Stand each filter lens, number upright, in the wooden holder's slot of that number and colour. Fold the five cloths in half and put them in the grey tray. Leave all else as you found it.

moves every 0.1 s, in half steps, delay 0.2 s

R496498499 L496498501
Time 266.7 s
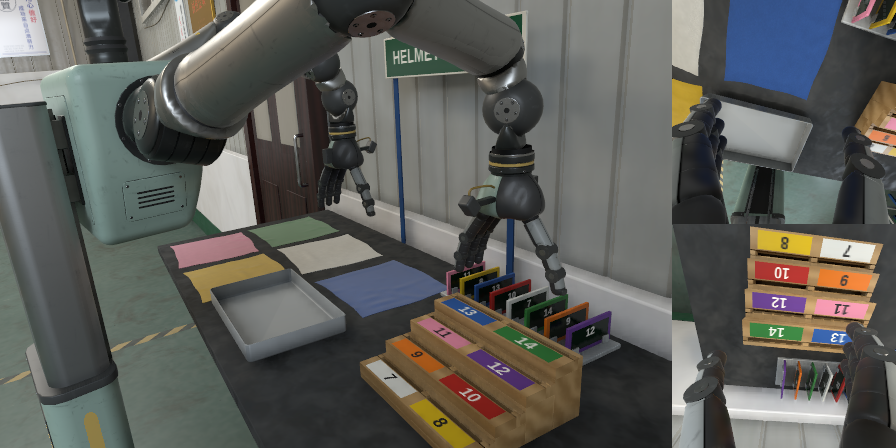C517 R558577416500600500438499579126t500425645i523574647m500574647r477574647e507482367 L501572515500600500562500421126t500576645i523426647m500426647r477426647e440474552

hold
R496498495 B500500501
R495496491 B501501503
R493496485500502500500 B501502504
R492496484500504500500 B502502505
R491498480 B502502506
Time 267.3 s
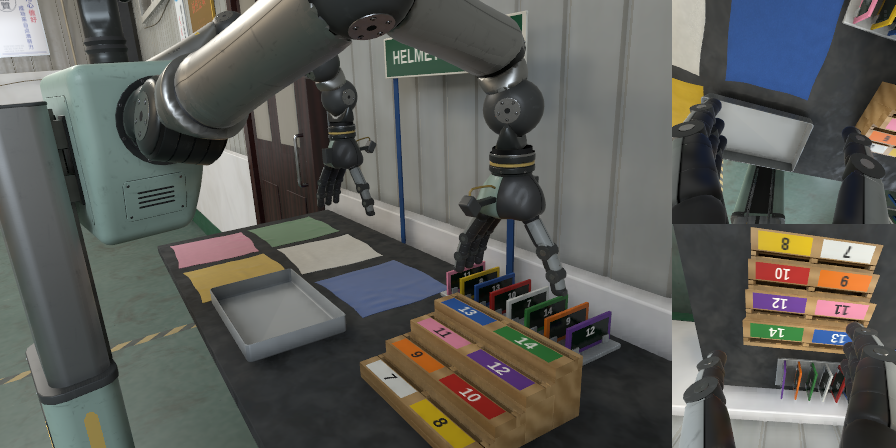C517 R558576416499600501438499579126t500425645i523574647m500574647r477574647e507483367 L501572516500600500562500422126t500576645i523426647m500426647r477426647e439474553

R492498475499502498500 B502502508
R492498471499504498500 B502503509
R488498466500506500500 B503503510
R488498464 B503504511
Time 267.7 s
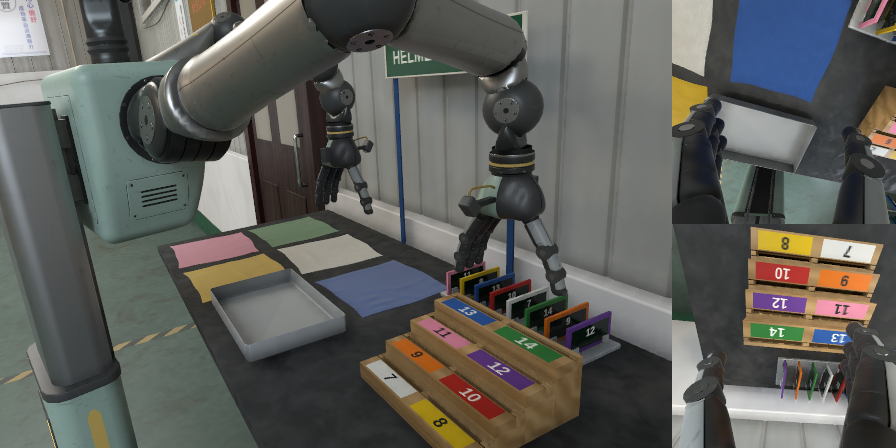C517 R558577416500600501439500579126t500425645i523574647m500574647r477574647e507486366 L499572520500600500564500423126t500576645i523426647m500426647r477426647e437474555

R489496461498504501500 B503504512
R488496458498506501500 B504504513
R485498455499506498500 B504505514
R485498450499506498500 B504505515
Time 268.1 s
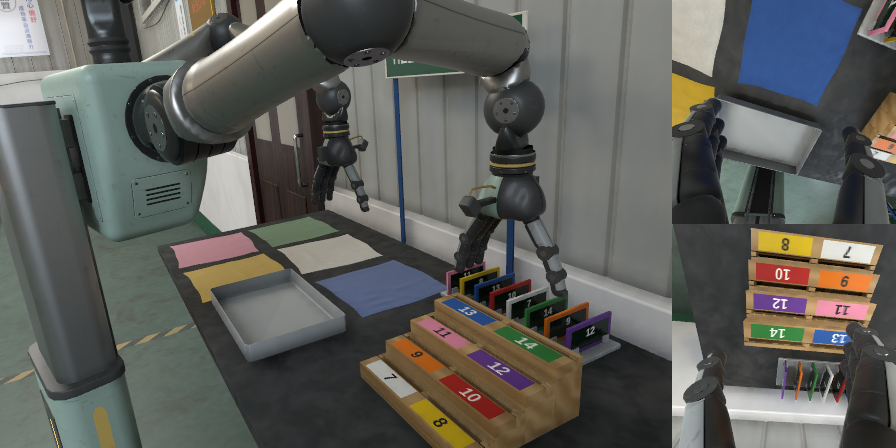C517 R558576416499600500439499579126t500425645i523574647m500574647r477574647e506488367 L497572525500600500566500425126t500576645i523426647m500426647r477426647e434474558

R485498448500506500500 B504505516
R484496446500508500500 L496498499 B505506517
R483498444500508500500 B505506517
R483498444498508501500 B505506517
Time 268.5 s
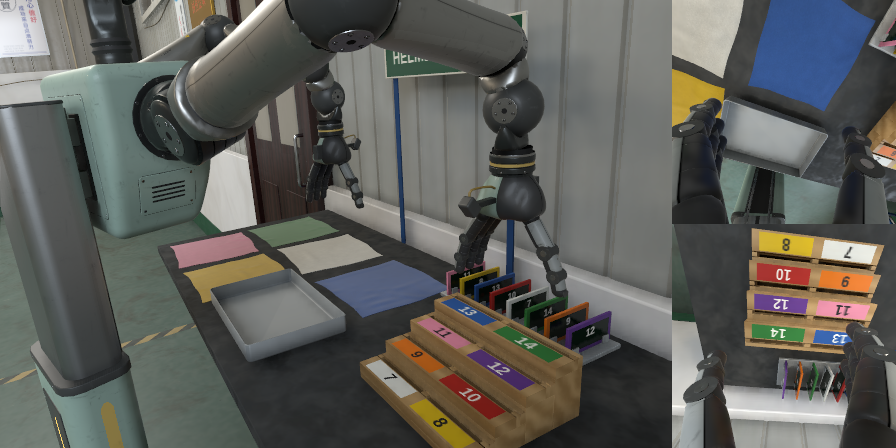C517 R558577415500600501439499579126t500425645i523574647m500574647r477574647e502483371 L493572534500600500570500429126t500576645i523426647m500426647r477426647e428474564

R484498440498508501500 B505506518
R483498438500508500500 B505507519
R483496436500508500500 B505507520
R481496437500508500500 B505507520
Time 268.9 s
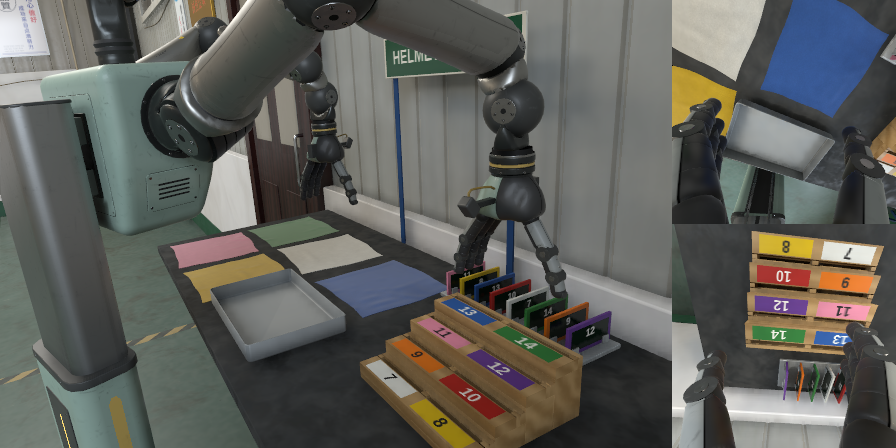C517 R558577415499600500439499579126t500425645i523574647m500574647r477574647e499478377 L489572542500600500574500433126t500576645i523426647m500426647r477426647e422474569

R483498436499508498500 B506506520
R484498434499508498500 B506507520
R484498434500508500500 B506507521
R482498434500510500500 B506507521
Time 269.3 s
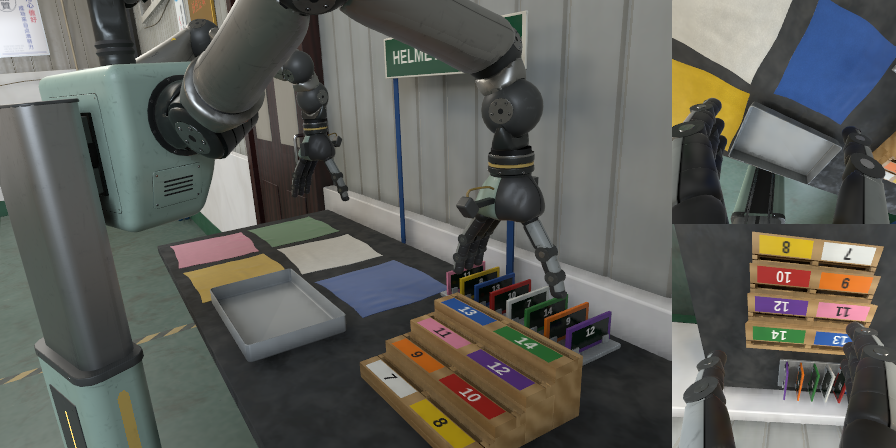C517 R558577414500600500439500579126t500425645i523574647m500574647r477574647e496474383 L483572552500600500578500437126t500576645i523426647m500426647r477426647e415474574

R480498433500510500500 B506507521
R480496435500508500500 B505507520
R482496434500508500500 B505507520
R482498434500508500500 B505507520
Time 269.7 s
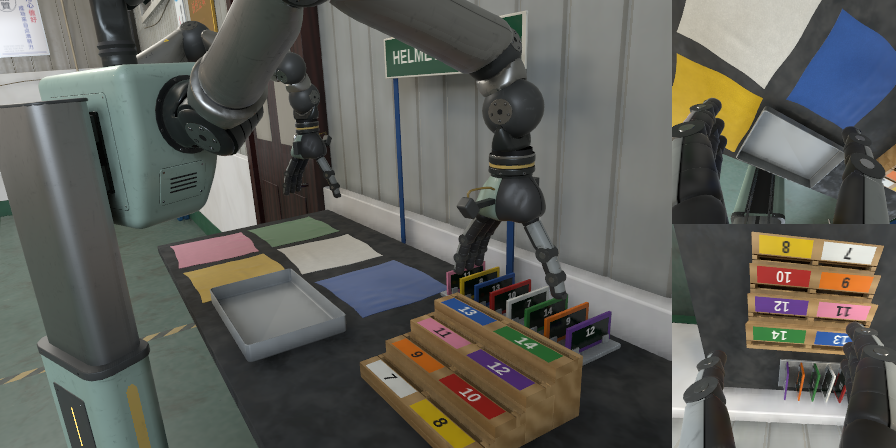C517 R557577414499600500440499580126t500425645i523574647m500574647r477574647e494472388 L478572560500600500581500442126t500576645i523426647m500426647r477426647e410474578

R482498434500508500500 B506506520
R483498438500508500500 B506506519
R484498440499508498500 B505506519
R485498442499508498500 B505507518
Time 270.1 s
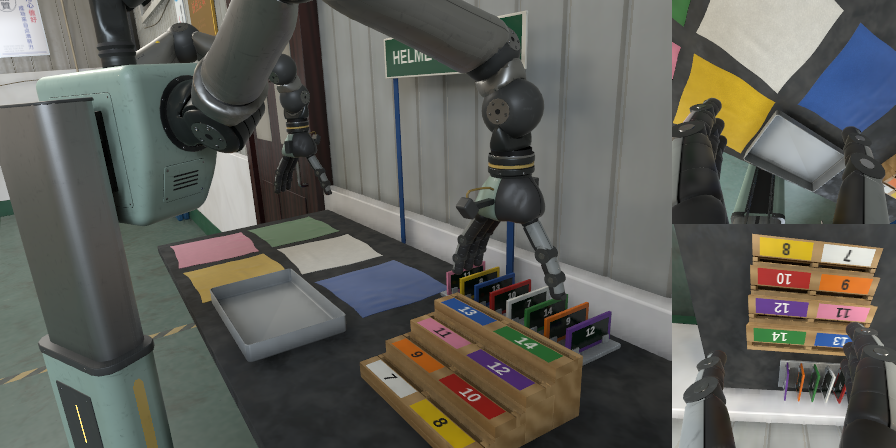C517 R557576414499600501440499580126t500425645i523574647m500574647r477574647e492470395 L472572569500600500585500447126t500576645i523426647m500426647r477426647e402474582

R483496444500508500500 B505506517
R484498446500506500500 B505506517
R485500450500506500500 B504505516
R486500452500506500500 B504505515
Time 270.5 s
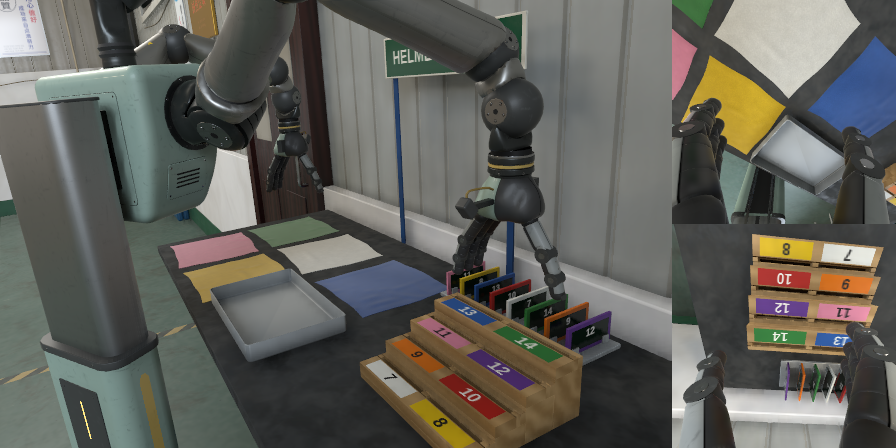C517 R557576414500600501440499580126t500425645i523574647m500574647r477574647e490468402 L465572576500600500587500451126t500576645i523426647m500426647r477426647e395474586

R488498451498506501500 B504505514
R487496456498506501500 B504504513
R487496462500506500500 B503504512
R488498466 B503504512
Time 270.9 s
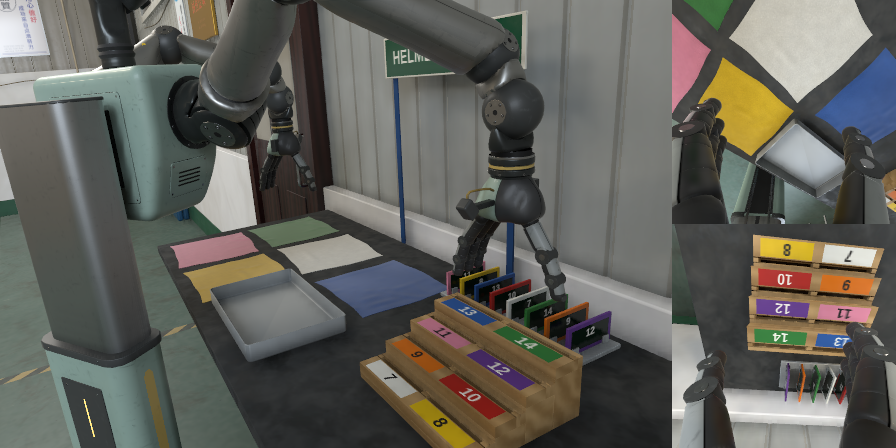C517 R557576413499600500440499580126t500425645i523574647m500574647r477574647e489468409 L459572582500600500590500456126t500576645i523426647m500426647r477426647e388474590

R489498468499504498500 B503503510
R492498469 B503503509
R493498473500504500500 B502503508
R493498479 B501502507
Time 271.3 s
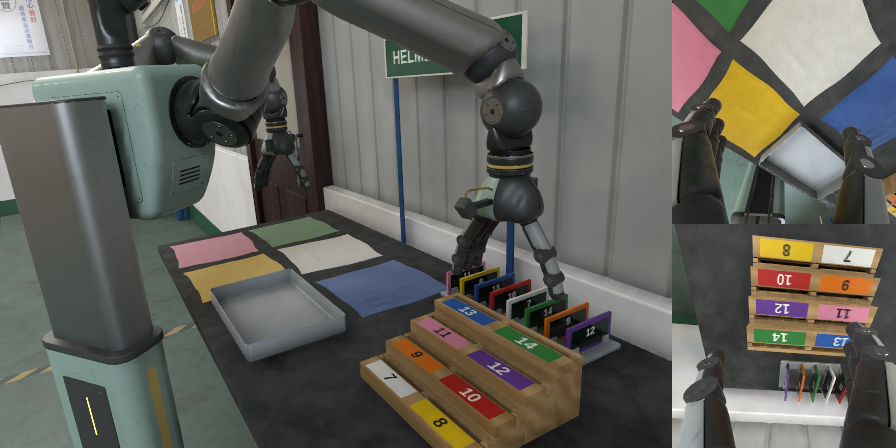C517 R557576413500600500440500580126t500425645i523574647m500574647r477574647e489468412 L455572586500600500591500459126t500576645i523426647m500426647r477426647e384474591

R492498482500502500500 B501501505
R495500485 B501501504
R497498491500502500500 B501501503
R496498495
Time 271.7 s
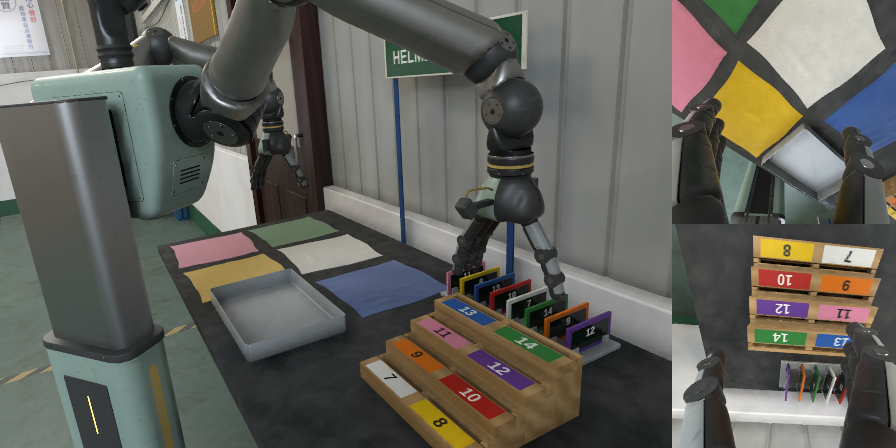C517 R557576413500600500440500580126t500425645i523574647m500574647r477574647e489468414 L453572588500600500592500460126t500576645i523426647m500426647r477426647e382474592

hold
hold
hold
R501500508t500503500i500497500m500497500r500497500
R504500518500502500500t500506500i500494500m500494500r500494500
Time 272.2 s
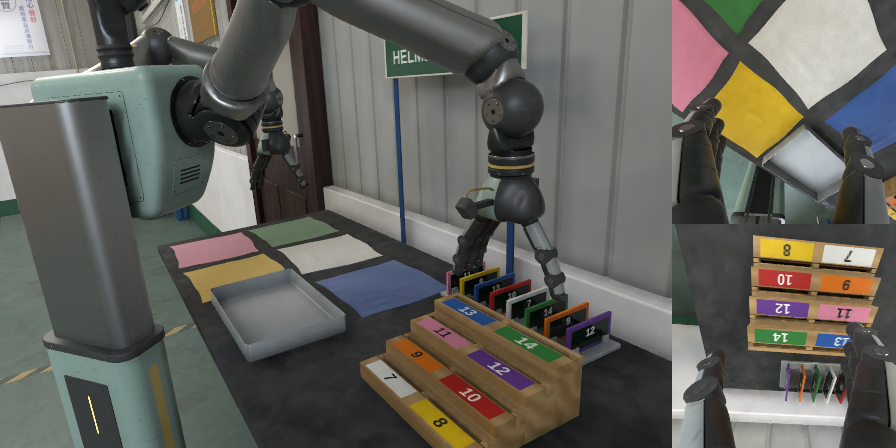C517 R557576413499600500440500580126t500425645i523574647m500574647r477574647e489468415 L453572589500600500592500461126t500576645i523426647m500426647r477426647e381474592

R509502527t500509500i500491500m500491500r500491500
R513504533500502500500t500511500i500490500m500490500r500490500
R513504538t500510500i500489500m500489500r500489500
R513504540499504498500t500508500i500489500m500489500r500489500
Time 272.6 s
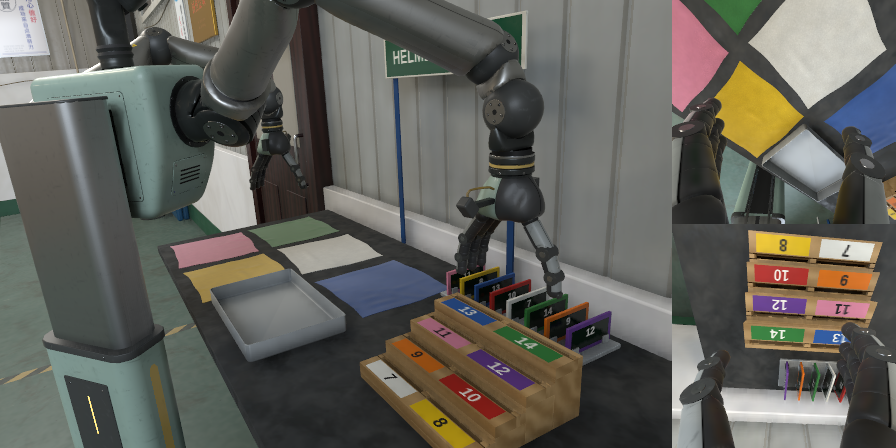C517 R559577418499600500441499581117t500432645i523566647m500566647r477566647e492469416 L453572589500600500592500461126t500576645i523426647m500426647r477426647e381474592

R515506539t500506499i500489499m500489499r500489499
R514506542502502499500t500506499i500489499m500489499r500489499
R514506542500504500500t500506500i500489500m500489500r500489500
R516504541500504500500t500507499i500489500m500489500r500489500
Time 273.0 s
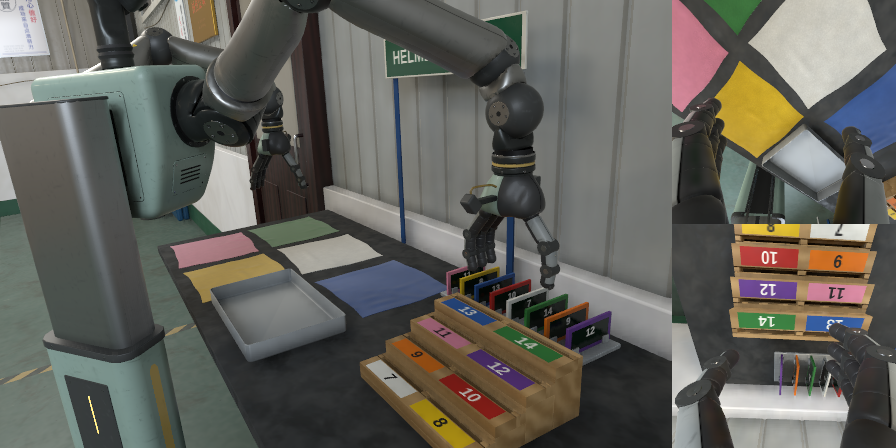C517 R562578425500600500443500582097t500440646i523555647m500555647r477555647e494470417 L453572589500600500592500461126t500576645i523426647m500426647r477426647e381474592

R514504542t500509499i500489500m500489500r500489500
R514504542502502499500t500510500i500488500m500488500r500488500
R514504542500504500500t500510500i500488500m500488500r500488500
R516504541500504500500t500510500i500488500m500488500r500488500
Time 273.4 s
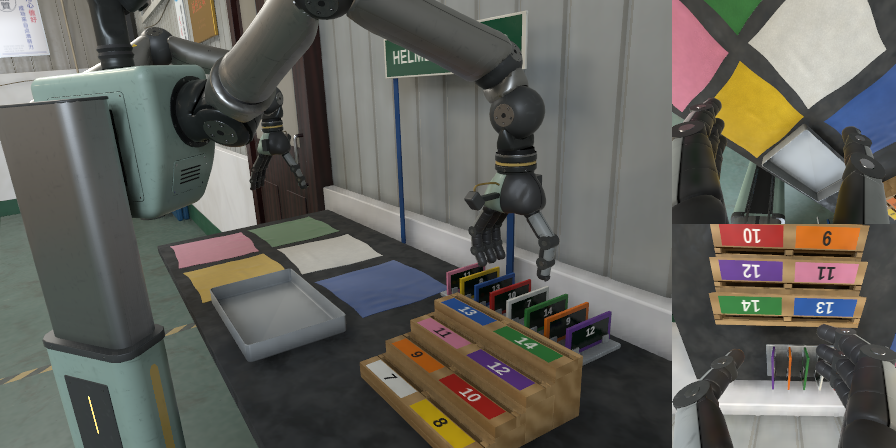C517 R566580435500600500444500583077t500447645i523542646m500542646r477542646e500472420 L453572589500600500592500461126t500576645i523426647m500426647r477426647e381474592

R516506541t500510500i500488500m500488500r500488500
R514506542499504498500t500510500i500489500m500489500r500489500
R513504540499504498500t500511500i500495500m500495500r500495500
R514504542t500512500i500496500m500496500r500496500
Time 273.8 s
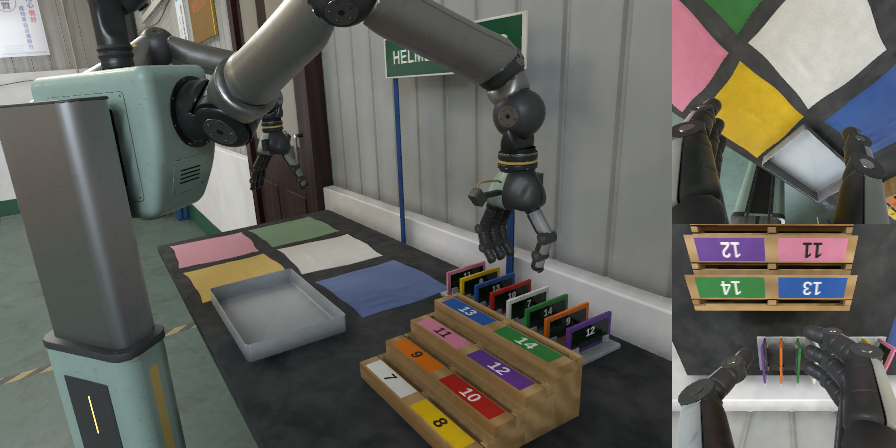C517 R570582445499600500447500585050t500459645i523527647m500527647r477527647e506475424 L453572589500600500592500461126t500576645i523426647m500426647r477426647e381474592

R516504541502502499500t500512500
R515506539500504500500t500506500i500499500m500499500r500499500
R516506541500504500500t500507498i500495499m500495499r500495499
R514506542500504500500t500501500i500499500m500499500r500499500
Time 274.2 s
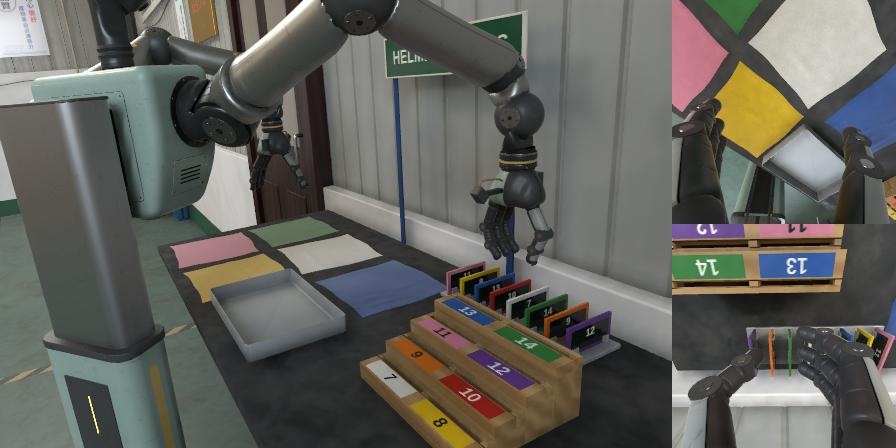C517 R574583453500600500448500586035t500469645i523522647m500522647r477522647e510478426 L453572589500600500592500461126t500576645i523426647m500426647r477426647e381474592

R513508540499504498500t500504500
R515512537499504498500t500506499i500498500m500498500r500498500
R517514537500504500500t500515495i500493498m500493498r500493498
R516516535500504500500t500501500i500501500m500501500r500501500
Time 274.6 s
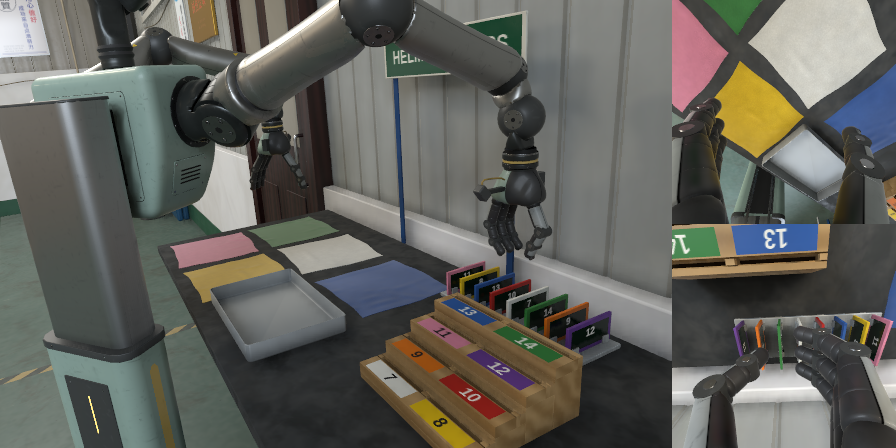C517 R578586463500600500451500587028t500475645i523520646m500520646r477520646e517483432 L453572589500600500592500461126t500576645i523426647m500426647r477426647e381474592

R515520533t500499502
R515524531
R515530527
R515532518t500499500
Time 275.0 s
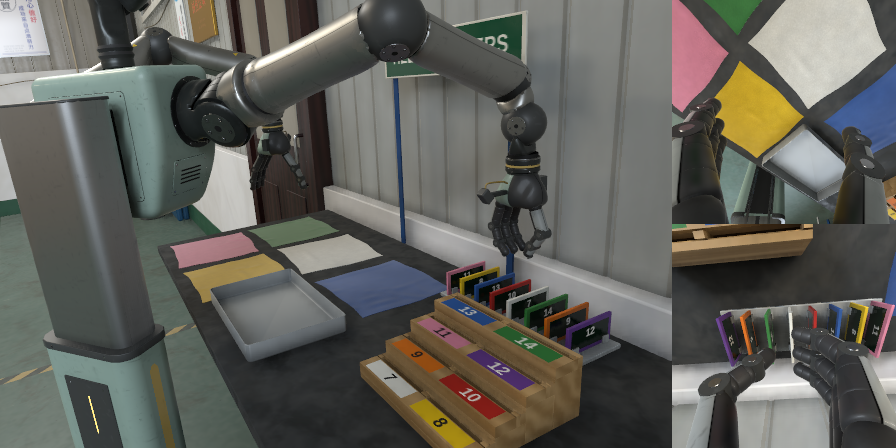C517 R582589470500600500453500588021t500480643i523518646m500518646r477518646e521487436 L453572589500600500592500461126t500576645i523426647m500426647r477426647e381474592

R513536514
R511540509
R511538507
R508534506
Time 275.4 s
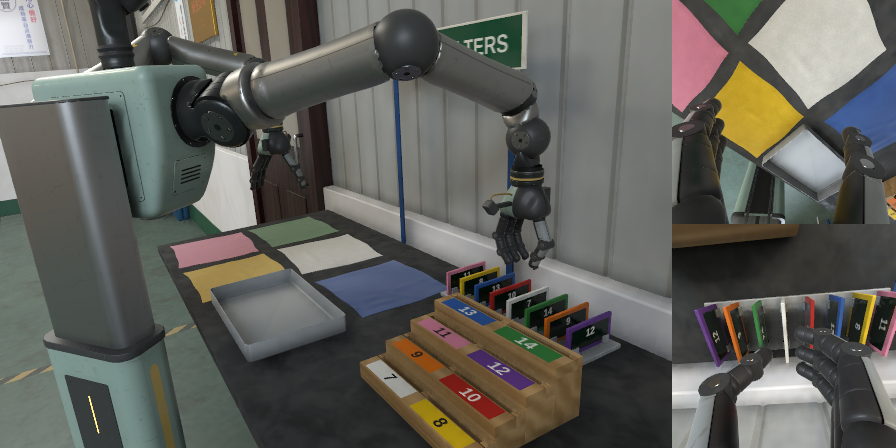C517 R586598475500600500453500588025t500478645i523520646m500520646r477520646e527496441 L453572589500600500592500461126t500576645i523426647m500426647r477426647e381474592

R506528504
R505520503
hold
R497500499
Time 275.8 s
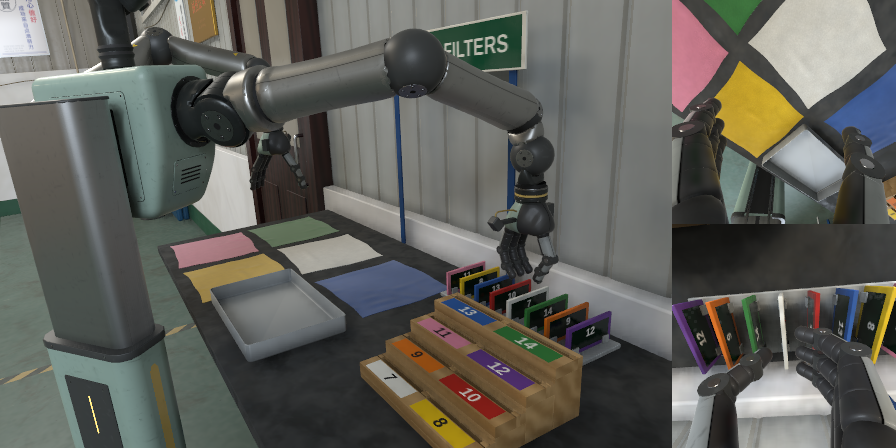C517 R588605477500600500453500588025t500478645i523520646m500520646r477520646e529501443 L453572589500600500592500461126t500576645i523426647m500426647r477426647e381474592

hold
hold
hold
hold
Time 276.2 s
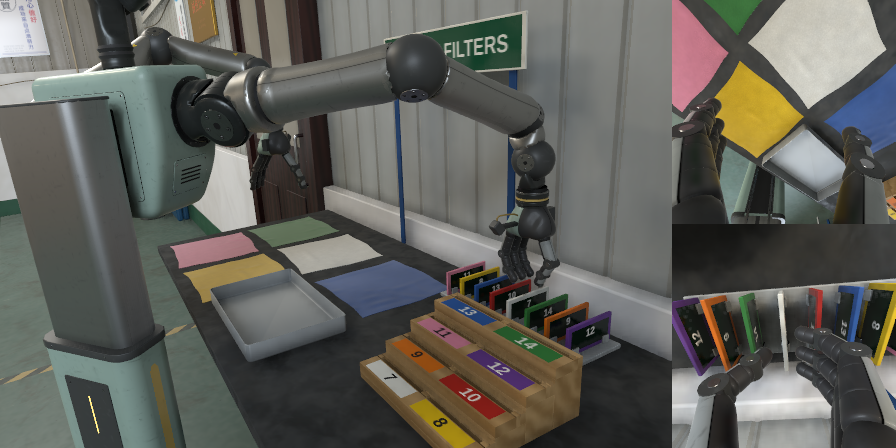C517 R589606477500600500453500588025t500478645i523520646m500520646r477520646e529502444 L453572589500600500592500461126t500576645i523426647m500426647r477426647e381474592

R495496497
hold
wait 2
R496502499t500503500i500497500m500497500r500497500
R496508499t500503499i500499500m500499500r500499500
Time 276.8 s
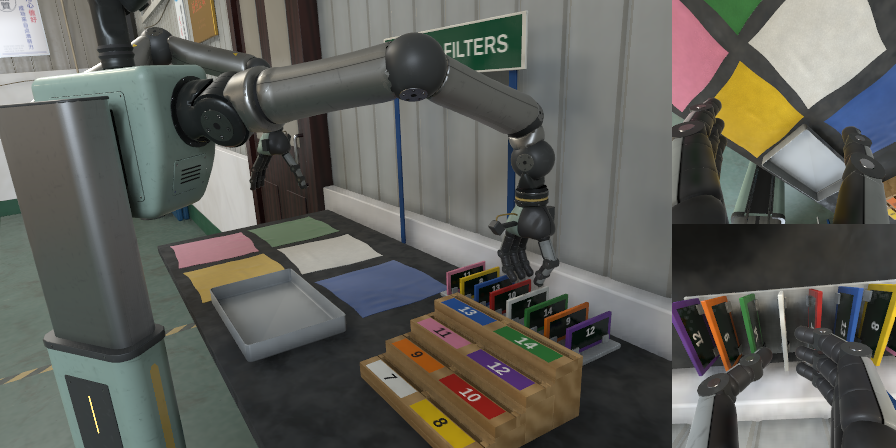C517 R588606477500600500453500588025t500478645i523520646m500520646r477520646e529501444 L453572589500600500592500461126t500576645i523426647m500426647r477426647e381474592

R496516499t500513495i500494498m500494498r500494498
R495520497t500502500i500499500m500499500r500499500
R495522497502500499500t500505499i500498500m500498500r500498500
R497520499t500510497i500494499m500494499r500494499
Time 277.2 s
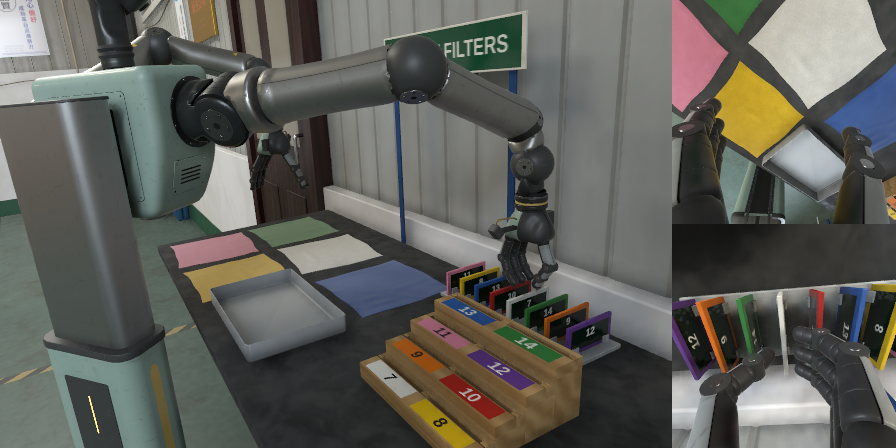C517 R588610477500600500453500588014t500485643i523517645m500517645r477517645e529503444 L453572589500600500592500461126t500576645i523426647m500426647r477426647e381474592

R497520499t500497502i500500501m500500501r500500501
R496520499t500503500i500498500m500498500r500498500
R496518499t500493503i500503501m500503501r500503501
R496510499
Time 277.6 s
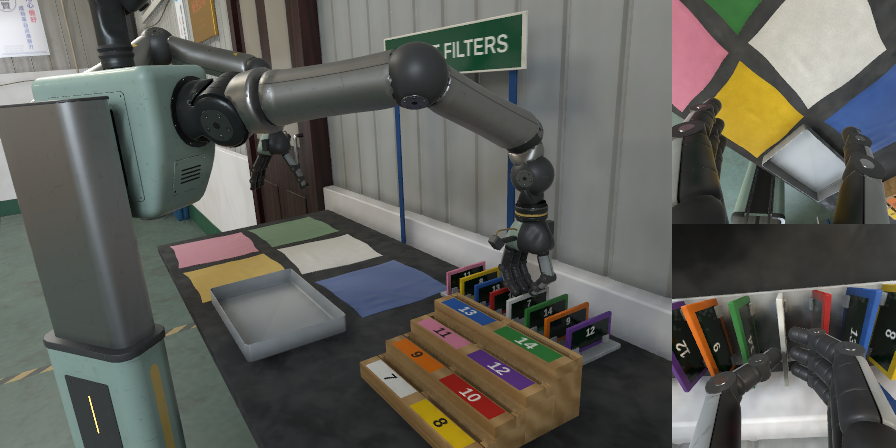C517 R588614477500600500453500588010t500487643i523515646m500515646r477515646e530505445 L453572589500600500592500461126t500576645i523426647m500426647r477426647e381474592

R497504499
hold
hold
R495496497
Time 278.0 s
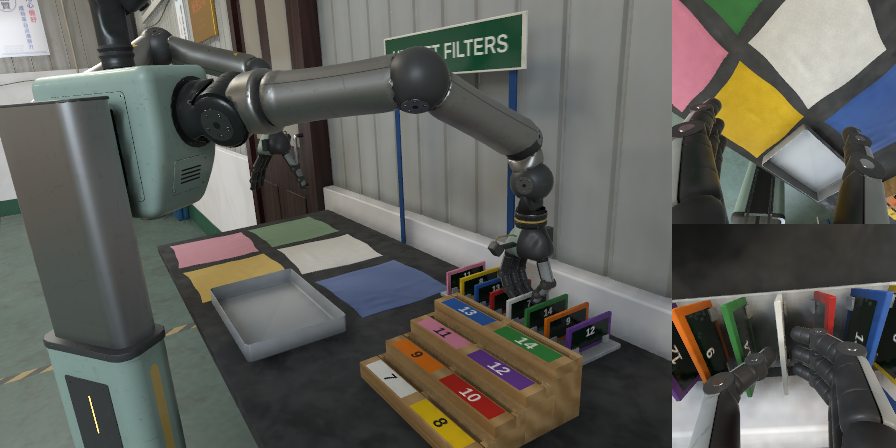C517 R588617477500600500453500588017t500483645i523517646m500517646r477517646e530506445 L453572589500600500592500461126t500576645i523426647m500426647r477426647e381474592

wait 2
Rt500502500i500499500m500499500r500499500
R497498499t500505500i500496500m500496500r500496500
hold
Rt500505500i500496500m500496500r500496500
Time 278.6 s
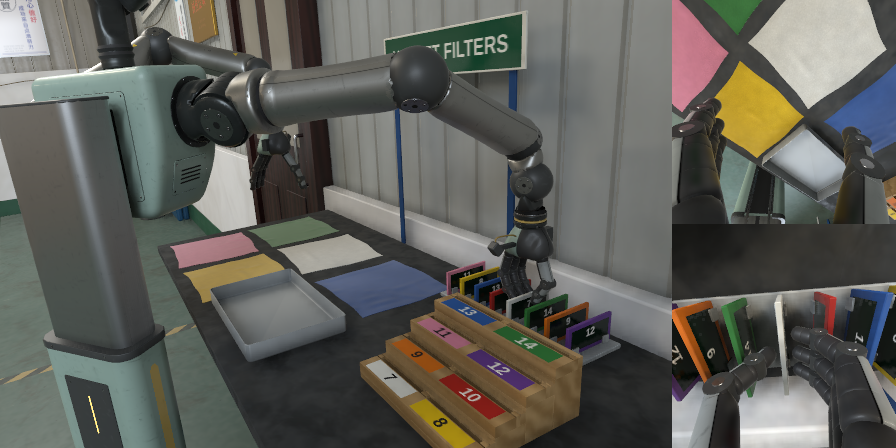C517 R588617477500600500453500588017t500482645i523517646m500517646r477517646e530506445 L453572589500600500592500461126t500576645i523426647m500426647r477426647e381474592

Rt500505500i500496500m500496500r500496500
Rt500505500i500496500m500496500r500496500
Rt500505500i500496500m500496500r500496500
Rt500503500i500496500m500496500r500496500
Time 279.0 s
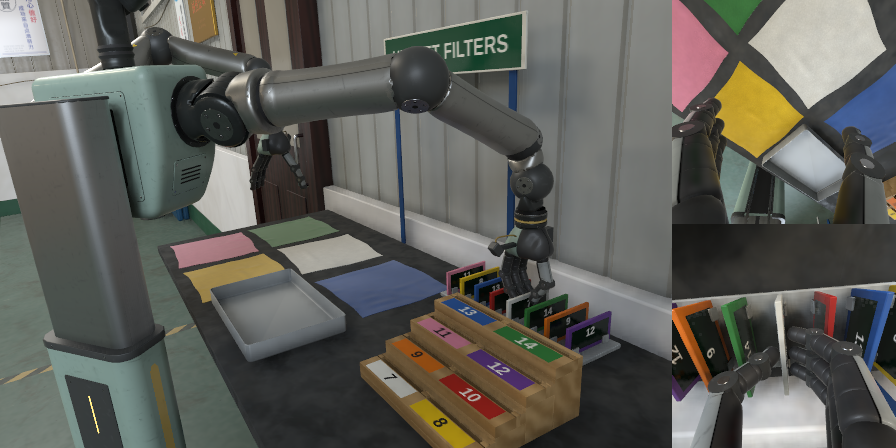C517 R588617477500600500453500588008t500487645i523512646m500512646r477512646e530506445 L453572589500600500592500461126t500576645i523426647m500426647r477426647e381474592

Rt500502499i500499500m500499500r500499500
Rt500507497i500497499m500497499r500497499
Rt500512494i500495498m500495498r500495498
Rt500513493i500494497m500494497r500494497
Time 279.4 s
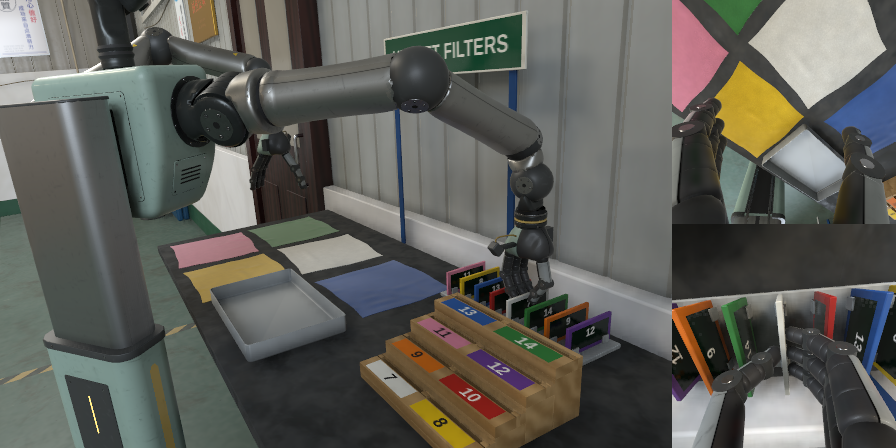C517 R588617477500600500453500588003t500489646i523510647m500510647r477510647e530506445 L453572589500600500592500461126t500576645i523426647m500426647r477426647e381474592

Rt500514494i500493497m500493497r500493497
Rt500513494
hold
hold
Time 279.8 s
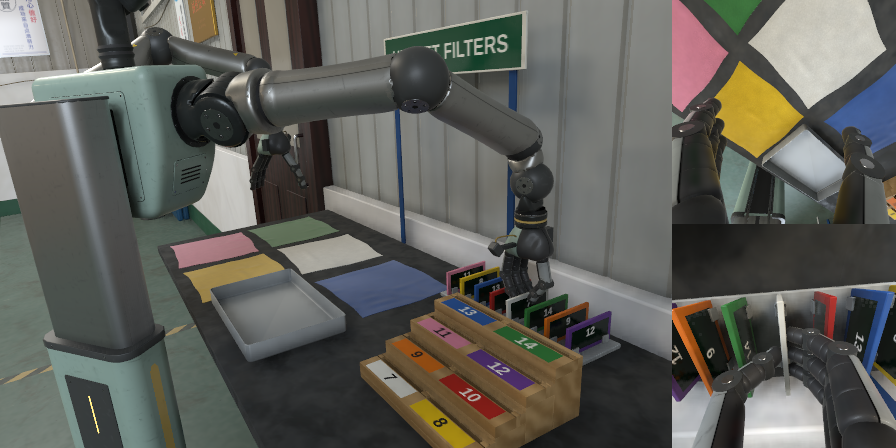C517 R588617477500600500453500588001t500491645i523510646m500510646r477510646e530506445 L453572589500600500592500461126t500576645i523426647m500426647r477426647e381474592

R496490499
R496484499
R497482499
R497478499
R496464499
R496450499
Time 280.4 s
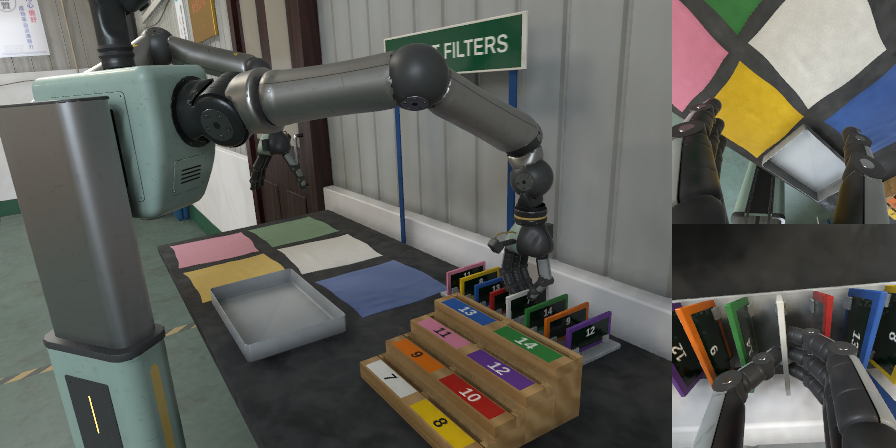C517 R588614477500600500453500588001t500491645i523510646m500510646r477510646e530504445 L453572589500600500592500461126t500576645i523426647m500426647r477426647e381474592

R497440497
R495440497e496490493
R496462499
hold
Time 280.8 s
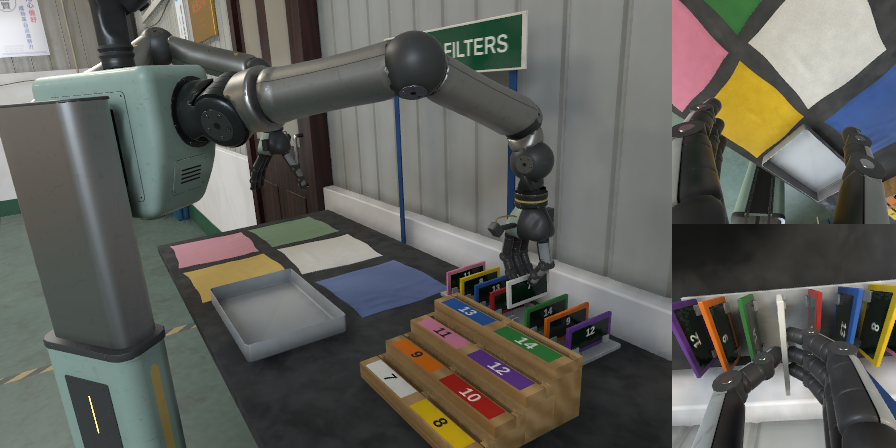C517 R588604477500600500453500588001t500491645i523510646m500510646r477510646e528499442 L453572589500600500592500461126t500576645i523426647m500426647r477426647e381474592

R497496499
R497498499
R497496499
R495484497
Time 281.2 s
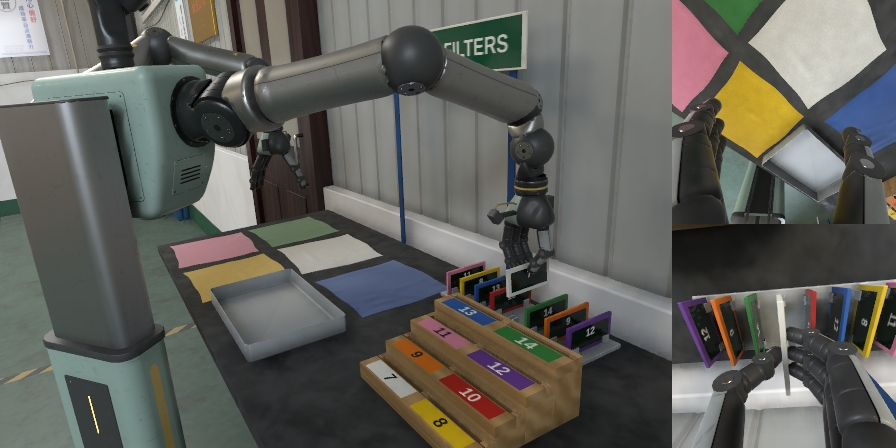C517 R588601477500600500453500588001t500491645i523510646m500510646r477510646e528499442 L453572589500600500592500461126t500576645i523426647m500426647r477426647e381474592

R495470497
R494456496
R490450495
R477458487501496502500
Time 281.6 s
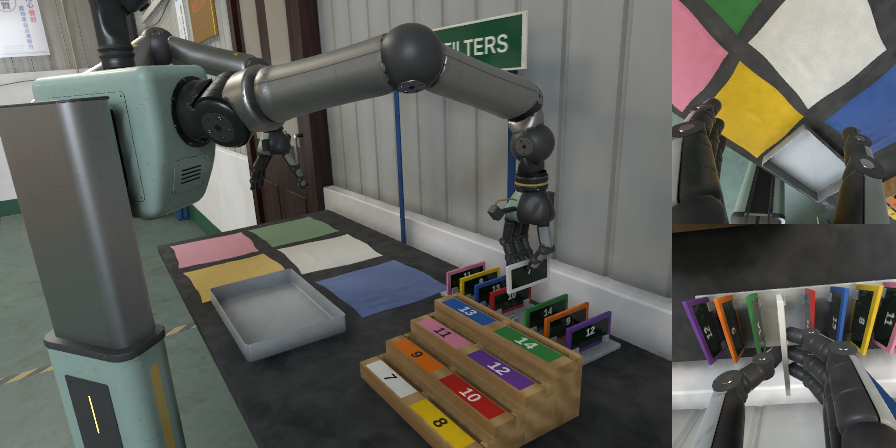C517 R588598477500600500453500588001t500491645i523510646m500510646r477510646e527498441 L453572589500600500592500461126t500576645i523426647m500426647r477426647e381474592

R467468477501490502500
R466480475500478500500
R468488479501470502500
R468492479501466502500
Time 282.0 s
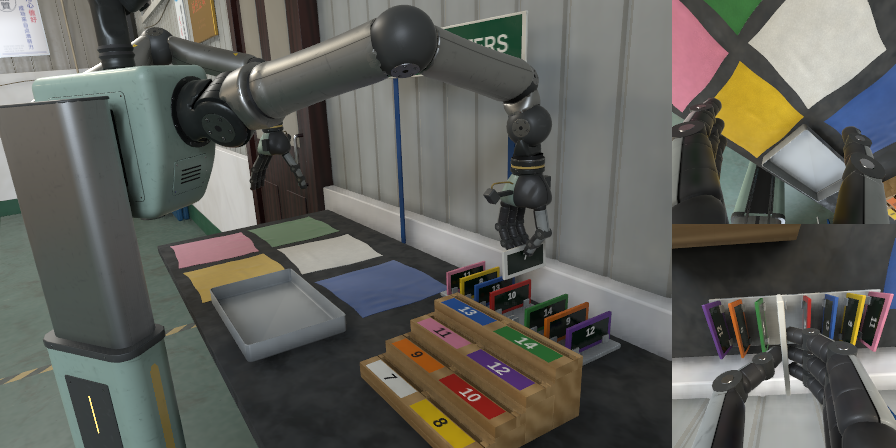C517 R583589473500600500448500586001t500491645i523510646m500510646r477510646e522489436 L453572589500600500592500461126t500576645i523426647m500426647r477426647e381474592

R464496474501464502500
R457496472501464502500
R454496469501466502500
R453496467501466502500
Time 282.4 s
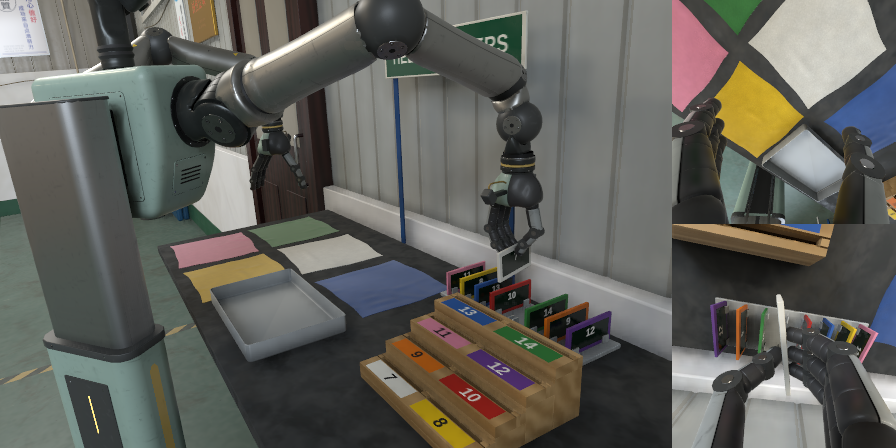C517 R577588469499600501430499572001t500491645i523510646m500510646r477510646e519485434 L453572589500600500592500461126t500576645i523426647m500426647r477426647e381474592

R451498468501466502500
R454498469501466502500
R454498469501464502500t500512495
R454496469501464502500
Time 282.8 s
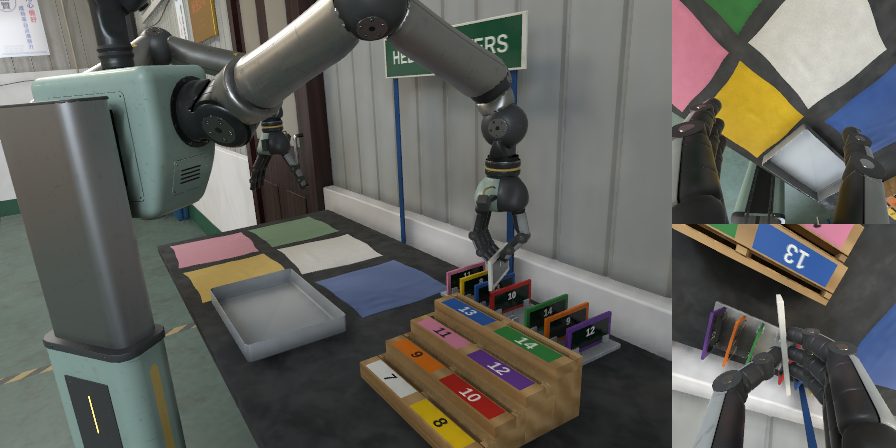C517 R568588463497600500414497551001t500491645i523510646m500510646r477510646e512478429 L453572589500600500592500461126t500576645i523426647m500426647r477426647e381474592

R451496468501466502500
R453496467501466502500
R453498467501466502500
R454498469501466502500
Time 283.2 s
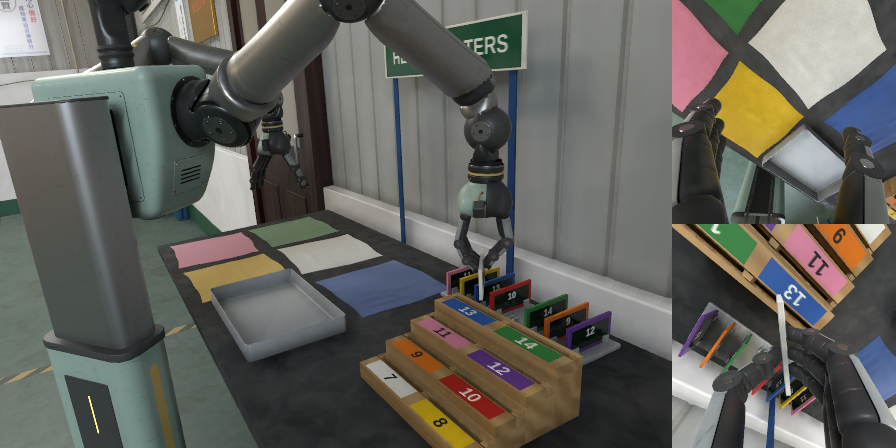C517 R558588456496600500404496527001t500491645i523510646m500510646r477510646e506472425 L453572589500600500592500461126t500576645i523426647m500426647r477426647e381474592

R452498470501466502500
R454498469501464502500
R456498470501466502500
R456502470501470502500
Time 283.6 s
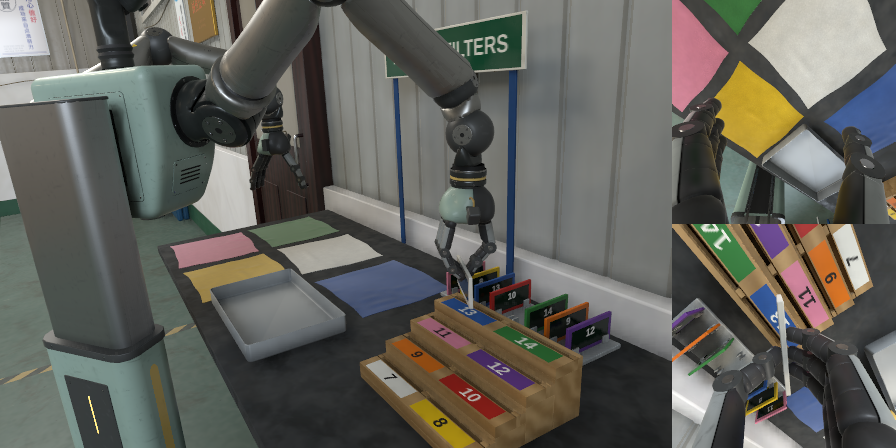C517 R548588449495600499400495501001t500491645i523510646m500510646r477510646e499467423 L453572589500600500592500461126t500576645i523426647m500426647r477426647e381474592

R456506469501474502500
R453508467500480500500
R449512467500482500500e474496486
R449516467500482500500
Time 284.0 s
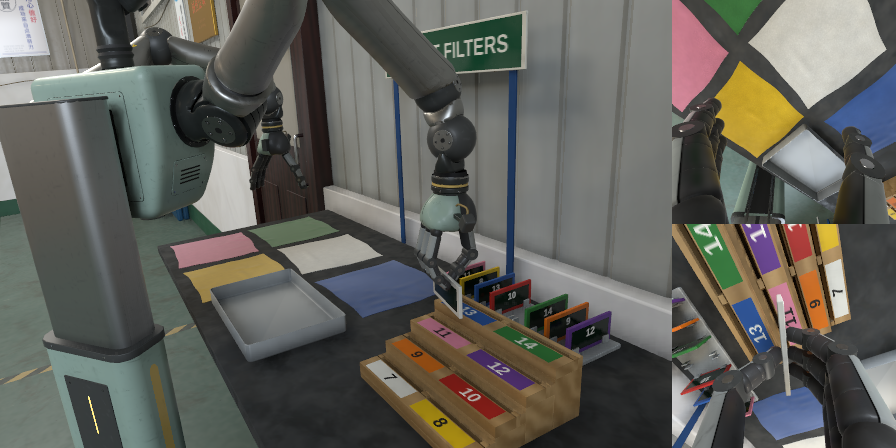C517 R539589443494600498403493478001t500491645i523510646m500510646r477510646e493463422 L453572589500600500592500461126t500576645i523426647m500426647r477426647e381474592

R448516465501484502500
R449516467501484502500
R451520466500484500500
R456528469500484500500
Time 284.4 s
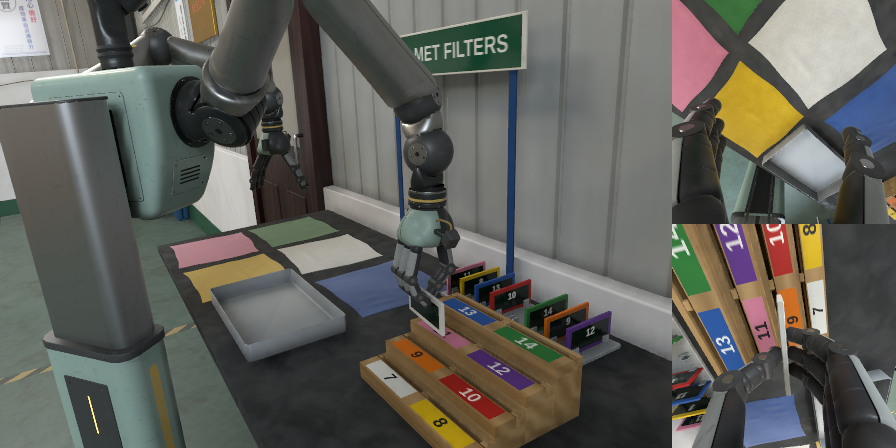C517 R529592436494600498407493465001t500491645i523510646m500510646r477510646e487462419 L453572589500600500592500461126t500576645i523426647m500426647r477426647e381474592

R462536475500486500500
R476544485
R487546494
R495542497
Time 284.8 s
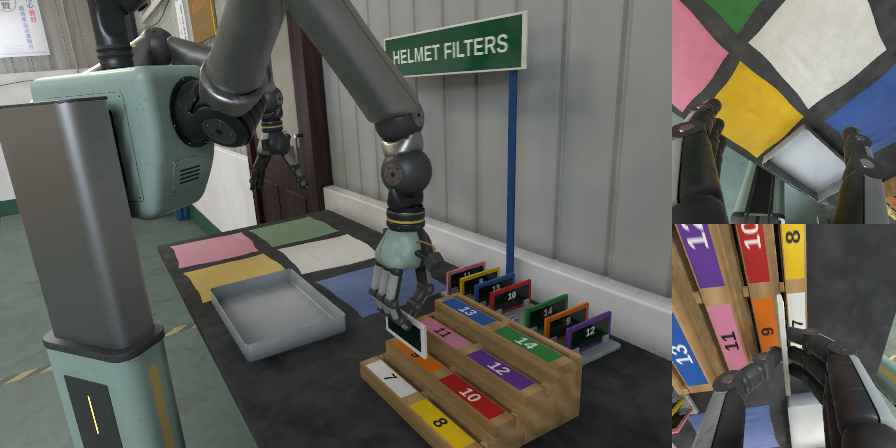C517 R519599429494600497411493454001t500491645i523510646m500510646r477510646e485463417 L453572589500600500592500461126t500576645i523426647m500426647r477426647e381474592

R497530499e521528493
R497516499e511518494
Re506508498
hold
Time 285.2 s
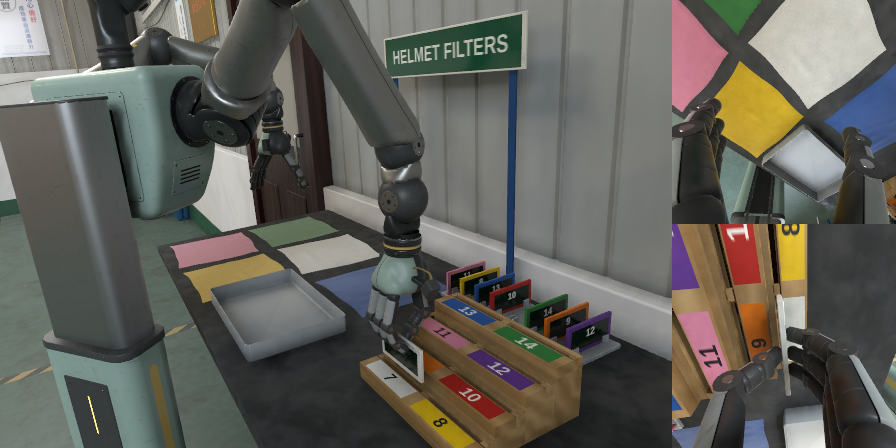C517 R518608428493600497412493454001t500491645i523510646m500510646r477510646e490469414 L453572589500600500592500461126t500576645i523426647m500426647r477426647e381474592

R498496501500498500500
R498498501
R497498499500500500500
R497498499
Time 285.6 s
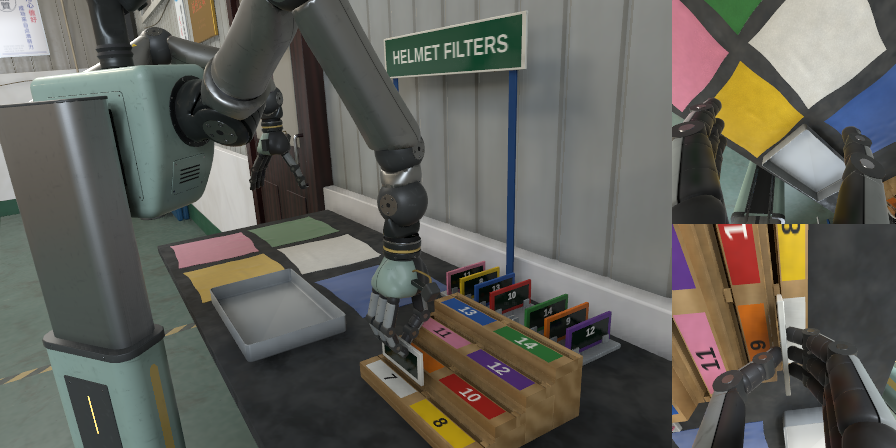C517 R518609428493600497412493453001t500491645i523510646m500510646r477510646e490469414 L453572589500600500592500461126t500576645i523426647m500426647r477426647e381474592

hold
R496500501
R494502506
R494506508501502497500
R497506503
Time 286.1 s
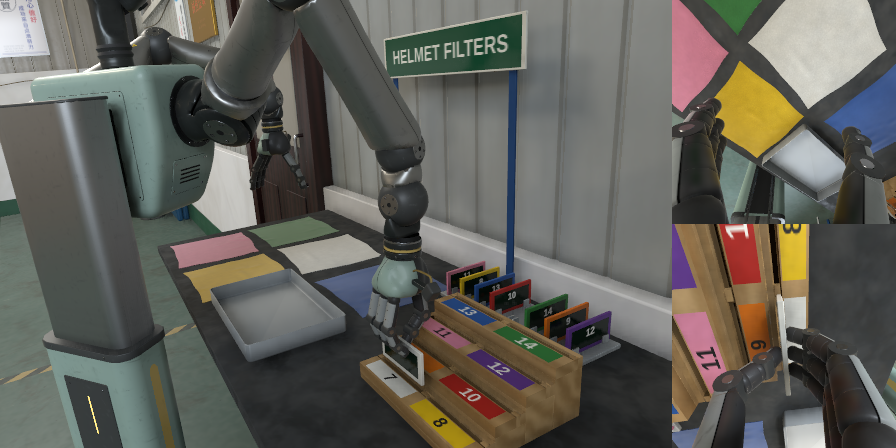C517 R518609429493600497412493453001t500491645i523510646m500510646r477510646e491470415 L453572589500600500592500461126t500576645i523426647m500426647r477426647e381474592

R497504499500500500500
R497502499
hold
hold
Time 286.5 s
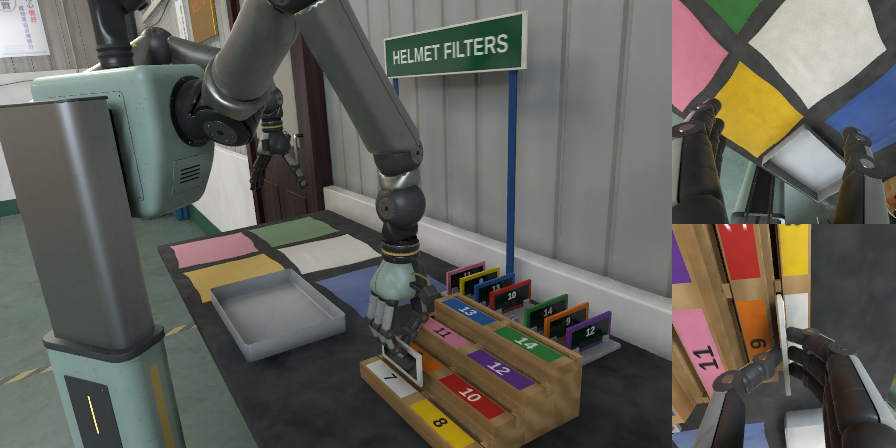C517 R518610429494600497411493454001t500491645i523510646m500510646r477510646e491471414 L453572589500600500592500461126t500576645i523426647m500426647r477426647e381474592

hold
R497500499
R497504499
R497508499
R497510497
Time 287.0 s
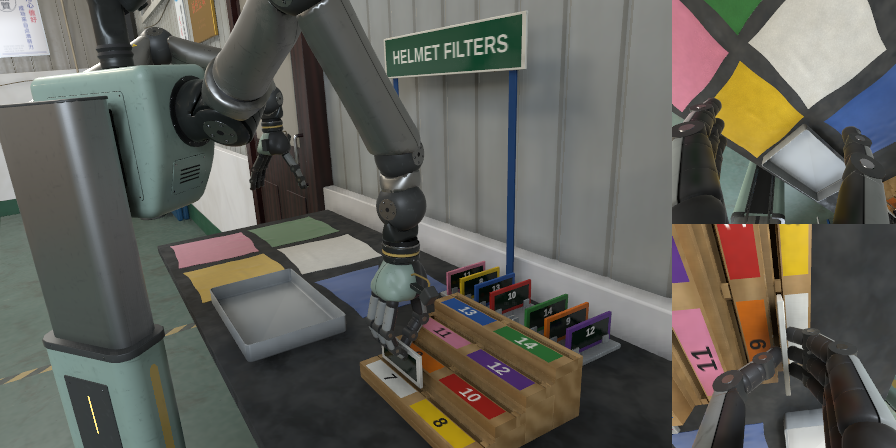C517 R518611430494600497412493454001t500491645i523510646m500510646r477510646e492471414 L453572589500600500592500461126t500576645i523426647m500426647r477426647e381474592

R497510499
R497508499
R497506499
R496504499
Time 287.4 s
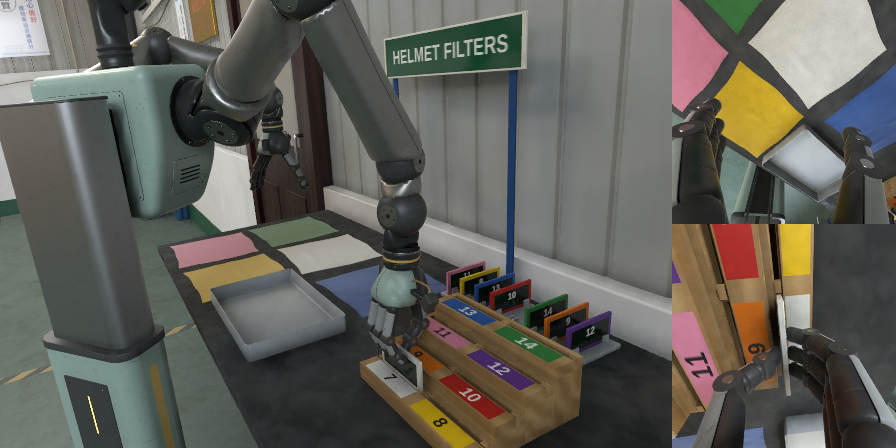C517 R518614429494600497412493454001t500491645i523510646m500510646r477510646e493473414 L453572589500600500592500461126t500576645i523426647m500426647r477426647e381474592

hold
R497500499
hold
hold
Rt500508497i500494498m500494498r500494498
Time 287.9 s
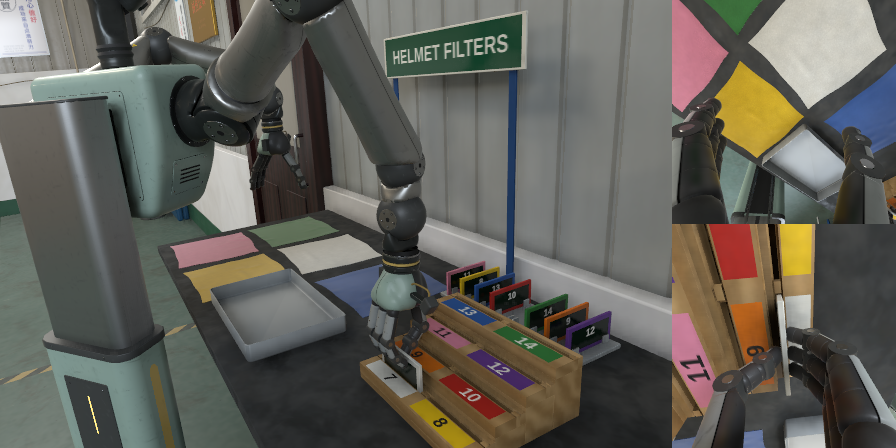C517 R518615429494600497412493454001t500491645i523510646m500510646r477510646e494474414 L453572589500600500592500461126t500576645i523426647m500426647r477426647e381474592

Rt500503499i500498499m500498499r500498499
Rt500499500i500501500m500501500r500501500
hold
Ri500501500m500501500r500501500
Rt500499500i500501500m500501500r500501500
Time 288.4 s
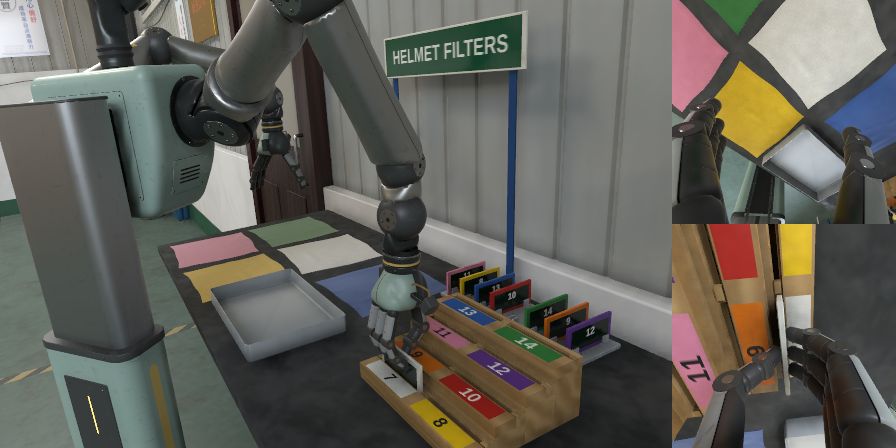C517 R518615429494600497412493454004t500489645i523511647m500511647r477511647e494474414 L453572589500600500592500461126t500576645i523426647m500426647r477426647e381474592

Rt500497500i500503500m500503500r500503500
Rt500492500i500506500m500506500r500506500
Rt500490499
R498498501t500490499i500503500m500503500r500503500
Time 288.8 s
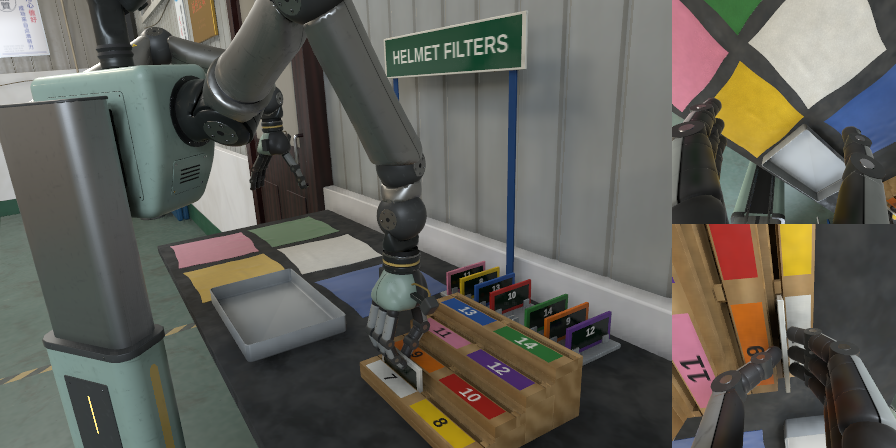C517 R518615429494600497412493454006t500489645i523512647m500512647r477512647e494474414 L453572589500600500592500461126t500576645i523426647m500426647r477426647e381474592

Rt500491500i500501500m500501500r500501500
Rt500498500
Rt500501501
Rt500503501
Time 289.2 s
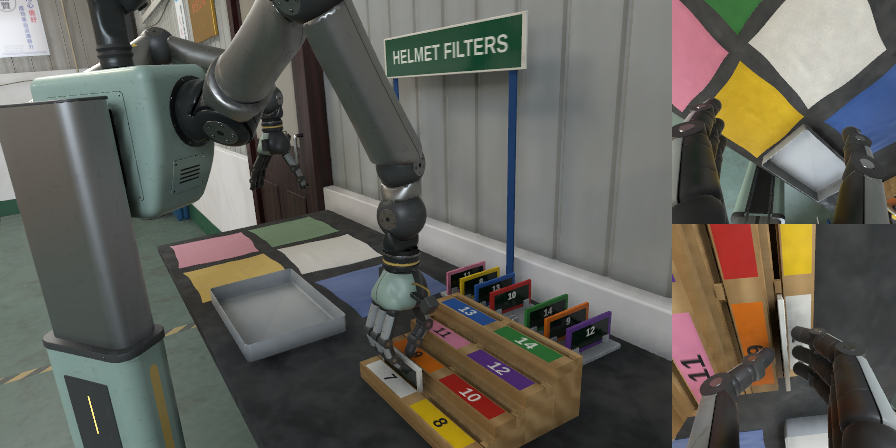C517 R518614429494600497412493454020t500479644i523517647m500517647r477517647e494474414 L453572589500600500592500461126t500576645i523426647m500426647r477426647e381474592

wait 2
Rt500502500
R497498499
R497486499
R497470499
R499454503e473472503
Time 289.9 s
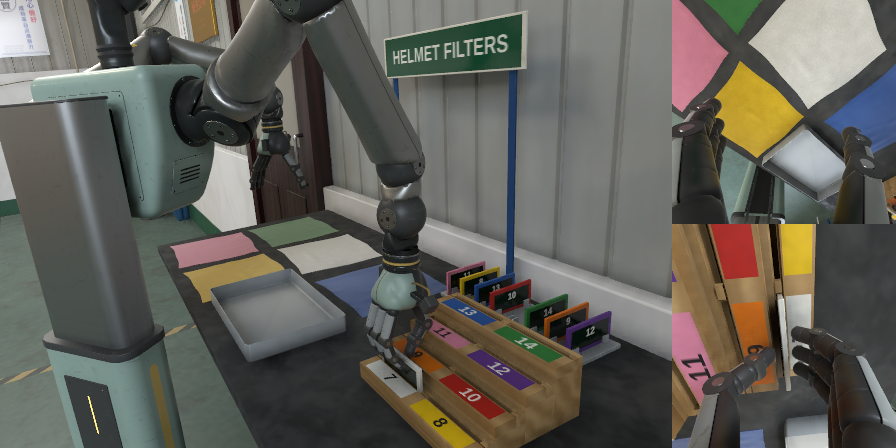C517 R518614429494600497412493454018t500482645i523517647m500517647r477517647e494473414 L453572589500600500592500461126t500576645i523426647m500426647r477426647e381474592

R503448508t500499500
R511456520500510500500
R522470533500522500500
R532480544500530500500
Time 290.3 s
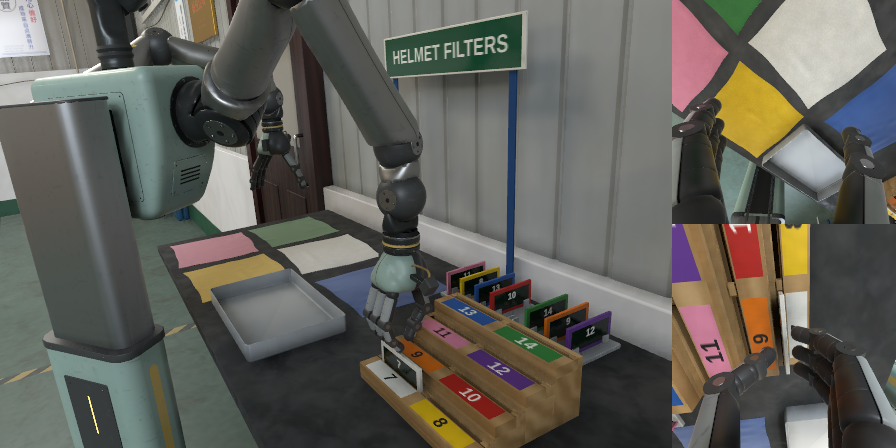C517 R518605431494600497411493455017t500482645i523517647m500517647r477517647e488466415 L453572589500600500592500461126t500576645i523426647m500426647r477426647e381474592

R536486551500532500500
R537486553500532500500
R535486554500532500500
R535484554502532499500e529522505
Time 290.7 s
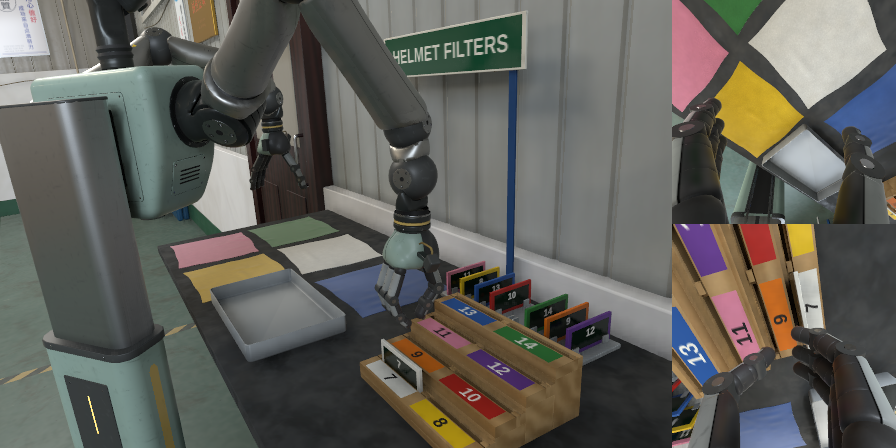C517 R525601440493600498404493473018t500481645i523517647m500517647r477517647e491467417 L453572589500600500592500461126t500576645i523426647m500426647r477426647e381474592

R535484554502532499500e529524505
R537486553499532498500e533522510
R535488554499530498500
R538488555500530500500
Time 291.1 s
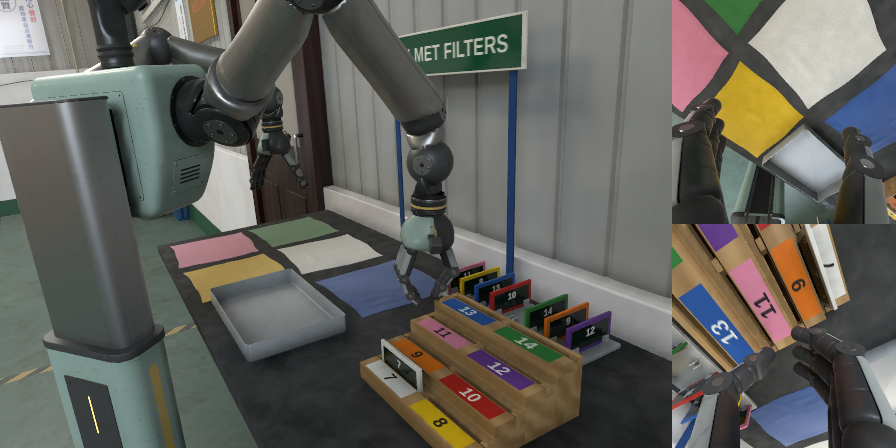C517 R533598451493600500400493497018t500481645i523517647m500517647r477517647e497471418 L453572589500600500592500461126t500576645i523426647m500426647r477426647e381474592

R538492555500530500500
R537494553502532499500
R535496554502534499500
R535498554500534500500
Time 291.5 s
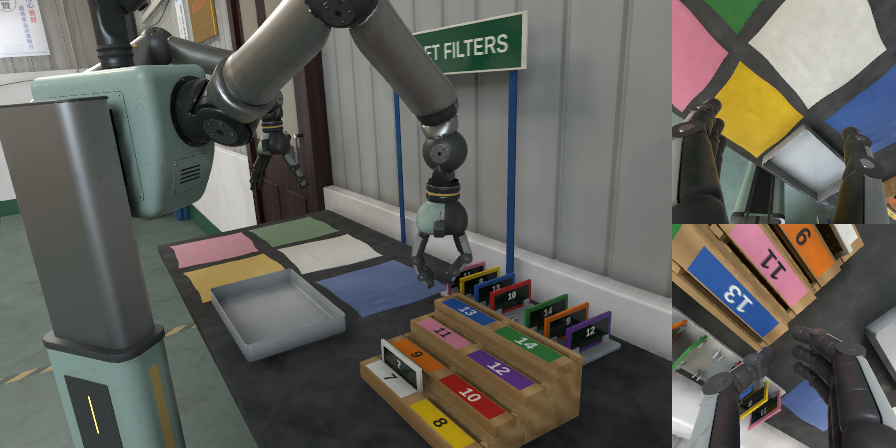C517 R543596465493600501403493523018t500481645i523517647m500517647r477517647e507477423 L453572589500600500592500461126t500576645i523426647m500426647r477426647e381474592

R536500556499532498500
R535502554499532498500
R537502553500532500500
R538502555502532499500
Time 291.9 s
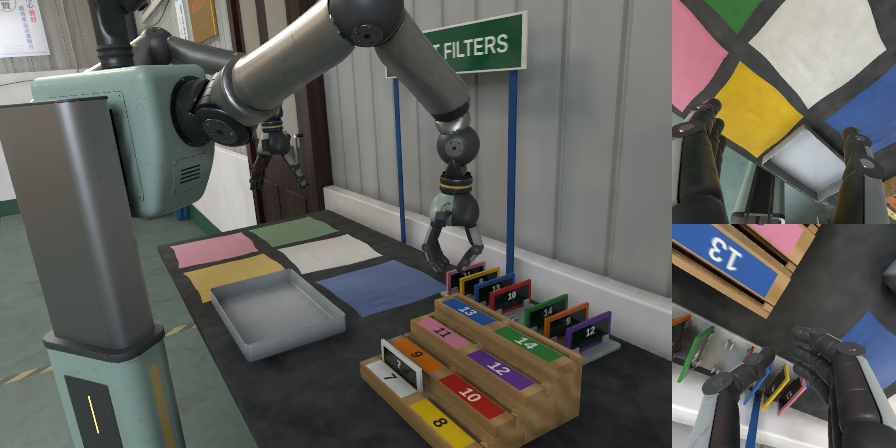C517 R551596477494600503412493546018t500481645i523517647m500517647r477517647e515484428 L453572589500600500592500461126t500576645i523426647m500426647r477426647e381474592

R535502554502532499500
R535500554499532498500
R535500554499532498500
R536502556500532500500
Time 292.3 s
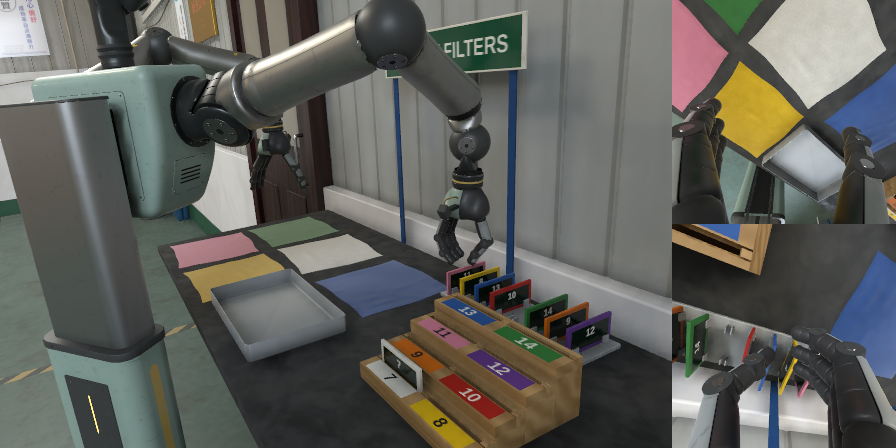C517 R560597489495600505426493567018t500481645i523517647m500517647r477517647e522492435 L453572589500600500592500461126t500576645i523426647m500426647r477426647e381474592

R534502552500532500500
R527506544500532500500
R522512535499528498500
R517526526499516498500
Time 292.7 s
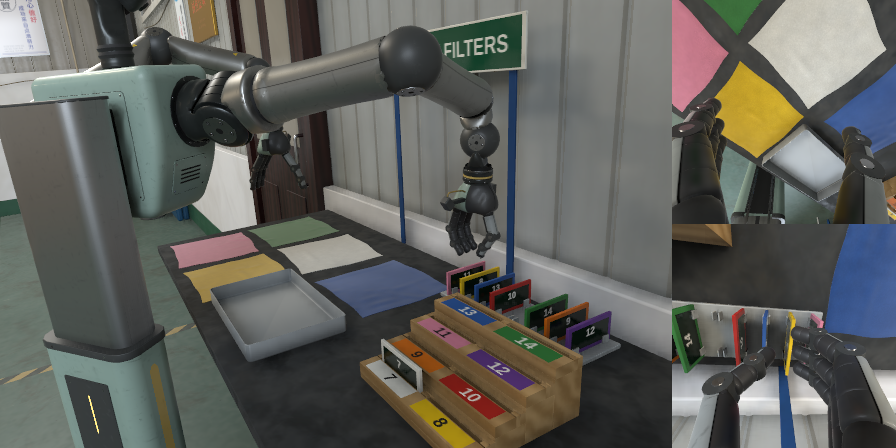C517 R567598500495600505442493581018t500481645i523517647m500517647r477517647e527501441 L453572589500600500592500461126t500576645i523426647m500426647r477426647e381474592

R510538518
R503542509
R501532502
R497516499
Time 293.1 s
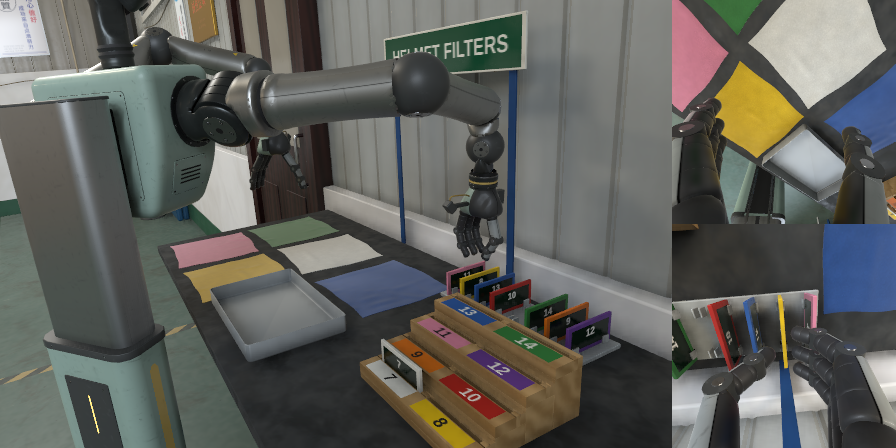C517 R571604507496600505453494588018t500481645i523517647m500517647r477517647e531509447 L453572589500600500592500461126t500576645i523426647m500426647r477426647e381474592

R496504499
hold
hold
R499504498502502499500
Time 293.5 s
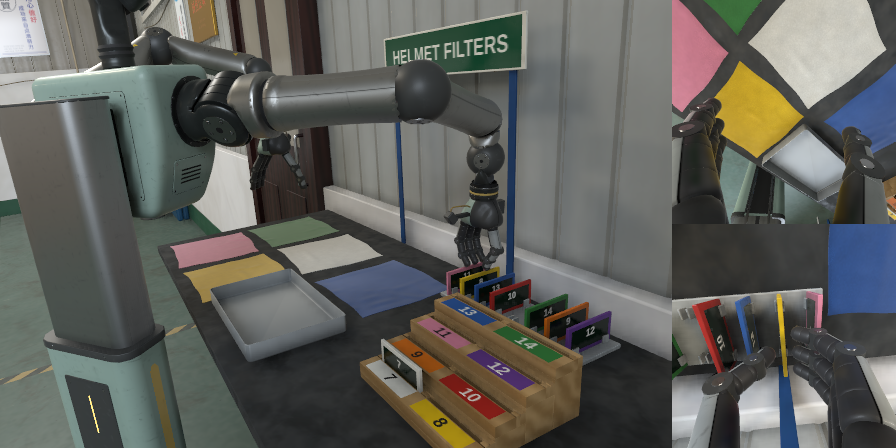C517 R572608507497600505453494588018t500481645i523517647m500517647r477517647e531511448 L453572589500600500592500461126t500576645i523426647m500426647r477426647e381474592

R502510499
R499518498
R497522499
R497522499
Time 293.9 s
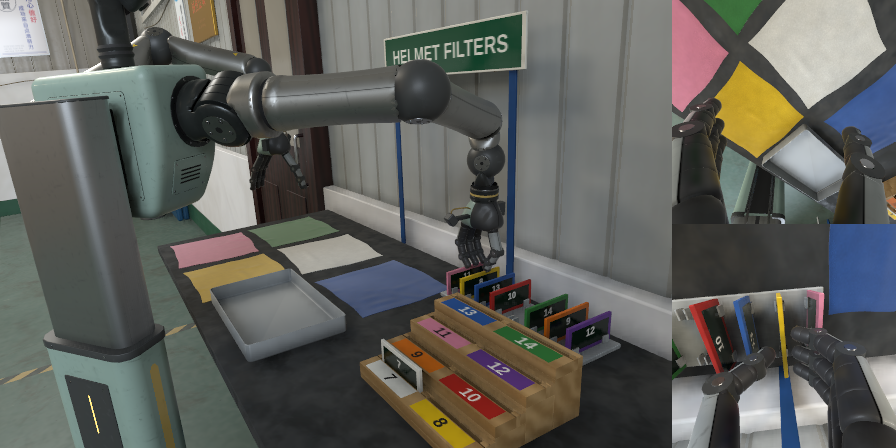C517 R572610507497600506454493588018t500481645i523517647m500517647r477517647e532511448 L453572589500600500592500461126t500576645i523426647m500426647r477426647e381474592

R497520499
R497516499
R497510499
R497504499
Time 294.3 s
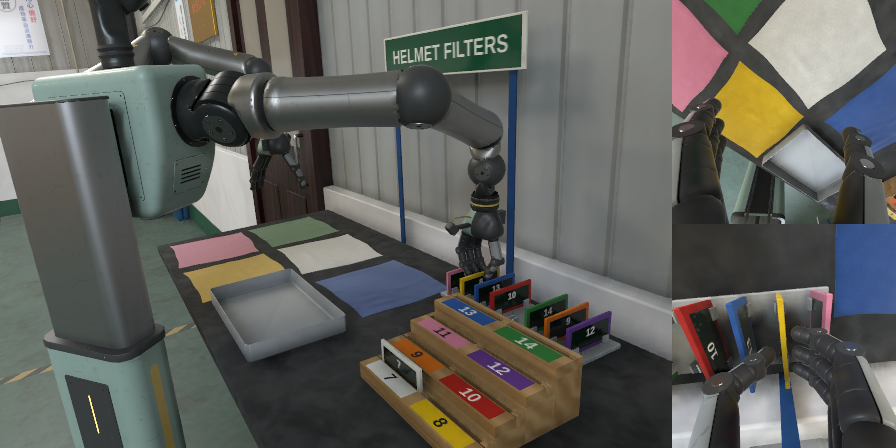C517 R572616507497600506454493588018t500481645i523517647m500517647r477517647e532514450 L453572589500600500592500461126t500576645i523426647m500426647r477426647e381474592

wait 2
Rt500503500i500498500m500498500r500498500
Rt500506500i500495500m500495500r500495500
Ri500495500m500495500r500495500
Rt500506500i500494500m500494500r500494500
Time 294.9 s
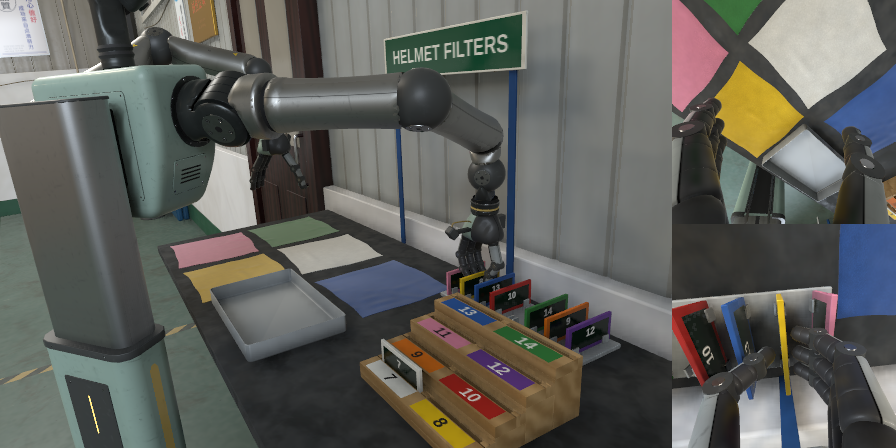C517 R572617507497600506454493588018t500481645i523516647m500516647r477517647e532514450 L453572589500600500592500461126t500576645i523426647m500426647r477426647e381474592

Rt500506500i500494500m500494500r500494500
Rt500506500i500494500m500494500r500494500
Rt500504500i500494500m500494500r500494500
Rt500504498i500498499m500498499r500498499
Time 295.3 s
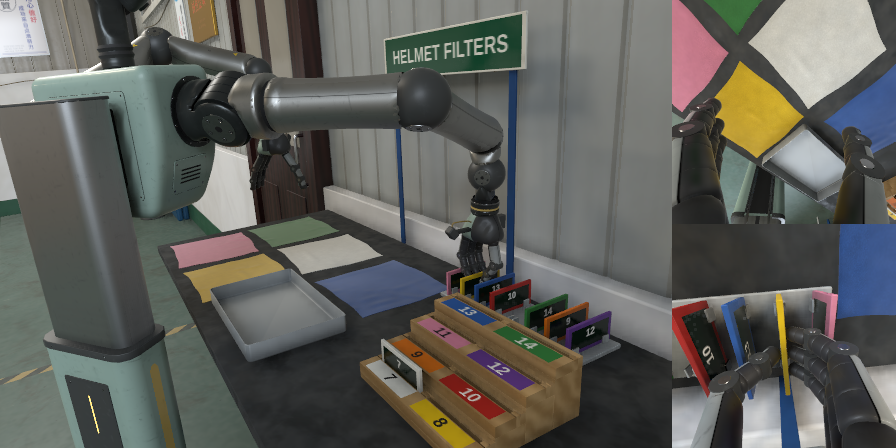C517 R572617507497600506454493588005t500488645i523510647m500510647r477510647e532514450 L453572589500600500592500461126t500576645i523426647m500426647r477426647e381474592

Rt500509496i500496498m500496498r500496498
Rt500514493i500495497m500495497r500495497
Rt500514493i500494497m500493497r500493497
Rt500515493i500492497m500492497r500492497
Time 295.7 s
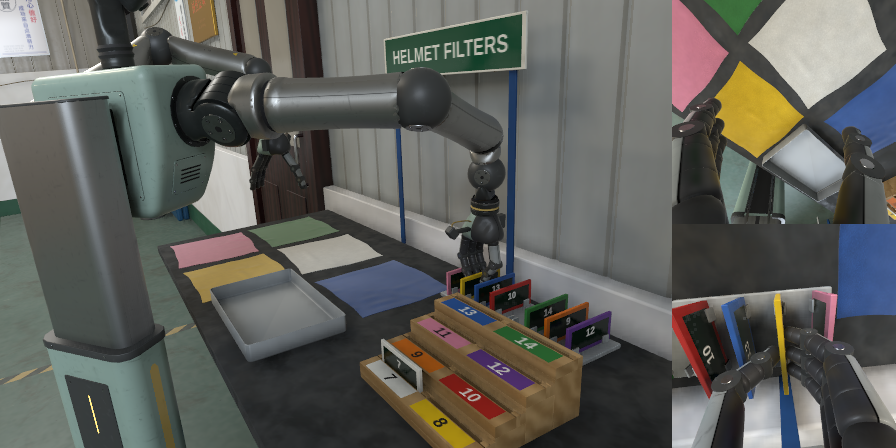C517 R572617507497600506454493588002t500489646i523508647m500508647r477509647e532514450 L453572589500600500592500461126t500576645i523426647m500426647r477426647e381474592

hold
Rt500514494
hold
R497496499
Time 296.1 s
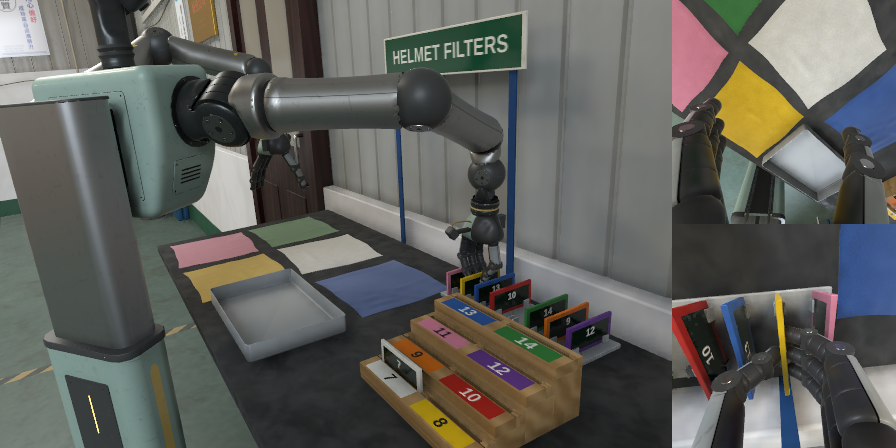C517 R572617507497600506454493588001t500490645i523508647m500508647r477508647e532514450 L453572589500600500592500461126t500576645i523426647m500426647r477426647e381474592

R497490499
R496484499
R496482499
R497478499
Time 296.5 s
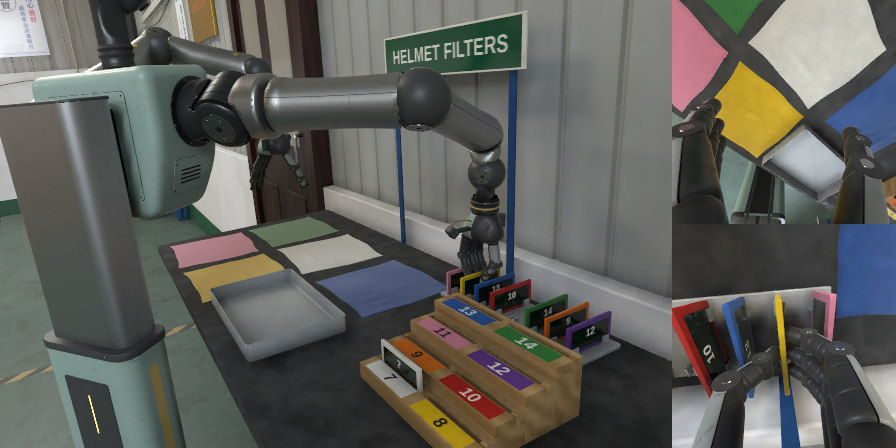C517 R572616507497600506454493588001t500490645i523508647m500508647r477508647e532514450 L453572589500600500592500461126t500576645i523426647m500426647r477426647e381474592

R497464499
R495452497
R495442497
R495436497
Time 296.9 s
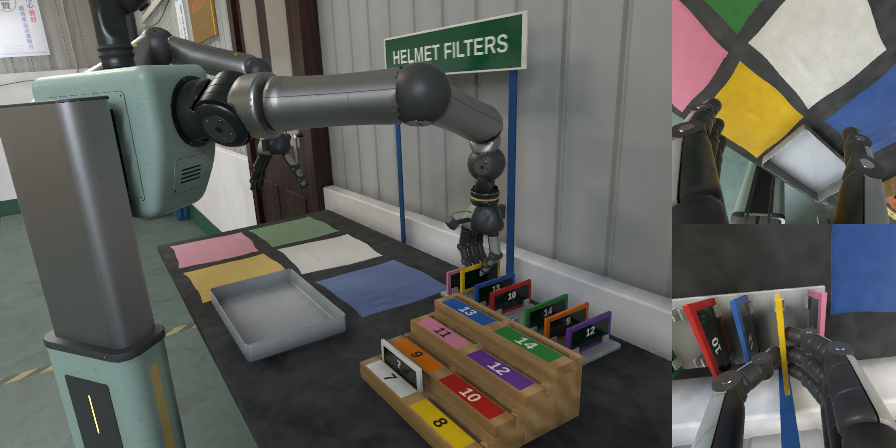C517 R572609507497600506454493588001t500490645i523508647m500508647r477508647e531511448 L453572589500600500592500461126t500576645i523426647m500426647r477426647e381474592

R496436493
R494438487
R488446477500498500500
R485454467500494500500
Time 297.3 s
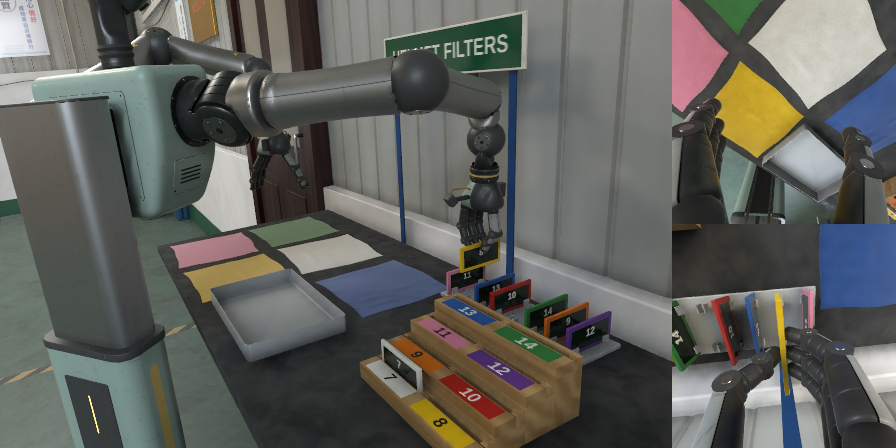C517 R572596506497600506454493588001t500490645i523508647m500508647r477508647e530506445 L453572589500600500592500461126t500576645i523426647m500426647r477426647e381474592

R483468463500484500500e482452479
R483478461500472500500e482446485
R481488456500466500500e481448487
R478492448501466502500e477452482
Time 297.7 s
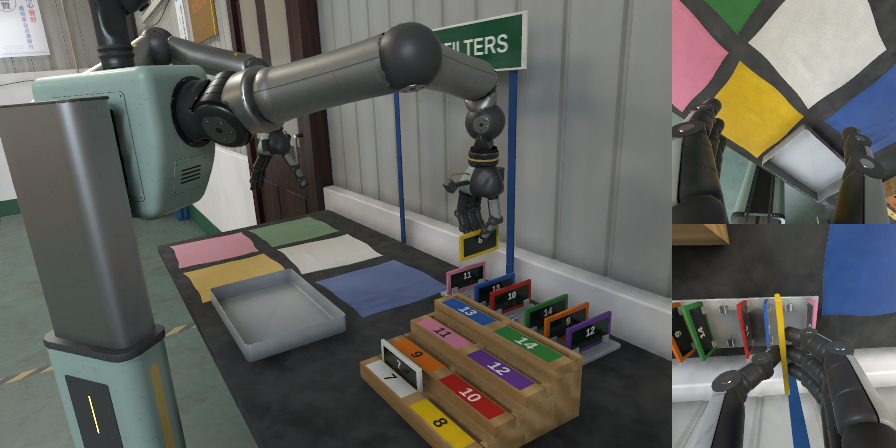C517 R569589498497600506443493582001t500490645i523508647m500508647r477508647e526495440 L453572589500600500592500460126t500576645i523426647m500426647r477426647e381474592

R476496443501470502500
R476498441500470500500
R474498441500470500500
R474496443500472500500
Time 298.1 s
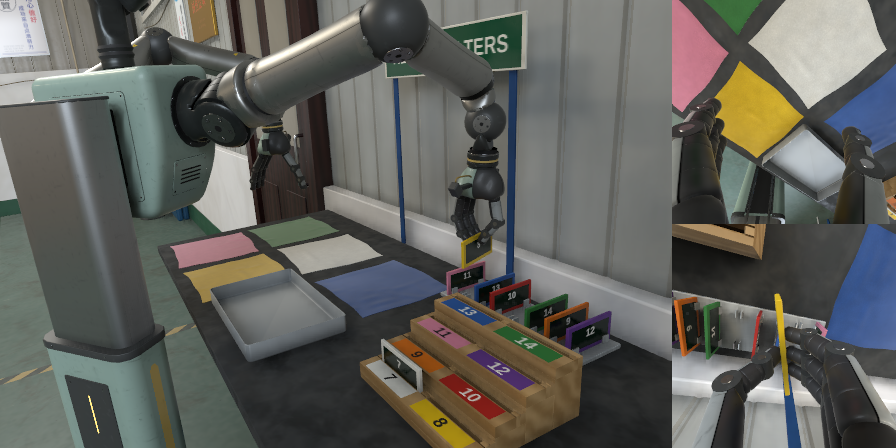C517 R565588488495600505427493568001t500490645i523508647m500508647r477508647e521487436 L453572589500600500592500461126t500576645i523426647m500426647r477426647e381474592

R476496443500472500500
R476498441500470500500
R476498441500470500500
R476498441500472500500
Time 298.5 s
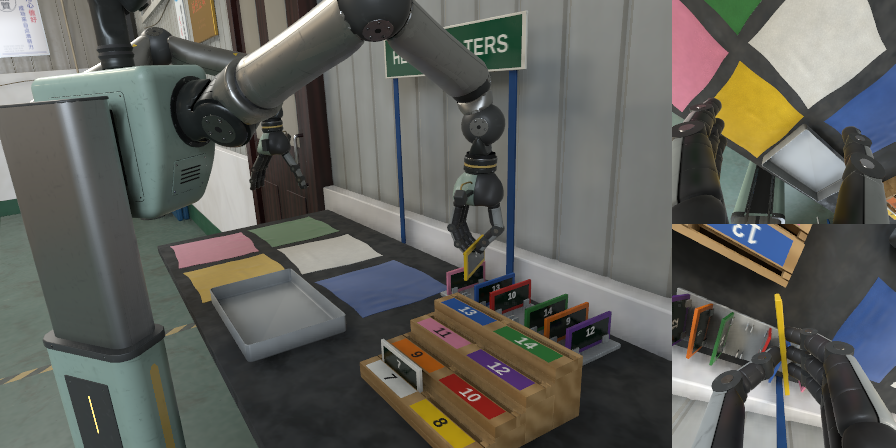C517 R560588474494600504413493548001t500490645i523508647m500508647r477508647e513478430 L453572589500600500592500461126t500576645i523426647m500426647r477426647e381474592

R476498441500472500500
R476498441500470500500
R476498443500470500500
R476498441499470498500
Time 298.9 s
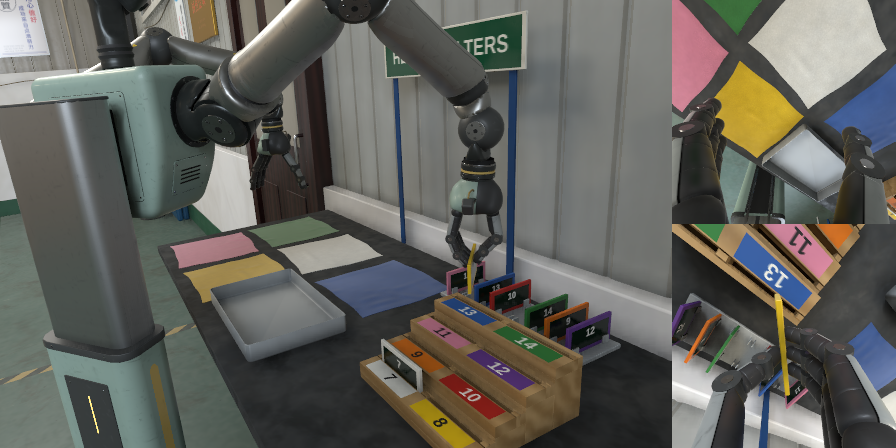C517 R555588461493600502404493528001t500490645i523508647m500508647r477508647e507472427 L453572589500600500592500461126t500576645i523426647m500426647r477426647e381474592

R476498441499470498500
R476498441500470500500
R476496441500472500500
R476498441500470500500
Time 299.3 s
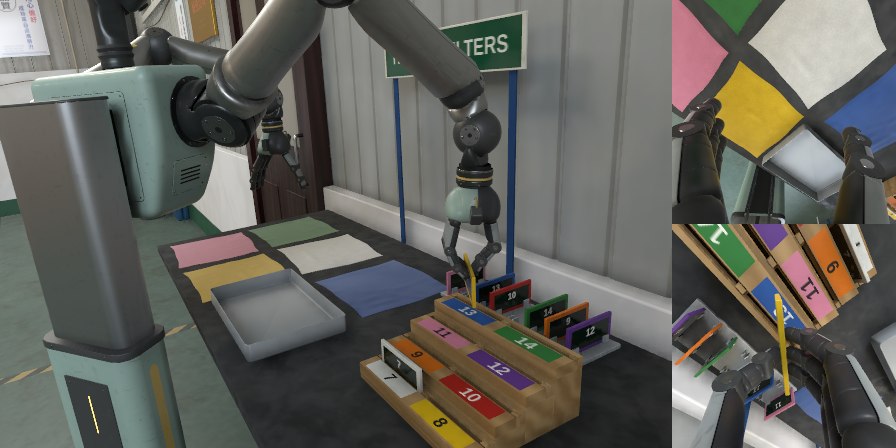C517 R551588450493600501401493508001t500490645i523508647m500508647r477508647e502468425 L453572589500600500592500461126t500576645i523426647m500426647r477426647e381474592

R474498443500470500500
R474500443500470500500
R476502443500476500500
R476506443500482500500
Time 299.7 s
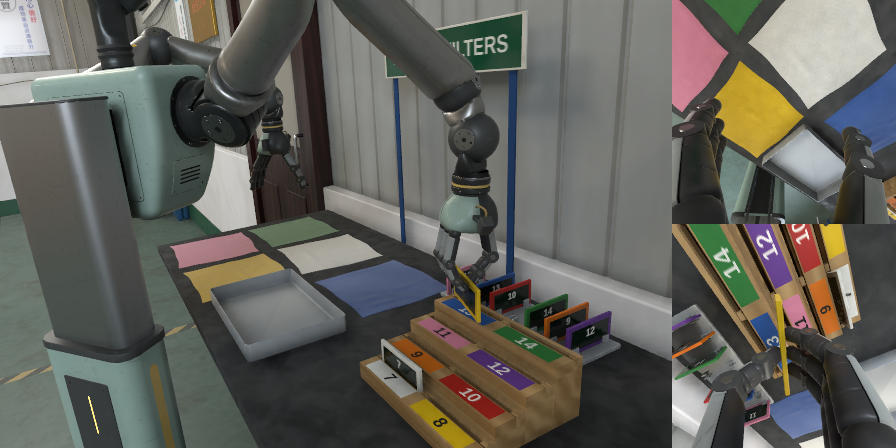C517 R547588438493600500401493486001t500490645i523508647m500508647r477508647e497464424 L453572589500600500592500461126t500576645i523426647m500426647r477426647e381474592

R476510443500486500500
R476512443497488499500e489504487
R477512444499488498500
R476512443500488500500
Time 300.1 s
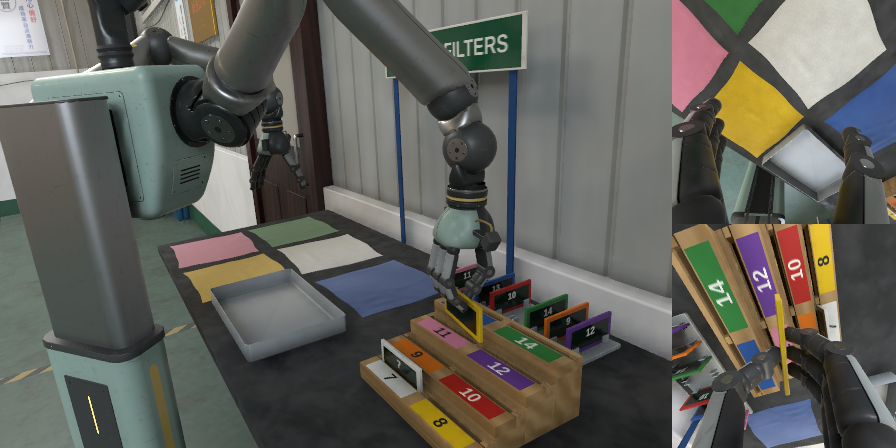C517 R542590425493600499404493472001t500490645i523508647m500508647r477508647e493462423 L453572589500600500592500461126t500576645i523426647m500426647r477426647e381474592

R476512441500486500500
R474512443500486500500
R475512445500488500500
R478514446499488498500
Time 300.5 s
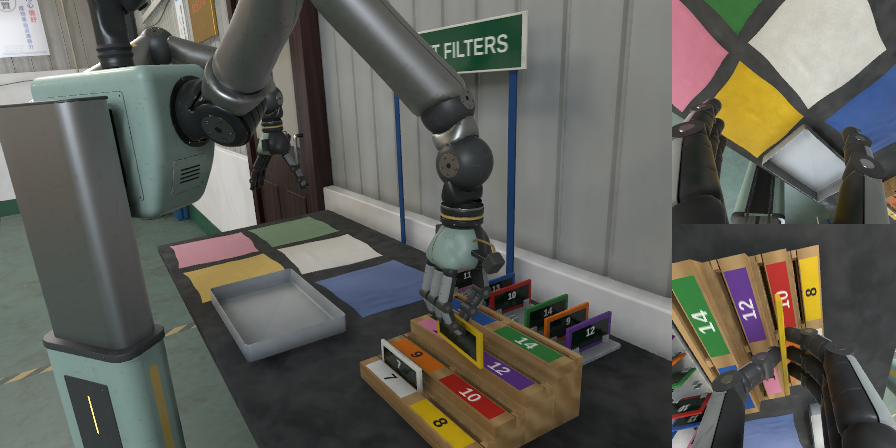C517 R537594411493600498408493462001t500490645i523508647m500508647r477508647e491463420 L453572589500600500592500461126t500576645i523426647m500426647r477426647e381474592

R480526452499488498500
R482538460498490501500
R490546476
R497544491
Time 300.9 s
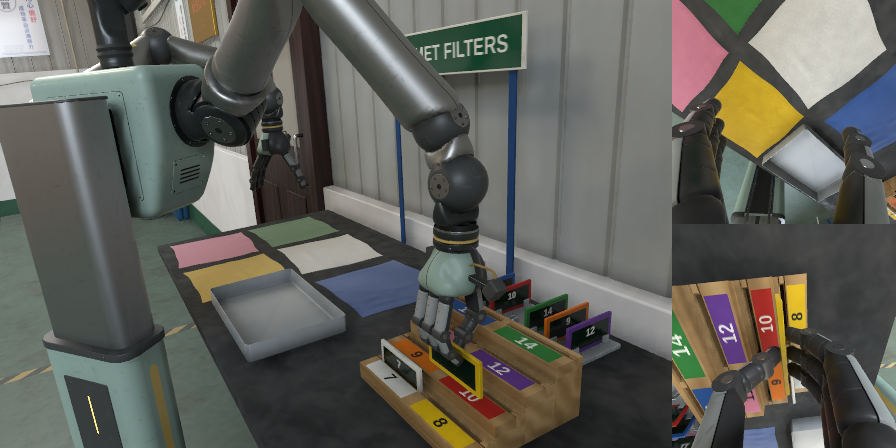C517 R533600401494600497411493454001t500490645i523508647m500508647r477508647e491466417 L453572589500600500592500461126t500576645i523426647m500426647r477426647e381474592

R497526499
R496508499
hold
hold
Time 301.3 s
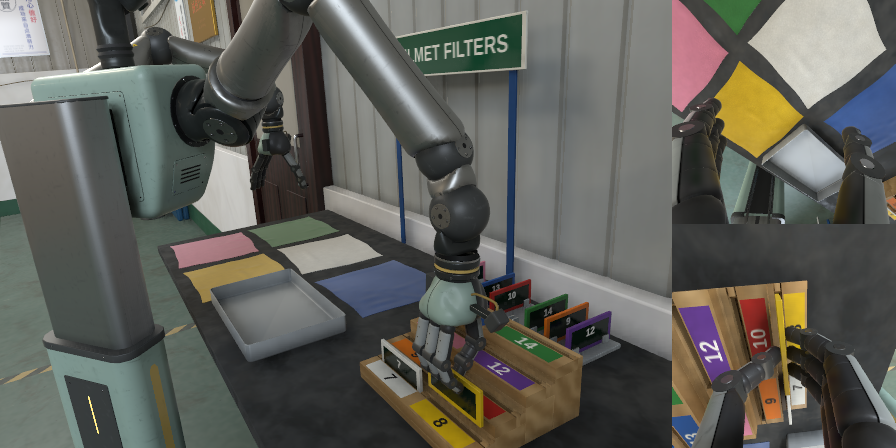C517 R533607400493600497412493454001t500490645i523508647m500508647r477508647e494471416 L453572589500600500592500461126t500576645i523426647m500426647r477426647e381474592

R497508499
R500518500e503520491
R500514500e501516491
R497504499e501506497
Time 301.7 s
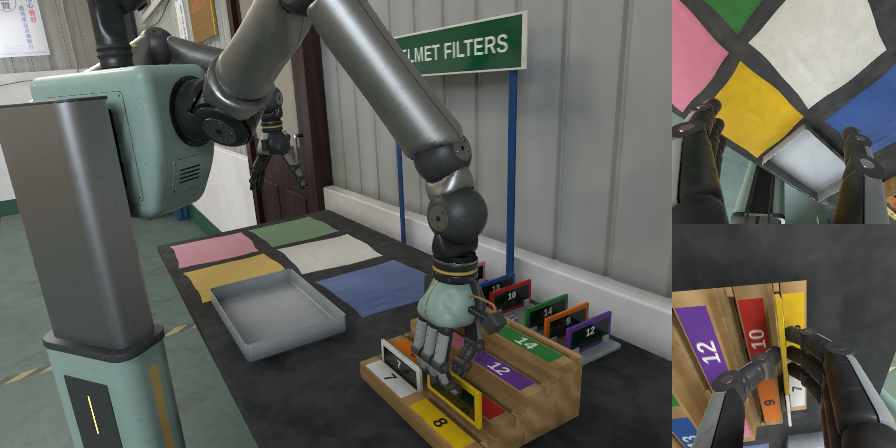C517 R533608400494600497412493454001t500490645i523508647m500508647r477508647e494471416 L453572589500600500592500461126t500576645i523426647m500426647r477426647e381474592

Re503500501
hold
R496498501
R496502501
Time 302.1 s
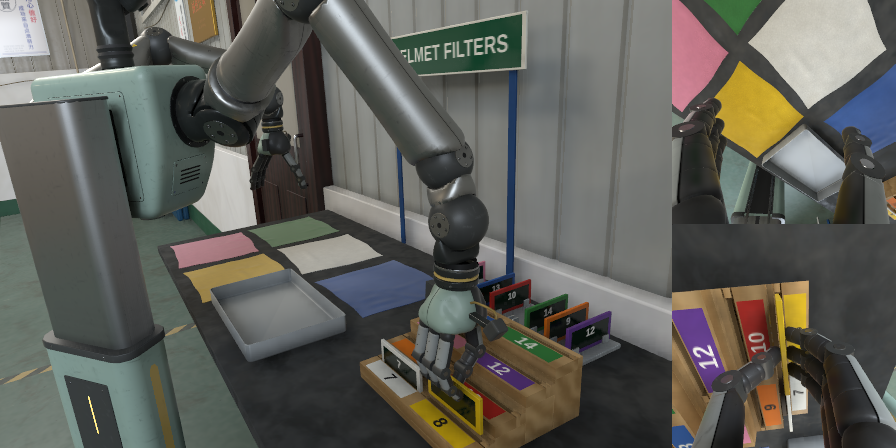C517 R533609400494600497412493454001t500490645i523508647m500508647r477508647e494473415 L453572589500600500592500461126t500576645i523426647m500426647r477426647e381474592

R496506501501500502500
R498510501
R498510501
R497510499
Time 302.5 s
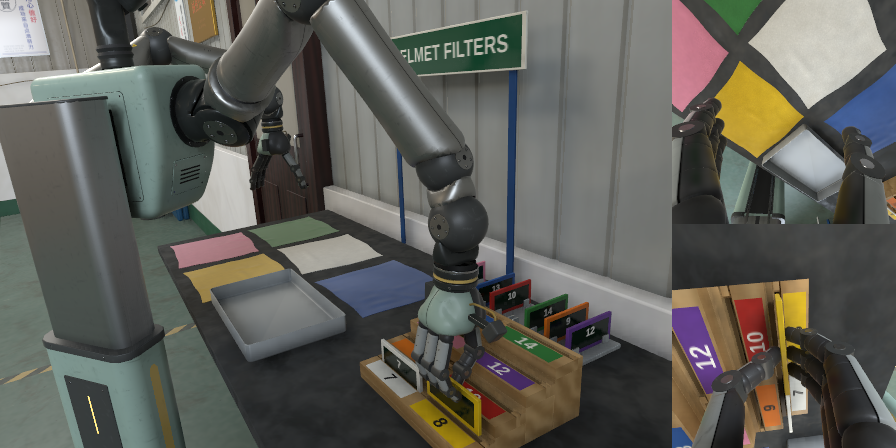C517 R532610400493600497412492454001t500490645i523508647m500508647r477508647e495474415 L453572589500600500592500461126t500576645i523426647m500426647r477426647e381474592

R497510499
R497512499
R496512501
hold
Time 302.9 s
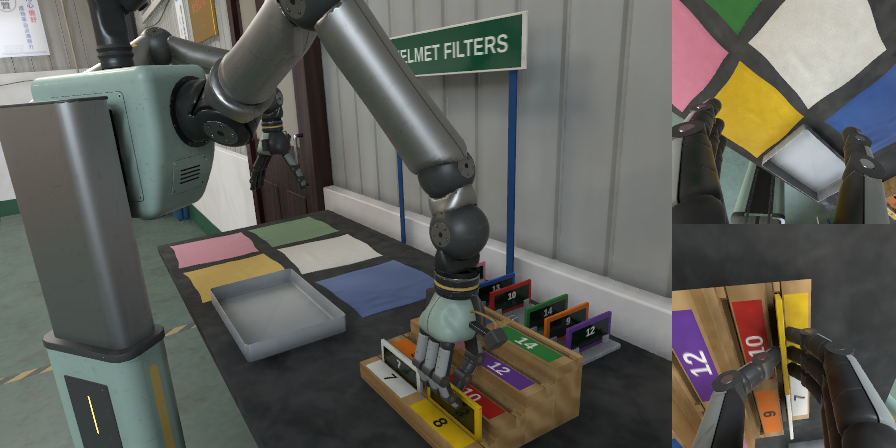C517 R533614400493600497412492454001t500490645i523508647m500508647r477508647e497476415 L453572589500600500592500461126t500576645i523426647m500426647r477426647e381474592

hold
hold
R497498499t500507497i500496498m500496498r500496498
Rt500501500i500499500m500499500r500499500
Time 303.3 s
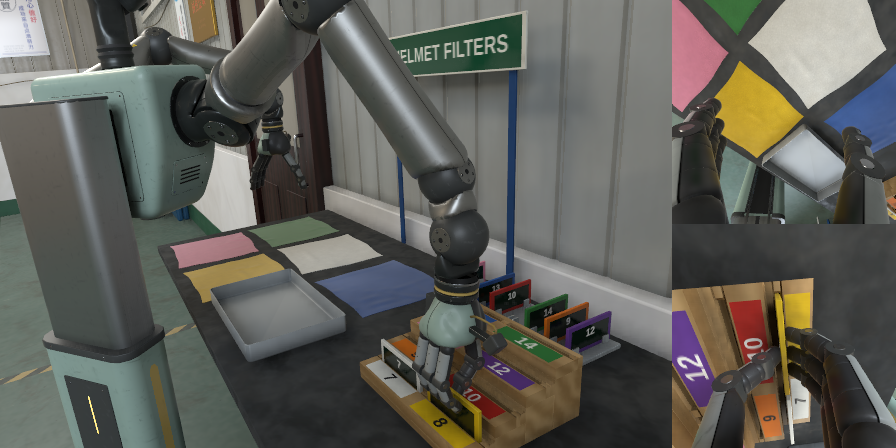C517 R533615400493600497412492454001t500490645i523508647m500508647r477508647e497477415 L453572589500600500592500461126t500576645i523426647m500426647r477426647e381474592

Rt500499500i500501500m500501500r500501500
hold
Rt500499500i500501500m500501500r500501500
Rt500499500i500501500m500501500r500501500
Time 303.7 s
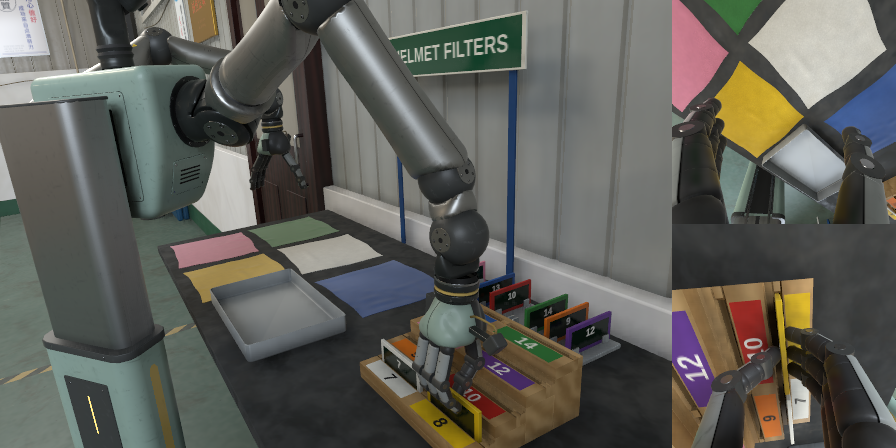C517 R533615400493600497412492454004t500488646i523510648m500510648r477510648e497477415 L453572589500600500592500461126t500576645i523426647m500426647r477426647e381474592

Rt500495499i500505499m500505499r500505499
Rt500491499i500508499m500508499r500507499
Rt500490499i500506499m500506499
Rt500490500
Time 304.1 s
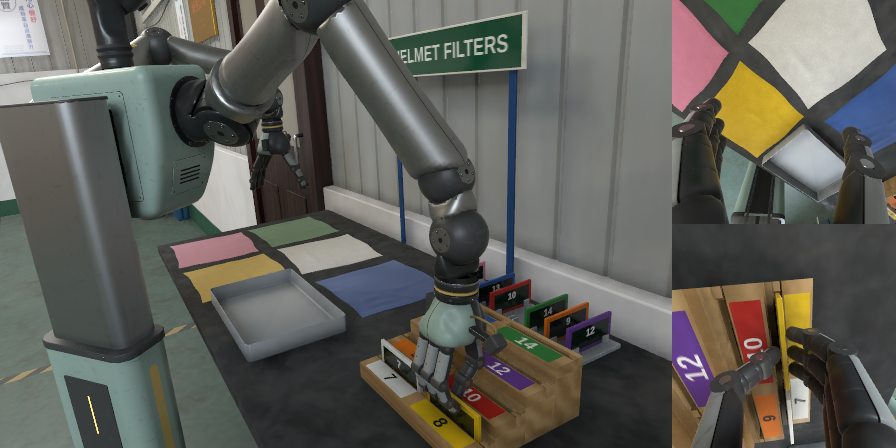C517 R533615400493600497412492454007t500487645i523512647m500512647r477512647e497477415 L453572589500600500592500461126t500576645i523426647m500426647r477426647e381474592

Rt500492500
hold
hold
Rt500499501
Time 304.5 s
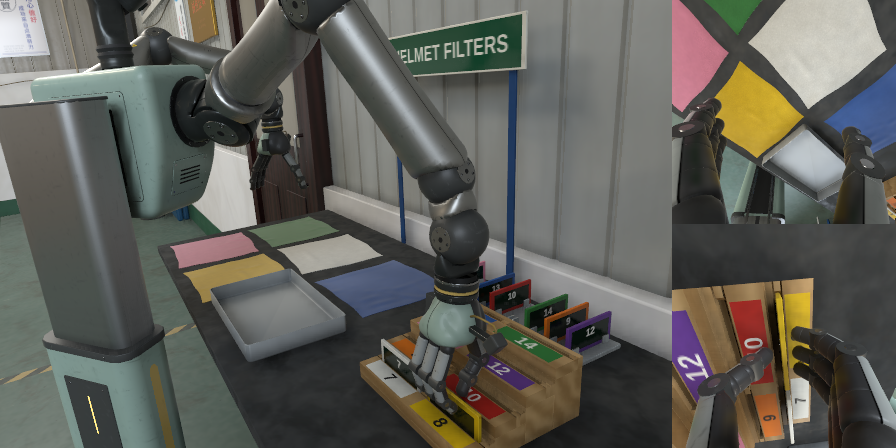C517 R533614400493600497412492454021t500478644i523517646m500517646r477517647e497477415 L453572589500600500592500461126t500576645i523426647m500426647r477426647e381474592

Rt500500501
Rt500501501
Rt500502501
R497492499
R496480499t500503500
R498464501t500503500
R501452504
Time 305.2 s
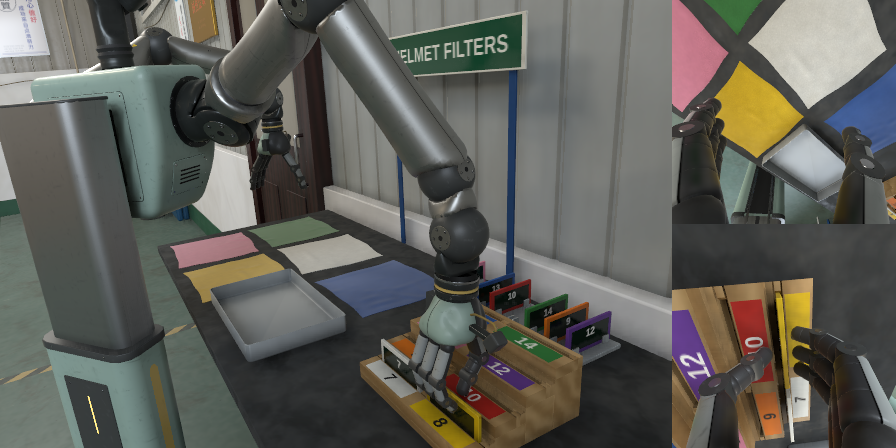C517 R533613400493600497412492454021t500479645i523517646m500517646r477517647e496476415 L453572589500600500592500461126t500576645i523426647m500426647r477426647e381474592

R508452510500506500500t500502500
R516462516500516500500
R529472524500524500500
R541482533500528500500
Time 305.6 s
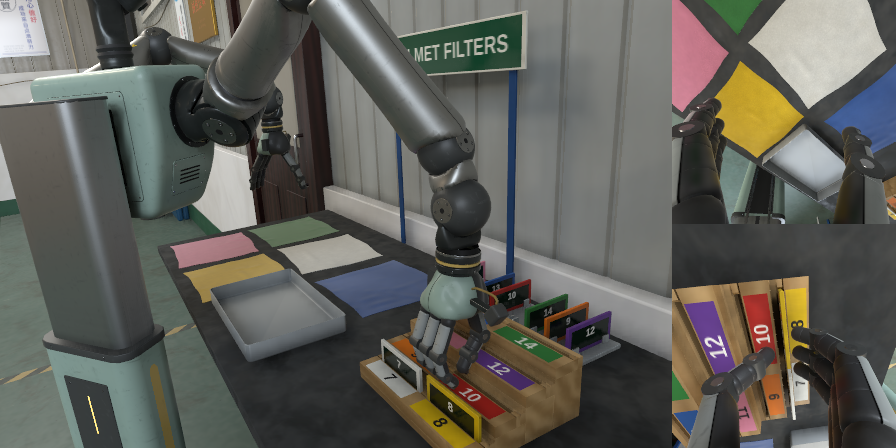C517 R534604402493600497410492457019t500481645i523517646m500517646r477517647e494470417 L453572589500600500592500461126t500576645i523426647m500426647r477426647e381474592

R547486539500532500500
R547486539500534500500
R547484539500534500500e520518502
R545486540499532498500
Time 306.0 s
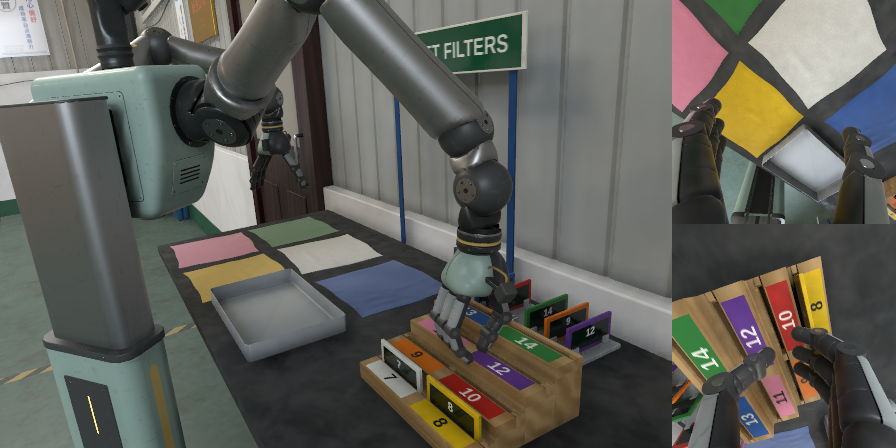C517 R544600410492600498403492478018t500481645i523517646m500517646r477517647e496470418 L453572589500600500592500461126t500576645i523426647m500426647r477426647e381474592

R548486541499532498500
R546486542500532500500
R547486539500534500500
R547490539500532500500
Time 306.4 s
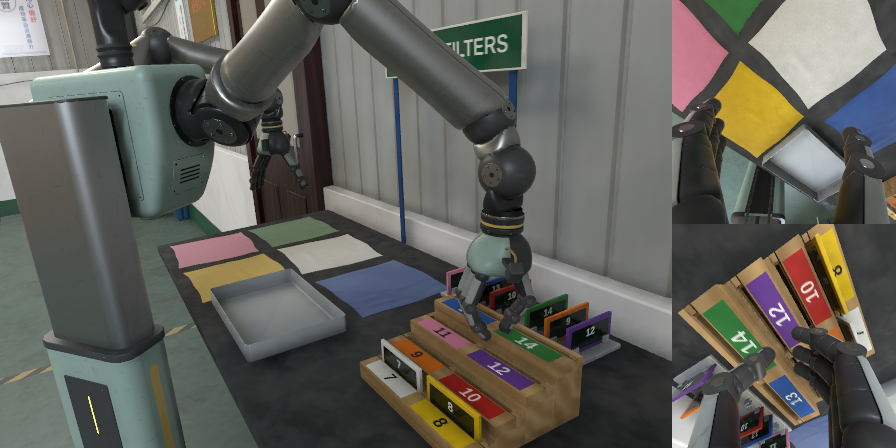C517 R555597420492600500400492505018t500481645i523517646m500517646r477517647e502474420 L453572589500600500592500461126t500576645i523426647m500426647r477426647e381474592

R544492538502532499500
R544494538499532498500
R544498538499534498500
R545502540500534500500
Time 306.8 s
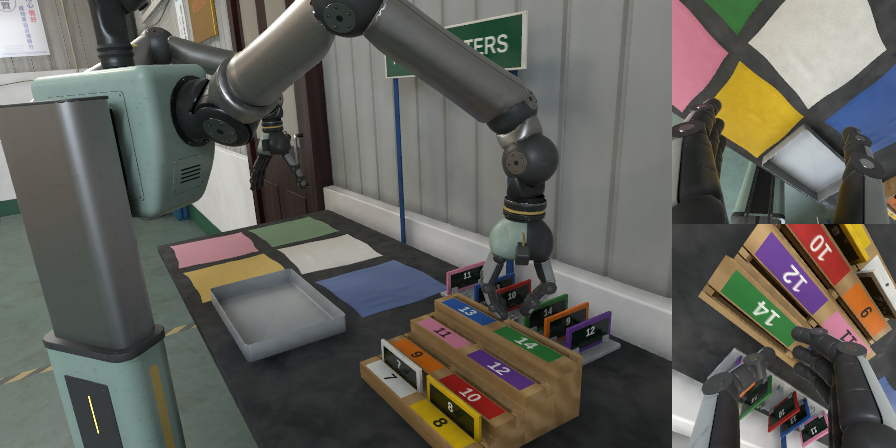C517 R565596427492600502404492527018t500481645i523517646m500517646r477517647e506478422 L453572589500600500592500461126t500576645i523426647m500426647r477426647e381474592

R545502540500532500500
R546502542499532498500
R548502541499534498500
R547500539500534500500
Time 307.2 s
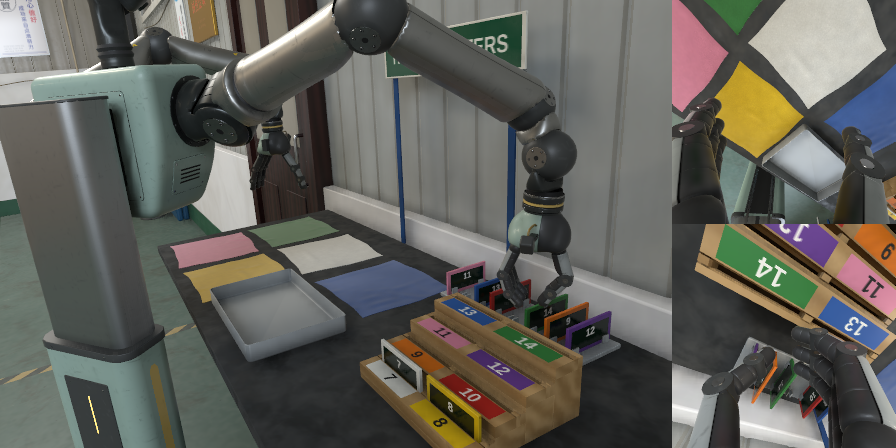C517 R575597436493600503414493550018t500481645i523517646m500517646r477517647e513484426 L453572589500600500592500461126t500576645i523426647m500426647r477426647e381474592

R544500538500534500500
R545502540499534498500
R545504540499532498500
R544504538499534498500
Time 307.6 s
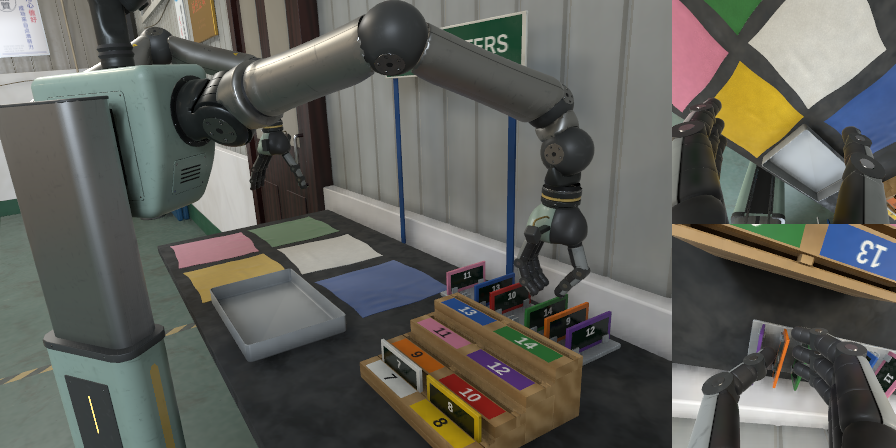C517 R586597445494600504429493570018t500481645i523517646m500517646r477517647e520491432 L453572589500600500592500461126t500576645i523426647m500426647r477426647e381474592

R536508532499530498500
R530516528501526497500
R522530520502518499500
R513546513500510500500
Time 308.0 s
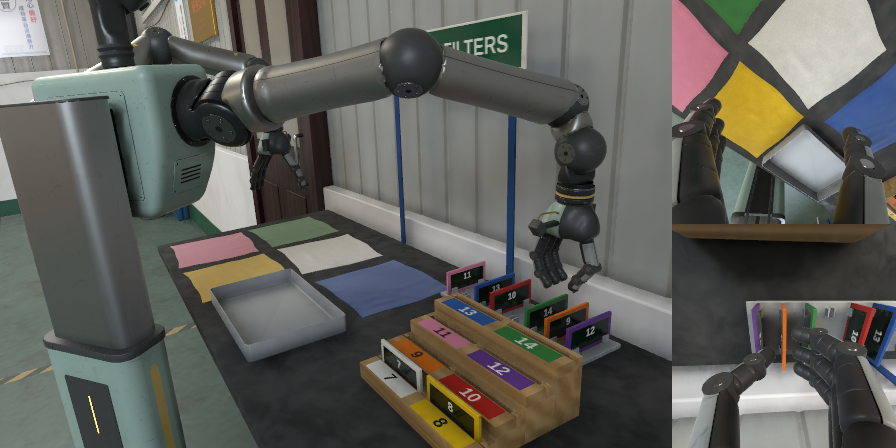C517 R596599453496600505448494585018t500481645i523517646m500517646r477517647e527500440 L453572589500600500592500461126t500576645i523426647m500426647r477426647e381474592

R504556507
R501554502
R497544499
R495528497
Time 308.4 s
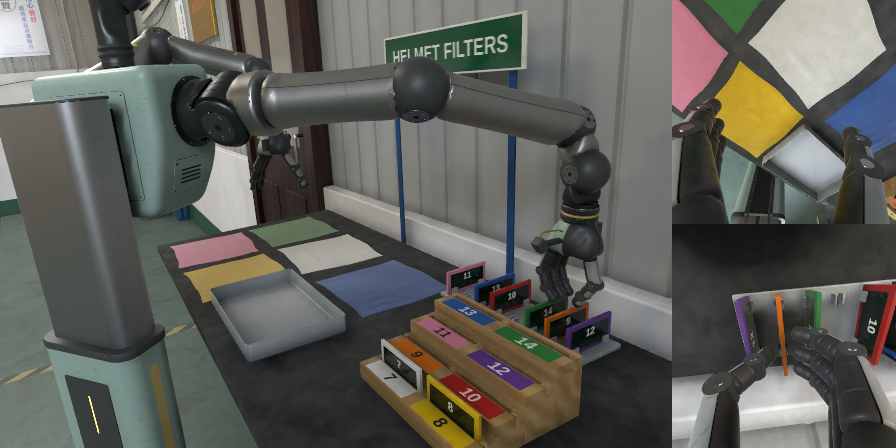C517 R599611456496600506454493588018t500481645i523517646m500517646r477517647e531512447 L453572589500600500592500461126t500576645i523426647m500426647r477426647e381473592

R493518498
R494512500
R494508500
hold
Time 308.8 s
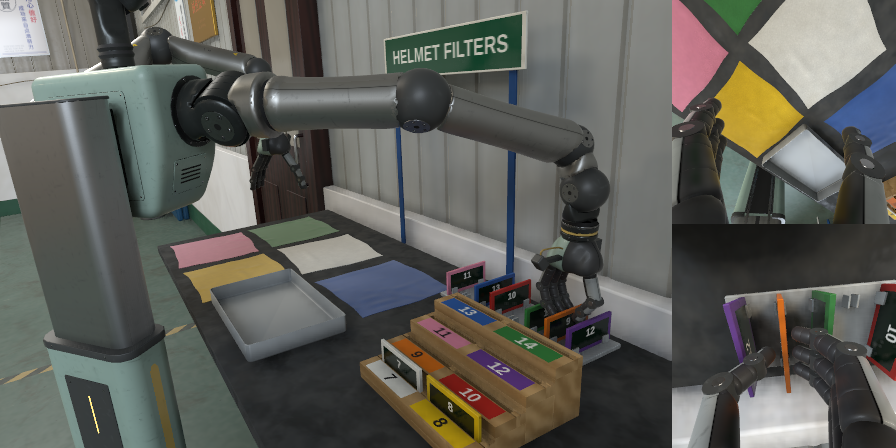C517 R599617456497600505454494588018t500481645i523517646m500517646r477517647e531514448 L453572589500600500592500461126t500576645i523426647m500426647r477426647e381473592

hold
hold
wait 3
R491496499
hold
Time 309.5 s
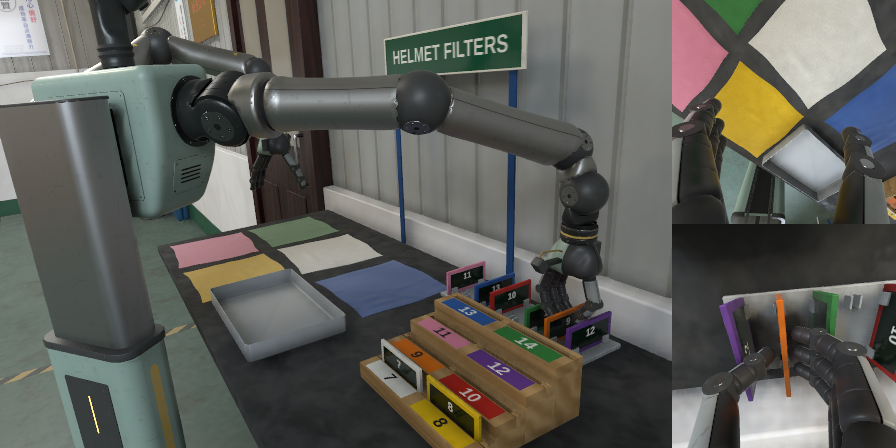C517 R599617456497600505454494588018t500481645i523517646m500517646r477517647e532515449 L453572589500600500592500461126t500576645i523426647m500426647r477426647e381474592

hold
hold
R495498497t500502500i500499500m500499500r500498500
Rt500505500i500495500m500495500r500495500
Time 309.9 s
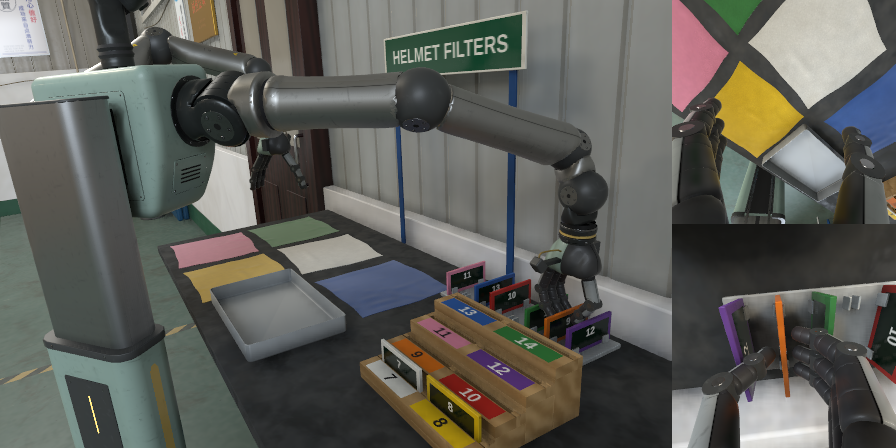C517 R599617456497600506454494588018t500481645i523517646m500517646r477517647e531514448 L453572589500600500592500461126t500576645i523426647m500426647r477426647e381474592

Rt500505500r500495500
Rt500505500i500495500m500495500r500495500
Rt500505500i500495500m500495500r500495500
Rt500505500i500495500m500495500r500495500
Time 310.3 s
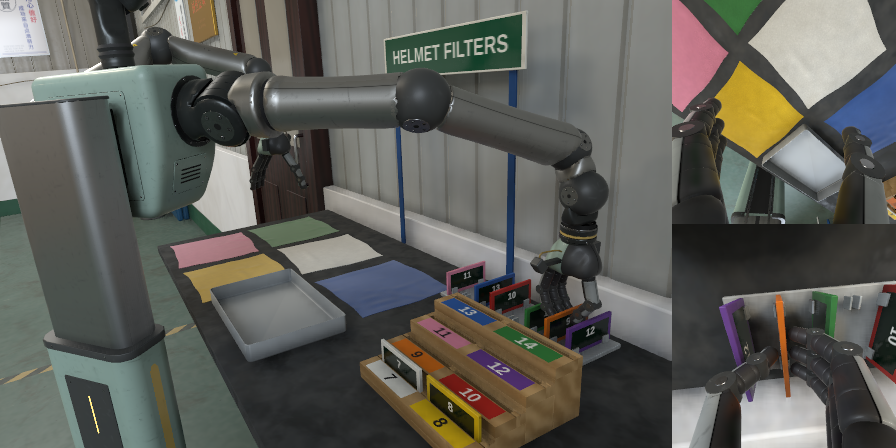C517 R599617456497600506454494588011t500485645i523513647m500513647r477513647e531514448 L453572589500600500592500461126t500576645i523426647m500426647r477426647e381474592

Rt500505500i500495500m500495500r500495500
Rt500501500i500495500m500495500r500494500
Rt500504498i500499499m500499499r500498499
Rt500509496i500497498m500497498r500496498
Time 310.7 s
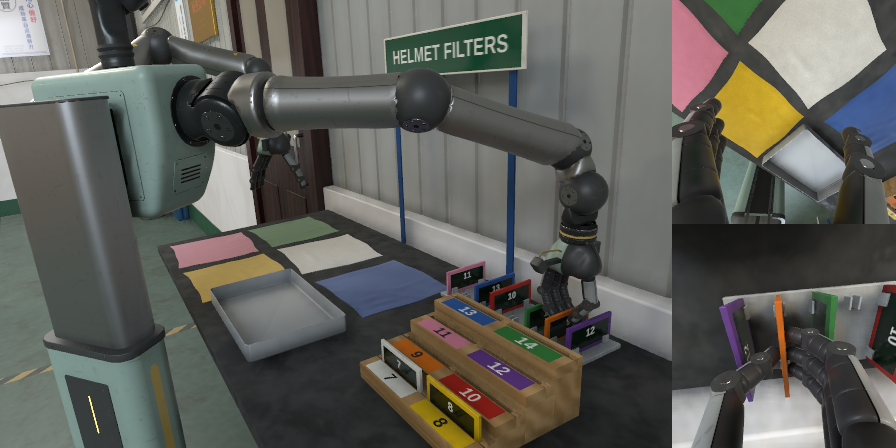C517 R599617456497600505454494588003t500488646i523509647m500509647r477509647e531514448 L453572589500600500592500461126t500576645i523426647m500426647r477426647e381474592

Rt500514493i500496497m500496497r500495497
Rt500514493i500494497m500494497r500494497
Ri500493497
Rm500493498r500493497
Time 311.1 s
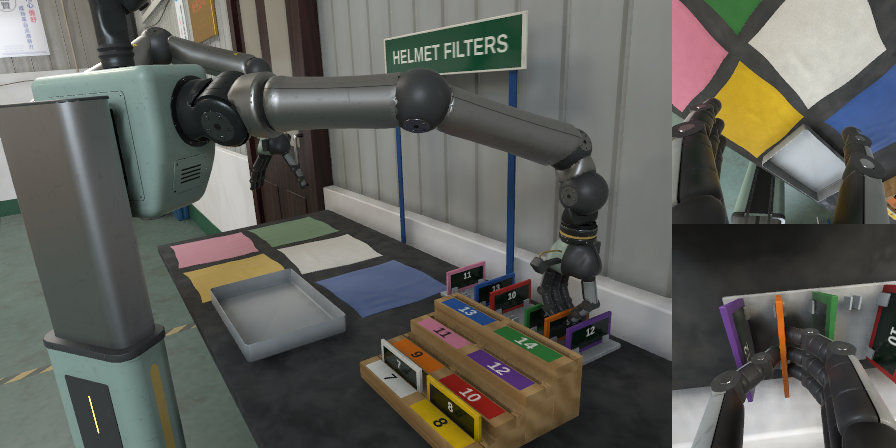C517 R599618456497600506454494588002t500490645i523509646m500509646r477508647e531514448 L453572589500600500592500461126t500576645i523426647m500426647r477426647e381474592

Rt500512495
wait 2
R493490498
R493484498
R496480499
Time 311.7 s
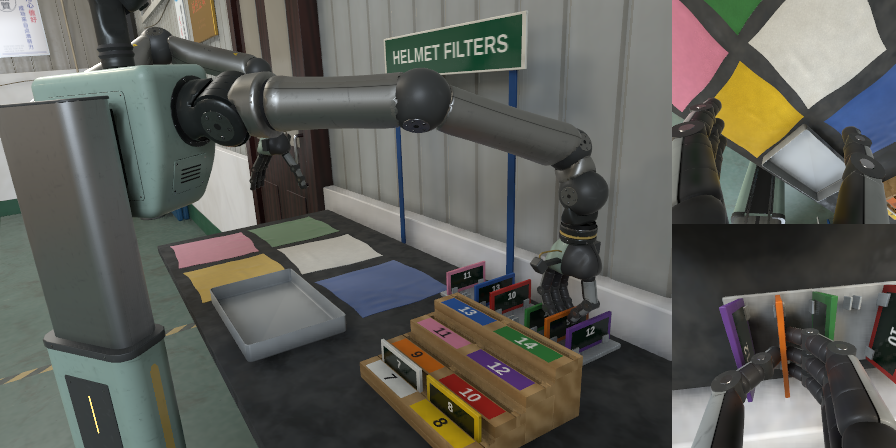C517 R599617456497600505454494588001t500490645i523509646m500508647r477508647e531514448 L453572589500600500592500461126t500576645i523426647m500426647r477426647e381474592

R494478500
R494466500
R493450498
R493438498
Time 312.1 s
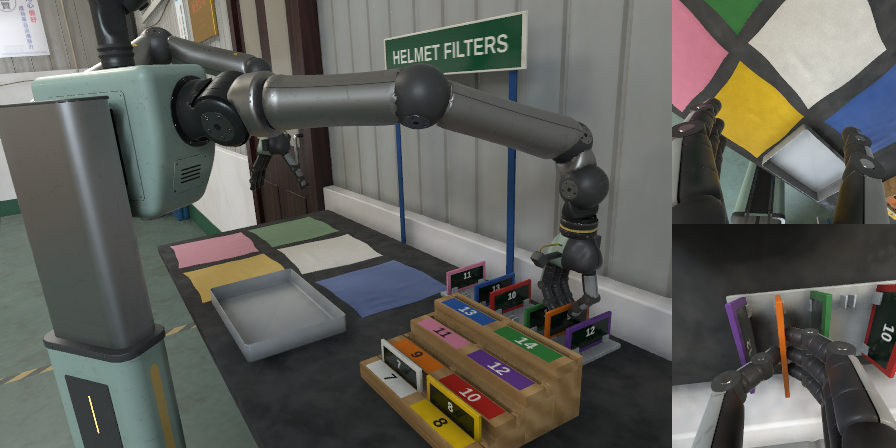C517 R599613456497600505454494588001t500490645i523509646m500508647r477508647e531511447 L453572589500600500592500461126t500576645i523426647m500426647r477426647e381474592

R491436499e496490495
R489436498e494480487
R484438495e489462485
R474444492500496500500
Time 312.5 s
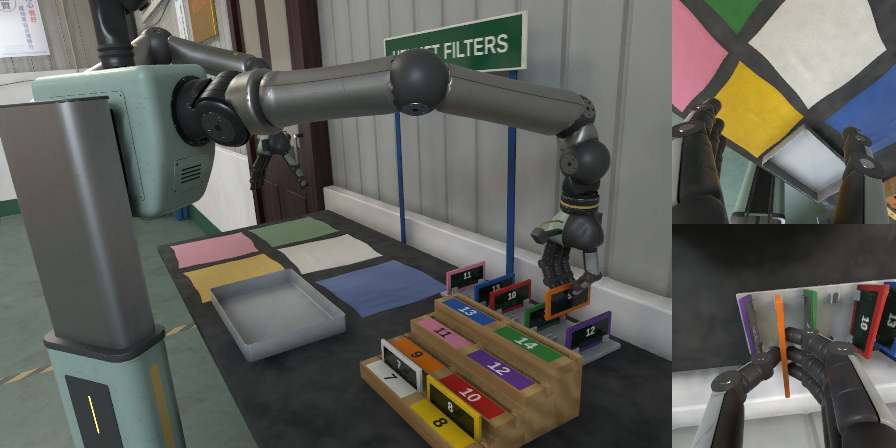C517 R599601456497600506454494588001t500490645i523509646m500508647r477508647e529505443 L453572589500600500592500461126t500576645i523426647m500426647r477426647e381474592

R464454493500492500500
R463468489500480500500
R466482488501470502500
R467488490501466502500
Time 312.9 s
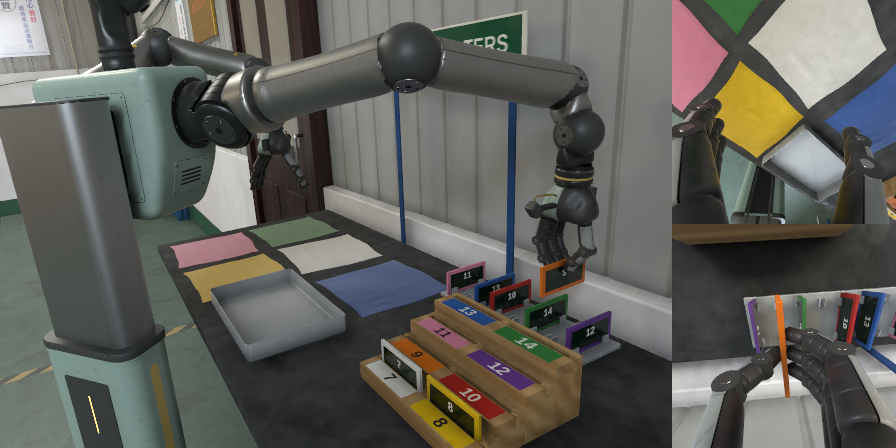C517 R594590455497600505450494586001t500490645i523509646m500508647r477508647e524495437 L453572589500600500592500461126t500576645i523426647m500426647r477426647e381474592

R465492489500464500500
R456494488500464500500
R451494485502464499500
R448496484502464499500
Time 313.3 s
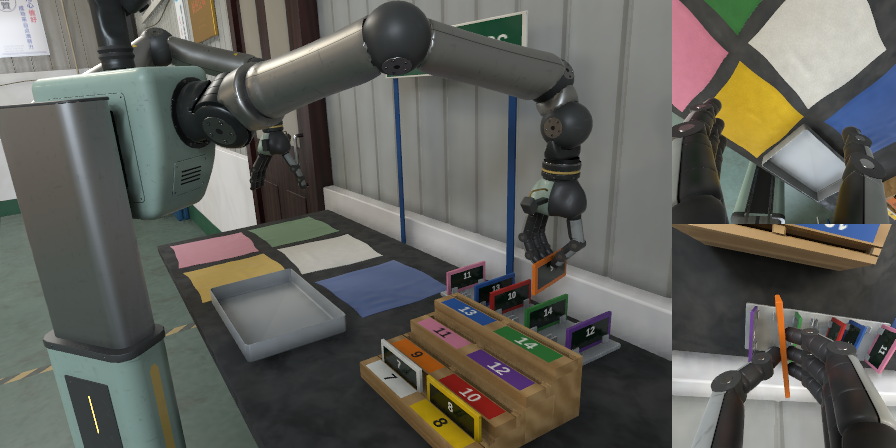C517 R587588452495600504429494570001t500490645i523509646m500508647r477508647e520489433 L453572589500600500592500461126t500576645i523426647m500426647r477426647e381474592

R448498484500466500500
R449498486500466500500
R449498486500466500500
R449498486500466500500
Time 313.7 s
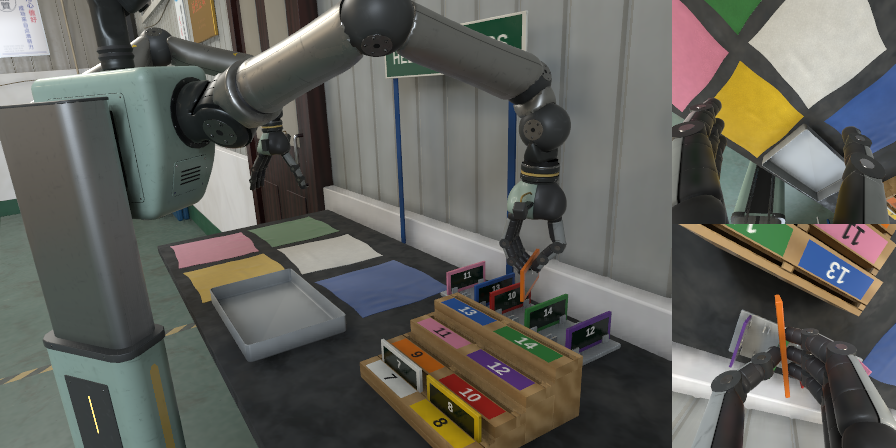C517 R577588450495600503415494552001t500490645i523509646m500508647r477508647e514484428 L453572589500600500592500461126t500576645i523426647m500426647r477426647e381474592

R448498484501464502500
R448496484501464502500
R449496486500466500500
R449498486500466500500
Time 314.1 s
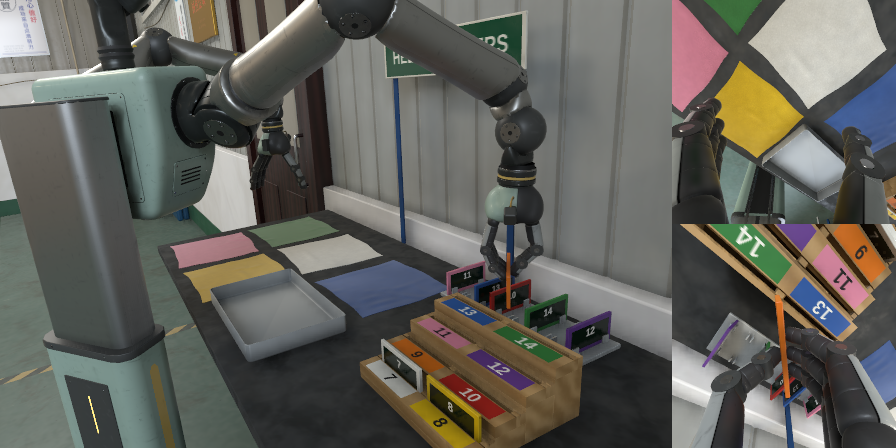C517 R565588446493600502403493524001t500490645i523509646m500508647r477508647e506476423 L453572589500600500592500461126t500576645i523426647m500426647r477426647e381474592

R449498486500466500500
R448498484500466500500
R449498486500464500500
R455498486500464500500e478484491
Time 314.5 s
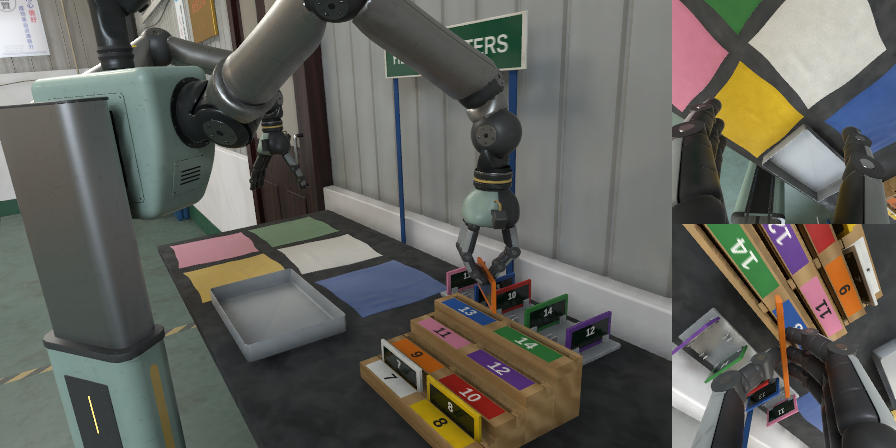C517 R554588443493600500400493498001t500490645i523509646m500508647r477508647e499471421 L453572589500600500592500461126t500576645i523426647m500426647r477426647e381474592

R458498487500466500500
R458500487500470500500
R455502486500474500500
R448504484500480500500
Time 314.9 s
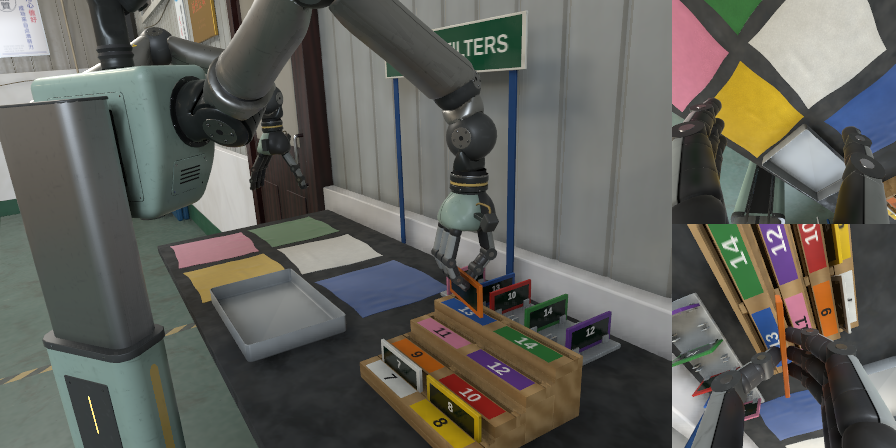C517 R545588440494600498404493472001t500490645i523509646m500508647r477508647e494467419 L453572589500600500592500461126t500576645i523426647m500426647r477426647e381474592

R442508484500482500500
R446522482500484500500
R455534486500486500500
R472544493
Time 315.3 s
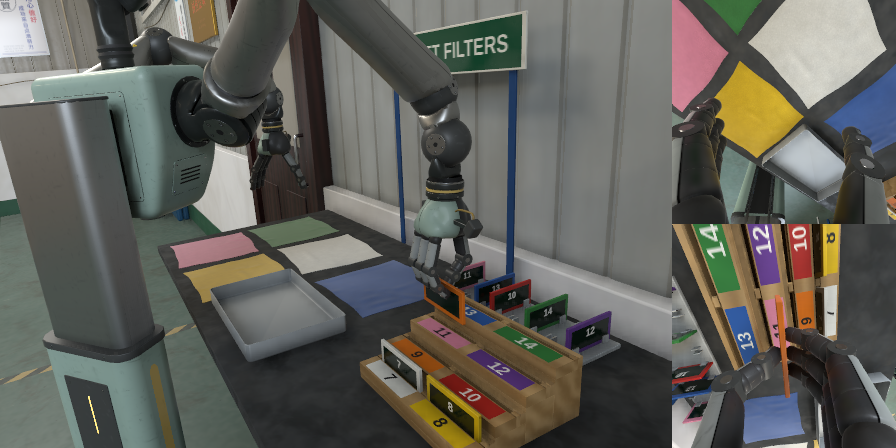C517 R536590437494600497409493459001t500490645i523509646m500508647r477508647e489464418 L453572589500600500592500461126t500576645i523426647m500426647r477426647e381474592

R488548496i500494498m500493497
R497544499500500500500
R497532499
R496514499e509516495
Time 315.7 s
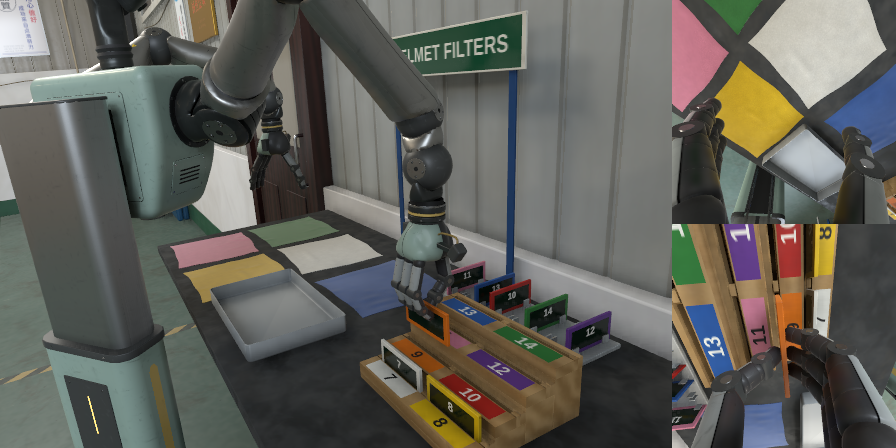C517 R530599435494600497412493454001t500490645i523509646m500508647r477508647e491468416 L453572589500600500592500461126t500576645i523426647m500426647r477426647e381474592

hold
R496498499
R497498499
hold
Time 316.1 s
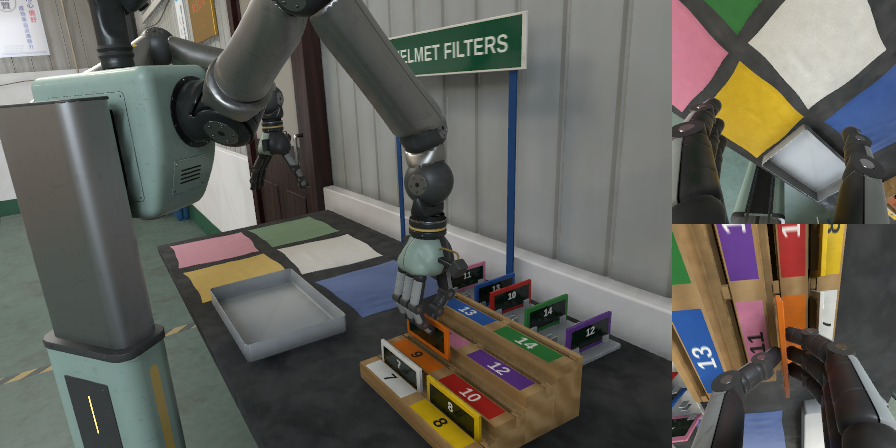C517 R529603435494600497412493453001t500490645i523509646m500508647r477508647e493471415 L453572589500600500592500461126t500576645i523426647m500426647r477426647e381474592

hold
R499498498
R502498499
hold
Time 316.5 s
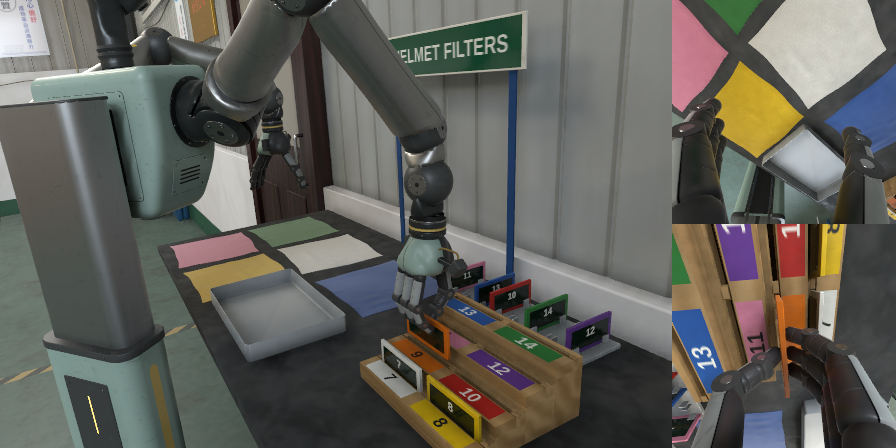C517 R530604435494600497412493453001t500490645i523509646m500508647r477508647e493471415 L453572589500600500592500461126t500576645i523426647m500426647r477426647e381474592

hold
hold
R496506501501498502500
R494512502499498504500
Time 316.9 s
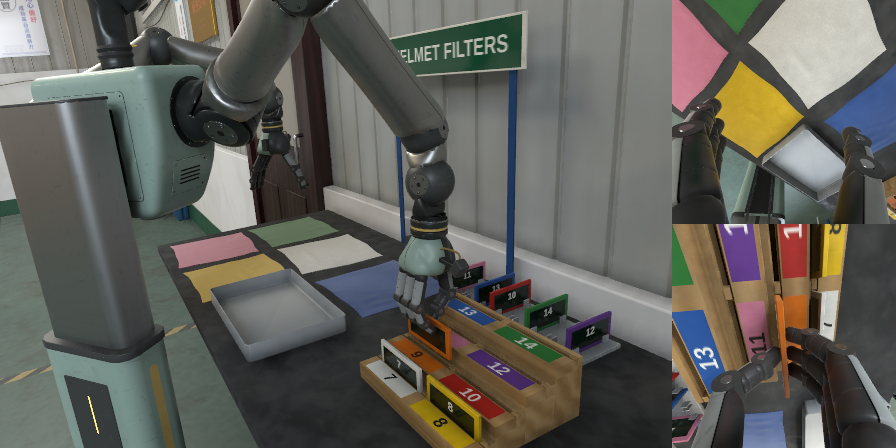C517 R530604435494600497412493454001t500490645i523509646m500508647r477508647e493471415 L453572589500600500592500461126t500576645i523426647m500426647r477426647e381474592

R496512501
R497510499
R497508499
R497508499
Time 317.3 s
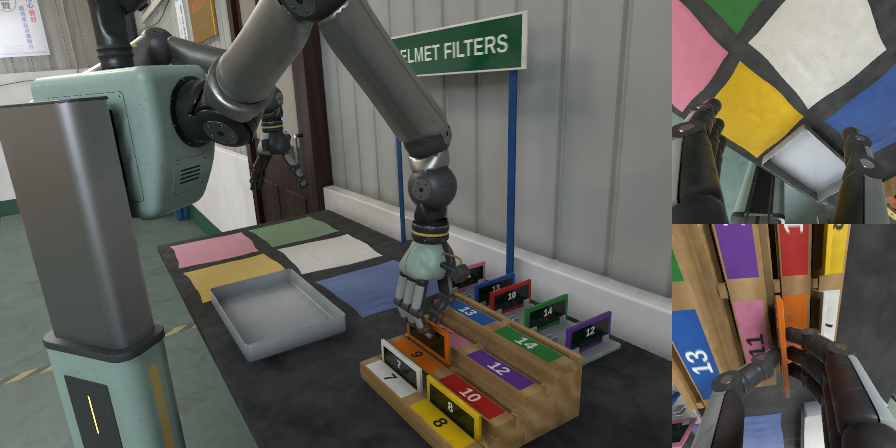C517 R530606436492600496412491453001t500490645i523509646m500508647r477508647e496473416 L453572589500600500592500461126t500576645i523426647m500426647r477426647e381474592

R497508499
R497508499
hold
hold
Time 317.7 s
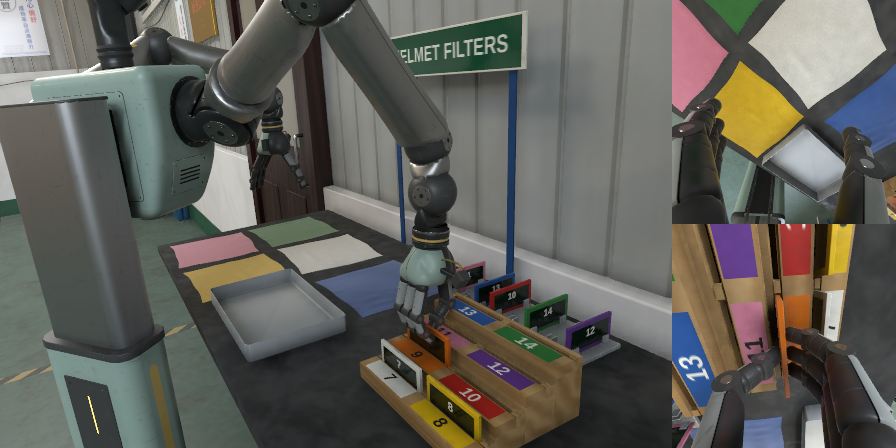C517 R530609436492600496412491453001t500490645i523509647m500508647r477508647e497475416 L453572589500600500592500461126t500576645i523426647m500426647r477426647e381474592

hold
hold
hold
R496498499
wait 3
Rt500506498i500497499m500496499r500496499
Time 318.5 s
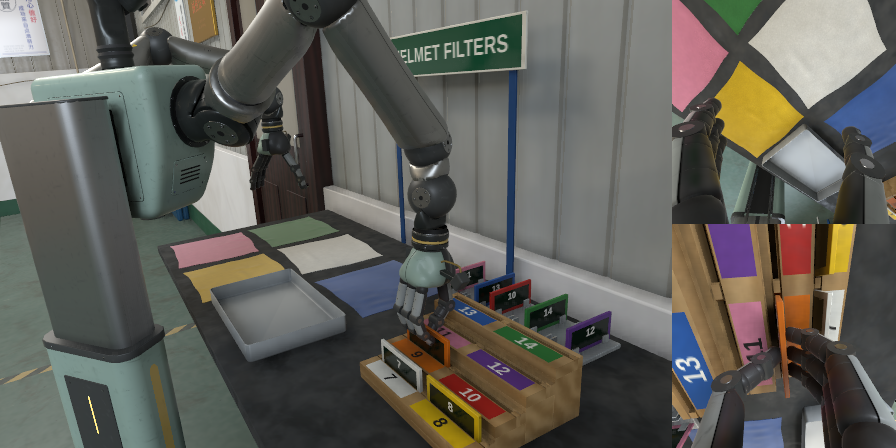C517 R530609436492600496412491453001t500490645i523509647m500508647r477508647e497475416 L453572589500600500592500461126t500576645i523426647m500426647r477426647e381474592

Rt500499500i500499500m500499500r500499500
Ri500501500m500501500r500501500
hold
Rt500499500i500501500m500501500r500501500
Ri500502500m500501500r500502500
Rt500495500i500505500m500506500r500505500
Rt500492500i500506500m500507500r500507500
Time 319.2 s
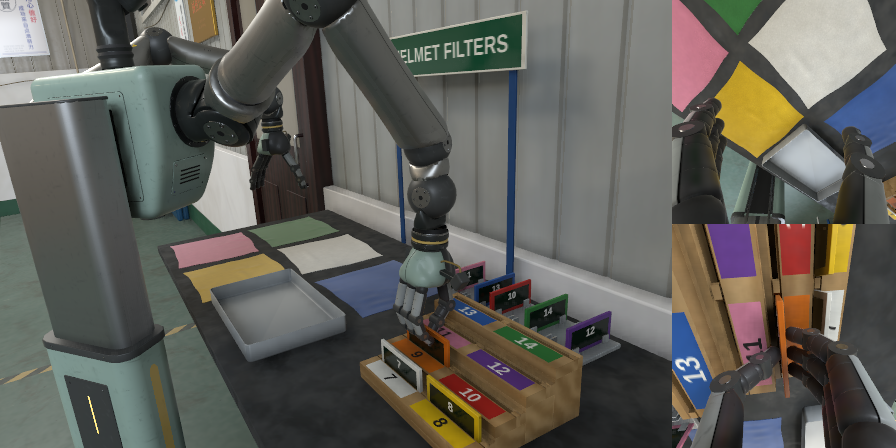C517 R530609436492600496412491453005t500488645i523510647m500510647r477510647e497475416 L453572589500600500592500461126t500576645i523426647m500426647r477426647e381474592

Rt500490500
Rt500490500
R498498501500500500500t500490501
hold
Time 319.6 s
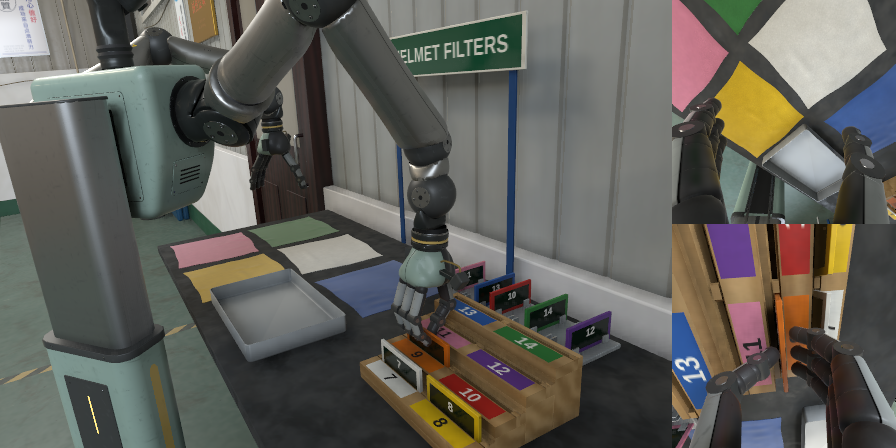C517 R529609436492600496412491453013t500485644i523515647m500516647r477516647e497475416 L453572589500600500592500461126t500576645i523426647m500426647r477426647e381474592

Rt500494501
hold
Rt500496501
Rt500497501
Rt500498501
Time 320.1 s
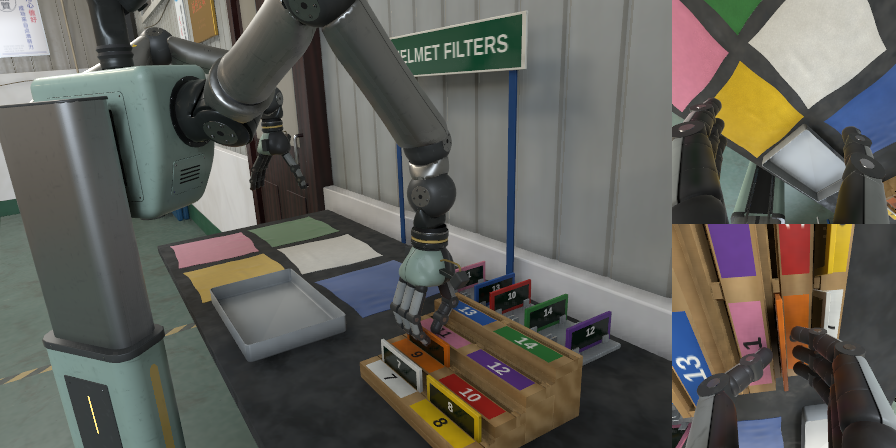C517 R529608436492600496412491453022t500478644i523517647m500517647r477517647e497474416 L453572589500600500592500461126t500576645i523426647m500426647r477426647e381474592

R499494498t500499502
R499480498
R498462501t500503501
R499448504t500504499
R508452512500508500500t500504499
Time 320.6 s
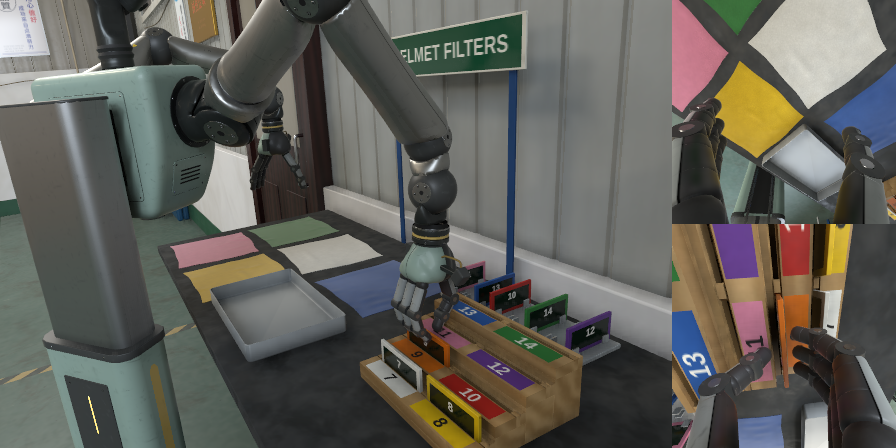C517 R530606436492600496412491453023t500477646i523517647m500517647r477517647e496473416 L453572589500600500592500461126t500576645i523426647m500426647r477426647e381474592

R519466519500520500500
R530482528500530500500e515514501
R537490534500534500500
R538494538500534500500
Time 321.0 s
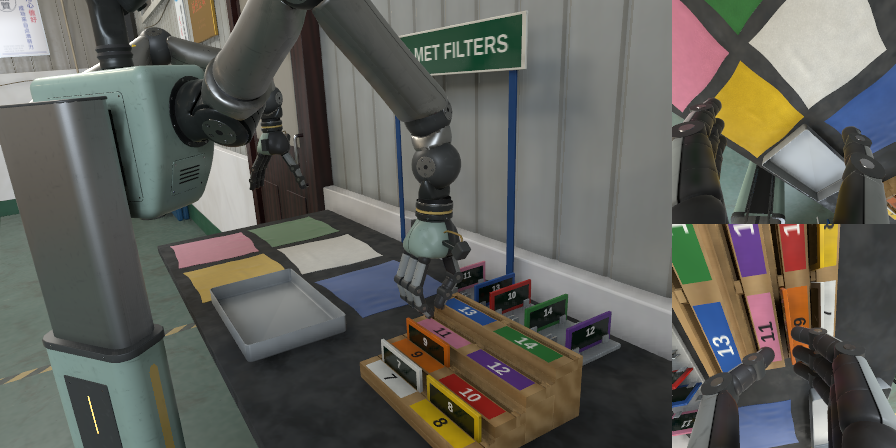C517 R533597439492600497408491462019t500480645i523517647m500517647r477517647e493469417 L452572589500600500592500461126t500576645i523426647m500426647r477426647e381474592

R540494537499536498500
R541494541499536498500
R542494543500534500500
R541496541500534500500
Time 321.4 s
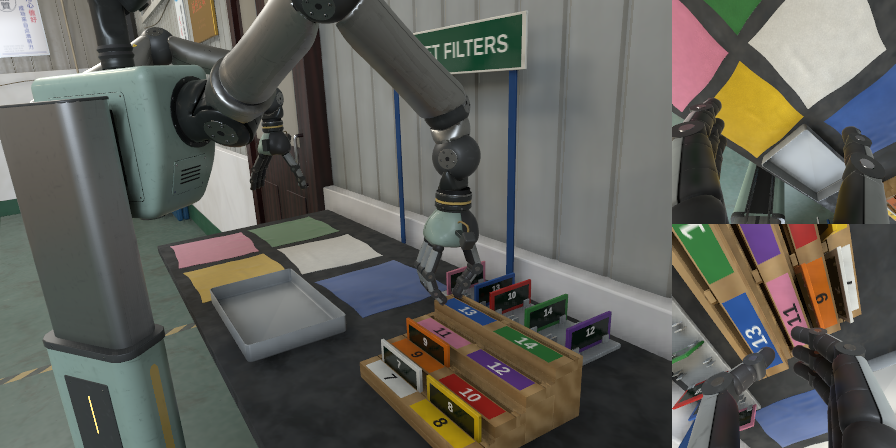C517 R542596447491600499401491488019t500481645i523517647m500517647r477517647e499473418 L453572589500600500592500461126t500576645i523426647m500426647r477426647e381474592

R537498536499534498500
R534500533499534498500
R534500533501534497500
R536500537501536497500
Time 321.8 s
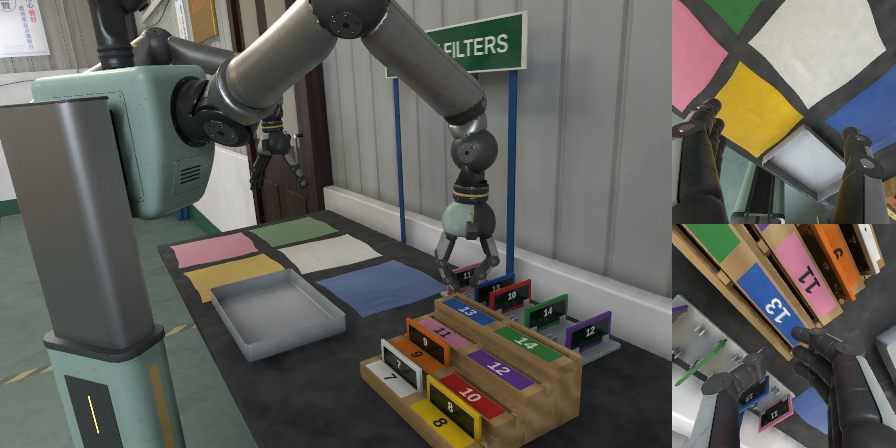C517 R553596457491600500402492517019t500481645i523517647m500517647r477517647e507479422 L453572589500600500592500461126t500576645i523426647m500426647r477426647e381474592

R536500538500536500500
R538502538500536500500e534538520
R540502537499534498500e532538521
R540500537499534498500
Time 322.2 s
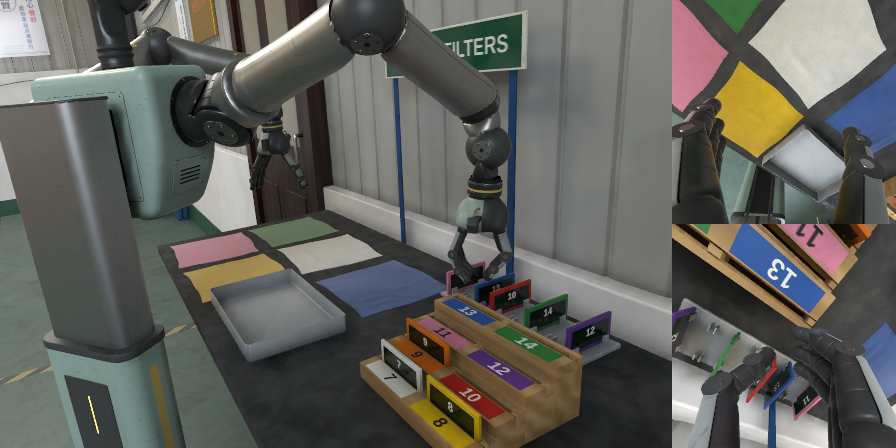C517 R561597466492600503410492543019t500481645i523517647m500517647r477517647e514486426 L453572589500600500592500461126t500576645i523426647m500426647r477426647e381474592

R538500538500536500500
R539502540500536500500
R538502538499536498500
R537502536499536498500
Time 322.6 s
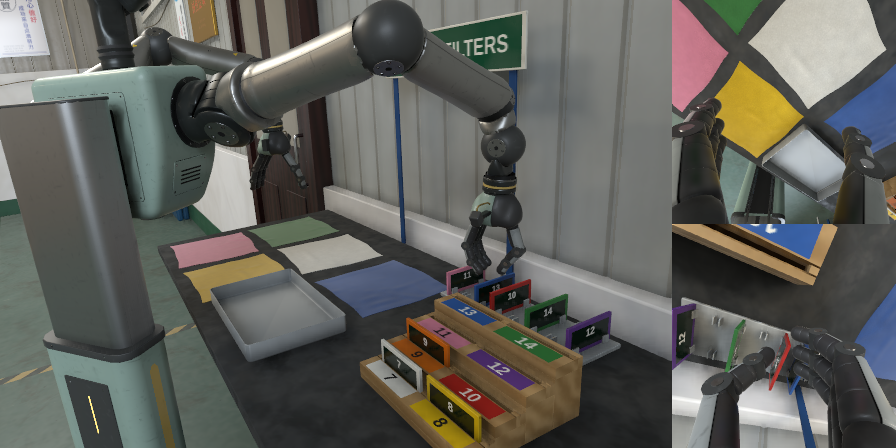C517 R571597475493600505425492565019t500481645i523517647m500517647r477517647e520493431 L453572589500600500592500461126t500576645i523426647m500426647r477426647e381474592

R535502535499534498500
R532506532499534498500
R525510525499532498500
R520524521500524500500
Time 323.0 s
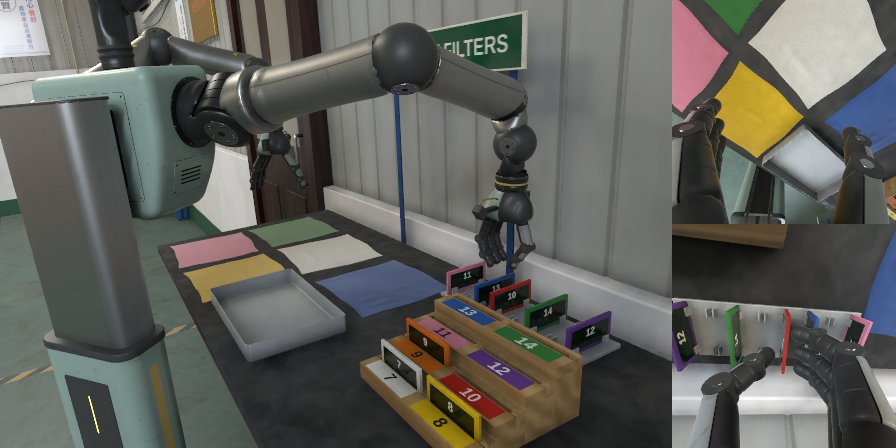C517 R579599482495600505444493583019t500481645i523517647m500517647r477517647e526500437 L453572589500600500592500461126t500576645i523426647m500426647r477426647e381474592

R514544516
R510556509
R503558503
R497548499
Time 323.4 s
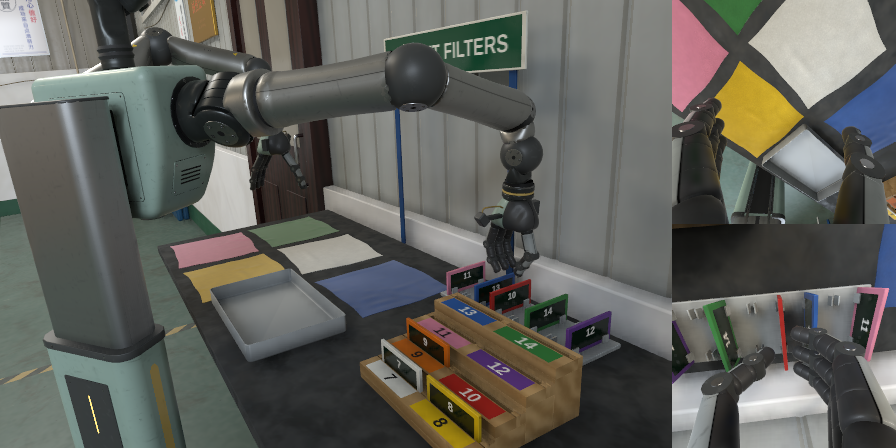C517 R583608486496600506454493588019t500481645i523517647m500517647r477517647e529507443 L453572589500600500592500461126t500576645i523426647m500426647r477426647e381474592

R496532499501500497500
R496518499
R497512499
R497506499
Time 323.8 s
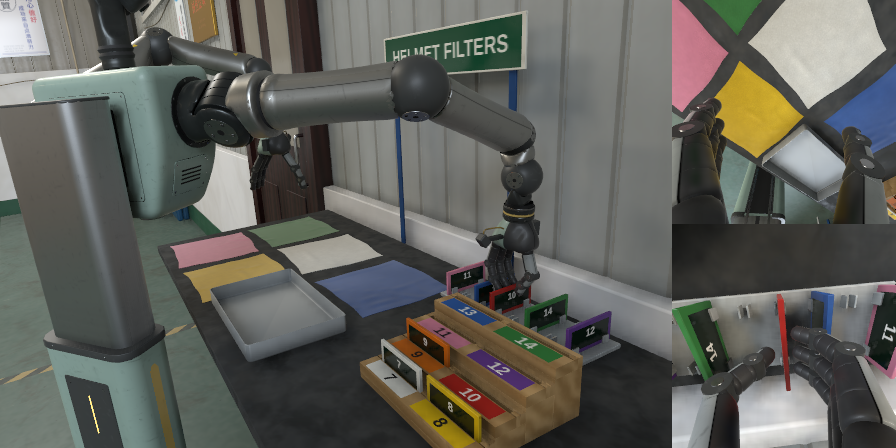C517 R583616487496600506454493588019t500481645i523517647m500517647r477517647e530509445 L453572589500600500592500461126t500576645i523426647m500426647r477426647e381474592

hold
R497498499
hold
hold
Rt500504500i500495500m500495500r500495500
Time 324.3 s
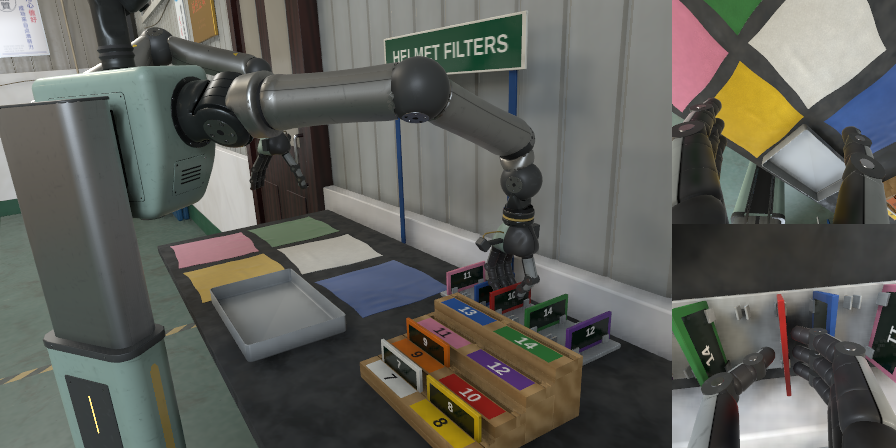C517 R583617487496600506454493588019t500481645i523517647m500517647r477517647e530510445 L453572589500600500592500461126t500576645i523426647m500426647r477426647e381474592

Rt500505500i500494500m500494500r500494500
Rt500505500m500494500r500494500
Rt500505500i500494499m500494499r500493499
Rt500505500i500494499m500494499r500493499
Rt500505500i500494500m500494500r500494500
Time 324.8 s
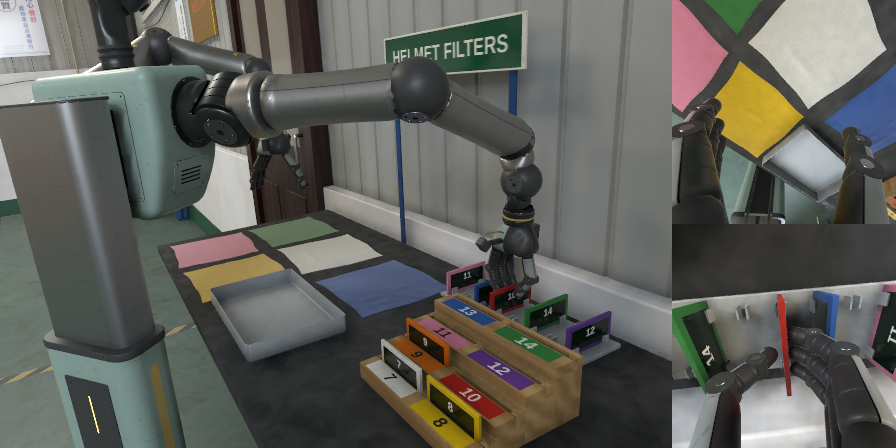C517 R583617487496600506454493588010t500484645i523512647m500512647r477512647e530510445 L453572589500600500592500461126t500576645i523426647m500426647r477426647e381474592

Rt500501500i500495500m500495500r500498500
Rt500504498i500499499m500499499r500498499
Rt500509496i500497498m500497498r500496498
Rt500514493i500496497m500496497r500494497
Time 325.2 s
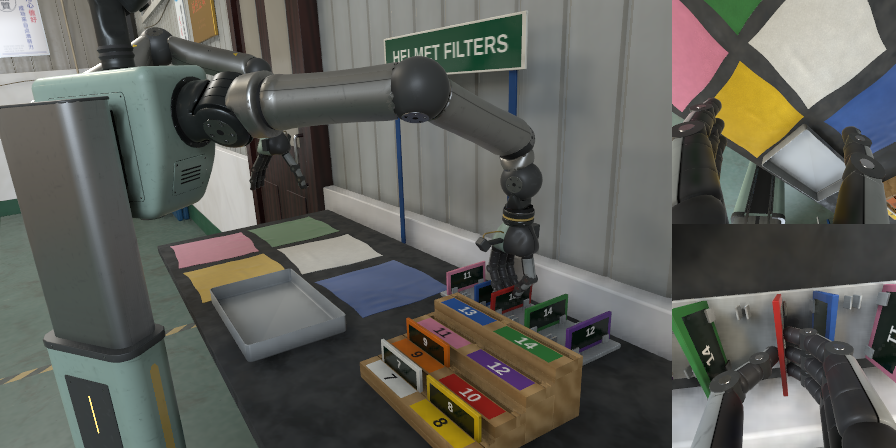C517 R583617487497600506454493588003t500486646i523507647m500507647r477508647e530510445 L453572589500600500592500461126t500576645i523426647m500426647r477426647e381474592

Ri500494497m500495497
Rt500513494i500493497m500494497r500493497
hold
hold
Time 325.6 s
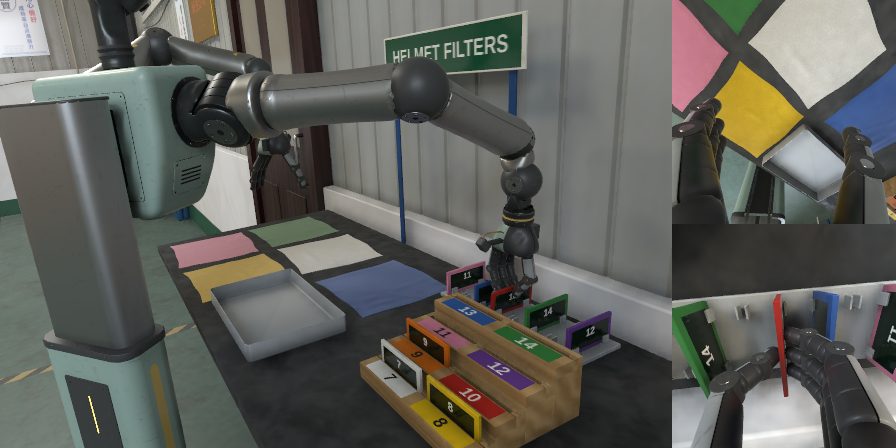C517 R583617487496600506454493588002t500489644i523508646m500508646r477508647e530510445 L453572589500600500592500461126t500576645i523426647m500426647r477426647e381474592

hold
R497492499
R497486499
R497480499
R495476497
R495464497
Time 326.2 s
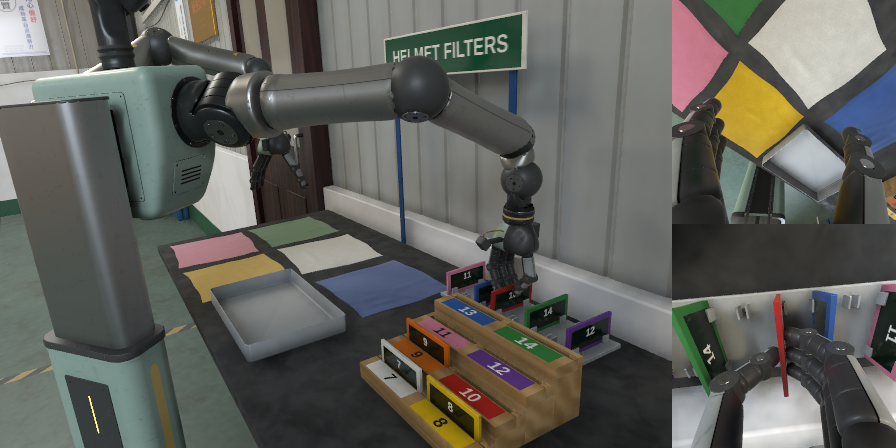C517 R583616487496600506454493588002t500489644i523507646m500508646r477507647e530509445 L453572589500600500592500461126t500576645i523426647m500426647r477426647e381474592

R496452499
R498442501
R497438499
R494438496
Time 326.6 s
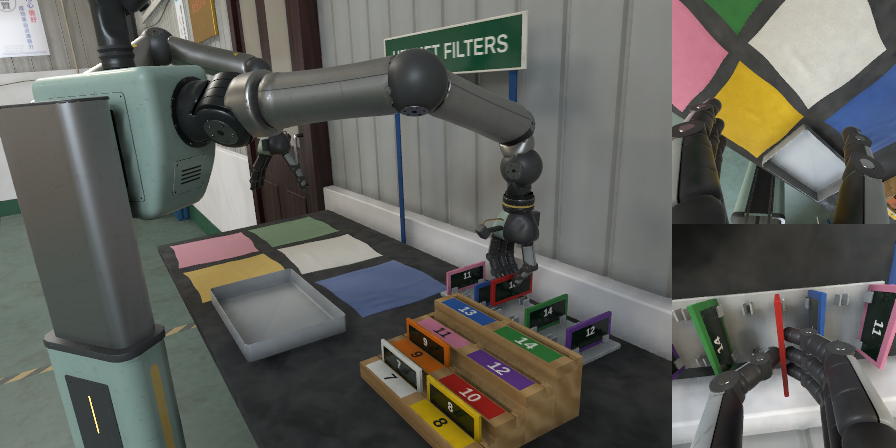C517 R583609486497600506454493588002t500489644i523507646m500508646r477507647e529506443 L453572589500600500592500461126t500576645i523426647m500426647r477426647e381474592

R490438489
R487442479500498500500
R483452470500496500500e484456484
R481466468500484500500e484450489
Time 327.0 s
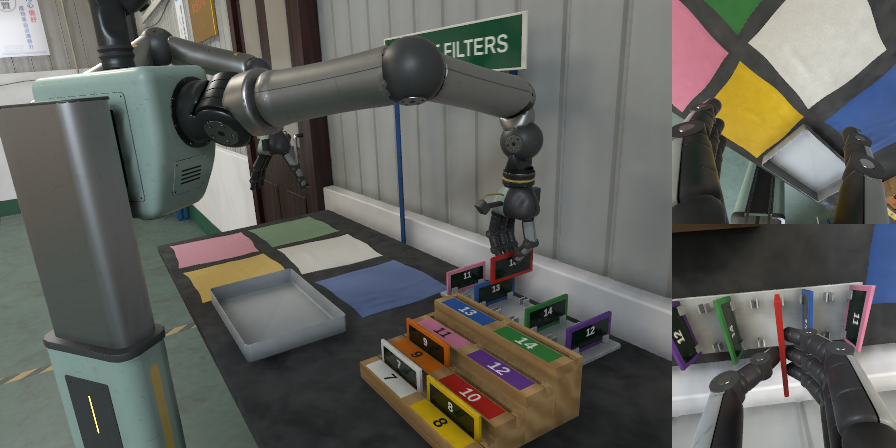C517 R583596486497600506454493588002t500489644i523507646m500508646r477507647e527502440 L453572589500600500592500461126t500576645i523426647m500426647r477426647e381474592

R481478468499472498500e485454494
R481488468499466498500e485464492
R478492459500466500500
R475494449500466500500
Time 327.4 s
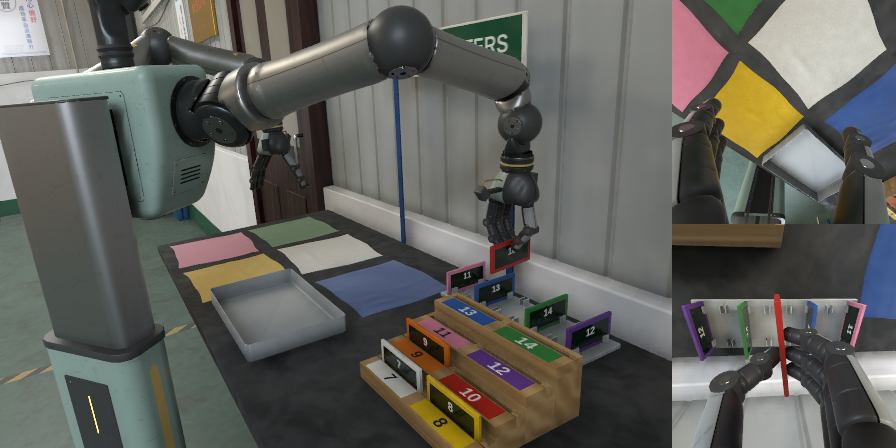C517 R579589479497600505444494582002t500489644i523507646m500508646r477507647e523491436 L453572589500600500592500461126t500576645i523426647m500426647r477426647e381474592

R473496446499466498500t500512495r500492496
R471496444499466498500
R471498444499466498500
R471498444499466498500
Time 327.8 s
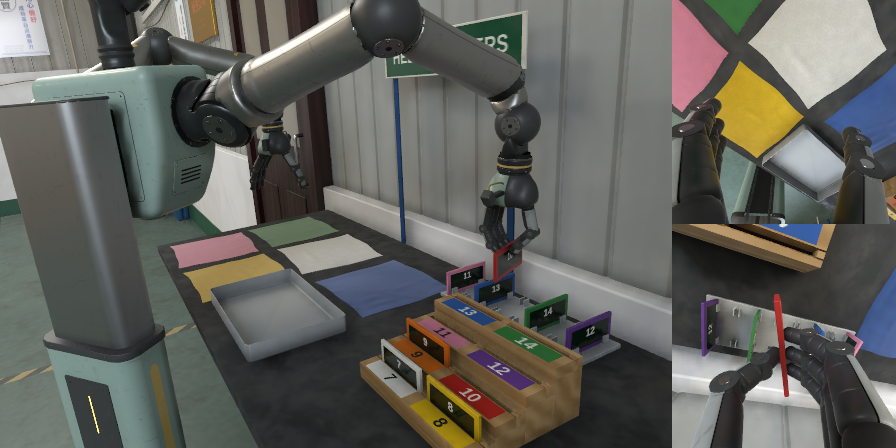C517 R574588468496600504422495562002t500489644i523508646m500508646r477507646e516482431 L453572589500600500592500461126t500576645i523426647m500426647r477426647e381474592

R470498443499466498500
R471496444500466500500
R471496444500466500500
R471498444499466498500
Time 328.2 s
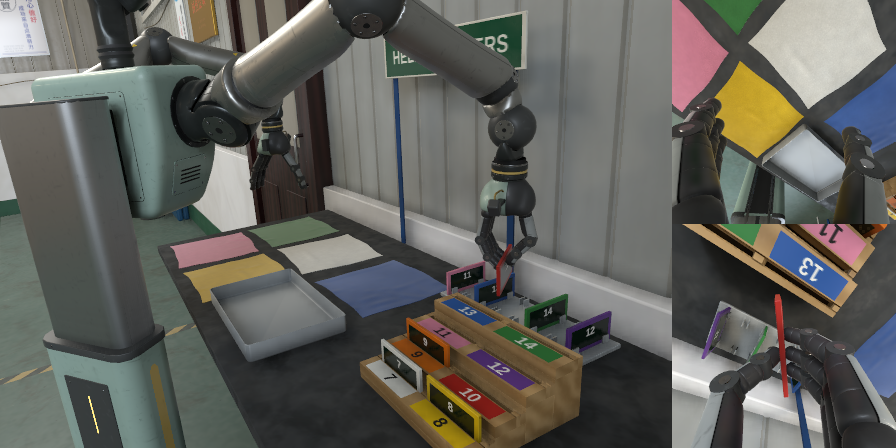C517 R569588457496600503410496544002t500489644i523508646m500508646r477507646e511477428 L453572589500600500592500461126t500576645i523426647m500426647r477426647e381474592

R471498444499466498500
R471496444499466498500
R470496443499466498500
R470498443499466498500
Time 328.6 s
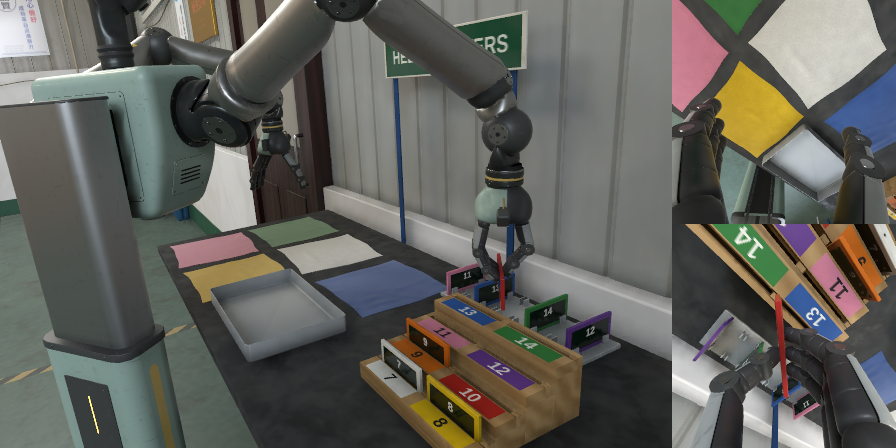C517 R563588445497600502402496519002t500489644i523508646m500508646r477507646e505472425 L453572589500600500592500461126t500576645i523426647m500426647r477426647e381474592

R471498444499466498500
R471498446499466498500
R472496448499466498500e481488494
R474498454499466498500e485492494
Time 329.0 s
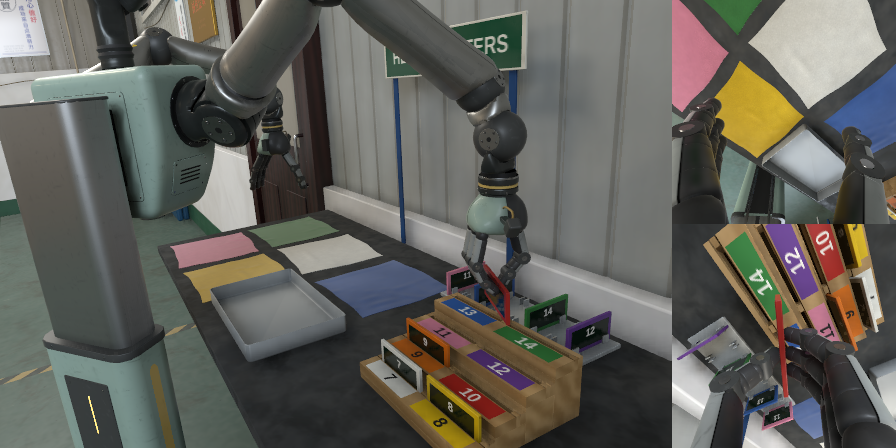C517 R557588432498600500401498490002t500489644i523508646m500508646r477507646e498466423 L453572589500600500592500461126t500576645i523426647m500426647r477426647e381474592

R478500461499470498500e489492498
R476502455498478501500e491494497
R474502448498484501500
R471506444500486500500
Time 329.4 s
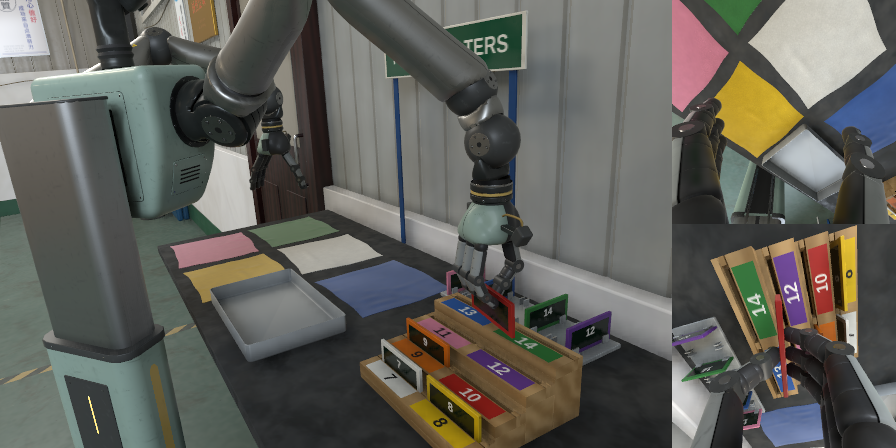C517 R553588423499600500405499469002t500489644i523508646m500508646r477507646e495464422 L453572589500600500592500461126t500576645i523426647m500426647r477426647e381474592

R471510446501486497500
R476522453499488498500
R478534461500490500500
R489544479
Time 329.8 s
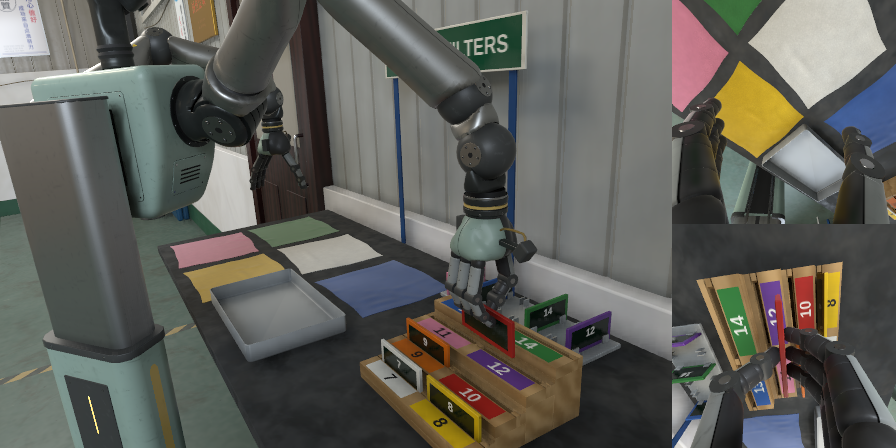C517 R547591410499600499410499457002t500489644i523508646m500508646r477507646e491464419 L453572589500600500592500461126t500576645i523426647m500426647r477426647e381474592

R495546491
R497540499
R497530499
R496516499
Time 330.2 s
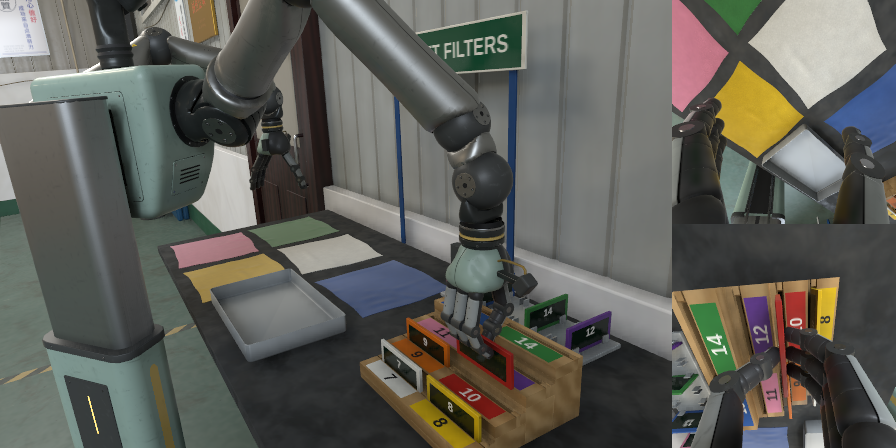C517 R545600406499600500411499454002t500489644i523508646m500508646r477507646e495470417 L453572589500600500592500461126t500576645i523426647m500426647r477426647e381474592

hold
hold
hold
R500502500497498503500i500492496m500494498r500493497
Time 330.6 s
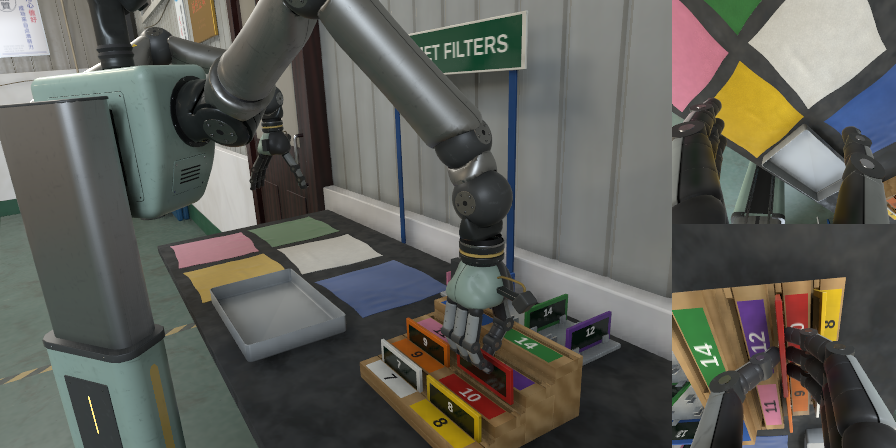C517 R545604406499600499411499454002t500489644i523508646m500508646r477507646e496472417 L453572589500600500592500461126t500576645i523426647m500426647r477426647e381474592

R501506502494496508500
R498510501
R497510499
R497508499500500500500
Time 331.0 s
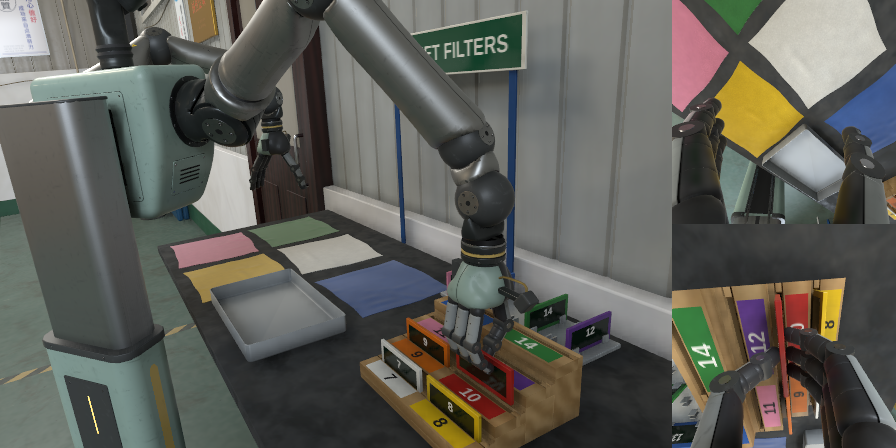C517 R545605407495600497412494452001t500489645i523507646m500507646r477507646e499473419 L453572589500600500592500461126t500576645i523426647m500426647r477426647e381474592

R496508499
R496508499
R497508499
R499506498
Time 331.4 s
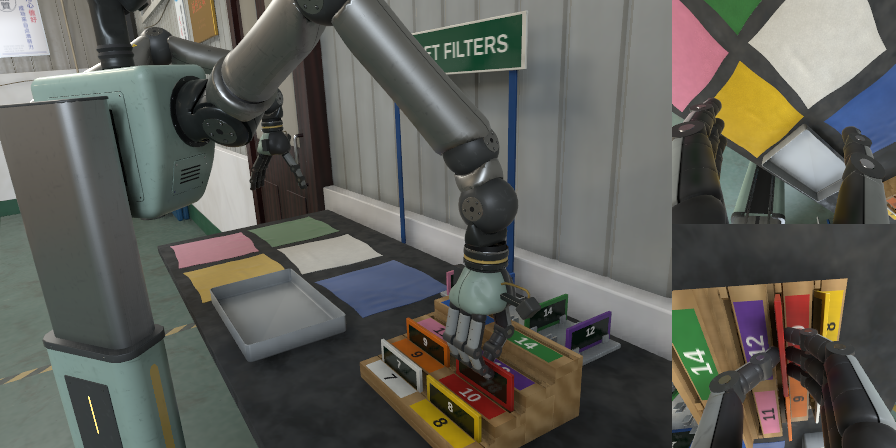C517 R545607406495600497412494452001t500489645i523507646m500507646r477507646e500475419 L453572589500600500592500461126t500576645i523426647m500426647r477426647e381474592

hold
hold
R497496499
Rt500509497i500494498m500495498r500495498
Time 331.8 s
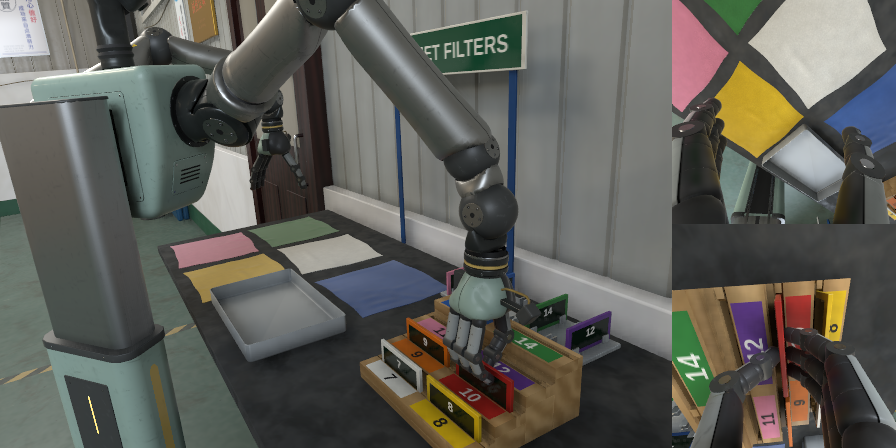C517 R545609406495600497412494452001t500489645i523507646m500507646r477507646e501475419 L453572589500600500592500461126t500576645i523426647m500426647r477426647e381474592

Rt500503499i500498499m500498499r500498499
Rt500499500i500501500m500501500r500501500
hold
Ri500501500m500501500r500501500
Rt500499500i500501500m500501500r500501500
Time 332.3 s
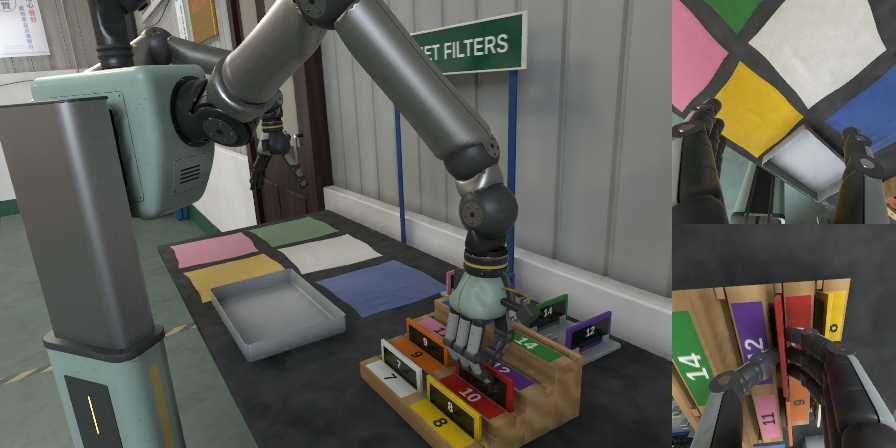C517 R545609406495600497412494452004t500487645i523509647m500509647r477509647e501475419 L453572589500600500592500461126t500576645i523426647m500426647r477426647e381474592

Rt500497500i500503500m500503500r500503500
Rt500493500i500507500m500507500r500508500
Rt500491500m500507500
Rt500494500
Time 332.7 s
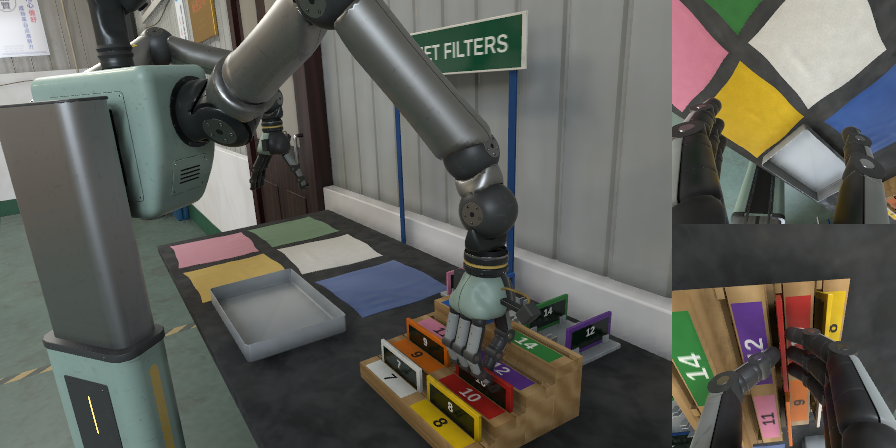C517 R545608406495600497412494452009t500485645i523512647m500511647r477511647e501475419 L453572589500600500592500461126t500576645i523426647m500426647r477426647e381474592

Rt500496500
hold
Ri500501500
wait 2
R497484499
R496470501
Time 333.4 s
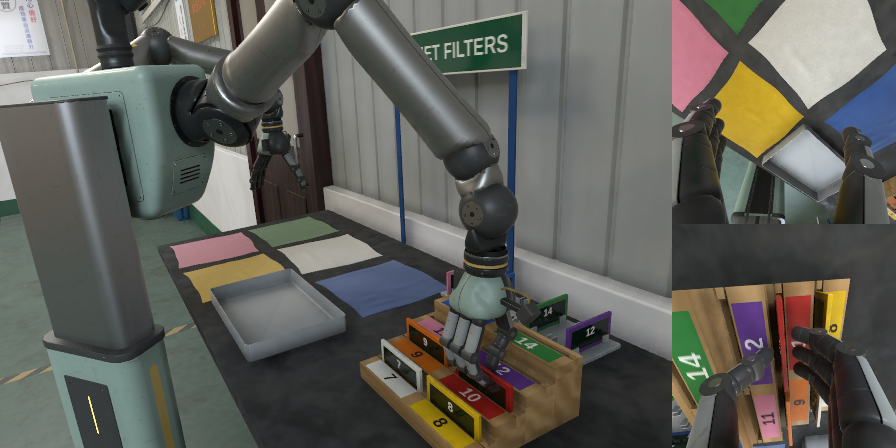C517 R545608406495600497412494452020t500479645i523517647m500517647r477517647e501475419 L453572589500600500592500461126t500576645i523426647m500426647r477426647e381474592

R497456503t500501500e484478501
R497450509t500502500
R502458525500510500500
R506472542501520502500t500502500
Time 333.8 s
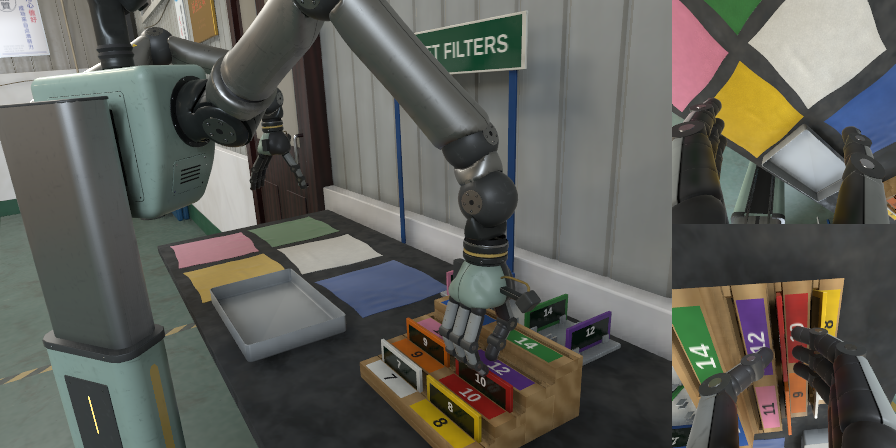C517 R545603407495600497412494452020t500479645i523517647m500517647r477517647e498472419 L453572589500600500592500461126t500576645i523426647m500426647r477426647e381474592

R510486556503524501500
R512492559502526499500
R510494562500526500500
R510494562500526500500
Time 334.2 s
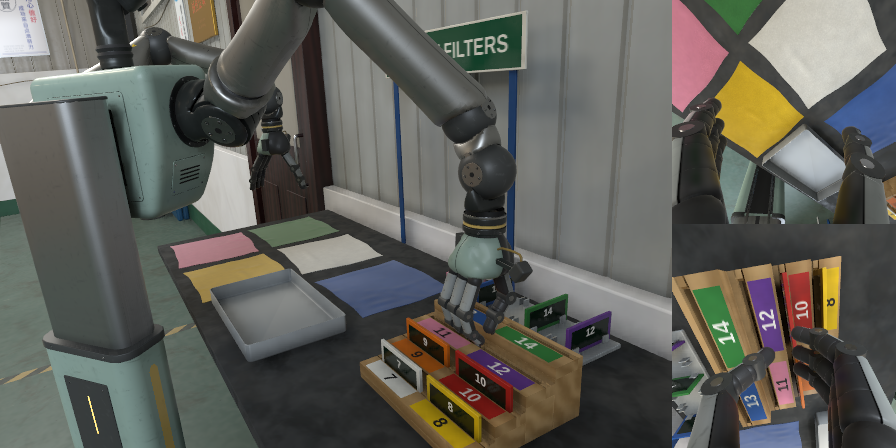C517 R547597415494600498407494463018t500481645i523517647m500517647r477517647e497468420 L453572589500600500592500461126t500576645i523426647m500426647r477426647e381474592

R509494564500526500500
R508494563500526500500e515518499
R509496564500526500500
R510496562502524499500
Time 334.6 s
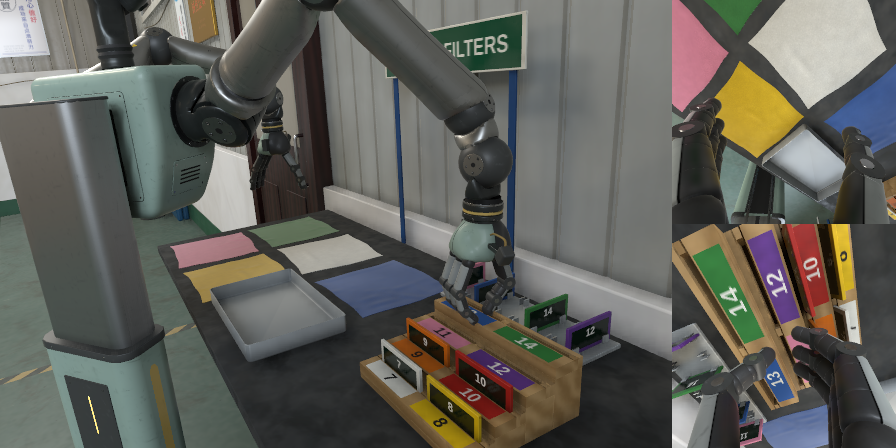C517 R550596431494600499401494485018t500481645i523517647m500517647r477517647e500470421 L453572589500600500592500461126t500576645i523426647m500426647r477426647e381474592

R510496562502524499500
R510496562500526500500
R508498563500526500500
R510500562500528500500
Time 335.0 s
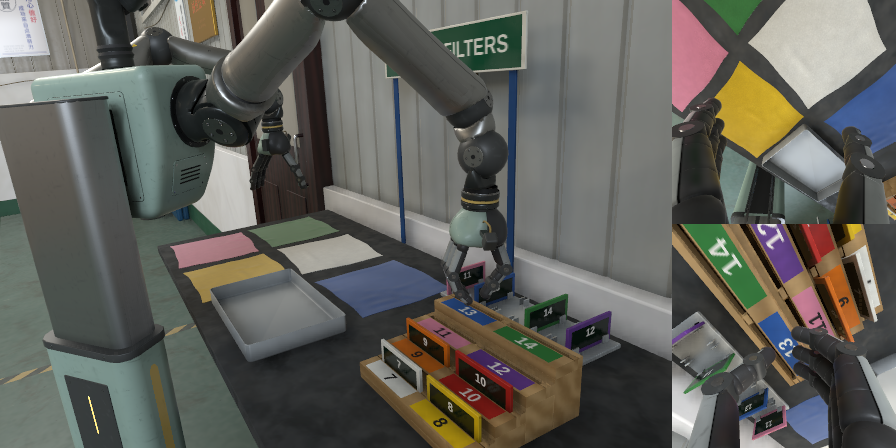C517 R552595443494600500400494501018t500481645i523517647m500517647r477517647e502473421 L453572589500600500592500461126t500576645i523426647m500426647r477426647e381474592

R511500564500528500500
R511500564502528499500
R508500563502526499500
R508500563500526500500
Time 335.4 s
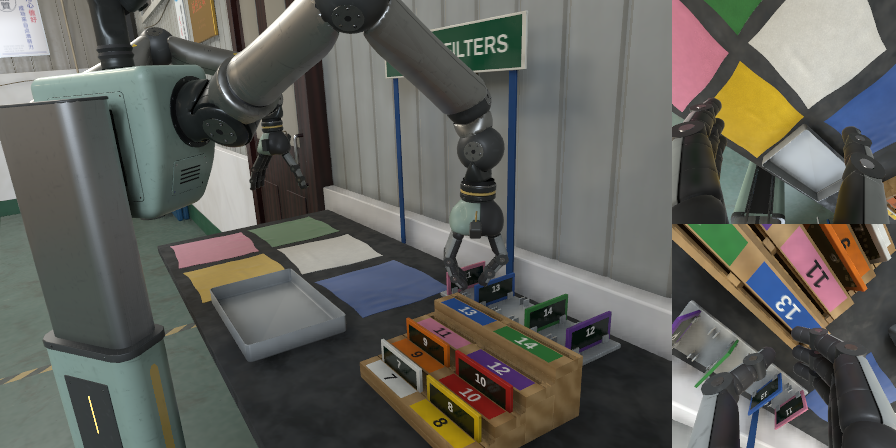C517 R555595459494600501403494524018t500481645i523517647m500517647r477517647e509478425 L453572589500600500592500461126t500576645i523426647m500426647r477426647e381474592

R510500562500526500500
R510500562500526500500
R509500564500526500500
R508500563500526500500
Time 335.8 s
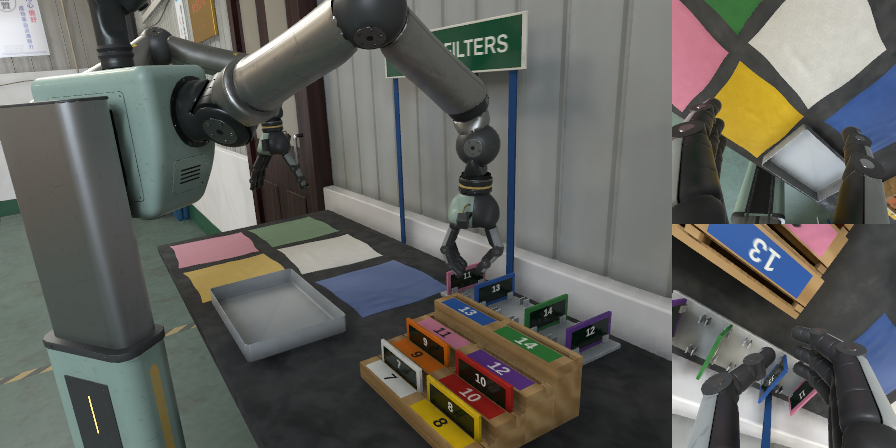C517 R558596473494600503410494543018t500481645i523517647m500517647r477517647e515484428 L453572589500600500592500461126t500576645i523426647m500426647r477426647e381474592

R510500562502526499500e531544523
R511500564502526499500
R508500563500526500500
R508500561500526500500
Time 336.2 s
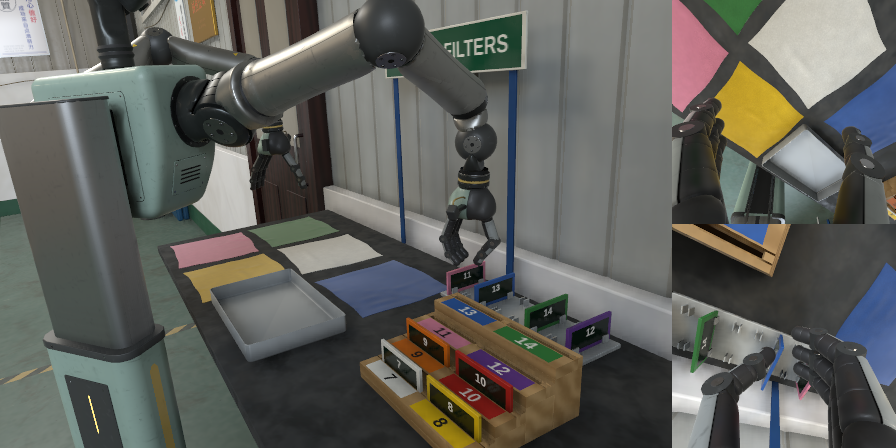C517 R561596487495600504420493560018t500481645i523517647m500517647r477517647e521492433 L453572589500600500592500461126t500576645i523426647m500426647r477426647e381474592

R509500564500526500500
R510500562500526500500
R510502562500528500500
R510502560502528499500
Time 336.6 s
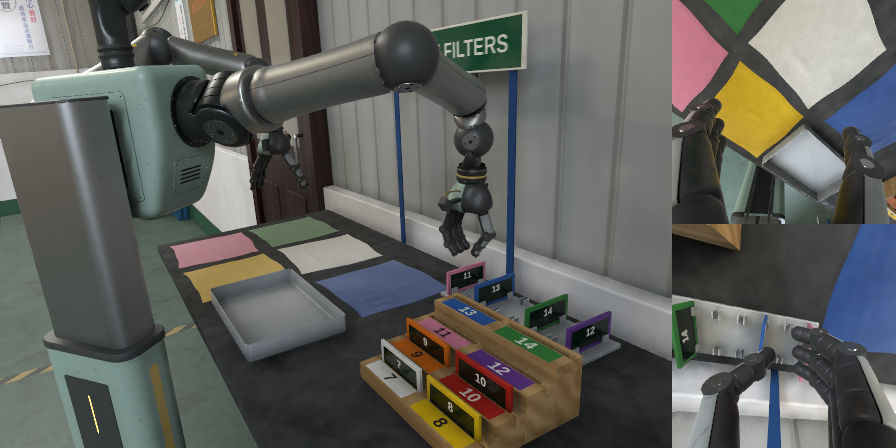C517 R563597501495600505434493575018t500481645i523517647m500517647r477517647e528502441 L453572589500600500592500461126t500576645i523426647m500426647r477426647e381474592

R507508552502526499500
R504518543500522500500
R502536531
R500552519499504498500
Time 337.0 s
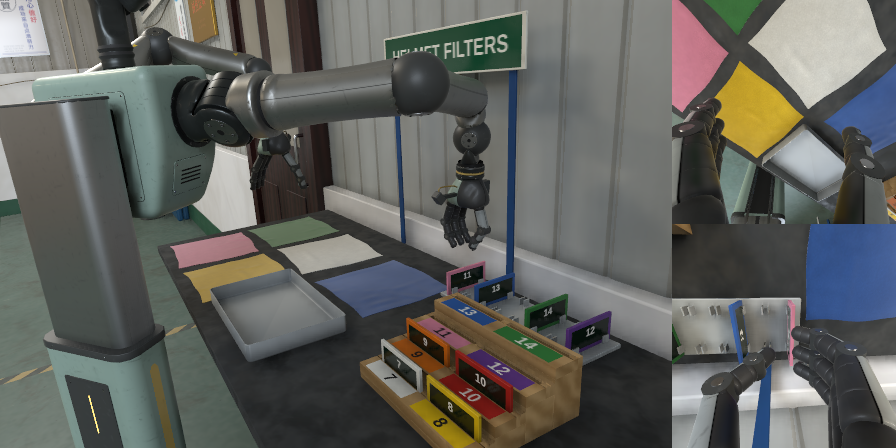C517 R566599514496600507450492586018t500481645i523517647m500517647r477517647e532511449 L453572589500600500592500460126t500576645i523426647m500426647r477426647e381474592

R499556509
R498552501
R497538499
R496524499
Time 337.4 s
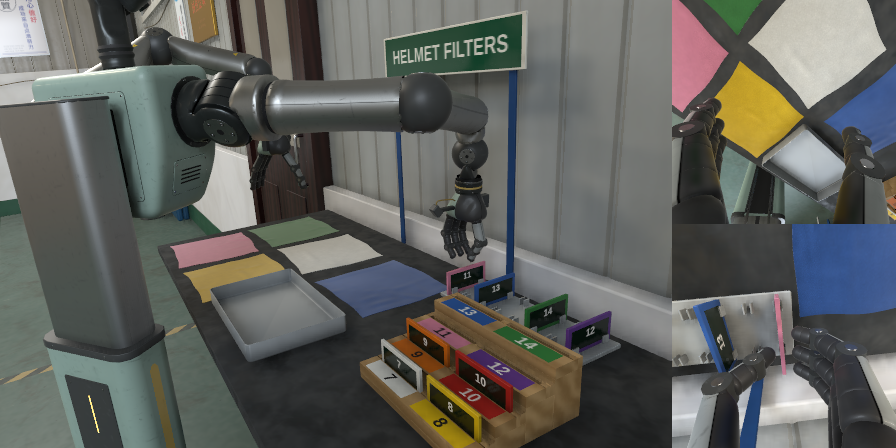C517 R566609518496600506454493588018t500481645i523517647m500517647r477517647e533516453 L453572589500600500592500461126t500576645i523426647m500426647r477426647e381474592

R497516499
R497510499
hold
hold
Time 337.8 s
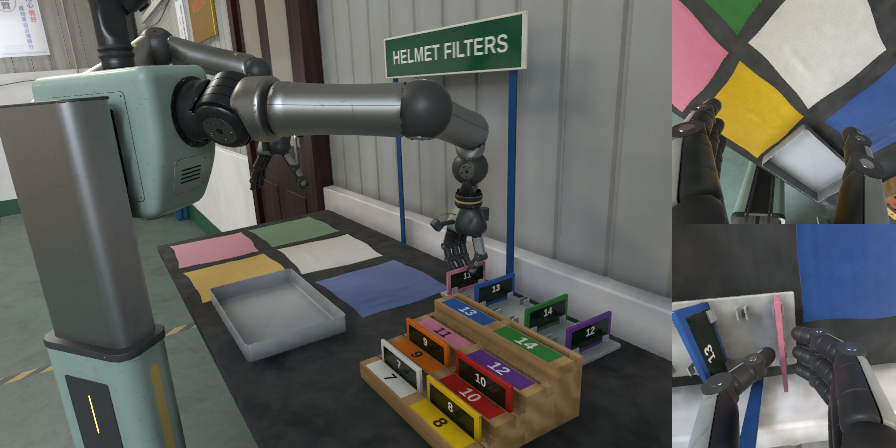C517 R566616518497600506454493588018t500481645i523517647m500517647r477517647e533519454 L453572589500600500592500461126t500576645i523426647m500426647r477426647e381474592

hold
Rt500501500i500498500m500498500r500498500
Rt500504500i500495500m500495500r500495500
Ri500495500m500495500r500495500
Rt500504500i500495500m500495500r500494500
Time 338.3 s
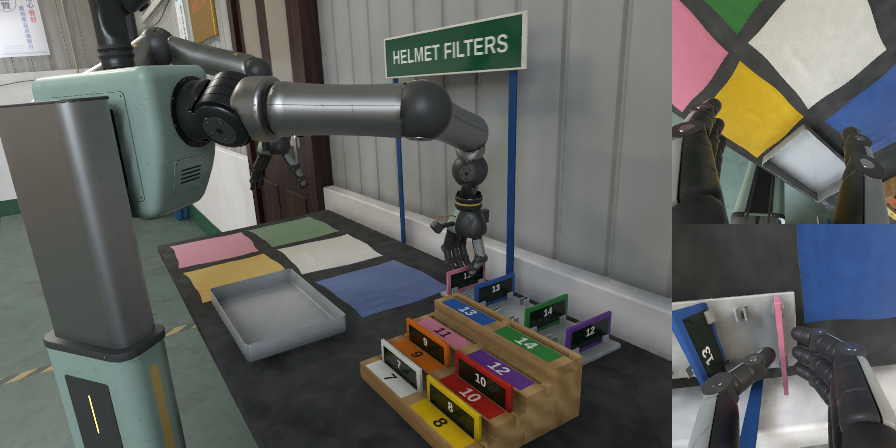C517 R566616518497600506454493588016t500482645i523516647m500515647r477516647e533519454 L453572589500600500592500461126t500576645i523426647m500426647r477426647e381474592

Rt500504500i500495500m500494500r500494500
R497498499t500504500i500495500m500495500r500494500
Rt500504501i500495500m500494500r500494500
Rt500502501i500494500m500495500r500495500
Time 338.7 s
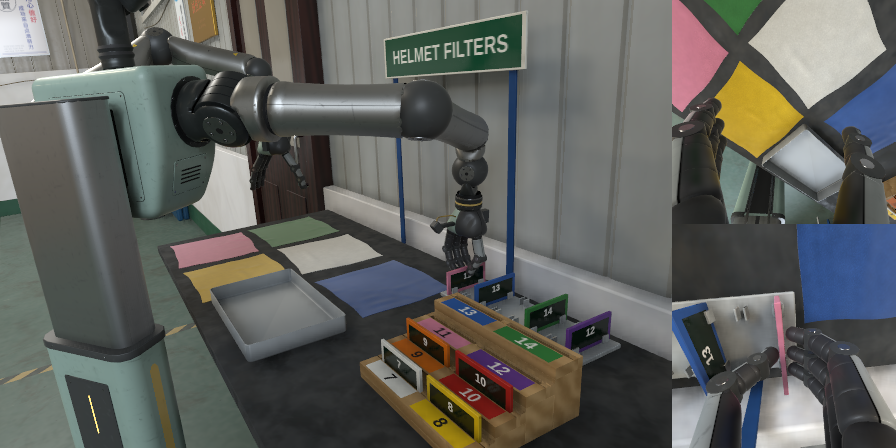C517 R566616518497600506454493588005t500487645i523510647m500509647r477509647e533519454 L453572589500600500592500461126t500576645i523426647m500426647r477426647e381474592

Rt500503499i500499499m500498499r500498499
Rt500508496i500497498m500497498r500496498
Rt500513493i500496497m500495496r500494496
Rm500494497
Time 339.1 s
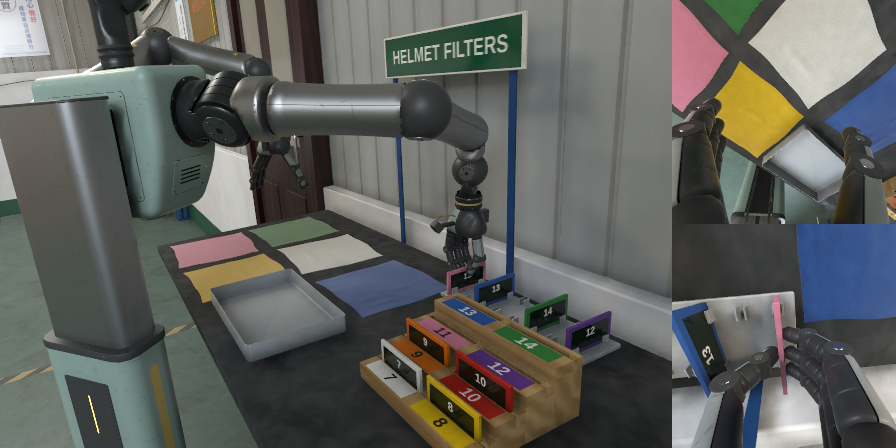C517 R566616518497600506454493588003t500487646i523507647m500507647r477507647e533519454 L453572589500600500592500461126t500576645i523426647m500426647r477426647e381474592

Rt500513494i500493497m500492497r500493497
hold
Rt500512495
hold
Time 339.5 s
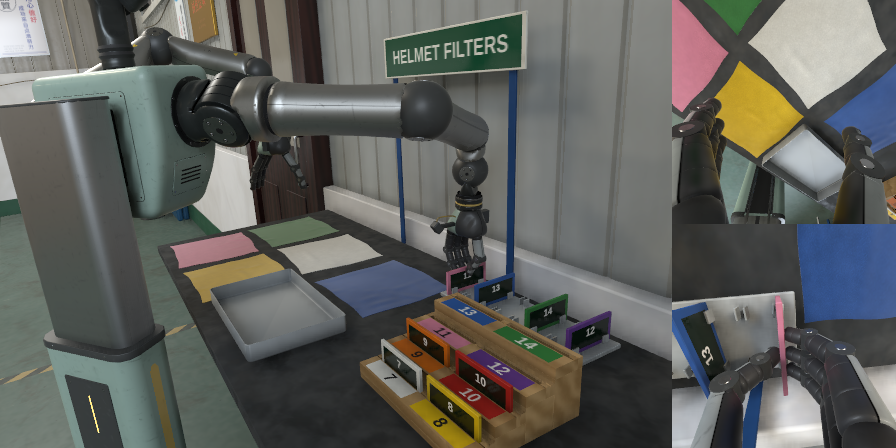C517 R566616518497600506454493588001t500489644i523508646m500507647r477507647e533519454 L453572589500600500592500461126t500576645i523426647m500426647r477426647e381474592

hold
R497490499
R497484499
R497482499
R497478499
R497464499
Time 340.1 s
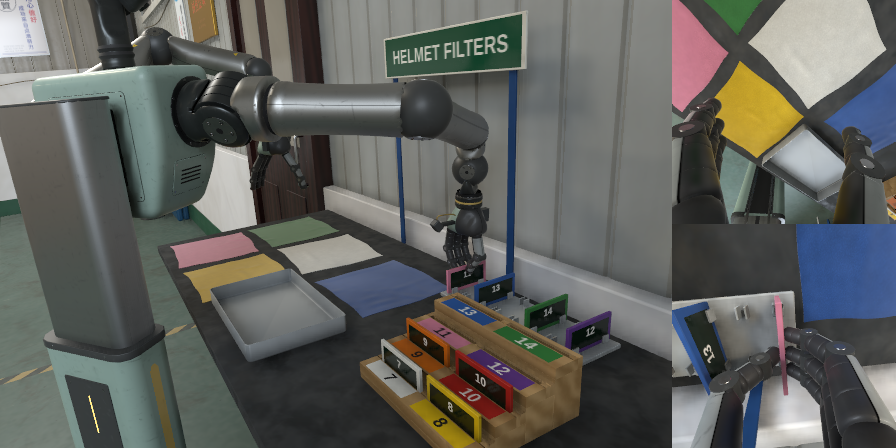C517 R566615518497600506454493588001t500488645i523508646m500507647r477507647e533518453 L453572589500600500592500461126t500576645i523426647m500426647r477426647e381474592

R497450497
R495442497
R496438499
R496448495
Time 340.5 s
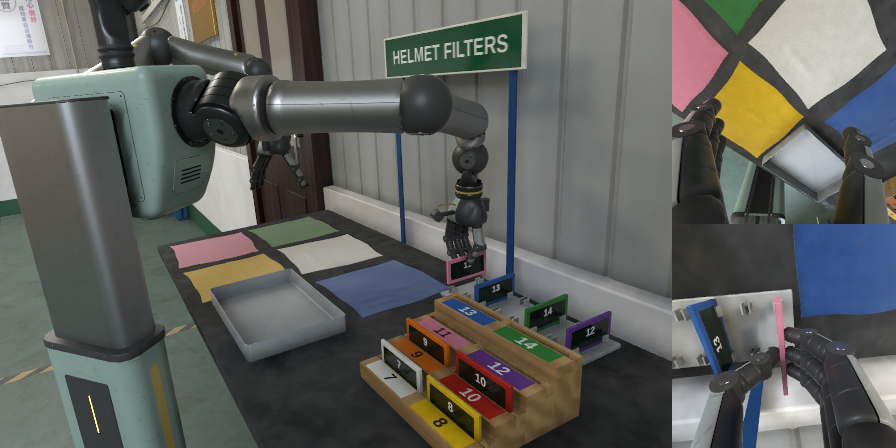C517 R566607518497600506454493588001t500488645i523508646m500507647r477507647e533515452 L453572589500600500592500461126t500576645i523426647m500426647r477426647e381474592

R496464493
R496470493
R495470491
R492464482500498500500
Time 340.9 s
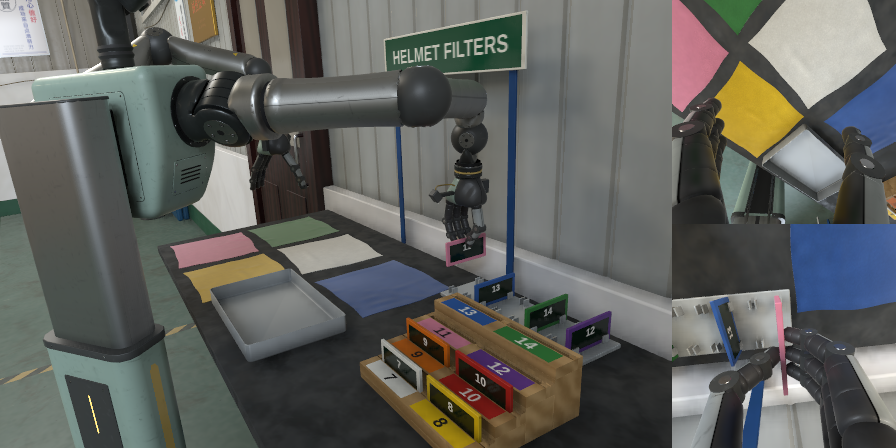C517 R566598517497600506454493588001t500488645i523508646m500507647r477507647e532513450 L453572589500600500592500461126t500576645i523426647m500426647r477426647e381474592

R488460470500496500500e490456478 Le506502498
R487464467500486500500e487442481
R485476467500472500500
R486486465500466500500e486452484
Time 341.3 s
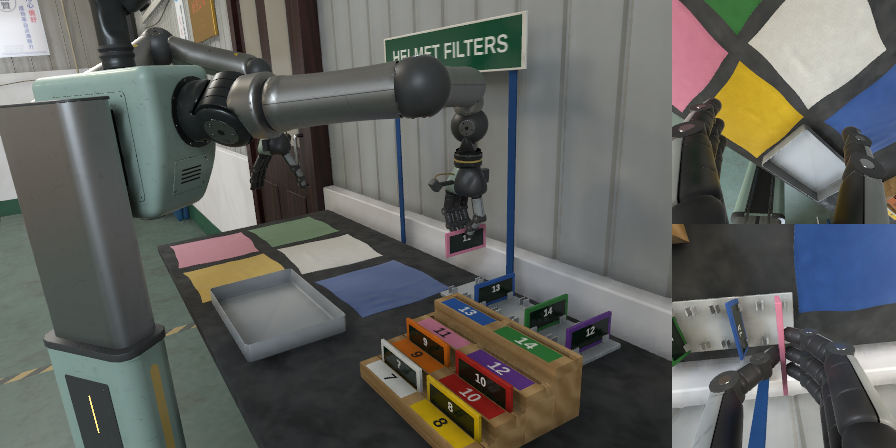C517 R565590512497600506451493587001t500488645i523508646m500507647r477507647e530503446 L453572589500600500592500460126t500576645i523426647m500426647r477426647e381474592

R486492458500466500500e482442483
R483496449501464502500e477440480
R479496444501464502500e473450477
R478494442502466499500
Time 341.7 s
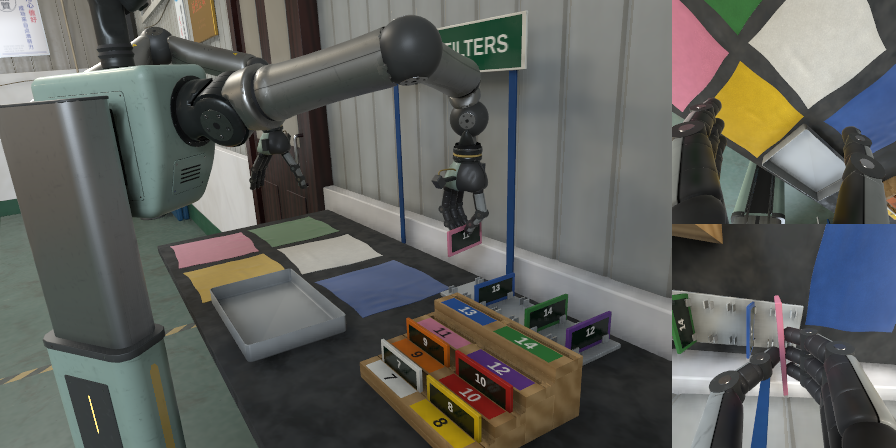C517 R562588504495600505431493572001t500488645i523508646m500507647r477507647e525490442 L453572589500600500592500461126t500576645i523426647m500426647r477426647e381474592

R478496442500466500500
R478498440500466500500
R478498440500466500500
R480498439500466500500
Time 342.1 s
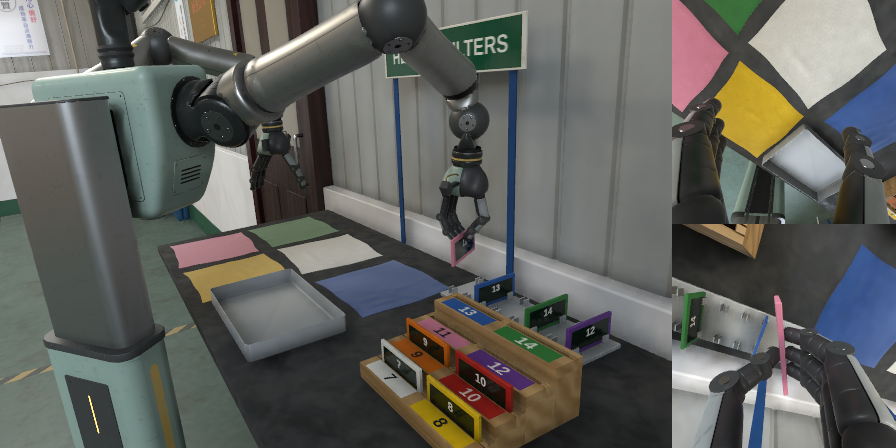C517 R559587493494600504416493554001t500488645i523508646m500507647r477507647e520483437 L453572589500600500592500461126t500576645i523426647m500426647r477426647e381474592

R480498441500466500500
R478498440500464500500
R478496442500466500500
R478496442500466500500
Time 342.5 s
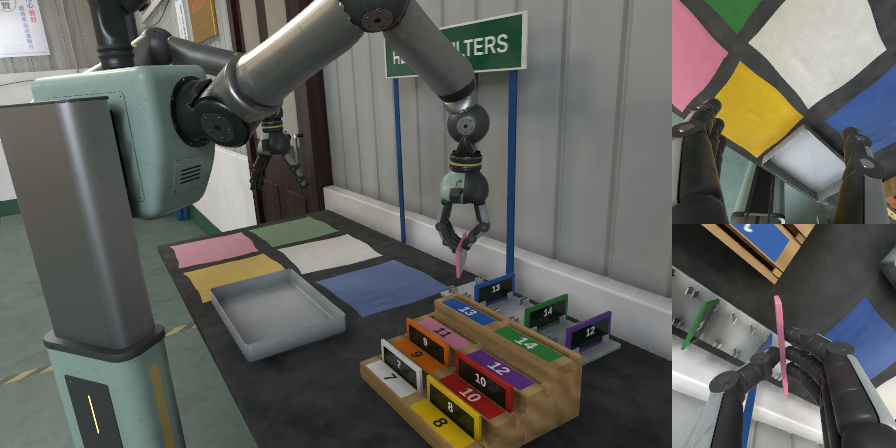C517 R554588479493600502404492528001t500488645i523508646m500507647r477507647e512474432 L453572589500600500592500461126t500576645i523426647m500426647r477426647e381474592

R478498442500466500500e476482485
R480498439500466500500e475488483
R480498441500466500500e477484487
R478498442498464501500e477478493
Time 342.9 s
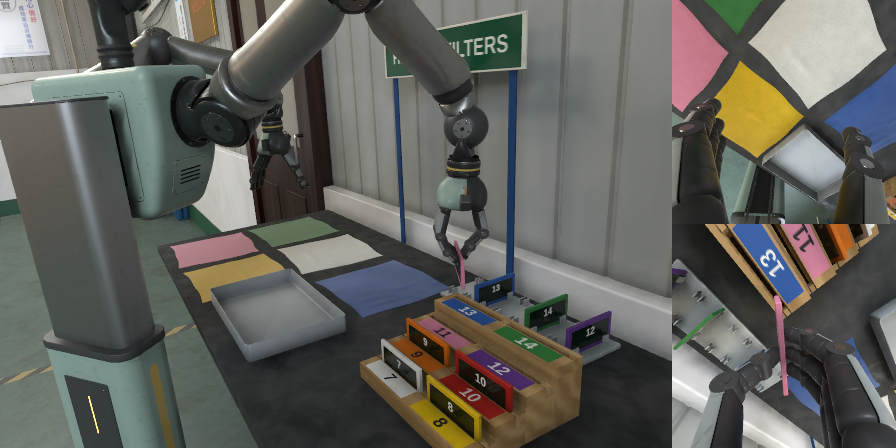C517 R550588466492600501400492502001t500488645i523508646m500507647r477507647e506469428 L453572589500600500592500461126t500576645i523426647m500426647r477426647e381474592

R478498442498466501500
R478498442500466500500
R478496442500466500500
R480500448500468500500
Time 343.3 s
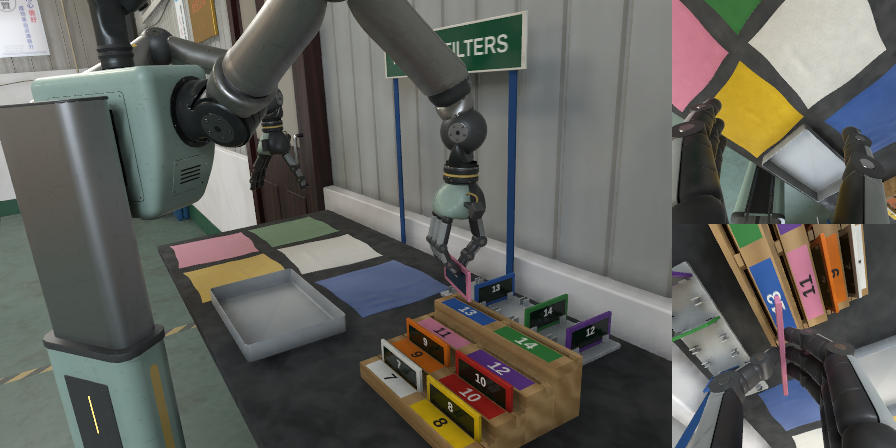C517 R547588455492600498403492479001t500488645i523508646m500507647r477507647e502465427 L453572589500600500592500461126t500576645i523426647m500426647r477426647e381474592

R485504456500470500500
R488520470499480498500
R492536482
R495540491500498500500
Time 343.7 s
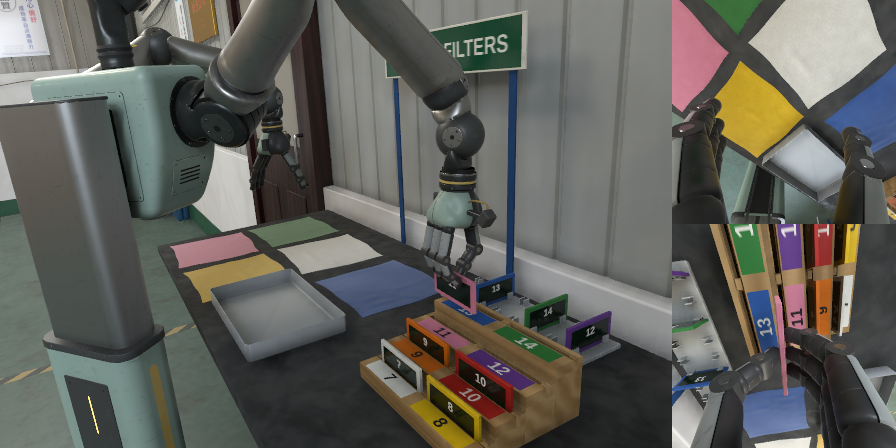C517 R543588444493600497410492456001t500488645i523508646m500507647r477507647e497462426 L453572589500600500592500461126t500576645i523426647m500426647r477426647e381474592

R497532497
R497518499t500513494i500494498
hold
hold
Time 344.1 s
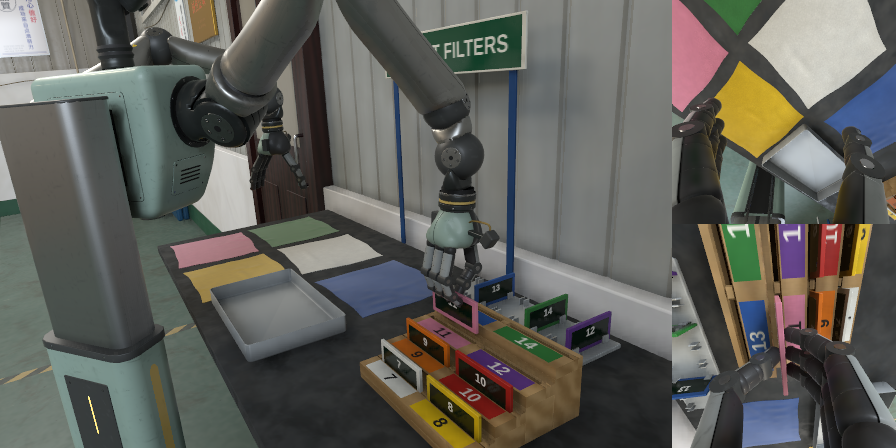C517 R543596442493600497412492453001t500488645i523508646m500507647r477507647e501466426 L453572589500600500592500461126t500576645i523426647m500426647r477426647e381474592

hold
hold
R498502501499500503500
R496508501497498505500
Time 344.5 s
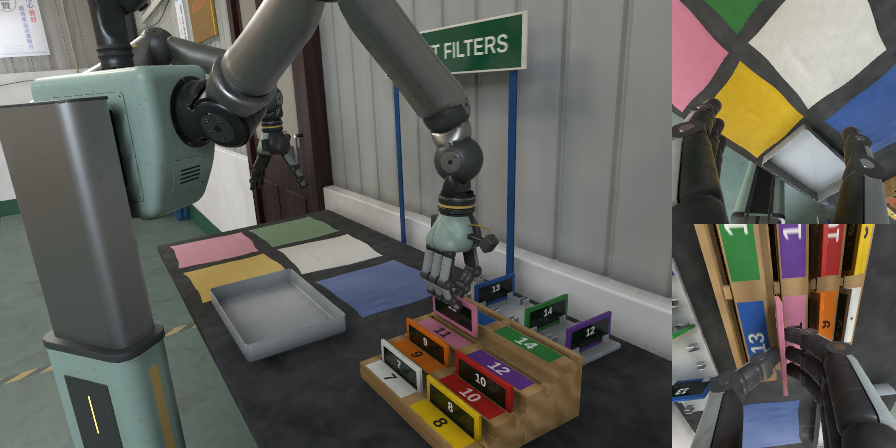C517 R542597442493600496412492453001t500488644i523508647m500507647r477507647e501466426 L453572589500600500592500461126t500576645i523426647m500426647r477426647e381474592

R496510499
R497508499
R497508499
R496510499
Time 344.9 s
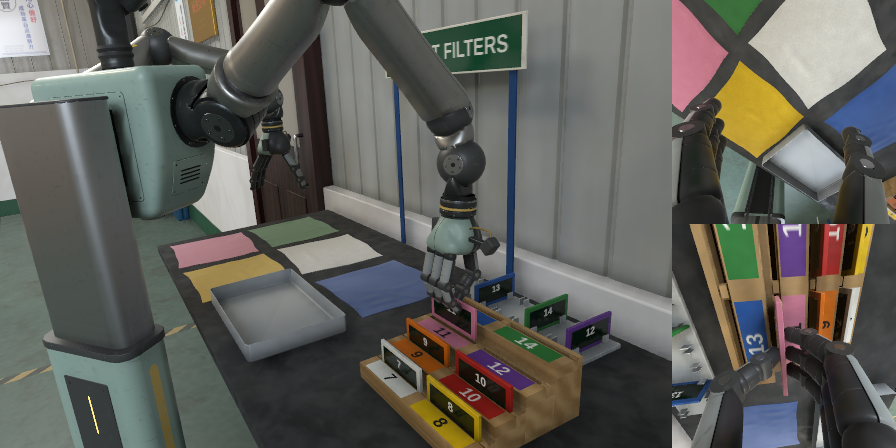C517 R542599442491599495413490452001t500488644i523508647m500507647r477507647e503467427 L453572589500600500592500461126t500576645i523426647m500426647r477426647e381474592

R496512499
R497510499
R499506498
hold
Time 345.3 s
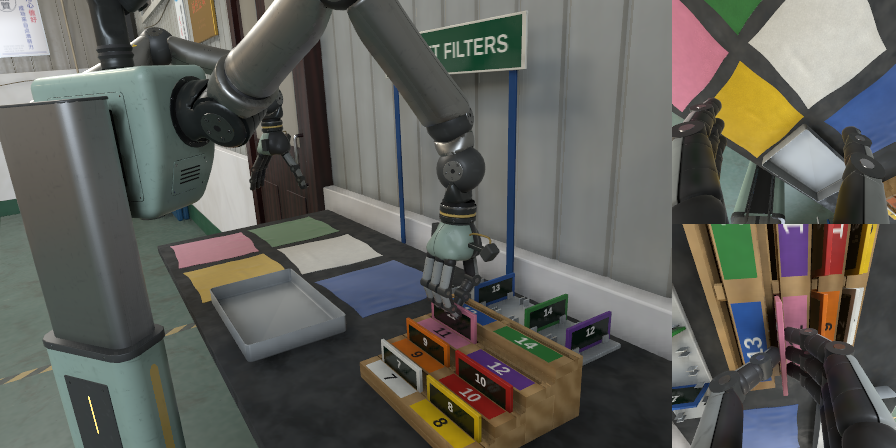C517 R542601442491599495413490452001t500488644i523508647m500507647r477507647e505469427 L453572589500600500592500461126t500576645i523426647m500426647r477426647e381474592

hold
R496496499
Rt500510496i500495498m500494498r500495498
Rt500503498i500498499m500498499r500498499
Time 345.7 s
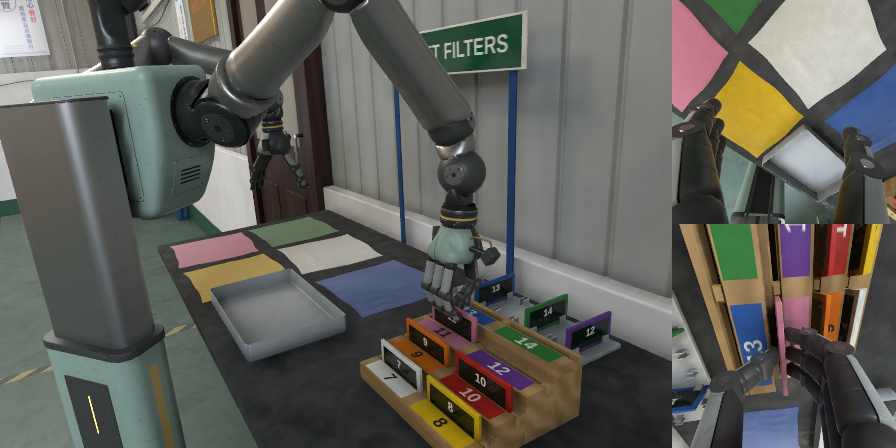C517 R542602442491599495413490452001t500488644i523508647m500507647r477507647e505470427 L453572589500600500592500461126t500576645i523426647m500426647r477426647e381474592

Rt500499500i500501500m500501500r500501500
hold
Rt500499500i500501500m500501500r500501500
Ri500501500m500501500r500501500
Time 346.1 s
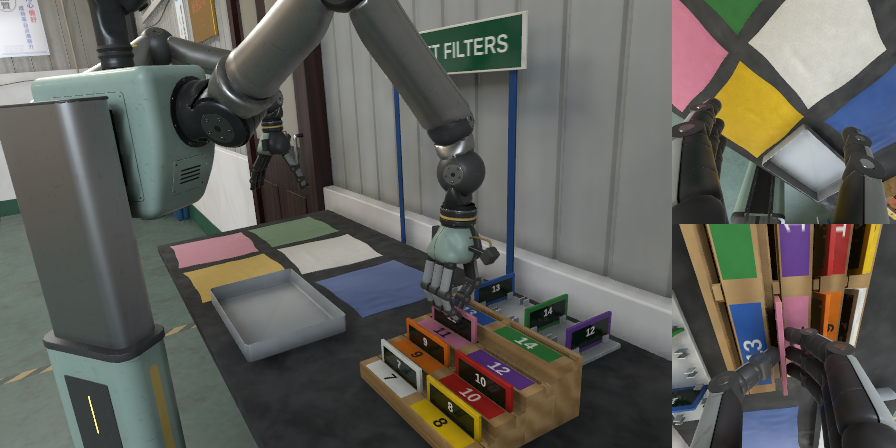C517 R542602442491599495413490452004t500487645i523509647m500508647r477508647e505469427 L453572589500600500592500461126t500576645i523426647m500426647r477426647e381474592

Rt500497500i500503500m500503500r500503500
Rt500493500i500508500m500508500r500508500
hold
Rt500496500
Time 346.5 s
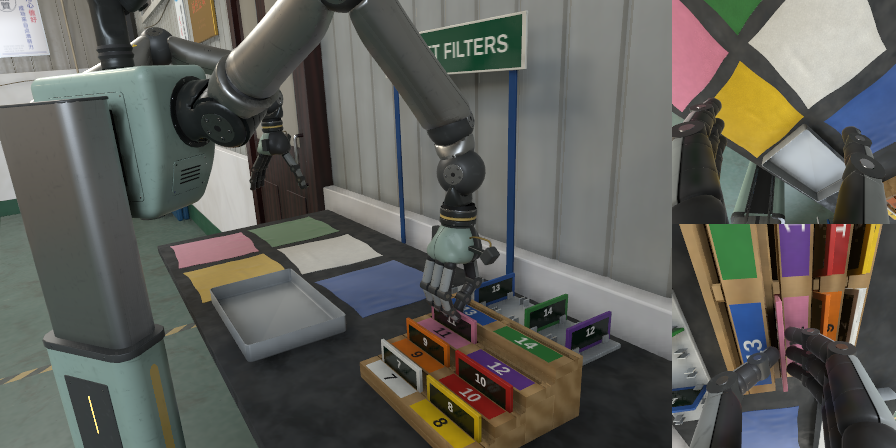C517 R542602442491599495413490452007t500485645i523510647m500510647r477510647e505469427 L453572589500600500592500461126t500576645i523426647m500426647r477426647e381474592

Rt500499500
Rt500501500
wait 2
R497484499
R497468499
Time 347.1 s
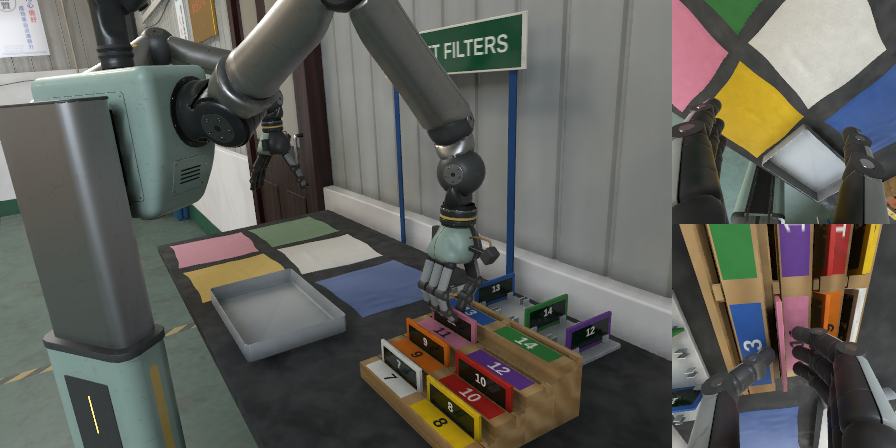C517 R542602442491599495413490452018t500481645i523517647m500517647r477516647e505469427 L453572589500600500592500461126t500576645i523426647m500426647r477426647e381474592

R502454499
R506450500500502500500
R520460502500516500500e492494496
R532476502500530500500
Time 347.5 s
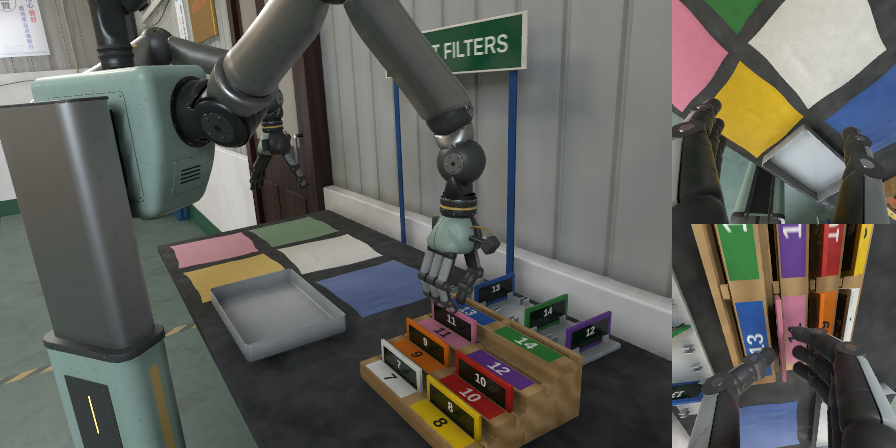C517 R543595442491599495413490452018t500481645i523517647m500517647r477517647e501464427 L453572589500600500592500461126t500576645i523426647m500426647r477426647e381474592

R547492503502534499500
R553500501500532500500
R549502502499532498500
R539500502499534498500
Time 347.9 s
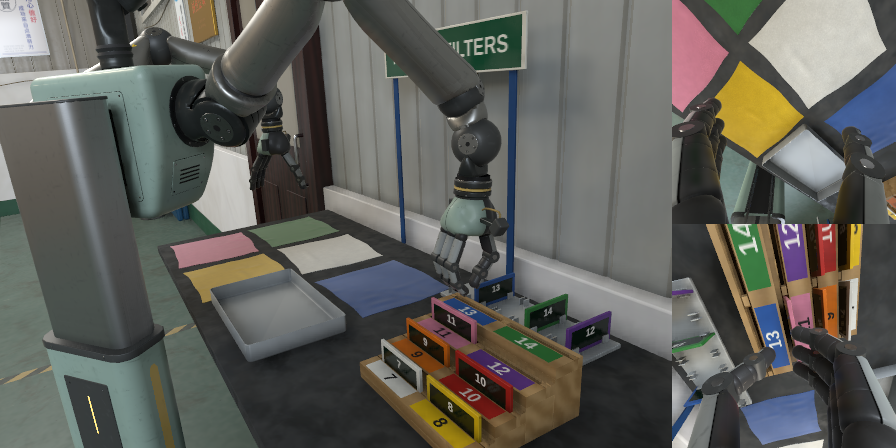C517 R551591442491600497405490471018t500481645i523517647m500517647r477517647e504468427 L453572589500600500592500461126t500576645i523426647m500426647r477426647e381474592

R534500501499536498500
R534502501499534498500
R540504501499534498500
R545504502502536499500
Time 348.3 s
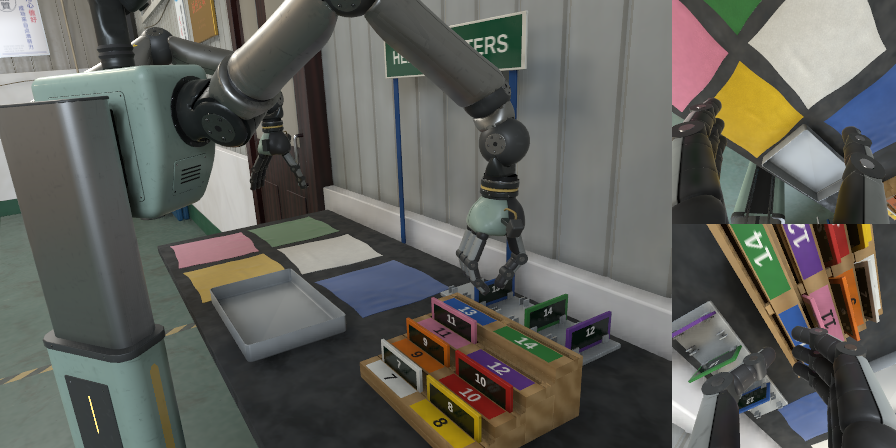C517 R560592443491600499401490494018t500481645i523517647m500517647r477517647e508472428 L453572589500600500592500461126t500576645i523426647m500426647r477426647e381474592

R546504504502536499500
R545504502499536498500
R545504502499536498500
R545504502499536498500
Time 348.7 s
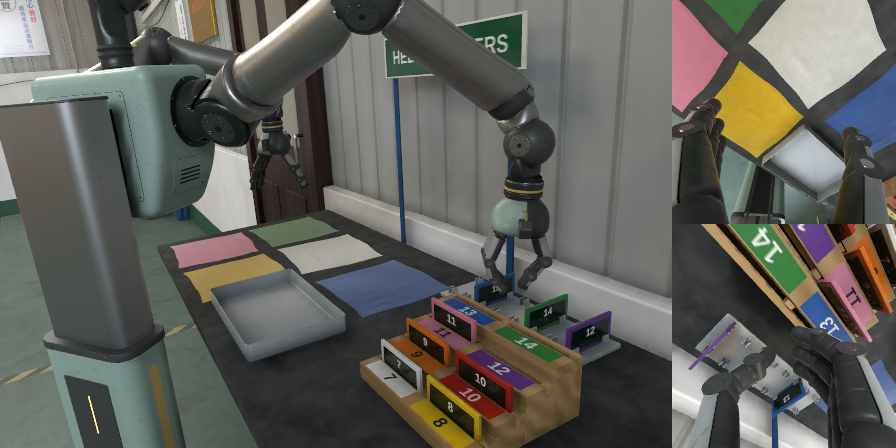C517 R570593444491600502402491520018t500481645i523517647m500517647r477517647e513478429 L453572589500600500592500461126t500576645i523426647m500426647r477426647e381474592

R545504502499534498500
R545504502499536498500
R546506504499536498500
R545506502499536498500
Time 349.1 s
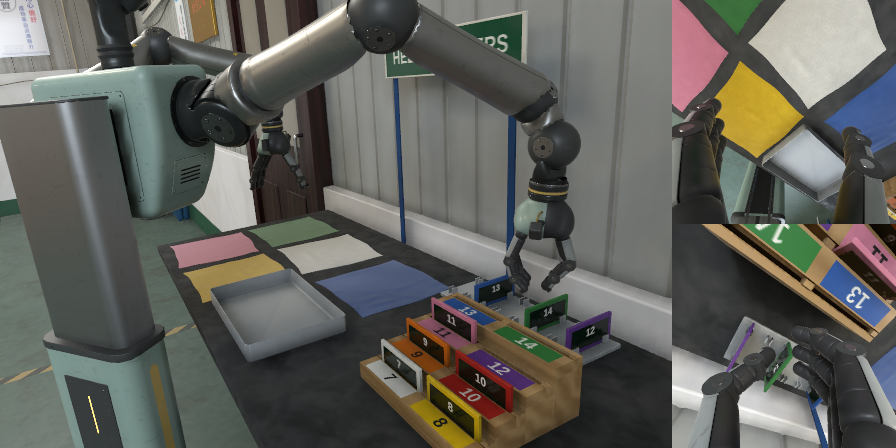C517 R580594444492600503411492545018t500481645i523517647m500517647r477517647e518485432 L453572589500600500592500461126t500576645i523426647m500426647r477426647e381474592

R547504501499536498500
R546502504499536498500
R541506503499536498500
R536508501499534498500
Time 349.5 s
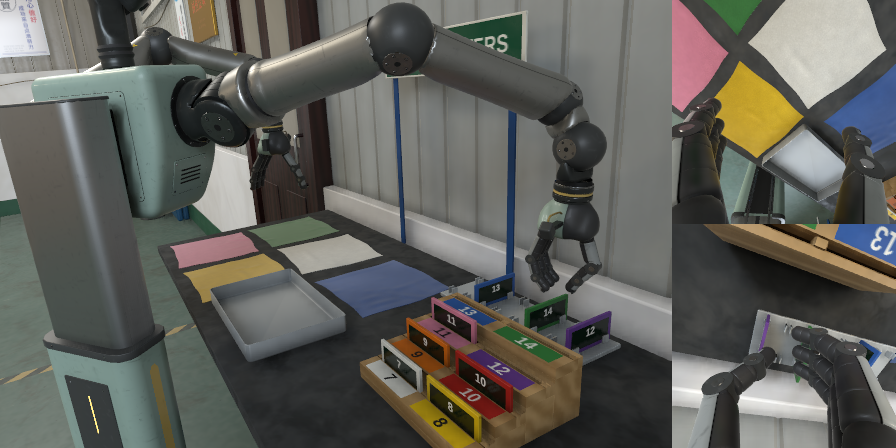C517 R591596445494600505427492568018t500481645i523517647m500517647r477517647e524493438 L453572589500600500592500461126t500576645i523426647m500426647r477426647e381474592

R525508500500530500500
R517510501500524500500
R513516502499518498500
R511524501
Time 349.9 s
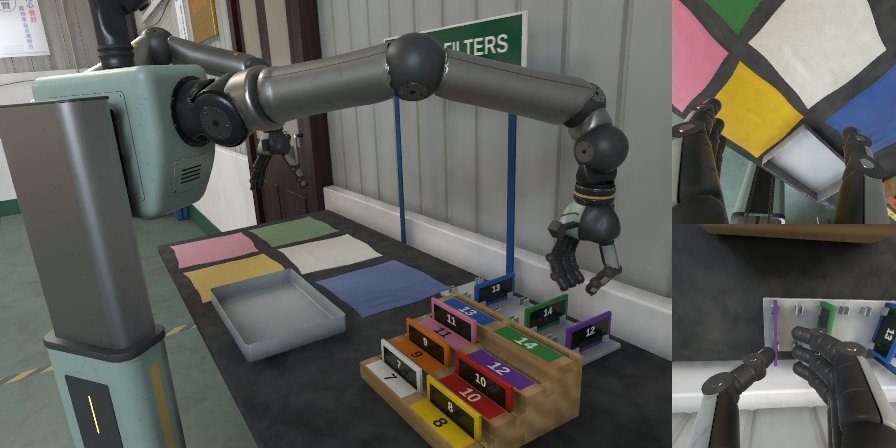C517 R600598446496600506446493584018t500481645i523517647m500517647r477517647e530503445 L453572589500600500592500461126t500576645i523426647m500426647r477426647e381474592

R508530499
R504534499
R502540499
R498548501
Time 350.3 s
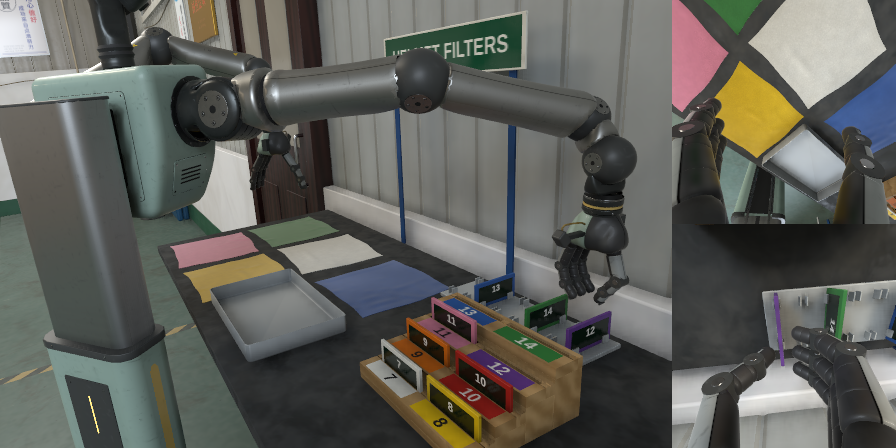C517 R604603446497600506453493588018t500481645i523517647m500517647r477517647e532507451 L453572589500600500592500461126t500576645i523426647m500426647r477426647e381474592

R496544499
R495528497
R494516500
R494510500
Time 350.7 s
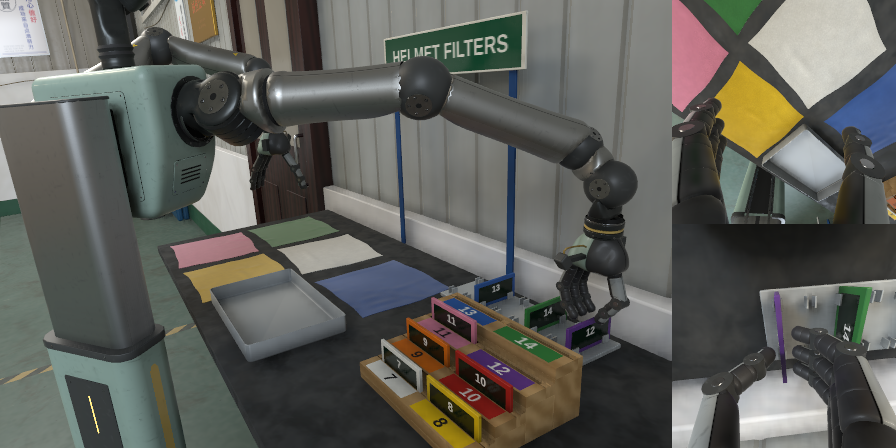C517 R605614446496600506453493588018t500481645i523517647m500517647r477517647e533510453 L453572589500600500592500461126t500576645i523426647m500426647r477426647e381474592

R493506498
R493500498
hold
hold
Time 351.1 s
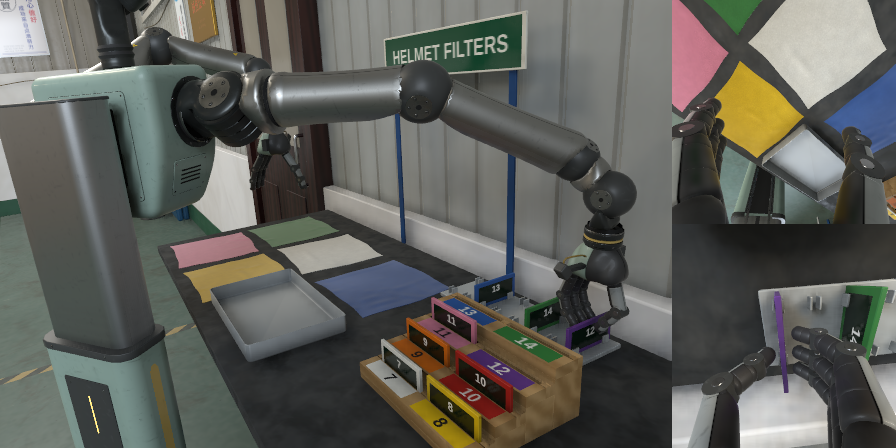C517 R605617446497600506453493588018t500481645i523517647m500517647r477517647e533511453 L453572589500600500592500461126t500576645i523426647m500426647r477426647e381474592

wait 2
Rt500502500i500497499m500496499r500496499
Rt500505500i500494499m500494499r500494499
Ri500494500r500494500
Rt500505500m500495500r500495500
Rt500505500i500496500m500496500r500495500
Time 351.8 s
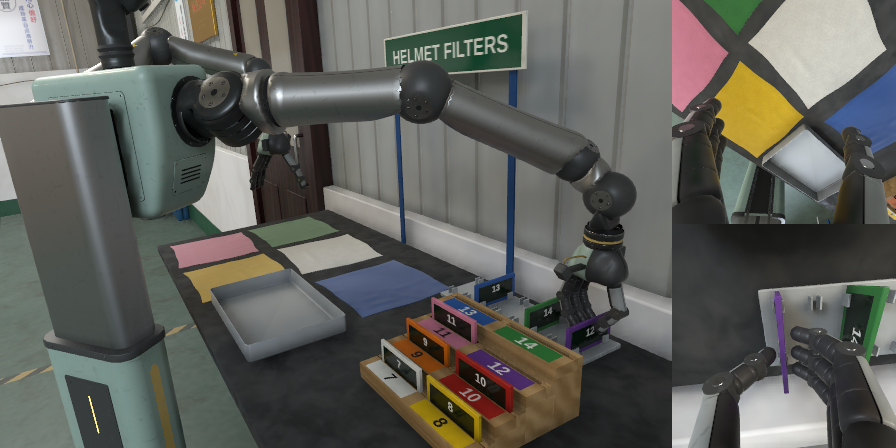C517 R605617446497600506453493588014t500483645i523515646m500514647r477514647e533511453 L453572589500600500592500461126t500576645i523426647m500426647r477426647e381474592

Rt500505500i500495500m500496500r500495500
Rt500505500i500495500m500495500r500495500
Rt500499500i500495500m500498500r500500499
Rt500504498i500498499r500498499
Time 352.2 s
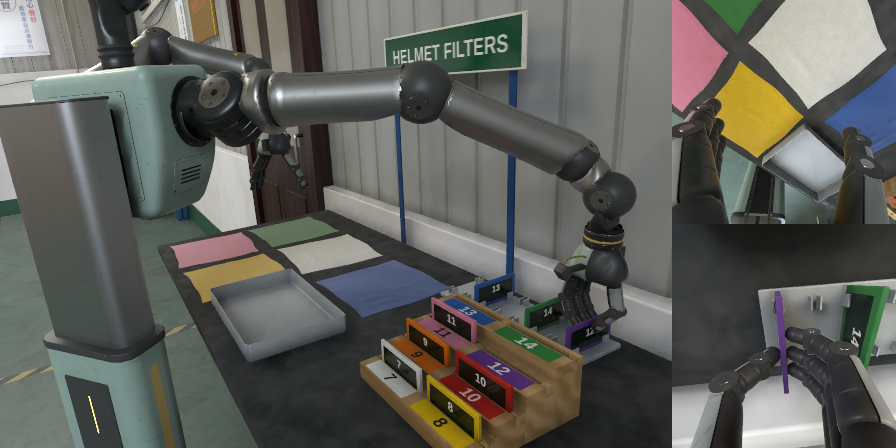C517 R605617446497600506453493588004t500488645i523510647m500509647r477509647e533511453 L453572589500600500592500461126t500576645i523426647m500426647r477426647e381474592

Rt500509496i500497498m500497498r500496498
Rt500515493i500495497m500495497r500493497
hold
Rt500513494i500494497m500494497r500493497
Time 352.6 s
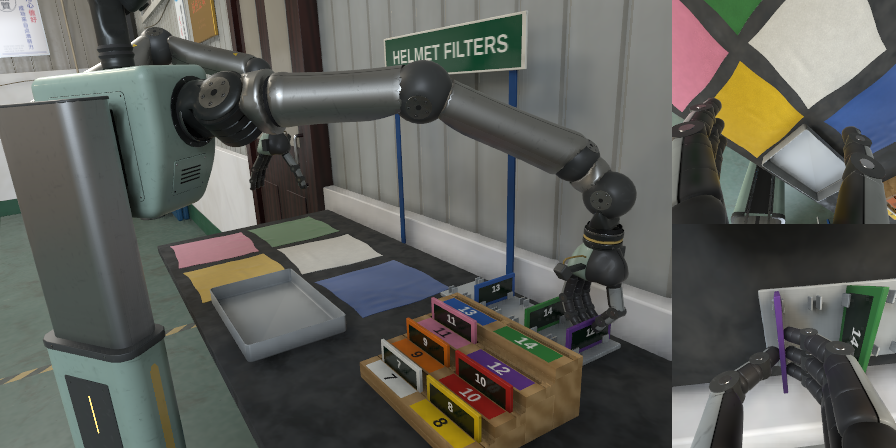C517 R605617446497600506453493588002t500488645i523508647m500508647r477508647e533511453 L453572589500600500592500461126t500576645i523426647m500426647r477426647e381474592

hold
hold
hold
R493490498
R493482498
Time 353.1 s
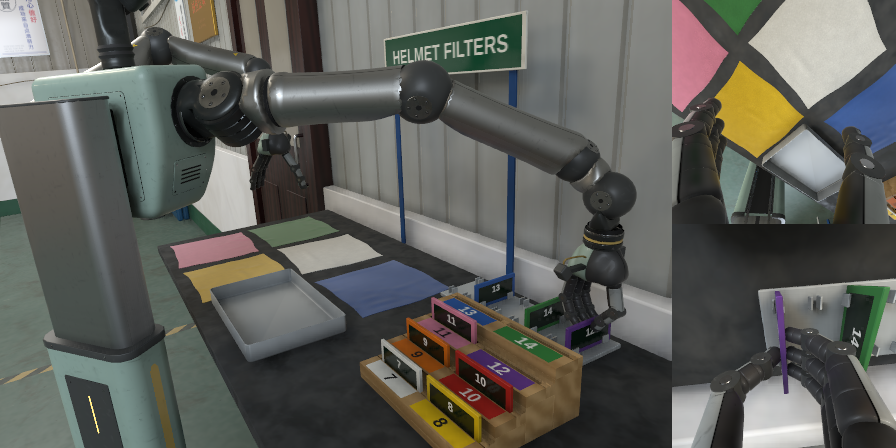C517 R605617446497600506453493588001t500489645i523508646m500508646r477508646e533511453 L453572589500600500592500461126t500576645i523426647m500426647r477426647e381474592

R491478499
R491476499
R493464498
R493448498
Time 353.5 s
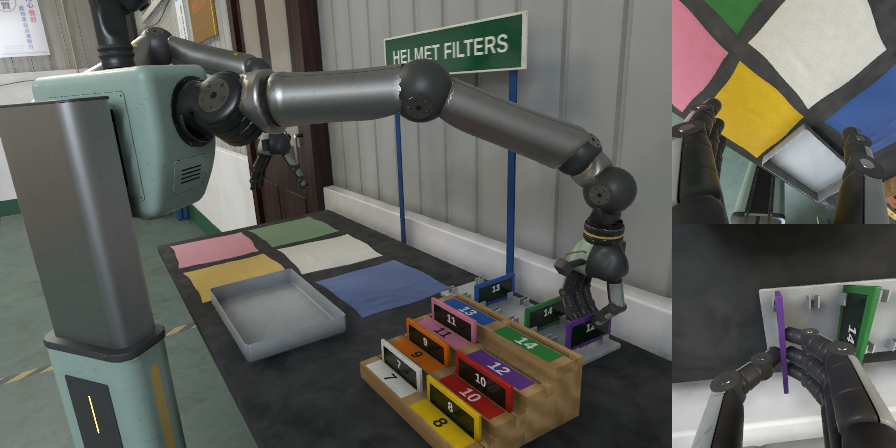C517 R605614446497600506453493588001t500489645i523508646m500508646r477508646e533511453 L453572589500600500592500461126t500576645i523426647m500426647r477426647e381474592

R491438499
R489434498
R488432496
R483436493e492466490
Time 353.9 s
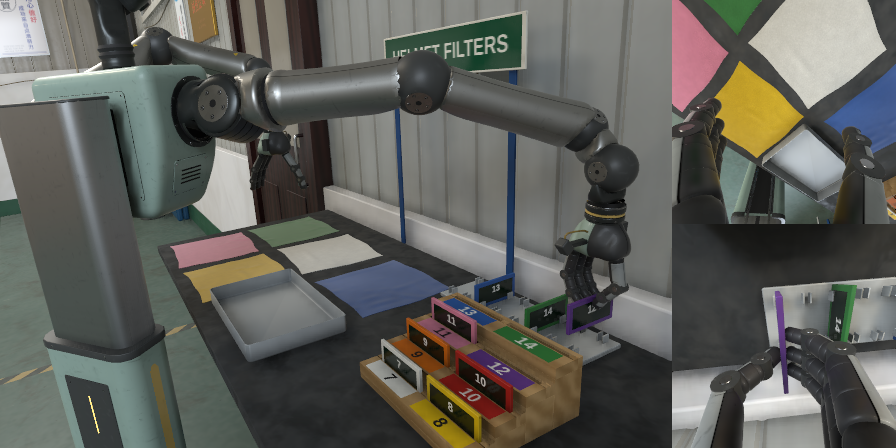C517 R605602446497600506453493588001t500489645i523508646m500508646r477508646e532506451 L453572589500600500592500461126t500576645i523426647m500426647r477426647e381474592

R475448489e488468477
R470456485500498500500e483466470
R469466483500488500500e482464472
R471478484500476500500
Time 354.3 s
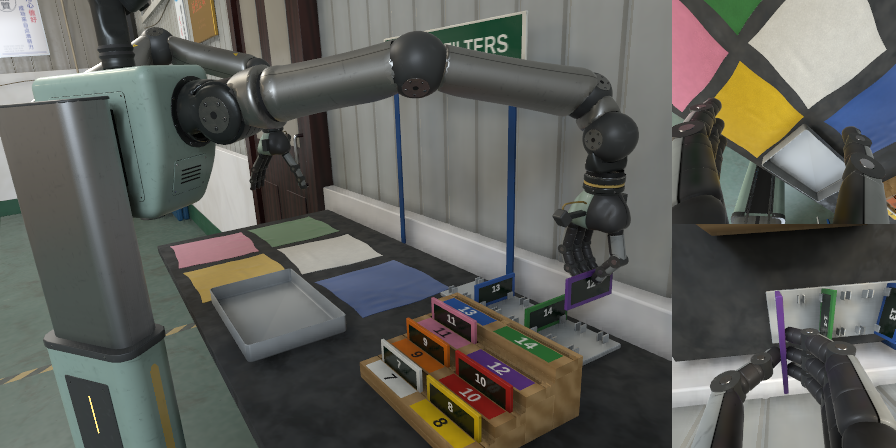C517 R602591444497600506452494588001t500489645i523508646m500508646r477508646e529498446 L453572589500600500592500461126t500576645i523426647m500426647r477426647e381473592

R472486486501468502500
R472488486501466502500
R468492481500466500500
R466494480500466500500
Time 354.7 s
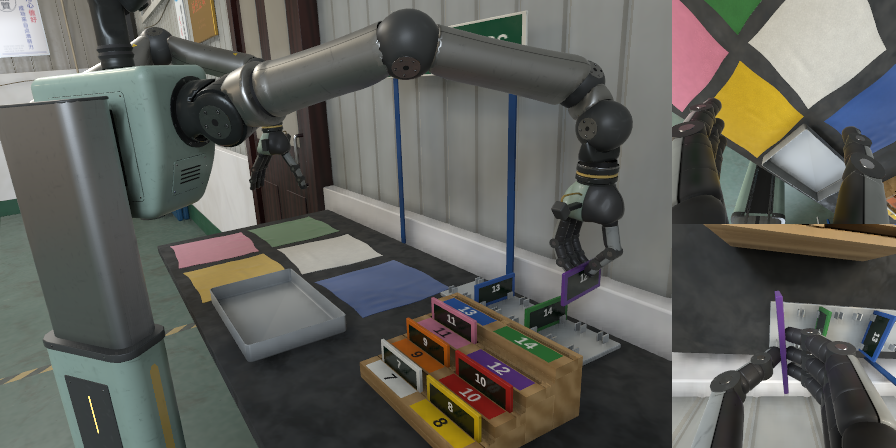C517 R597588441495600505435493576001t500489645i523508646m500508646r477508646e526492442 L453572589500600500592500461126t500576645i523426647m500426647r477426647e381474592

R463494477500466500500
R460496475500464500500
R459498474502466499500
R459498474500466500500
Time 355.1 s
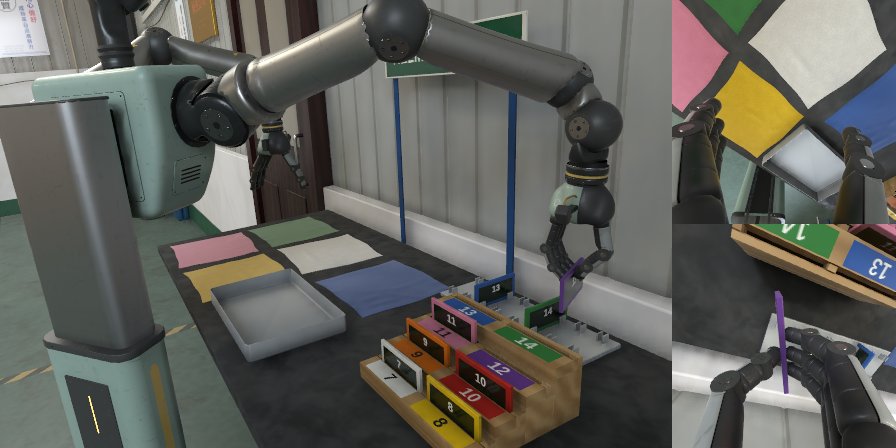C517 R590587437494600504420493559001t500489645i523508646m500508646r477508646e522487438 L453572589500600500592500460126t500576645i523426647m500426647r477426647e381474592

R460498475500466500500
R460498475500464500500
R460496475500466500500
R460496475500466500500
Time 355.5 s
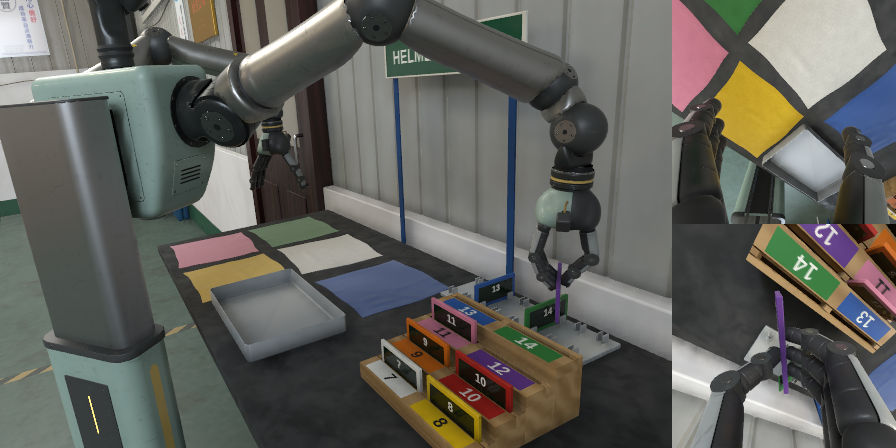C517 R581588431493600502406493533001t500489645i523508646m500508646r477508646e516479432 L453572589500600500592500461126t500576645i523426647m500426647r477426647e381474592

R459498474500466500500
R462498475500466500500
R462498475500466500500
R459496474500466500500
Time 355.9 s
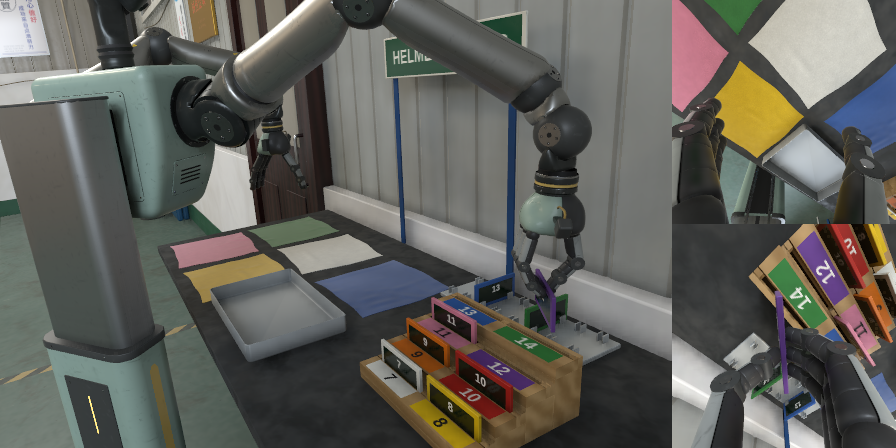C517 R573587425493600501401493507001t500489645i523508646m500508646r477508646e511474430 L453572589500600500592500461126t500576645i523426647m500426647r477426647e381474592

R460496475500466500500
R460498475500464500500
R460498475500466500500
R462498475500466500500
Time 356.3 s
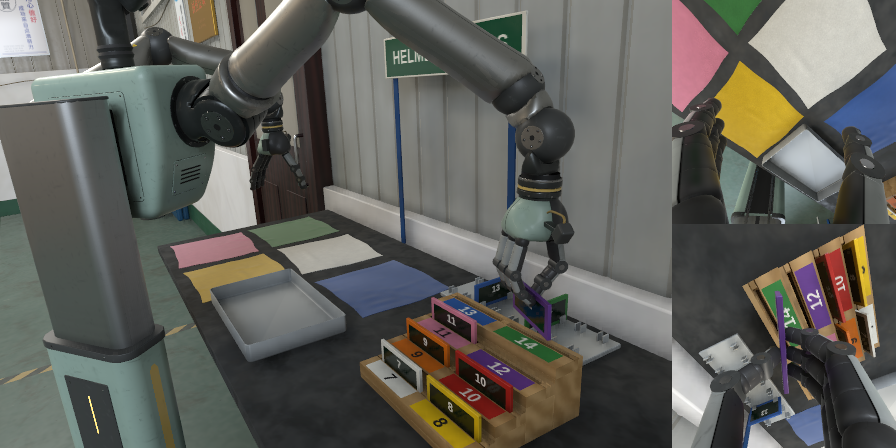C517 R565587420493600499402493481001t500489645i523508646m500508646r477508646e506469429 L453572589500600500592500461126t500576645i523426647m500426647r477426647e381474592

R464500476500466500500
R470504481500470500500
R478516486500480500500
R484534491500490500500
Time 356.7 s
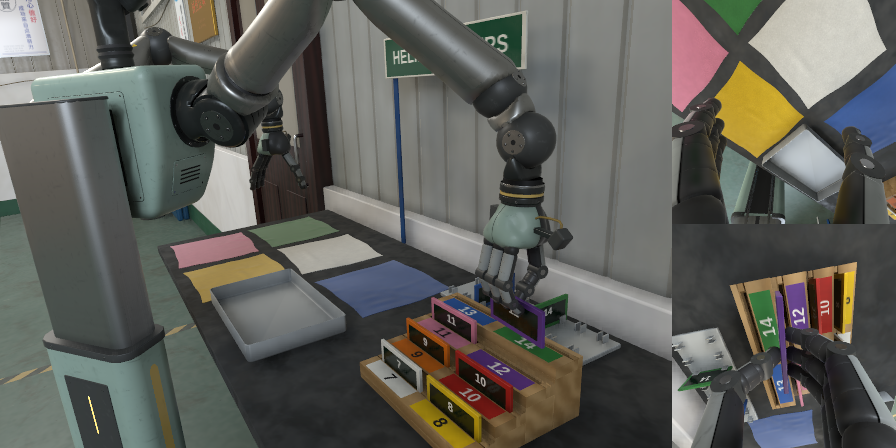C517 R559588416493600497409493460001t500489645i523508646m500508646r477508646e503465429 L453572589500600500592500461126t500576645i523426647m500426647r477426647e381474592

R488540496
R495534497
R495524497
hold
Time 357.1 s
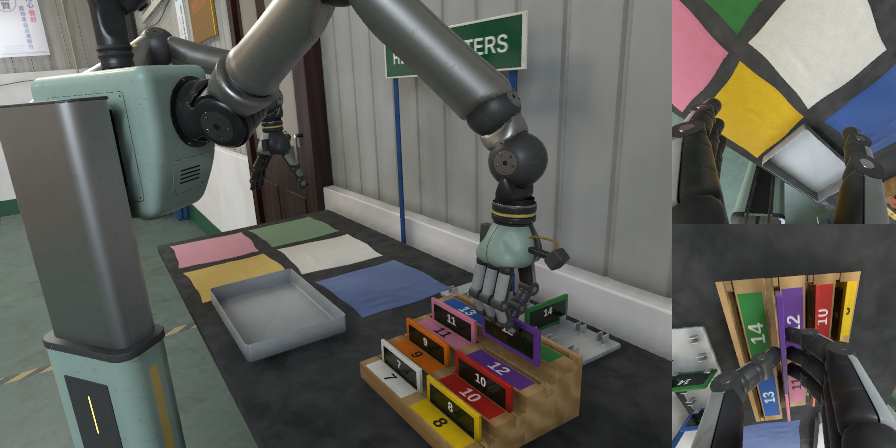C517 R556595414493600497412493454001t500489645i523508646m500508646r477508646e504467428 L453572589500600500592500461126t500576645i523426647m500426647r477426647e381474592

hold
hold
R497498499
R499500498
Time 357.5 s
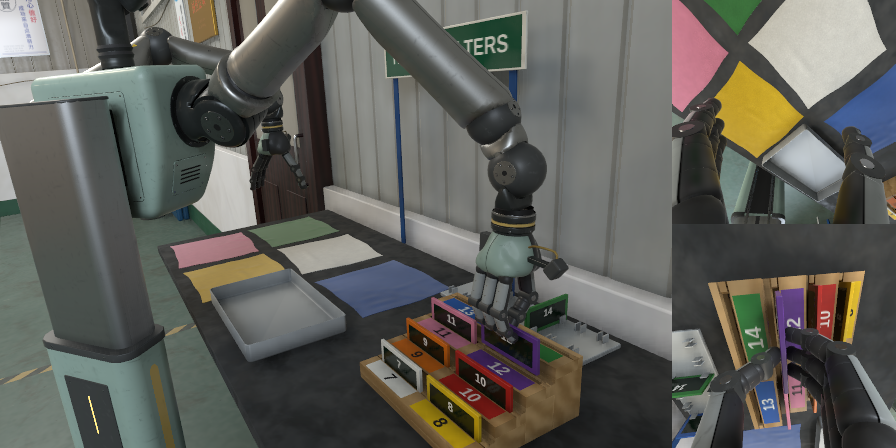C517 R556597414493600497412493454001t500489645i523508646m500508646r477508646e505469427 L453572589500600500592500461126t500576645i523426647m500426647r477426647e381474592

R502504499500498500500
R504508499500496500500
R501510497500496500500
R497510499
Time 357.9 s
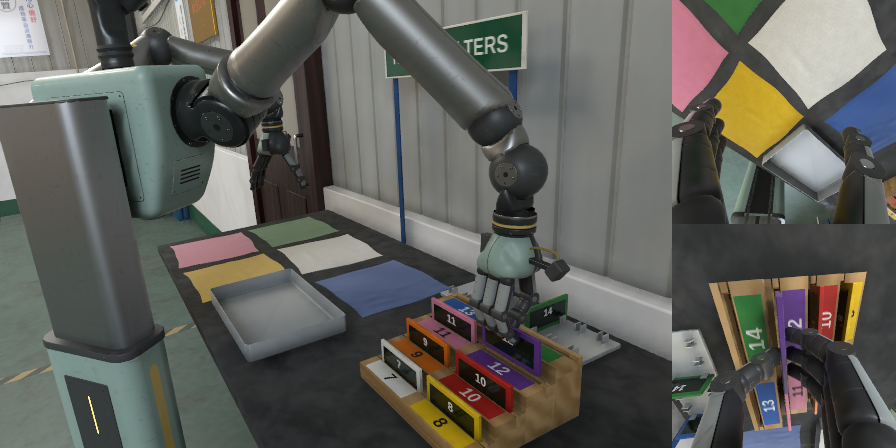C517 R557598414493600497412493453001t500489645i523508646m500508646r477508646e506470428 L453572589500600500592500461126t500576645i523426647m500426647r477426647e381474592

R497508499
R497510499
R497510499
R497510499
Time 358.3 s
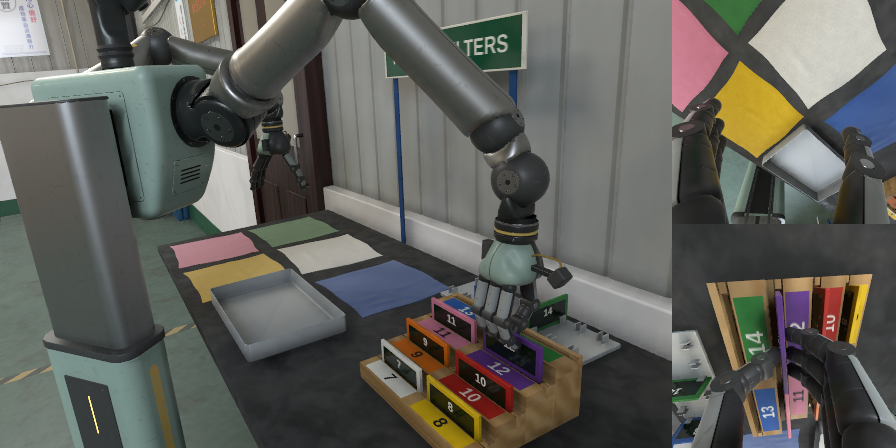C517 R557601414493600496413492452001t500489645i523508646m500508646r477508646e507472428 L453572589500600500592500461126t500576645i523426647m500426647r477426647e381474592

R497506499
hold
hold
hold
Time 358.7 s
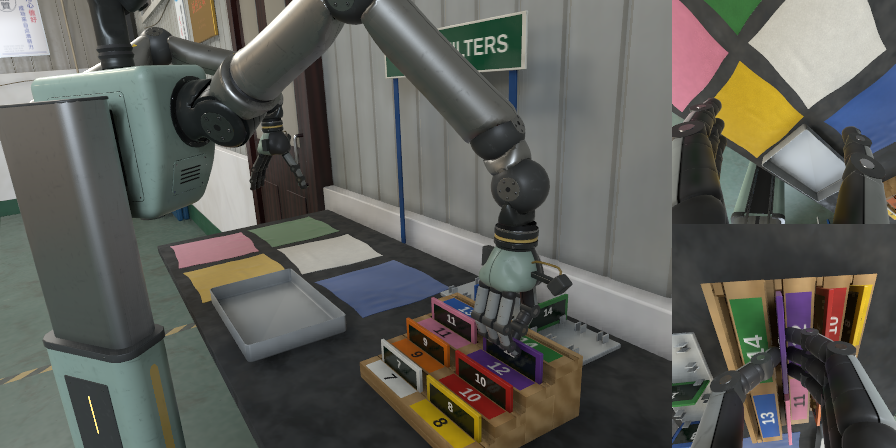C517 R557603414493600496413492452001t500489645i523508646m500508646r477508646e509473428 L453572589500600500592500461126t500576645i523426647m500426647r477426647e381474592

Rt500506498i500497499m500497499r500496499
Rt500501500i500499500m500499500r500499500
Rt500499500i500501500m500501500r500501500
hold
Rt500499499i500501499m500501499r500501499
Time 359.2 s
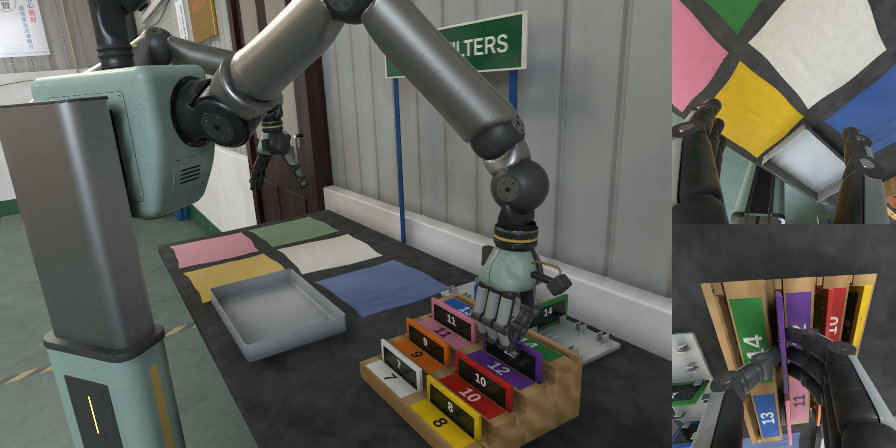C517 R557603414493600496413492452002t500489645i523509647m500509646r477508647e508473427 L453572589500600500592500461126t500576645i523426647m500426647r477426647e381474592

Rt500498500i500501500m500501500r500501500
Rt500494500i500505500m500505500r500506500
Rt500491500i500507500m500507500r500508500
Rt500490500i500506500m500506500
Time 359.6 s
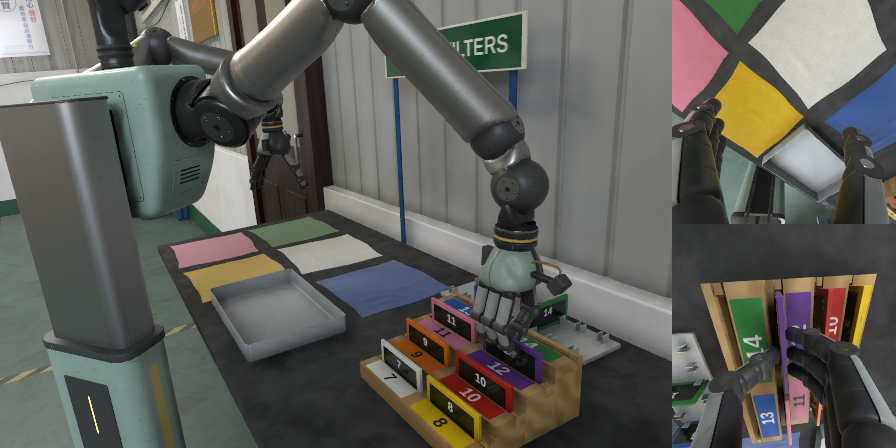C517 R557603414493600496413492452005t500488644i523511646m500510646r477510646e508473428 L453572589500600500592500461126t500576645i523426647m500426647r477426647e381474592

Rt500490501i500503500r500504500
Rt500492501
hold
hold
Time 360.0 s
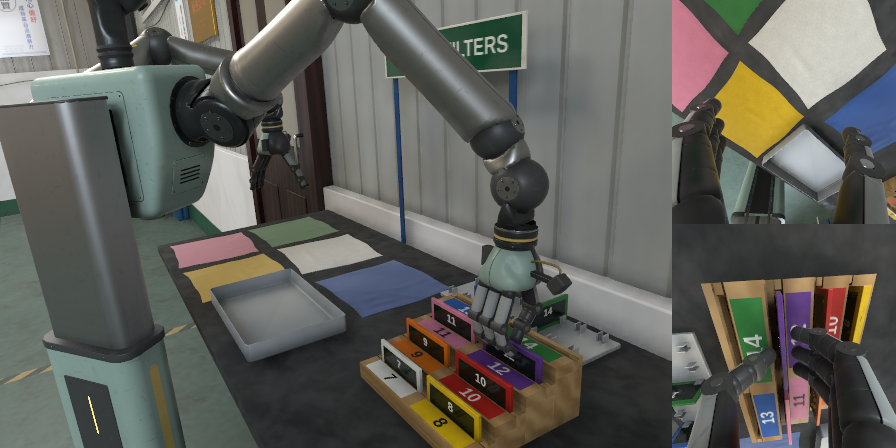C517 R557603414493600496413492452018t500481644i523517646m500516646r477517646e508473428 L453572589500600500592500461126t500576645i523426647m500426647r477426647e381474592

Rt500497501
Rt500498502
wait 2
R498488501t500499501
R498472501t500499501e491488499
R498456501t500502500
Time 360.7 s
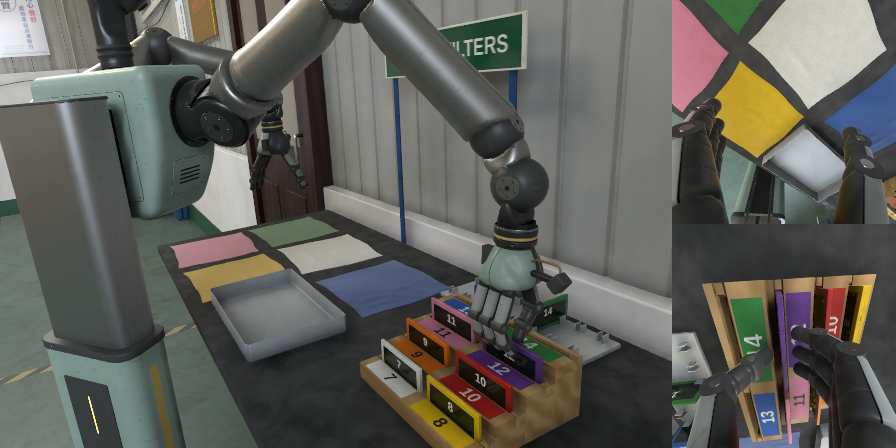C517 R557602414494600496413493452021t500479645i523517646m500517646r477517647e508473427 L453572589500600500592500461126t500576645i523426647m500426647r477426647e381474592

R500450506500502500500t500503499
R507458515500514500500t500503499
R515474527500526500500
R523490537500530500500
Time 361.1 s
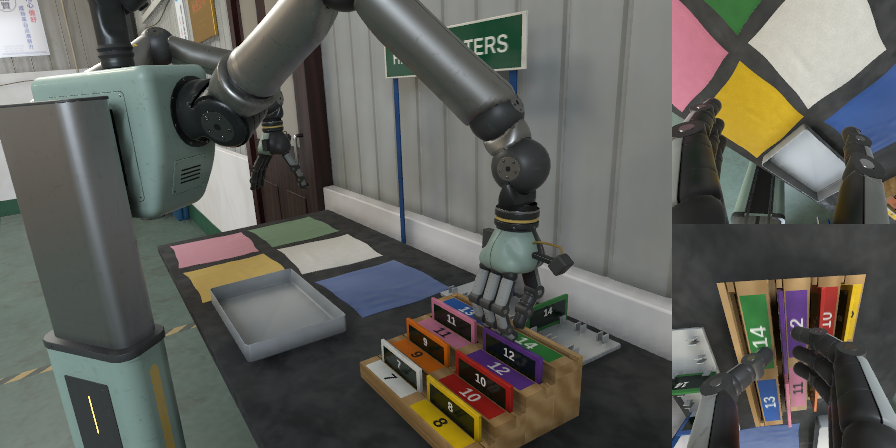C517 R558593415494600496412493454020t500479645i523517646m500517646r477517647e505468428 L453572589500600500592500461126t500576645i523426647m500426647r477426647e381474592

R529498541500530500500t500501500
R528500539500530500500
R522502535502530499500
R518500530502530499500
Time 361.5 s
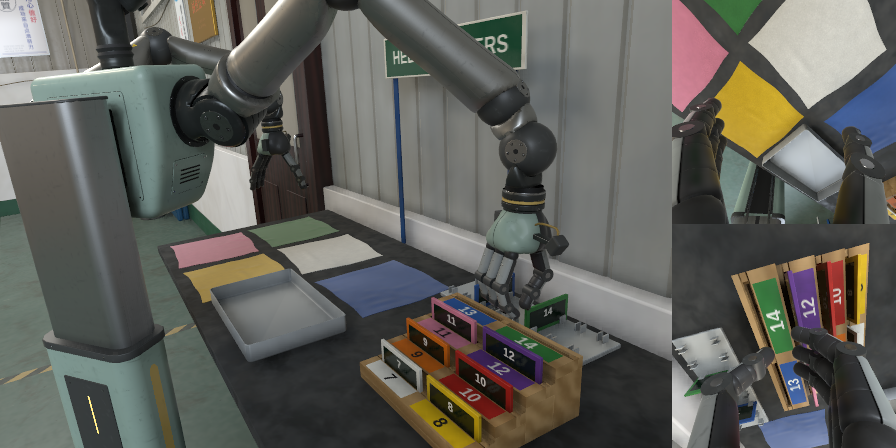C517 R563592422493600498404492472019t500480645i523517646m500517646r477517647e507469429 L453572589500600500592500461126t500576645i523426647m500426647r477426647e381474592

R516502528500532500500
R519502532500534500500
R522504535500534500500
R525504538500534500500
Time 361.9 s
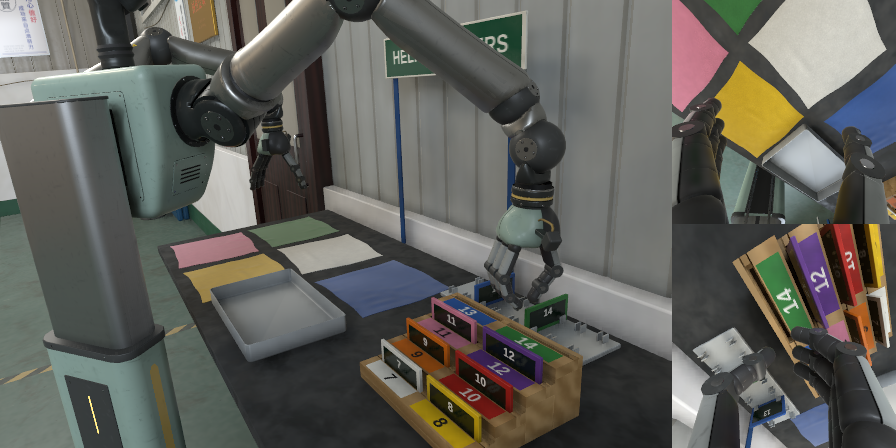C517 R568592429493600500400493495018t500481645i523517646m500517646r477517647e510473429 L453572589500600500592500461126t500576645i523426647m500426647r477426647e381474592

R523504537500534500500
R523504537499534498500
R524504538499532498500
R524502538500532500500
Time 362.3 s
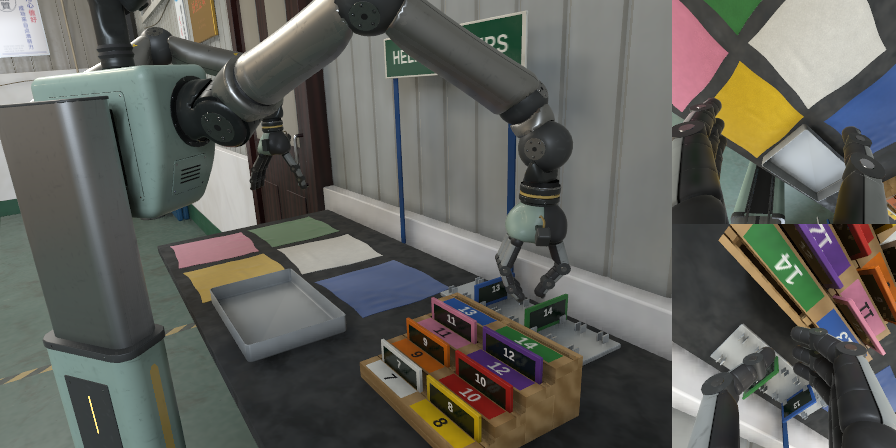C517 R574594437492600501403492521018t500481645i523517646m500517646r477517647e514478430 L453572589500600500592500461126t500576645i523426647m500426647r477426647e381474592

R523504537500534500500
R523504537500534500500
R525504536502534499500
R523504537502532499500
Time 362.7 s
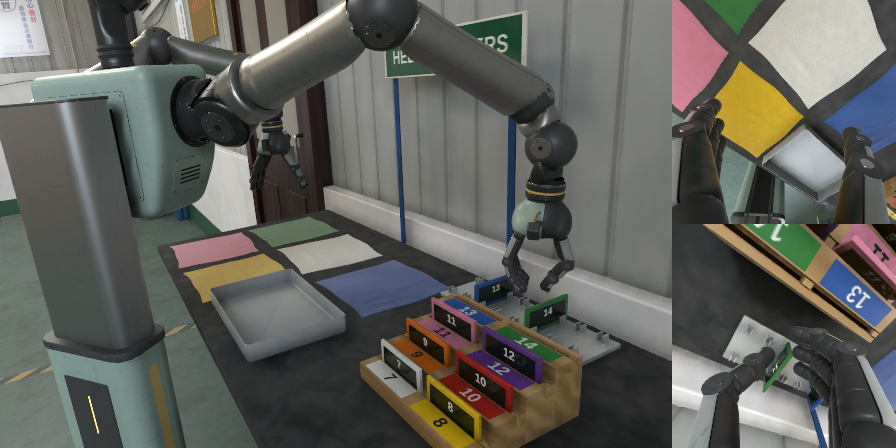C517 R580595447493600503413493548018t500481645i523517646m500517646r477517647e519485433 L453572589500600500592500461126t500576645i523426647m500426647r477426647e381474592

R523504537499532498500
R524504538499534498500
R523504537500534500500
R519504532500534500500
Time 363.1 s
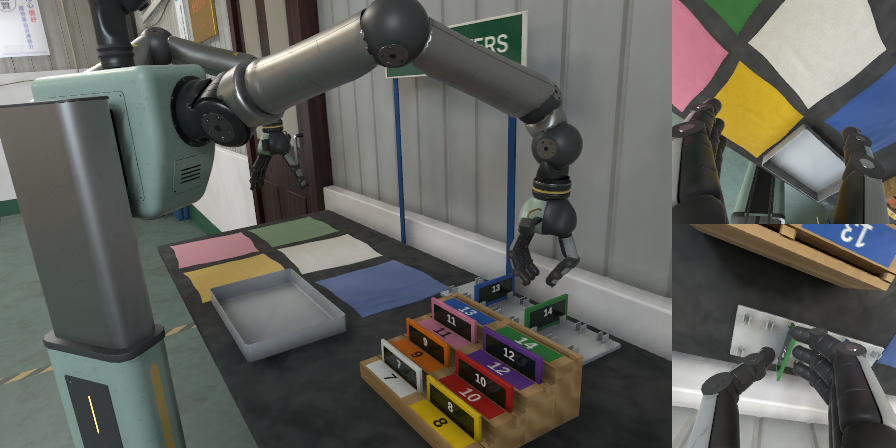C517 R586596455495600505427493568018t500481645i523517646m500517646r477517647e523491436 L453572589500600500592500461126t500576645i523426647m500426647r477426647e381474592

R516508528500532500500
R515512525500528500500
R514520523500522500500
R510536518499514498500
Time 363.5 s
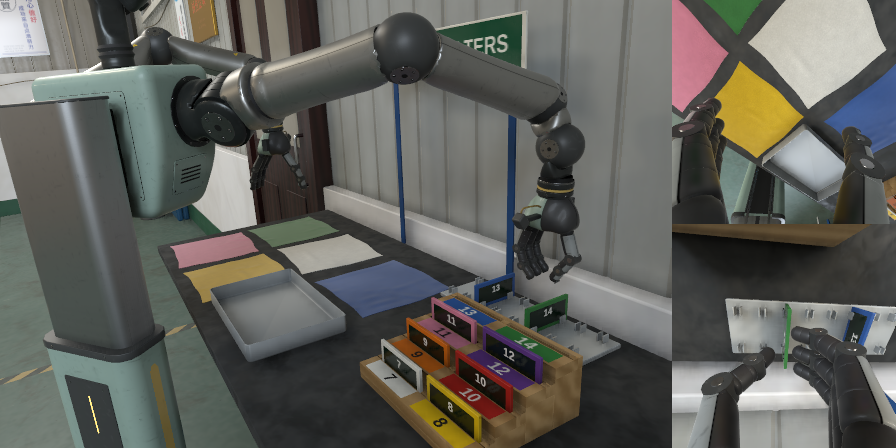C517 R590598462496600506444493583018t500481645i523517646m500517646r477517647e526496439 L453572589500600500592500461126t500576645i523426647m500426647r477426647e381474592

R504552513
R502556506
R498552501
R496536499
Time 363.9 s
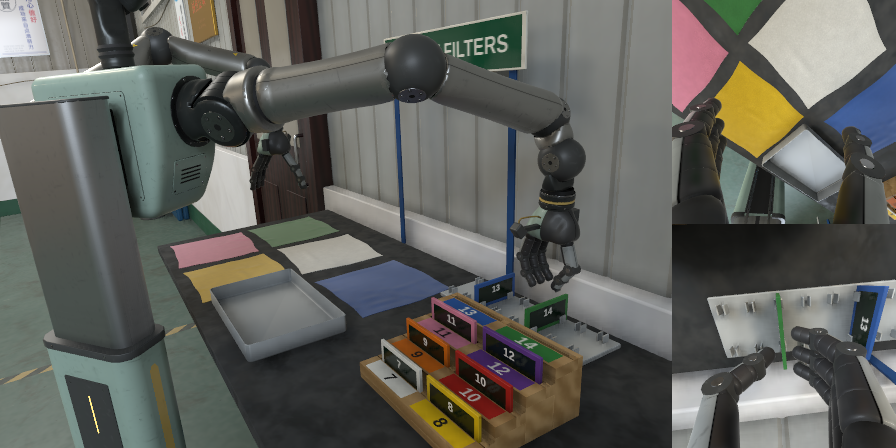C517 R594608467496600506454493588018t500481645i523517646m500517646r477517647e529505444 L453572589500600500592500461126t500576645i523426647m500426647r477426647e381474592

R496524499
R497514497
R496512499
hold
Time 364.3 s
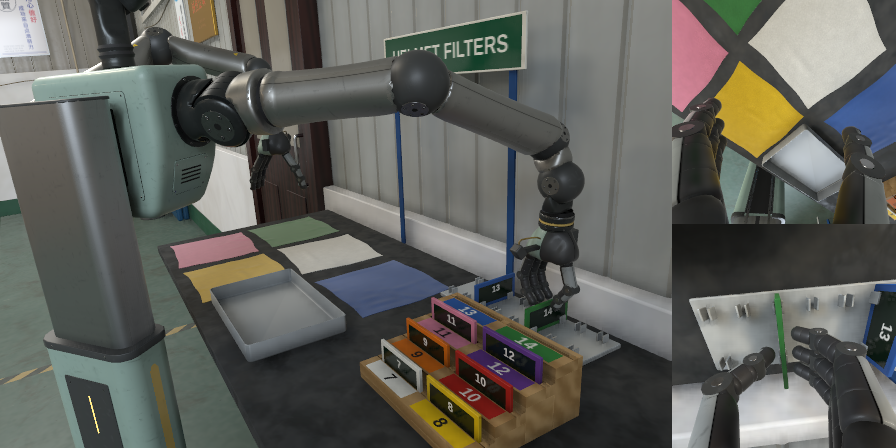C517 R594615467497600506454493588018t500481645i523517646m500517646r477517647e530508445 L453572589500600500592500461126t500576645i523426647m500426647r477426647e381474592

hold
hold
hold
hold
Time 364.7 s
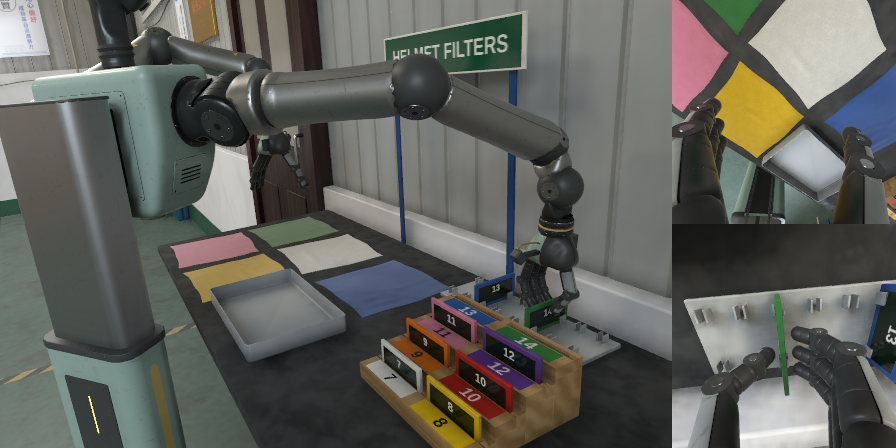C517 R594617467497600506454493588018t500481645i523517646m500517646r477517647e530509446 L453572589500600500592500461126t500576645i523426647m500426647r477426647e381474592

hold
R495496497
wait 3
Rt500503500i500497500m500497500r500497500
Rt500505500i500495500m500495500r500495500
hold
Rt500505500i500495500m500495500r500495500
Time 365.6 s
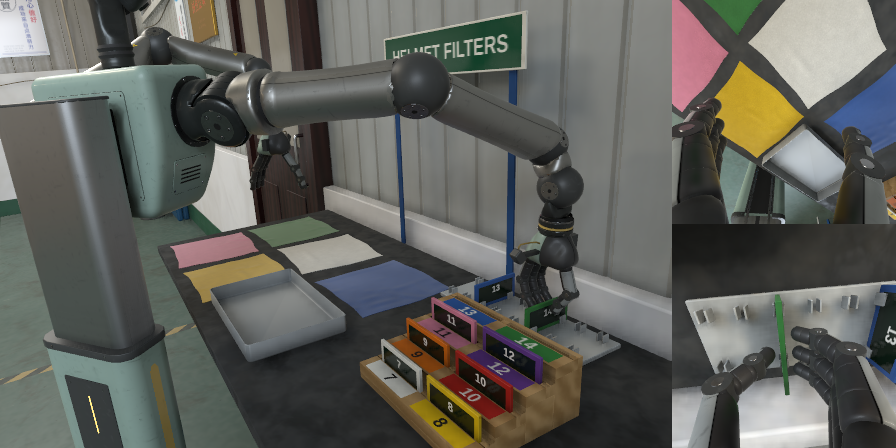C517 R594617466497600506454493588018t500481645i523516646m500517646r477517647e530508445 L453572589500600500592500461126t500576645i523426647m500426647r477426647e381474592

Rt500505500i500495500m500495500r500495500
Rt500505500i500495500m500495500r500495500
Rt500505500i500495500m500495500r500495500
Rt500500499i500497500m500495500r500495500
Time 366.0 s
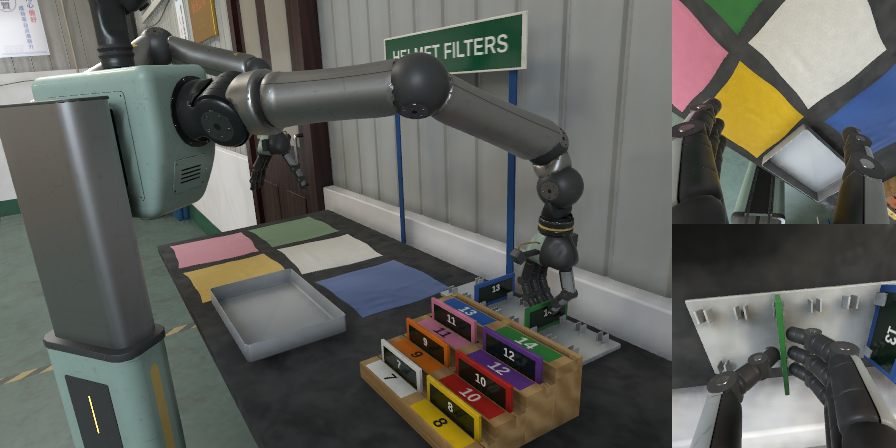C517 R594617467497600506454493588007t500487645i523511647m500511647r477511647e530508445 L453572589500600500592500461126t500576645i523426647m500426647r477426647e381474592

Rt500504498i500498499m500499499r500498499
Rt500509496i500496498m500497498r500497498
Rt500514494i500495497m500496497r500496497
Ri500494497m500495497r500495497
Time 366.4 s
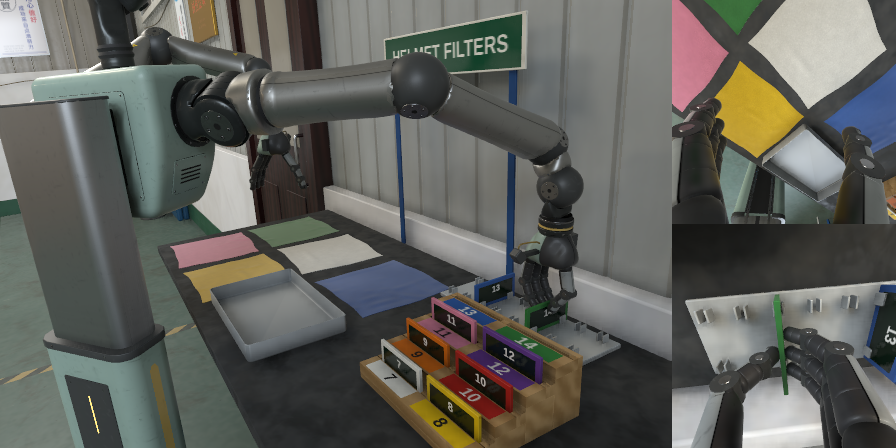C517 R593617467497600506454493588003t500487645i523508647m500508647r477508647e530508445 L453572589500600500592500461126t500576645i523426647m500426647r477426647e381474592

Rt500513494m500494497r500494497
hold
hold
R496490499
R496484499
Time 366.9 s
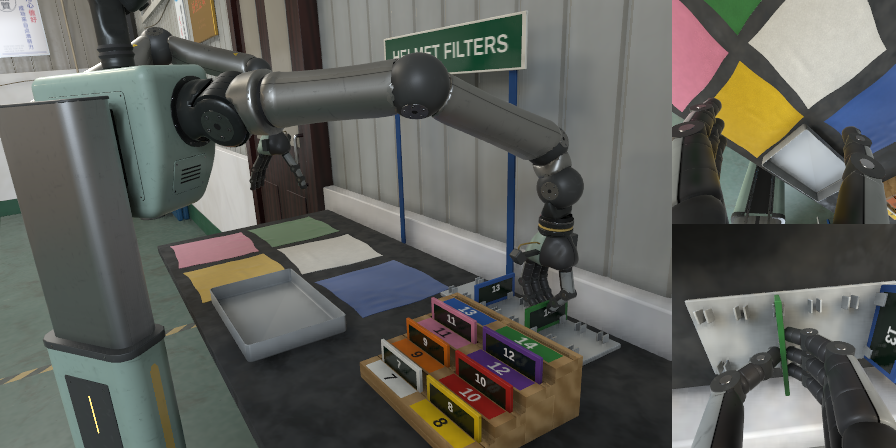C517 R593617467497600506454493588001t500489645i523508646m500508646r477508646e530508445 L453572589500600500592500461126t500576645i523426647m500426647r477426647e381474592

R497482499
R496480499
R495466497
R495450497
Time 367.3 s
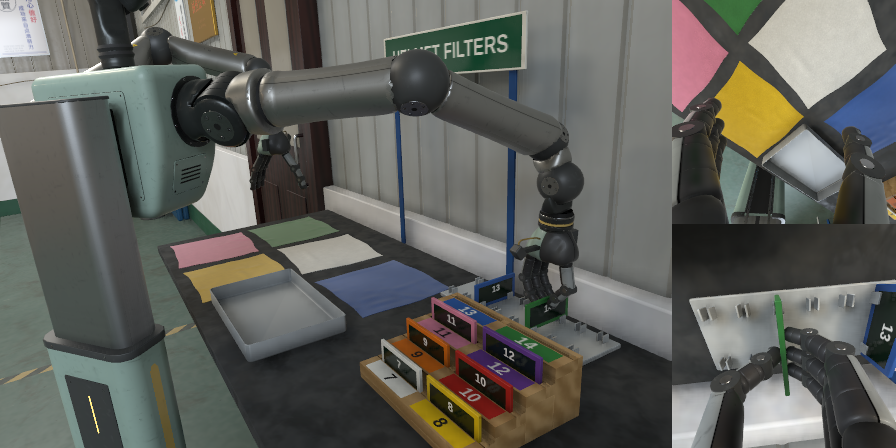C517 R594614467497600506454493588001t500489645i523508646m500508646r477508646e530507445 L453572589500600500592500461126t500576645i523426647m500426647r477426647e381474592

R496440499
R496438499e496490493
R494438496
R493438492
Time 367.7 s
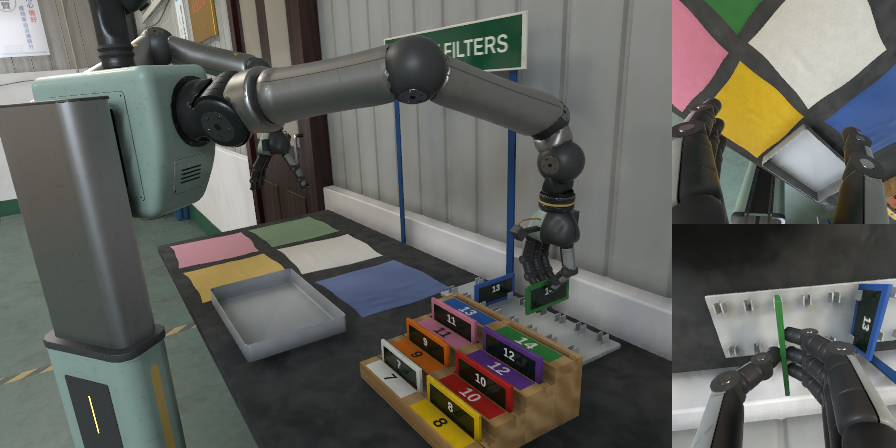C517 R594604466497600506454494588001t500489645i523508646m500508646r477508646e529502443 L453572589500600500592500461126t500576645i523426647m500426647r477426647e381474592

R488442483
R483446476501498502500
R483462474501486502500
R483476476500472500500
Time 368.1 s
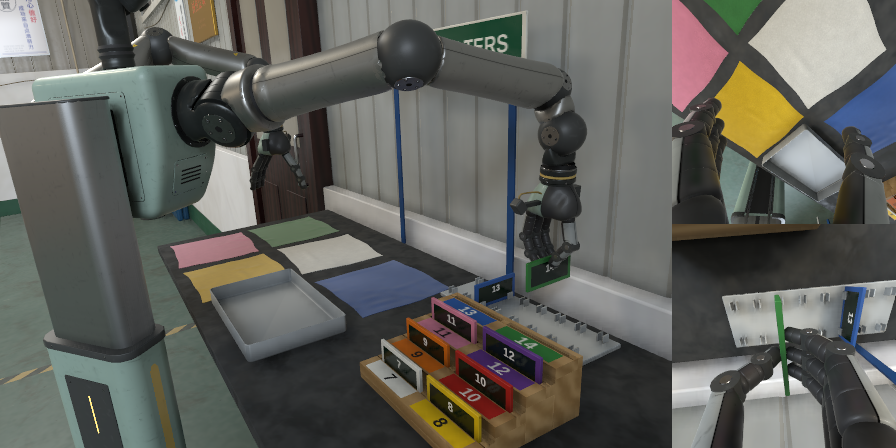C517 R592590464497600506453493588001t500489645i523508646m500508646r477508646e525495439 L453572589500600500592500461126t500576645i523426647m500426647r477426647e381474592

R484486478500466500500
R486488477500466500500
R485490475500466500500
R482494470500466500500
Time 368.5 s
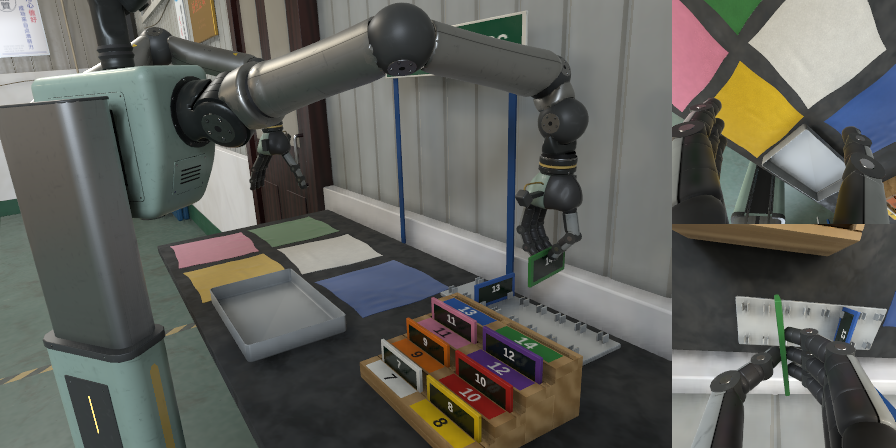C517 R590587459495600505434493575001t500489645i523508646m500508646r477508646e523491437 L453572589500600500592500461126t500576645i523426647m500426647r477426647e381474592

R480494467500468500500
R480494465500468500500
R480496465500466500500
R480496465500466500500
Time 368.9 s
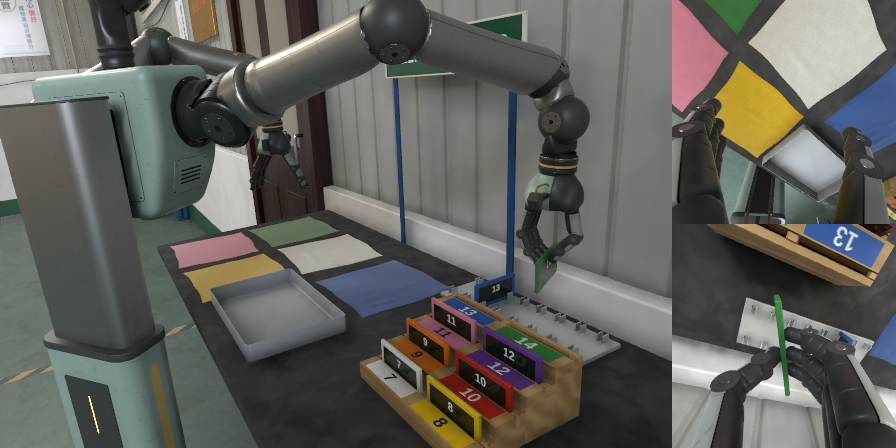C517 R587586453494600504419493559001t500489645i523508646m500508646r477508646e521487436 L453572589500600500592500461126t500576645i523426647m500426647r477426647e381474592

R480496465502466499500
R480496465502466499500
R477496463500466500500
R479496463500468500500
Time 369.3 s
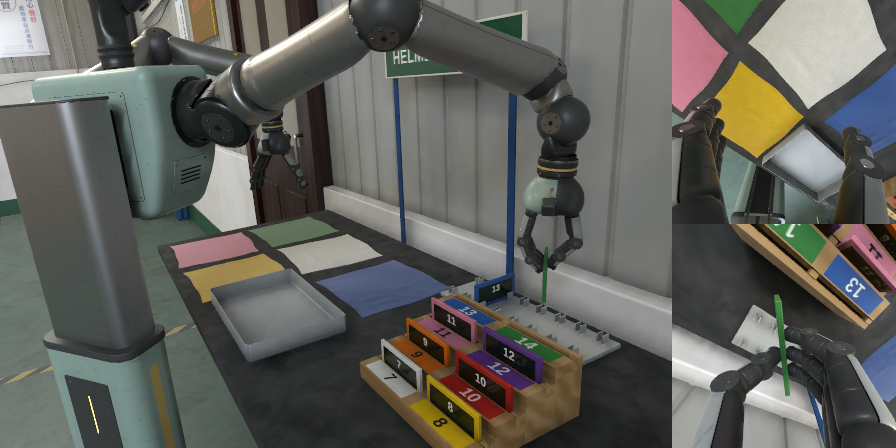C517 R583586444493600503406492533001t500489645i523508646m500508646r477508646e517482433 L453572589500600500592500461126t500576645i523426647m500426647r477426647e381474592

R480498465500468500500
R480496465499466498500
R478496465499466498500
R479496463500466500500
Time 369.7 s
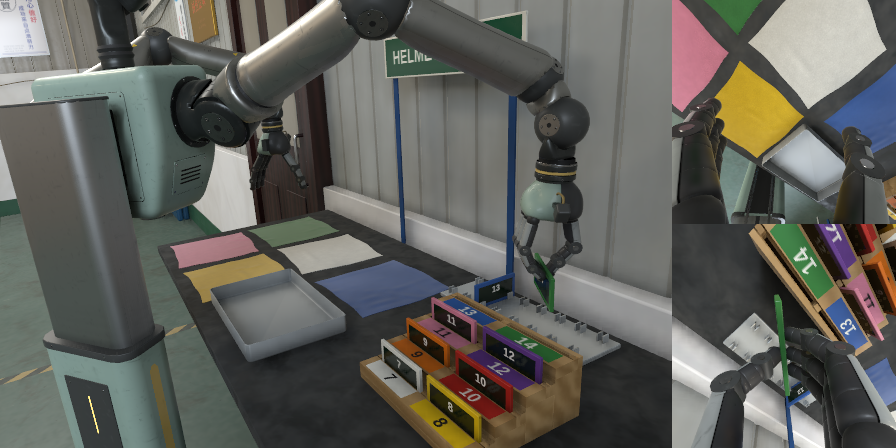C517 R579586437492600501401492512001t500489645i523508646m500508646r477508646e515479432 L453572589500600500592500461126t500576645i523426647m500426647r477426647e381474592

R479496463500466500500
R480496465500466500500
R480496465500466500500
R480496467500468500500
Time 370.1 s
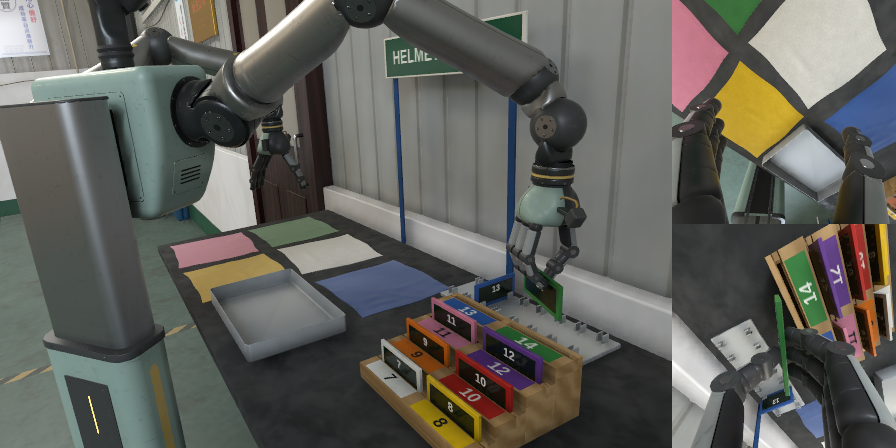C517 R575585429493600499401493485001t500489645i523508646m500508646r477508646e512475431 L453572589500600500592500461126t500576645i523426647m500426647r477426647e381474592

R482496470500466500500
R485500473500468500500
R486510477500478500500
R487520479499488498500
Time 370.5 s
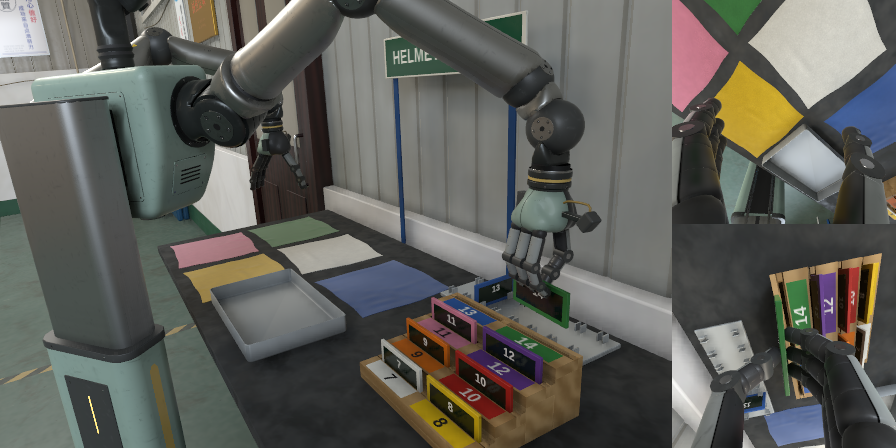C517 R571585422493600497409492458001t500489645i523508646m500508646r477508646e509471431 L453572589500600500592500461126t500576645i523426647m500426647r477426647e381474592

R491526486499494498500
R496526495
R497516499
Ri500493497m500494498
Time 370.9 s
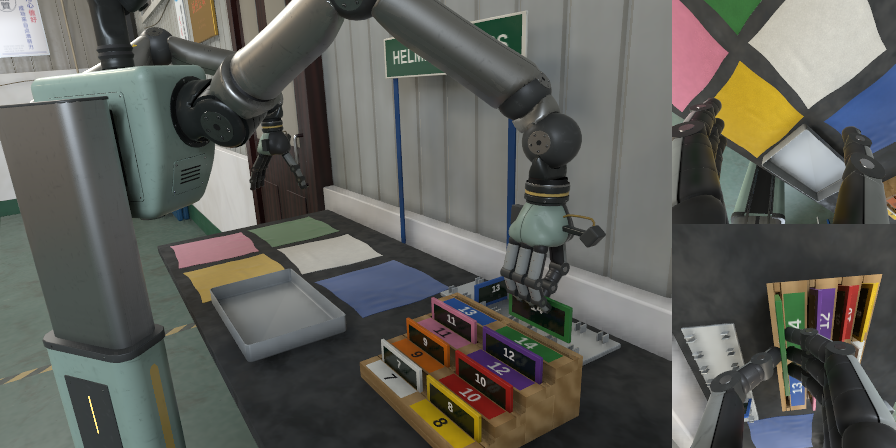C517 R570591419494600497412493453001t500489645i523508646m500508646r477508646e510473430 L453572589500600500592500461126t500576645i523426647m500426647r477426647e381474592

hold
hold
R496502499501502502500
R496508499499502503500
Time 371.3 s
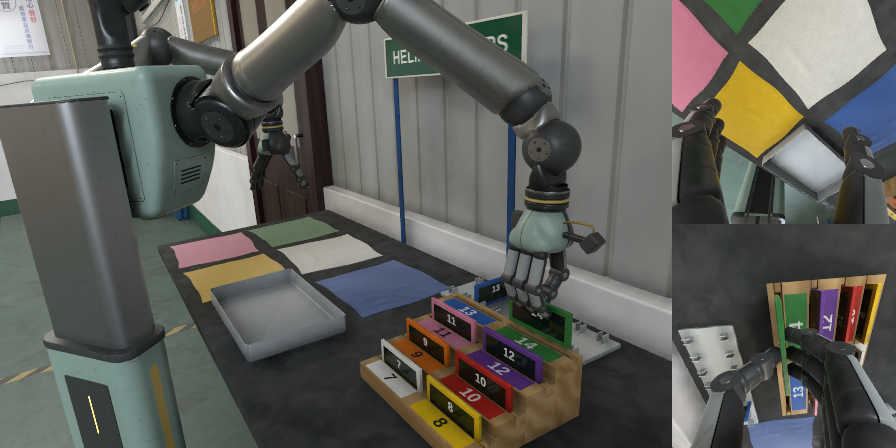C517 R570591419494600497412493453001t500489645i523508646m500508646r477508646e510473430 L453572589500600500592500461126t500576645i523426647m500426647r477426647e381474592

R497510499499502503500
R497510499
R496512499
R496514499
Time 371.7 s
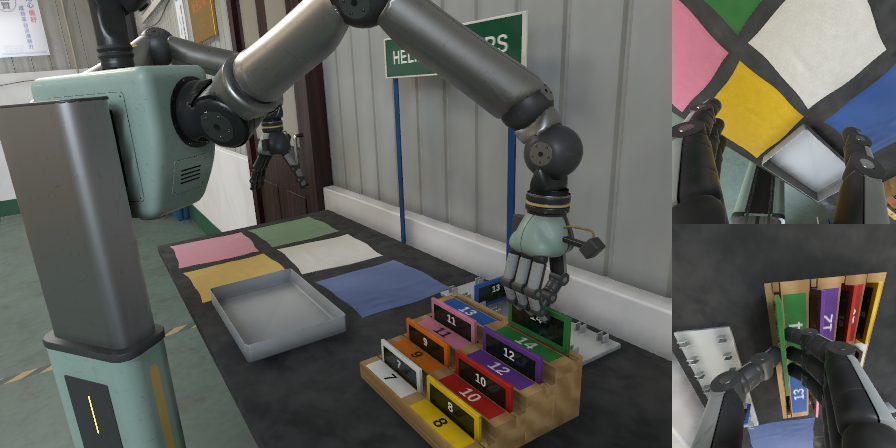C517 R570593419492600496412491454001t500489645i523508646m500508646r477508646e511475430 L453572589500600500592500461126t500576645i523426647m500426647r477426647e381474592

R496514499
R497514499
hold
hold
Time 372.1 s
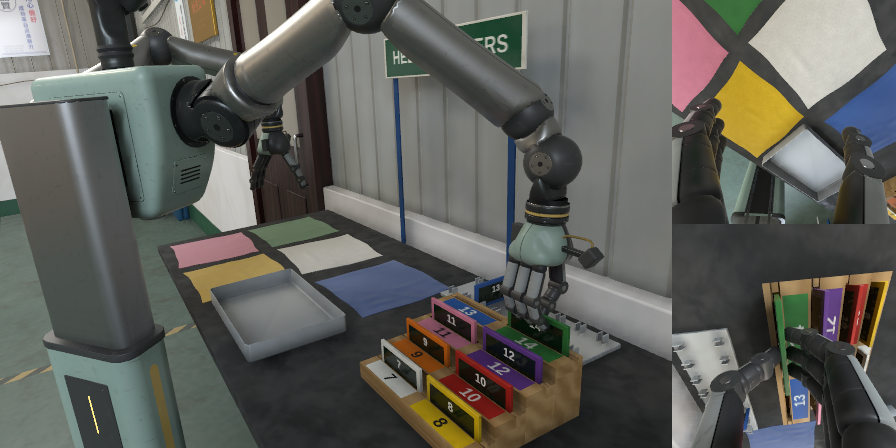C517 R570597419492600496412491454001t500489645i523508646m500508646r477508646e513477430 L453572589500600500592500461126t500576645i523426647m500426647r477426647e381474592

hold
hold
Rt500506498i500496499m500497499r500497499
R497498499t500499500i500499500m500499500r500499500
Ri500501500m500501500r500501500
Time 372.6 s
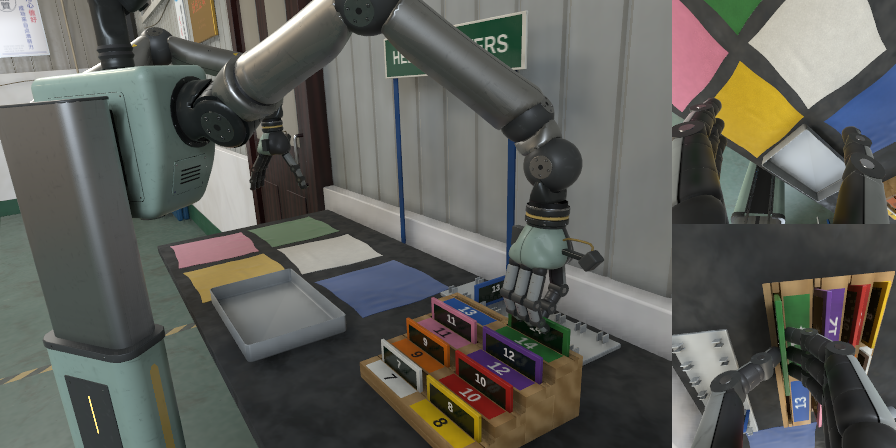C517 R570598419492600496412491454001t500489645i523508646m500508646r477508646e513477430 L453572589500600500592500461126t500576645i523426647m500426647r477426647e381474592

hold
Rt500500499i500501500m500502500r500501500
Rt500499500i500502500r500502500
Rt500495500i500505500m500505500r500505500
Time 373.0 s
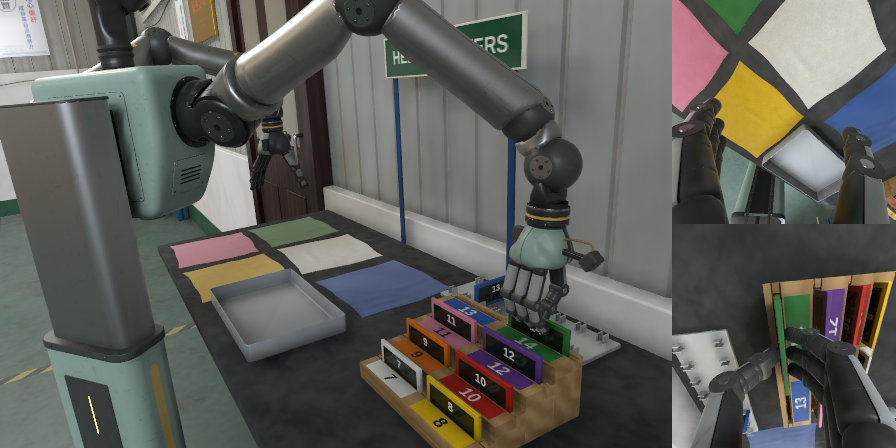C517 R570598419492600496412491454005t500487645i523509647m500510647r477510647e513477430 L453572589500600500592500461126t500576645i523426647m500426647r477426647e381474592

Rt500493500i500507500m500506500r500506500
Rt500495500m500506500
hold
Rr500502500
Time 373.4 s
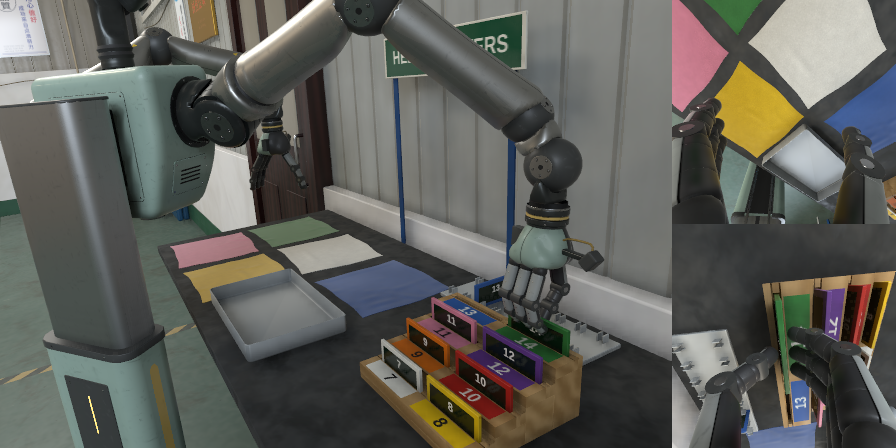C517 R570598419492600496412491454014t500483645i523514647m500514647r477514647e513477430 L453572589500600500592500461126t500576645i523426647m500426647r477426647e381474592

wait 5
R497500499
hold
hold
hold
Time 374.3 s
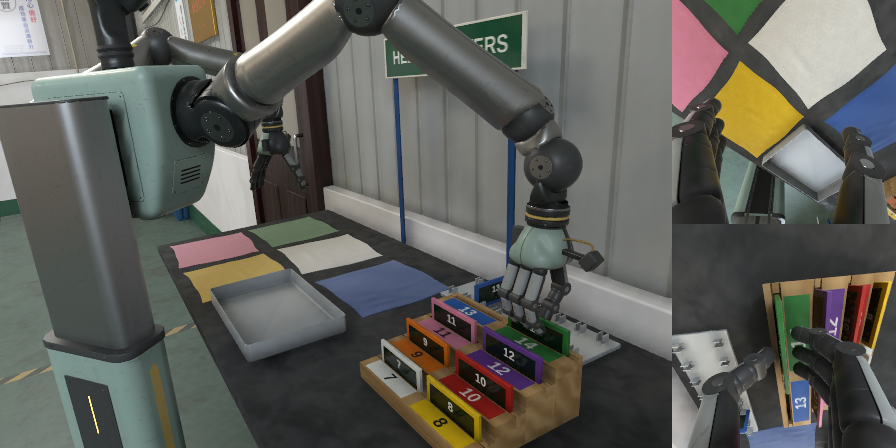C517 R570598419492600496412491454018t500482645i523517647m500517647r477517647e513478430 L453572589500600500592500461126t500576645i523426647m500426647r477426647e381474592

R498484501e497500497
R498468501
R497454503
R496450508500502500500
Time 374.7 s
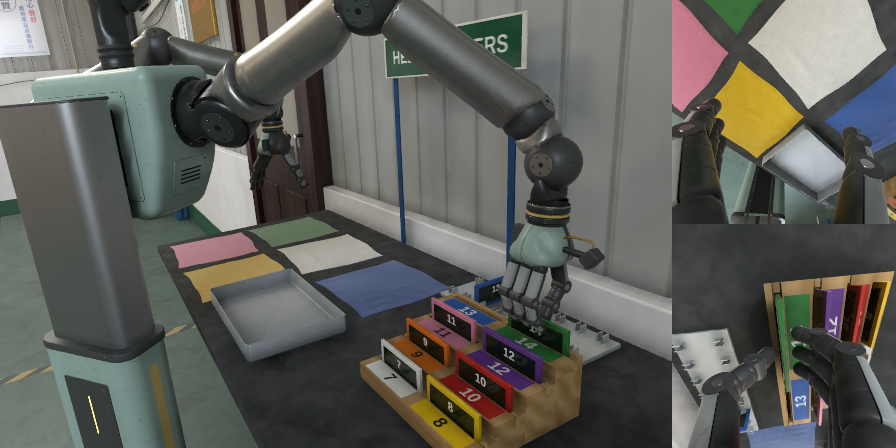C517 R570596420492600496411491454018t500482645i523517647m500517647r477517647e513477430 L453572589500600500592500461126t500576645i523426647m500426647r477426647e381474592

R498462520500510500500
R499480530500520500500
R502494544500528500500
R503502552500532500500
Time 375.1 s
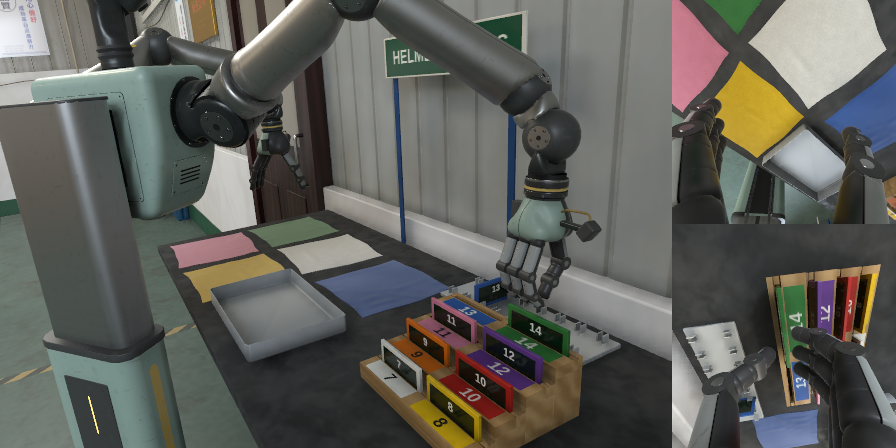C517 R570587424492600497408491461018t500482645i523517647m500517647r477517647e510472430 L453572589500600500592500461126t500576645i523426647m500426647r477426647e381474592

R503504558500534500500
R503504560500536500500
R503502558499536498500
R503502558501534497500
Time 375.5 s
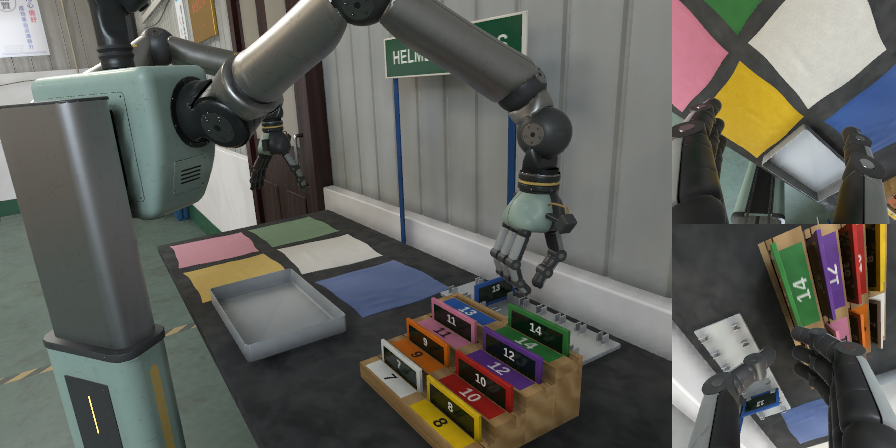C517 R571588434491600498402491482018t500482645i523517647m500517647r477517647e511474430 L453572589500600500592500461126t500576645i523426647m500426647r477426647e381474592

R503504558502534499500
R503504558500534500500
R505504558500534500500
R503504558500534500500
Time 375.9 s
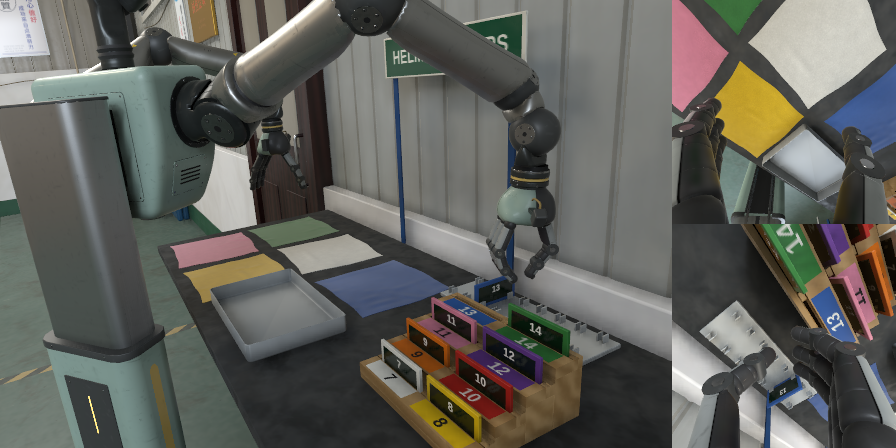C517 R573589449492600500401492512018t500482645i523517647m500517647r477517647e514478431 L453572589500600500592500461126t500576645i523426647m500426647r477426647e381474592

R502502556500534500500
R503502558502534499500
R503504558501534497500
R503504558499534498500e522538509
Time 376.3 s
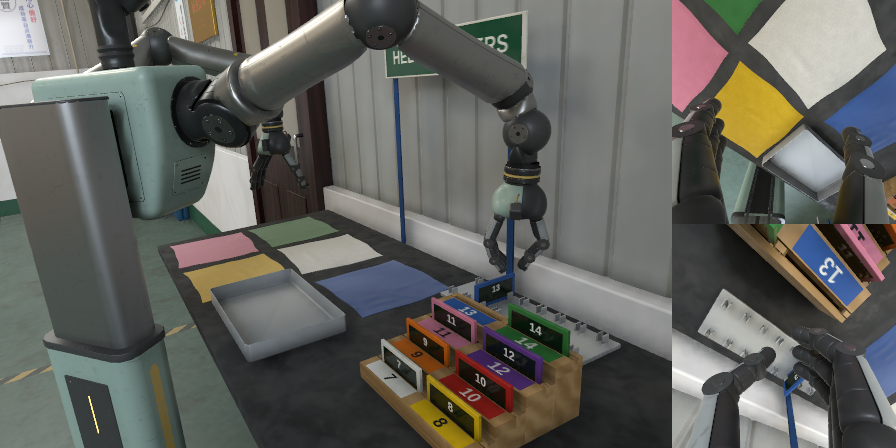C517 R574590461492600502406492534018t500482645i523517647m500517647r477517647e517482432 L453572589500600500592500461126t500576645i523426647m500426647r477426647e381474592

R503504558500534500500e523538513
R503504558500534500500
R503504558500534500500
R503502558499534498500
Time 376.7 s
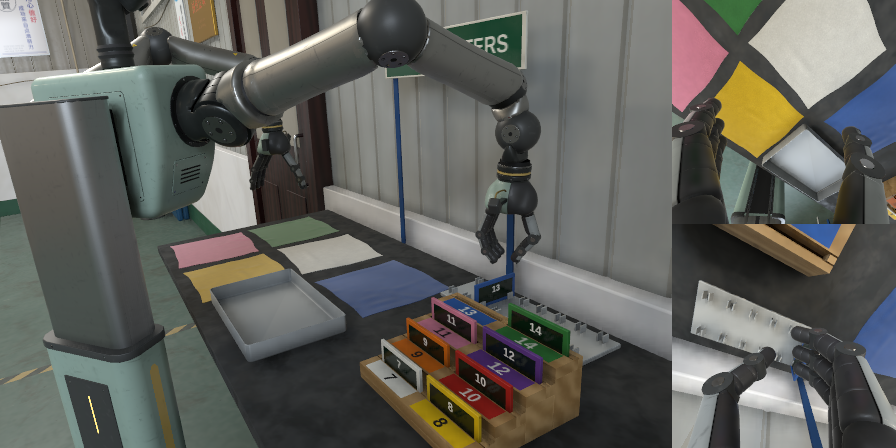C517 R575592475494600504420493560018t500482645i523517647m500517647r477517647e521490435 L453572589500600500592500461126t500576645i523426647m500426647r477426647e381474592

R502502556499534498500
R501504552502534499500
R502506544502536499500
R501510534500532500500
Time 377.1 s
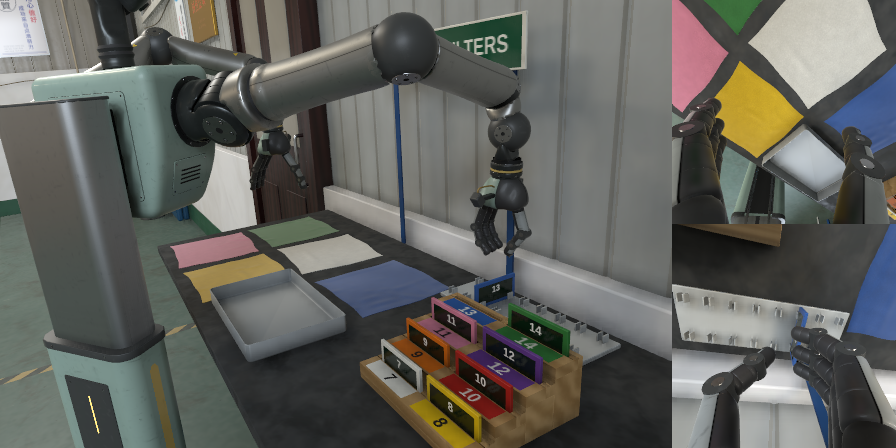C517 R576593487496600505436493577018t500482645i523517647m500517647r477517647e525495438 L453572589500600500592500461126t500576645i523426647m500426647r477426647e381474592

R500524532500522500500
R500538532499510498500
R499552523499504498500
R499558511
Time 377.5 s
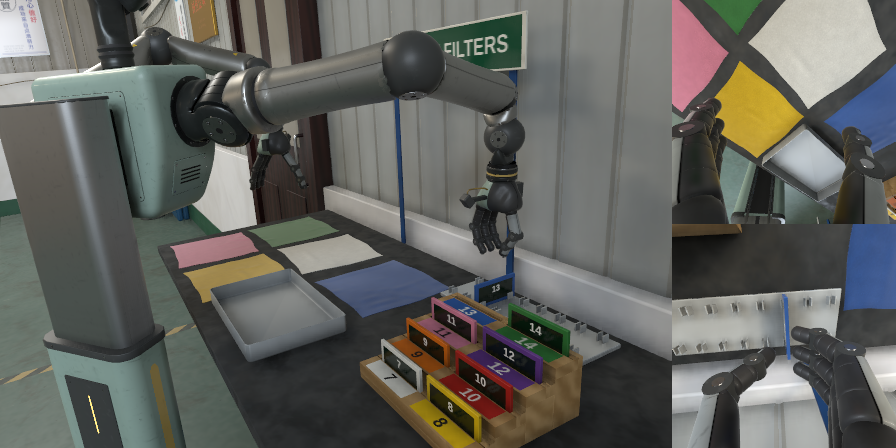C517 R577599496497600506453493588018t500482645i523517647m500517647r477517647e529503443 L453572589500600500592500461126t500576645i523426647m500426647r477426647e381474592

R497558503
R497550499
R495540497
R497526499
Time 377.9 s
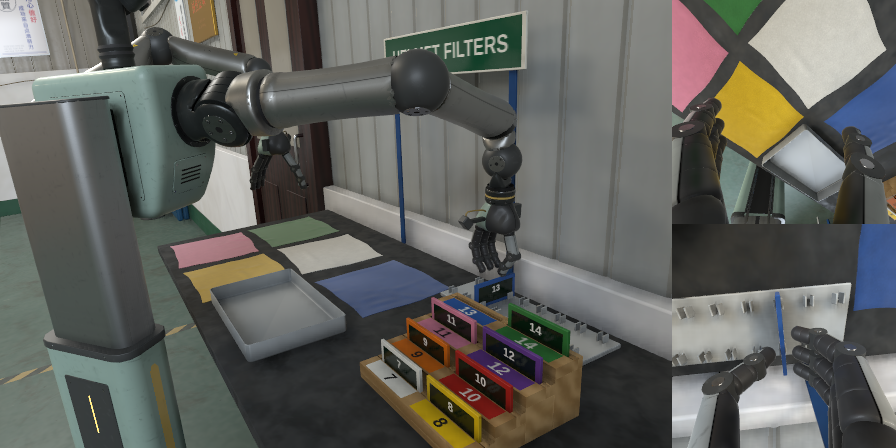C517 R578610497497600506454494588018t500482645i523517647m500517647r477517647e530507445 L453572589500600500592500461126t500576645i523426647m500426647r477426647e381474592

R497516499
R497508499
R497502499
hold
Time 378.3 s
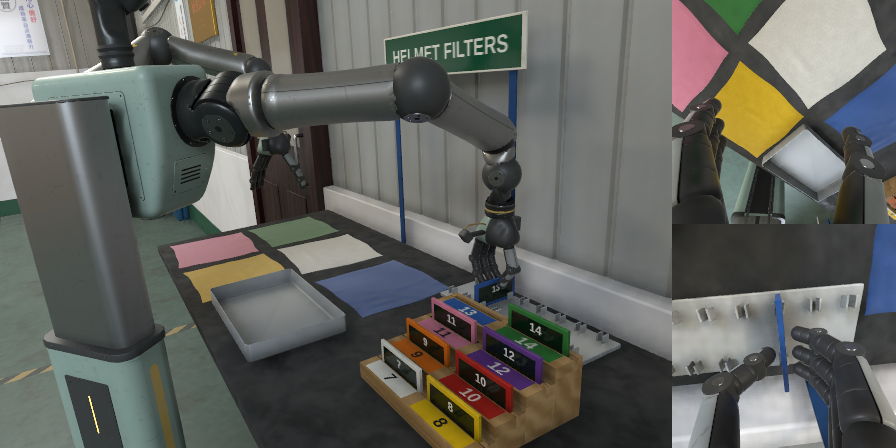C517 R578616497497600506454494588018t500482645i523517647m500517647r477517647e531510447 L453572589500600500592500461126t500576645i523426647m500426647r477426647e381474592

hold
Rt500502500i500498500m500498500r500498500
Rt500505500i500494500m500495500r500495500
Rm500495500
Rt500505500i500494500m500495500r500495500
Rt500505500i500494500m500495500r500495500
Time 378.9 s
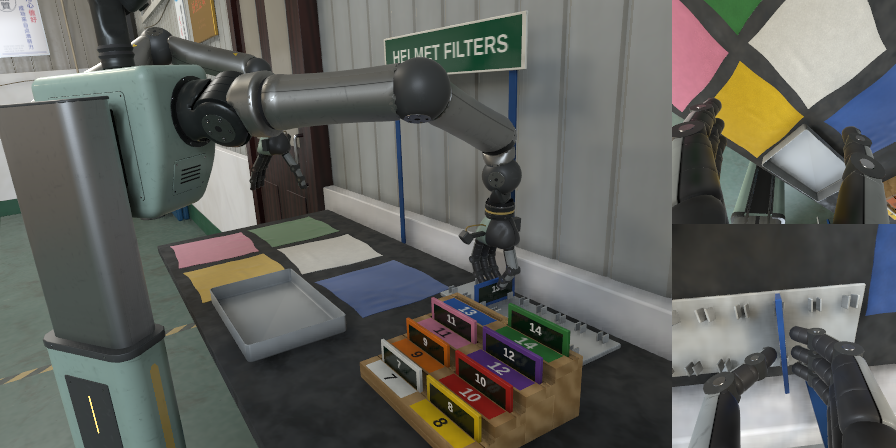C517 R578616497497600506454494588012t500485645i523513647m500514647r477514647e531510447 L453572589500600500592500461126t500576645i523426647m500426647r477426647e381474592

Rt500505500i500494500m500495500r500495500
Rt500505500i500494500m500495500r500495500
Rt500500499i500499499m500494500r500497500
Rt500505498i500496498m500498499r500498499
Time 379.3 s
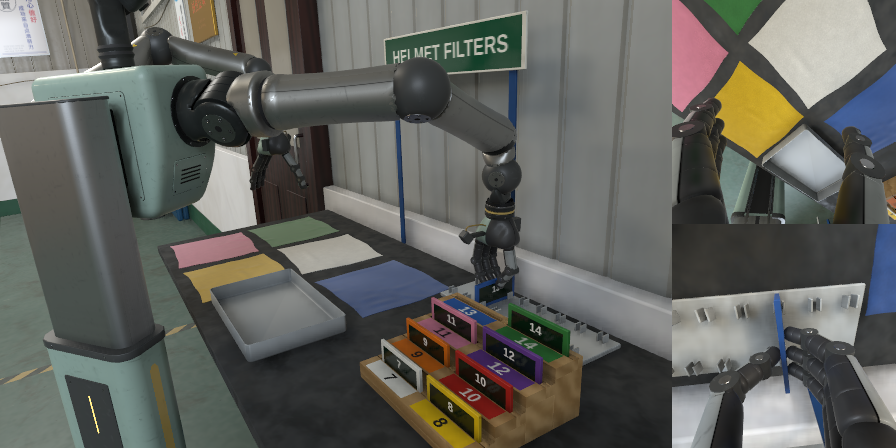C517 R578616497497600506454494588004t500488646i523508648m500509647r477509647e531510447 L453572589500600500592500461126t500576645i523426647m500426647r477426647e381474592

Rt500510495i500494497m500496497r500496497
Rt500515493i500493497m500495497r500494497
hold
Rt500513494i500493497
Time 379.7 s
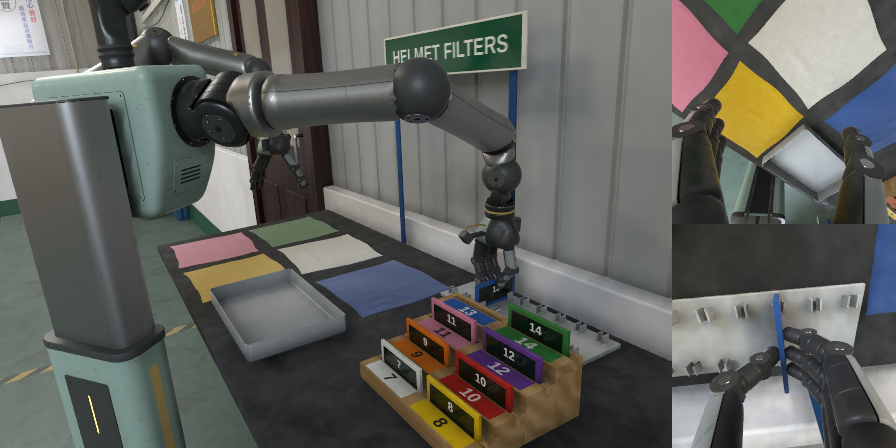C517 R578616497497600506454494588002t500488645i523507647m500508647r477508646e531510447 L453572589500600500592500461126t500576645i523426647m500426647r477426647e381474592

hold
hold
R497492497
R497486497
R496480499
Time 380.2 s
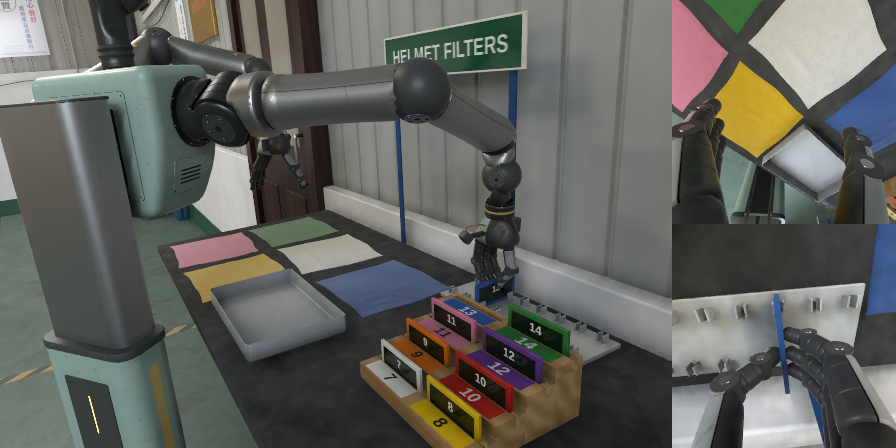C517 R578616497497600506454494588002t500489645i523507647m500508647r477509646e531510447 L453572589500600500592500461126t500576645i523426647m500426647r477426647e381474592

R496476499
R497464499
R497450499
R497438499
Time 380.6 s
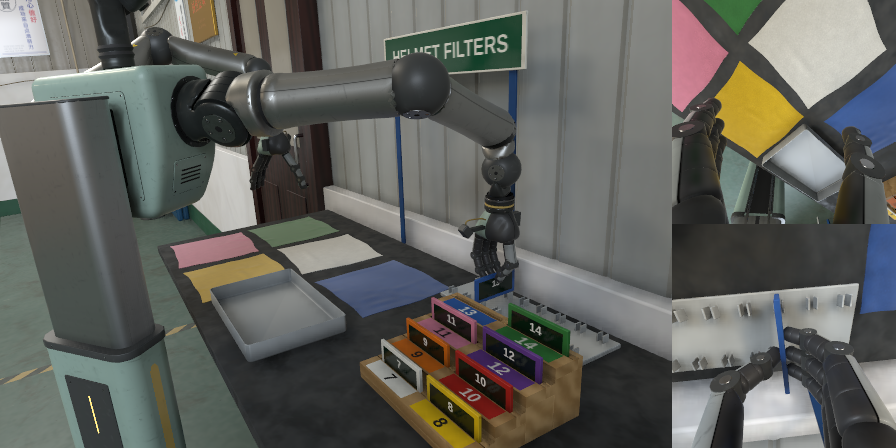C517 R577612497497600506454494588002t500489645i523507647m500508647r477508646e531508446 L453572589500600500592500461126t500576645i523426647m500426647r477426647e381474592

R495436497
R494436494
R492436488
R489444479501496502500
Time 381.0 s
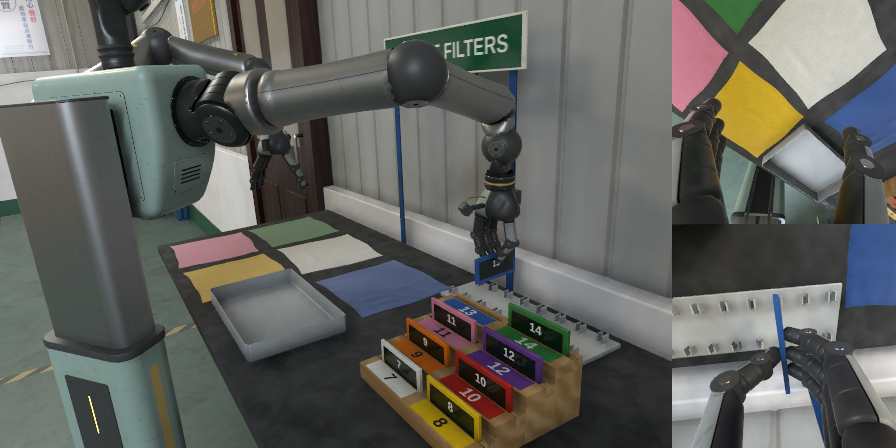C517 R577600497498600506454494588002t500489645i523507647m500508647r477509647e529504444 L453572589500600500592500461126t500576645i523426647m500426647r477426647e381474592

R484454472501490502500e485456486
R484468472500478500500e484450491
R485478475500468500500
R484486478500466500500
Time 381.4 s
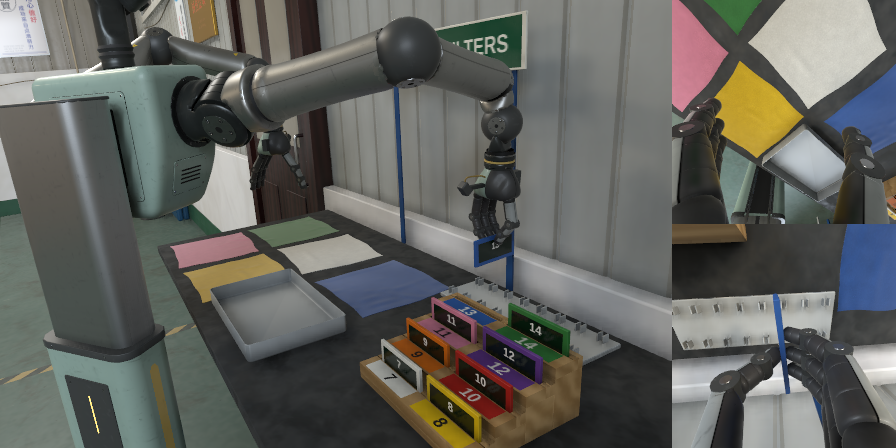C517 R575589492497600506449493586002t500489645i523507647m500508647r477509647e526496440 L453572589500600500592500461126t500576645i523426647m500426647r477426647e381474592

R485490473500466500500
R483492468500464500500
R480494465500464500500
R478496461500464500500
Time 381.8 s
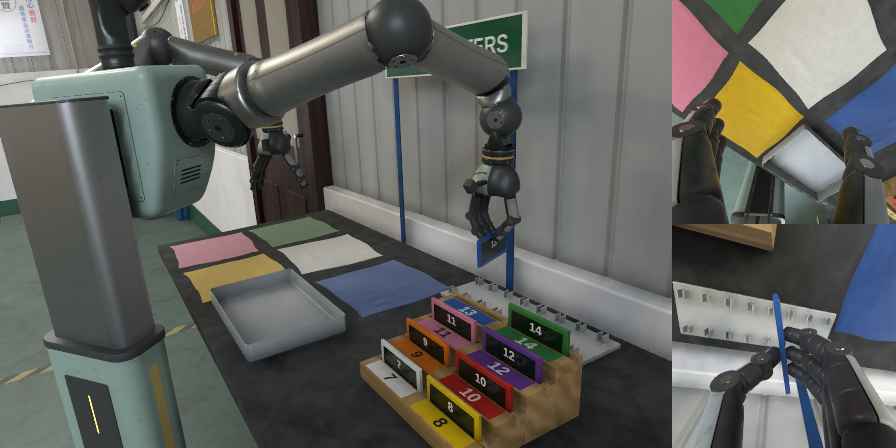C517 R572586486495600505426493567002t500489645i523507647m500508647r477509647e522487437 L453572589500600500592500461126t500576645i523426647m500426647r477426647e381474592

R478496461501464502500
R478496461500464500500
R479496463500466500500
R478496461500464500500m500493497
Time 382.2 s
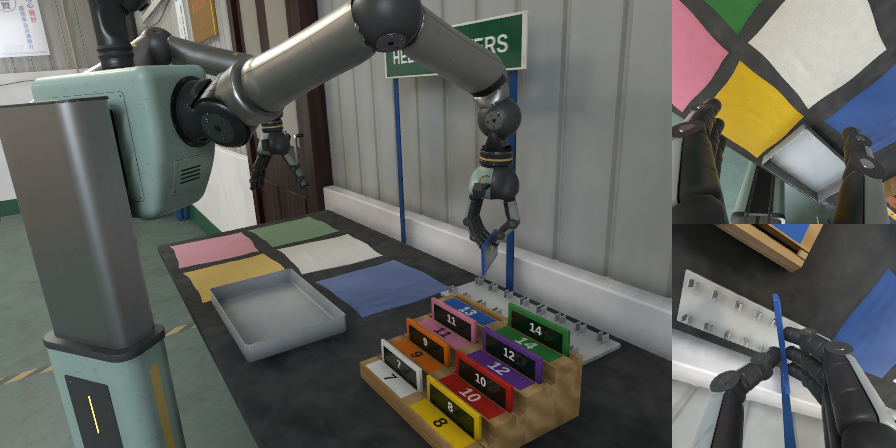C517 R569586479493600504412493547002t500489645i523507647m500508647r477509647e519483435 L453572589500600500592500461126t500576645i523426647m500426647r477426647e381474592

R480496460500464500500
R478496459500464500500
R478496459500464500500
R478496461500464500500
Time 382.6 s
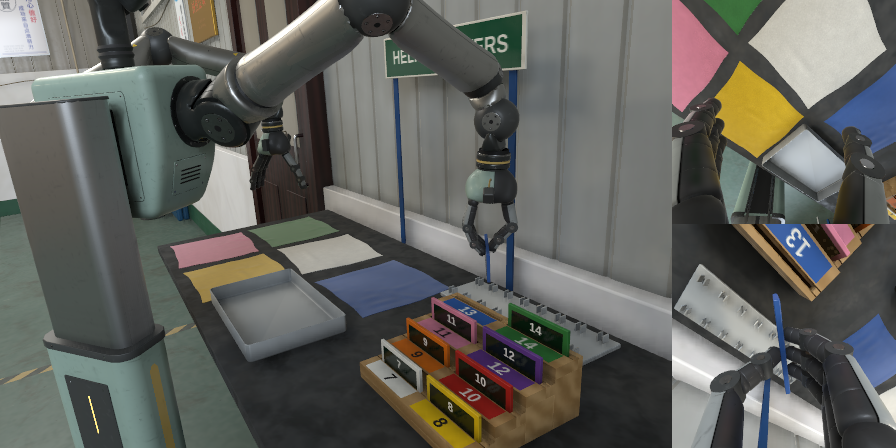C517 R565586471493600502403493522001t500489645i523507647m500508647r477509647e515478432 L453572589500600500592500461126t500576645i523426647m500426647r477426647e381474592

R478496461500466500500
R478498461500466500500
R478496461500464500500
R479496463500464500500
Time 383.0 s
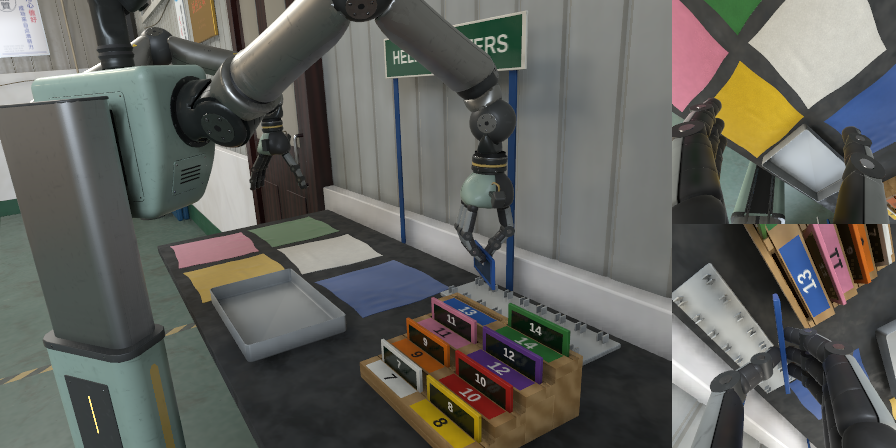C517 R560586461493600500401493492001t500489645i523507647m500508646r477509647e509471430 L453572589500600500592500461126t500576645i523426647m500426647r477426647e381474592

R479496463500464500500
R480498467500464500500
R483500470500466500500
R485508473500476500500
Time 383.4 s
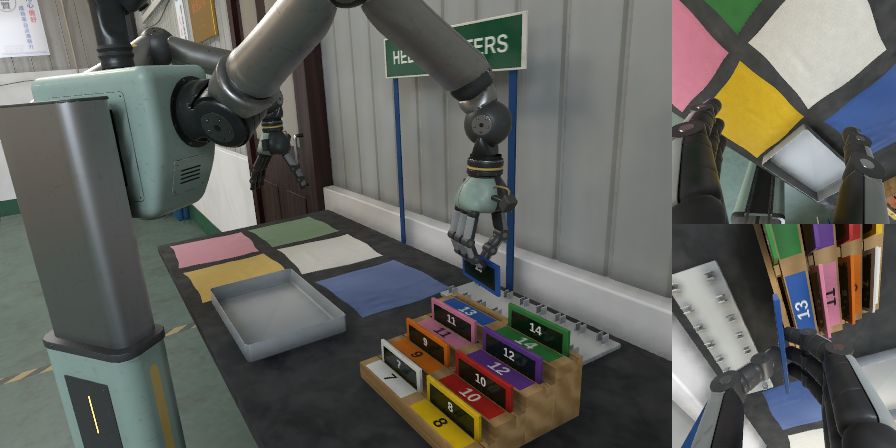C517 R556585453493600498407493465001t500489645i523507647m500508646r477509647e505467429 L453572589500600500592500461126t500576645i523426647m500426647r477426647e381474592

R486516477500486500500
R490524484500494500500
R496526493500498500500
R497516499
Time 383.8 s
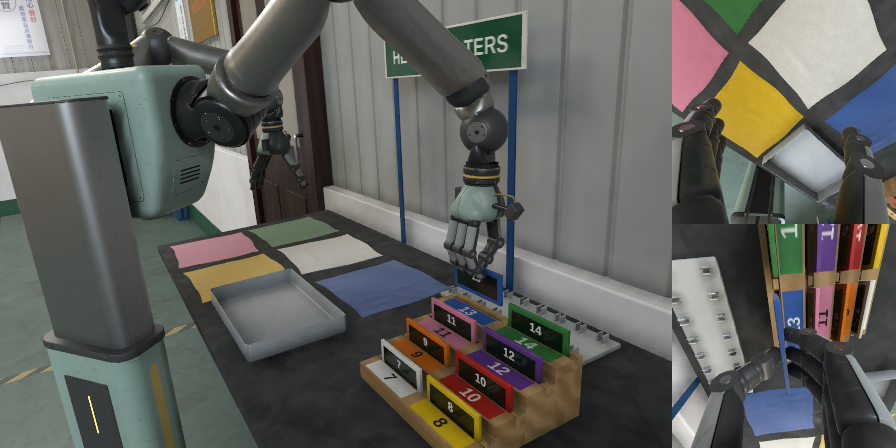C517 R554588449493600497412492454001t500489645i523507647m500508646r477509647e504466429 L453572589500600500592500461126t500576645i523426647m500426647r477426647e381474592

hold
hold
hold
R498500501498502501500
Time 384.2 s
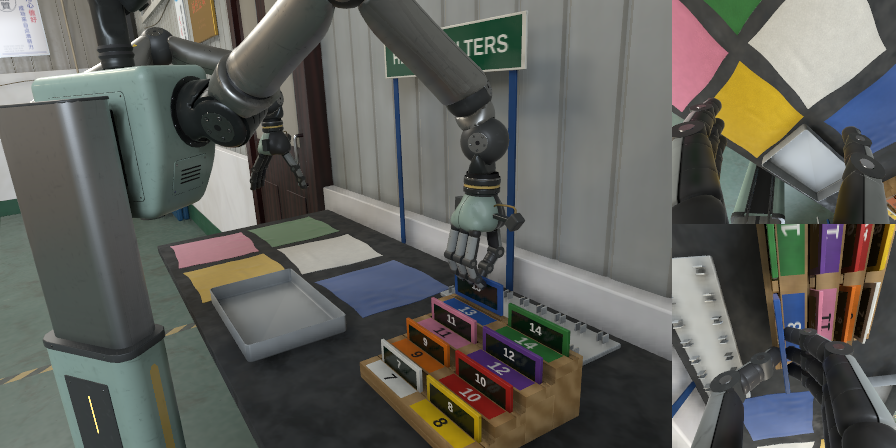C517 R554592449493600497412492453001t500489645i523507647m500508646r477509647e506468429 L453572589500600500592500461126t500576645i523426647m500426647r477426647e381474592

R499506503497506503500
R498508501
R498510501
R497512499
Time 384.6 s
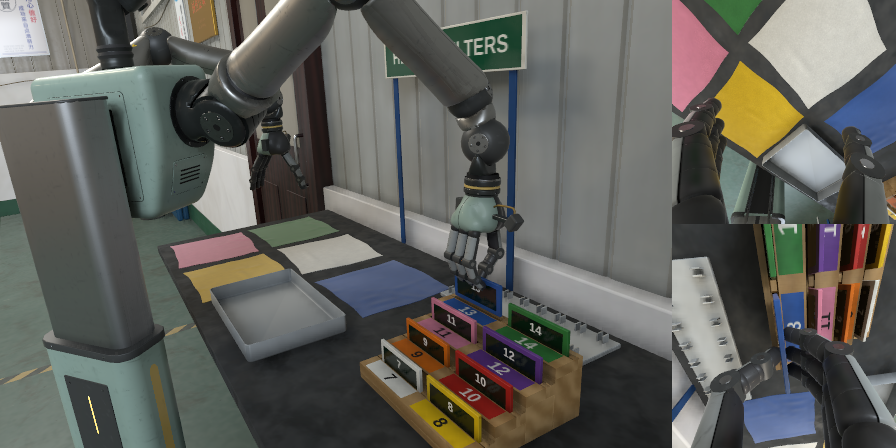C517 R554592449491600496411490456001t500489645i523507647m500508647r477509647e507469430 L453572589500600500592500461126t500576645i523426647m500426647r477426647e381474592

R496514499
R497514499
R497512499
R497508499
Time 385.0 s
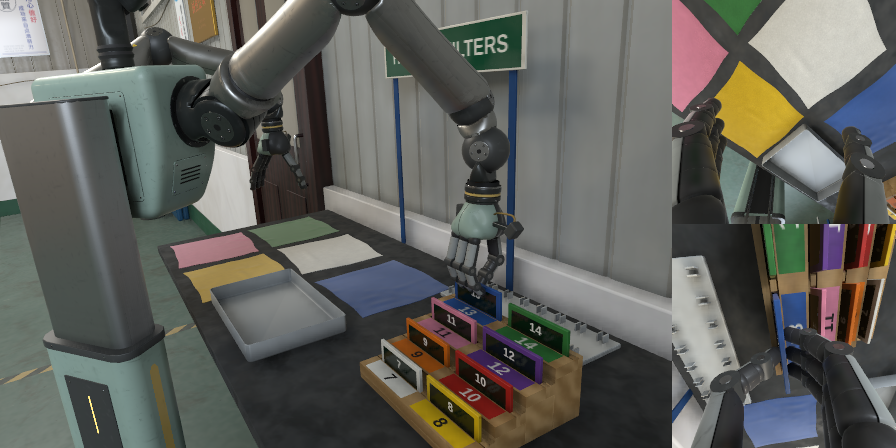C517 R554596449491600496411490456001t500489645i523507647m500508646r477509647e509471430 L453572589500600500592500461126t500576645i523426647m500426647r477426647e381474592

hold
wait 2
Rt500506498i500496499m500497499r500496499
Rt500499500i500499500m500499500r500499500
Ri500501500m500501500r500501500
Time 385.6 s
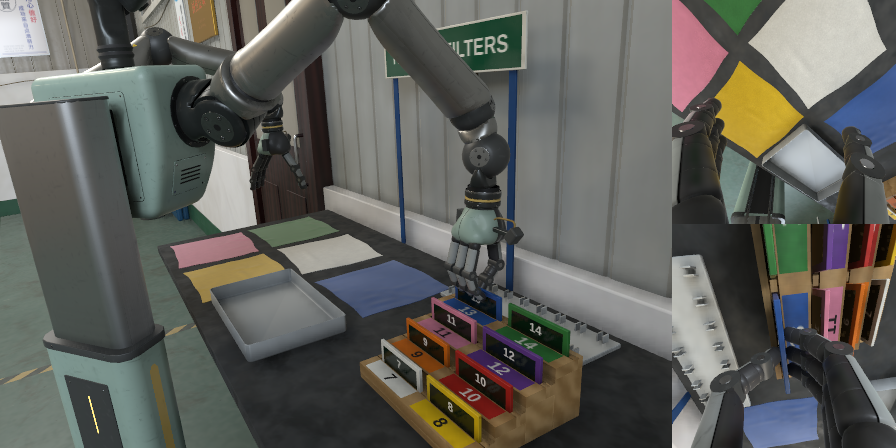C517 R554597449491600496411490456002t500489645i523507647m500508647r477509647e509472430 L453572589500600500592500461126t500576645i523426647m500426647r477426647e381474592

hold
Rt500500499i500501500m500501500r500502500
Rt500499500i500502500m500502500
Rt500495500i500505500m500505500r500505500
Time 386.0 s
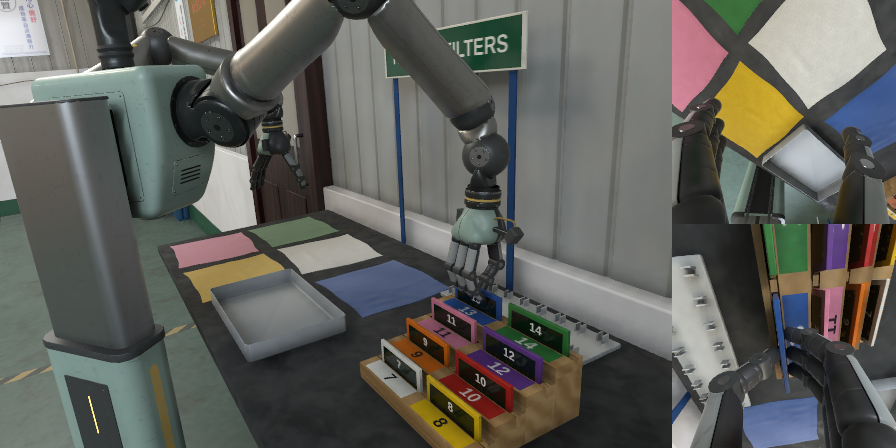C517 R554597449491600496411490456005t500487645i523509647m500509647r477510647e509472430 L453572589500600500592500461126t500576645i523426647m500426647r477426647e381474592

Rt500493500i500508500m500507500r500506500
Rt500494500
Rt500497500
hold
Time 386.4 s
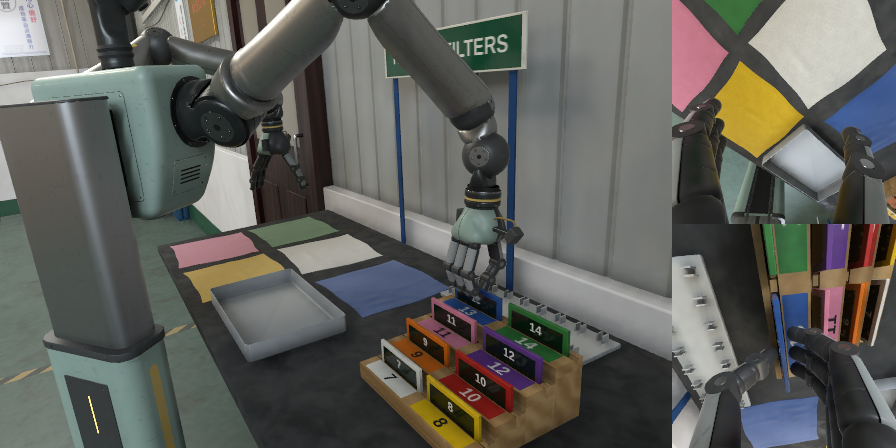C517 R554597449491600496411490456014t500483645i523514647m500514647r477514647e509472430 L453572589500600500592500461126t500576645i523426647m500426647r477426647e381474592

Ri500501499
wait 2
R497494499 L497494499
R497482499e501490497 L497484499e504486499
R497466499e503474497 L497468499e504470499
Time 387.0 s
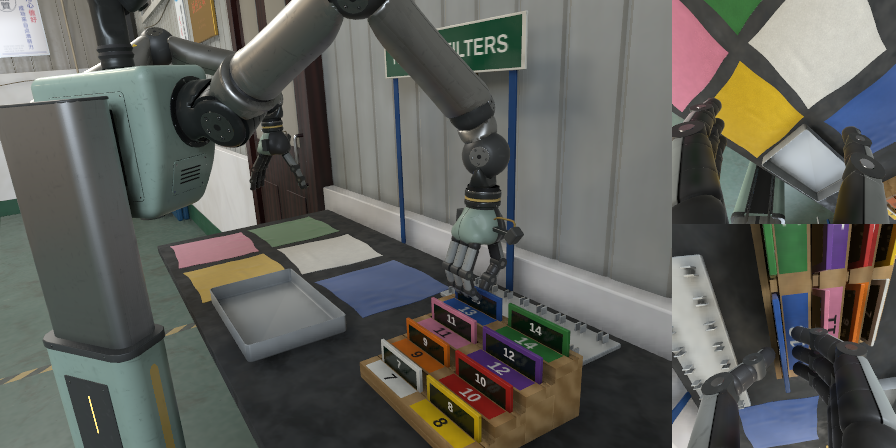C517 R554597449491600496411490456018t500481645i523517646m500517647r477517647e509472430 L453572589500600500592500461126t500576645i523426647m500426647r477426647e381474592

R497454499e503462501 L496454499e504458499
R496446499e499456503 L495446497e503454495
R496450499e501458502 L496450499e503458497
R497456499e503460501 L497456499e506460498
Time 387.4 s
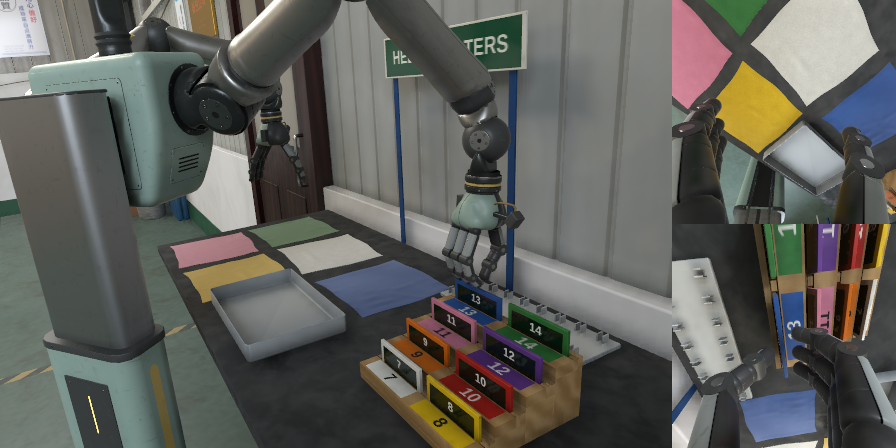C517 R554588449491600496411490456018t500481645i523517646m500517647r477517647e509463430 L453562589500600500592500461126t500576645i523426647m500426647r477426647e381465592

R497462499e505464503 L497462499e506462498
R497460499e505464503 L497460499e506462498
R497458499e503462501 L497458499e504460499
R497456499e503462501 L497458497e504460499
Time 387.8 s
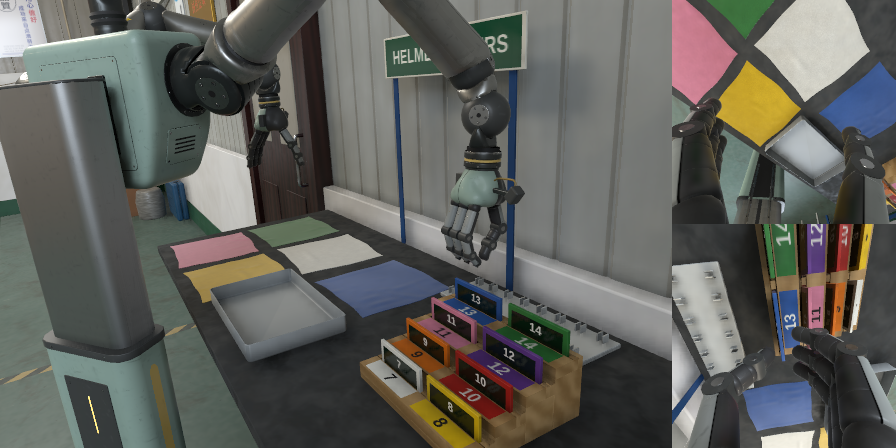C517 R554579449491600496411490456018t500481645i523517646m500517647r477517647e509454430 L453554589500600500592500461126t500576645i523426647m500426647r477426647e381456592

R496466499e507468502 L495466497e506466500
R496482499e509480503 L496482499e507480502
Re507494502
hold
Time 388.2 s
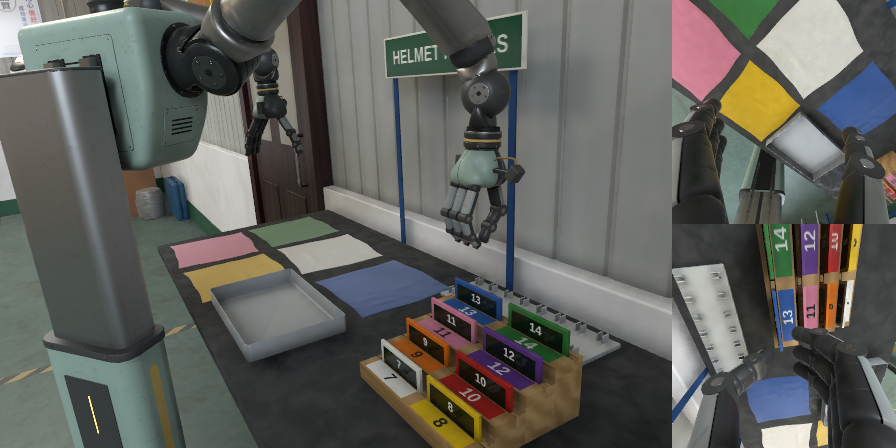C517 R554572449491600496411490456018t500481645i523517646m500517647r477517647e509448430 L453547589500600500592500461126t500576645i523426647m500426647r477426647e381450592

hold
hold
L495496497
R496496501 B500500499
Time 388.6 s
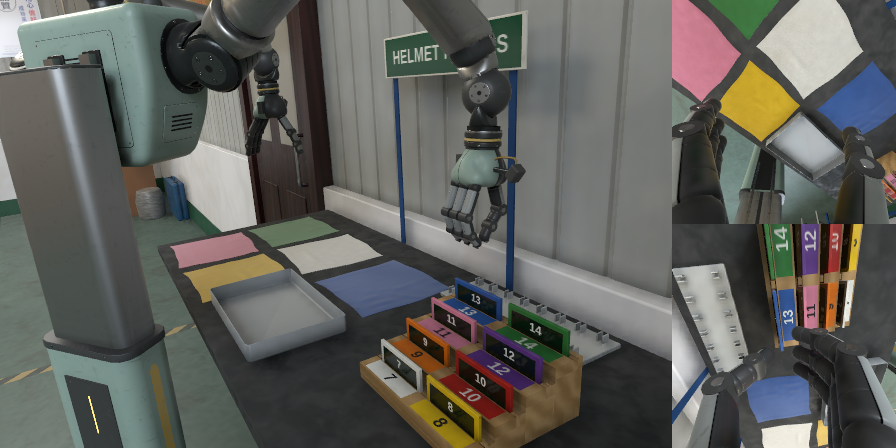C517 R554573449491600496411490456018t500481645i523517646m500517647r477517647e509447430 L453547589500600500592500461126t500576645i523426647m500426647r477426647e381449592

R499496509500498500500 B500500497
R501498516 B499500494
R503498522500496500500 B499500491
R503498527500494500500 B499500488
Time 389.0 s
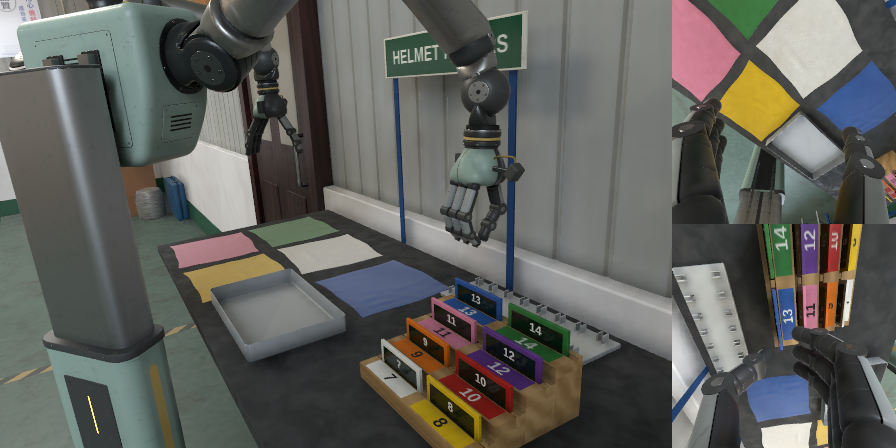C517 R554572450491600496411490456018t500481645i523517646m500517647r477517647e510447429 L454547588500600500592500460126t500576645i523426647m500426647r477426647e382449592

R505498534500494500500 B499499486
R505498540500494500500 B498499484
R507498546499492498500 B498500482
R507498551501492497500 B498500480
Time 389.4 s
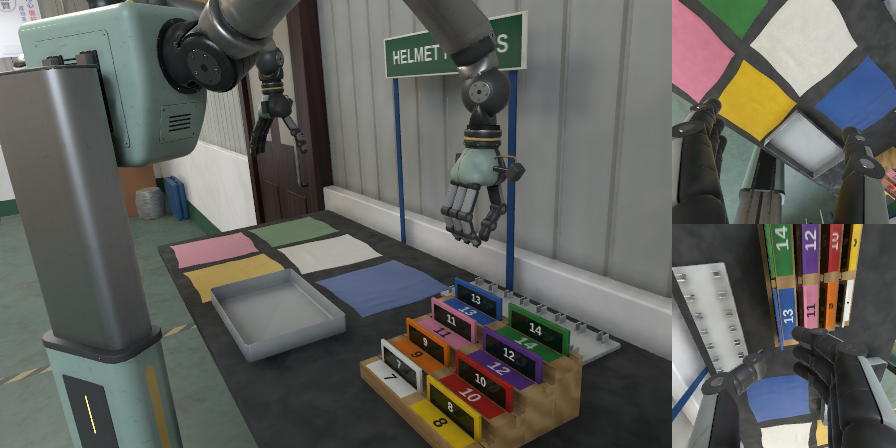C517 R555572449491599495411490456018t500481645i523517646m500517647r477517647e510449427 L457547585500600500590500457126t500576645i523426647m500426647r477426647e385449592

R507496552500492500500 B498499479
R508498554500492500500 B498499478
R508498556500490500500 B498500477
R508498556500490500500 B498500477
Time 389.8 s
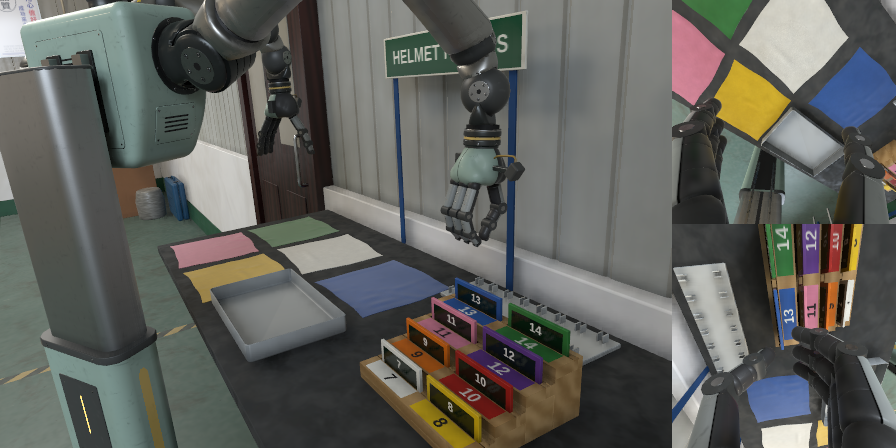C517 R555572450492600495411490456018t500481645i523517646m500517647r477517647e511452421 L464547579500600500587500450126t500576645i523426647m500426647r477426647e393449591

R507498557500490500500 B498499477
R508498554500492500500 B498499478
R507498552500492500500e525534513 B498500478
R505498547502492499500e523536511 B498500480
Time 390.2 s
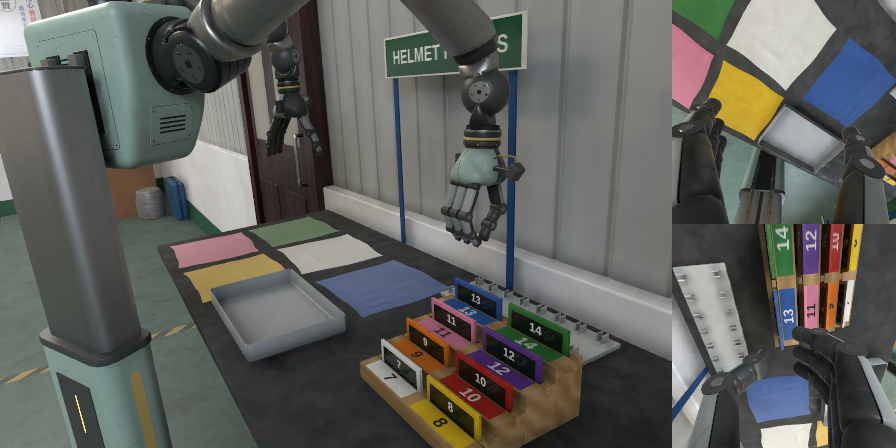C517 R555572450491600495411490455018t500481645i523517646m500517647r477517647e511457415 L470547573500600500583500444126t500576645i523426647m500426647r477426647e400449589

R505496545502492499500 B499499482
R505496540500494500500 B499499484
R505498534500496500500 B499500486
R503498528500496500500 B499500488
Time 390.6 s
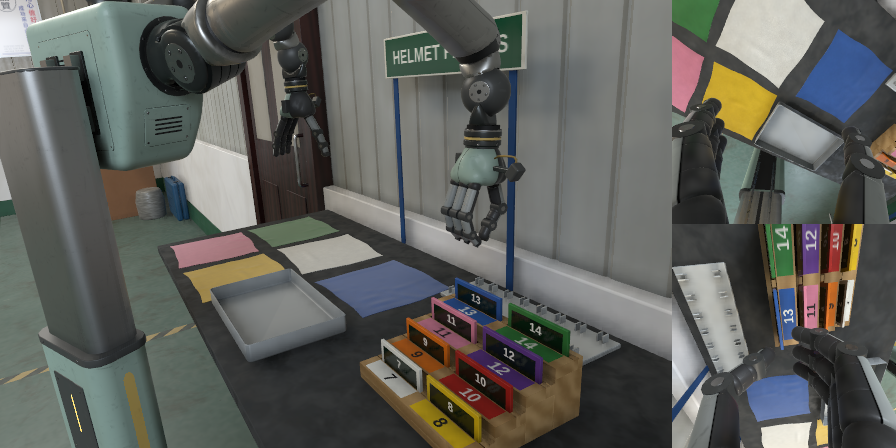C517 R554572449491600496411490455018t500481645i523517646m500517647r477517647e511462410 L474547568500600500580500440126t500576645i523426647m500426647r477426647e405449588

R499498522499496498500 B499500491
R498498513 B499500494
R497496505
R496496501
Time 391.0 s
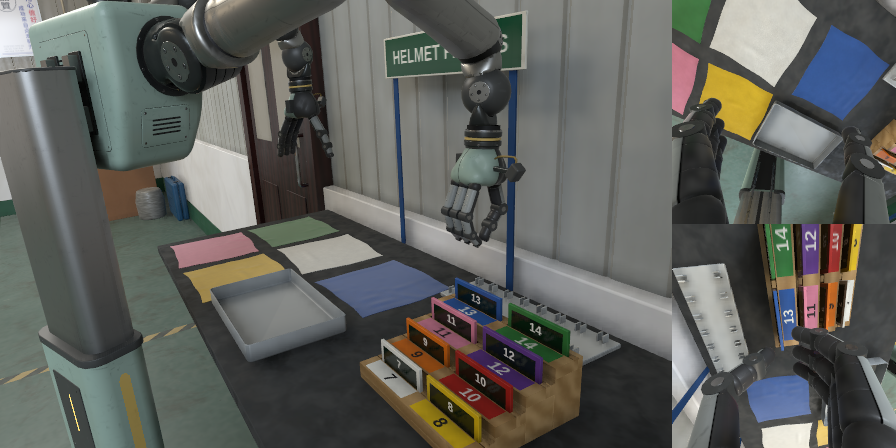C517 R554573449492600496411490456018t500481645i523517646m500517647r477517647e512467407 L477547565500600500578500438126t500576645i523426647m500426647r477426647e408449587

hold
hold
hold
hold
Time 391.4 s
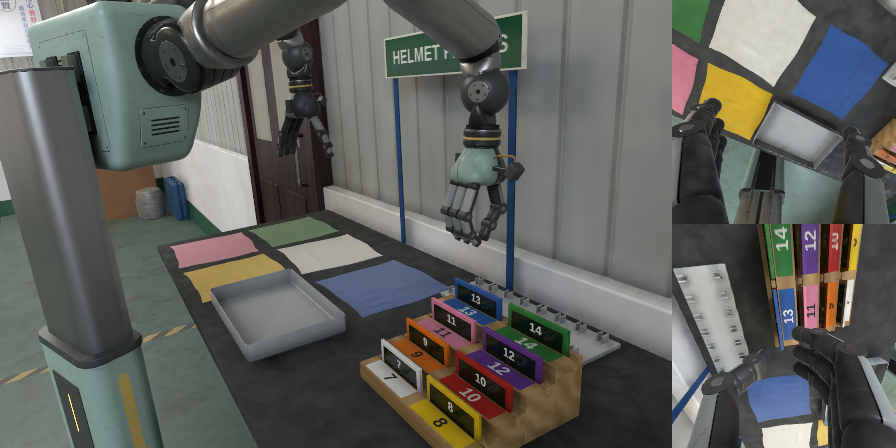C517 R554572449492600496411491456018t500481645i523517646m500517647r477517647e511468407 L477547565500600500578500438126t500576645i523426647m500426647r477426647e409449587

hold
R494498500
R492502503500502500500
R489508506503504501500
R485514507503504503500e503522495
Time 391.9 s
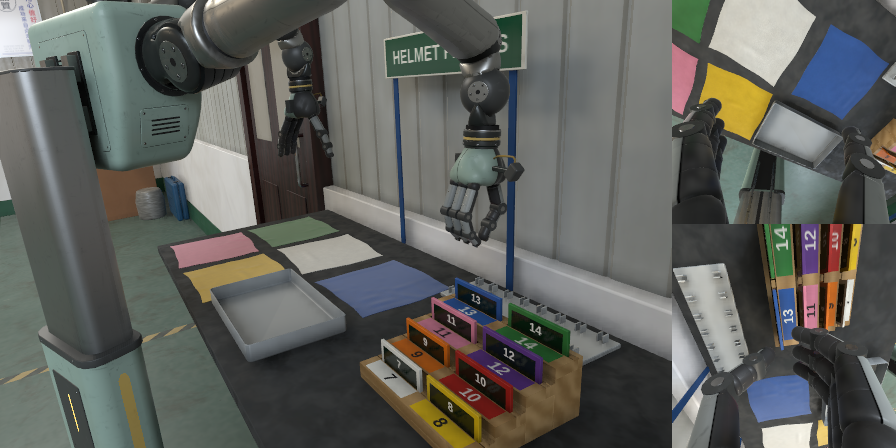C517 R554573450492600496410491456018t500481645i523517646m500517647r477517647e512468407 L477547564500600500578500438126t500576645i523426647m500426647r477426647e409449587

R482518510503504503500e504532494
R480522515505506503500e505534496
R475528521506506504500e505536496
R471530527506506506500e506540498
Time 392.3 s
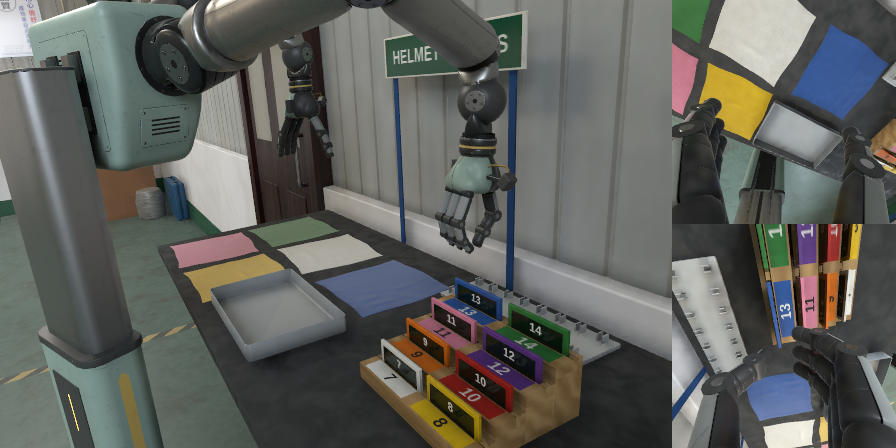C517 R551577452489599499409489460018t500481645i523517646m500517647r477517647e512473406 L477547565500600500578500438126t500576645i523426647m500426647r477426647e409449587

R467532534506506506500e510544505
R466534543506506506500e512546504
R464534550507506508500e515550512
R462534555507504508500e515546518
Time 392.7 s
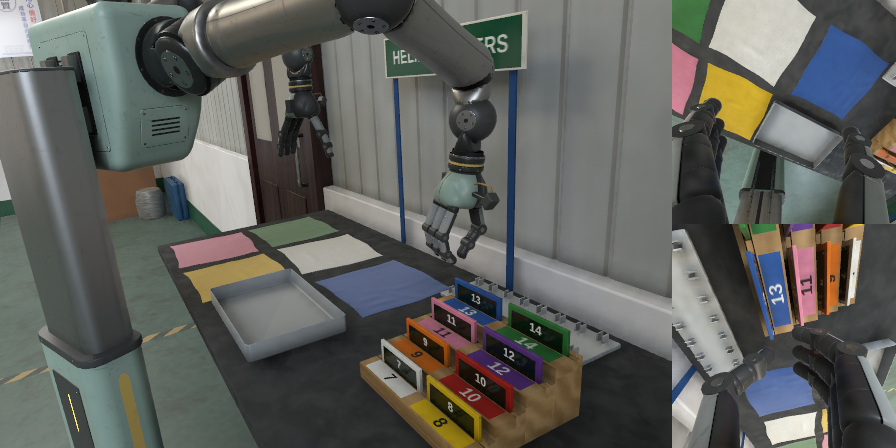C517 R546583458485599503408487463018t500481645i523517646m500517647r477517647e513478405 L477547565500600500578500438126t500576645i523426647m500426647r477426647e408449587

R460530562506504506500e516542522
R460526568506502506500
R459522573506500504500
R460518575504498505500e523542537
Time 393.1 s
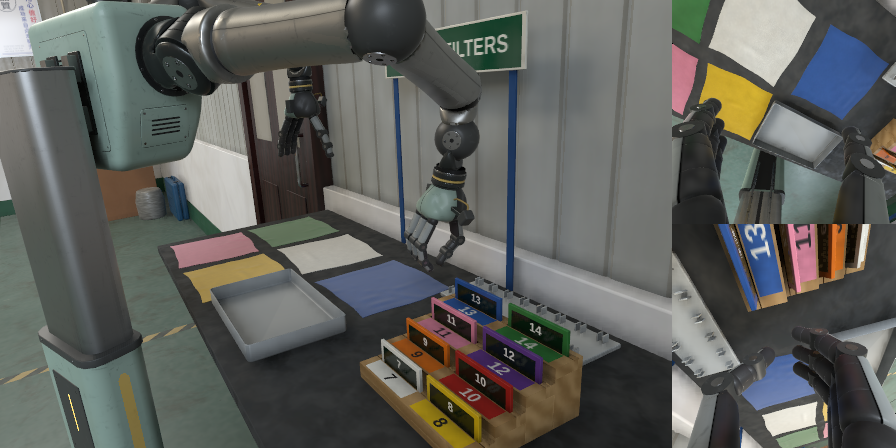C517 R537592474479597509408483465018t500481645i523517646m500517647r477517647e517490410 L477547564500600500578500438126t500576645i523426647m500426647r477426647e409449587

R462512576503496503500e529526547
R466506579503496501500e529518554
R464502580500494500500e528516558
R469498572499494496500e526510557
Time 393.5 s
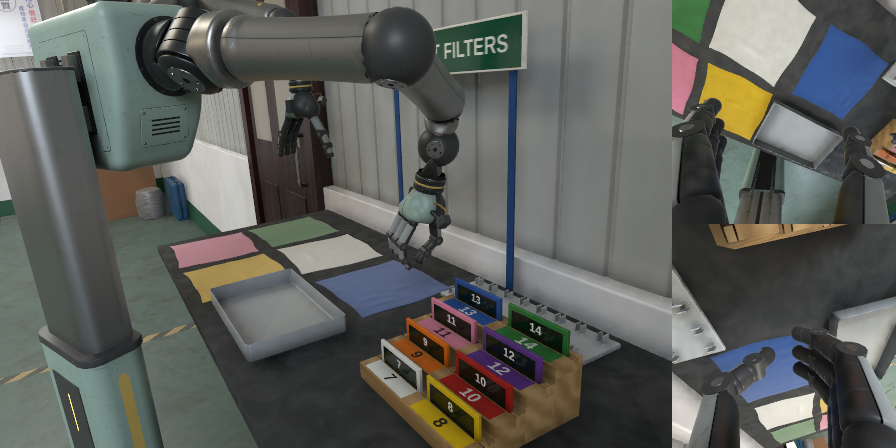C517 R530595487476596511409481463018t500481645i523517646m500517647r477517647e520495416 L477547564500600500578500438126t500576645i523426647m500426647r477426647e409449587

R476492565498494494500e526496559
R480488560498492494500e524490559
R486484551497492492500e521484556
R489482542497494491500e517480551
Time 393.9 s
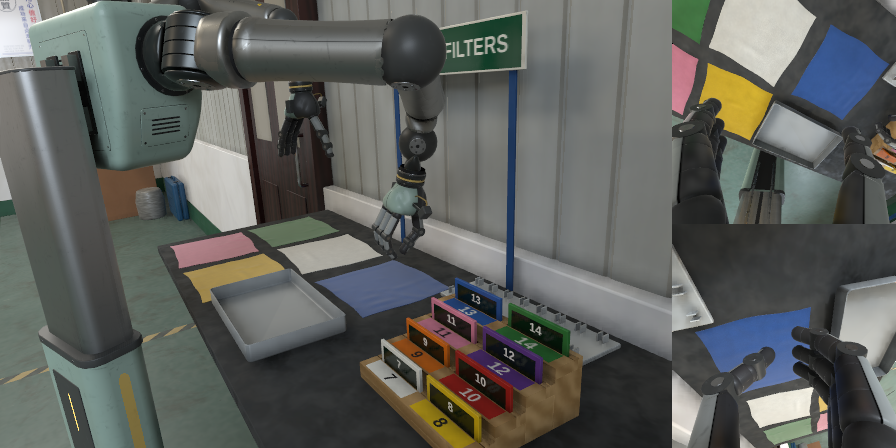C517 R524594503478597509410483459018t500481645i523517646m500517647r477517647e526497428 L477547565500600500578500438126t500576645i523426647m500426647r477426647e409449587

R496480537496496489500e514476548
R500480532496496487500e515472550
R505480526496496487500e510474543
R505478521496496489500e508470537
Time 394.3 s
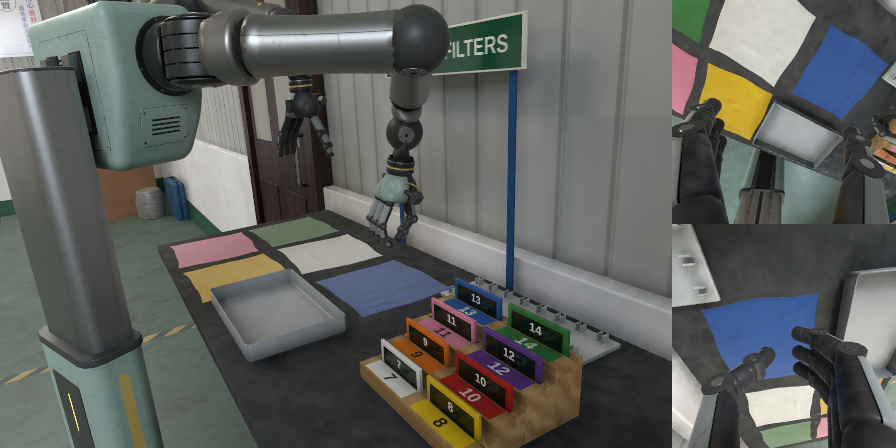C517 R523591512486599505411490455018t500481645i523517646m500517647r477517647e530491441 L477547564500600500578500438126t500576645i523426647m500426647r477426647e409449587

R508480516496498489500e505472534
R508480512496500489500e504470530
R507482508497498491500e503476522
R506484506497498492500e502480518
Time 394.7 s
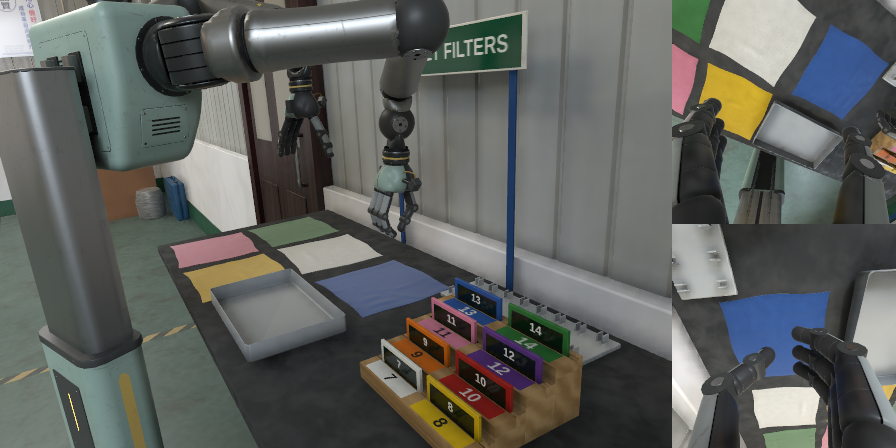C517 R526587516495600501411496454018t500481645i523517646m500517647r477517647e531485448 L477547565500600500578500438126t500576645i523426647m500426647r477426647e409449587

R506488504497500492500e501484521
R503490503e501488510
R501494502
hold
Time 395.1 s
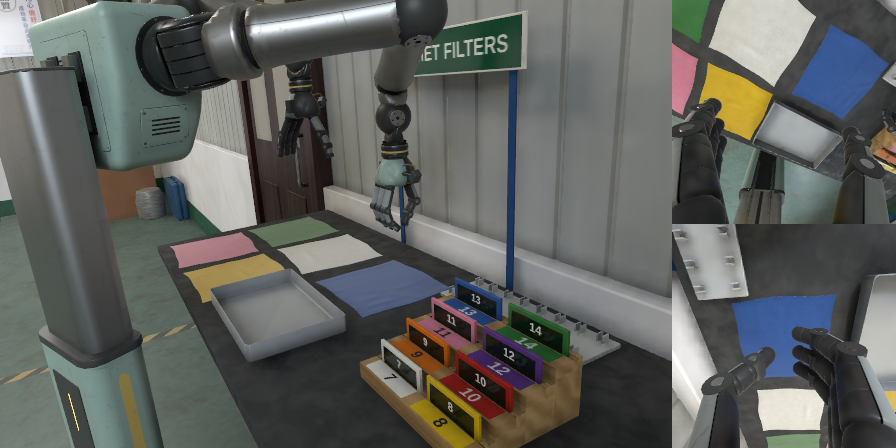C517 R528584517499600500412500453018t500481645i523517646m500517647r477517647e531481451 L477547565500600500578500438126t500576645i523426647m500426647r477426647e409449587

hold
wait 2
R495498504 L494498502 B500500499
R494498508499498498500 L491498505500498500500 B500500496
R494498513 L489498510 B499500494
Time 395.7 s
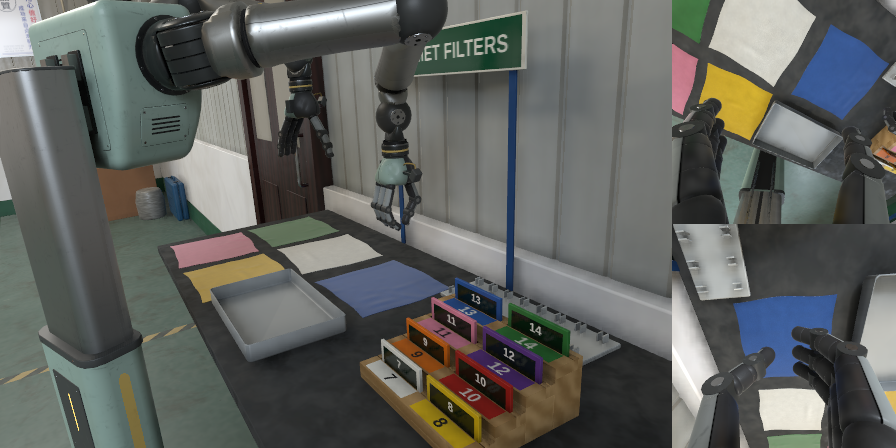C517 R528584517499600500411500453018t500481645i523517646m500517647r477517647e531481451 L477547564500600500578500438126t500576645i523426647m500426647r477426647e409449587

R495498516500496500500 L487498513500496500500 B499500492
R492496520 L486498513 B499500490
R491496524500496500500 L484498514500496500500 B499499489
R491498528500494500500 L481498519500494500500 B499499487
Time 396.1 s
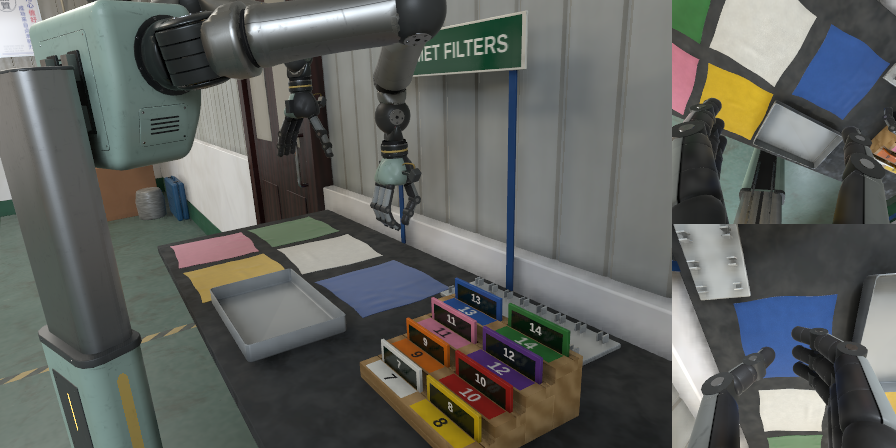C517 R528584518500600500412500453018t500481645i523517646m500517647r477517647e530480451 L477547565500600500578500438126t500576645i523426647m500426647r477426647e409448588

R491498535500492500500 L480498522500492500500 B499500485
R489498535500492500500 L478500522500492500500 B499500483
R488496540502492499500 L475500525500492500500 B498499481
R487498542502492499500 L474498528500492500500 B498499481
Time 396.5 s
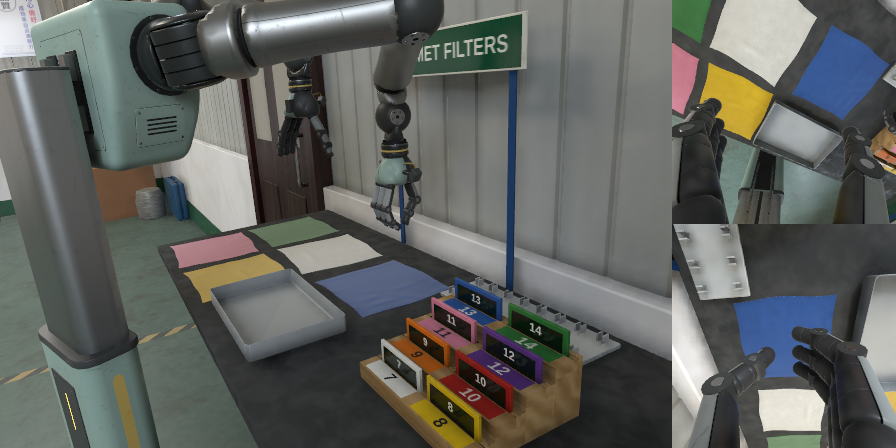C517 R528584518500600500412499453018t500481645i523517646m500517647r477517647e530480452 L477547565500600500578500438126t500576645i523426647m500426647r477426647e410448589

R488498544500492500500 L474496528500492500500 B498500479
R486498547500492500500 L472498529500492500500 B498500478
R485496549500490500500e496494558 L469500534500490500500 B498499477
R485498549499490498500 L469500534500490500500 B498499477
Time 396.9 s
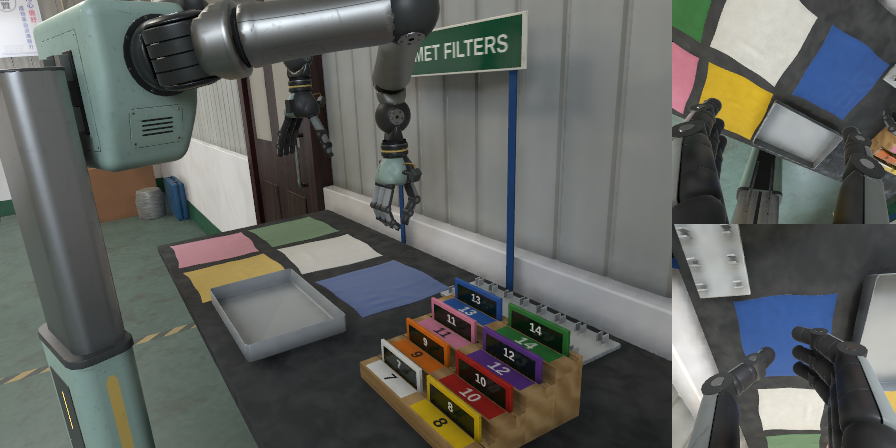C517 R528584518500600500412500453018t500481645i523517646m500517647r477517647e528480452 L477547565500600500579500438126t500576645i523426647m500426647r477426647e411448592

R488498553501490497500 L469498534500490500500 B498500476
R486498551500490500500 L469498534500490500500 B498500476
R484496552500492500500 L469498534500490500500 B498499476
R486498551500492500500 L469498534500492500500 B498499476
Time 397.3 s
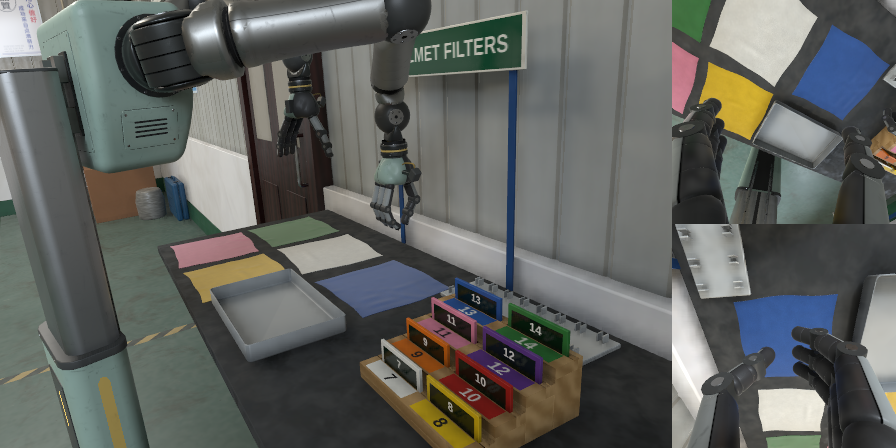C517 R528584518500600500412500452018t500481645i523517646m500517647r477517647e524479452 L476547565500600500579500438126t500576645i523426647m500426647r477426647e412449596

R487498549502490499500 L470498531500492500500 B498499477
R486498547502490499500 L470498531500490500500 B498500477
R484498547500490500500 L470498531500490500500 B498500477
R486498545500492500500 L472500529500492500500 B498499479
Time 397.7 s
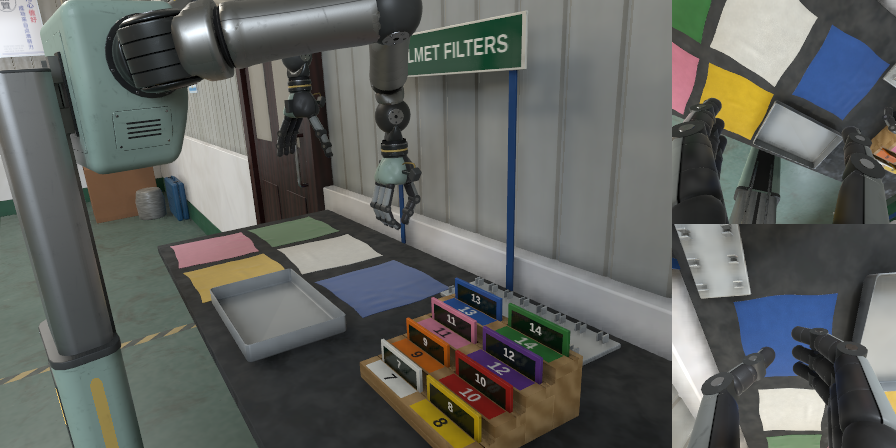C517 R528584519500600500412500452018t500481645i523517646m500517647r477517647e521480452 L476547565500600500579500438126t500576645i523426647m500426647r477426647e414449599

R488496544500492500500 L474500528500492500500 B498499480
R488498540500492500500 L477498527502492499500e477498514 B498500481
R489498535500492500500e491498543 L479498524502492499500e479496511 B498500482
R490498533502494499500 L480498522500494500500 B499499484
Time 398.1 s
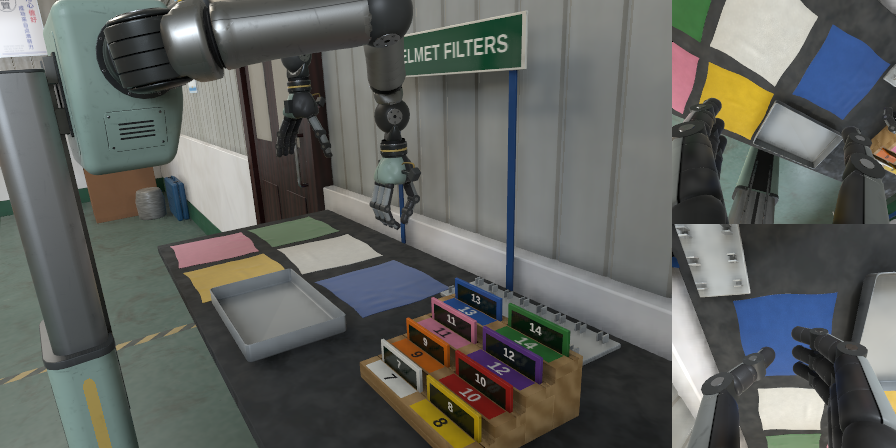C517 R528584519500600500412499452018t500481645i523517646m500517647r477517647e517480452 L476547565500600499579500438126t500576645i523426647m500426647r477426647e415449601

R491498530502494499500 L480498517500494500500 B499499486
R492500526500494500500 L484498516 B499500488
R494498521 L486500513500496500500 B499500489
R493496517499498498500 L487500511500496500500 B499500491
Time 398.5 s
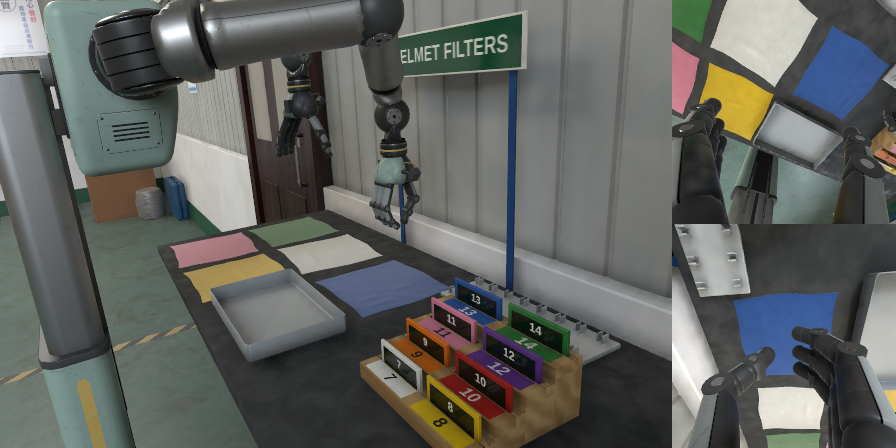C517 R527584519500600500412500452018t500481645i523517646m500517647r477517647e514480453 L476547565500600500579500438126t500576645i523426647m500426647r477426647e415449602

R494498513 L490498508 B499500493
R496498508500498500500 L493498504500498500500 B500500496
L494498502 B500500498
R498500501
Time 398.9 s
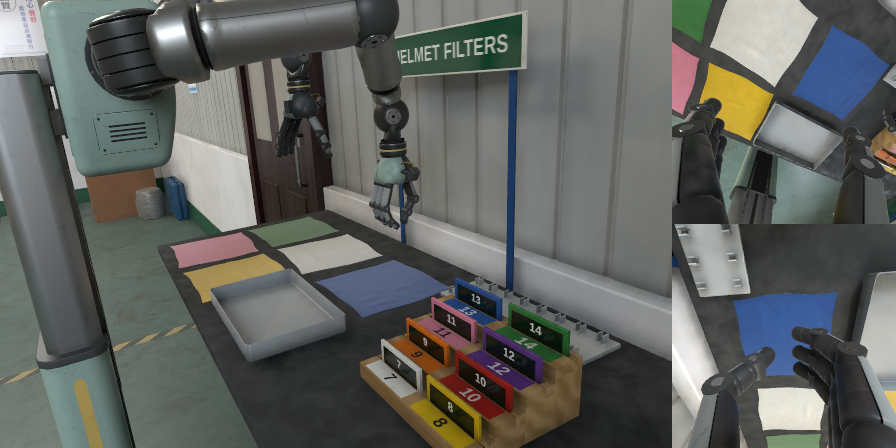C517 R527584519500600500412500453018t500481645i523517646m500517647r477517647e513480453 L476547565500600500579500438126t500576645i523426647m500426647r477426647e416449603

hold
hold
hold
R497504499t500497500i500503500m500504500r500504500 L503508497500494500500t500496500i500504500m500504500r500504500
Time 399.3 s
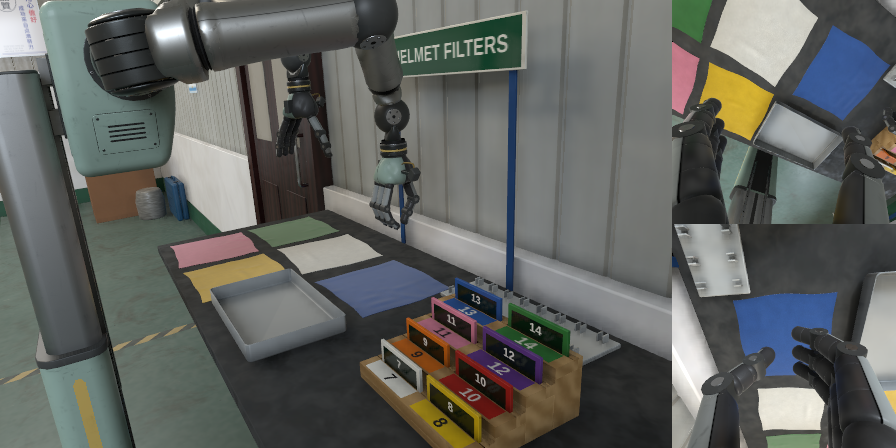C517 R527584519500600500412500453018t500481645i523517646m500517647r477517647e513480453 L476547566500600500579500438126t500576645i523426647m500426647r477426647e416449603

R497508499t500494500i500507500m500507500r500507500 L511520494500488500500t500493500i500507500m500507500r500507500
R499514496t500490500i500510500m500510500r500510500 L516530492500482500500t500490500i500510500m500510500r500510500
R499518496t500488500i500511500m500511500r500512500 L520536491500478500500t500489500i500510500m500510500r500510500
R499522496t500489500i500511500m500511500r500511500 L522540490500474500500t500490500i500511500m500511500r500511500
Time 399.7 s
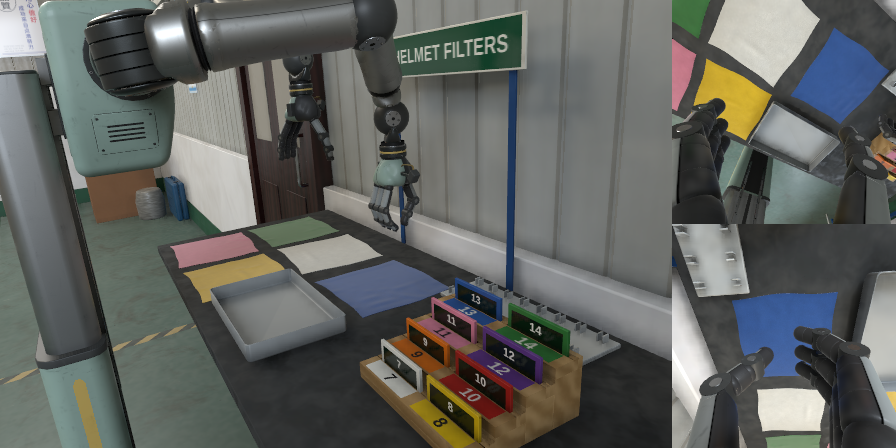C517 R527585519500600500412500453025t500478645i523521646m500521647r477521647e513481453 L477550565500600500582500443122t500571645i523431647m500431647r477431647e417451602

R497522499t500492500 L523544488500472500500t500492500i500511500m500511500r500511500
R497522499i500504500 L525544487501470497500t500494500i500511500m500511500r500511500
R497522497 L526544489501470497500t500495500i500511500m500511500r500511500
R497522497 L524544490500472500500t500494500i500511500m500511500r500511500
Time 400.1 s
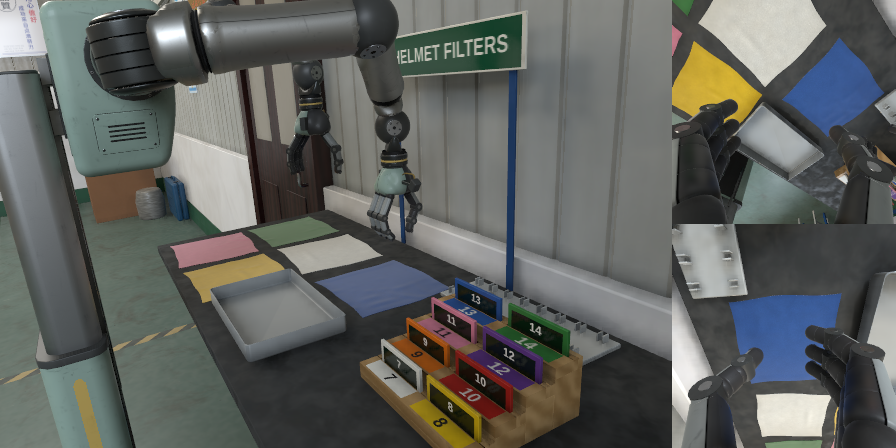C517 R527591519500600500412500453048t500467645i523532646m500532647r477532647e513484454 L483559563499600499592500461098t500560646i523444647m500444647r477444647e424457601

R497522497 L524544490500472500500t500493499i500511500m500511500r500511500
R497522497 L524544490500472500500t500491499i500512500m500512500r500511500
R497522497 L524544490499472498500t500490500i500512500m500512500r500512500
R497522497 L526544489501472497500t500490500i500505500m500505500r500505500
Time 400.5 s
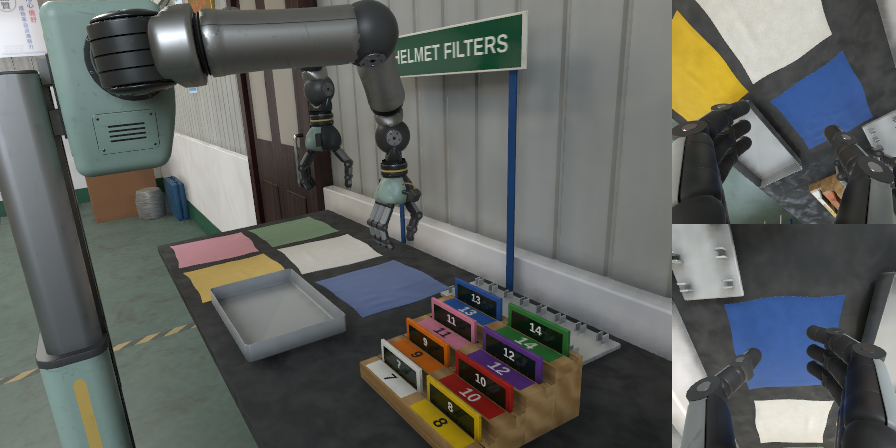C517 R527596518500600500412500453050t500466645i523533646m500533647r477533647e513488455 L490571561499600500599501485076t500553645i523459647m500459647r477458647e433467597

R497522497500502500500 L526544489502472499500t500490500i500505500m500505500r500505500
R499522498 L525544492500472500500t500490500
R499522498 L524544490499472498500t500490500
R497522499 L524544490499472498500t500497499i500503499m500503499r500503499
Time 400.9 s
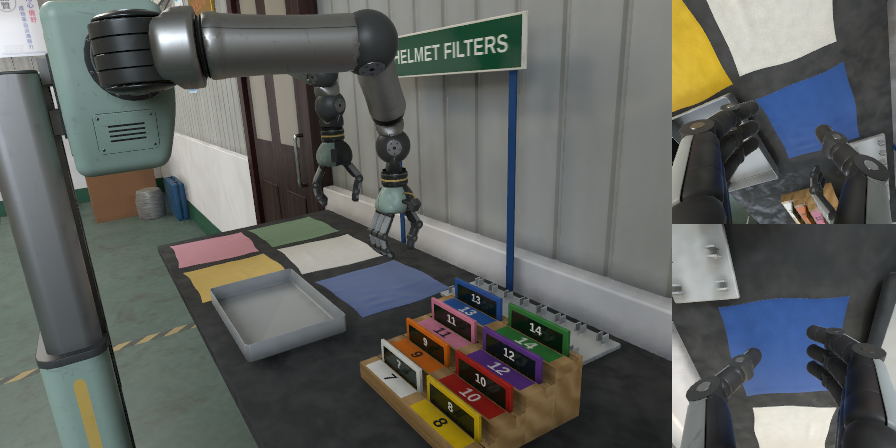C517 R527602518500600500411499453050t500466645i523533646m500533647r477533647e512491456 L496581559500600500600500506059t500542645i523466647m500466647r477465647e438475593

R495522497 L525544492500470500500t500488498i500508499m500508499r500508499e528536470
R497522499 L523542492502470499500t500498500i500500499m500500499r500501500
R497522499 L522540490501472497500t500495500i500501500m500501500r500501500
R497522497 L516538492499472498500t500501501i500496501m500496501r500496501
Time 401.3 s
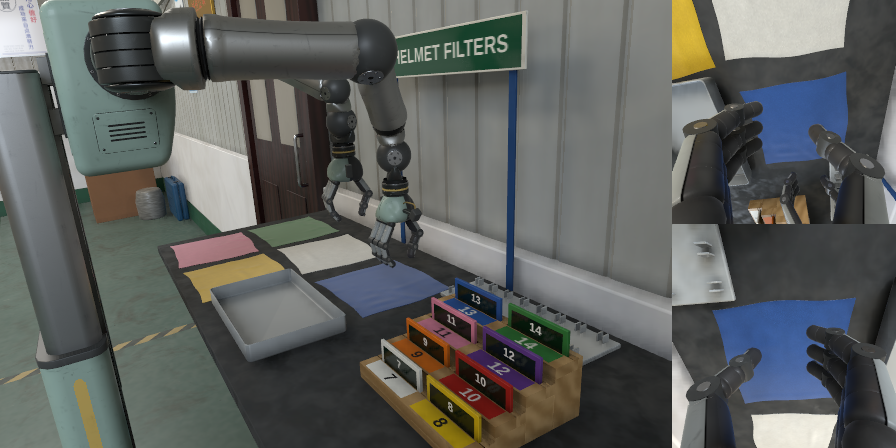C517 R527606518500600500412500453050t500466645i523533646m500533647r477533647e512494456 L501589557499600500597501525047t500535644i523470646m500470646r477470646e442481590

R497520499 L513534494500472500500
R497522499 L511538496500480500500r500498500
R497522499 L511544494t500501500i500499500m500499500
R497522499 L509550497
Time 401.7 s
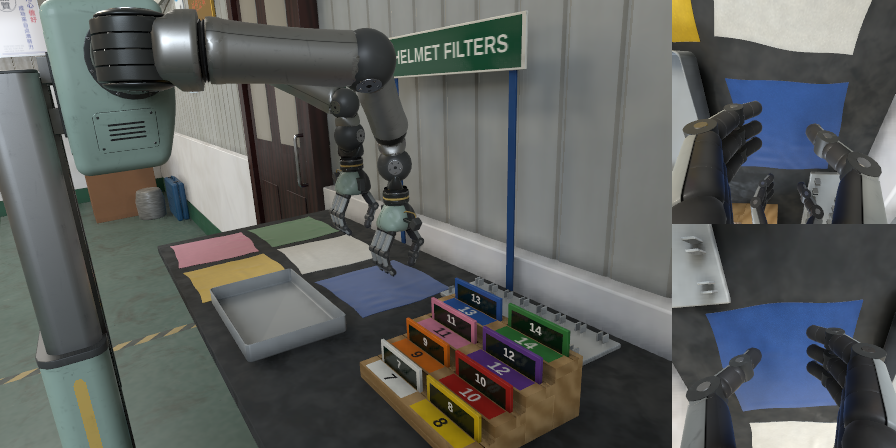C517 R527611518500600500412499453050t500466645i523533646m500533647r477533647e511497458 L505598556500600500590500545049t500534645i523468647m500468647r477467647e446489585

R497522499 L507550496
R497522499 L501552497502498499500
R498520501 L497550499
R496520501 L496548501
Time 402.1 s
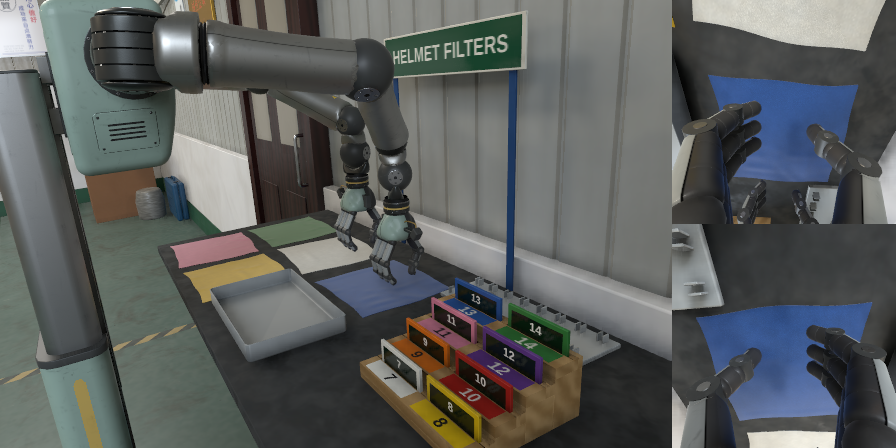C517 R527617517500600500412499453050t500466645i523533646m500533647r477533647e511501459 L507609555500600500589501546050t500535645i523467647m500467647r477467647e448496580

R497518499 L498544501
R497516499 L497538499
R497512499 L497526499
L497512499
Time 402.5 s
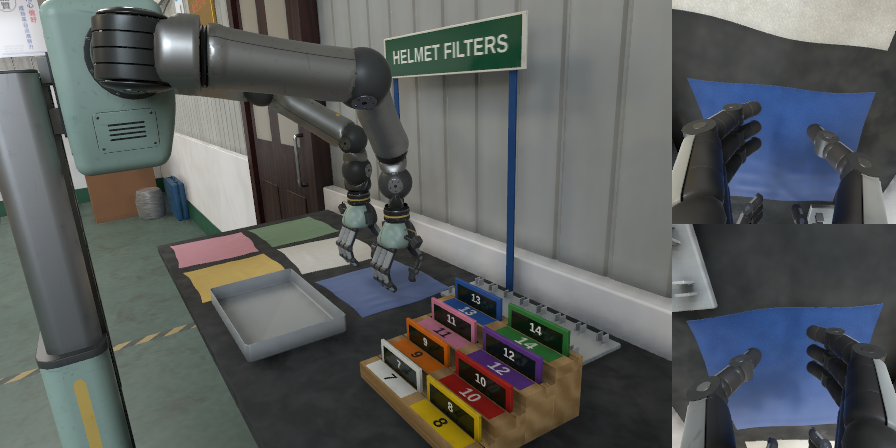C517 R527621518500600500412500453050t500466645i523533646m500533647r477533647e510504460 L507620555500600500588500547050t500535645i523467647m500467647r477467647e449504576

hold
hold
L496498499
hold
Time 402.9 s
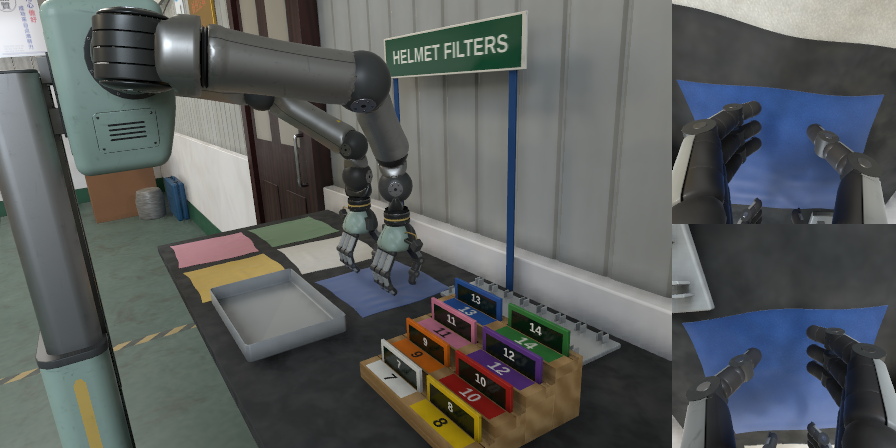C517 R527623518500600500412500453050t500466645i523533646m500533647r477533647e509505461 L508623555500600500588500547050t500535645i523467647m500467647r477467647e449507575

hold
L496498499
R499498496
L496496499
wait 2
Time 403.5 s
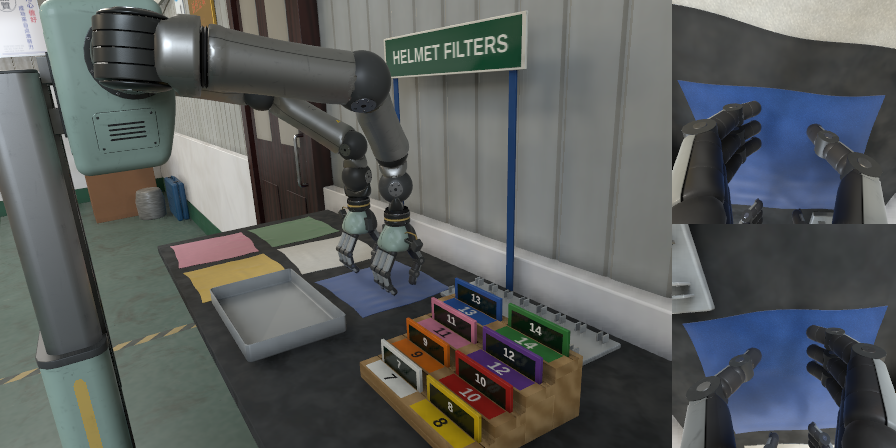C517 R527623517500600500412500453050t500466645i523533646m500533647r477533647e509505460 L507623555500600500588500547050t500535645i523467647m500467647r477467647e449507575

hold
R494506502 L494506500498502501500
R492512503499500503500 L492514501497502503500
R494516500 L494518500
R498514501 L496516499
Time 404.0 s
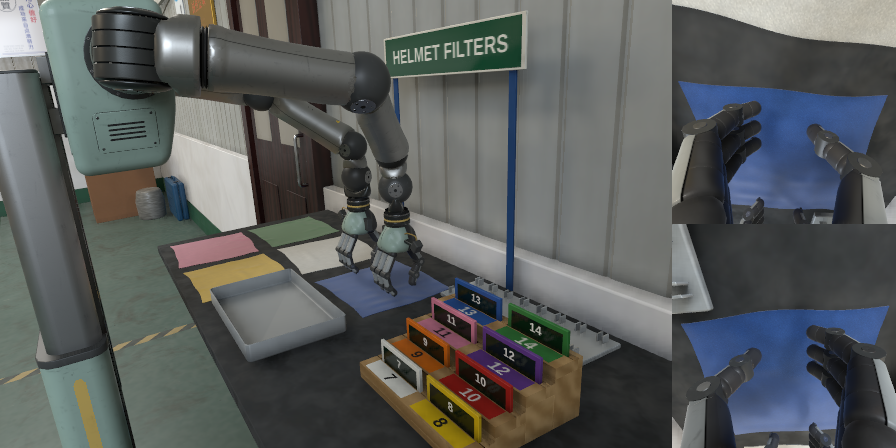C517 R527624518499600499412499453050t500466645i523533646m500533647r477533647e509506461 L507624555499600499589501546050t500535645i523467647m500467647r477467647e449508575

R497512499 L496512499
R497508499 L497508499
hold
hold
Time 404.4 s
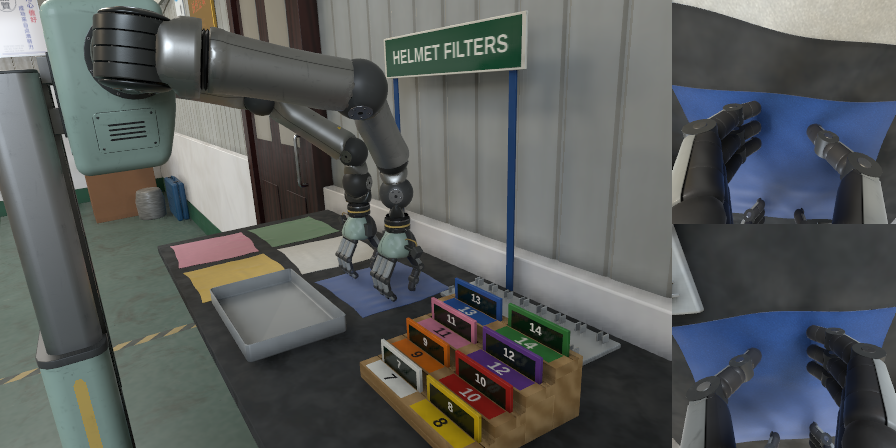C517 R527627518498600499412498453050t500466645i523533646m500533647r477533647e508508463 L506627555498600499589502546050t500535645i523467647m500467647r477467647e449510573

hold
R497500499 L496500499500498500500
R499502498 L496502499
R497502499 L496502499
R497500499 L496502499
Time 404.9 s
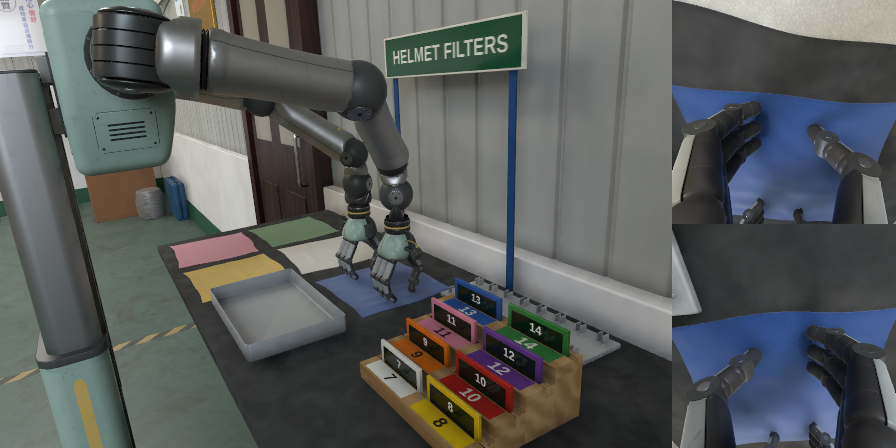C517 R527628518498600499412498453050t500466645i523533646m500533647r477533647e507509463 L506628555498600499588502547050t500535645i523467647m500467647r477467647e449511572

R497500499
hold
hold
Rt500504500i500497500m500496500r500496500 Lt500496500i500504500m500504500r500503500
R497500499t500505500i500495500m500494500r500494500 Lt500495500i500505500m500505500r500505500
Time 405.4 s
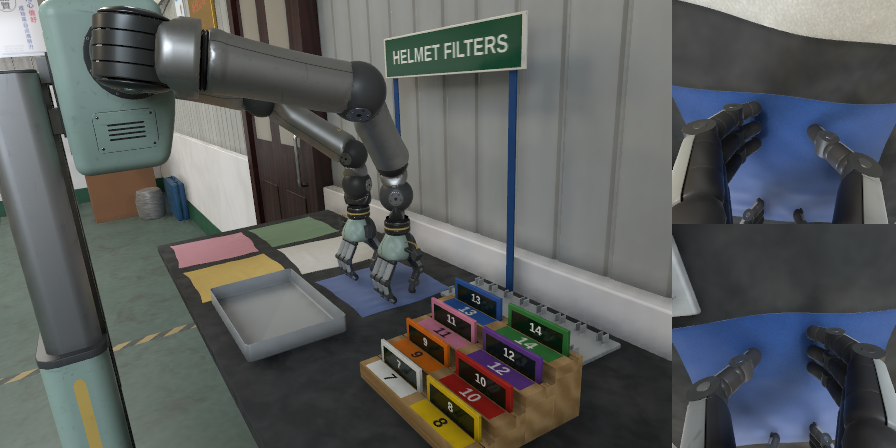C517 R527628518499600499412499453050t500465645i523533646m500533647r477533647e507509463 L506628555499600499588502547050t500535645i523467647m500467647r477467647e449511573

Li500505500m500505500
Rt500505500i500495500m500494500r500494500 L496502499t500495500i500505500m500506500r500505500
Rt500505499i500495500m500494499r500494499 Lt500495500i500505500m500506500r500505500
Rt500505499i500495500m500494499r500493499 Lt500495500i500505500m500506500r500505500
Rt500505500i500495500m500494500r500493499 Lt500499500i500506500m500506500r500505500
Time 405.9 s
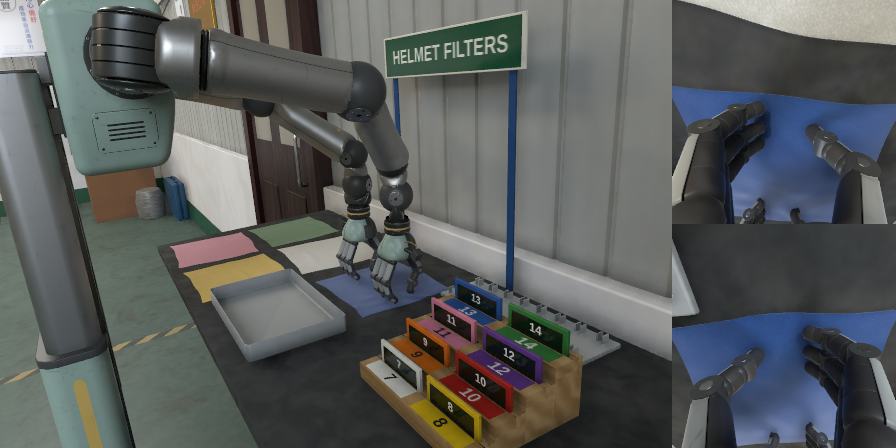C517 R527628518498600499412498453041t500469645i523528646m500528647r477530647e507509463 L506628555499600499588501547044t500533645i523471647m500472647r477472647e449511573

Rt500504500i500495500 Li500506500m500506500r500505500
R500500500t500504500i500495500m500496500 Li500506500m500506500r500505500
Rt500505500i500495500m500495500r500495500 Li500506500m500506500r500505500
Ri500495500m500494500r500495500 Li500506500m500506500r500505500
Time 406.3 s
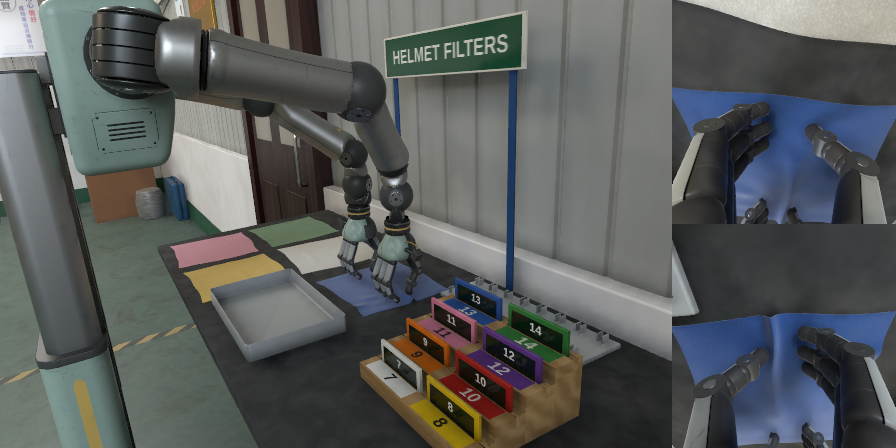C517 R527628518498600499412498453030t500474645i523523646m500522647r477526647e507509463 L506628555499600499588501547037t500533645i523477647m500479647r477477647e449511573

Rt500504500i500495500r500495500 Lt500499500i500507500m500506500r500505500
Rt500505500i500495500m500499499r500495500 Li500507499m500506500r500505500
Ri500495500r500495500 Li500503499m500506500r500505500
Rt500505500i500495500r500495500 Lm500506500r500505500
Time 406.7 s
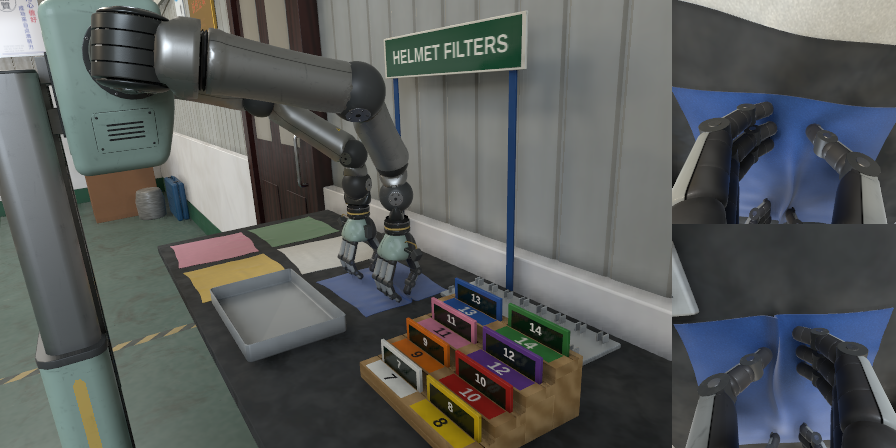C517 R526628517498600499412498453024t500479645i523516647m500520648r477519647e507509463 L506628555498600499588502547030t500534645i523480648m500486647r477484647e449511572

Rt500505500i500495500r500495500 Lm500506500r500505500
Rt500505500i500499500r500495500 Lm500506500r500505500
Rt500505500r500495500 Lm500507499r500505500
Rt500505500r500495500 Lm500502499r500505500
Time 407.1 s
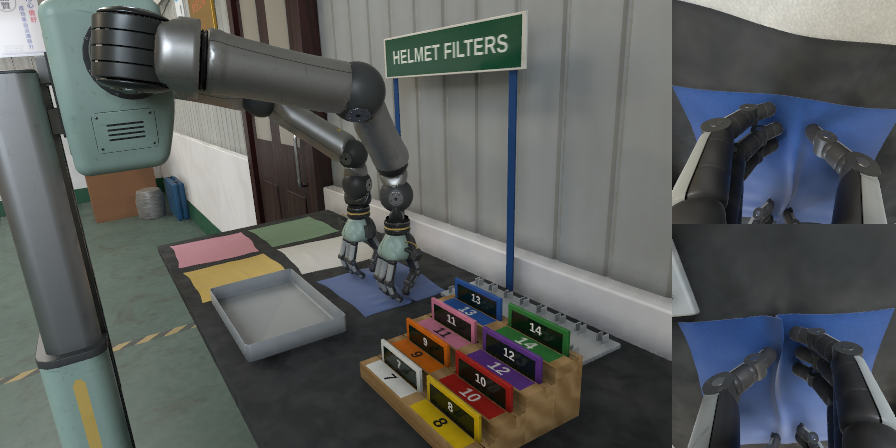C517 R527628518498600499412498453019t500483645i523515647m500520646r477514647e507509463 L506628555499600499588502547024t500533645i523482647m500492647r477489647e449511572

Rt500505500r500495500 Lr500505500
Rt500505500r500495500 Lr500505500
Rt500505500r500494499 Lr500505500
Rt500505500r500499499 Lt500496499i500502499m500502499r500502499
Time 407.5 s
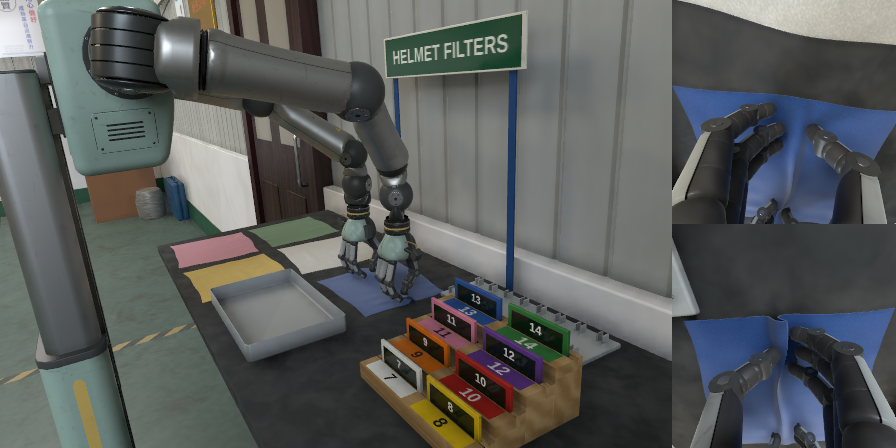C517 R527628518498600499412498453014t500488645i523515647m500520646r477510647e507509463 L506628555499600499588502547021t500533645i523483647m500494647r477495647e449511572

Rt500505500 Lt500487497i500507498m500507497r500505497
Rt500505500 Lt500479494i500511497m500511496r500509495
Rt500506499 Lt500478493i500511496m500510495r500509495
Rt500504498i500496499m500498500r500498500 Lt500483494i500509497m500509497r500508497
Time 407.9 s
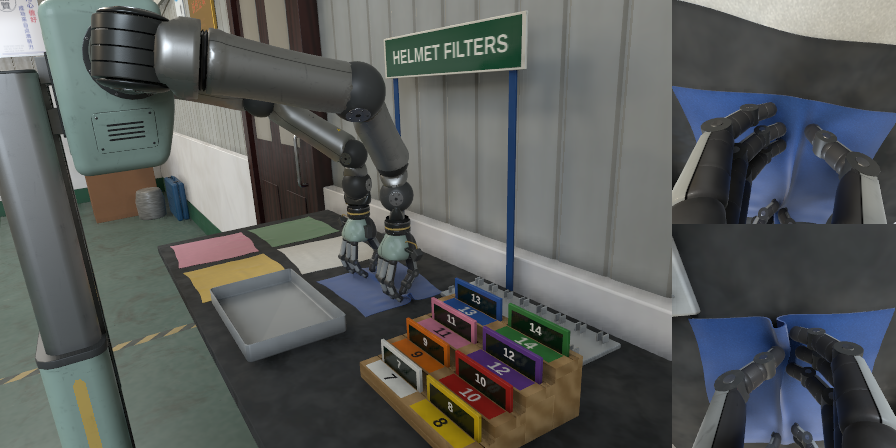C517 R527628518498600499412498453010t500492645i523515647m500520646r477508646e507509463 L506628555499600499588501547017t500531645i523484646m500496646r477498646e449511572

Rt500511494i500491497m500494499r500493498 Lt500488496i500507498m500508497r500506498
Rt500517490i500487496m500490497r500489496 Lr500505499
Rt500517489i500487495m500490496r500490495 Lt500489497i500504500m500511496
Rt500515491i500492497m500491497r500492496
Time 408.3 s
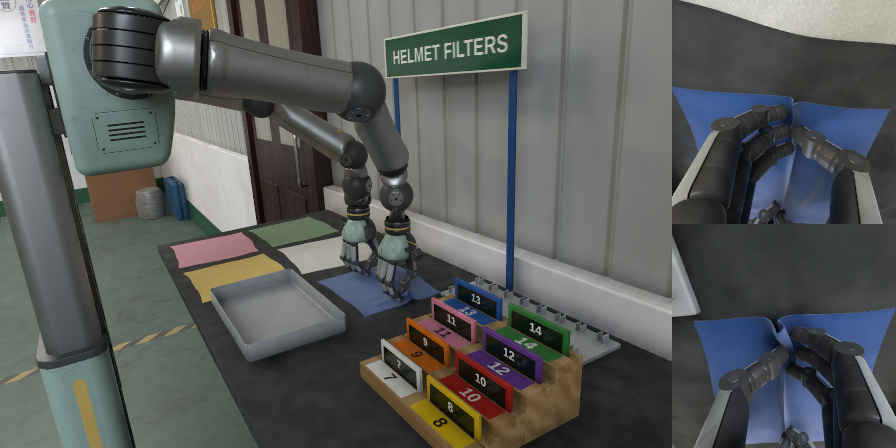C517 R527628518498600499412498453004t500497644i523515647m500518646r477507646e507509463 L506629555498600499588502547000t500516641i523496642m500500645r477507642e449511572

Rm500490497 Lt500489496i500502500
Lt500488496i500503500
Lt500488495
hold
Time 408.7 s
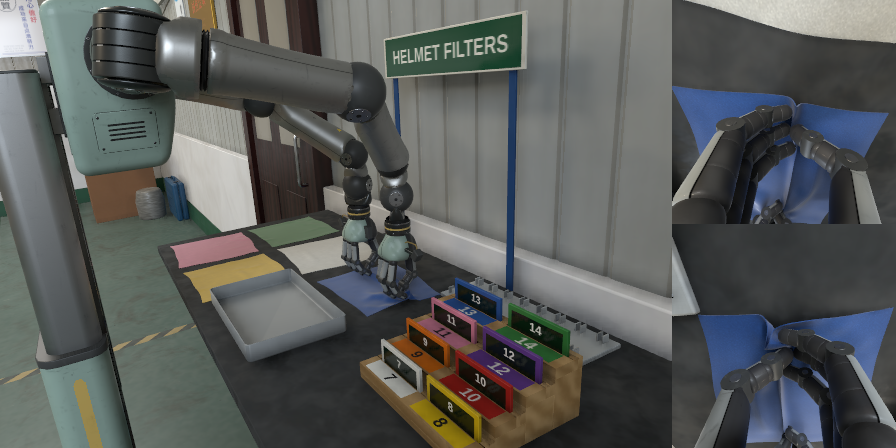C517 R527628518498600499412498453000t500501642i523503643m500518646r477503644e507509463 L506628555498600499588502547000t500515642i523499642m500500646r477508642e449511572

Lt500489495
Li500501499
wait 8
Lt500492497
hold
hold
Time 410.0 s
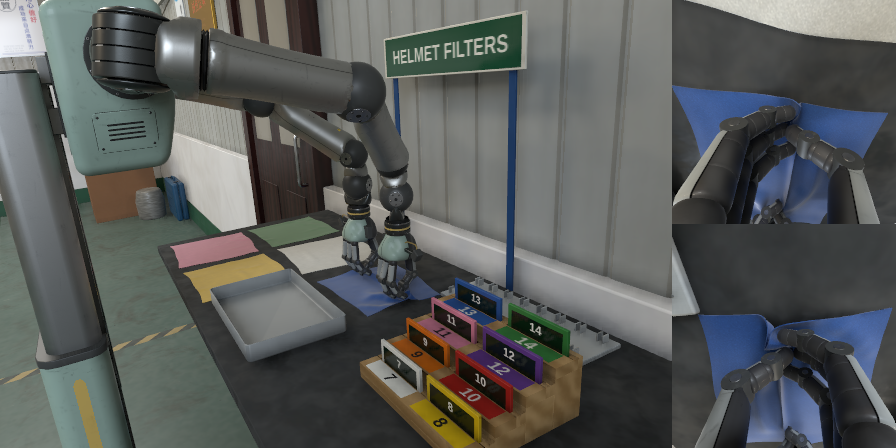C517 R527628518499600499412498453000t500501642i523503643m500518646r477503644e507509463 L506628555499600499588502547000t500510640i523502642m500498647r477508642e449511572

Li500501500
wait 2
R497494499 L496498501
R497490499 L496494501
R499486498 L496490501
R497482499 L496484501
R496480499r500494498 L496480501t500494498
R496478499t500508495i500499500m500490497 L496478501
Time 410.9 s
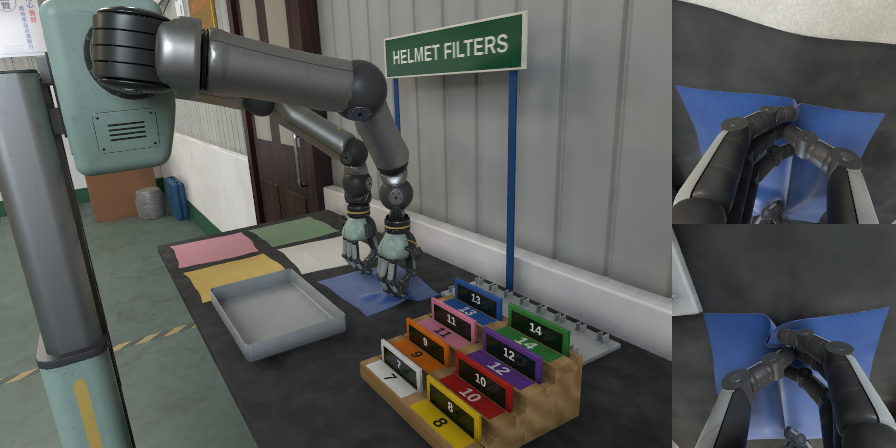C517 R527627518499600499412498453000t500504641i523502642m500518646r477501643e508508462 L506627555498600499588502547000t500508640i523503642m500499647r477510642e449510574

R497476499t500507496 L497476499
R500476500 L497476499i500501500
R497486499i500499500m500488496r500499500 L497486499t500494497
Rr500499500
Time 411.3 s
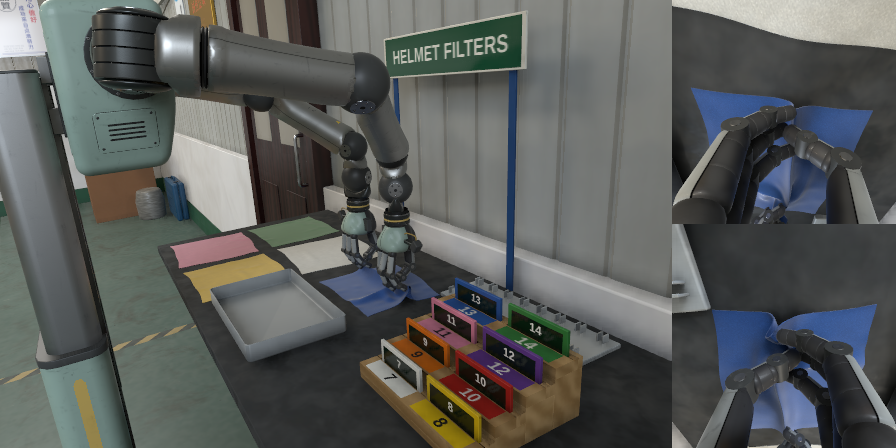C517 R527622518499600499412499453000t500509638i523502642m500518646r477497642e509505460 L506622555498600499588502547000t500508640i523503642m500498648r477510641e449506576

Ri500499500 Lt500507505i500494505m500502499r500490505
R498498501r500499500 Lt500505505i500496505
Rt500507496 Li500493504m500498499r500487505
R497492499i500499500m500487496r500499500 L496492499t500501502
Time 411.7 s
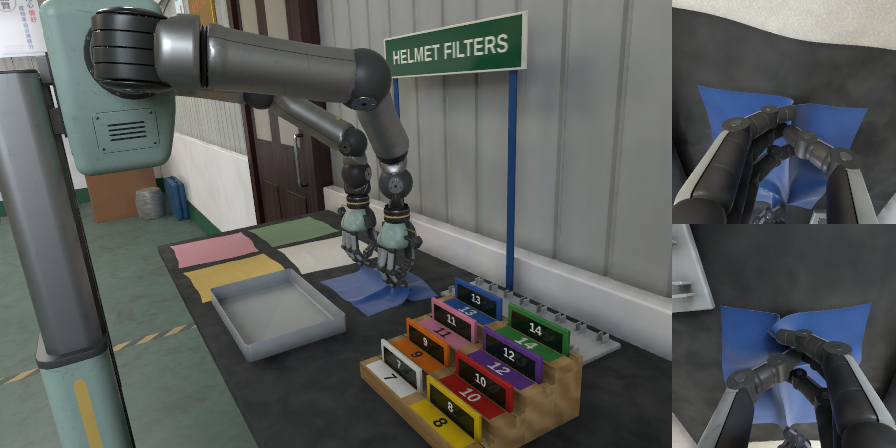C517 R527621517499600499412498453000t500509638i523501642m500518647r477496642e509504460 L506621555498600499588502547000t500509641i523501644m500497648r477507643e449506576

R497482499 L496482499t500498501m500499499
R497472499r500498500 L498472501t500497501
R497478499t500507496i500499500 L496478501t500496501r500499500
Rm500486495r500498499 Lt500496500
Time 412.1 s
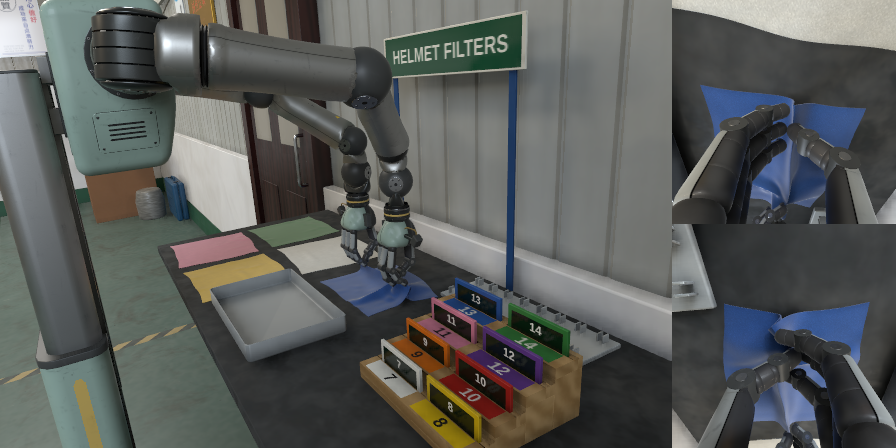C517 R527619518498600499412498453000t500509638i523500642m500518647r477496642e510503460 L506619555498600499588502547000t500512644i523497646m500496647r477497647e449505577

Ri500499500 L497498499
L498498501t500494497i500503499m500504498r500503499
R497498499m500485495 Lt500497498i500502499m500504498r500502499
hold
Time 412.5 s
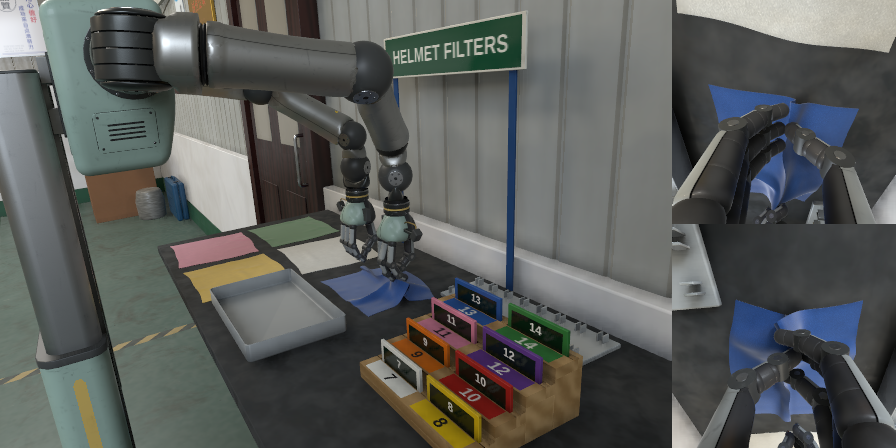C517 R527617518499600499412498453000t500509639i523499642m500519647r477494642e510502459 L506617555498600499588502547000t500509645i523496647m500494648r477496647e448503578

Rt500508495 Lt500498499
hold
Rt500505496i500501500m500487495r500502501 Lt500499500i500498501m500502499r500498501
Rt500485505i500517505m500500499r500519506 L497500499t500513502i500483503m500487502r500483503
R496500499t500460509i500540506m500522501r500538508 L497500497t500529503i500462503m500469502r500466503
R495502497t500440506i500545505m500532500r500551505 L497502497t500542501i500459501m500456499r500454500
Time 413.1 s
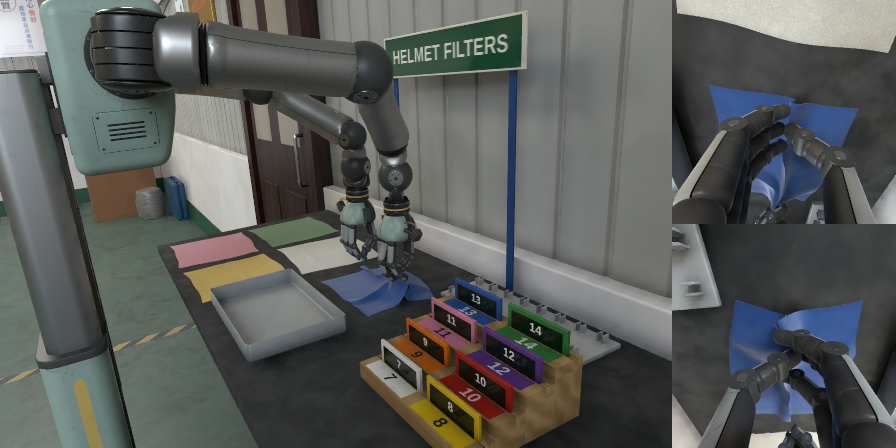C517 R527617517498600499412498453000t500508639i523501643m500518647r477497643e510502459 L506617555498600499588502547000t500510645i523495647m500493647r477495647e448503578

R495502497t500449503m500528500 L499502496t500536499m500464498
R497502497t500465499i500524498m500520499 L499502496t500526497i500477497m500477497r500476497
R495504497t500481497m500510499r500515498 L497502497t500514498i500487498
R495504497m500505499r500509498 L497504497r500495499
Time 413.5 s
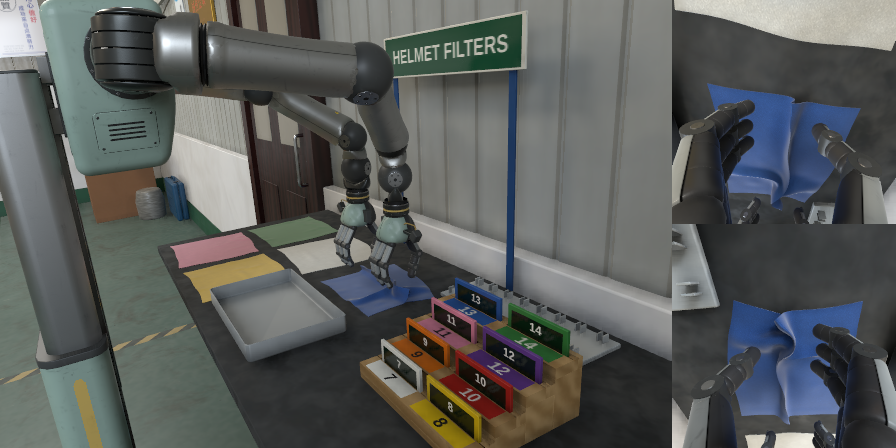C517 R526618517498600499412498453076t500455647i523545648m500548648r477544648e510502459 L506618554498600499588502547079t500548646i523455648m500452647r477452647e449504577

R495502497 L499504496
R495502497t500498499 L498502494m500499500
R495502497 L497502497
R495502497 L497504497
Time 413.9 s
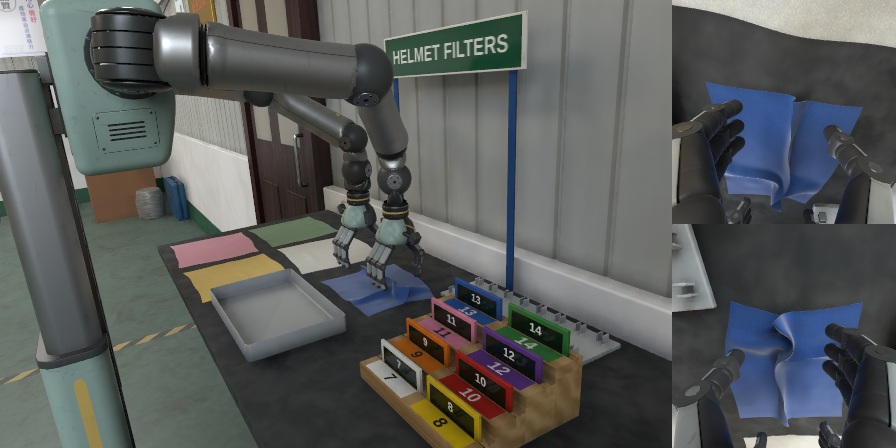C517 R526619517498600499412498453089t500446645i523552647m500553647r477552647e510503459 L507619554498600499588502547089t500554645i523448647m500448647r477447646e449504576

R495502497 L497504497
R495502497 L499502496
R495502497 L499502496
R495502497 L499502496
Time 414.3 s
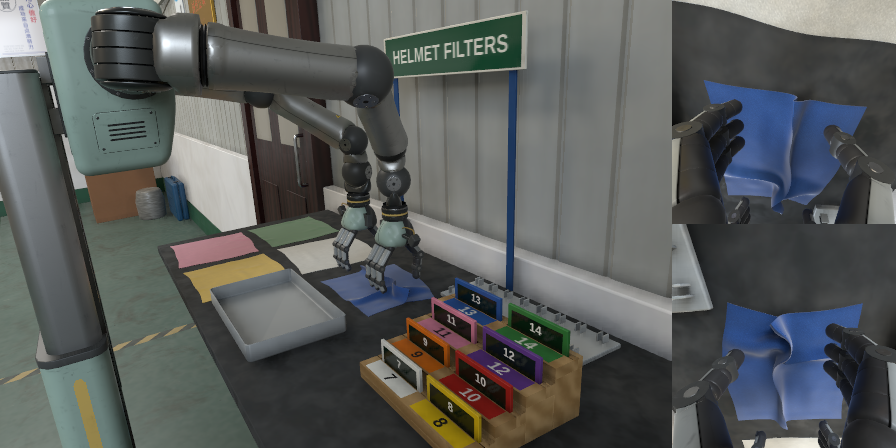C517 R525620516499600499412498453089t500446645i523553647m500553647r477553646e510503458 L507620553498600499588502547089t500555645i523447647m500447647r477447646e449505575

R495504497 L497502497
L497502497
R496502499 L497504497
R495502497 L499502496
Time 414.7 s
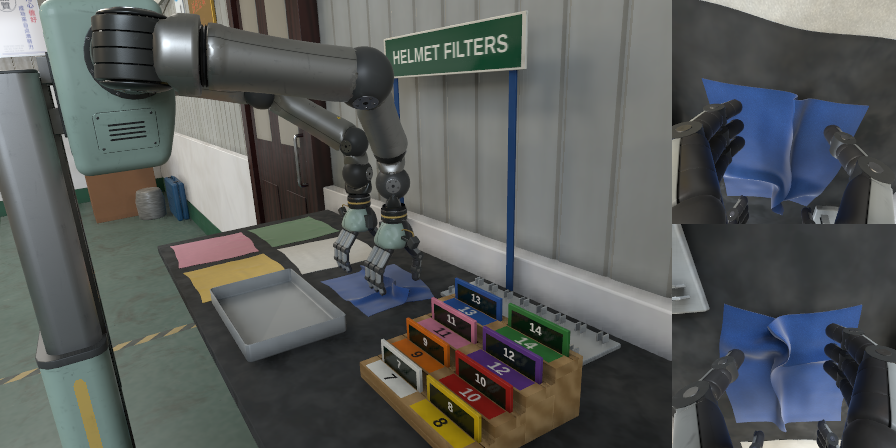C517 R525621516498600499412498453089t500446645i523553647m500553647r477553646e510504458 L507621552498600499588502547090t500555645i523447647m500447647r477447646e449506574

R495504497 L499502496
R497504497 L497502497
R495502497 L497504497
R495502497 L497504497
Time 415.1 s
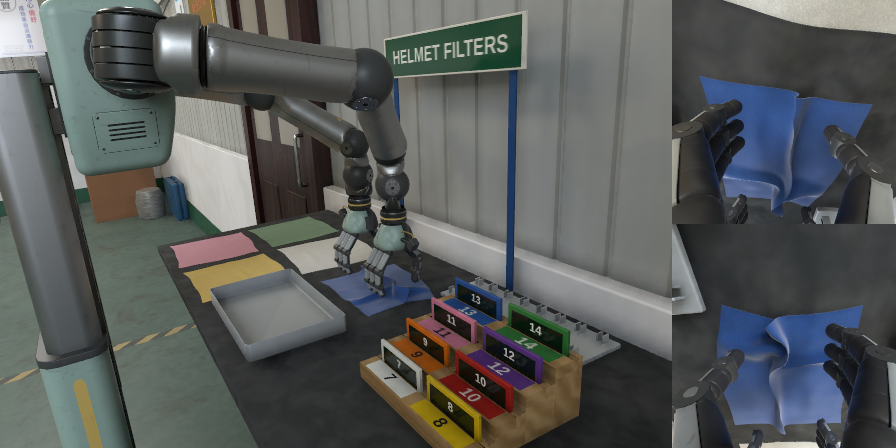C517 R525622516498600499412498453089t500446645i523553647m500553647r477553646e510504458 L507622551498600499588502547090t500555645i523447647m500447647r477447646e450507573

R495502497 L497502497
R497502497 L499502496
R495502497 L499502496
hold
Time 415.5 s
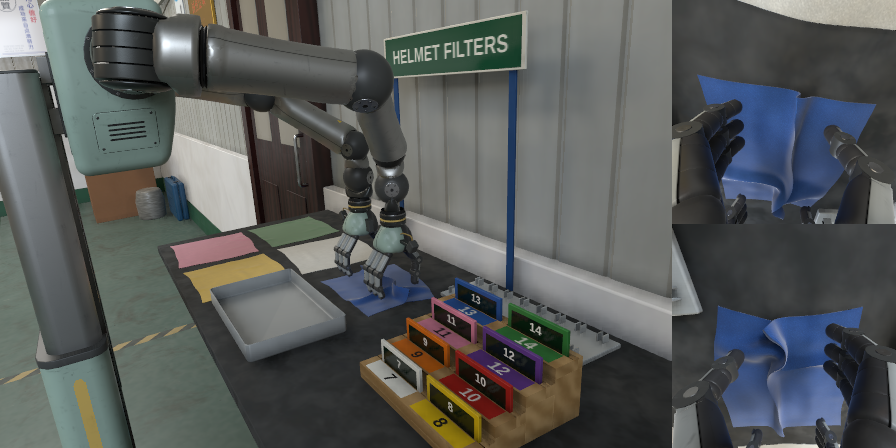C517 R524623515498600499412498453089t500446645i523553647m500553647r477553646e510505458 L507623551498600499588502547090t500555645i523447647m500447647r477447646e450508573

R497500499 L497500499
hold
hold
hold
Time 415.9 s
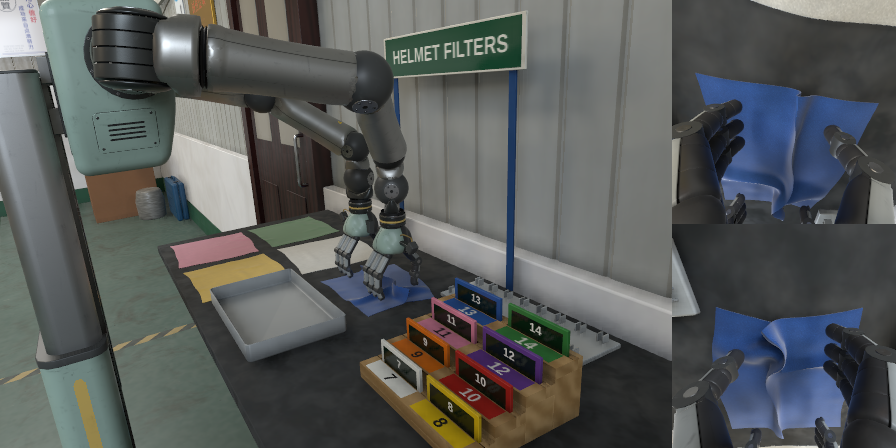C517 R524623515498600499412498453089t500446645i523553647m500553647r477553646e510505458 L507623550498600499588502547090t500555645i523447647m500447647r477447646e450508572

R494500496498500501500t500504500i500498500m500498500r500497500 L497498503t500497500i500502500m500502500r500503500
R493500492t500507500i500495500m500494500r500494500 L497498505i500501500m500501500r500502500
R494502494t500510500i500491500m500491500r500491500 L497500505502500499500t500490500i500505500m500505500r500505500
R497502497t500510500i500489500m500489500r500489500 L496502501t500498500i500503500m500502500r500502500
R497504499i500488500m500488500r500488500 L496504499t500495500i500503500m500503500r500504500
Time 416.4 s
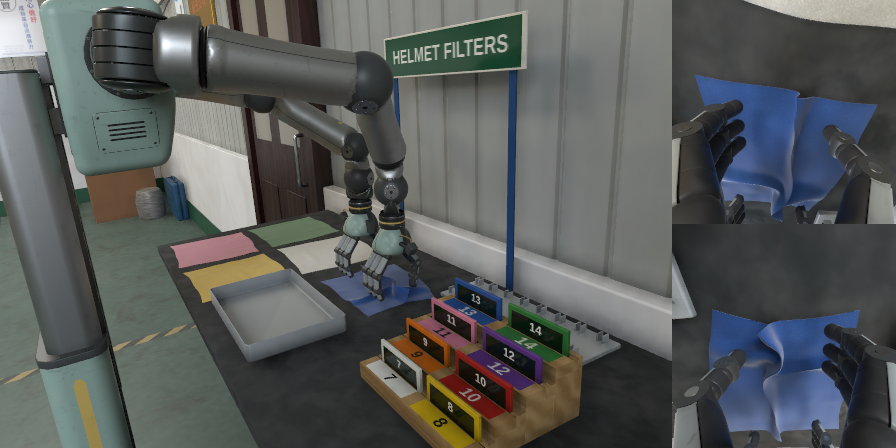C517 R523624514498600498412498453083t500450645i523550647m500550647r477550646e510506458 L507623551498600499588502547087t500553645i523448647m500448647r477449646e450508572

R497504499t500506500i500495500m500495500r500495500 L497504499t500488499i500507500m500507500r500508500
R497506499t500505500i500495500m500495500r500495500 L497506499t500501500i500501500m500501500r500500501
R498506501t500501500 L496508499i500499500m500499500r500498500
R496508501t500502500i500494500m500494500r500494500 L496508501t500507500
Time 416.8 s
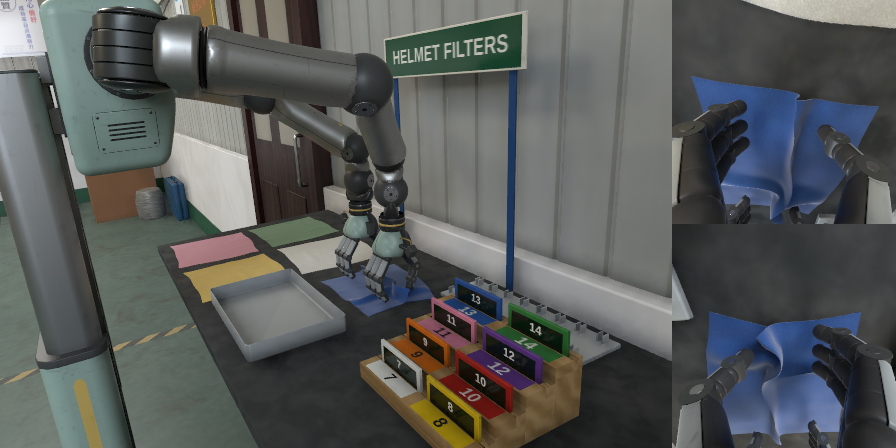C517 R523625514498600498412498453063t500458645i523539647m500539647r477539646e510507458 L507625551498600500588502547072t500544645i523454647m500454647r477455647e450509571

R496508499i500499500m500499500r500499500 L498506501
R497506499t500503500i500499500m500499500r500499500 L498506501
R497506499t500511498i500495499m500495499r500496499 L496506499
R497506499t500501500i500500499m500501500r500501500 L496506499
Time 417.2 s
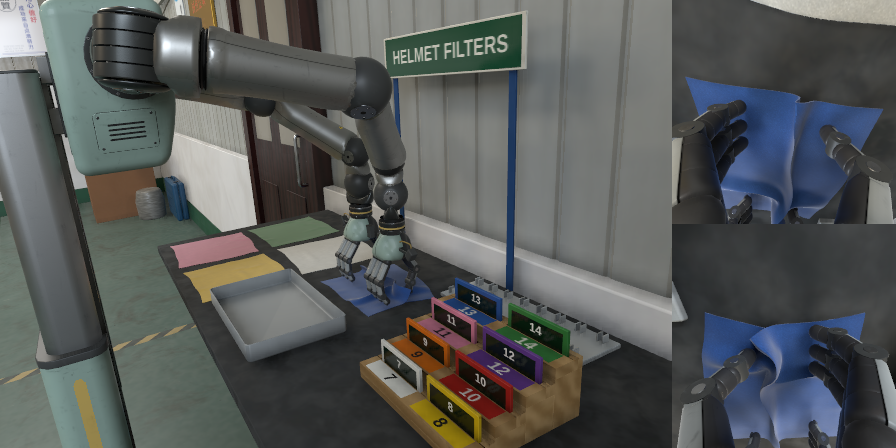C517 R523627514498600498412497453058t500460645i523536647m500535647r477535647e509508458 L508627551498600500588502547081t500550645i523452647m500451647r477451647e450510570

R497504499t500501500i500501500m500501500r500501500 L496504501
R498500501 L498502501
R498500501
hold
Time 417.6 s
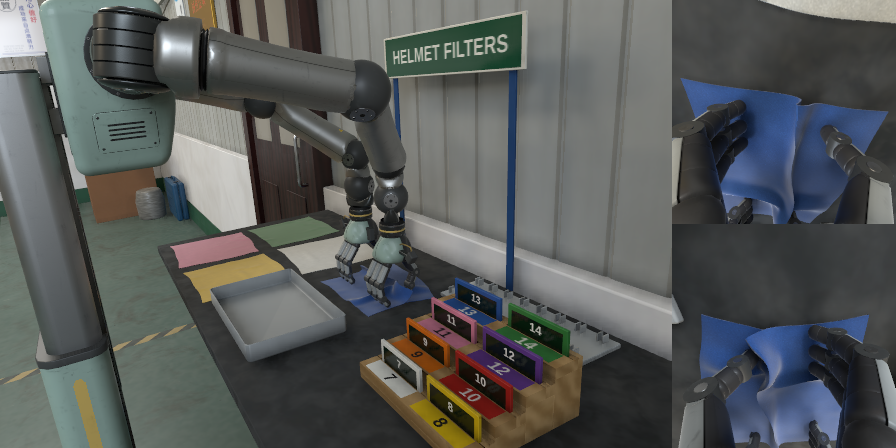C517 R523628514498600498412498453054t500464644i523535646m500535647r477536646e509509459 L507628551498600500588501547081t500550645i523451647m500451647r477451647e450512569

Rt500498501
hold
Rt500497501
Rt500501500i500498500m500498500r500498500 Lt500497500i500502500m500502500r500502500
Rt500505500i500495500m500495500r500495500 Lt500493500i500505500m500505500r500505500
Rt500508500i500491500m500491500r500492500 Lt500490500i500509500m500509500r500509500
Rt500511500i500489500m500489500r500489500 Lt500488500i500511500m500511500r500511500
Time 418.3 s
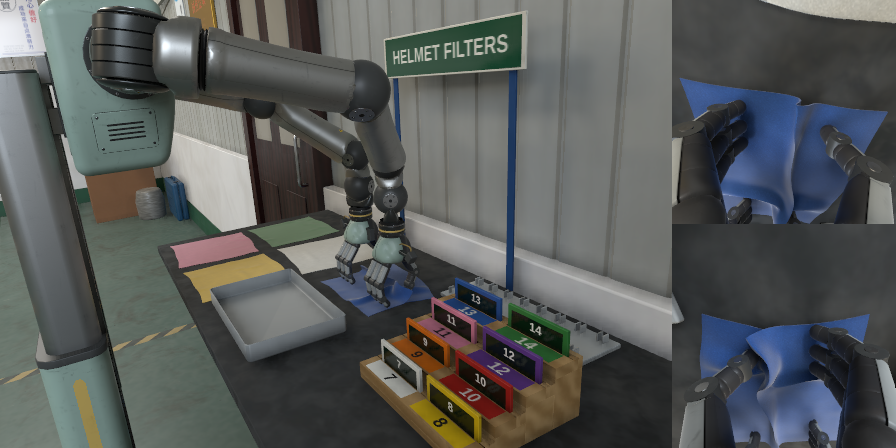C517 R523628514498600499412498453052t500465645i523535647m500534647r477535646e509509459 L508628551499600500588501547079t500549645i523453647m500453647r477453646e450512569

Rt500512500i500488500m500488500r500488500 Li500512500m500512500r500512500
Rt500512500i500488500m500488500r500488500 Lt500492500i500512500m500512500r500512500
Rt500507500i500496500m500499500r500497500 L494500500t500491500i500512500m500512500r500512500
Rt500510498i500495499m500496499r500496499 Lt500489500i500512500m500512500r500512500
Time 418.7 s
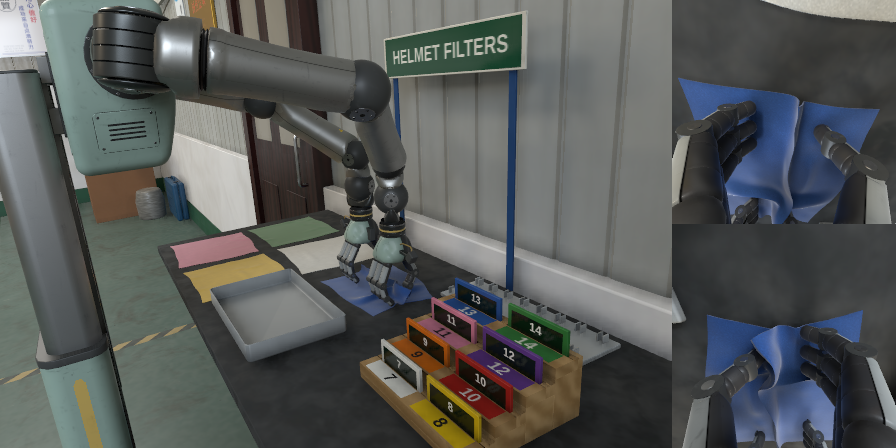C517 R524628514499600499412498453034t500472645i523524647m500523647r477524646e509509459 L508628551499600500588501547061t500542645i523464647m500464647r477464647e450512569

Rt500518494i500491497m500491497r500492498 Lt500488500i500512500m500512500r500512500
Rt500522491i500488496m500487496r500489497 Lt500488500i500512500m500512500r500512500
Rt500518492i500489497m500489497r500490497 Lt500500499i500505500m500505500r500505500
Rt500512495i500492498m500492498r500492498 Li500505500m500505500r500505500
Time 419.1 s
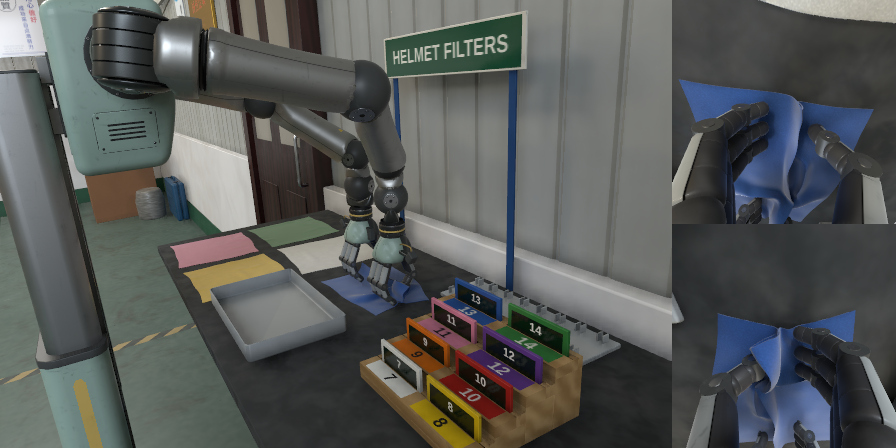C517 R523628514498600499412498453014t500484643i523517646m500516645r477517645e509509459 L508628551499600500588501547040t500535646i523477647m500477647r477477647e450512570

Rt500504500m500496500 Lt500490498i500504499m500504499r500503499
Rt500500502i500499501m500497500r500499501 Lt500481495i500507497m500508497r500507497
Rt500497503i500501502r500502502 Lt500474493i500510496m500510496r500510496
Rt500496503m500498500 Lt500479493i500509497m500509497r500509497
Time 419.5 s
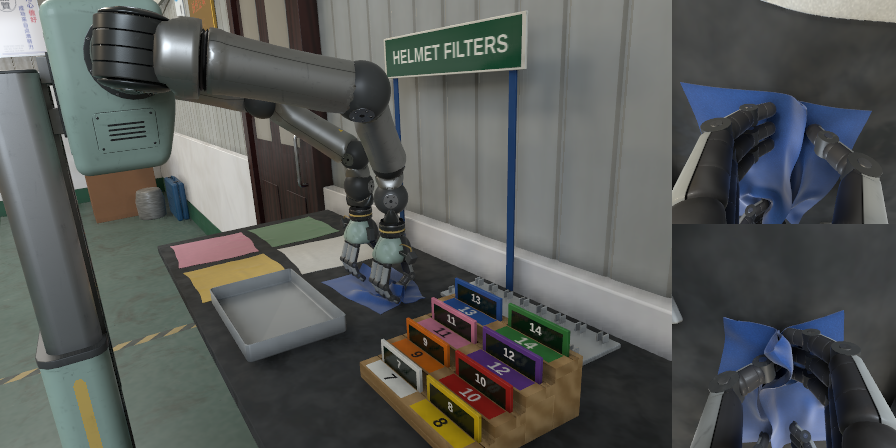C517 R523628514498600498412498453000t500495639i523508643m500511645r477508643e509509459 L507628551499600500588501547031t500532645i523483646m500484646r477483646e450512570

Rt500495503i500502502 Lt500486495i500508498m500507498r500508498
Rm500499501r500502501 Lt500491498i500507499m500506499r500506499
Rt500496502 Lm500505500r500505500
Rm500500501 Lt500497501
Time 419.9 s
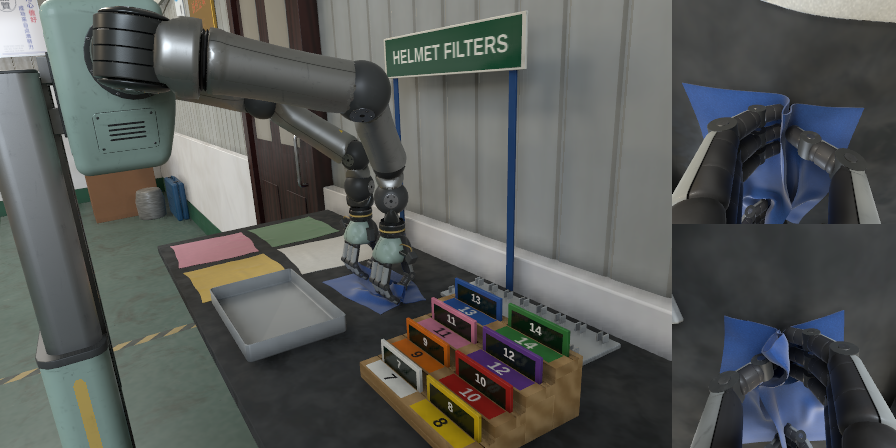C517 R523628514498600498412498453002t500490643i523510646m500510645r477510645e509509459 L507628551498600500588502547000t500510638i523494643m500492644r477494643e450512569

Rr500501501 Lt500500501i500501501r500501501
R497500499t500498501 Lt500502502i500499502m500504500r500499502
Lt500504502i500498502m500503500
Lt500505503i500498502m500502500r500498502
Rt500498501
Lt500504502
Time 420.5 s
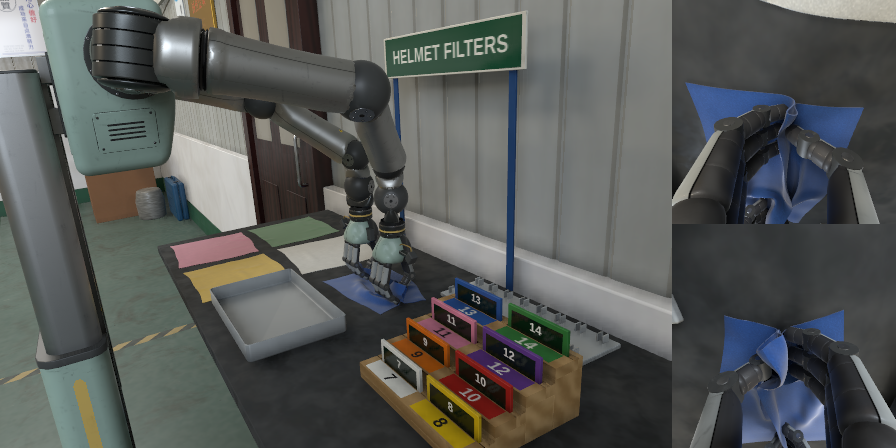C517 R523628514498600499412498453004t500488644i523510646m500510646r477511646e509509459 L507628551498600500588501547000t500512641i523495644m500494646r477495645e450512569

Lm500500501
Lt500503501i500499501
L496500499r500499501
hold
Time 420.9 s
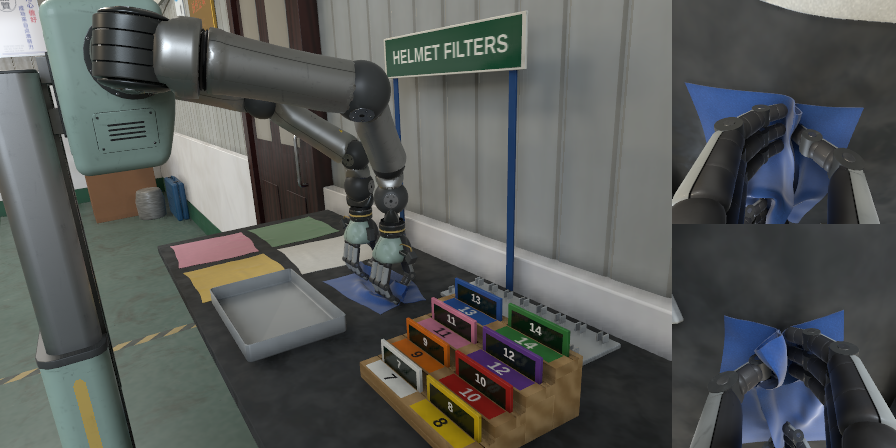C517 R523628514498600499412498453005t500488644i523510646m500510646r477511646e509509459 L507628551499600500588501547003t500516644i523494646m500495646r477494646e450512569

Lt500502501
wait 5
L496498499501500497500
L496494499501500496500t500504501i500493501m500493501r500494501
L495494497501500496500t500509501i500484501m500484501r500484501
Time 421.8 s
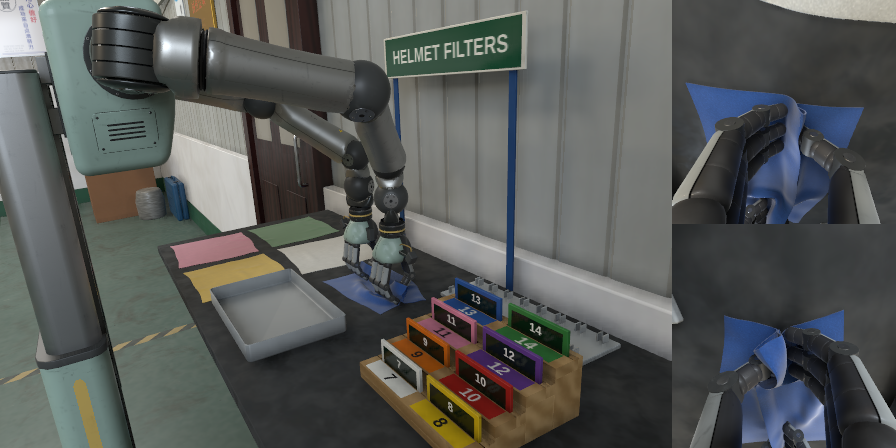C517 R523628514498600499412498453004t500488644i523510646m500510646r477511646e509509459 L507628551499600500588501547005t500517644i523494646m500495646r477494646e450512570

L493494498t500513500i500481500m500482500r500482500
Lt500511500i500482500m500482500r500482500
L495496497m500488500
L493498498
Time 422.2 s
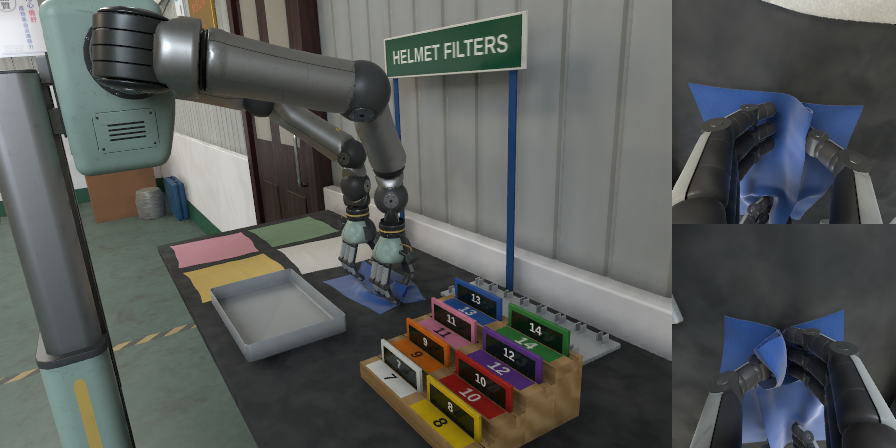C517 R523628514498600499412498453004t500488644i523510646m500510646r477511646e509509459 L507627551501600500588499547031t500527645i523477646m500478647r477478647e449511572

L493498498
L493498498
L493498498
hold
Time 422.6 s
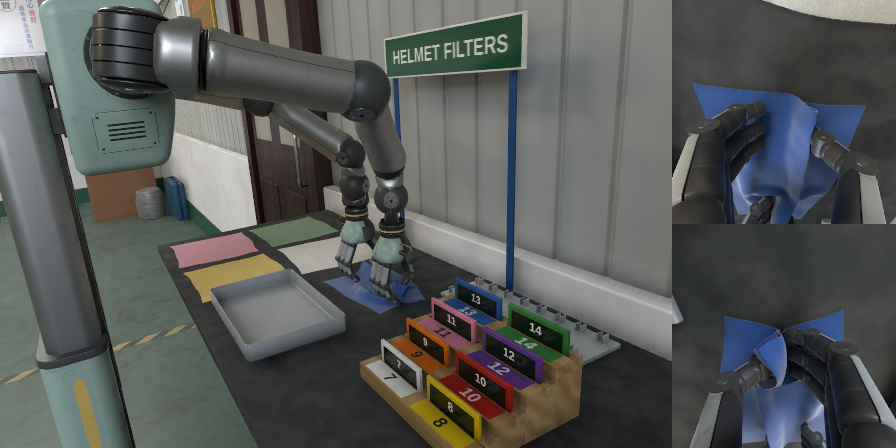C517 R523628514498600499412498453004t500488644i523510646m500510646r477511646e509509459 L506627550501600500588499547041t500530645i523471647m500472647r477472647e449511573

L495500497
L496502499
L496506499
L497506499
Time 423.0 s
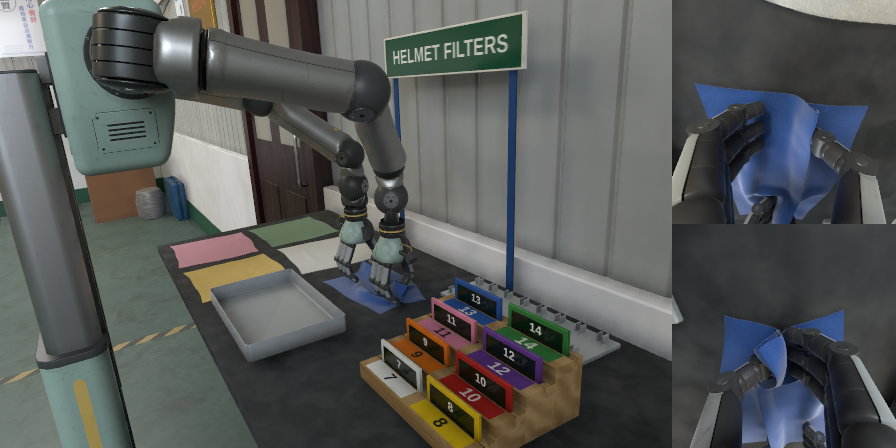C517 R523628514498600499412498453004t500488644i523510646m500510646r477511646e509509459 L505628550501600500588499547041t500530645i523471647m500471647r477471647e449511573

L497506499
Lm500499500r500499500
hold
hold
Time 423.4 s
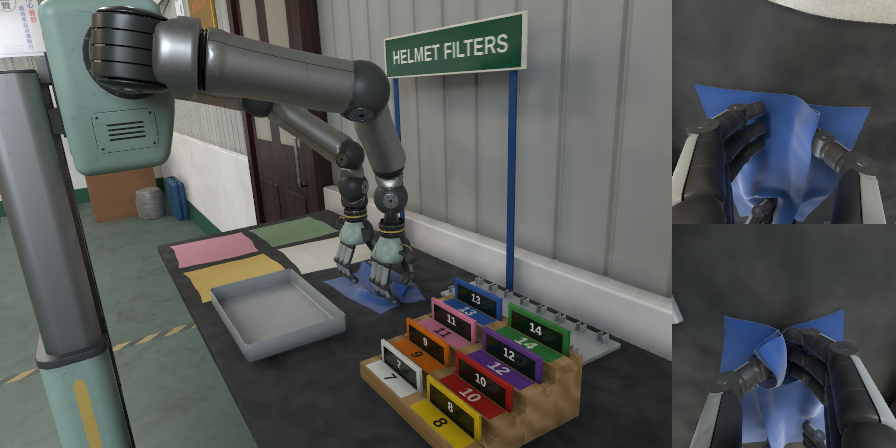C517 R523628514498600499412498453005t500488644i523510646m500510646r477511646e509509459 L505628550501600500588499547041t500530645i523472646m500472646r477472646e449511573

Lt500497500i500503500m500503500r500503500
Lt500493500i500506500m500507500r500507500
Lt500490500i500510500m500510500r500510500
L500506500499500498500t500488500i500511500m500512500r500511500
Lt500497500i500501500m500501500r500501500
Lt500491497i500503499m500507498r500505498
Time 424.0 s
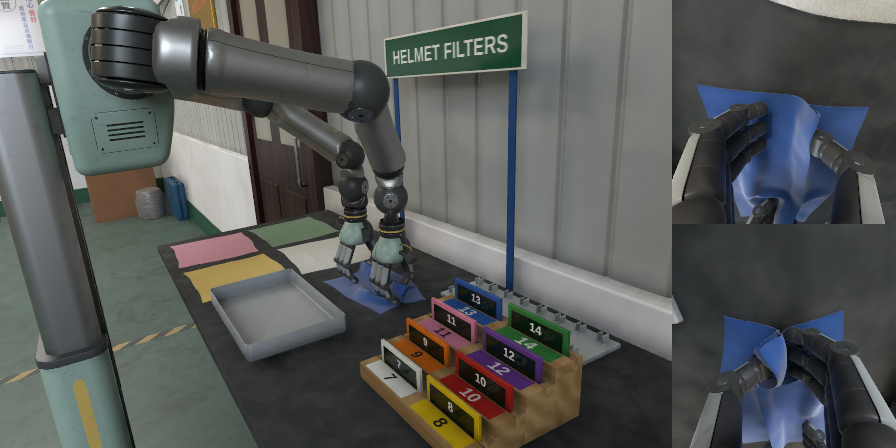C517 R523628514498600499412498453005t500487644i523510646m500510646r477511646e509509459 L505628550500600500589500546032t500525645i523476646m500475647r477475647e449511573

Lt500484494i500507498m500514497r500508498
Lt500479491i500511497m500517496r500512497
Lt500483493
Lt500489495i500507498m500514497r500507498
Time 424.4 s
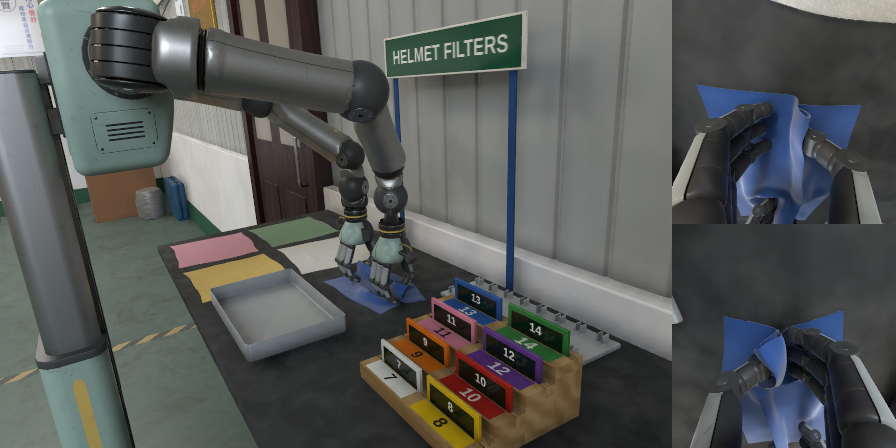C517 R523628514498600499412498453005t500487644i523510646m500510646r477511646e509509459 L505628550500600500589500547025t500517643i523480646m500475646r477481645e449511573

Lt500494498i500505499m500510498r500505499
Lt500498500m500507499r500503500
Lt500500502i500501501m500506500r500500501
Lt500502502
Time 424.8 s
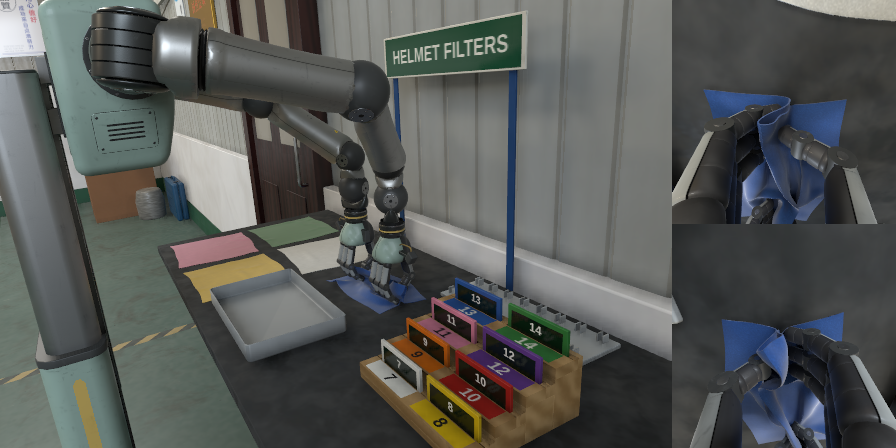C517 R523628514498600499412498453005t500487644i523510646m500510646r477511646e509509459 L505629550500600500588500547000t500503638i523490643m500486644r477491643e449512573

Rt500501500r500499500 Lt500500501i500500501m500507499r500500501
Rt500505498i500497499m500497499r500497499 Lt500498500i500501500r500501500
Rt500510495i500495498m500494498r500494498 Li500502500m500508499r500502500
Rt500513494i500493497m500493497r500493497 Lt500497500
R500500500i500494498m500494498r500494498 Lm500508498
Lt500496499i500502500m500509498r500502500
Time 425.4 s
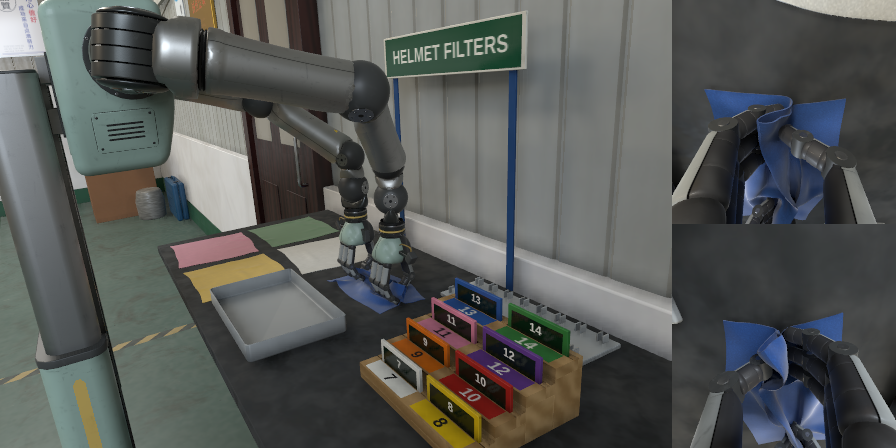C517 R523628514498600498412498453001t500490643i523509645m500508646r477509646e509509459 L505628550501600500588499547000t500503639i523492644m500487645r477493644e449511573

hold
Li500502500
Lt500496499r500502500
Lm500510498
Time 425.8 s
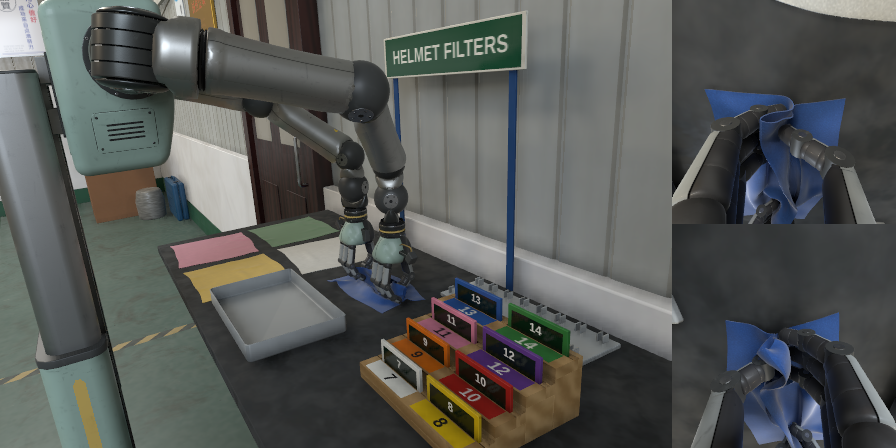C517 R523628514498600499412498453000t500492642i523504644m500509646r477504644e509509459 L505628550501600500588499547000t500503640i523494644m500487646r477495644e449511573

R497498499m500492497 L499502503t500495498m500510497
R497492499 L498498501i500502499m500511497
R500484500r500499500 L498490501
R500476500 L496480501r500501499
R496470499i500499500 L496470501t500494498i500501500
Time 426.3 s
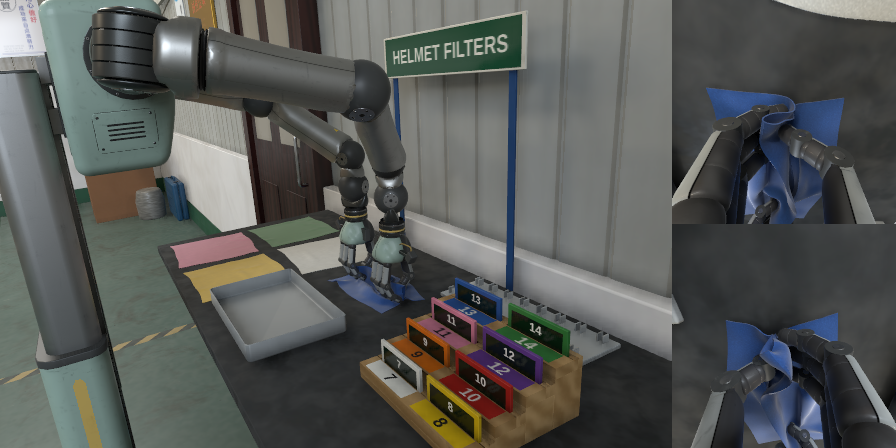C517 R523627514498600498412498453000t500493642i523503644m500510646r477503644e509508458 L505627550501600500589499547000t500503641i523496644m500487647r477496644e449511574

R496464499 L494464500
R497460499 L496460501r500501500
R499454498t500508496m500491497 L496456501i500501500m500511496
R499452496 L496452501t500494497m500512496
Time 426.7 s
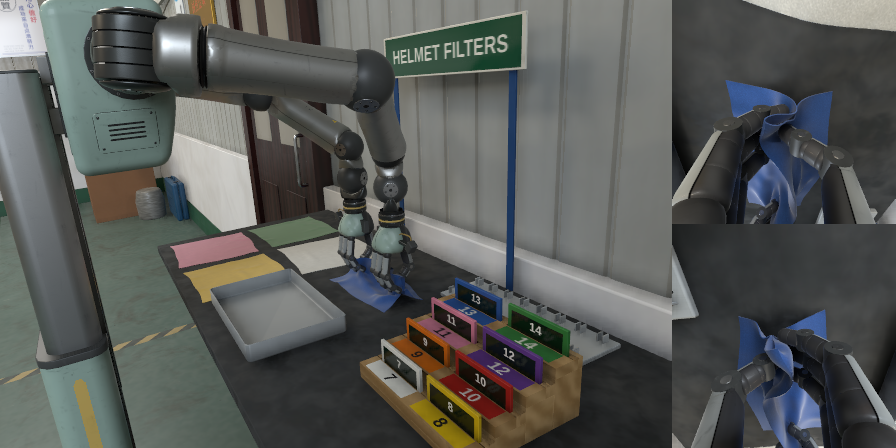C517 R523621514498600499412498453000t500493642i523503644m500510646r477503644e510505457 L505621550501600500588499547000t500503641i523496644m500487647r477496644e448507576

R499450498i500499500 L496450501r500502500
R497448499 L497446503t500493497i500501500
R497450499t500508497r500499500 L496448501
R499452498 L496452501i500501500
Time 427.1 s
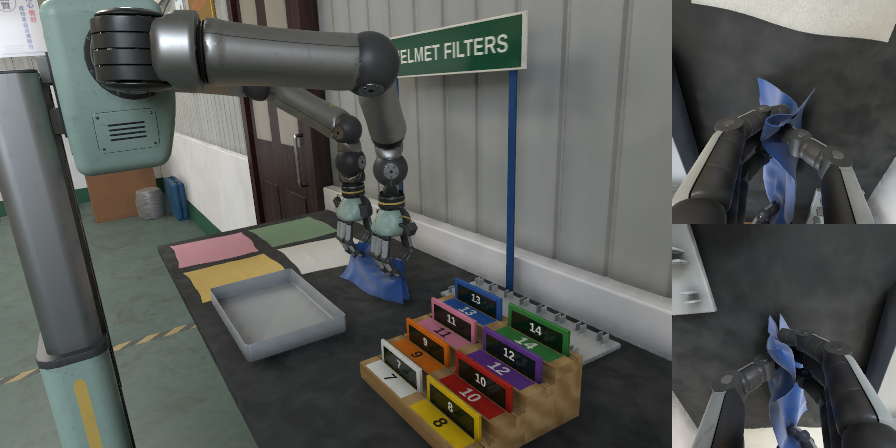C517 R524610513498600499412498453000t500494642i523502644m500511647r477503644e513497453 L505610551501600500588499547000t500503641i523497644m500487648r477497644e447499581

R497456499e501470497 L496458499i500502500m500513496
R497466499t500508496i500499499m500489496 L496468499e502474499
R497474499r500499500 L498474501r500501499e505480496
R497484499t500508496 L498484501t500492496r500502499
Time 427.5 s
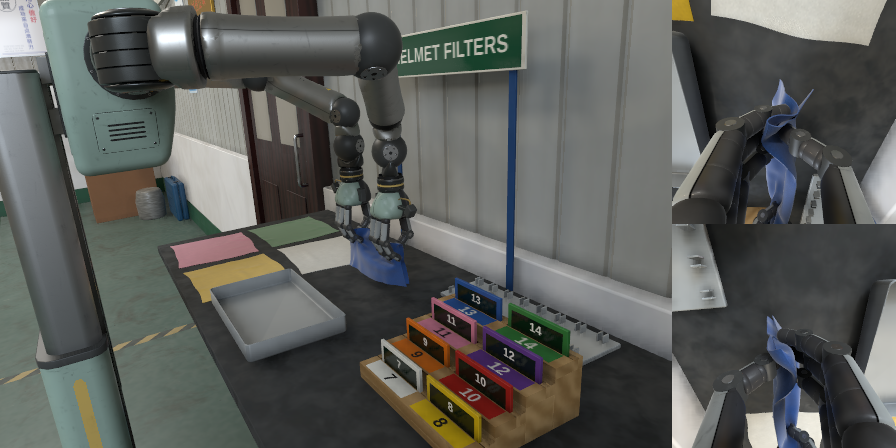C517 R524600513498600499412498453000t500495642i523502644m500511647r477502644e513491451 L504601551501600500588499547000t500503642i523498644m500487648r477498644e447493583

Ri500499500 Lm500513495
Lr500501500
hold
hold
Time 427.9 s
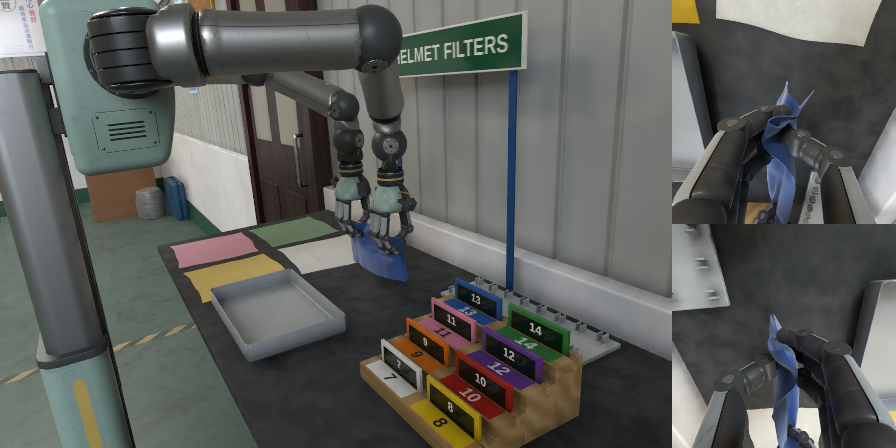C517 R524599513498600498412497453000t500495642i523501643m500511647r477502644e514490450 L505599551501600500588499547000t500503642i523498644m500487648r477499643e447491583

hold
hold
hold
hold
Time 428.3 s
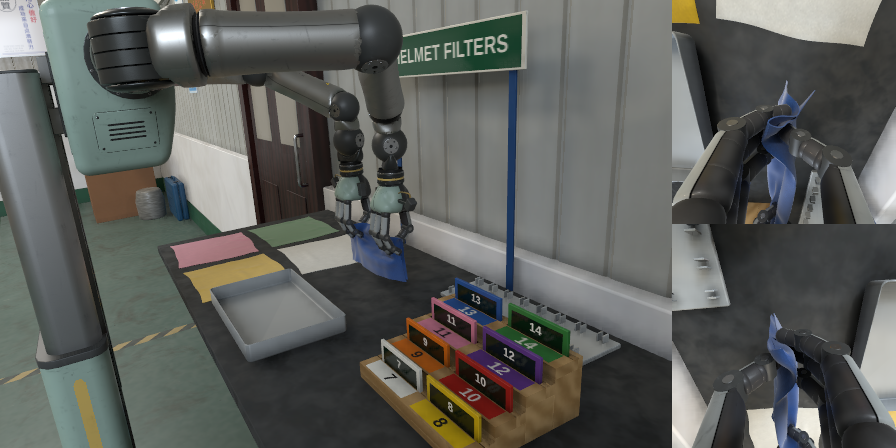C517 R524599513498600498412497453000t500495642i523501643m500511647r477502644e514490450 L505599551501600500588499547000t500503642i523498644m500487648r477499644e447491583

hold
hold
hold
hold
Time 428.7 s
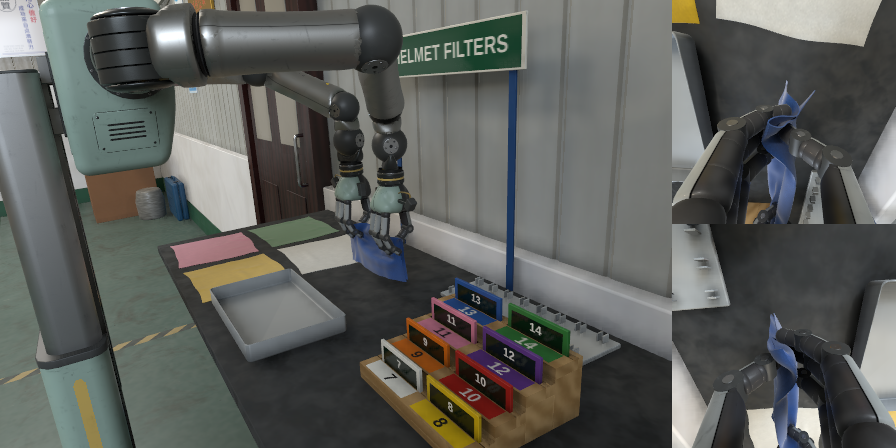C517 R524599513498600498412497453000t500495642i523501643m500511647r477502644e514490450 L505599551501600500588499547000t500503642i523498644m500487648r477499644e447491583

hold
hold
hold
hold
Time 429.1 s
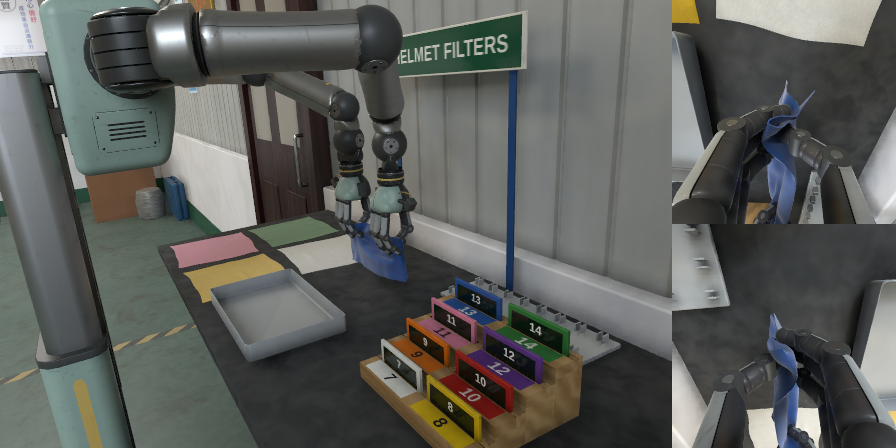C517 R524599513498600498412497453000t500495642i523501643m500511647r477502644e514490450 L505599551501600500588499547000t500503642i523498644m500487648r477499644e447491583

hold
hold
R488498496 L489496498
R478496492502500499500 L478496492
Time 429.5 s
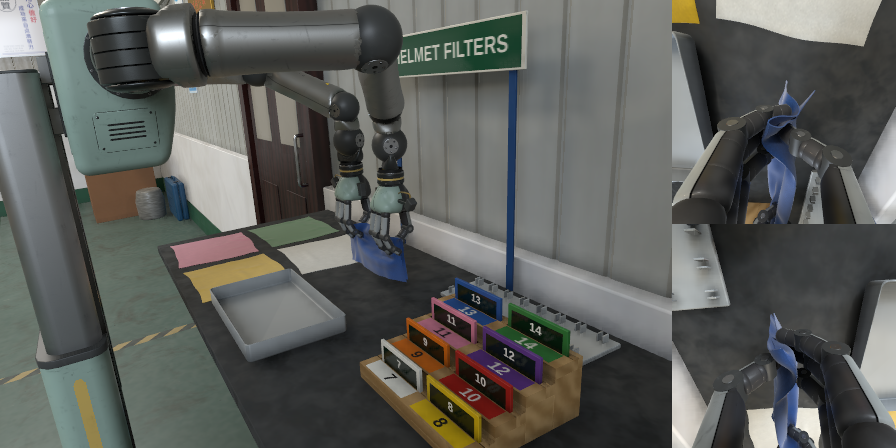C517 R524599513498600498412497453000t500495642i523501643m500511647r477502644e514490450 L505599551501600500588499547000t500503642i523498644m500487648r477499644e447491583

R471494489 L470494491
R466494486 L465494489
R461496486 L461494486
R459496484 L457494485
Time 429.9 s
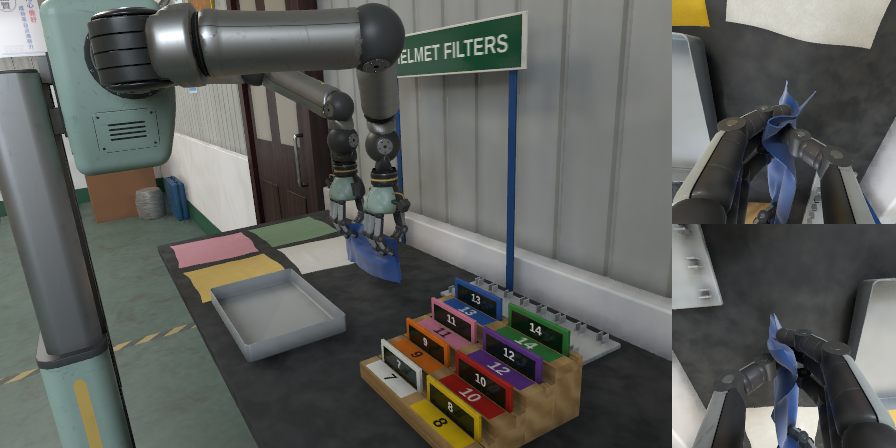C517 R518598511498600499412498453000t500495642i523501643m500511647r477502644e514489447 L499598549501600500588499547000t500503642i523498644m500487648r477499644e445491587

R458494482 L457494485
R458494482 L457494485
R459494484499500498500 L457494485
R459494484 L457494485501500502500
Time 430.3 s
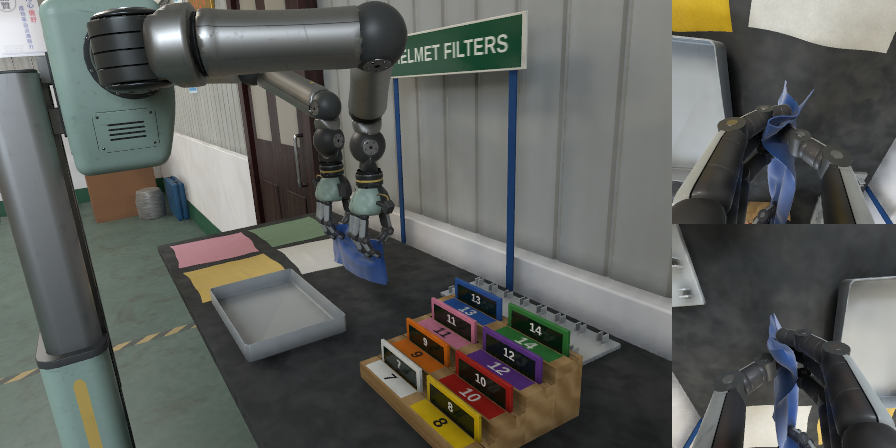C517 R510597507498600499412498453000t500495642i523501643m500511647r477502644e515489443 L491597546501600500588499547000t500503642i523498644m500487648r477499644e442491590

R459494484502500499500 L457496485
R458496482 L457496485
R458496482 L457494485
R459496484 L457494485
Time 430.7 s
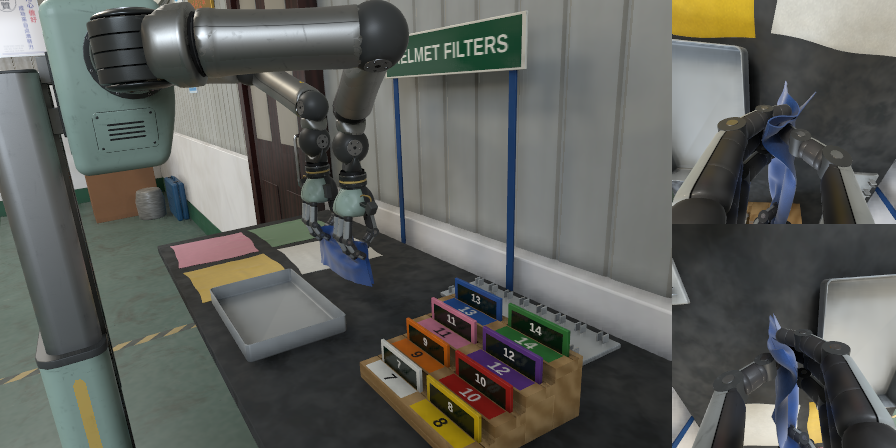C517 R502596504499600500411499453000t500495642i523501643m500511647r477502644e515489441 L483597543500600500588499547000t500503642i523498644m500487648r477499644e440490592

R459498484499500498500 L457496485
R458500482e500502500 L459500484
R460504482e500504500 L461504484
R460510482e501506497 L458508482
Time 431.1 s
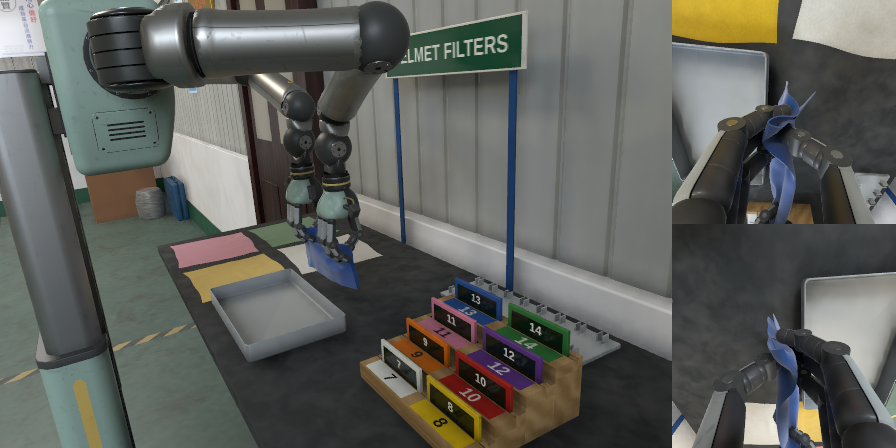C517 R494596501500600500412500453000t500495642i523501643m500511647r477502644e515490439 L474596539500600500588499547000t500503642i523498644m500487648r477499644e439491595

R462514481 L461512484
R462516481 L463516483
R465520482 L463520483e504510494
R465520484 L465520484e504510494
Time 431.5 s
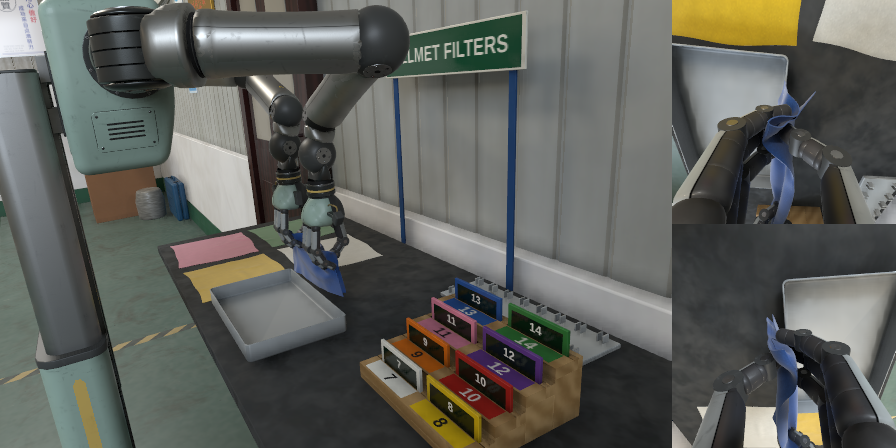C517 R485599496500600500411500453000t500495642i523501643m500511647r477502644e515492439 L465599535500600500588500547000t500503642i523498644m500487648r477499644e438494595

R467522484 L467522484e503518495
R470526485 L467526484e501526496
R472530486 L470528485
R472532486 L472530486
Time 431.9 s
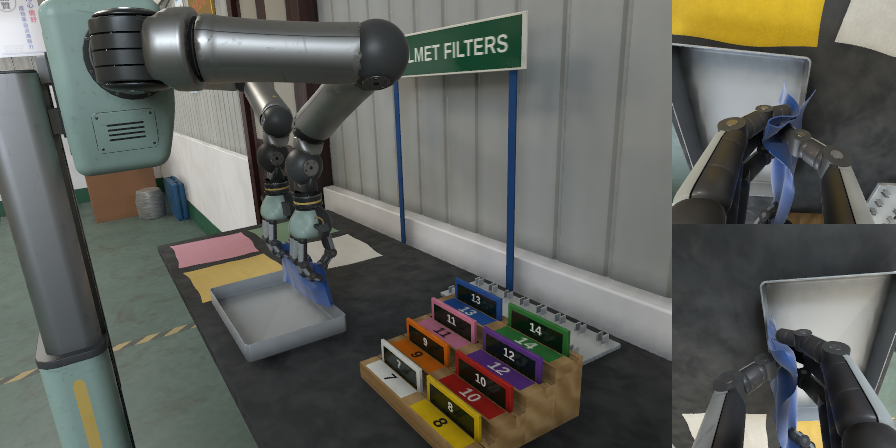C517 R478604493500600500411500454000t500495642i523501643m500511647r477502644e514497440 L458604531500600500588500547000t500503642i523498644m500487648r477499644e439497593

R475532487 L475532487
R475532487 L475534489
R475532487 L475534487
R475532487 L473532488
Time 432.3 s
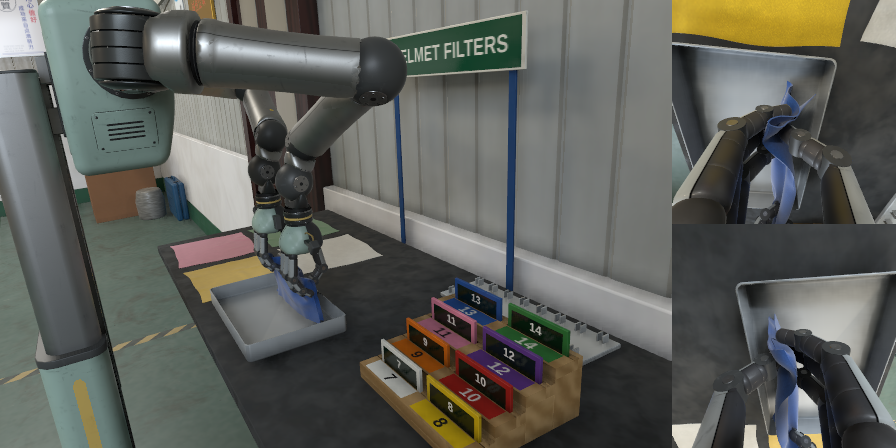C517 R473611490500600500411500454000t500495642i523501643m500511647r477502644e514502440 L453610529500600500588500547000t500503642i523498644m500487648r477499644e439502592

R474530486 L472530486
R471530484 L472530486
R470528487 L472530486
R470526487e494522506 L470528487
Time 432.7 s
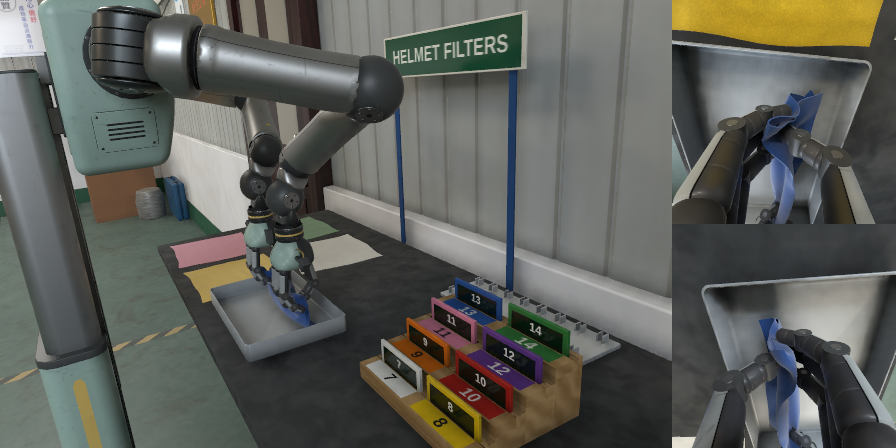C517 R467619487500600500411500454000t500495642i523501643m500511647r477502644e512510441 L447619526500600500588500547000t500503642i523498644m500487648r477499644e439510590

R470524487e495520504 L470524487
R472522486e494520502 L470520487
R477516487 L475516487
R482512489 L482512489
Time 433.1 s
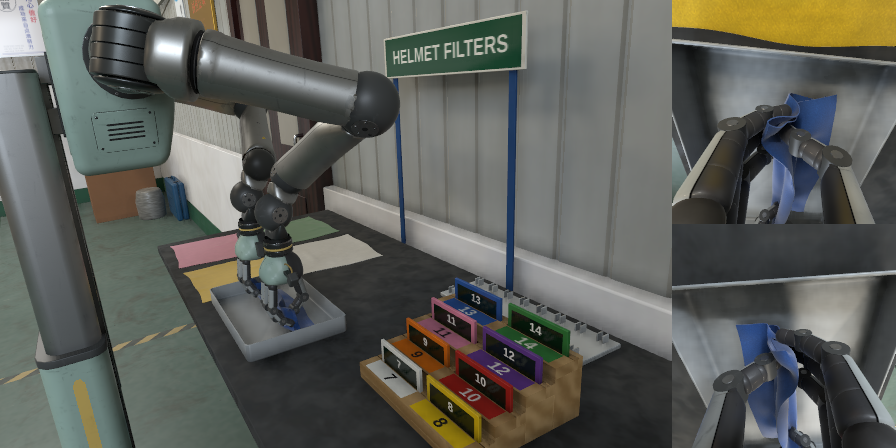C517 R461624484500600500411500454000t500495642i523501643m500511647r477502644e510515442 L441624523500600500588500547000t500503642i523498644m500487648r477499644e438516587

R490506495 L490506495
hold
hold
hold
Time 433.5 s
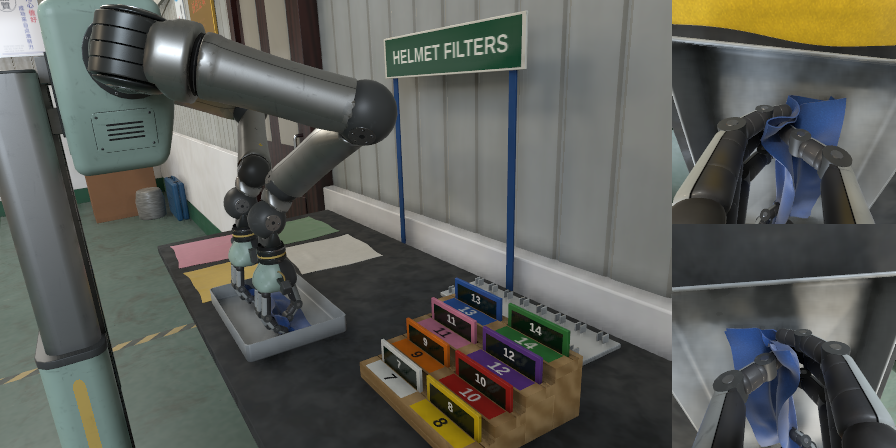C517 R459626483500600500411500454000t500495642i523501643m500511647r477502644e510517442 L439626521500600500588500547000t500503642i523498644m500487648r477499644e438518586

R497498499
R497498499502500499500t500506497i500501500m500490496r500501500 Lt500494497i500499500m500512495r500499500
R499496498t500498500i500507502m500497498r500507501 Lt500503500i500493501m500505497r500493501
R499496496t500489502i500514503m500504499r500513502 L497496499t500513502i500486502m500498498r500486502
R499496498t500486503i500516503m500507500r500515503 Lt500516503i500485503m500495499r500485503
R497496499t500485503m500508500r500511502 L497496499t500517503i500489502m500493499r500488502
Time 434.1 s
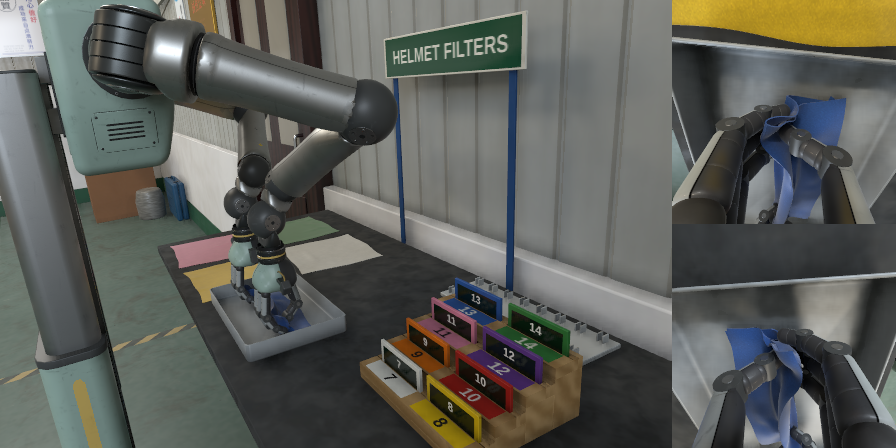C517 R459626483500600501411500454001t500493642i523506645m500511646r477507645e510516441 L439626521500600500588500547000t500505642i523493645m500488647r477493645e438518586

R496496499t500491502 L496496499t500510502m500495500r500494501
R493496498t500496501m500502500 L493496498t500505501m500498500
R489498498t500499500 L490498495t500501500
R485498494 L487498492
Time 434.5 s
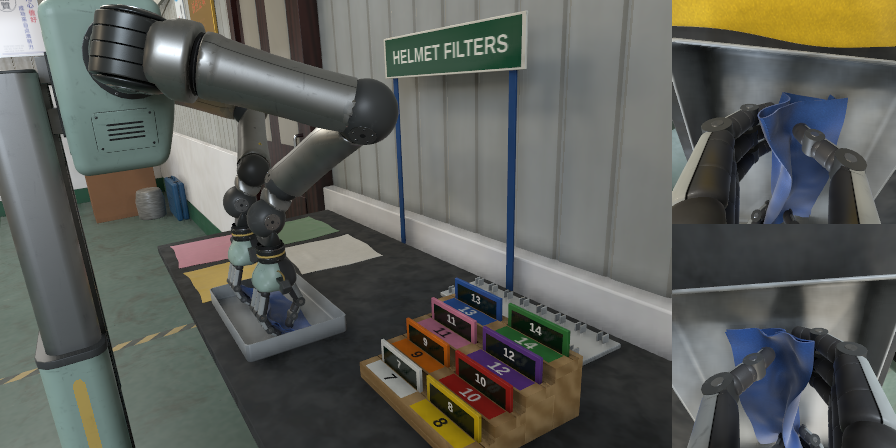C517 R459625482500600501411500454021t500480645i523518647m500518647r477518647e510516441 L438625521500600500588500547020t500520645i523483647m500482646r477482647e438518586

R484498491 L482498491
R482498489500498500500 L480498492
R480498492 L480498492
R480498492 L480498492
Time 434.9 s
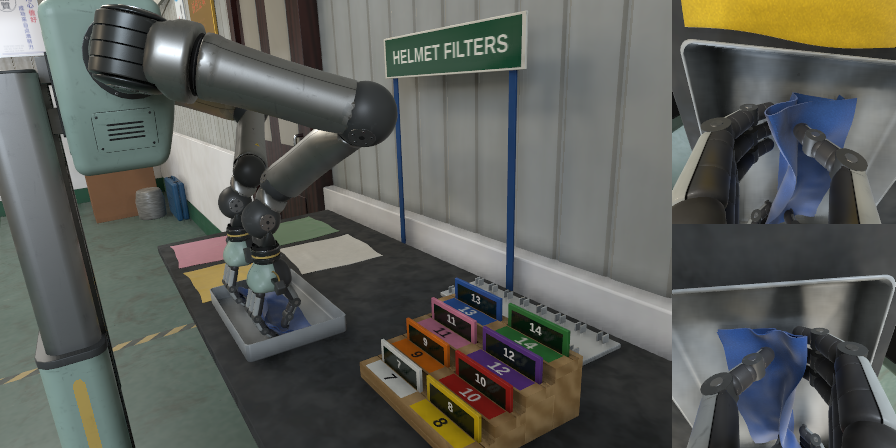C517 R456625481500600501411500454021t500480645i523518647m500518647r477518647e510517442 L436625520500600500588500547020t500520645i523482647m500482647r477482647e438519586

R480498492 L482498491e506500494
R482494491 L482494491
R482492491 L484492491
R485488492 L485488492
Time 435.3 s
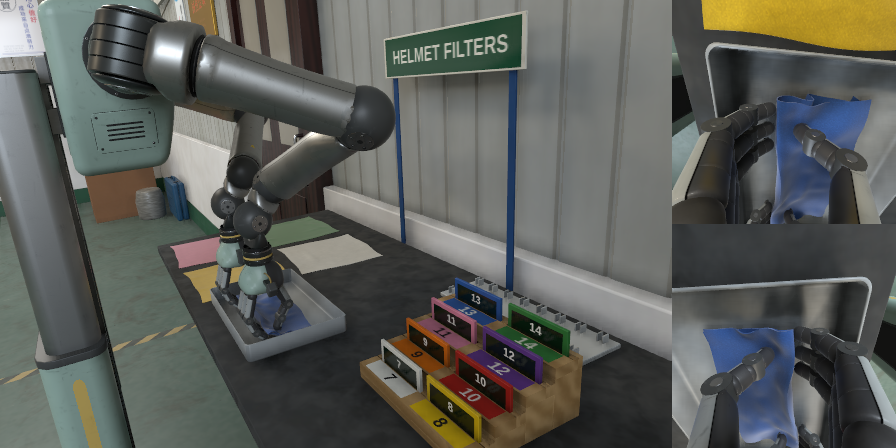C517 R452625479500600501412500453021t500480645i523518647m500518647r477518647e509519443 L431625518500600500588500547020t500520645i523482647m500482647r477482647e439520584

R487484494 L487482494
R492476496 L492476496
R496470499 L496470499
R499462503 L500464500
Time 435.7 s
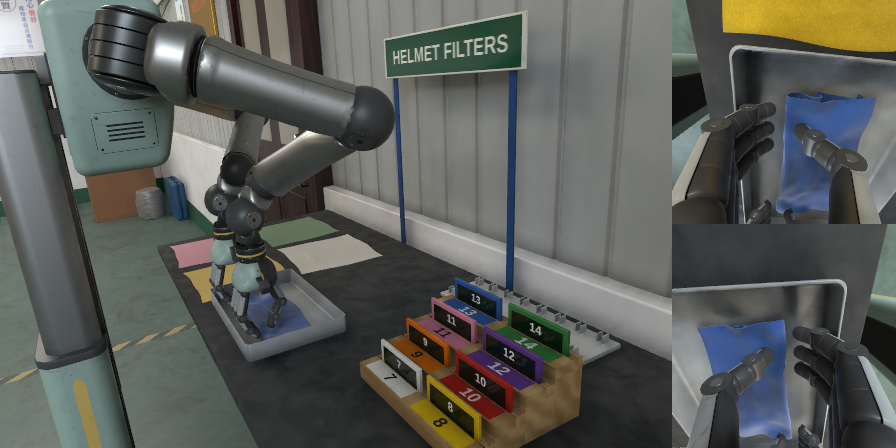C517 R450622477500600501412500453021t500480645i523518647m500518647r477518647e509519443 L429622517500600500588500547020t500520645i523482647m500482647r477482647e440519583

R505458503 L503458503
R510454505499500498500e512460511 L510454505
R513454508e512456511 L513454508
R516456511e510458505 L518458509
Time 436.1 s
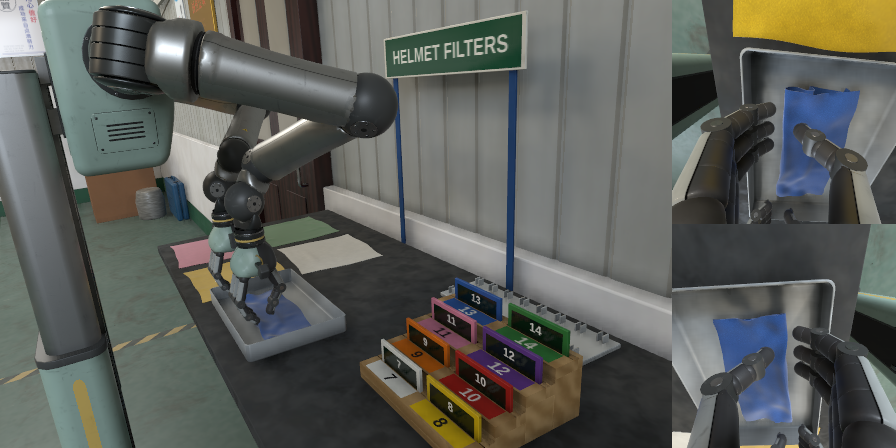C517 R451612478500600501412500453021t500480645i523518647m500518647r477518647e511512445 L430612517500600500588500547020t500520645i523482647m500482647r477482647e442513584

R516466509 L516468511
R510480505 L511480507
hold
hold
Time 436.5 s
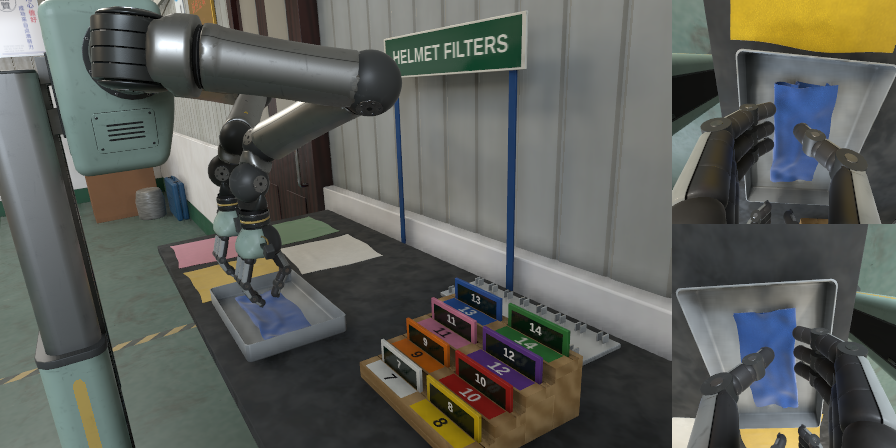C517 R455605480500600500412500453021t500480645i523518647m500518647r477518647e513505446 L434605519500600500588500547020t500520645i523482647m500482647r477482647e443506586

hold
hold
hold
R499500503
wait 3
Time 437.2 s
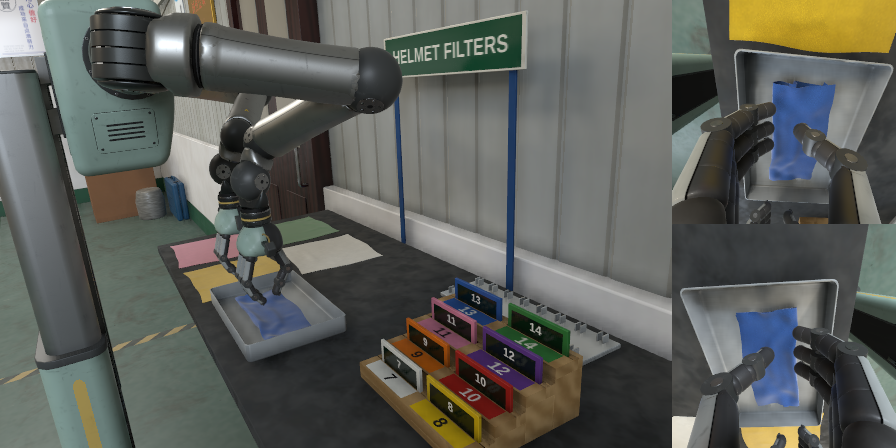C517 R455605480500600500412501453021t500480645i523518647m500518647r477518647e513505446 L434605519500600500588500547020t500520645i523482647m500482647r477482647e443506586

B498504500
B494515500
B488530500
B483541499
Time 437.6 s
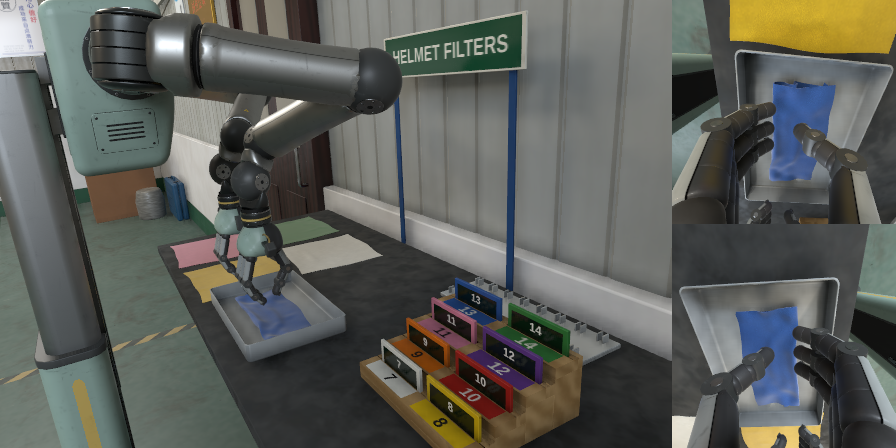C517 R454606481500600501412500453021t500480645i523518647m500518647r477518647e512505446 L434605520500600500588500547020t500520645i523482647m500482647r477482647e442506586

B480548499
R489496506 B480547500
B483540500
L508498491 B489527500
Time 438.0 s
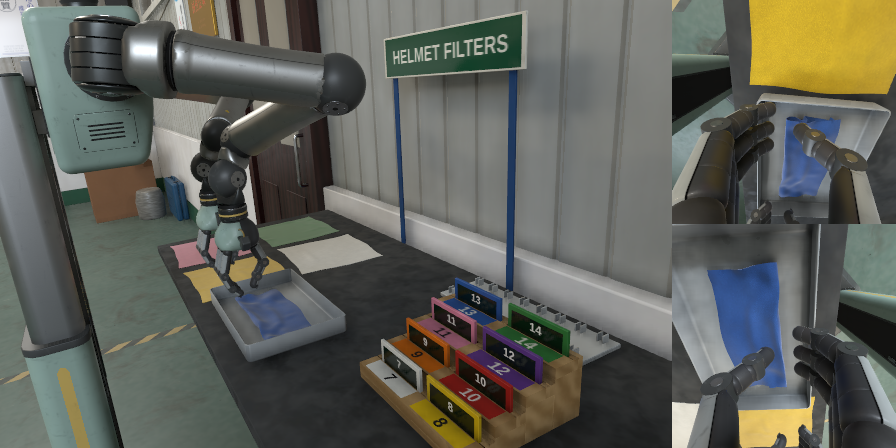C517 R436605496501600500412501453021t500480645i523518647m500518647r477518647e494505462 L415605535500600500588500547020t500520645i523482647m500482647r477482647e424506601

B496510500
hold
L508500491501502502500
hold
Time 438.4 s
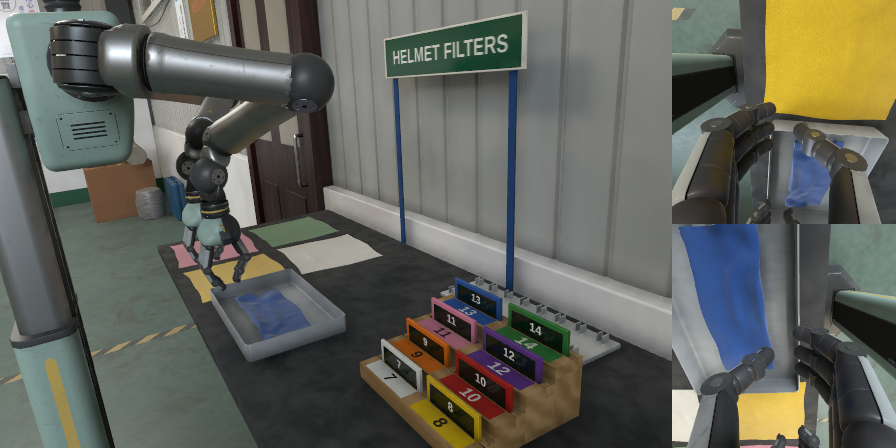C517 R431605500500600500412501453021t500480645i523518647m500518647r477518647e489505464 L410605539500600500588500547020t500520645i523482647m500482647r477482647e419506605

hold
hold
hold
hold
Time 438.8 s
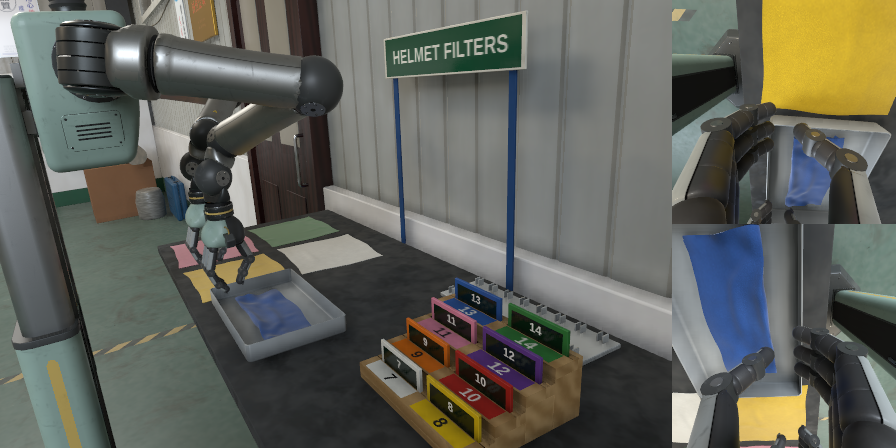C517 R431605500500600500412501453021t500480645i523518647m500518647r477518647e489505465 L410605539500600500589500546020t500520645i523482647m500482647r477482647e419506606

hold
hold
R498498511t500499500i500501500m500501500r500502500 L498500511t500502500i500498500m500499500r500498500
R494498527t500495500i500505500m500505500r500505500 L494500527t500505500i500494500m500495500r500495500
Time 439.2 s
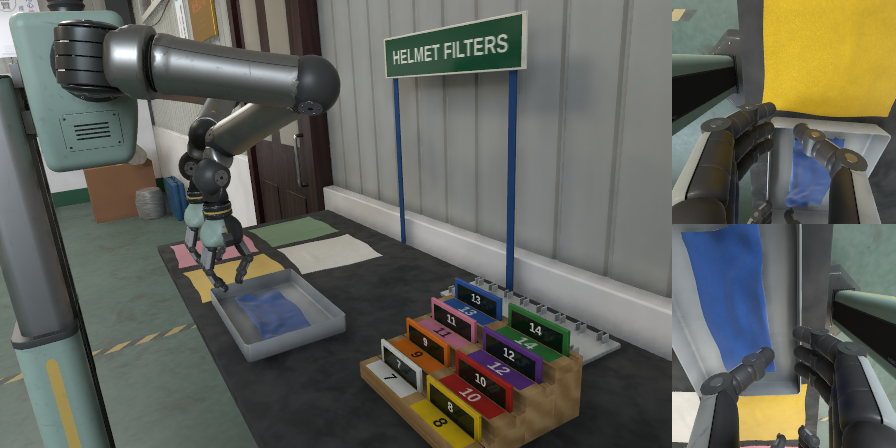C517 R431605499500600500412500453021t500480645i523518647m500518647r477518647e489505465 L411605539500600500589500546020t500520645i523482647m500482647r477482647e419506606

R493500542t500492500i500508500m500508500r500508500 L493500541t500509500i500491500m500492500r500491500
R494500551t500489500i500511500m500511500r500511500 L493500549t500511500i500489500m500489500r500489500
R494500557t500488500i500512500m500512500r500512500 L494500557t500512500i500488500m500488500r500488500
R495500559t500487500i500512500m500512500r500512500 L493500559t500513500i500488500m500488500r500488500
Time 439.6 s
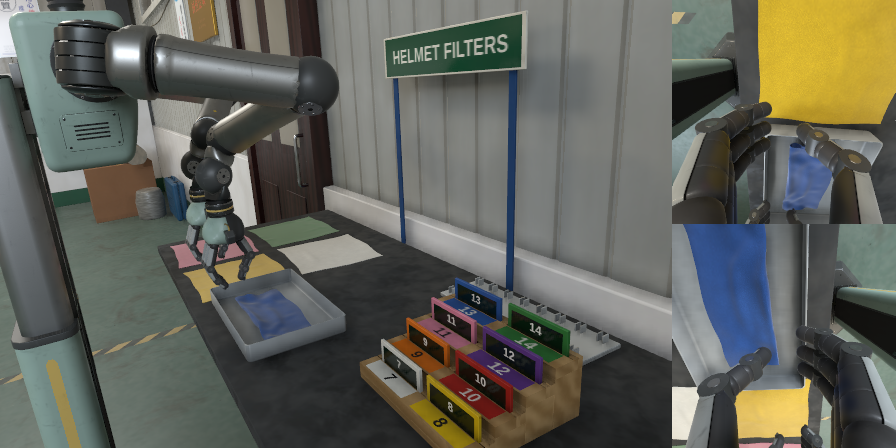C517 R430606508500600500412500453033t500474645i523525647m500525647r477525647e487505472 L410606546500600500589500546034t500526645i523475647m500475647r477475647e413505614

R495500559t500487500i500512500m500512500r500512500 L492500558t500513500i500488500m500488500r500488500
R495500559500500500500t500487500i500512500m500512500r500512500 L494500557t500513500i500488500m500488500r500488500
R495500559t500488500i500511500m500511500r500511500 L494500557501498497500t500511500i500489500m500489500r500489500
R495500559501500502500 L495500559e443480544
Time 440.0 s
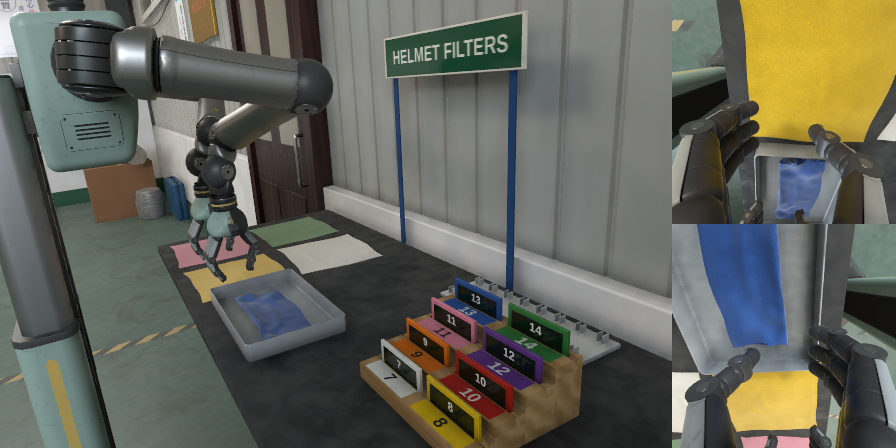C517 R430606521500600500412500453061t500460645i523539647m500539647r477539647e484506482 L409606559500600500589500546061t500540645i523461647m500461647r477461647e401502625

R495500559e485486543 L495500559
R496498558500502500500e481468555 L495500559
R496498556e479474551 L494500557
R496500556500500500500 L494500557
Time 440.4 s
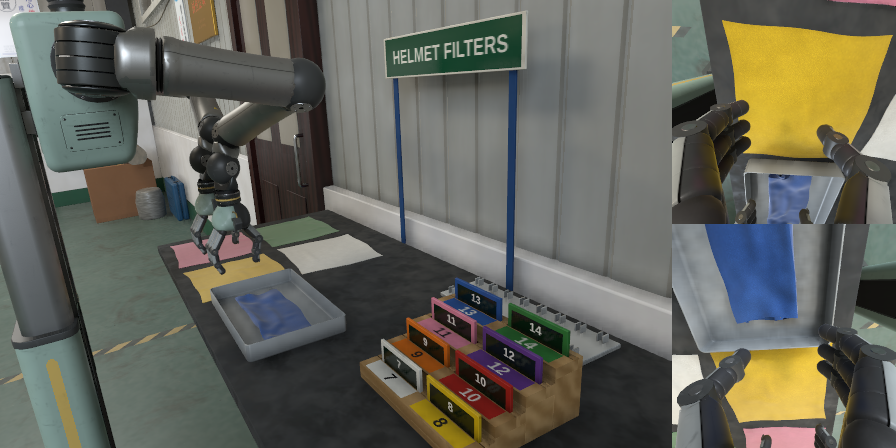C517 R429606534500600500412500453075t500453645i523546647m500546647r477546647e480503493 L408606573501600500588499547075t500547645i523454647m500454647r477454647e388498634

R495506554 L495506554
R497514554501500502500 L497514554
R497530541 L497528541
R499542528 L497542528
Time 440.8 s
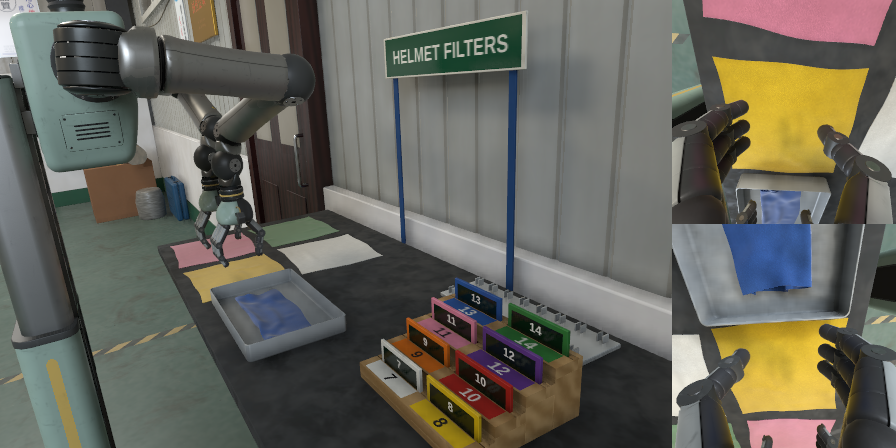C517 R428607546499600499412499453076t500452645i523546647m500546647r477546647e476502500 L407607584501600500588499547075t500547645i523454647m500454647r477454647e378496639

R498548513e484540508 L500548513e481540500
R501548502e487540500 L499548503
R499542496 L499540498
R499530496 L499530496
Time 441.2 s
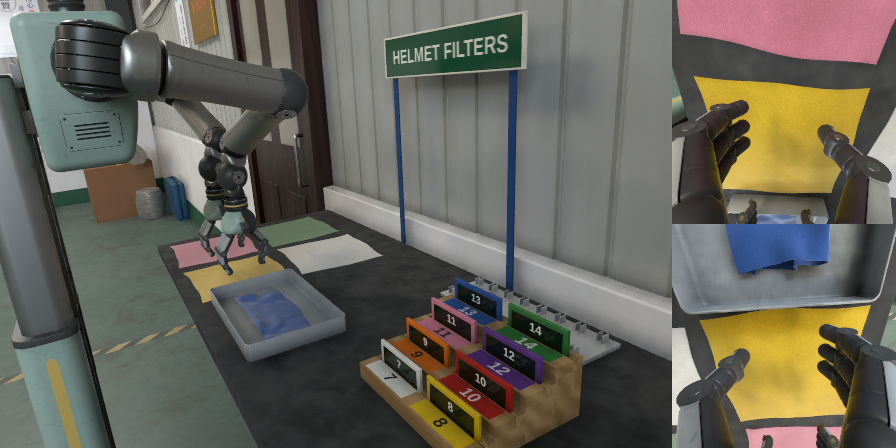C517 R428617551499600499411498454076t500452645i523546647m500546647r477546647e472508504 L407617590500600500588500547075t500547645i523454647m500454647r477454647e372501640

R499516496 L499516496
hold
R499498498
hold
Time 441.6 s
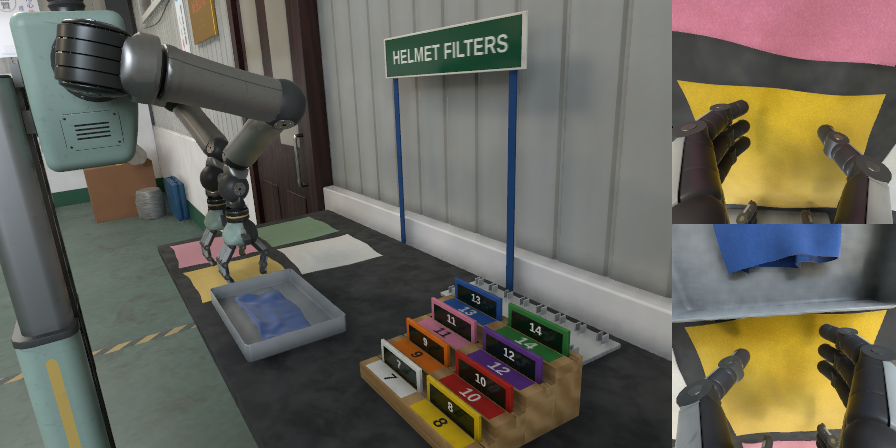C517 R428623551499600499412499453076t500452645i523546647m500546647r477546647e470513504 L407623590501600500588499547075t500547645i523454647m500454647r477454647e372506639

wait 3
R501498496 L501498496
hold
hold
R499498496 L499498498
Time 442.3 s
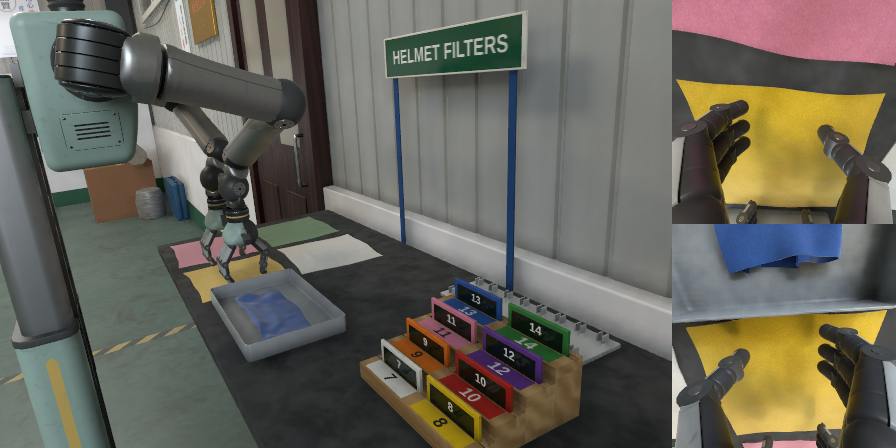C517 R428622551499600500412499453076t500452645i523546647m500546647r477546647e471513503 L407623590501600500588499547075t500547645i523454647m500454647r477454647e372506639

hold
R496502499 L496502499
R492510503 L492508503
R491516503 L491514503501500497500
R494518500 L494516500
R497516497 L497516499500500500500
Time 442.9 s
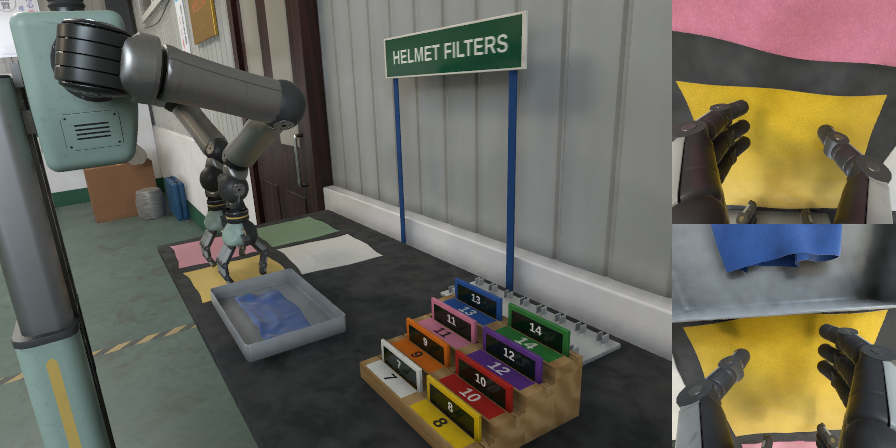C517 R427624552499600500412499453076t500452645i523546647m500546647r477546647e469515504 L406624591501600500588499547075t500547645i523454647m500454647r477454647e371507640

R499512496500500500500 L499512498
R501510497 L499508496
R501508497 L499506496
L499504498
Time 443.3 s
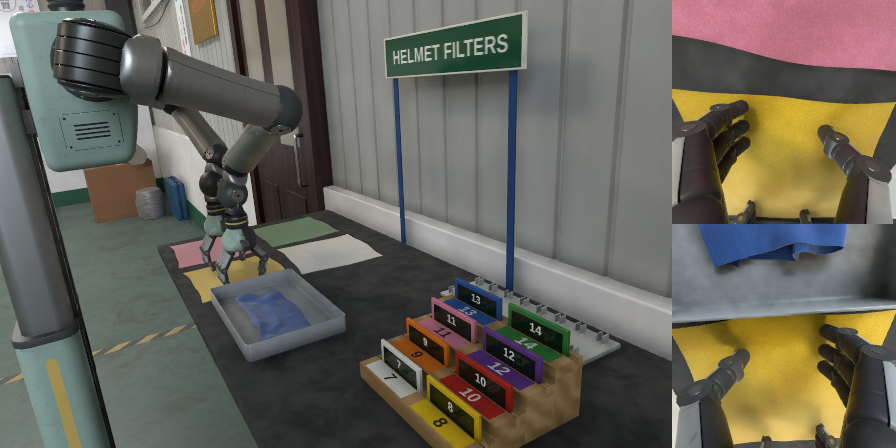C517 R427627552499600499411499453076t500452645i523546647m500546647r477546647e468517505 L406627591501600501588498547075t500547645i523454647m500454647r477454647e371509639

L499502498
hold
hold
Rt500503500i500497500m500497500r500497500 Lt500497500i500503500m500503500r500503500
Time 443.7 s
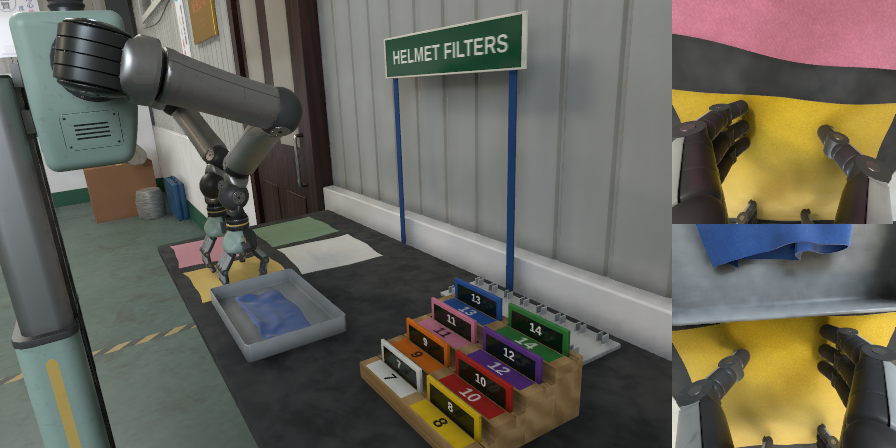C517 R427628552499600499411499454076t500452645i523546647m500546647r477546647e468517505 L406628591501600501589499547075t500547645i523454647m500454647r477454647e371509639

Rt500507500i500494500m500493500r500494500 Lt500493500i500507500m500507500r500507500
Rt500510500i500490500m500490500r500490500 Lt500490500i500510500m500510500r500510500
Rt500511500i500488500m500488500r500488500 Lt500489500i500512500m500512500r500512500
R499502498t500511500i500488500m500488500r500488500 Lt500489500i500512500m500512500r500512500
Rt500511500i500489500m500495500r500490500 Lt500495500i500512500m500505500r500511500
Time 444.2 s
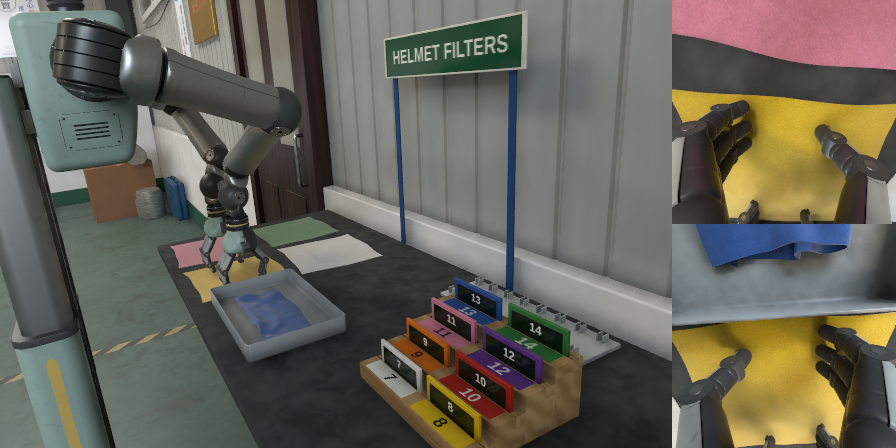C517 R427628552499600499411499454068t500455645i523543647m500541647r477542647e468517505 L405628591501600500589499546066t500542645i523456647m500458647r477457647e371509639

Rt500505500i500495500m500495500r500495500 Lt500495500i500511500m500505500r500505500
Rt500505500i500494500r500494500 Lt500496500i500501500m500505500r500505500
Rt500506499r500495499 Lt500493498i500503499m500504499r500503499
Lt500499500i500501500m500501500r500502500
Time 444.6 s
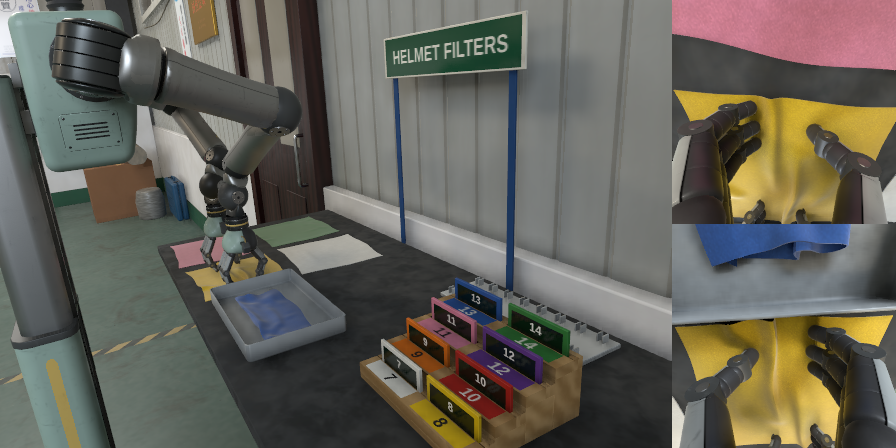C517 R426628552499600499411499453051t500463646i523534647m500531647r477534647e468517505 L405628590501600500588499547049t500534645i523463647m500467647r477468647e371509639

Lt500497500i500502500m500502500r500502500
Rt500505499i500495499m500496499r500498499 Lt500490498i500507500m500506499r500507499
Rt500514497i500490498m500491498r500493499 Lt500501500i500501500m500501500r500502500
Rt500522494i500486497m500487497r500489498 Lt500502500i500505500m500501500
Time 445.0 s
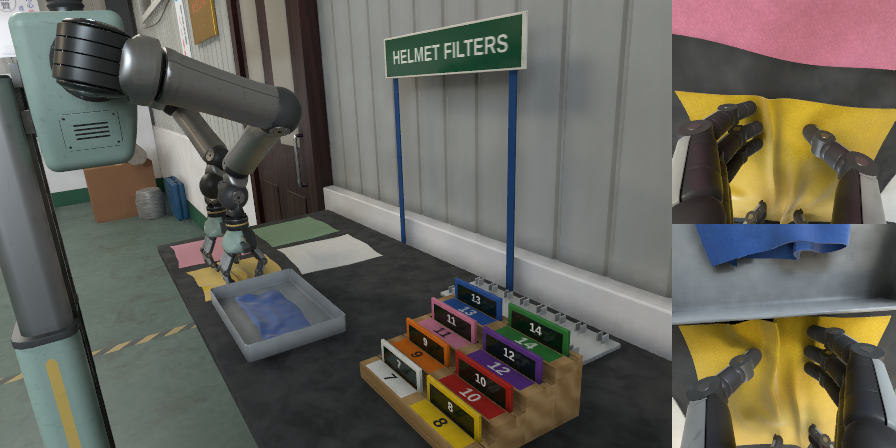C517 R426628552499600499411499454046t500466645i523533647m500530647r477529646e468517505 L405628591501600500589499547044t500530645i523462646m500469647r477469647e371509639

Rt500518495m500490498 Lt500505501i500509500
Rt500509498i500491499r500494499 Li500511500
Rt500500501m500497500r500497500 Li500513500
Rt500497503i500498501m500498501r500499501 Li500514499
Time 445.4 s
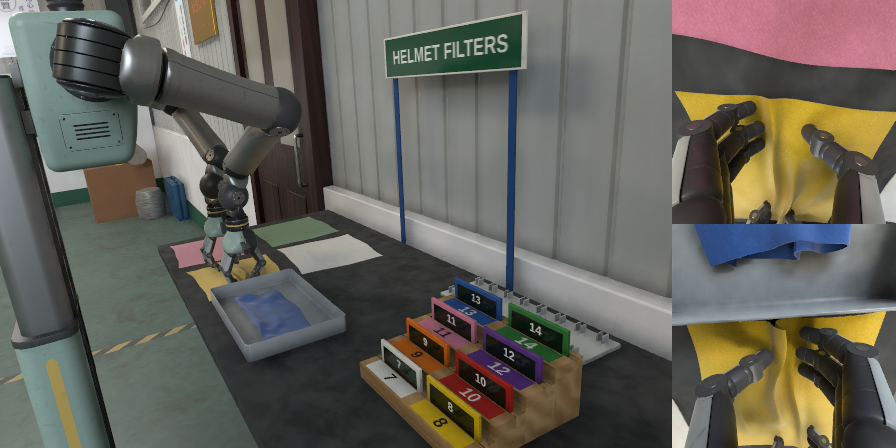C517 R427629552499600499411499454016t500484641i523521645m500518644r477520645e468517505 L405628591501600500588499547041t500530645i523463647m500471647r477472647e371509639

Rt500496503i500499501m500500502 Li500513499
Rt500496502r500500501 Li500512499
Rm500500501
Li500508499
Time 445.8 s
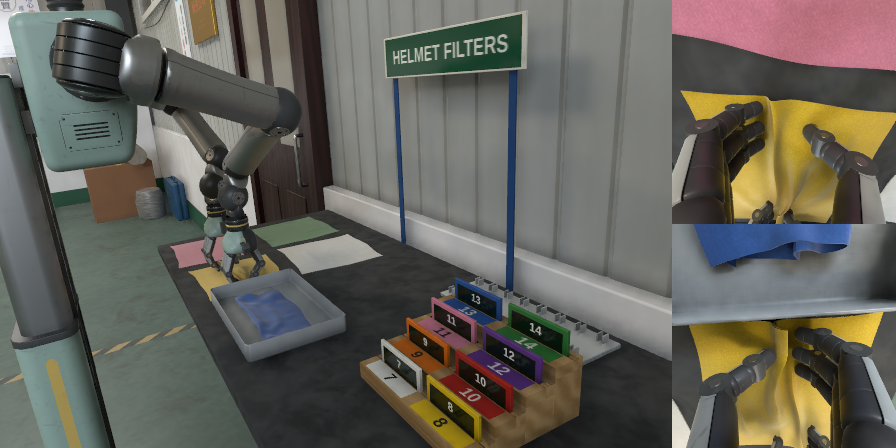C517 R426628552499600499411499454017t500482643i523520645m500516645r477518645e468517505 L405628591501600501588499547041t500530645i523470647m500471647r477471647e371509639

Rt500498501
Rt500498501
Rt500498501 Li500504499
hold
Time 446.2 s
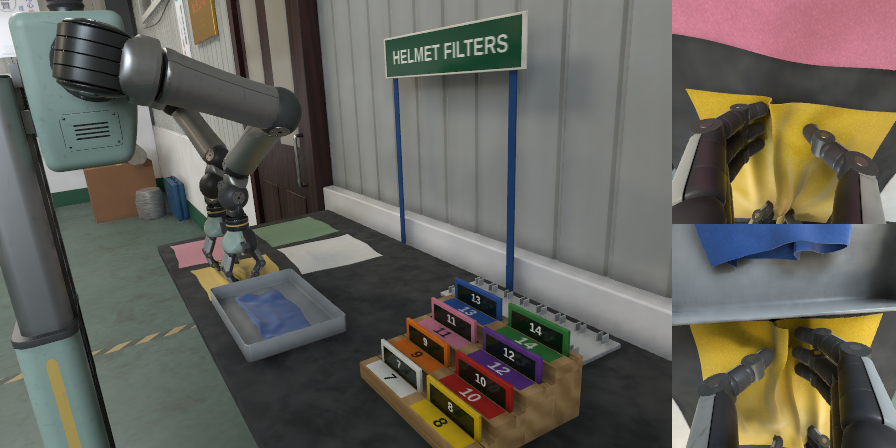C517 R426628552499600499411499454019t500480644i523520646m500516646r477518646e468517505 L405628591501600501588499547042t500530645i523475646m500471647r477471647e371509639

Ri500500501 Li500497500
Li500494501m500501500r500501500
Rt500498501 L504502501i500494501
Rr500500501 L507502502i500495501
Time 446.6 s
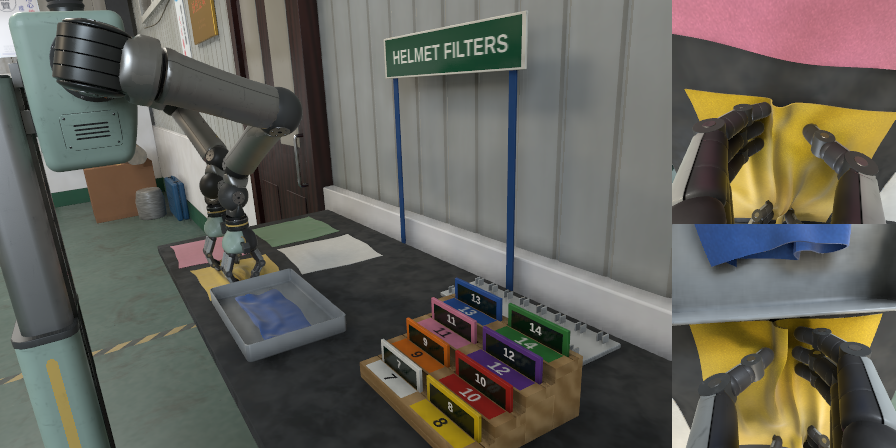C517 R426628552499600499411499453019t500480644i523520646m500516646r477518646e468517505 L406628591501600500589499546042t500530645i523476646m500470647r477470647e371509639

L512500504i500496501r500502500
L515502506i500496500m500502500
L515502506i500498500r500503499
Ri500499500 L515502506r500503499
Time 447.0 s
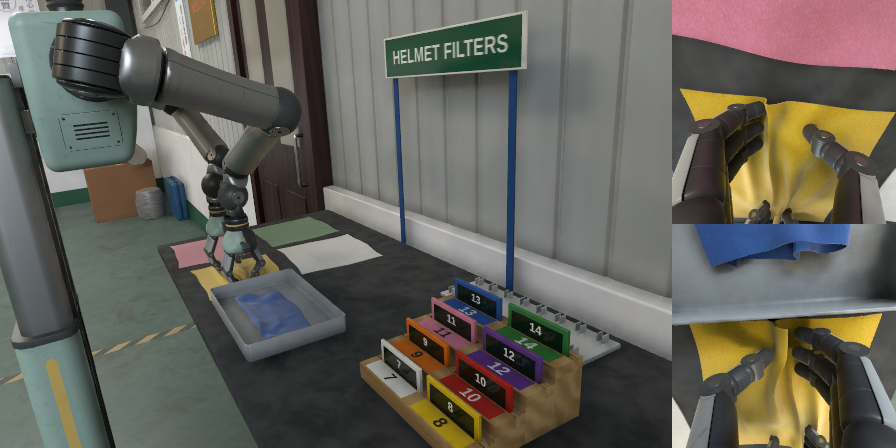C517 R426628552499600499411499453020t500479644i523519646m500516646r477518646e468517505 L407628592501600500589499546042t500530645i523469647m500471647r477470647e372509639

L509502503500500500500i500503500
L507502502499500503500i500506500r500501500
Li500508500r500499501
Li500509500
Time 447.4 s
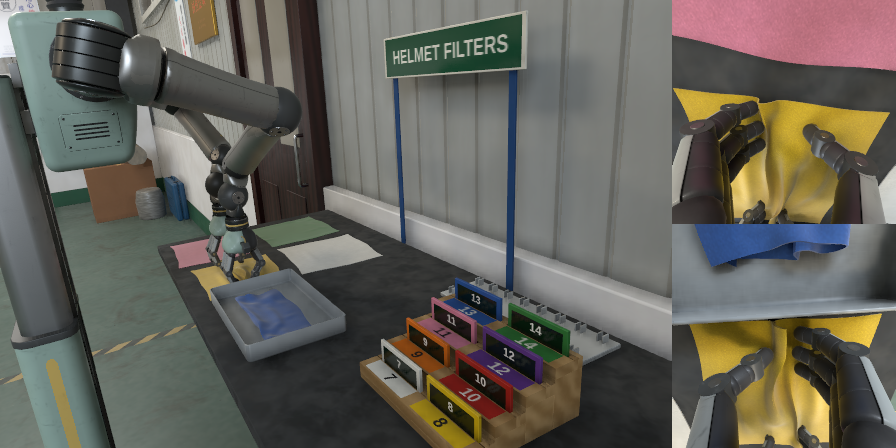C517 R426628552499600499411499453020t500479644i523519646m500516646r477518646e468517505 L409628592499600500589501546042t500530645i523464647m500471647r477472646e373509638

Li500508500
Lt500502501i500509499
Rt500502500i500498500m500498500r500499500 Lt500499500i500503499m500502500r500502500
Rt500510497i500494499m500494499r500494499 Lt500495500i500501499m500506500r500506500
Rt500519493i500489497m500489497r500489497 Lt500492500m500509500r500509500
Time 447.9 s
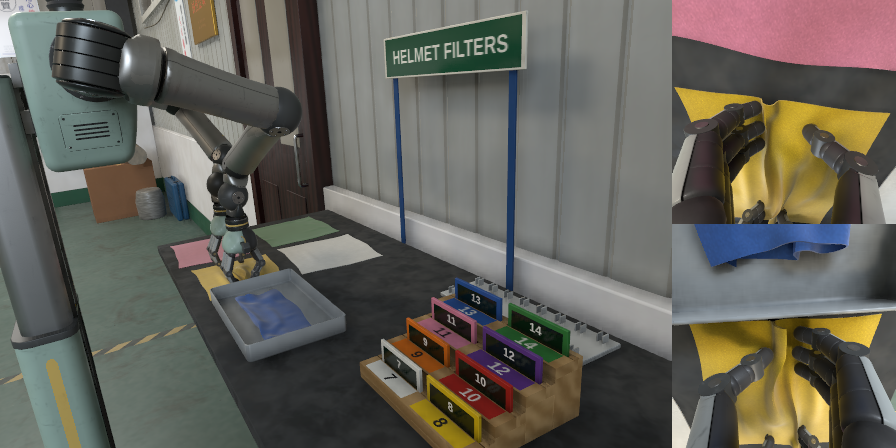C517 R426628552499600499411499453019t500479644i523519646m500516646r477518646e468517505 L409628592499600500589501546040t500529645i523470647m500471647r477471647e374509638

Rt500524489i500485495m500487495r500486495 Lt500489500m500511500r500513500
Ri500487496m500489496r500489496 Lt500495499i500504500m500503499r500505499
Rt500509496i500493498m500493498r500494498 Lt500486495i500512499m500507498r500512497
Rt500502500i500500501m500493499r500500501 Lt500478490i500518497m500512496r500518495
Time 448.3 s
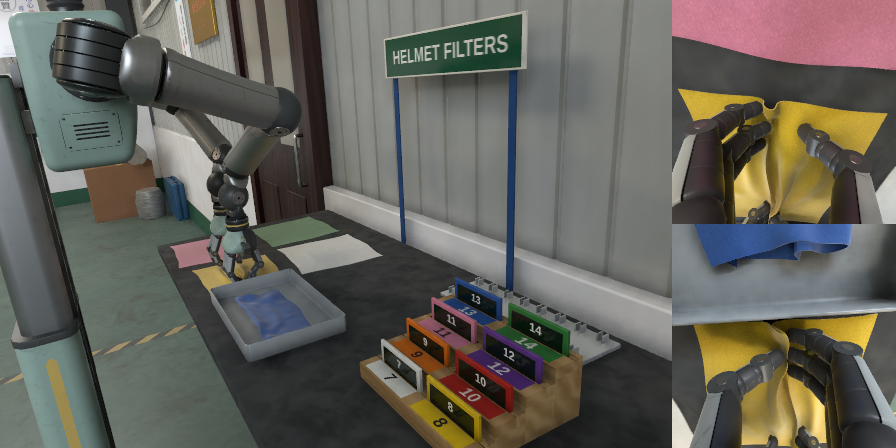C517 R427628552499600499411499454000t500493640i523509643m500510645r477508643e468517505 L409628592499600499589502546025t500522645i523469646m500479647r477473648e373508638

Rt500499502i500503502m500495499r500503502 Lt500477490i500517496m500513496r500518495
Rt500497503i500504503m500496500 Lt500482492i500515496m500511496r500512496
Rt500496503i500504502r500503502 Lt500489496i500510498m500509498r500508498
Rt500495503m500497500r500503502 Lt500495499m500508498
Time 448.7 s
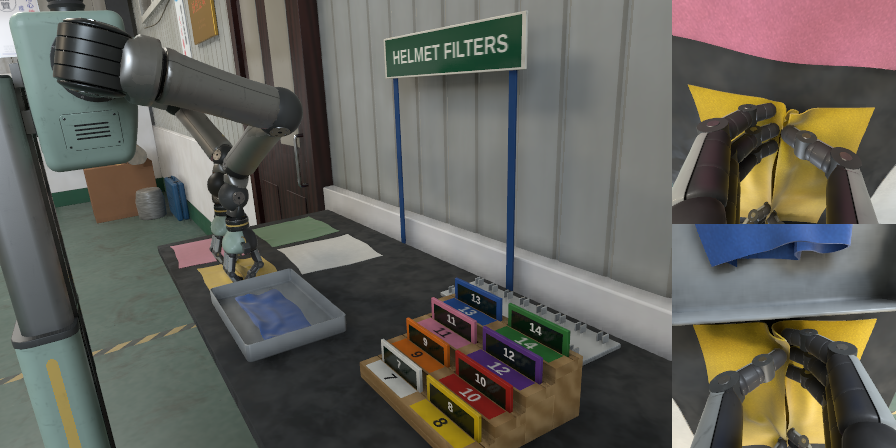C517 R427628552499600499412499453000t500493641i523507644m500510646r477507644e468517505 L409629593499600499589501546000t500502636i523487643m500489644r477490643e373509638

R499500498500500500500i500502501 Lt500498501i500502501m500507499r500503501
Lt500501502i500499501m500506499r500500501
Rt500498501 Lt500504504i500497502m500504500r500498502
Rt500498501m500499500 Lt500505504i500497502m500503500
Rt500498501 Lt500507504i500496502m500502500r500497502
Lt500507504
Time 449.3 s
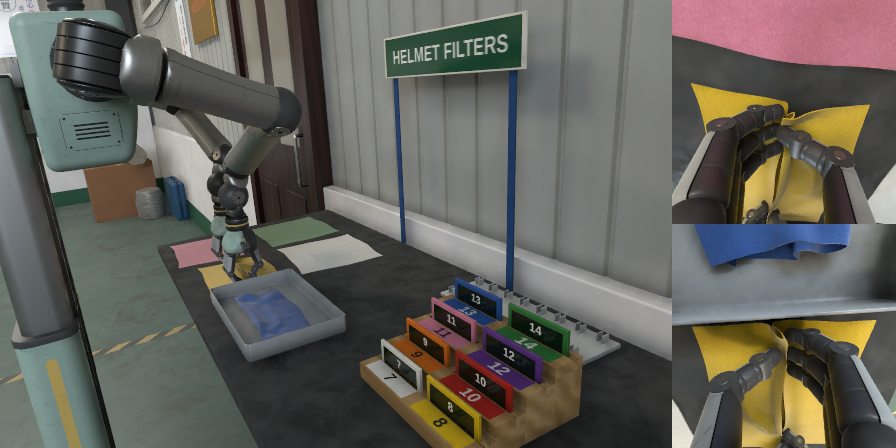C517 R426628552499600499412498453003t500489644i523510646m500509646r477509646e468517505 L409628593499600500589501546000t500501638i523491644m500490645r477493643e373508638

Rt500498501 Lt500507504m500501500r500498501
Ri500501501 Lt500506504i500498501r500498501
Lt500505503
Rt500502499i500499500m500497499r500499500 Lt500500501i500501500m500503499r500501500
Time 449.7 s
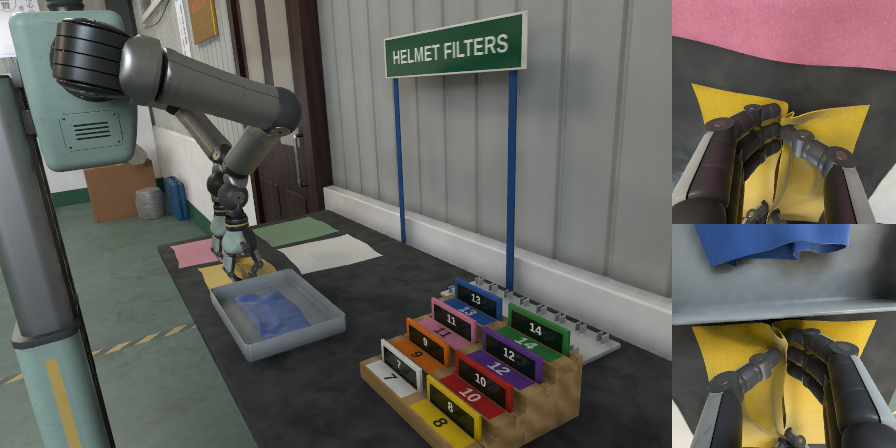C517 R426628552499600499412498453003t500488644i523510646m500509646r477509646e468517505 L409628593499600500589501546000t500506642i523487645m500490646r477491645e373508638

Rt500507497i500496499m500494498r500496499 Lt500493498i500504499m500506499r500504499
R501502497t500512494i500493497m500492497r500493497 Lt500490495i500506498m500507498r500506498
Rt500511495r500494498 Lt500490495i500506498m500508498r500506498
Ri500495498 Lt500490495
Lt500491496
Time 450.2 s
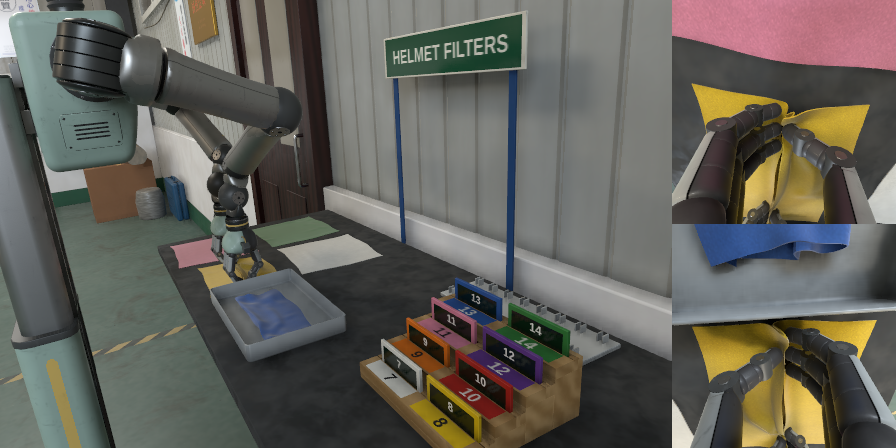C517 R426628552499600499412498453000t500491643i523506645m500508646r477505644e468517505 L409628593499600500589501546000t500506643i523490645m500490646r477493645e373508638

Rm500492498 Lm500509497
Li500501500r500503499
hold
R499498498t500510496m500491497 L499500498i500501500
R499494498r500498500 L499496498
R499488496i500499500 L499490498i500501500r500503499
R499480496 L497482497t500492496i500501500m500510497
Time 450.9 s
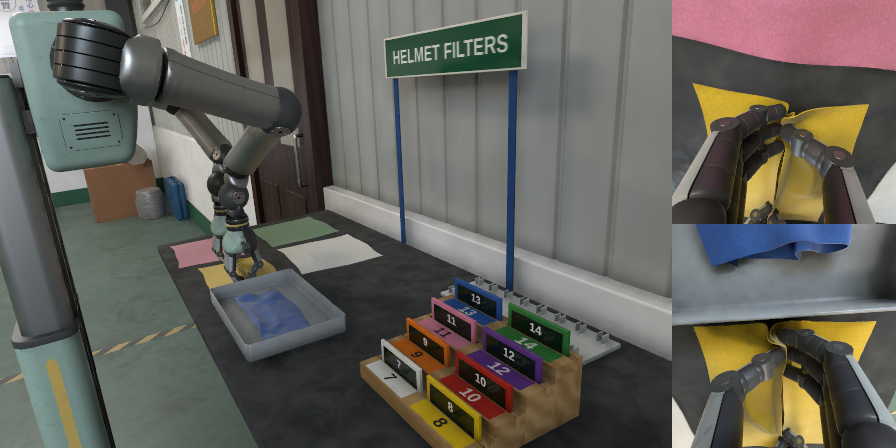C517 R427628552499600499412499453000t500492643i523503644m500508647r477503644e468517505 L409628593499600500589501546000t500505642i523493644m500490646r477495645e373508638

R499474498i500498500m500489496r500498499 L499474496r500503499
R499470498t500510495 L499470496i500501500m500509497
R499464498r500498499 L499466496i500501500
R501460497 L499460498t500494498
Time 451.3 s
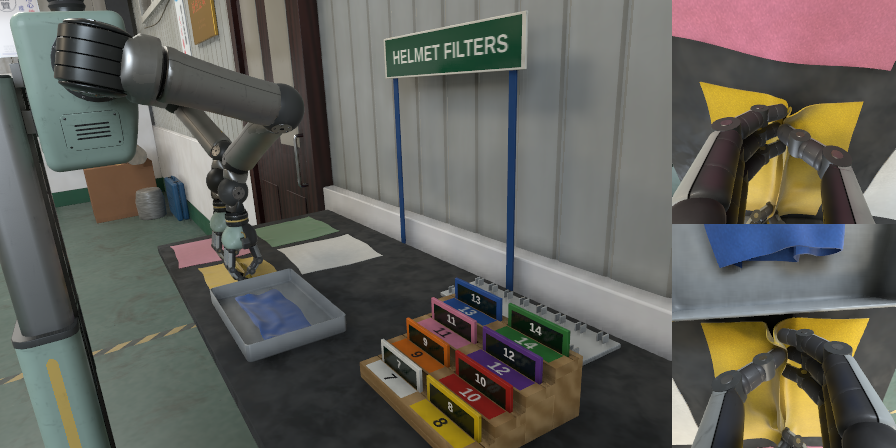C517 R427624552499600499412499453000t500493643i523502644m500509647r477502644e470514504 L409624593500600500589501546000t500501641i523494644m500490647r477497644e372506639

R502458499 L497458499i500501500m500511496r500501500
R502456499 L499456498e499472504
R504452499 L499454496i500501500r500501500
R504452499 L499452496t500494497i500502500m500512495r500501500
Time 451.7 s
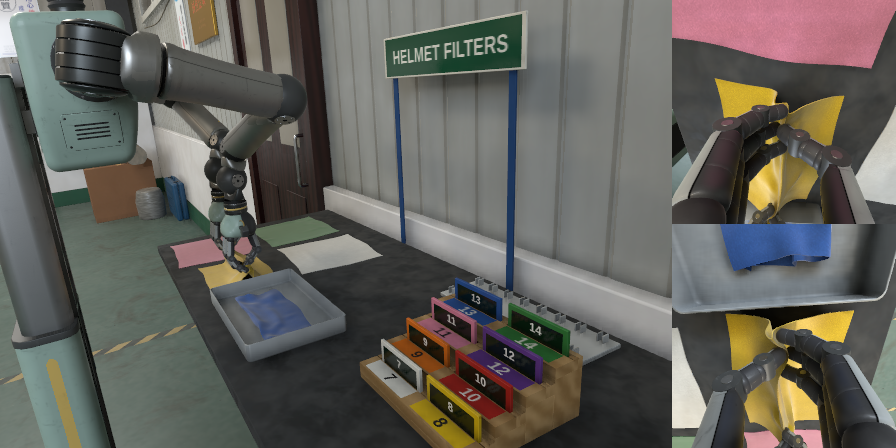C517 R427615552499600499411499453000t500493643i523501644m500509647r477501644e472509504 L409616593500600499589501546000t500501641i523495644m500490648r477498644e370501641

R504452501 L499452496
R504454501 L499454496m500513495r500501500
R505458503e506456504 L497458497t500493497r500501500
R504462501e501448510 L497462497r500501500
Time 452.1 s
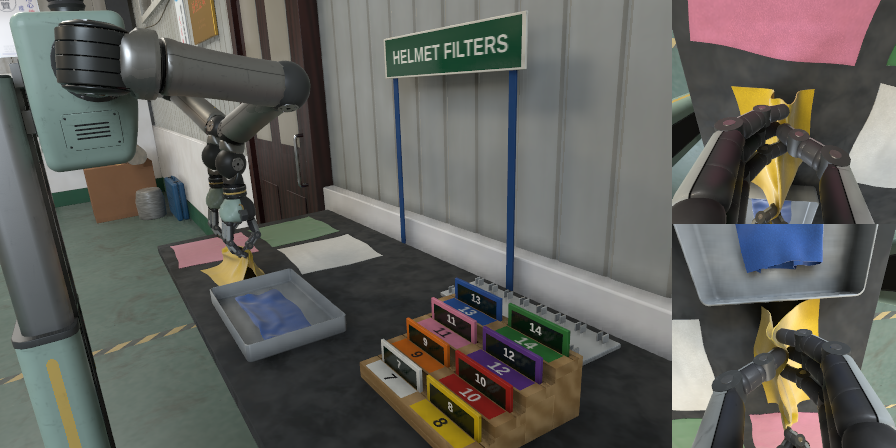C517 R428606552499600499412499453000t500493643i523501644m500509647r477501644e473504504 L409606593500600500589500546000t500501641i523496644m500489648r477499644e369496642

R504470499e499460509 L499470496r500501500
R502478499 L499478498r500501500
R502488499 L499488496i500501500m500514495
L499494496
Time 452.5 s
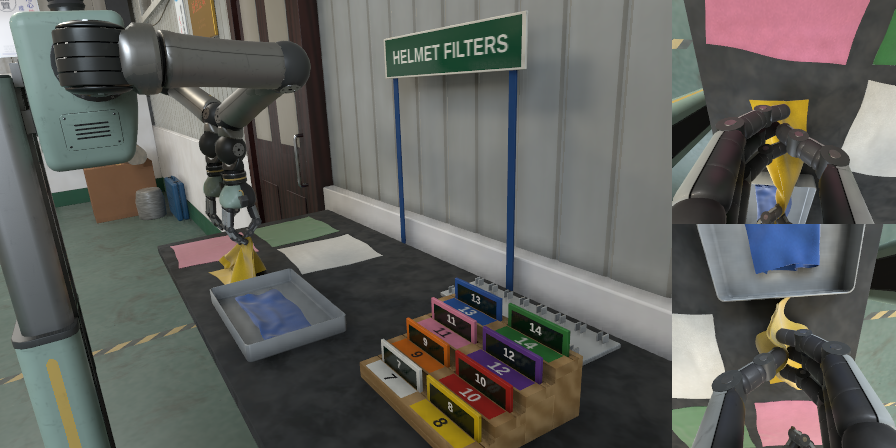C517 R429598553499600499412499453000t500493643i523501643m500509647r477501643e474495505 L409599592500600500589501546000t500500641i523497644m500489648r477500644e367492642

R499498498 Lt500501500i500497501m500510497r500497501
Lt500505502i500495502m500507498r500495502
hold
Lm500506498
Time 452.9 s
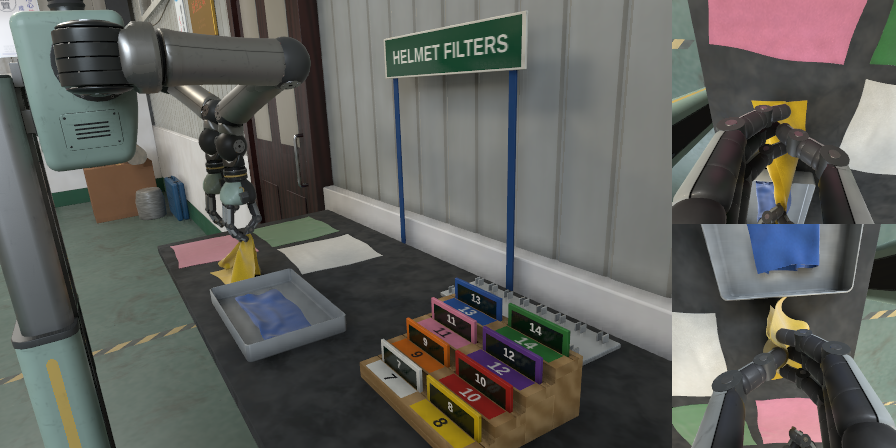C517 R430597553499600499412498453000t500493643i523501643m500509647r477501643e474494505 L409597592499600500589501546000t500500642i523497644m500489649r477500644e367491642

Lm500505498
Lt500503501i500498501m500502499r500498502
R501500496 L498500494t500519504i500483503m500486502r500482504
R501502496 L499504492t500539505i500460503m500461501r500465504
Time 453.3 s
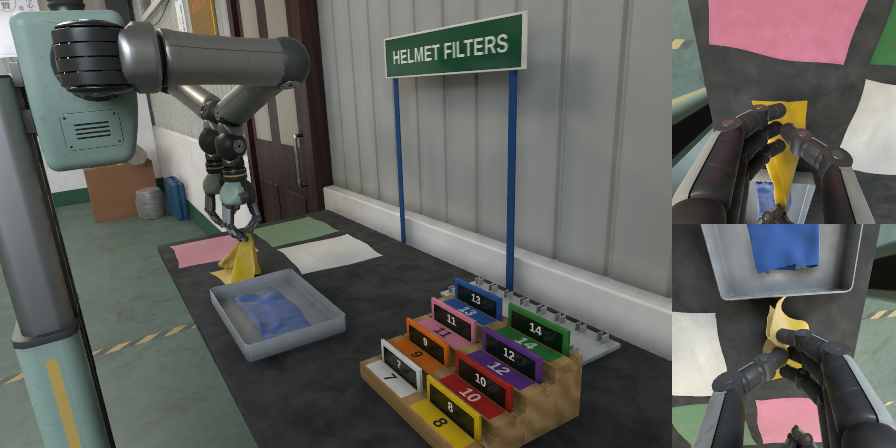C517 R429597553499600499412498453000t500493643i523501643m500509647r477501643e474494505 L409597592499600500589501546000t500505643i523493646m500491648r477496645e367491642

R499504498 L499508490499500503500t500551502i500453501m500454500r500450501
R499506498 L497508491t500544499i500465499r500461499
R501506496 L496508489499500503500t500530496i500477496m500476496r500473496
R501506496 L496510487499500503500r500487497
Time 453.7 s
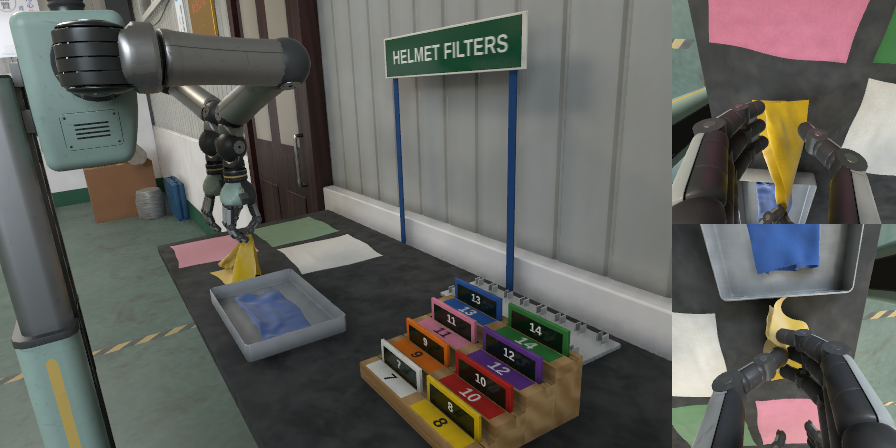C517 R430598553499600499412498453000t500493643i523501643m500509647r477500643e474495505 L409598591498600499589502546067t500540648i523455650m500456650r477459650e369492642

R499506496 L497512486499500504500
R499506496 L498512488499500504500t500503499m500498499
R501506496 L498510488499500503500t500501500i500499500
R501506496 L497510486499500503500
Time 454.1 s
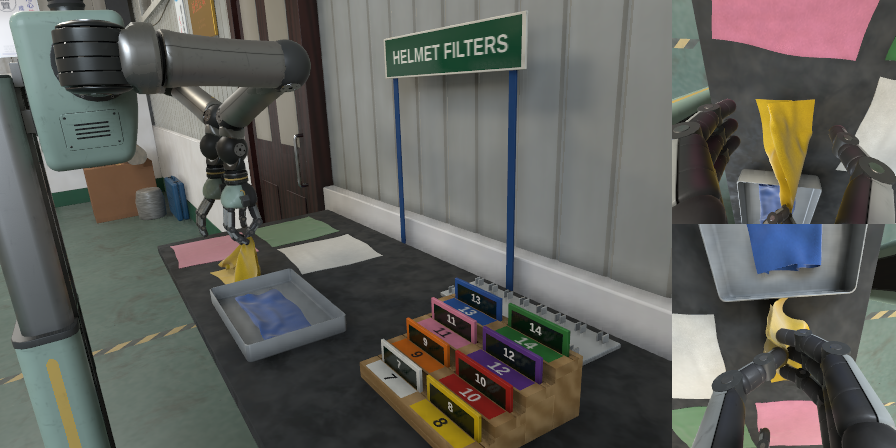C517 R430599553499600499412498453000t500493643i523501643m500509647r477500643e474495504 L408601589496600498589504546103t500561645i523440646m500440647r477441647e371494641

R499506496 L497510486499500503500
R499506496 L498510488497500503500
R499506498 L498510488
R499506498 L498510488499500503500
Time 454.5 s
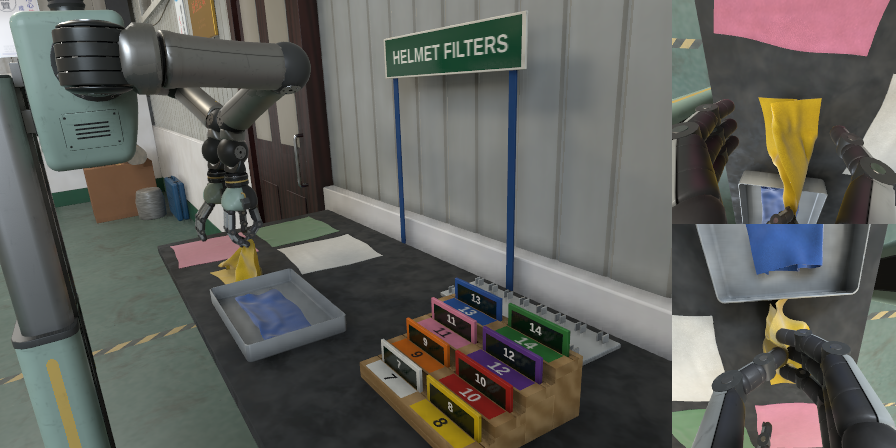C517 R430601553499600499412498453000t500493643i523501643m500509647r477500643e474496504 L408603587494600497588507546104t500562645i523439646m500440647r477440647e374496640

R499506498 L496512487499500504500
R501506497 L496512487
R501506496 L496510489499500503500
R499506496 L499510490497500503500
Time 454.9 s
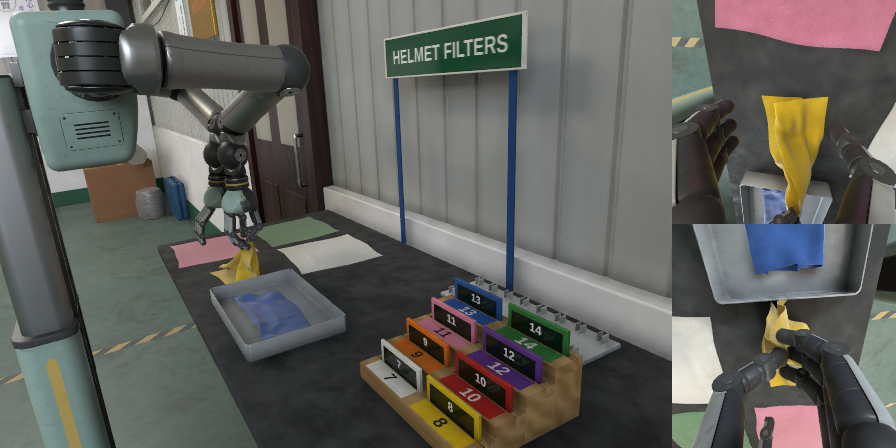C517 R430603553499600499412498453000t500493643i523501643m500509647r477500643e474498505 L407607585491599495588510546105t500562645i523439646m500440647r477440647e377498639

R499506496 L499512490497500505500
R499506496 L497514491
R499506496 L497512491
R499506496 L499512490
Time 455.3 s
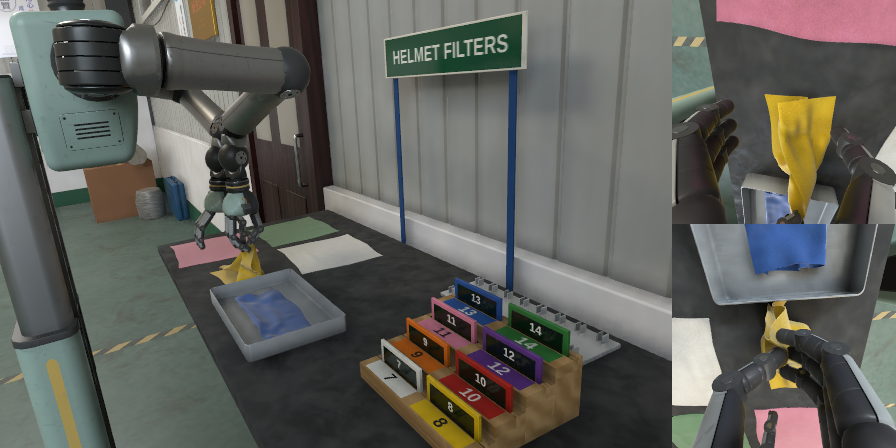C517 R430604553499600499412498453000t500493643i523501643m500509647r477500643e474498504 L407609583488599494588513546105t500562645i523439646m500440647r477440647e378500638

R499506496 L499514492
R501506497 L498514494
R501506497 L499514496
R499506498 L499514496
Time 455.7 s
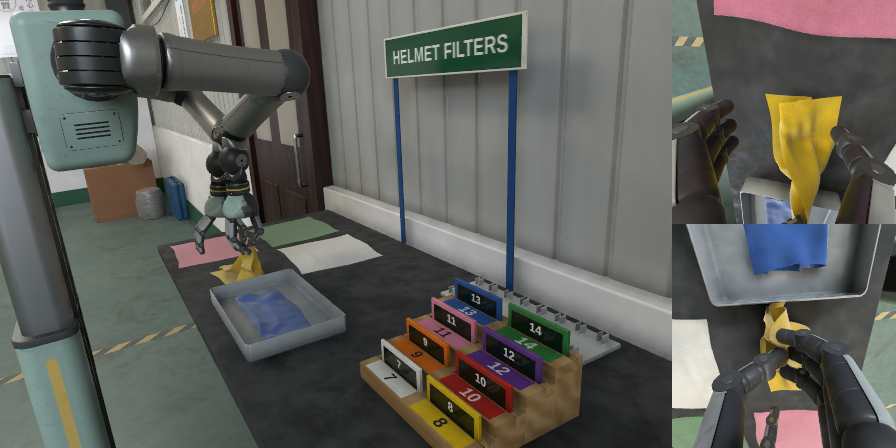C517 R430606553499600499412498453000t500493643i523501643m500509647r477500643e474500504 L407612582488599494588514546105t500562645i523439646m500440647r477440647e380502638

R499506496 L499514496
R499506496 L499514496
R501506496 L501512496
R501504497 L501510496
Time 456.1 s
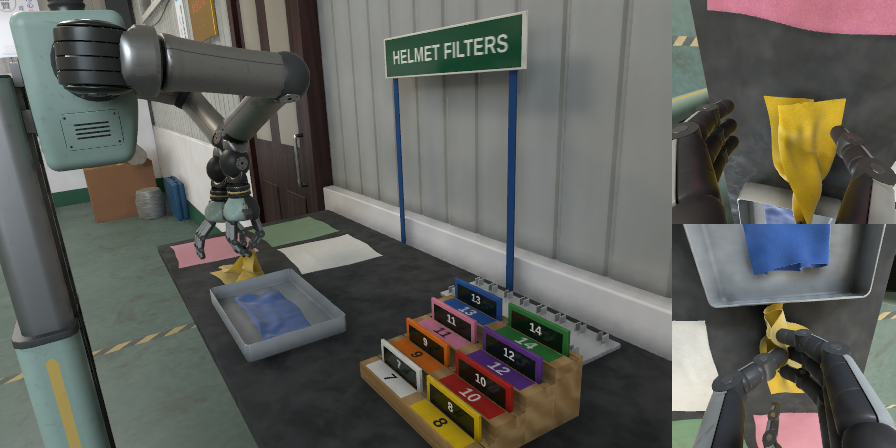C517 R430608553499600499412498453000t500493643i523501643m500509647r477500643e474501504 L406616581488599494588514546105t500562645i523439646m500440647r477440647e380505637

R499504498 L499510496
L497508497
R499500496
hold
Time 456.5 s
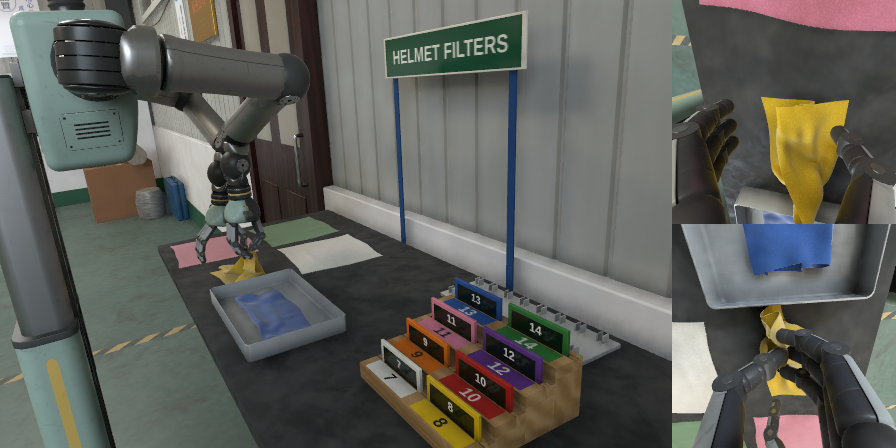C517 R431609553499600499412498453000t500493643i523501643m500509647r477500643e473502504 L406619581488599494588514546105t500562645i523439646m500440647r477440647e381506636

hold
L503506501498500507500
L504516505495498510500e518500492
L503520503496498508500e515504493
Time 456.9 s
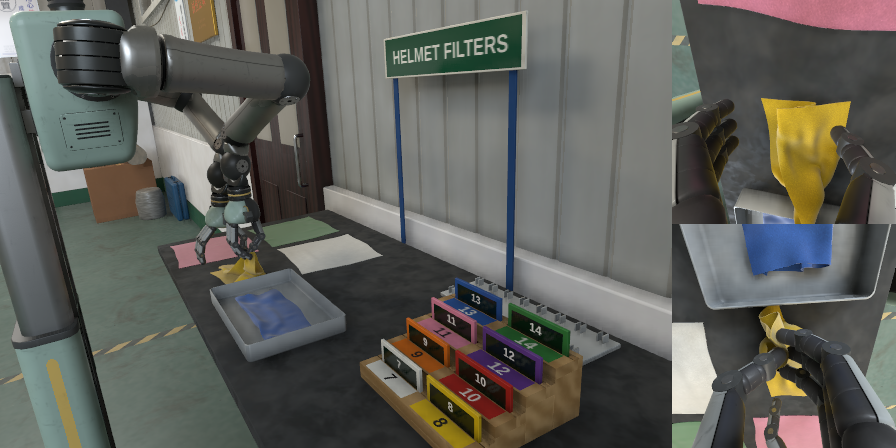C517 R431609553499600499412498453000t500493643i523501643m500509647r477500643e473502504 L406620581486599493588515546105t500562645i523439646m500440647r477440647e381507636

L500520500499500503500
L497516497
L499510498
L499506496
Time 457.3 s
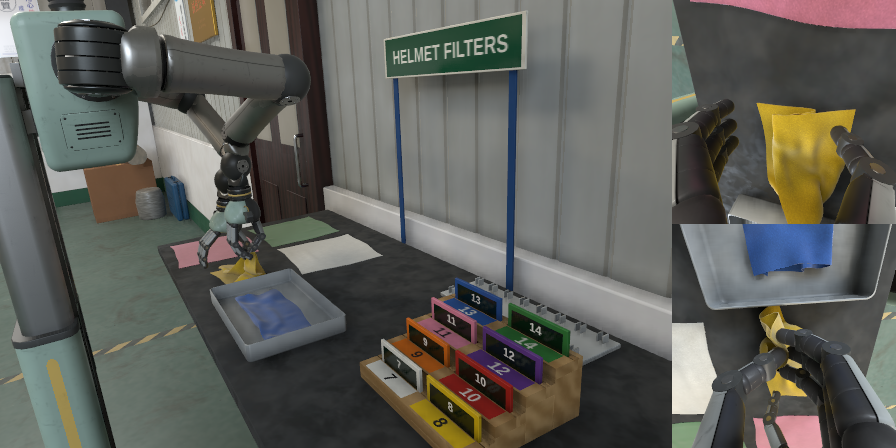C517 R431609553499600499412498453000t500493643i523501643m500509647r477500643e473502504 L407624582483598491587519546105t500562645i523439646m500440647r477440647e383508635

L499502498
L504500499
L507500502
L512500504
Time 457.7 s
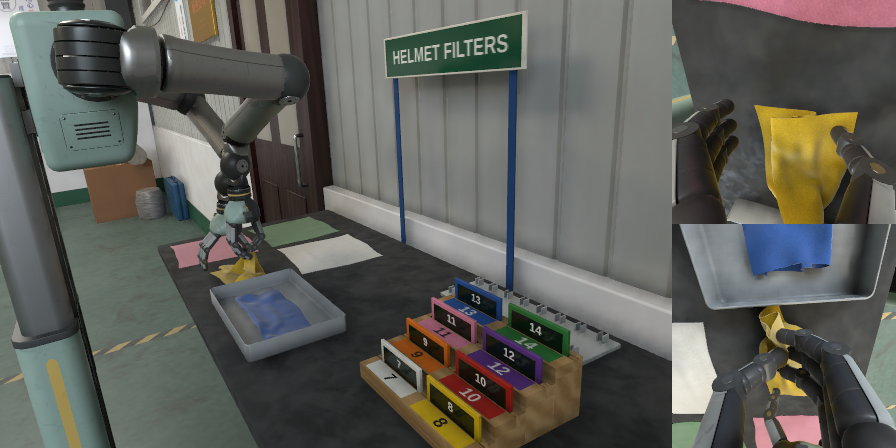C517 R431609553499600499412498453000t500493643i523501643m500509647r477500643e473502504 L407625582483598491587519546104t500562645i523439646m500440647r477440647e384509634

L515498508
R499500498 L520498508t500502500
L522500509t500502500
L525500511
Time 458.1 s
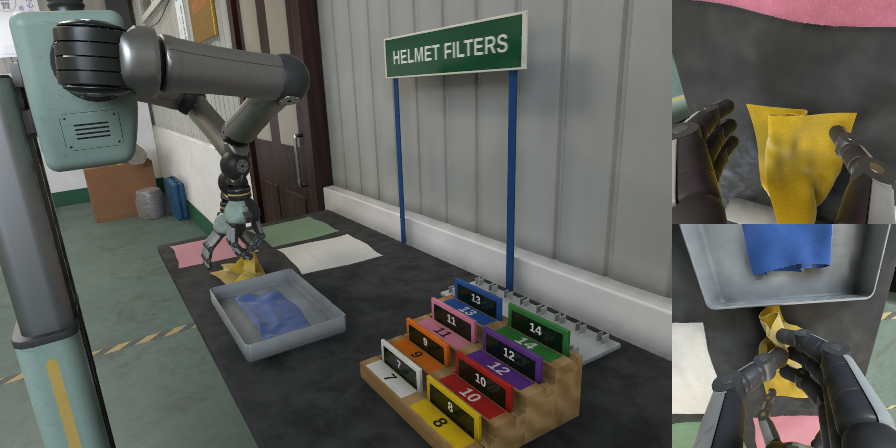C517 R431609553499600499412498453000t500493643i523501643m500509647r477500643e473502504 L410625584483598491587519546104t500561645i523439646m500440647r477440647e384509634

L528500514
L528500514t500504499
L528500514
L530500513t500506499
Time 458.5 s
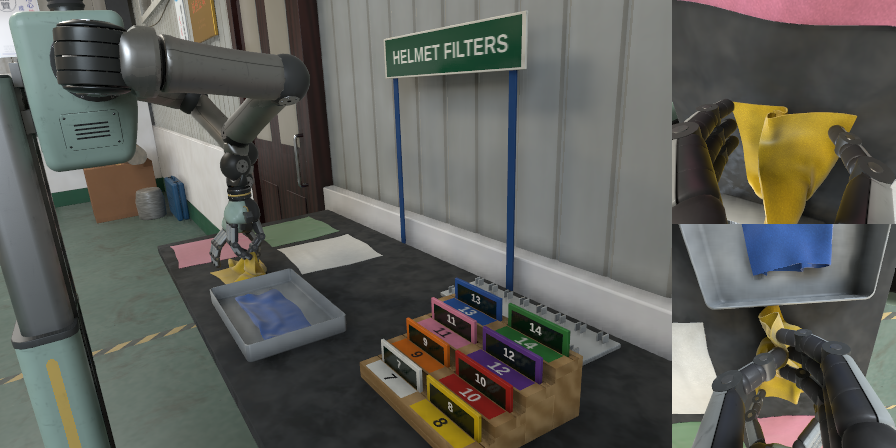C517 R431609553499600499412498453000t500493643i523501643m500509647r477500643e473502504 L415625586483598491587519546101t500559646i523439646m500440647r477440647e386508633

L530498513t500506499
L528498514t500505499
L527500512t500504499
L525498511
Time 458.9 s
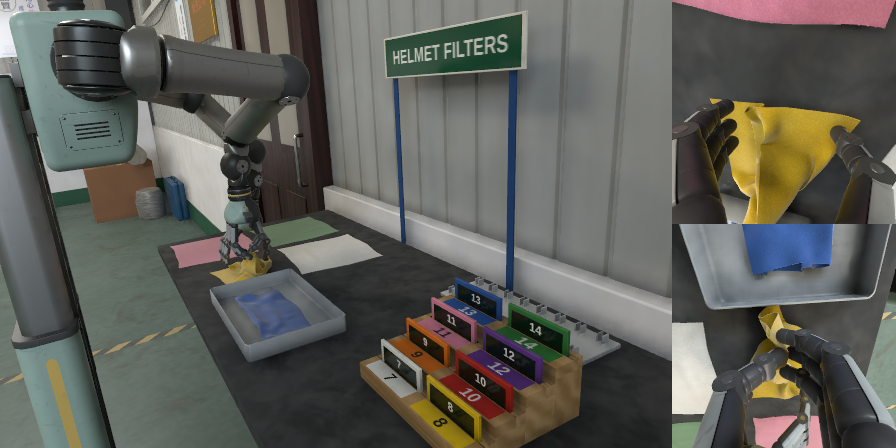C517 R431609553499600499412498453000t500493643i523501643m500509647r477500643e473502504 L422625590483598491587519546105t500563645i523439646m500440647r477440647e388508632

L525498511
L522500509
L517500507t500499500
L512498504
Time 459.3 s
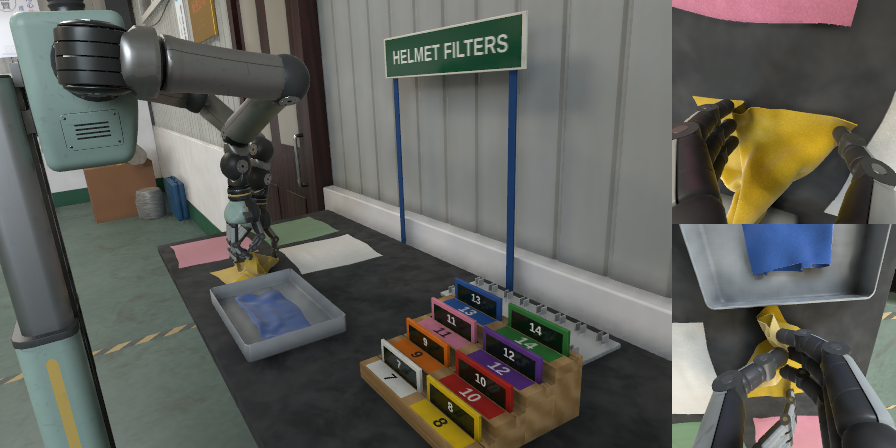C517 R431609553499600499412498453000t500493643i523501644m500509647r477500643e473502504 L427625593483598491587519546107t500564644i523439646m500440647r477440647e391507631

L509498503t500498501
hold
hold
Lt500499500
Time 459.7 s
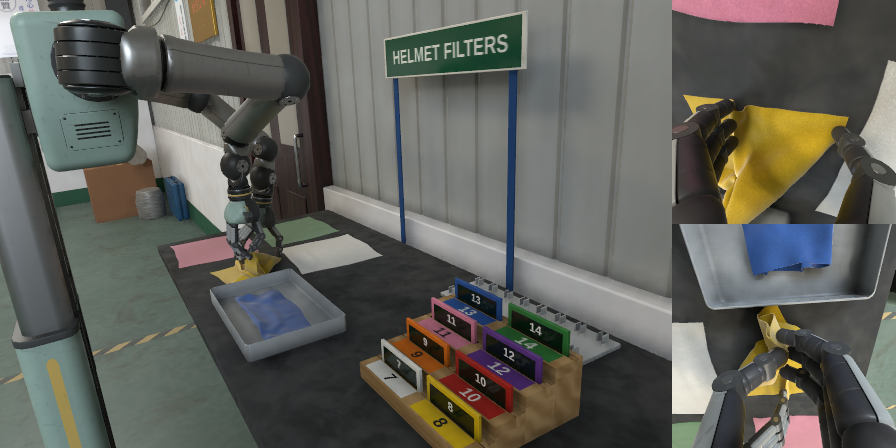C517 R431609553499600499412498453000t500493643i523501643m500509647r477500643e473502504 L430626594483598491587519546105t500563645i523439646m500440647r477440647e393507630

hold
L499498496t500498500i500503501m500501500r500501500
L499494496t500495500i500506500m500505500r500504500
L499490496t500492500i500509500m500508500r500508500
L493486492503500495500t500490500i500510500m500510500r500510500
L487484486505500490500t500497500i500501500m500501500r500501500
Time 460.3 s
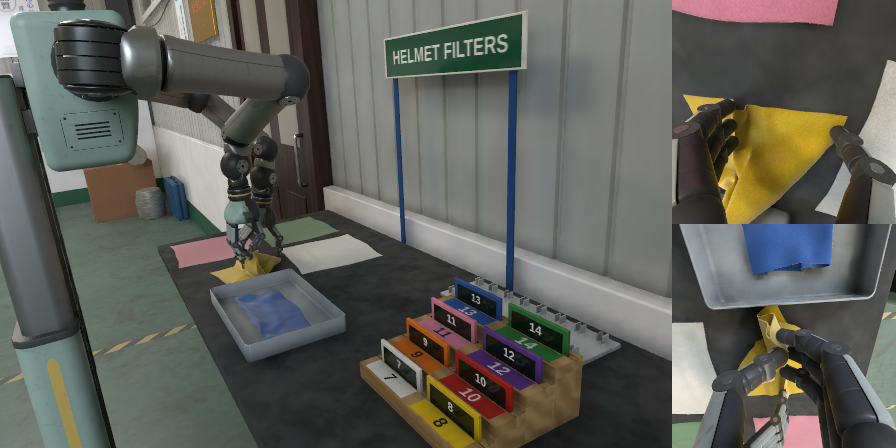C517 R431609553499600499412498453000t500493643i523501643m500509647r477500643e473502504 L430625594483598491587519546100t500560645i523443647m500442647r477442647e393507630

L482486477506500487500t500504500i500501500m500500499r500499500e483490512
L478490472508500485500t500502500i500502500m500502500r500502500e484494510
L475498470508500485500t500498500m500504500e485502507
L476504472506500487500t500494500
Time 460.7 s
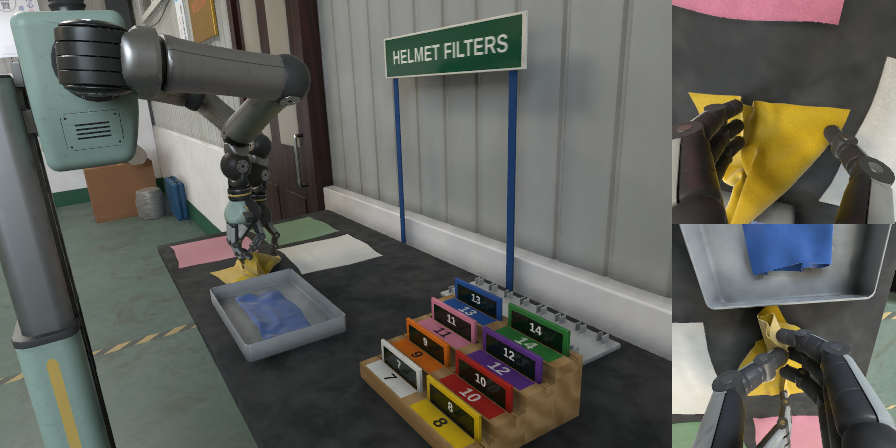C517 R431609553499600499412498453000t500493643i523501643m500509647r477500643e473502504 L428623592489599494588512546091t500555645i523448647m500447647r477446647e390506632

L480508479506500492500t500495500r500501500
L484512484503500495500t500490500i500505500m500504500r500503500
L490516489501500497500t500499500i500501500m500501500r500501500
L494516496t500498500i500502500m500502500r500502500
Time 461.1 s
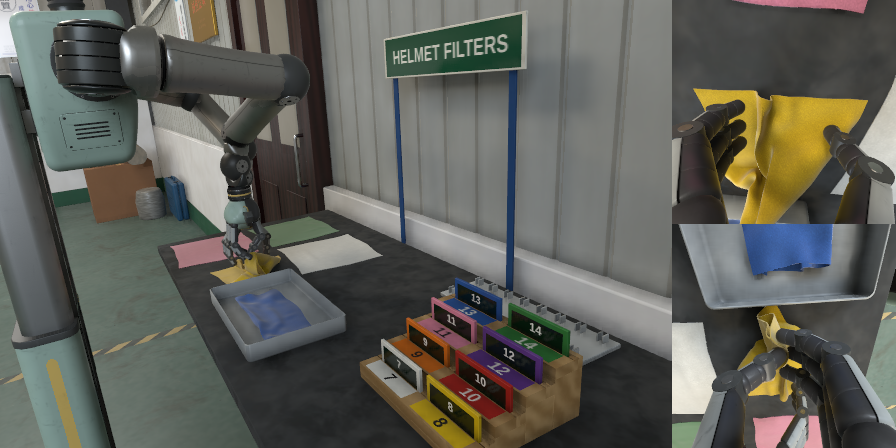C517 R431609553499600499412498453000t500493643i523501643m500509647r477500643e473502504 L423624586499600499588501547085t500553645i523450647m500450647r477450647e387507633

L499514498t500501500i500498500m500499500r500500499
L499514498r500500499
L499510496r500499500
L499506496r500500501
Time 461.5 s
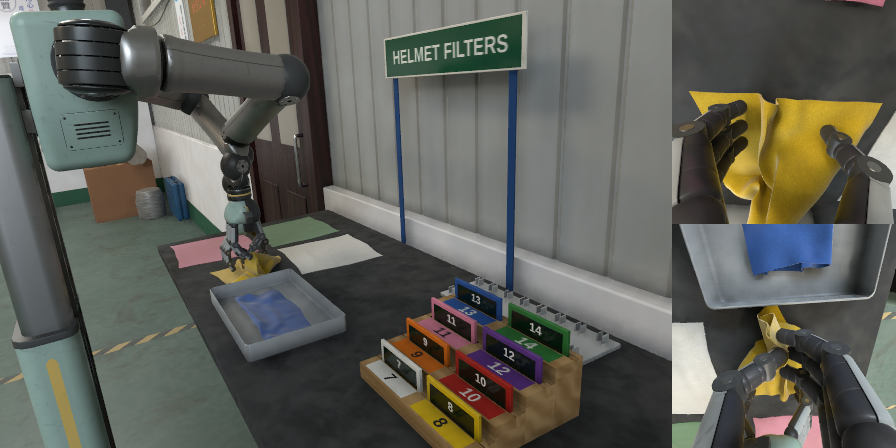C517 R431609553499600499412498453000t500493643i523501643m500509647r477500643e473502504 L422627586500600500588501547080t500550645i523453647m500452647r477451647e387509633

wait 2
Lt500497500i500504500m500503500r500503500
Lt500493500i500507500m500507500r500507500
Lt500490500i500511500m500510500r500510500
Lt500488500i500512500m500512500r500512500
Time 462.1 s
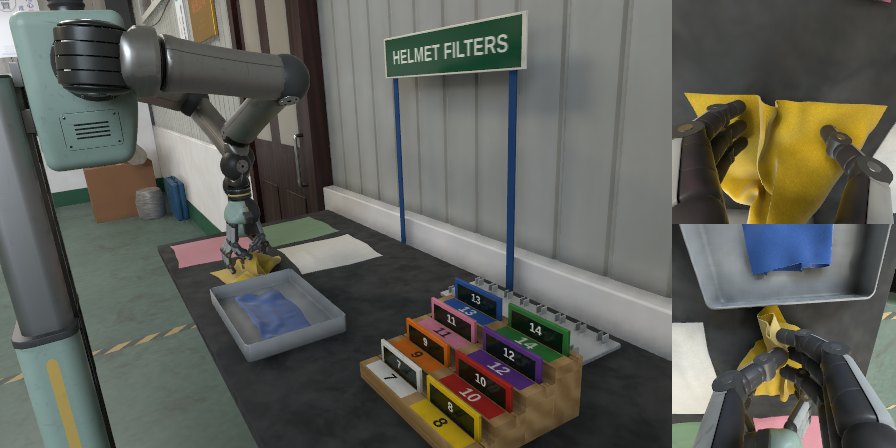C517 R431609553499600499412498453000t500493643i523501643m500509647r477500643e473502504 L422628586499600500588501547080t500550645i523452646m500452647r477451647e387510632

Li500512500m500512500r500512500
Li500511500m500511500r500512500
Lt500492500i500505500m500505500r500505500
Lt500490500i500505500m500505500r500505500
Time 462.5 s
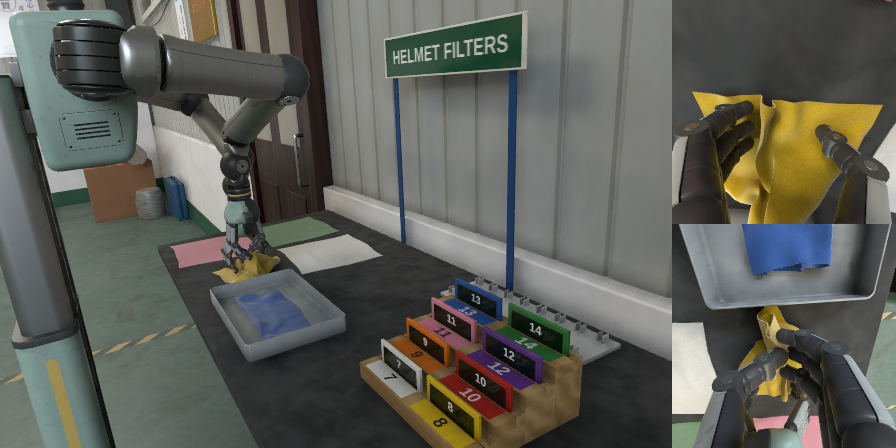C517 R431609553499600499412498453000t500493643i523501643m500509647r477500643e473502504 L422628585499600500588501547065t500543645i523461646m500461647r477460647e387510632

Lt500495500i500504500m500504500r500505500
Lt500495500
Lt500494499r500503500
Lt500483496i500508498m500508498r500508498
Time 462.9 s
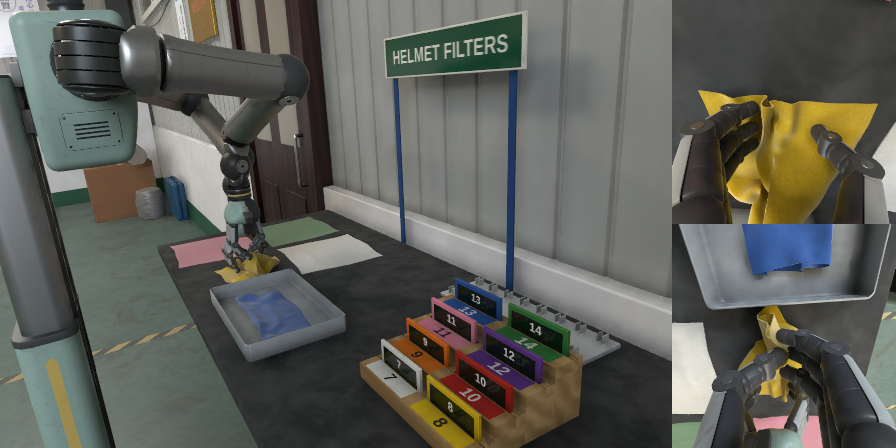C517 R431609553499600499412498453000t500493643i523501643m500509647r477500643e473502504 L422628585500600500588501547056t500539646i523466647m500466647r477465647e387510632

Lt500473492i500513497m500514497r500514497
Lt500473492i500515497m500516497r500516497
Lt500483495i500512498m500513498r500512498
Lt500496500i500507500m500507500r500507500
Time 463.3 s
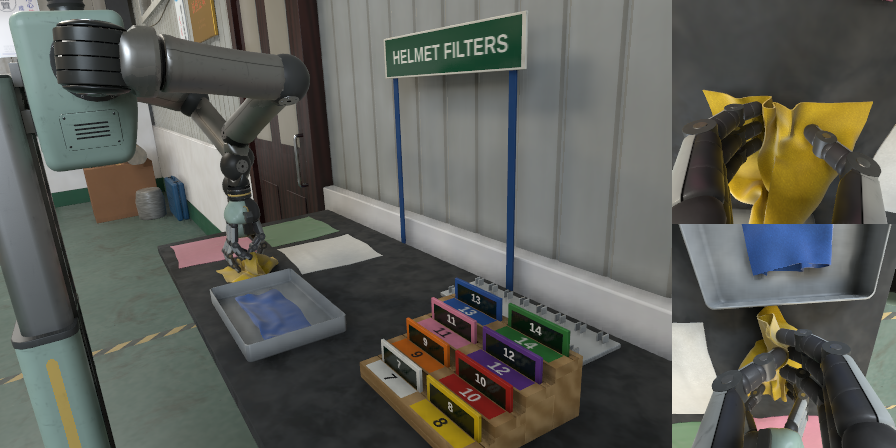C517 R431609553499600499412498453000t500493643i523501643m500509647r477500643e473502504 L422629585499600499588501547031t500522642i523474645m500473645r477473645e387510632

Lt500503503i500504501
Lt500506504m500501501r500501501
L499498498t500506503i500500501m500500501r500500501
Lt500505503i500500501m500500501
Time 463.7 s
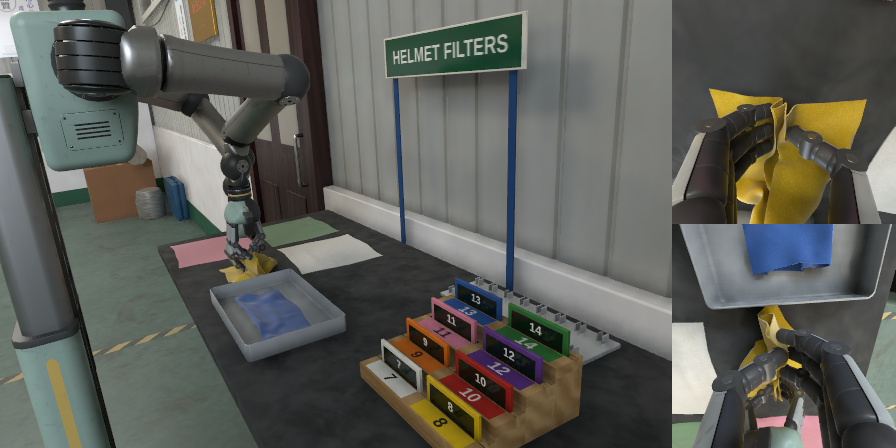C517 R431609553499600499412498453000t500493643i523501643m500509647r477500643e473502504 L422629585499600500588501547013t500513640i523482644m500482645r477482645e387510632

Lt500504502i500499501r500499501
Lt500503502m500499501
Lt500503501
Lt500497499i500502500m500502500r500502500
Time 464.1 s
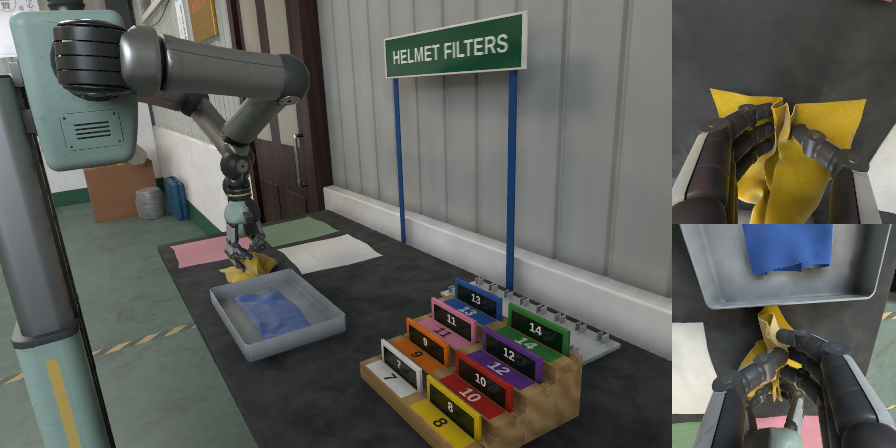C517 R431609553499600499412498453000t500493643i523501643m500509647r477500643e473502504 L422628585499600500588501547019t500519644i523482645m500482646r477481646e387510632

Lt500490497i500506499m500506499r500506499
Lt500485494i500509498m500509498r500509498
Lt500486495
Lt500489496i500508498m500507498r500507498
Lt500493498i500506499m500506499r500506499
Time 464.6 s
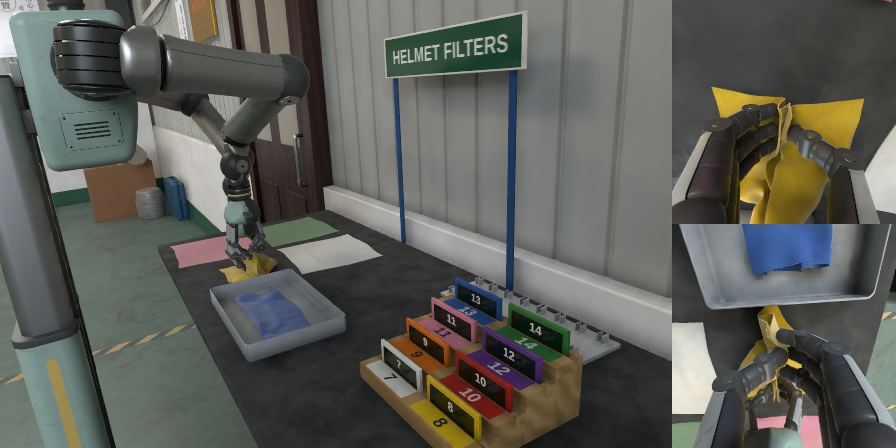C517 R431609553499600499412498453000t500493643i523501643m500509647r477500643e473502504 L422629585499600500588501547002t500508640i523489644m500489645r477488644e387510632

Lt500494498i500505499m500507498r500505499
Lt500493498
Lt500492497i500503499m500508497r500504499
Li500503500
Lm500509498
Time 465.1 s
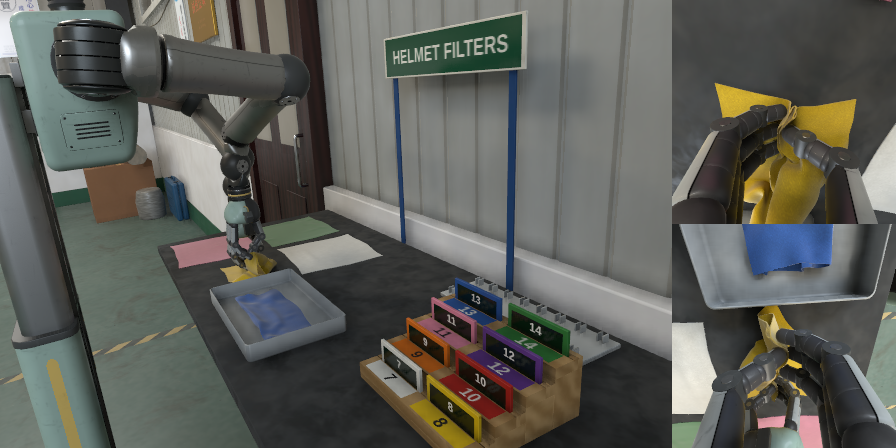C517 R431609553499600499412498453000t500493643i523501643m500509647r477500643e473502504 L422629585500600500588501547000t500506640i523495643m500489645r477494644e387510632

Lt500492496r500504499
Li500503499m500510497
Lt500491496
hold
L497498499
L497496499m500510497
L496492499t500490496i500503499r500504499
L494486500m500511496
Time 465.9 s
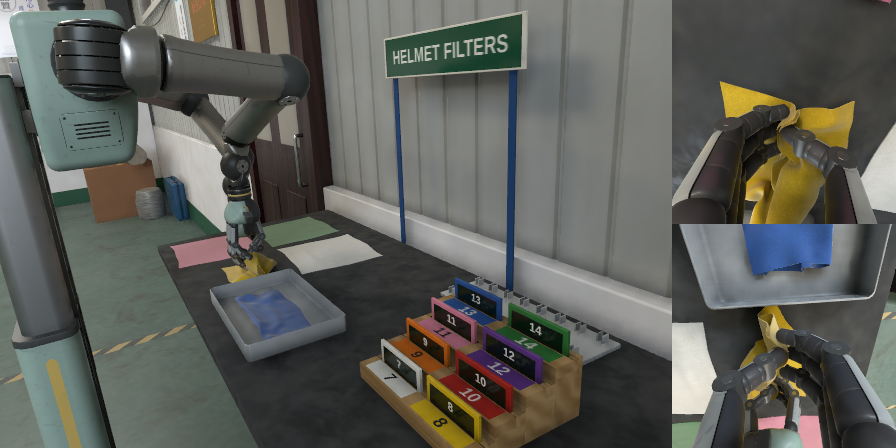C517 R431609553499600499412498453000t500493643i523501643m500509647r477500643e473502504 L422628586499600500588501547000t500506641i523496643m500489646r477495644e386510633

L494480500
L492476501t500490495
L490476501i500502500m500512496r500504499
L489474499
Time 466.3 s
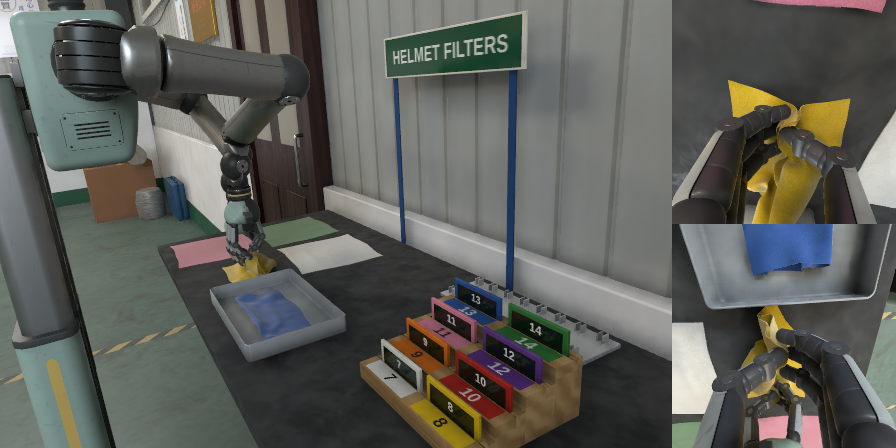C517 R431609553499600499412498453000t500493643i523501643m500509647r477500643e473502504 L421625586500600500588500547000t500506641i523498643m500489647r477495644e385508634

L492474501t500489495
L492476501i500503499m500513495r500504498
L492478501r500504498
L494480500
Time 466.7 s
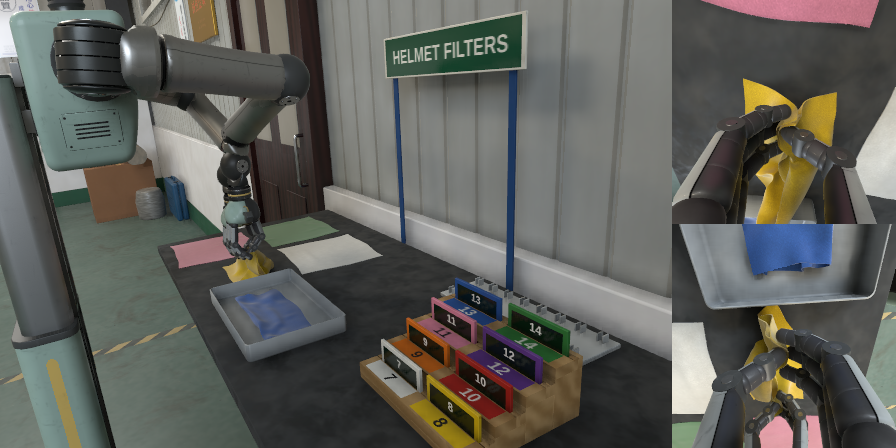C517 R431609553499600499412498453000t500493643i523501643m500509647r477500643e473502504 L419620587500600500588501547000t500506642i523498644m500489647r477496644e382505636

L496488499m500514495r500505498
L497494497t500488494
hold
hold
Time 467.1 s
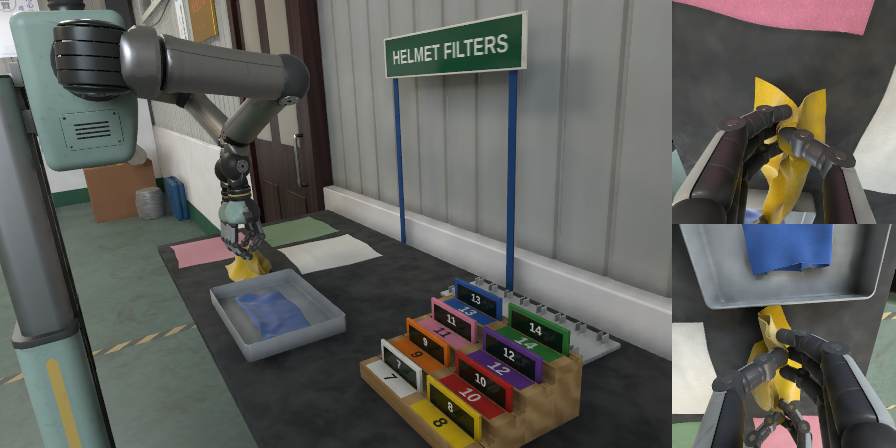C517 R431609553499600499412498453000t500493643i523501643m500509647r477500643e473502504 L418617587500600500588501547000t500506642i523499643m500489647r477497644e381503637

Li500503499
hold
R499496498 L499496498
R501494497 L500492500
R504490499 L501486502
R506484500 L501480504
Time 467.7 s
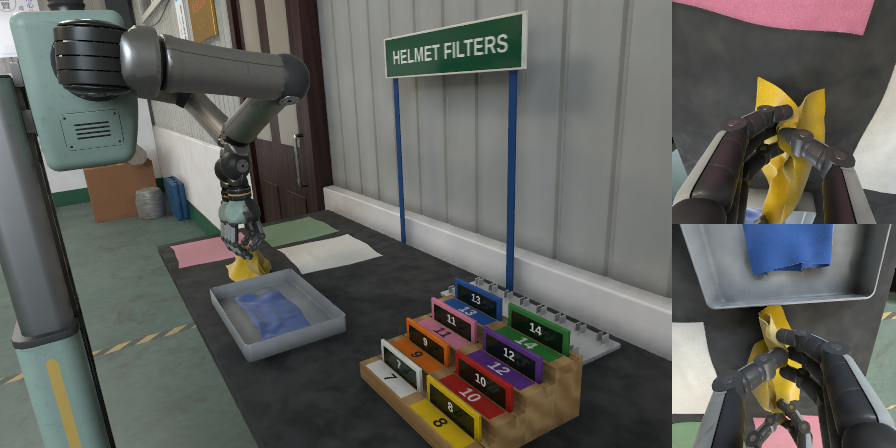C517 R431609553499600499412498453000t500493643i523501643m500509647r477500643e473502504 L418617587499600500588501547000t500505642i523500643m500488647r477497644e381503637

R509480501 L500476506
R511478502 L500472506
R511478502 L500472506
R511478502 L500472506e499478503
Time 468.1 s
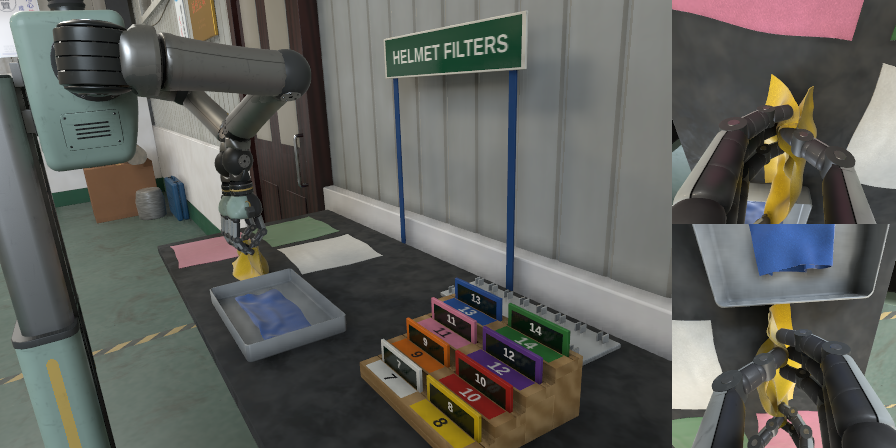C517 R432605553499600499412498453000t500493643i523501643m500509647r477500643e474500504 L418612589500600500588501547000t500505642i523500643m500488647r477497644e380501638

R511480501501500497500 L500472506
R511478502 L503470508
R511478502 L501470508
R511478501 L500472506
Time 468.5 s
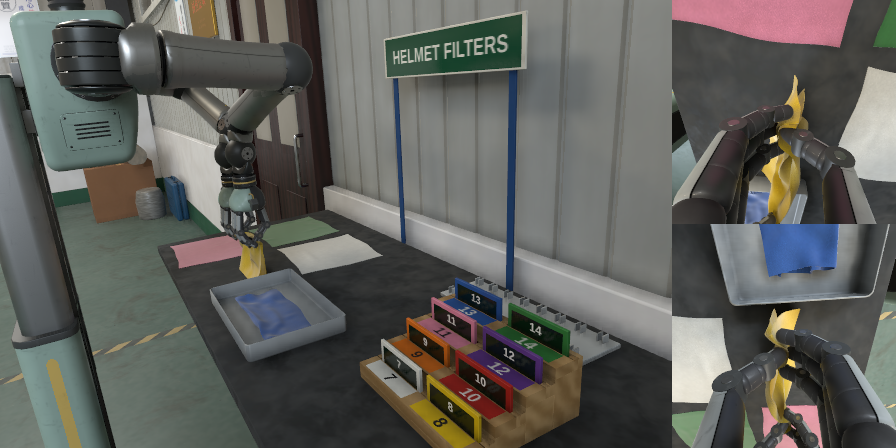C517 R435601554500600500412500453000t500493643i523501644m500509647r477500643e475496503 L419607591500600500588501547000t500505642i523500643m500488647r477498644e378497639

R511478501 L500472506
R511480501 L502474506
R509482501 L501476504
R506484500 L501480502
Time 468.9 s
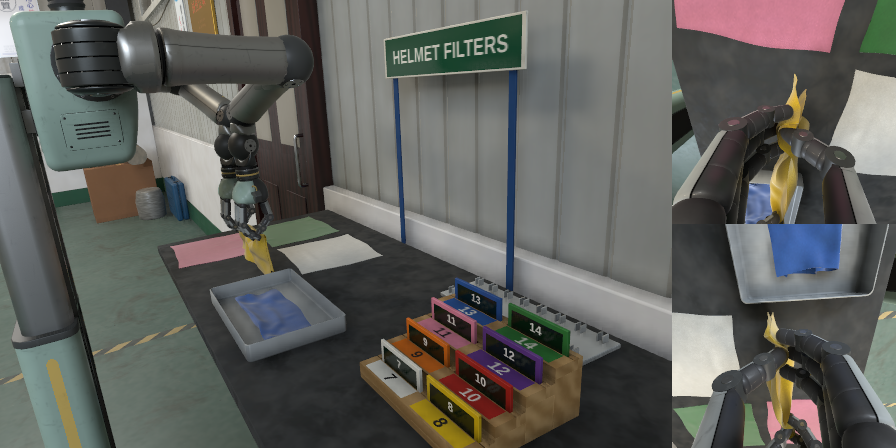C517 R438596556500600500412500453000t500493643i523501643m500509647r477500643e476493502 L419600593500600500588501547000t500505642i523500643m500488647r477498644e375492640

R504488501 L501484502
R502494499
hold
hold
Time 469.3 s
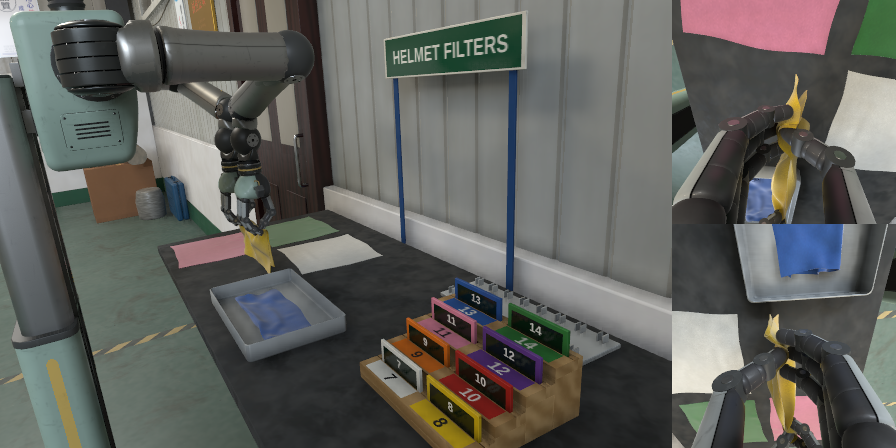C517 R439594556500600500412500453000t500493643i523501644m500509647r477500643e477491501 L420597594500600500588501547000t500505642i523500643m500488647r477498644e374491641

hold
hold
hold
hold
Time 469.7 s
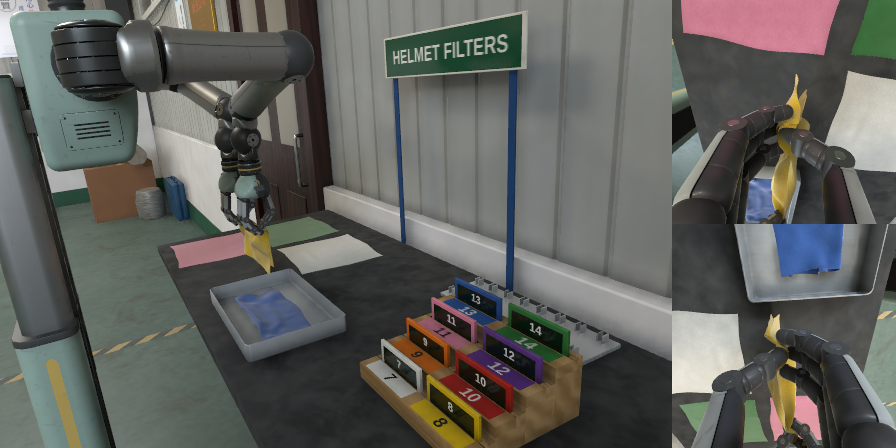C517 R439594556500600500412500453000t500493643i523501643m500509647r477500643e477491501 L420597594499600500588501547000t500505642i523500643m500488648r477498644e374491641

hold
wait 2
R507496489 L505496490
R517494482 L515494482
R525492475502500499500 L525492475502502499500
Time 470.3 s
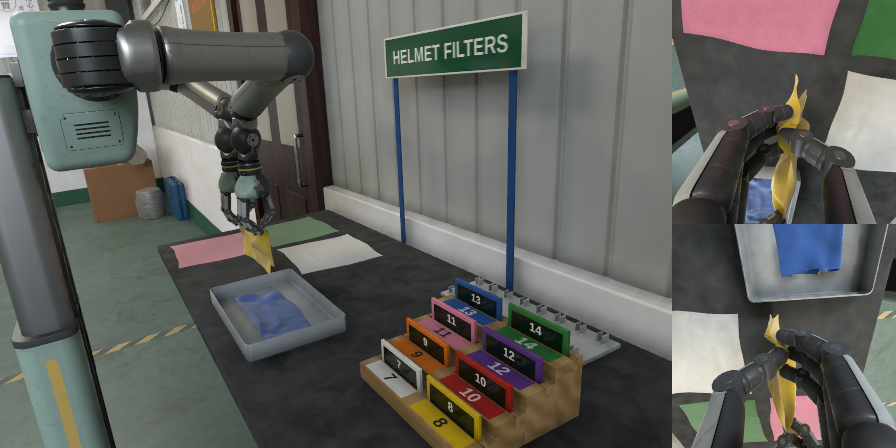C517 R439594556500600500412500453000t500493643i523501643m500509647r477500643e477491501 L420597594499600500588501547000t500505642i523500643m500488648r477498644e375491640

R532492468e519486470 L530490469
R535490465 L535488465
R535490465 L535488465
R536490463 L534490463e547494478
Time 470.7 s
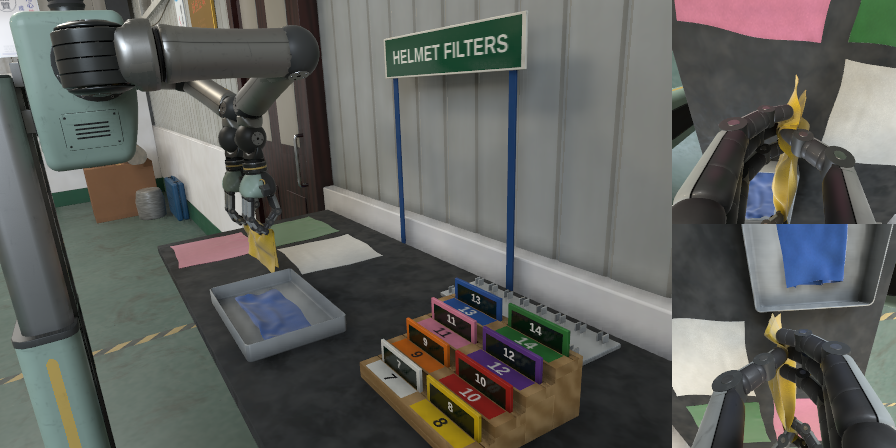C517 R445593551500600500412500453000t500493643i523501643m500509647r477500643e481488494 L425596589500600500589500546000t500505642i523500643m500488648r477498644e384491637

R536490463 L536490463e549492475
R535490461 L538490462
R537492460 L535490461
R535494459 L533492459499500498500
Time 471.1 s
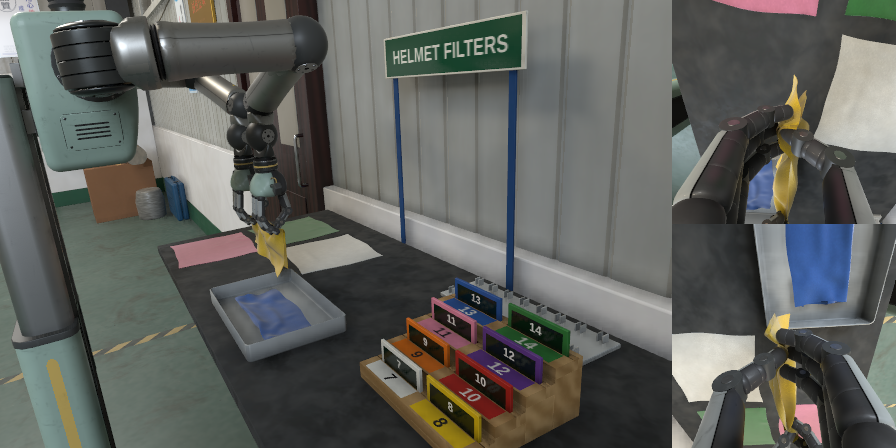C517 R452591545500600500412500453000t500493643i523501643m500509647r477500643e485487487 L432594582500600500589500546000t500505642i523500643m500488648r477498644e391490633

R532496458 L532494458
R528498459 L530498458
R528498459499500498500 L528500459
R530498456e509488457 L528500459
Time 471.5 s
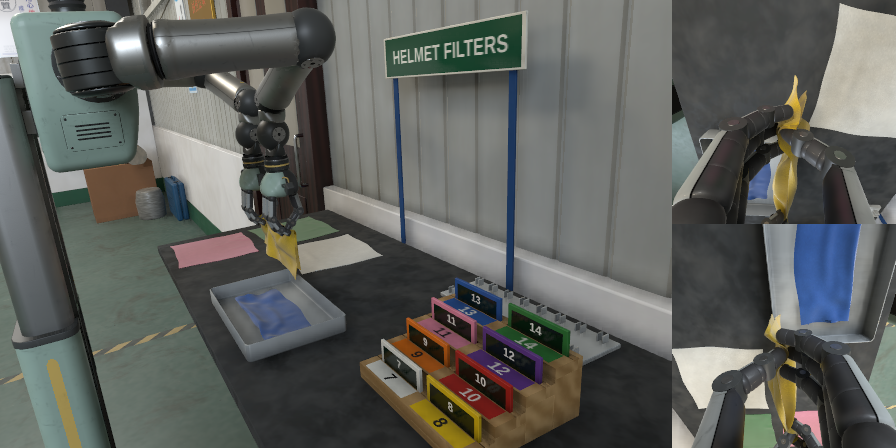C517 R461590535500600500412500453000t500493643i523501643m500509647r477500643e489485474 L441593573500600500589500546000t500505642i523500643m500488648r477498644e403490626

R530500456 L528498457
R530500456 L528498457
R528500457 L528500457
R528498457 L528500457
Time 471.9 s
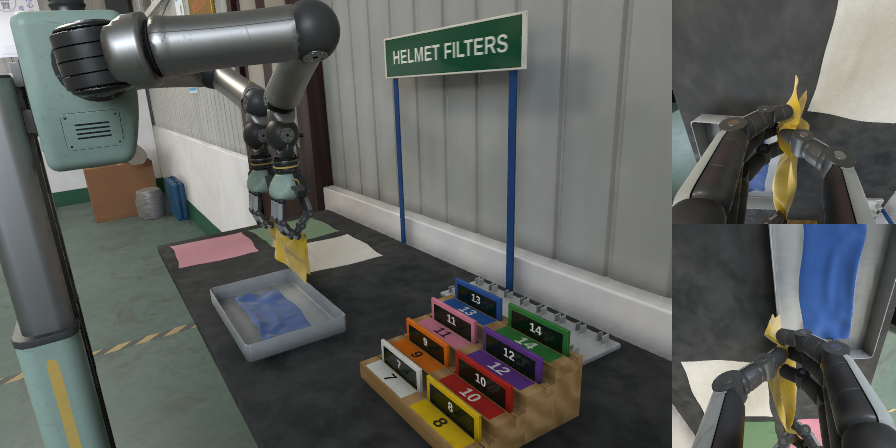C517 R467590527501600500412501453000t500493643i523501643m500509647r477500643e490483466 L447593565500600500589500546000t500505642i523500643m500488648r477498644e409491620

R528500457 L528500457
R528500459 L528498459
R528498459 L528498459
R526498459 L526500459
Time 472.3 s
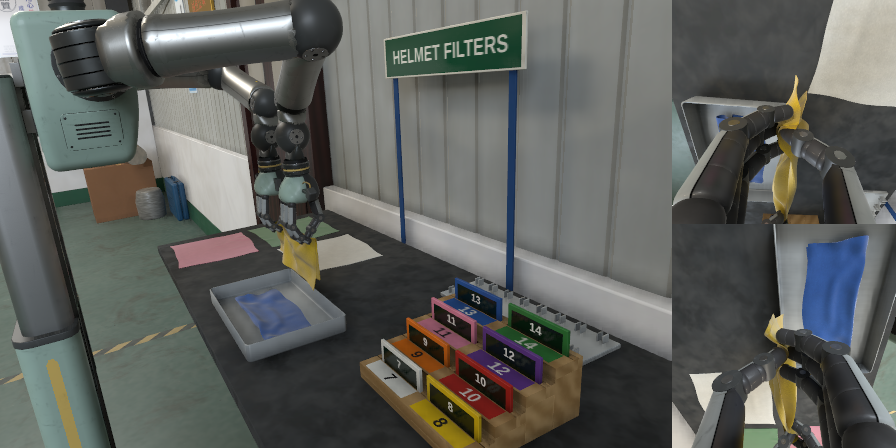C517 R475590517500600500412501453000t500493643i523501643m500509647r477500643e491483453 L455593554500600500589500546000t500505642i523500643m500488648r477498644e418492610

R526500458 L526500458e531498454
R526500458e495492461 L526500459
R526500458 L526500459
R519506458 L517506456
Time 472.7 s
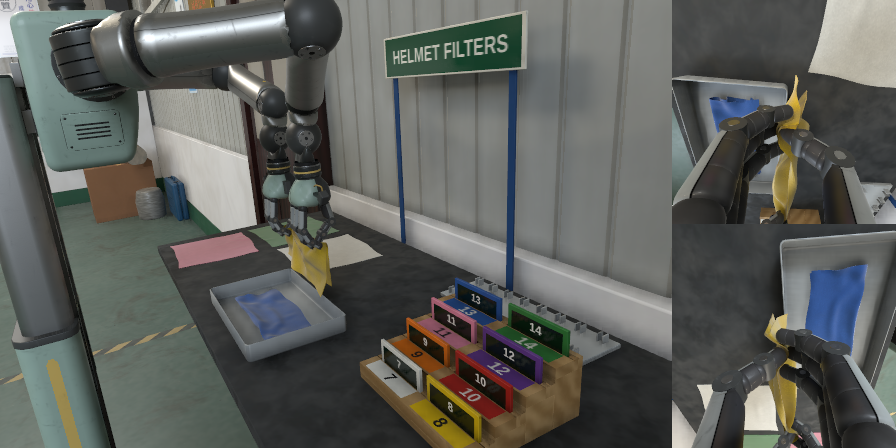C517 R481591508500600500412501453000t500493643i523501643m500509647r477500643e490482443 L461593545500600500589500546000t500505642i523500643m500488648r477498644e424492600

R507514458 L507516458
R490522463 L490522465
R476530472 L474528473
R466532482 L466532482
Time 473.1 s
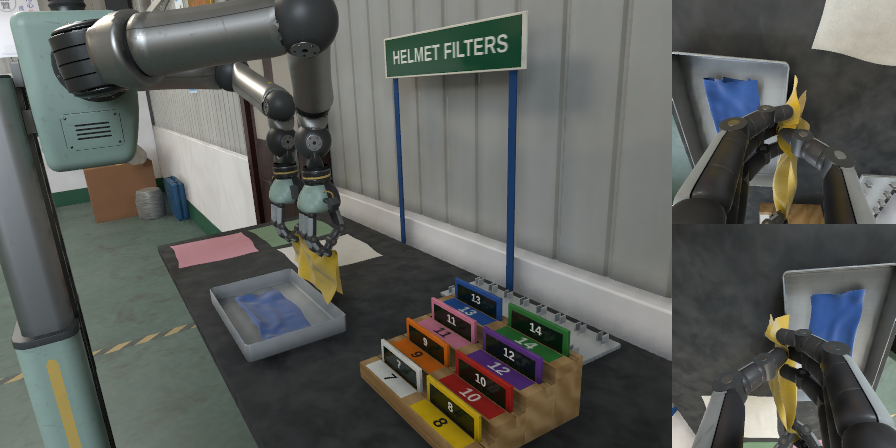C517 R485593498500600500412501453000t500493643i523501643m500509647r477500643e489483434 L465596536500600500589500546000t500505642i523500643m500488648r477498644e428495592

R463534485 L463534485
R465536484 L466536486
R466536482 L468536486
R467536484 L468536486
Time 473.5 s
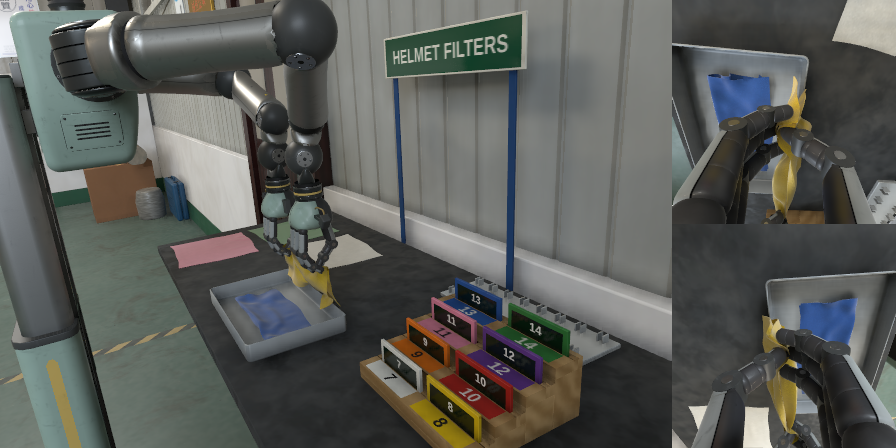C517 R479599494501600500412501453000t500493643i523501643m500509647r477500643e489487433 L459602532500600500589500546000t500505642i523500643m500488648r477498644e428499591

R467538484 L468536486
R465540484 L466538486
R465538484e494540487 L468534487
R463538483e492542488 L466534486
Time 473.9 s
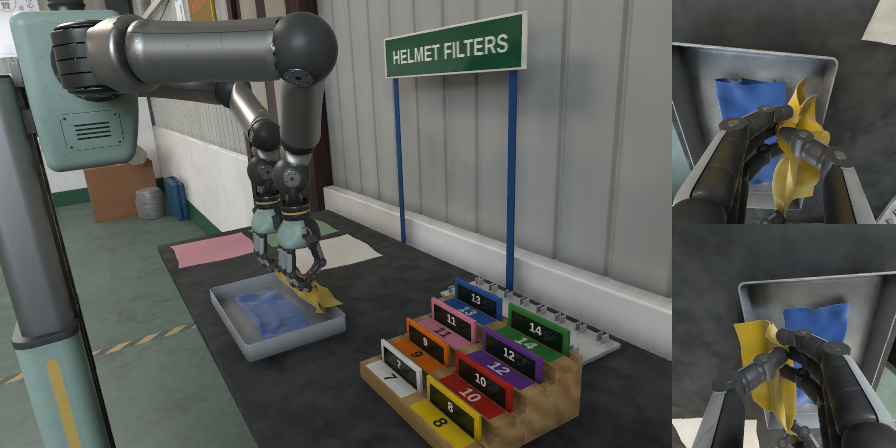C517 R473608490500600500411501453000t500493643i523501643m500509647r477500643e488493432 L452611528500600500589500546000t500505642i523500643m500488648r477497644e428506590

R465536482 L466532486
R462534481 L465530484
R460532482 L463526483
R460528482e489532487 L463520483
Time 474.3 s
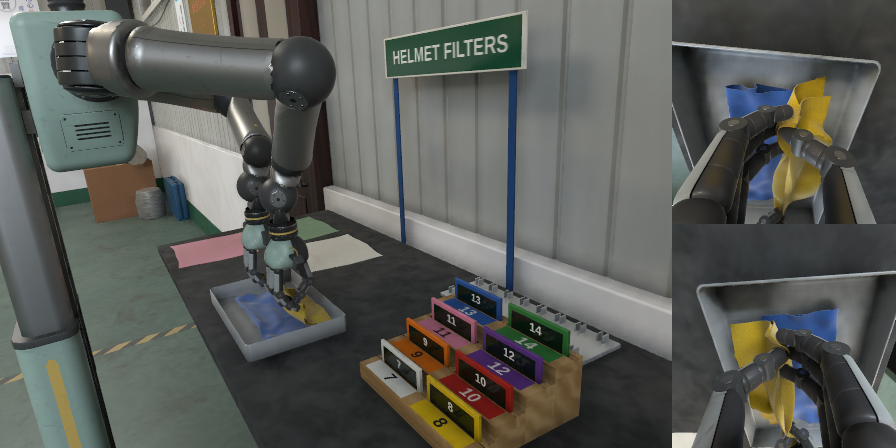C517 R465618486501600500412501453000t500493643i523501643m500509647r477500643e487502430 L445619525500600500589500546000t500505642i523500643m500488648r477497644e427513587

R463522483e486534477 L465516484
R467516484e487526481 L468510487
R475510487 L473506490
R485502494 L485502494
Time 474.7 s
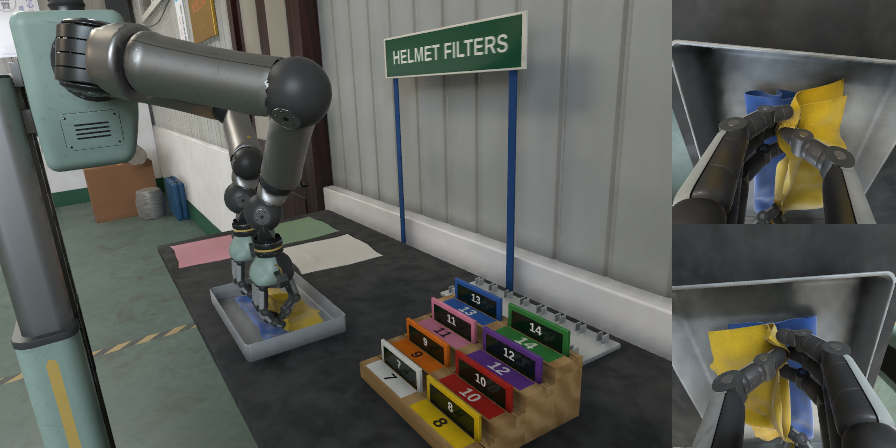C517 R457623482500600500411501454000t500493643i523501643m500509647r477500643e485508427 L439623521500600500589500546000t500505642i523500643m500488648r477497644e426516585

hold
hold
hold
hold
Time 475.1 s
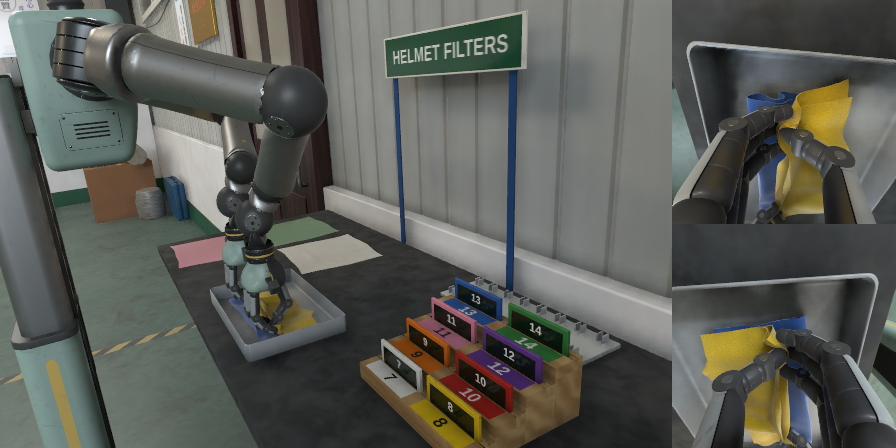C517 R454624481501600500411501454000t500493643i523501643m500509647r477500643e484510426 L435624520500600500589500546000t500505642i523500643m500488648r477497644e426518584

hold
R496500501 L494498502
R497500503 L495500504
hold
R496498501
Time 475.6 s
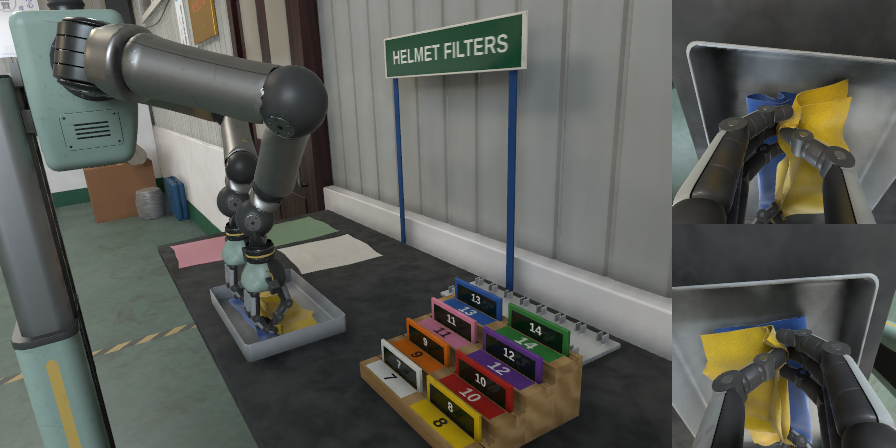C517 R454625481500600500411501454000t500493643i523501643m500509647r477500643e484510426 L435624520500600500589500546000t500505642i523500643m500488648r477497644e426518585

hold
hold
hold
R501488502 L499490503
R503478503 L503480503
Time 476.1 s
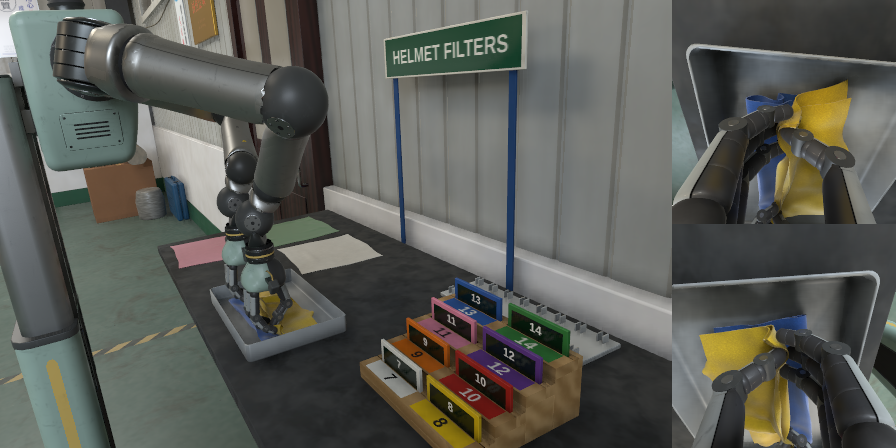C517 R454625481501600500411501454000t500493643i523501643m500509647r477500643e484510426 L435625520500600500589500546000t500505642i523500643m500488648r477497644e425518585

R506470506 L508472504500498500500
R509464508 L508468506501498502500
R513460508499500503500 L511464509
R516458509 L516462509
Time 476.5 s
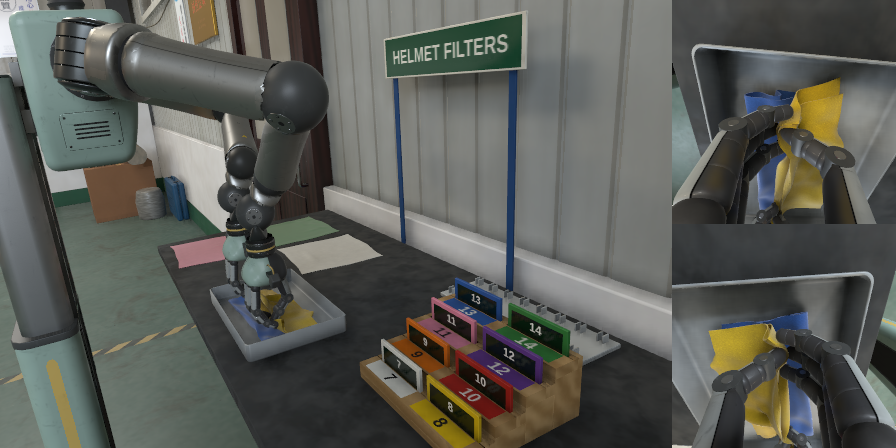C517 R455620482501600500411501453000t500493643i523501643m500509647r477500643e484506426 L437620521500600500588500547000t500505642i523500643m500488648r477497644e426515586

R519458513 L516464511
R522458514 L519464513
R524462515 L521468512
R525464517 L523468513e506470504
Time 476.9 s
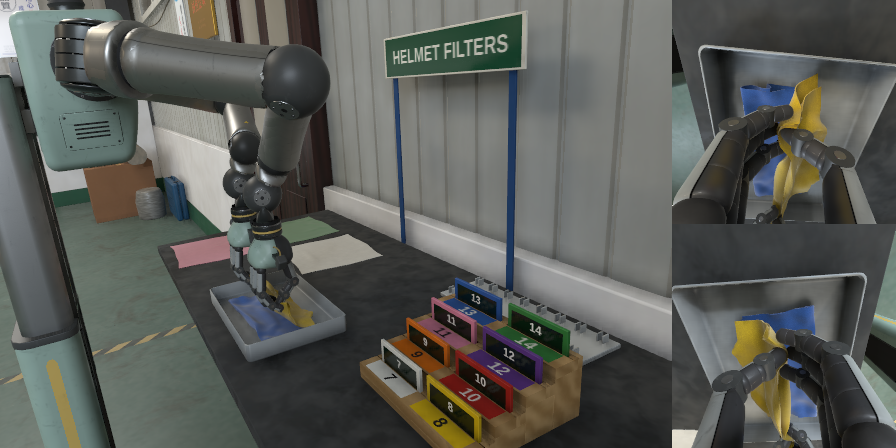C517 R460611484499600500412500453000t500493643i523501643m500509647r477500643e485501425 L441612523500600500588500547000t500505642i523500643m500488648r477497644e427509588

R527466516 L523470513e509460501
R529468516 L526470514e510452499
R529472518 L527474516e506464500
R532476519 L529478518e502472506
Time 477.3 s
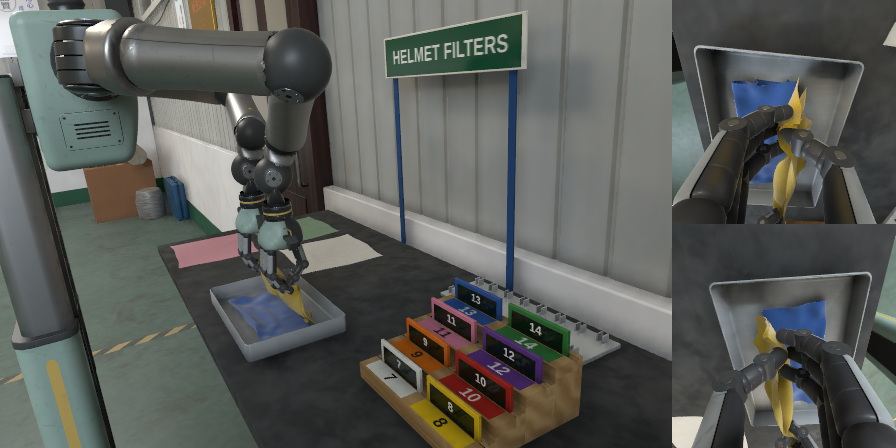C517 R465604487499600500411500453000t500493643i523501643m500509647r477500643e486497426 L446607525500600500588500547000t500505642i523500643m500488648r477497644e428504589

R534480520 L532482521e500482506
R534484520 L535486522
R534490520 L534492520
R530496519e506490519 L531496517
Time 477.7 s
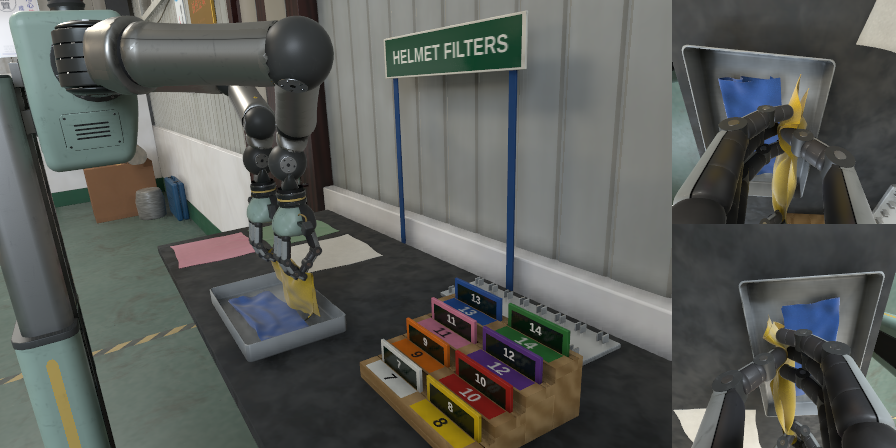C517 R473599491499600500412499453000t500493643i523501643m500509647r477500643e487494427 L453602529499600500588500547000t500505642i523500643m500488648r477497644e429497590

R524498515 L524498515
R518500511 L516500511
R508500506 L508500506
hold
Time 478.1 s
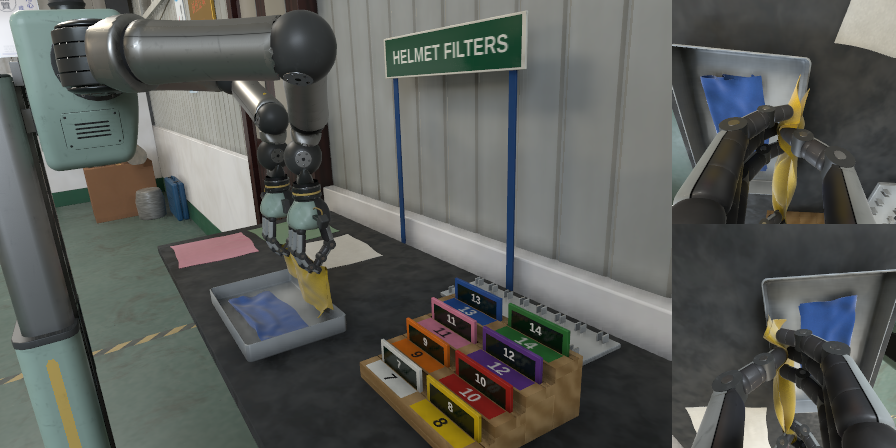C517 R480598495499600500412499453000t500493643i523501643m500509647r477500643e488492431 L460601533499600500589501547000t500505642i523500643m500488648r477497644e429495590

hold
L496498501
hold
hold
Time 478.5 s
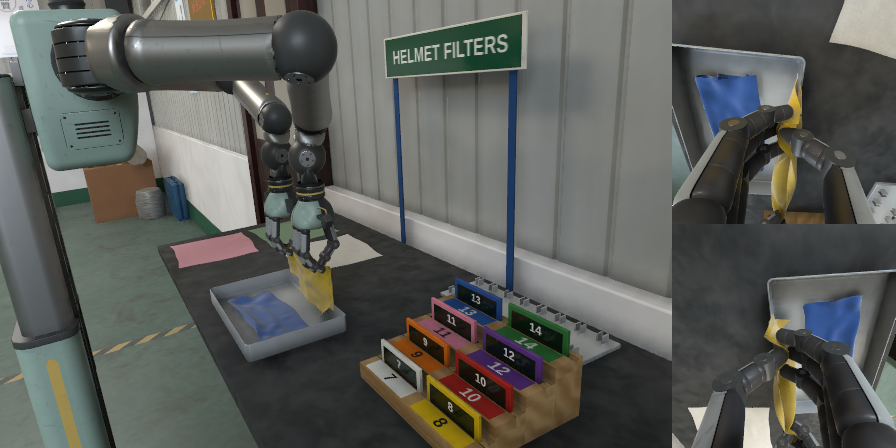C517 R481599495499600500412499453000t500493643i523501643m500509647r477500643e488492431 L461601533499600500588500547000t500505642i523500643m500488648r477497644e429495590

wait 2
R498496501
R498488501 L498490501
R499480503 L499480503
R501472502 L501472504
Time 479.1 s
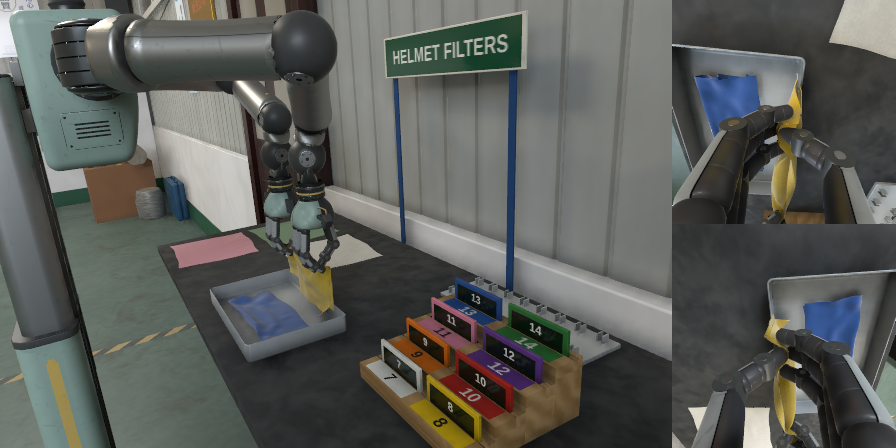C517 R481598495499600500412499453000t500493643i523501643m500509647r477500643e488491431 L461601533499600500588500547000t500505642i523500643m500488648r477497644e429495590

R503466503499500498500 L504468505
R512466511 L512468511
R524474515 L522474516
R530486519 L530486519499500498500
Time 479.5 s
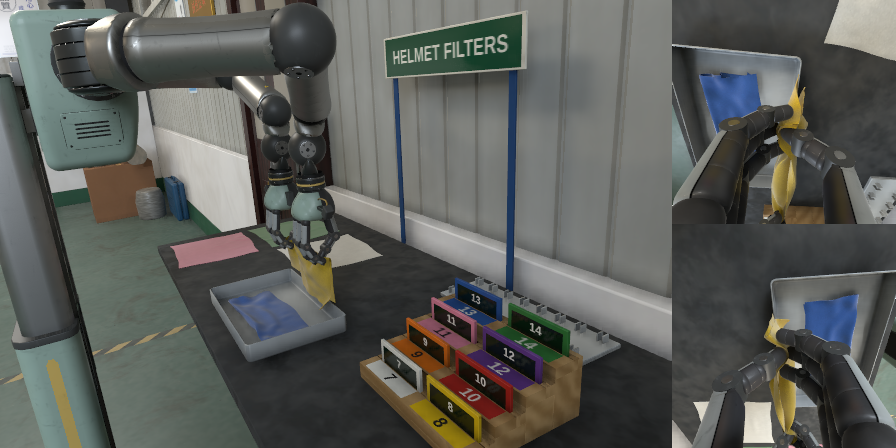C517 R482592496500600500412500453000t500493643i523501643m500509647r477500643e488488431 L463595534500600500589500547000t500505642i523500643m500488648r477497644e429491591

R532496519 L534496520
R532506519 L534508518
R529516518 L529516516
R523526513 L522526514
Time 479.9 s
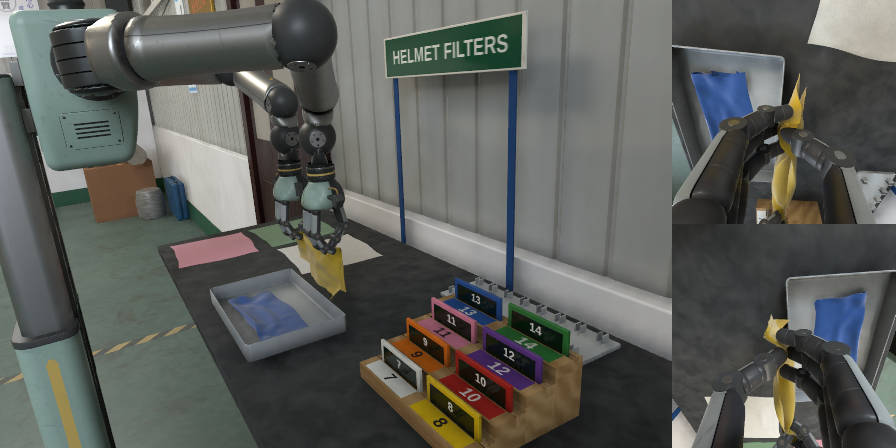C517 R490590500500600500412500453000t500493643i523501643m500509647r477500643e489487434 L470593538500600500588500547000t500505642i523500643m500488648r477497644e429490591

R516534509 L515532512
R506536504 L506538506
R496536501 L498538501
R483526493e499512498 L483528493
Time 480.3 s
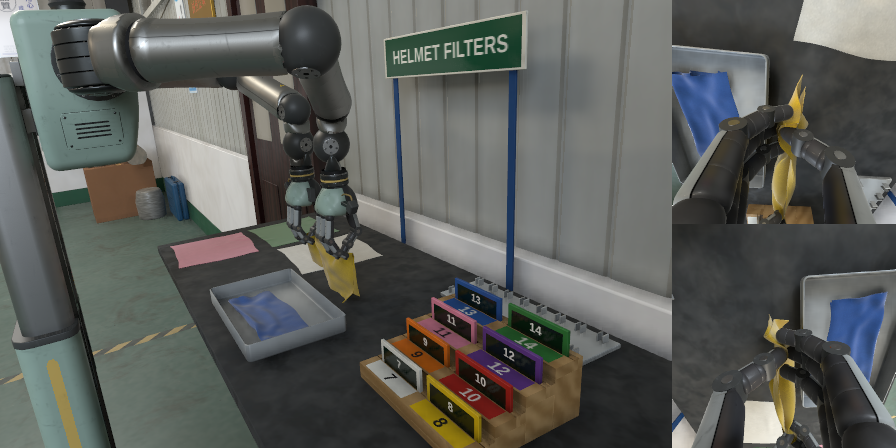C517 R495596502500600500412500453000t500493643i523501643m500509647r477500643e490490437 L474599540500600500588500547000t500505642i523500643m500488648r477498644e429493589

R470518485e499504490 L468518486
R462510481 L461508484
R458506482 L458506482e500502500
R460506482 L460506482e498502501
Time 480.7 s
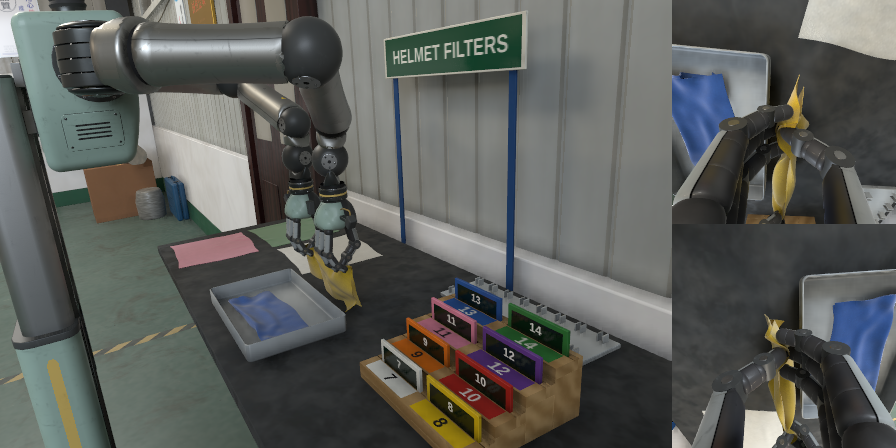C517 R491603500500600500412500453000t500493643i523501643m500509647r477500643e489493436 L471606538500600500589500547000t500505642i523500643m500488648r477498644e429498589

R462508481 L460508482
R462508481 L460508482
R462508481 L462508481
R462510481 L463510483
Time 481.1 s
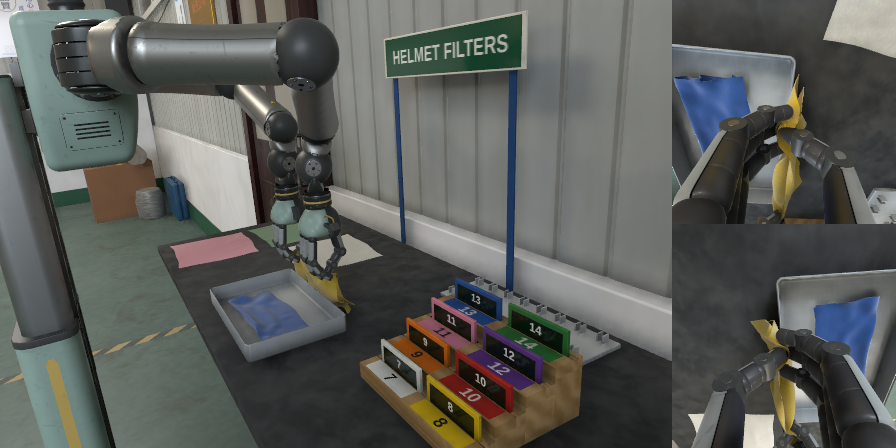C517 R484604497500600500412500453000t500493643i523501643m500509647r477500643e489494434 L464607535501600500588499547000t500505642i523500643m500488648r477498644e429499590

R461512484 L463512483
R461516484 L463514483
R463518483 L463516483
R465518482 L465518484
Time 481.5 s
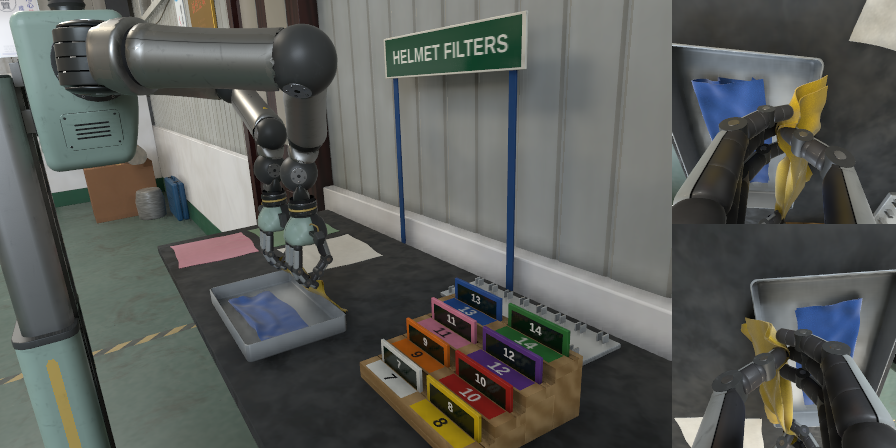C517 R476607493500600500412500453000t500493643i523501643m500509647r477500643e488496431 L456610531501600500588499547000t500505642i523500643m500488648r477498644e428502589

R465520482 L465520484
R465524482 L468520486
R465524484 L466520486
R465526484 L466522486
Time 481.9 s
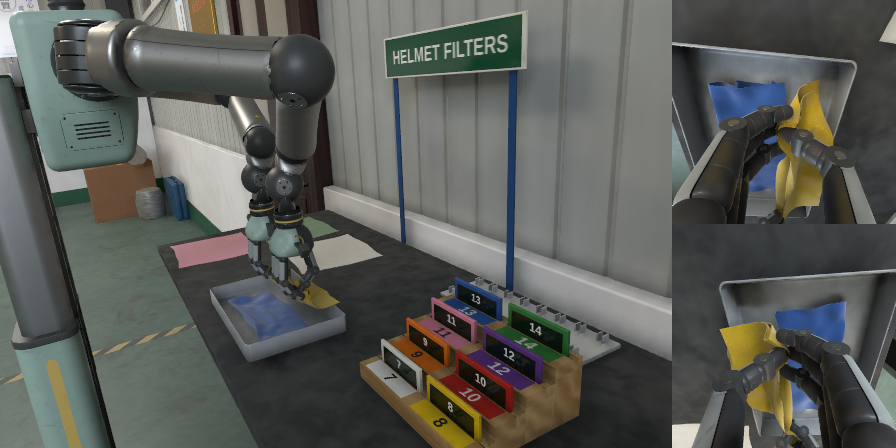C517 R468612488500600500411500453000t500493643i523501643m500509647r477500643e486501429 L448614526500600500588500547000t500505642i523500643m500488648r477498644e428507588

R468528486 L468524486
R467528484 L468524486
R469526483 L468520486
R470524485 L470518487e501512485
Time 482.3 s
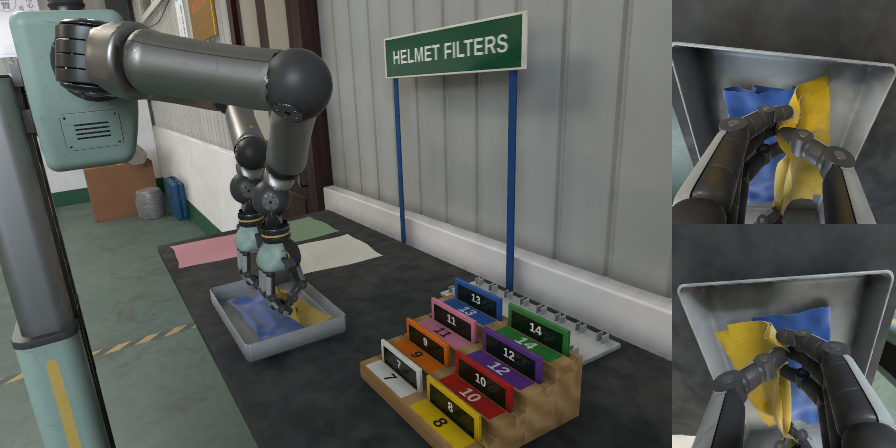C517 R461618485500600500412500453000t500493643i523501643m500509647r477500643e485506427 L441620523500600500588500547000t500505642i523500643m500488648r477498644e427512586

R470520487 L470516487
R475516489 L475512489
R480512492 L480508492
R488504496e501500497
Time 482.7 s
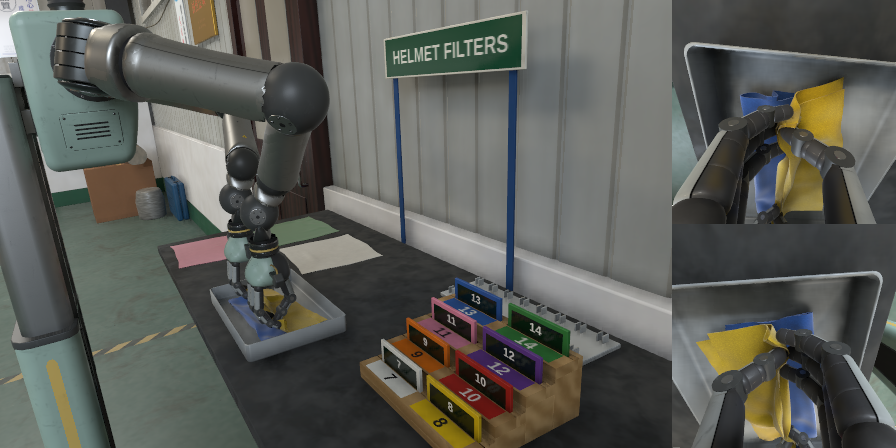C517 R456623482500600500411500453000t500493643i523501643m500509647r477500643e484509427 L436623520500600500589500547000t500505642i523500643m500488648r477498644e427514584

Re503496501 L494500500
hold
hold
Rt500509496 L494498500
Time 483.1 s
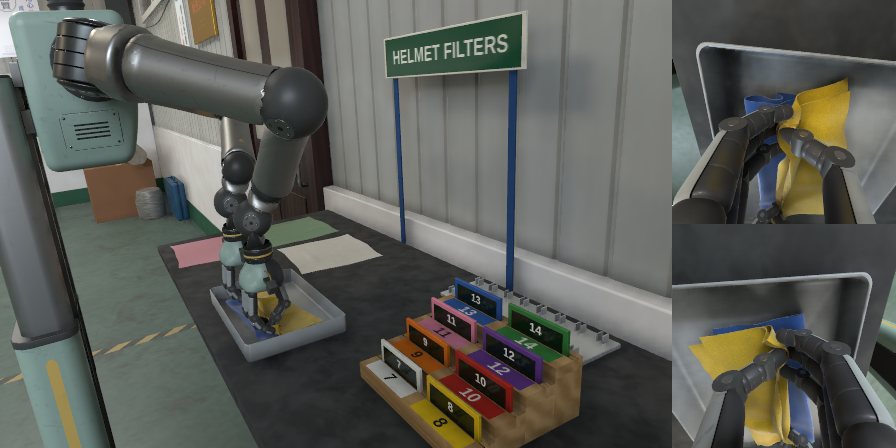C517 R453624480500600500411500453000t500493643i523501643m500509647r477500643e484510426 L434624519500600500588500547000t500505642i523500643m500488648r477498644e427515583

R496498501t500504498i500504501m500493497r500504501 L493498498t500494497i500497501m500510496r500499500
R494498500502498499500t500494501i500511503m500502499r500512503 L491498497t500505501i500488503m500501498r500491502
R491498499t500488502i500516503m500508499r500516503 L491498497501500502500t500513502i500483503m500494499r500485502
R490498495500500500500t500486502m500509499r500514502 L491498497t500515503i500483503m500493499r500486502
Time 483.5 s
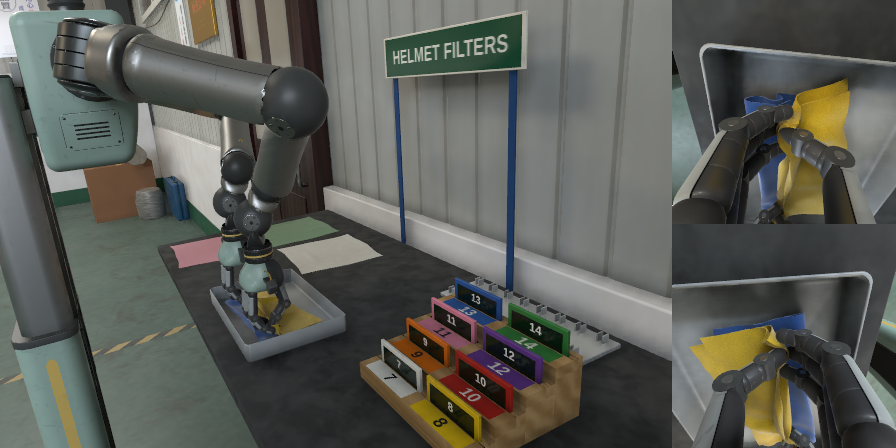C517 R453624481500600500412500453000t500493643i523503644m500510647r477502644e484510426 L433624519500600500588500547000t500506642i523499644m500488648r477496644e427515583

R490498495 L491498497t500513502i500490501m500493500
R490498495t500495501i500504500m500504500 L488498496t500507501m500497500
R488498496 L488496496t500502500r500499500
R488496496 L488496496
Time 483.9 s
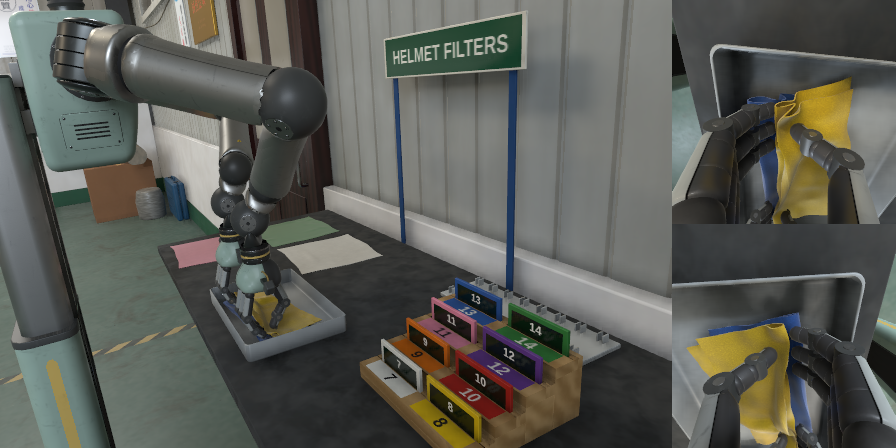C517 R452624480500600501412500453018t500482644i523516647m500517646r477516646e483510425 L432624518499600500588500547017t500518644i523483647m500483646r477483646e427516582

R489494498 L491494497
R489492498 L491492497
R489488498 L491488497
R491484497 L491484497
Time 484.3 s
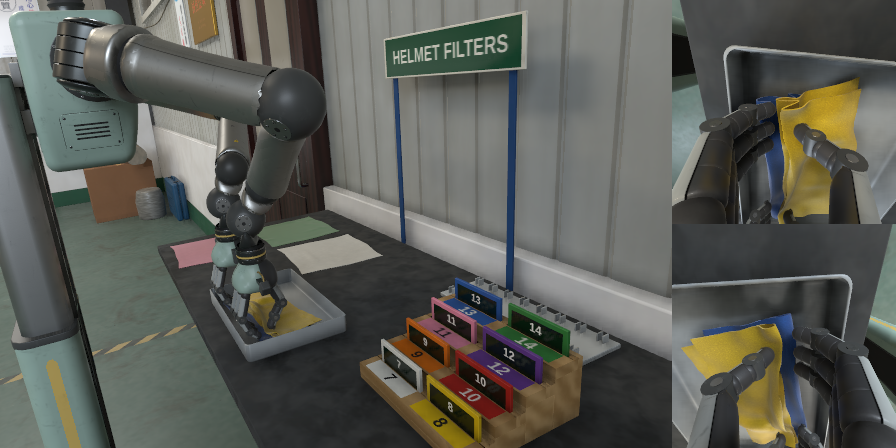C517 R449623479500600501412500453021t500480645i523518646m500518646r477518646e483510425 L430623517500600500588500547020t500520645i523482647m500482646r477482646e427516581

R491480497 L491480497
R493476498 L493476498
R496470499 L496470499
R501464504 L501464504
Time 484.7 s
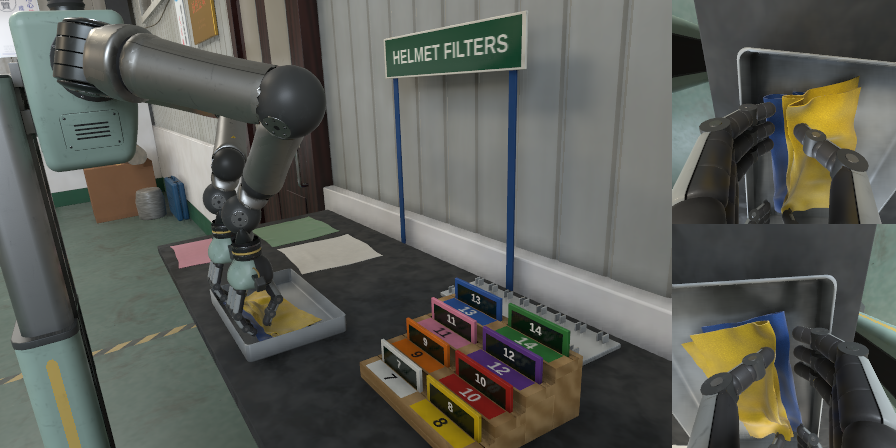C517 R448620478500600501412500453021t500480645i523518646m500518646r477518646e483509423 L428620516500600500588500547020t500520645i523482647m500482646r477482646e428514582

R506460506 L506460506
R516454509e508466504 L514456510
R522454514 L521454512
R527458516 L526460514
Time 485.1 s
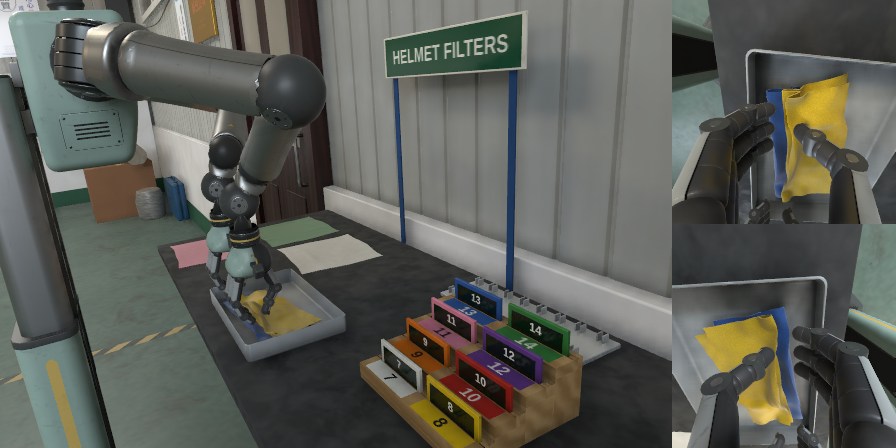C517 R449612478500600501412500453021t500480645i523518646m500518646r477518646e484503423 L429612517499600500588500547020t500520645i523482647m500482646r477482646e429509584

R526466514 L527466516e505458509
R516480509 L516480509e505468503
L503492503e503486497
R496498501
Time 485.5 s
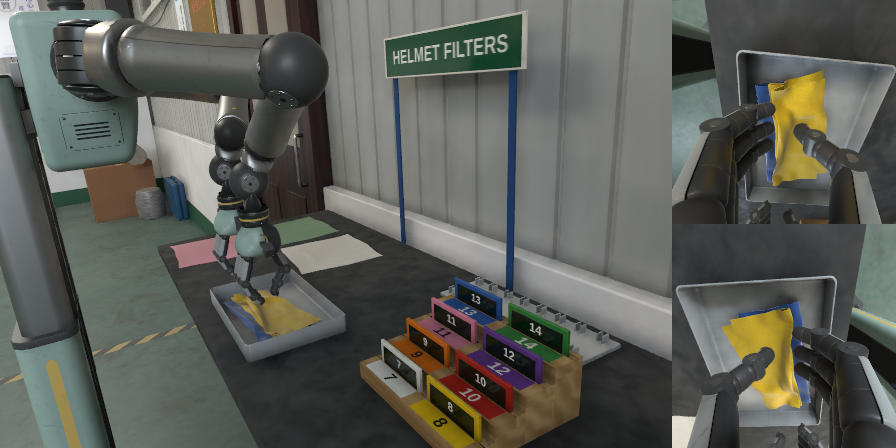C517 R455604481500600501412500453021t500480645i523518646m500518646r477518646e485498423 L435604520500600500588500547020t500520645i523482647m500482646r477482646e430501586

hold
B501501500
B505508499
B514520499
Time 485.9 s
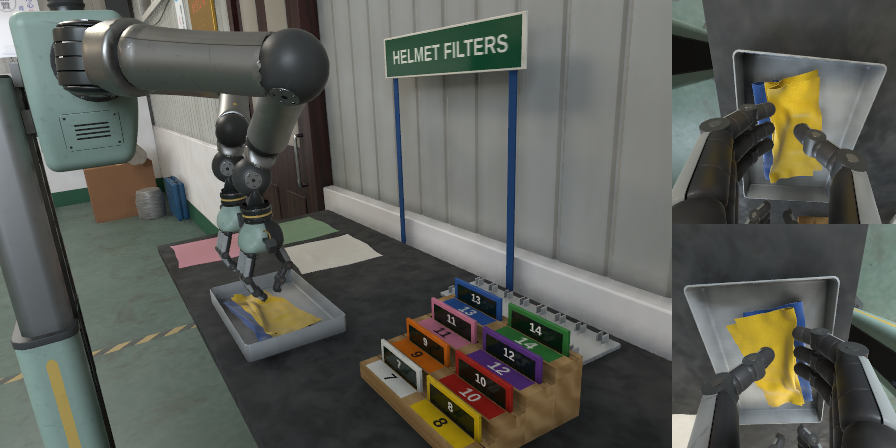C517 R455604482500600501412500453021t500480645i523518646m500518646r477518646e485498424 L435604520499600500588500547020t500520645i523482647m500482646r477482646e430501586

L498500507499500498500 B522532498
B527539497
B526539497
B522534498
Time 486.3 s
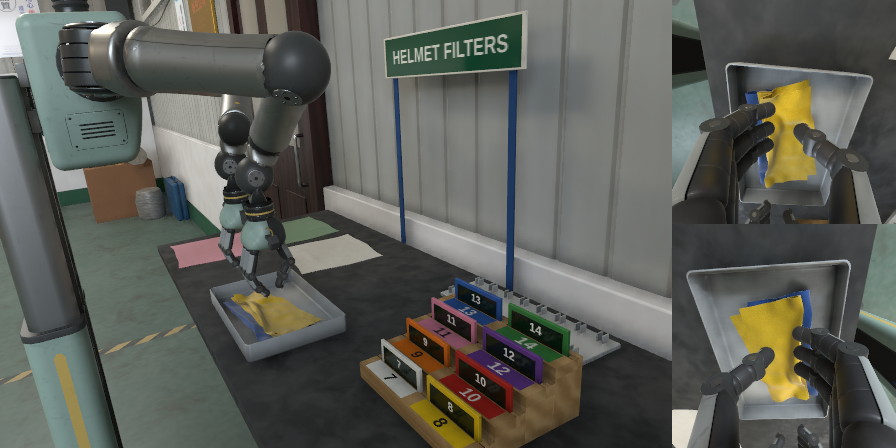C517 R456604489500600501412501453021t500480645i523518646m500518646r477518646e486498433 L436604528500600501589500546020t500520645i523482647m500482646r477482646e431501595

B514521499
hold
hold
hold
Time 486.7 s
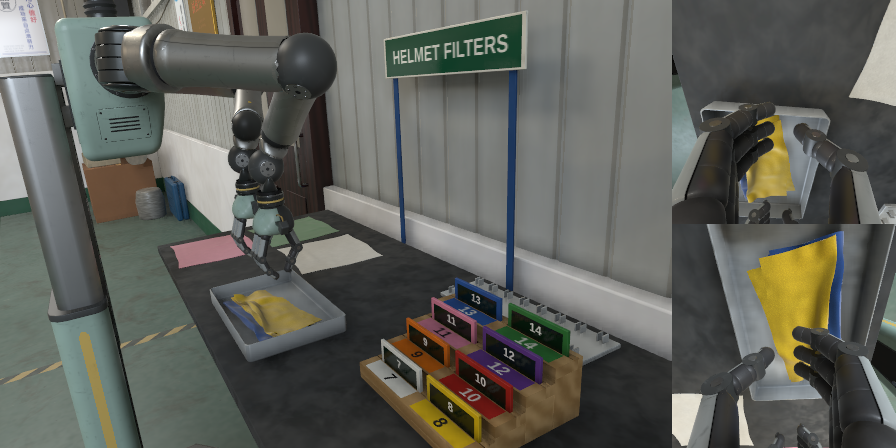C517 R458604509500600500411500454021t500480645i523518646m500518646r477518646e487498449 L438604548500600499589500546020t500520645i523482647m500482646r477482646e434501611

hold
hold
hold
hold
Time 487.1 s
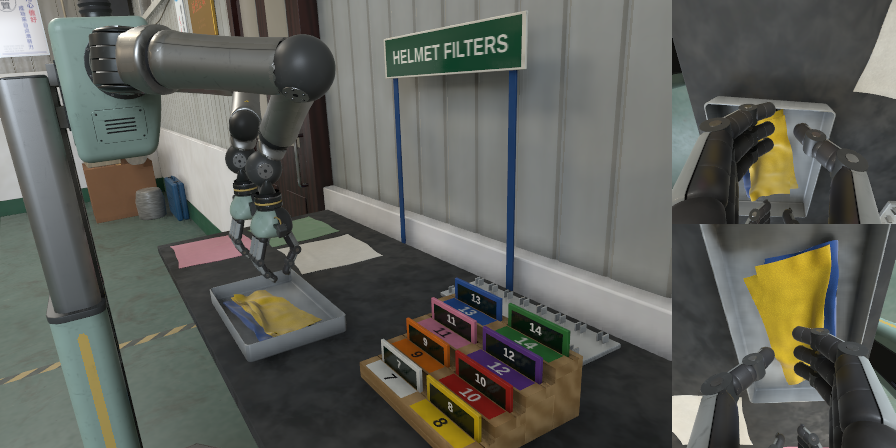C517 R458604505500600501411500454021t500480645i523518646m500518646r477518646e487498448 L438604544500600501589500545020t500520645i523482647m500482646r477482646e434501611

hold
hold
hold
R503498514t500497500i500503500m500503500r500503500 L503500514t500503500i500497500m500496500r500497500
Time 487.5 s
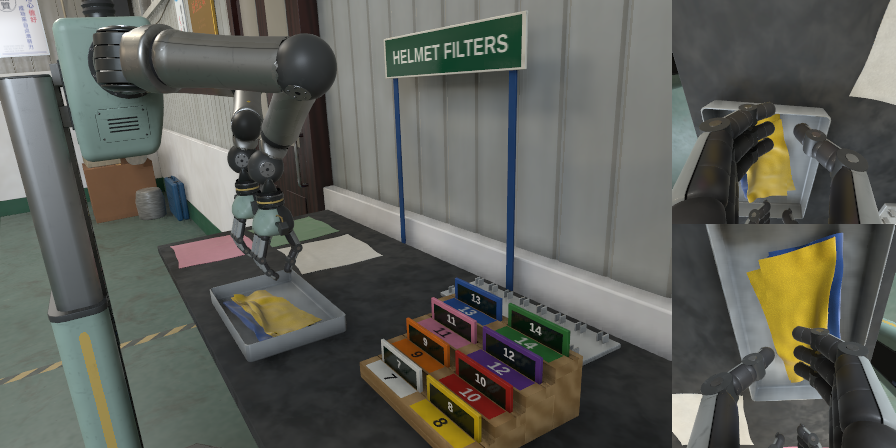C517 R458604507500600500411500454021t500480645i523518646m500518646r477518646e487498448 L439604545500600500589500546020t500520645i523482647m500482646r477482646e434501611

R508500529t500494500i500506500m500506500r500507500 L508500531t500507500i500493500m500493500r500493500
R512500542t500490500i500510500m500509500r500510500 L514500542t500510500i500490500m500490500r500490500
R516500547500502500500t500488500i500511500m500511500r500512500 L516500547500502500500t500512500i500488500m500489500r500488500
R519500549t500487500i500512500m500512500r500512500 L519500551t500513500i500488500m500488500r500488500
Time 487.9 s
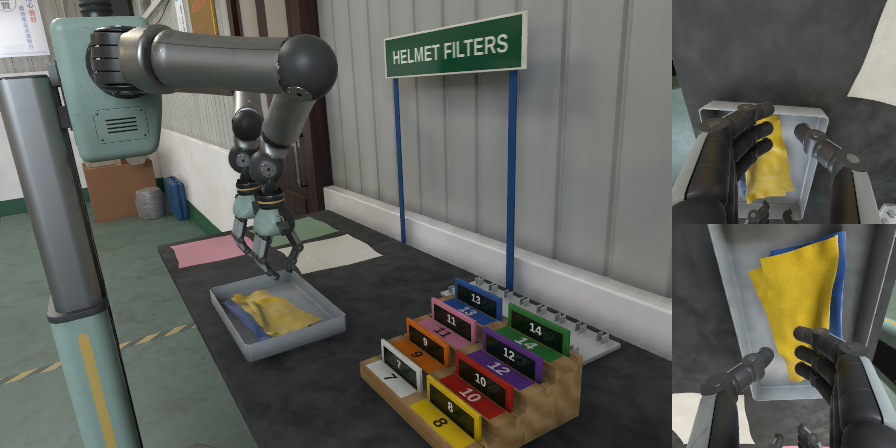C517 R459604510500600500411500454027t500477645i523521646m500522646r477521646e489498453 L440604549500600500589500546028t500523645i523478647m500478646r477478646e432500615

R519500551500502500500t500487500i500512500m500512500r500512500 L520500552t500513500i500488500m500488500r500488500
R519500555t500487500i500512500m500512500r500512500 L520502554t500513500i500488500m500488500r500488500
R519500557t500487500i500512500m500512500r500512500 L522502558500502500500t500513500i500488500m500487500r500488500
R519500557500502500500t500487500i500513500m500513500r500512500 L522502558t500513500i500488500m500487500r500488500
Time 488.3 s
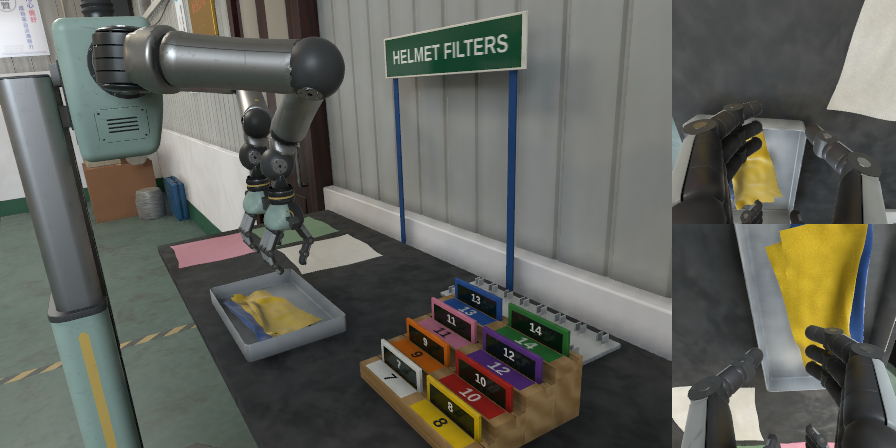C517 R464605521500600500411500455053t500464645i523535646m500535646r477535647e491499464 L445605560500600501589500545054t500536645i523464647m500465647r477465647e429498624

R520500554t500489500i500511500m500511500r500511500 L521500556t500511500i500490500m500490500r500490500
R520500554 L520500554499502498500r500493500
R518500553500502500500e503498552 L520500554m500497500
R519502555e501498554 L521502556500502500500
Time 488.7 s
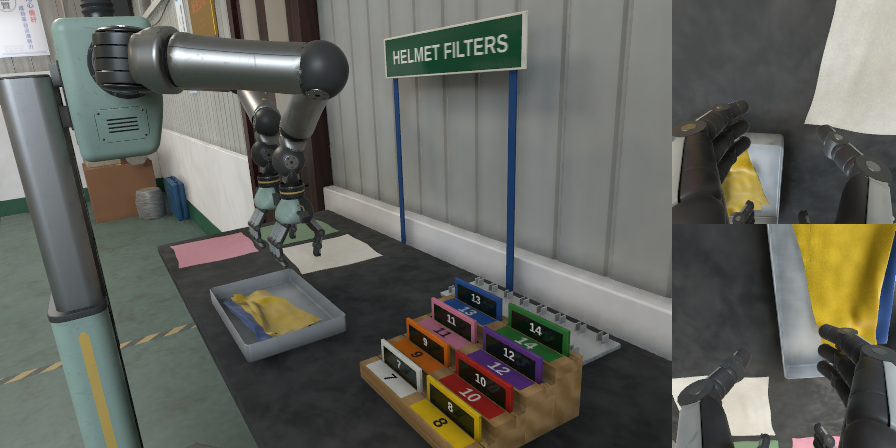C517 R468605532499600500410499456078t500452645i523547647m500547647r477547647e493499471 L449605571500600500590500544079t500548645i523453647m500452647r477453647e425496630

R520500554 L521502556
R520500554500502500500 L521502556
R520500554 L520500554e486490520
R520500554 L521500556500502500500e487488517
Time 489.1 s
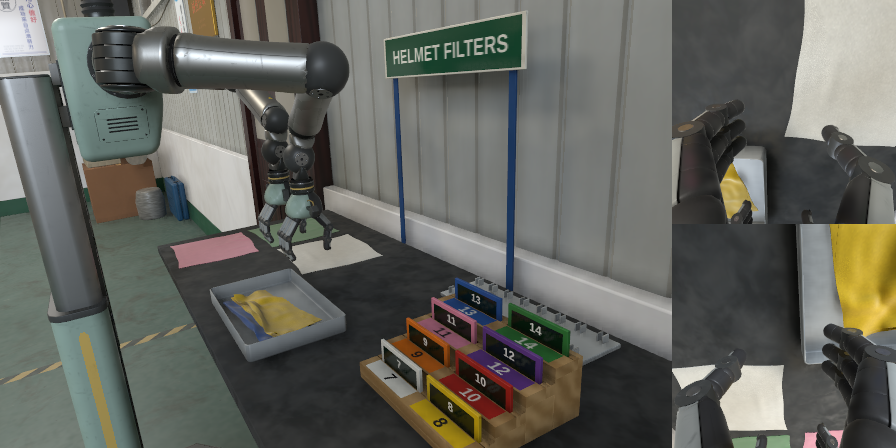C517 R473606545499600500410499457085t500448645i523550647m500551647r477551647e493499485 L455606585500600500590500543085t500552645i523450647m500449647r477449647e420494638

R520500552 L520500554e490492514
R520502554502502499500 L520502554
R520500554 L523500556
R520498554500502500500 L523498556500502500500
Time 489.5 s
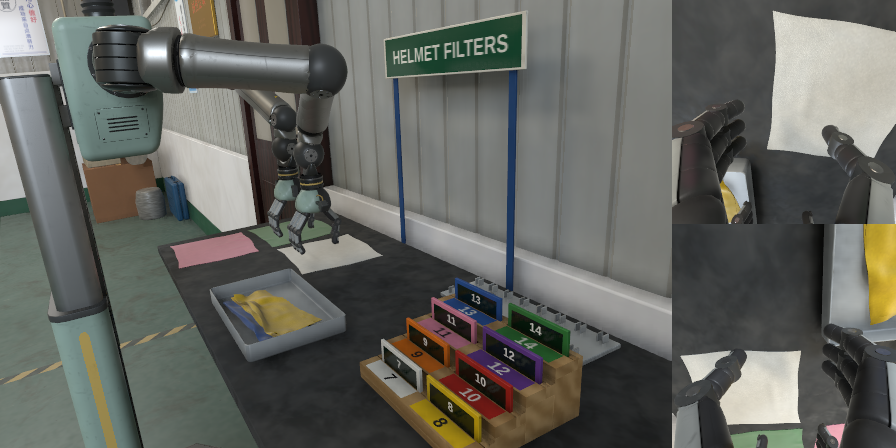C517 R478606556499600500410499457085t500448645i523551647m500551647r477551647e492500493 L459606595500600500591500542085t500552645i523450647m500449647r477449647e418492640

R520502552 L520502554
R520502552500502500500 L520502554
R520502552 L522502554
R520504552 L522504554499502498500
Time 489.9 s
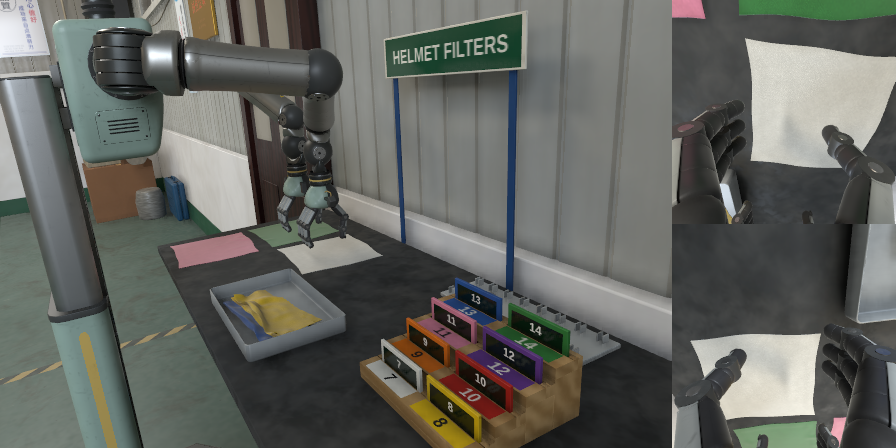C517 R483607569498600499409498459085t500448645i523551647m500551647r477551647e488501506 L465607609499600500591501541085t500552645i523450647m500449647r477449647e415492644

R519510549500502500500 L519510551
R516526541 L517524545
R510538530 L513538532
R505544515501500497500 L508544516
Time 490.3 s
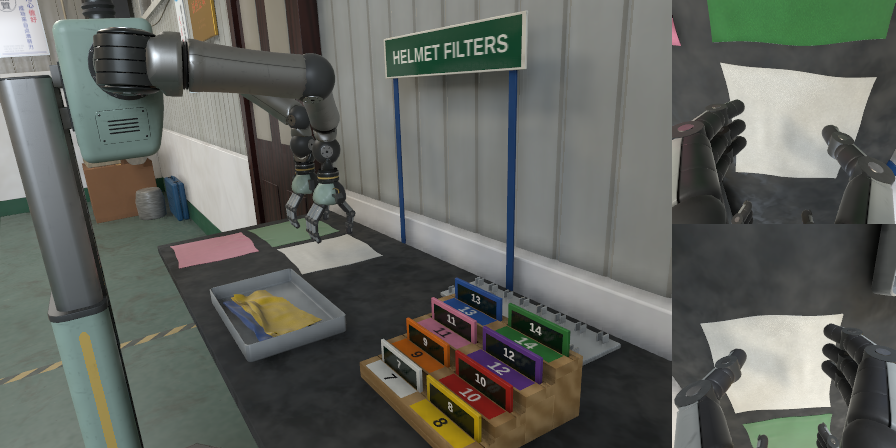C517 R488609581498600499408498460085t500448645i523551647m500551647r477551647e483504517 L470609621500600500592500540085t500552645i523450647m500449647r477449647e414494645

R501546504 L501546504
R499540496 L499540498
R499530496 L499530496
R499516496 L499516496
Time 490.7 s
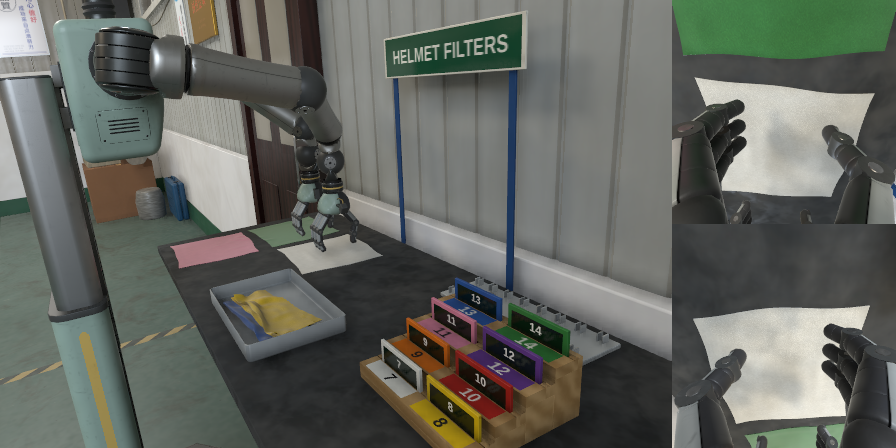C517 R489618585499600499408498460085t500448645i523551647m500551647r477551647e480509521 L472618625500600499592500540085t500552645i523450647m500449647r477449647e415499643

L497504499
hold
hold
hold
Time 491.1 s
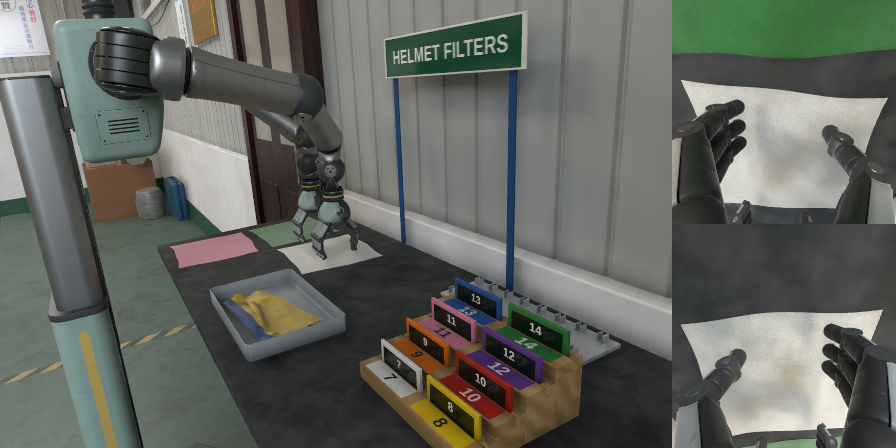C517 R489622584499600499408499460085t500448645i523551647m500551647r477551647e479511522 L472623625500600500592500540085t500552645i523450647m500449647r477449647e416502641

hold
hold
L499496498
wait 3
R499506498 L497504499501500502500e510502486
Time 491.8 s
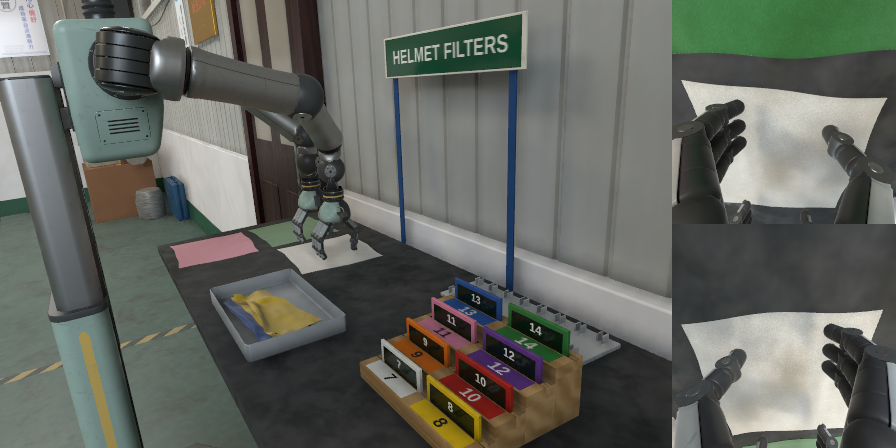C517 R489622584499600500408499460085t500448645i523551647m500551647r477551647e479511522 L472622625500600500592500540085t500552645i523450647m500449647r477449647e416502641

R499516498500502500500 L496510501501502502500
R499520498 L498512501
R499518496 L497510499
R497512499 L497506497
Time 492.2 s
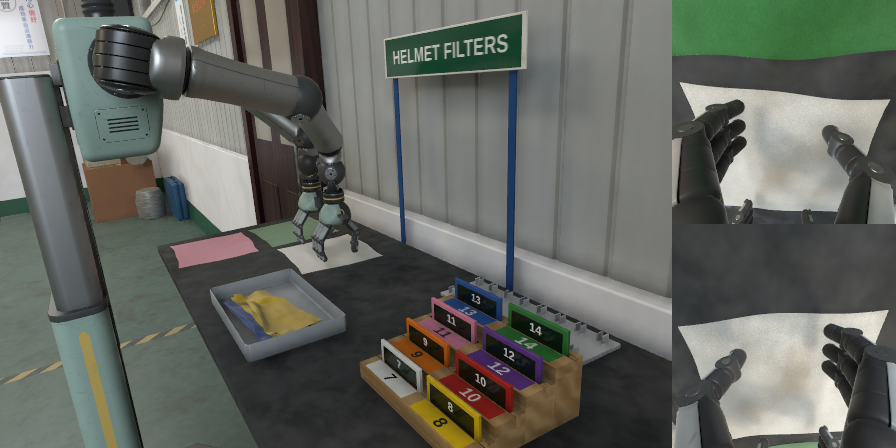C517 R490625584499600499408499461085t500448645i523551647m500551647r477551647e477513523 L472624625499600500592501539085t500552645i523450647m500449647r477449647e417503640

R497508499 L497504499
R497506497 L497504499
R497506497
hold
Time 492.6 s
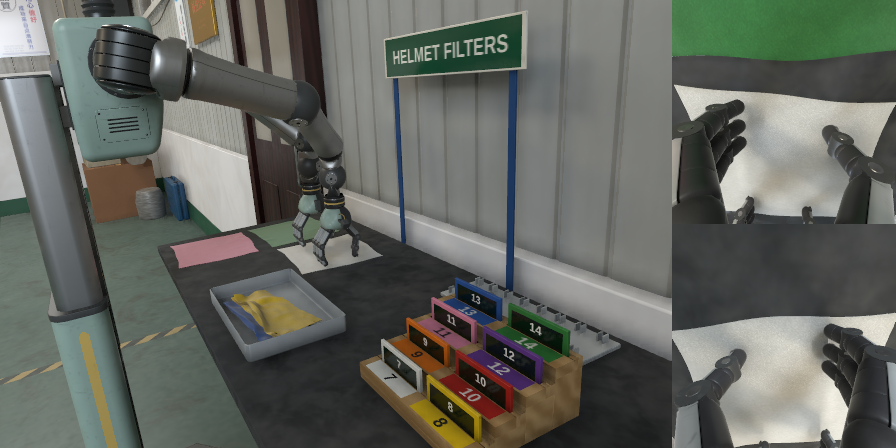C517 R489628585499600499408499461085t500448645i523551647m500551647r477551647e476515524 L472626625499600500592501539085t500552645i523450647m500449647r477449647e417504639

Rt500499500
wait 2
Rt500502500i500498500m500498500r500498500
Rt500506500i500495500m500495500r500495500
Rt500510500i500491500m500491500r500491500
Rt500511500i500488500m500489500r500489500
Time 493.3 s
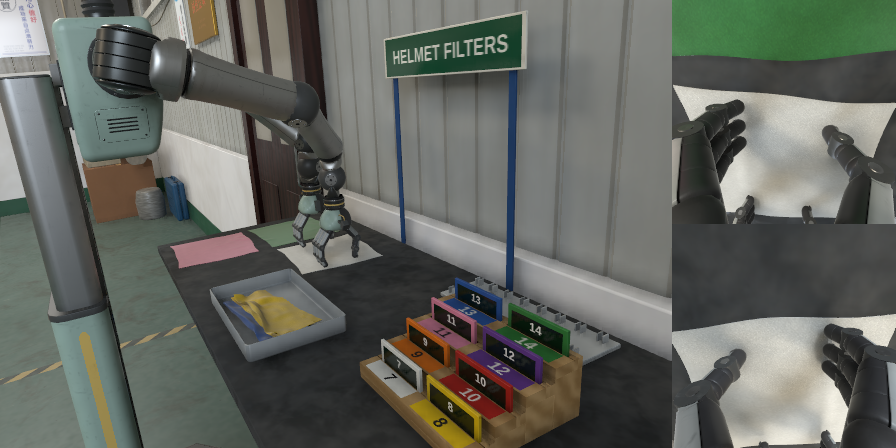C517 R489628585499600500408499461084t500448645i523550647m500550647r477550647e476515524 L472626625499600500592501539085t500552645i523450647m500449647r477449647e417504639

Rt500510500i500488500m500488500r500488500
Rt500509500i500489500m500495500r500495500
Ri500495500m500495500r500495500
Rt500508500i500495500m500496500r500496500
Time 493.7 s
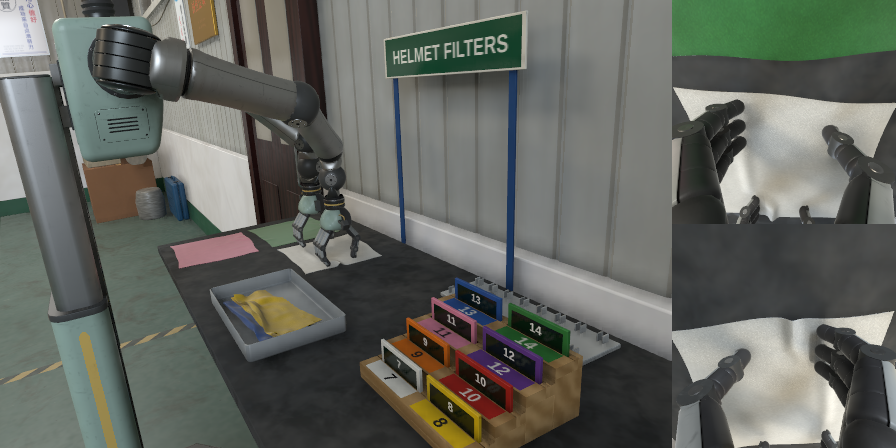C517 R490628585499600500408499461068t500454645i523541647m500540647r477541647e476515524 L472626625499600500592501539085t500552645i523450647m500449647r477449647e417504639

Rt500504500
Rt500505500r500497500
Rt500505500
hold
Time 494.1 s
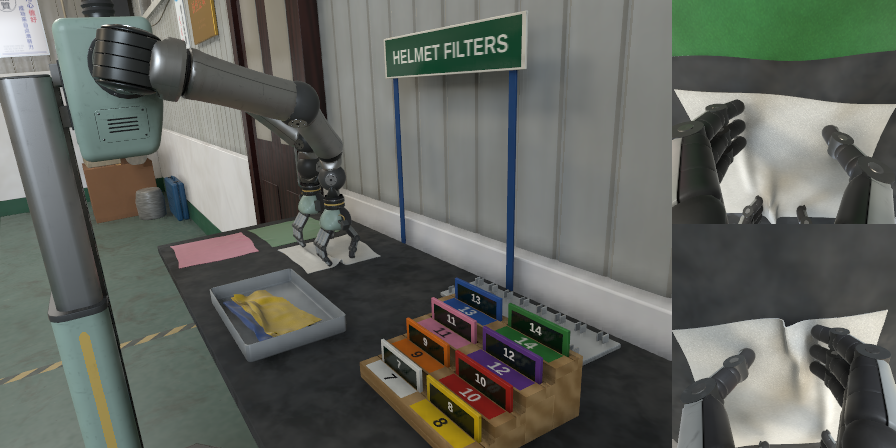C517 R490628585499600500408499461059t500459645i523537647m500535647r477536647e476515524 L472626625499600500592501539085t500552645i523450647m500449647r477449647e417504639

hold
Rt500505499i500497500m500497500r500497500
Rt500515497i500492499m500492499r500492499
Rt500524494i500487498m500487498r500487498
Rt500522495i500487498m500488498r500488498
Rt500512498i500490499m500491499r500491499
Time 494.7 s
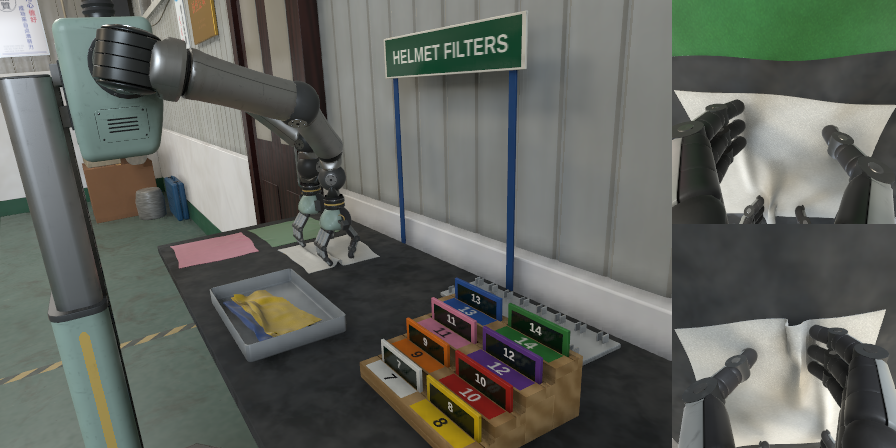C517 R489628585499600500408499461048t500466644i523533646m500531646r477531646e476515524 L472626625499600500592501539085t500552645i523450647m500449647r477449647e417504639

Rt500488503i500507501m500509501r500508501
Rt500483504i500513502m500512502r500511502
Ri500515501r500513501
Ri500512502m500508501r500510501
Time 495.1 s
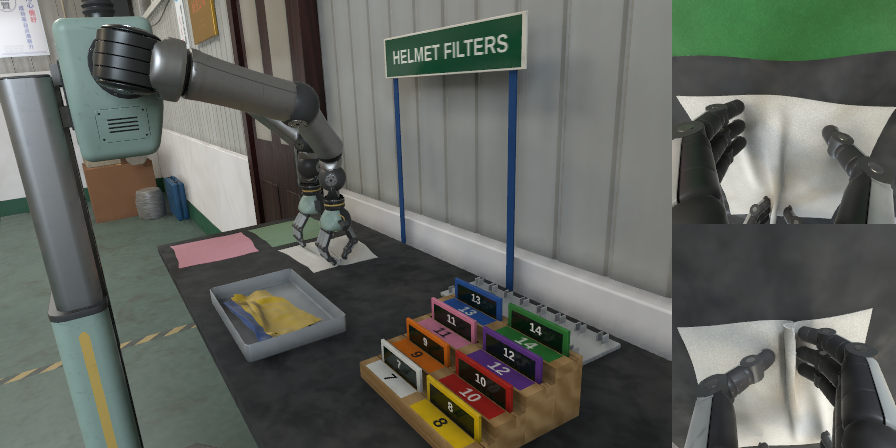C517 R490628585499600499408499461031t500476643i523526645m500525646r477525646e476515524 L472626625499600500592501539085t500552645i523450647m500449647r477449647e417504639

R499498496t500494501i500509501m500505500r500508500
R499498498t500495501m500505500r500502500
Ri500504500m500501500r500499500
Rt500499500i500501500m500499500r500497500
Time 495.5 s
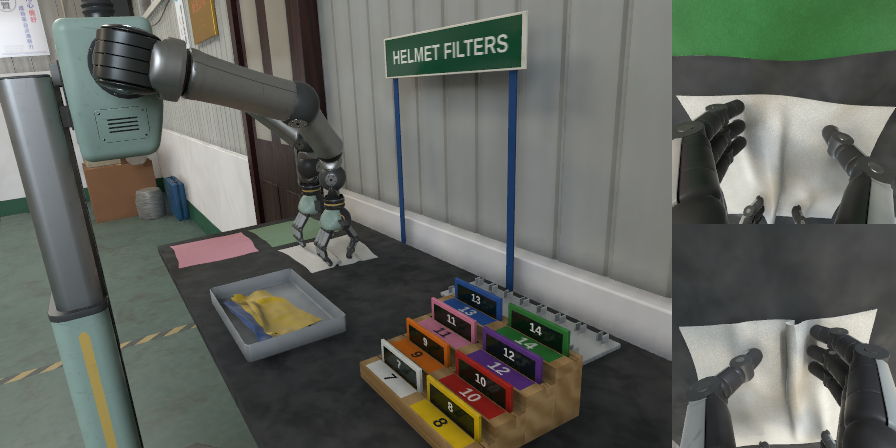C517 R490628585499600499408499461052t500465645i523538647m500535647r477537647e476515524 L472626625499600500592501539085t500552645i523450647m500449647r477449647e417504639

hold
Ri500499500
Ri500498500 L500500494
Ri500497500 L502502489
Ri500496500 L503504491
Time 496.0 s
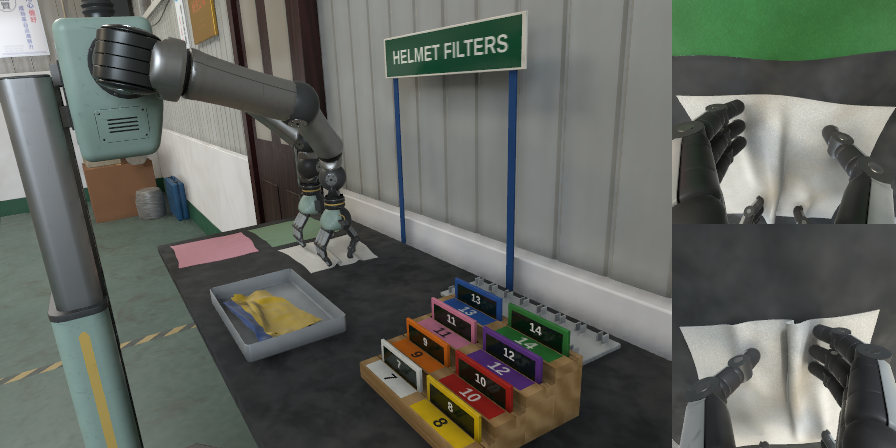C517 R490628585499600499408499461053t500464645i523539647m500535647r477535647e476515524 L472626625499600500592501539085t500552645i523450647m500449647r477449647e417504639

R499502496i500495499 L500506494
Ri500495499 L497508497
Ri500495499 L497506499
R497502499i500496500 L500504500
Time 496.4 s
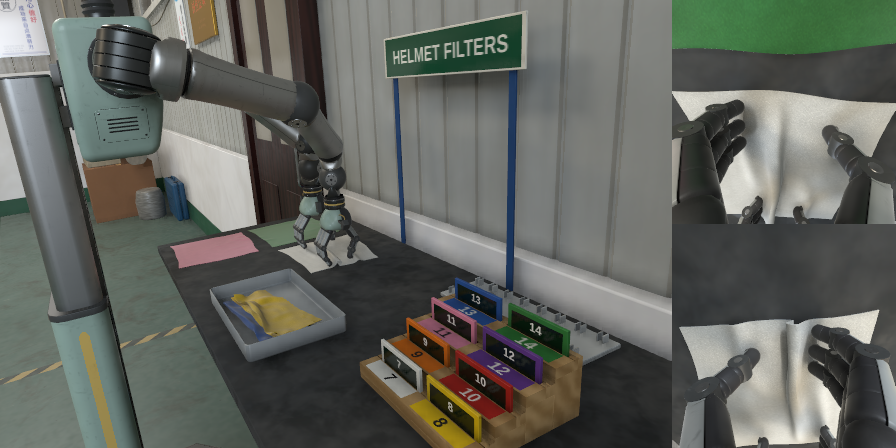C517 R490628585499600500408499461053t500464645i523537647m500535647r477534647e476515524 L472627624499600500592501539085t500552645i523450647m500449647r477449647e418505638

Ri500499500
Ri500501500m500499500 L499500498
hold
hold
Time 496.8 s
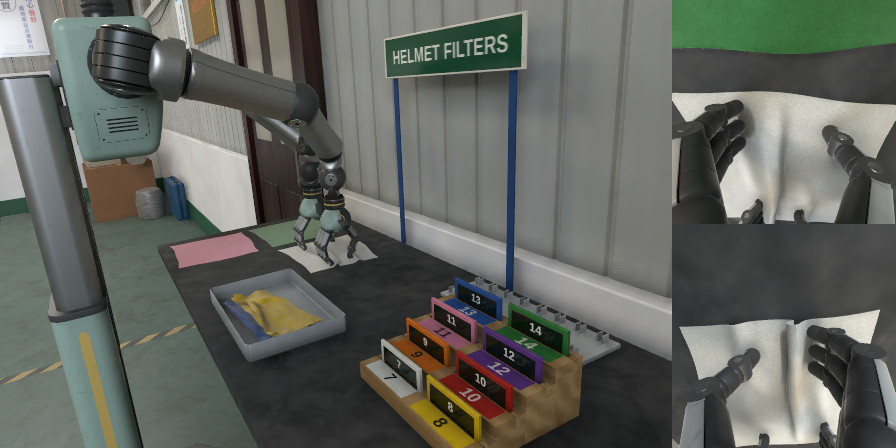C517 R490628585499600500408499461053t500464645i523533646m500535647r477534647e476515524 L472628624499600500592501539086t500552645i523449647m500449647r477449647e418506637

Rt500502500i500498500m500497500r500497500 Lt500495500i500502500m500502500r500502500
Rt500506500i500494500m500494500r500494500 Lt500492500i500506500m500506500r500506500
Rt500509500i500491500m500491500r500491500 Lt500489500i500509500m500509500r500509500
Rt500512500i500489500m500488500r500488500 Lt500489500i500512500m500512500r500512500
R497504497t500512500i500489500m500488500r500488500 Li500512500m500512500r500512500
Rt500499500i500489500m500488500r500489500 Li500512500m500512500r500512500
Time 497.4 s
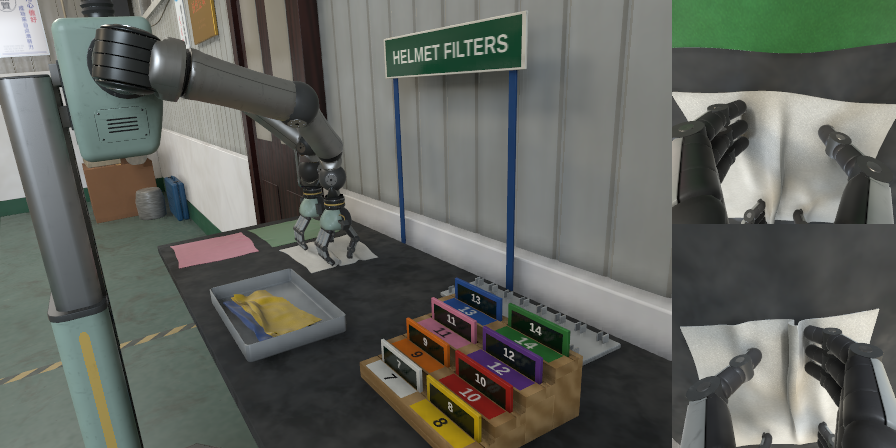C517 R490628585499600500408499461045t500467645i523528646m500530647r477529647e476515524 L473628624499600500592501539075t500547645i523453647m500454647r477454647e418506637

Rt500509498i500497500m500496499r500497499 Lt500495500i500512500m500512500r500512500
Rt500521494i500493498m500492497r500492497 Lt500493500i500512500m500512500r500512500
Rt500531488i500490495m500488495r500489495 Lt500490500i500512500m500512500r500512500
Rt500528489i500489496m500488496r500489496 L500502500t500488500i500512500m500513500r500512500
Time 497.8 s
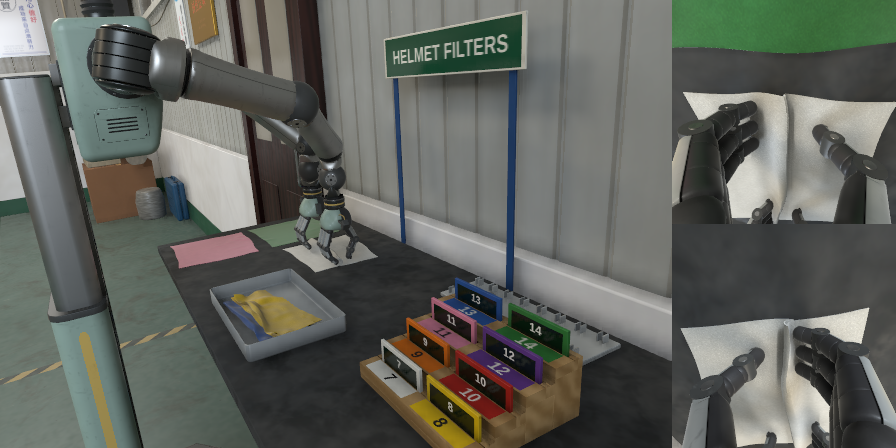C517 R490628585500600500408500461029t500473644i523519646m500519646r477518646e476515524 L472628623499600500592501539056t500540645i523465647m500466647r477467647e418506637

Rt500518492i500489497m500490497r500491497 Lt500488500i500513500m500513500r500513500
Rt500509498i500492499m500493499r500493499 Lt500488500i500513500m500512500r500506500
Rt500505500i500496500r500496500 Lt500487500i500506500m500501499r500506500
Rt500502501i500498501m500493499r500498501 Lt500488500i500505500r500504500
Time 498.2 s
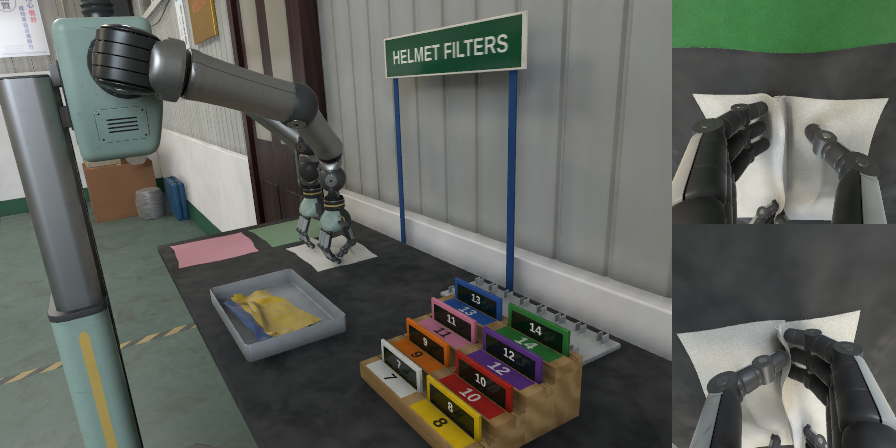C517 R489629585499600500408499461000t500496637i523508642m500512644r477508642e475516525 L472628623499600500592501539040t500531645i523476647m500474648r477479647e418506637

Rt500499502i500501502m500494500r500500502 Lt500493498i500505499m500509498r500506499
Rt500497503i500502502m500496500r500502502 Lt500485494i500512497m500515497r500511497
Rt500495504i500502502m500497500 Lt500476488i500518494m500520495r500515494
Rt500494504i500502502 Lt500480490r500513495
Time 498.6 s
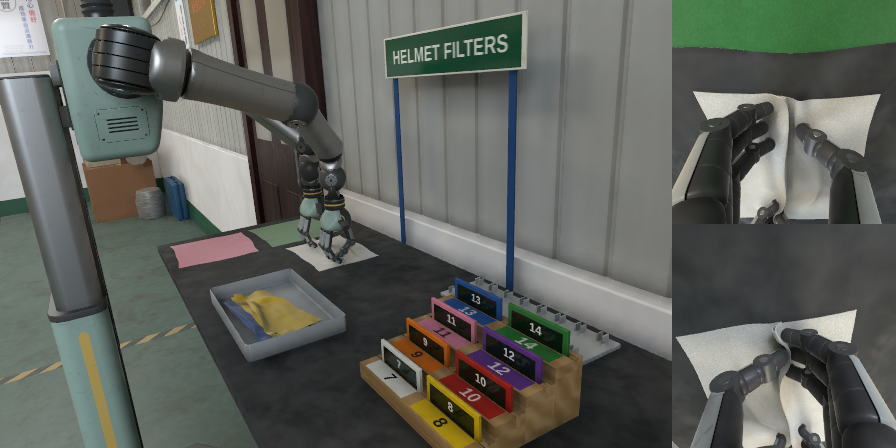C517 R489628585499600500408499461000t500495640i523507644m500512646r477507644e475515525 L472628624499600500592501539021t500519644i523481647m500481646r477486646e418506637

Rt500495503i500502501m500498500r500502501 Lt500488495i500510497r500508498
Rt500496502 Lt500498501i500502501m500504500r500502501
Ri500502501 Lt500502502i500498502m500503500r500498502
Rt500497501m500499500r500501501 Lt500504503i500497502m500502500r500498502
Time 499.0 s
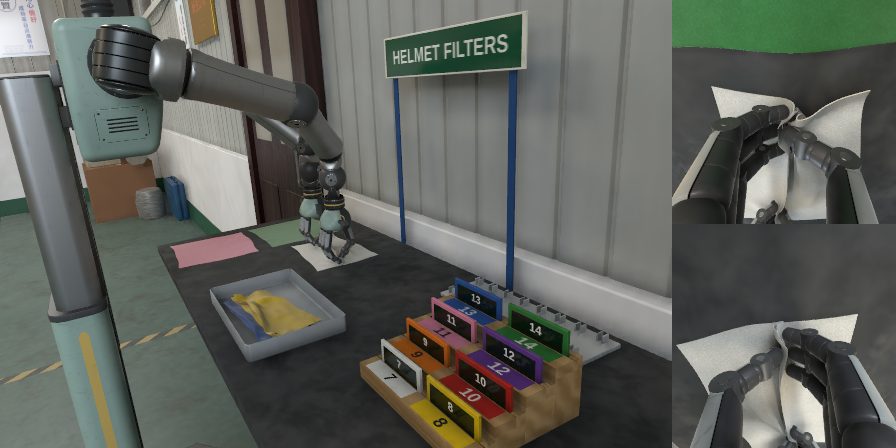C517 R489628585499600499408498461004t500489643i523508645m500511646r477508645e476515525 L473628624499600500592501539000t500506639i523496643m500489644r477497643e418506637

Ri500502501 Lt500506504m500502501r500498502
Lt500507504i500497502m500500501r500497502
hold
Lt500504502r500499501
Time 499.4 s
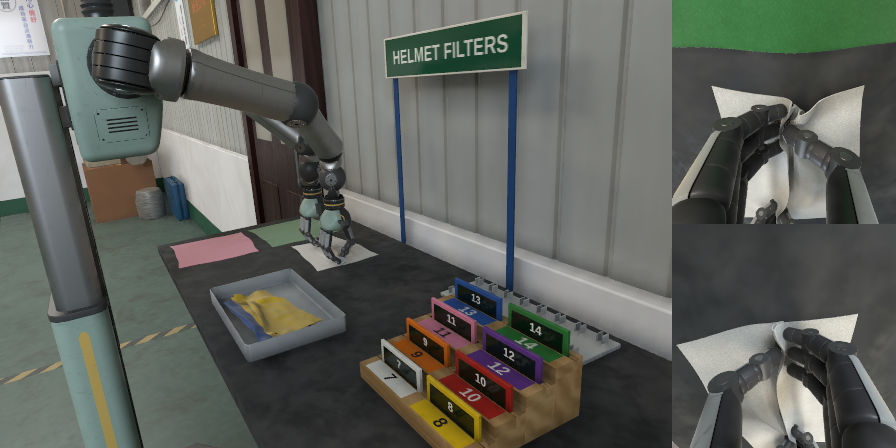C517 R489628585499600499408499461005t500489643i523508646m500511646r477509646e475515525 L472628624499600500592501539003t500511642i523494645m500490646r477495645e418506637

Rt500497501
Rr500501501
Lt500502501
Lm500499501
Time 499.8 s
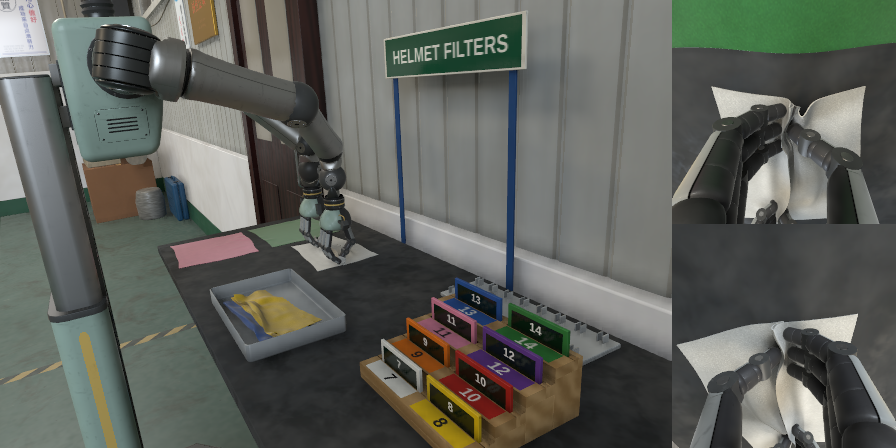C517 R489628585499600500408499461006t500488644i523508646m500511646r477509646e476515524 L472628624499600500592501539005t500513644i523493645m500490646r477495646e418506637

Lt500503501r500498501
Ri500502501
R501500497500500500500t500495501i500505501m500502501r500504501
R501496497t500489501i500512501m500510501r500512501
R501494497t500483501i500519501m500516500r500518500
R504494499499500503500t500484501i500517501m500516500r500517500
R504494501i500512500
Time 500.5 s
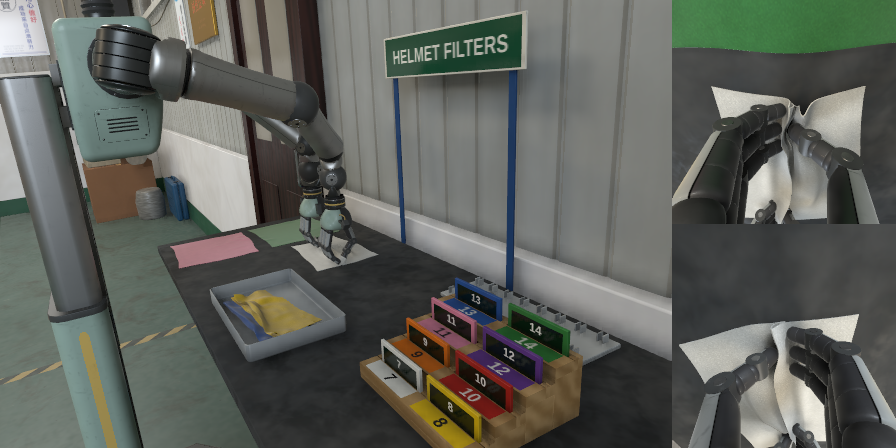C517 R490628585499600499408498461021t500480645i523518647m500518647r477518647e476515524 L473628624499600500592501539006t500514644i523493646m500490646r477495646e418506638

R505494503t500494500r500506500
R504496501
R506498500501500502500
R506498500
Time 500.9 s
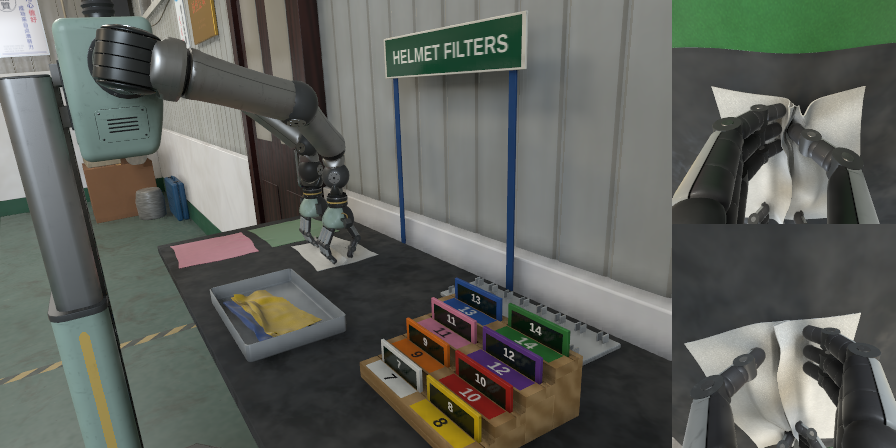C517 R491627585497600499408497461042t500469645i523529647m500529647r477529647e475515526 L473628624499600500592501539006t500514644i523493646m500490646r477494646e418506638

R504498501
R504500501498500501500
R504500501
R504500501
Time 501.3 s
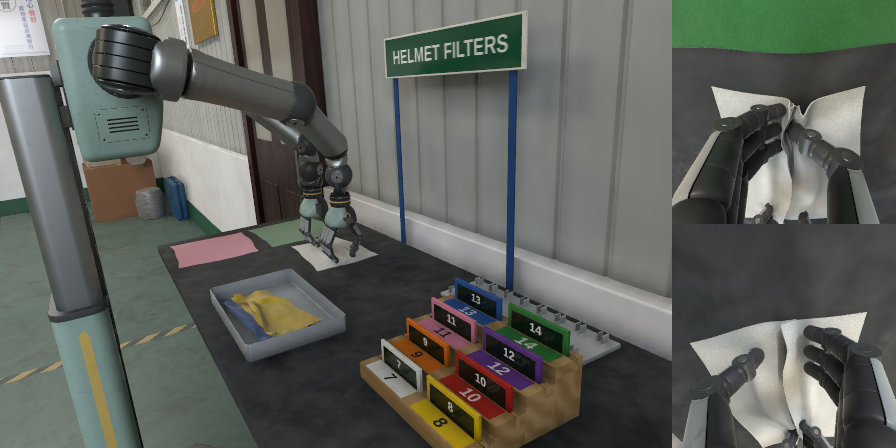C517 R493627586496600498408496460043t500469645i523530647m500529647r477529647e473515528 L473628624499600500592501539006t500514644i523493646m500490646r477494646e418506638

R504502499
R502504499
R501504497
R499504498
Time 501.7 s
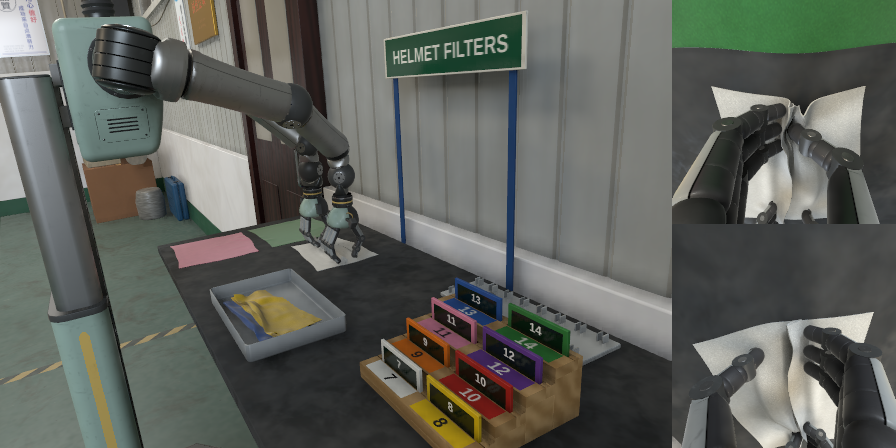C517 R494628587496600498408496461042t500470645i523530647m500529647r477529647e471516530 L472628624499600500592501539007t500514644i523493646m500490646r477494646e418506638

R497506497
R497506497
Rt500497501
Rt500496501
Rt500495502
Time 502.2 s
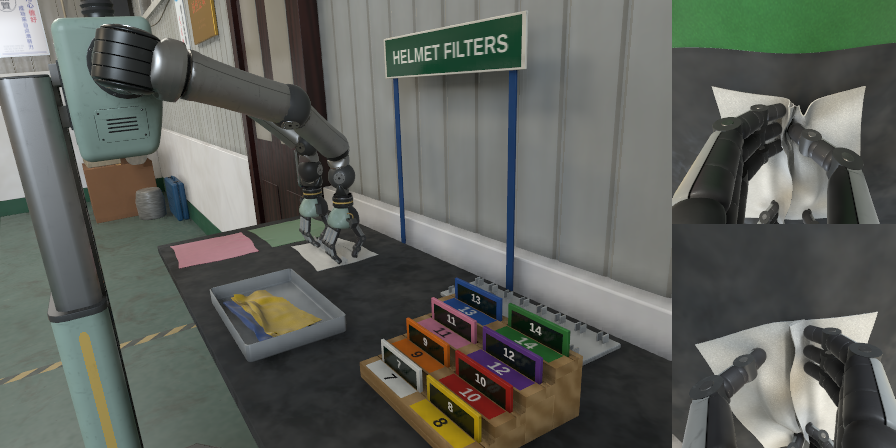C517 R495628587497600498408496461040t500471644i523530647m500529647r477529647e471516530 L472628624500600500592500539007t500515644i523493646m500490646r477494646e418506638

Rt500497502i500499500m500499500r500499500
R494506494t500502501i500496500m500496500r500496500
R491506492t500506501i500492500m500492500r500492500
R487506492t500509501i500489500m500490500r500489500
R485506492t500510500r500492500
R482508491t500514496i500495498m500495498r500495498
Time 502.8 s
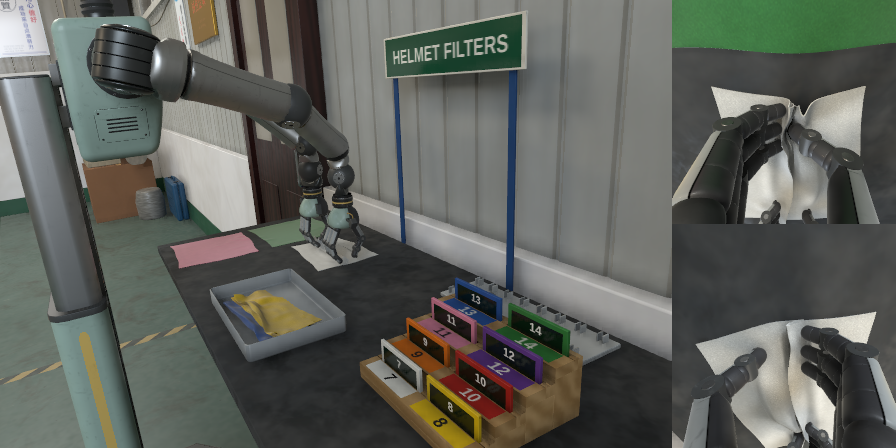C517 R495628587498600499408497461034t500472645i523524647m500523647r477523647e472516529 L472628624499600500592501539006t500514644i523493646m500490646r477494646e418506638

R482508489t500525490i500490496m500490496r500490496
R482508489t500531486i500488495m500487495r500487495
R485504492t500524490m500489497
R489500493i500492498m500492498r500492498
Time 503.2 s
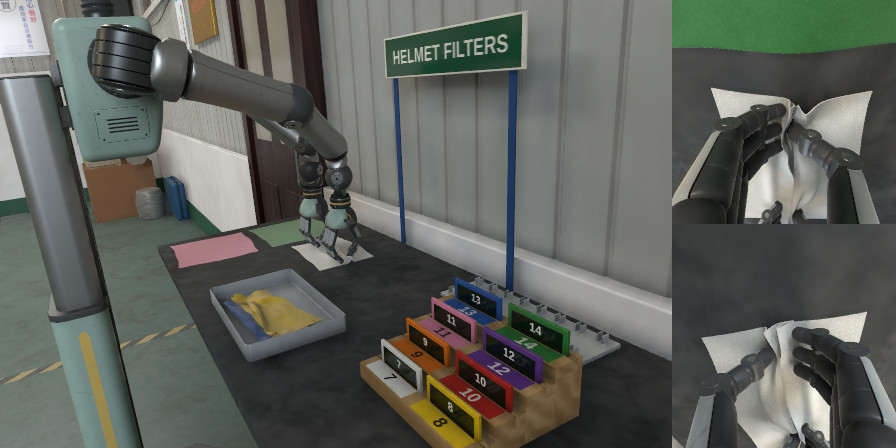C517 R492629586497600498408496460006t500489640i523513644m500513644r477513644e473516528 L472628624499600500592501539006t500514644i523493646m500490646r477494646e418506638

R491500492t500507499i500495500m500492499r500495500
R492500494t500505500i500497501m500492499r500498501
Rt500502500i500500501m500494499r500500501
Rt500500501i500501501m500495499r500501501
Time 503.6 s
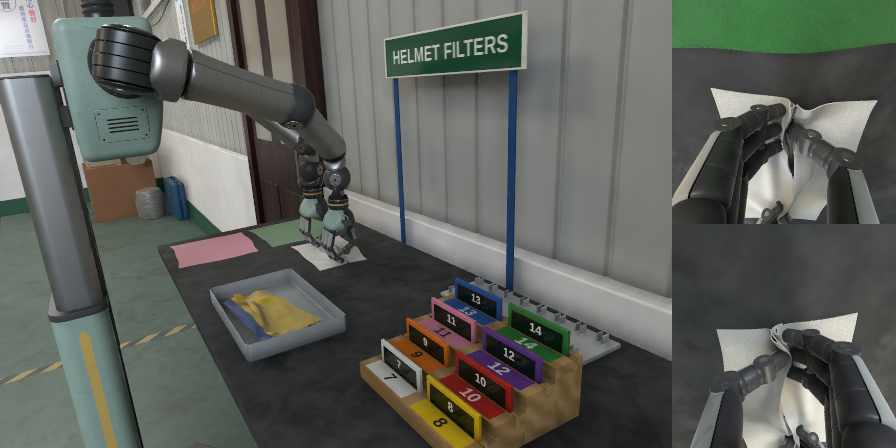C517 R491629585496600498408496461000t500496638i523507642m500512645r477507643e473516527 L472628624499600500592501539007t500514644i523493646m500490646r477494646e418506638

Rt500498503i500503502m500496500r500502502
Rt500495503i500504502m500498500r500503502
R496502495t500494503i500504502
Rt500495503m500499500
Rt500496503m500500501r500502501
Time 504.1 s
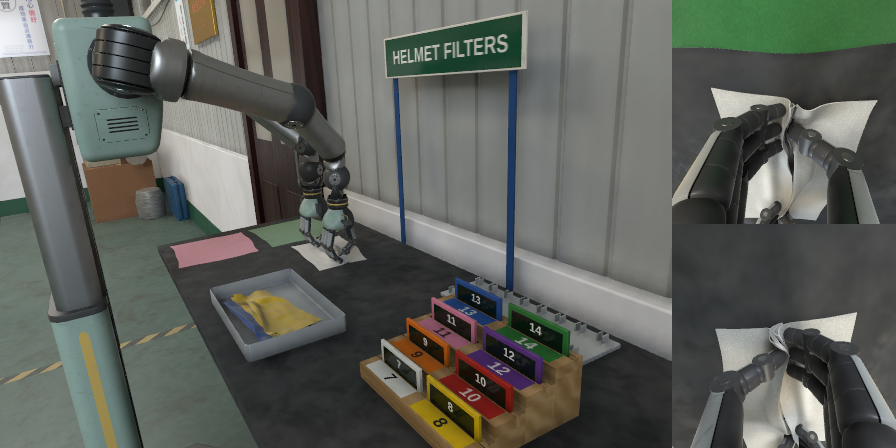C517 R491629585496600498408496461001t500493641i523509645m500511646r477509645e474516527 L472628624499600500592501539007t500514644i523493646m500490646r477494646e418506638

Rt500497502i500502501
Rt500496502m500501501
Rt500499501i500500501m500499500r500500501 Lt500499500i500500501m500501500r500499500
Rt500505498i500497499m500496499r500497499 Lt500493498i500503499m500503499r500503499
Rt500511495i500494498m500493498r500494498 Lt500487495i500506498m500507498r500506498
Rt500514493i500492497m500491497r500492497 Lt500484493i500508497m500508497r500508497
Rt500513494 Li500508497m500508497r500507497
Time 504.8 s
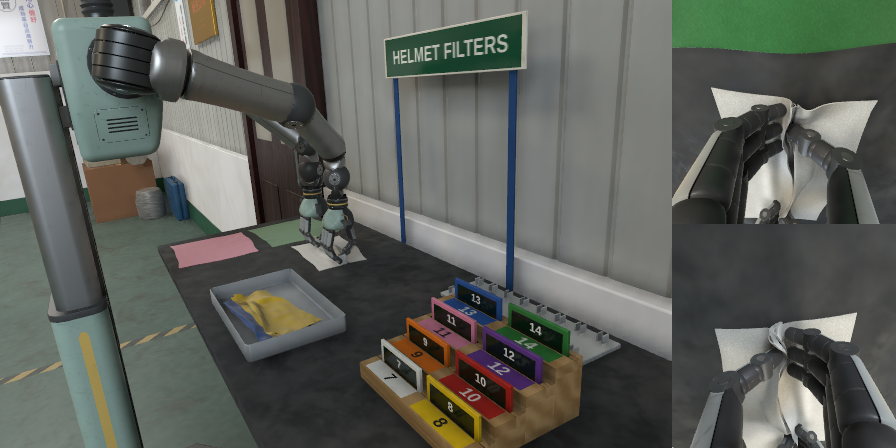C517 R491628585496600498408496460002t500491643i523509645m500510646r477509646e474516527 L472628624499600500592501539003t500512643i523494646m500491646r477495645e418506638

Lt500487494m500509497r500506498
Rt500512494m500490497 Lm500510497r500505498
Lt500487494
Rt500512494 Li500502499
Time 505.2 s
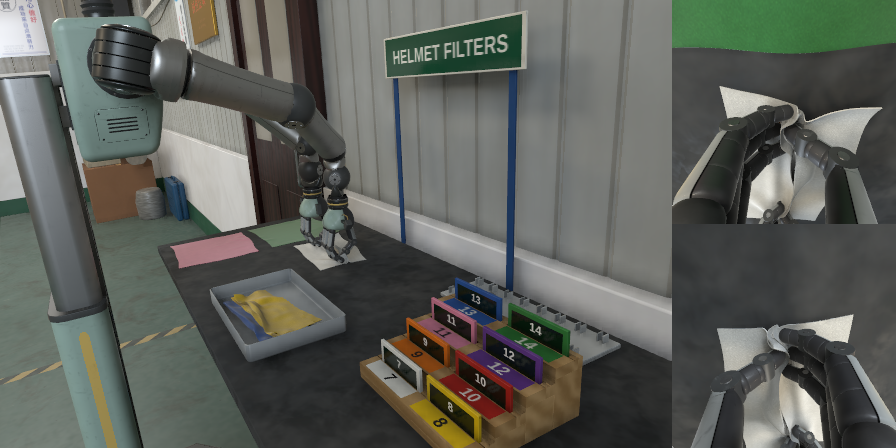C517 R491628585496600498408496461000t500493642i523504643m500511646r477503644e474516527 L472628624499600500592501539001t500509643i523501643m500491646r477500644e418506638

hold
Lt500487493m500511496
hold
R496500495 L497496499
R496494495 L497490499
R499488496 L500484500r500504498
R499480496t500512494i500498500m500489496r500497499 L497478499i500502500
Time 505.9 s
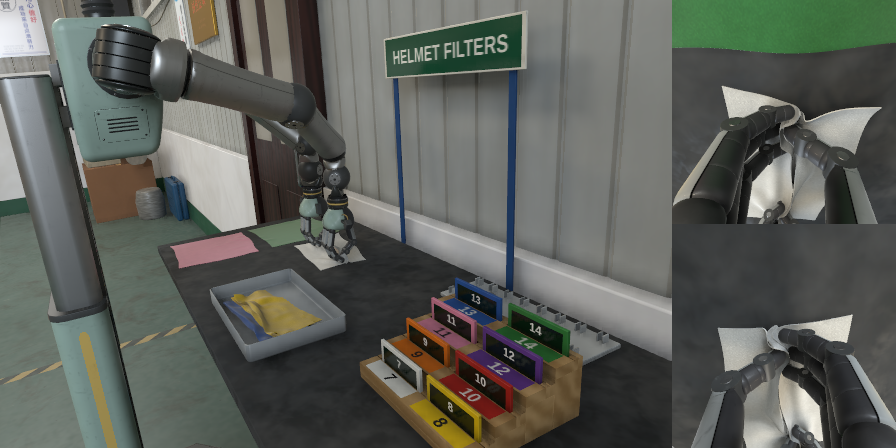C517 R491628585496600498408496461000t500493642i523503643m500511646r477503644e474516527 L472628624499600500592501539001t500509643i523502643m500491646r477501644e418506638

R497474497 L497474497
R497470497i500498500m500487496 L497470499
R499468496m500487495r500497499 L497470499t500487494
R501468496 L497470499
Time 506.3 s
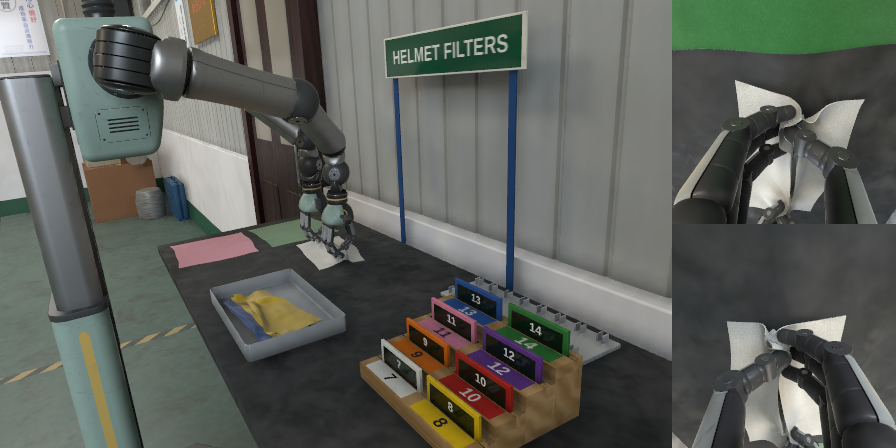C517 R490623585496600498408496460000t500496641i523502643m500512647r477502644e476513525 L472623624499600500592500539000t500508642i523503643m500490646r477501644e417502640

R499472496t500511495 L499470498
R499476498i500499500m500486495 L499474498m500512496r500504499
R499484496
Lt500487493r500505498
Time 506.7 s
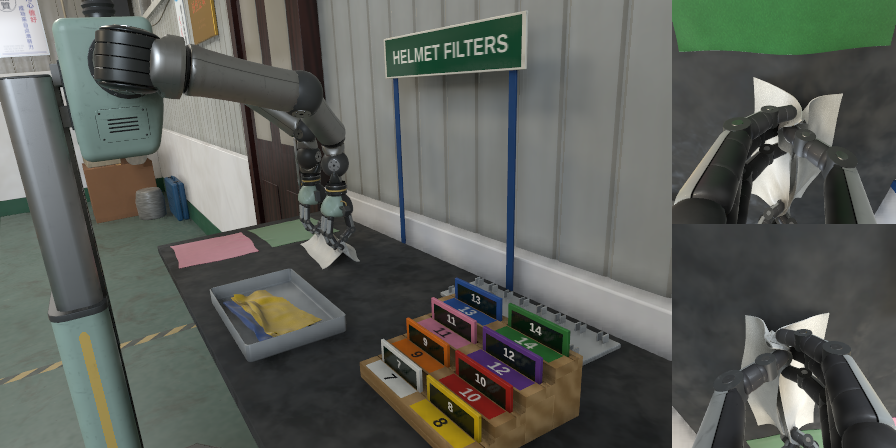C517 R491618585496600498408496460000t500496642i523501643m500512647r477502644e479509523 L472617624500600500592500539000t500508643i523504643m500490647r477501644e416498642

Rt500511494i500498499r500496498 Li500501500m500513495
Rm500485494 L497498499
hold
Rr500496499
R496500495
Lt500487493
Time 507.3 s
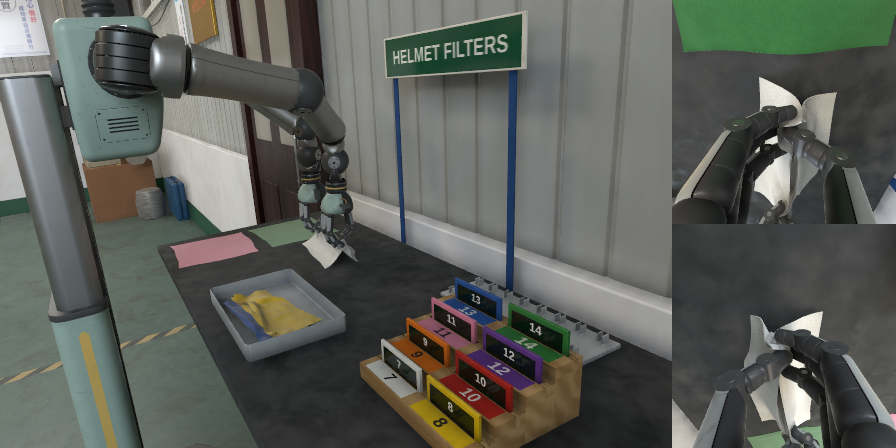C517 R491617585496600498408495461000t500496642i523500643m500513648r477502644e479509523 L472617624499600500592501539000t500508643i523504643m500490647r477502644e416498642

R499500496r500496498
Ri500499500
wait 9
R499486496501498497500 L497488499499496498500
R499474496501494497500 L497476499499494498500
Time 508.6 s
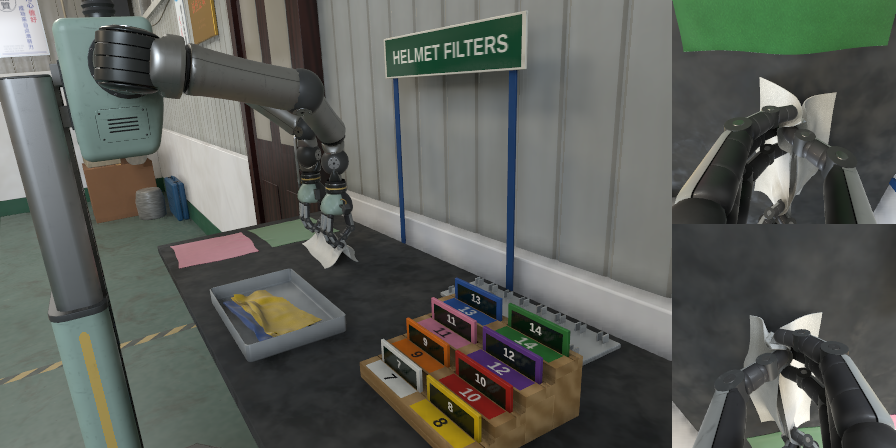C517 R490617585496600498408495460000t500496642i523499643m500513648r477502644e479509523 L472617624499600500592501539000t500508643i523504643m500490647r477502644e416498642

R496464495503492497500 L495466497502492499500
R494458496503492495500 L494460494502492499500
R493454492503492495500 L491456492500492500500
R488454489501494497500 L484456491500492500500
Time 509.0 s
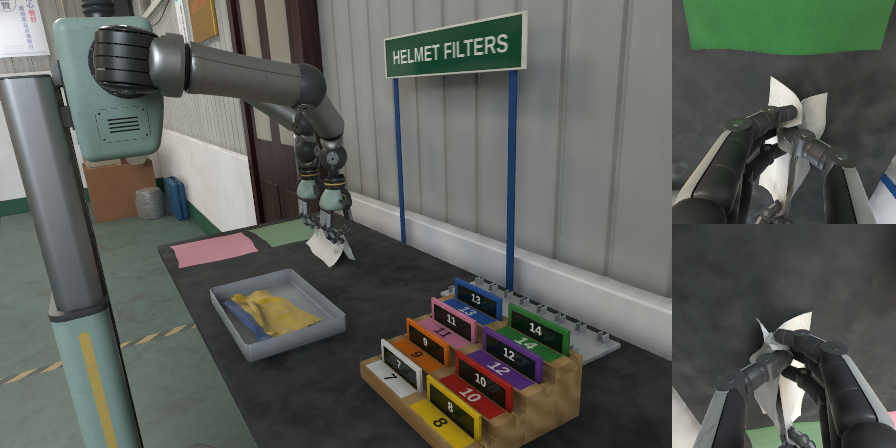C517 R490613585498600499410498457000t500496642i523499643m500513648r477502644e481506520 L472613624500600500590500543000t500508643i523504643m500490647r477502644e415495644

R482458485 L478458484
R477462480 L470462481
R469472477500500500500 L464474474e491482511
R466480474 L461482471e490484508
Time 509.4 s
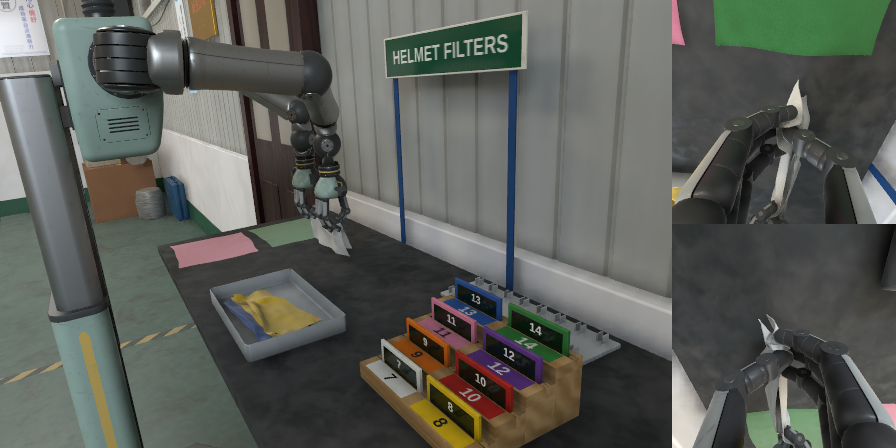C517 R487603583500600500412500453000t500496642i523499643m500513648r477502644e485499515 L468602621501600500588499547000t500508643i523504643m500490647r477502644e411489648

R463490472 L461490473
R466494474e506494487 L464494474
R470498479e503498491 L470498479
R478498484e502502493 L476498485
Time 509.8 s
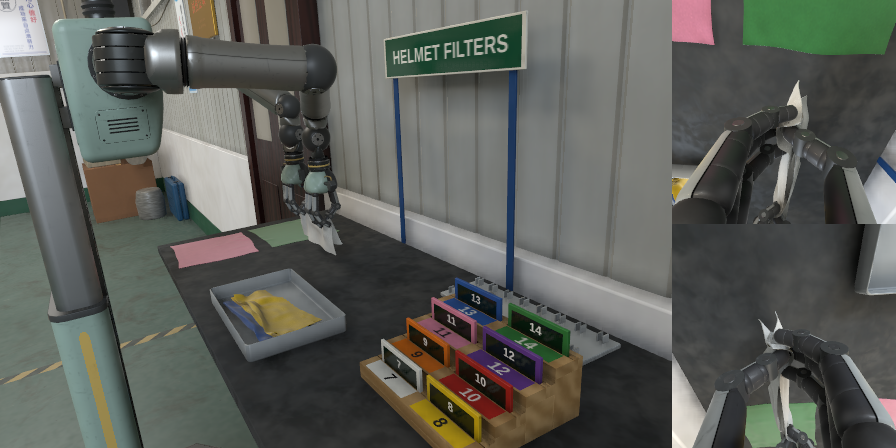C517 R480599577500600501412500453000t500496642i523499643m500513648r477502644e488497510 L461599615501600500588499547000t500508643i523504643m500490647r477502644e408486650

R488500489500500500500 L486498490
hold
hold
hold
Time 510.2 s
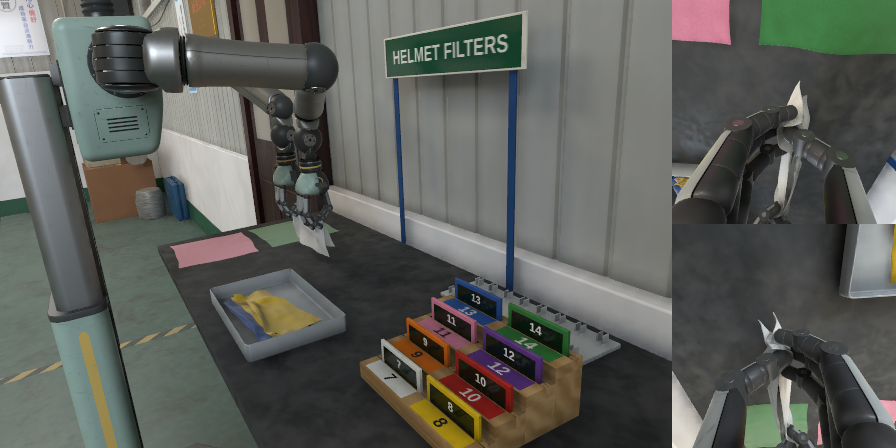C517 R476599575500600500412500453000t500496642i523499643m500513648r477502644e488497508 L457599613500600500588500547000t500508643i523504643m500490647r477502644e407486651

B499499500
B494491500
B486478500
L497496491 B478466500
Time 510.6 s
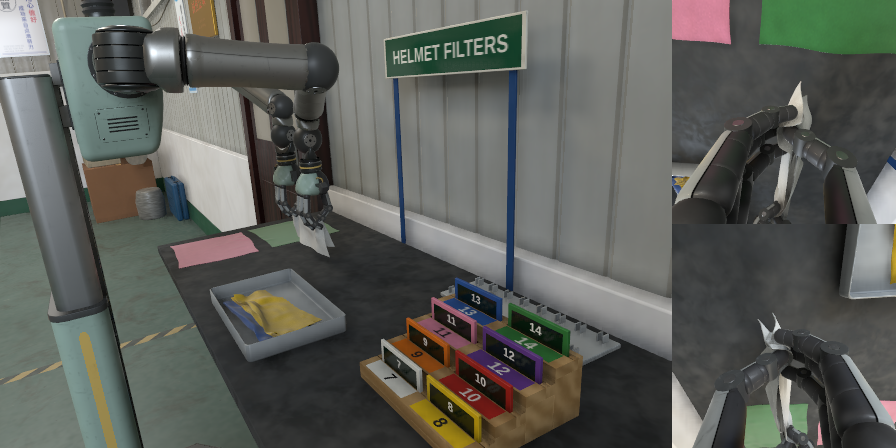C517 R477599575500600500412500453000t500496642i523499643m500513648r477502644e488497508 L457599613500600500588500547000t500508643i523504643m500490647r477502644e407486651

R499494484 B473460499
B474460499
B478466499
B485477500
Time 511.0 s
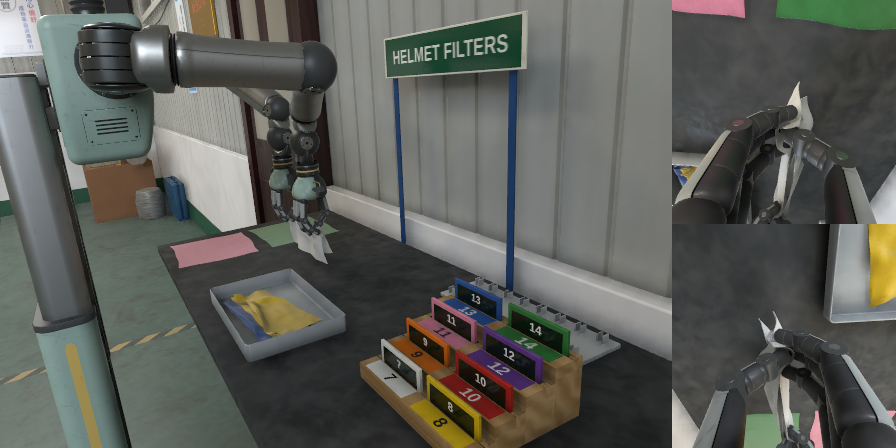C517 R475599556500600501412500453000t500496642i523499643m500513648r477502644e486497487 L455599594500600500588500547000t500508643i523504643m500490647r477502644e406486630

hold
hold
hold
hold
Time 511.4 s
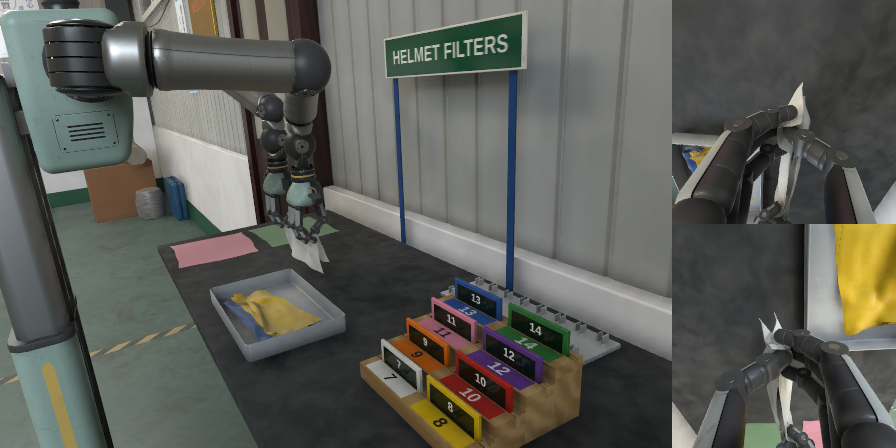C517 R474599545500600501411501454000t500496642i523499643m500513648r477502644e485497481 L454599583500600501588499547000t500508643i523504643m500490647r477502644e405486623

hold
hold
hold
hold
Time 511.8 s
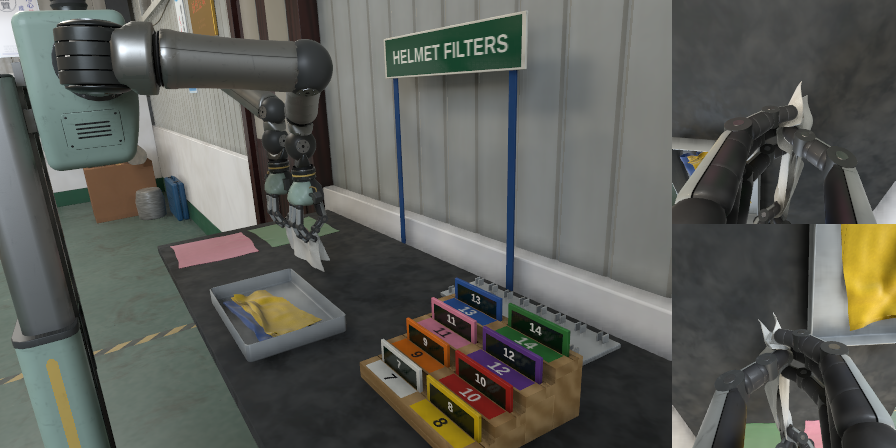C517 R474599548500600500412500453000t500496642i523499643m500513648r477502644e485497481 L454599586500600500588500547000t500508643i523504643m500490647r477502644e405486624

hold
hold
L497498499
hold
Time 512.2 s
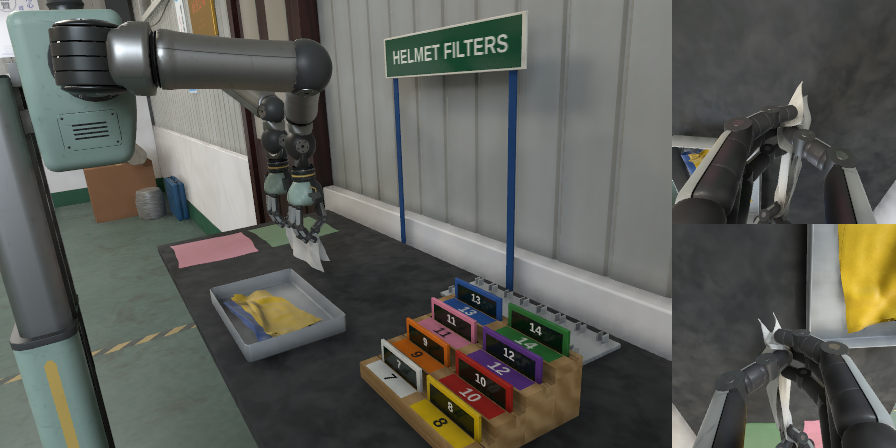C517 R474599547500600500412500453000t500496642i523499643m500513648r477502644e485497481 L454599585500600500588500547000t500508643i523504643m500490647r477502644e405486624

hold
hold
hold
hold
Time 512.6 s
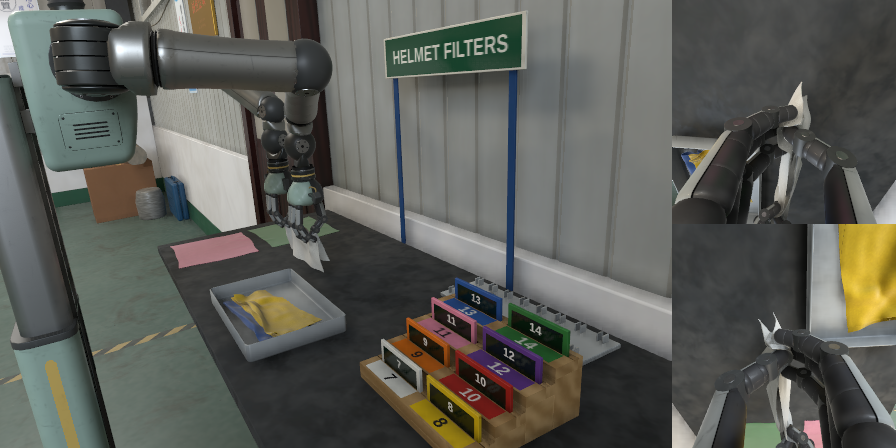C517 R474599547500600500412500453000t500496642i523499643m500513648r477502644e485497481 L454599585500600500588500547000t500508643i523504643m500490647r477502644e405486624

hold
hold
hold
hold
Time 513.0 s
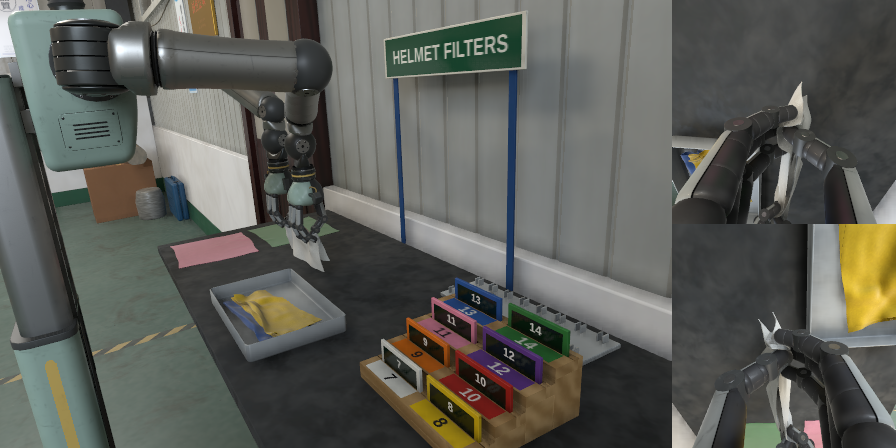C517 R474599547500600500412500453000t500496642i523499643m500513648r477502644e485497481 L454599585500600500588500547000t500508643i523504643m500490647r477502644e405486624

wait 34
R502500489 L503500491
R510500480 L508500480
R515502470 L513500470
R519502462 L518500465
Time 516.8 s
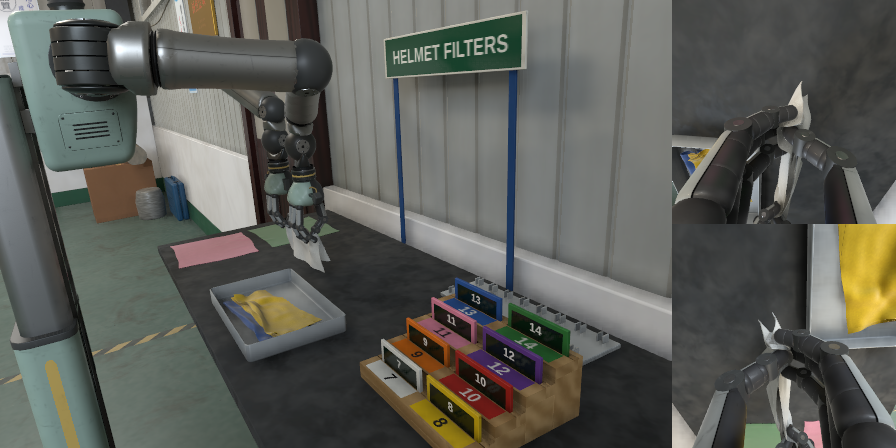C517 R475599546500600500411500453000t500496642i523499643m500513648r477502644e486497479 L455599584500600500588500547000t500508643i523504643m500490647r477502644e406487622

R520504459 L520502459
R521504457 L521504457
R521504457 L521504457
R521504457 L519502458
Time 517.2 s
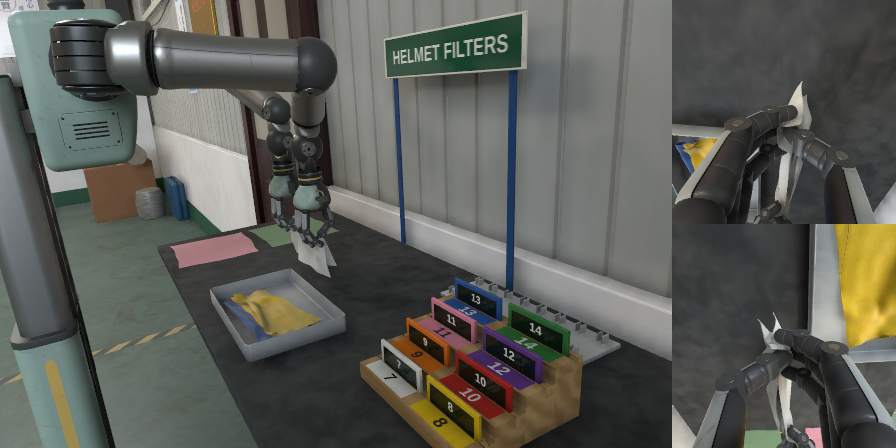C517 R479600539500600500411500453000t500496642i523499643m500513648r477502644e487497473 L459600576500600500588500547000t500508643i523504643m500490647r477502644e411488619

R521504457 L520502459
R522504459 L520502459
R521504457 L519504458
R521504457 L519504458
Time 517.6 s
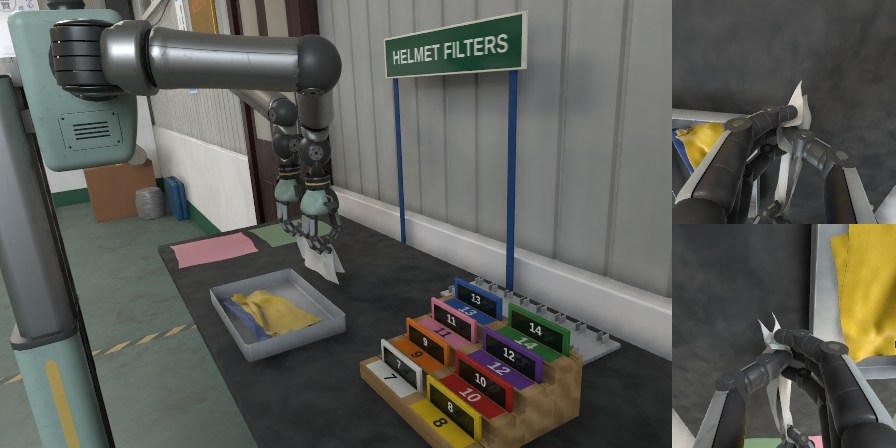C517 R485602529500600500412500453000t500496642i523499643m500513648r477502644e490497462 L465601566500600500588500547000t500508643i523504643m500490647r477502644e418491610

R521506457 L519504458
R519506458498500501500 L520504459e525506460
R519508456 L519506458e527506455
R519508456 L518506458
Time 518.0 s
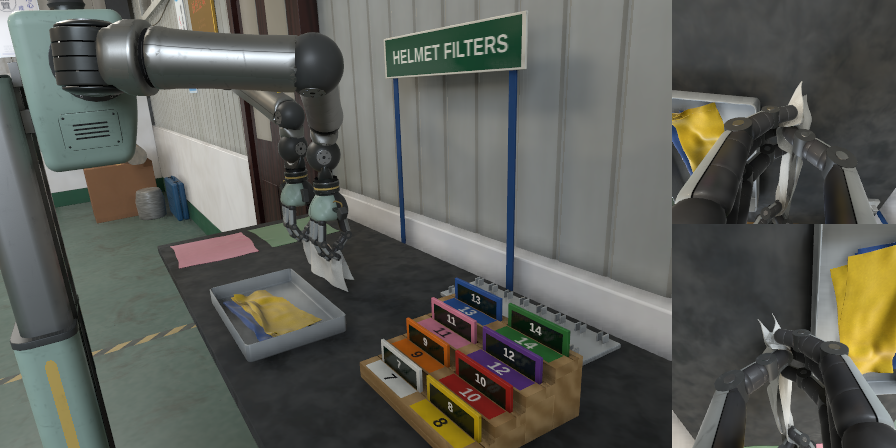C517 R490603519500600500412500453000t500496642i523499643m500513648r477502644e490497454 L470602557500600500588500547000t500508643i523504643m500490647r477502644e424492602

R517508456e499496466 L516508459
R515508457e499498471 L516508459
R509508459e497498467 L509508459
R500510458 L501508460
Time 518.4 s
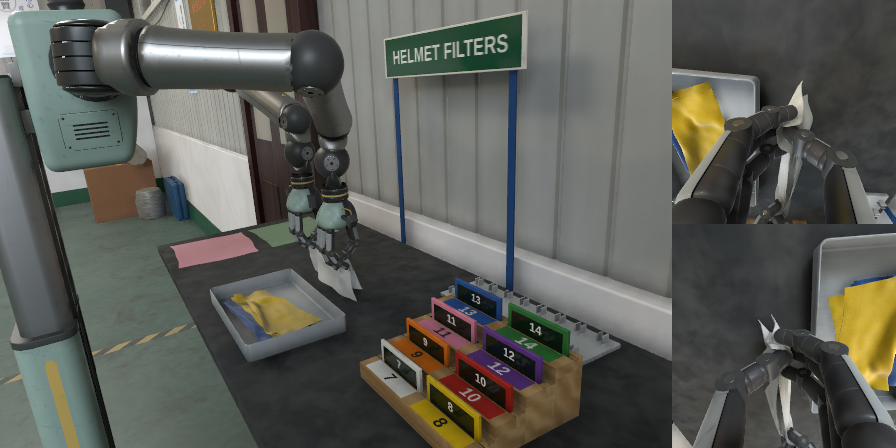C517 R494605510500600500412500453000t500496642i523499643m500513648r477502644e490497446 L474604547500600500588500547000t500508643i523504643m500490647r477502644e428495593

R485508463 L483508463
R470508468 L469508470
R460508475 L458508476
R457508479 L455506479
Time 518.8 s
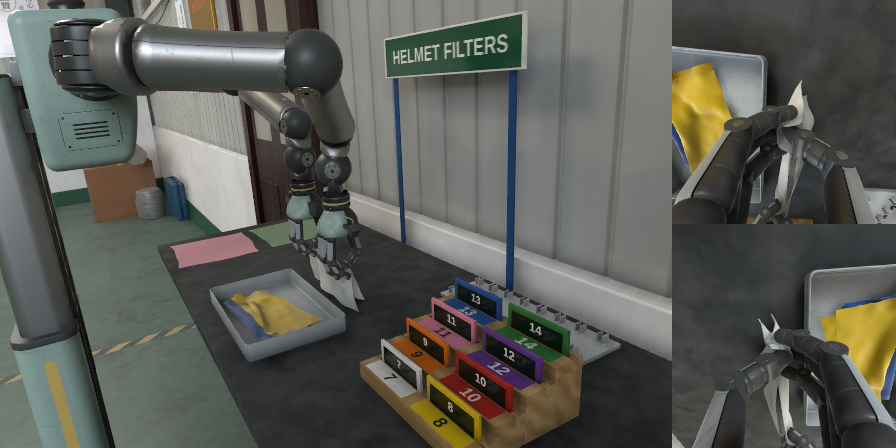C517 R493607502500600500412500453000t500496642i523499643m500513648r477502644e489497440 L473606540500600500588500547000t500508643i523504643m500490647r477502644e430496588

R455506479 L455506479
R456508477 L456508481
R456510477 L455510479
R457512479 L457512479
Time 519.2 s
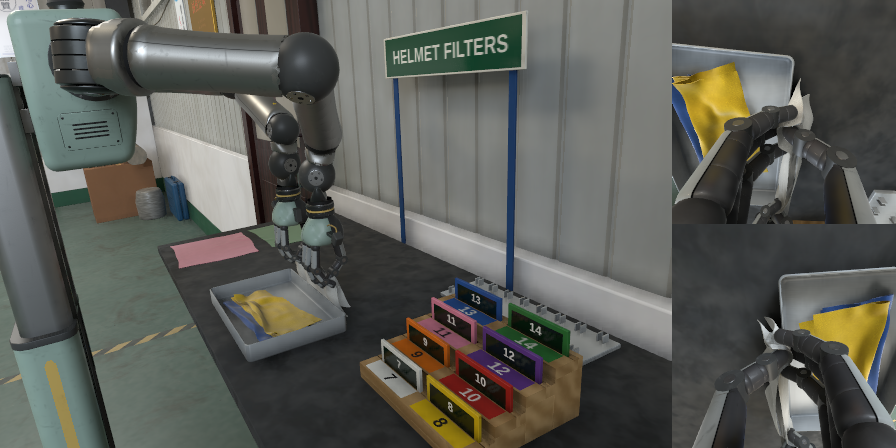C517 R483610497500600500412500453000t500496642i523499643m500513648r477502644e488499434 L463608534500600500588500547000t500508643i523504643m500490647r477502644e429499589

R459514480 L458516481
R460516482e497510491 L458520482
R460520482e497510492 L460524482
R462524481 L463526483
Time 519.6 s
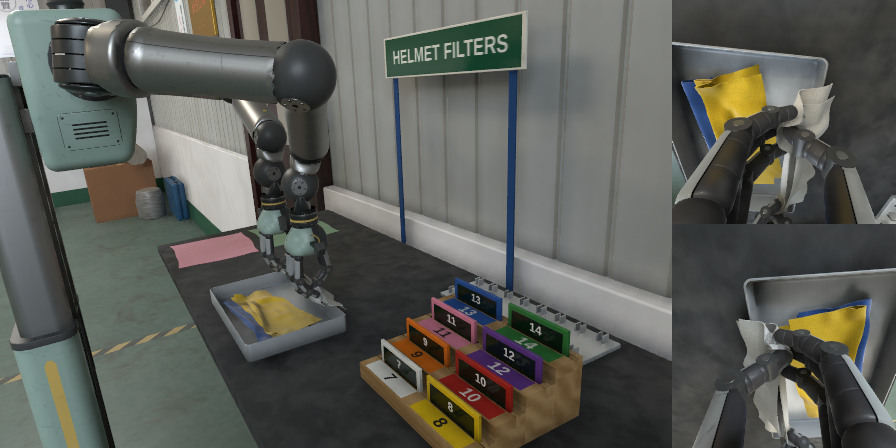C517 R476612493500600500411500453000t500496642i523499643m500513648r477502644e487501431 L455612530500600500588500547000t500508643i523504643m500490647r477502644e429502589

R465526482 L463528483
R465528482m500484494 L463528485
R467524484 L466526486
R468522486 L468524486
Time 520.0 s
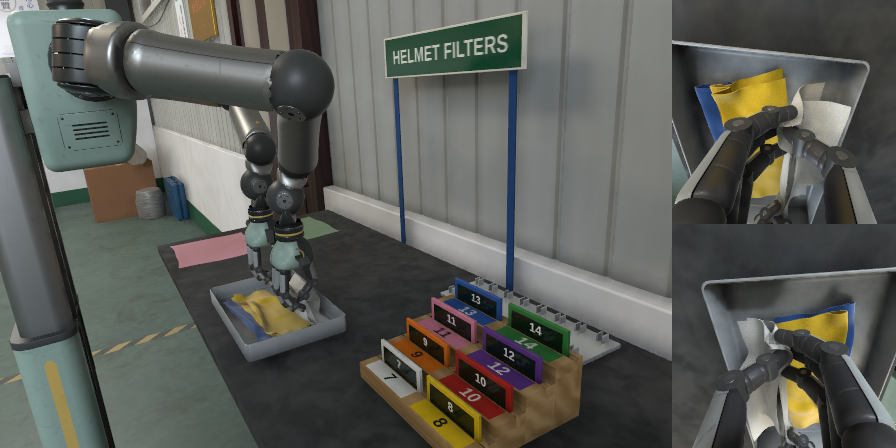C517 R467619488500600500412499453000t500496642i523499643m500513648r477502644e486505430 L447618526500600500588500547000t500508643i523504643m500490647r477502644e429508587

R473516488 L473518488
R478510491t500512494 L478512492
R487504494 L486506496
hold
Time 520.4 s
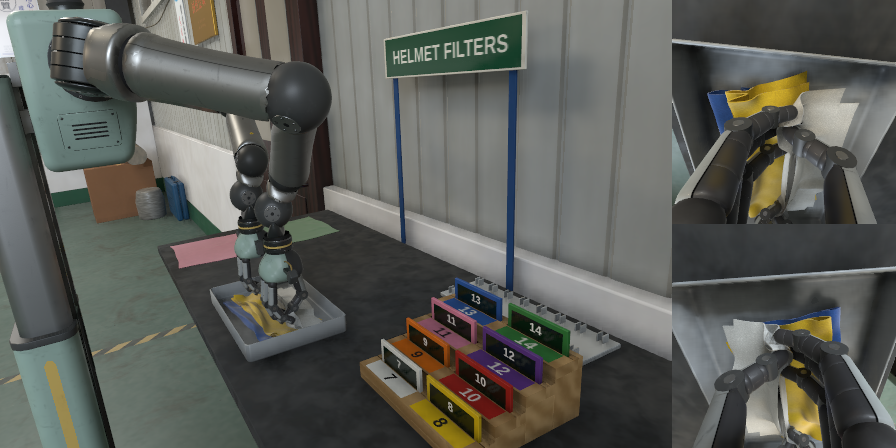C517 R461623485499600500411499454000t500496642i523499643m500513648r477502644e485509428 L442623523500600500588500547000t500508643i523504643m500490647r477502644e428512585

Rr500496498
hold
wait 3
R496500499501498497500t500509495i500501500m500486495r500498499 L496498501t500490495i500498501m500511496r500502499e503494497
R493502498t500498499i500509502m500494497r500506501 L494500500t500499499i500489503m500503498r500493501
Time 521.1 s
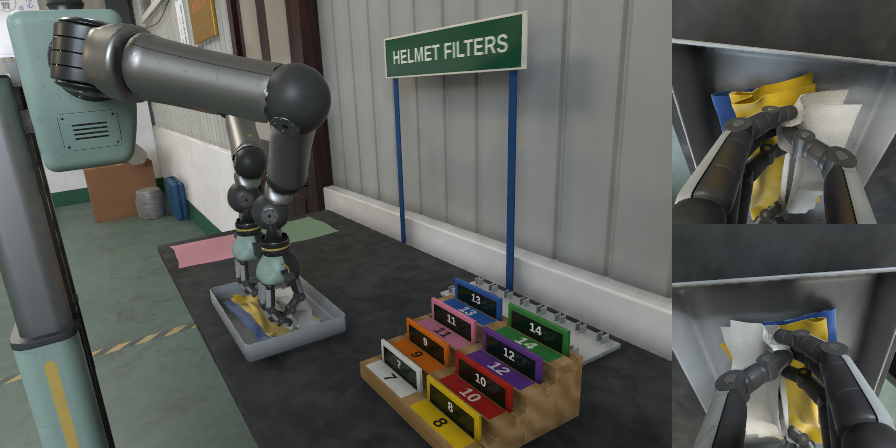C517 R461623485499600500411499453000t500497642i523499643m500513648r477502644e485509428 L441623523500600500588500547000t500508643i523504643m500490647r477502644e428513585

R492502496t500487502i500516503m500503498r500514502 L493500498t500509501i500481503m500495499r500483502
R493500498t500484503i500517503m500505498r500515502 L491498497t500512502i500481503m500492499r500482502
R491498499t500483503m500507499r500512502 L491498497t500514503i500486502m500491500r500484502
R489498498t500491502m500505500r500506501 L488498496t500508502i500492501m500495500r500492501
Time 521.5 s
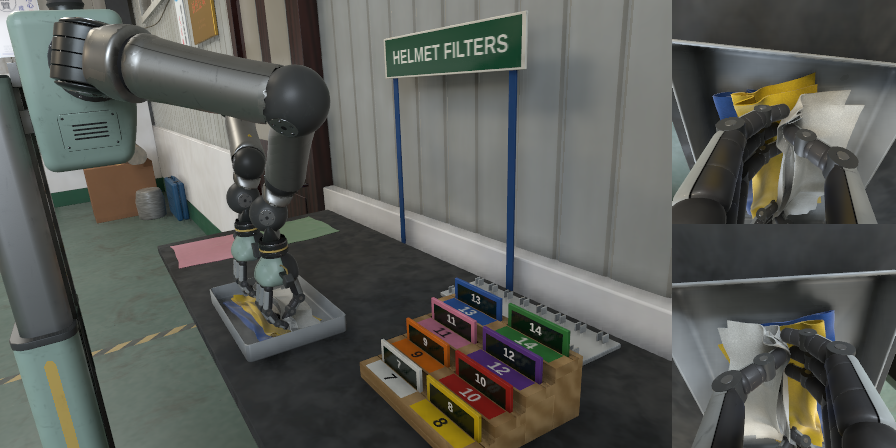C517 R460624484500600500412500453007t500489643i523512645m500514646r477512646e484509427 L440623522500600500588500547008t500512643i523490645m500487646r477489646e428512584

R488498496i500503501 L488498496r500497500
R486498496 L487498494498502501500
R486498496 L487498494t500499500
R485498494 L486498496500500500500t500499500
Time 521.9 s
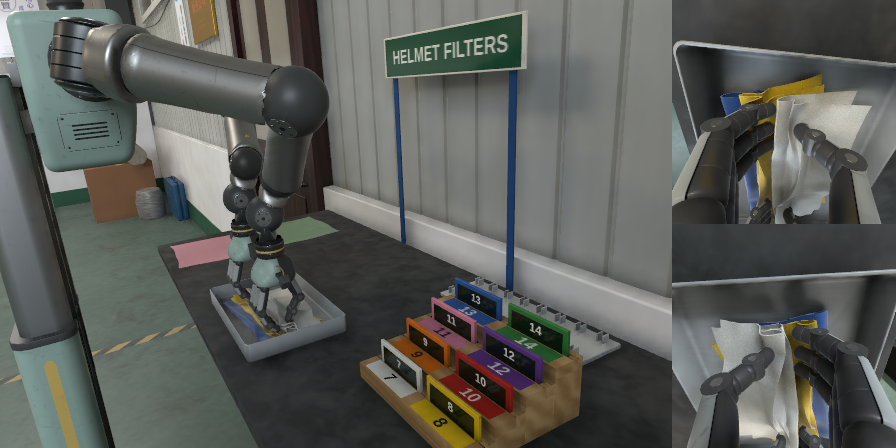C517 R459623484500600500412501453021t500480645i523518646m500518646r477518647e484510427 L438623521500600500588500547020t500520645i523482647m500482646r477482647e428512584

R485496492m500499500 L485498494
R485496492 L483496493
R483494493 L483492493
R484490495 L483490493
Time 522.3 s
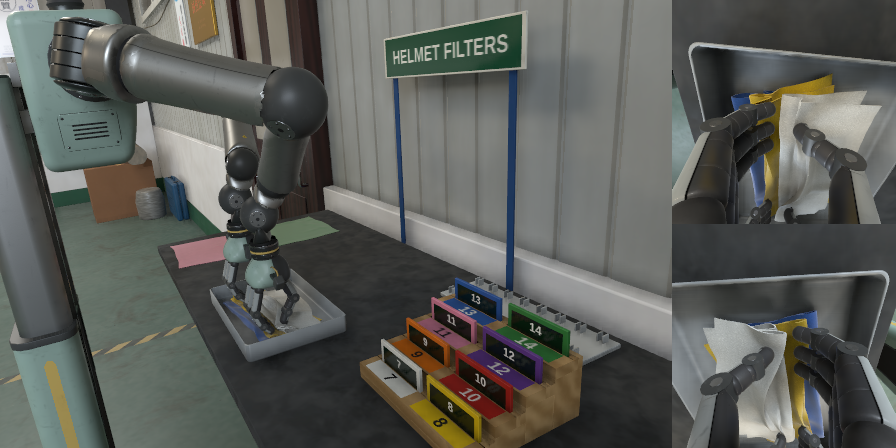C517 R456623482500600500412501453021t500480645i523518647m500518646r477518647e484510426 L436623520500600500588500547020t500519645i523482647m500482646r477482646e428513584

R484486495 L485486494t500501500
R488482496e503488501 L488482496
R491476497 L493476498
R496468499 L496472499
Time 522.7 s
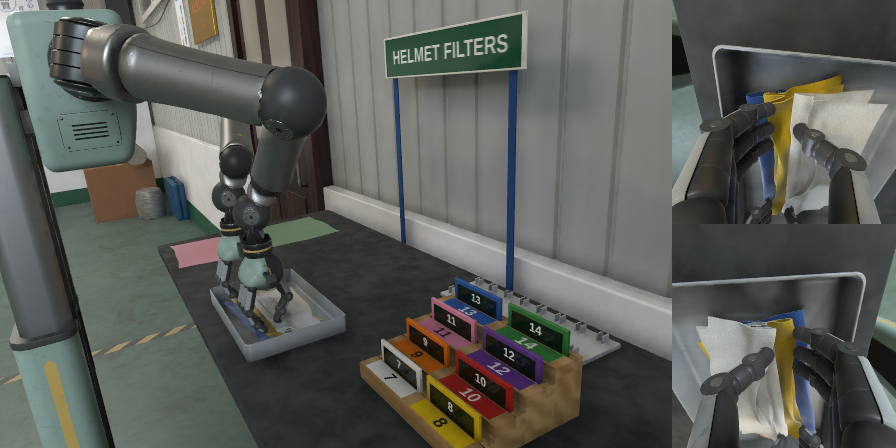C517 R453621480500600500412501453020t500480645i523518647m500518646r477518647e484509425 L433620518500600500589500547020t500520645i523482647m500482646r477482646e429512583

R501460504 L501464504
R509454508 L508456506
R516452511 L516452511
R524454515 L524454515
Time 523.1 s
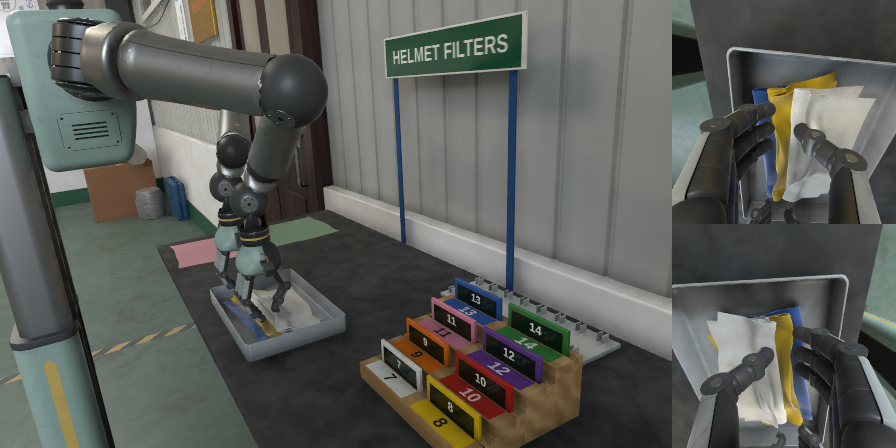C517 R453612481500600501412501453020t500480645i523518647m500518646r477518647e484504424 L434612519500600499588500547020t500520645i523482647m500482646r477482646e429508585

R532460519 L532460519
R534470520 L534470520
R522482514 L522484514
hold
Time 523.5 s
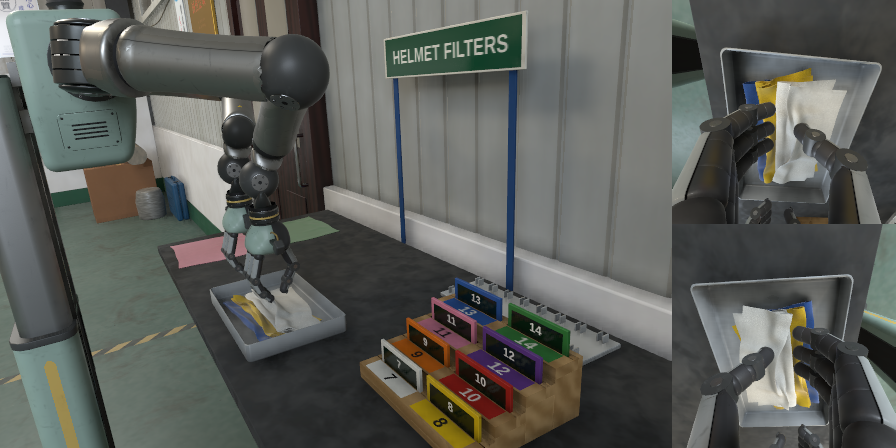C517 R460604484500600500412501453020t500480645i523518647m500518646r477518647e485499424 L440604522500600500589500547020t500520645i523482647m500482646r477482646e429501588

L498498501
hold
R496498501
hold
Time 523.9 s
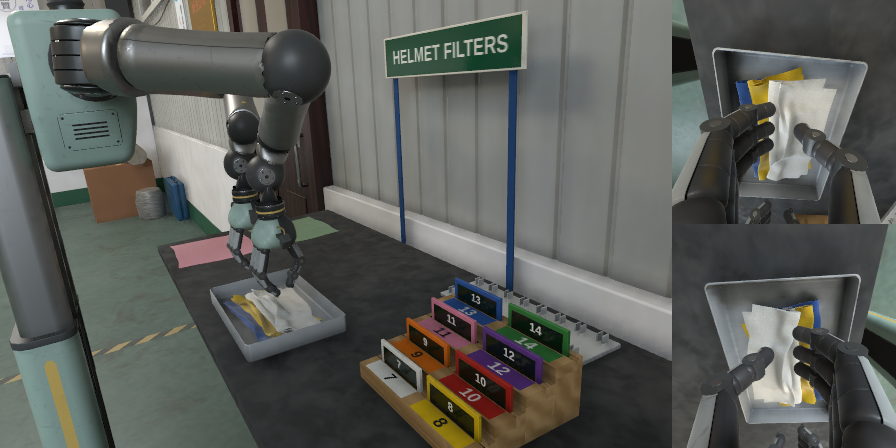C517 R461604485500600500412500453020t500480645i523518647m500518646r477518647e486498424 L441604523500600500589500547020t500520645i523482647m500482646r477482646e429500589

R497498503 L496500501
R497498505
L496500501
hold
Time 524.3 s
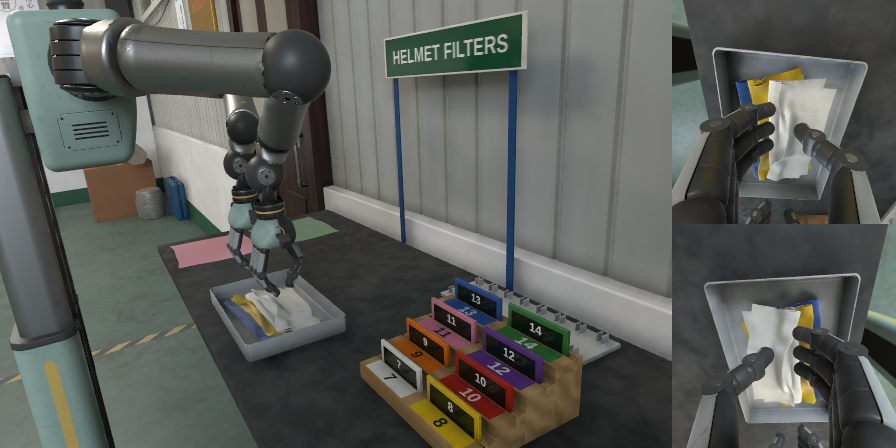C517 R461604485500600500412500453020t500480645i523518647m500518646r477518647e486498425 L441604523500600500589500547020t500520645i523482647m500482646r477482646e429501589

hold
R497502509 L490498514
R498506518500502500500 L484496527
R498508526e508502535 L483498531
R498508532 L484498529
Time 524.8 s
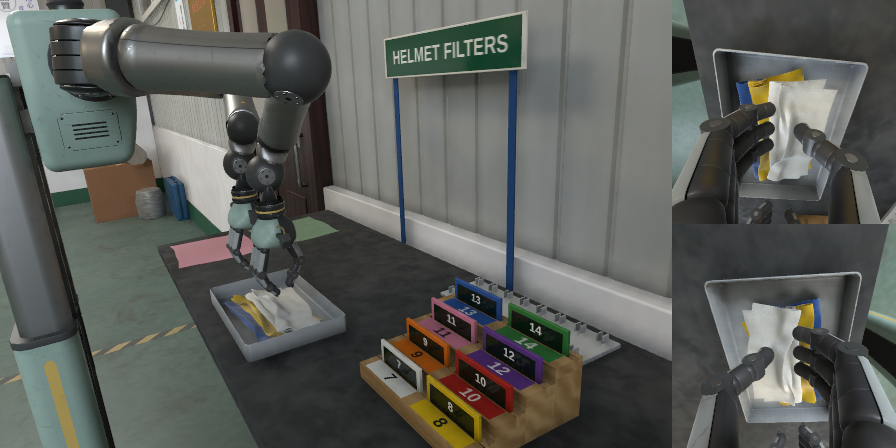C517 R461604486500600500412500453020t500480645i523518647m500518646r477518647e486498426 L441604524500600500588500547020t500520645i523482647m500482646r477482646e429501590

R499510536 L484498527e492490520
R499512536 L482498529502498499500
R501512535 L482498529
R500510538 L482498529500500500500
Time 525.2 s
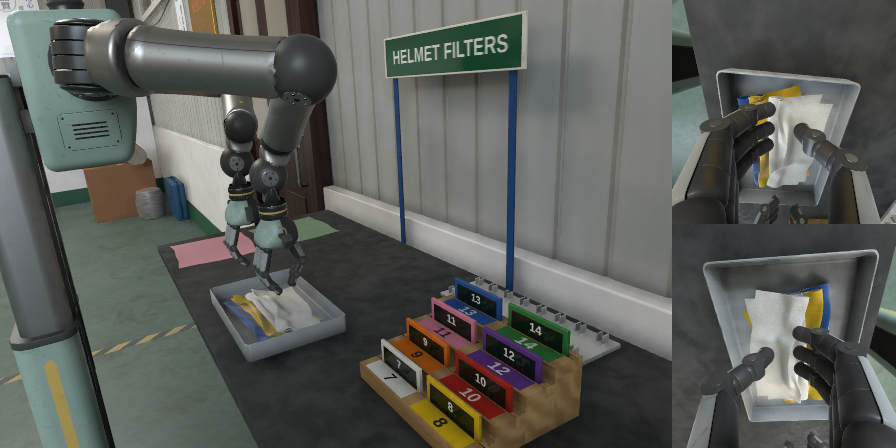C517 R461606493500600500412500453020t500480645i523518647m500518646r477518647e488500434 L438604530500600499588500547020t500520645i523482647m500482646r477482646e427499595

R499510540 L482500529
R498512539 L482500529
R497516535 L484500529
R496520533 L483498525
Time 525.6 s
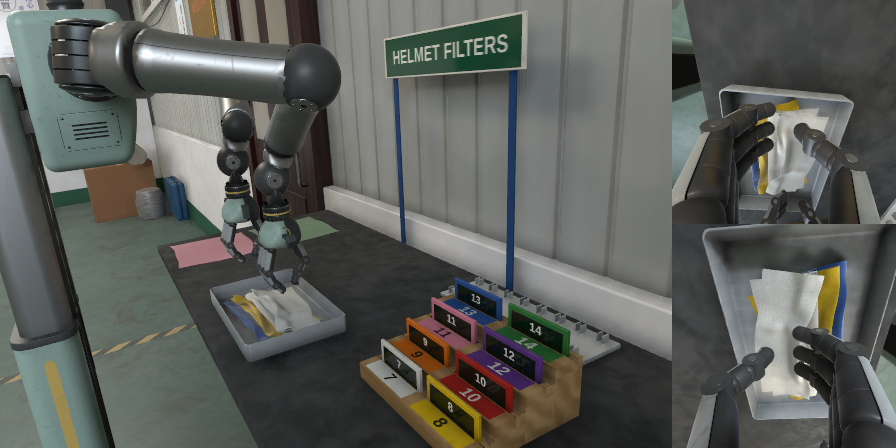C517 R462609501500600500412500453020t500480645i523518647m500518646r477518647e489502442 L434603537500600500588500547020t500520645i523482647m500482646r477482646e423498601

R496526527500500500500 L486498522
R494532519 L489498516
R491534516 L491498516
R487534513 L491498516
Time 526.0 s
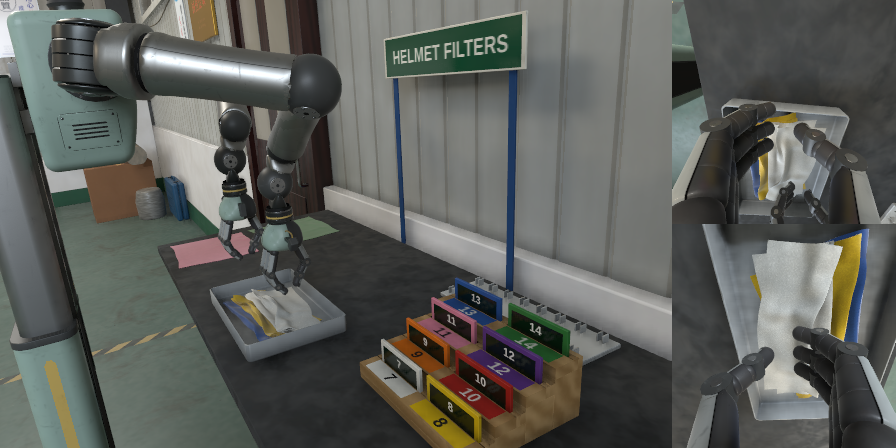C517 R462615508500600500411500453020t500480645i523518647m500518646r477518647e488507451 L431604543500600500588500547020t500520645i523482647m500482646r477482646e420498607

R480528504 L492500513
R469520496 L494500508
R464510487
R463502483
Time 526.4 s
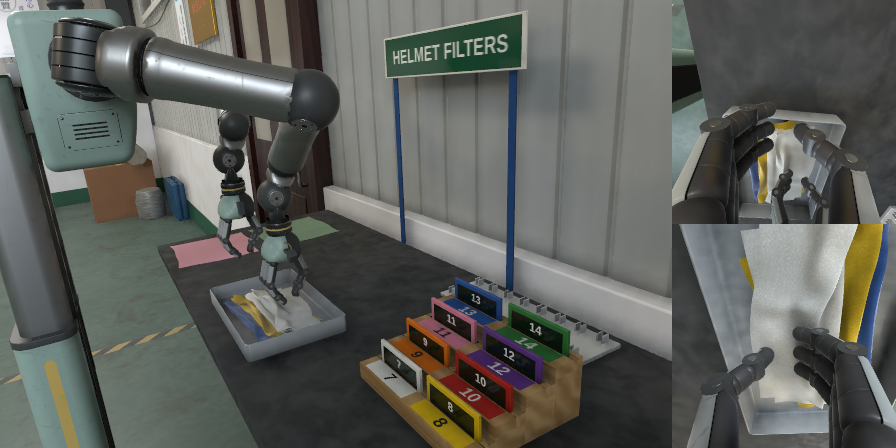C517 R459621511500600500412500453020t500480645i523518647m500518646r477518647e487511454 L430604545500600500588500547020t500520645i523482647m500482646r477482646e418497609

R464498481e498504501
R464498481e499502503
R463498483 L498498501
R463496483
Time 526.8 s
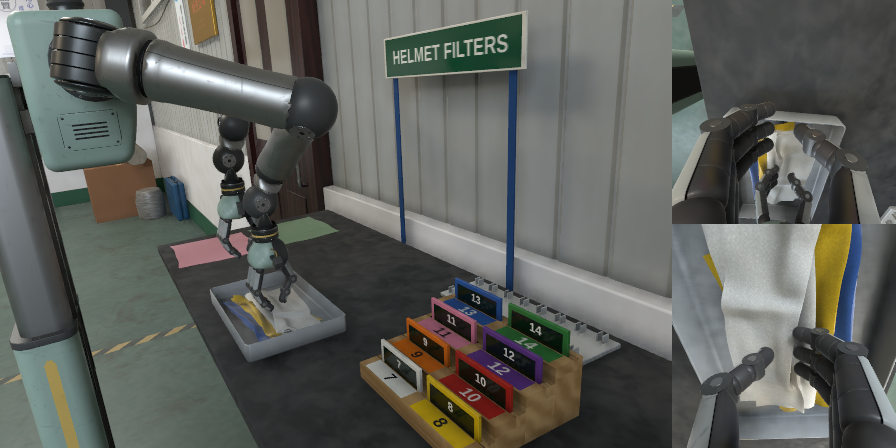C517 R452623507500600500412500453020t500480645i523518647m500518646r477518647e487514453 L430604546500600500588500547020t500520645i523482647m500482646r477482646e418497610

R465488484
R470480487 L497498503
R479470494 L494500506
R489462504 L493500511
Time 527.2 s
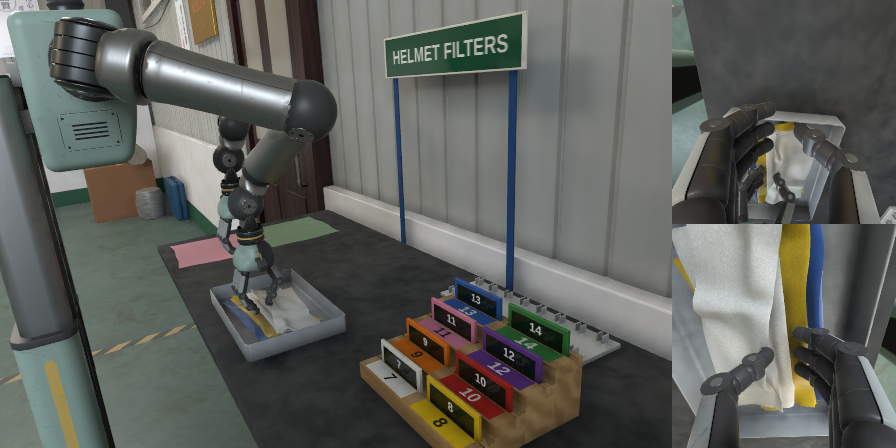C517 R444622503500600500412500453020t500480645i523518647m500518646r477518647e486515453 L430603546500600500588500547020t500520645i523482647m500482646r477482646e418497610

R495460510 L492498513
R499462515 L491498516
R503468522 L490500514
R505472528 L490500514
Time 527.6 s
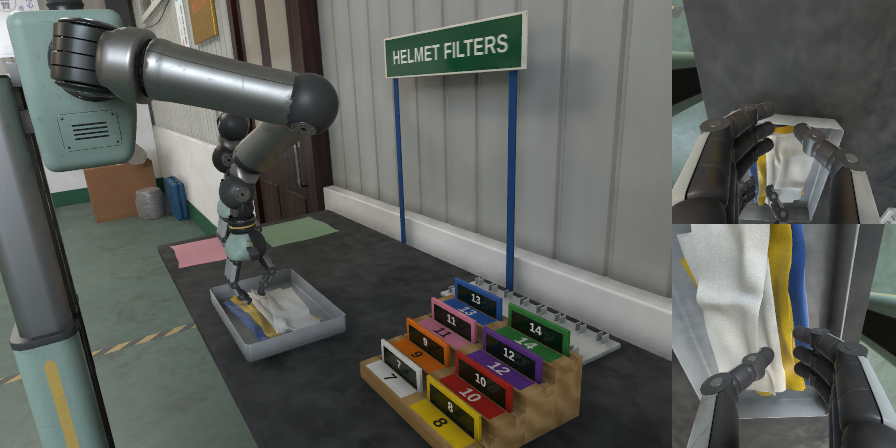C517 R442614504500600500411500454020t500480645i523518647m500518646r477518647e487512455 L429603548500600500588500547020t500520645i523482647m500482646r477482646e416497612

R506476530 L489498516
R506476532 L489498516
R506478532e503470533 L489498516
R508480529e504456537 L489498516
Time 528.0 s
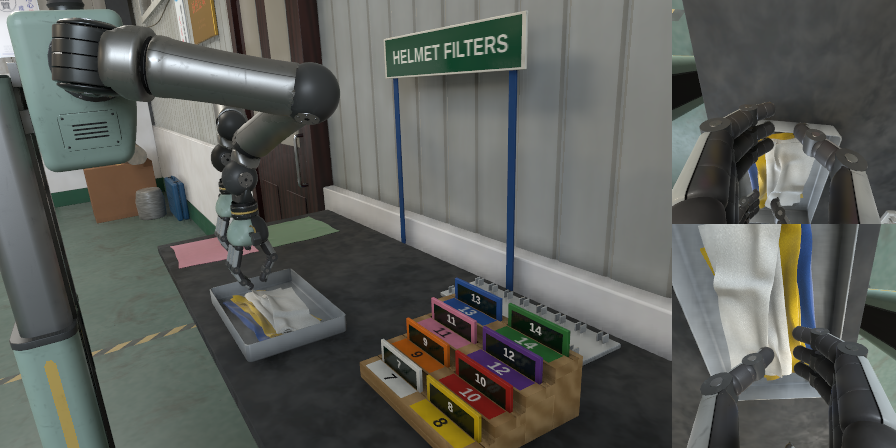C517 R443608509500600500411500453020t500480645i523518647m500518646r477518647e488508459 L427604551500600500588500547020t500520645i523482647m500482646r477482646e414497615

R505484521e502470525 L491498516
R501488516e501484515 L493500511
R501492508e500494506 L496500506
hold
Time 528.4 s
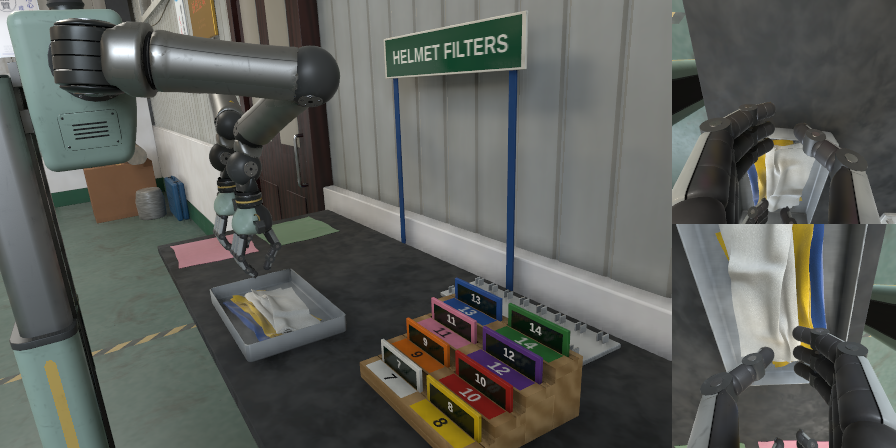C517 R445604516500600500412500453020t500480645i523518647m500518646r477518647e488500467 L425603556500600500588500547020t500520645i523482647m500482646r477482646e410496618

hold
hold
L497498499
hold
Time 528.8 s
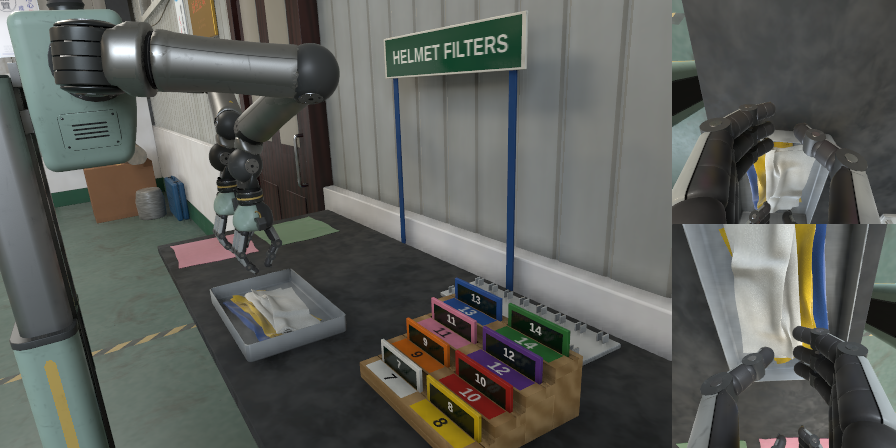C517 R445603517500600500412500453020t500480645i523518647m500518646r477518647e488500467 L425604556500600500588500547020t500520645i523482647m500482646r477482646e410496619

R499500498
R499500496 L499498496
hold
hold
hold
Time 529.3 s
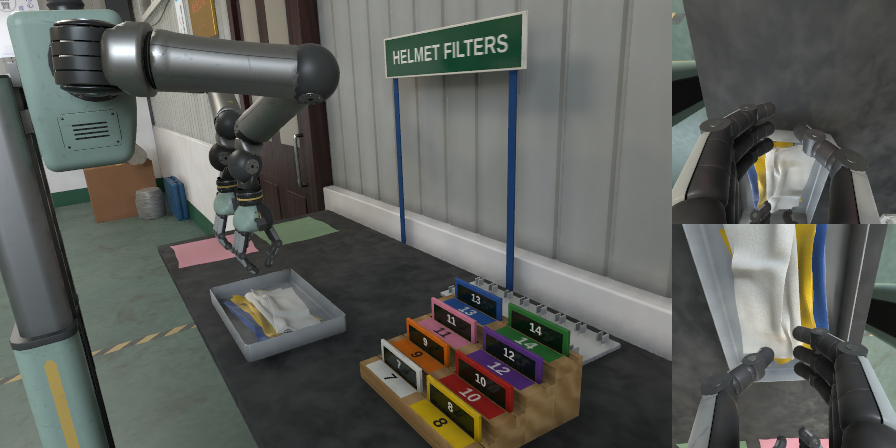C517 R445604516500600500412500453020t500480645i523518647m500518646r477518647e489500467 L425603556500600500588500547020t500520645i523482647m500482646r477482646e410496619

hold
B500502500
B500510500
B500521500
B501532500
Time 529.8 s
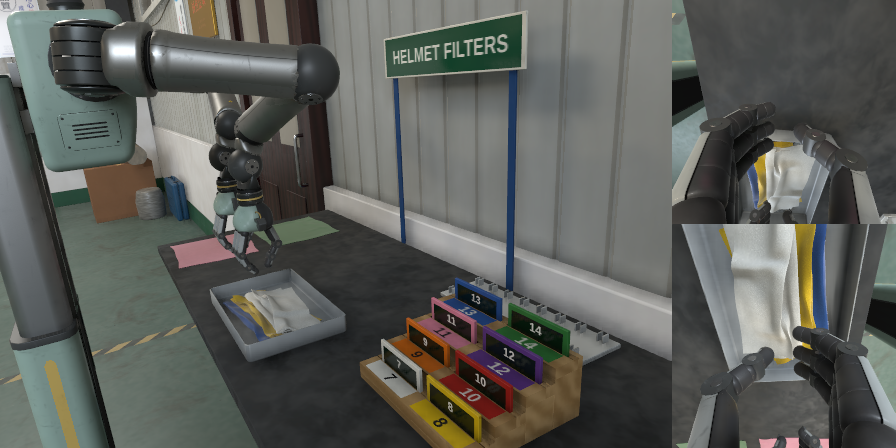C517 R445604517500600500412500453020t500480645i523518647m500518646r477518647e488500467 L425603556500600500588500547020t500520645i523482647m500482646r477482646e410496619

B501541500
B501550501
B501556501
B501561500
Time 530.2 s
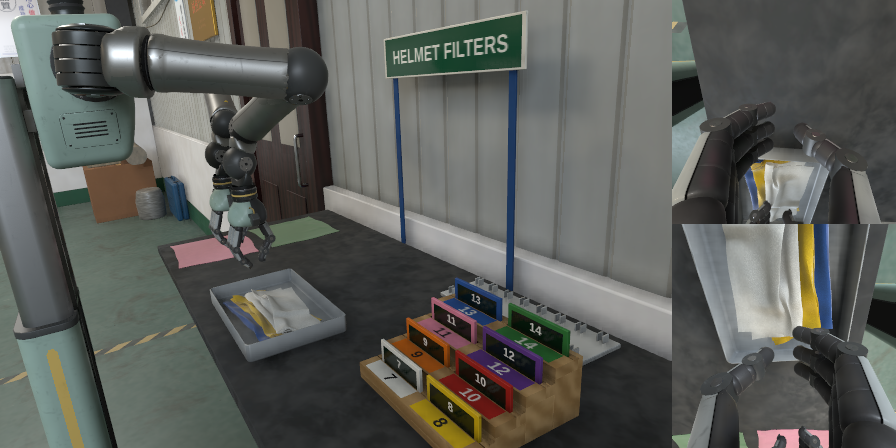C517 R438604530500600500412500453020t500480645i523518647m500518646r477518647e483500479 L418603570500600500588500547020t500520645i523482647m500482646r477482646e404496631

B501565500
B501564501
B502564501
B502560501
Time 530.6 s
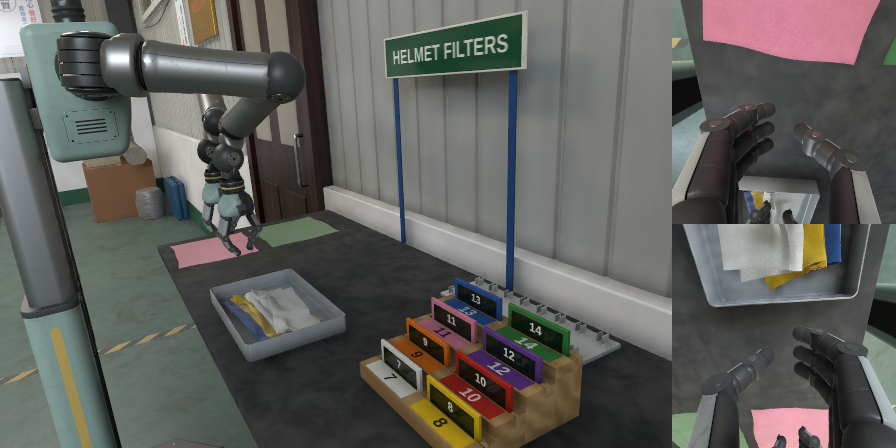C517 R425604558500600500412500453020t500480645i523518647m500518646r477518647e468500508 L404603597500600500588500547020t500520645i523482647m500482646r477482646e389496660

B501557501
B501551500
B501542500
B500531500
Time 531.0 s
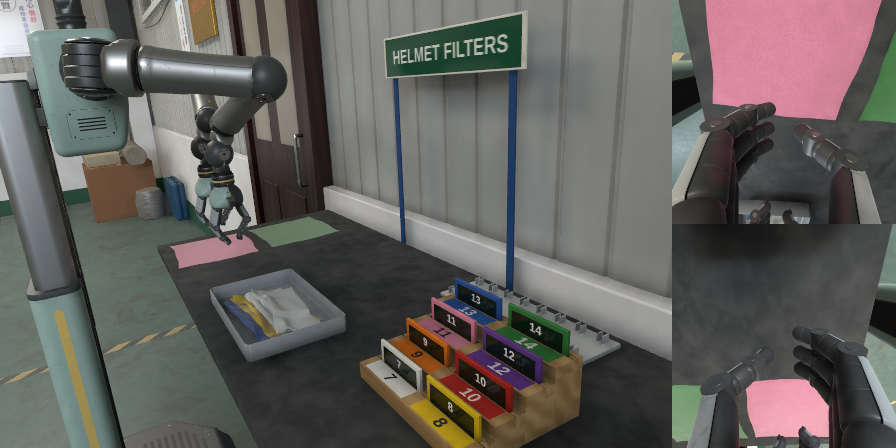C517 R415604578500600500412500453020t500480645i523518647m500518646r477518647e460500526 L394604618500600500588500548020t500520645i523482647m500482646r477482646e380496677

B500521501
B500510500
hold
L501498496
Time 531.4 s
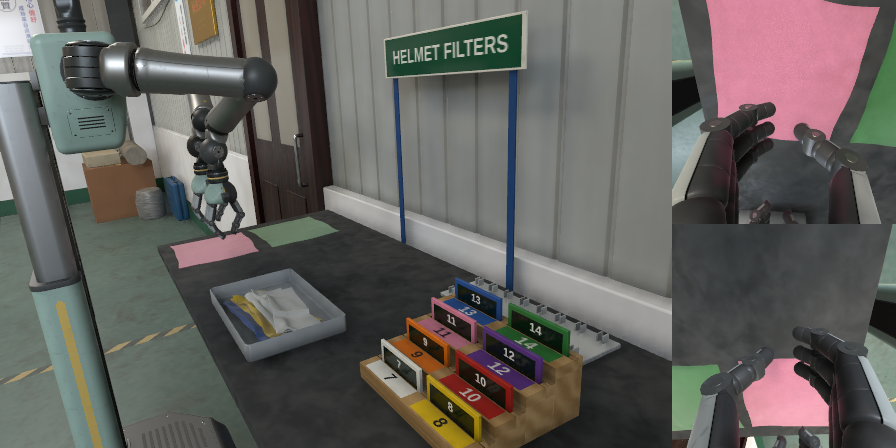C517 R409604590500600500412500453020t500480645i523518647m500518646r477518647e453500539 L388603629500600500588500548020t500520645i523482647m500482646r477482646e374496690

hold
hold
hold
R491500510t500498500i500502500m500503501r500503500 L492500509t500502500i500497500m500497500r500497500
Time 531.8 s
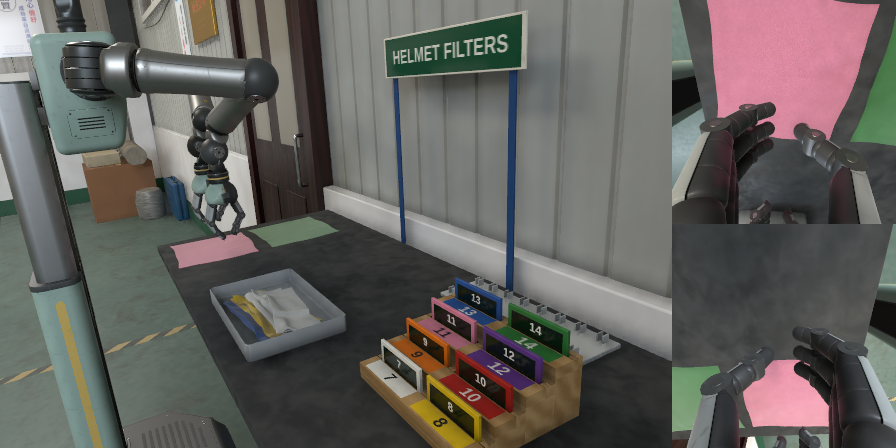C517 R410604588500600500412500453020t500480645i523518647m500518646r477518647e453500539 L389603628500600500588500547020t500520645i523482647m500482646r477482646e374496691

R486502515t500494500i500506500m500506501r500506500 L488502515t500506500i500494500m500494500r500494500
R482504523500502500500t500491500i500509500m500510500r500509500 L484506522500502500500t500509500i500491500m500491500r500491500
R480506528t500489500i500511500m500511500r500511500 L480508528500504500500t500511500i500489500m500489500r500489500
R475508534500502500500t500488500i500512500m500512500r500512500 L479508532t500512500i500488500m500488500r500488500
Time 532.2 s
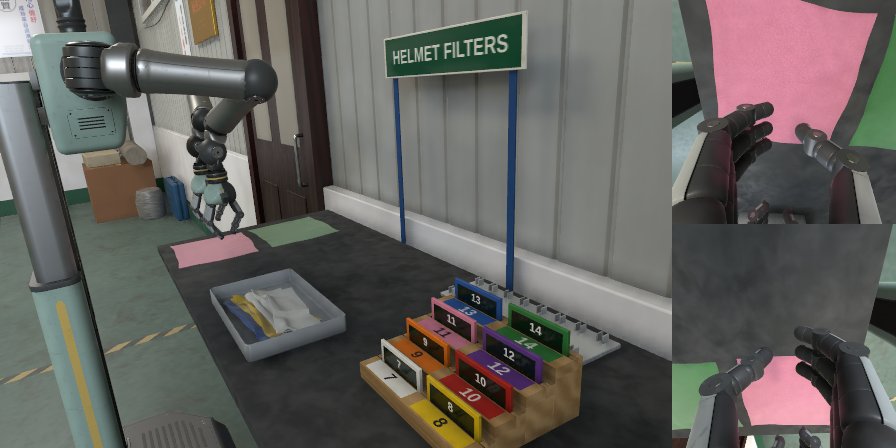C517 R408604591500600500412500453026t500477645i523521647m500521647r477521647e452501542 L387604631500600500588500547026t500523645i523479647m500479646r477478646e372496693

R474508536500504500500t500487500i500512500m500512500r500512500 L478508535500502500500t500513500i500487500m500488500r500488500
R474508536t500489500i500511500m500511500r500511500 L477508537500502500500t500511500i500489500m500489500r500490500
R475508534498502501500 L476508536500504500500i500493500r500493500
R475508534499502503500 L478508535
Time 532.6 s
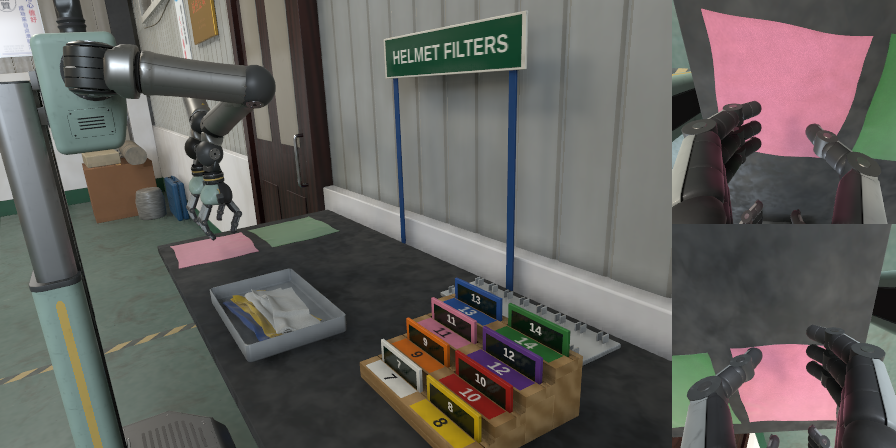C517 R403606599500600500411500455052t500465645i523534647m500534647r477534647e449504550 L383606638500600500589500545052t500535645i523465647m500466646r477465646e365497698

R474508536501502502500 L478508535500502500500
R474508534500504500500 L478508535500502500500e461496522
R474510534 L477510533500504500500
R475514534500502500500 L479514532t500501500e455510522
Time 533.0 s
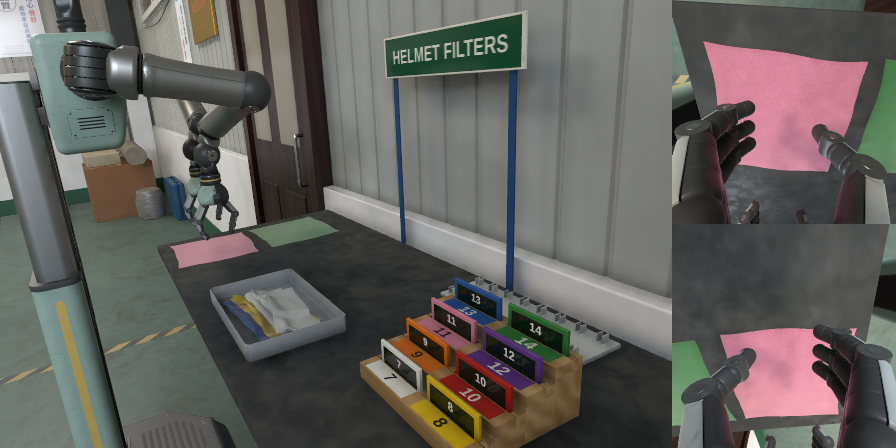C517 R397608608499600498410498457063t500459645i523540647m500540647r477540647e444508561 L378608648500600500590500543063t500541645i523461647m500460646r477460646e354496705

R479520530501502502500 L481520530500502500500e449524519
R482528523 L484528522500502500500e461528511
R488534515 L490536514e479524505
R493538504 L496538506
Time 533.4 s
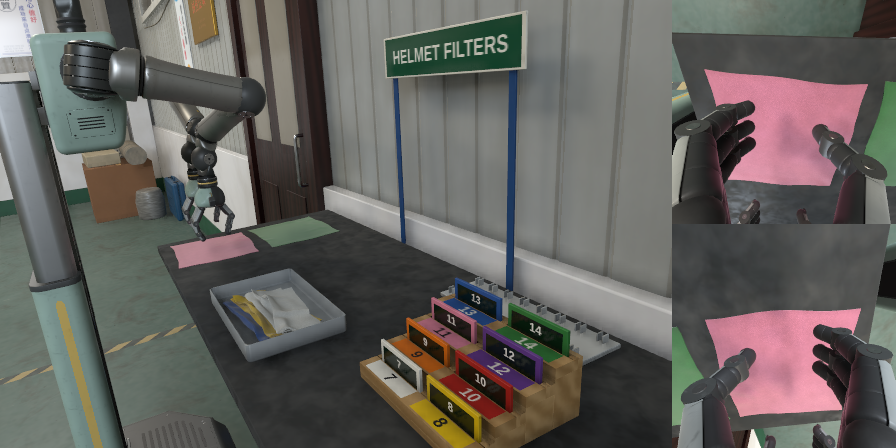C517 R392612614498600498409497458063t500459645i523540647m500540647r477540647e441510567 L374612654500600500591500542063t500541645i523460647m500460646r477460646e346499709

R499536498 L498534501
R501530496 L499528496
R499522498 L499522496
R497512499 L499510498
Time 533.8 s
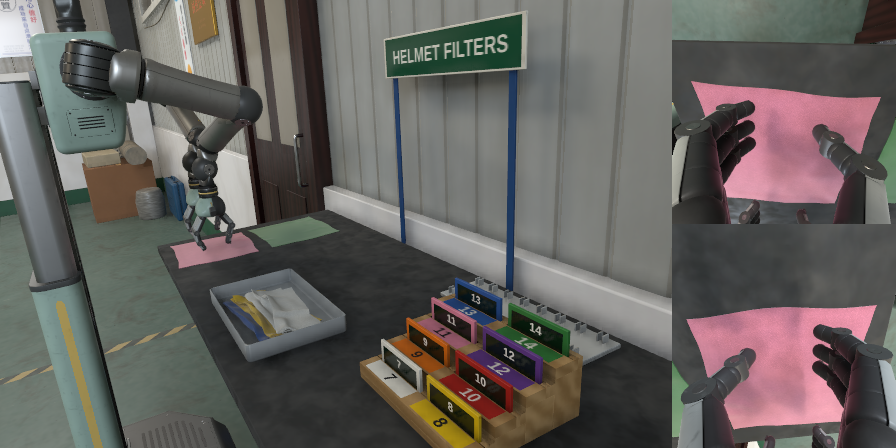C517 R391621616498600498409497458063t500459645i523540647m500540647r477540647e437516569 L373621655500600500591501541064t500541645i523460647m500460646r477460646e343505709

L499502498
hold
hold
hold
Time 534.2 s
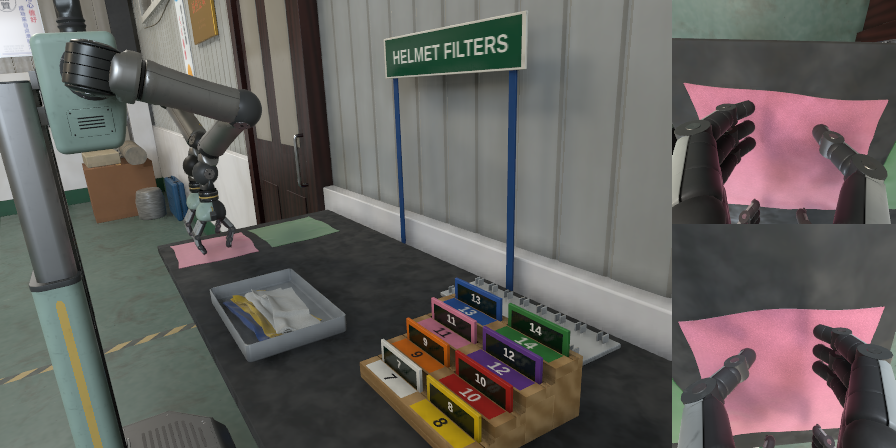C517 R391623616498600498409497458063t500459645i523540647m500540647r477540647e437517569 L373623656500600500591500541064t500541645i523460647m500460646r477460646e343506708

hold
R501498497 L501498496
hold
L501498496
R499498496
hold
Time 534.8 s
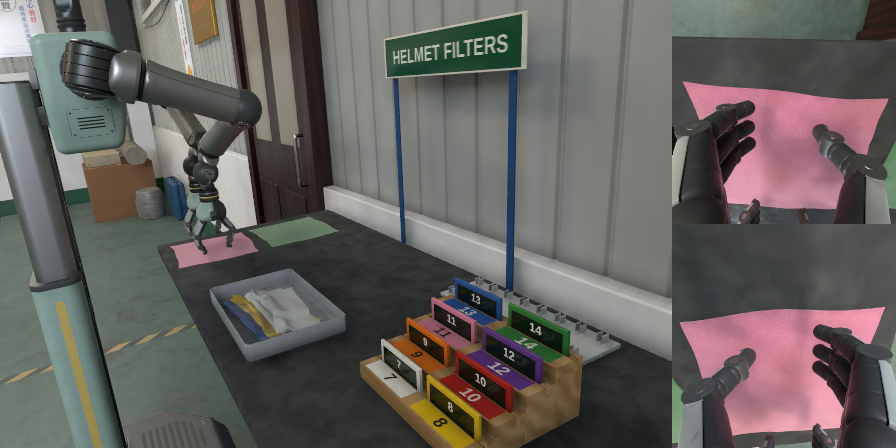C517 R391623616498600498409497458063t500459645i523540647m500540647r477540647e437517569 L373623655500600500591500541064t500541645i523460647m500460646r477460646e344506708

hold
R500508494502502499500 L502502493
R499516492502504499500 L504506488500502500500
R499518492 L504508488
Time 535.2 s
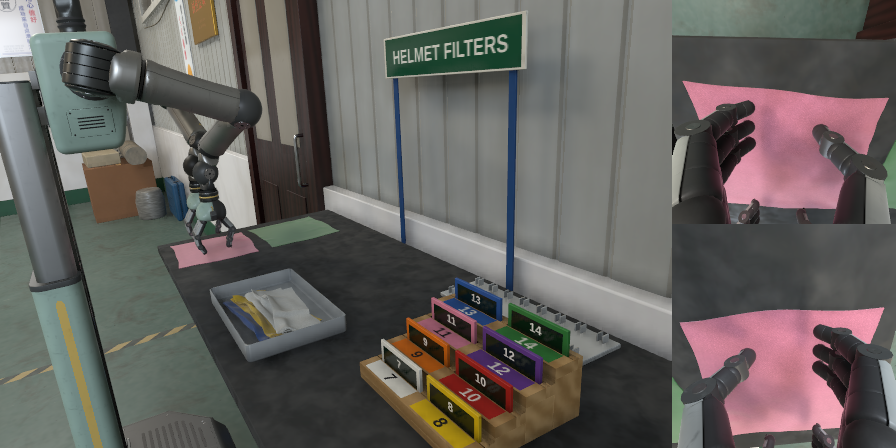C517 R392623616498600499409498459063t500459645i523540647m500540647r477540647e437517568 L374623655500600500591500541064t500541645i523460647m500460646r477460646e344506708

R501516496 L503506495
R499514498 L499506498
R497510499 L497506499
R497508499
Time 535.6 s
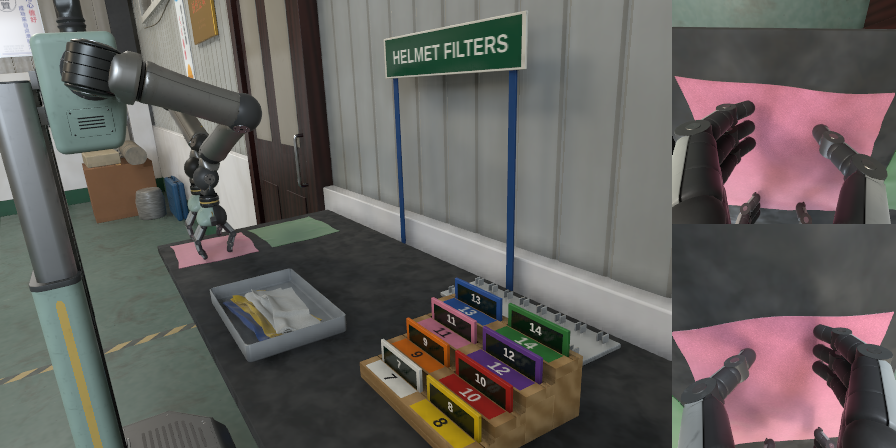C517 R392627615498600499408498460063t500459645i523540647m500540647r477540647e436520567 L374625654500600500591500541064t500541645i523460647m500460646r477460646e346508707

R499506498 L499500498
Rt500499500 L499500496
hold
hold
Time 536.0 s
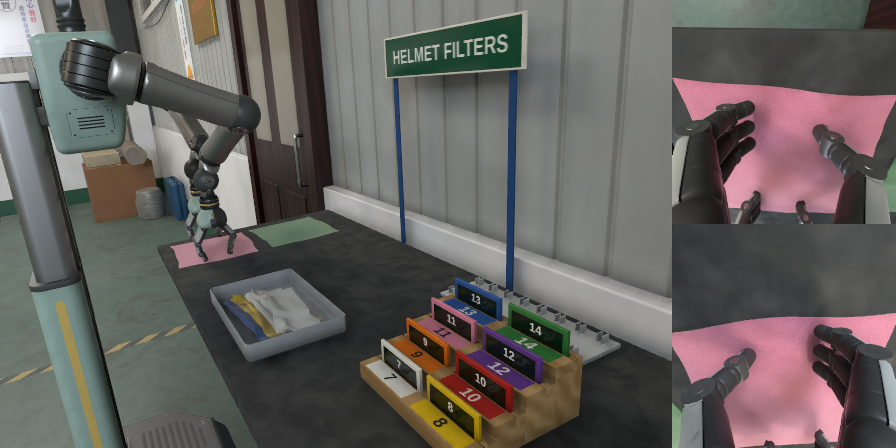C517 R391628615499600499408498460063t500459645i523540647m500540647r477540647e436520567 L374625654500600500591500541064t500541645i523460647m500460646r477460646e346508707

hold
Rt500498500
Rt500501500i500498500m500498500r500498500
Rt500505500i500495500m500495500r500495500
Rt500509500i500491500m500491500r500491500
Rt500512500i500488500m500489500r500489500
Rt500501500i500488500m500488500r500488500
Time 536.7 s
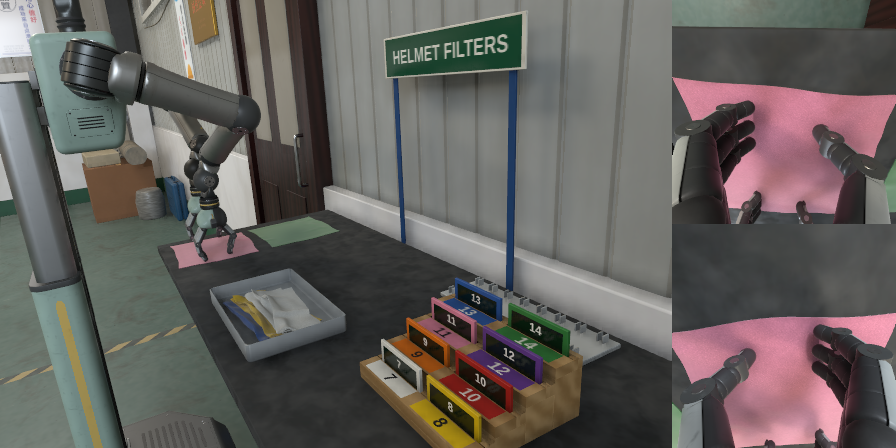C517 R392628615498600499408498460059t500460645i523539647m500537647r477537647e436520568 L374626654500600500591500541064t500541645i523460647m500460646r477460646e346508707

R499504496t500498500i500488500m500488500r500488500
Ri500487500m500487500r500488500 L499498498
Rt500502500i500499500m500498500r500498500
Rt500514498i500494498m500496498r500497498
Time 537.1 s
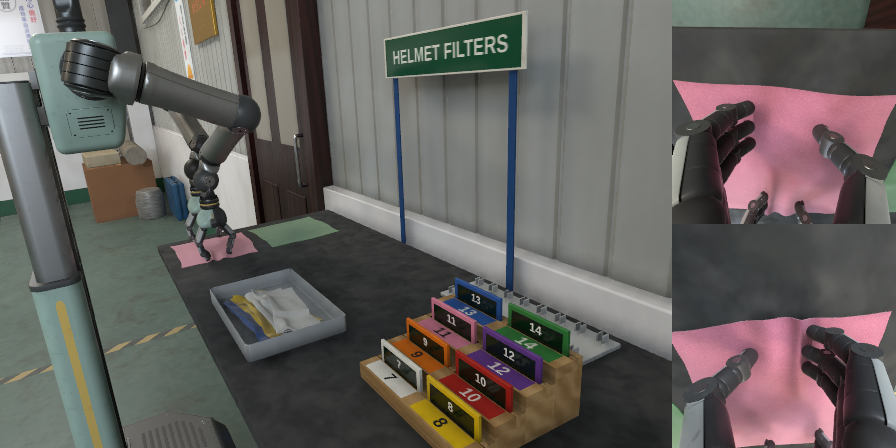C517 R391628615498600499408498460047t500460645i523531648m500524647r477523647e436520568 L374626654500600500591500541064t500541645i523460647m500460646r477460646e346508707

Rt500526494i500489496m500492496r500493496
Rt500532491i500484496m500487496r500489496
Rt500527492i500486497m500488497r500489497
Rt500519494i500488498m500489498r500489498
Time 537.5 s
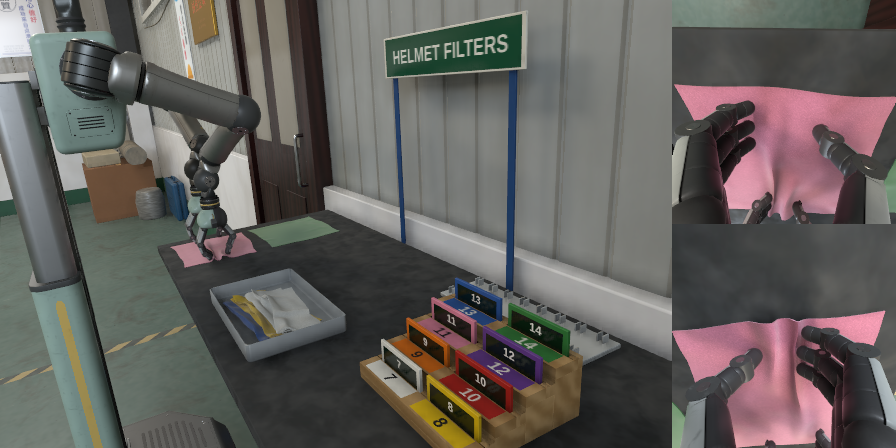C517 R392629615498600499408498460022t500478642i523522645m500517644r477517644e436521567 L374626654500600499591501541064t500541645i523460647m500460646r477460646e346508707

Rt500511496i500490498m500490498r500490498
Rt500508498i500491499m500491499r500491499
Rt500507499i500493499m500491498r500492499
Rt500505500m500492498r500495500
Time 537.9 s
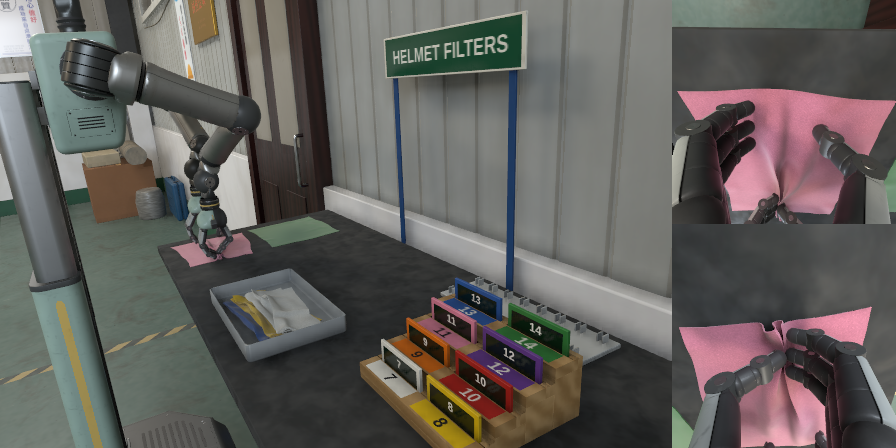C517 R391629615498600499408498460000t500494637i523510643m500509643r477506642e436521567 L374625654500600500591500541064t500541645i523460647m500460646r477460646e346508707

Rt500501502i500498501m500493499r500498501
Rt500499502i500500502r500500502
Rt500496503i500502502m500495499r500502502
Rt500495503i500502502m500496500r500502502
Rt500493503i500505502m500499500r500505502
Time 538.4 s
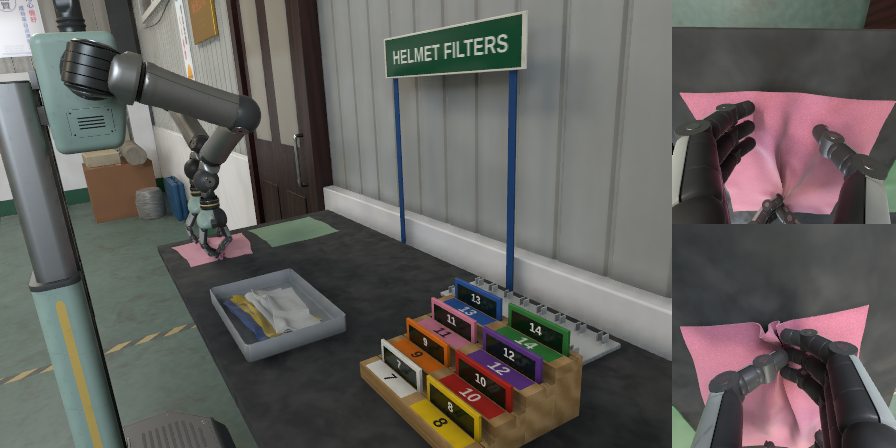C517 R391628615498600499408498460000t500495639i523506644m500507645r477502643e436521567 L374625654500600500591500541064t500541645i523460647m500460646r477460646e346508707

Rt500484505i500514503m500512502r500516503
Rt500474505i500521502m500520501r500524502
R501502497t500475503i500521501m500525501r500528501
Rt500480501i500524500m500526500r500526500
R501502497501500497500t500483501i500520500m500522499r500520499
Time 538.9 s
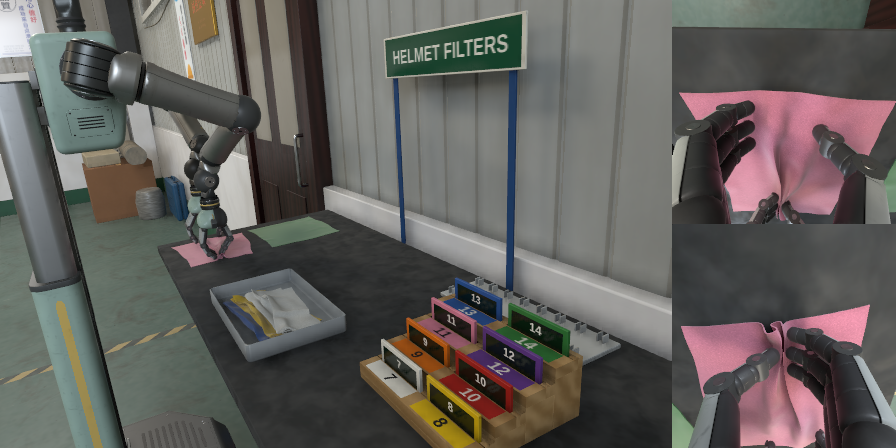C517 R392628615498600499408498460019t500480644i523518646m500516646r477517646e436520567 L374626654500600499591501541064t500541645i523460647m500460646r477460646e346508707

Rt500486501i500516499m500516499r500514499
Rt500488501i500511500m500511499r500506500
Rt500497501i500504501m500503501r500501501
Rt500508500i500493501m500493501r500494501
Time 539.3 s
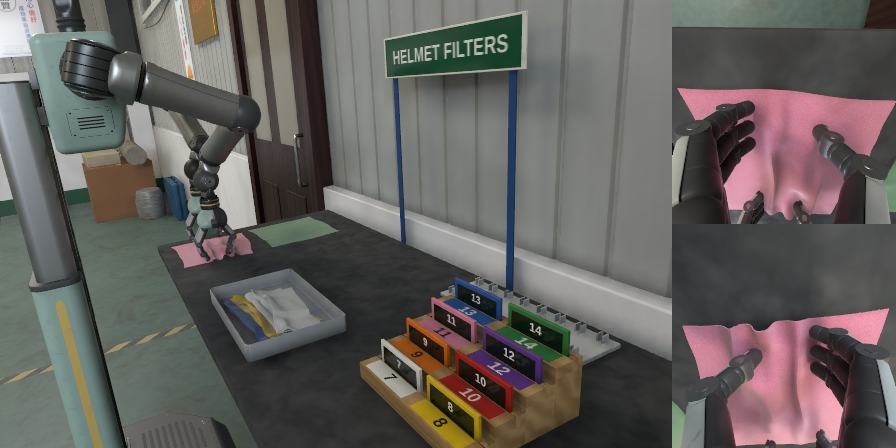C517 R392628615499600500408499460056t500465644i523537646m500539646r477539646e436520567 L374626654500600500591500541064t500541645i523460647m500460646r477460646e346508707

Rt500519497i500486500m500486500r500488500
Rt500528492i500481498m500482498r500484498
Rt500525492i500482497m500485498r500486498
Rt500513496i500485498m500490499r500490499
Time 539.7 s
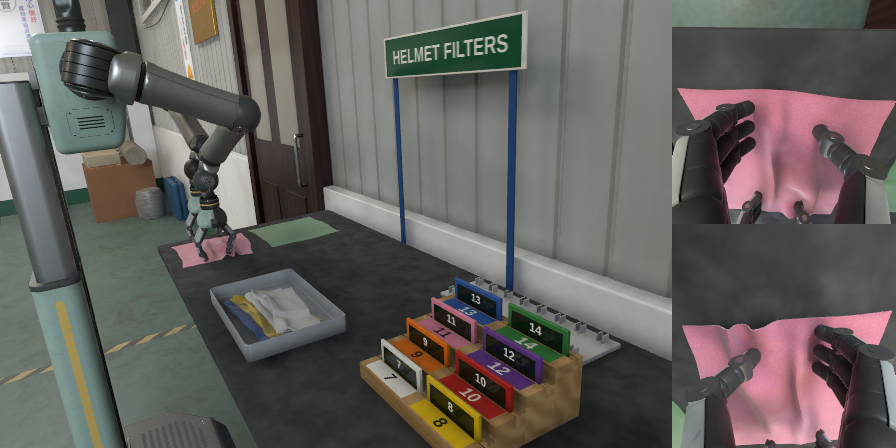C517 R392628615499600500408499460045t500472644i523538646m500534646r477535646e436520568 L374625654500600500591500541064t500541645i523460647m500460646r477460646e346508707

Rt500502501i500492500
Rt500496504i500497501m500498501r500497501
Rt500494504m500500501r500498501
Rt500495503i500499501
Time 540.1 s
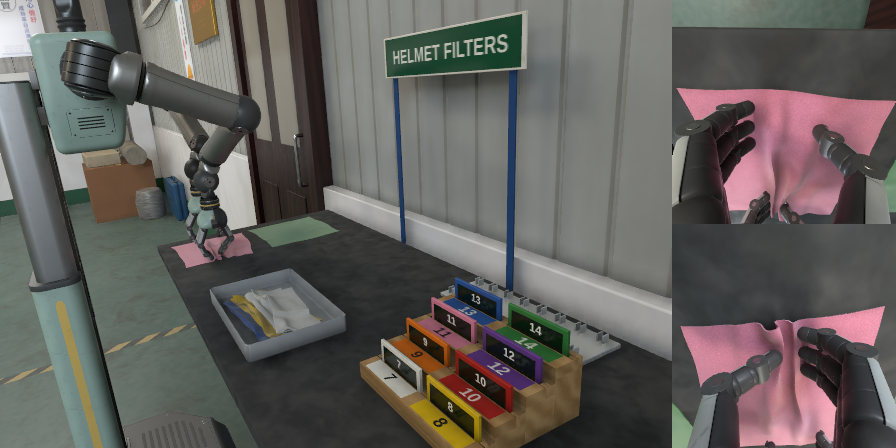C517 R392628615499600500408499460017t500488640i523522645m500522645r477524645e436521567 L374625654500600500591500541064t500541645i523460647m500460646r477460646e346508707

R501500497t500496502
R501498497t500492502i500504501m500504501r500503500
R502498499t500484502i500510501m500510501r500509501
R502498499t500480502i500514501m500513501r500512501
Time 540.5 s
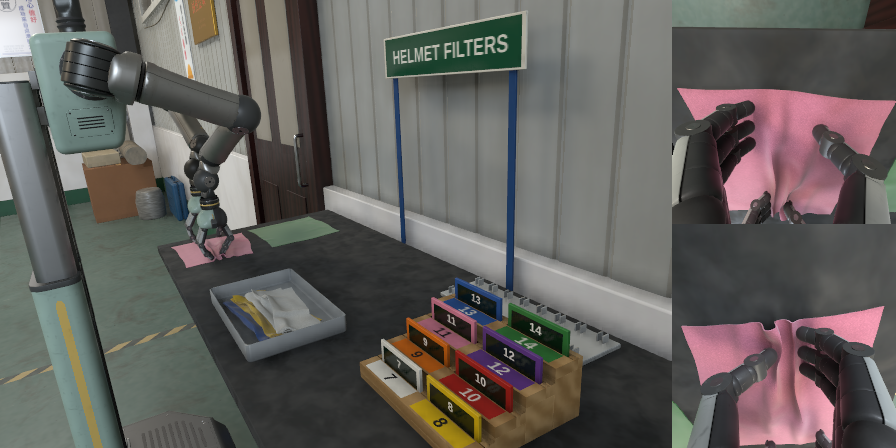C517 R392628615499600500408499460023t500482643i523522646m500523646r477524646e436520567 L374626654500600499591500541064t500541645i523460647m500460646r477460646e346508707

Ri500514500
R499498498i500511500r500507500
Ri500508500r500505500
R502498499i500502500r500503500
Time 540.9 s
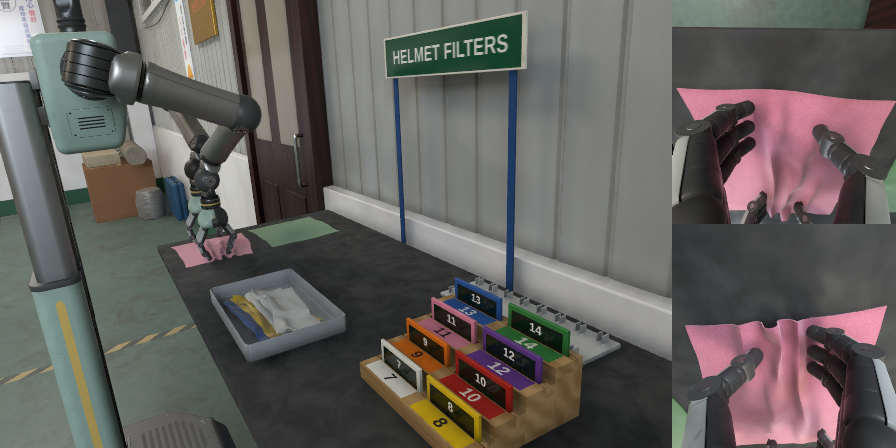C517 R393628615499600500408499460051t500466645i523534646m500534647r477534647e436520567 L374626654500600499591501541064t500541645i523460647m500460646r477460646e346508707

Ri500499500r500501500
Rr500499500
Ri500498500
hold
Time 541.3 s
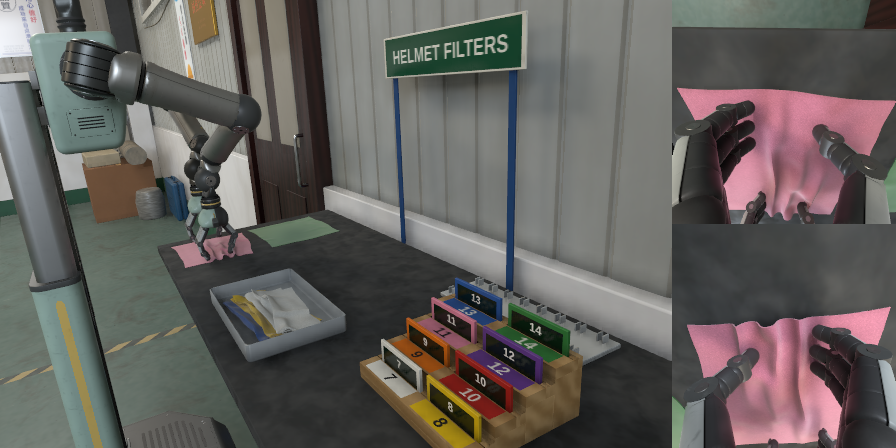C517 R393628616499600500408499460055t500463645i523537646m500536647r477536647e436520567 L374626654500600499591500541064t500541645i523460647m500460646r477460646e346508707

hold
Ri500499500
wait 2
L499500498501500502500t500498500i500502500m500502500r500502500
L501500497t500494500i500506500m500506500r500506500
L501502497t500491500i500509500m500509500r500509500
Lt500489500i500511500m500511500r500511500
L499502498t500493499i500503500m500503500r500503500
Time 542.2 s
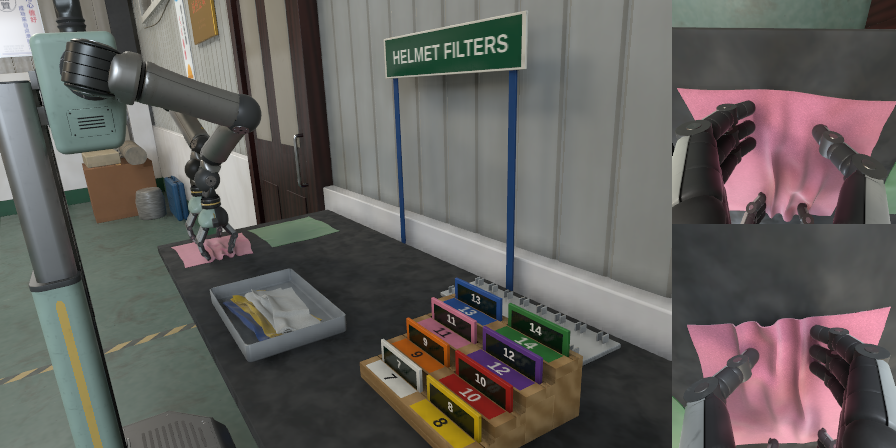C517 R393628616499600500408499460055t500463645i523536647m500536647r477536647e436520567 L374626654499600500591501541058t500539645i523463647m500463646r477463646e346508706

L499502498t500499500i500501500
L499502498t500498500i500502500m500501500r500502500
L499502498t500497500i500502500r500502500
L499504496t500486497i500507499m500507499r500507499
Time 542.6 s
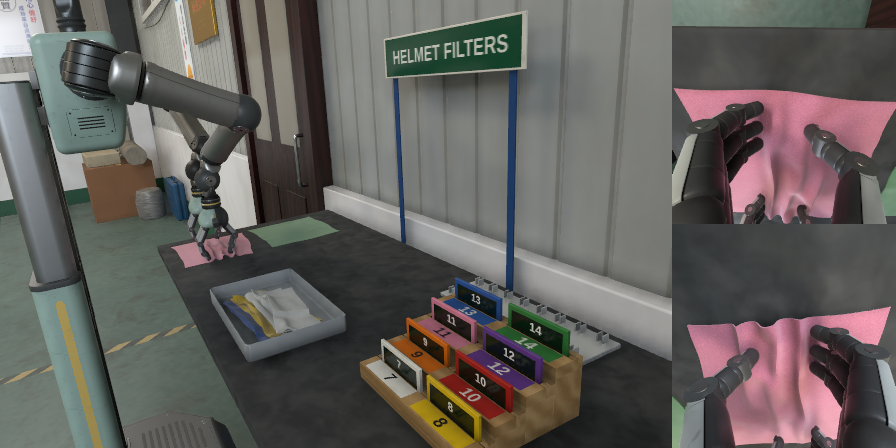C517 R393628616499600500408499460055t500463645i523536647m500536647r477536647e436520567 L374627654499600500591501541046t500532645i523469647m500468646r477469647e346509706

L499504496t500499500i500501500m500501500r500501500
L499504498t500500501i500501500m500502500r500502500
L499504498t500504501
hold
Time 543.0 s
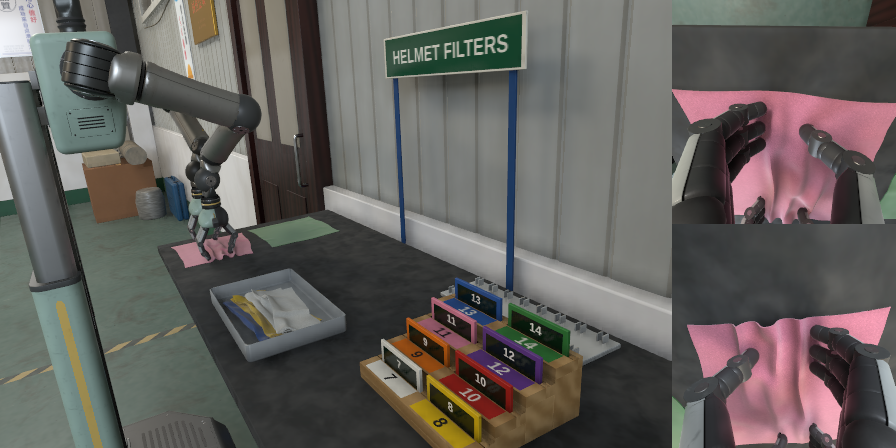C517 R393628616499600500408499460055t500463645i523536647m500536647r477536647e436520567 L374628654499600500591501541036t500525644i523473646m500472646r477473646e347510706

L499502496
Lt500502500
hold
hold
Lt500497500i500503500m500503500r500503500
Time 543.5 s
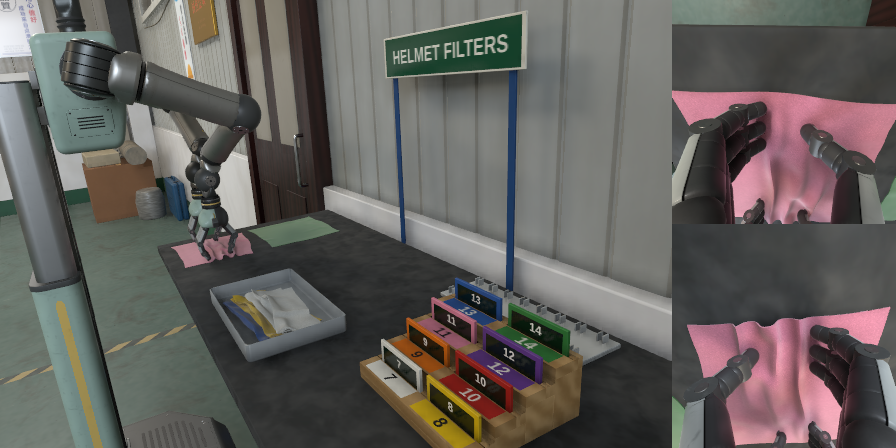C517 R393628616499600500408499460055t500463645i523536647m500536647r477536647e436520567 L374628654499600500591501541038t500528644i523473646m500472646r477473646e347510706

Lt500494500i500507500m500506500r500506500
Lt500490500i500510500m500509500r500510500
Lt500492500i500508500r500507500
Lt500490497i500505499m500504499r500504499
Lt500480492i500510497m500509497r500509497
Lt500473488i500514495m500513496r500513495
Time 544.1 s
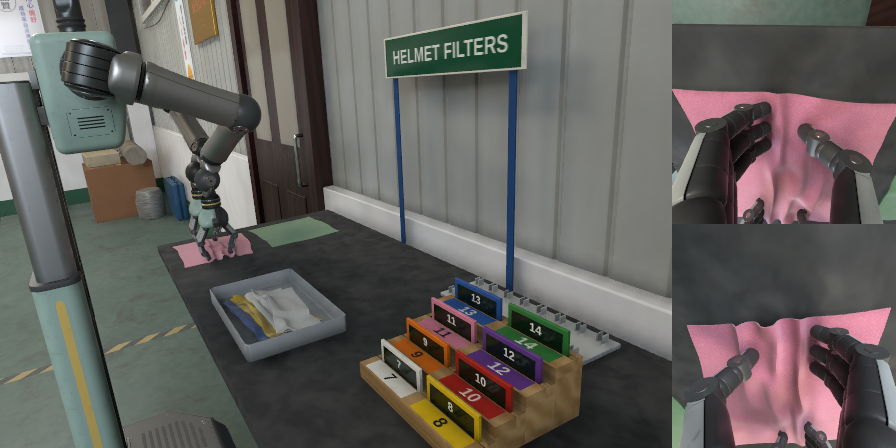C517 R393628615499600500408499460055t500463645i523536647m500536647r477536647e436520567 L375628654499600500591501541026t500523645i523479647m500480646r477481647e347510706

L499500498t500478490i500512496
Lt500486494i500509497m500509498r500509498
Lt500494499
Lt500500502i500501501m500506499r500501501
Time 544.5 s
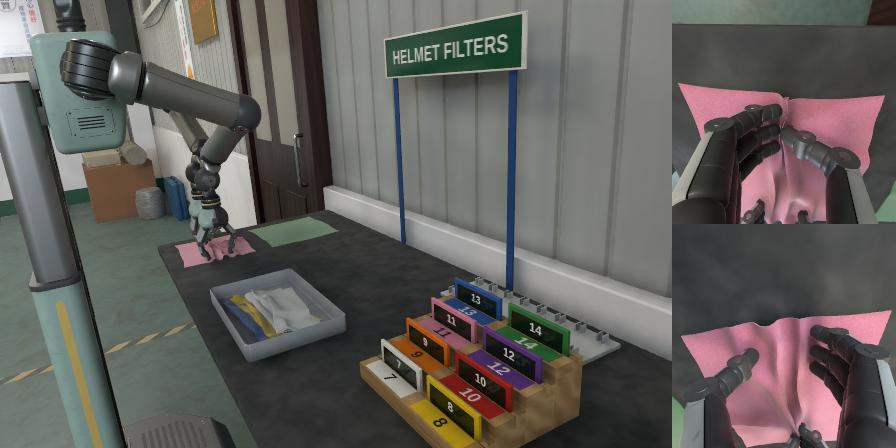C517 R393628616499600500408499460055t500463645i523536647m500536647r477536647e436520567 L374629654499600500591501541000t500502637i523492643m500488644r477493642e347510706

Lt500504504i500498502m500505499r500498502
Lt500506505i500497503m500504500
Lt500507505m500503500r500497502
Lt500507505i500498502
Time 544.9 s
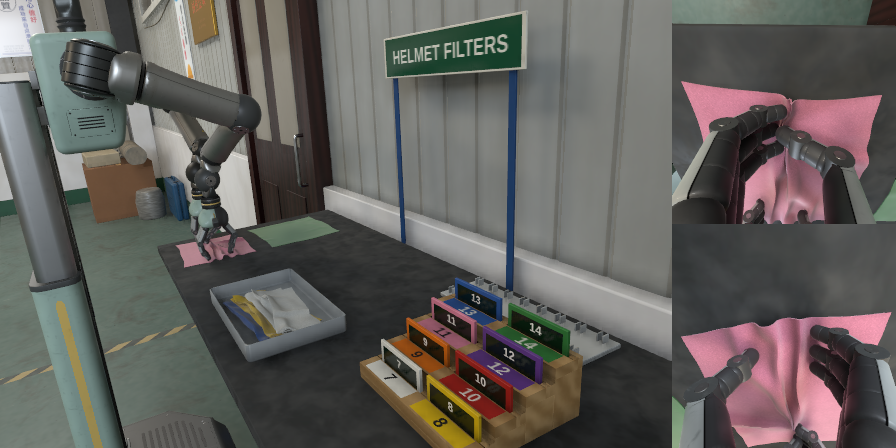C517 R393628615499600500408499460055t500463645i523536647m500536647r477536647e436520567 L374628654499600500591501541000t500501638i523493643m500488645r477494643e347510706

R499500498 Lt500507504m500501500r500498502
Lt500505503i500499501
Lt500504502r500499501
Lt500504502
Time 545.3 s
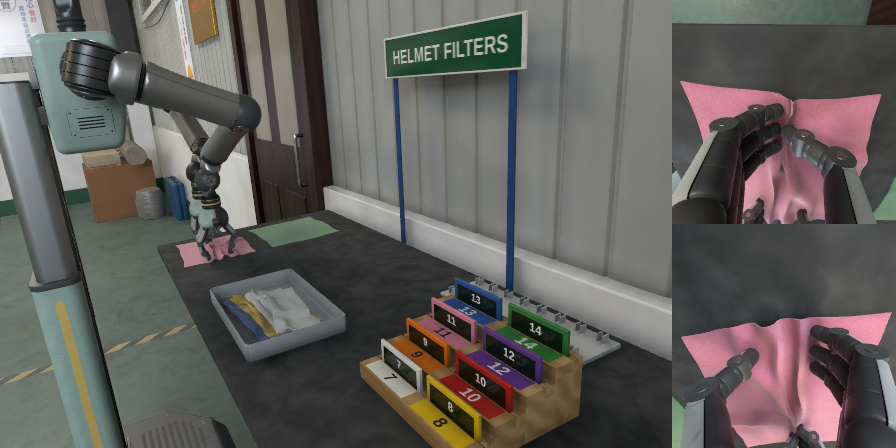C517 R393628616499600500408499460055t500463645i523536647m500536647r477536647e436520567 L375628654499600500591501541000t500506642i523491646m500490646r477492645e347510706

Lt500502501
Lm500499501
L499498498t500502501
L499494498i500498501
L499492498
L499492498t500502501
hold
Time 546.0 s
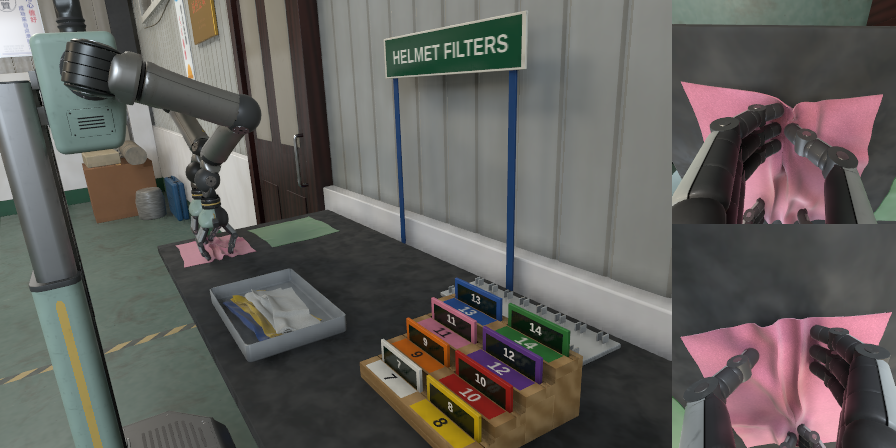C517 R393628616499600500408499460055t500463645i523536647m500536647r477536647e436520567 L374628654499600500591501541003t500510644i523490646m500489647r477491646e346510706

Lt500505501i500497500m500497500r500495501
Lt500506501i500496500m500496500r500494501
Li500496500
Lt500501500i500499500m500501500r500499500
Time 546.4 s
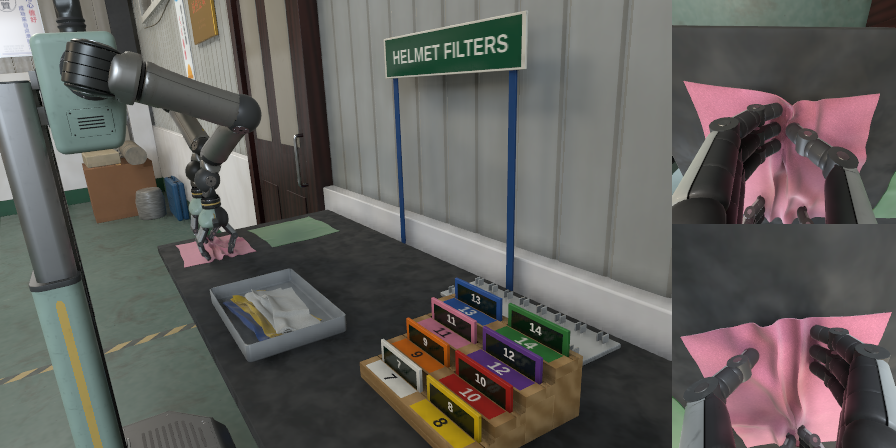C517 R393628616499600500408499460055t500463645i523536647m500536647r477536647e436520567 L374627654499600500591501541007t500513645i523488646m500488647r477489646e346509706

L499496496t500503500i500498500m500498500r500498500
Lt500505500i500495500m500495500r500495500
L499496498t500509500i500491500m500490500r500491500
L499496498t500511500i500489500m500488500r500489500
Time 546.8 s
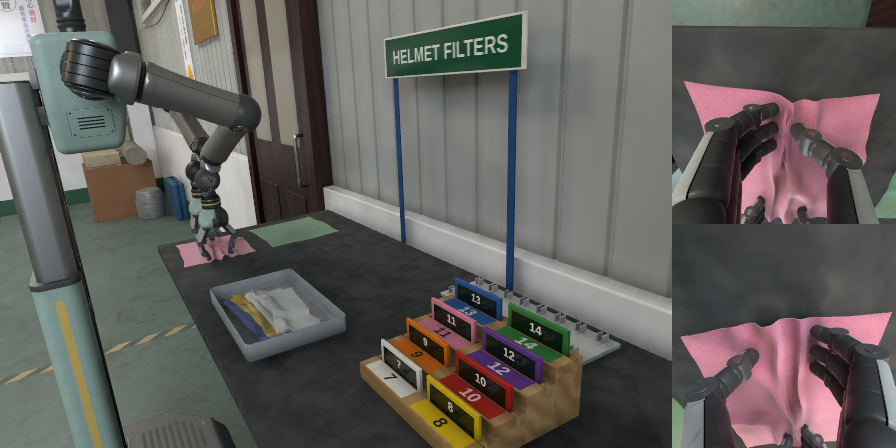C517 R393628616499600500408499460055t500463645i523536647m500536647r477536647e436520567 L374627654499600500591501541012t500516645i523486646m500487647r477486647e346509706

Lt500512500i500488500m500488500r500488500
Lt500513500i500488500m500488500r500488500
Lt500513500i500488500m500488500r500488500
Lt500512500i500489500m500489500r500489500
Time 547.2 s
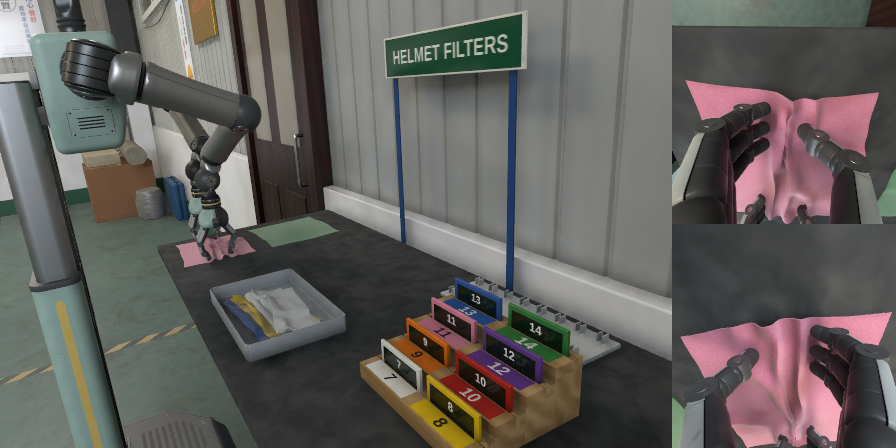C517 R393628616499600500408499460055t500463645i523536647m500536647r477536647e436520567 L374627654499600500591501541036t500527645i523474647m500473647r477474647e346509706

hold
hold
hold
hold
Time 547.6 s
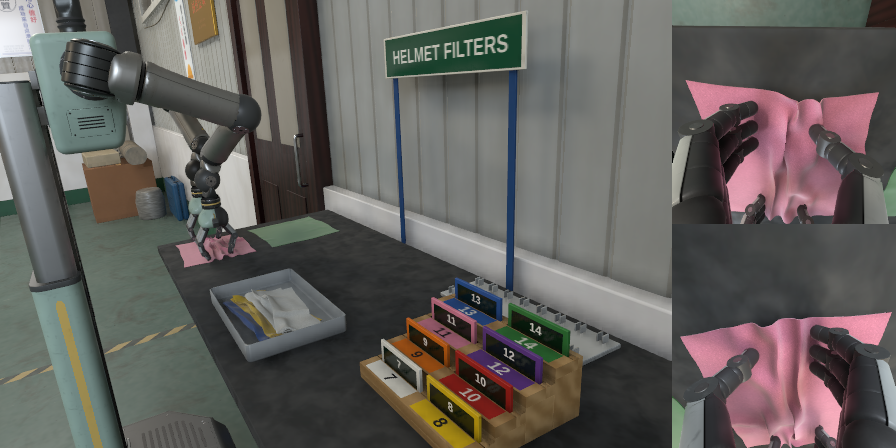C517 R393628616499600500408499460055t500463645i523536647m500536647r477536647e436520567 L374627654499600500591501541060t500539645i523462647m500462647r477462647e346509706

hold
R497496497t500498500i500502500m500502500r500502500 L502498499
R497496497499500503500t500496500i500503500m500504500r500503500 L503500501
R497496497
R499498496 L499500498
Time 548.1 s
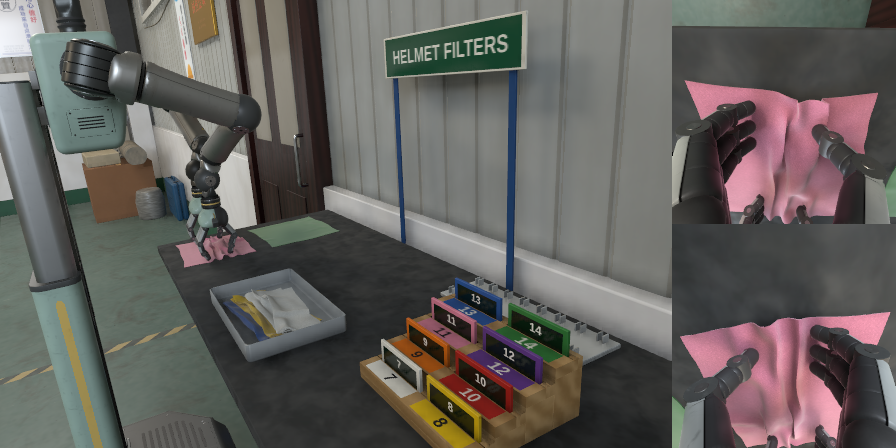C517 R393628615499600500408499460057t500462645i523537647m500536647r477537647e436520567 L375627654499600500591501541062t500541645i523461647m500461647r477461647e346509706

L499502496
R499502498 L499504496
L499504498
R499502498 L499504498
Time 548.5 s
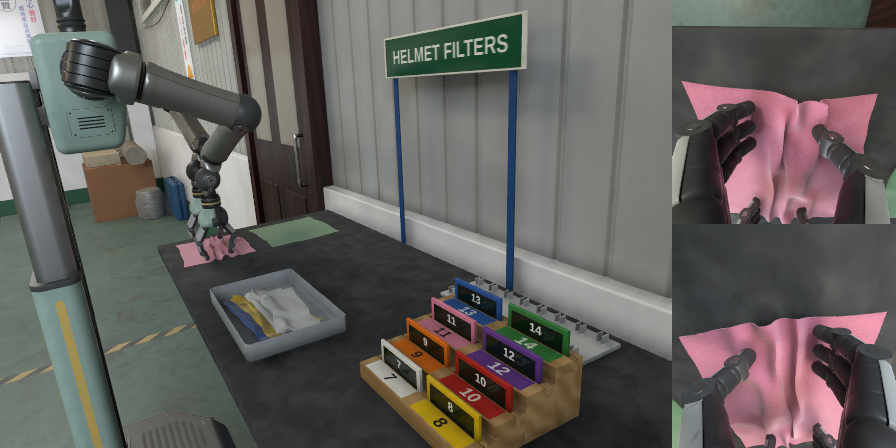C517 R392628615498600499408498460062t500459645i523539646m500539647r477539647e436520567 L375627654499600500591501541062t500541645i523461647m500461647r477461647e346509706

R499502498
Re499496504 L499502498
hold
R499502498t500499500 L499502498500500500500
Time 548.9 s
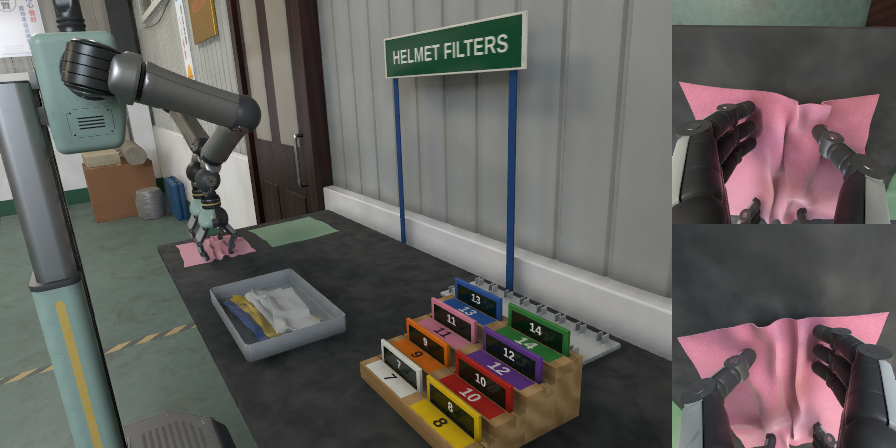C517 R392628615498600499408498460062t500459645i523539646m500539647r477539647e436520568 L375628654499600500591501541062t500541645i523461647m500461647r477461647e346510706

hold
R499502496500498500500 L499502498500500500500
Lt500500499
R499502498t500501500i500498500m500498500r500498500 Lt500498500i500502500m500502500r500502500
Ri500499500m500499500r500499500 Li500501500m500501500r500501500
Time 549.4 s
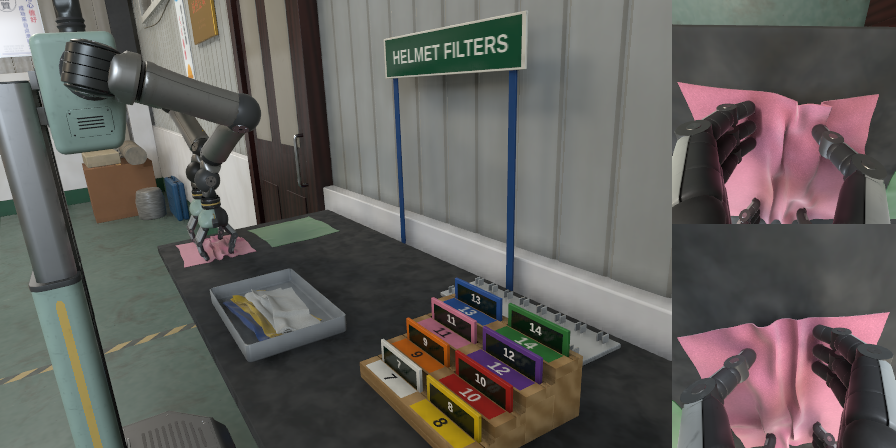C517 R392628615499600499409498460062t500459645i523539646m500539647r477539647e436520568 L375628654500600500591500541062t500541645i523461647m500461647r477461647e346510706

Rt500505500i500498500m500498500r500498500 Lt500495500i500503500m500503500r500503500
Rt500508500i500496500m500496500r500496500 Lt500491499i500504499m500504499r500504499
Rt500509499r500495499 Lt500491499i500505500m500505500r500505500
Rt500509499i500495500m500495500 Lt500491499i500505500r500505500
Rt500509499i500495500m500495500r500495500 Lt500492499i500504500m500504500r500504500
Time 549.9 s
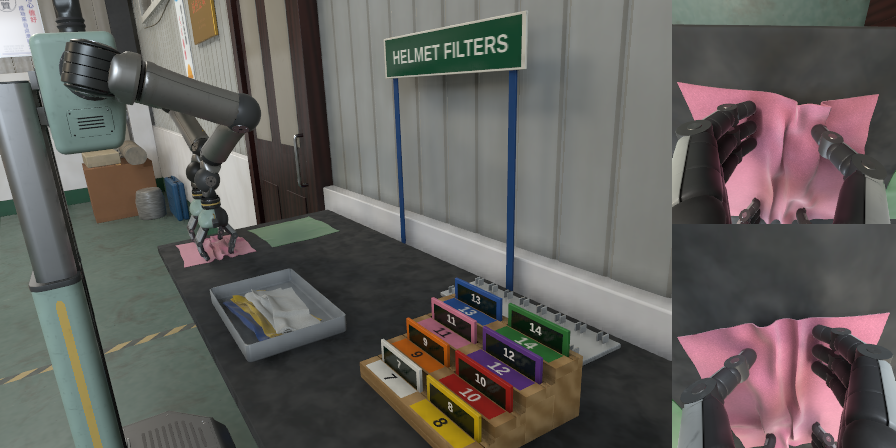C517 R393628615499600499409499459059t500461645i523537647m500538647r477537647e436519568 L375628654500600500591500541057t500538645i523463646m500464646r477463646e346510706

hold
Rt500504500i500495500 Lt500496500i500503500r500503500
Rt500502500m500496500r500498500 L499500498m500502500
Rt500503500i500495500m500495500r500497500 Lt500498500i500503500m500503500r500503500
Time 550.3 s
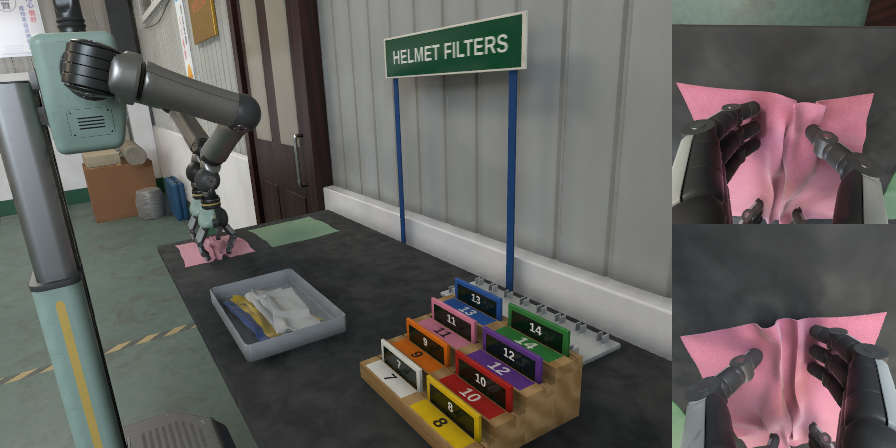C517 R392628615498600499409498459049t500468644i523535647m500535647r477532646e436520568 L375628654500600500591501540046t500531644i523467646m500467646r477467646e346510706

Rt500502500 Lt500499500
hold
hold
Rt500500501 Lt500501501
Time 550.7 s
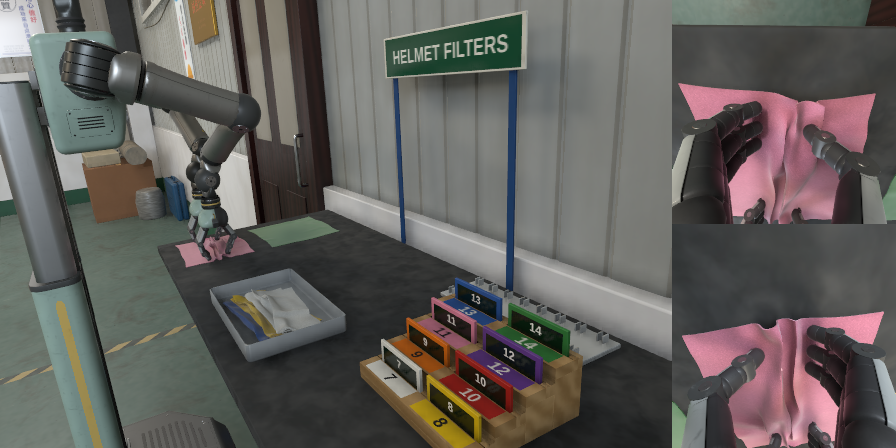C517 R392628615498600499409498459045t500469644i523532647m500532647r477530646e436520568 L375628654499600500591501540043t500530644i523468646m500470646r477468647e346510706

Rt500502500i500497499r500499500 Lt500499500i500503500m500501500r500503500
Rt500506499i500495499m500496499r500497499 Lt500496500i500504500m500503500r500504500
Rt500508499i500494499m500495499r500496499 Lt500493499i500505500m500504500r500505500
Li500505499r500505499
Ri500496500m500496500r500497500 Lt500494499i500505499m500504499r500506499
Lt500497500i500505500m500503500
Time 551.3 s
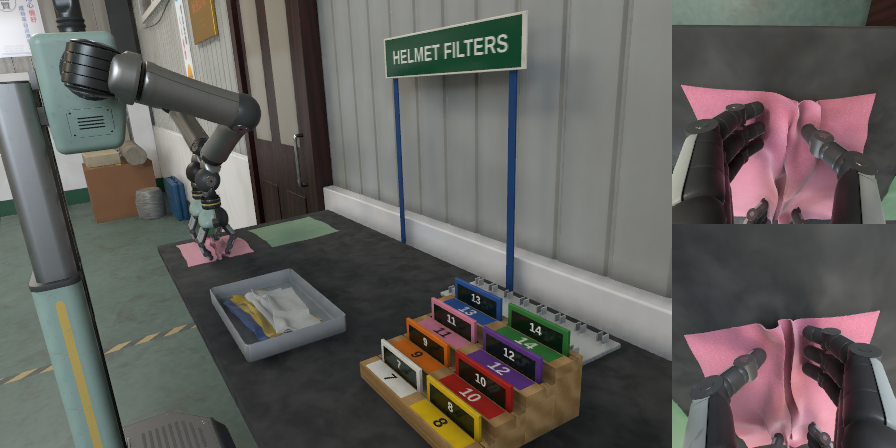C517 R393628616499600499409498459039t500472644i523528646m500528646r477527646e436520568 L375628654499600500591501540037t500527644i523470646m500472646r477470647e346510706

Rt500502500 Lt500499500
Lr500501500
Lt500501500
Rt500500501 Lt500501501i500501500
L499498498t500504501i500499500m500499500r500498501
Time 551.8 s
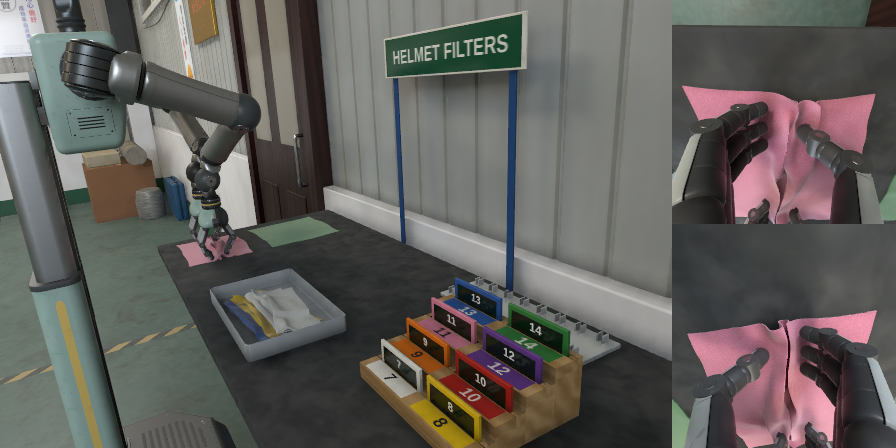C517 R393628616499600499409498459034t500474644i523525646m500526646r477525646e436520568 L375628654499600500591501541031t500523644i523475646m500475646r477475646e346510706

L499496498501500497500t500507501i500496500m500496500r500495501
L499494498t500508501i500495500m500494500r500494501
Rr500500501 L499494496i500495500
hold
hold
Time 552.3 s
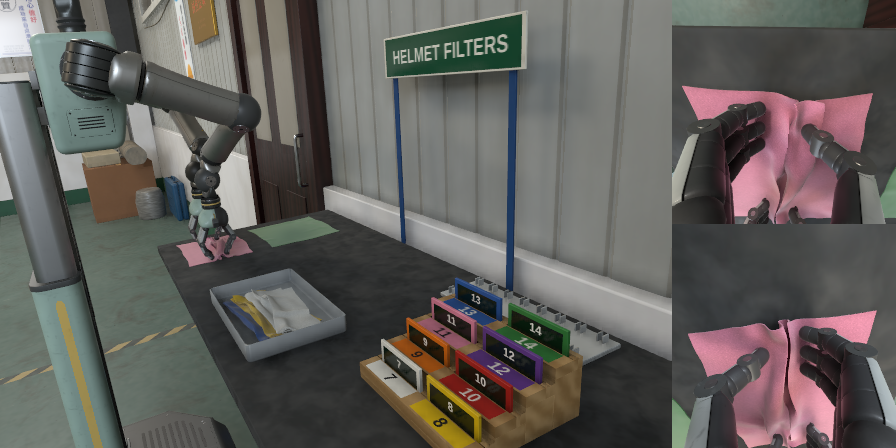C517 R393628616499600499409499459033t500474645i523525646m500525646r477525646e436519568 L375628654500600500591500541041t500530645i523471646m500471646r477471647e346510706

hold
L499500498
L499502498498500501500
R499504496499500503500
L499504498e508498497
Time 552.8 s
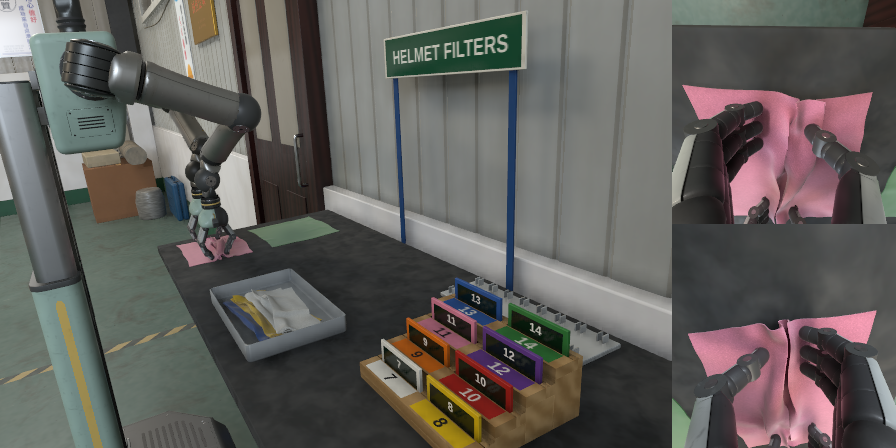C517 R393628616499600499409499459033t500474645i523525646m500525646r477525647e436519568 L375628654500600500591500540045t500532645i523469646m500469646r477469647e346510706

hold
R498504494499500503500 L497504499
Lt500501500
hold
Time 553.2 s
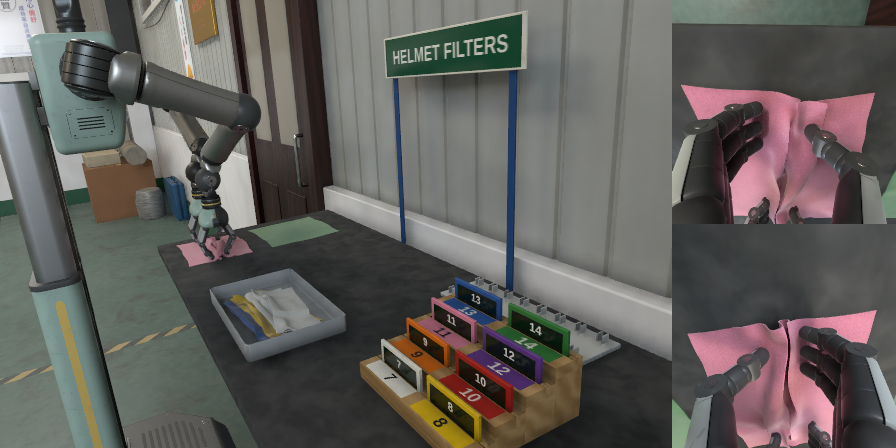C517 R393628616498600499409498459033t500474645i523525646m500525646r477525647e436520568 L375628654500600499591500541046t500532645i523469646m500469646r477469647e346509706

Rt500495500i500503501m500503500r500503500
Rt500494500i500504501r500504500 Li500500501r500499500
Rt500493500 L499504498
Rt500499501i500499500m500499500r500499500 Lt500497500i500503500m500503500r500503500
Rt500504500i500497500m500497500r500496500 Lt500498500i500501500m500501500r500501500
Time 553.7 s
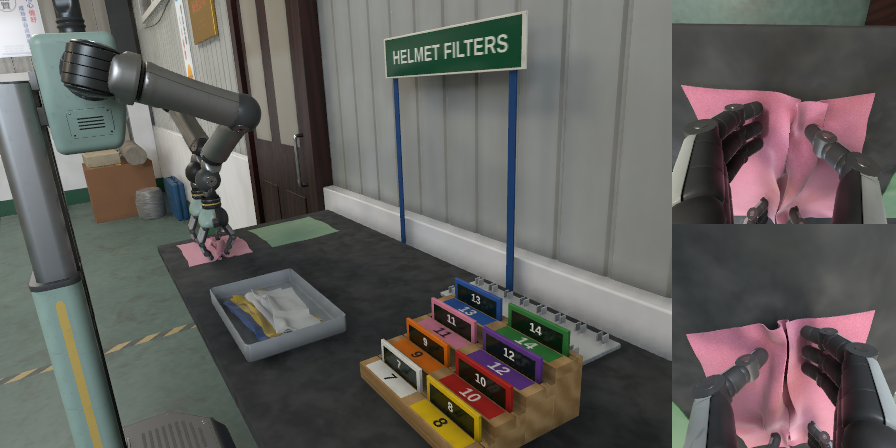C517 R392628615498600499409497459038t500473644i523527647m500528646r477528647e436520568 L375628654500600499591500541046t500532645i523469646m500469646r477469647e346509706

Rt500508499i500495499m500495499r500494499 Lt500493499i500503500m500503500r500504500
Rt500511498i500494499m500494499r500493499 Lt500489498i500505499m500505499r500506499
Rt500509498 Lt500488497i500506499
Rt500506499m500498500 Lt500490498i500507499m500505499r500507499
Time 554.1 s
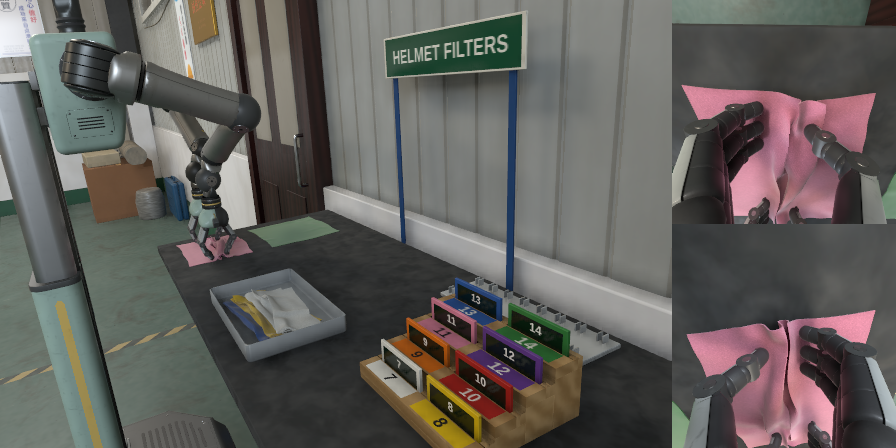C517 R393628616498600499409498459032t500475644i523524646m500525646r477524646e436520568 L375628654500600499591501541042t500531645i523470646m500471646r477470647e347509706

Rt500503500m500499500 Li500507500m500504500r500507499
Rt500500501 Lt500498500
Rt500499501m500500501 Lt500501501i500505500
Ri500500501r500501501 Lt500500501i500506500m500502500r500503500
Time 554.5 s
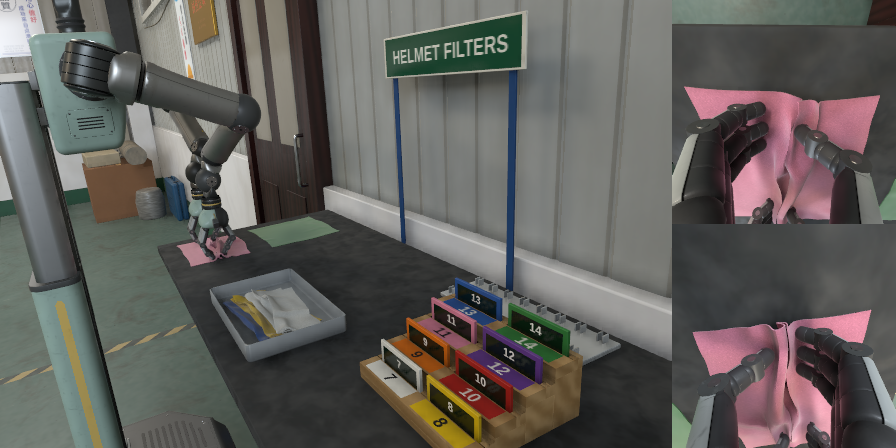C517 R392628615497600499409497459024t500480643i523521646m500521646r477520646e436520568 L374628654499600499591501541026t500520643i523472646m500476646r477475646e347509706

R499502496t500498501i500501501 Lt500497500i500508499m500503500r500504500
Rt500496501m500501500r500502500 Lt500496499
Ri500502500r500502500
Rt500495501r500503500 Lt500499500
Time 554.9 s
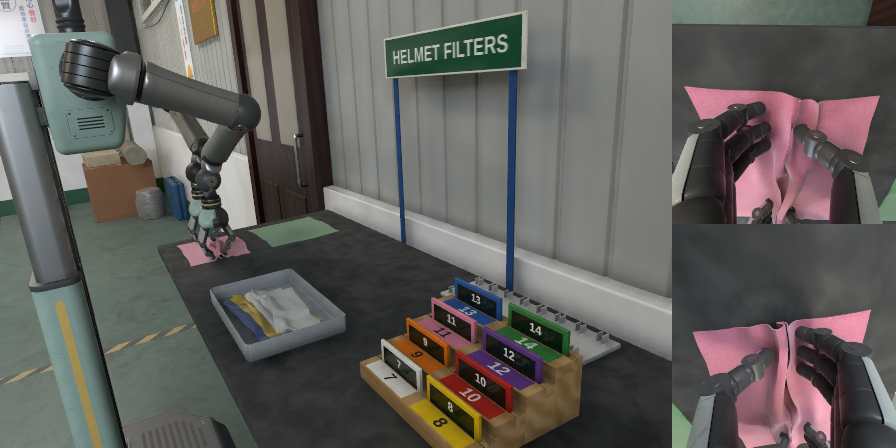C517 R392628615497600499409497459024t500480644i523521646m500521646r477520646e436520568 L374628654499600499591501541022t500519643i523472646m500479646r477480646e347509706

Lt500502501i500507500
Rt500494502i500502501 Lt500503502m500499501r500499501
Rt500498502i500499501m500499501r500498501 Lt500502501
Rt500499501i500500501r500499500 Lt500497499i500509499m500502500r500502500
Rt500503499i500498499m500497499r500497499 Lt500493498i500511499m500504499r500504499
Rt500508497i500495498m500494498r500494498 Lm500504499r500504499
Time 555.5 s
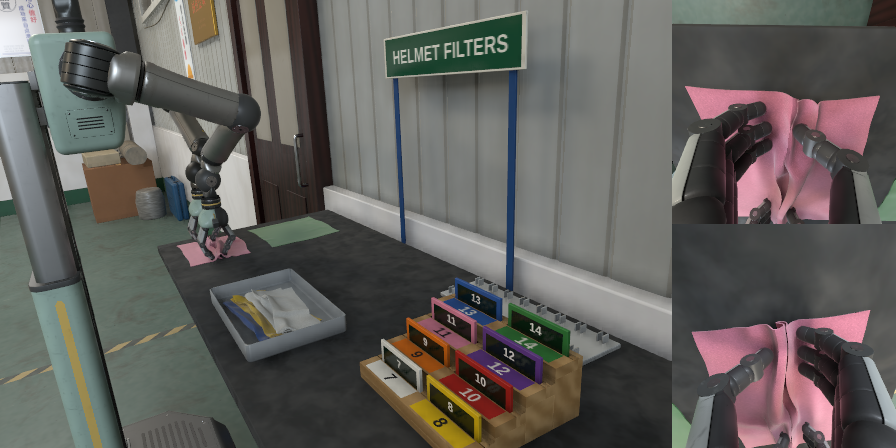C517 R392628615497600499409497459026t500479644i523522646m500522646r477523646e436520568 L374628654499600499591501541023t500519644i523472647m500479646r477480646e347509706

Rt500510497i500494498m500494498 Li500512498m500504499r500503499
Rt500508498
Rt500505499 Lt500501500m500501500r500501500
Rt500502500i500497500m500498500r500498500 Lt500502501i500508499m500499500
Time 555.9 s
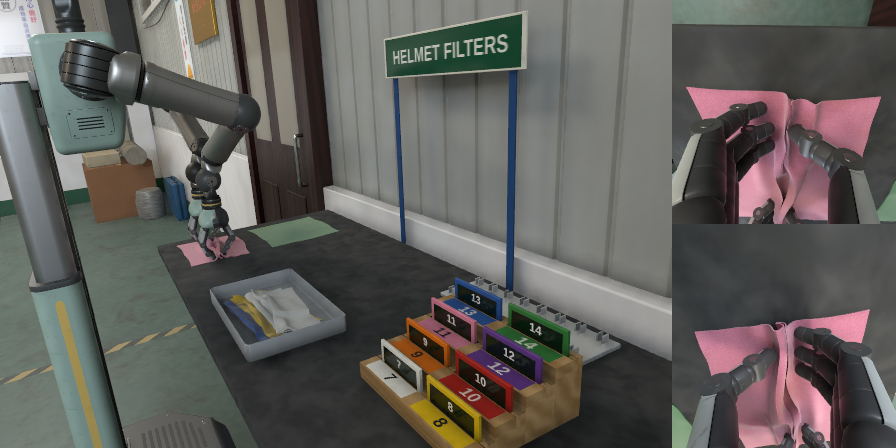C517 R392628615497600499409497459015t500485642i523518645m500518645r477517645e436520568 L374628654499600499591502541012t500513642i523474647m500483645r477484645e347509706

Rt500499501i500499500m500499500r500500501 Lt500504502i500506500m500498501r500499501
Rt500496502i500500501m500500501 Lt500504502i500505500r500498501
Rt500496502r500501501 L504498499t500504502
Rt500496502 L502494499
L502494499
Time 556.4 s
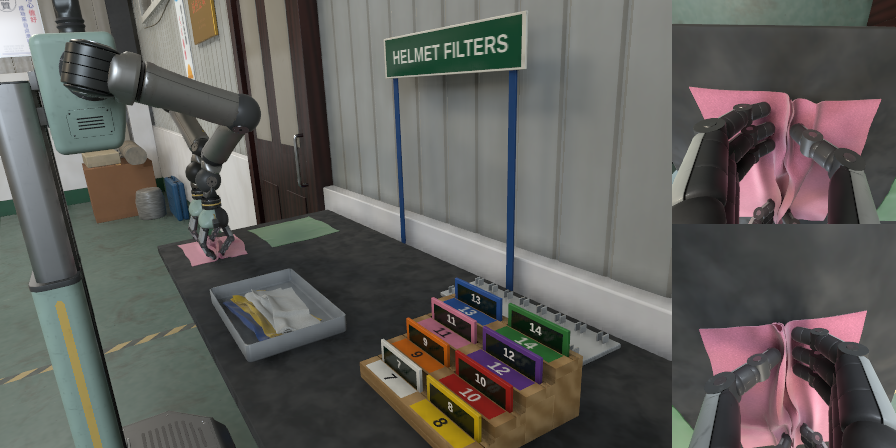C517 R392628615497600499409497459012t500487643i523517646m500517646r477516646e436520568 L374628654499600499591501541016t500516644i523477647m500482646r477484646e347509706

Lt500503500i500501500r500498500
Lt500504500i500499500m500498500r500497500
Rt500497501
Rm500501500
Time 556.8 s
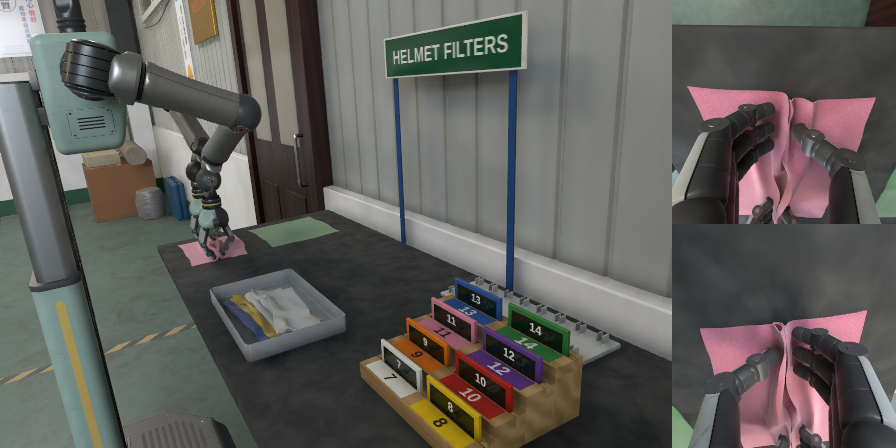C517 R392628615497600498409497459014t500486643i523517646m500517646r477517646e436520568 L375628654500600499591500541019t500519644i523482646m500482646r477482646e347509706

L497498497501500502500t500504500i500496500m500496500r500496500
L494496496t500507500i500493500m500493500r500493500
Lt500510500i500490500m500490500r500490500
Lt500510500i500490500m500490500r500491500
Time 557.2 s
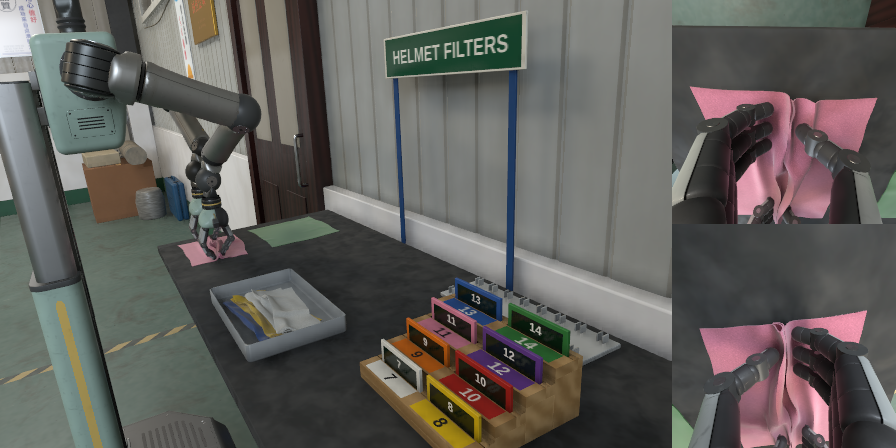C517 R392628615497600499409497459014t500486643i523517646m500517646r477516646e436520568 L374627654499600500591501541026t500523645i523479646m500479646r477479646e347509706

Rr500501501
Lt500504500
L499500498i500499500m500499500
L499504498
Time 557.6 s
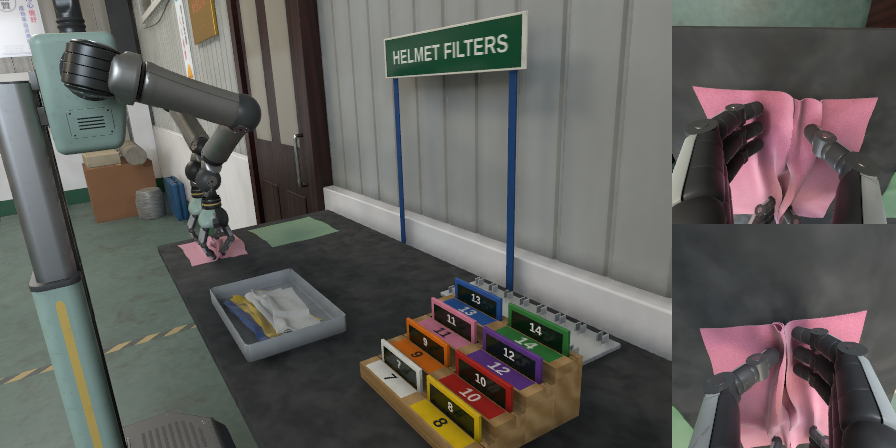C517 R392628615497600499409497459014t500485643i523517646m500517646r477516646e436520568 L374627654499600500591501541046t500532645i523469646m500469646r477470646e347509706

L499504496
L499504496
L499504498
hold
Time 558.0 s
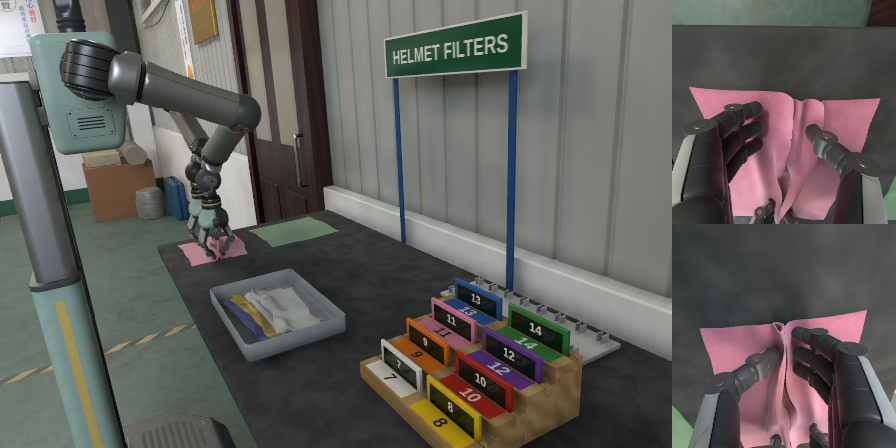C517 R392628615497600499409497459015t500485643i523517646m500517646r477516646e436520568 L374628654499600499591501541047t500533645i523468646m500468646r477469646e347509706

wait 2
Lt500496500i500504500m500504500r500503500
Lt500493500i500507500m500507500r500507500
Lt500490500i500511500m500510500r500510500
Lt500489500i500512500m500510500r500510500
Lt500493498i500505499m500503499r500502499
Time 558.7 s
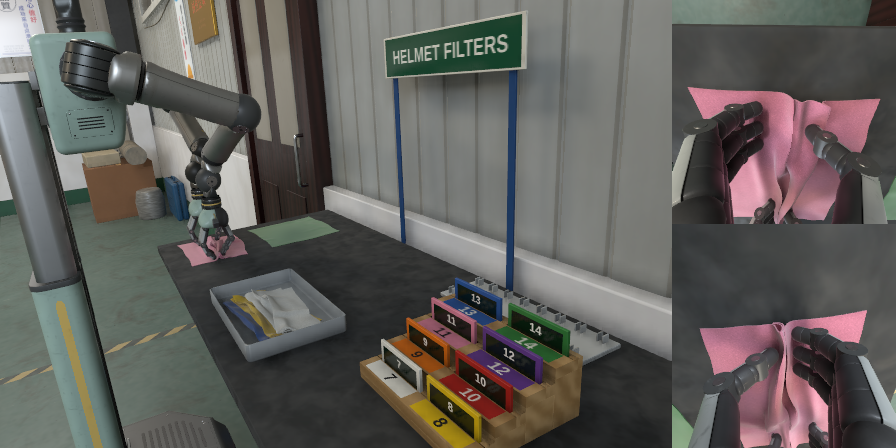C517 R392628615497600499409497459015t500485643i523517646m500517646r477516646e436520568 L374628654499600500591501541043t500532645i523469646m500471646r477471646e347510706

Lt500483494i500511497m500508498r500507498
L502504499t500475489i500517495m500512496r500512496
Lt500477491m500512497r500513497
Li500511498m500509498
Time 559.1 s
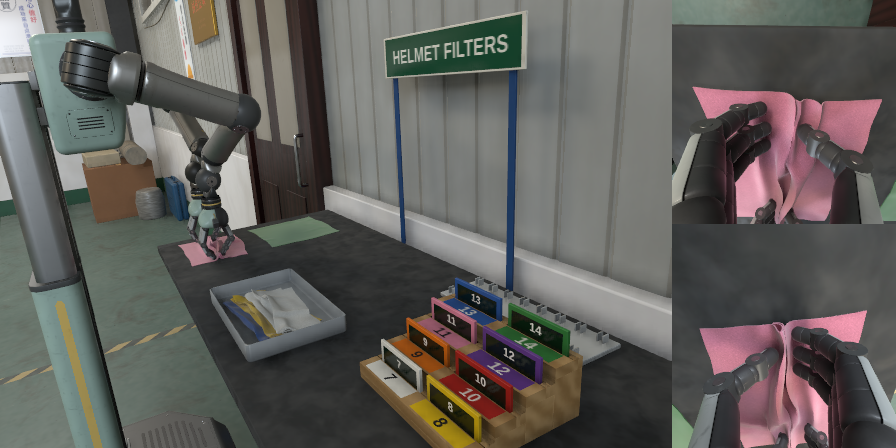C517 R392628615497600499409497459015t500485643i523517646m500517646r477516646e436520568 L374628654499600500591501541025t500522643i523474646m500479646r477479645e347510706

Lt500494499i500506499m500506499r500506499
Lt500500502i500501501m500504500r500501501
Lt500504504i500499502m500503500r500499502
Lt500507505i500497503m500501501r500497503
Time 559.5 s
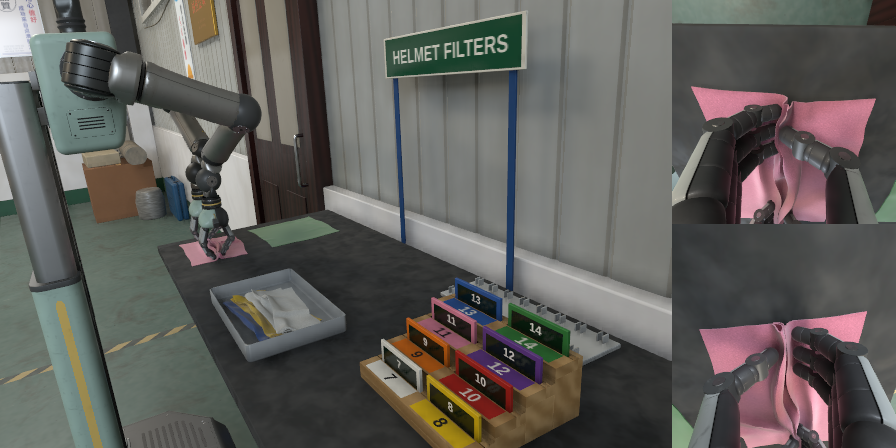C517 R392628615497600499409497459015t500485643i523517646m500517646r477516646e436520568 L374629654499600499591501541000t500504637i523490643m500487644r477492643e347510706

hold
Lt500505503
Lt500504502
Rt500500501i500499500m500499500r500500499 Lt500500501i500499500m500502500r500500501
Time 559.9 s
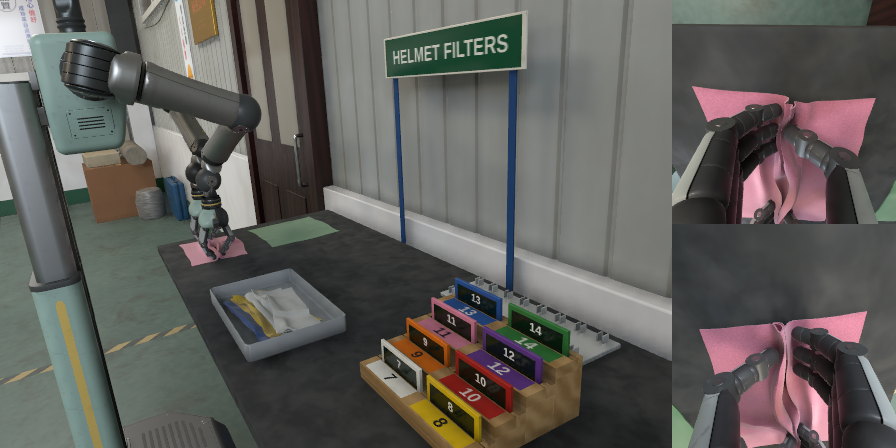C517 R392628615497600499409497459015t500485643i523517646m500517646r477516646e436520568 L374629654499600500591501541005t500510642i523489645m500488645r477490645e347510706

Rt500505499i500496499m500496499r500497499 Lt500494498i500502500m500505499r500503499
Rt500511496i500493498m500493498r500494498 Lt500488495i500505499m500508498r500506498
Rt500513495i500491498m500492498r500493498 Li500505499
Rt500512495m500493498r500494498 Lt500490495i500505498m500507498r500505498
Ri500494499m500494499r500495499 Li500504499m500508498
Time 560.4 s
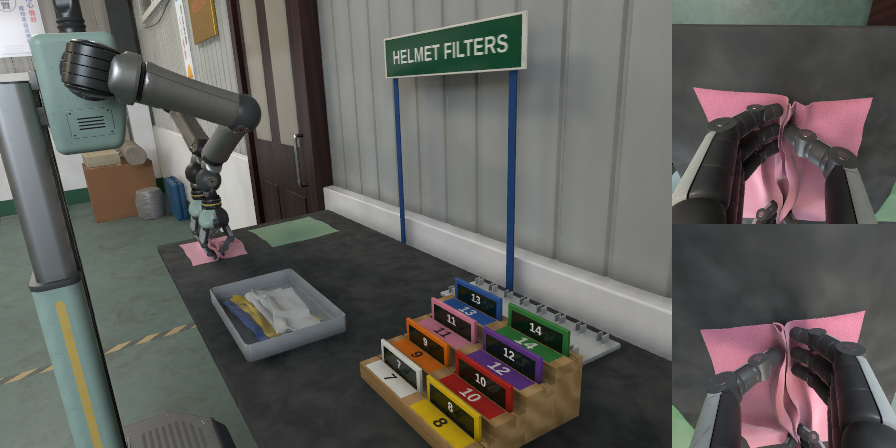C517 R392629615497600499409497459003t500492641i523513645m500512645r477512645e436520568 L374629654499600499591501541001t500508642i523491645m500490645r477494644e347510706

Rt500506498i500495499r500496500
Rt500506498m500493499r500497500 Lt500490496r500502500
Rt500507497i500496499r500497499
Rm500492498r500497499 Li500501500
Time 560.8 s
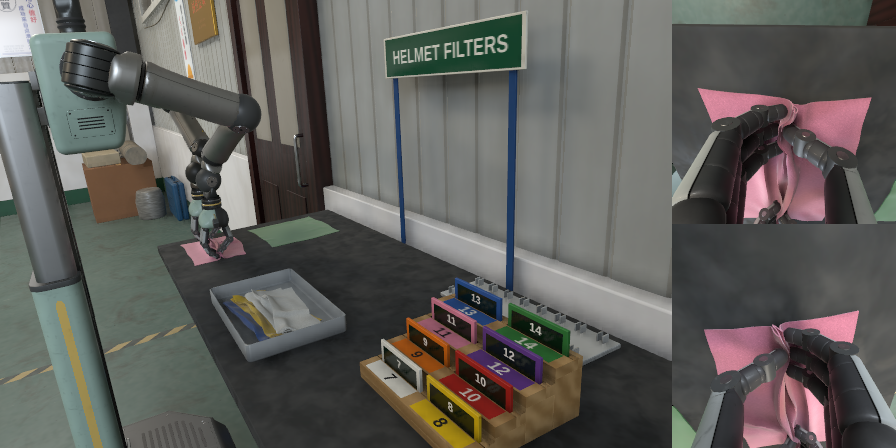C517 R392628615497600499409497459000t500495641i523507644m500512646r477507644e436520568 L374629654499600499591501541000t500507642i523495644m500489646r477496644e347510706

Ri500497499 Lt500490495i500502499m500509497r500502499
Rt500508497 Lt500489495m500510497r500503499
R499500498 L497500499
R499496498m500491498 L497496499i500501500
R499490498t500508496i500498499r500498499 L499490498i500501500
R499484496t500509496m500490497 L499484498
R499480496i500498500r500497500 L499480496i500501500m500512496
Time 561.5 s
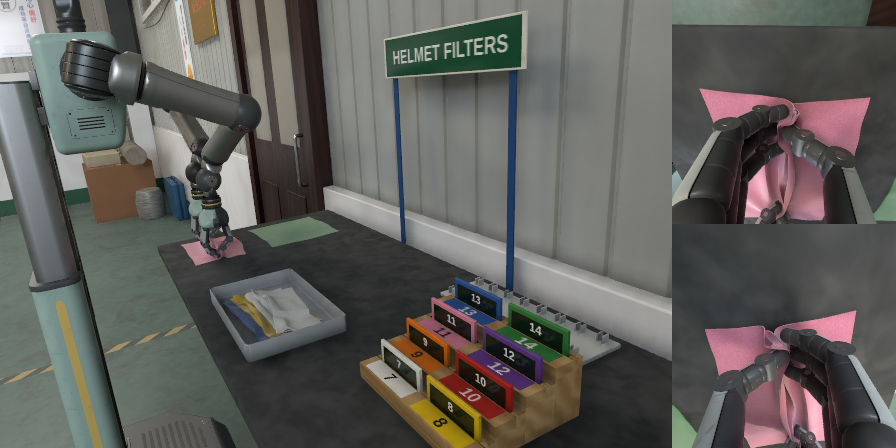C517 R392628615497600499409497459000t500495641i523505644m500513646r477506644e436520568 L374628654499600499591501541000t500507643i523496643m500488646r477497644e347509706

R499474498i500498500 L499474496
R499470498m500489496 L499470498501500502500i500501500
R499470498t500509495i500498500r500497499 L499470498r500503499
R499472498t500510495 L499470498i500501500
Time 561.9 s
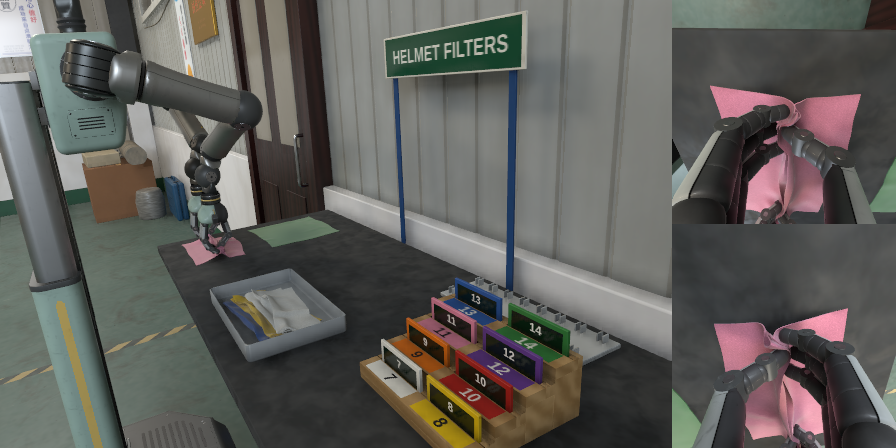C517 R392624615497600499409497459000t500496642i523504644m500513647r477505644e437517568 L374624654499600500591501541000t500506643i523497643m500488647r477497644e346507707

R501472497r500497498 L499472496t500489494
R499478496m500488496 L499478498
R499490496i500498499
Rr500497499
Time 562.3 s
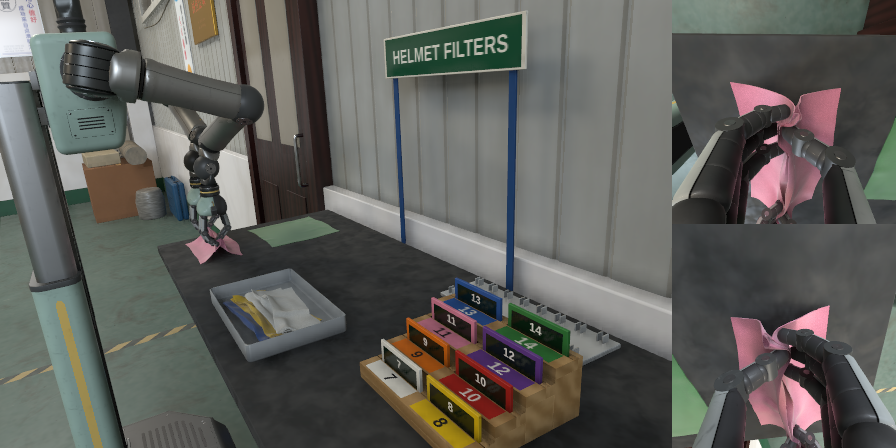C517 R393617615497600499409497459000t500496642i523503644m500513647r477505644e439514567 L374617654498600499591502541000t500506643i523497643m500488647r477498644e346503708

hold
hold
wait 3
R501488496502498499500 L499486498
R501476497501496497500 L501474497501496497500
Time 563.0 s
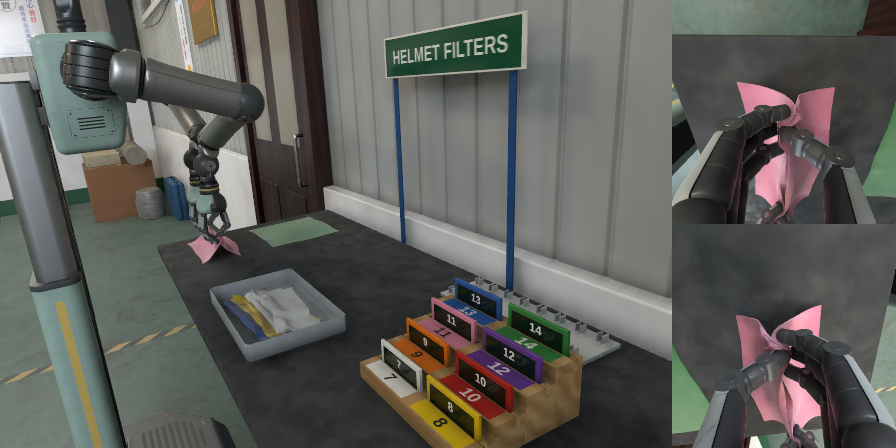C517 R392617615497600498409497459000t500496642i523501643m500513647r477504644e439513567 L374617654498600500591502541000t500506643i523498643m500488647r477498644e346503708

R504464499501494497500 L503464497501494497500
R506458498501494497500e509464503 L503458497502492499500
R514454497501494497500e510448505 L510454499502492499500e506470504
R523454499501494497500e511440502 L519452500499494498500e506466500
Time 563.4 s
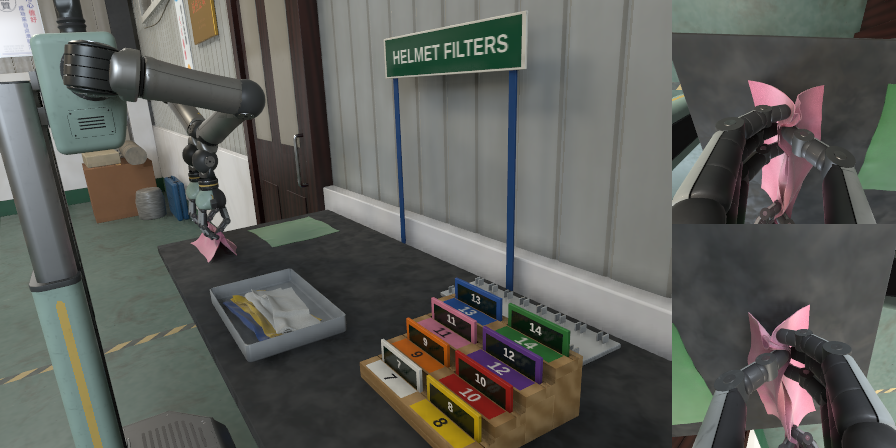C517 R393612615498600499410498457000t500496642i523501643m500513647r477504644e440510567 L375612654499600500590501543000t500506643i523498643m500488647r477498644e345501709

R532458500e511448496 L529456499
R538464500 L535464499
R546470499500500500500 L542472499
R551480500 L546480499
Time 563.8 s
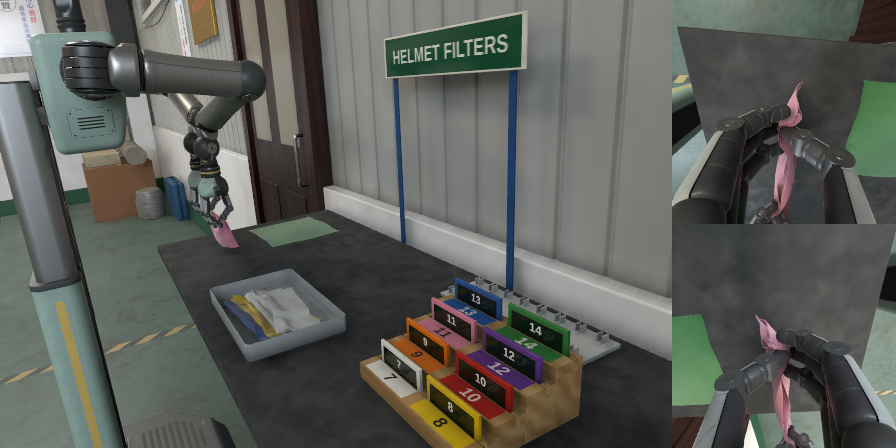C517 R398603616500600500412500453000t500496642i523501643m500513647r477504644e443499568 L379603654500600500589500546000t500506643i523498643m500488647r477498644e346494709

R552488499 L548486499
R552492499 L550492498
R550496498 L552496497
R552498497 L551498500
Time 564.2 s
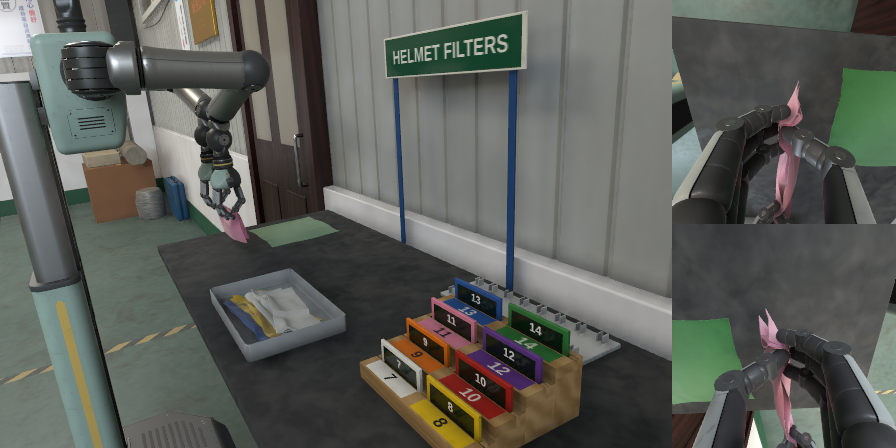C517 R409598617500600500412500453000t500496642i523501643m500513647r477504644e446494562 L389598654500600500589500546000t500506643i523498643m500488647r477498644e351491707

R552498497 L551498500502500499500
R550498498 L550498498
R552498497 L550498498
R552498497 L550498498
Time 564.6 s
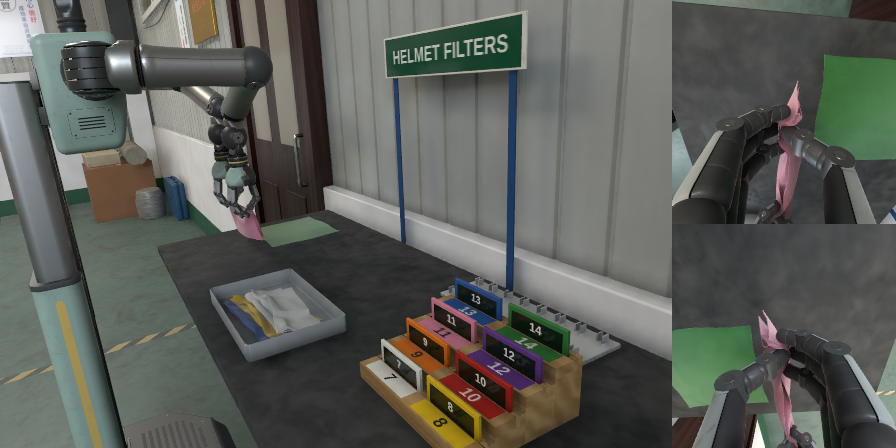C517 R420598617500600500412500453000t500496642i523501643m500513647r477504644e448493558 L400598655500600500589500546000t500506643i523498643m500488647r477498644e358491703

R548498499 L548498499e529496480
R544498498e504492492 L544498500e528496478
R535498499 L534498499e523498482
R527498499 L525498498
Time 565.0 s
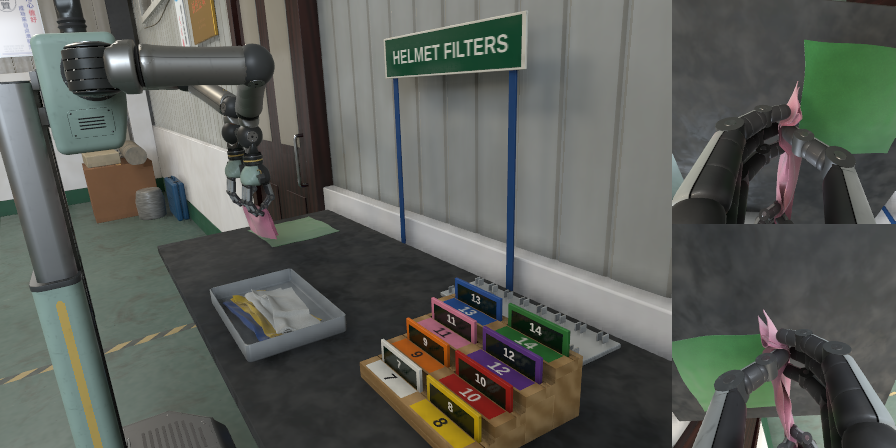C517 R433598617500600500412500453000t500496642i523501643m500513647r477504644e450491554 L413598655500600500589500546000t500506643i523498643m500488647r477498644e366490698

R511500496 L512500498
R503498497
hold
hold
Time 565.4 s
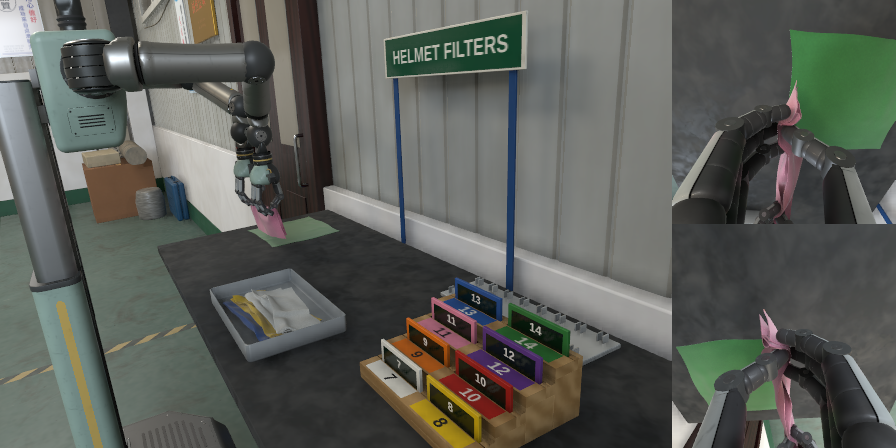C517 R438598617500600500412500453000t500496642i523501643m500513647r477504644e450490554 L418598655500600500589500546000t500506643i523498643m500488647r477498644e368490696

hold
hold
hold
hold
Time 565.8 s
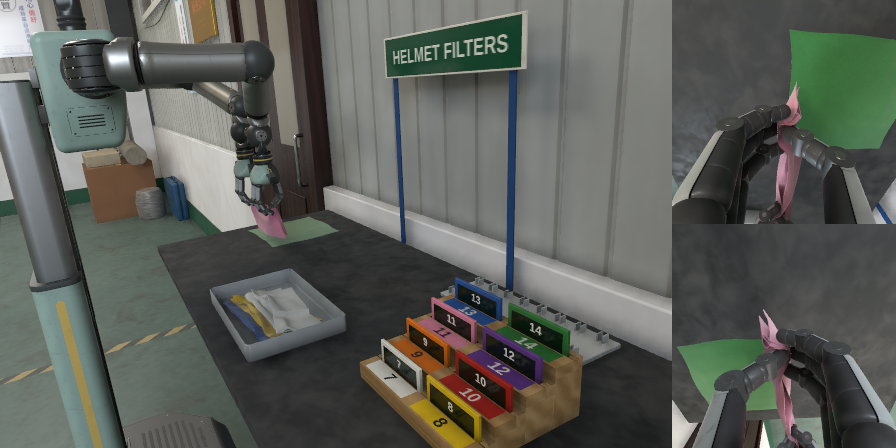C517 R438598617500600500412500453000t500496642i523501643m500513647r477504644e450490554 L418598655500600500589500546000t500506643i523498643m500488647r477498644e368490696

hold
hold
hold
hold
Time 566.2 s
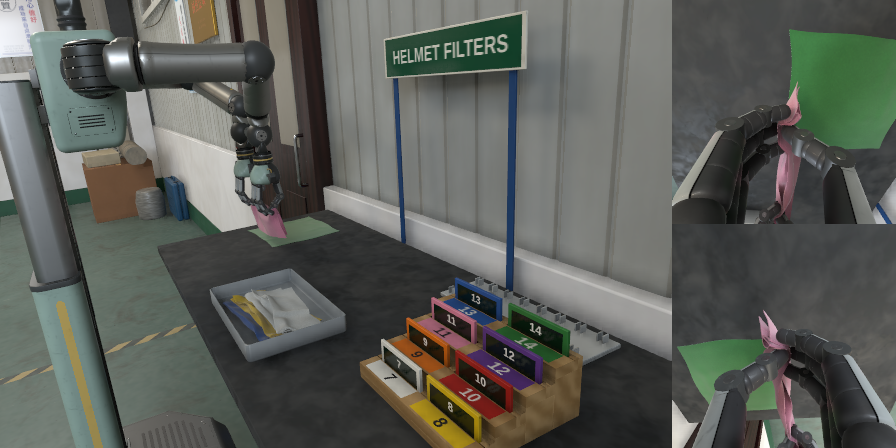C517 R438598617500600500412500453000t500496642i523501643m500513647r477504644e450490554 L418598655500600500589500546000t500506643i523498643m500488647r477498644e368490696

hold
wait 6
B500498500
B500492500
B500482500
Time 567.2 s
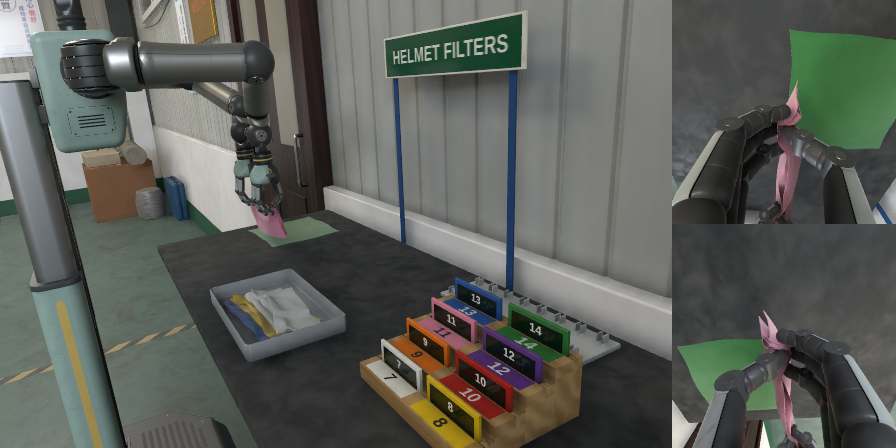C517 R438598617500600500412500453000t500496642i523501643m500513647r477504644e450490554 L418598655500600500589500546000t500506643i523498643m500488647r477498644e368490696

L502496493 B500470501
B499459501
B499451501
B499444500
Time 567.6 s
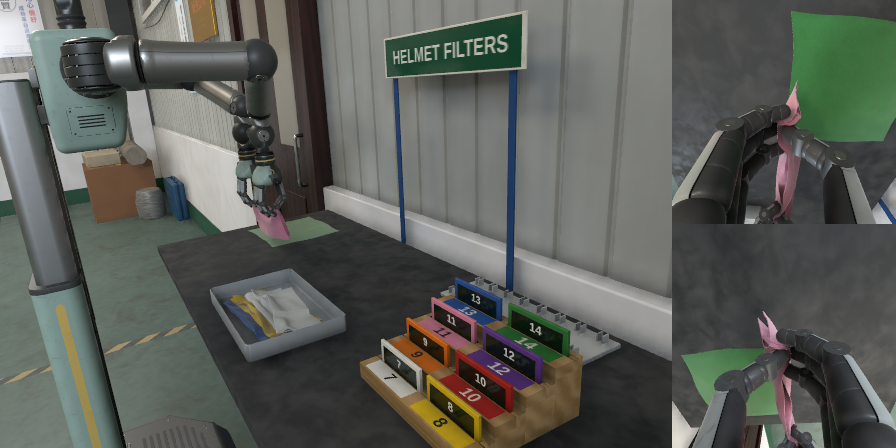C517 R443598607500600500412500453000t500496642i523501643m500513647r477504644e456490542 L423598645500600500588500547000t500506643i523498643m500488647r477498644e374490685

B500438501
B500435501
B499435501
B499434501
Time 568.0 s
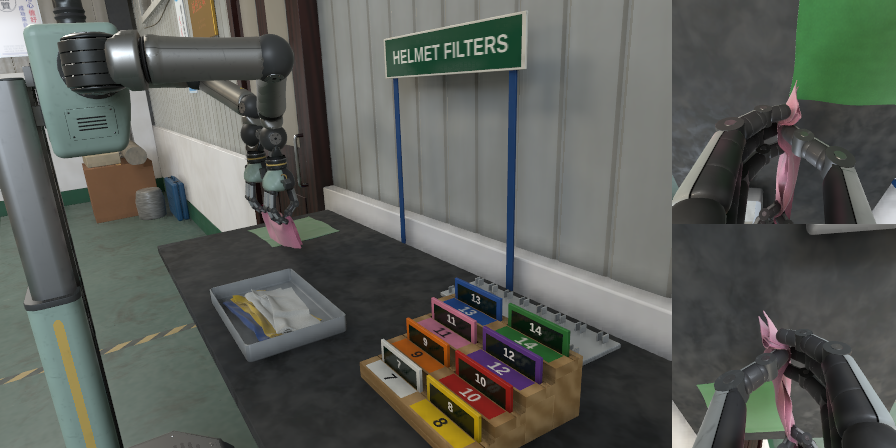C517 R453598587500600500412500453000t500496642i523501643m500513647r477504644e464490526 L433598624500600501588500547000t500506643i523498643m500488647r477498644e382490668

B499438501
B499444501
B499452501
B500460500
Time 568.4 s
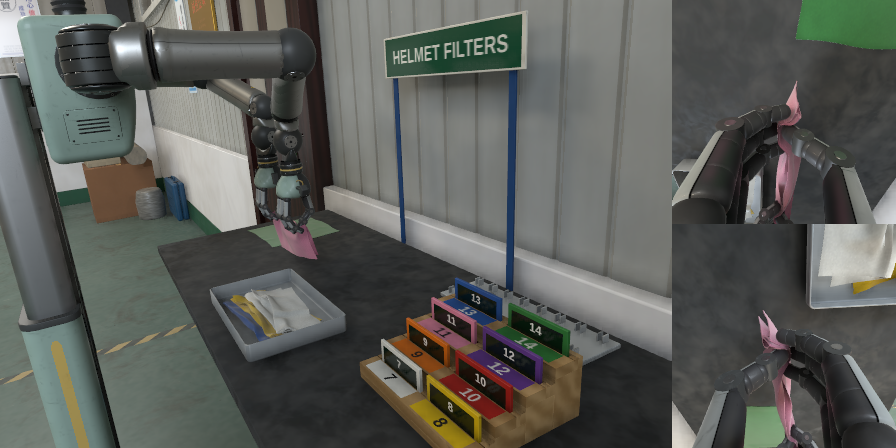C517 R467598559500600501412500453000t500496642i523501643m500513647r477504644e480490496 L447598597500600501588500547000t500506643i523498643m500488647r477498644e397490639

B500470500
B500481500
B500492501
hold
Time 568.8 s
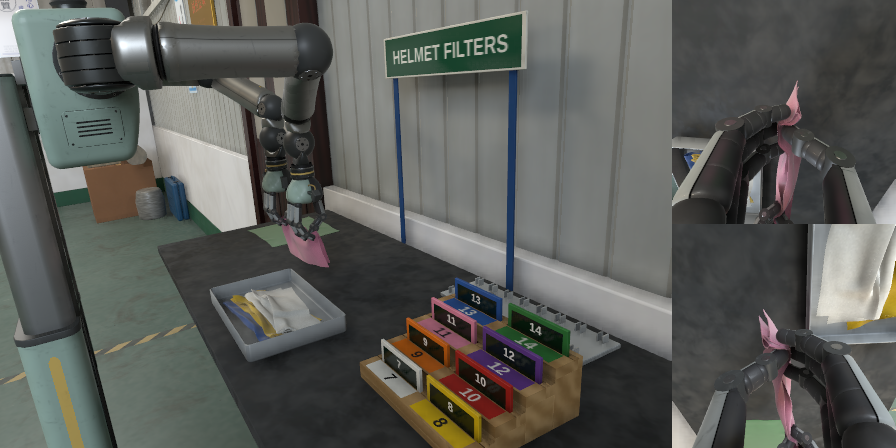C517 R474598547500600501412500452000t500496642i523501643m500513647r477504644e486490484 L454598585500600501588500547000t500506643i523498643m500488647r477498644e403490626

hold
hold
hold
hold
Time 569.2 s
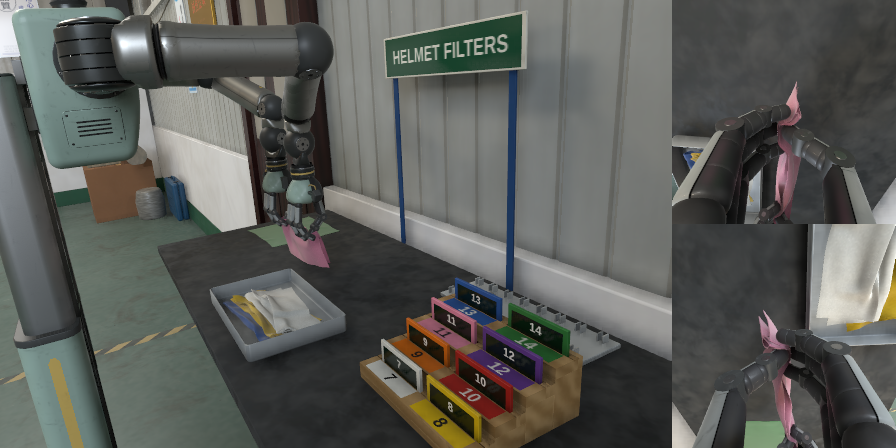C517 R473598548500600500412500452000t500496642i523501643m500513647r477504644e486490484 L453598586500600500588500547000t500506643i523498643m500488647r477498644e403490626

hold
hold
hold
R501498491 L501500491
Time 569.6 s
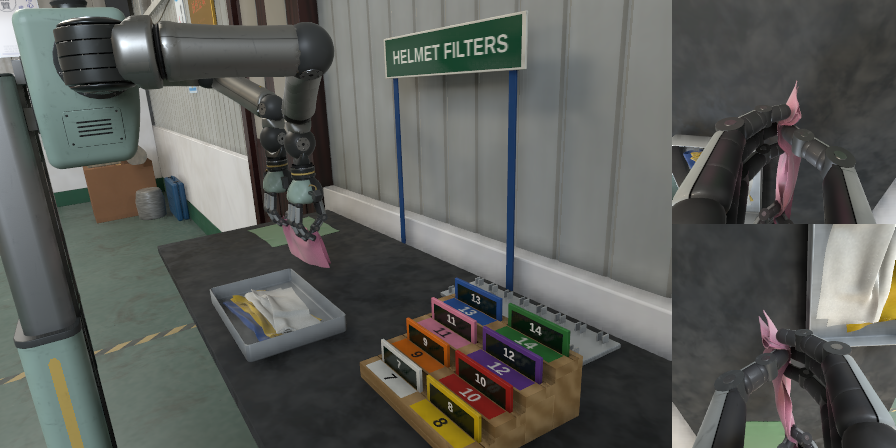C517 R474598547500600500412500452000t500496642i523501643m500513647r477504644e486490484 L454598585500600500588500547000t500506643i523498643m500488647r477498644e403490626

R508500480 L508500480
R515502470 L516500471
R518502465 L519502464
R520502459 L521502461
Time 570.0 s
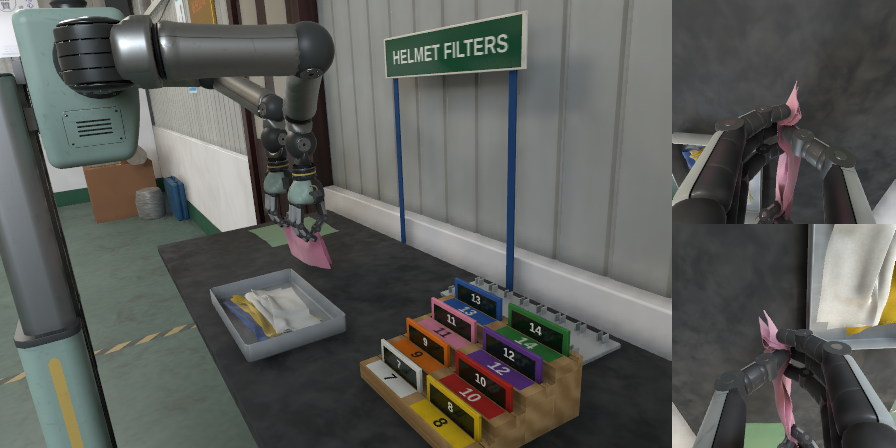C517 R475598544500600500412500452000t500496642i523501643m500513647r477504644e488490481 L455598582500600500588500547000t500506643i523498643m500488647r477498644e406491624

R521502457 L520502459
R521504457 L520502459
R522504459 L520502459
R521502457 L522502459500500500500
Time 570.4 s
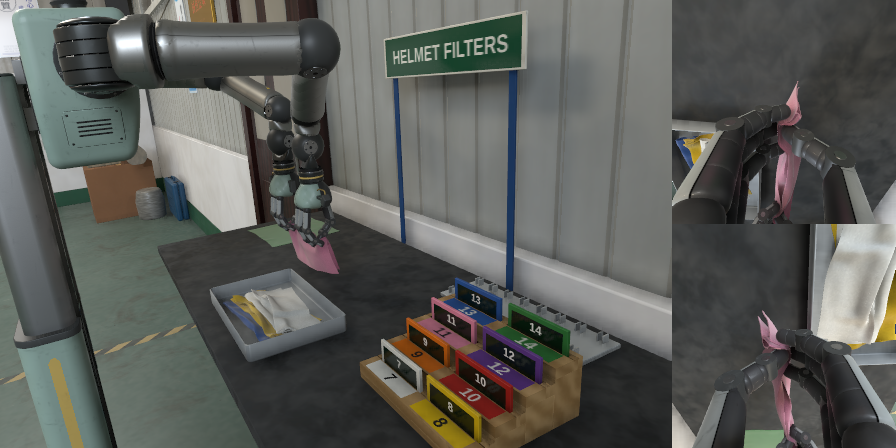C517 R480599537500600500412500452000t500496642i523501643m500513647r477504644e489490474 L460599574500600500588500547000t500506643i523498643m500488647r477498644e411492619

R521502457500502500500 L522504459
R521504457 L520504459
R519504458 L520504459
R519504458e502492470 L520504459
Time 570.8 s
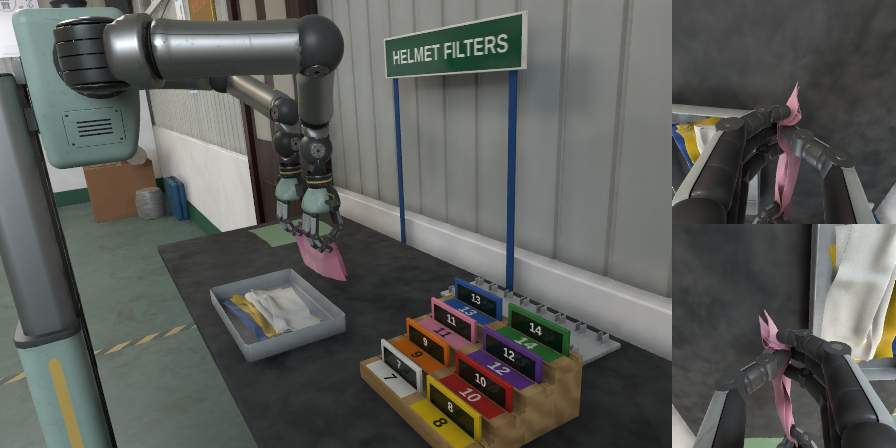C517 R485600528500600500412500453000t500496642i523501643m500513647r477504644e491489466 L465600565500600500588500547000t500506643i523498643m500488647r477498644e417494612

R519504458e502496470 L520504459
R519506458e502502468 L519504458
R519508458e502504468 L516506459
R519504458 L518504458e521504457
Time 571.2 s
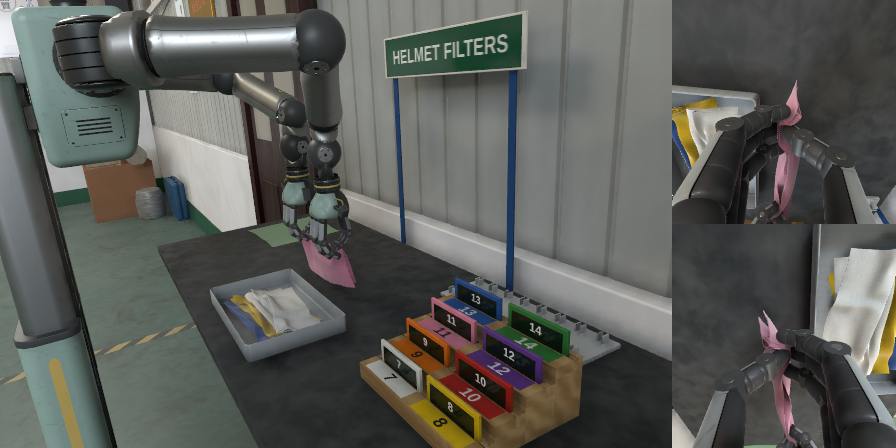C517 R490602519500600500412500453000t500496642i523501643m500513647r477504644e492488458 L470601556500600500588500547000t500506643i523498643m500488647r477498644e423496604

R515506457 L516508459e521504455
R513508458 L514508459
R507510458 L507510458
R495508460 L495508461
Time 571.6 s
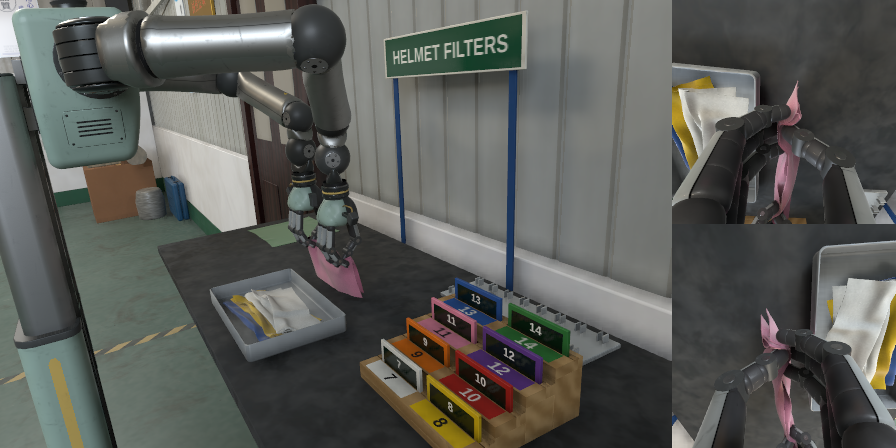C517 R494603510500600500412500453000t500496642i523501643m500513647r477504644e492488450 L474603547500600500588500547000t500506643i523498643m500488647r477498644e427497595

R480510465 L478510467
R465510472 L463508472
R458506476 L457508479
R457506479 L456508481
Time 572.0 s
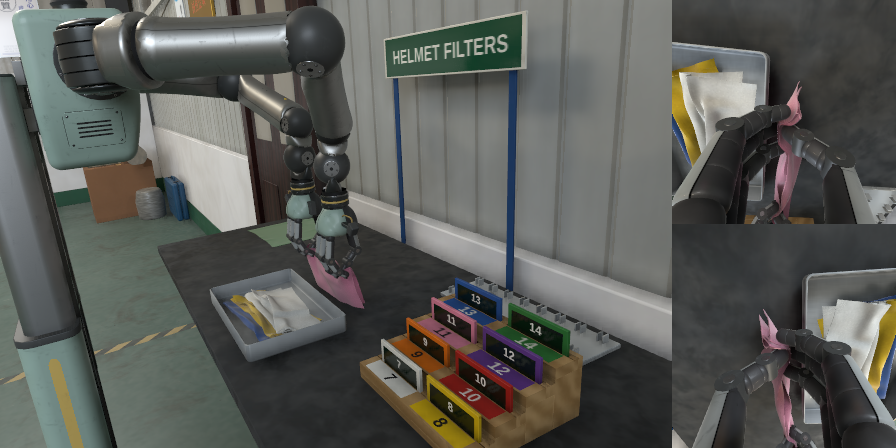C517 R492606500500600500412500453000t500496642i523501643m500513647r477504644e491490441 L472606538500600500588500547000t500506643i523498643m500488647r477498644e429501589

R459506480 L456508481
R457508479 L457508479
R457510479 L457508479
R457512479 L455510479
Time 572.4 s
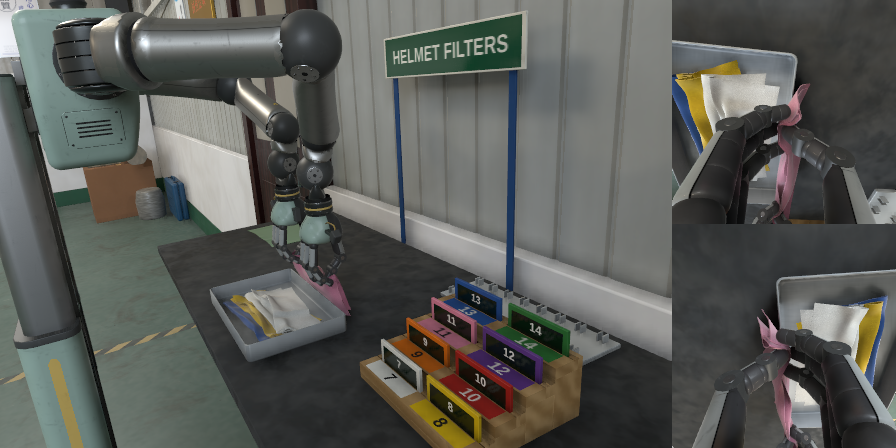C517 R484607496500600501412500453000t500496642i523501643m500513647r477504644e490491437 L464607534500600500588500547000t500506643i523498643m500488647r477497644e429503590

R457512479 L456512481
R457514479 L458514482
R459516480e492528482 L458518482
R462518481e491530480 L460518482
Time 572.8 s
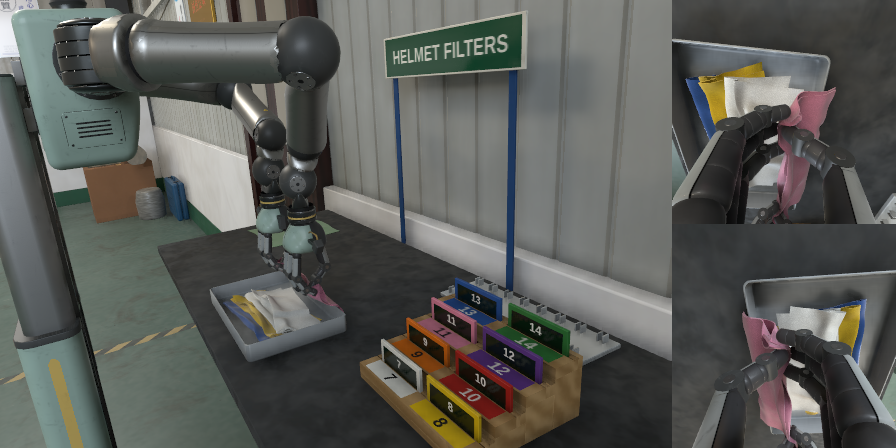C517 R475610492500600501412500453000t500496642i523501643m500513647r477504644e489493434 L455610529500600500588500547000t500506643i523498643m500488647r477497644e428506589

R459520480 L459518480
R459520480 L458520481
R460520482 L461520484
R460520482 L461520484
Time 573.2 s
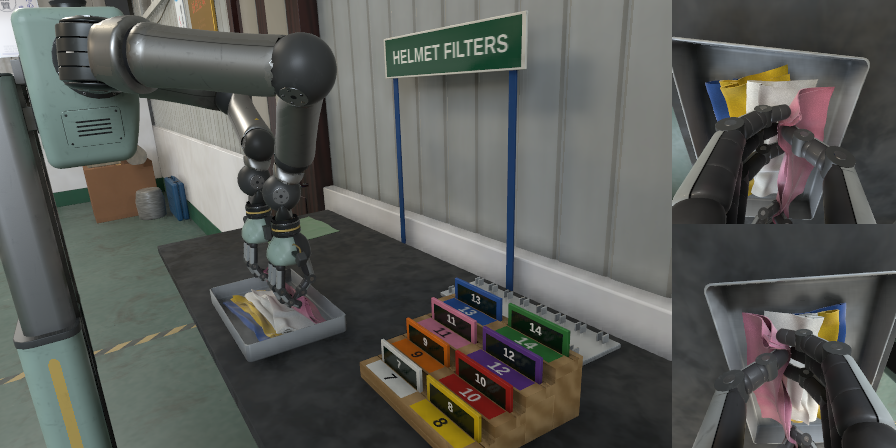C517 R466615487500600500412500453000t500496642i523501643m500513647r477504644e487500430 L446615524500600500588500547000t500506643i523498643m500488647r477497644e427511587

R462518481 L460520482
R464516481e491522486 L462518481
R465516482e487530479 L463516483
R470512487 L468510487
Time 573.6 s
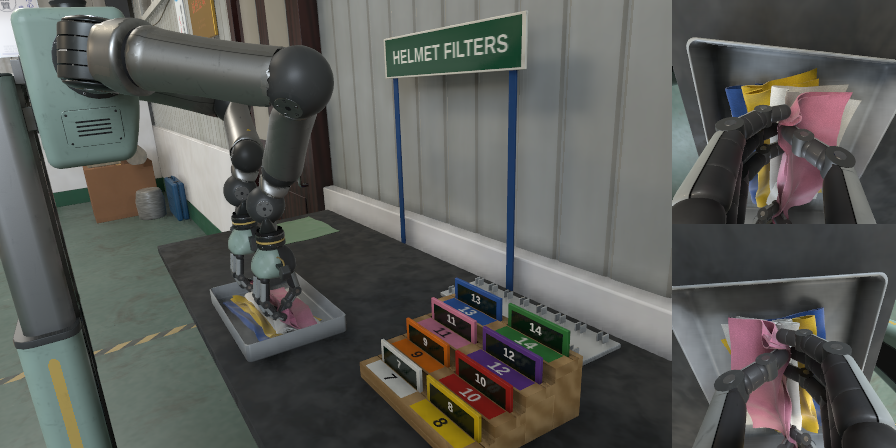C517 R459619483500600500412500453000t500496642i523501643m500513647r477504644e486503428 L439619520500600500588500547000t500506643i523498643m500488647r477497644e427514586

R477506489 L476506491
R485502494
L494500500
hold
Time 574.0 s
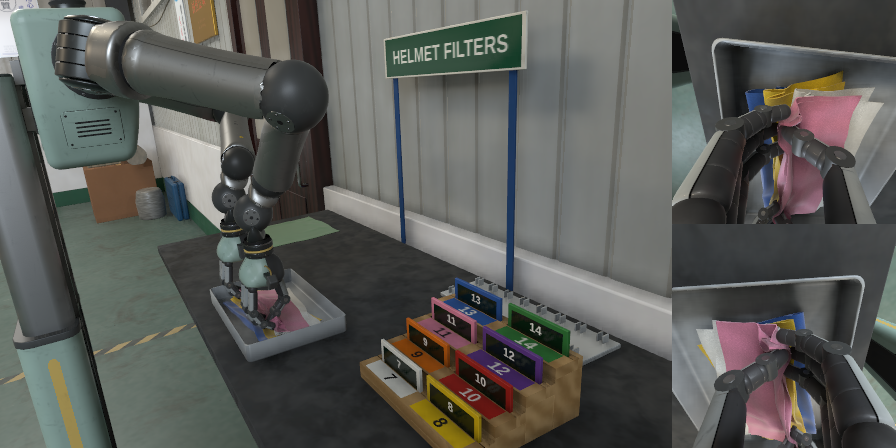C517 R453622480500600501412500453000t500496642i523501643m500513647r477504644e484508425 L433621517500600500588500547000t500506643i523498643m500488647r477497644e426518583

hold
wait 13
R496500499t500508496i500501500m500489496r500498499 L496500501t500490495i500499500m500511496r500501499
R496502499t500500499i500506502m500495498r500504501 L494502500t500499499i500494502m500505498r500495501e502496499
R493502498t500489502i500514503m500502499r500511502 L491502499t500509502i500487503m500497500r500488503
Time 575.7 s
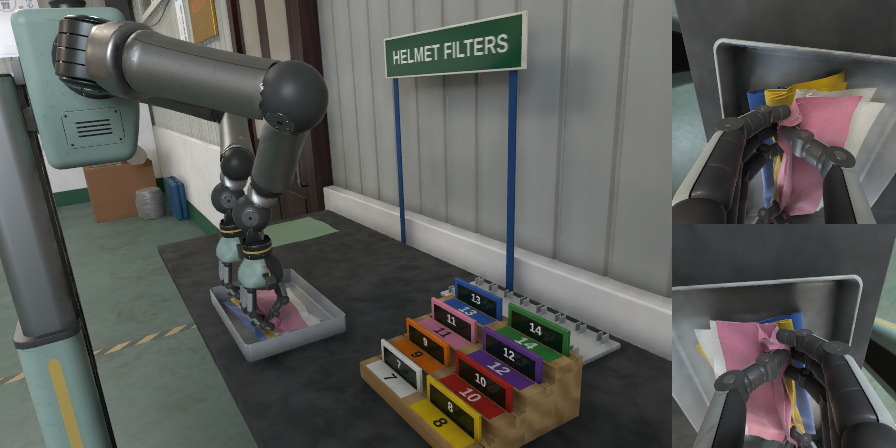C517 R453622480500600500412500453000t500496642i523501643m500513647r477504644e484508425 L433621517500600500588500547000t500506643i523498643m500488647r477497644e426518583

R492500496t500485503i500515503m500505500r500513502 L491500499t500513502i500485503m500494500r500486503
R491500497t500484503m500507500 L491500497497502499500t500514502i500489502m500492500r500488502
R489500498t500490502m500505500 L490500495t500509501m500495500
R488498496t500495501 L488498496500500500500r500497500
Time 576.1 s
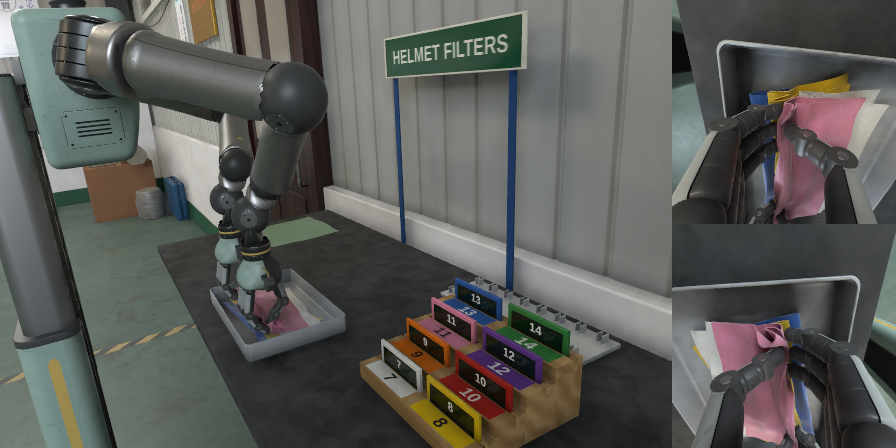C517 R452622479500600500412500453007t500489643i523512646m500513646r477512646e484508425 L432622517500600500588500547007t500511644i523488646m500487647r477489646e427518583

R488498496t500499500 L488498496t500501500
R488498496 L488498496
R488496496498498501500 L488496496
R488492496 L488494496
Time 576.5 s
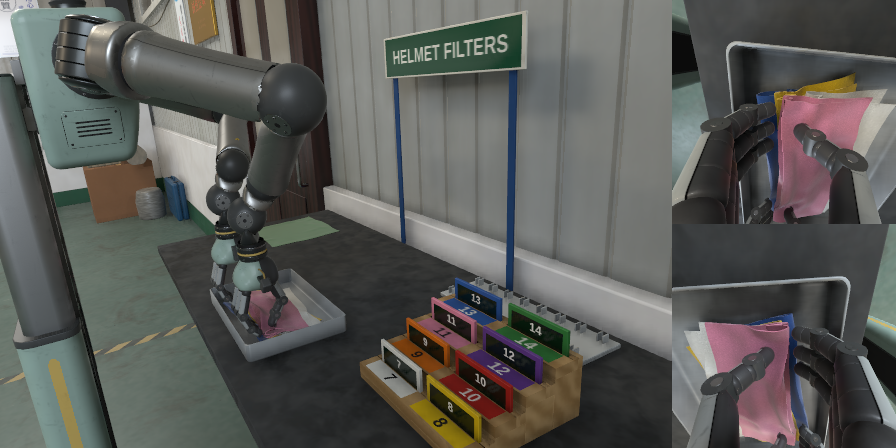C517 R450622478500600500412500453021t500480645i523518647m500518646r477518647e483509424 L430622516500600500588500547020t500520645i523482647m500482647r477482647e426518582

R489488498499500498500 L488490496
R491484497 L491486497
R493480498 L494482500
R496476499 L496476499
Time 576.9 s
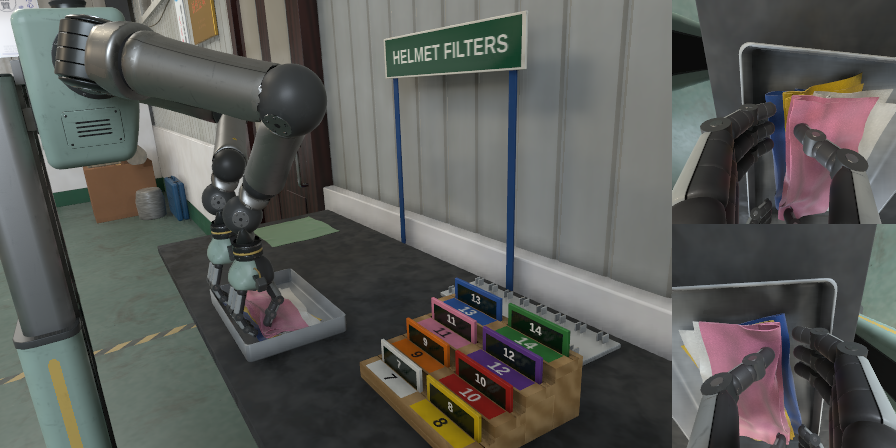C517 R448621477500600500412500453020t500480645i523518647m500518646r477518647e483509424 L428621515500600500588500547020t500520645i523482647m500482647r477482647e427518582

R498472501 L498472501
R503462508 L504462507e512462504
R510454516 L510454516e517440507
R518452528 L517452526e511442520
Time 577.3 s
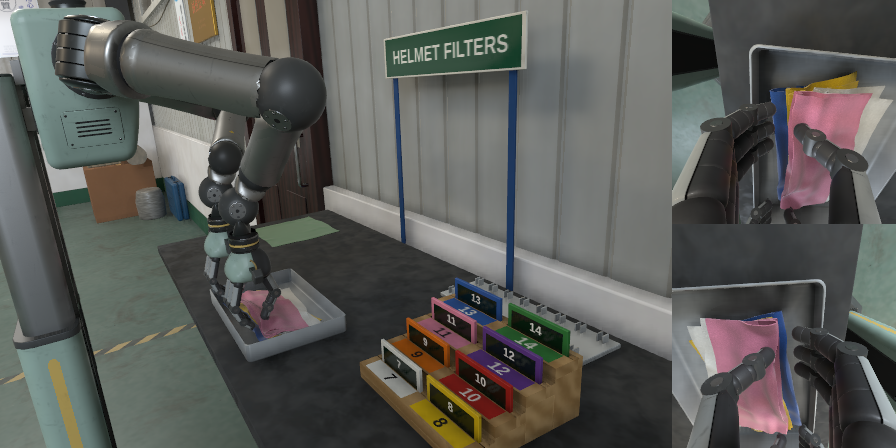C517 R448615477500600500412500453020t500480645i523518647m500518646r477518647e484505423 L428615515500600500588500547020t500520645i523482647m500482647r477482647e428513583

R525454538 L525456536e501452534
R531460549 L531462547e493460542
R532470552 L534470552e488470546
R527482544 L530482545
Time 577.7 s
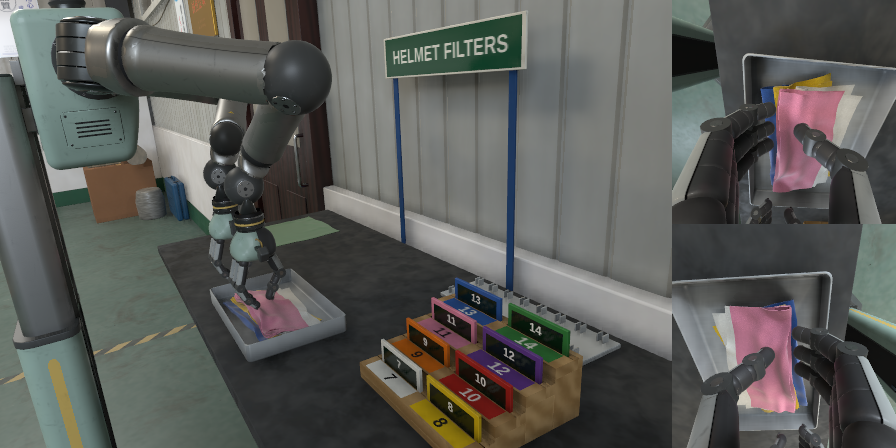C517 R452607482500600500412500453020t500480645i523518647m500518646r477518647e486501427 L432607520500600500588500547020t500520645i523482647m500482647r477482647e429504587

R522490533 L522490533
R512494517 L510494516
hold
hold
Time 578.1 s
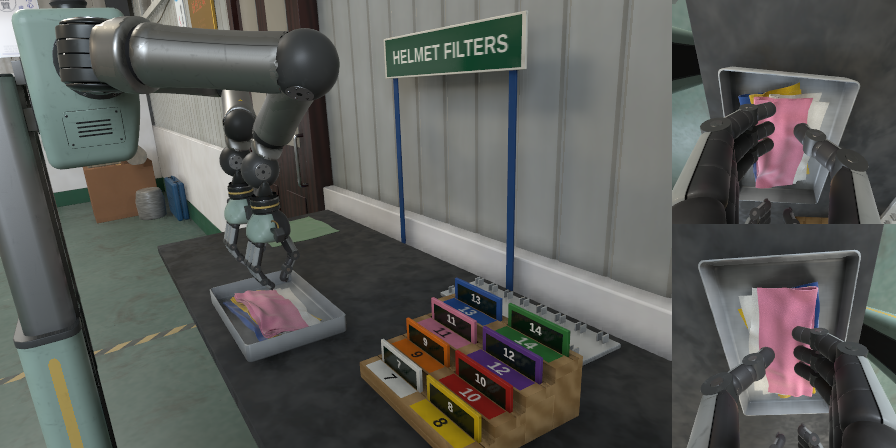C517 R459602492500600500412500453020t500480645i523518647m500518646r477518647e489497435 L439602530500600500588500547020t500520645i523482647m500482647r477482647e427499595

hold
hold
hold
R497500503 L497500503
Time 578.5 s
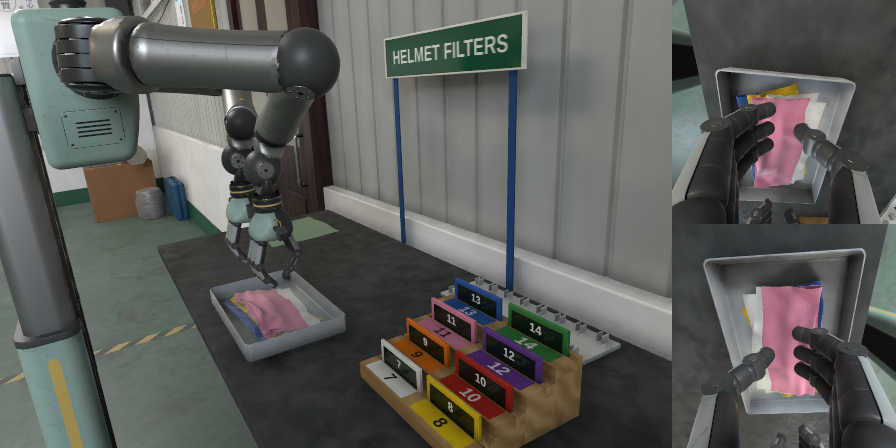C517 R459602492500600500412500453020t500480645i523518647m500518646r477518647e489497435 L439602530500600500588500547020t500520645i523482647m500482647r477482647e427499595

R495500504 L496500506
R495498504 L493500504
R495498504
hold
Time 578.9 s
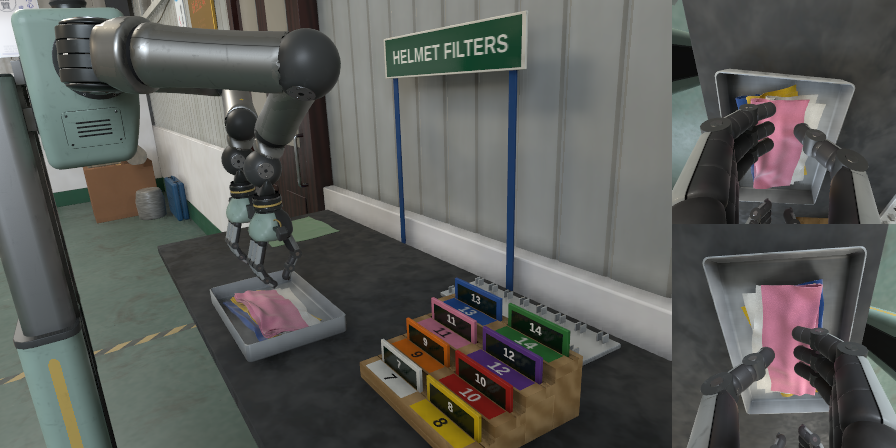C517 R459602493500600500412500453020t500480645i523518647m500518646r477518647e489497435 L439602531500600500588500547020t500520645i523482647m500482647r477482647e426499596

hold
hold
B501504500
B502512500
R497498503500500500500 B503522500
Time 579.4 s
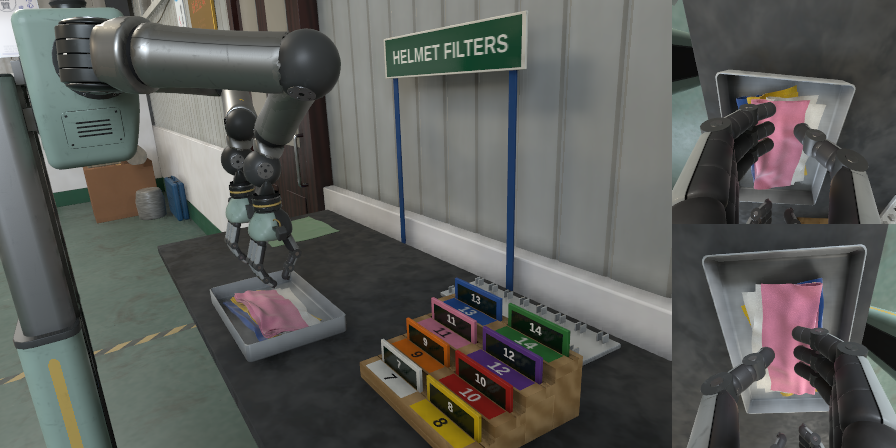C517 R459602493500600500412500453020t500480645i523518647m500518646r477518647e489497436 L439602531500600500588500547020t500520645i523482647m500482647r477482647e426499596

B504532499
B506542499
B508549499
B509556499
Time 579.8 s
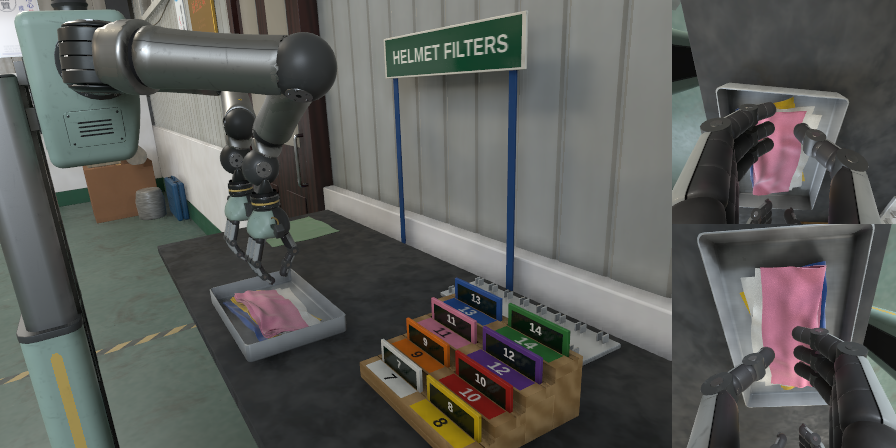C517 R455602503500600500412500453020t500480645i523518647m500518646r477518647e484497449 L435602541500600500589500547020t500520645i523482647m500482647r477482647e422499610

B509561499
L499498498 B510565499
B510566499
B510567499
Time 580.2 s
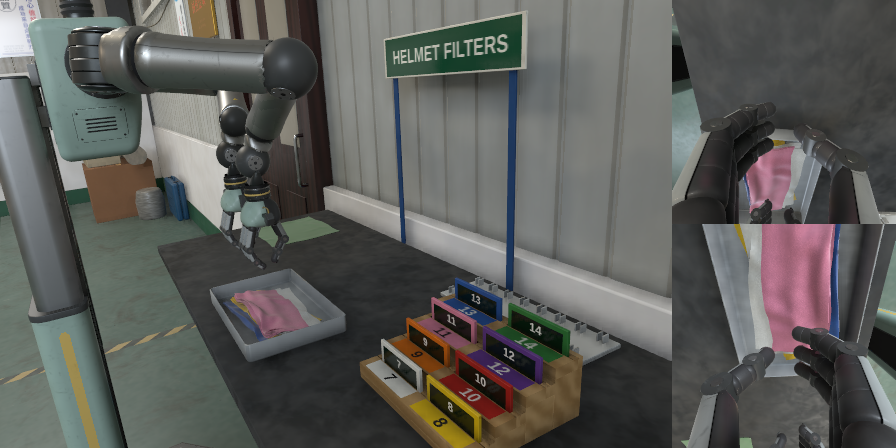C517 R447602527500600500412500453020t500480645i523518647m500518646r477518647e475497473 L427602565500600500589500546020t500520645i523482647m500482647r477482647e413499634

B509564499
B509561499
B509557499
B508549499
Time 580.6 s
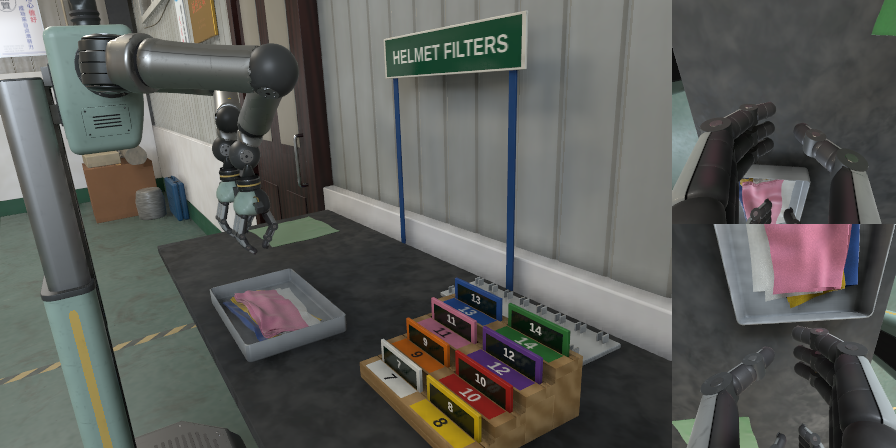C517 R437602554500600500411500453020t500480645i523518647m500518646r477518647e466497499 L417602592500600500589500546020t500520645i523482647m500482647r477482647e404499660

B506543499
B505533499
B504524500
B502513500
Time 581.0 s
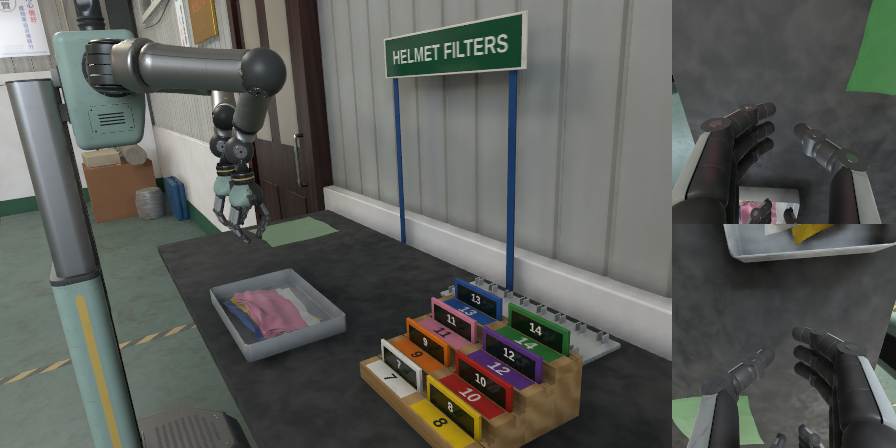C517 R430602574500600500411500454020t500480645i523518647m500518646r477518647e459497517 L410602612500600499589500546020t500520645i523482647m500482647r477482647e398499678

hold
hold
hold
hold
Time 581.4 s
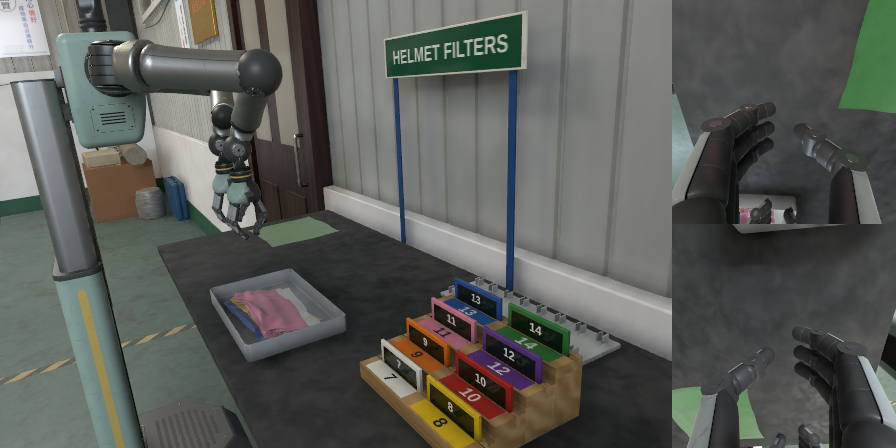C517 R428602578500600500411500454020t500480645i523518647m500518646r477518647e458497520 L409602616500600499589500546020t500520645i523482647m500482647r477482647e397499681

hold
hold
R501498515t500497500i500504500m500503500r500503500 L501500515t500503500i500496500m500496500r500497500
R508500525t500493500i500507500m500506500r500507500 L506500523t500507500i500493500m500493500r500493500
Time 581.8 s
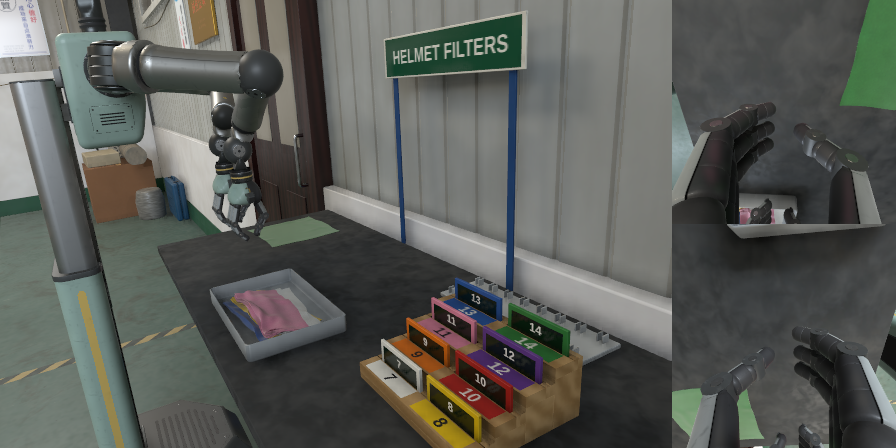C517 R429602578500600500411500454020t500480645i523518647m500518646r477518647e458497520 L409602616500600500589500546020t500520645i523482647m500482647r477482647e397499681

R512502536t500490500i500510500m500510500r500510500 L512500536t500510500i500490500m500490500r500490500
R515502545t500488500i500511500m500511500r500511500 L515502545t500512500i500488500m500489500r500488500
R516502554500498500500t500487500i500512500m500512500r500512500 L516504554500498500500t500512500i500488500m500488500r500488500
R517502557t500487500i500512500m500512500r500512500 L517504557t500513500i500488500m500488500r500488500
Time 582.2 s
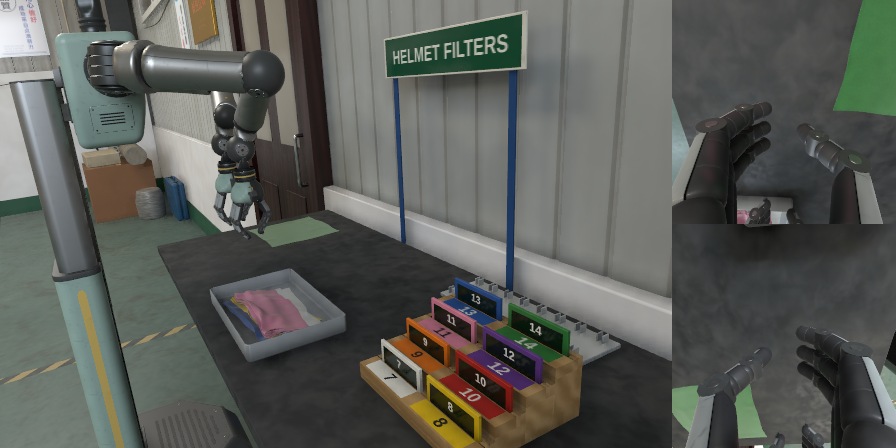C517 R431603584500600500411500454033t500474645i523525647m500525646r477525647e459498526 L411603621500600500589500546034t500526645i523475647m500475647r477475647e395498687

R520502559t500487500i500512500m500512500r500512500 L517502557t500513500i500488500m500488500r500488500
R519502555500500500500t500487500i500513500m500513500r500512500 L517502556t500513500i500488500m500488500r500488500
R519502555t500487500i500513500m500513500r500512500 L519502555t500513500i500488500m500488500r500488500
R519502557t500487500i500513500m500512500r500513500 L519504555500498500500t500513500i500488500m500487500r500488500
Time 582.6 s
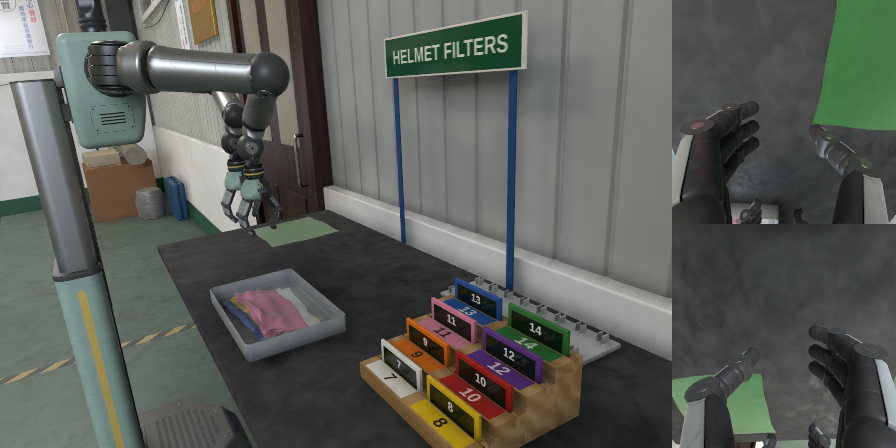C517 R435604594500600500412500453057t500462645i523537647m500537647r477537647e460498534 L415603632500600500589500546057t500538645i523463647m500463647r477463647e391497693

R519502557500498500500m500509500 L517504556
R519502557 L517502557
R519502555e496498550 L519502555
R519502555e494498551 L519504555499498498500e484490520
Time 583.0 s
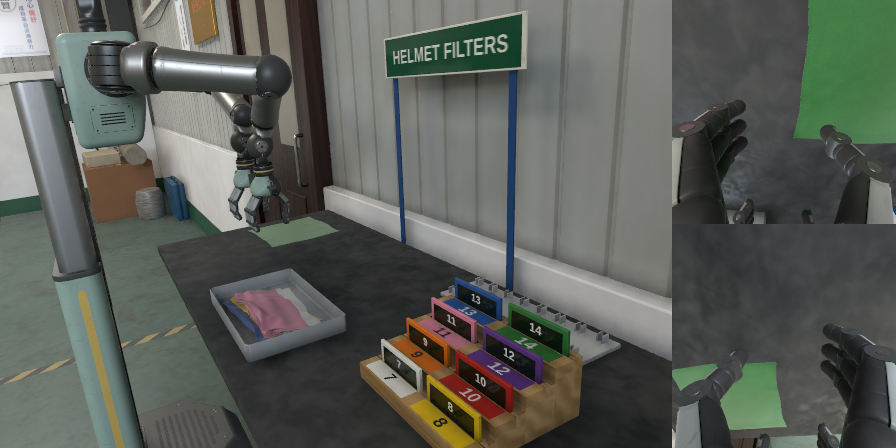C517 R440605607499600499412499452085t500449645i523551647m500551647r477551647e460499545 L419605645500600500588501547085t500552645i523450647m500449647r477449647e386496699

R521502556e491502549 L519504555
R520502554e489504550 L519502555
R520502554500500500500 L519502555
R521502556500498500500 L519502555
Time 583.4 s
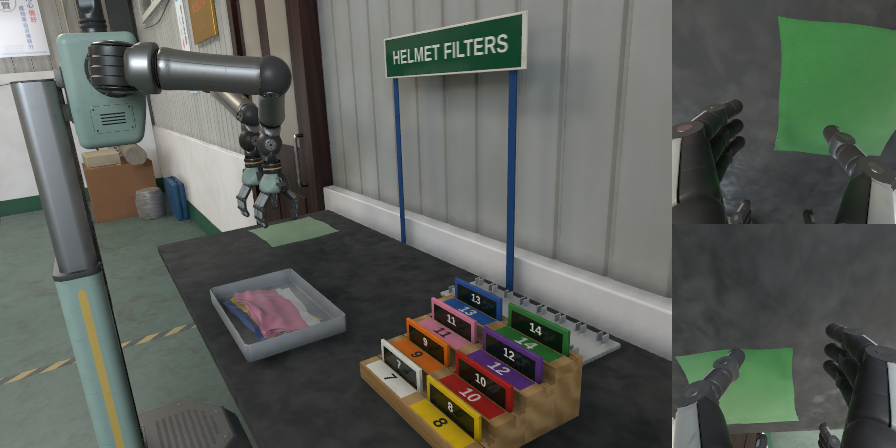C517 R445605621500600499412499452089t500446645i523553647m500553647r477553647e458499559 L424606658500600499588500548089t500554645i523448647m500447647r477448647e381493705

R519502555 L519502555500498500500
R518502553 L519502555
R520502554 L519502555
R520504554 L519504555
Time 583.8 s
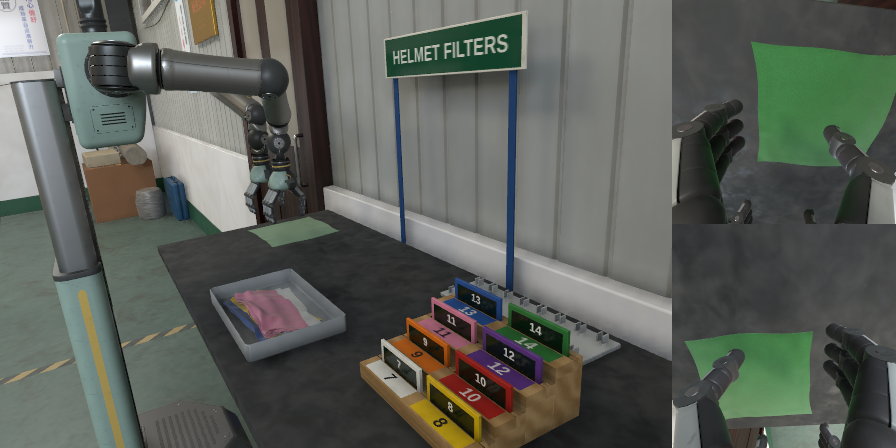C517 R449606632499600499413499451089t500446645i523553647m500553647r477553647e455500567 L428607669500600499588500548090t500554645i523448647m500447647r477448647e379493708

R520506552500498500500 L518508553500498500500
R519512551 L519512551
R517524543 L517526543
R511538532 L510538530
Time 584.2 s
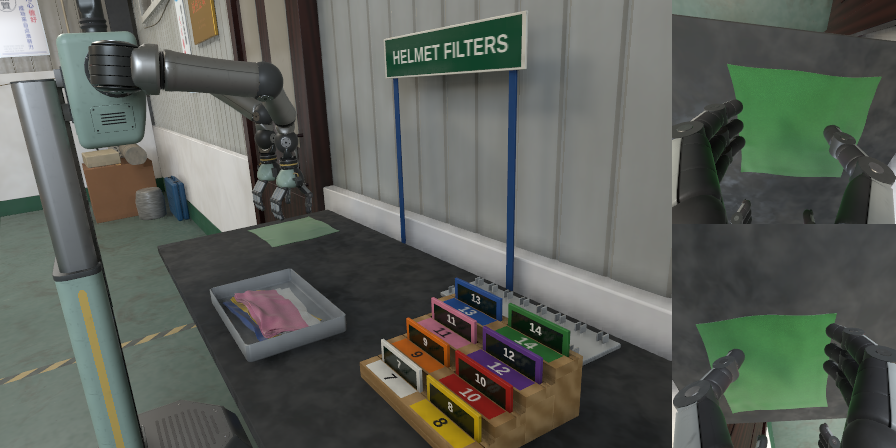C517 R455608645499600498413498451089t500446645i523553647m500553647r477553647e448502583 L433608683500600499587501549090t500554645i523448647m500447647r477448647e377494709

R506548517 L505546515
R501546504502500499500 L501546504
R500540494 L499540496i500499500
R498530494 L501528496
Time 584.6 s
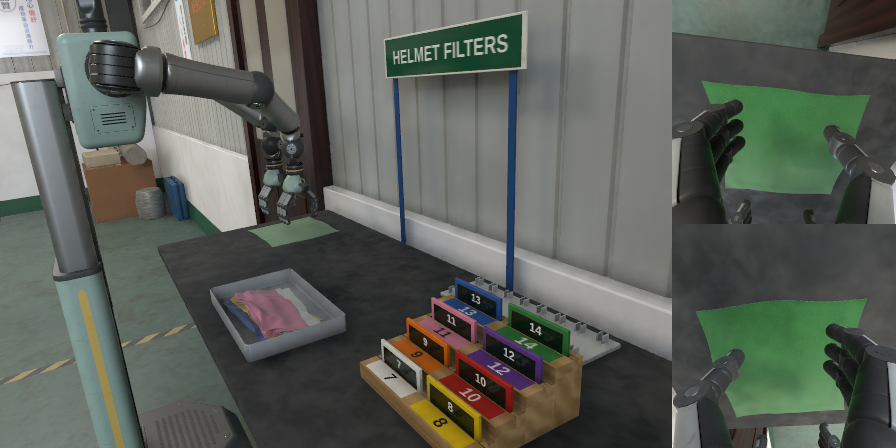C517 R457617652499600498413498450089t500446645i523553647m500553647r477553647e441509590 L436617690500600499587501549090t500554645i523448647m500447647r477448647e379500707

R499514496 L499514498
L497504499
hold
R497498497
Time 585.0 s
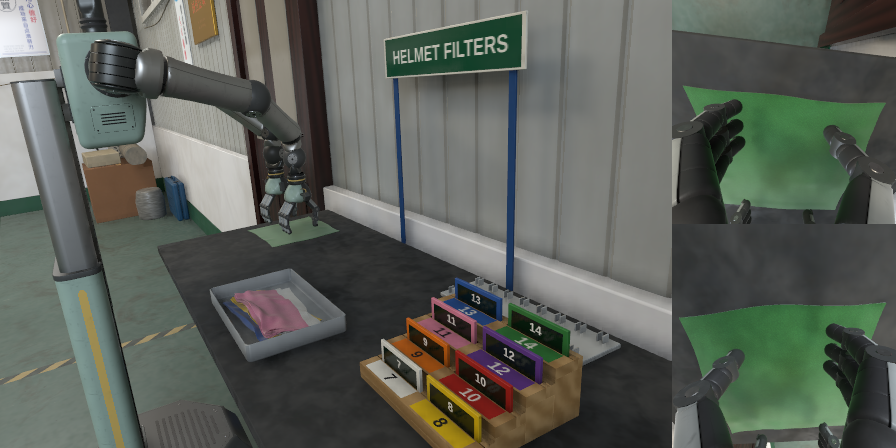C517 R457623652499600499413498450089t500446645i523553647m500553647r477553647e440512591 L436623689500600499587500549089t500554645i523447647m500447647r477448647e379503705

hold
hold
R498498494 L499498496
R499496492 L500496494
R499496492 L501496491
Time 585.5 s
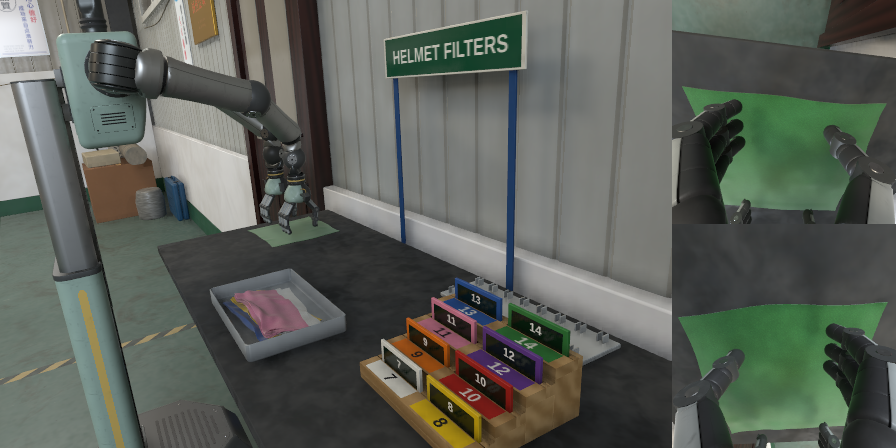C517 R457623652499600499413499450089t500446645i523553647m500553647r477553647e440512591 L436623689500600499587500549090t500554645i523447647m500447647r477448647e379503705

L500496494
hold
R499498496
hold
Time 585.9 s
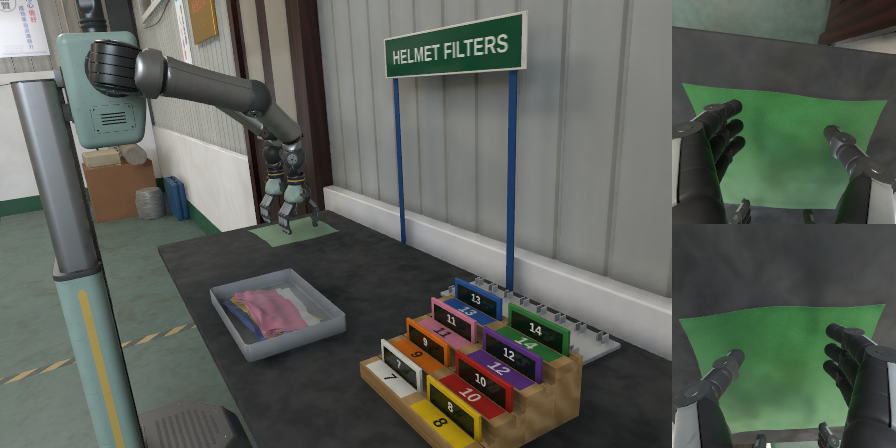C517 R457622651499600499413499450089t500446645i523553647m500553647r477553647e440512590 L436623689500600499587500549090t500554645i523447647m500447647r477448647e379503705

R500504494 L501502496
R501514489501502502500 L502510493503500501500
R501518489 L501516491
R501518491 L500518494
R499514496 L499514498
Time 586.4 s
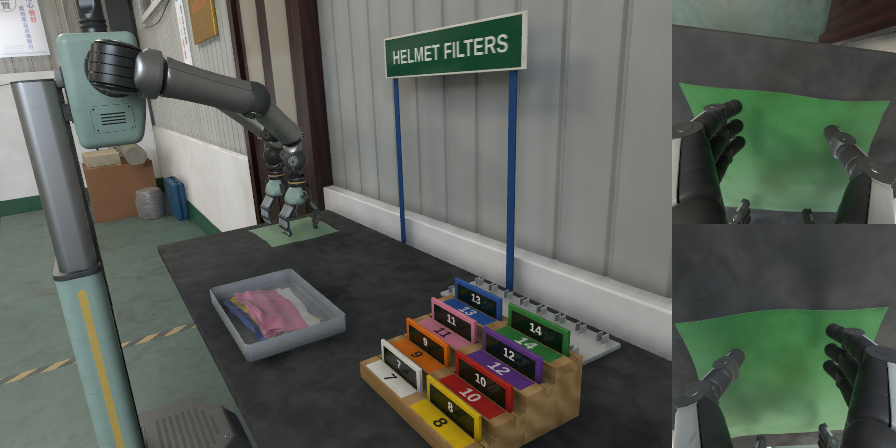C517 R457625650498600499413498451089t500446645i523553647m500553647r477553647e440513590 L436624688499600500587500549090t500554645i523447647m500447647r477448647e380504704

R497510497 L497512499
R496506499 L497508499
R497506497 L497506499
R499504496
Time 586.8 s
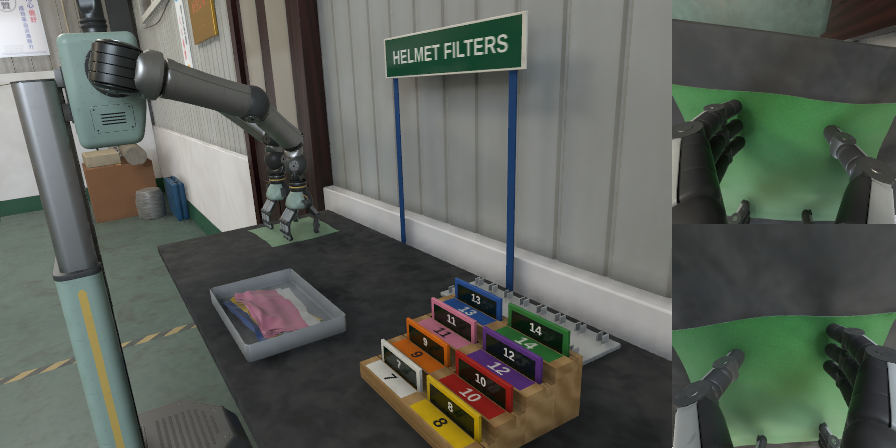C517 R458628650498600499413498451089t500446645i523553647m500553647r477553647e438515591 L436628688499600500587500549090t500554645i523447647m500447647r477448647e381507702

R499502496500500500500t500499500 L497502499r500499500
hold
R497502497t500498500
Rt500499500
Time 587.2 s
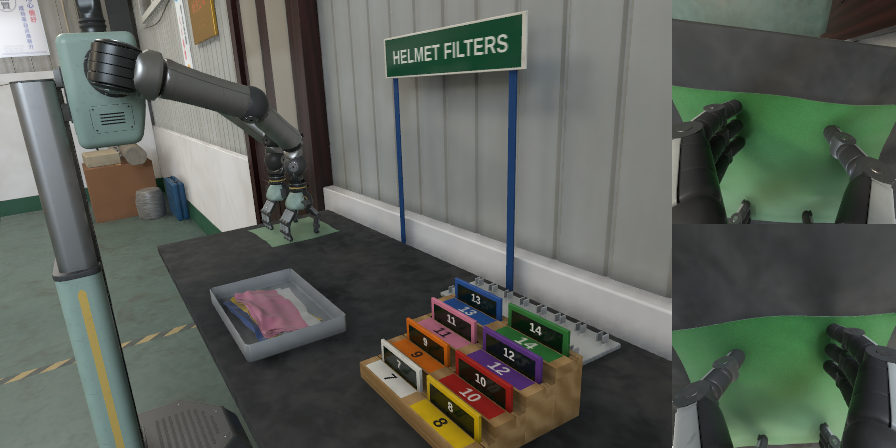C517 R458628650499600500413499451089t500447645i523553647m500553647r477553647e438516591 L436628688499600500587501549090t500554645i523447647m500447647r477448647e381507702

Rt500503500i500496500m500496500r500497500 Lt500496500i500503500m500503500r500503500
Rt500504500i500495500m500495500r500495500 Lt500495500i500504500m500504500r500504500
hold
R496502495t500504500i500495500m500496500r500495500 L499502498i500505500m500505500r500505500
Rt500499500i500499500m500499500r500499500 Lt500500501i500501500m500501500r500501500
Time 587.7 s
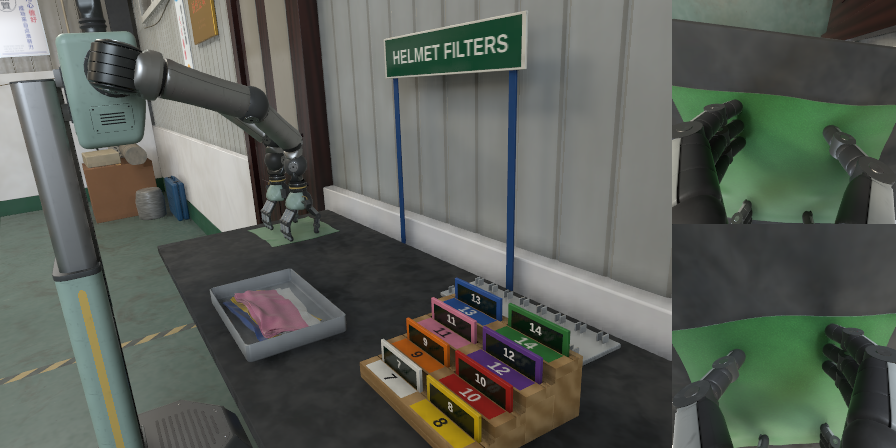C517 R458628650499600500413499452085t500447645i523551647m500550647r477550647e438516591 L436628688499600500587501549086t500553645i523448647m500449647r477449647e381507702

Rt500508500i500496500m500496500r500496500 Lt500492500i500505500m500504500r500505500
Rt500517500i500491500m500491500r500492500 Lt500484499i500509500m500509500r500509500
Rt500523499i500488500m500488500r500489500 Lt500479498i500512500m500512500r500512500
Rt500522499i500489500m500489500r500489500 Lt500481498i500512500m500511500r500512500
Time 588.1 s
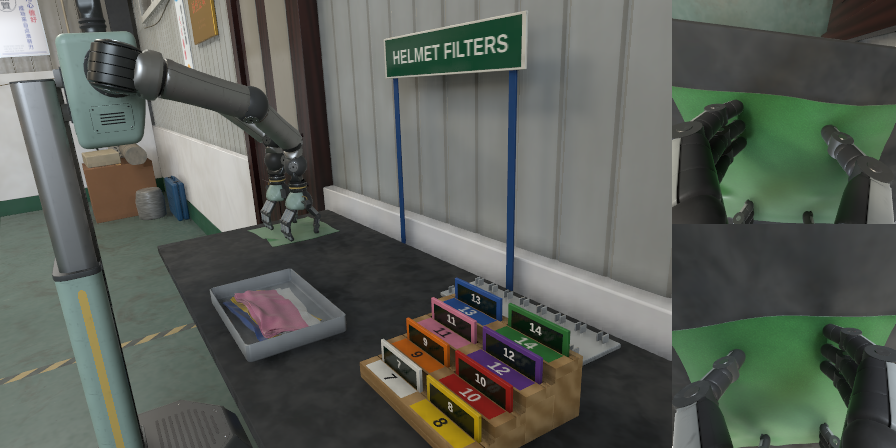C517 R458628650499600499413499451082t500448645i523549646m500548647r477548647e438516591 L436628688499600500587501549083t500550645i523449646m500450647r477450646e381507702

Rt500514499 Li500510500m500509500r500510500
Rt500510498i500492499m500493499r500493499 Lt500491499i500512499m500512499r500512499
Rt500505499i500492499m500493499r500493499 Lt500496500i500511500
Rt500502500i500493500m500494500r500495500 Lt500500501m500508500r500509500
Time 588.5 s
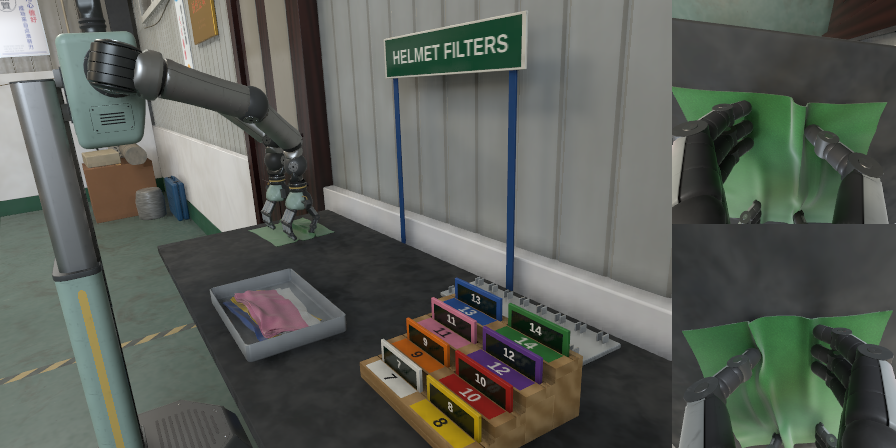C517 R458628650499600500413499451054t500465644i523539646m500537647r477538647e438516591 L436628687499600500587501549055t500531643i523458646m500459647r477459646e382507702

Rm500497500
Rt500497501i500500501m500501501r500502501 Lt500505501i500504500m500499501r500500501
Rt500493501i500505500m500506500r500506500 Lt500510501i500499500m500495500r500495500
Rt500491501i500507500m500509500r500508500 Lt500512501i500497500m500492500r500492500
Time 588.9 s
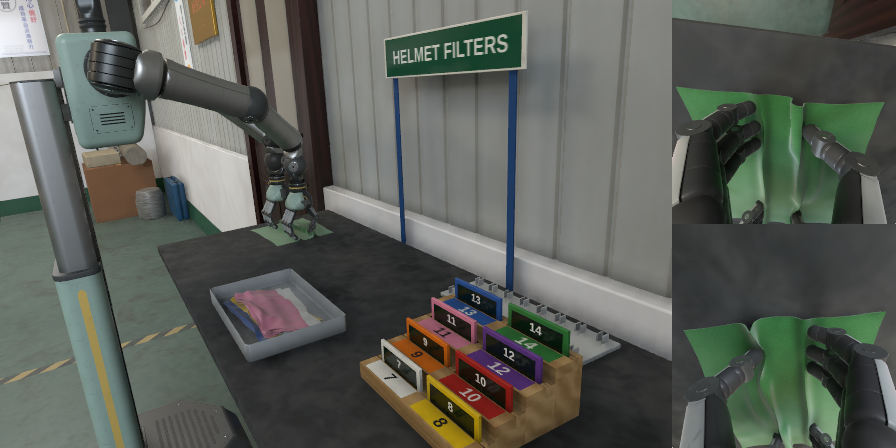C517 R458628650499600499413499451048t500467644i523533646m500532646r477533646e438516591 L436628687498600500587501549046t500530644i523462646m500467646r477467646e382507702

Rt500490501i500508500m500509500r500508500 Li500497500m500492500r500492500
Rt500488501i500507500m500506500 Lt500507500i500498500m500493500r500492500
Rt500487501i500506500m500502500r500502500 Lt500506500m500494501
Rt500487500 Lt500505500i500498501r500495501
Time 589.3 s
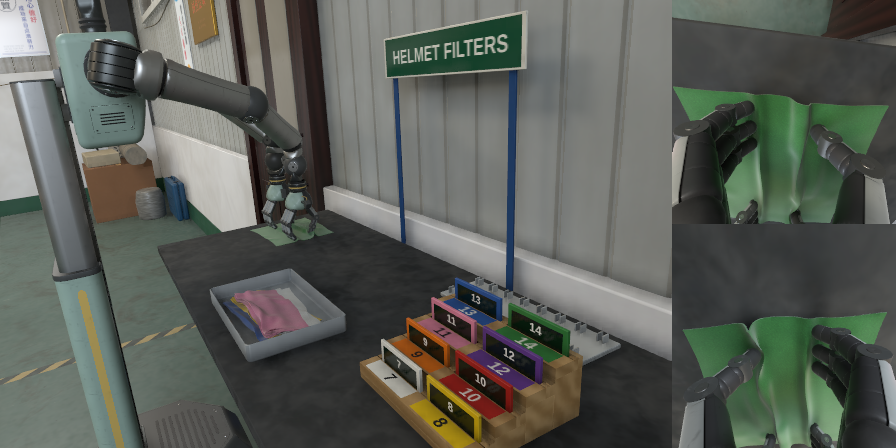C517 R457628650499600499413499451058t500465644i523539646m500540646r477540646e438516591 L436628688499600500587501549061t500539645i523460646m500461646r477461646e382507702

Rt500488500 Lt500502500
Rt500489500i500499500 Lt500499500m500496500
Lt500499500i500498500
hold
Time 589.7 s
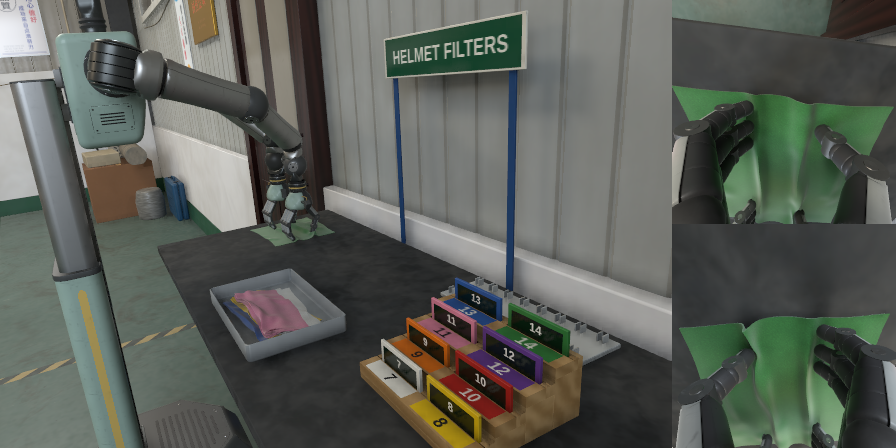C517 R457628650499600499413499451067t500457644i523543646m500541646r477541646e438516591 L437628688499600500587501549067t500544645i523459647m500459647r477458647e382507702

Lm500499500
Rt500503500i500498500m500498500r500498500 Lm500502500r500499500
Rt500510500i500495500m500496500r500496500
Rt500516499i500492500m500493500r500493500 Lt500498500i500502500r500501500
Rt500522497i500489499m500489499r500489499 Lt500495500i500505500m500505500r500505500
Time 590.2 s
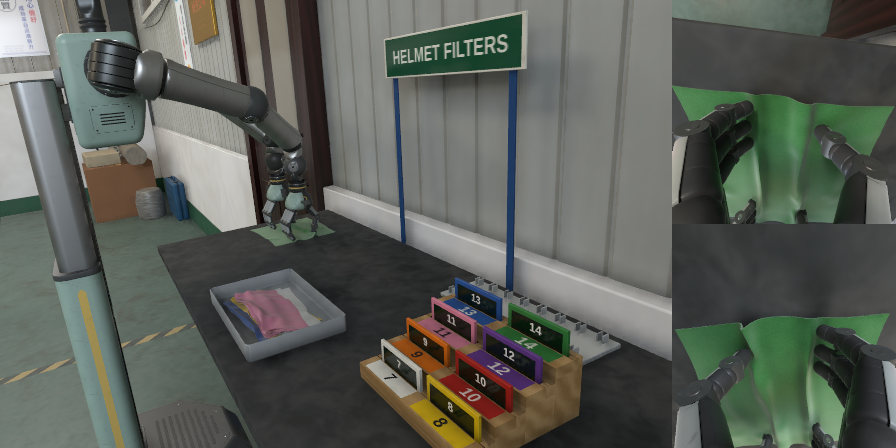C517 R457628650499600499413499451069t500455644i523542646m500541646r477541646e438516591 L437628688499600500587501549069t500543645i523459646m500457647r477458647e382507702

Rt500521497i500489499m500489499r500488499
Rt500518497i500488499m500489499r500488499 Lt500495500i500505500m500505500r500505500
Rt500510498i500490499m500491499r500491499 Lm500505500r500505500
Rt500503501i500492500 Lt500498500i500501500m500501500r500501500
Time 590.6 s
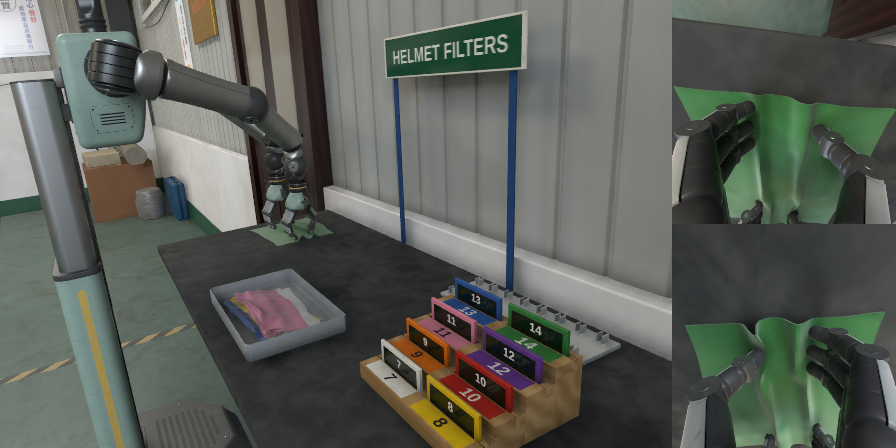C517 R457628650498600499413498451037t500475642i523532646m500530646r477529646e438516591 L436628687499600500587501549062t500540645i523461646m500460647r477460647e382507702

Rm500496500r500496500 Lt500490499i500505500m500505500r500505500
Rt500497502m500498501 Lt500483497i500510499m500509499r500509499
Rt500497502r500499501 Lt500479496i500512499m500511499r500512499
Rr500499501 Li500513499m500511499r500512499
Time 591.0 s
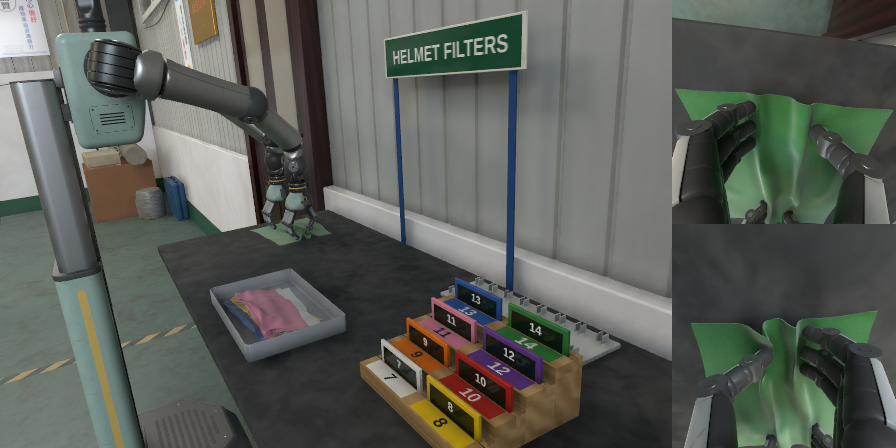C517 R457628650498600499413498451028t500479643i523527646m500524645r477524645e438516591 L436628687499600500587501549053t500534645i523463646m500463647r477462646e381507702

Rt500497502i500497501 Lt500492498m500508499r500509499
Lt500499501i500509500r500506500
Rm500499500 Lt500502502m500503500
Ri500498500r500499500 Lt500503502
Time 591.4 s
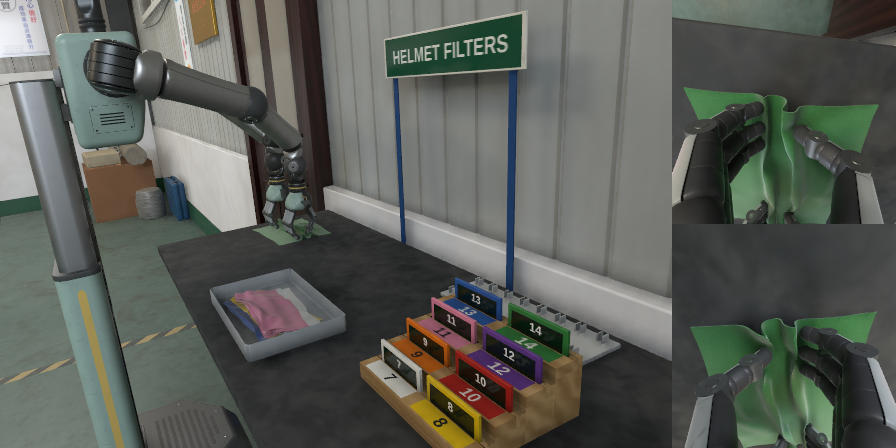C517 R457628650498600499413498451028t500478644i523525646m500523646r477523646e438516591 L436628687499600500587501549028t500520642i523472646m500474645r477474645e382507702

Rm500499500 Lt500503502m500501501
Rr500499500 Li500504500
Lt500502501
Rm500499500r500499500
Rt500501500i500495500m500497500r500497500 Lt500497499i500505500m500503500r500503500
Rt500506498i500493499m500495499r500495499 Lt500492497i500507499m500505499r500505499
Rt500511496i500490498m500492498r500492498 Lt500489496i500509498m500507498r500507499
Rt500511496r500493498 Lt500490497i500509499m500506499r500506499
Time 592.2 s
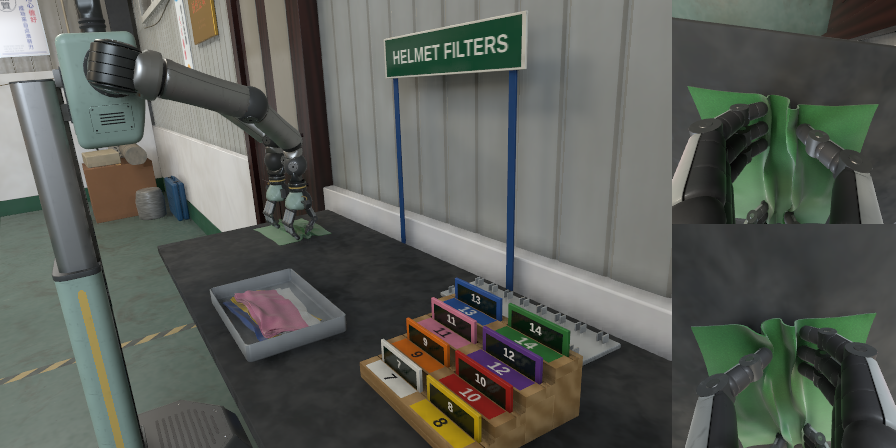C517 R457628650498600499413498451026t500478644i523525647m500522646r477522646e438516591 L436628687499600500587501549030t500523644i523474646m500475646r477475646e382507702

Ri500490498m500494499 Lt500493498i500508499m500505499r500505499
Rt500506499i500493499m500496500r500496500 Lt500495499i500508499m500504500r500505500
Ri500494499m500496500r500497500 Lt500496500i500508499m500504500r500504500
Rr500497500 Li500507499r500503500
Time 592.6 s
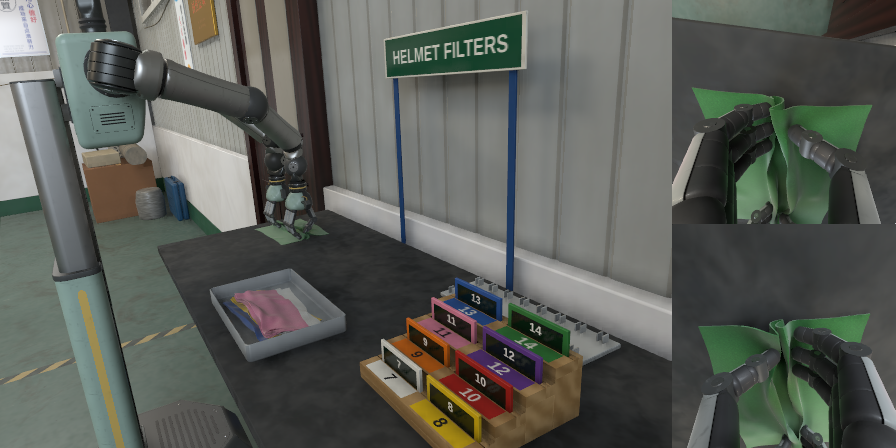C517 R457629650498600499413498451010t500487641i523518645m500515645r477515645e438516591 L436629687499600500587501549013t500513641i523479646m500482645r477481645e382507702

Rt500499501i500497500m500498500r500499500 Lt500499501
Rt500497502i500499501m500499501r500500501 Lt500502501i500503500m500501500r500501500
Rt500496503i500501501m500500501r500501501 Lt500503502i500501501m500501501r500501501
Rt500496503 Lt500504502i500500501m500500501r500500501
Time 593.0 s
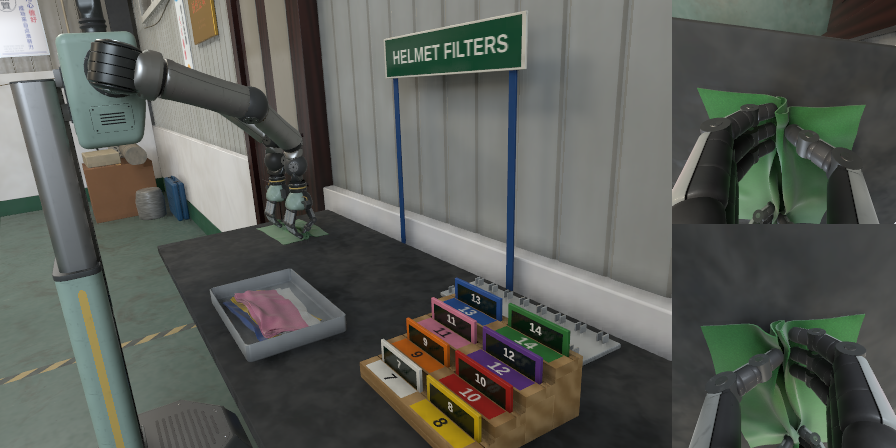C517 R457629650498600499413498451006t500490641i523514645m500513645r477512645e438516591 L436629687499600500587501549009t500510641i523485645m500484645r477484645e381507702

Lt500504502i500499501
Ri500501501
Rt500497501
Rt500498501i500500501
Rt500503499i500497500m500497500r500497500 Lt500495498i500503499m500503499r500503499
Rt500509496i500494498m500494498r500494498 Lt500490496i500506498m500506498r500506498
Rt500512495i500492498m500492498r500492498 Lt500487495i500507498m500508498r500508498
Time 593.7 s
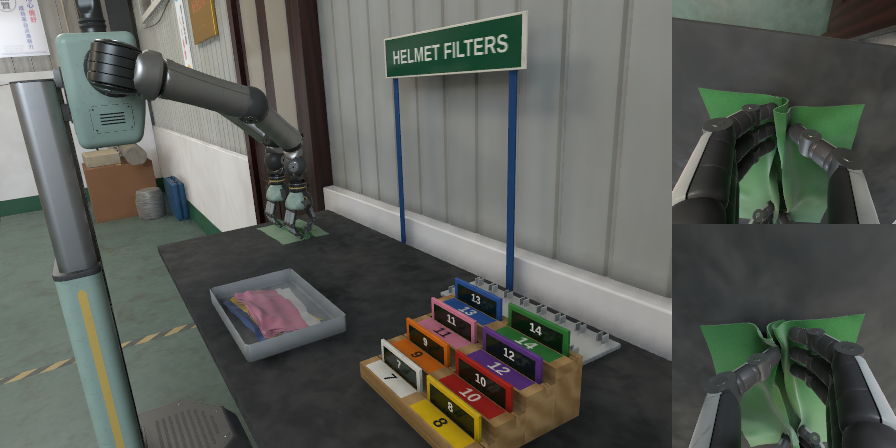C517 R457628650498600499413498451008t500487643i523513646m500513646r477512646e438516591 L436628687499600500587501549013t500514643i523485646m500484646r477484646e381507702

Rt500511495m500492498r500493498 Li500507498
Lt500492497i500506499m500505499r500506499
Rt500508497i500496499m500492498r500496499 Li500505499m500506499
Li500504499m500507498r500504499
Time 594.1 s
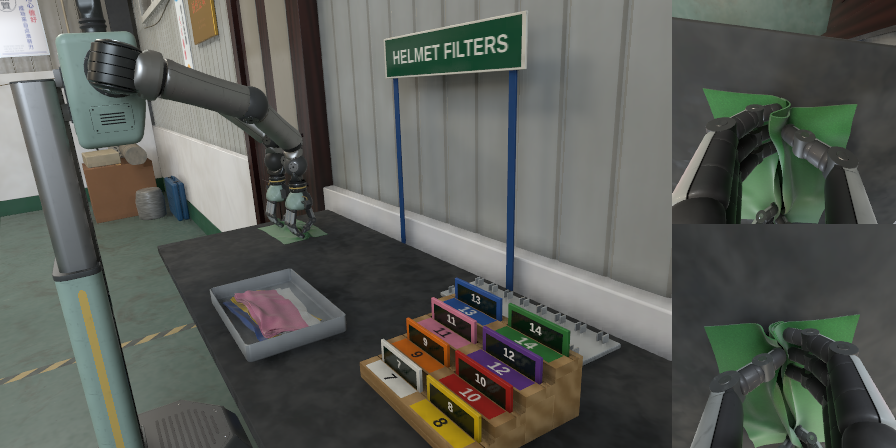C517 R457628650498600499413498451000t500493641i523507644m500511645r477506644e438516591 L436629688499600500587501549000t500506640i523490644m500487645r477490644e381507702

Lt500494498i500504499r500504499
Rt500508496i500498499m500491497r500497499 Lt500493497i500504499
Ri500498499 Lm500508498r500504499
Rt500509496 L498500501i500504499
Rr500497499 Lt500493497
R499498496 L498496501i500504499r500504499
R499494496r500496499 L498492501t500492497
R499486496m500490497 L498486501i500503499m500509497r500504499
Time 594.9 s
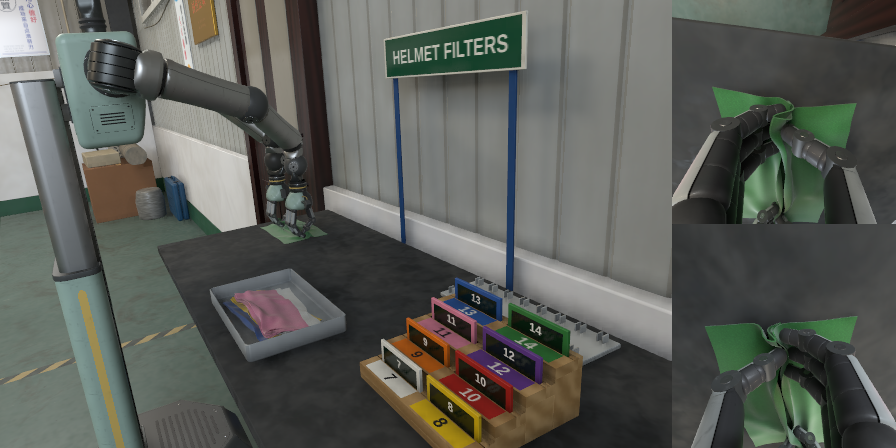C517 R458628650498600499413498451000t500494642i523504643m500511646r477505644e438516591 L436628687499600500587501549000t500505641i523493644m500488646r477492644e381507702

R499480496i500498500 L497480499i500503499r500504499
R497474497 L497474497t500492496i500503499m500510497e504478501
R497470497t500509496r500497499 L497470497r500504499e501480504
R498468494 L499468498t500491496e499484504
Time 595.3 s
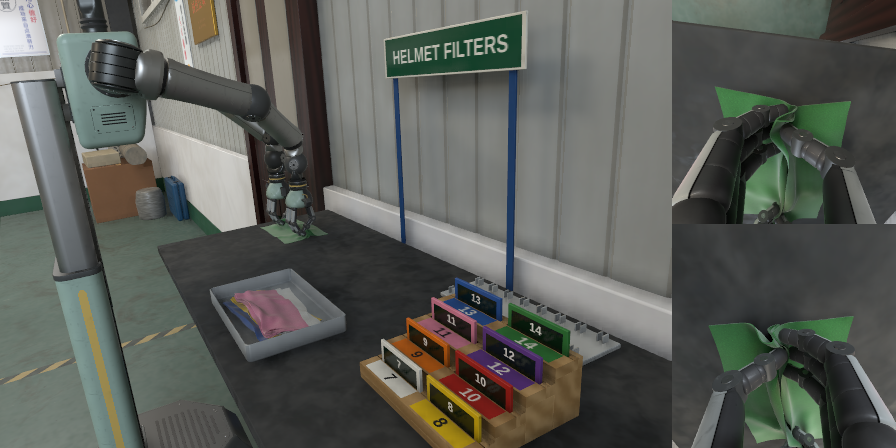C517 R458626650498600499413498451000t500494642i523504643m500511646r477504644e440514590 L436626688499600500587500549000t500504641i523495644m500487646r477494644e381505703

R499470496i500499500m500489497r500497499 L499470498e497486505
R499470498 L499470498i500502500e501480502
R499474496t500510495i500499500 L497476497r500503499e499488503
Ri500499500r500497499 L499484498i500503499m500511496e503494497
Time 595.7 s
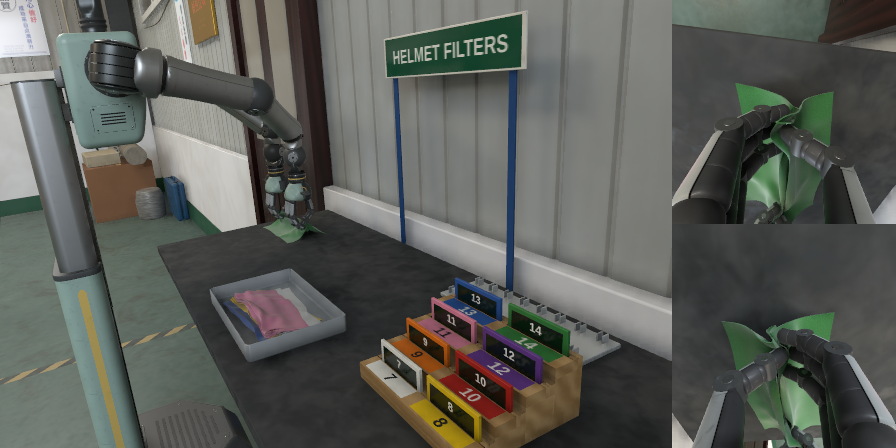C517 R457619650498600499413498451000t500495642i523502643m500511647r477502644e443509588 L436619688500600500587500549000t500504642i523497644m500487647r477495644e380500705

R496496495m500488496
Ri500499500 Lt500491496m500512496r500503499
Rt500511495
Rr500497499
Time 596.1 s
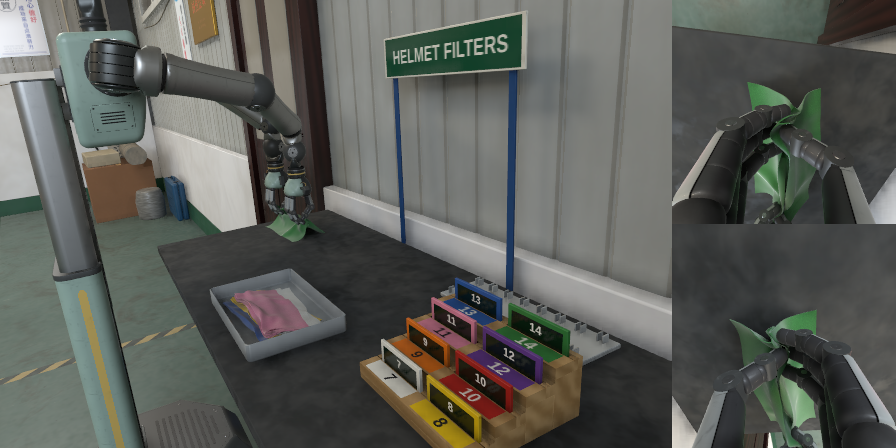C517 R458617650498600499413498451000t500494642i523502643m500510647r477502644e444508587 L437617688500600500587500549000t500504642i523498644m500487647r477495644e380498706

Ri500499500 Lt500490495r500504499
Re501508502
R497492497i500498499m500487495r500496498 L497492499
R497482497t500512494 L497482497500502500500i500502500
R499468498502502499500 L499470496
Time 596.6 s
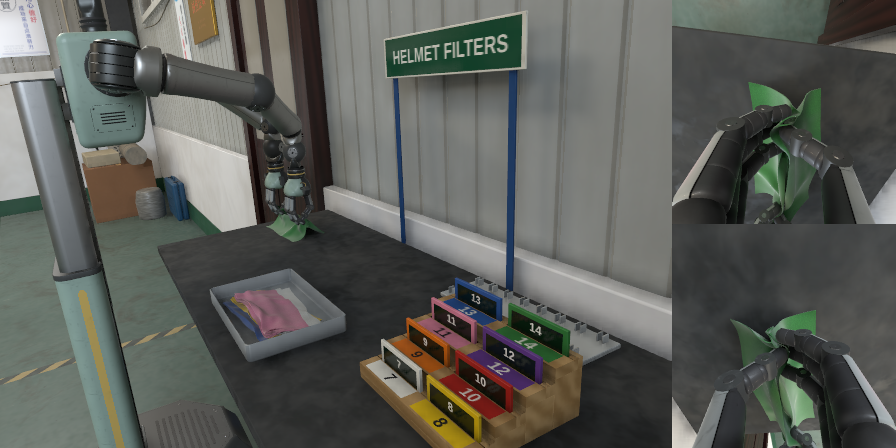C517 R457617650498600499413498451000t500495643i523501644m500511647r477501644e444508587 L436617688499600500587500549000t500504642i523498643m500487647r477496645e380499706

R496464495i500499500r500497499 L496466495500502500500
R496460493501502497500 L496458495499502498500i500502499m500513496
R493456492 L493456492500504500500
R490454489 L490456491500502500500t500490495
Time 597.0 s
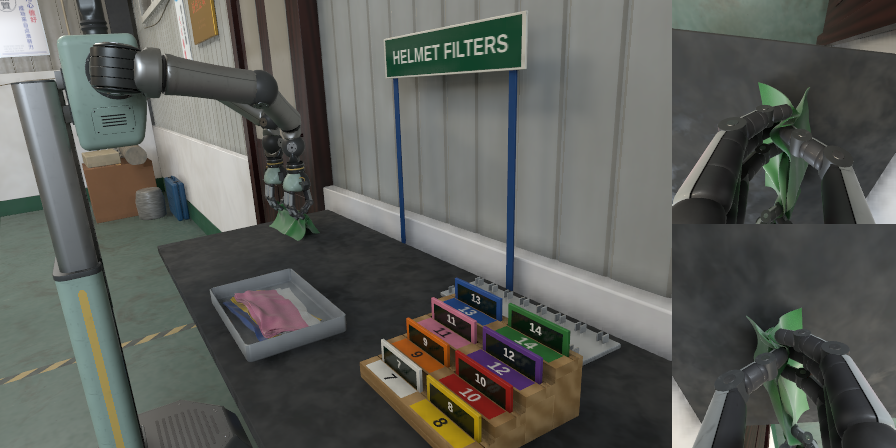C517 R457612650499600500412499452000t500495643i523500643m500511647r477501644e446505585 L436612688500600500588500548000t500504642i523499644m500487647r477496645e379496708

R484458484500502500500 L487458486m500513495
R480462479m500486495 L481460481r500503498
R475468475 L477468476t500490495
R471476470r500497499 L473476471
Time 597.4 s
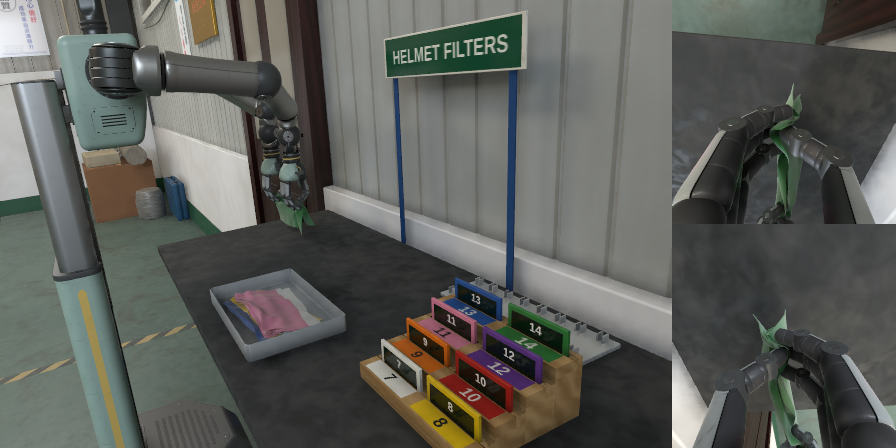C517 R455602648500600500412500453000t500495643i523500643m500511647r477501644e450500580 L435602686500600500588500547000t500504642i523500643m500487648r477497645e376490710

R470484466 L468484468
R470492466 L468492468r500503499
R470494468 L470494468
R474496473e506494487 L474496473
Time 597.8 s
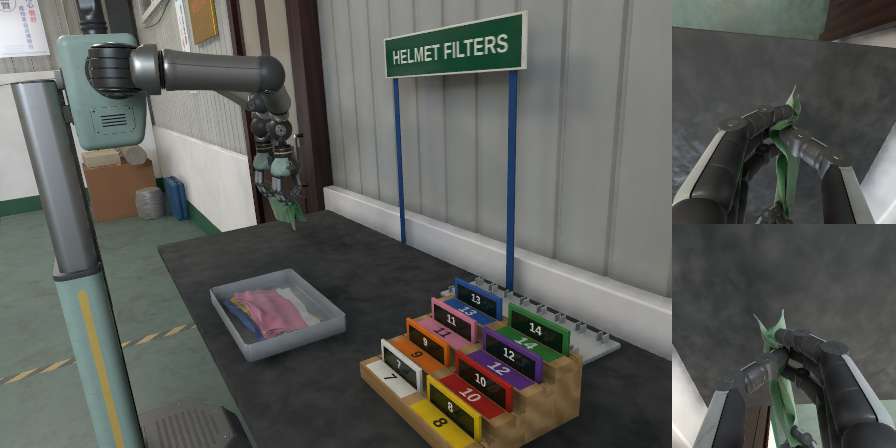C517 R450597642500600500412500453000t500495643i523500643m500511648r477500644e453497574 L429597680500600500588500547000t500503642i523500643m500487648r477497644e373487713

R480498477e505488490 L480498477
R487498486e503492495 L487498486e505496496
hold
hold
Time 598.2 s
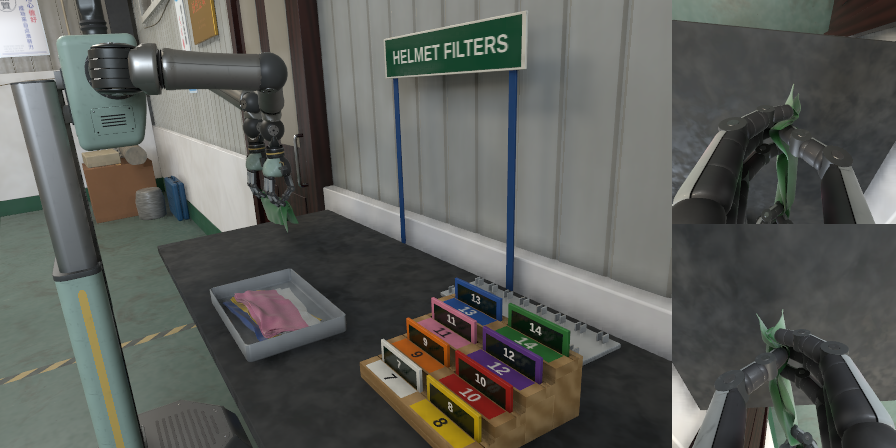C517 R444597636500600500412500453000t500495643i523500643m500511648r477500644e456496569 L424597674500600500588500547000t500503642i523500643m500487648r477497644e373487713

hold
hold
hold
hold
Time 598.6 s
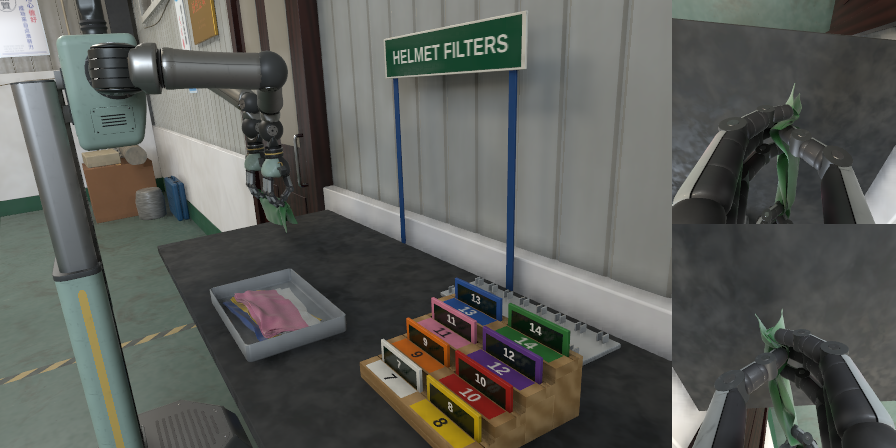C517 R444597636500600500412500453000t500495643i523500643m500511648r477500644e455496569 L423597674500600500588500547000t500503642i523500643m500487648r477497644e373487713

hold
hold
hold
hold
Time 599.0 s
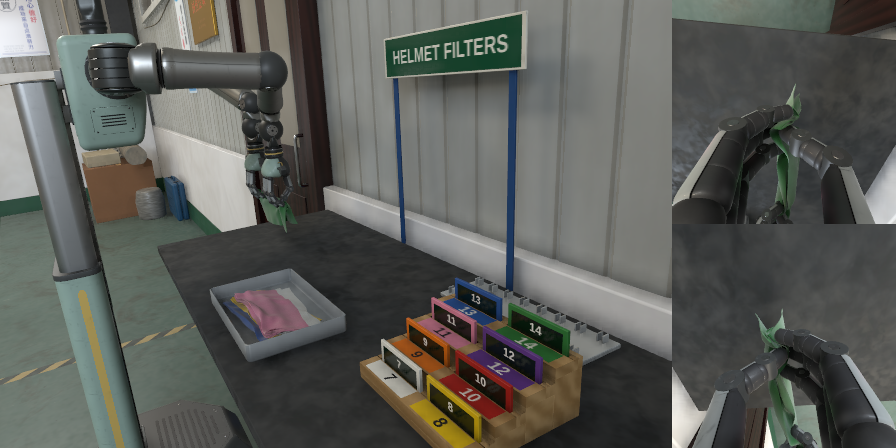C517 R444597636500600500412500453000t500495643i523500643m500511648r477500644e455496569 L423597674500600500588500547000t500503642i523500643m500487648r477497644e373487713

hold
hold
B500496500
B498488500
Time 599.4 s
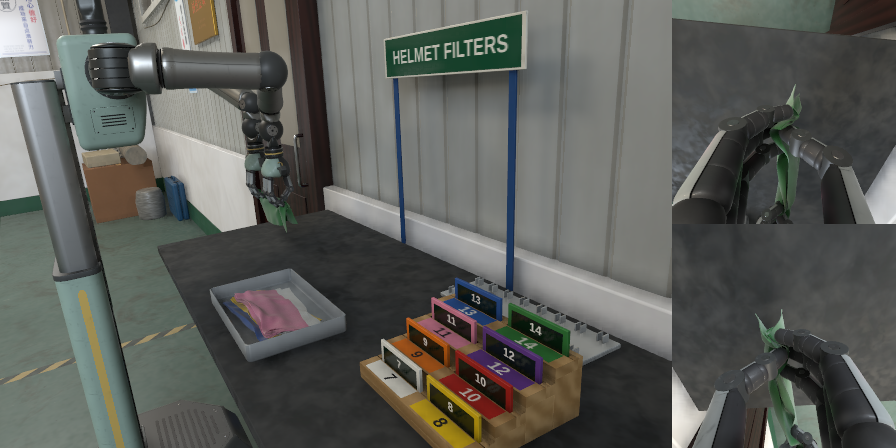C517 R444597636500600500412500453000t500495643i523500643m500511648r477500644e455496569 L423597674500600500588500547000t500503642i523500643m500487648r477497644e373487713

B497478501
R501498491 B496468501
B495459501
B493450501
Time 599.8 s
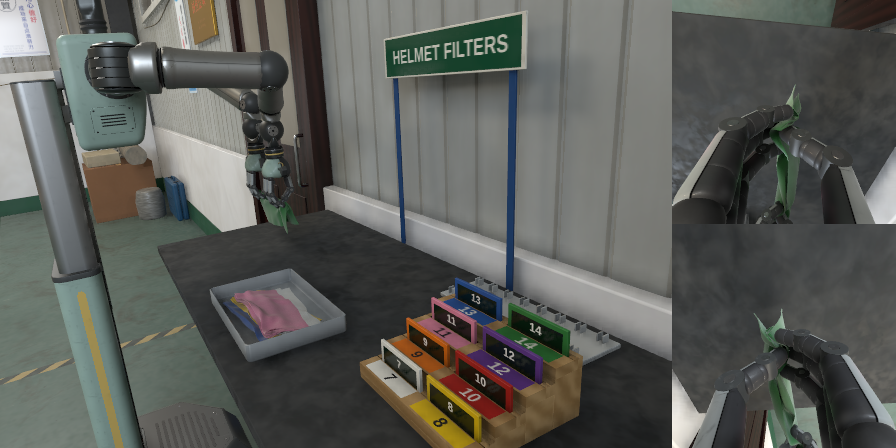C517 R445597633500600500412500453000t500495643i523500643m500511648r477500644e457496565 L424597671500600499588500547000t500503642i523500643m500487648r477497644e374487708

B493445502
B492438502
B491435502
B491433502
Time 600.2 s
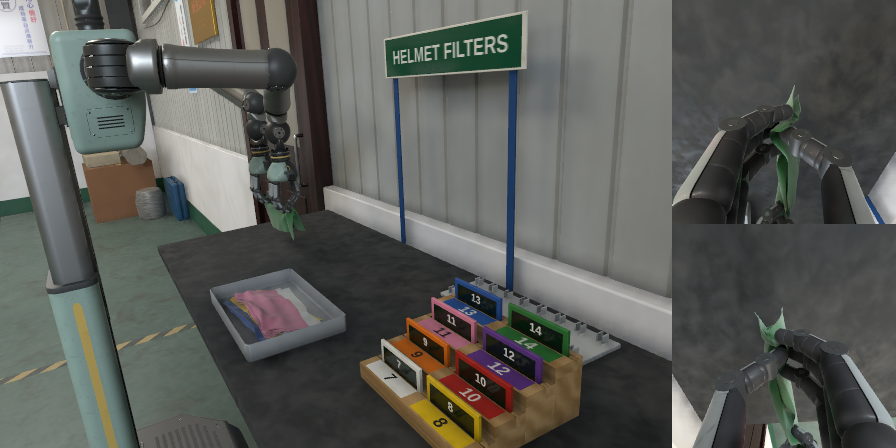C517 R453597610500600500412500453000t500495643i523500643m500511648r477500644e467496540 L433597647500600500588500547000t500503642i523500643m500487648r477497644e383487683

B492434502
B492433502
B492439501
B492441501
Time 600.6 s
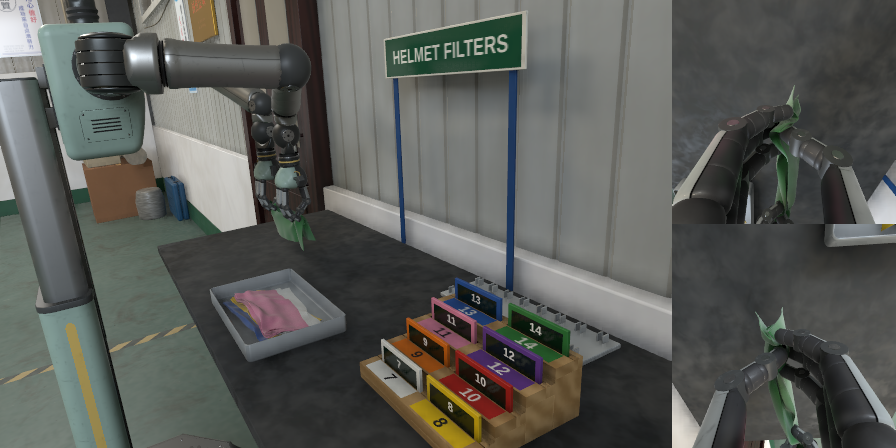C517 R463597583500600500412500452000t500495643i523500643m500511648r477500644e477496514 L442597620500600500588500548000t500503642i523500643m500487648r477497644e392487656

B493448502
B494456502
B495464501
B496473500
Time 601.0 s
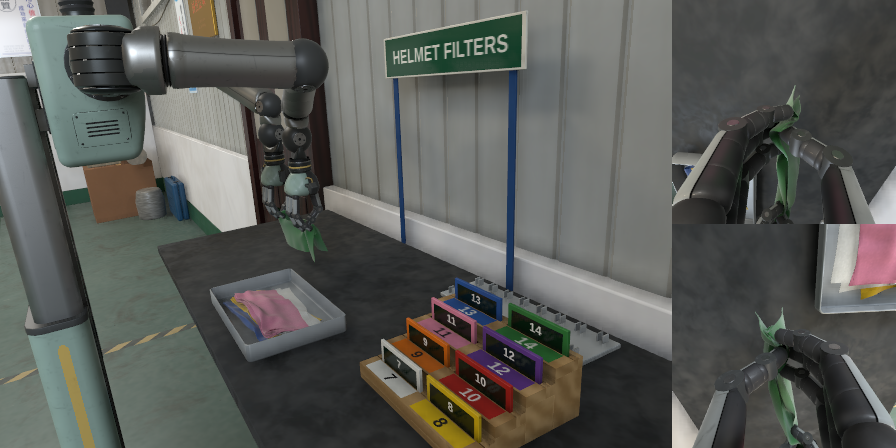C517 R471597562499600500412500452000t500495643i523500643m500511648r477500644e484496497 L450597600500600500588500548000t500503642i523500643m500487648r477497644e399487639

B498484500
hold
hold
hold
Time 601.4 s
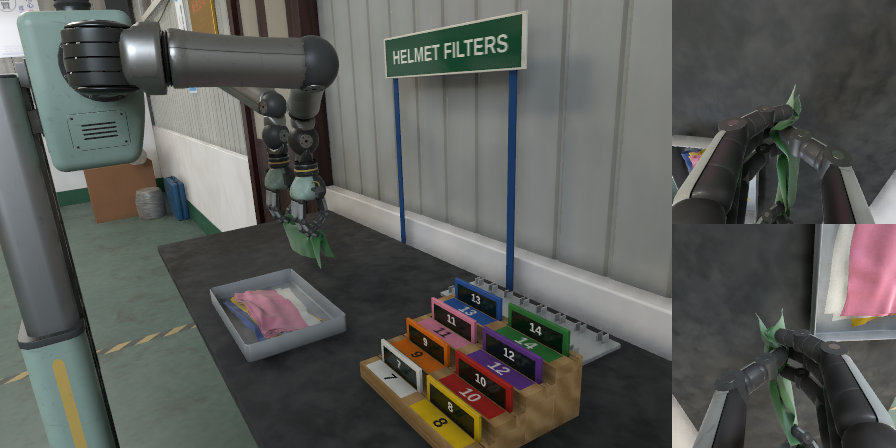C517 R476597550499600501412500452000t500495643i523500643m500511648r477500644e488496485 L455596588500600500587500548000t500503642i523500643m500487648r477497644e403487627

hold
hold
hold
hold
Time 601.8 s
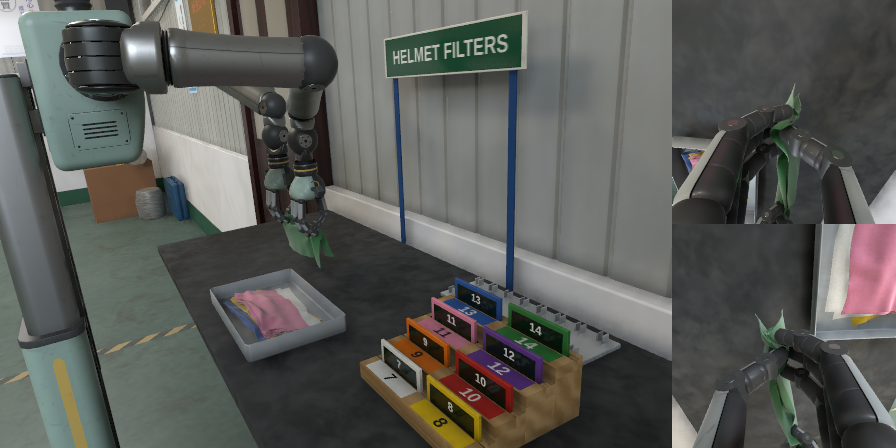C517 R475597552500600500412500452000t500495643i523500643m500511648r477500644e488496485 L454597590500600499587500549000t500503642i523500643m500487648r477497644e403487627

hold
hold
hold
hold
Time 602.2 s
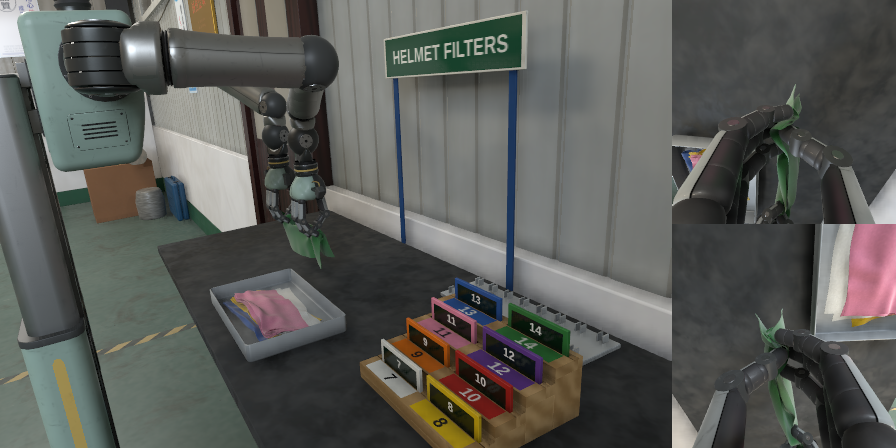C517 R475597551500600500412500452000t500495643i523500643m500511648r477500644e488496485 L454597589500600500587500548000t500503642i523500643m500487648r477497644e403487627

R502498489 L502498489
R508500478 L508500478
R513502468 L513502470
R514502461 L518502465
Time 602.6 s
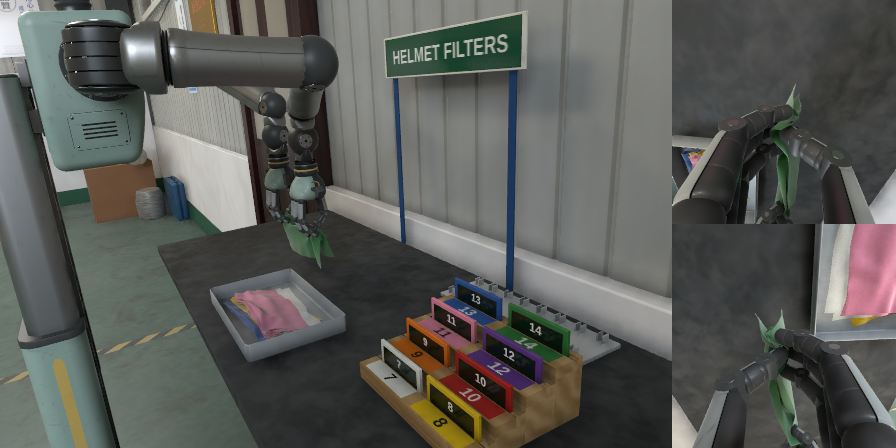C517 R476597550500600500412500452000t500495643i523500643m500511648r477500644e489496483 L455597588500600500587500549000t500503642i523500643m500487648r477497644e404487626

R518502458 L518502458
R519502456500502500500 L519502456500502500500
R519502456 L519502458
R519504456 L519502458
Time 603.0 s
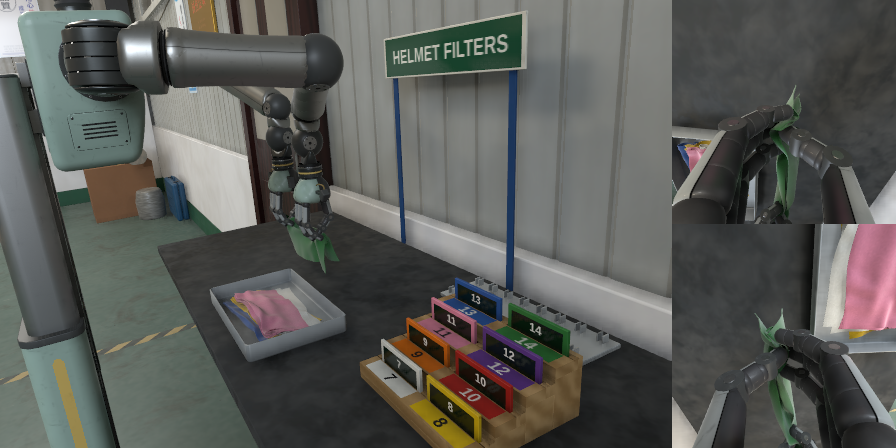C517 R479597544499600500412500452000t500495643i523500643m500511648r477500644e491496477 L458597581500600500587500549000t500503642i523500643m500487648r477497644e409488622

R519504456 L519502458
R519502456 L519502458
R517502456 L519502458
R517504456 L518504458
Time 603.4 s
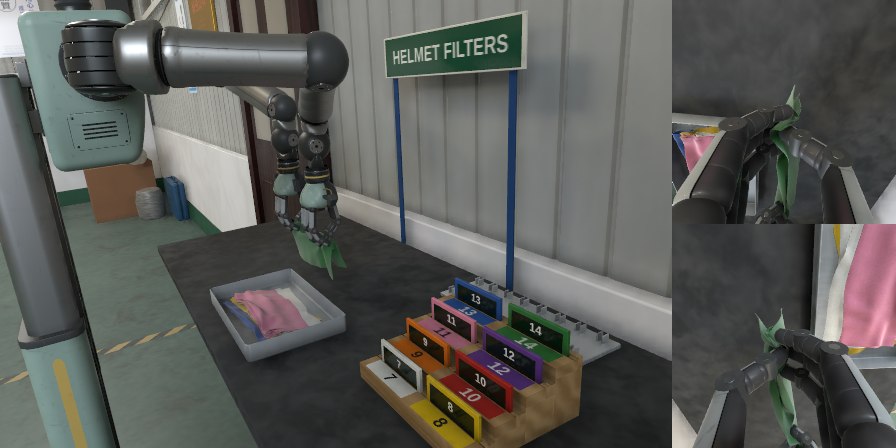C517 R483598535499600500412500453000t500495643i523500643m500511648r477500644e493496468 L463598572500600500588500548000t500503642i523500643m500487648r477497644e415490616

R518504458499502498500 L518504458499502498500
R518504458 L518504458
R518504458 L518504458e530504458
R517506456 L518506458
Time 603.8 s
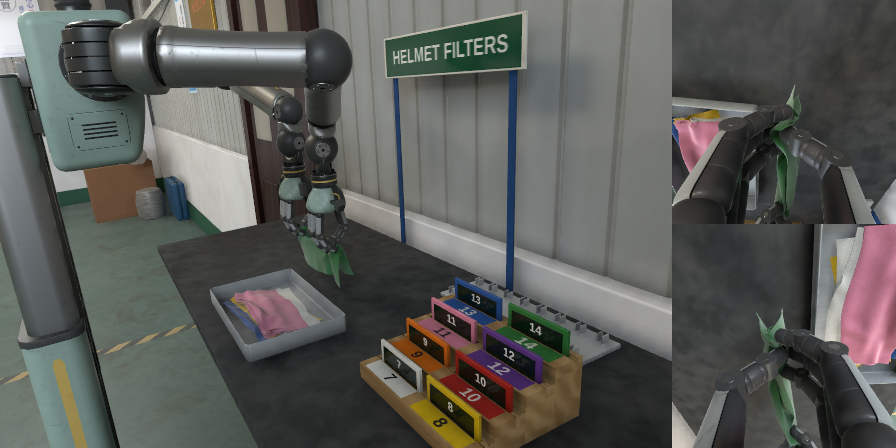C517 R488600524500600500412500453000t500495643i523500643m500511648r477500644e494495457 L468599562500600499588500547000t500503642i523500643m500487648r477497644e422493607

R515508457e500496468 L516508459502500499500
R515508457 L514508459
R516508459 L514508461
R513510458 L514508459
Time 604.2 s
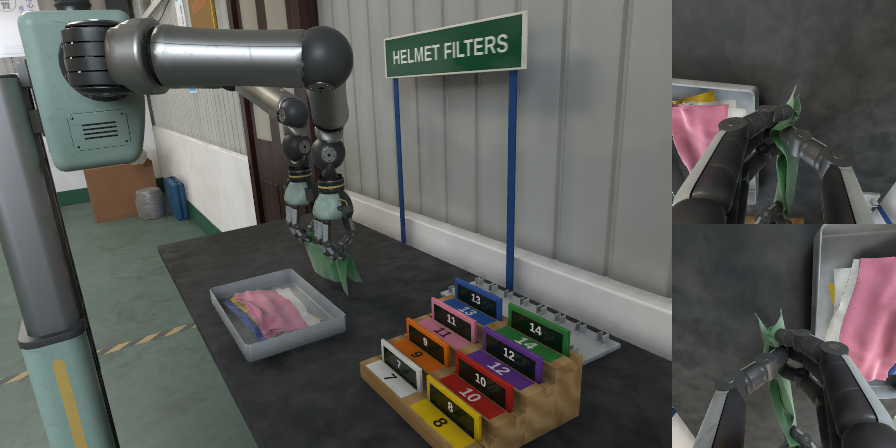C517 R492601516500600500412500453000t500495643i523500643m500511648r477500644e494495451 L472601554500600500588500547000t500503642i523500643m500487648r477497644e426493601

R507510458 L509510457
R499510460 L499510458
R483510463 L482512464
R469510470 L468510473
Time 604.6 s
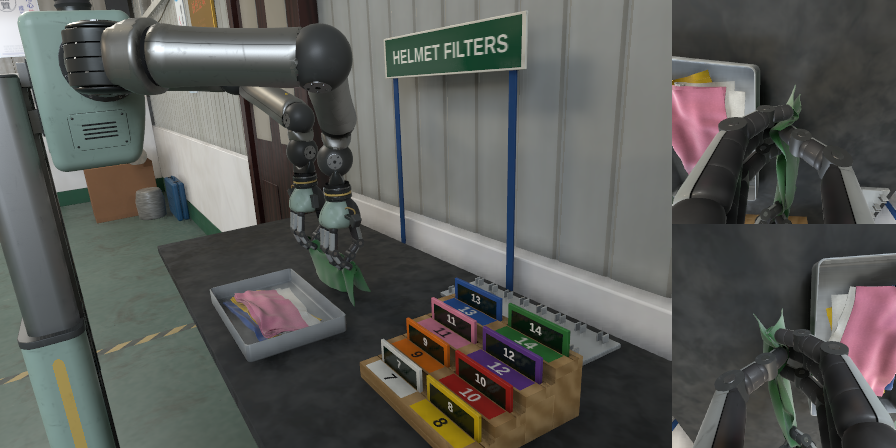C517 R495603507500600500412500453000t500495643i523500643m500511648r477500644e493495442 L475603545500600500588500547000t500503642i523500643m500487648r477497644e430496592

R460508475 L459508478
R457508479 L458508481
R455508479 L455510479
R458508481e497504491 L457508479
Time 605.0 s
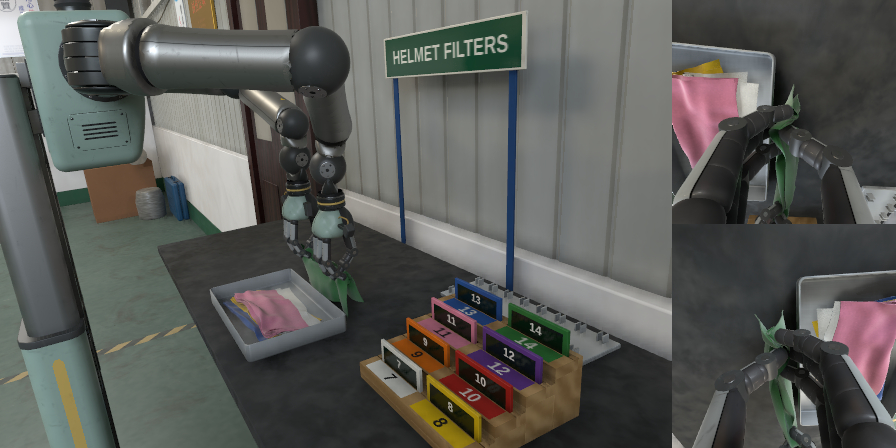C517 R490606500500600500412500453000t500495643i523500643m500511648r477500644e492497436 L470606538500600500588499547000t500503642i523500643m500487648r477497644e431499590

R459508480 L457508479
R459508480 L458510481
R457514479 L458514482
R458516481 L458516482
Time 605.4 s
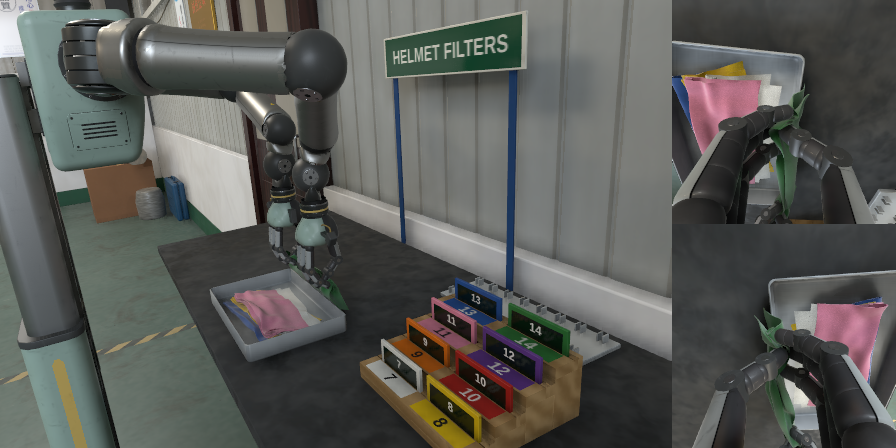C517 R482608495500600500412500453000t500495643i523500643m500511648r477500644e491498433 L461608533500600500588499547000t500503642i523500643m500487648r477497644e430501590

R460518482 L460518482
R463520483 L460520482
R463522483 L463522483
R465524482 L465524482
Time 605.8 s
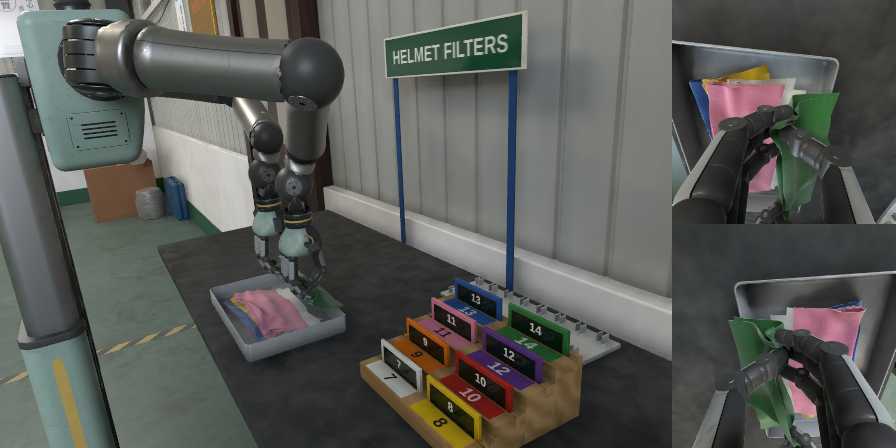C517 R472612490500600500412500453000t500495643i523500643m500511648r477500644e490502429 L452612528500600500588500547000t500503642i523500643m500487648r477497644e430506589

R465522482 L465522484e502514487
R467520484 L467520484
R472514486e497508499 L472514486
R478510491 L476510491
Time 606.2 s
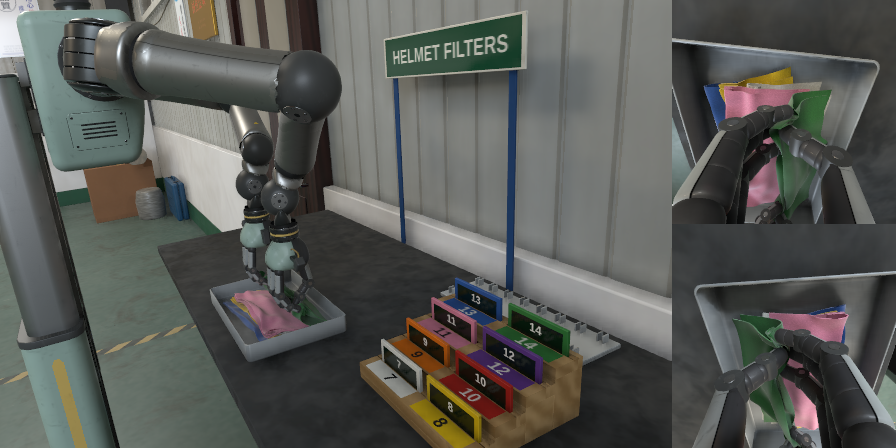C517 R466617487500600500412500453000t500495643i523500643m500511648r477500644e489505428 L446617525500600500588500547000t500503642i523500643m500487648r477497644e430509587

R486504496 L486504496
hold
hold
hold
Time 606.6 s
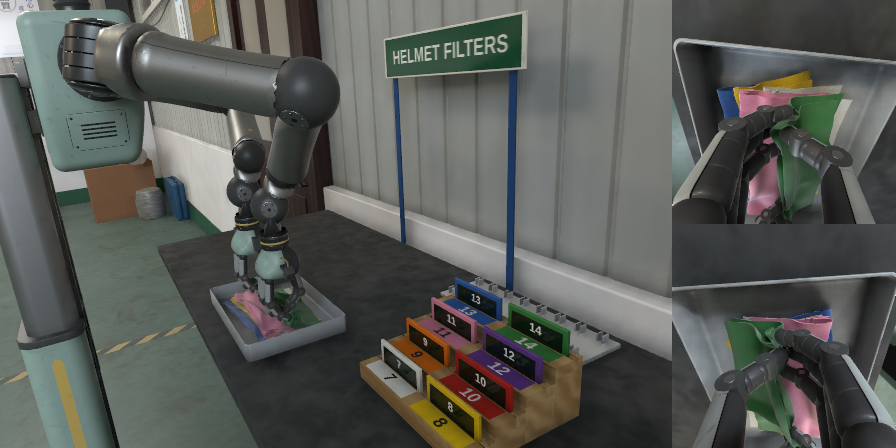C517 R461620484500600500411500453000t500495643i523500643m500511648r477500644e488507428 L441620522500600500588500547000t500503642i523500643m500487648r477497644e430512586

hold
hold
R497498503 L495500504
hold
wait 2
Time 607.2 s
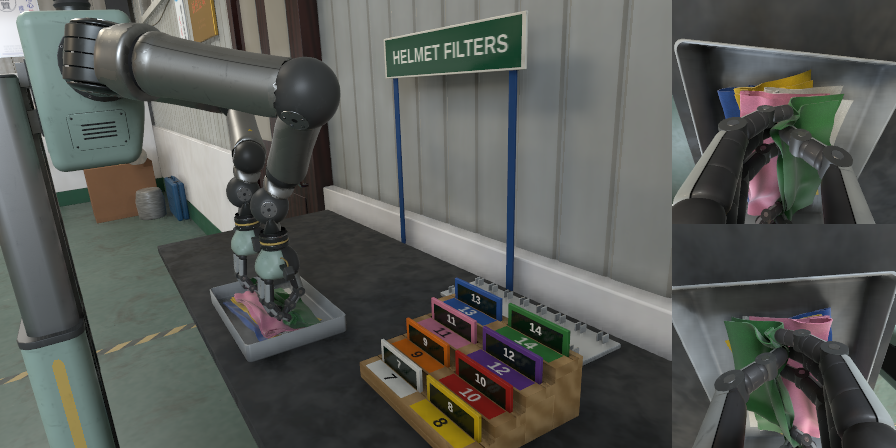C517 R461620485500600500411500453000t500495643i523500643m500511648r477500644e488507428 L441620523500600500588500547000t500503642i523500643m500487648r477497644e430512586

R496500499t500510494m500488495r500499499 Lt500491496i500500501m500512495r500502499
R495500497500498500500t500501498i500507502m500495497r500506501 L496498499t500501499i500493502m500506497r500495501
R494500496t500490501i500516503m500504499r500515502 L493500498500502500500t500512502i500485503m500497498r500487502
R492500496t500485502i500518503m500508499r500518502 L491500497t500517503i500482503m500494499r500485502
R491502497t500484503i500514502m500510500 L491502497t500518503i500485502m500493499r500487501
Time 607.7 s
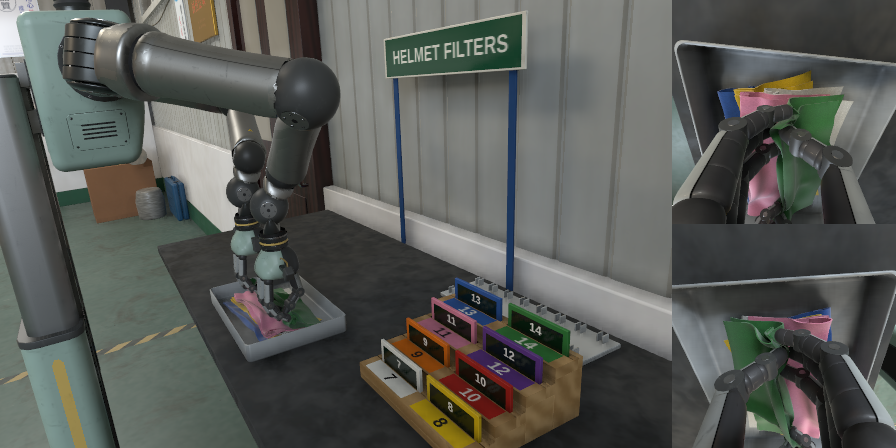C517 R461620484500600500412500453000t500494643i523502644m500511647r477502645e488507428 L441620522500600500588500547000t500504642i523497644m500487648r477495645e430512586

R489502498t500490502m500507500 L491502497t500511502i500492501r500493501
R489500498m500503500 L488500496t500505501i500497500m500498500
R488498496 L488500496t500501500
R487498494 L488500496
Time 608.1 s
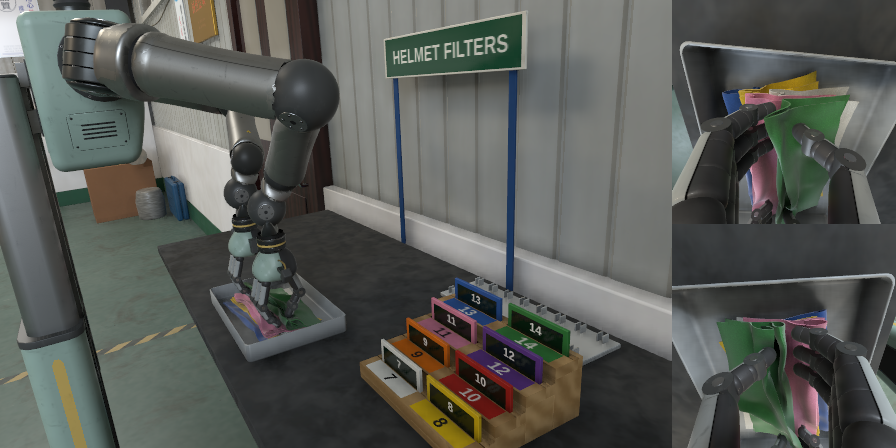C517 R459621483500600500412500453022t500480645i523518647m500519647r477518646e488508427 L439620521500600500589500546021t500520645i523481647m500481646r477481647e430513585

R485500494 L485498494
R484498495 L484498495
R483498493 L483498493
R483496493 L483496493
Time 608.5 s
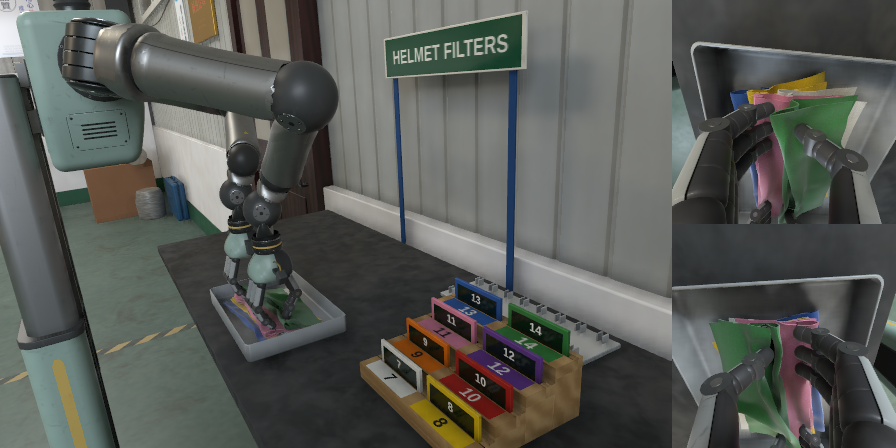C517 R457621482500600500412500453023t500479645i523519647m500519647r477519646e487508427 L437620520500600500589500546022t500521645i523481647m500481646r477480647e430513585

R483494493 L483494493
R483490493 L483490493
R484486495 L485488494
R488480496 L488482496
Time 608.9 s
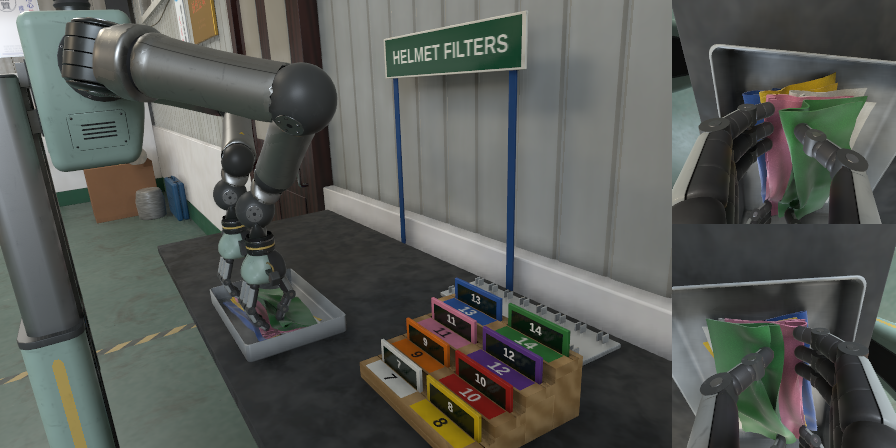C517 R454620480500600500412500453023t500479645i523519647m500519647r477519646e487509425 L433620519500600500589500546022t500520645i523481647m500481646r477480647e430514584

R492476496 L491476497
R497470499 L494468502
R502460499 L499462509
R511452496 L501454516
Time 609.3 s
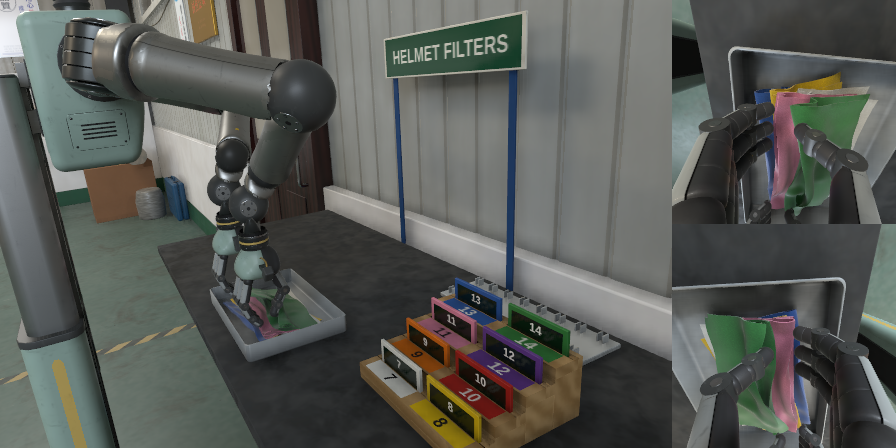C517 R452616479500600500412500453023t500479645i523519647m500519647r477519646e487507424 L431615518500600500589500546022t500520645i523481647m500481646r477480647e430511584

R519450494e501460483 L505450521e504448520
R525448494 L507448527e507430521
R530450494 L510452530e500442525
R528460495 L510460528e494458527
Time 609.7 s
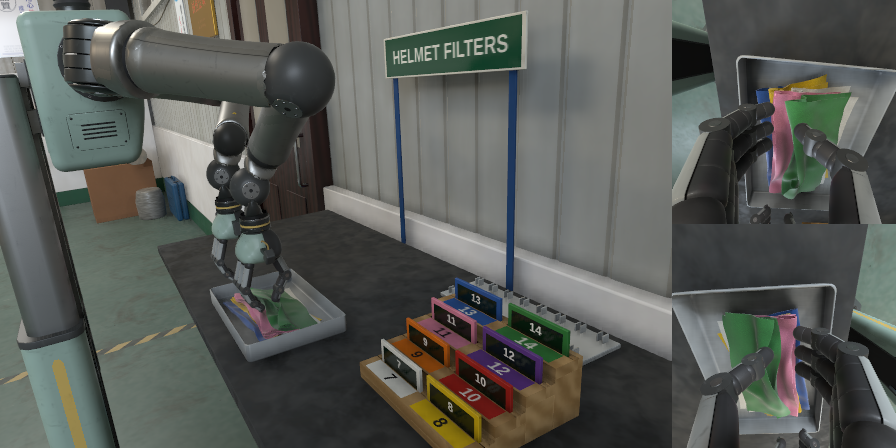C517 R456605478500600500412500453023t500479645i523519647m500519647r477519646e487499420 L433605521500600500589500546022t500520645i523481647m500481646r477480647e431501588

R523470499 L508470523e493474523
R511484501 L504484513
R500494500 L499496504
R498498501
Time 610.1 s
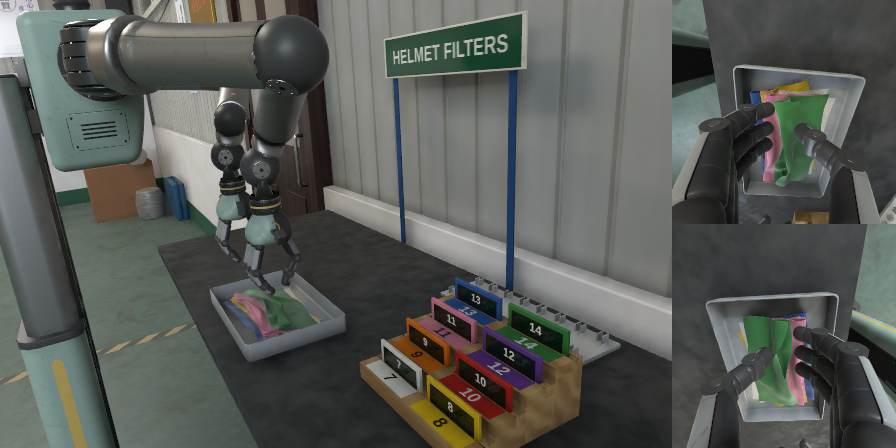C517 R461598477500600500412500453023t500479645i523519647m500519647r477519646e486494416 L435598526500600500589500546022t500520645i523481647m500481646r477480647e430495592

hold
L496498501t500502500i500498500m500498500r500499499
R501502508 L496496506t500505500i500495500m500495500r500495499
R503508516499502498500 L495494510500498500500t500509500i500492500m500492500r500492500
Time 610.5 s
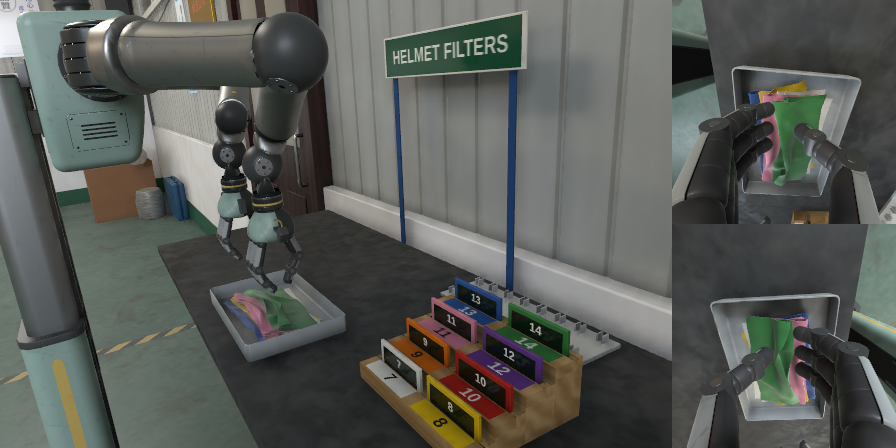C517 R462598477500600500412500453023t500479645i523519647m500519647r477519646e485494416 L435598527500600500589500546022t500520645i523481647m500481646r477480647e430494593

R505512521 L496494514t500511500i500489500m500489500r500489500
R509516527 L496492518t500512500i500488500m500488500r500488500
R510516530 L494492519t500513500i500488500m500488500r500488500
R511518532 L492490520t500513500i500488500m500488500r500488500
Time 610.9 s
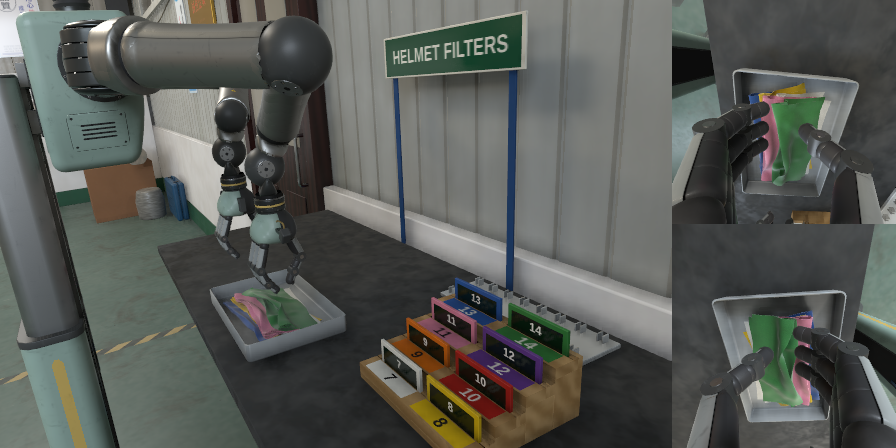C517 R463600480500600500412500453023t500479645i523519647m500519647r477519646e487495419 L435597529500600500588500547035t500527645i523474647m500474646r477474647e429494594

R511518532 L492490522t500513500i500488500m500488500r500488500
R510518530 L494490521t500513500i500488500m500488500r500488500
R513518532 L494490521t500513500i500488500m500488500r500488500
R513520532 L492490522t500513500i500488500m500488500r500488500
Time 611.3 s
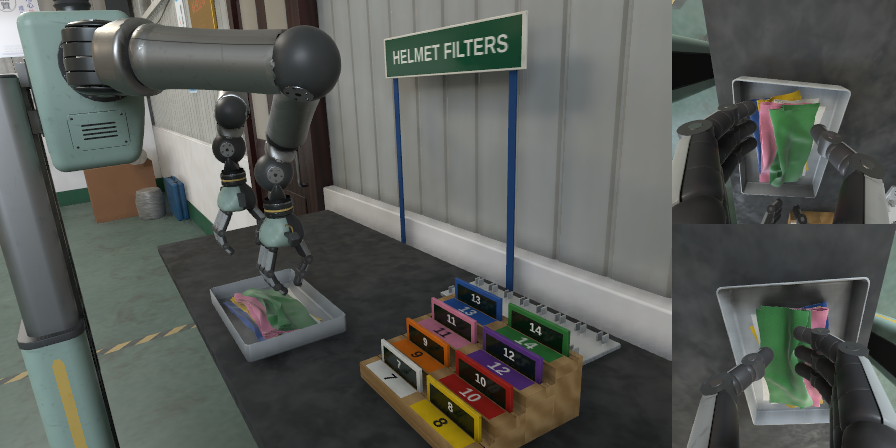C517 R466604487500600500412500453023t500479645i523519647m500519647r477519646e489498427 L434595533500600500588500547063t500541645i523460647m500460647r477460647e427492599

R510524528 L492490522t500512500i500489500m500489500r500489500
R506526525 L492490522
R503530520 L494490519
R498536513 L494490519
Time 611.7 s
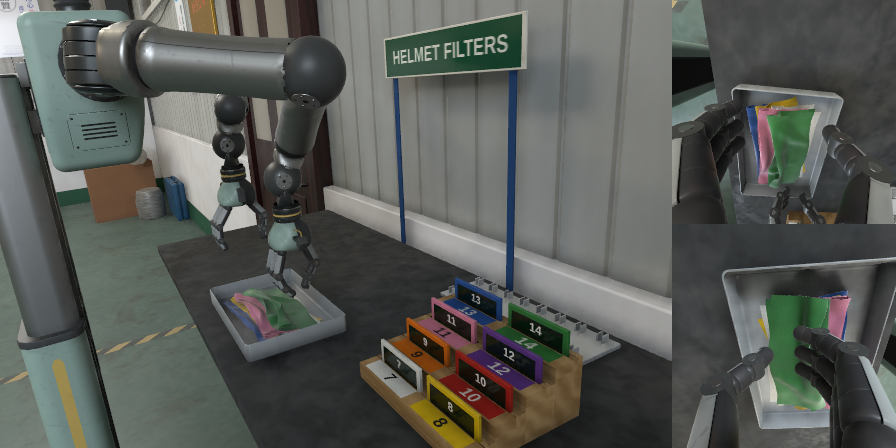C517 R469609493500600500412500453023t500479645i523519647m500519647r477519646e491501433 L433593537500600500588500547090t500554645i523446647m500446647r477446647e425490603

R492536507 L492488520
R485532501e499516511 L492488522
R475520494 L492490522
R466508486 L492490522
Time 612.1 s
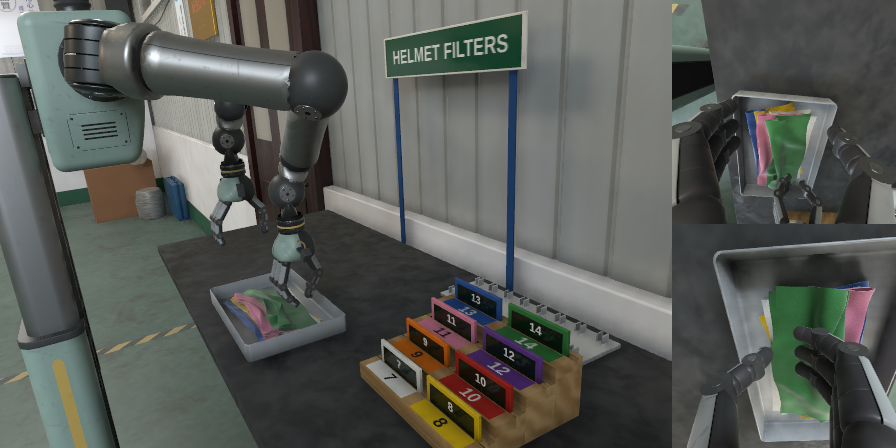C517 R469617496500600500412500453023t500479645i523519647m500519647r477519646e491505438 L432591542500600500588500547098t500559645i523443647m500443647r477443647e422488607

R465502482 L492490520
R467500484 L492490520
R472500486 L492490520
R478500491 L492490520
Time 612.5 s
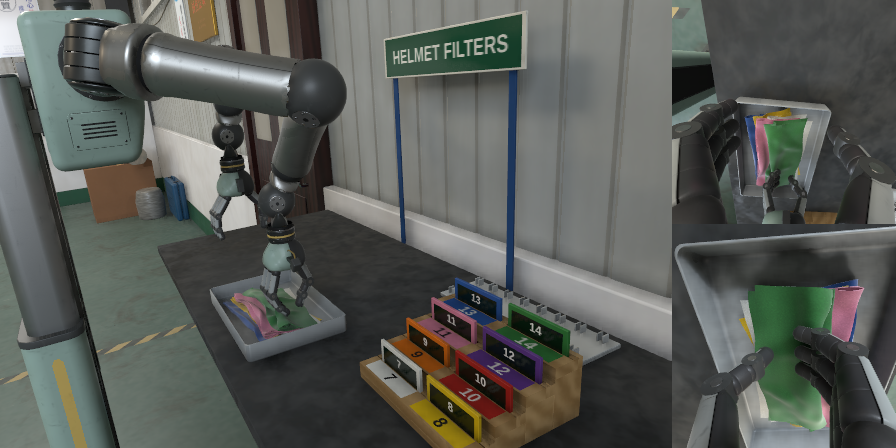C517 R462620493501600500411500454023t500479645i523519647m500519647r477519646e490508437 L431589547500600500588500547099t500559645i523443647m500443647r477443647e418486612

R486502496 L492490520
R493504498 L492488522
R498506501 L492488520
R498506501 L492490520
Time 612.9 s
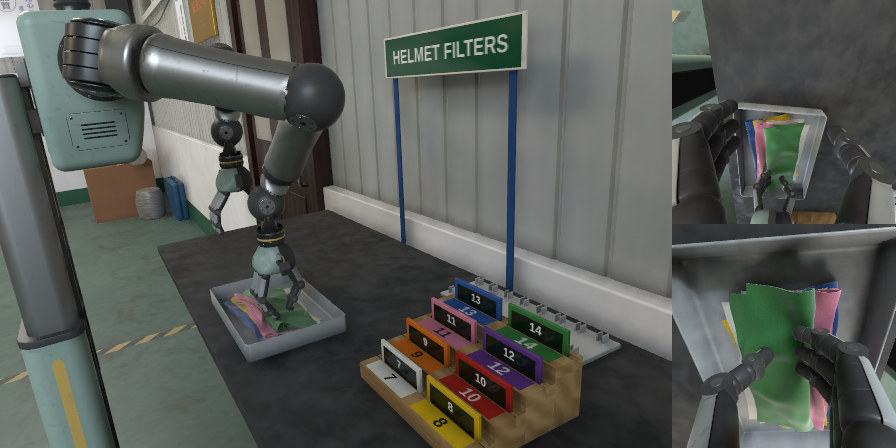C517 R459620491500600500411500453023t500479645i523519647m500519647r477519646e490509436 L430587551500600500588500547099t500559645i523443647m500443647r477443647e415484616

R498504501 L492490520e483484518
L492488520
R497496499 L491488518
R496488499 L489490518
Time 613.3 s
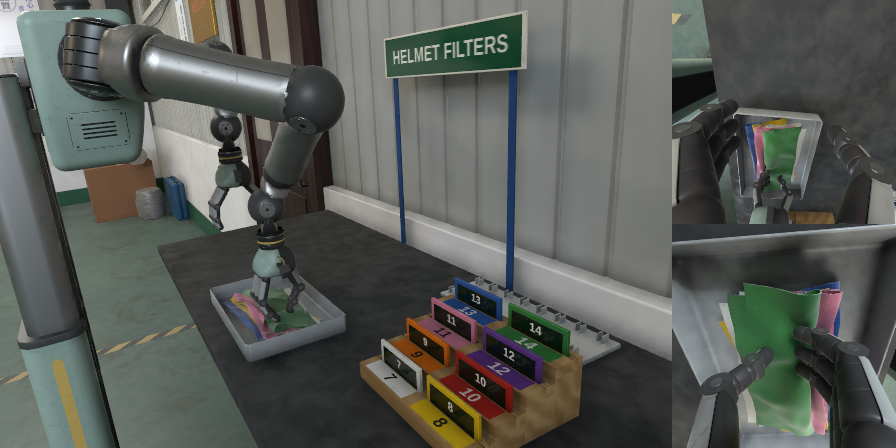C517 R459621491500600500411500453023t500479645i523519647m500519647r477519646e490510437 L429585555500600500588500547099t500559645i523443647m500443647r477443647e412482619

R498478501 L491490518
R498472501 L491490518
R498464501 L492492515
R497462499 L495494510
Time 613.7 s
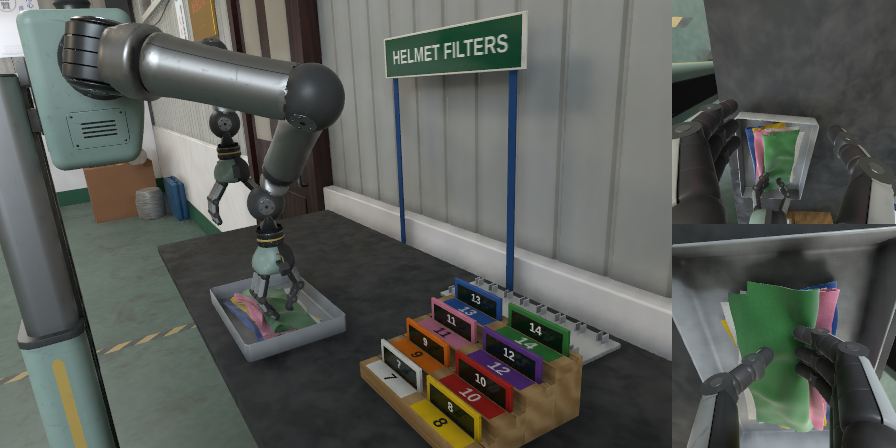C517 R459618491500600500411500453023t500479645i523519647m500519647r477519646e490508436 L427583559500600500588500547099t500559645i523443647m500443647r477443647e407480623

R497474499
L496498501
hold
hold
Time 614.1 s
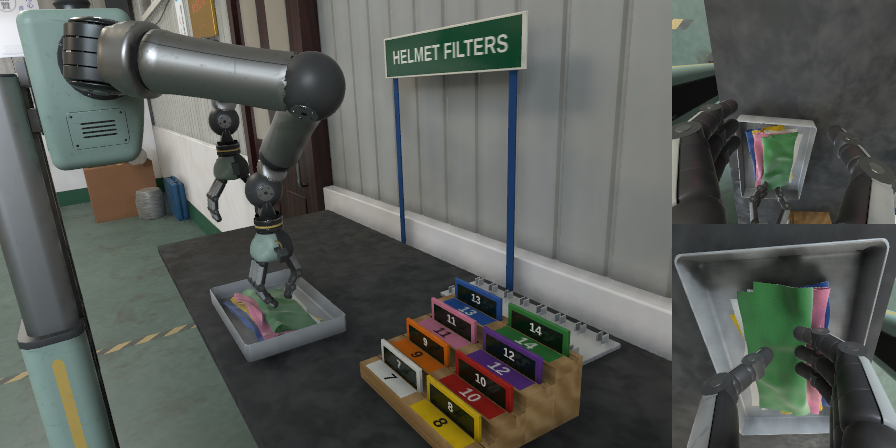C517 R458612491500600500411500454023t500479645i523519647m500519647r477519646e491505435 L427582561500600500588500547099t500559645i523443647m500443647r477443647e406479624

R499490498t500499500i500501500m500501500r500501500
R499478498t500495500i500505500m500504500r500505500
R501466496t500492500i500508500m500508500r500508500 L497498499
R501460496t500489500i500511500m500511500r500511500e506470492
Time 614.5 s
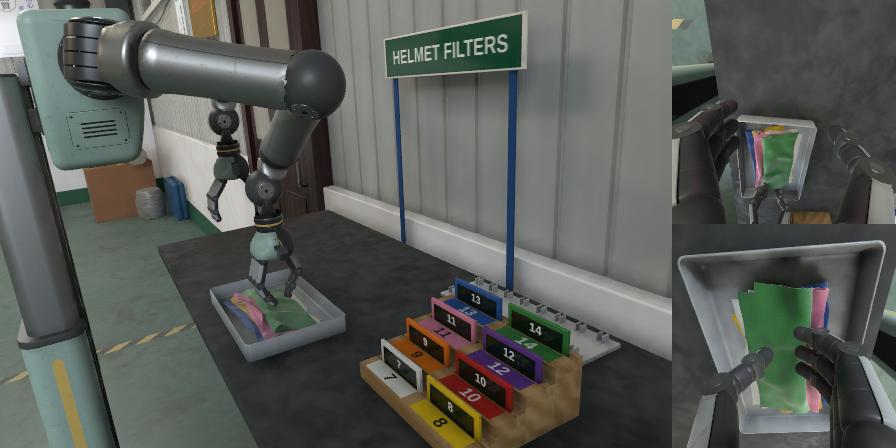C517 R459611491500600500411500453023t500479645i523519647m500520647r477519646e491505435 L427582561500600500588500547099t500559645i523443647m500443647r477443647e406479624

R502456493t500488500i500512500m500512500r500512500
R503452491t500487500i500512500m500512500r500512500
R506452487t500487500i500512500m500512500r500512500
R509454482t500487500i500512500m500512500r500512500
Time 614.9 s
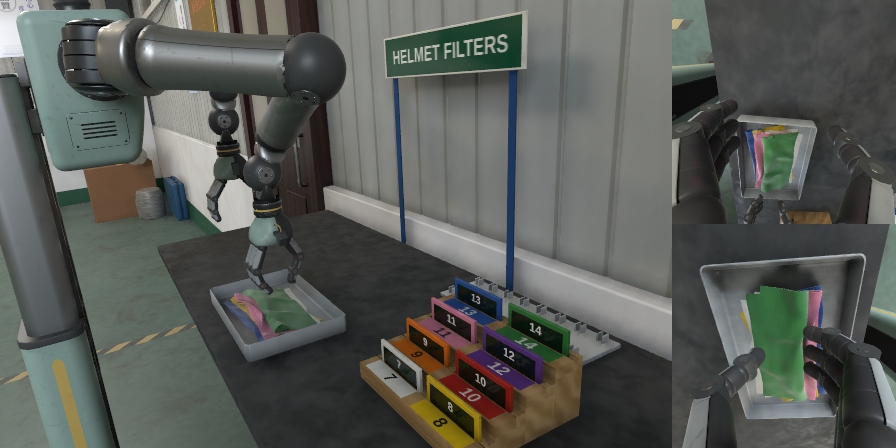C517 R459603490500600500411500453045t500468645i523531647m500531647r477531647e491499433 L427582561500600500588500547099t500559645i523443647m500443647r477443647e406479624

R511458477t500487500i500512500m500512500r500512500
R515460476t500487500i500512500m500512500r500512500
R516462473t500487500i500512500m500512500r500512500
R518466471t500488500i500512500m500512500r500512500
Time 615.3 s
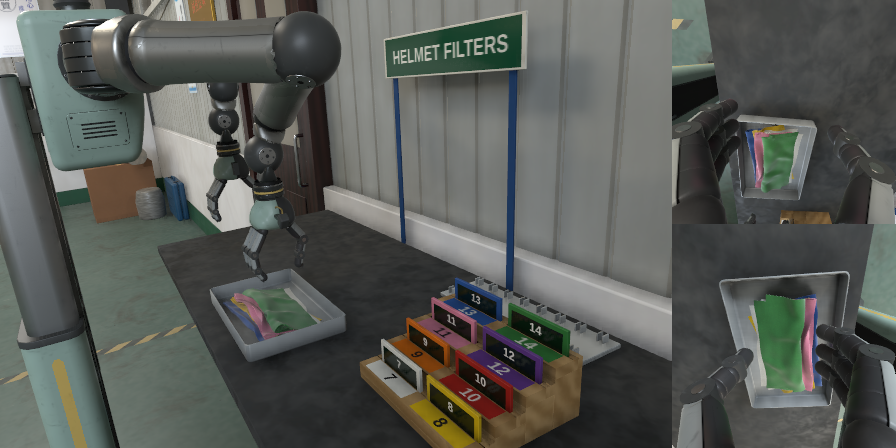C517 R462593486500600500412500453073t500454646i523545647m500545647r477545647e490493426 L427582561500600500588500547099t500559645i523443647m500443647r477443647e406479624

R517466469t500491499i500508499
R518464471
R516468471
R514472474i500501500
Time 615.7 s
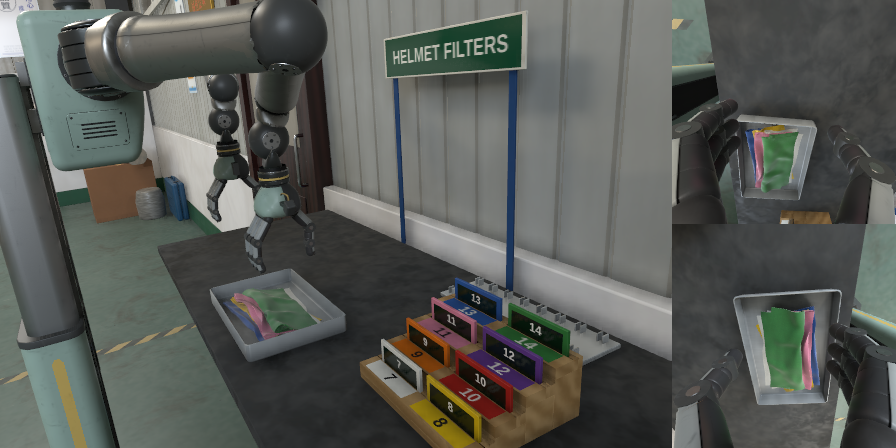C517 R467585479500600500412500453098t500442645i523557647m500558647r477557647e484487413 L427582561500600500588500547099t500559645i523443647m500443647r477443647e406479624

R512476479
R508480485500500500500
R504488492
hold
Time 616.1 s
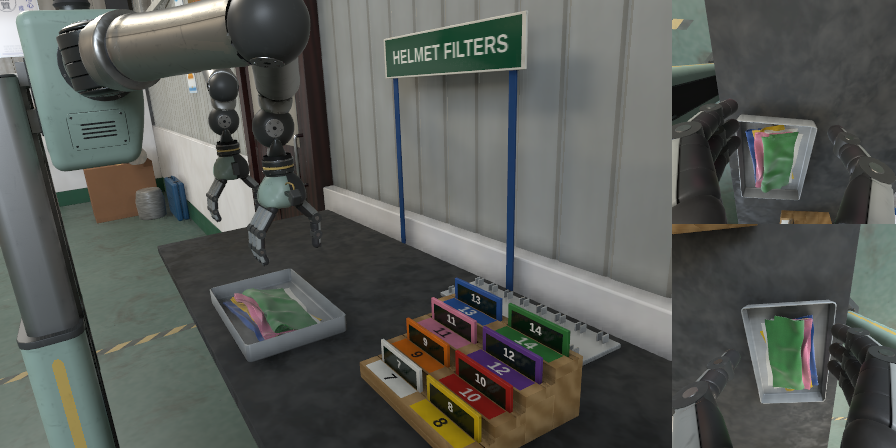C517 R470580474500600500412500453100t500441645i523558647m500558647r477558647e481486407 L427582561500600500588500547099t500559645i523443647m500443647r477443647e406479624

hold
hold
hold
hold
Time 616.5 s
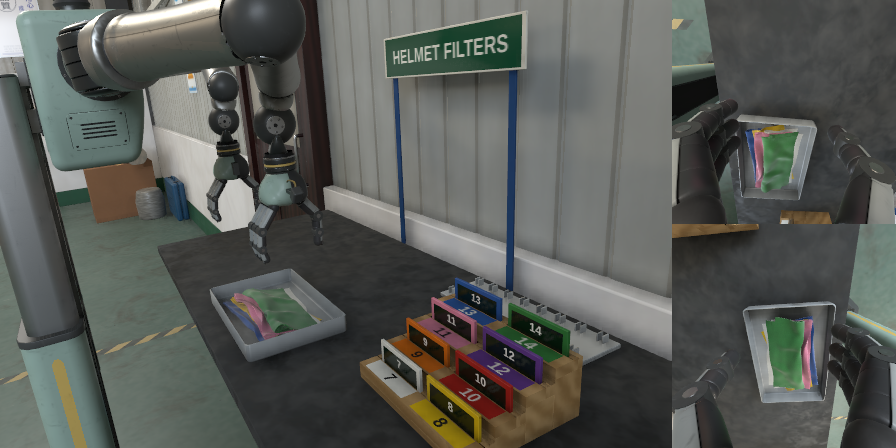C517 R471579474500600500412500453100t500441645i523558647m500558647r477558647e480485406 L427582561500600500588500547099t500559645i523443647m500443647r477443647e406479624

hold
hold
hold
R496498501
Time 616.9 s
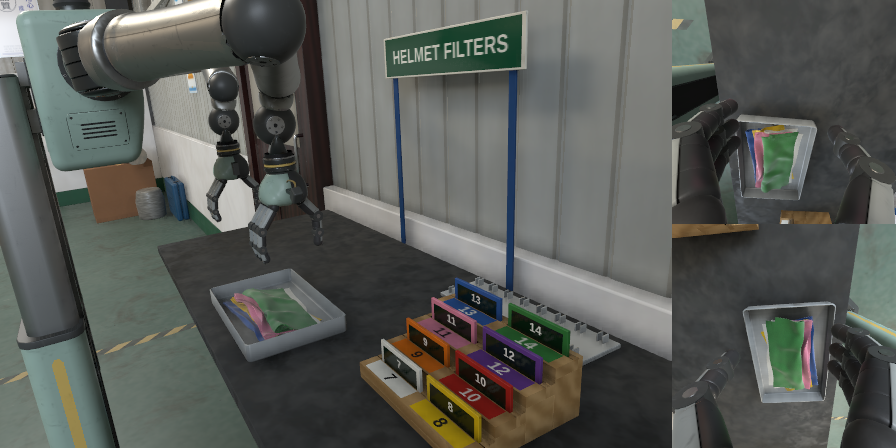C517 R470579474500600500412500453100t500441645i523558647m500558647r477558647e480485406 L427582561500600500588500547099t500559645i523443647m500443647r477443647e406479624

hold
hold
hold
hold
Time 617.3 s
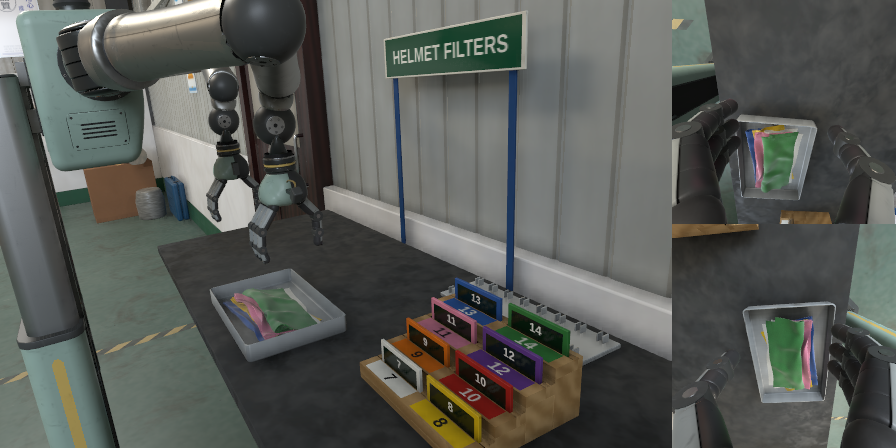C517 R470579474500600500412500453100t500441645i523558647m500558647r477558647e480485406 L427582561500600500588500547099t500559645i523443647m500443647r477443647e406479624

done
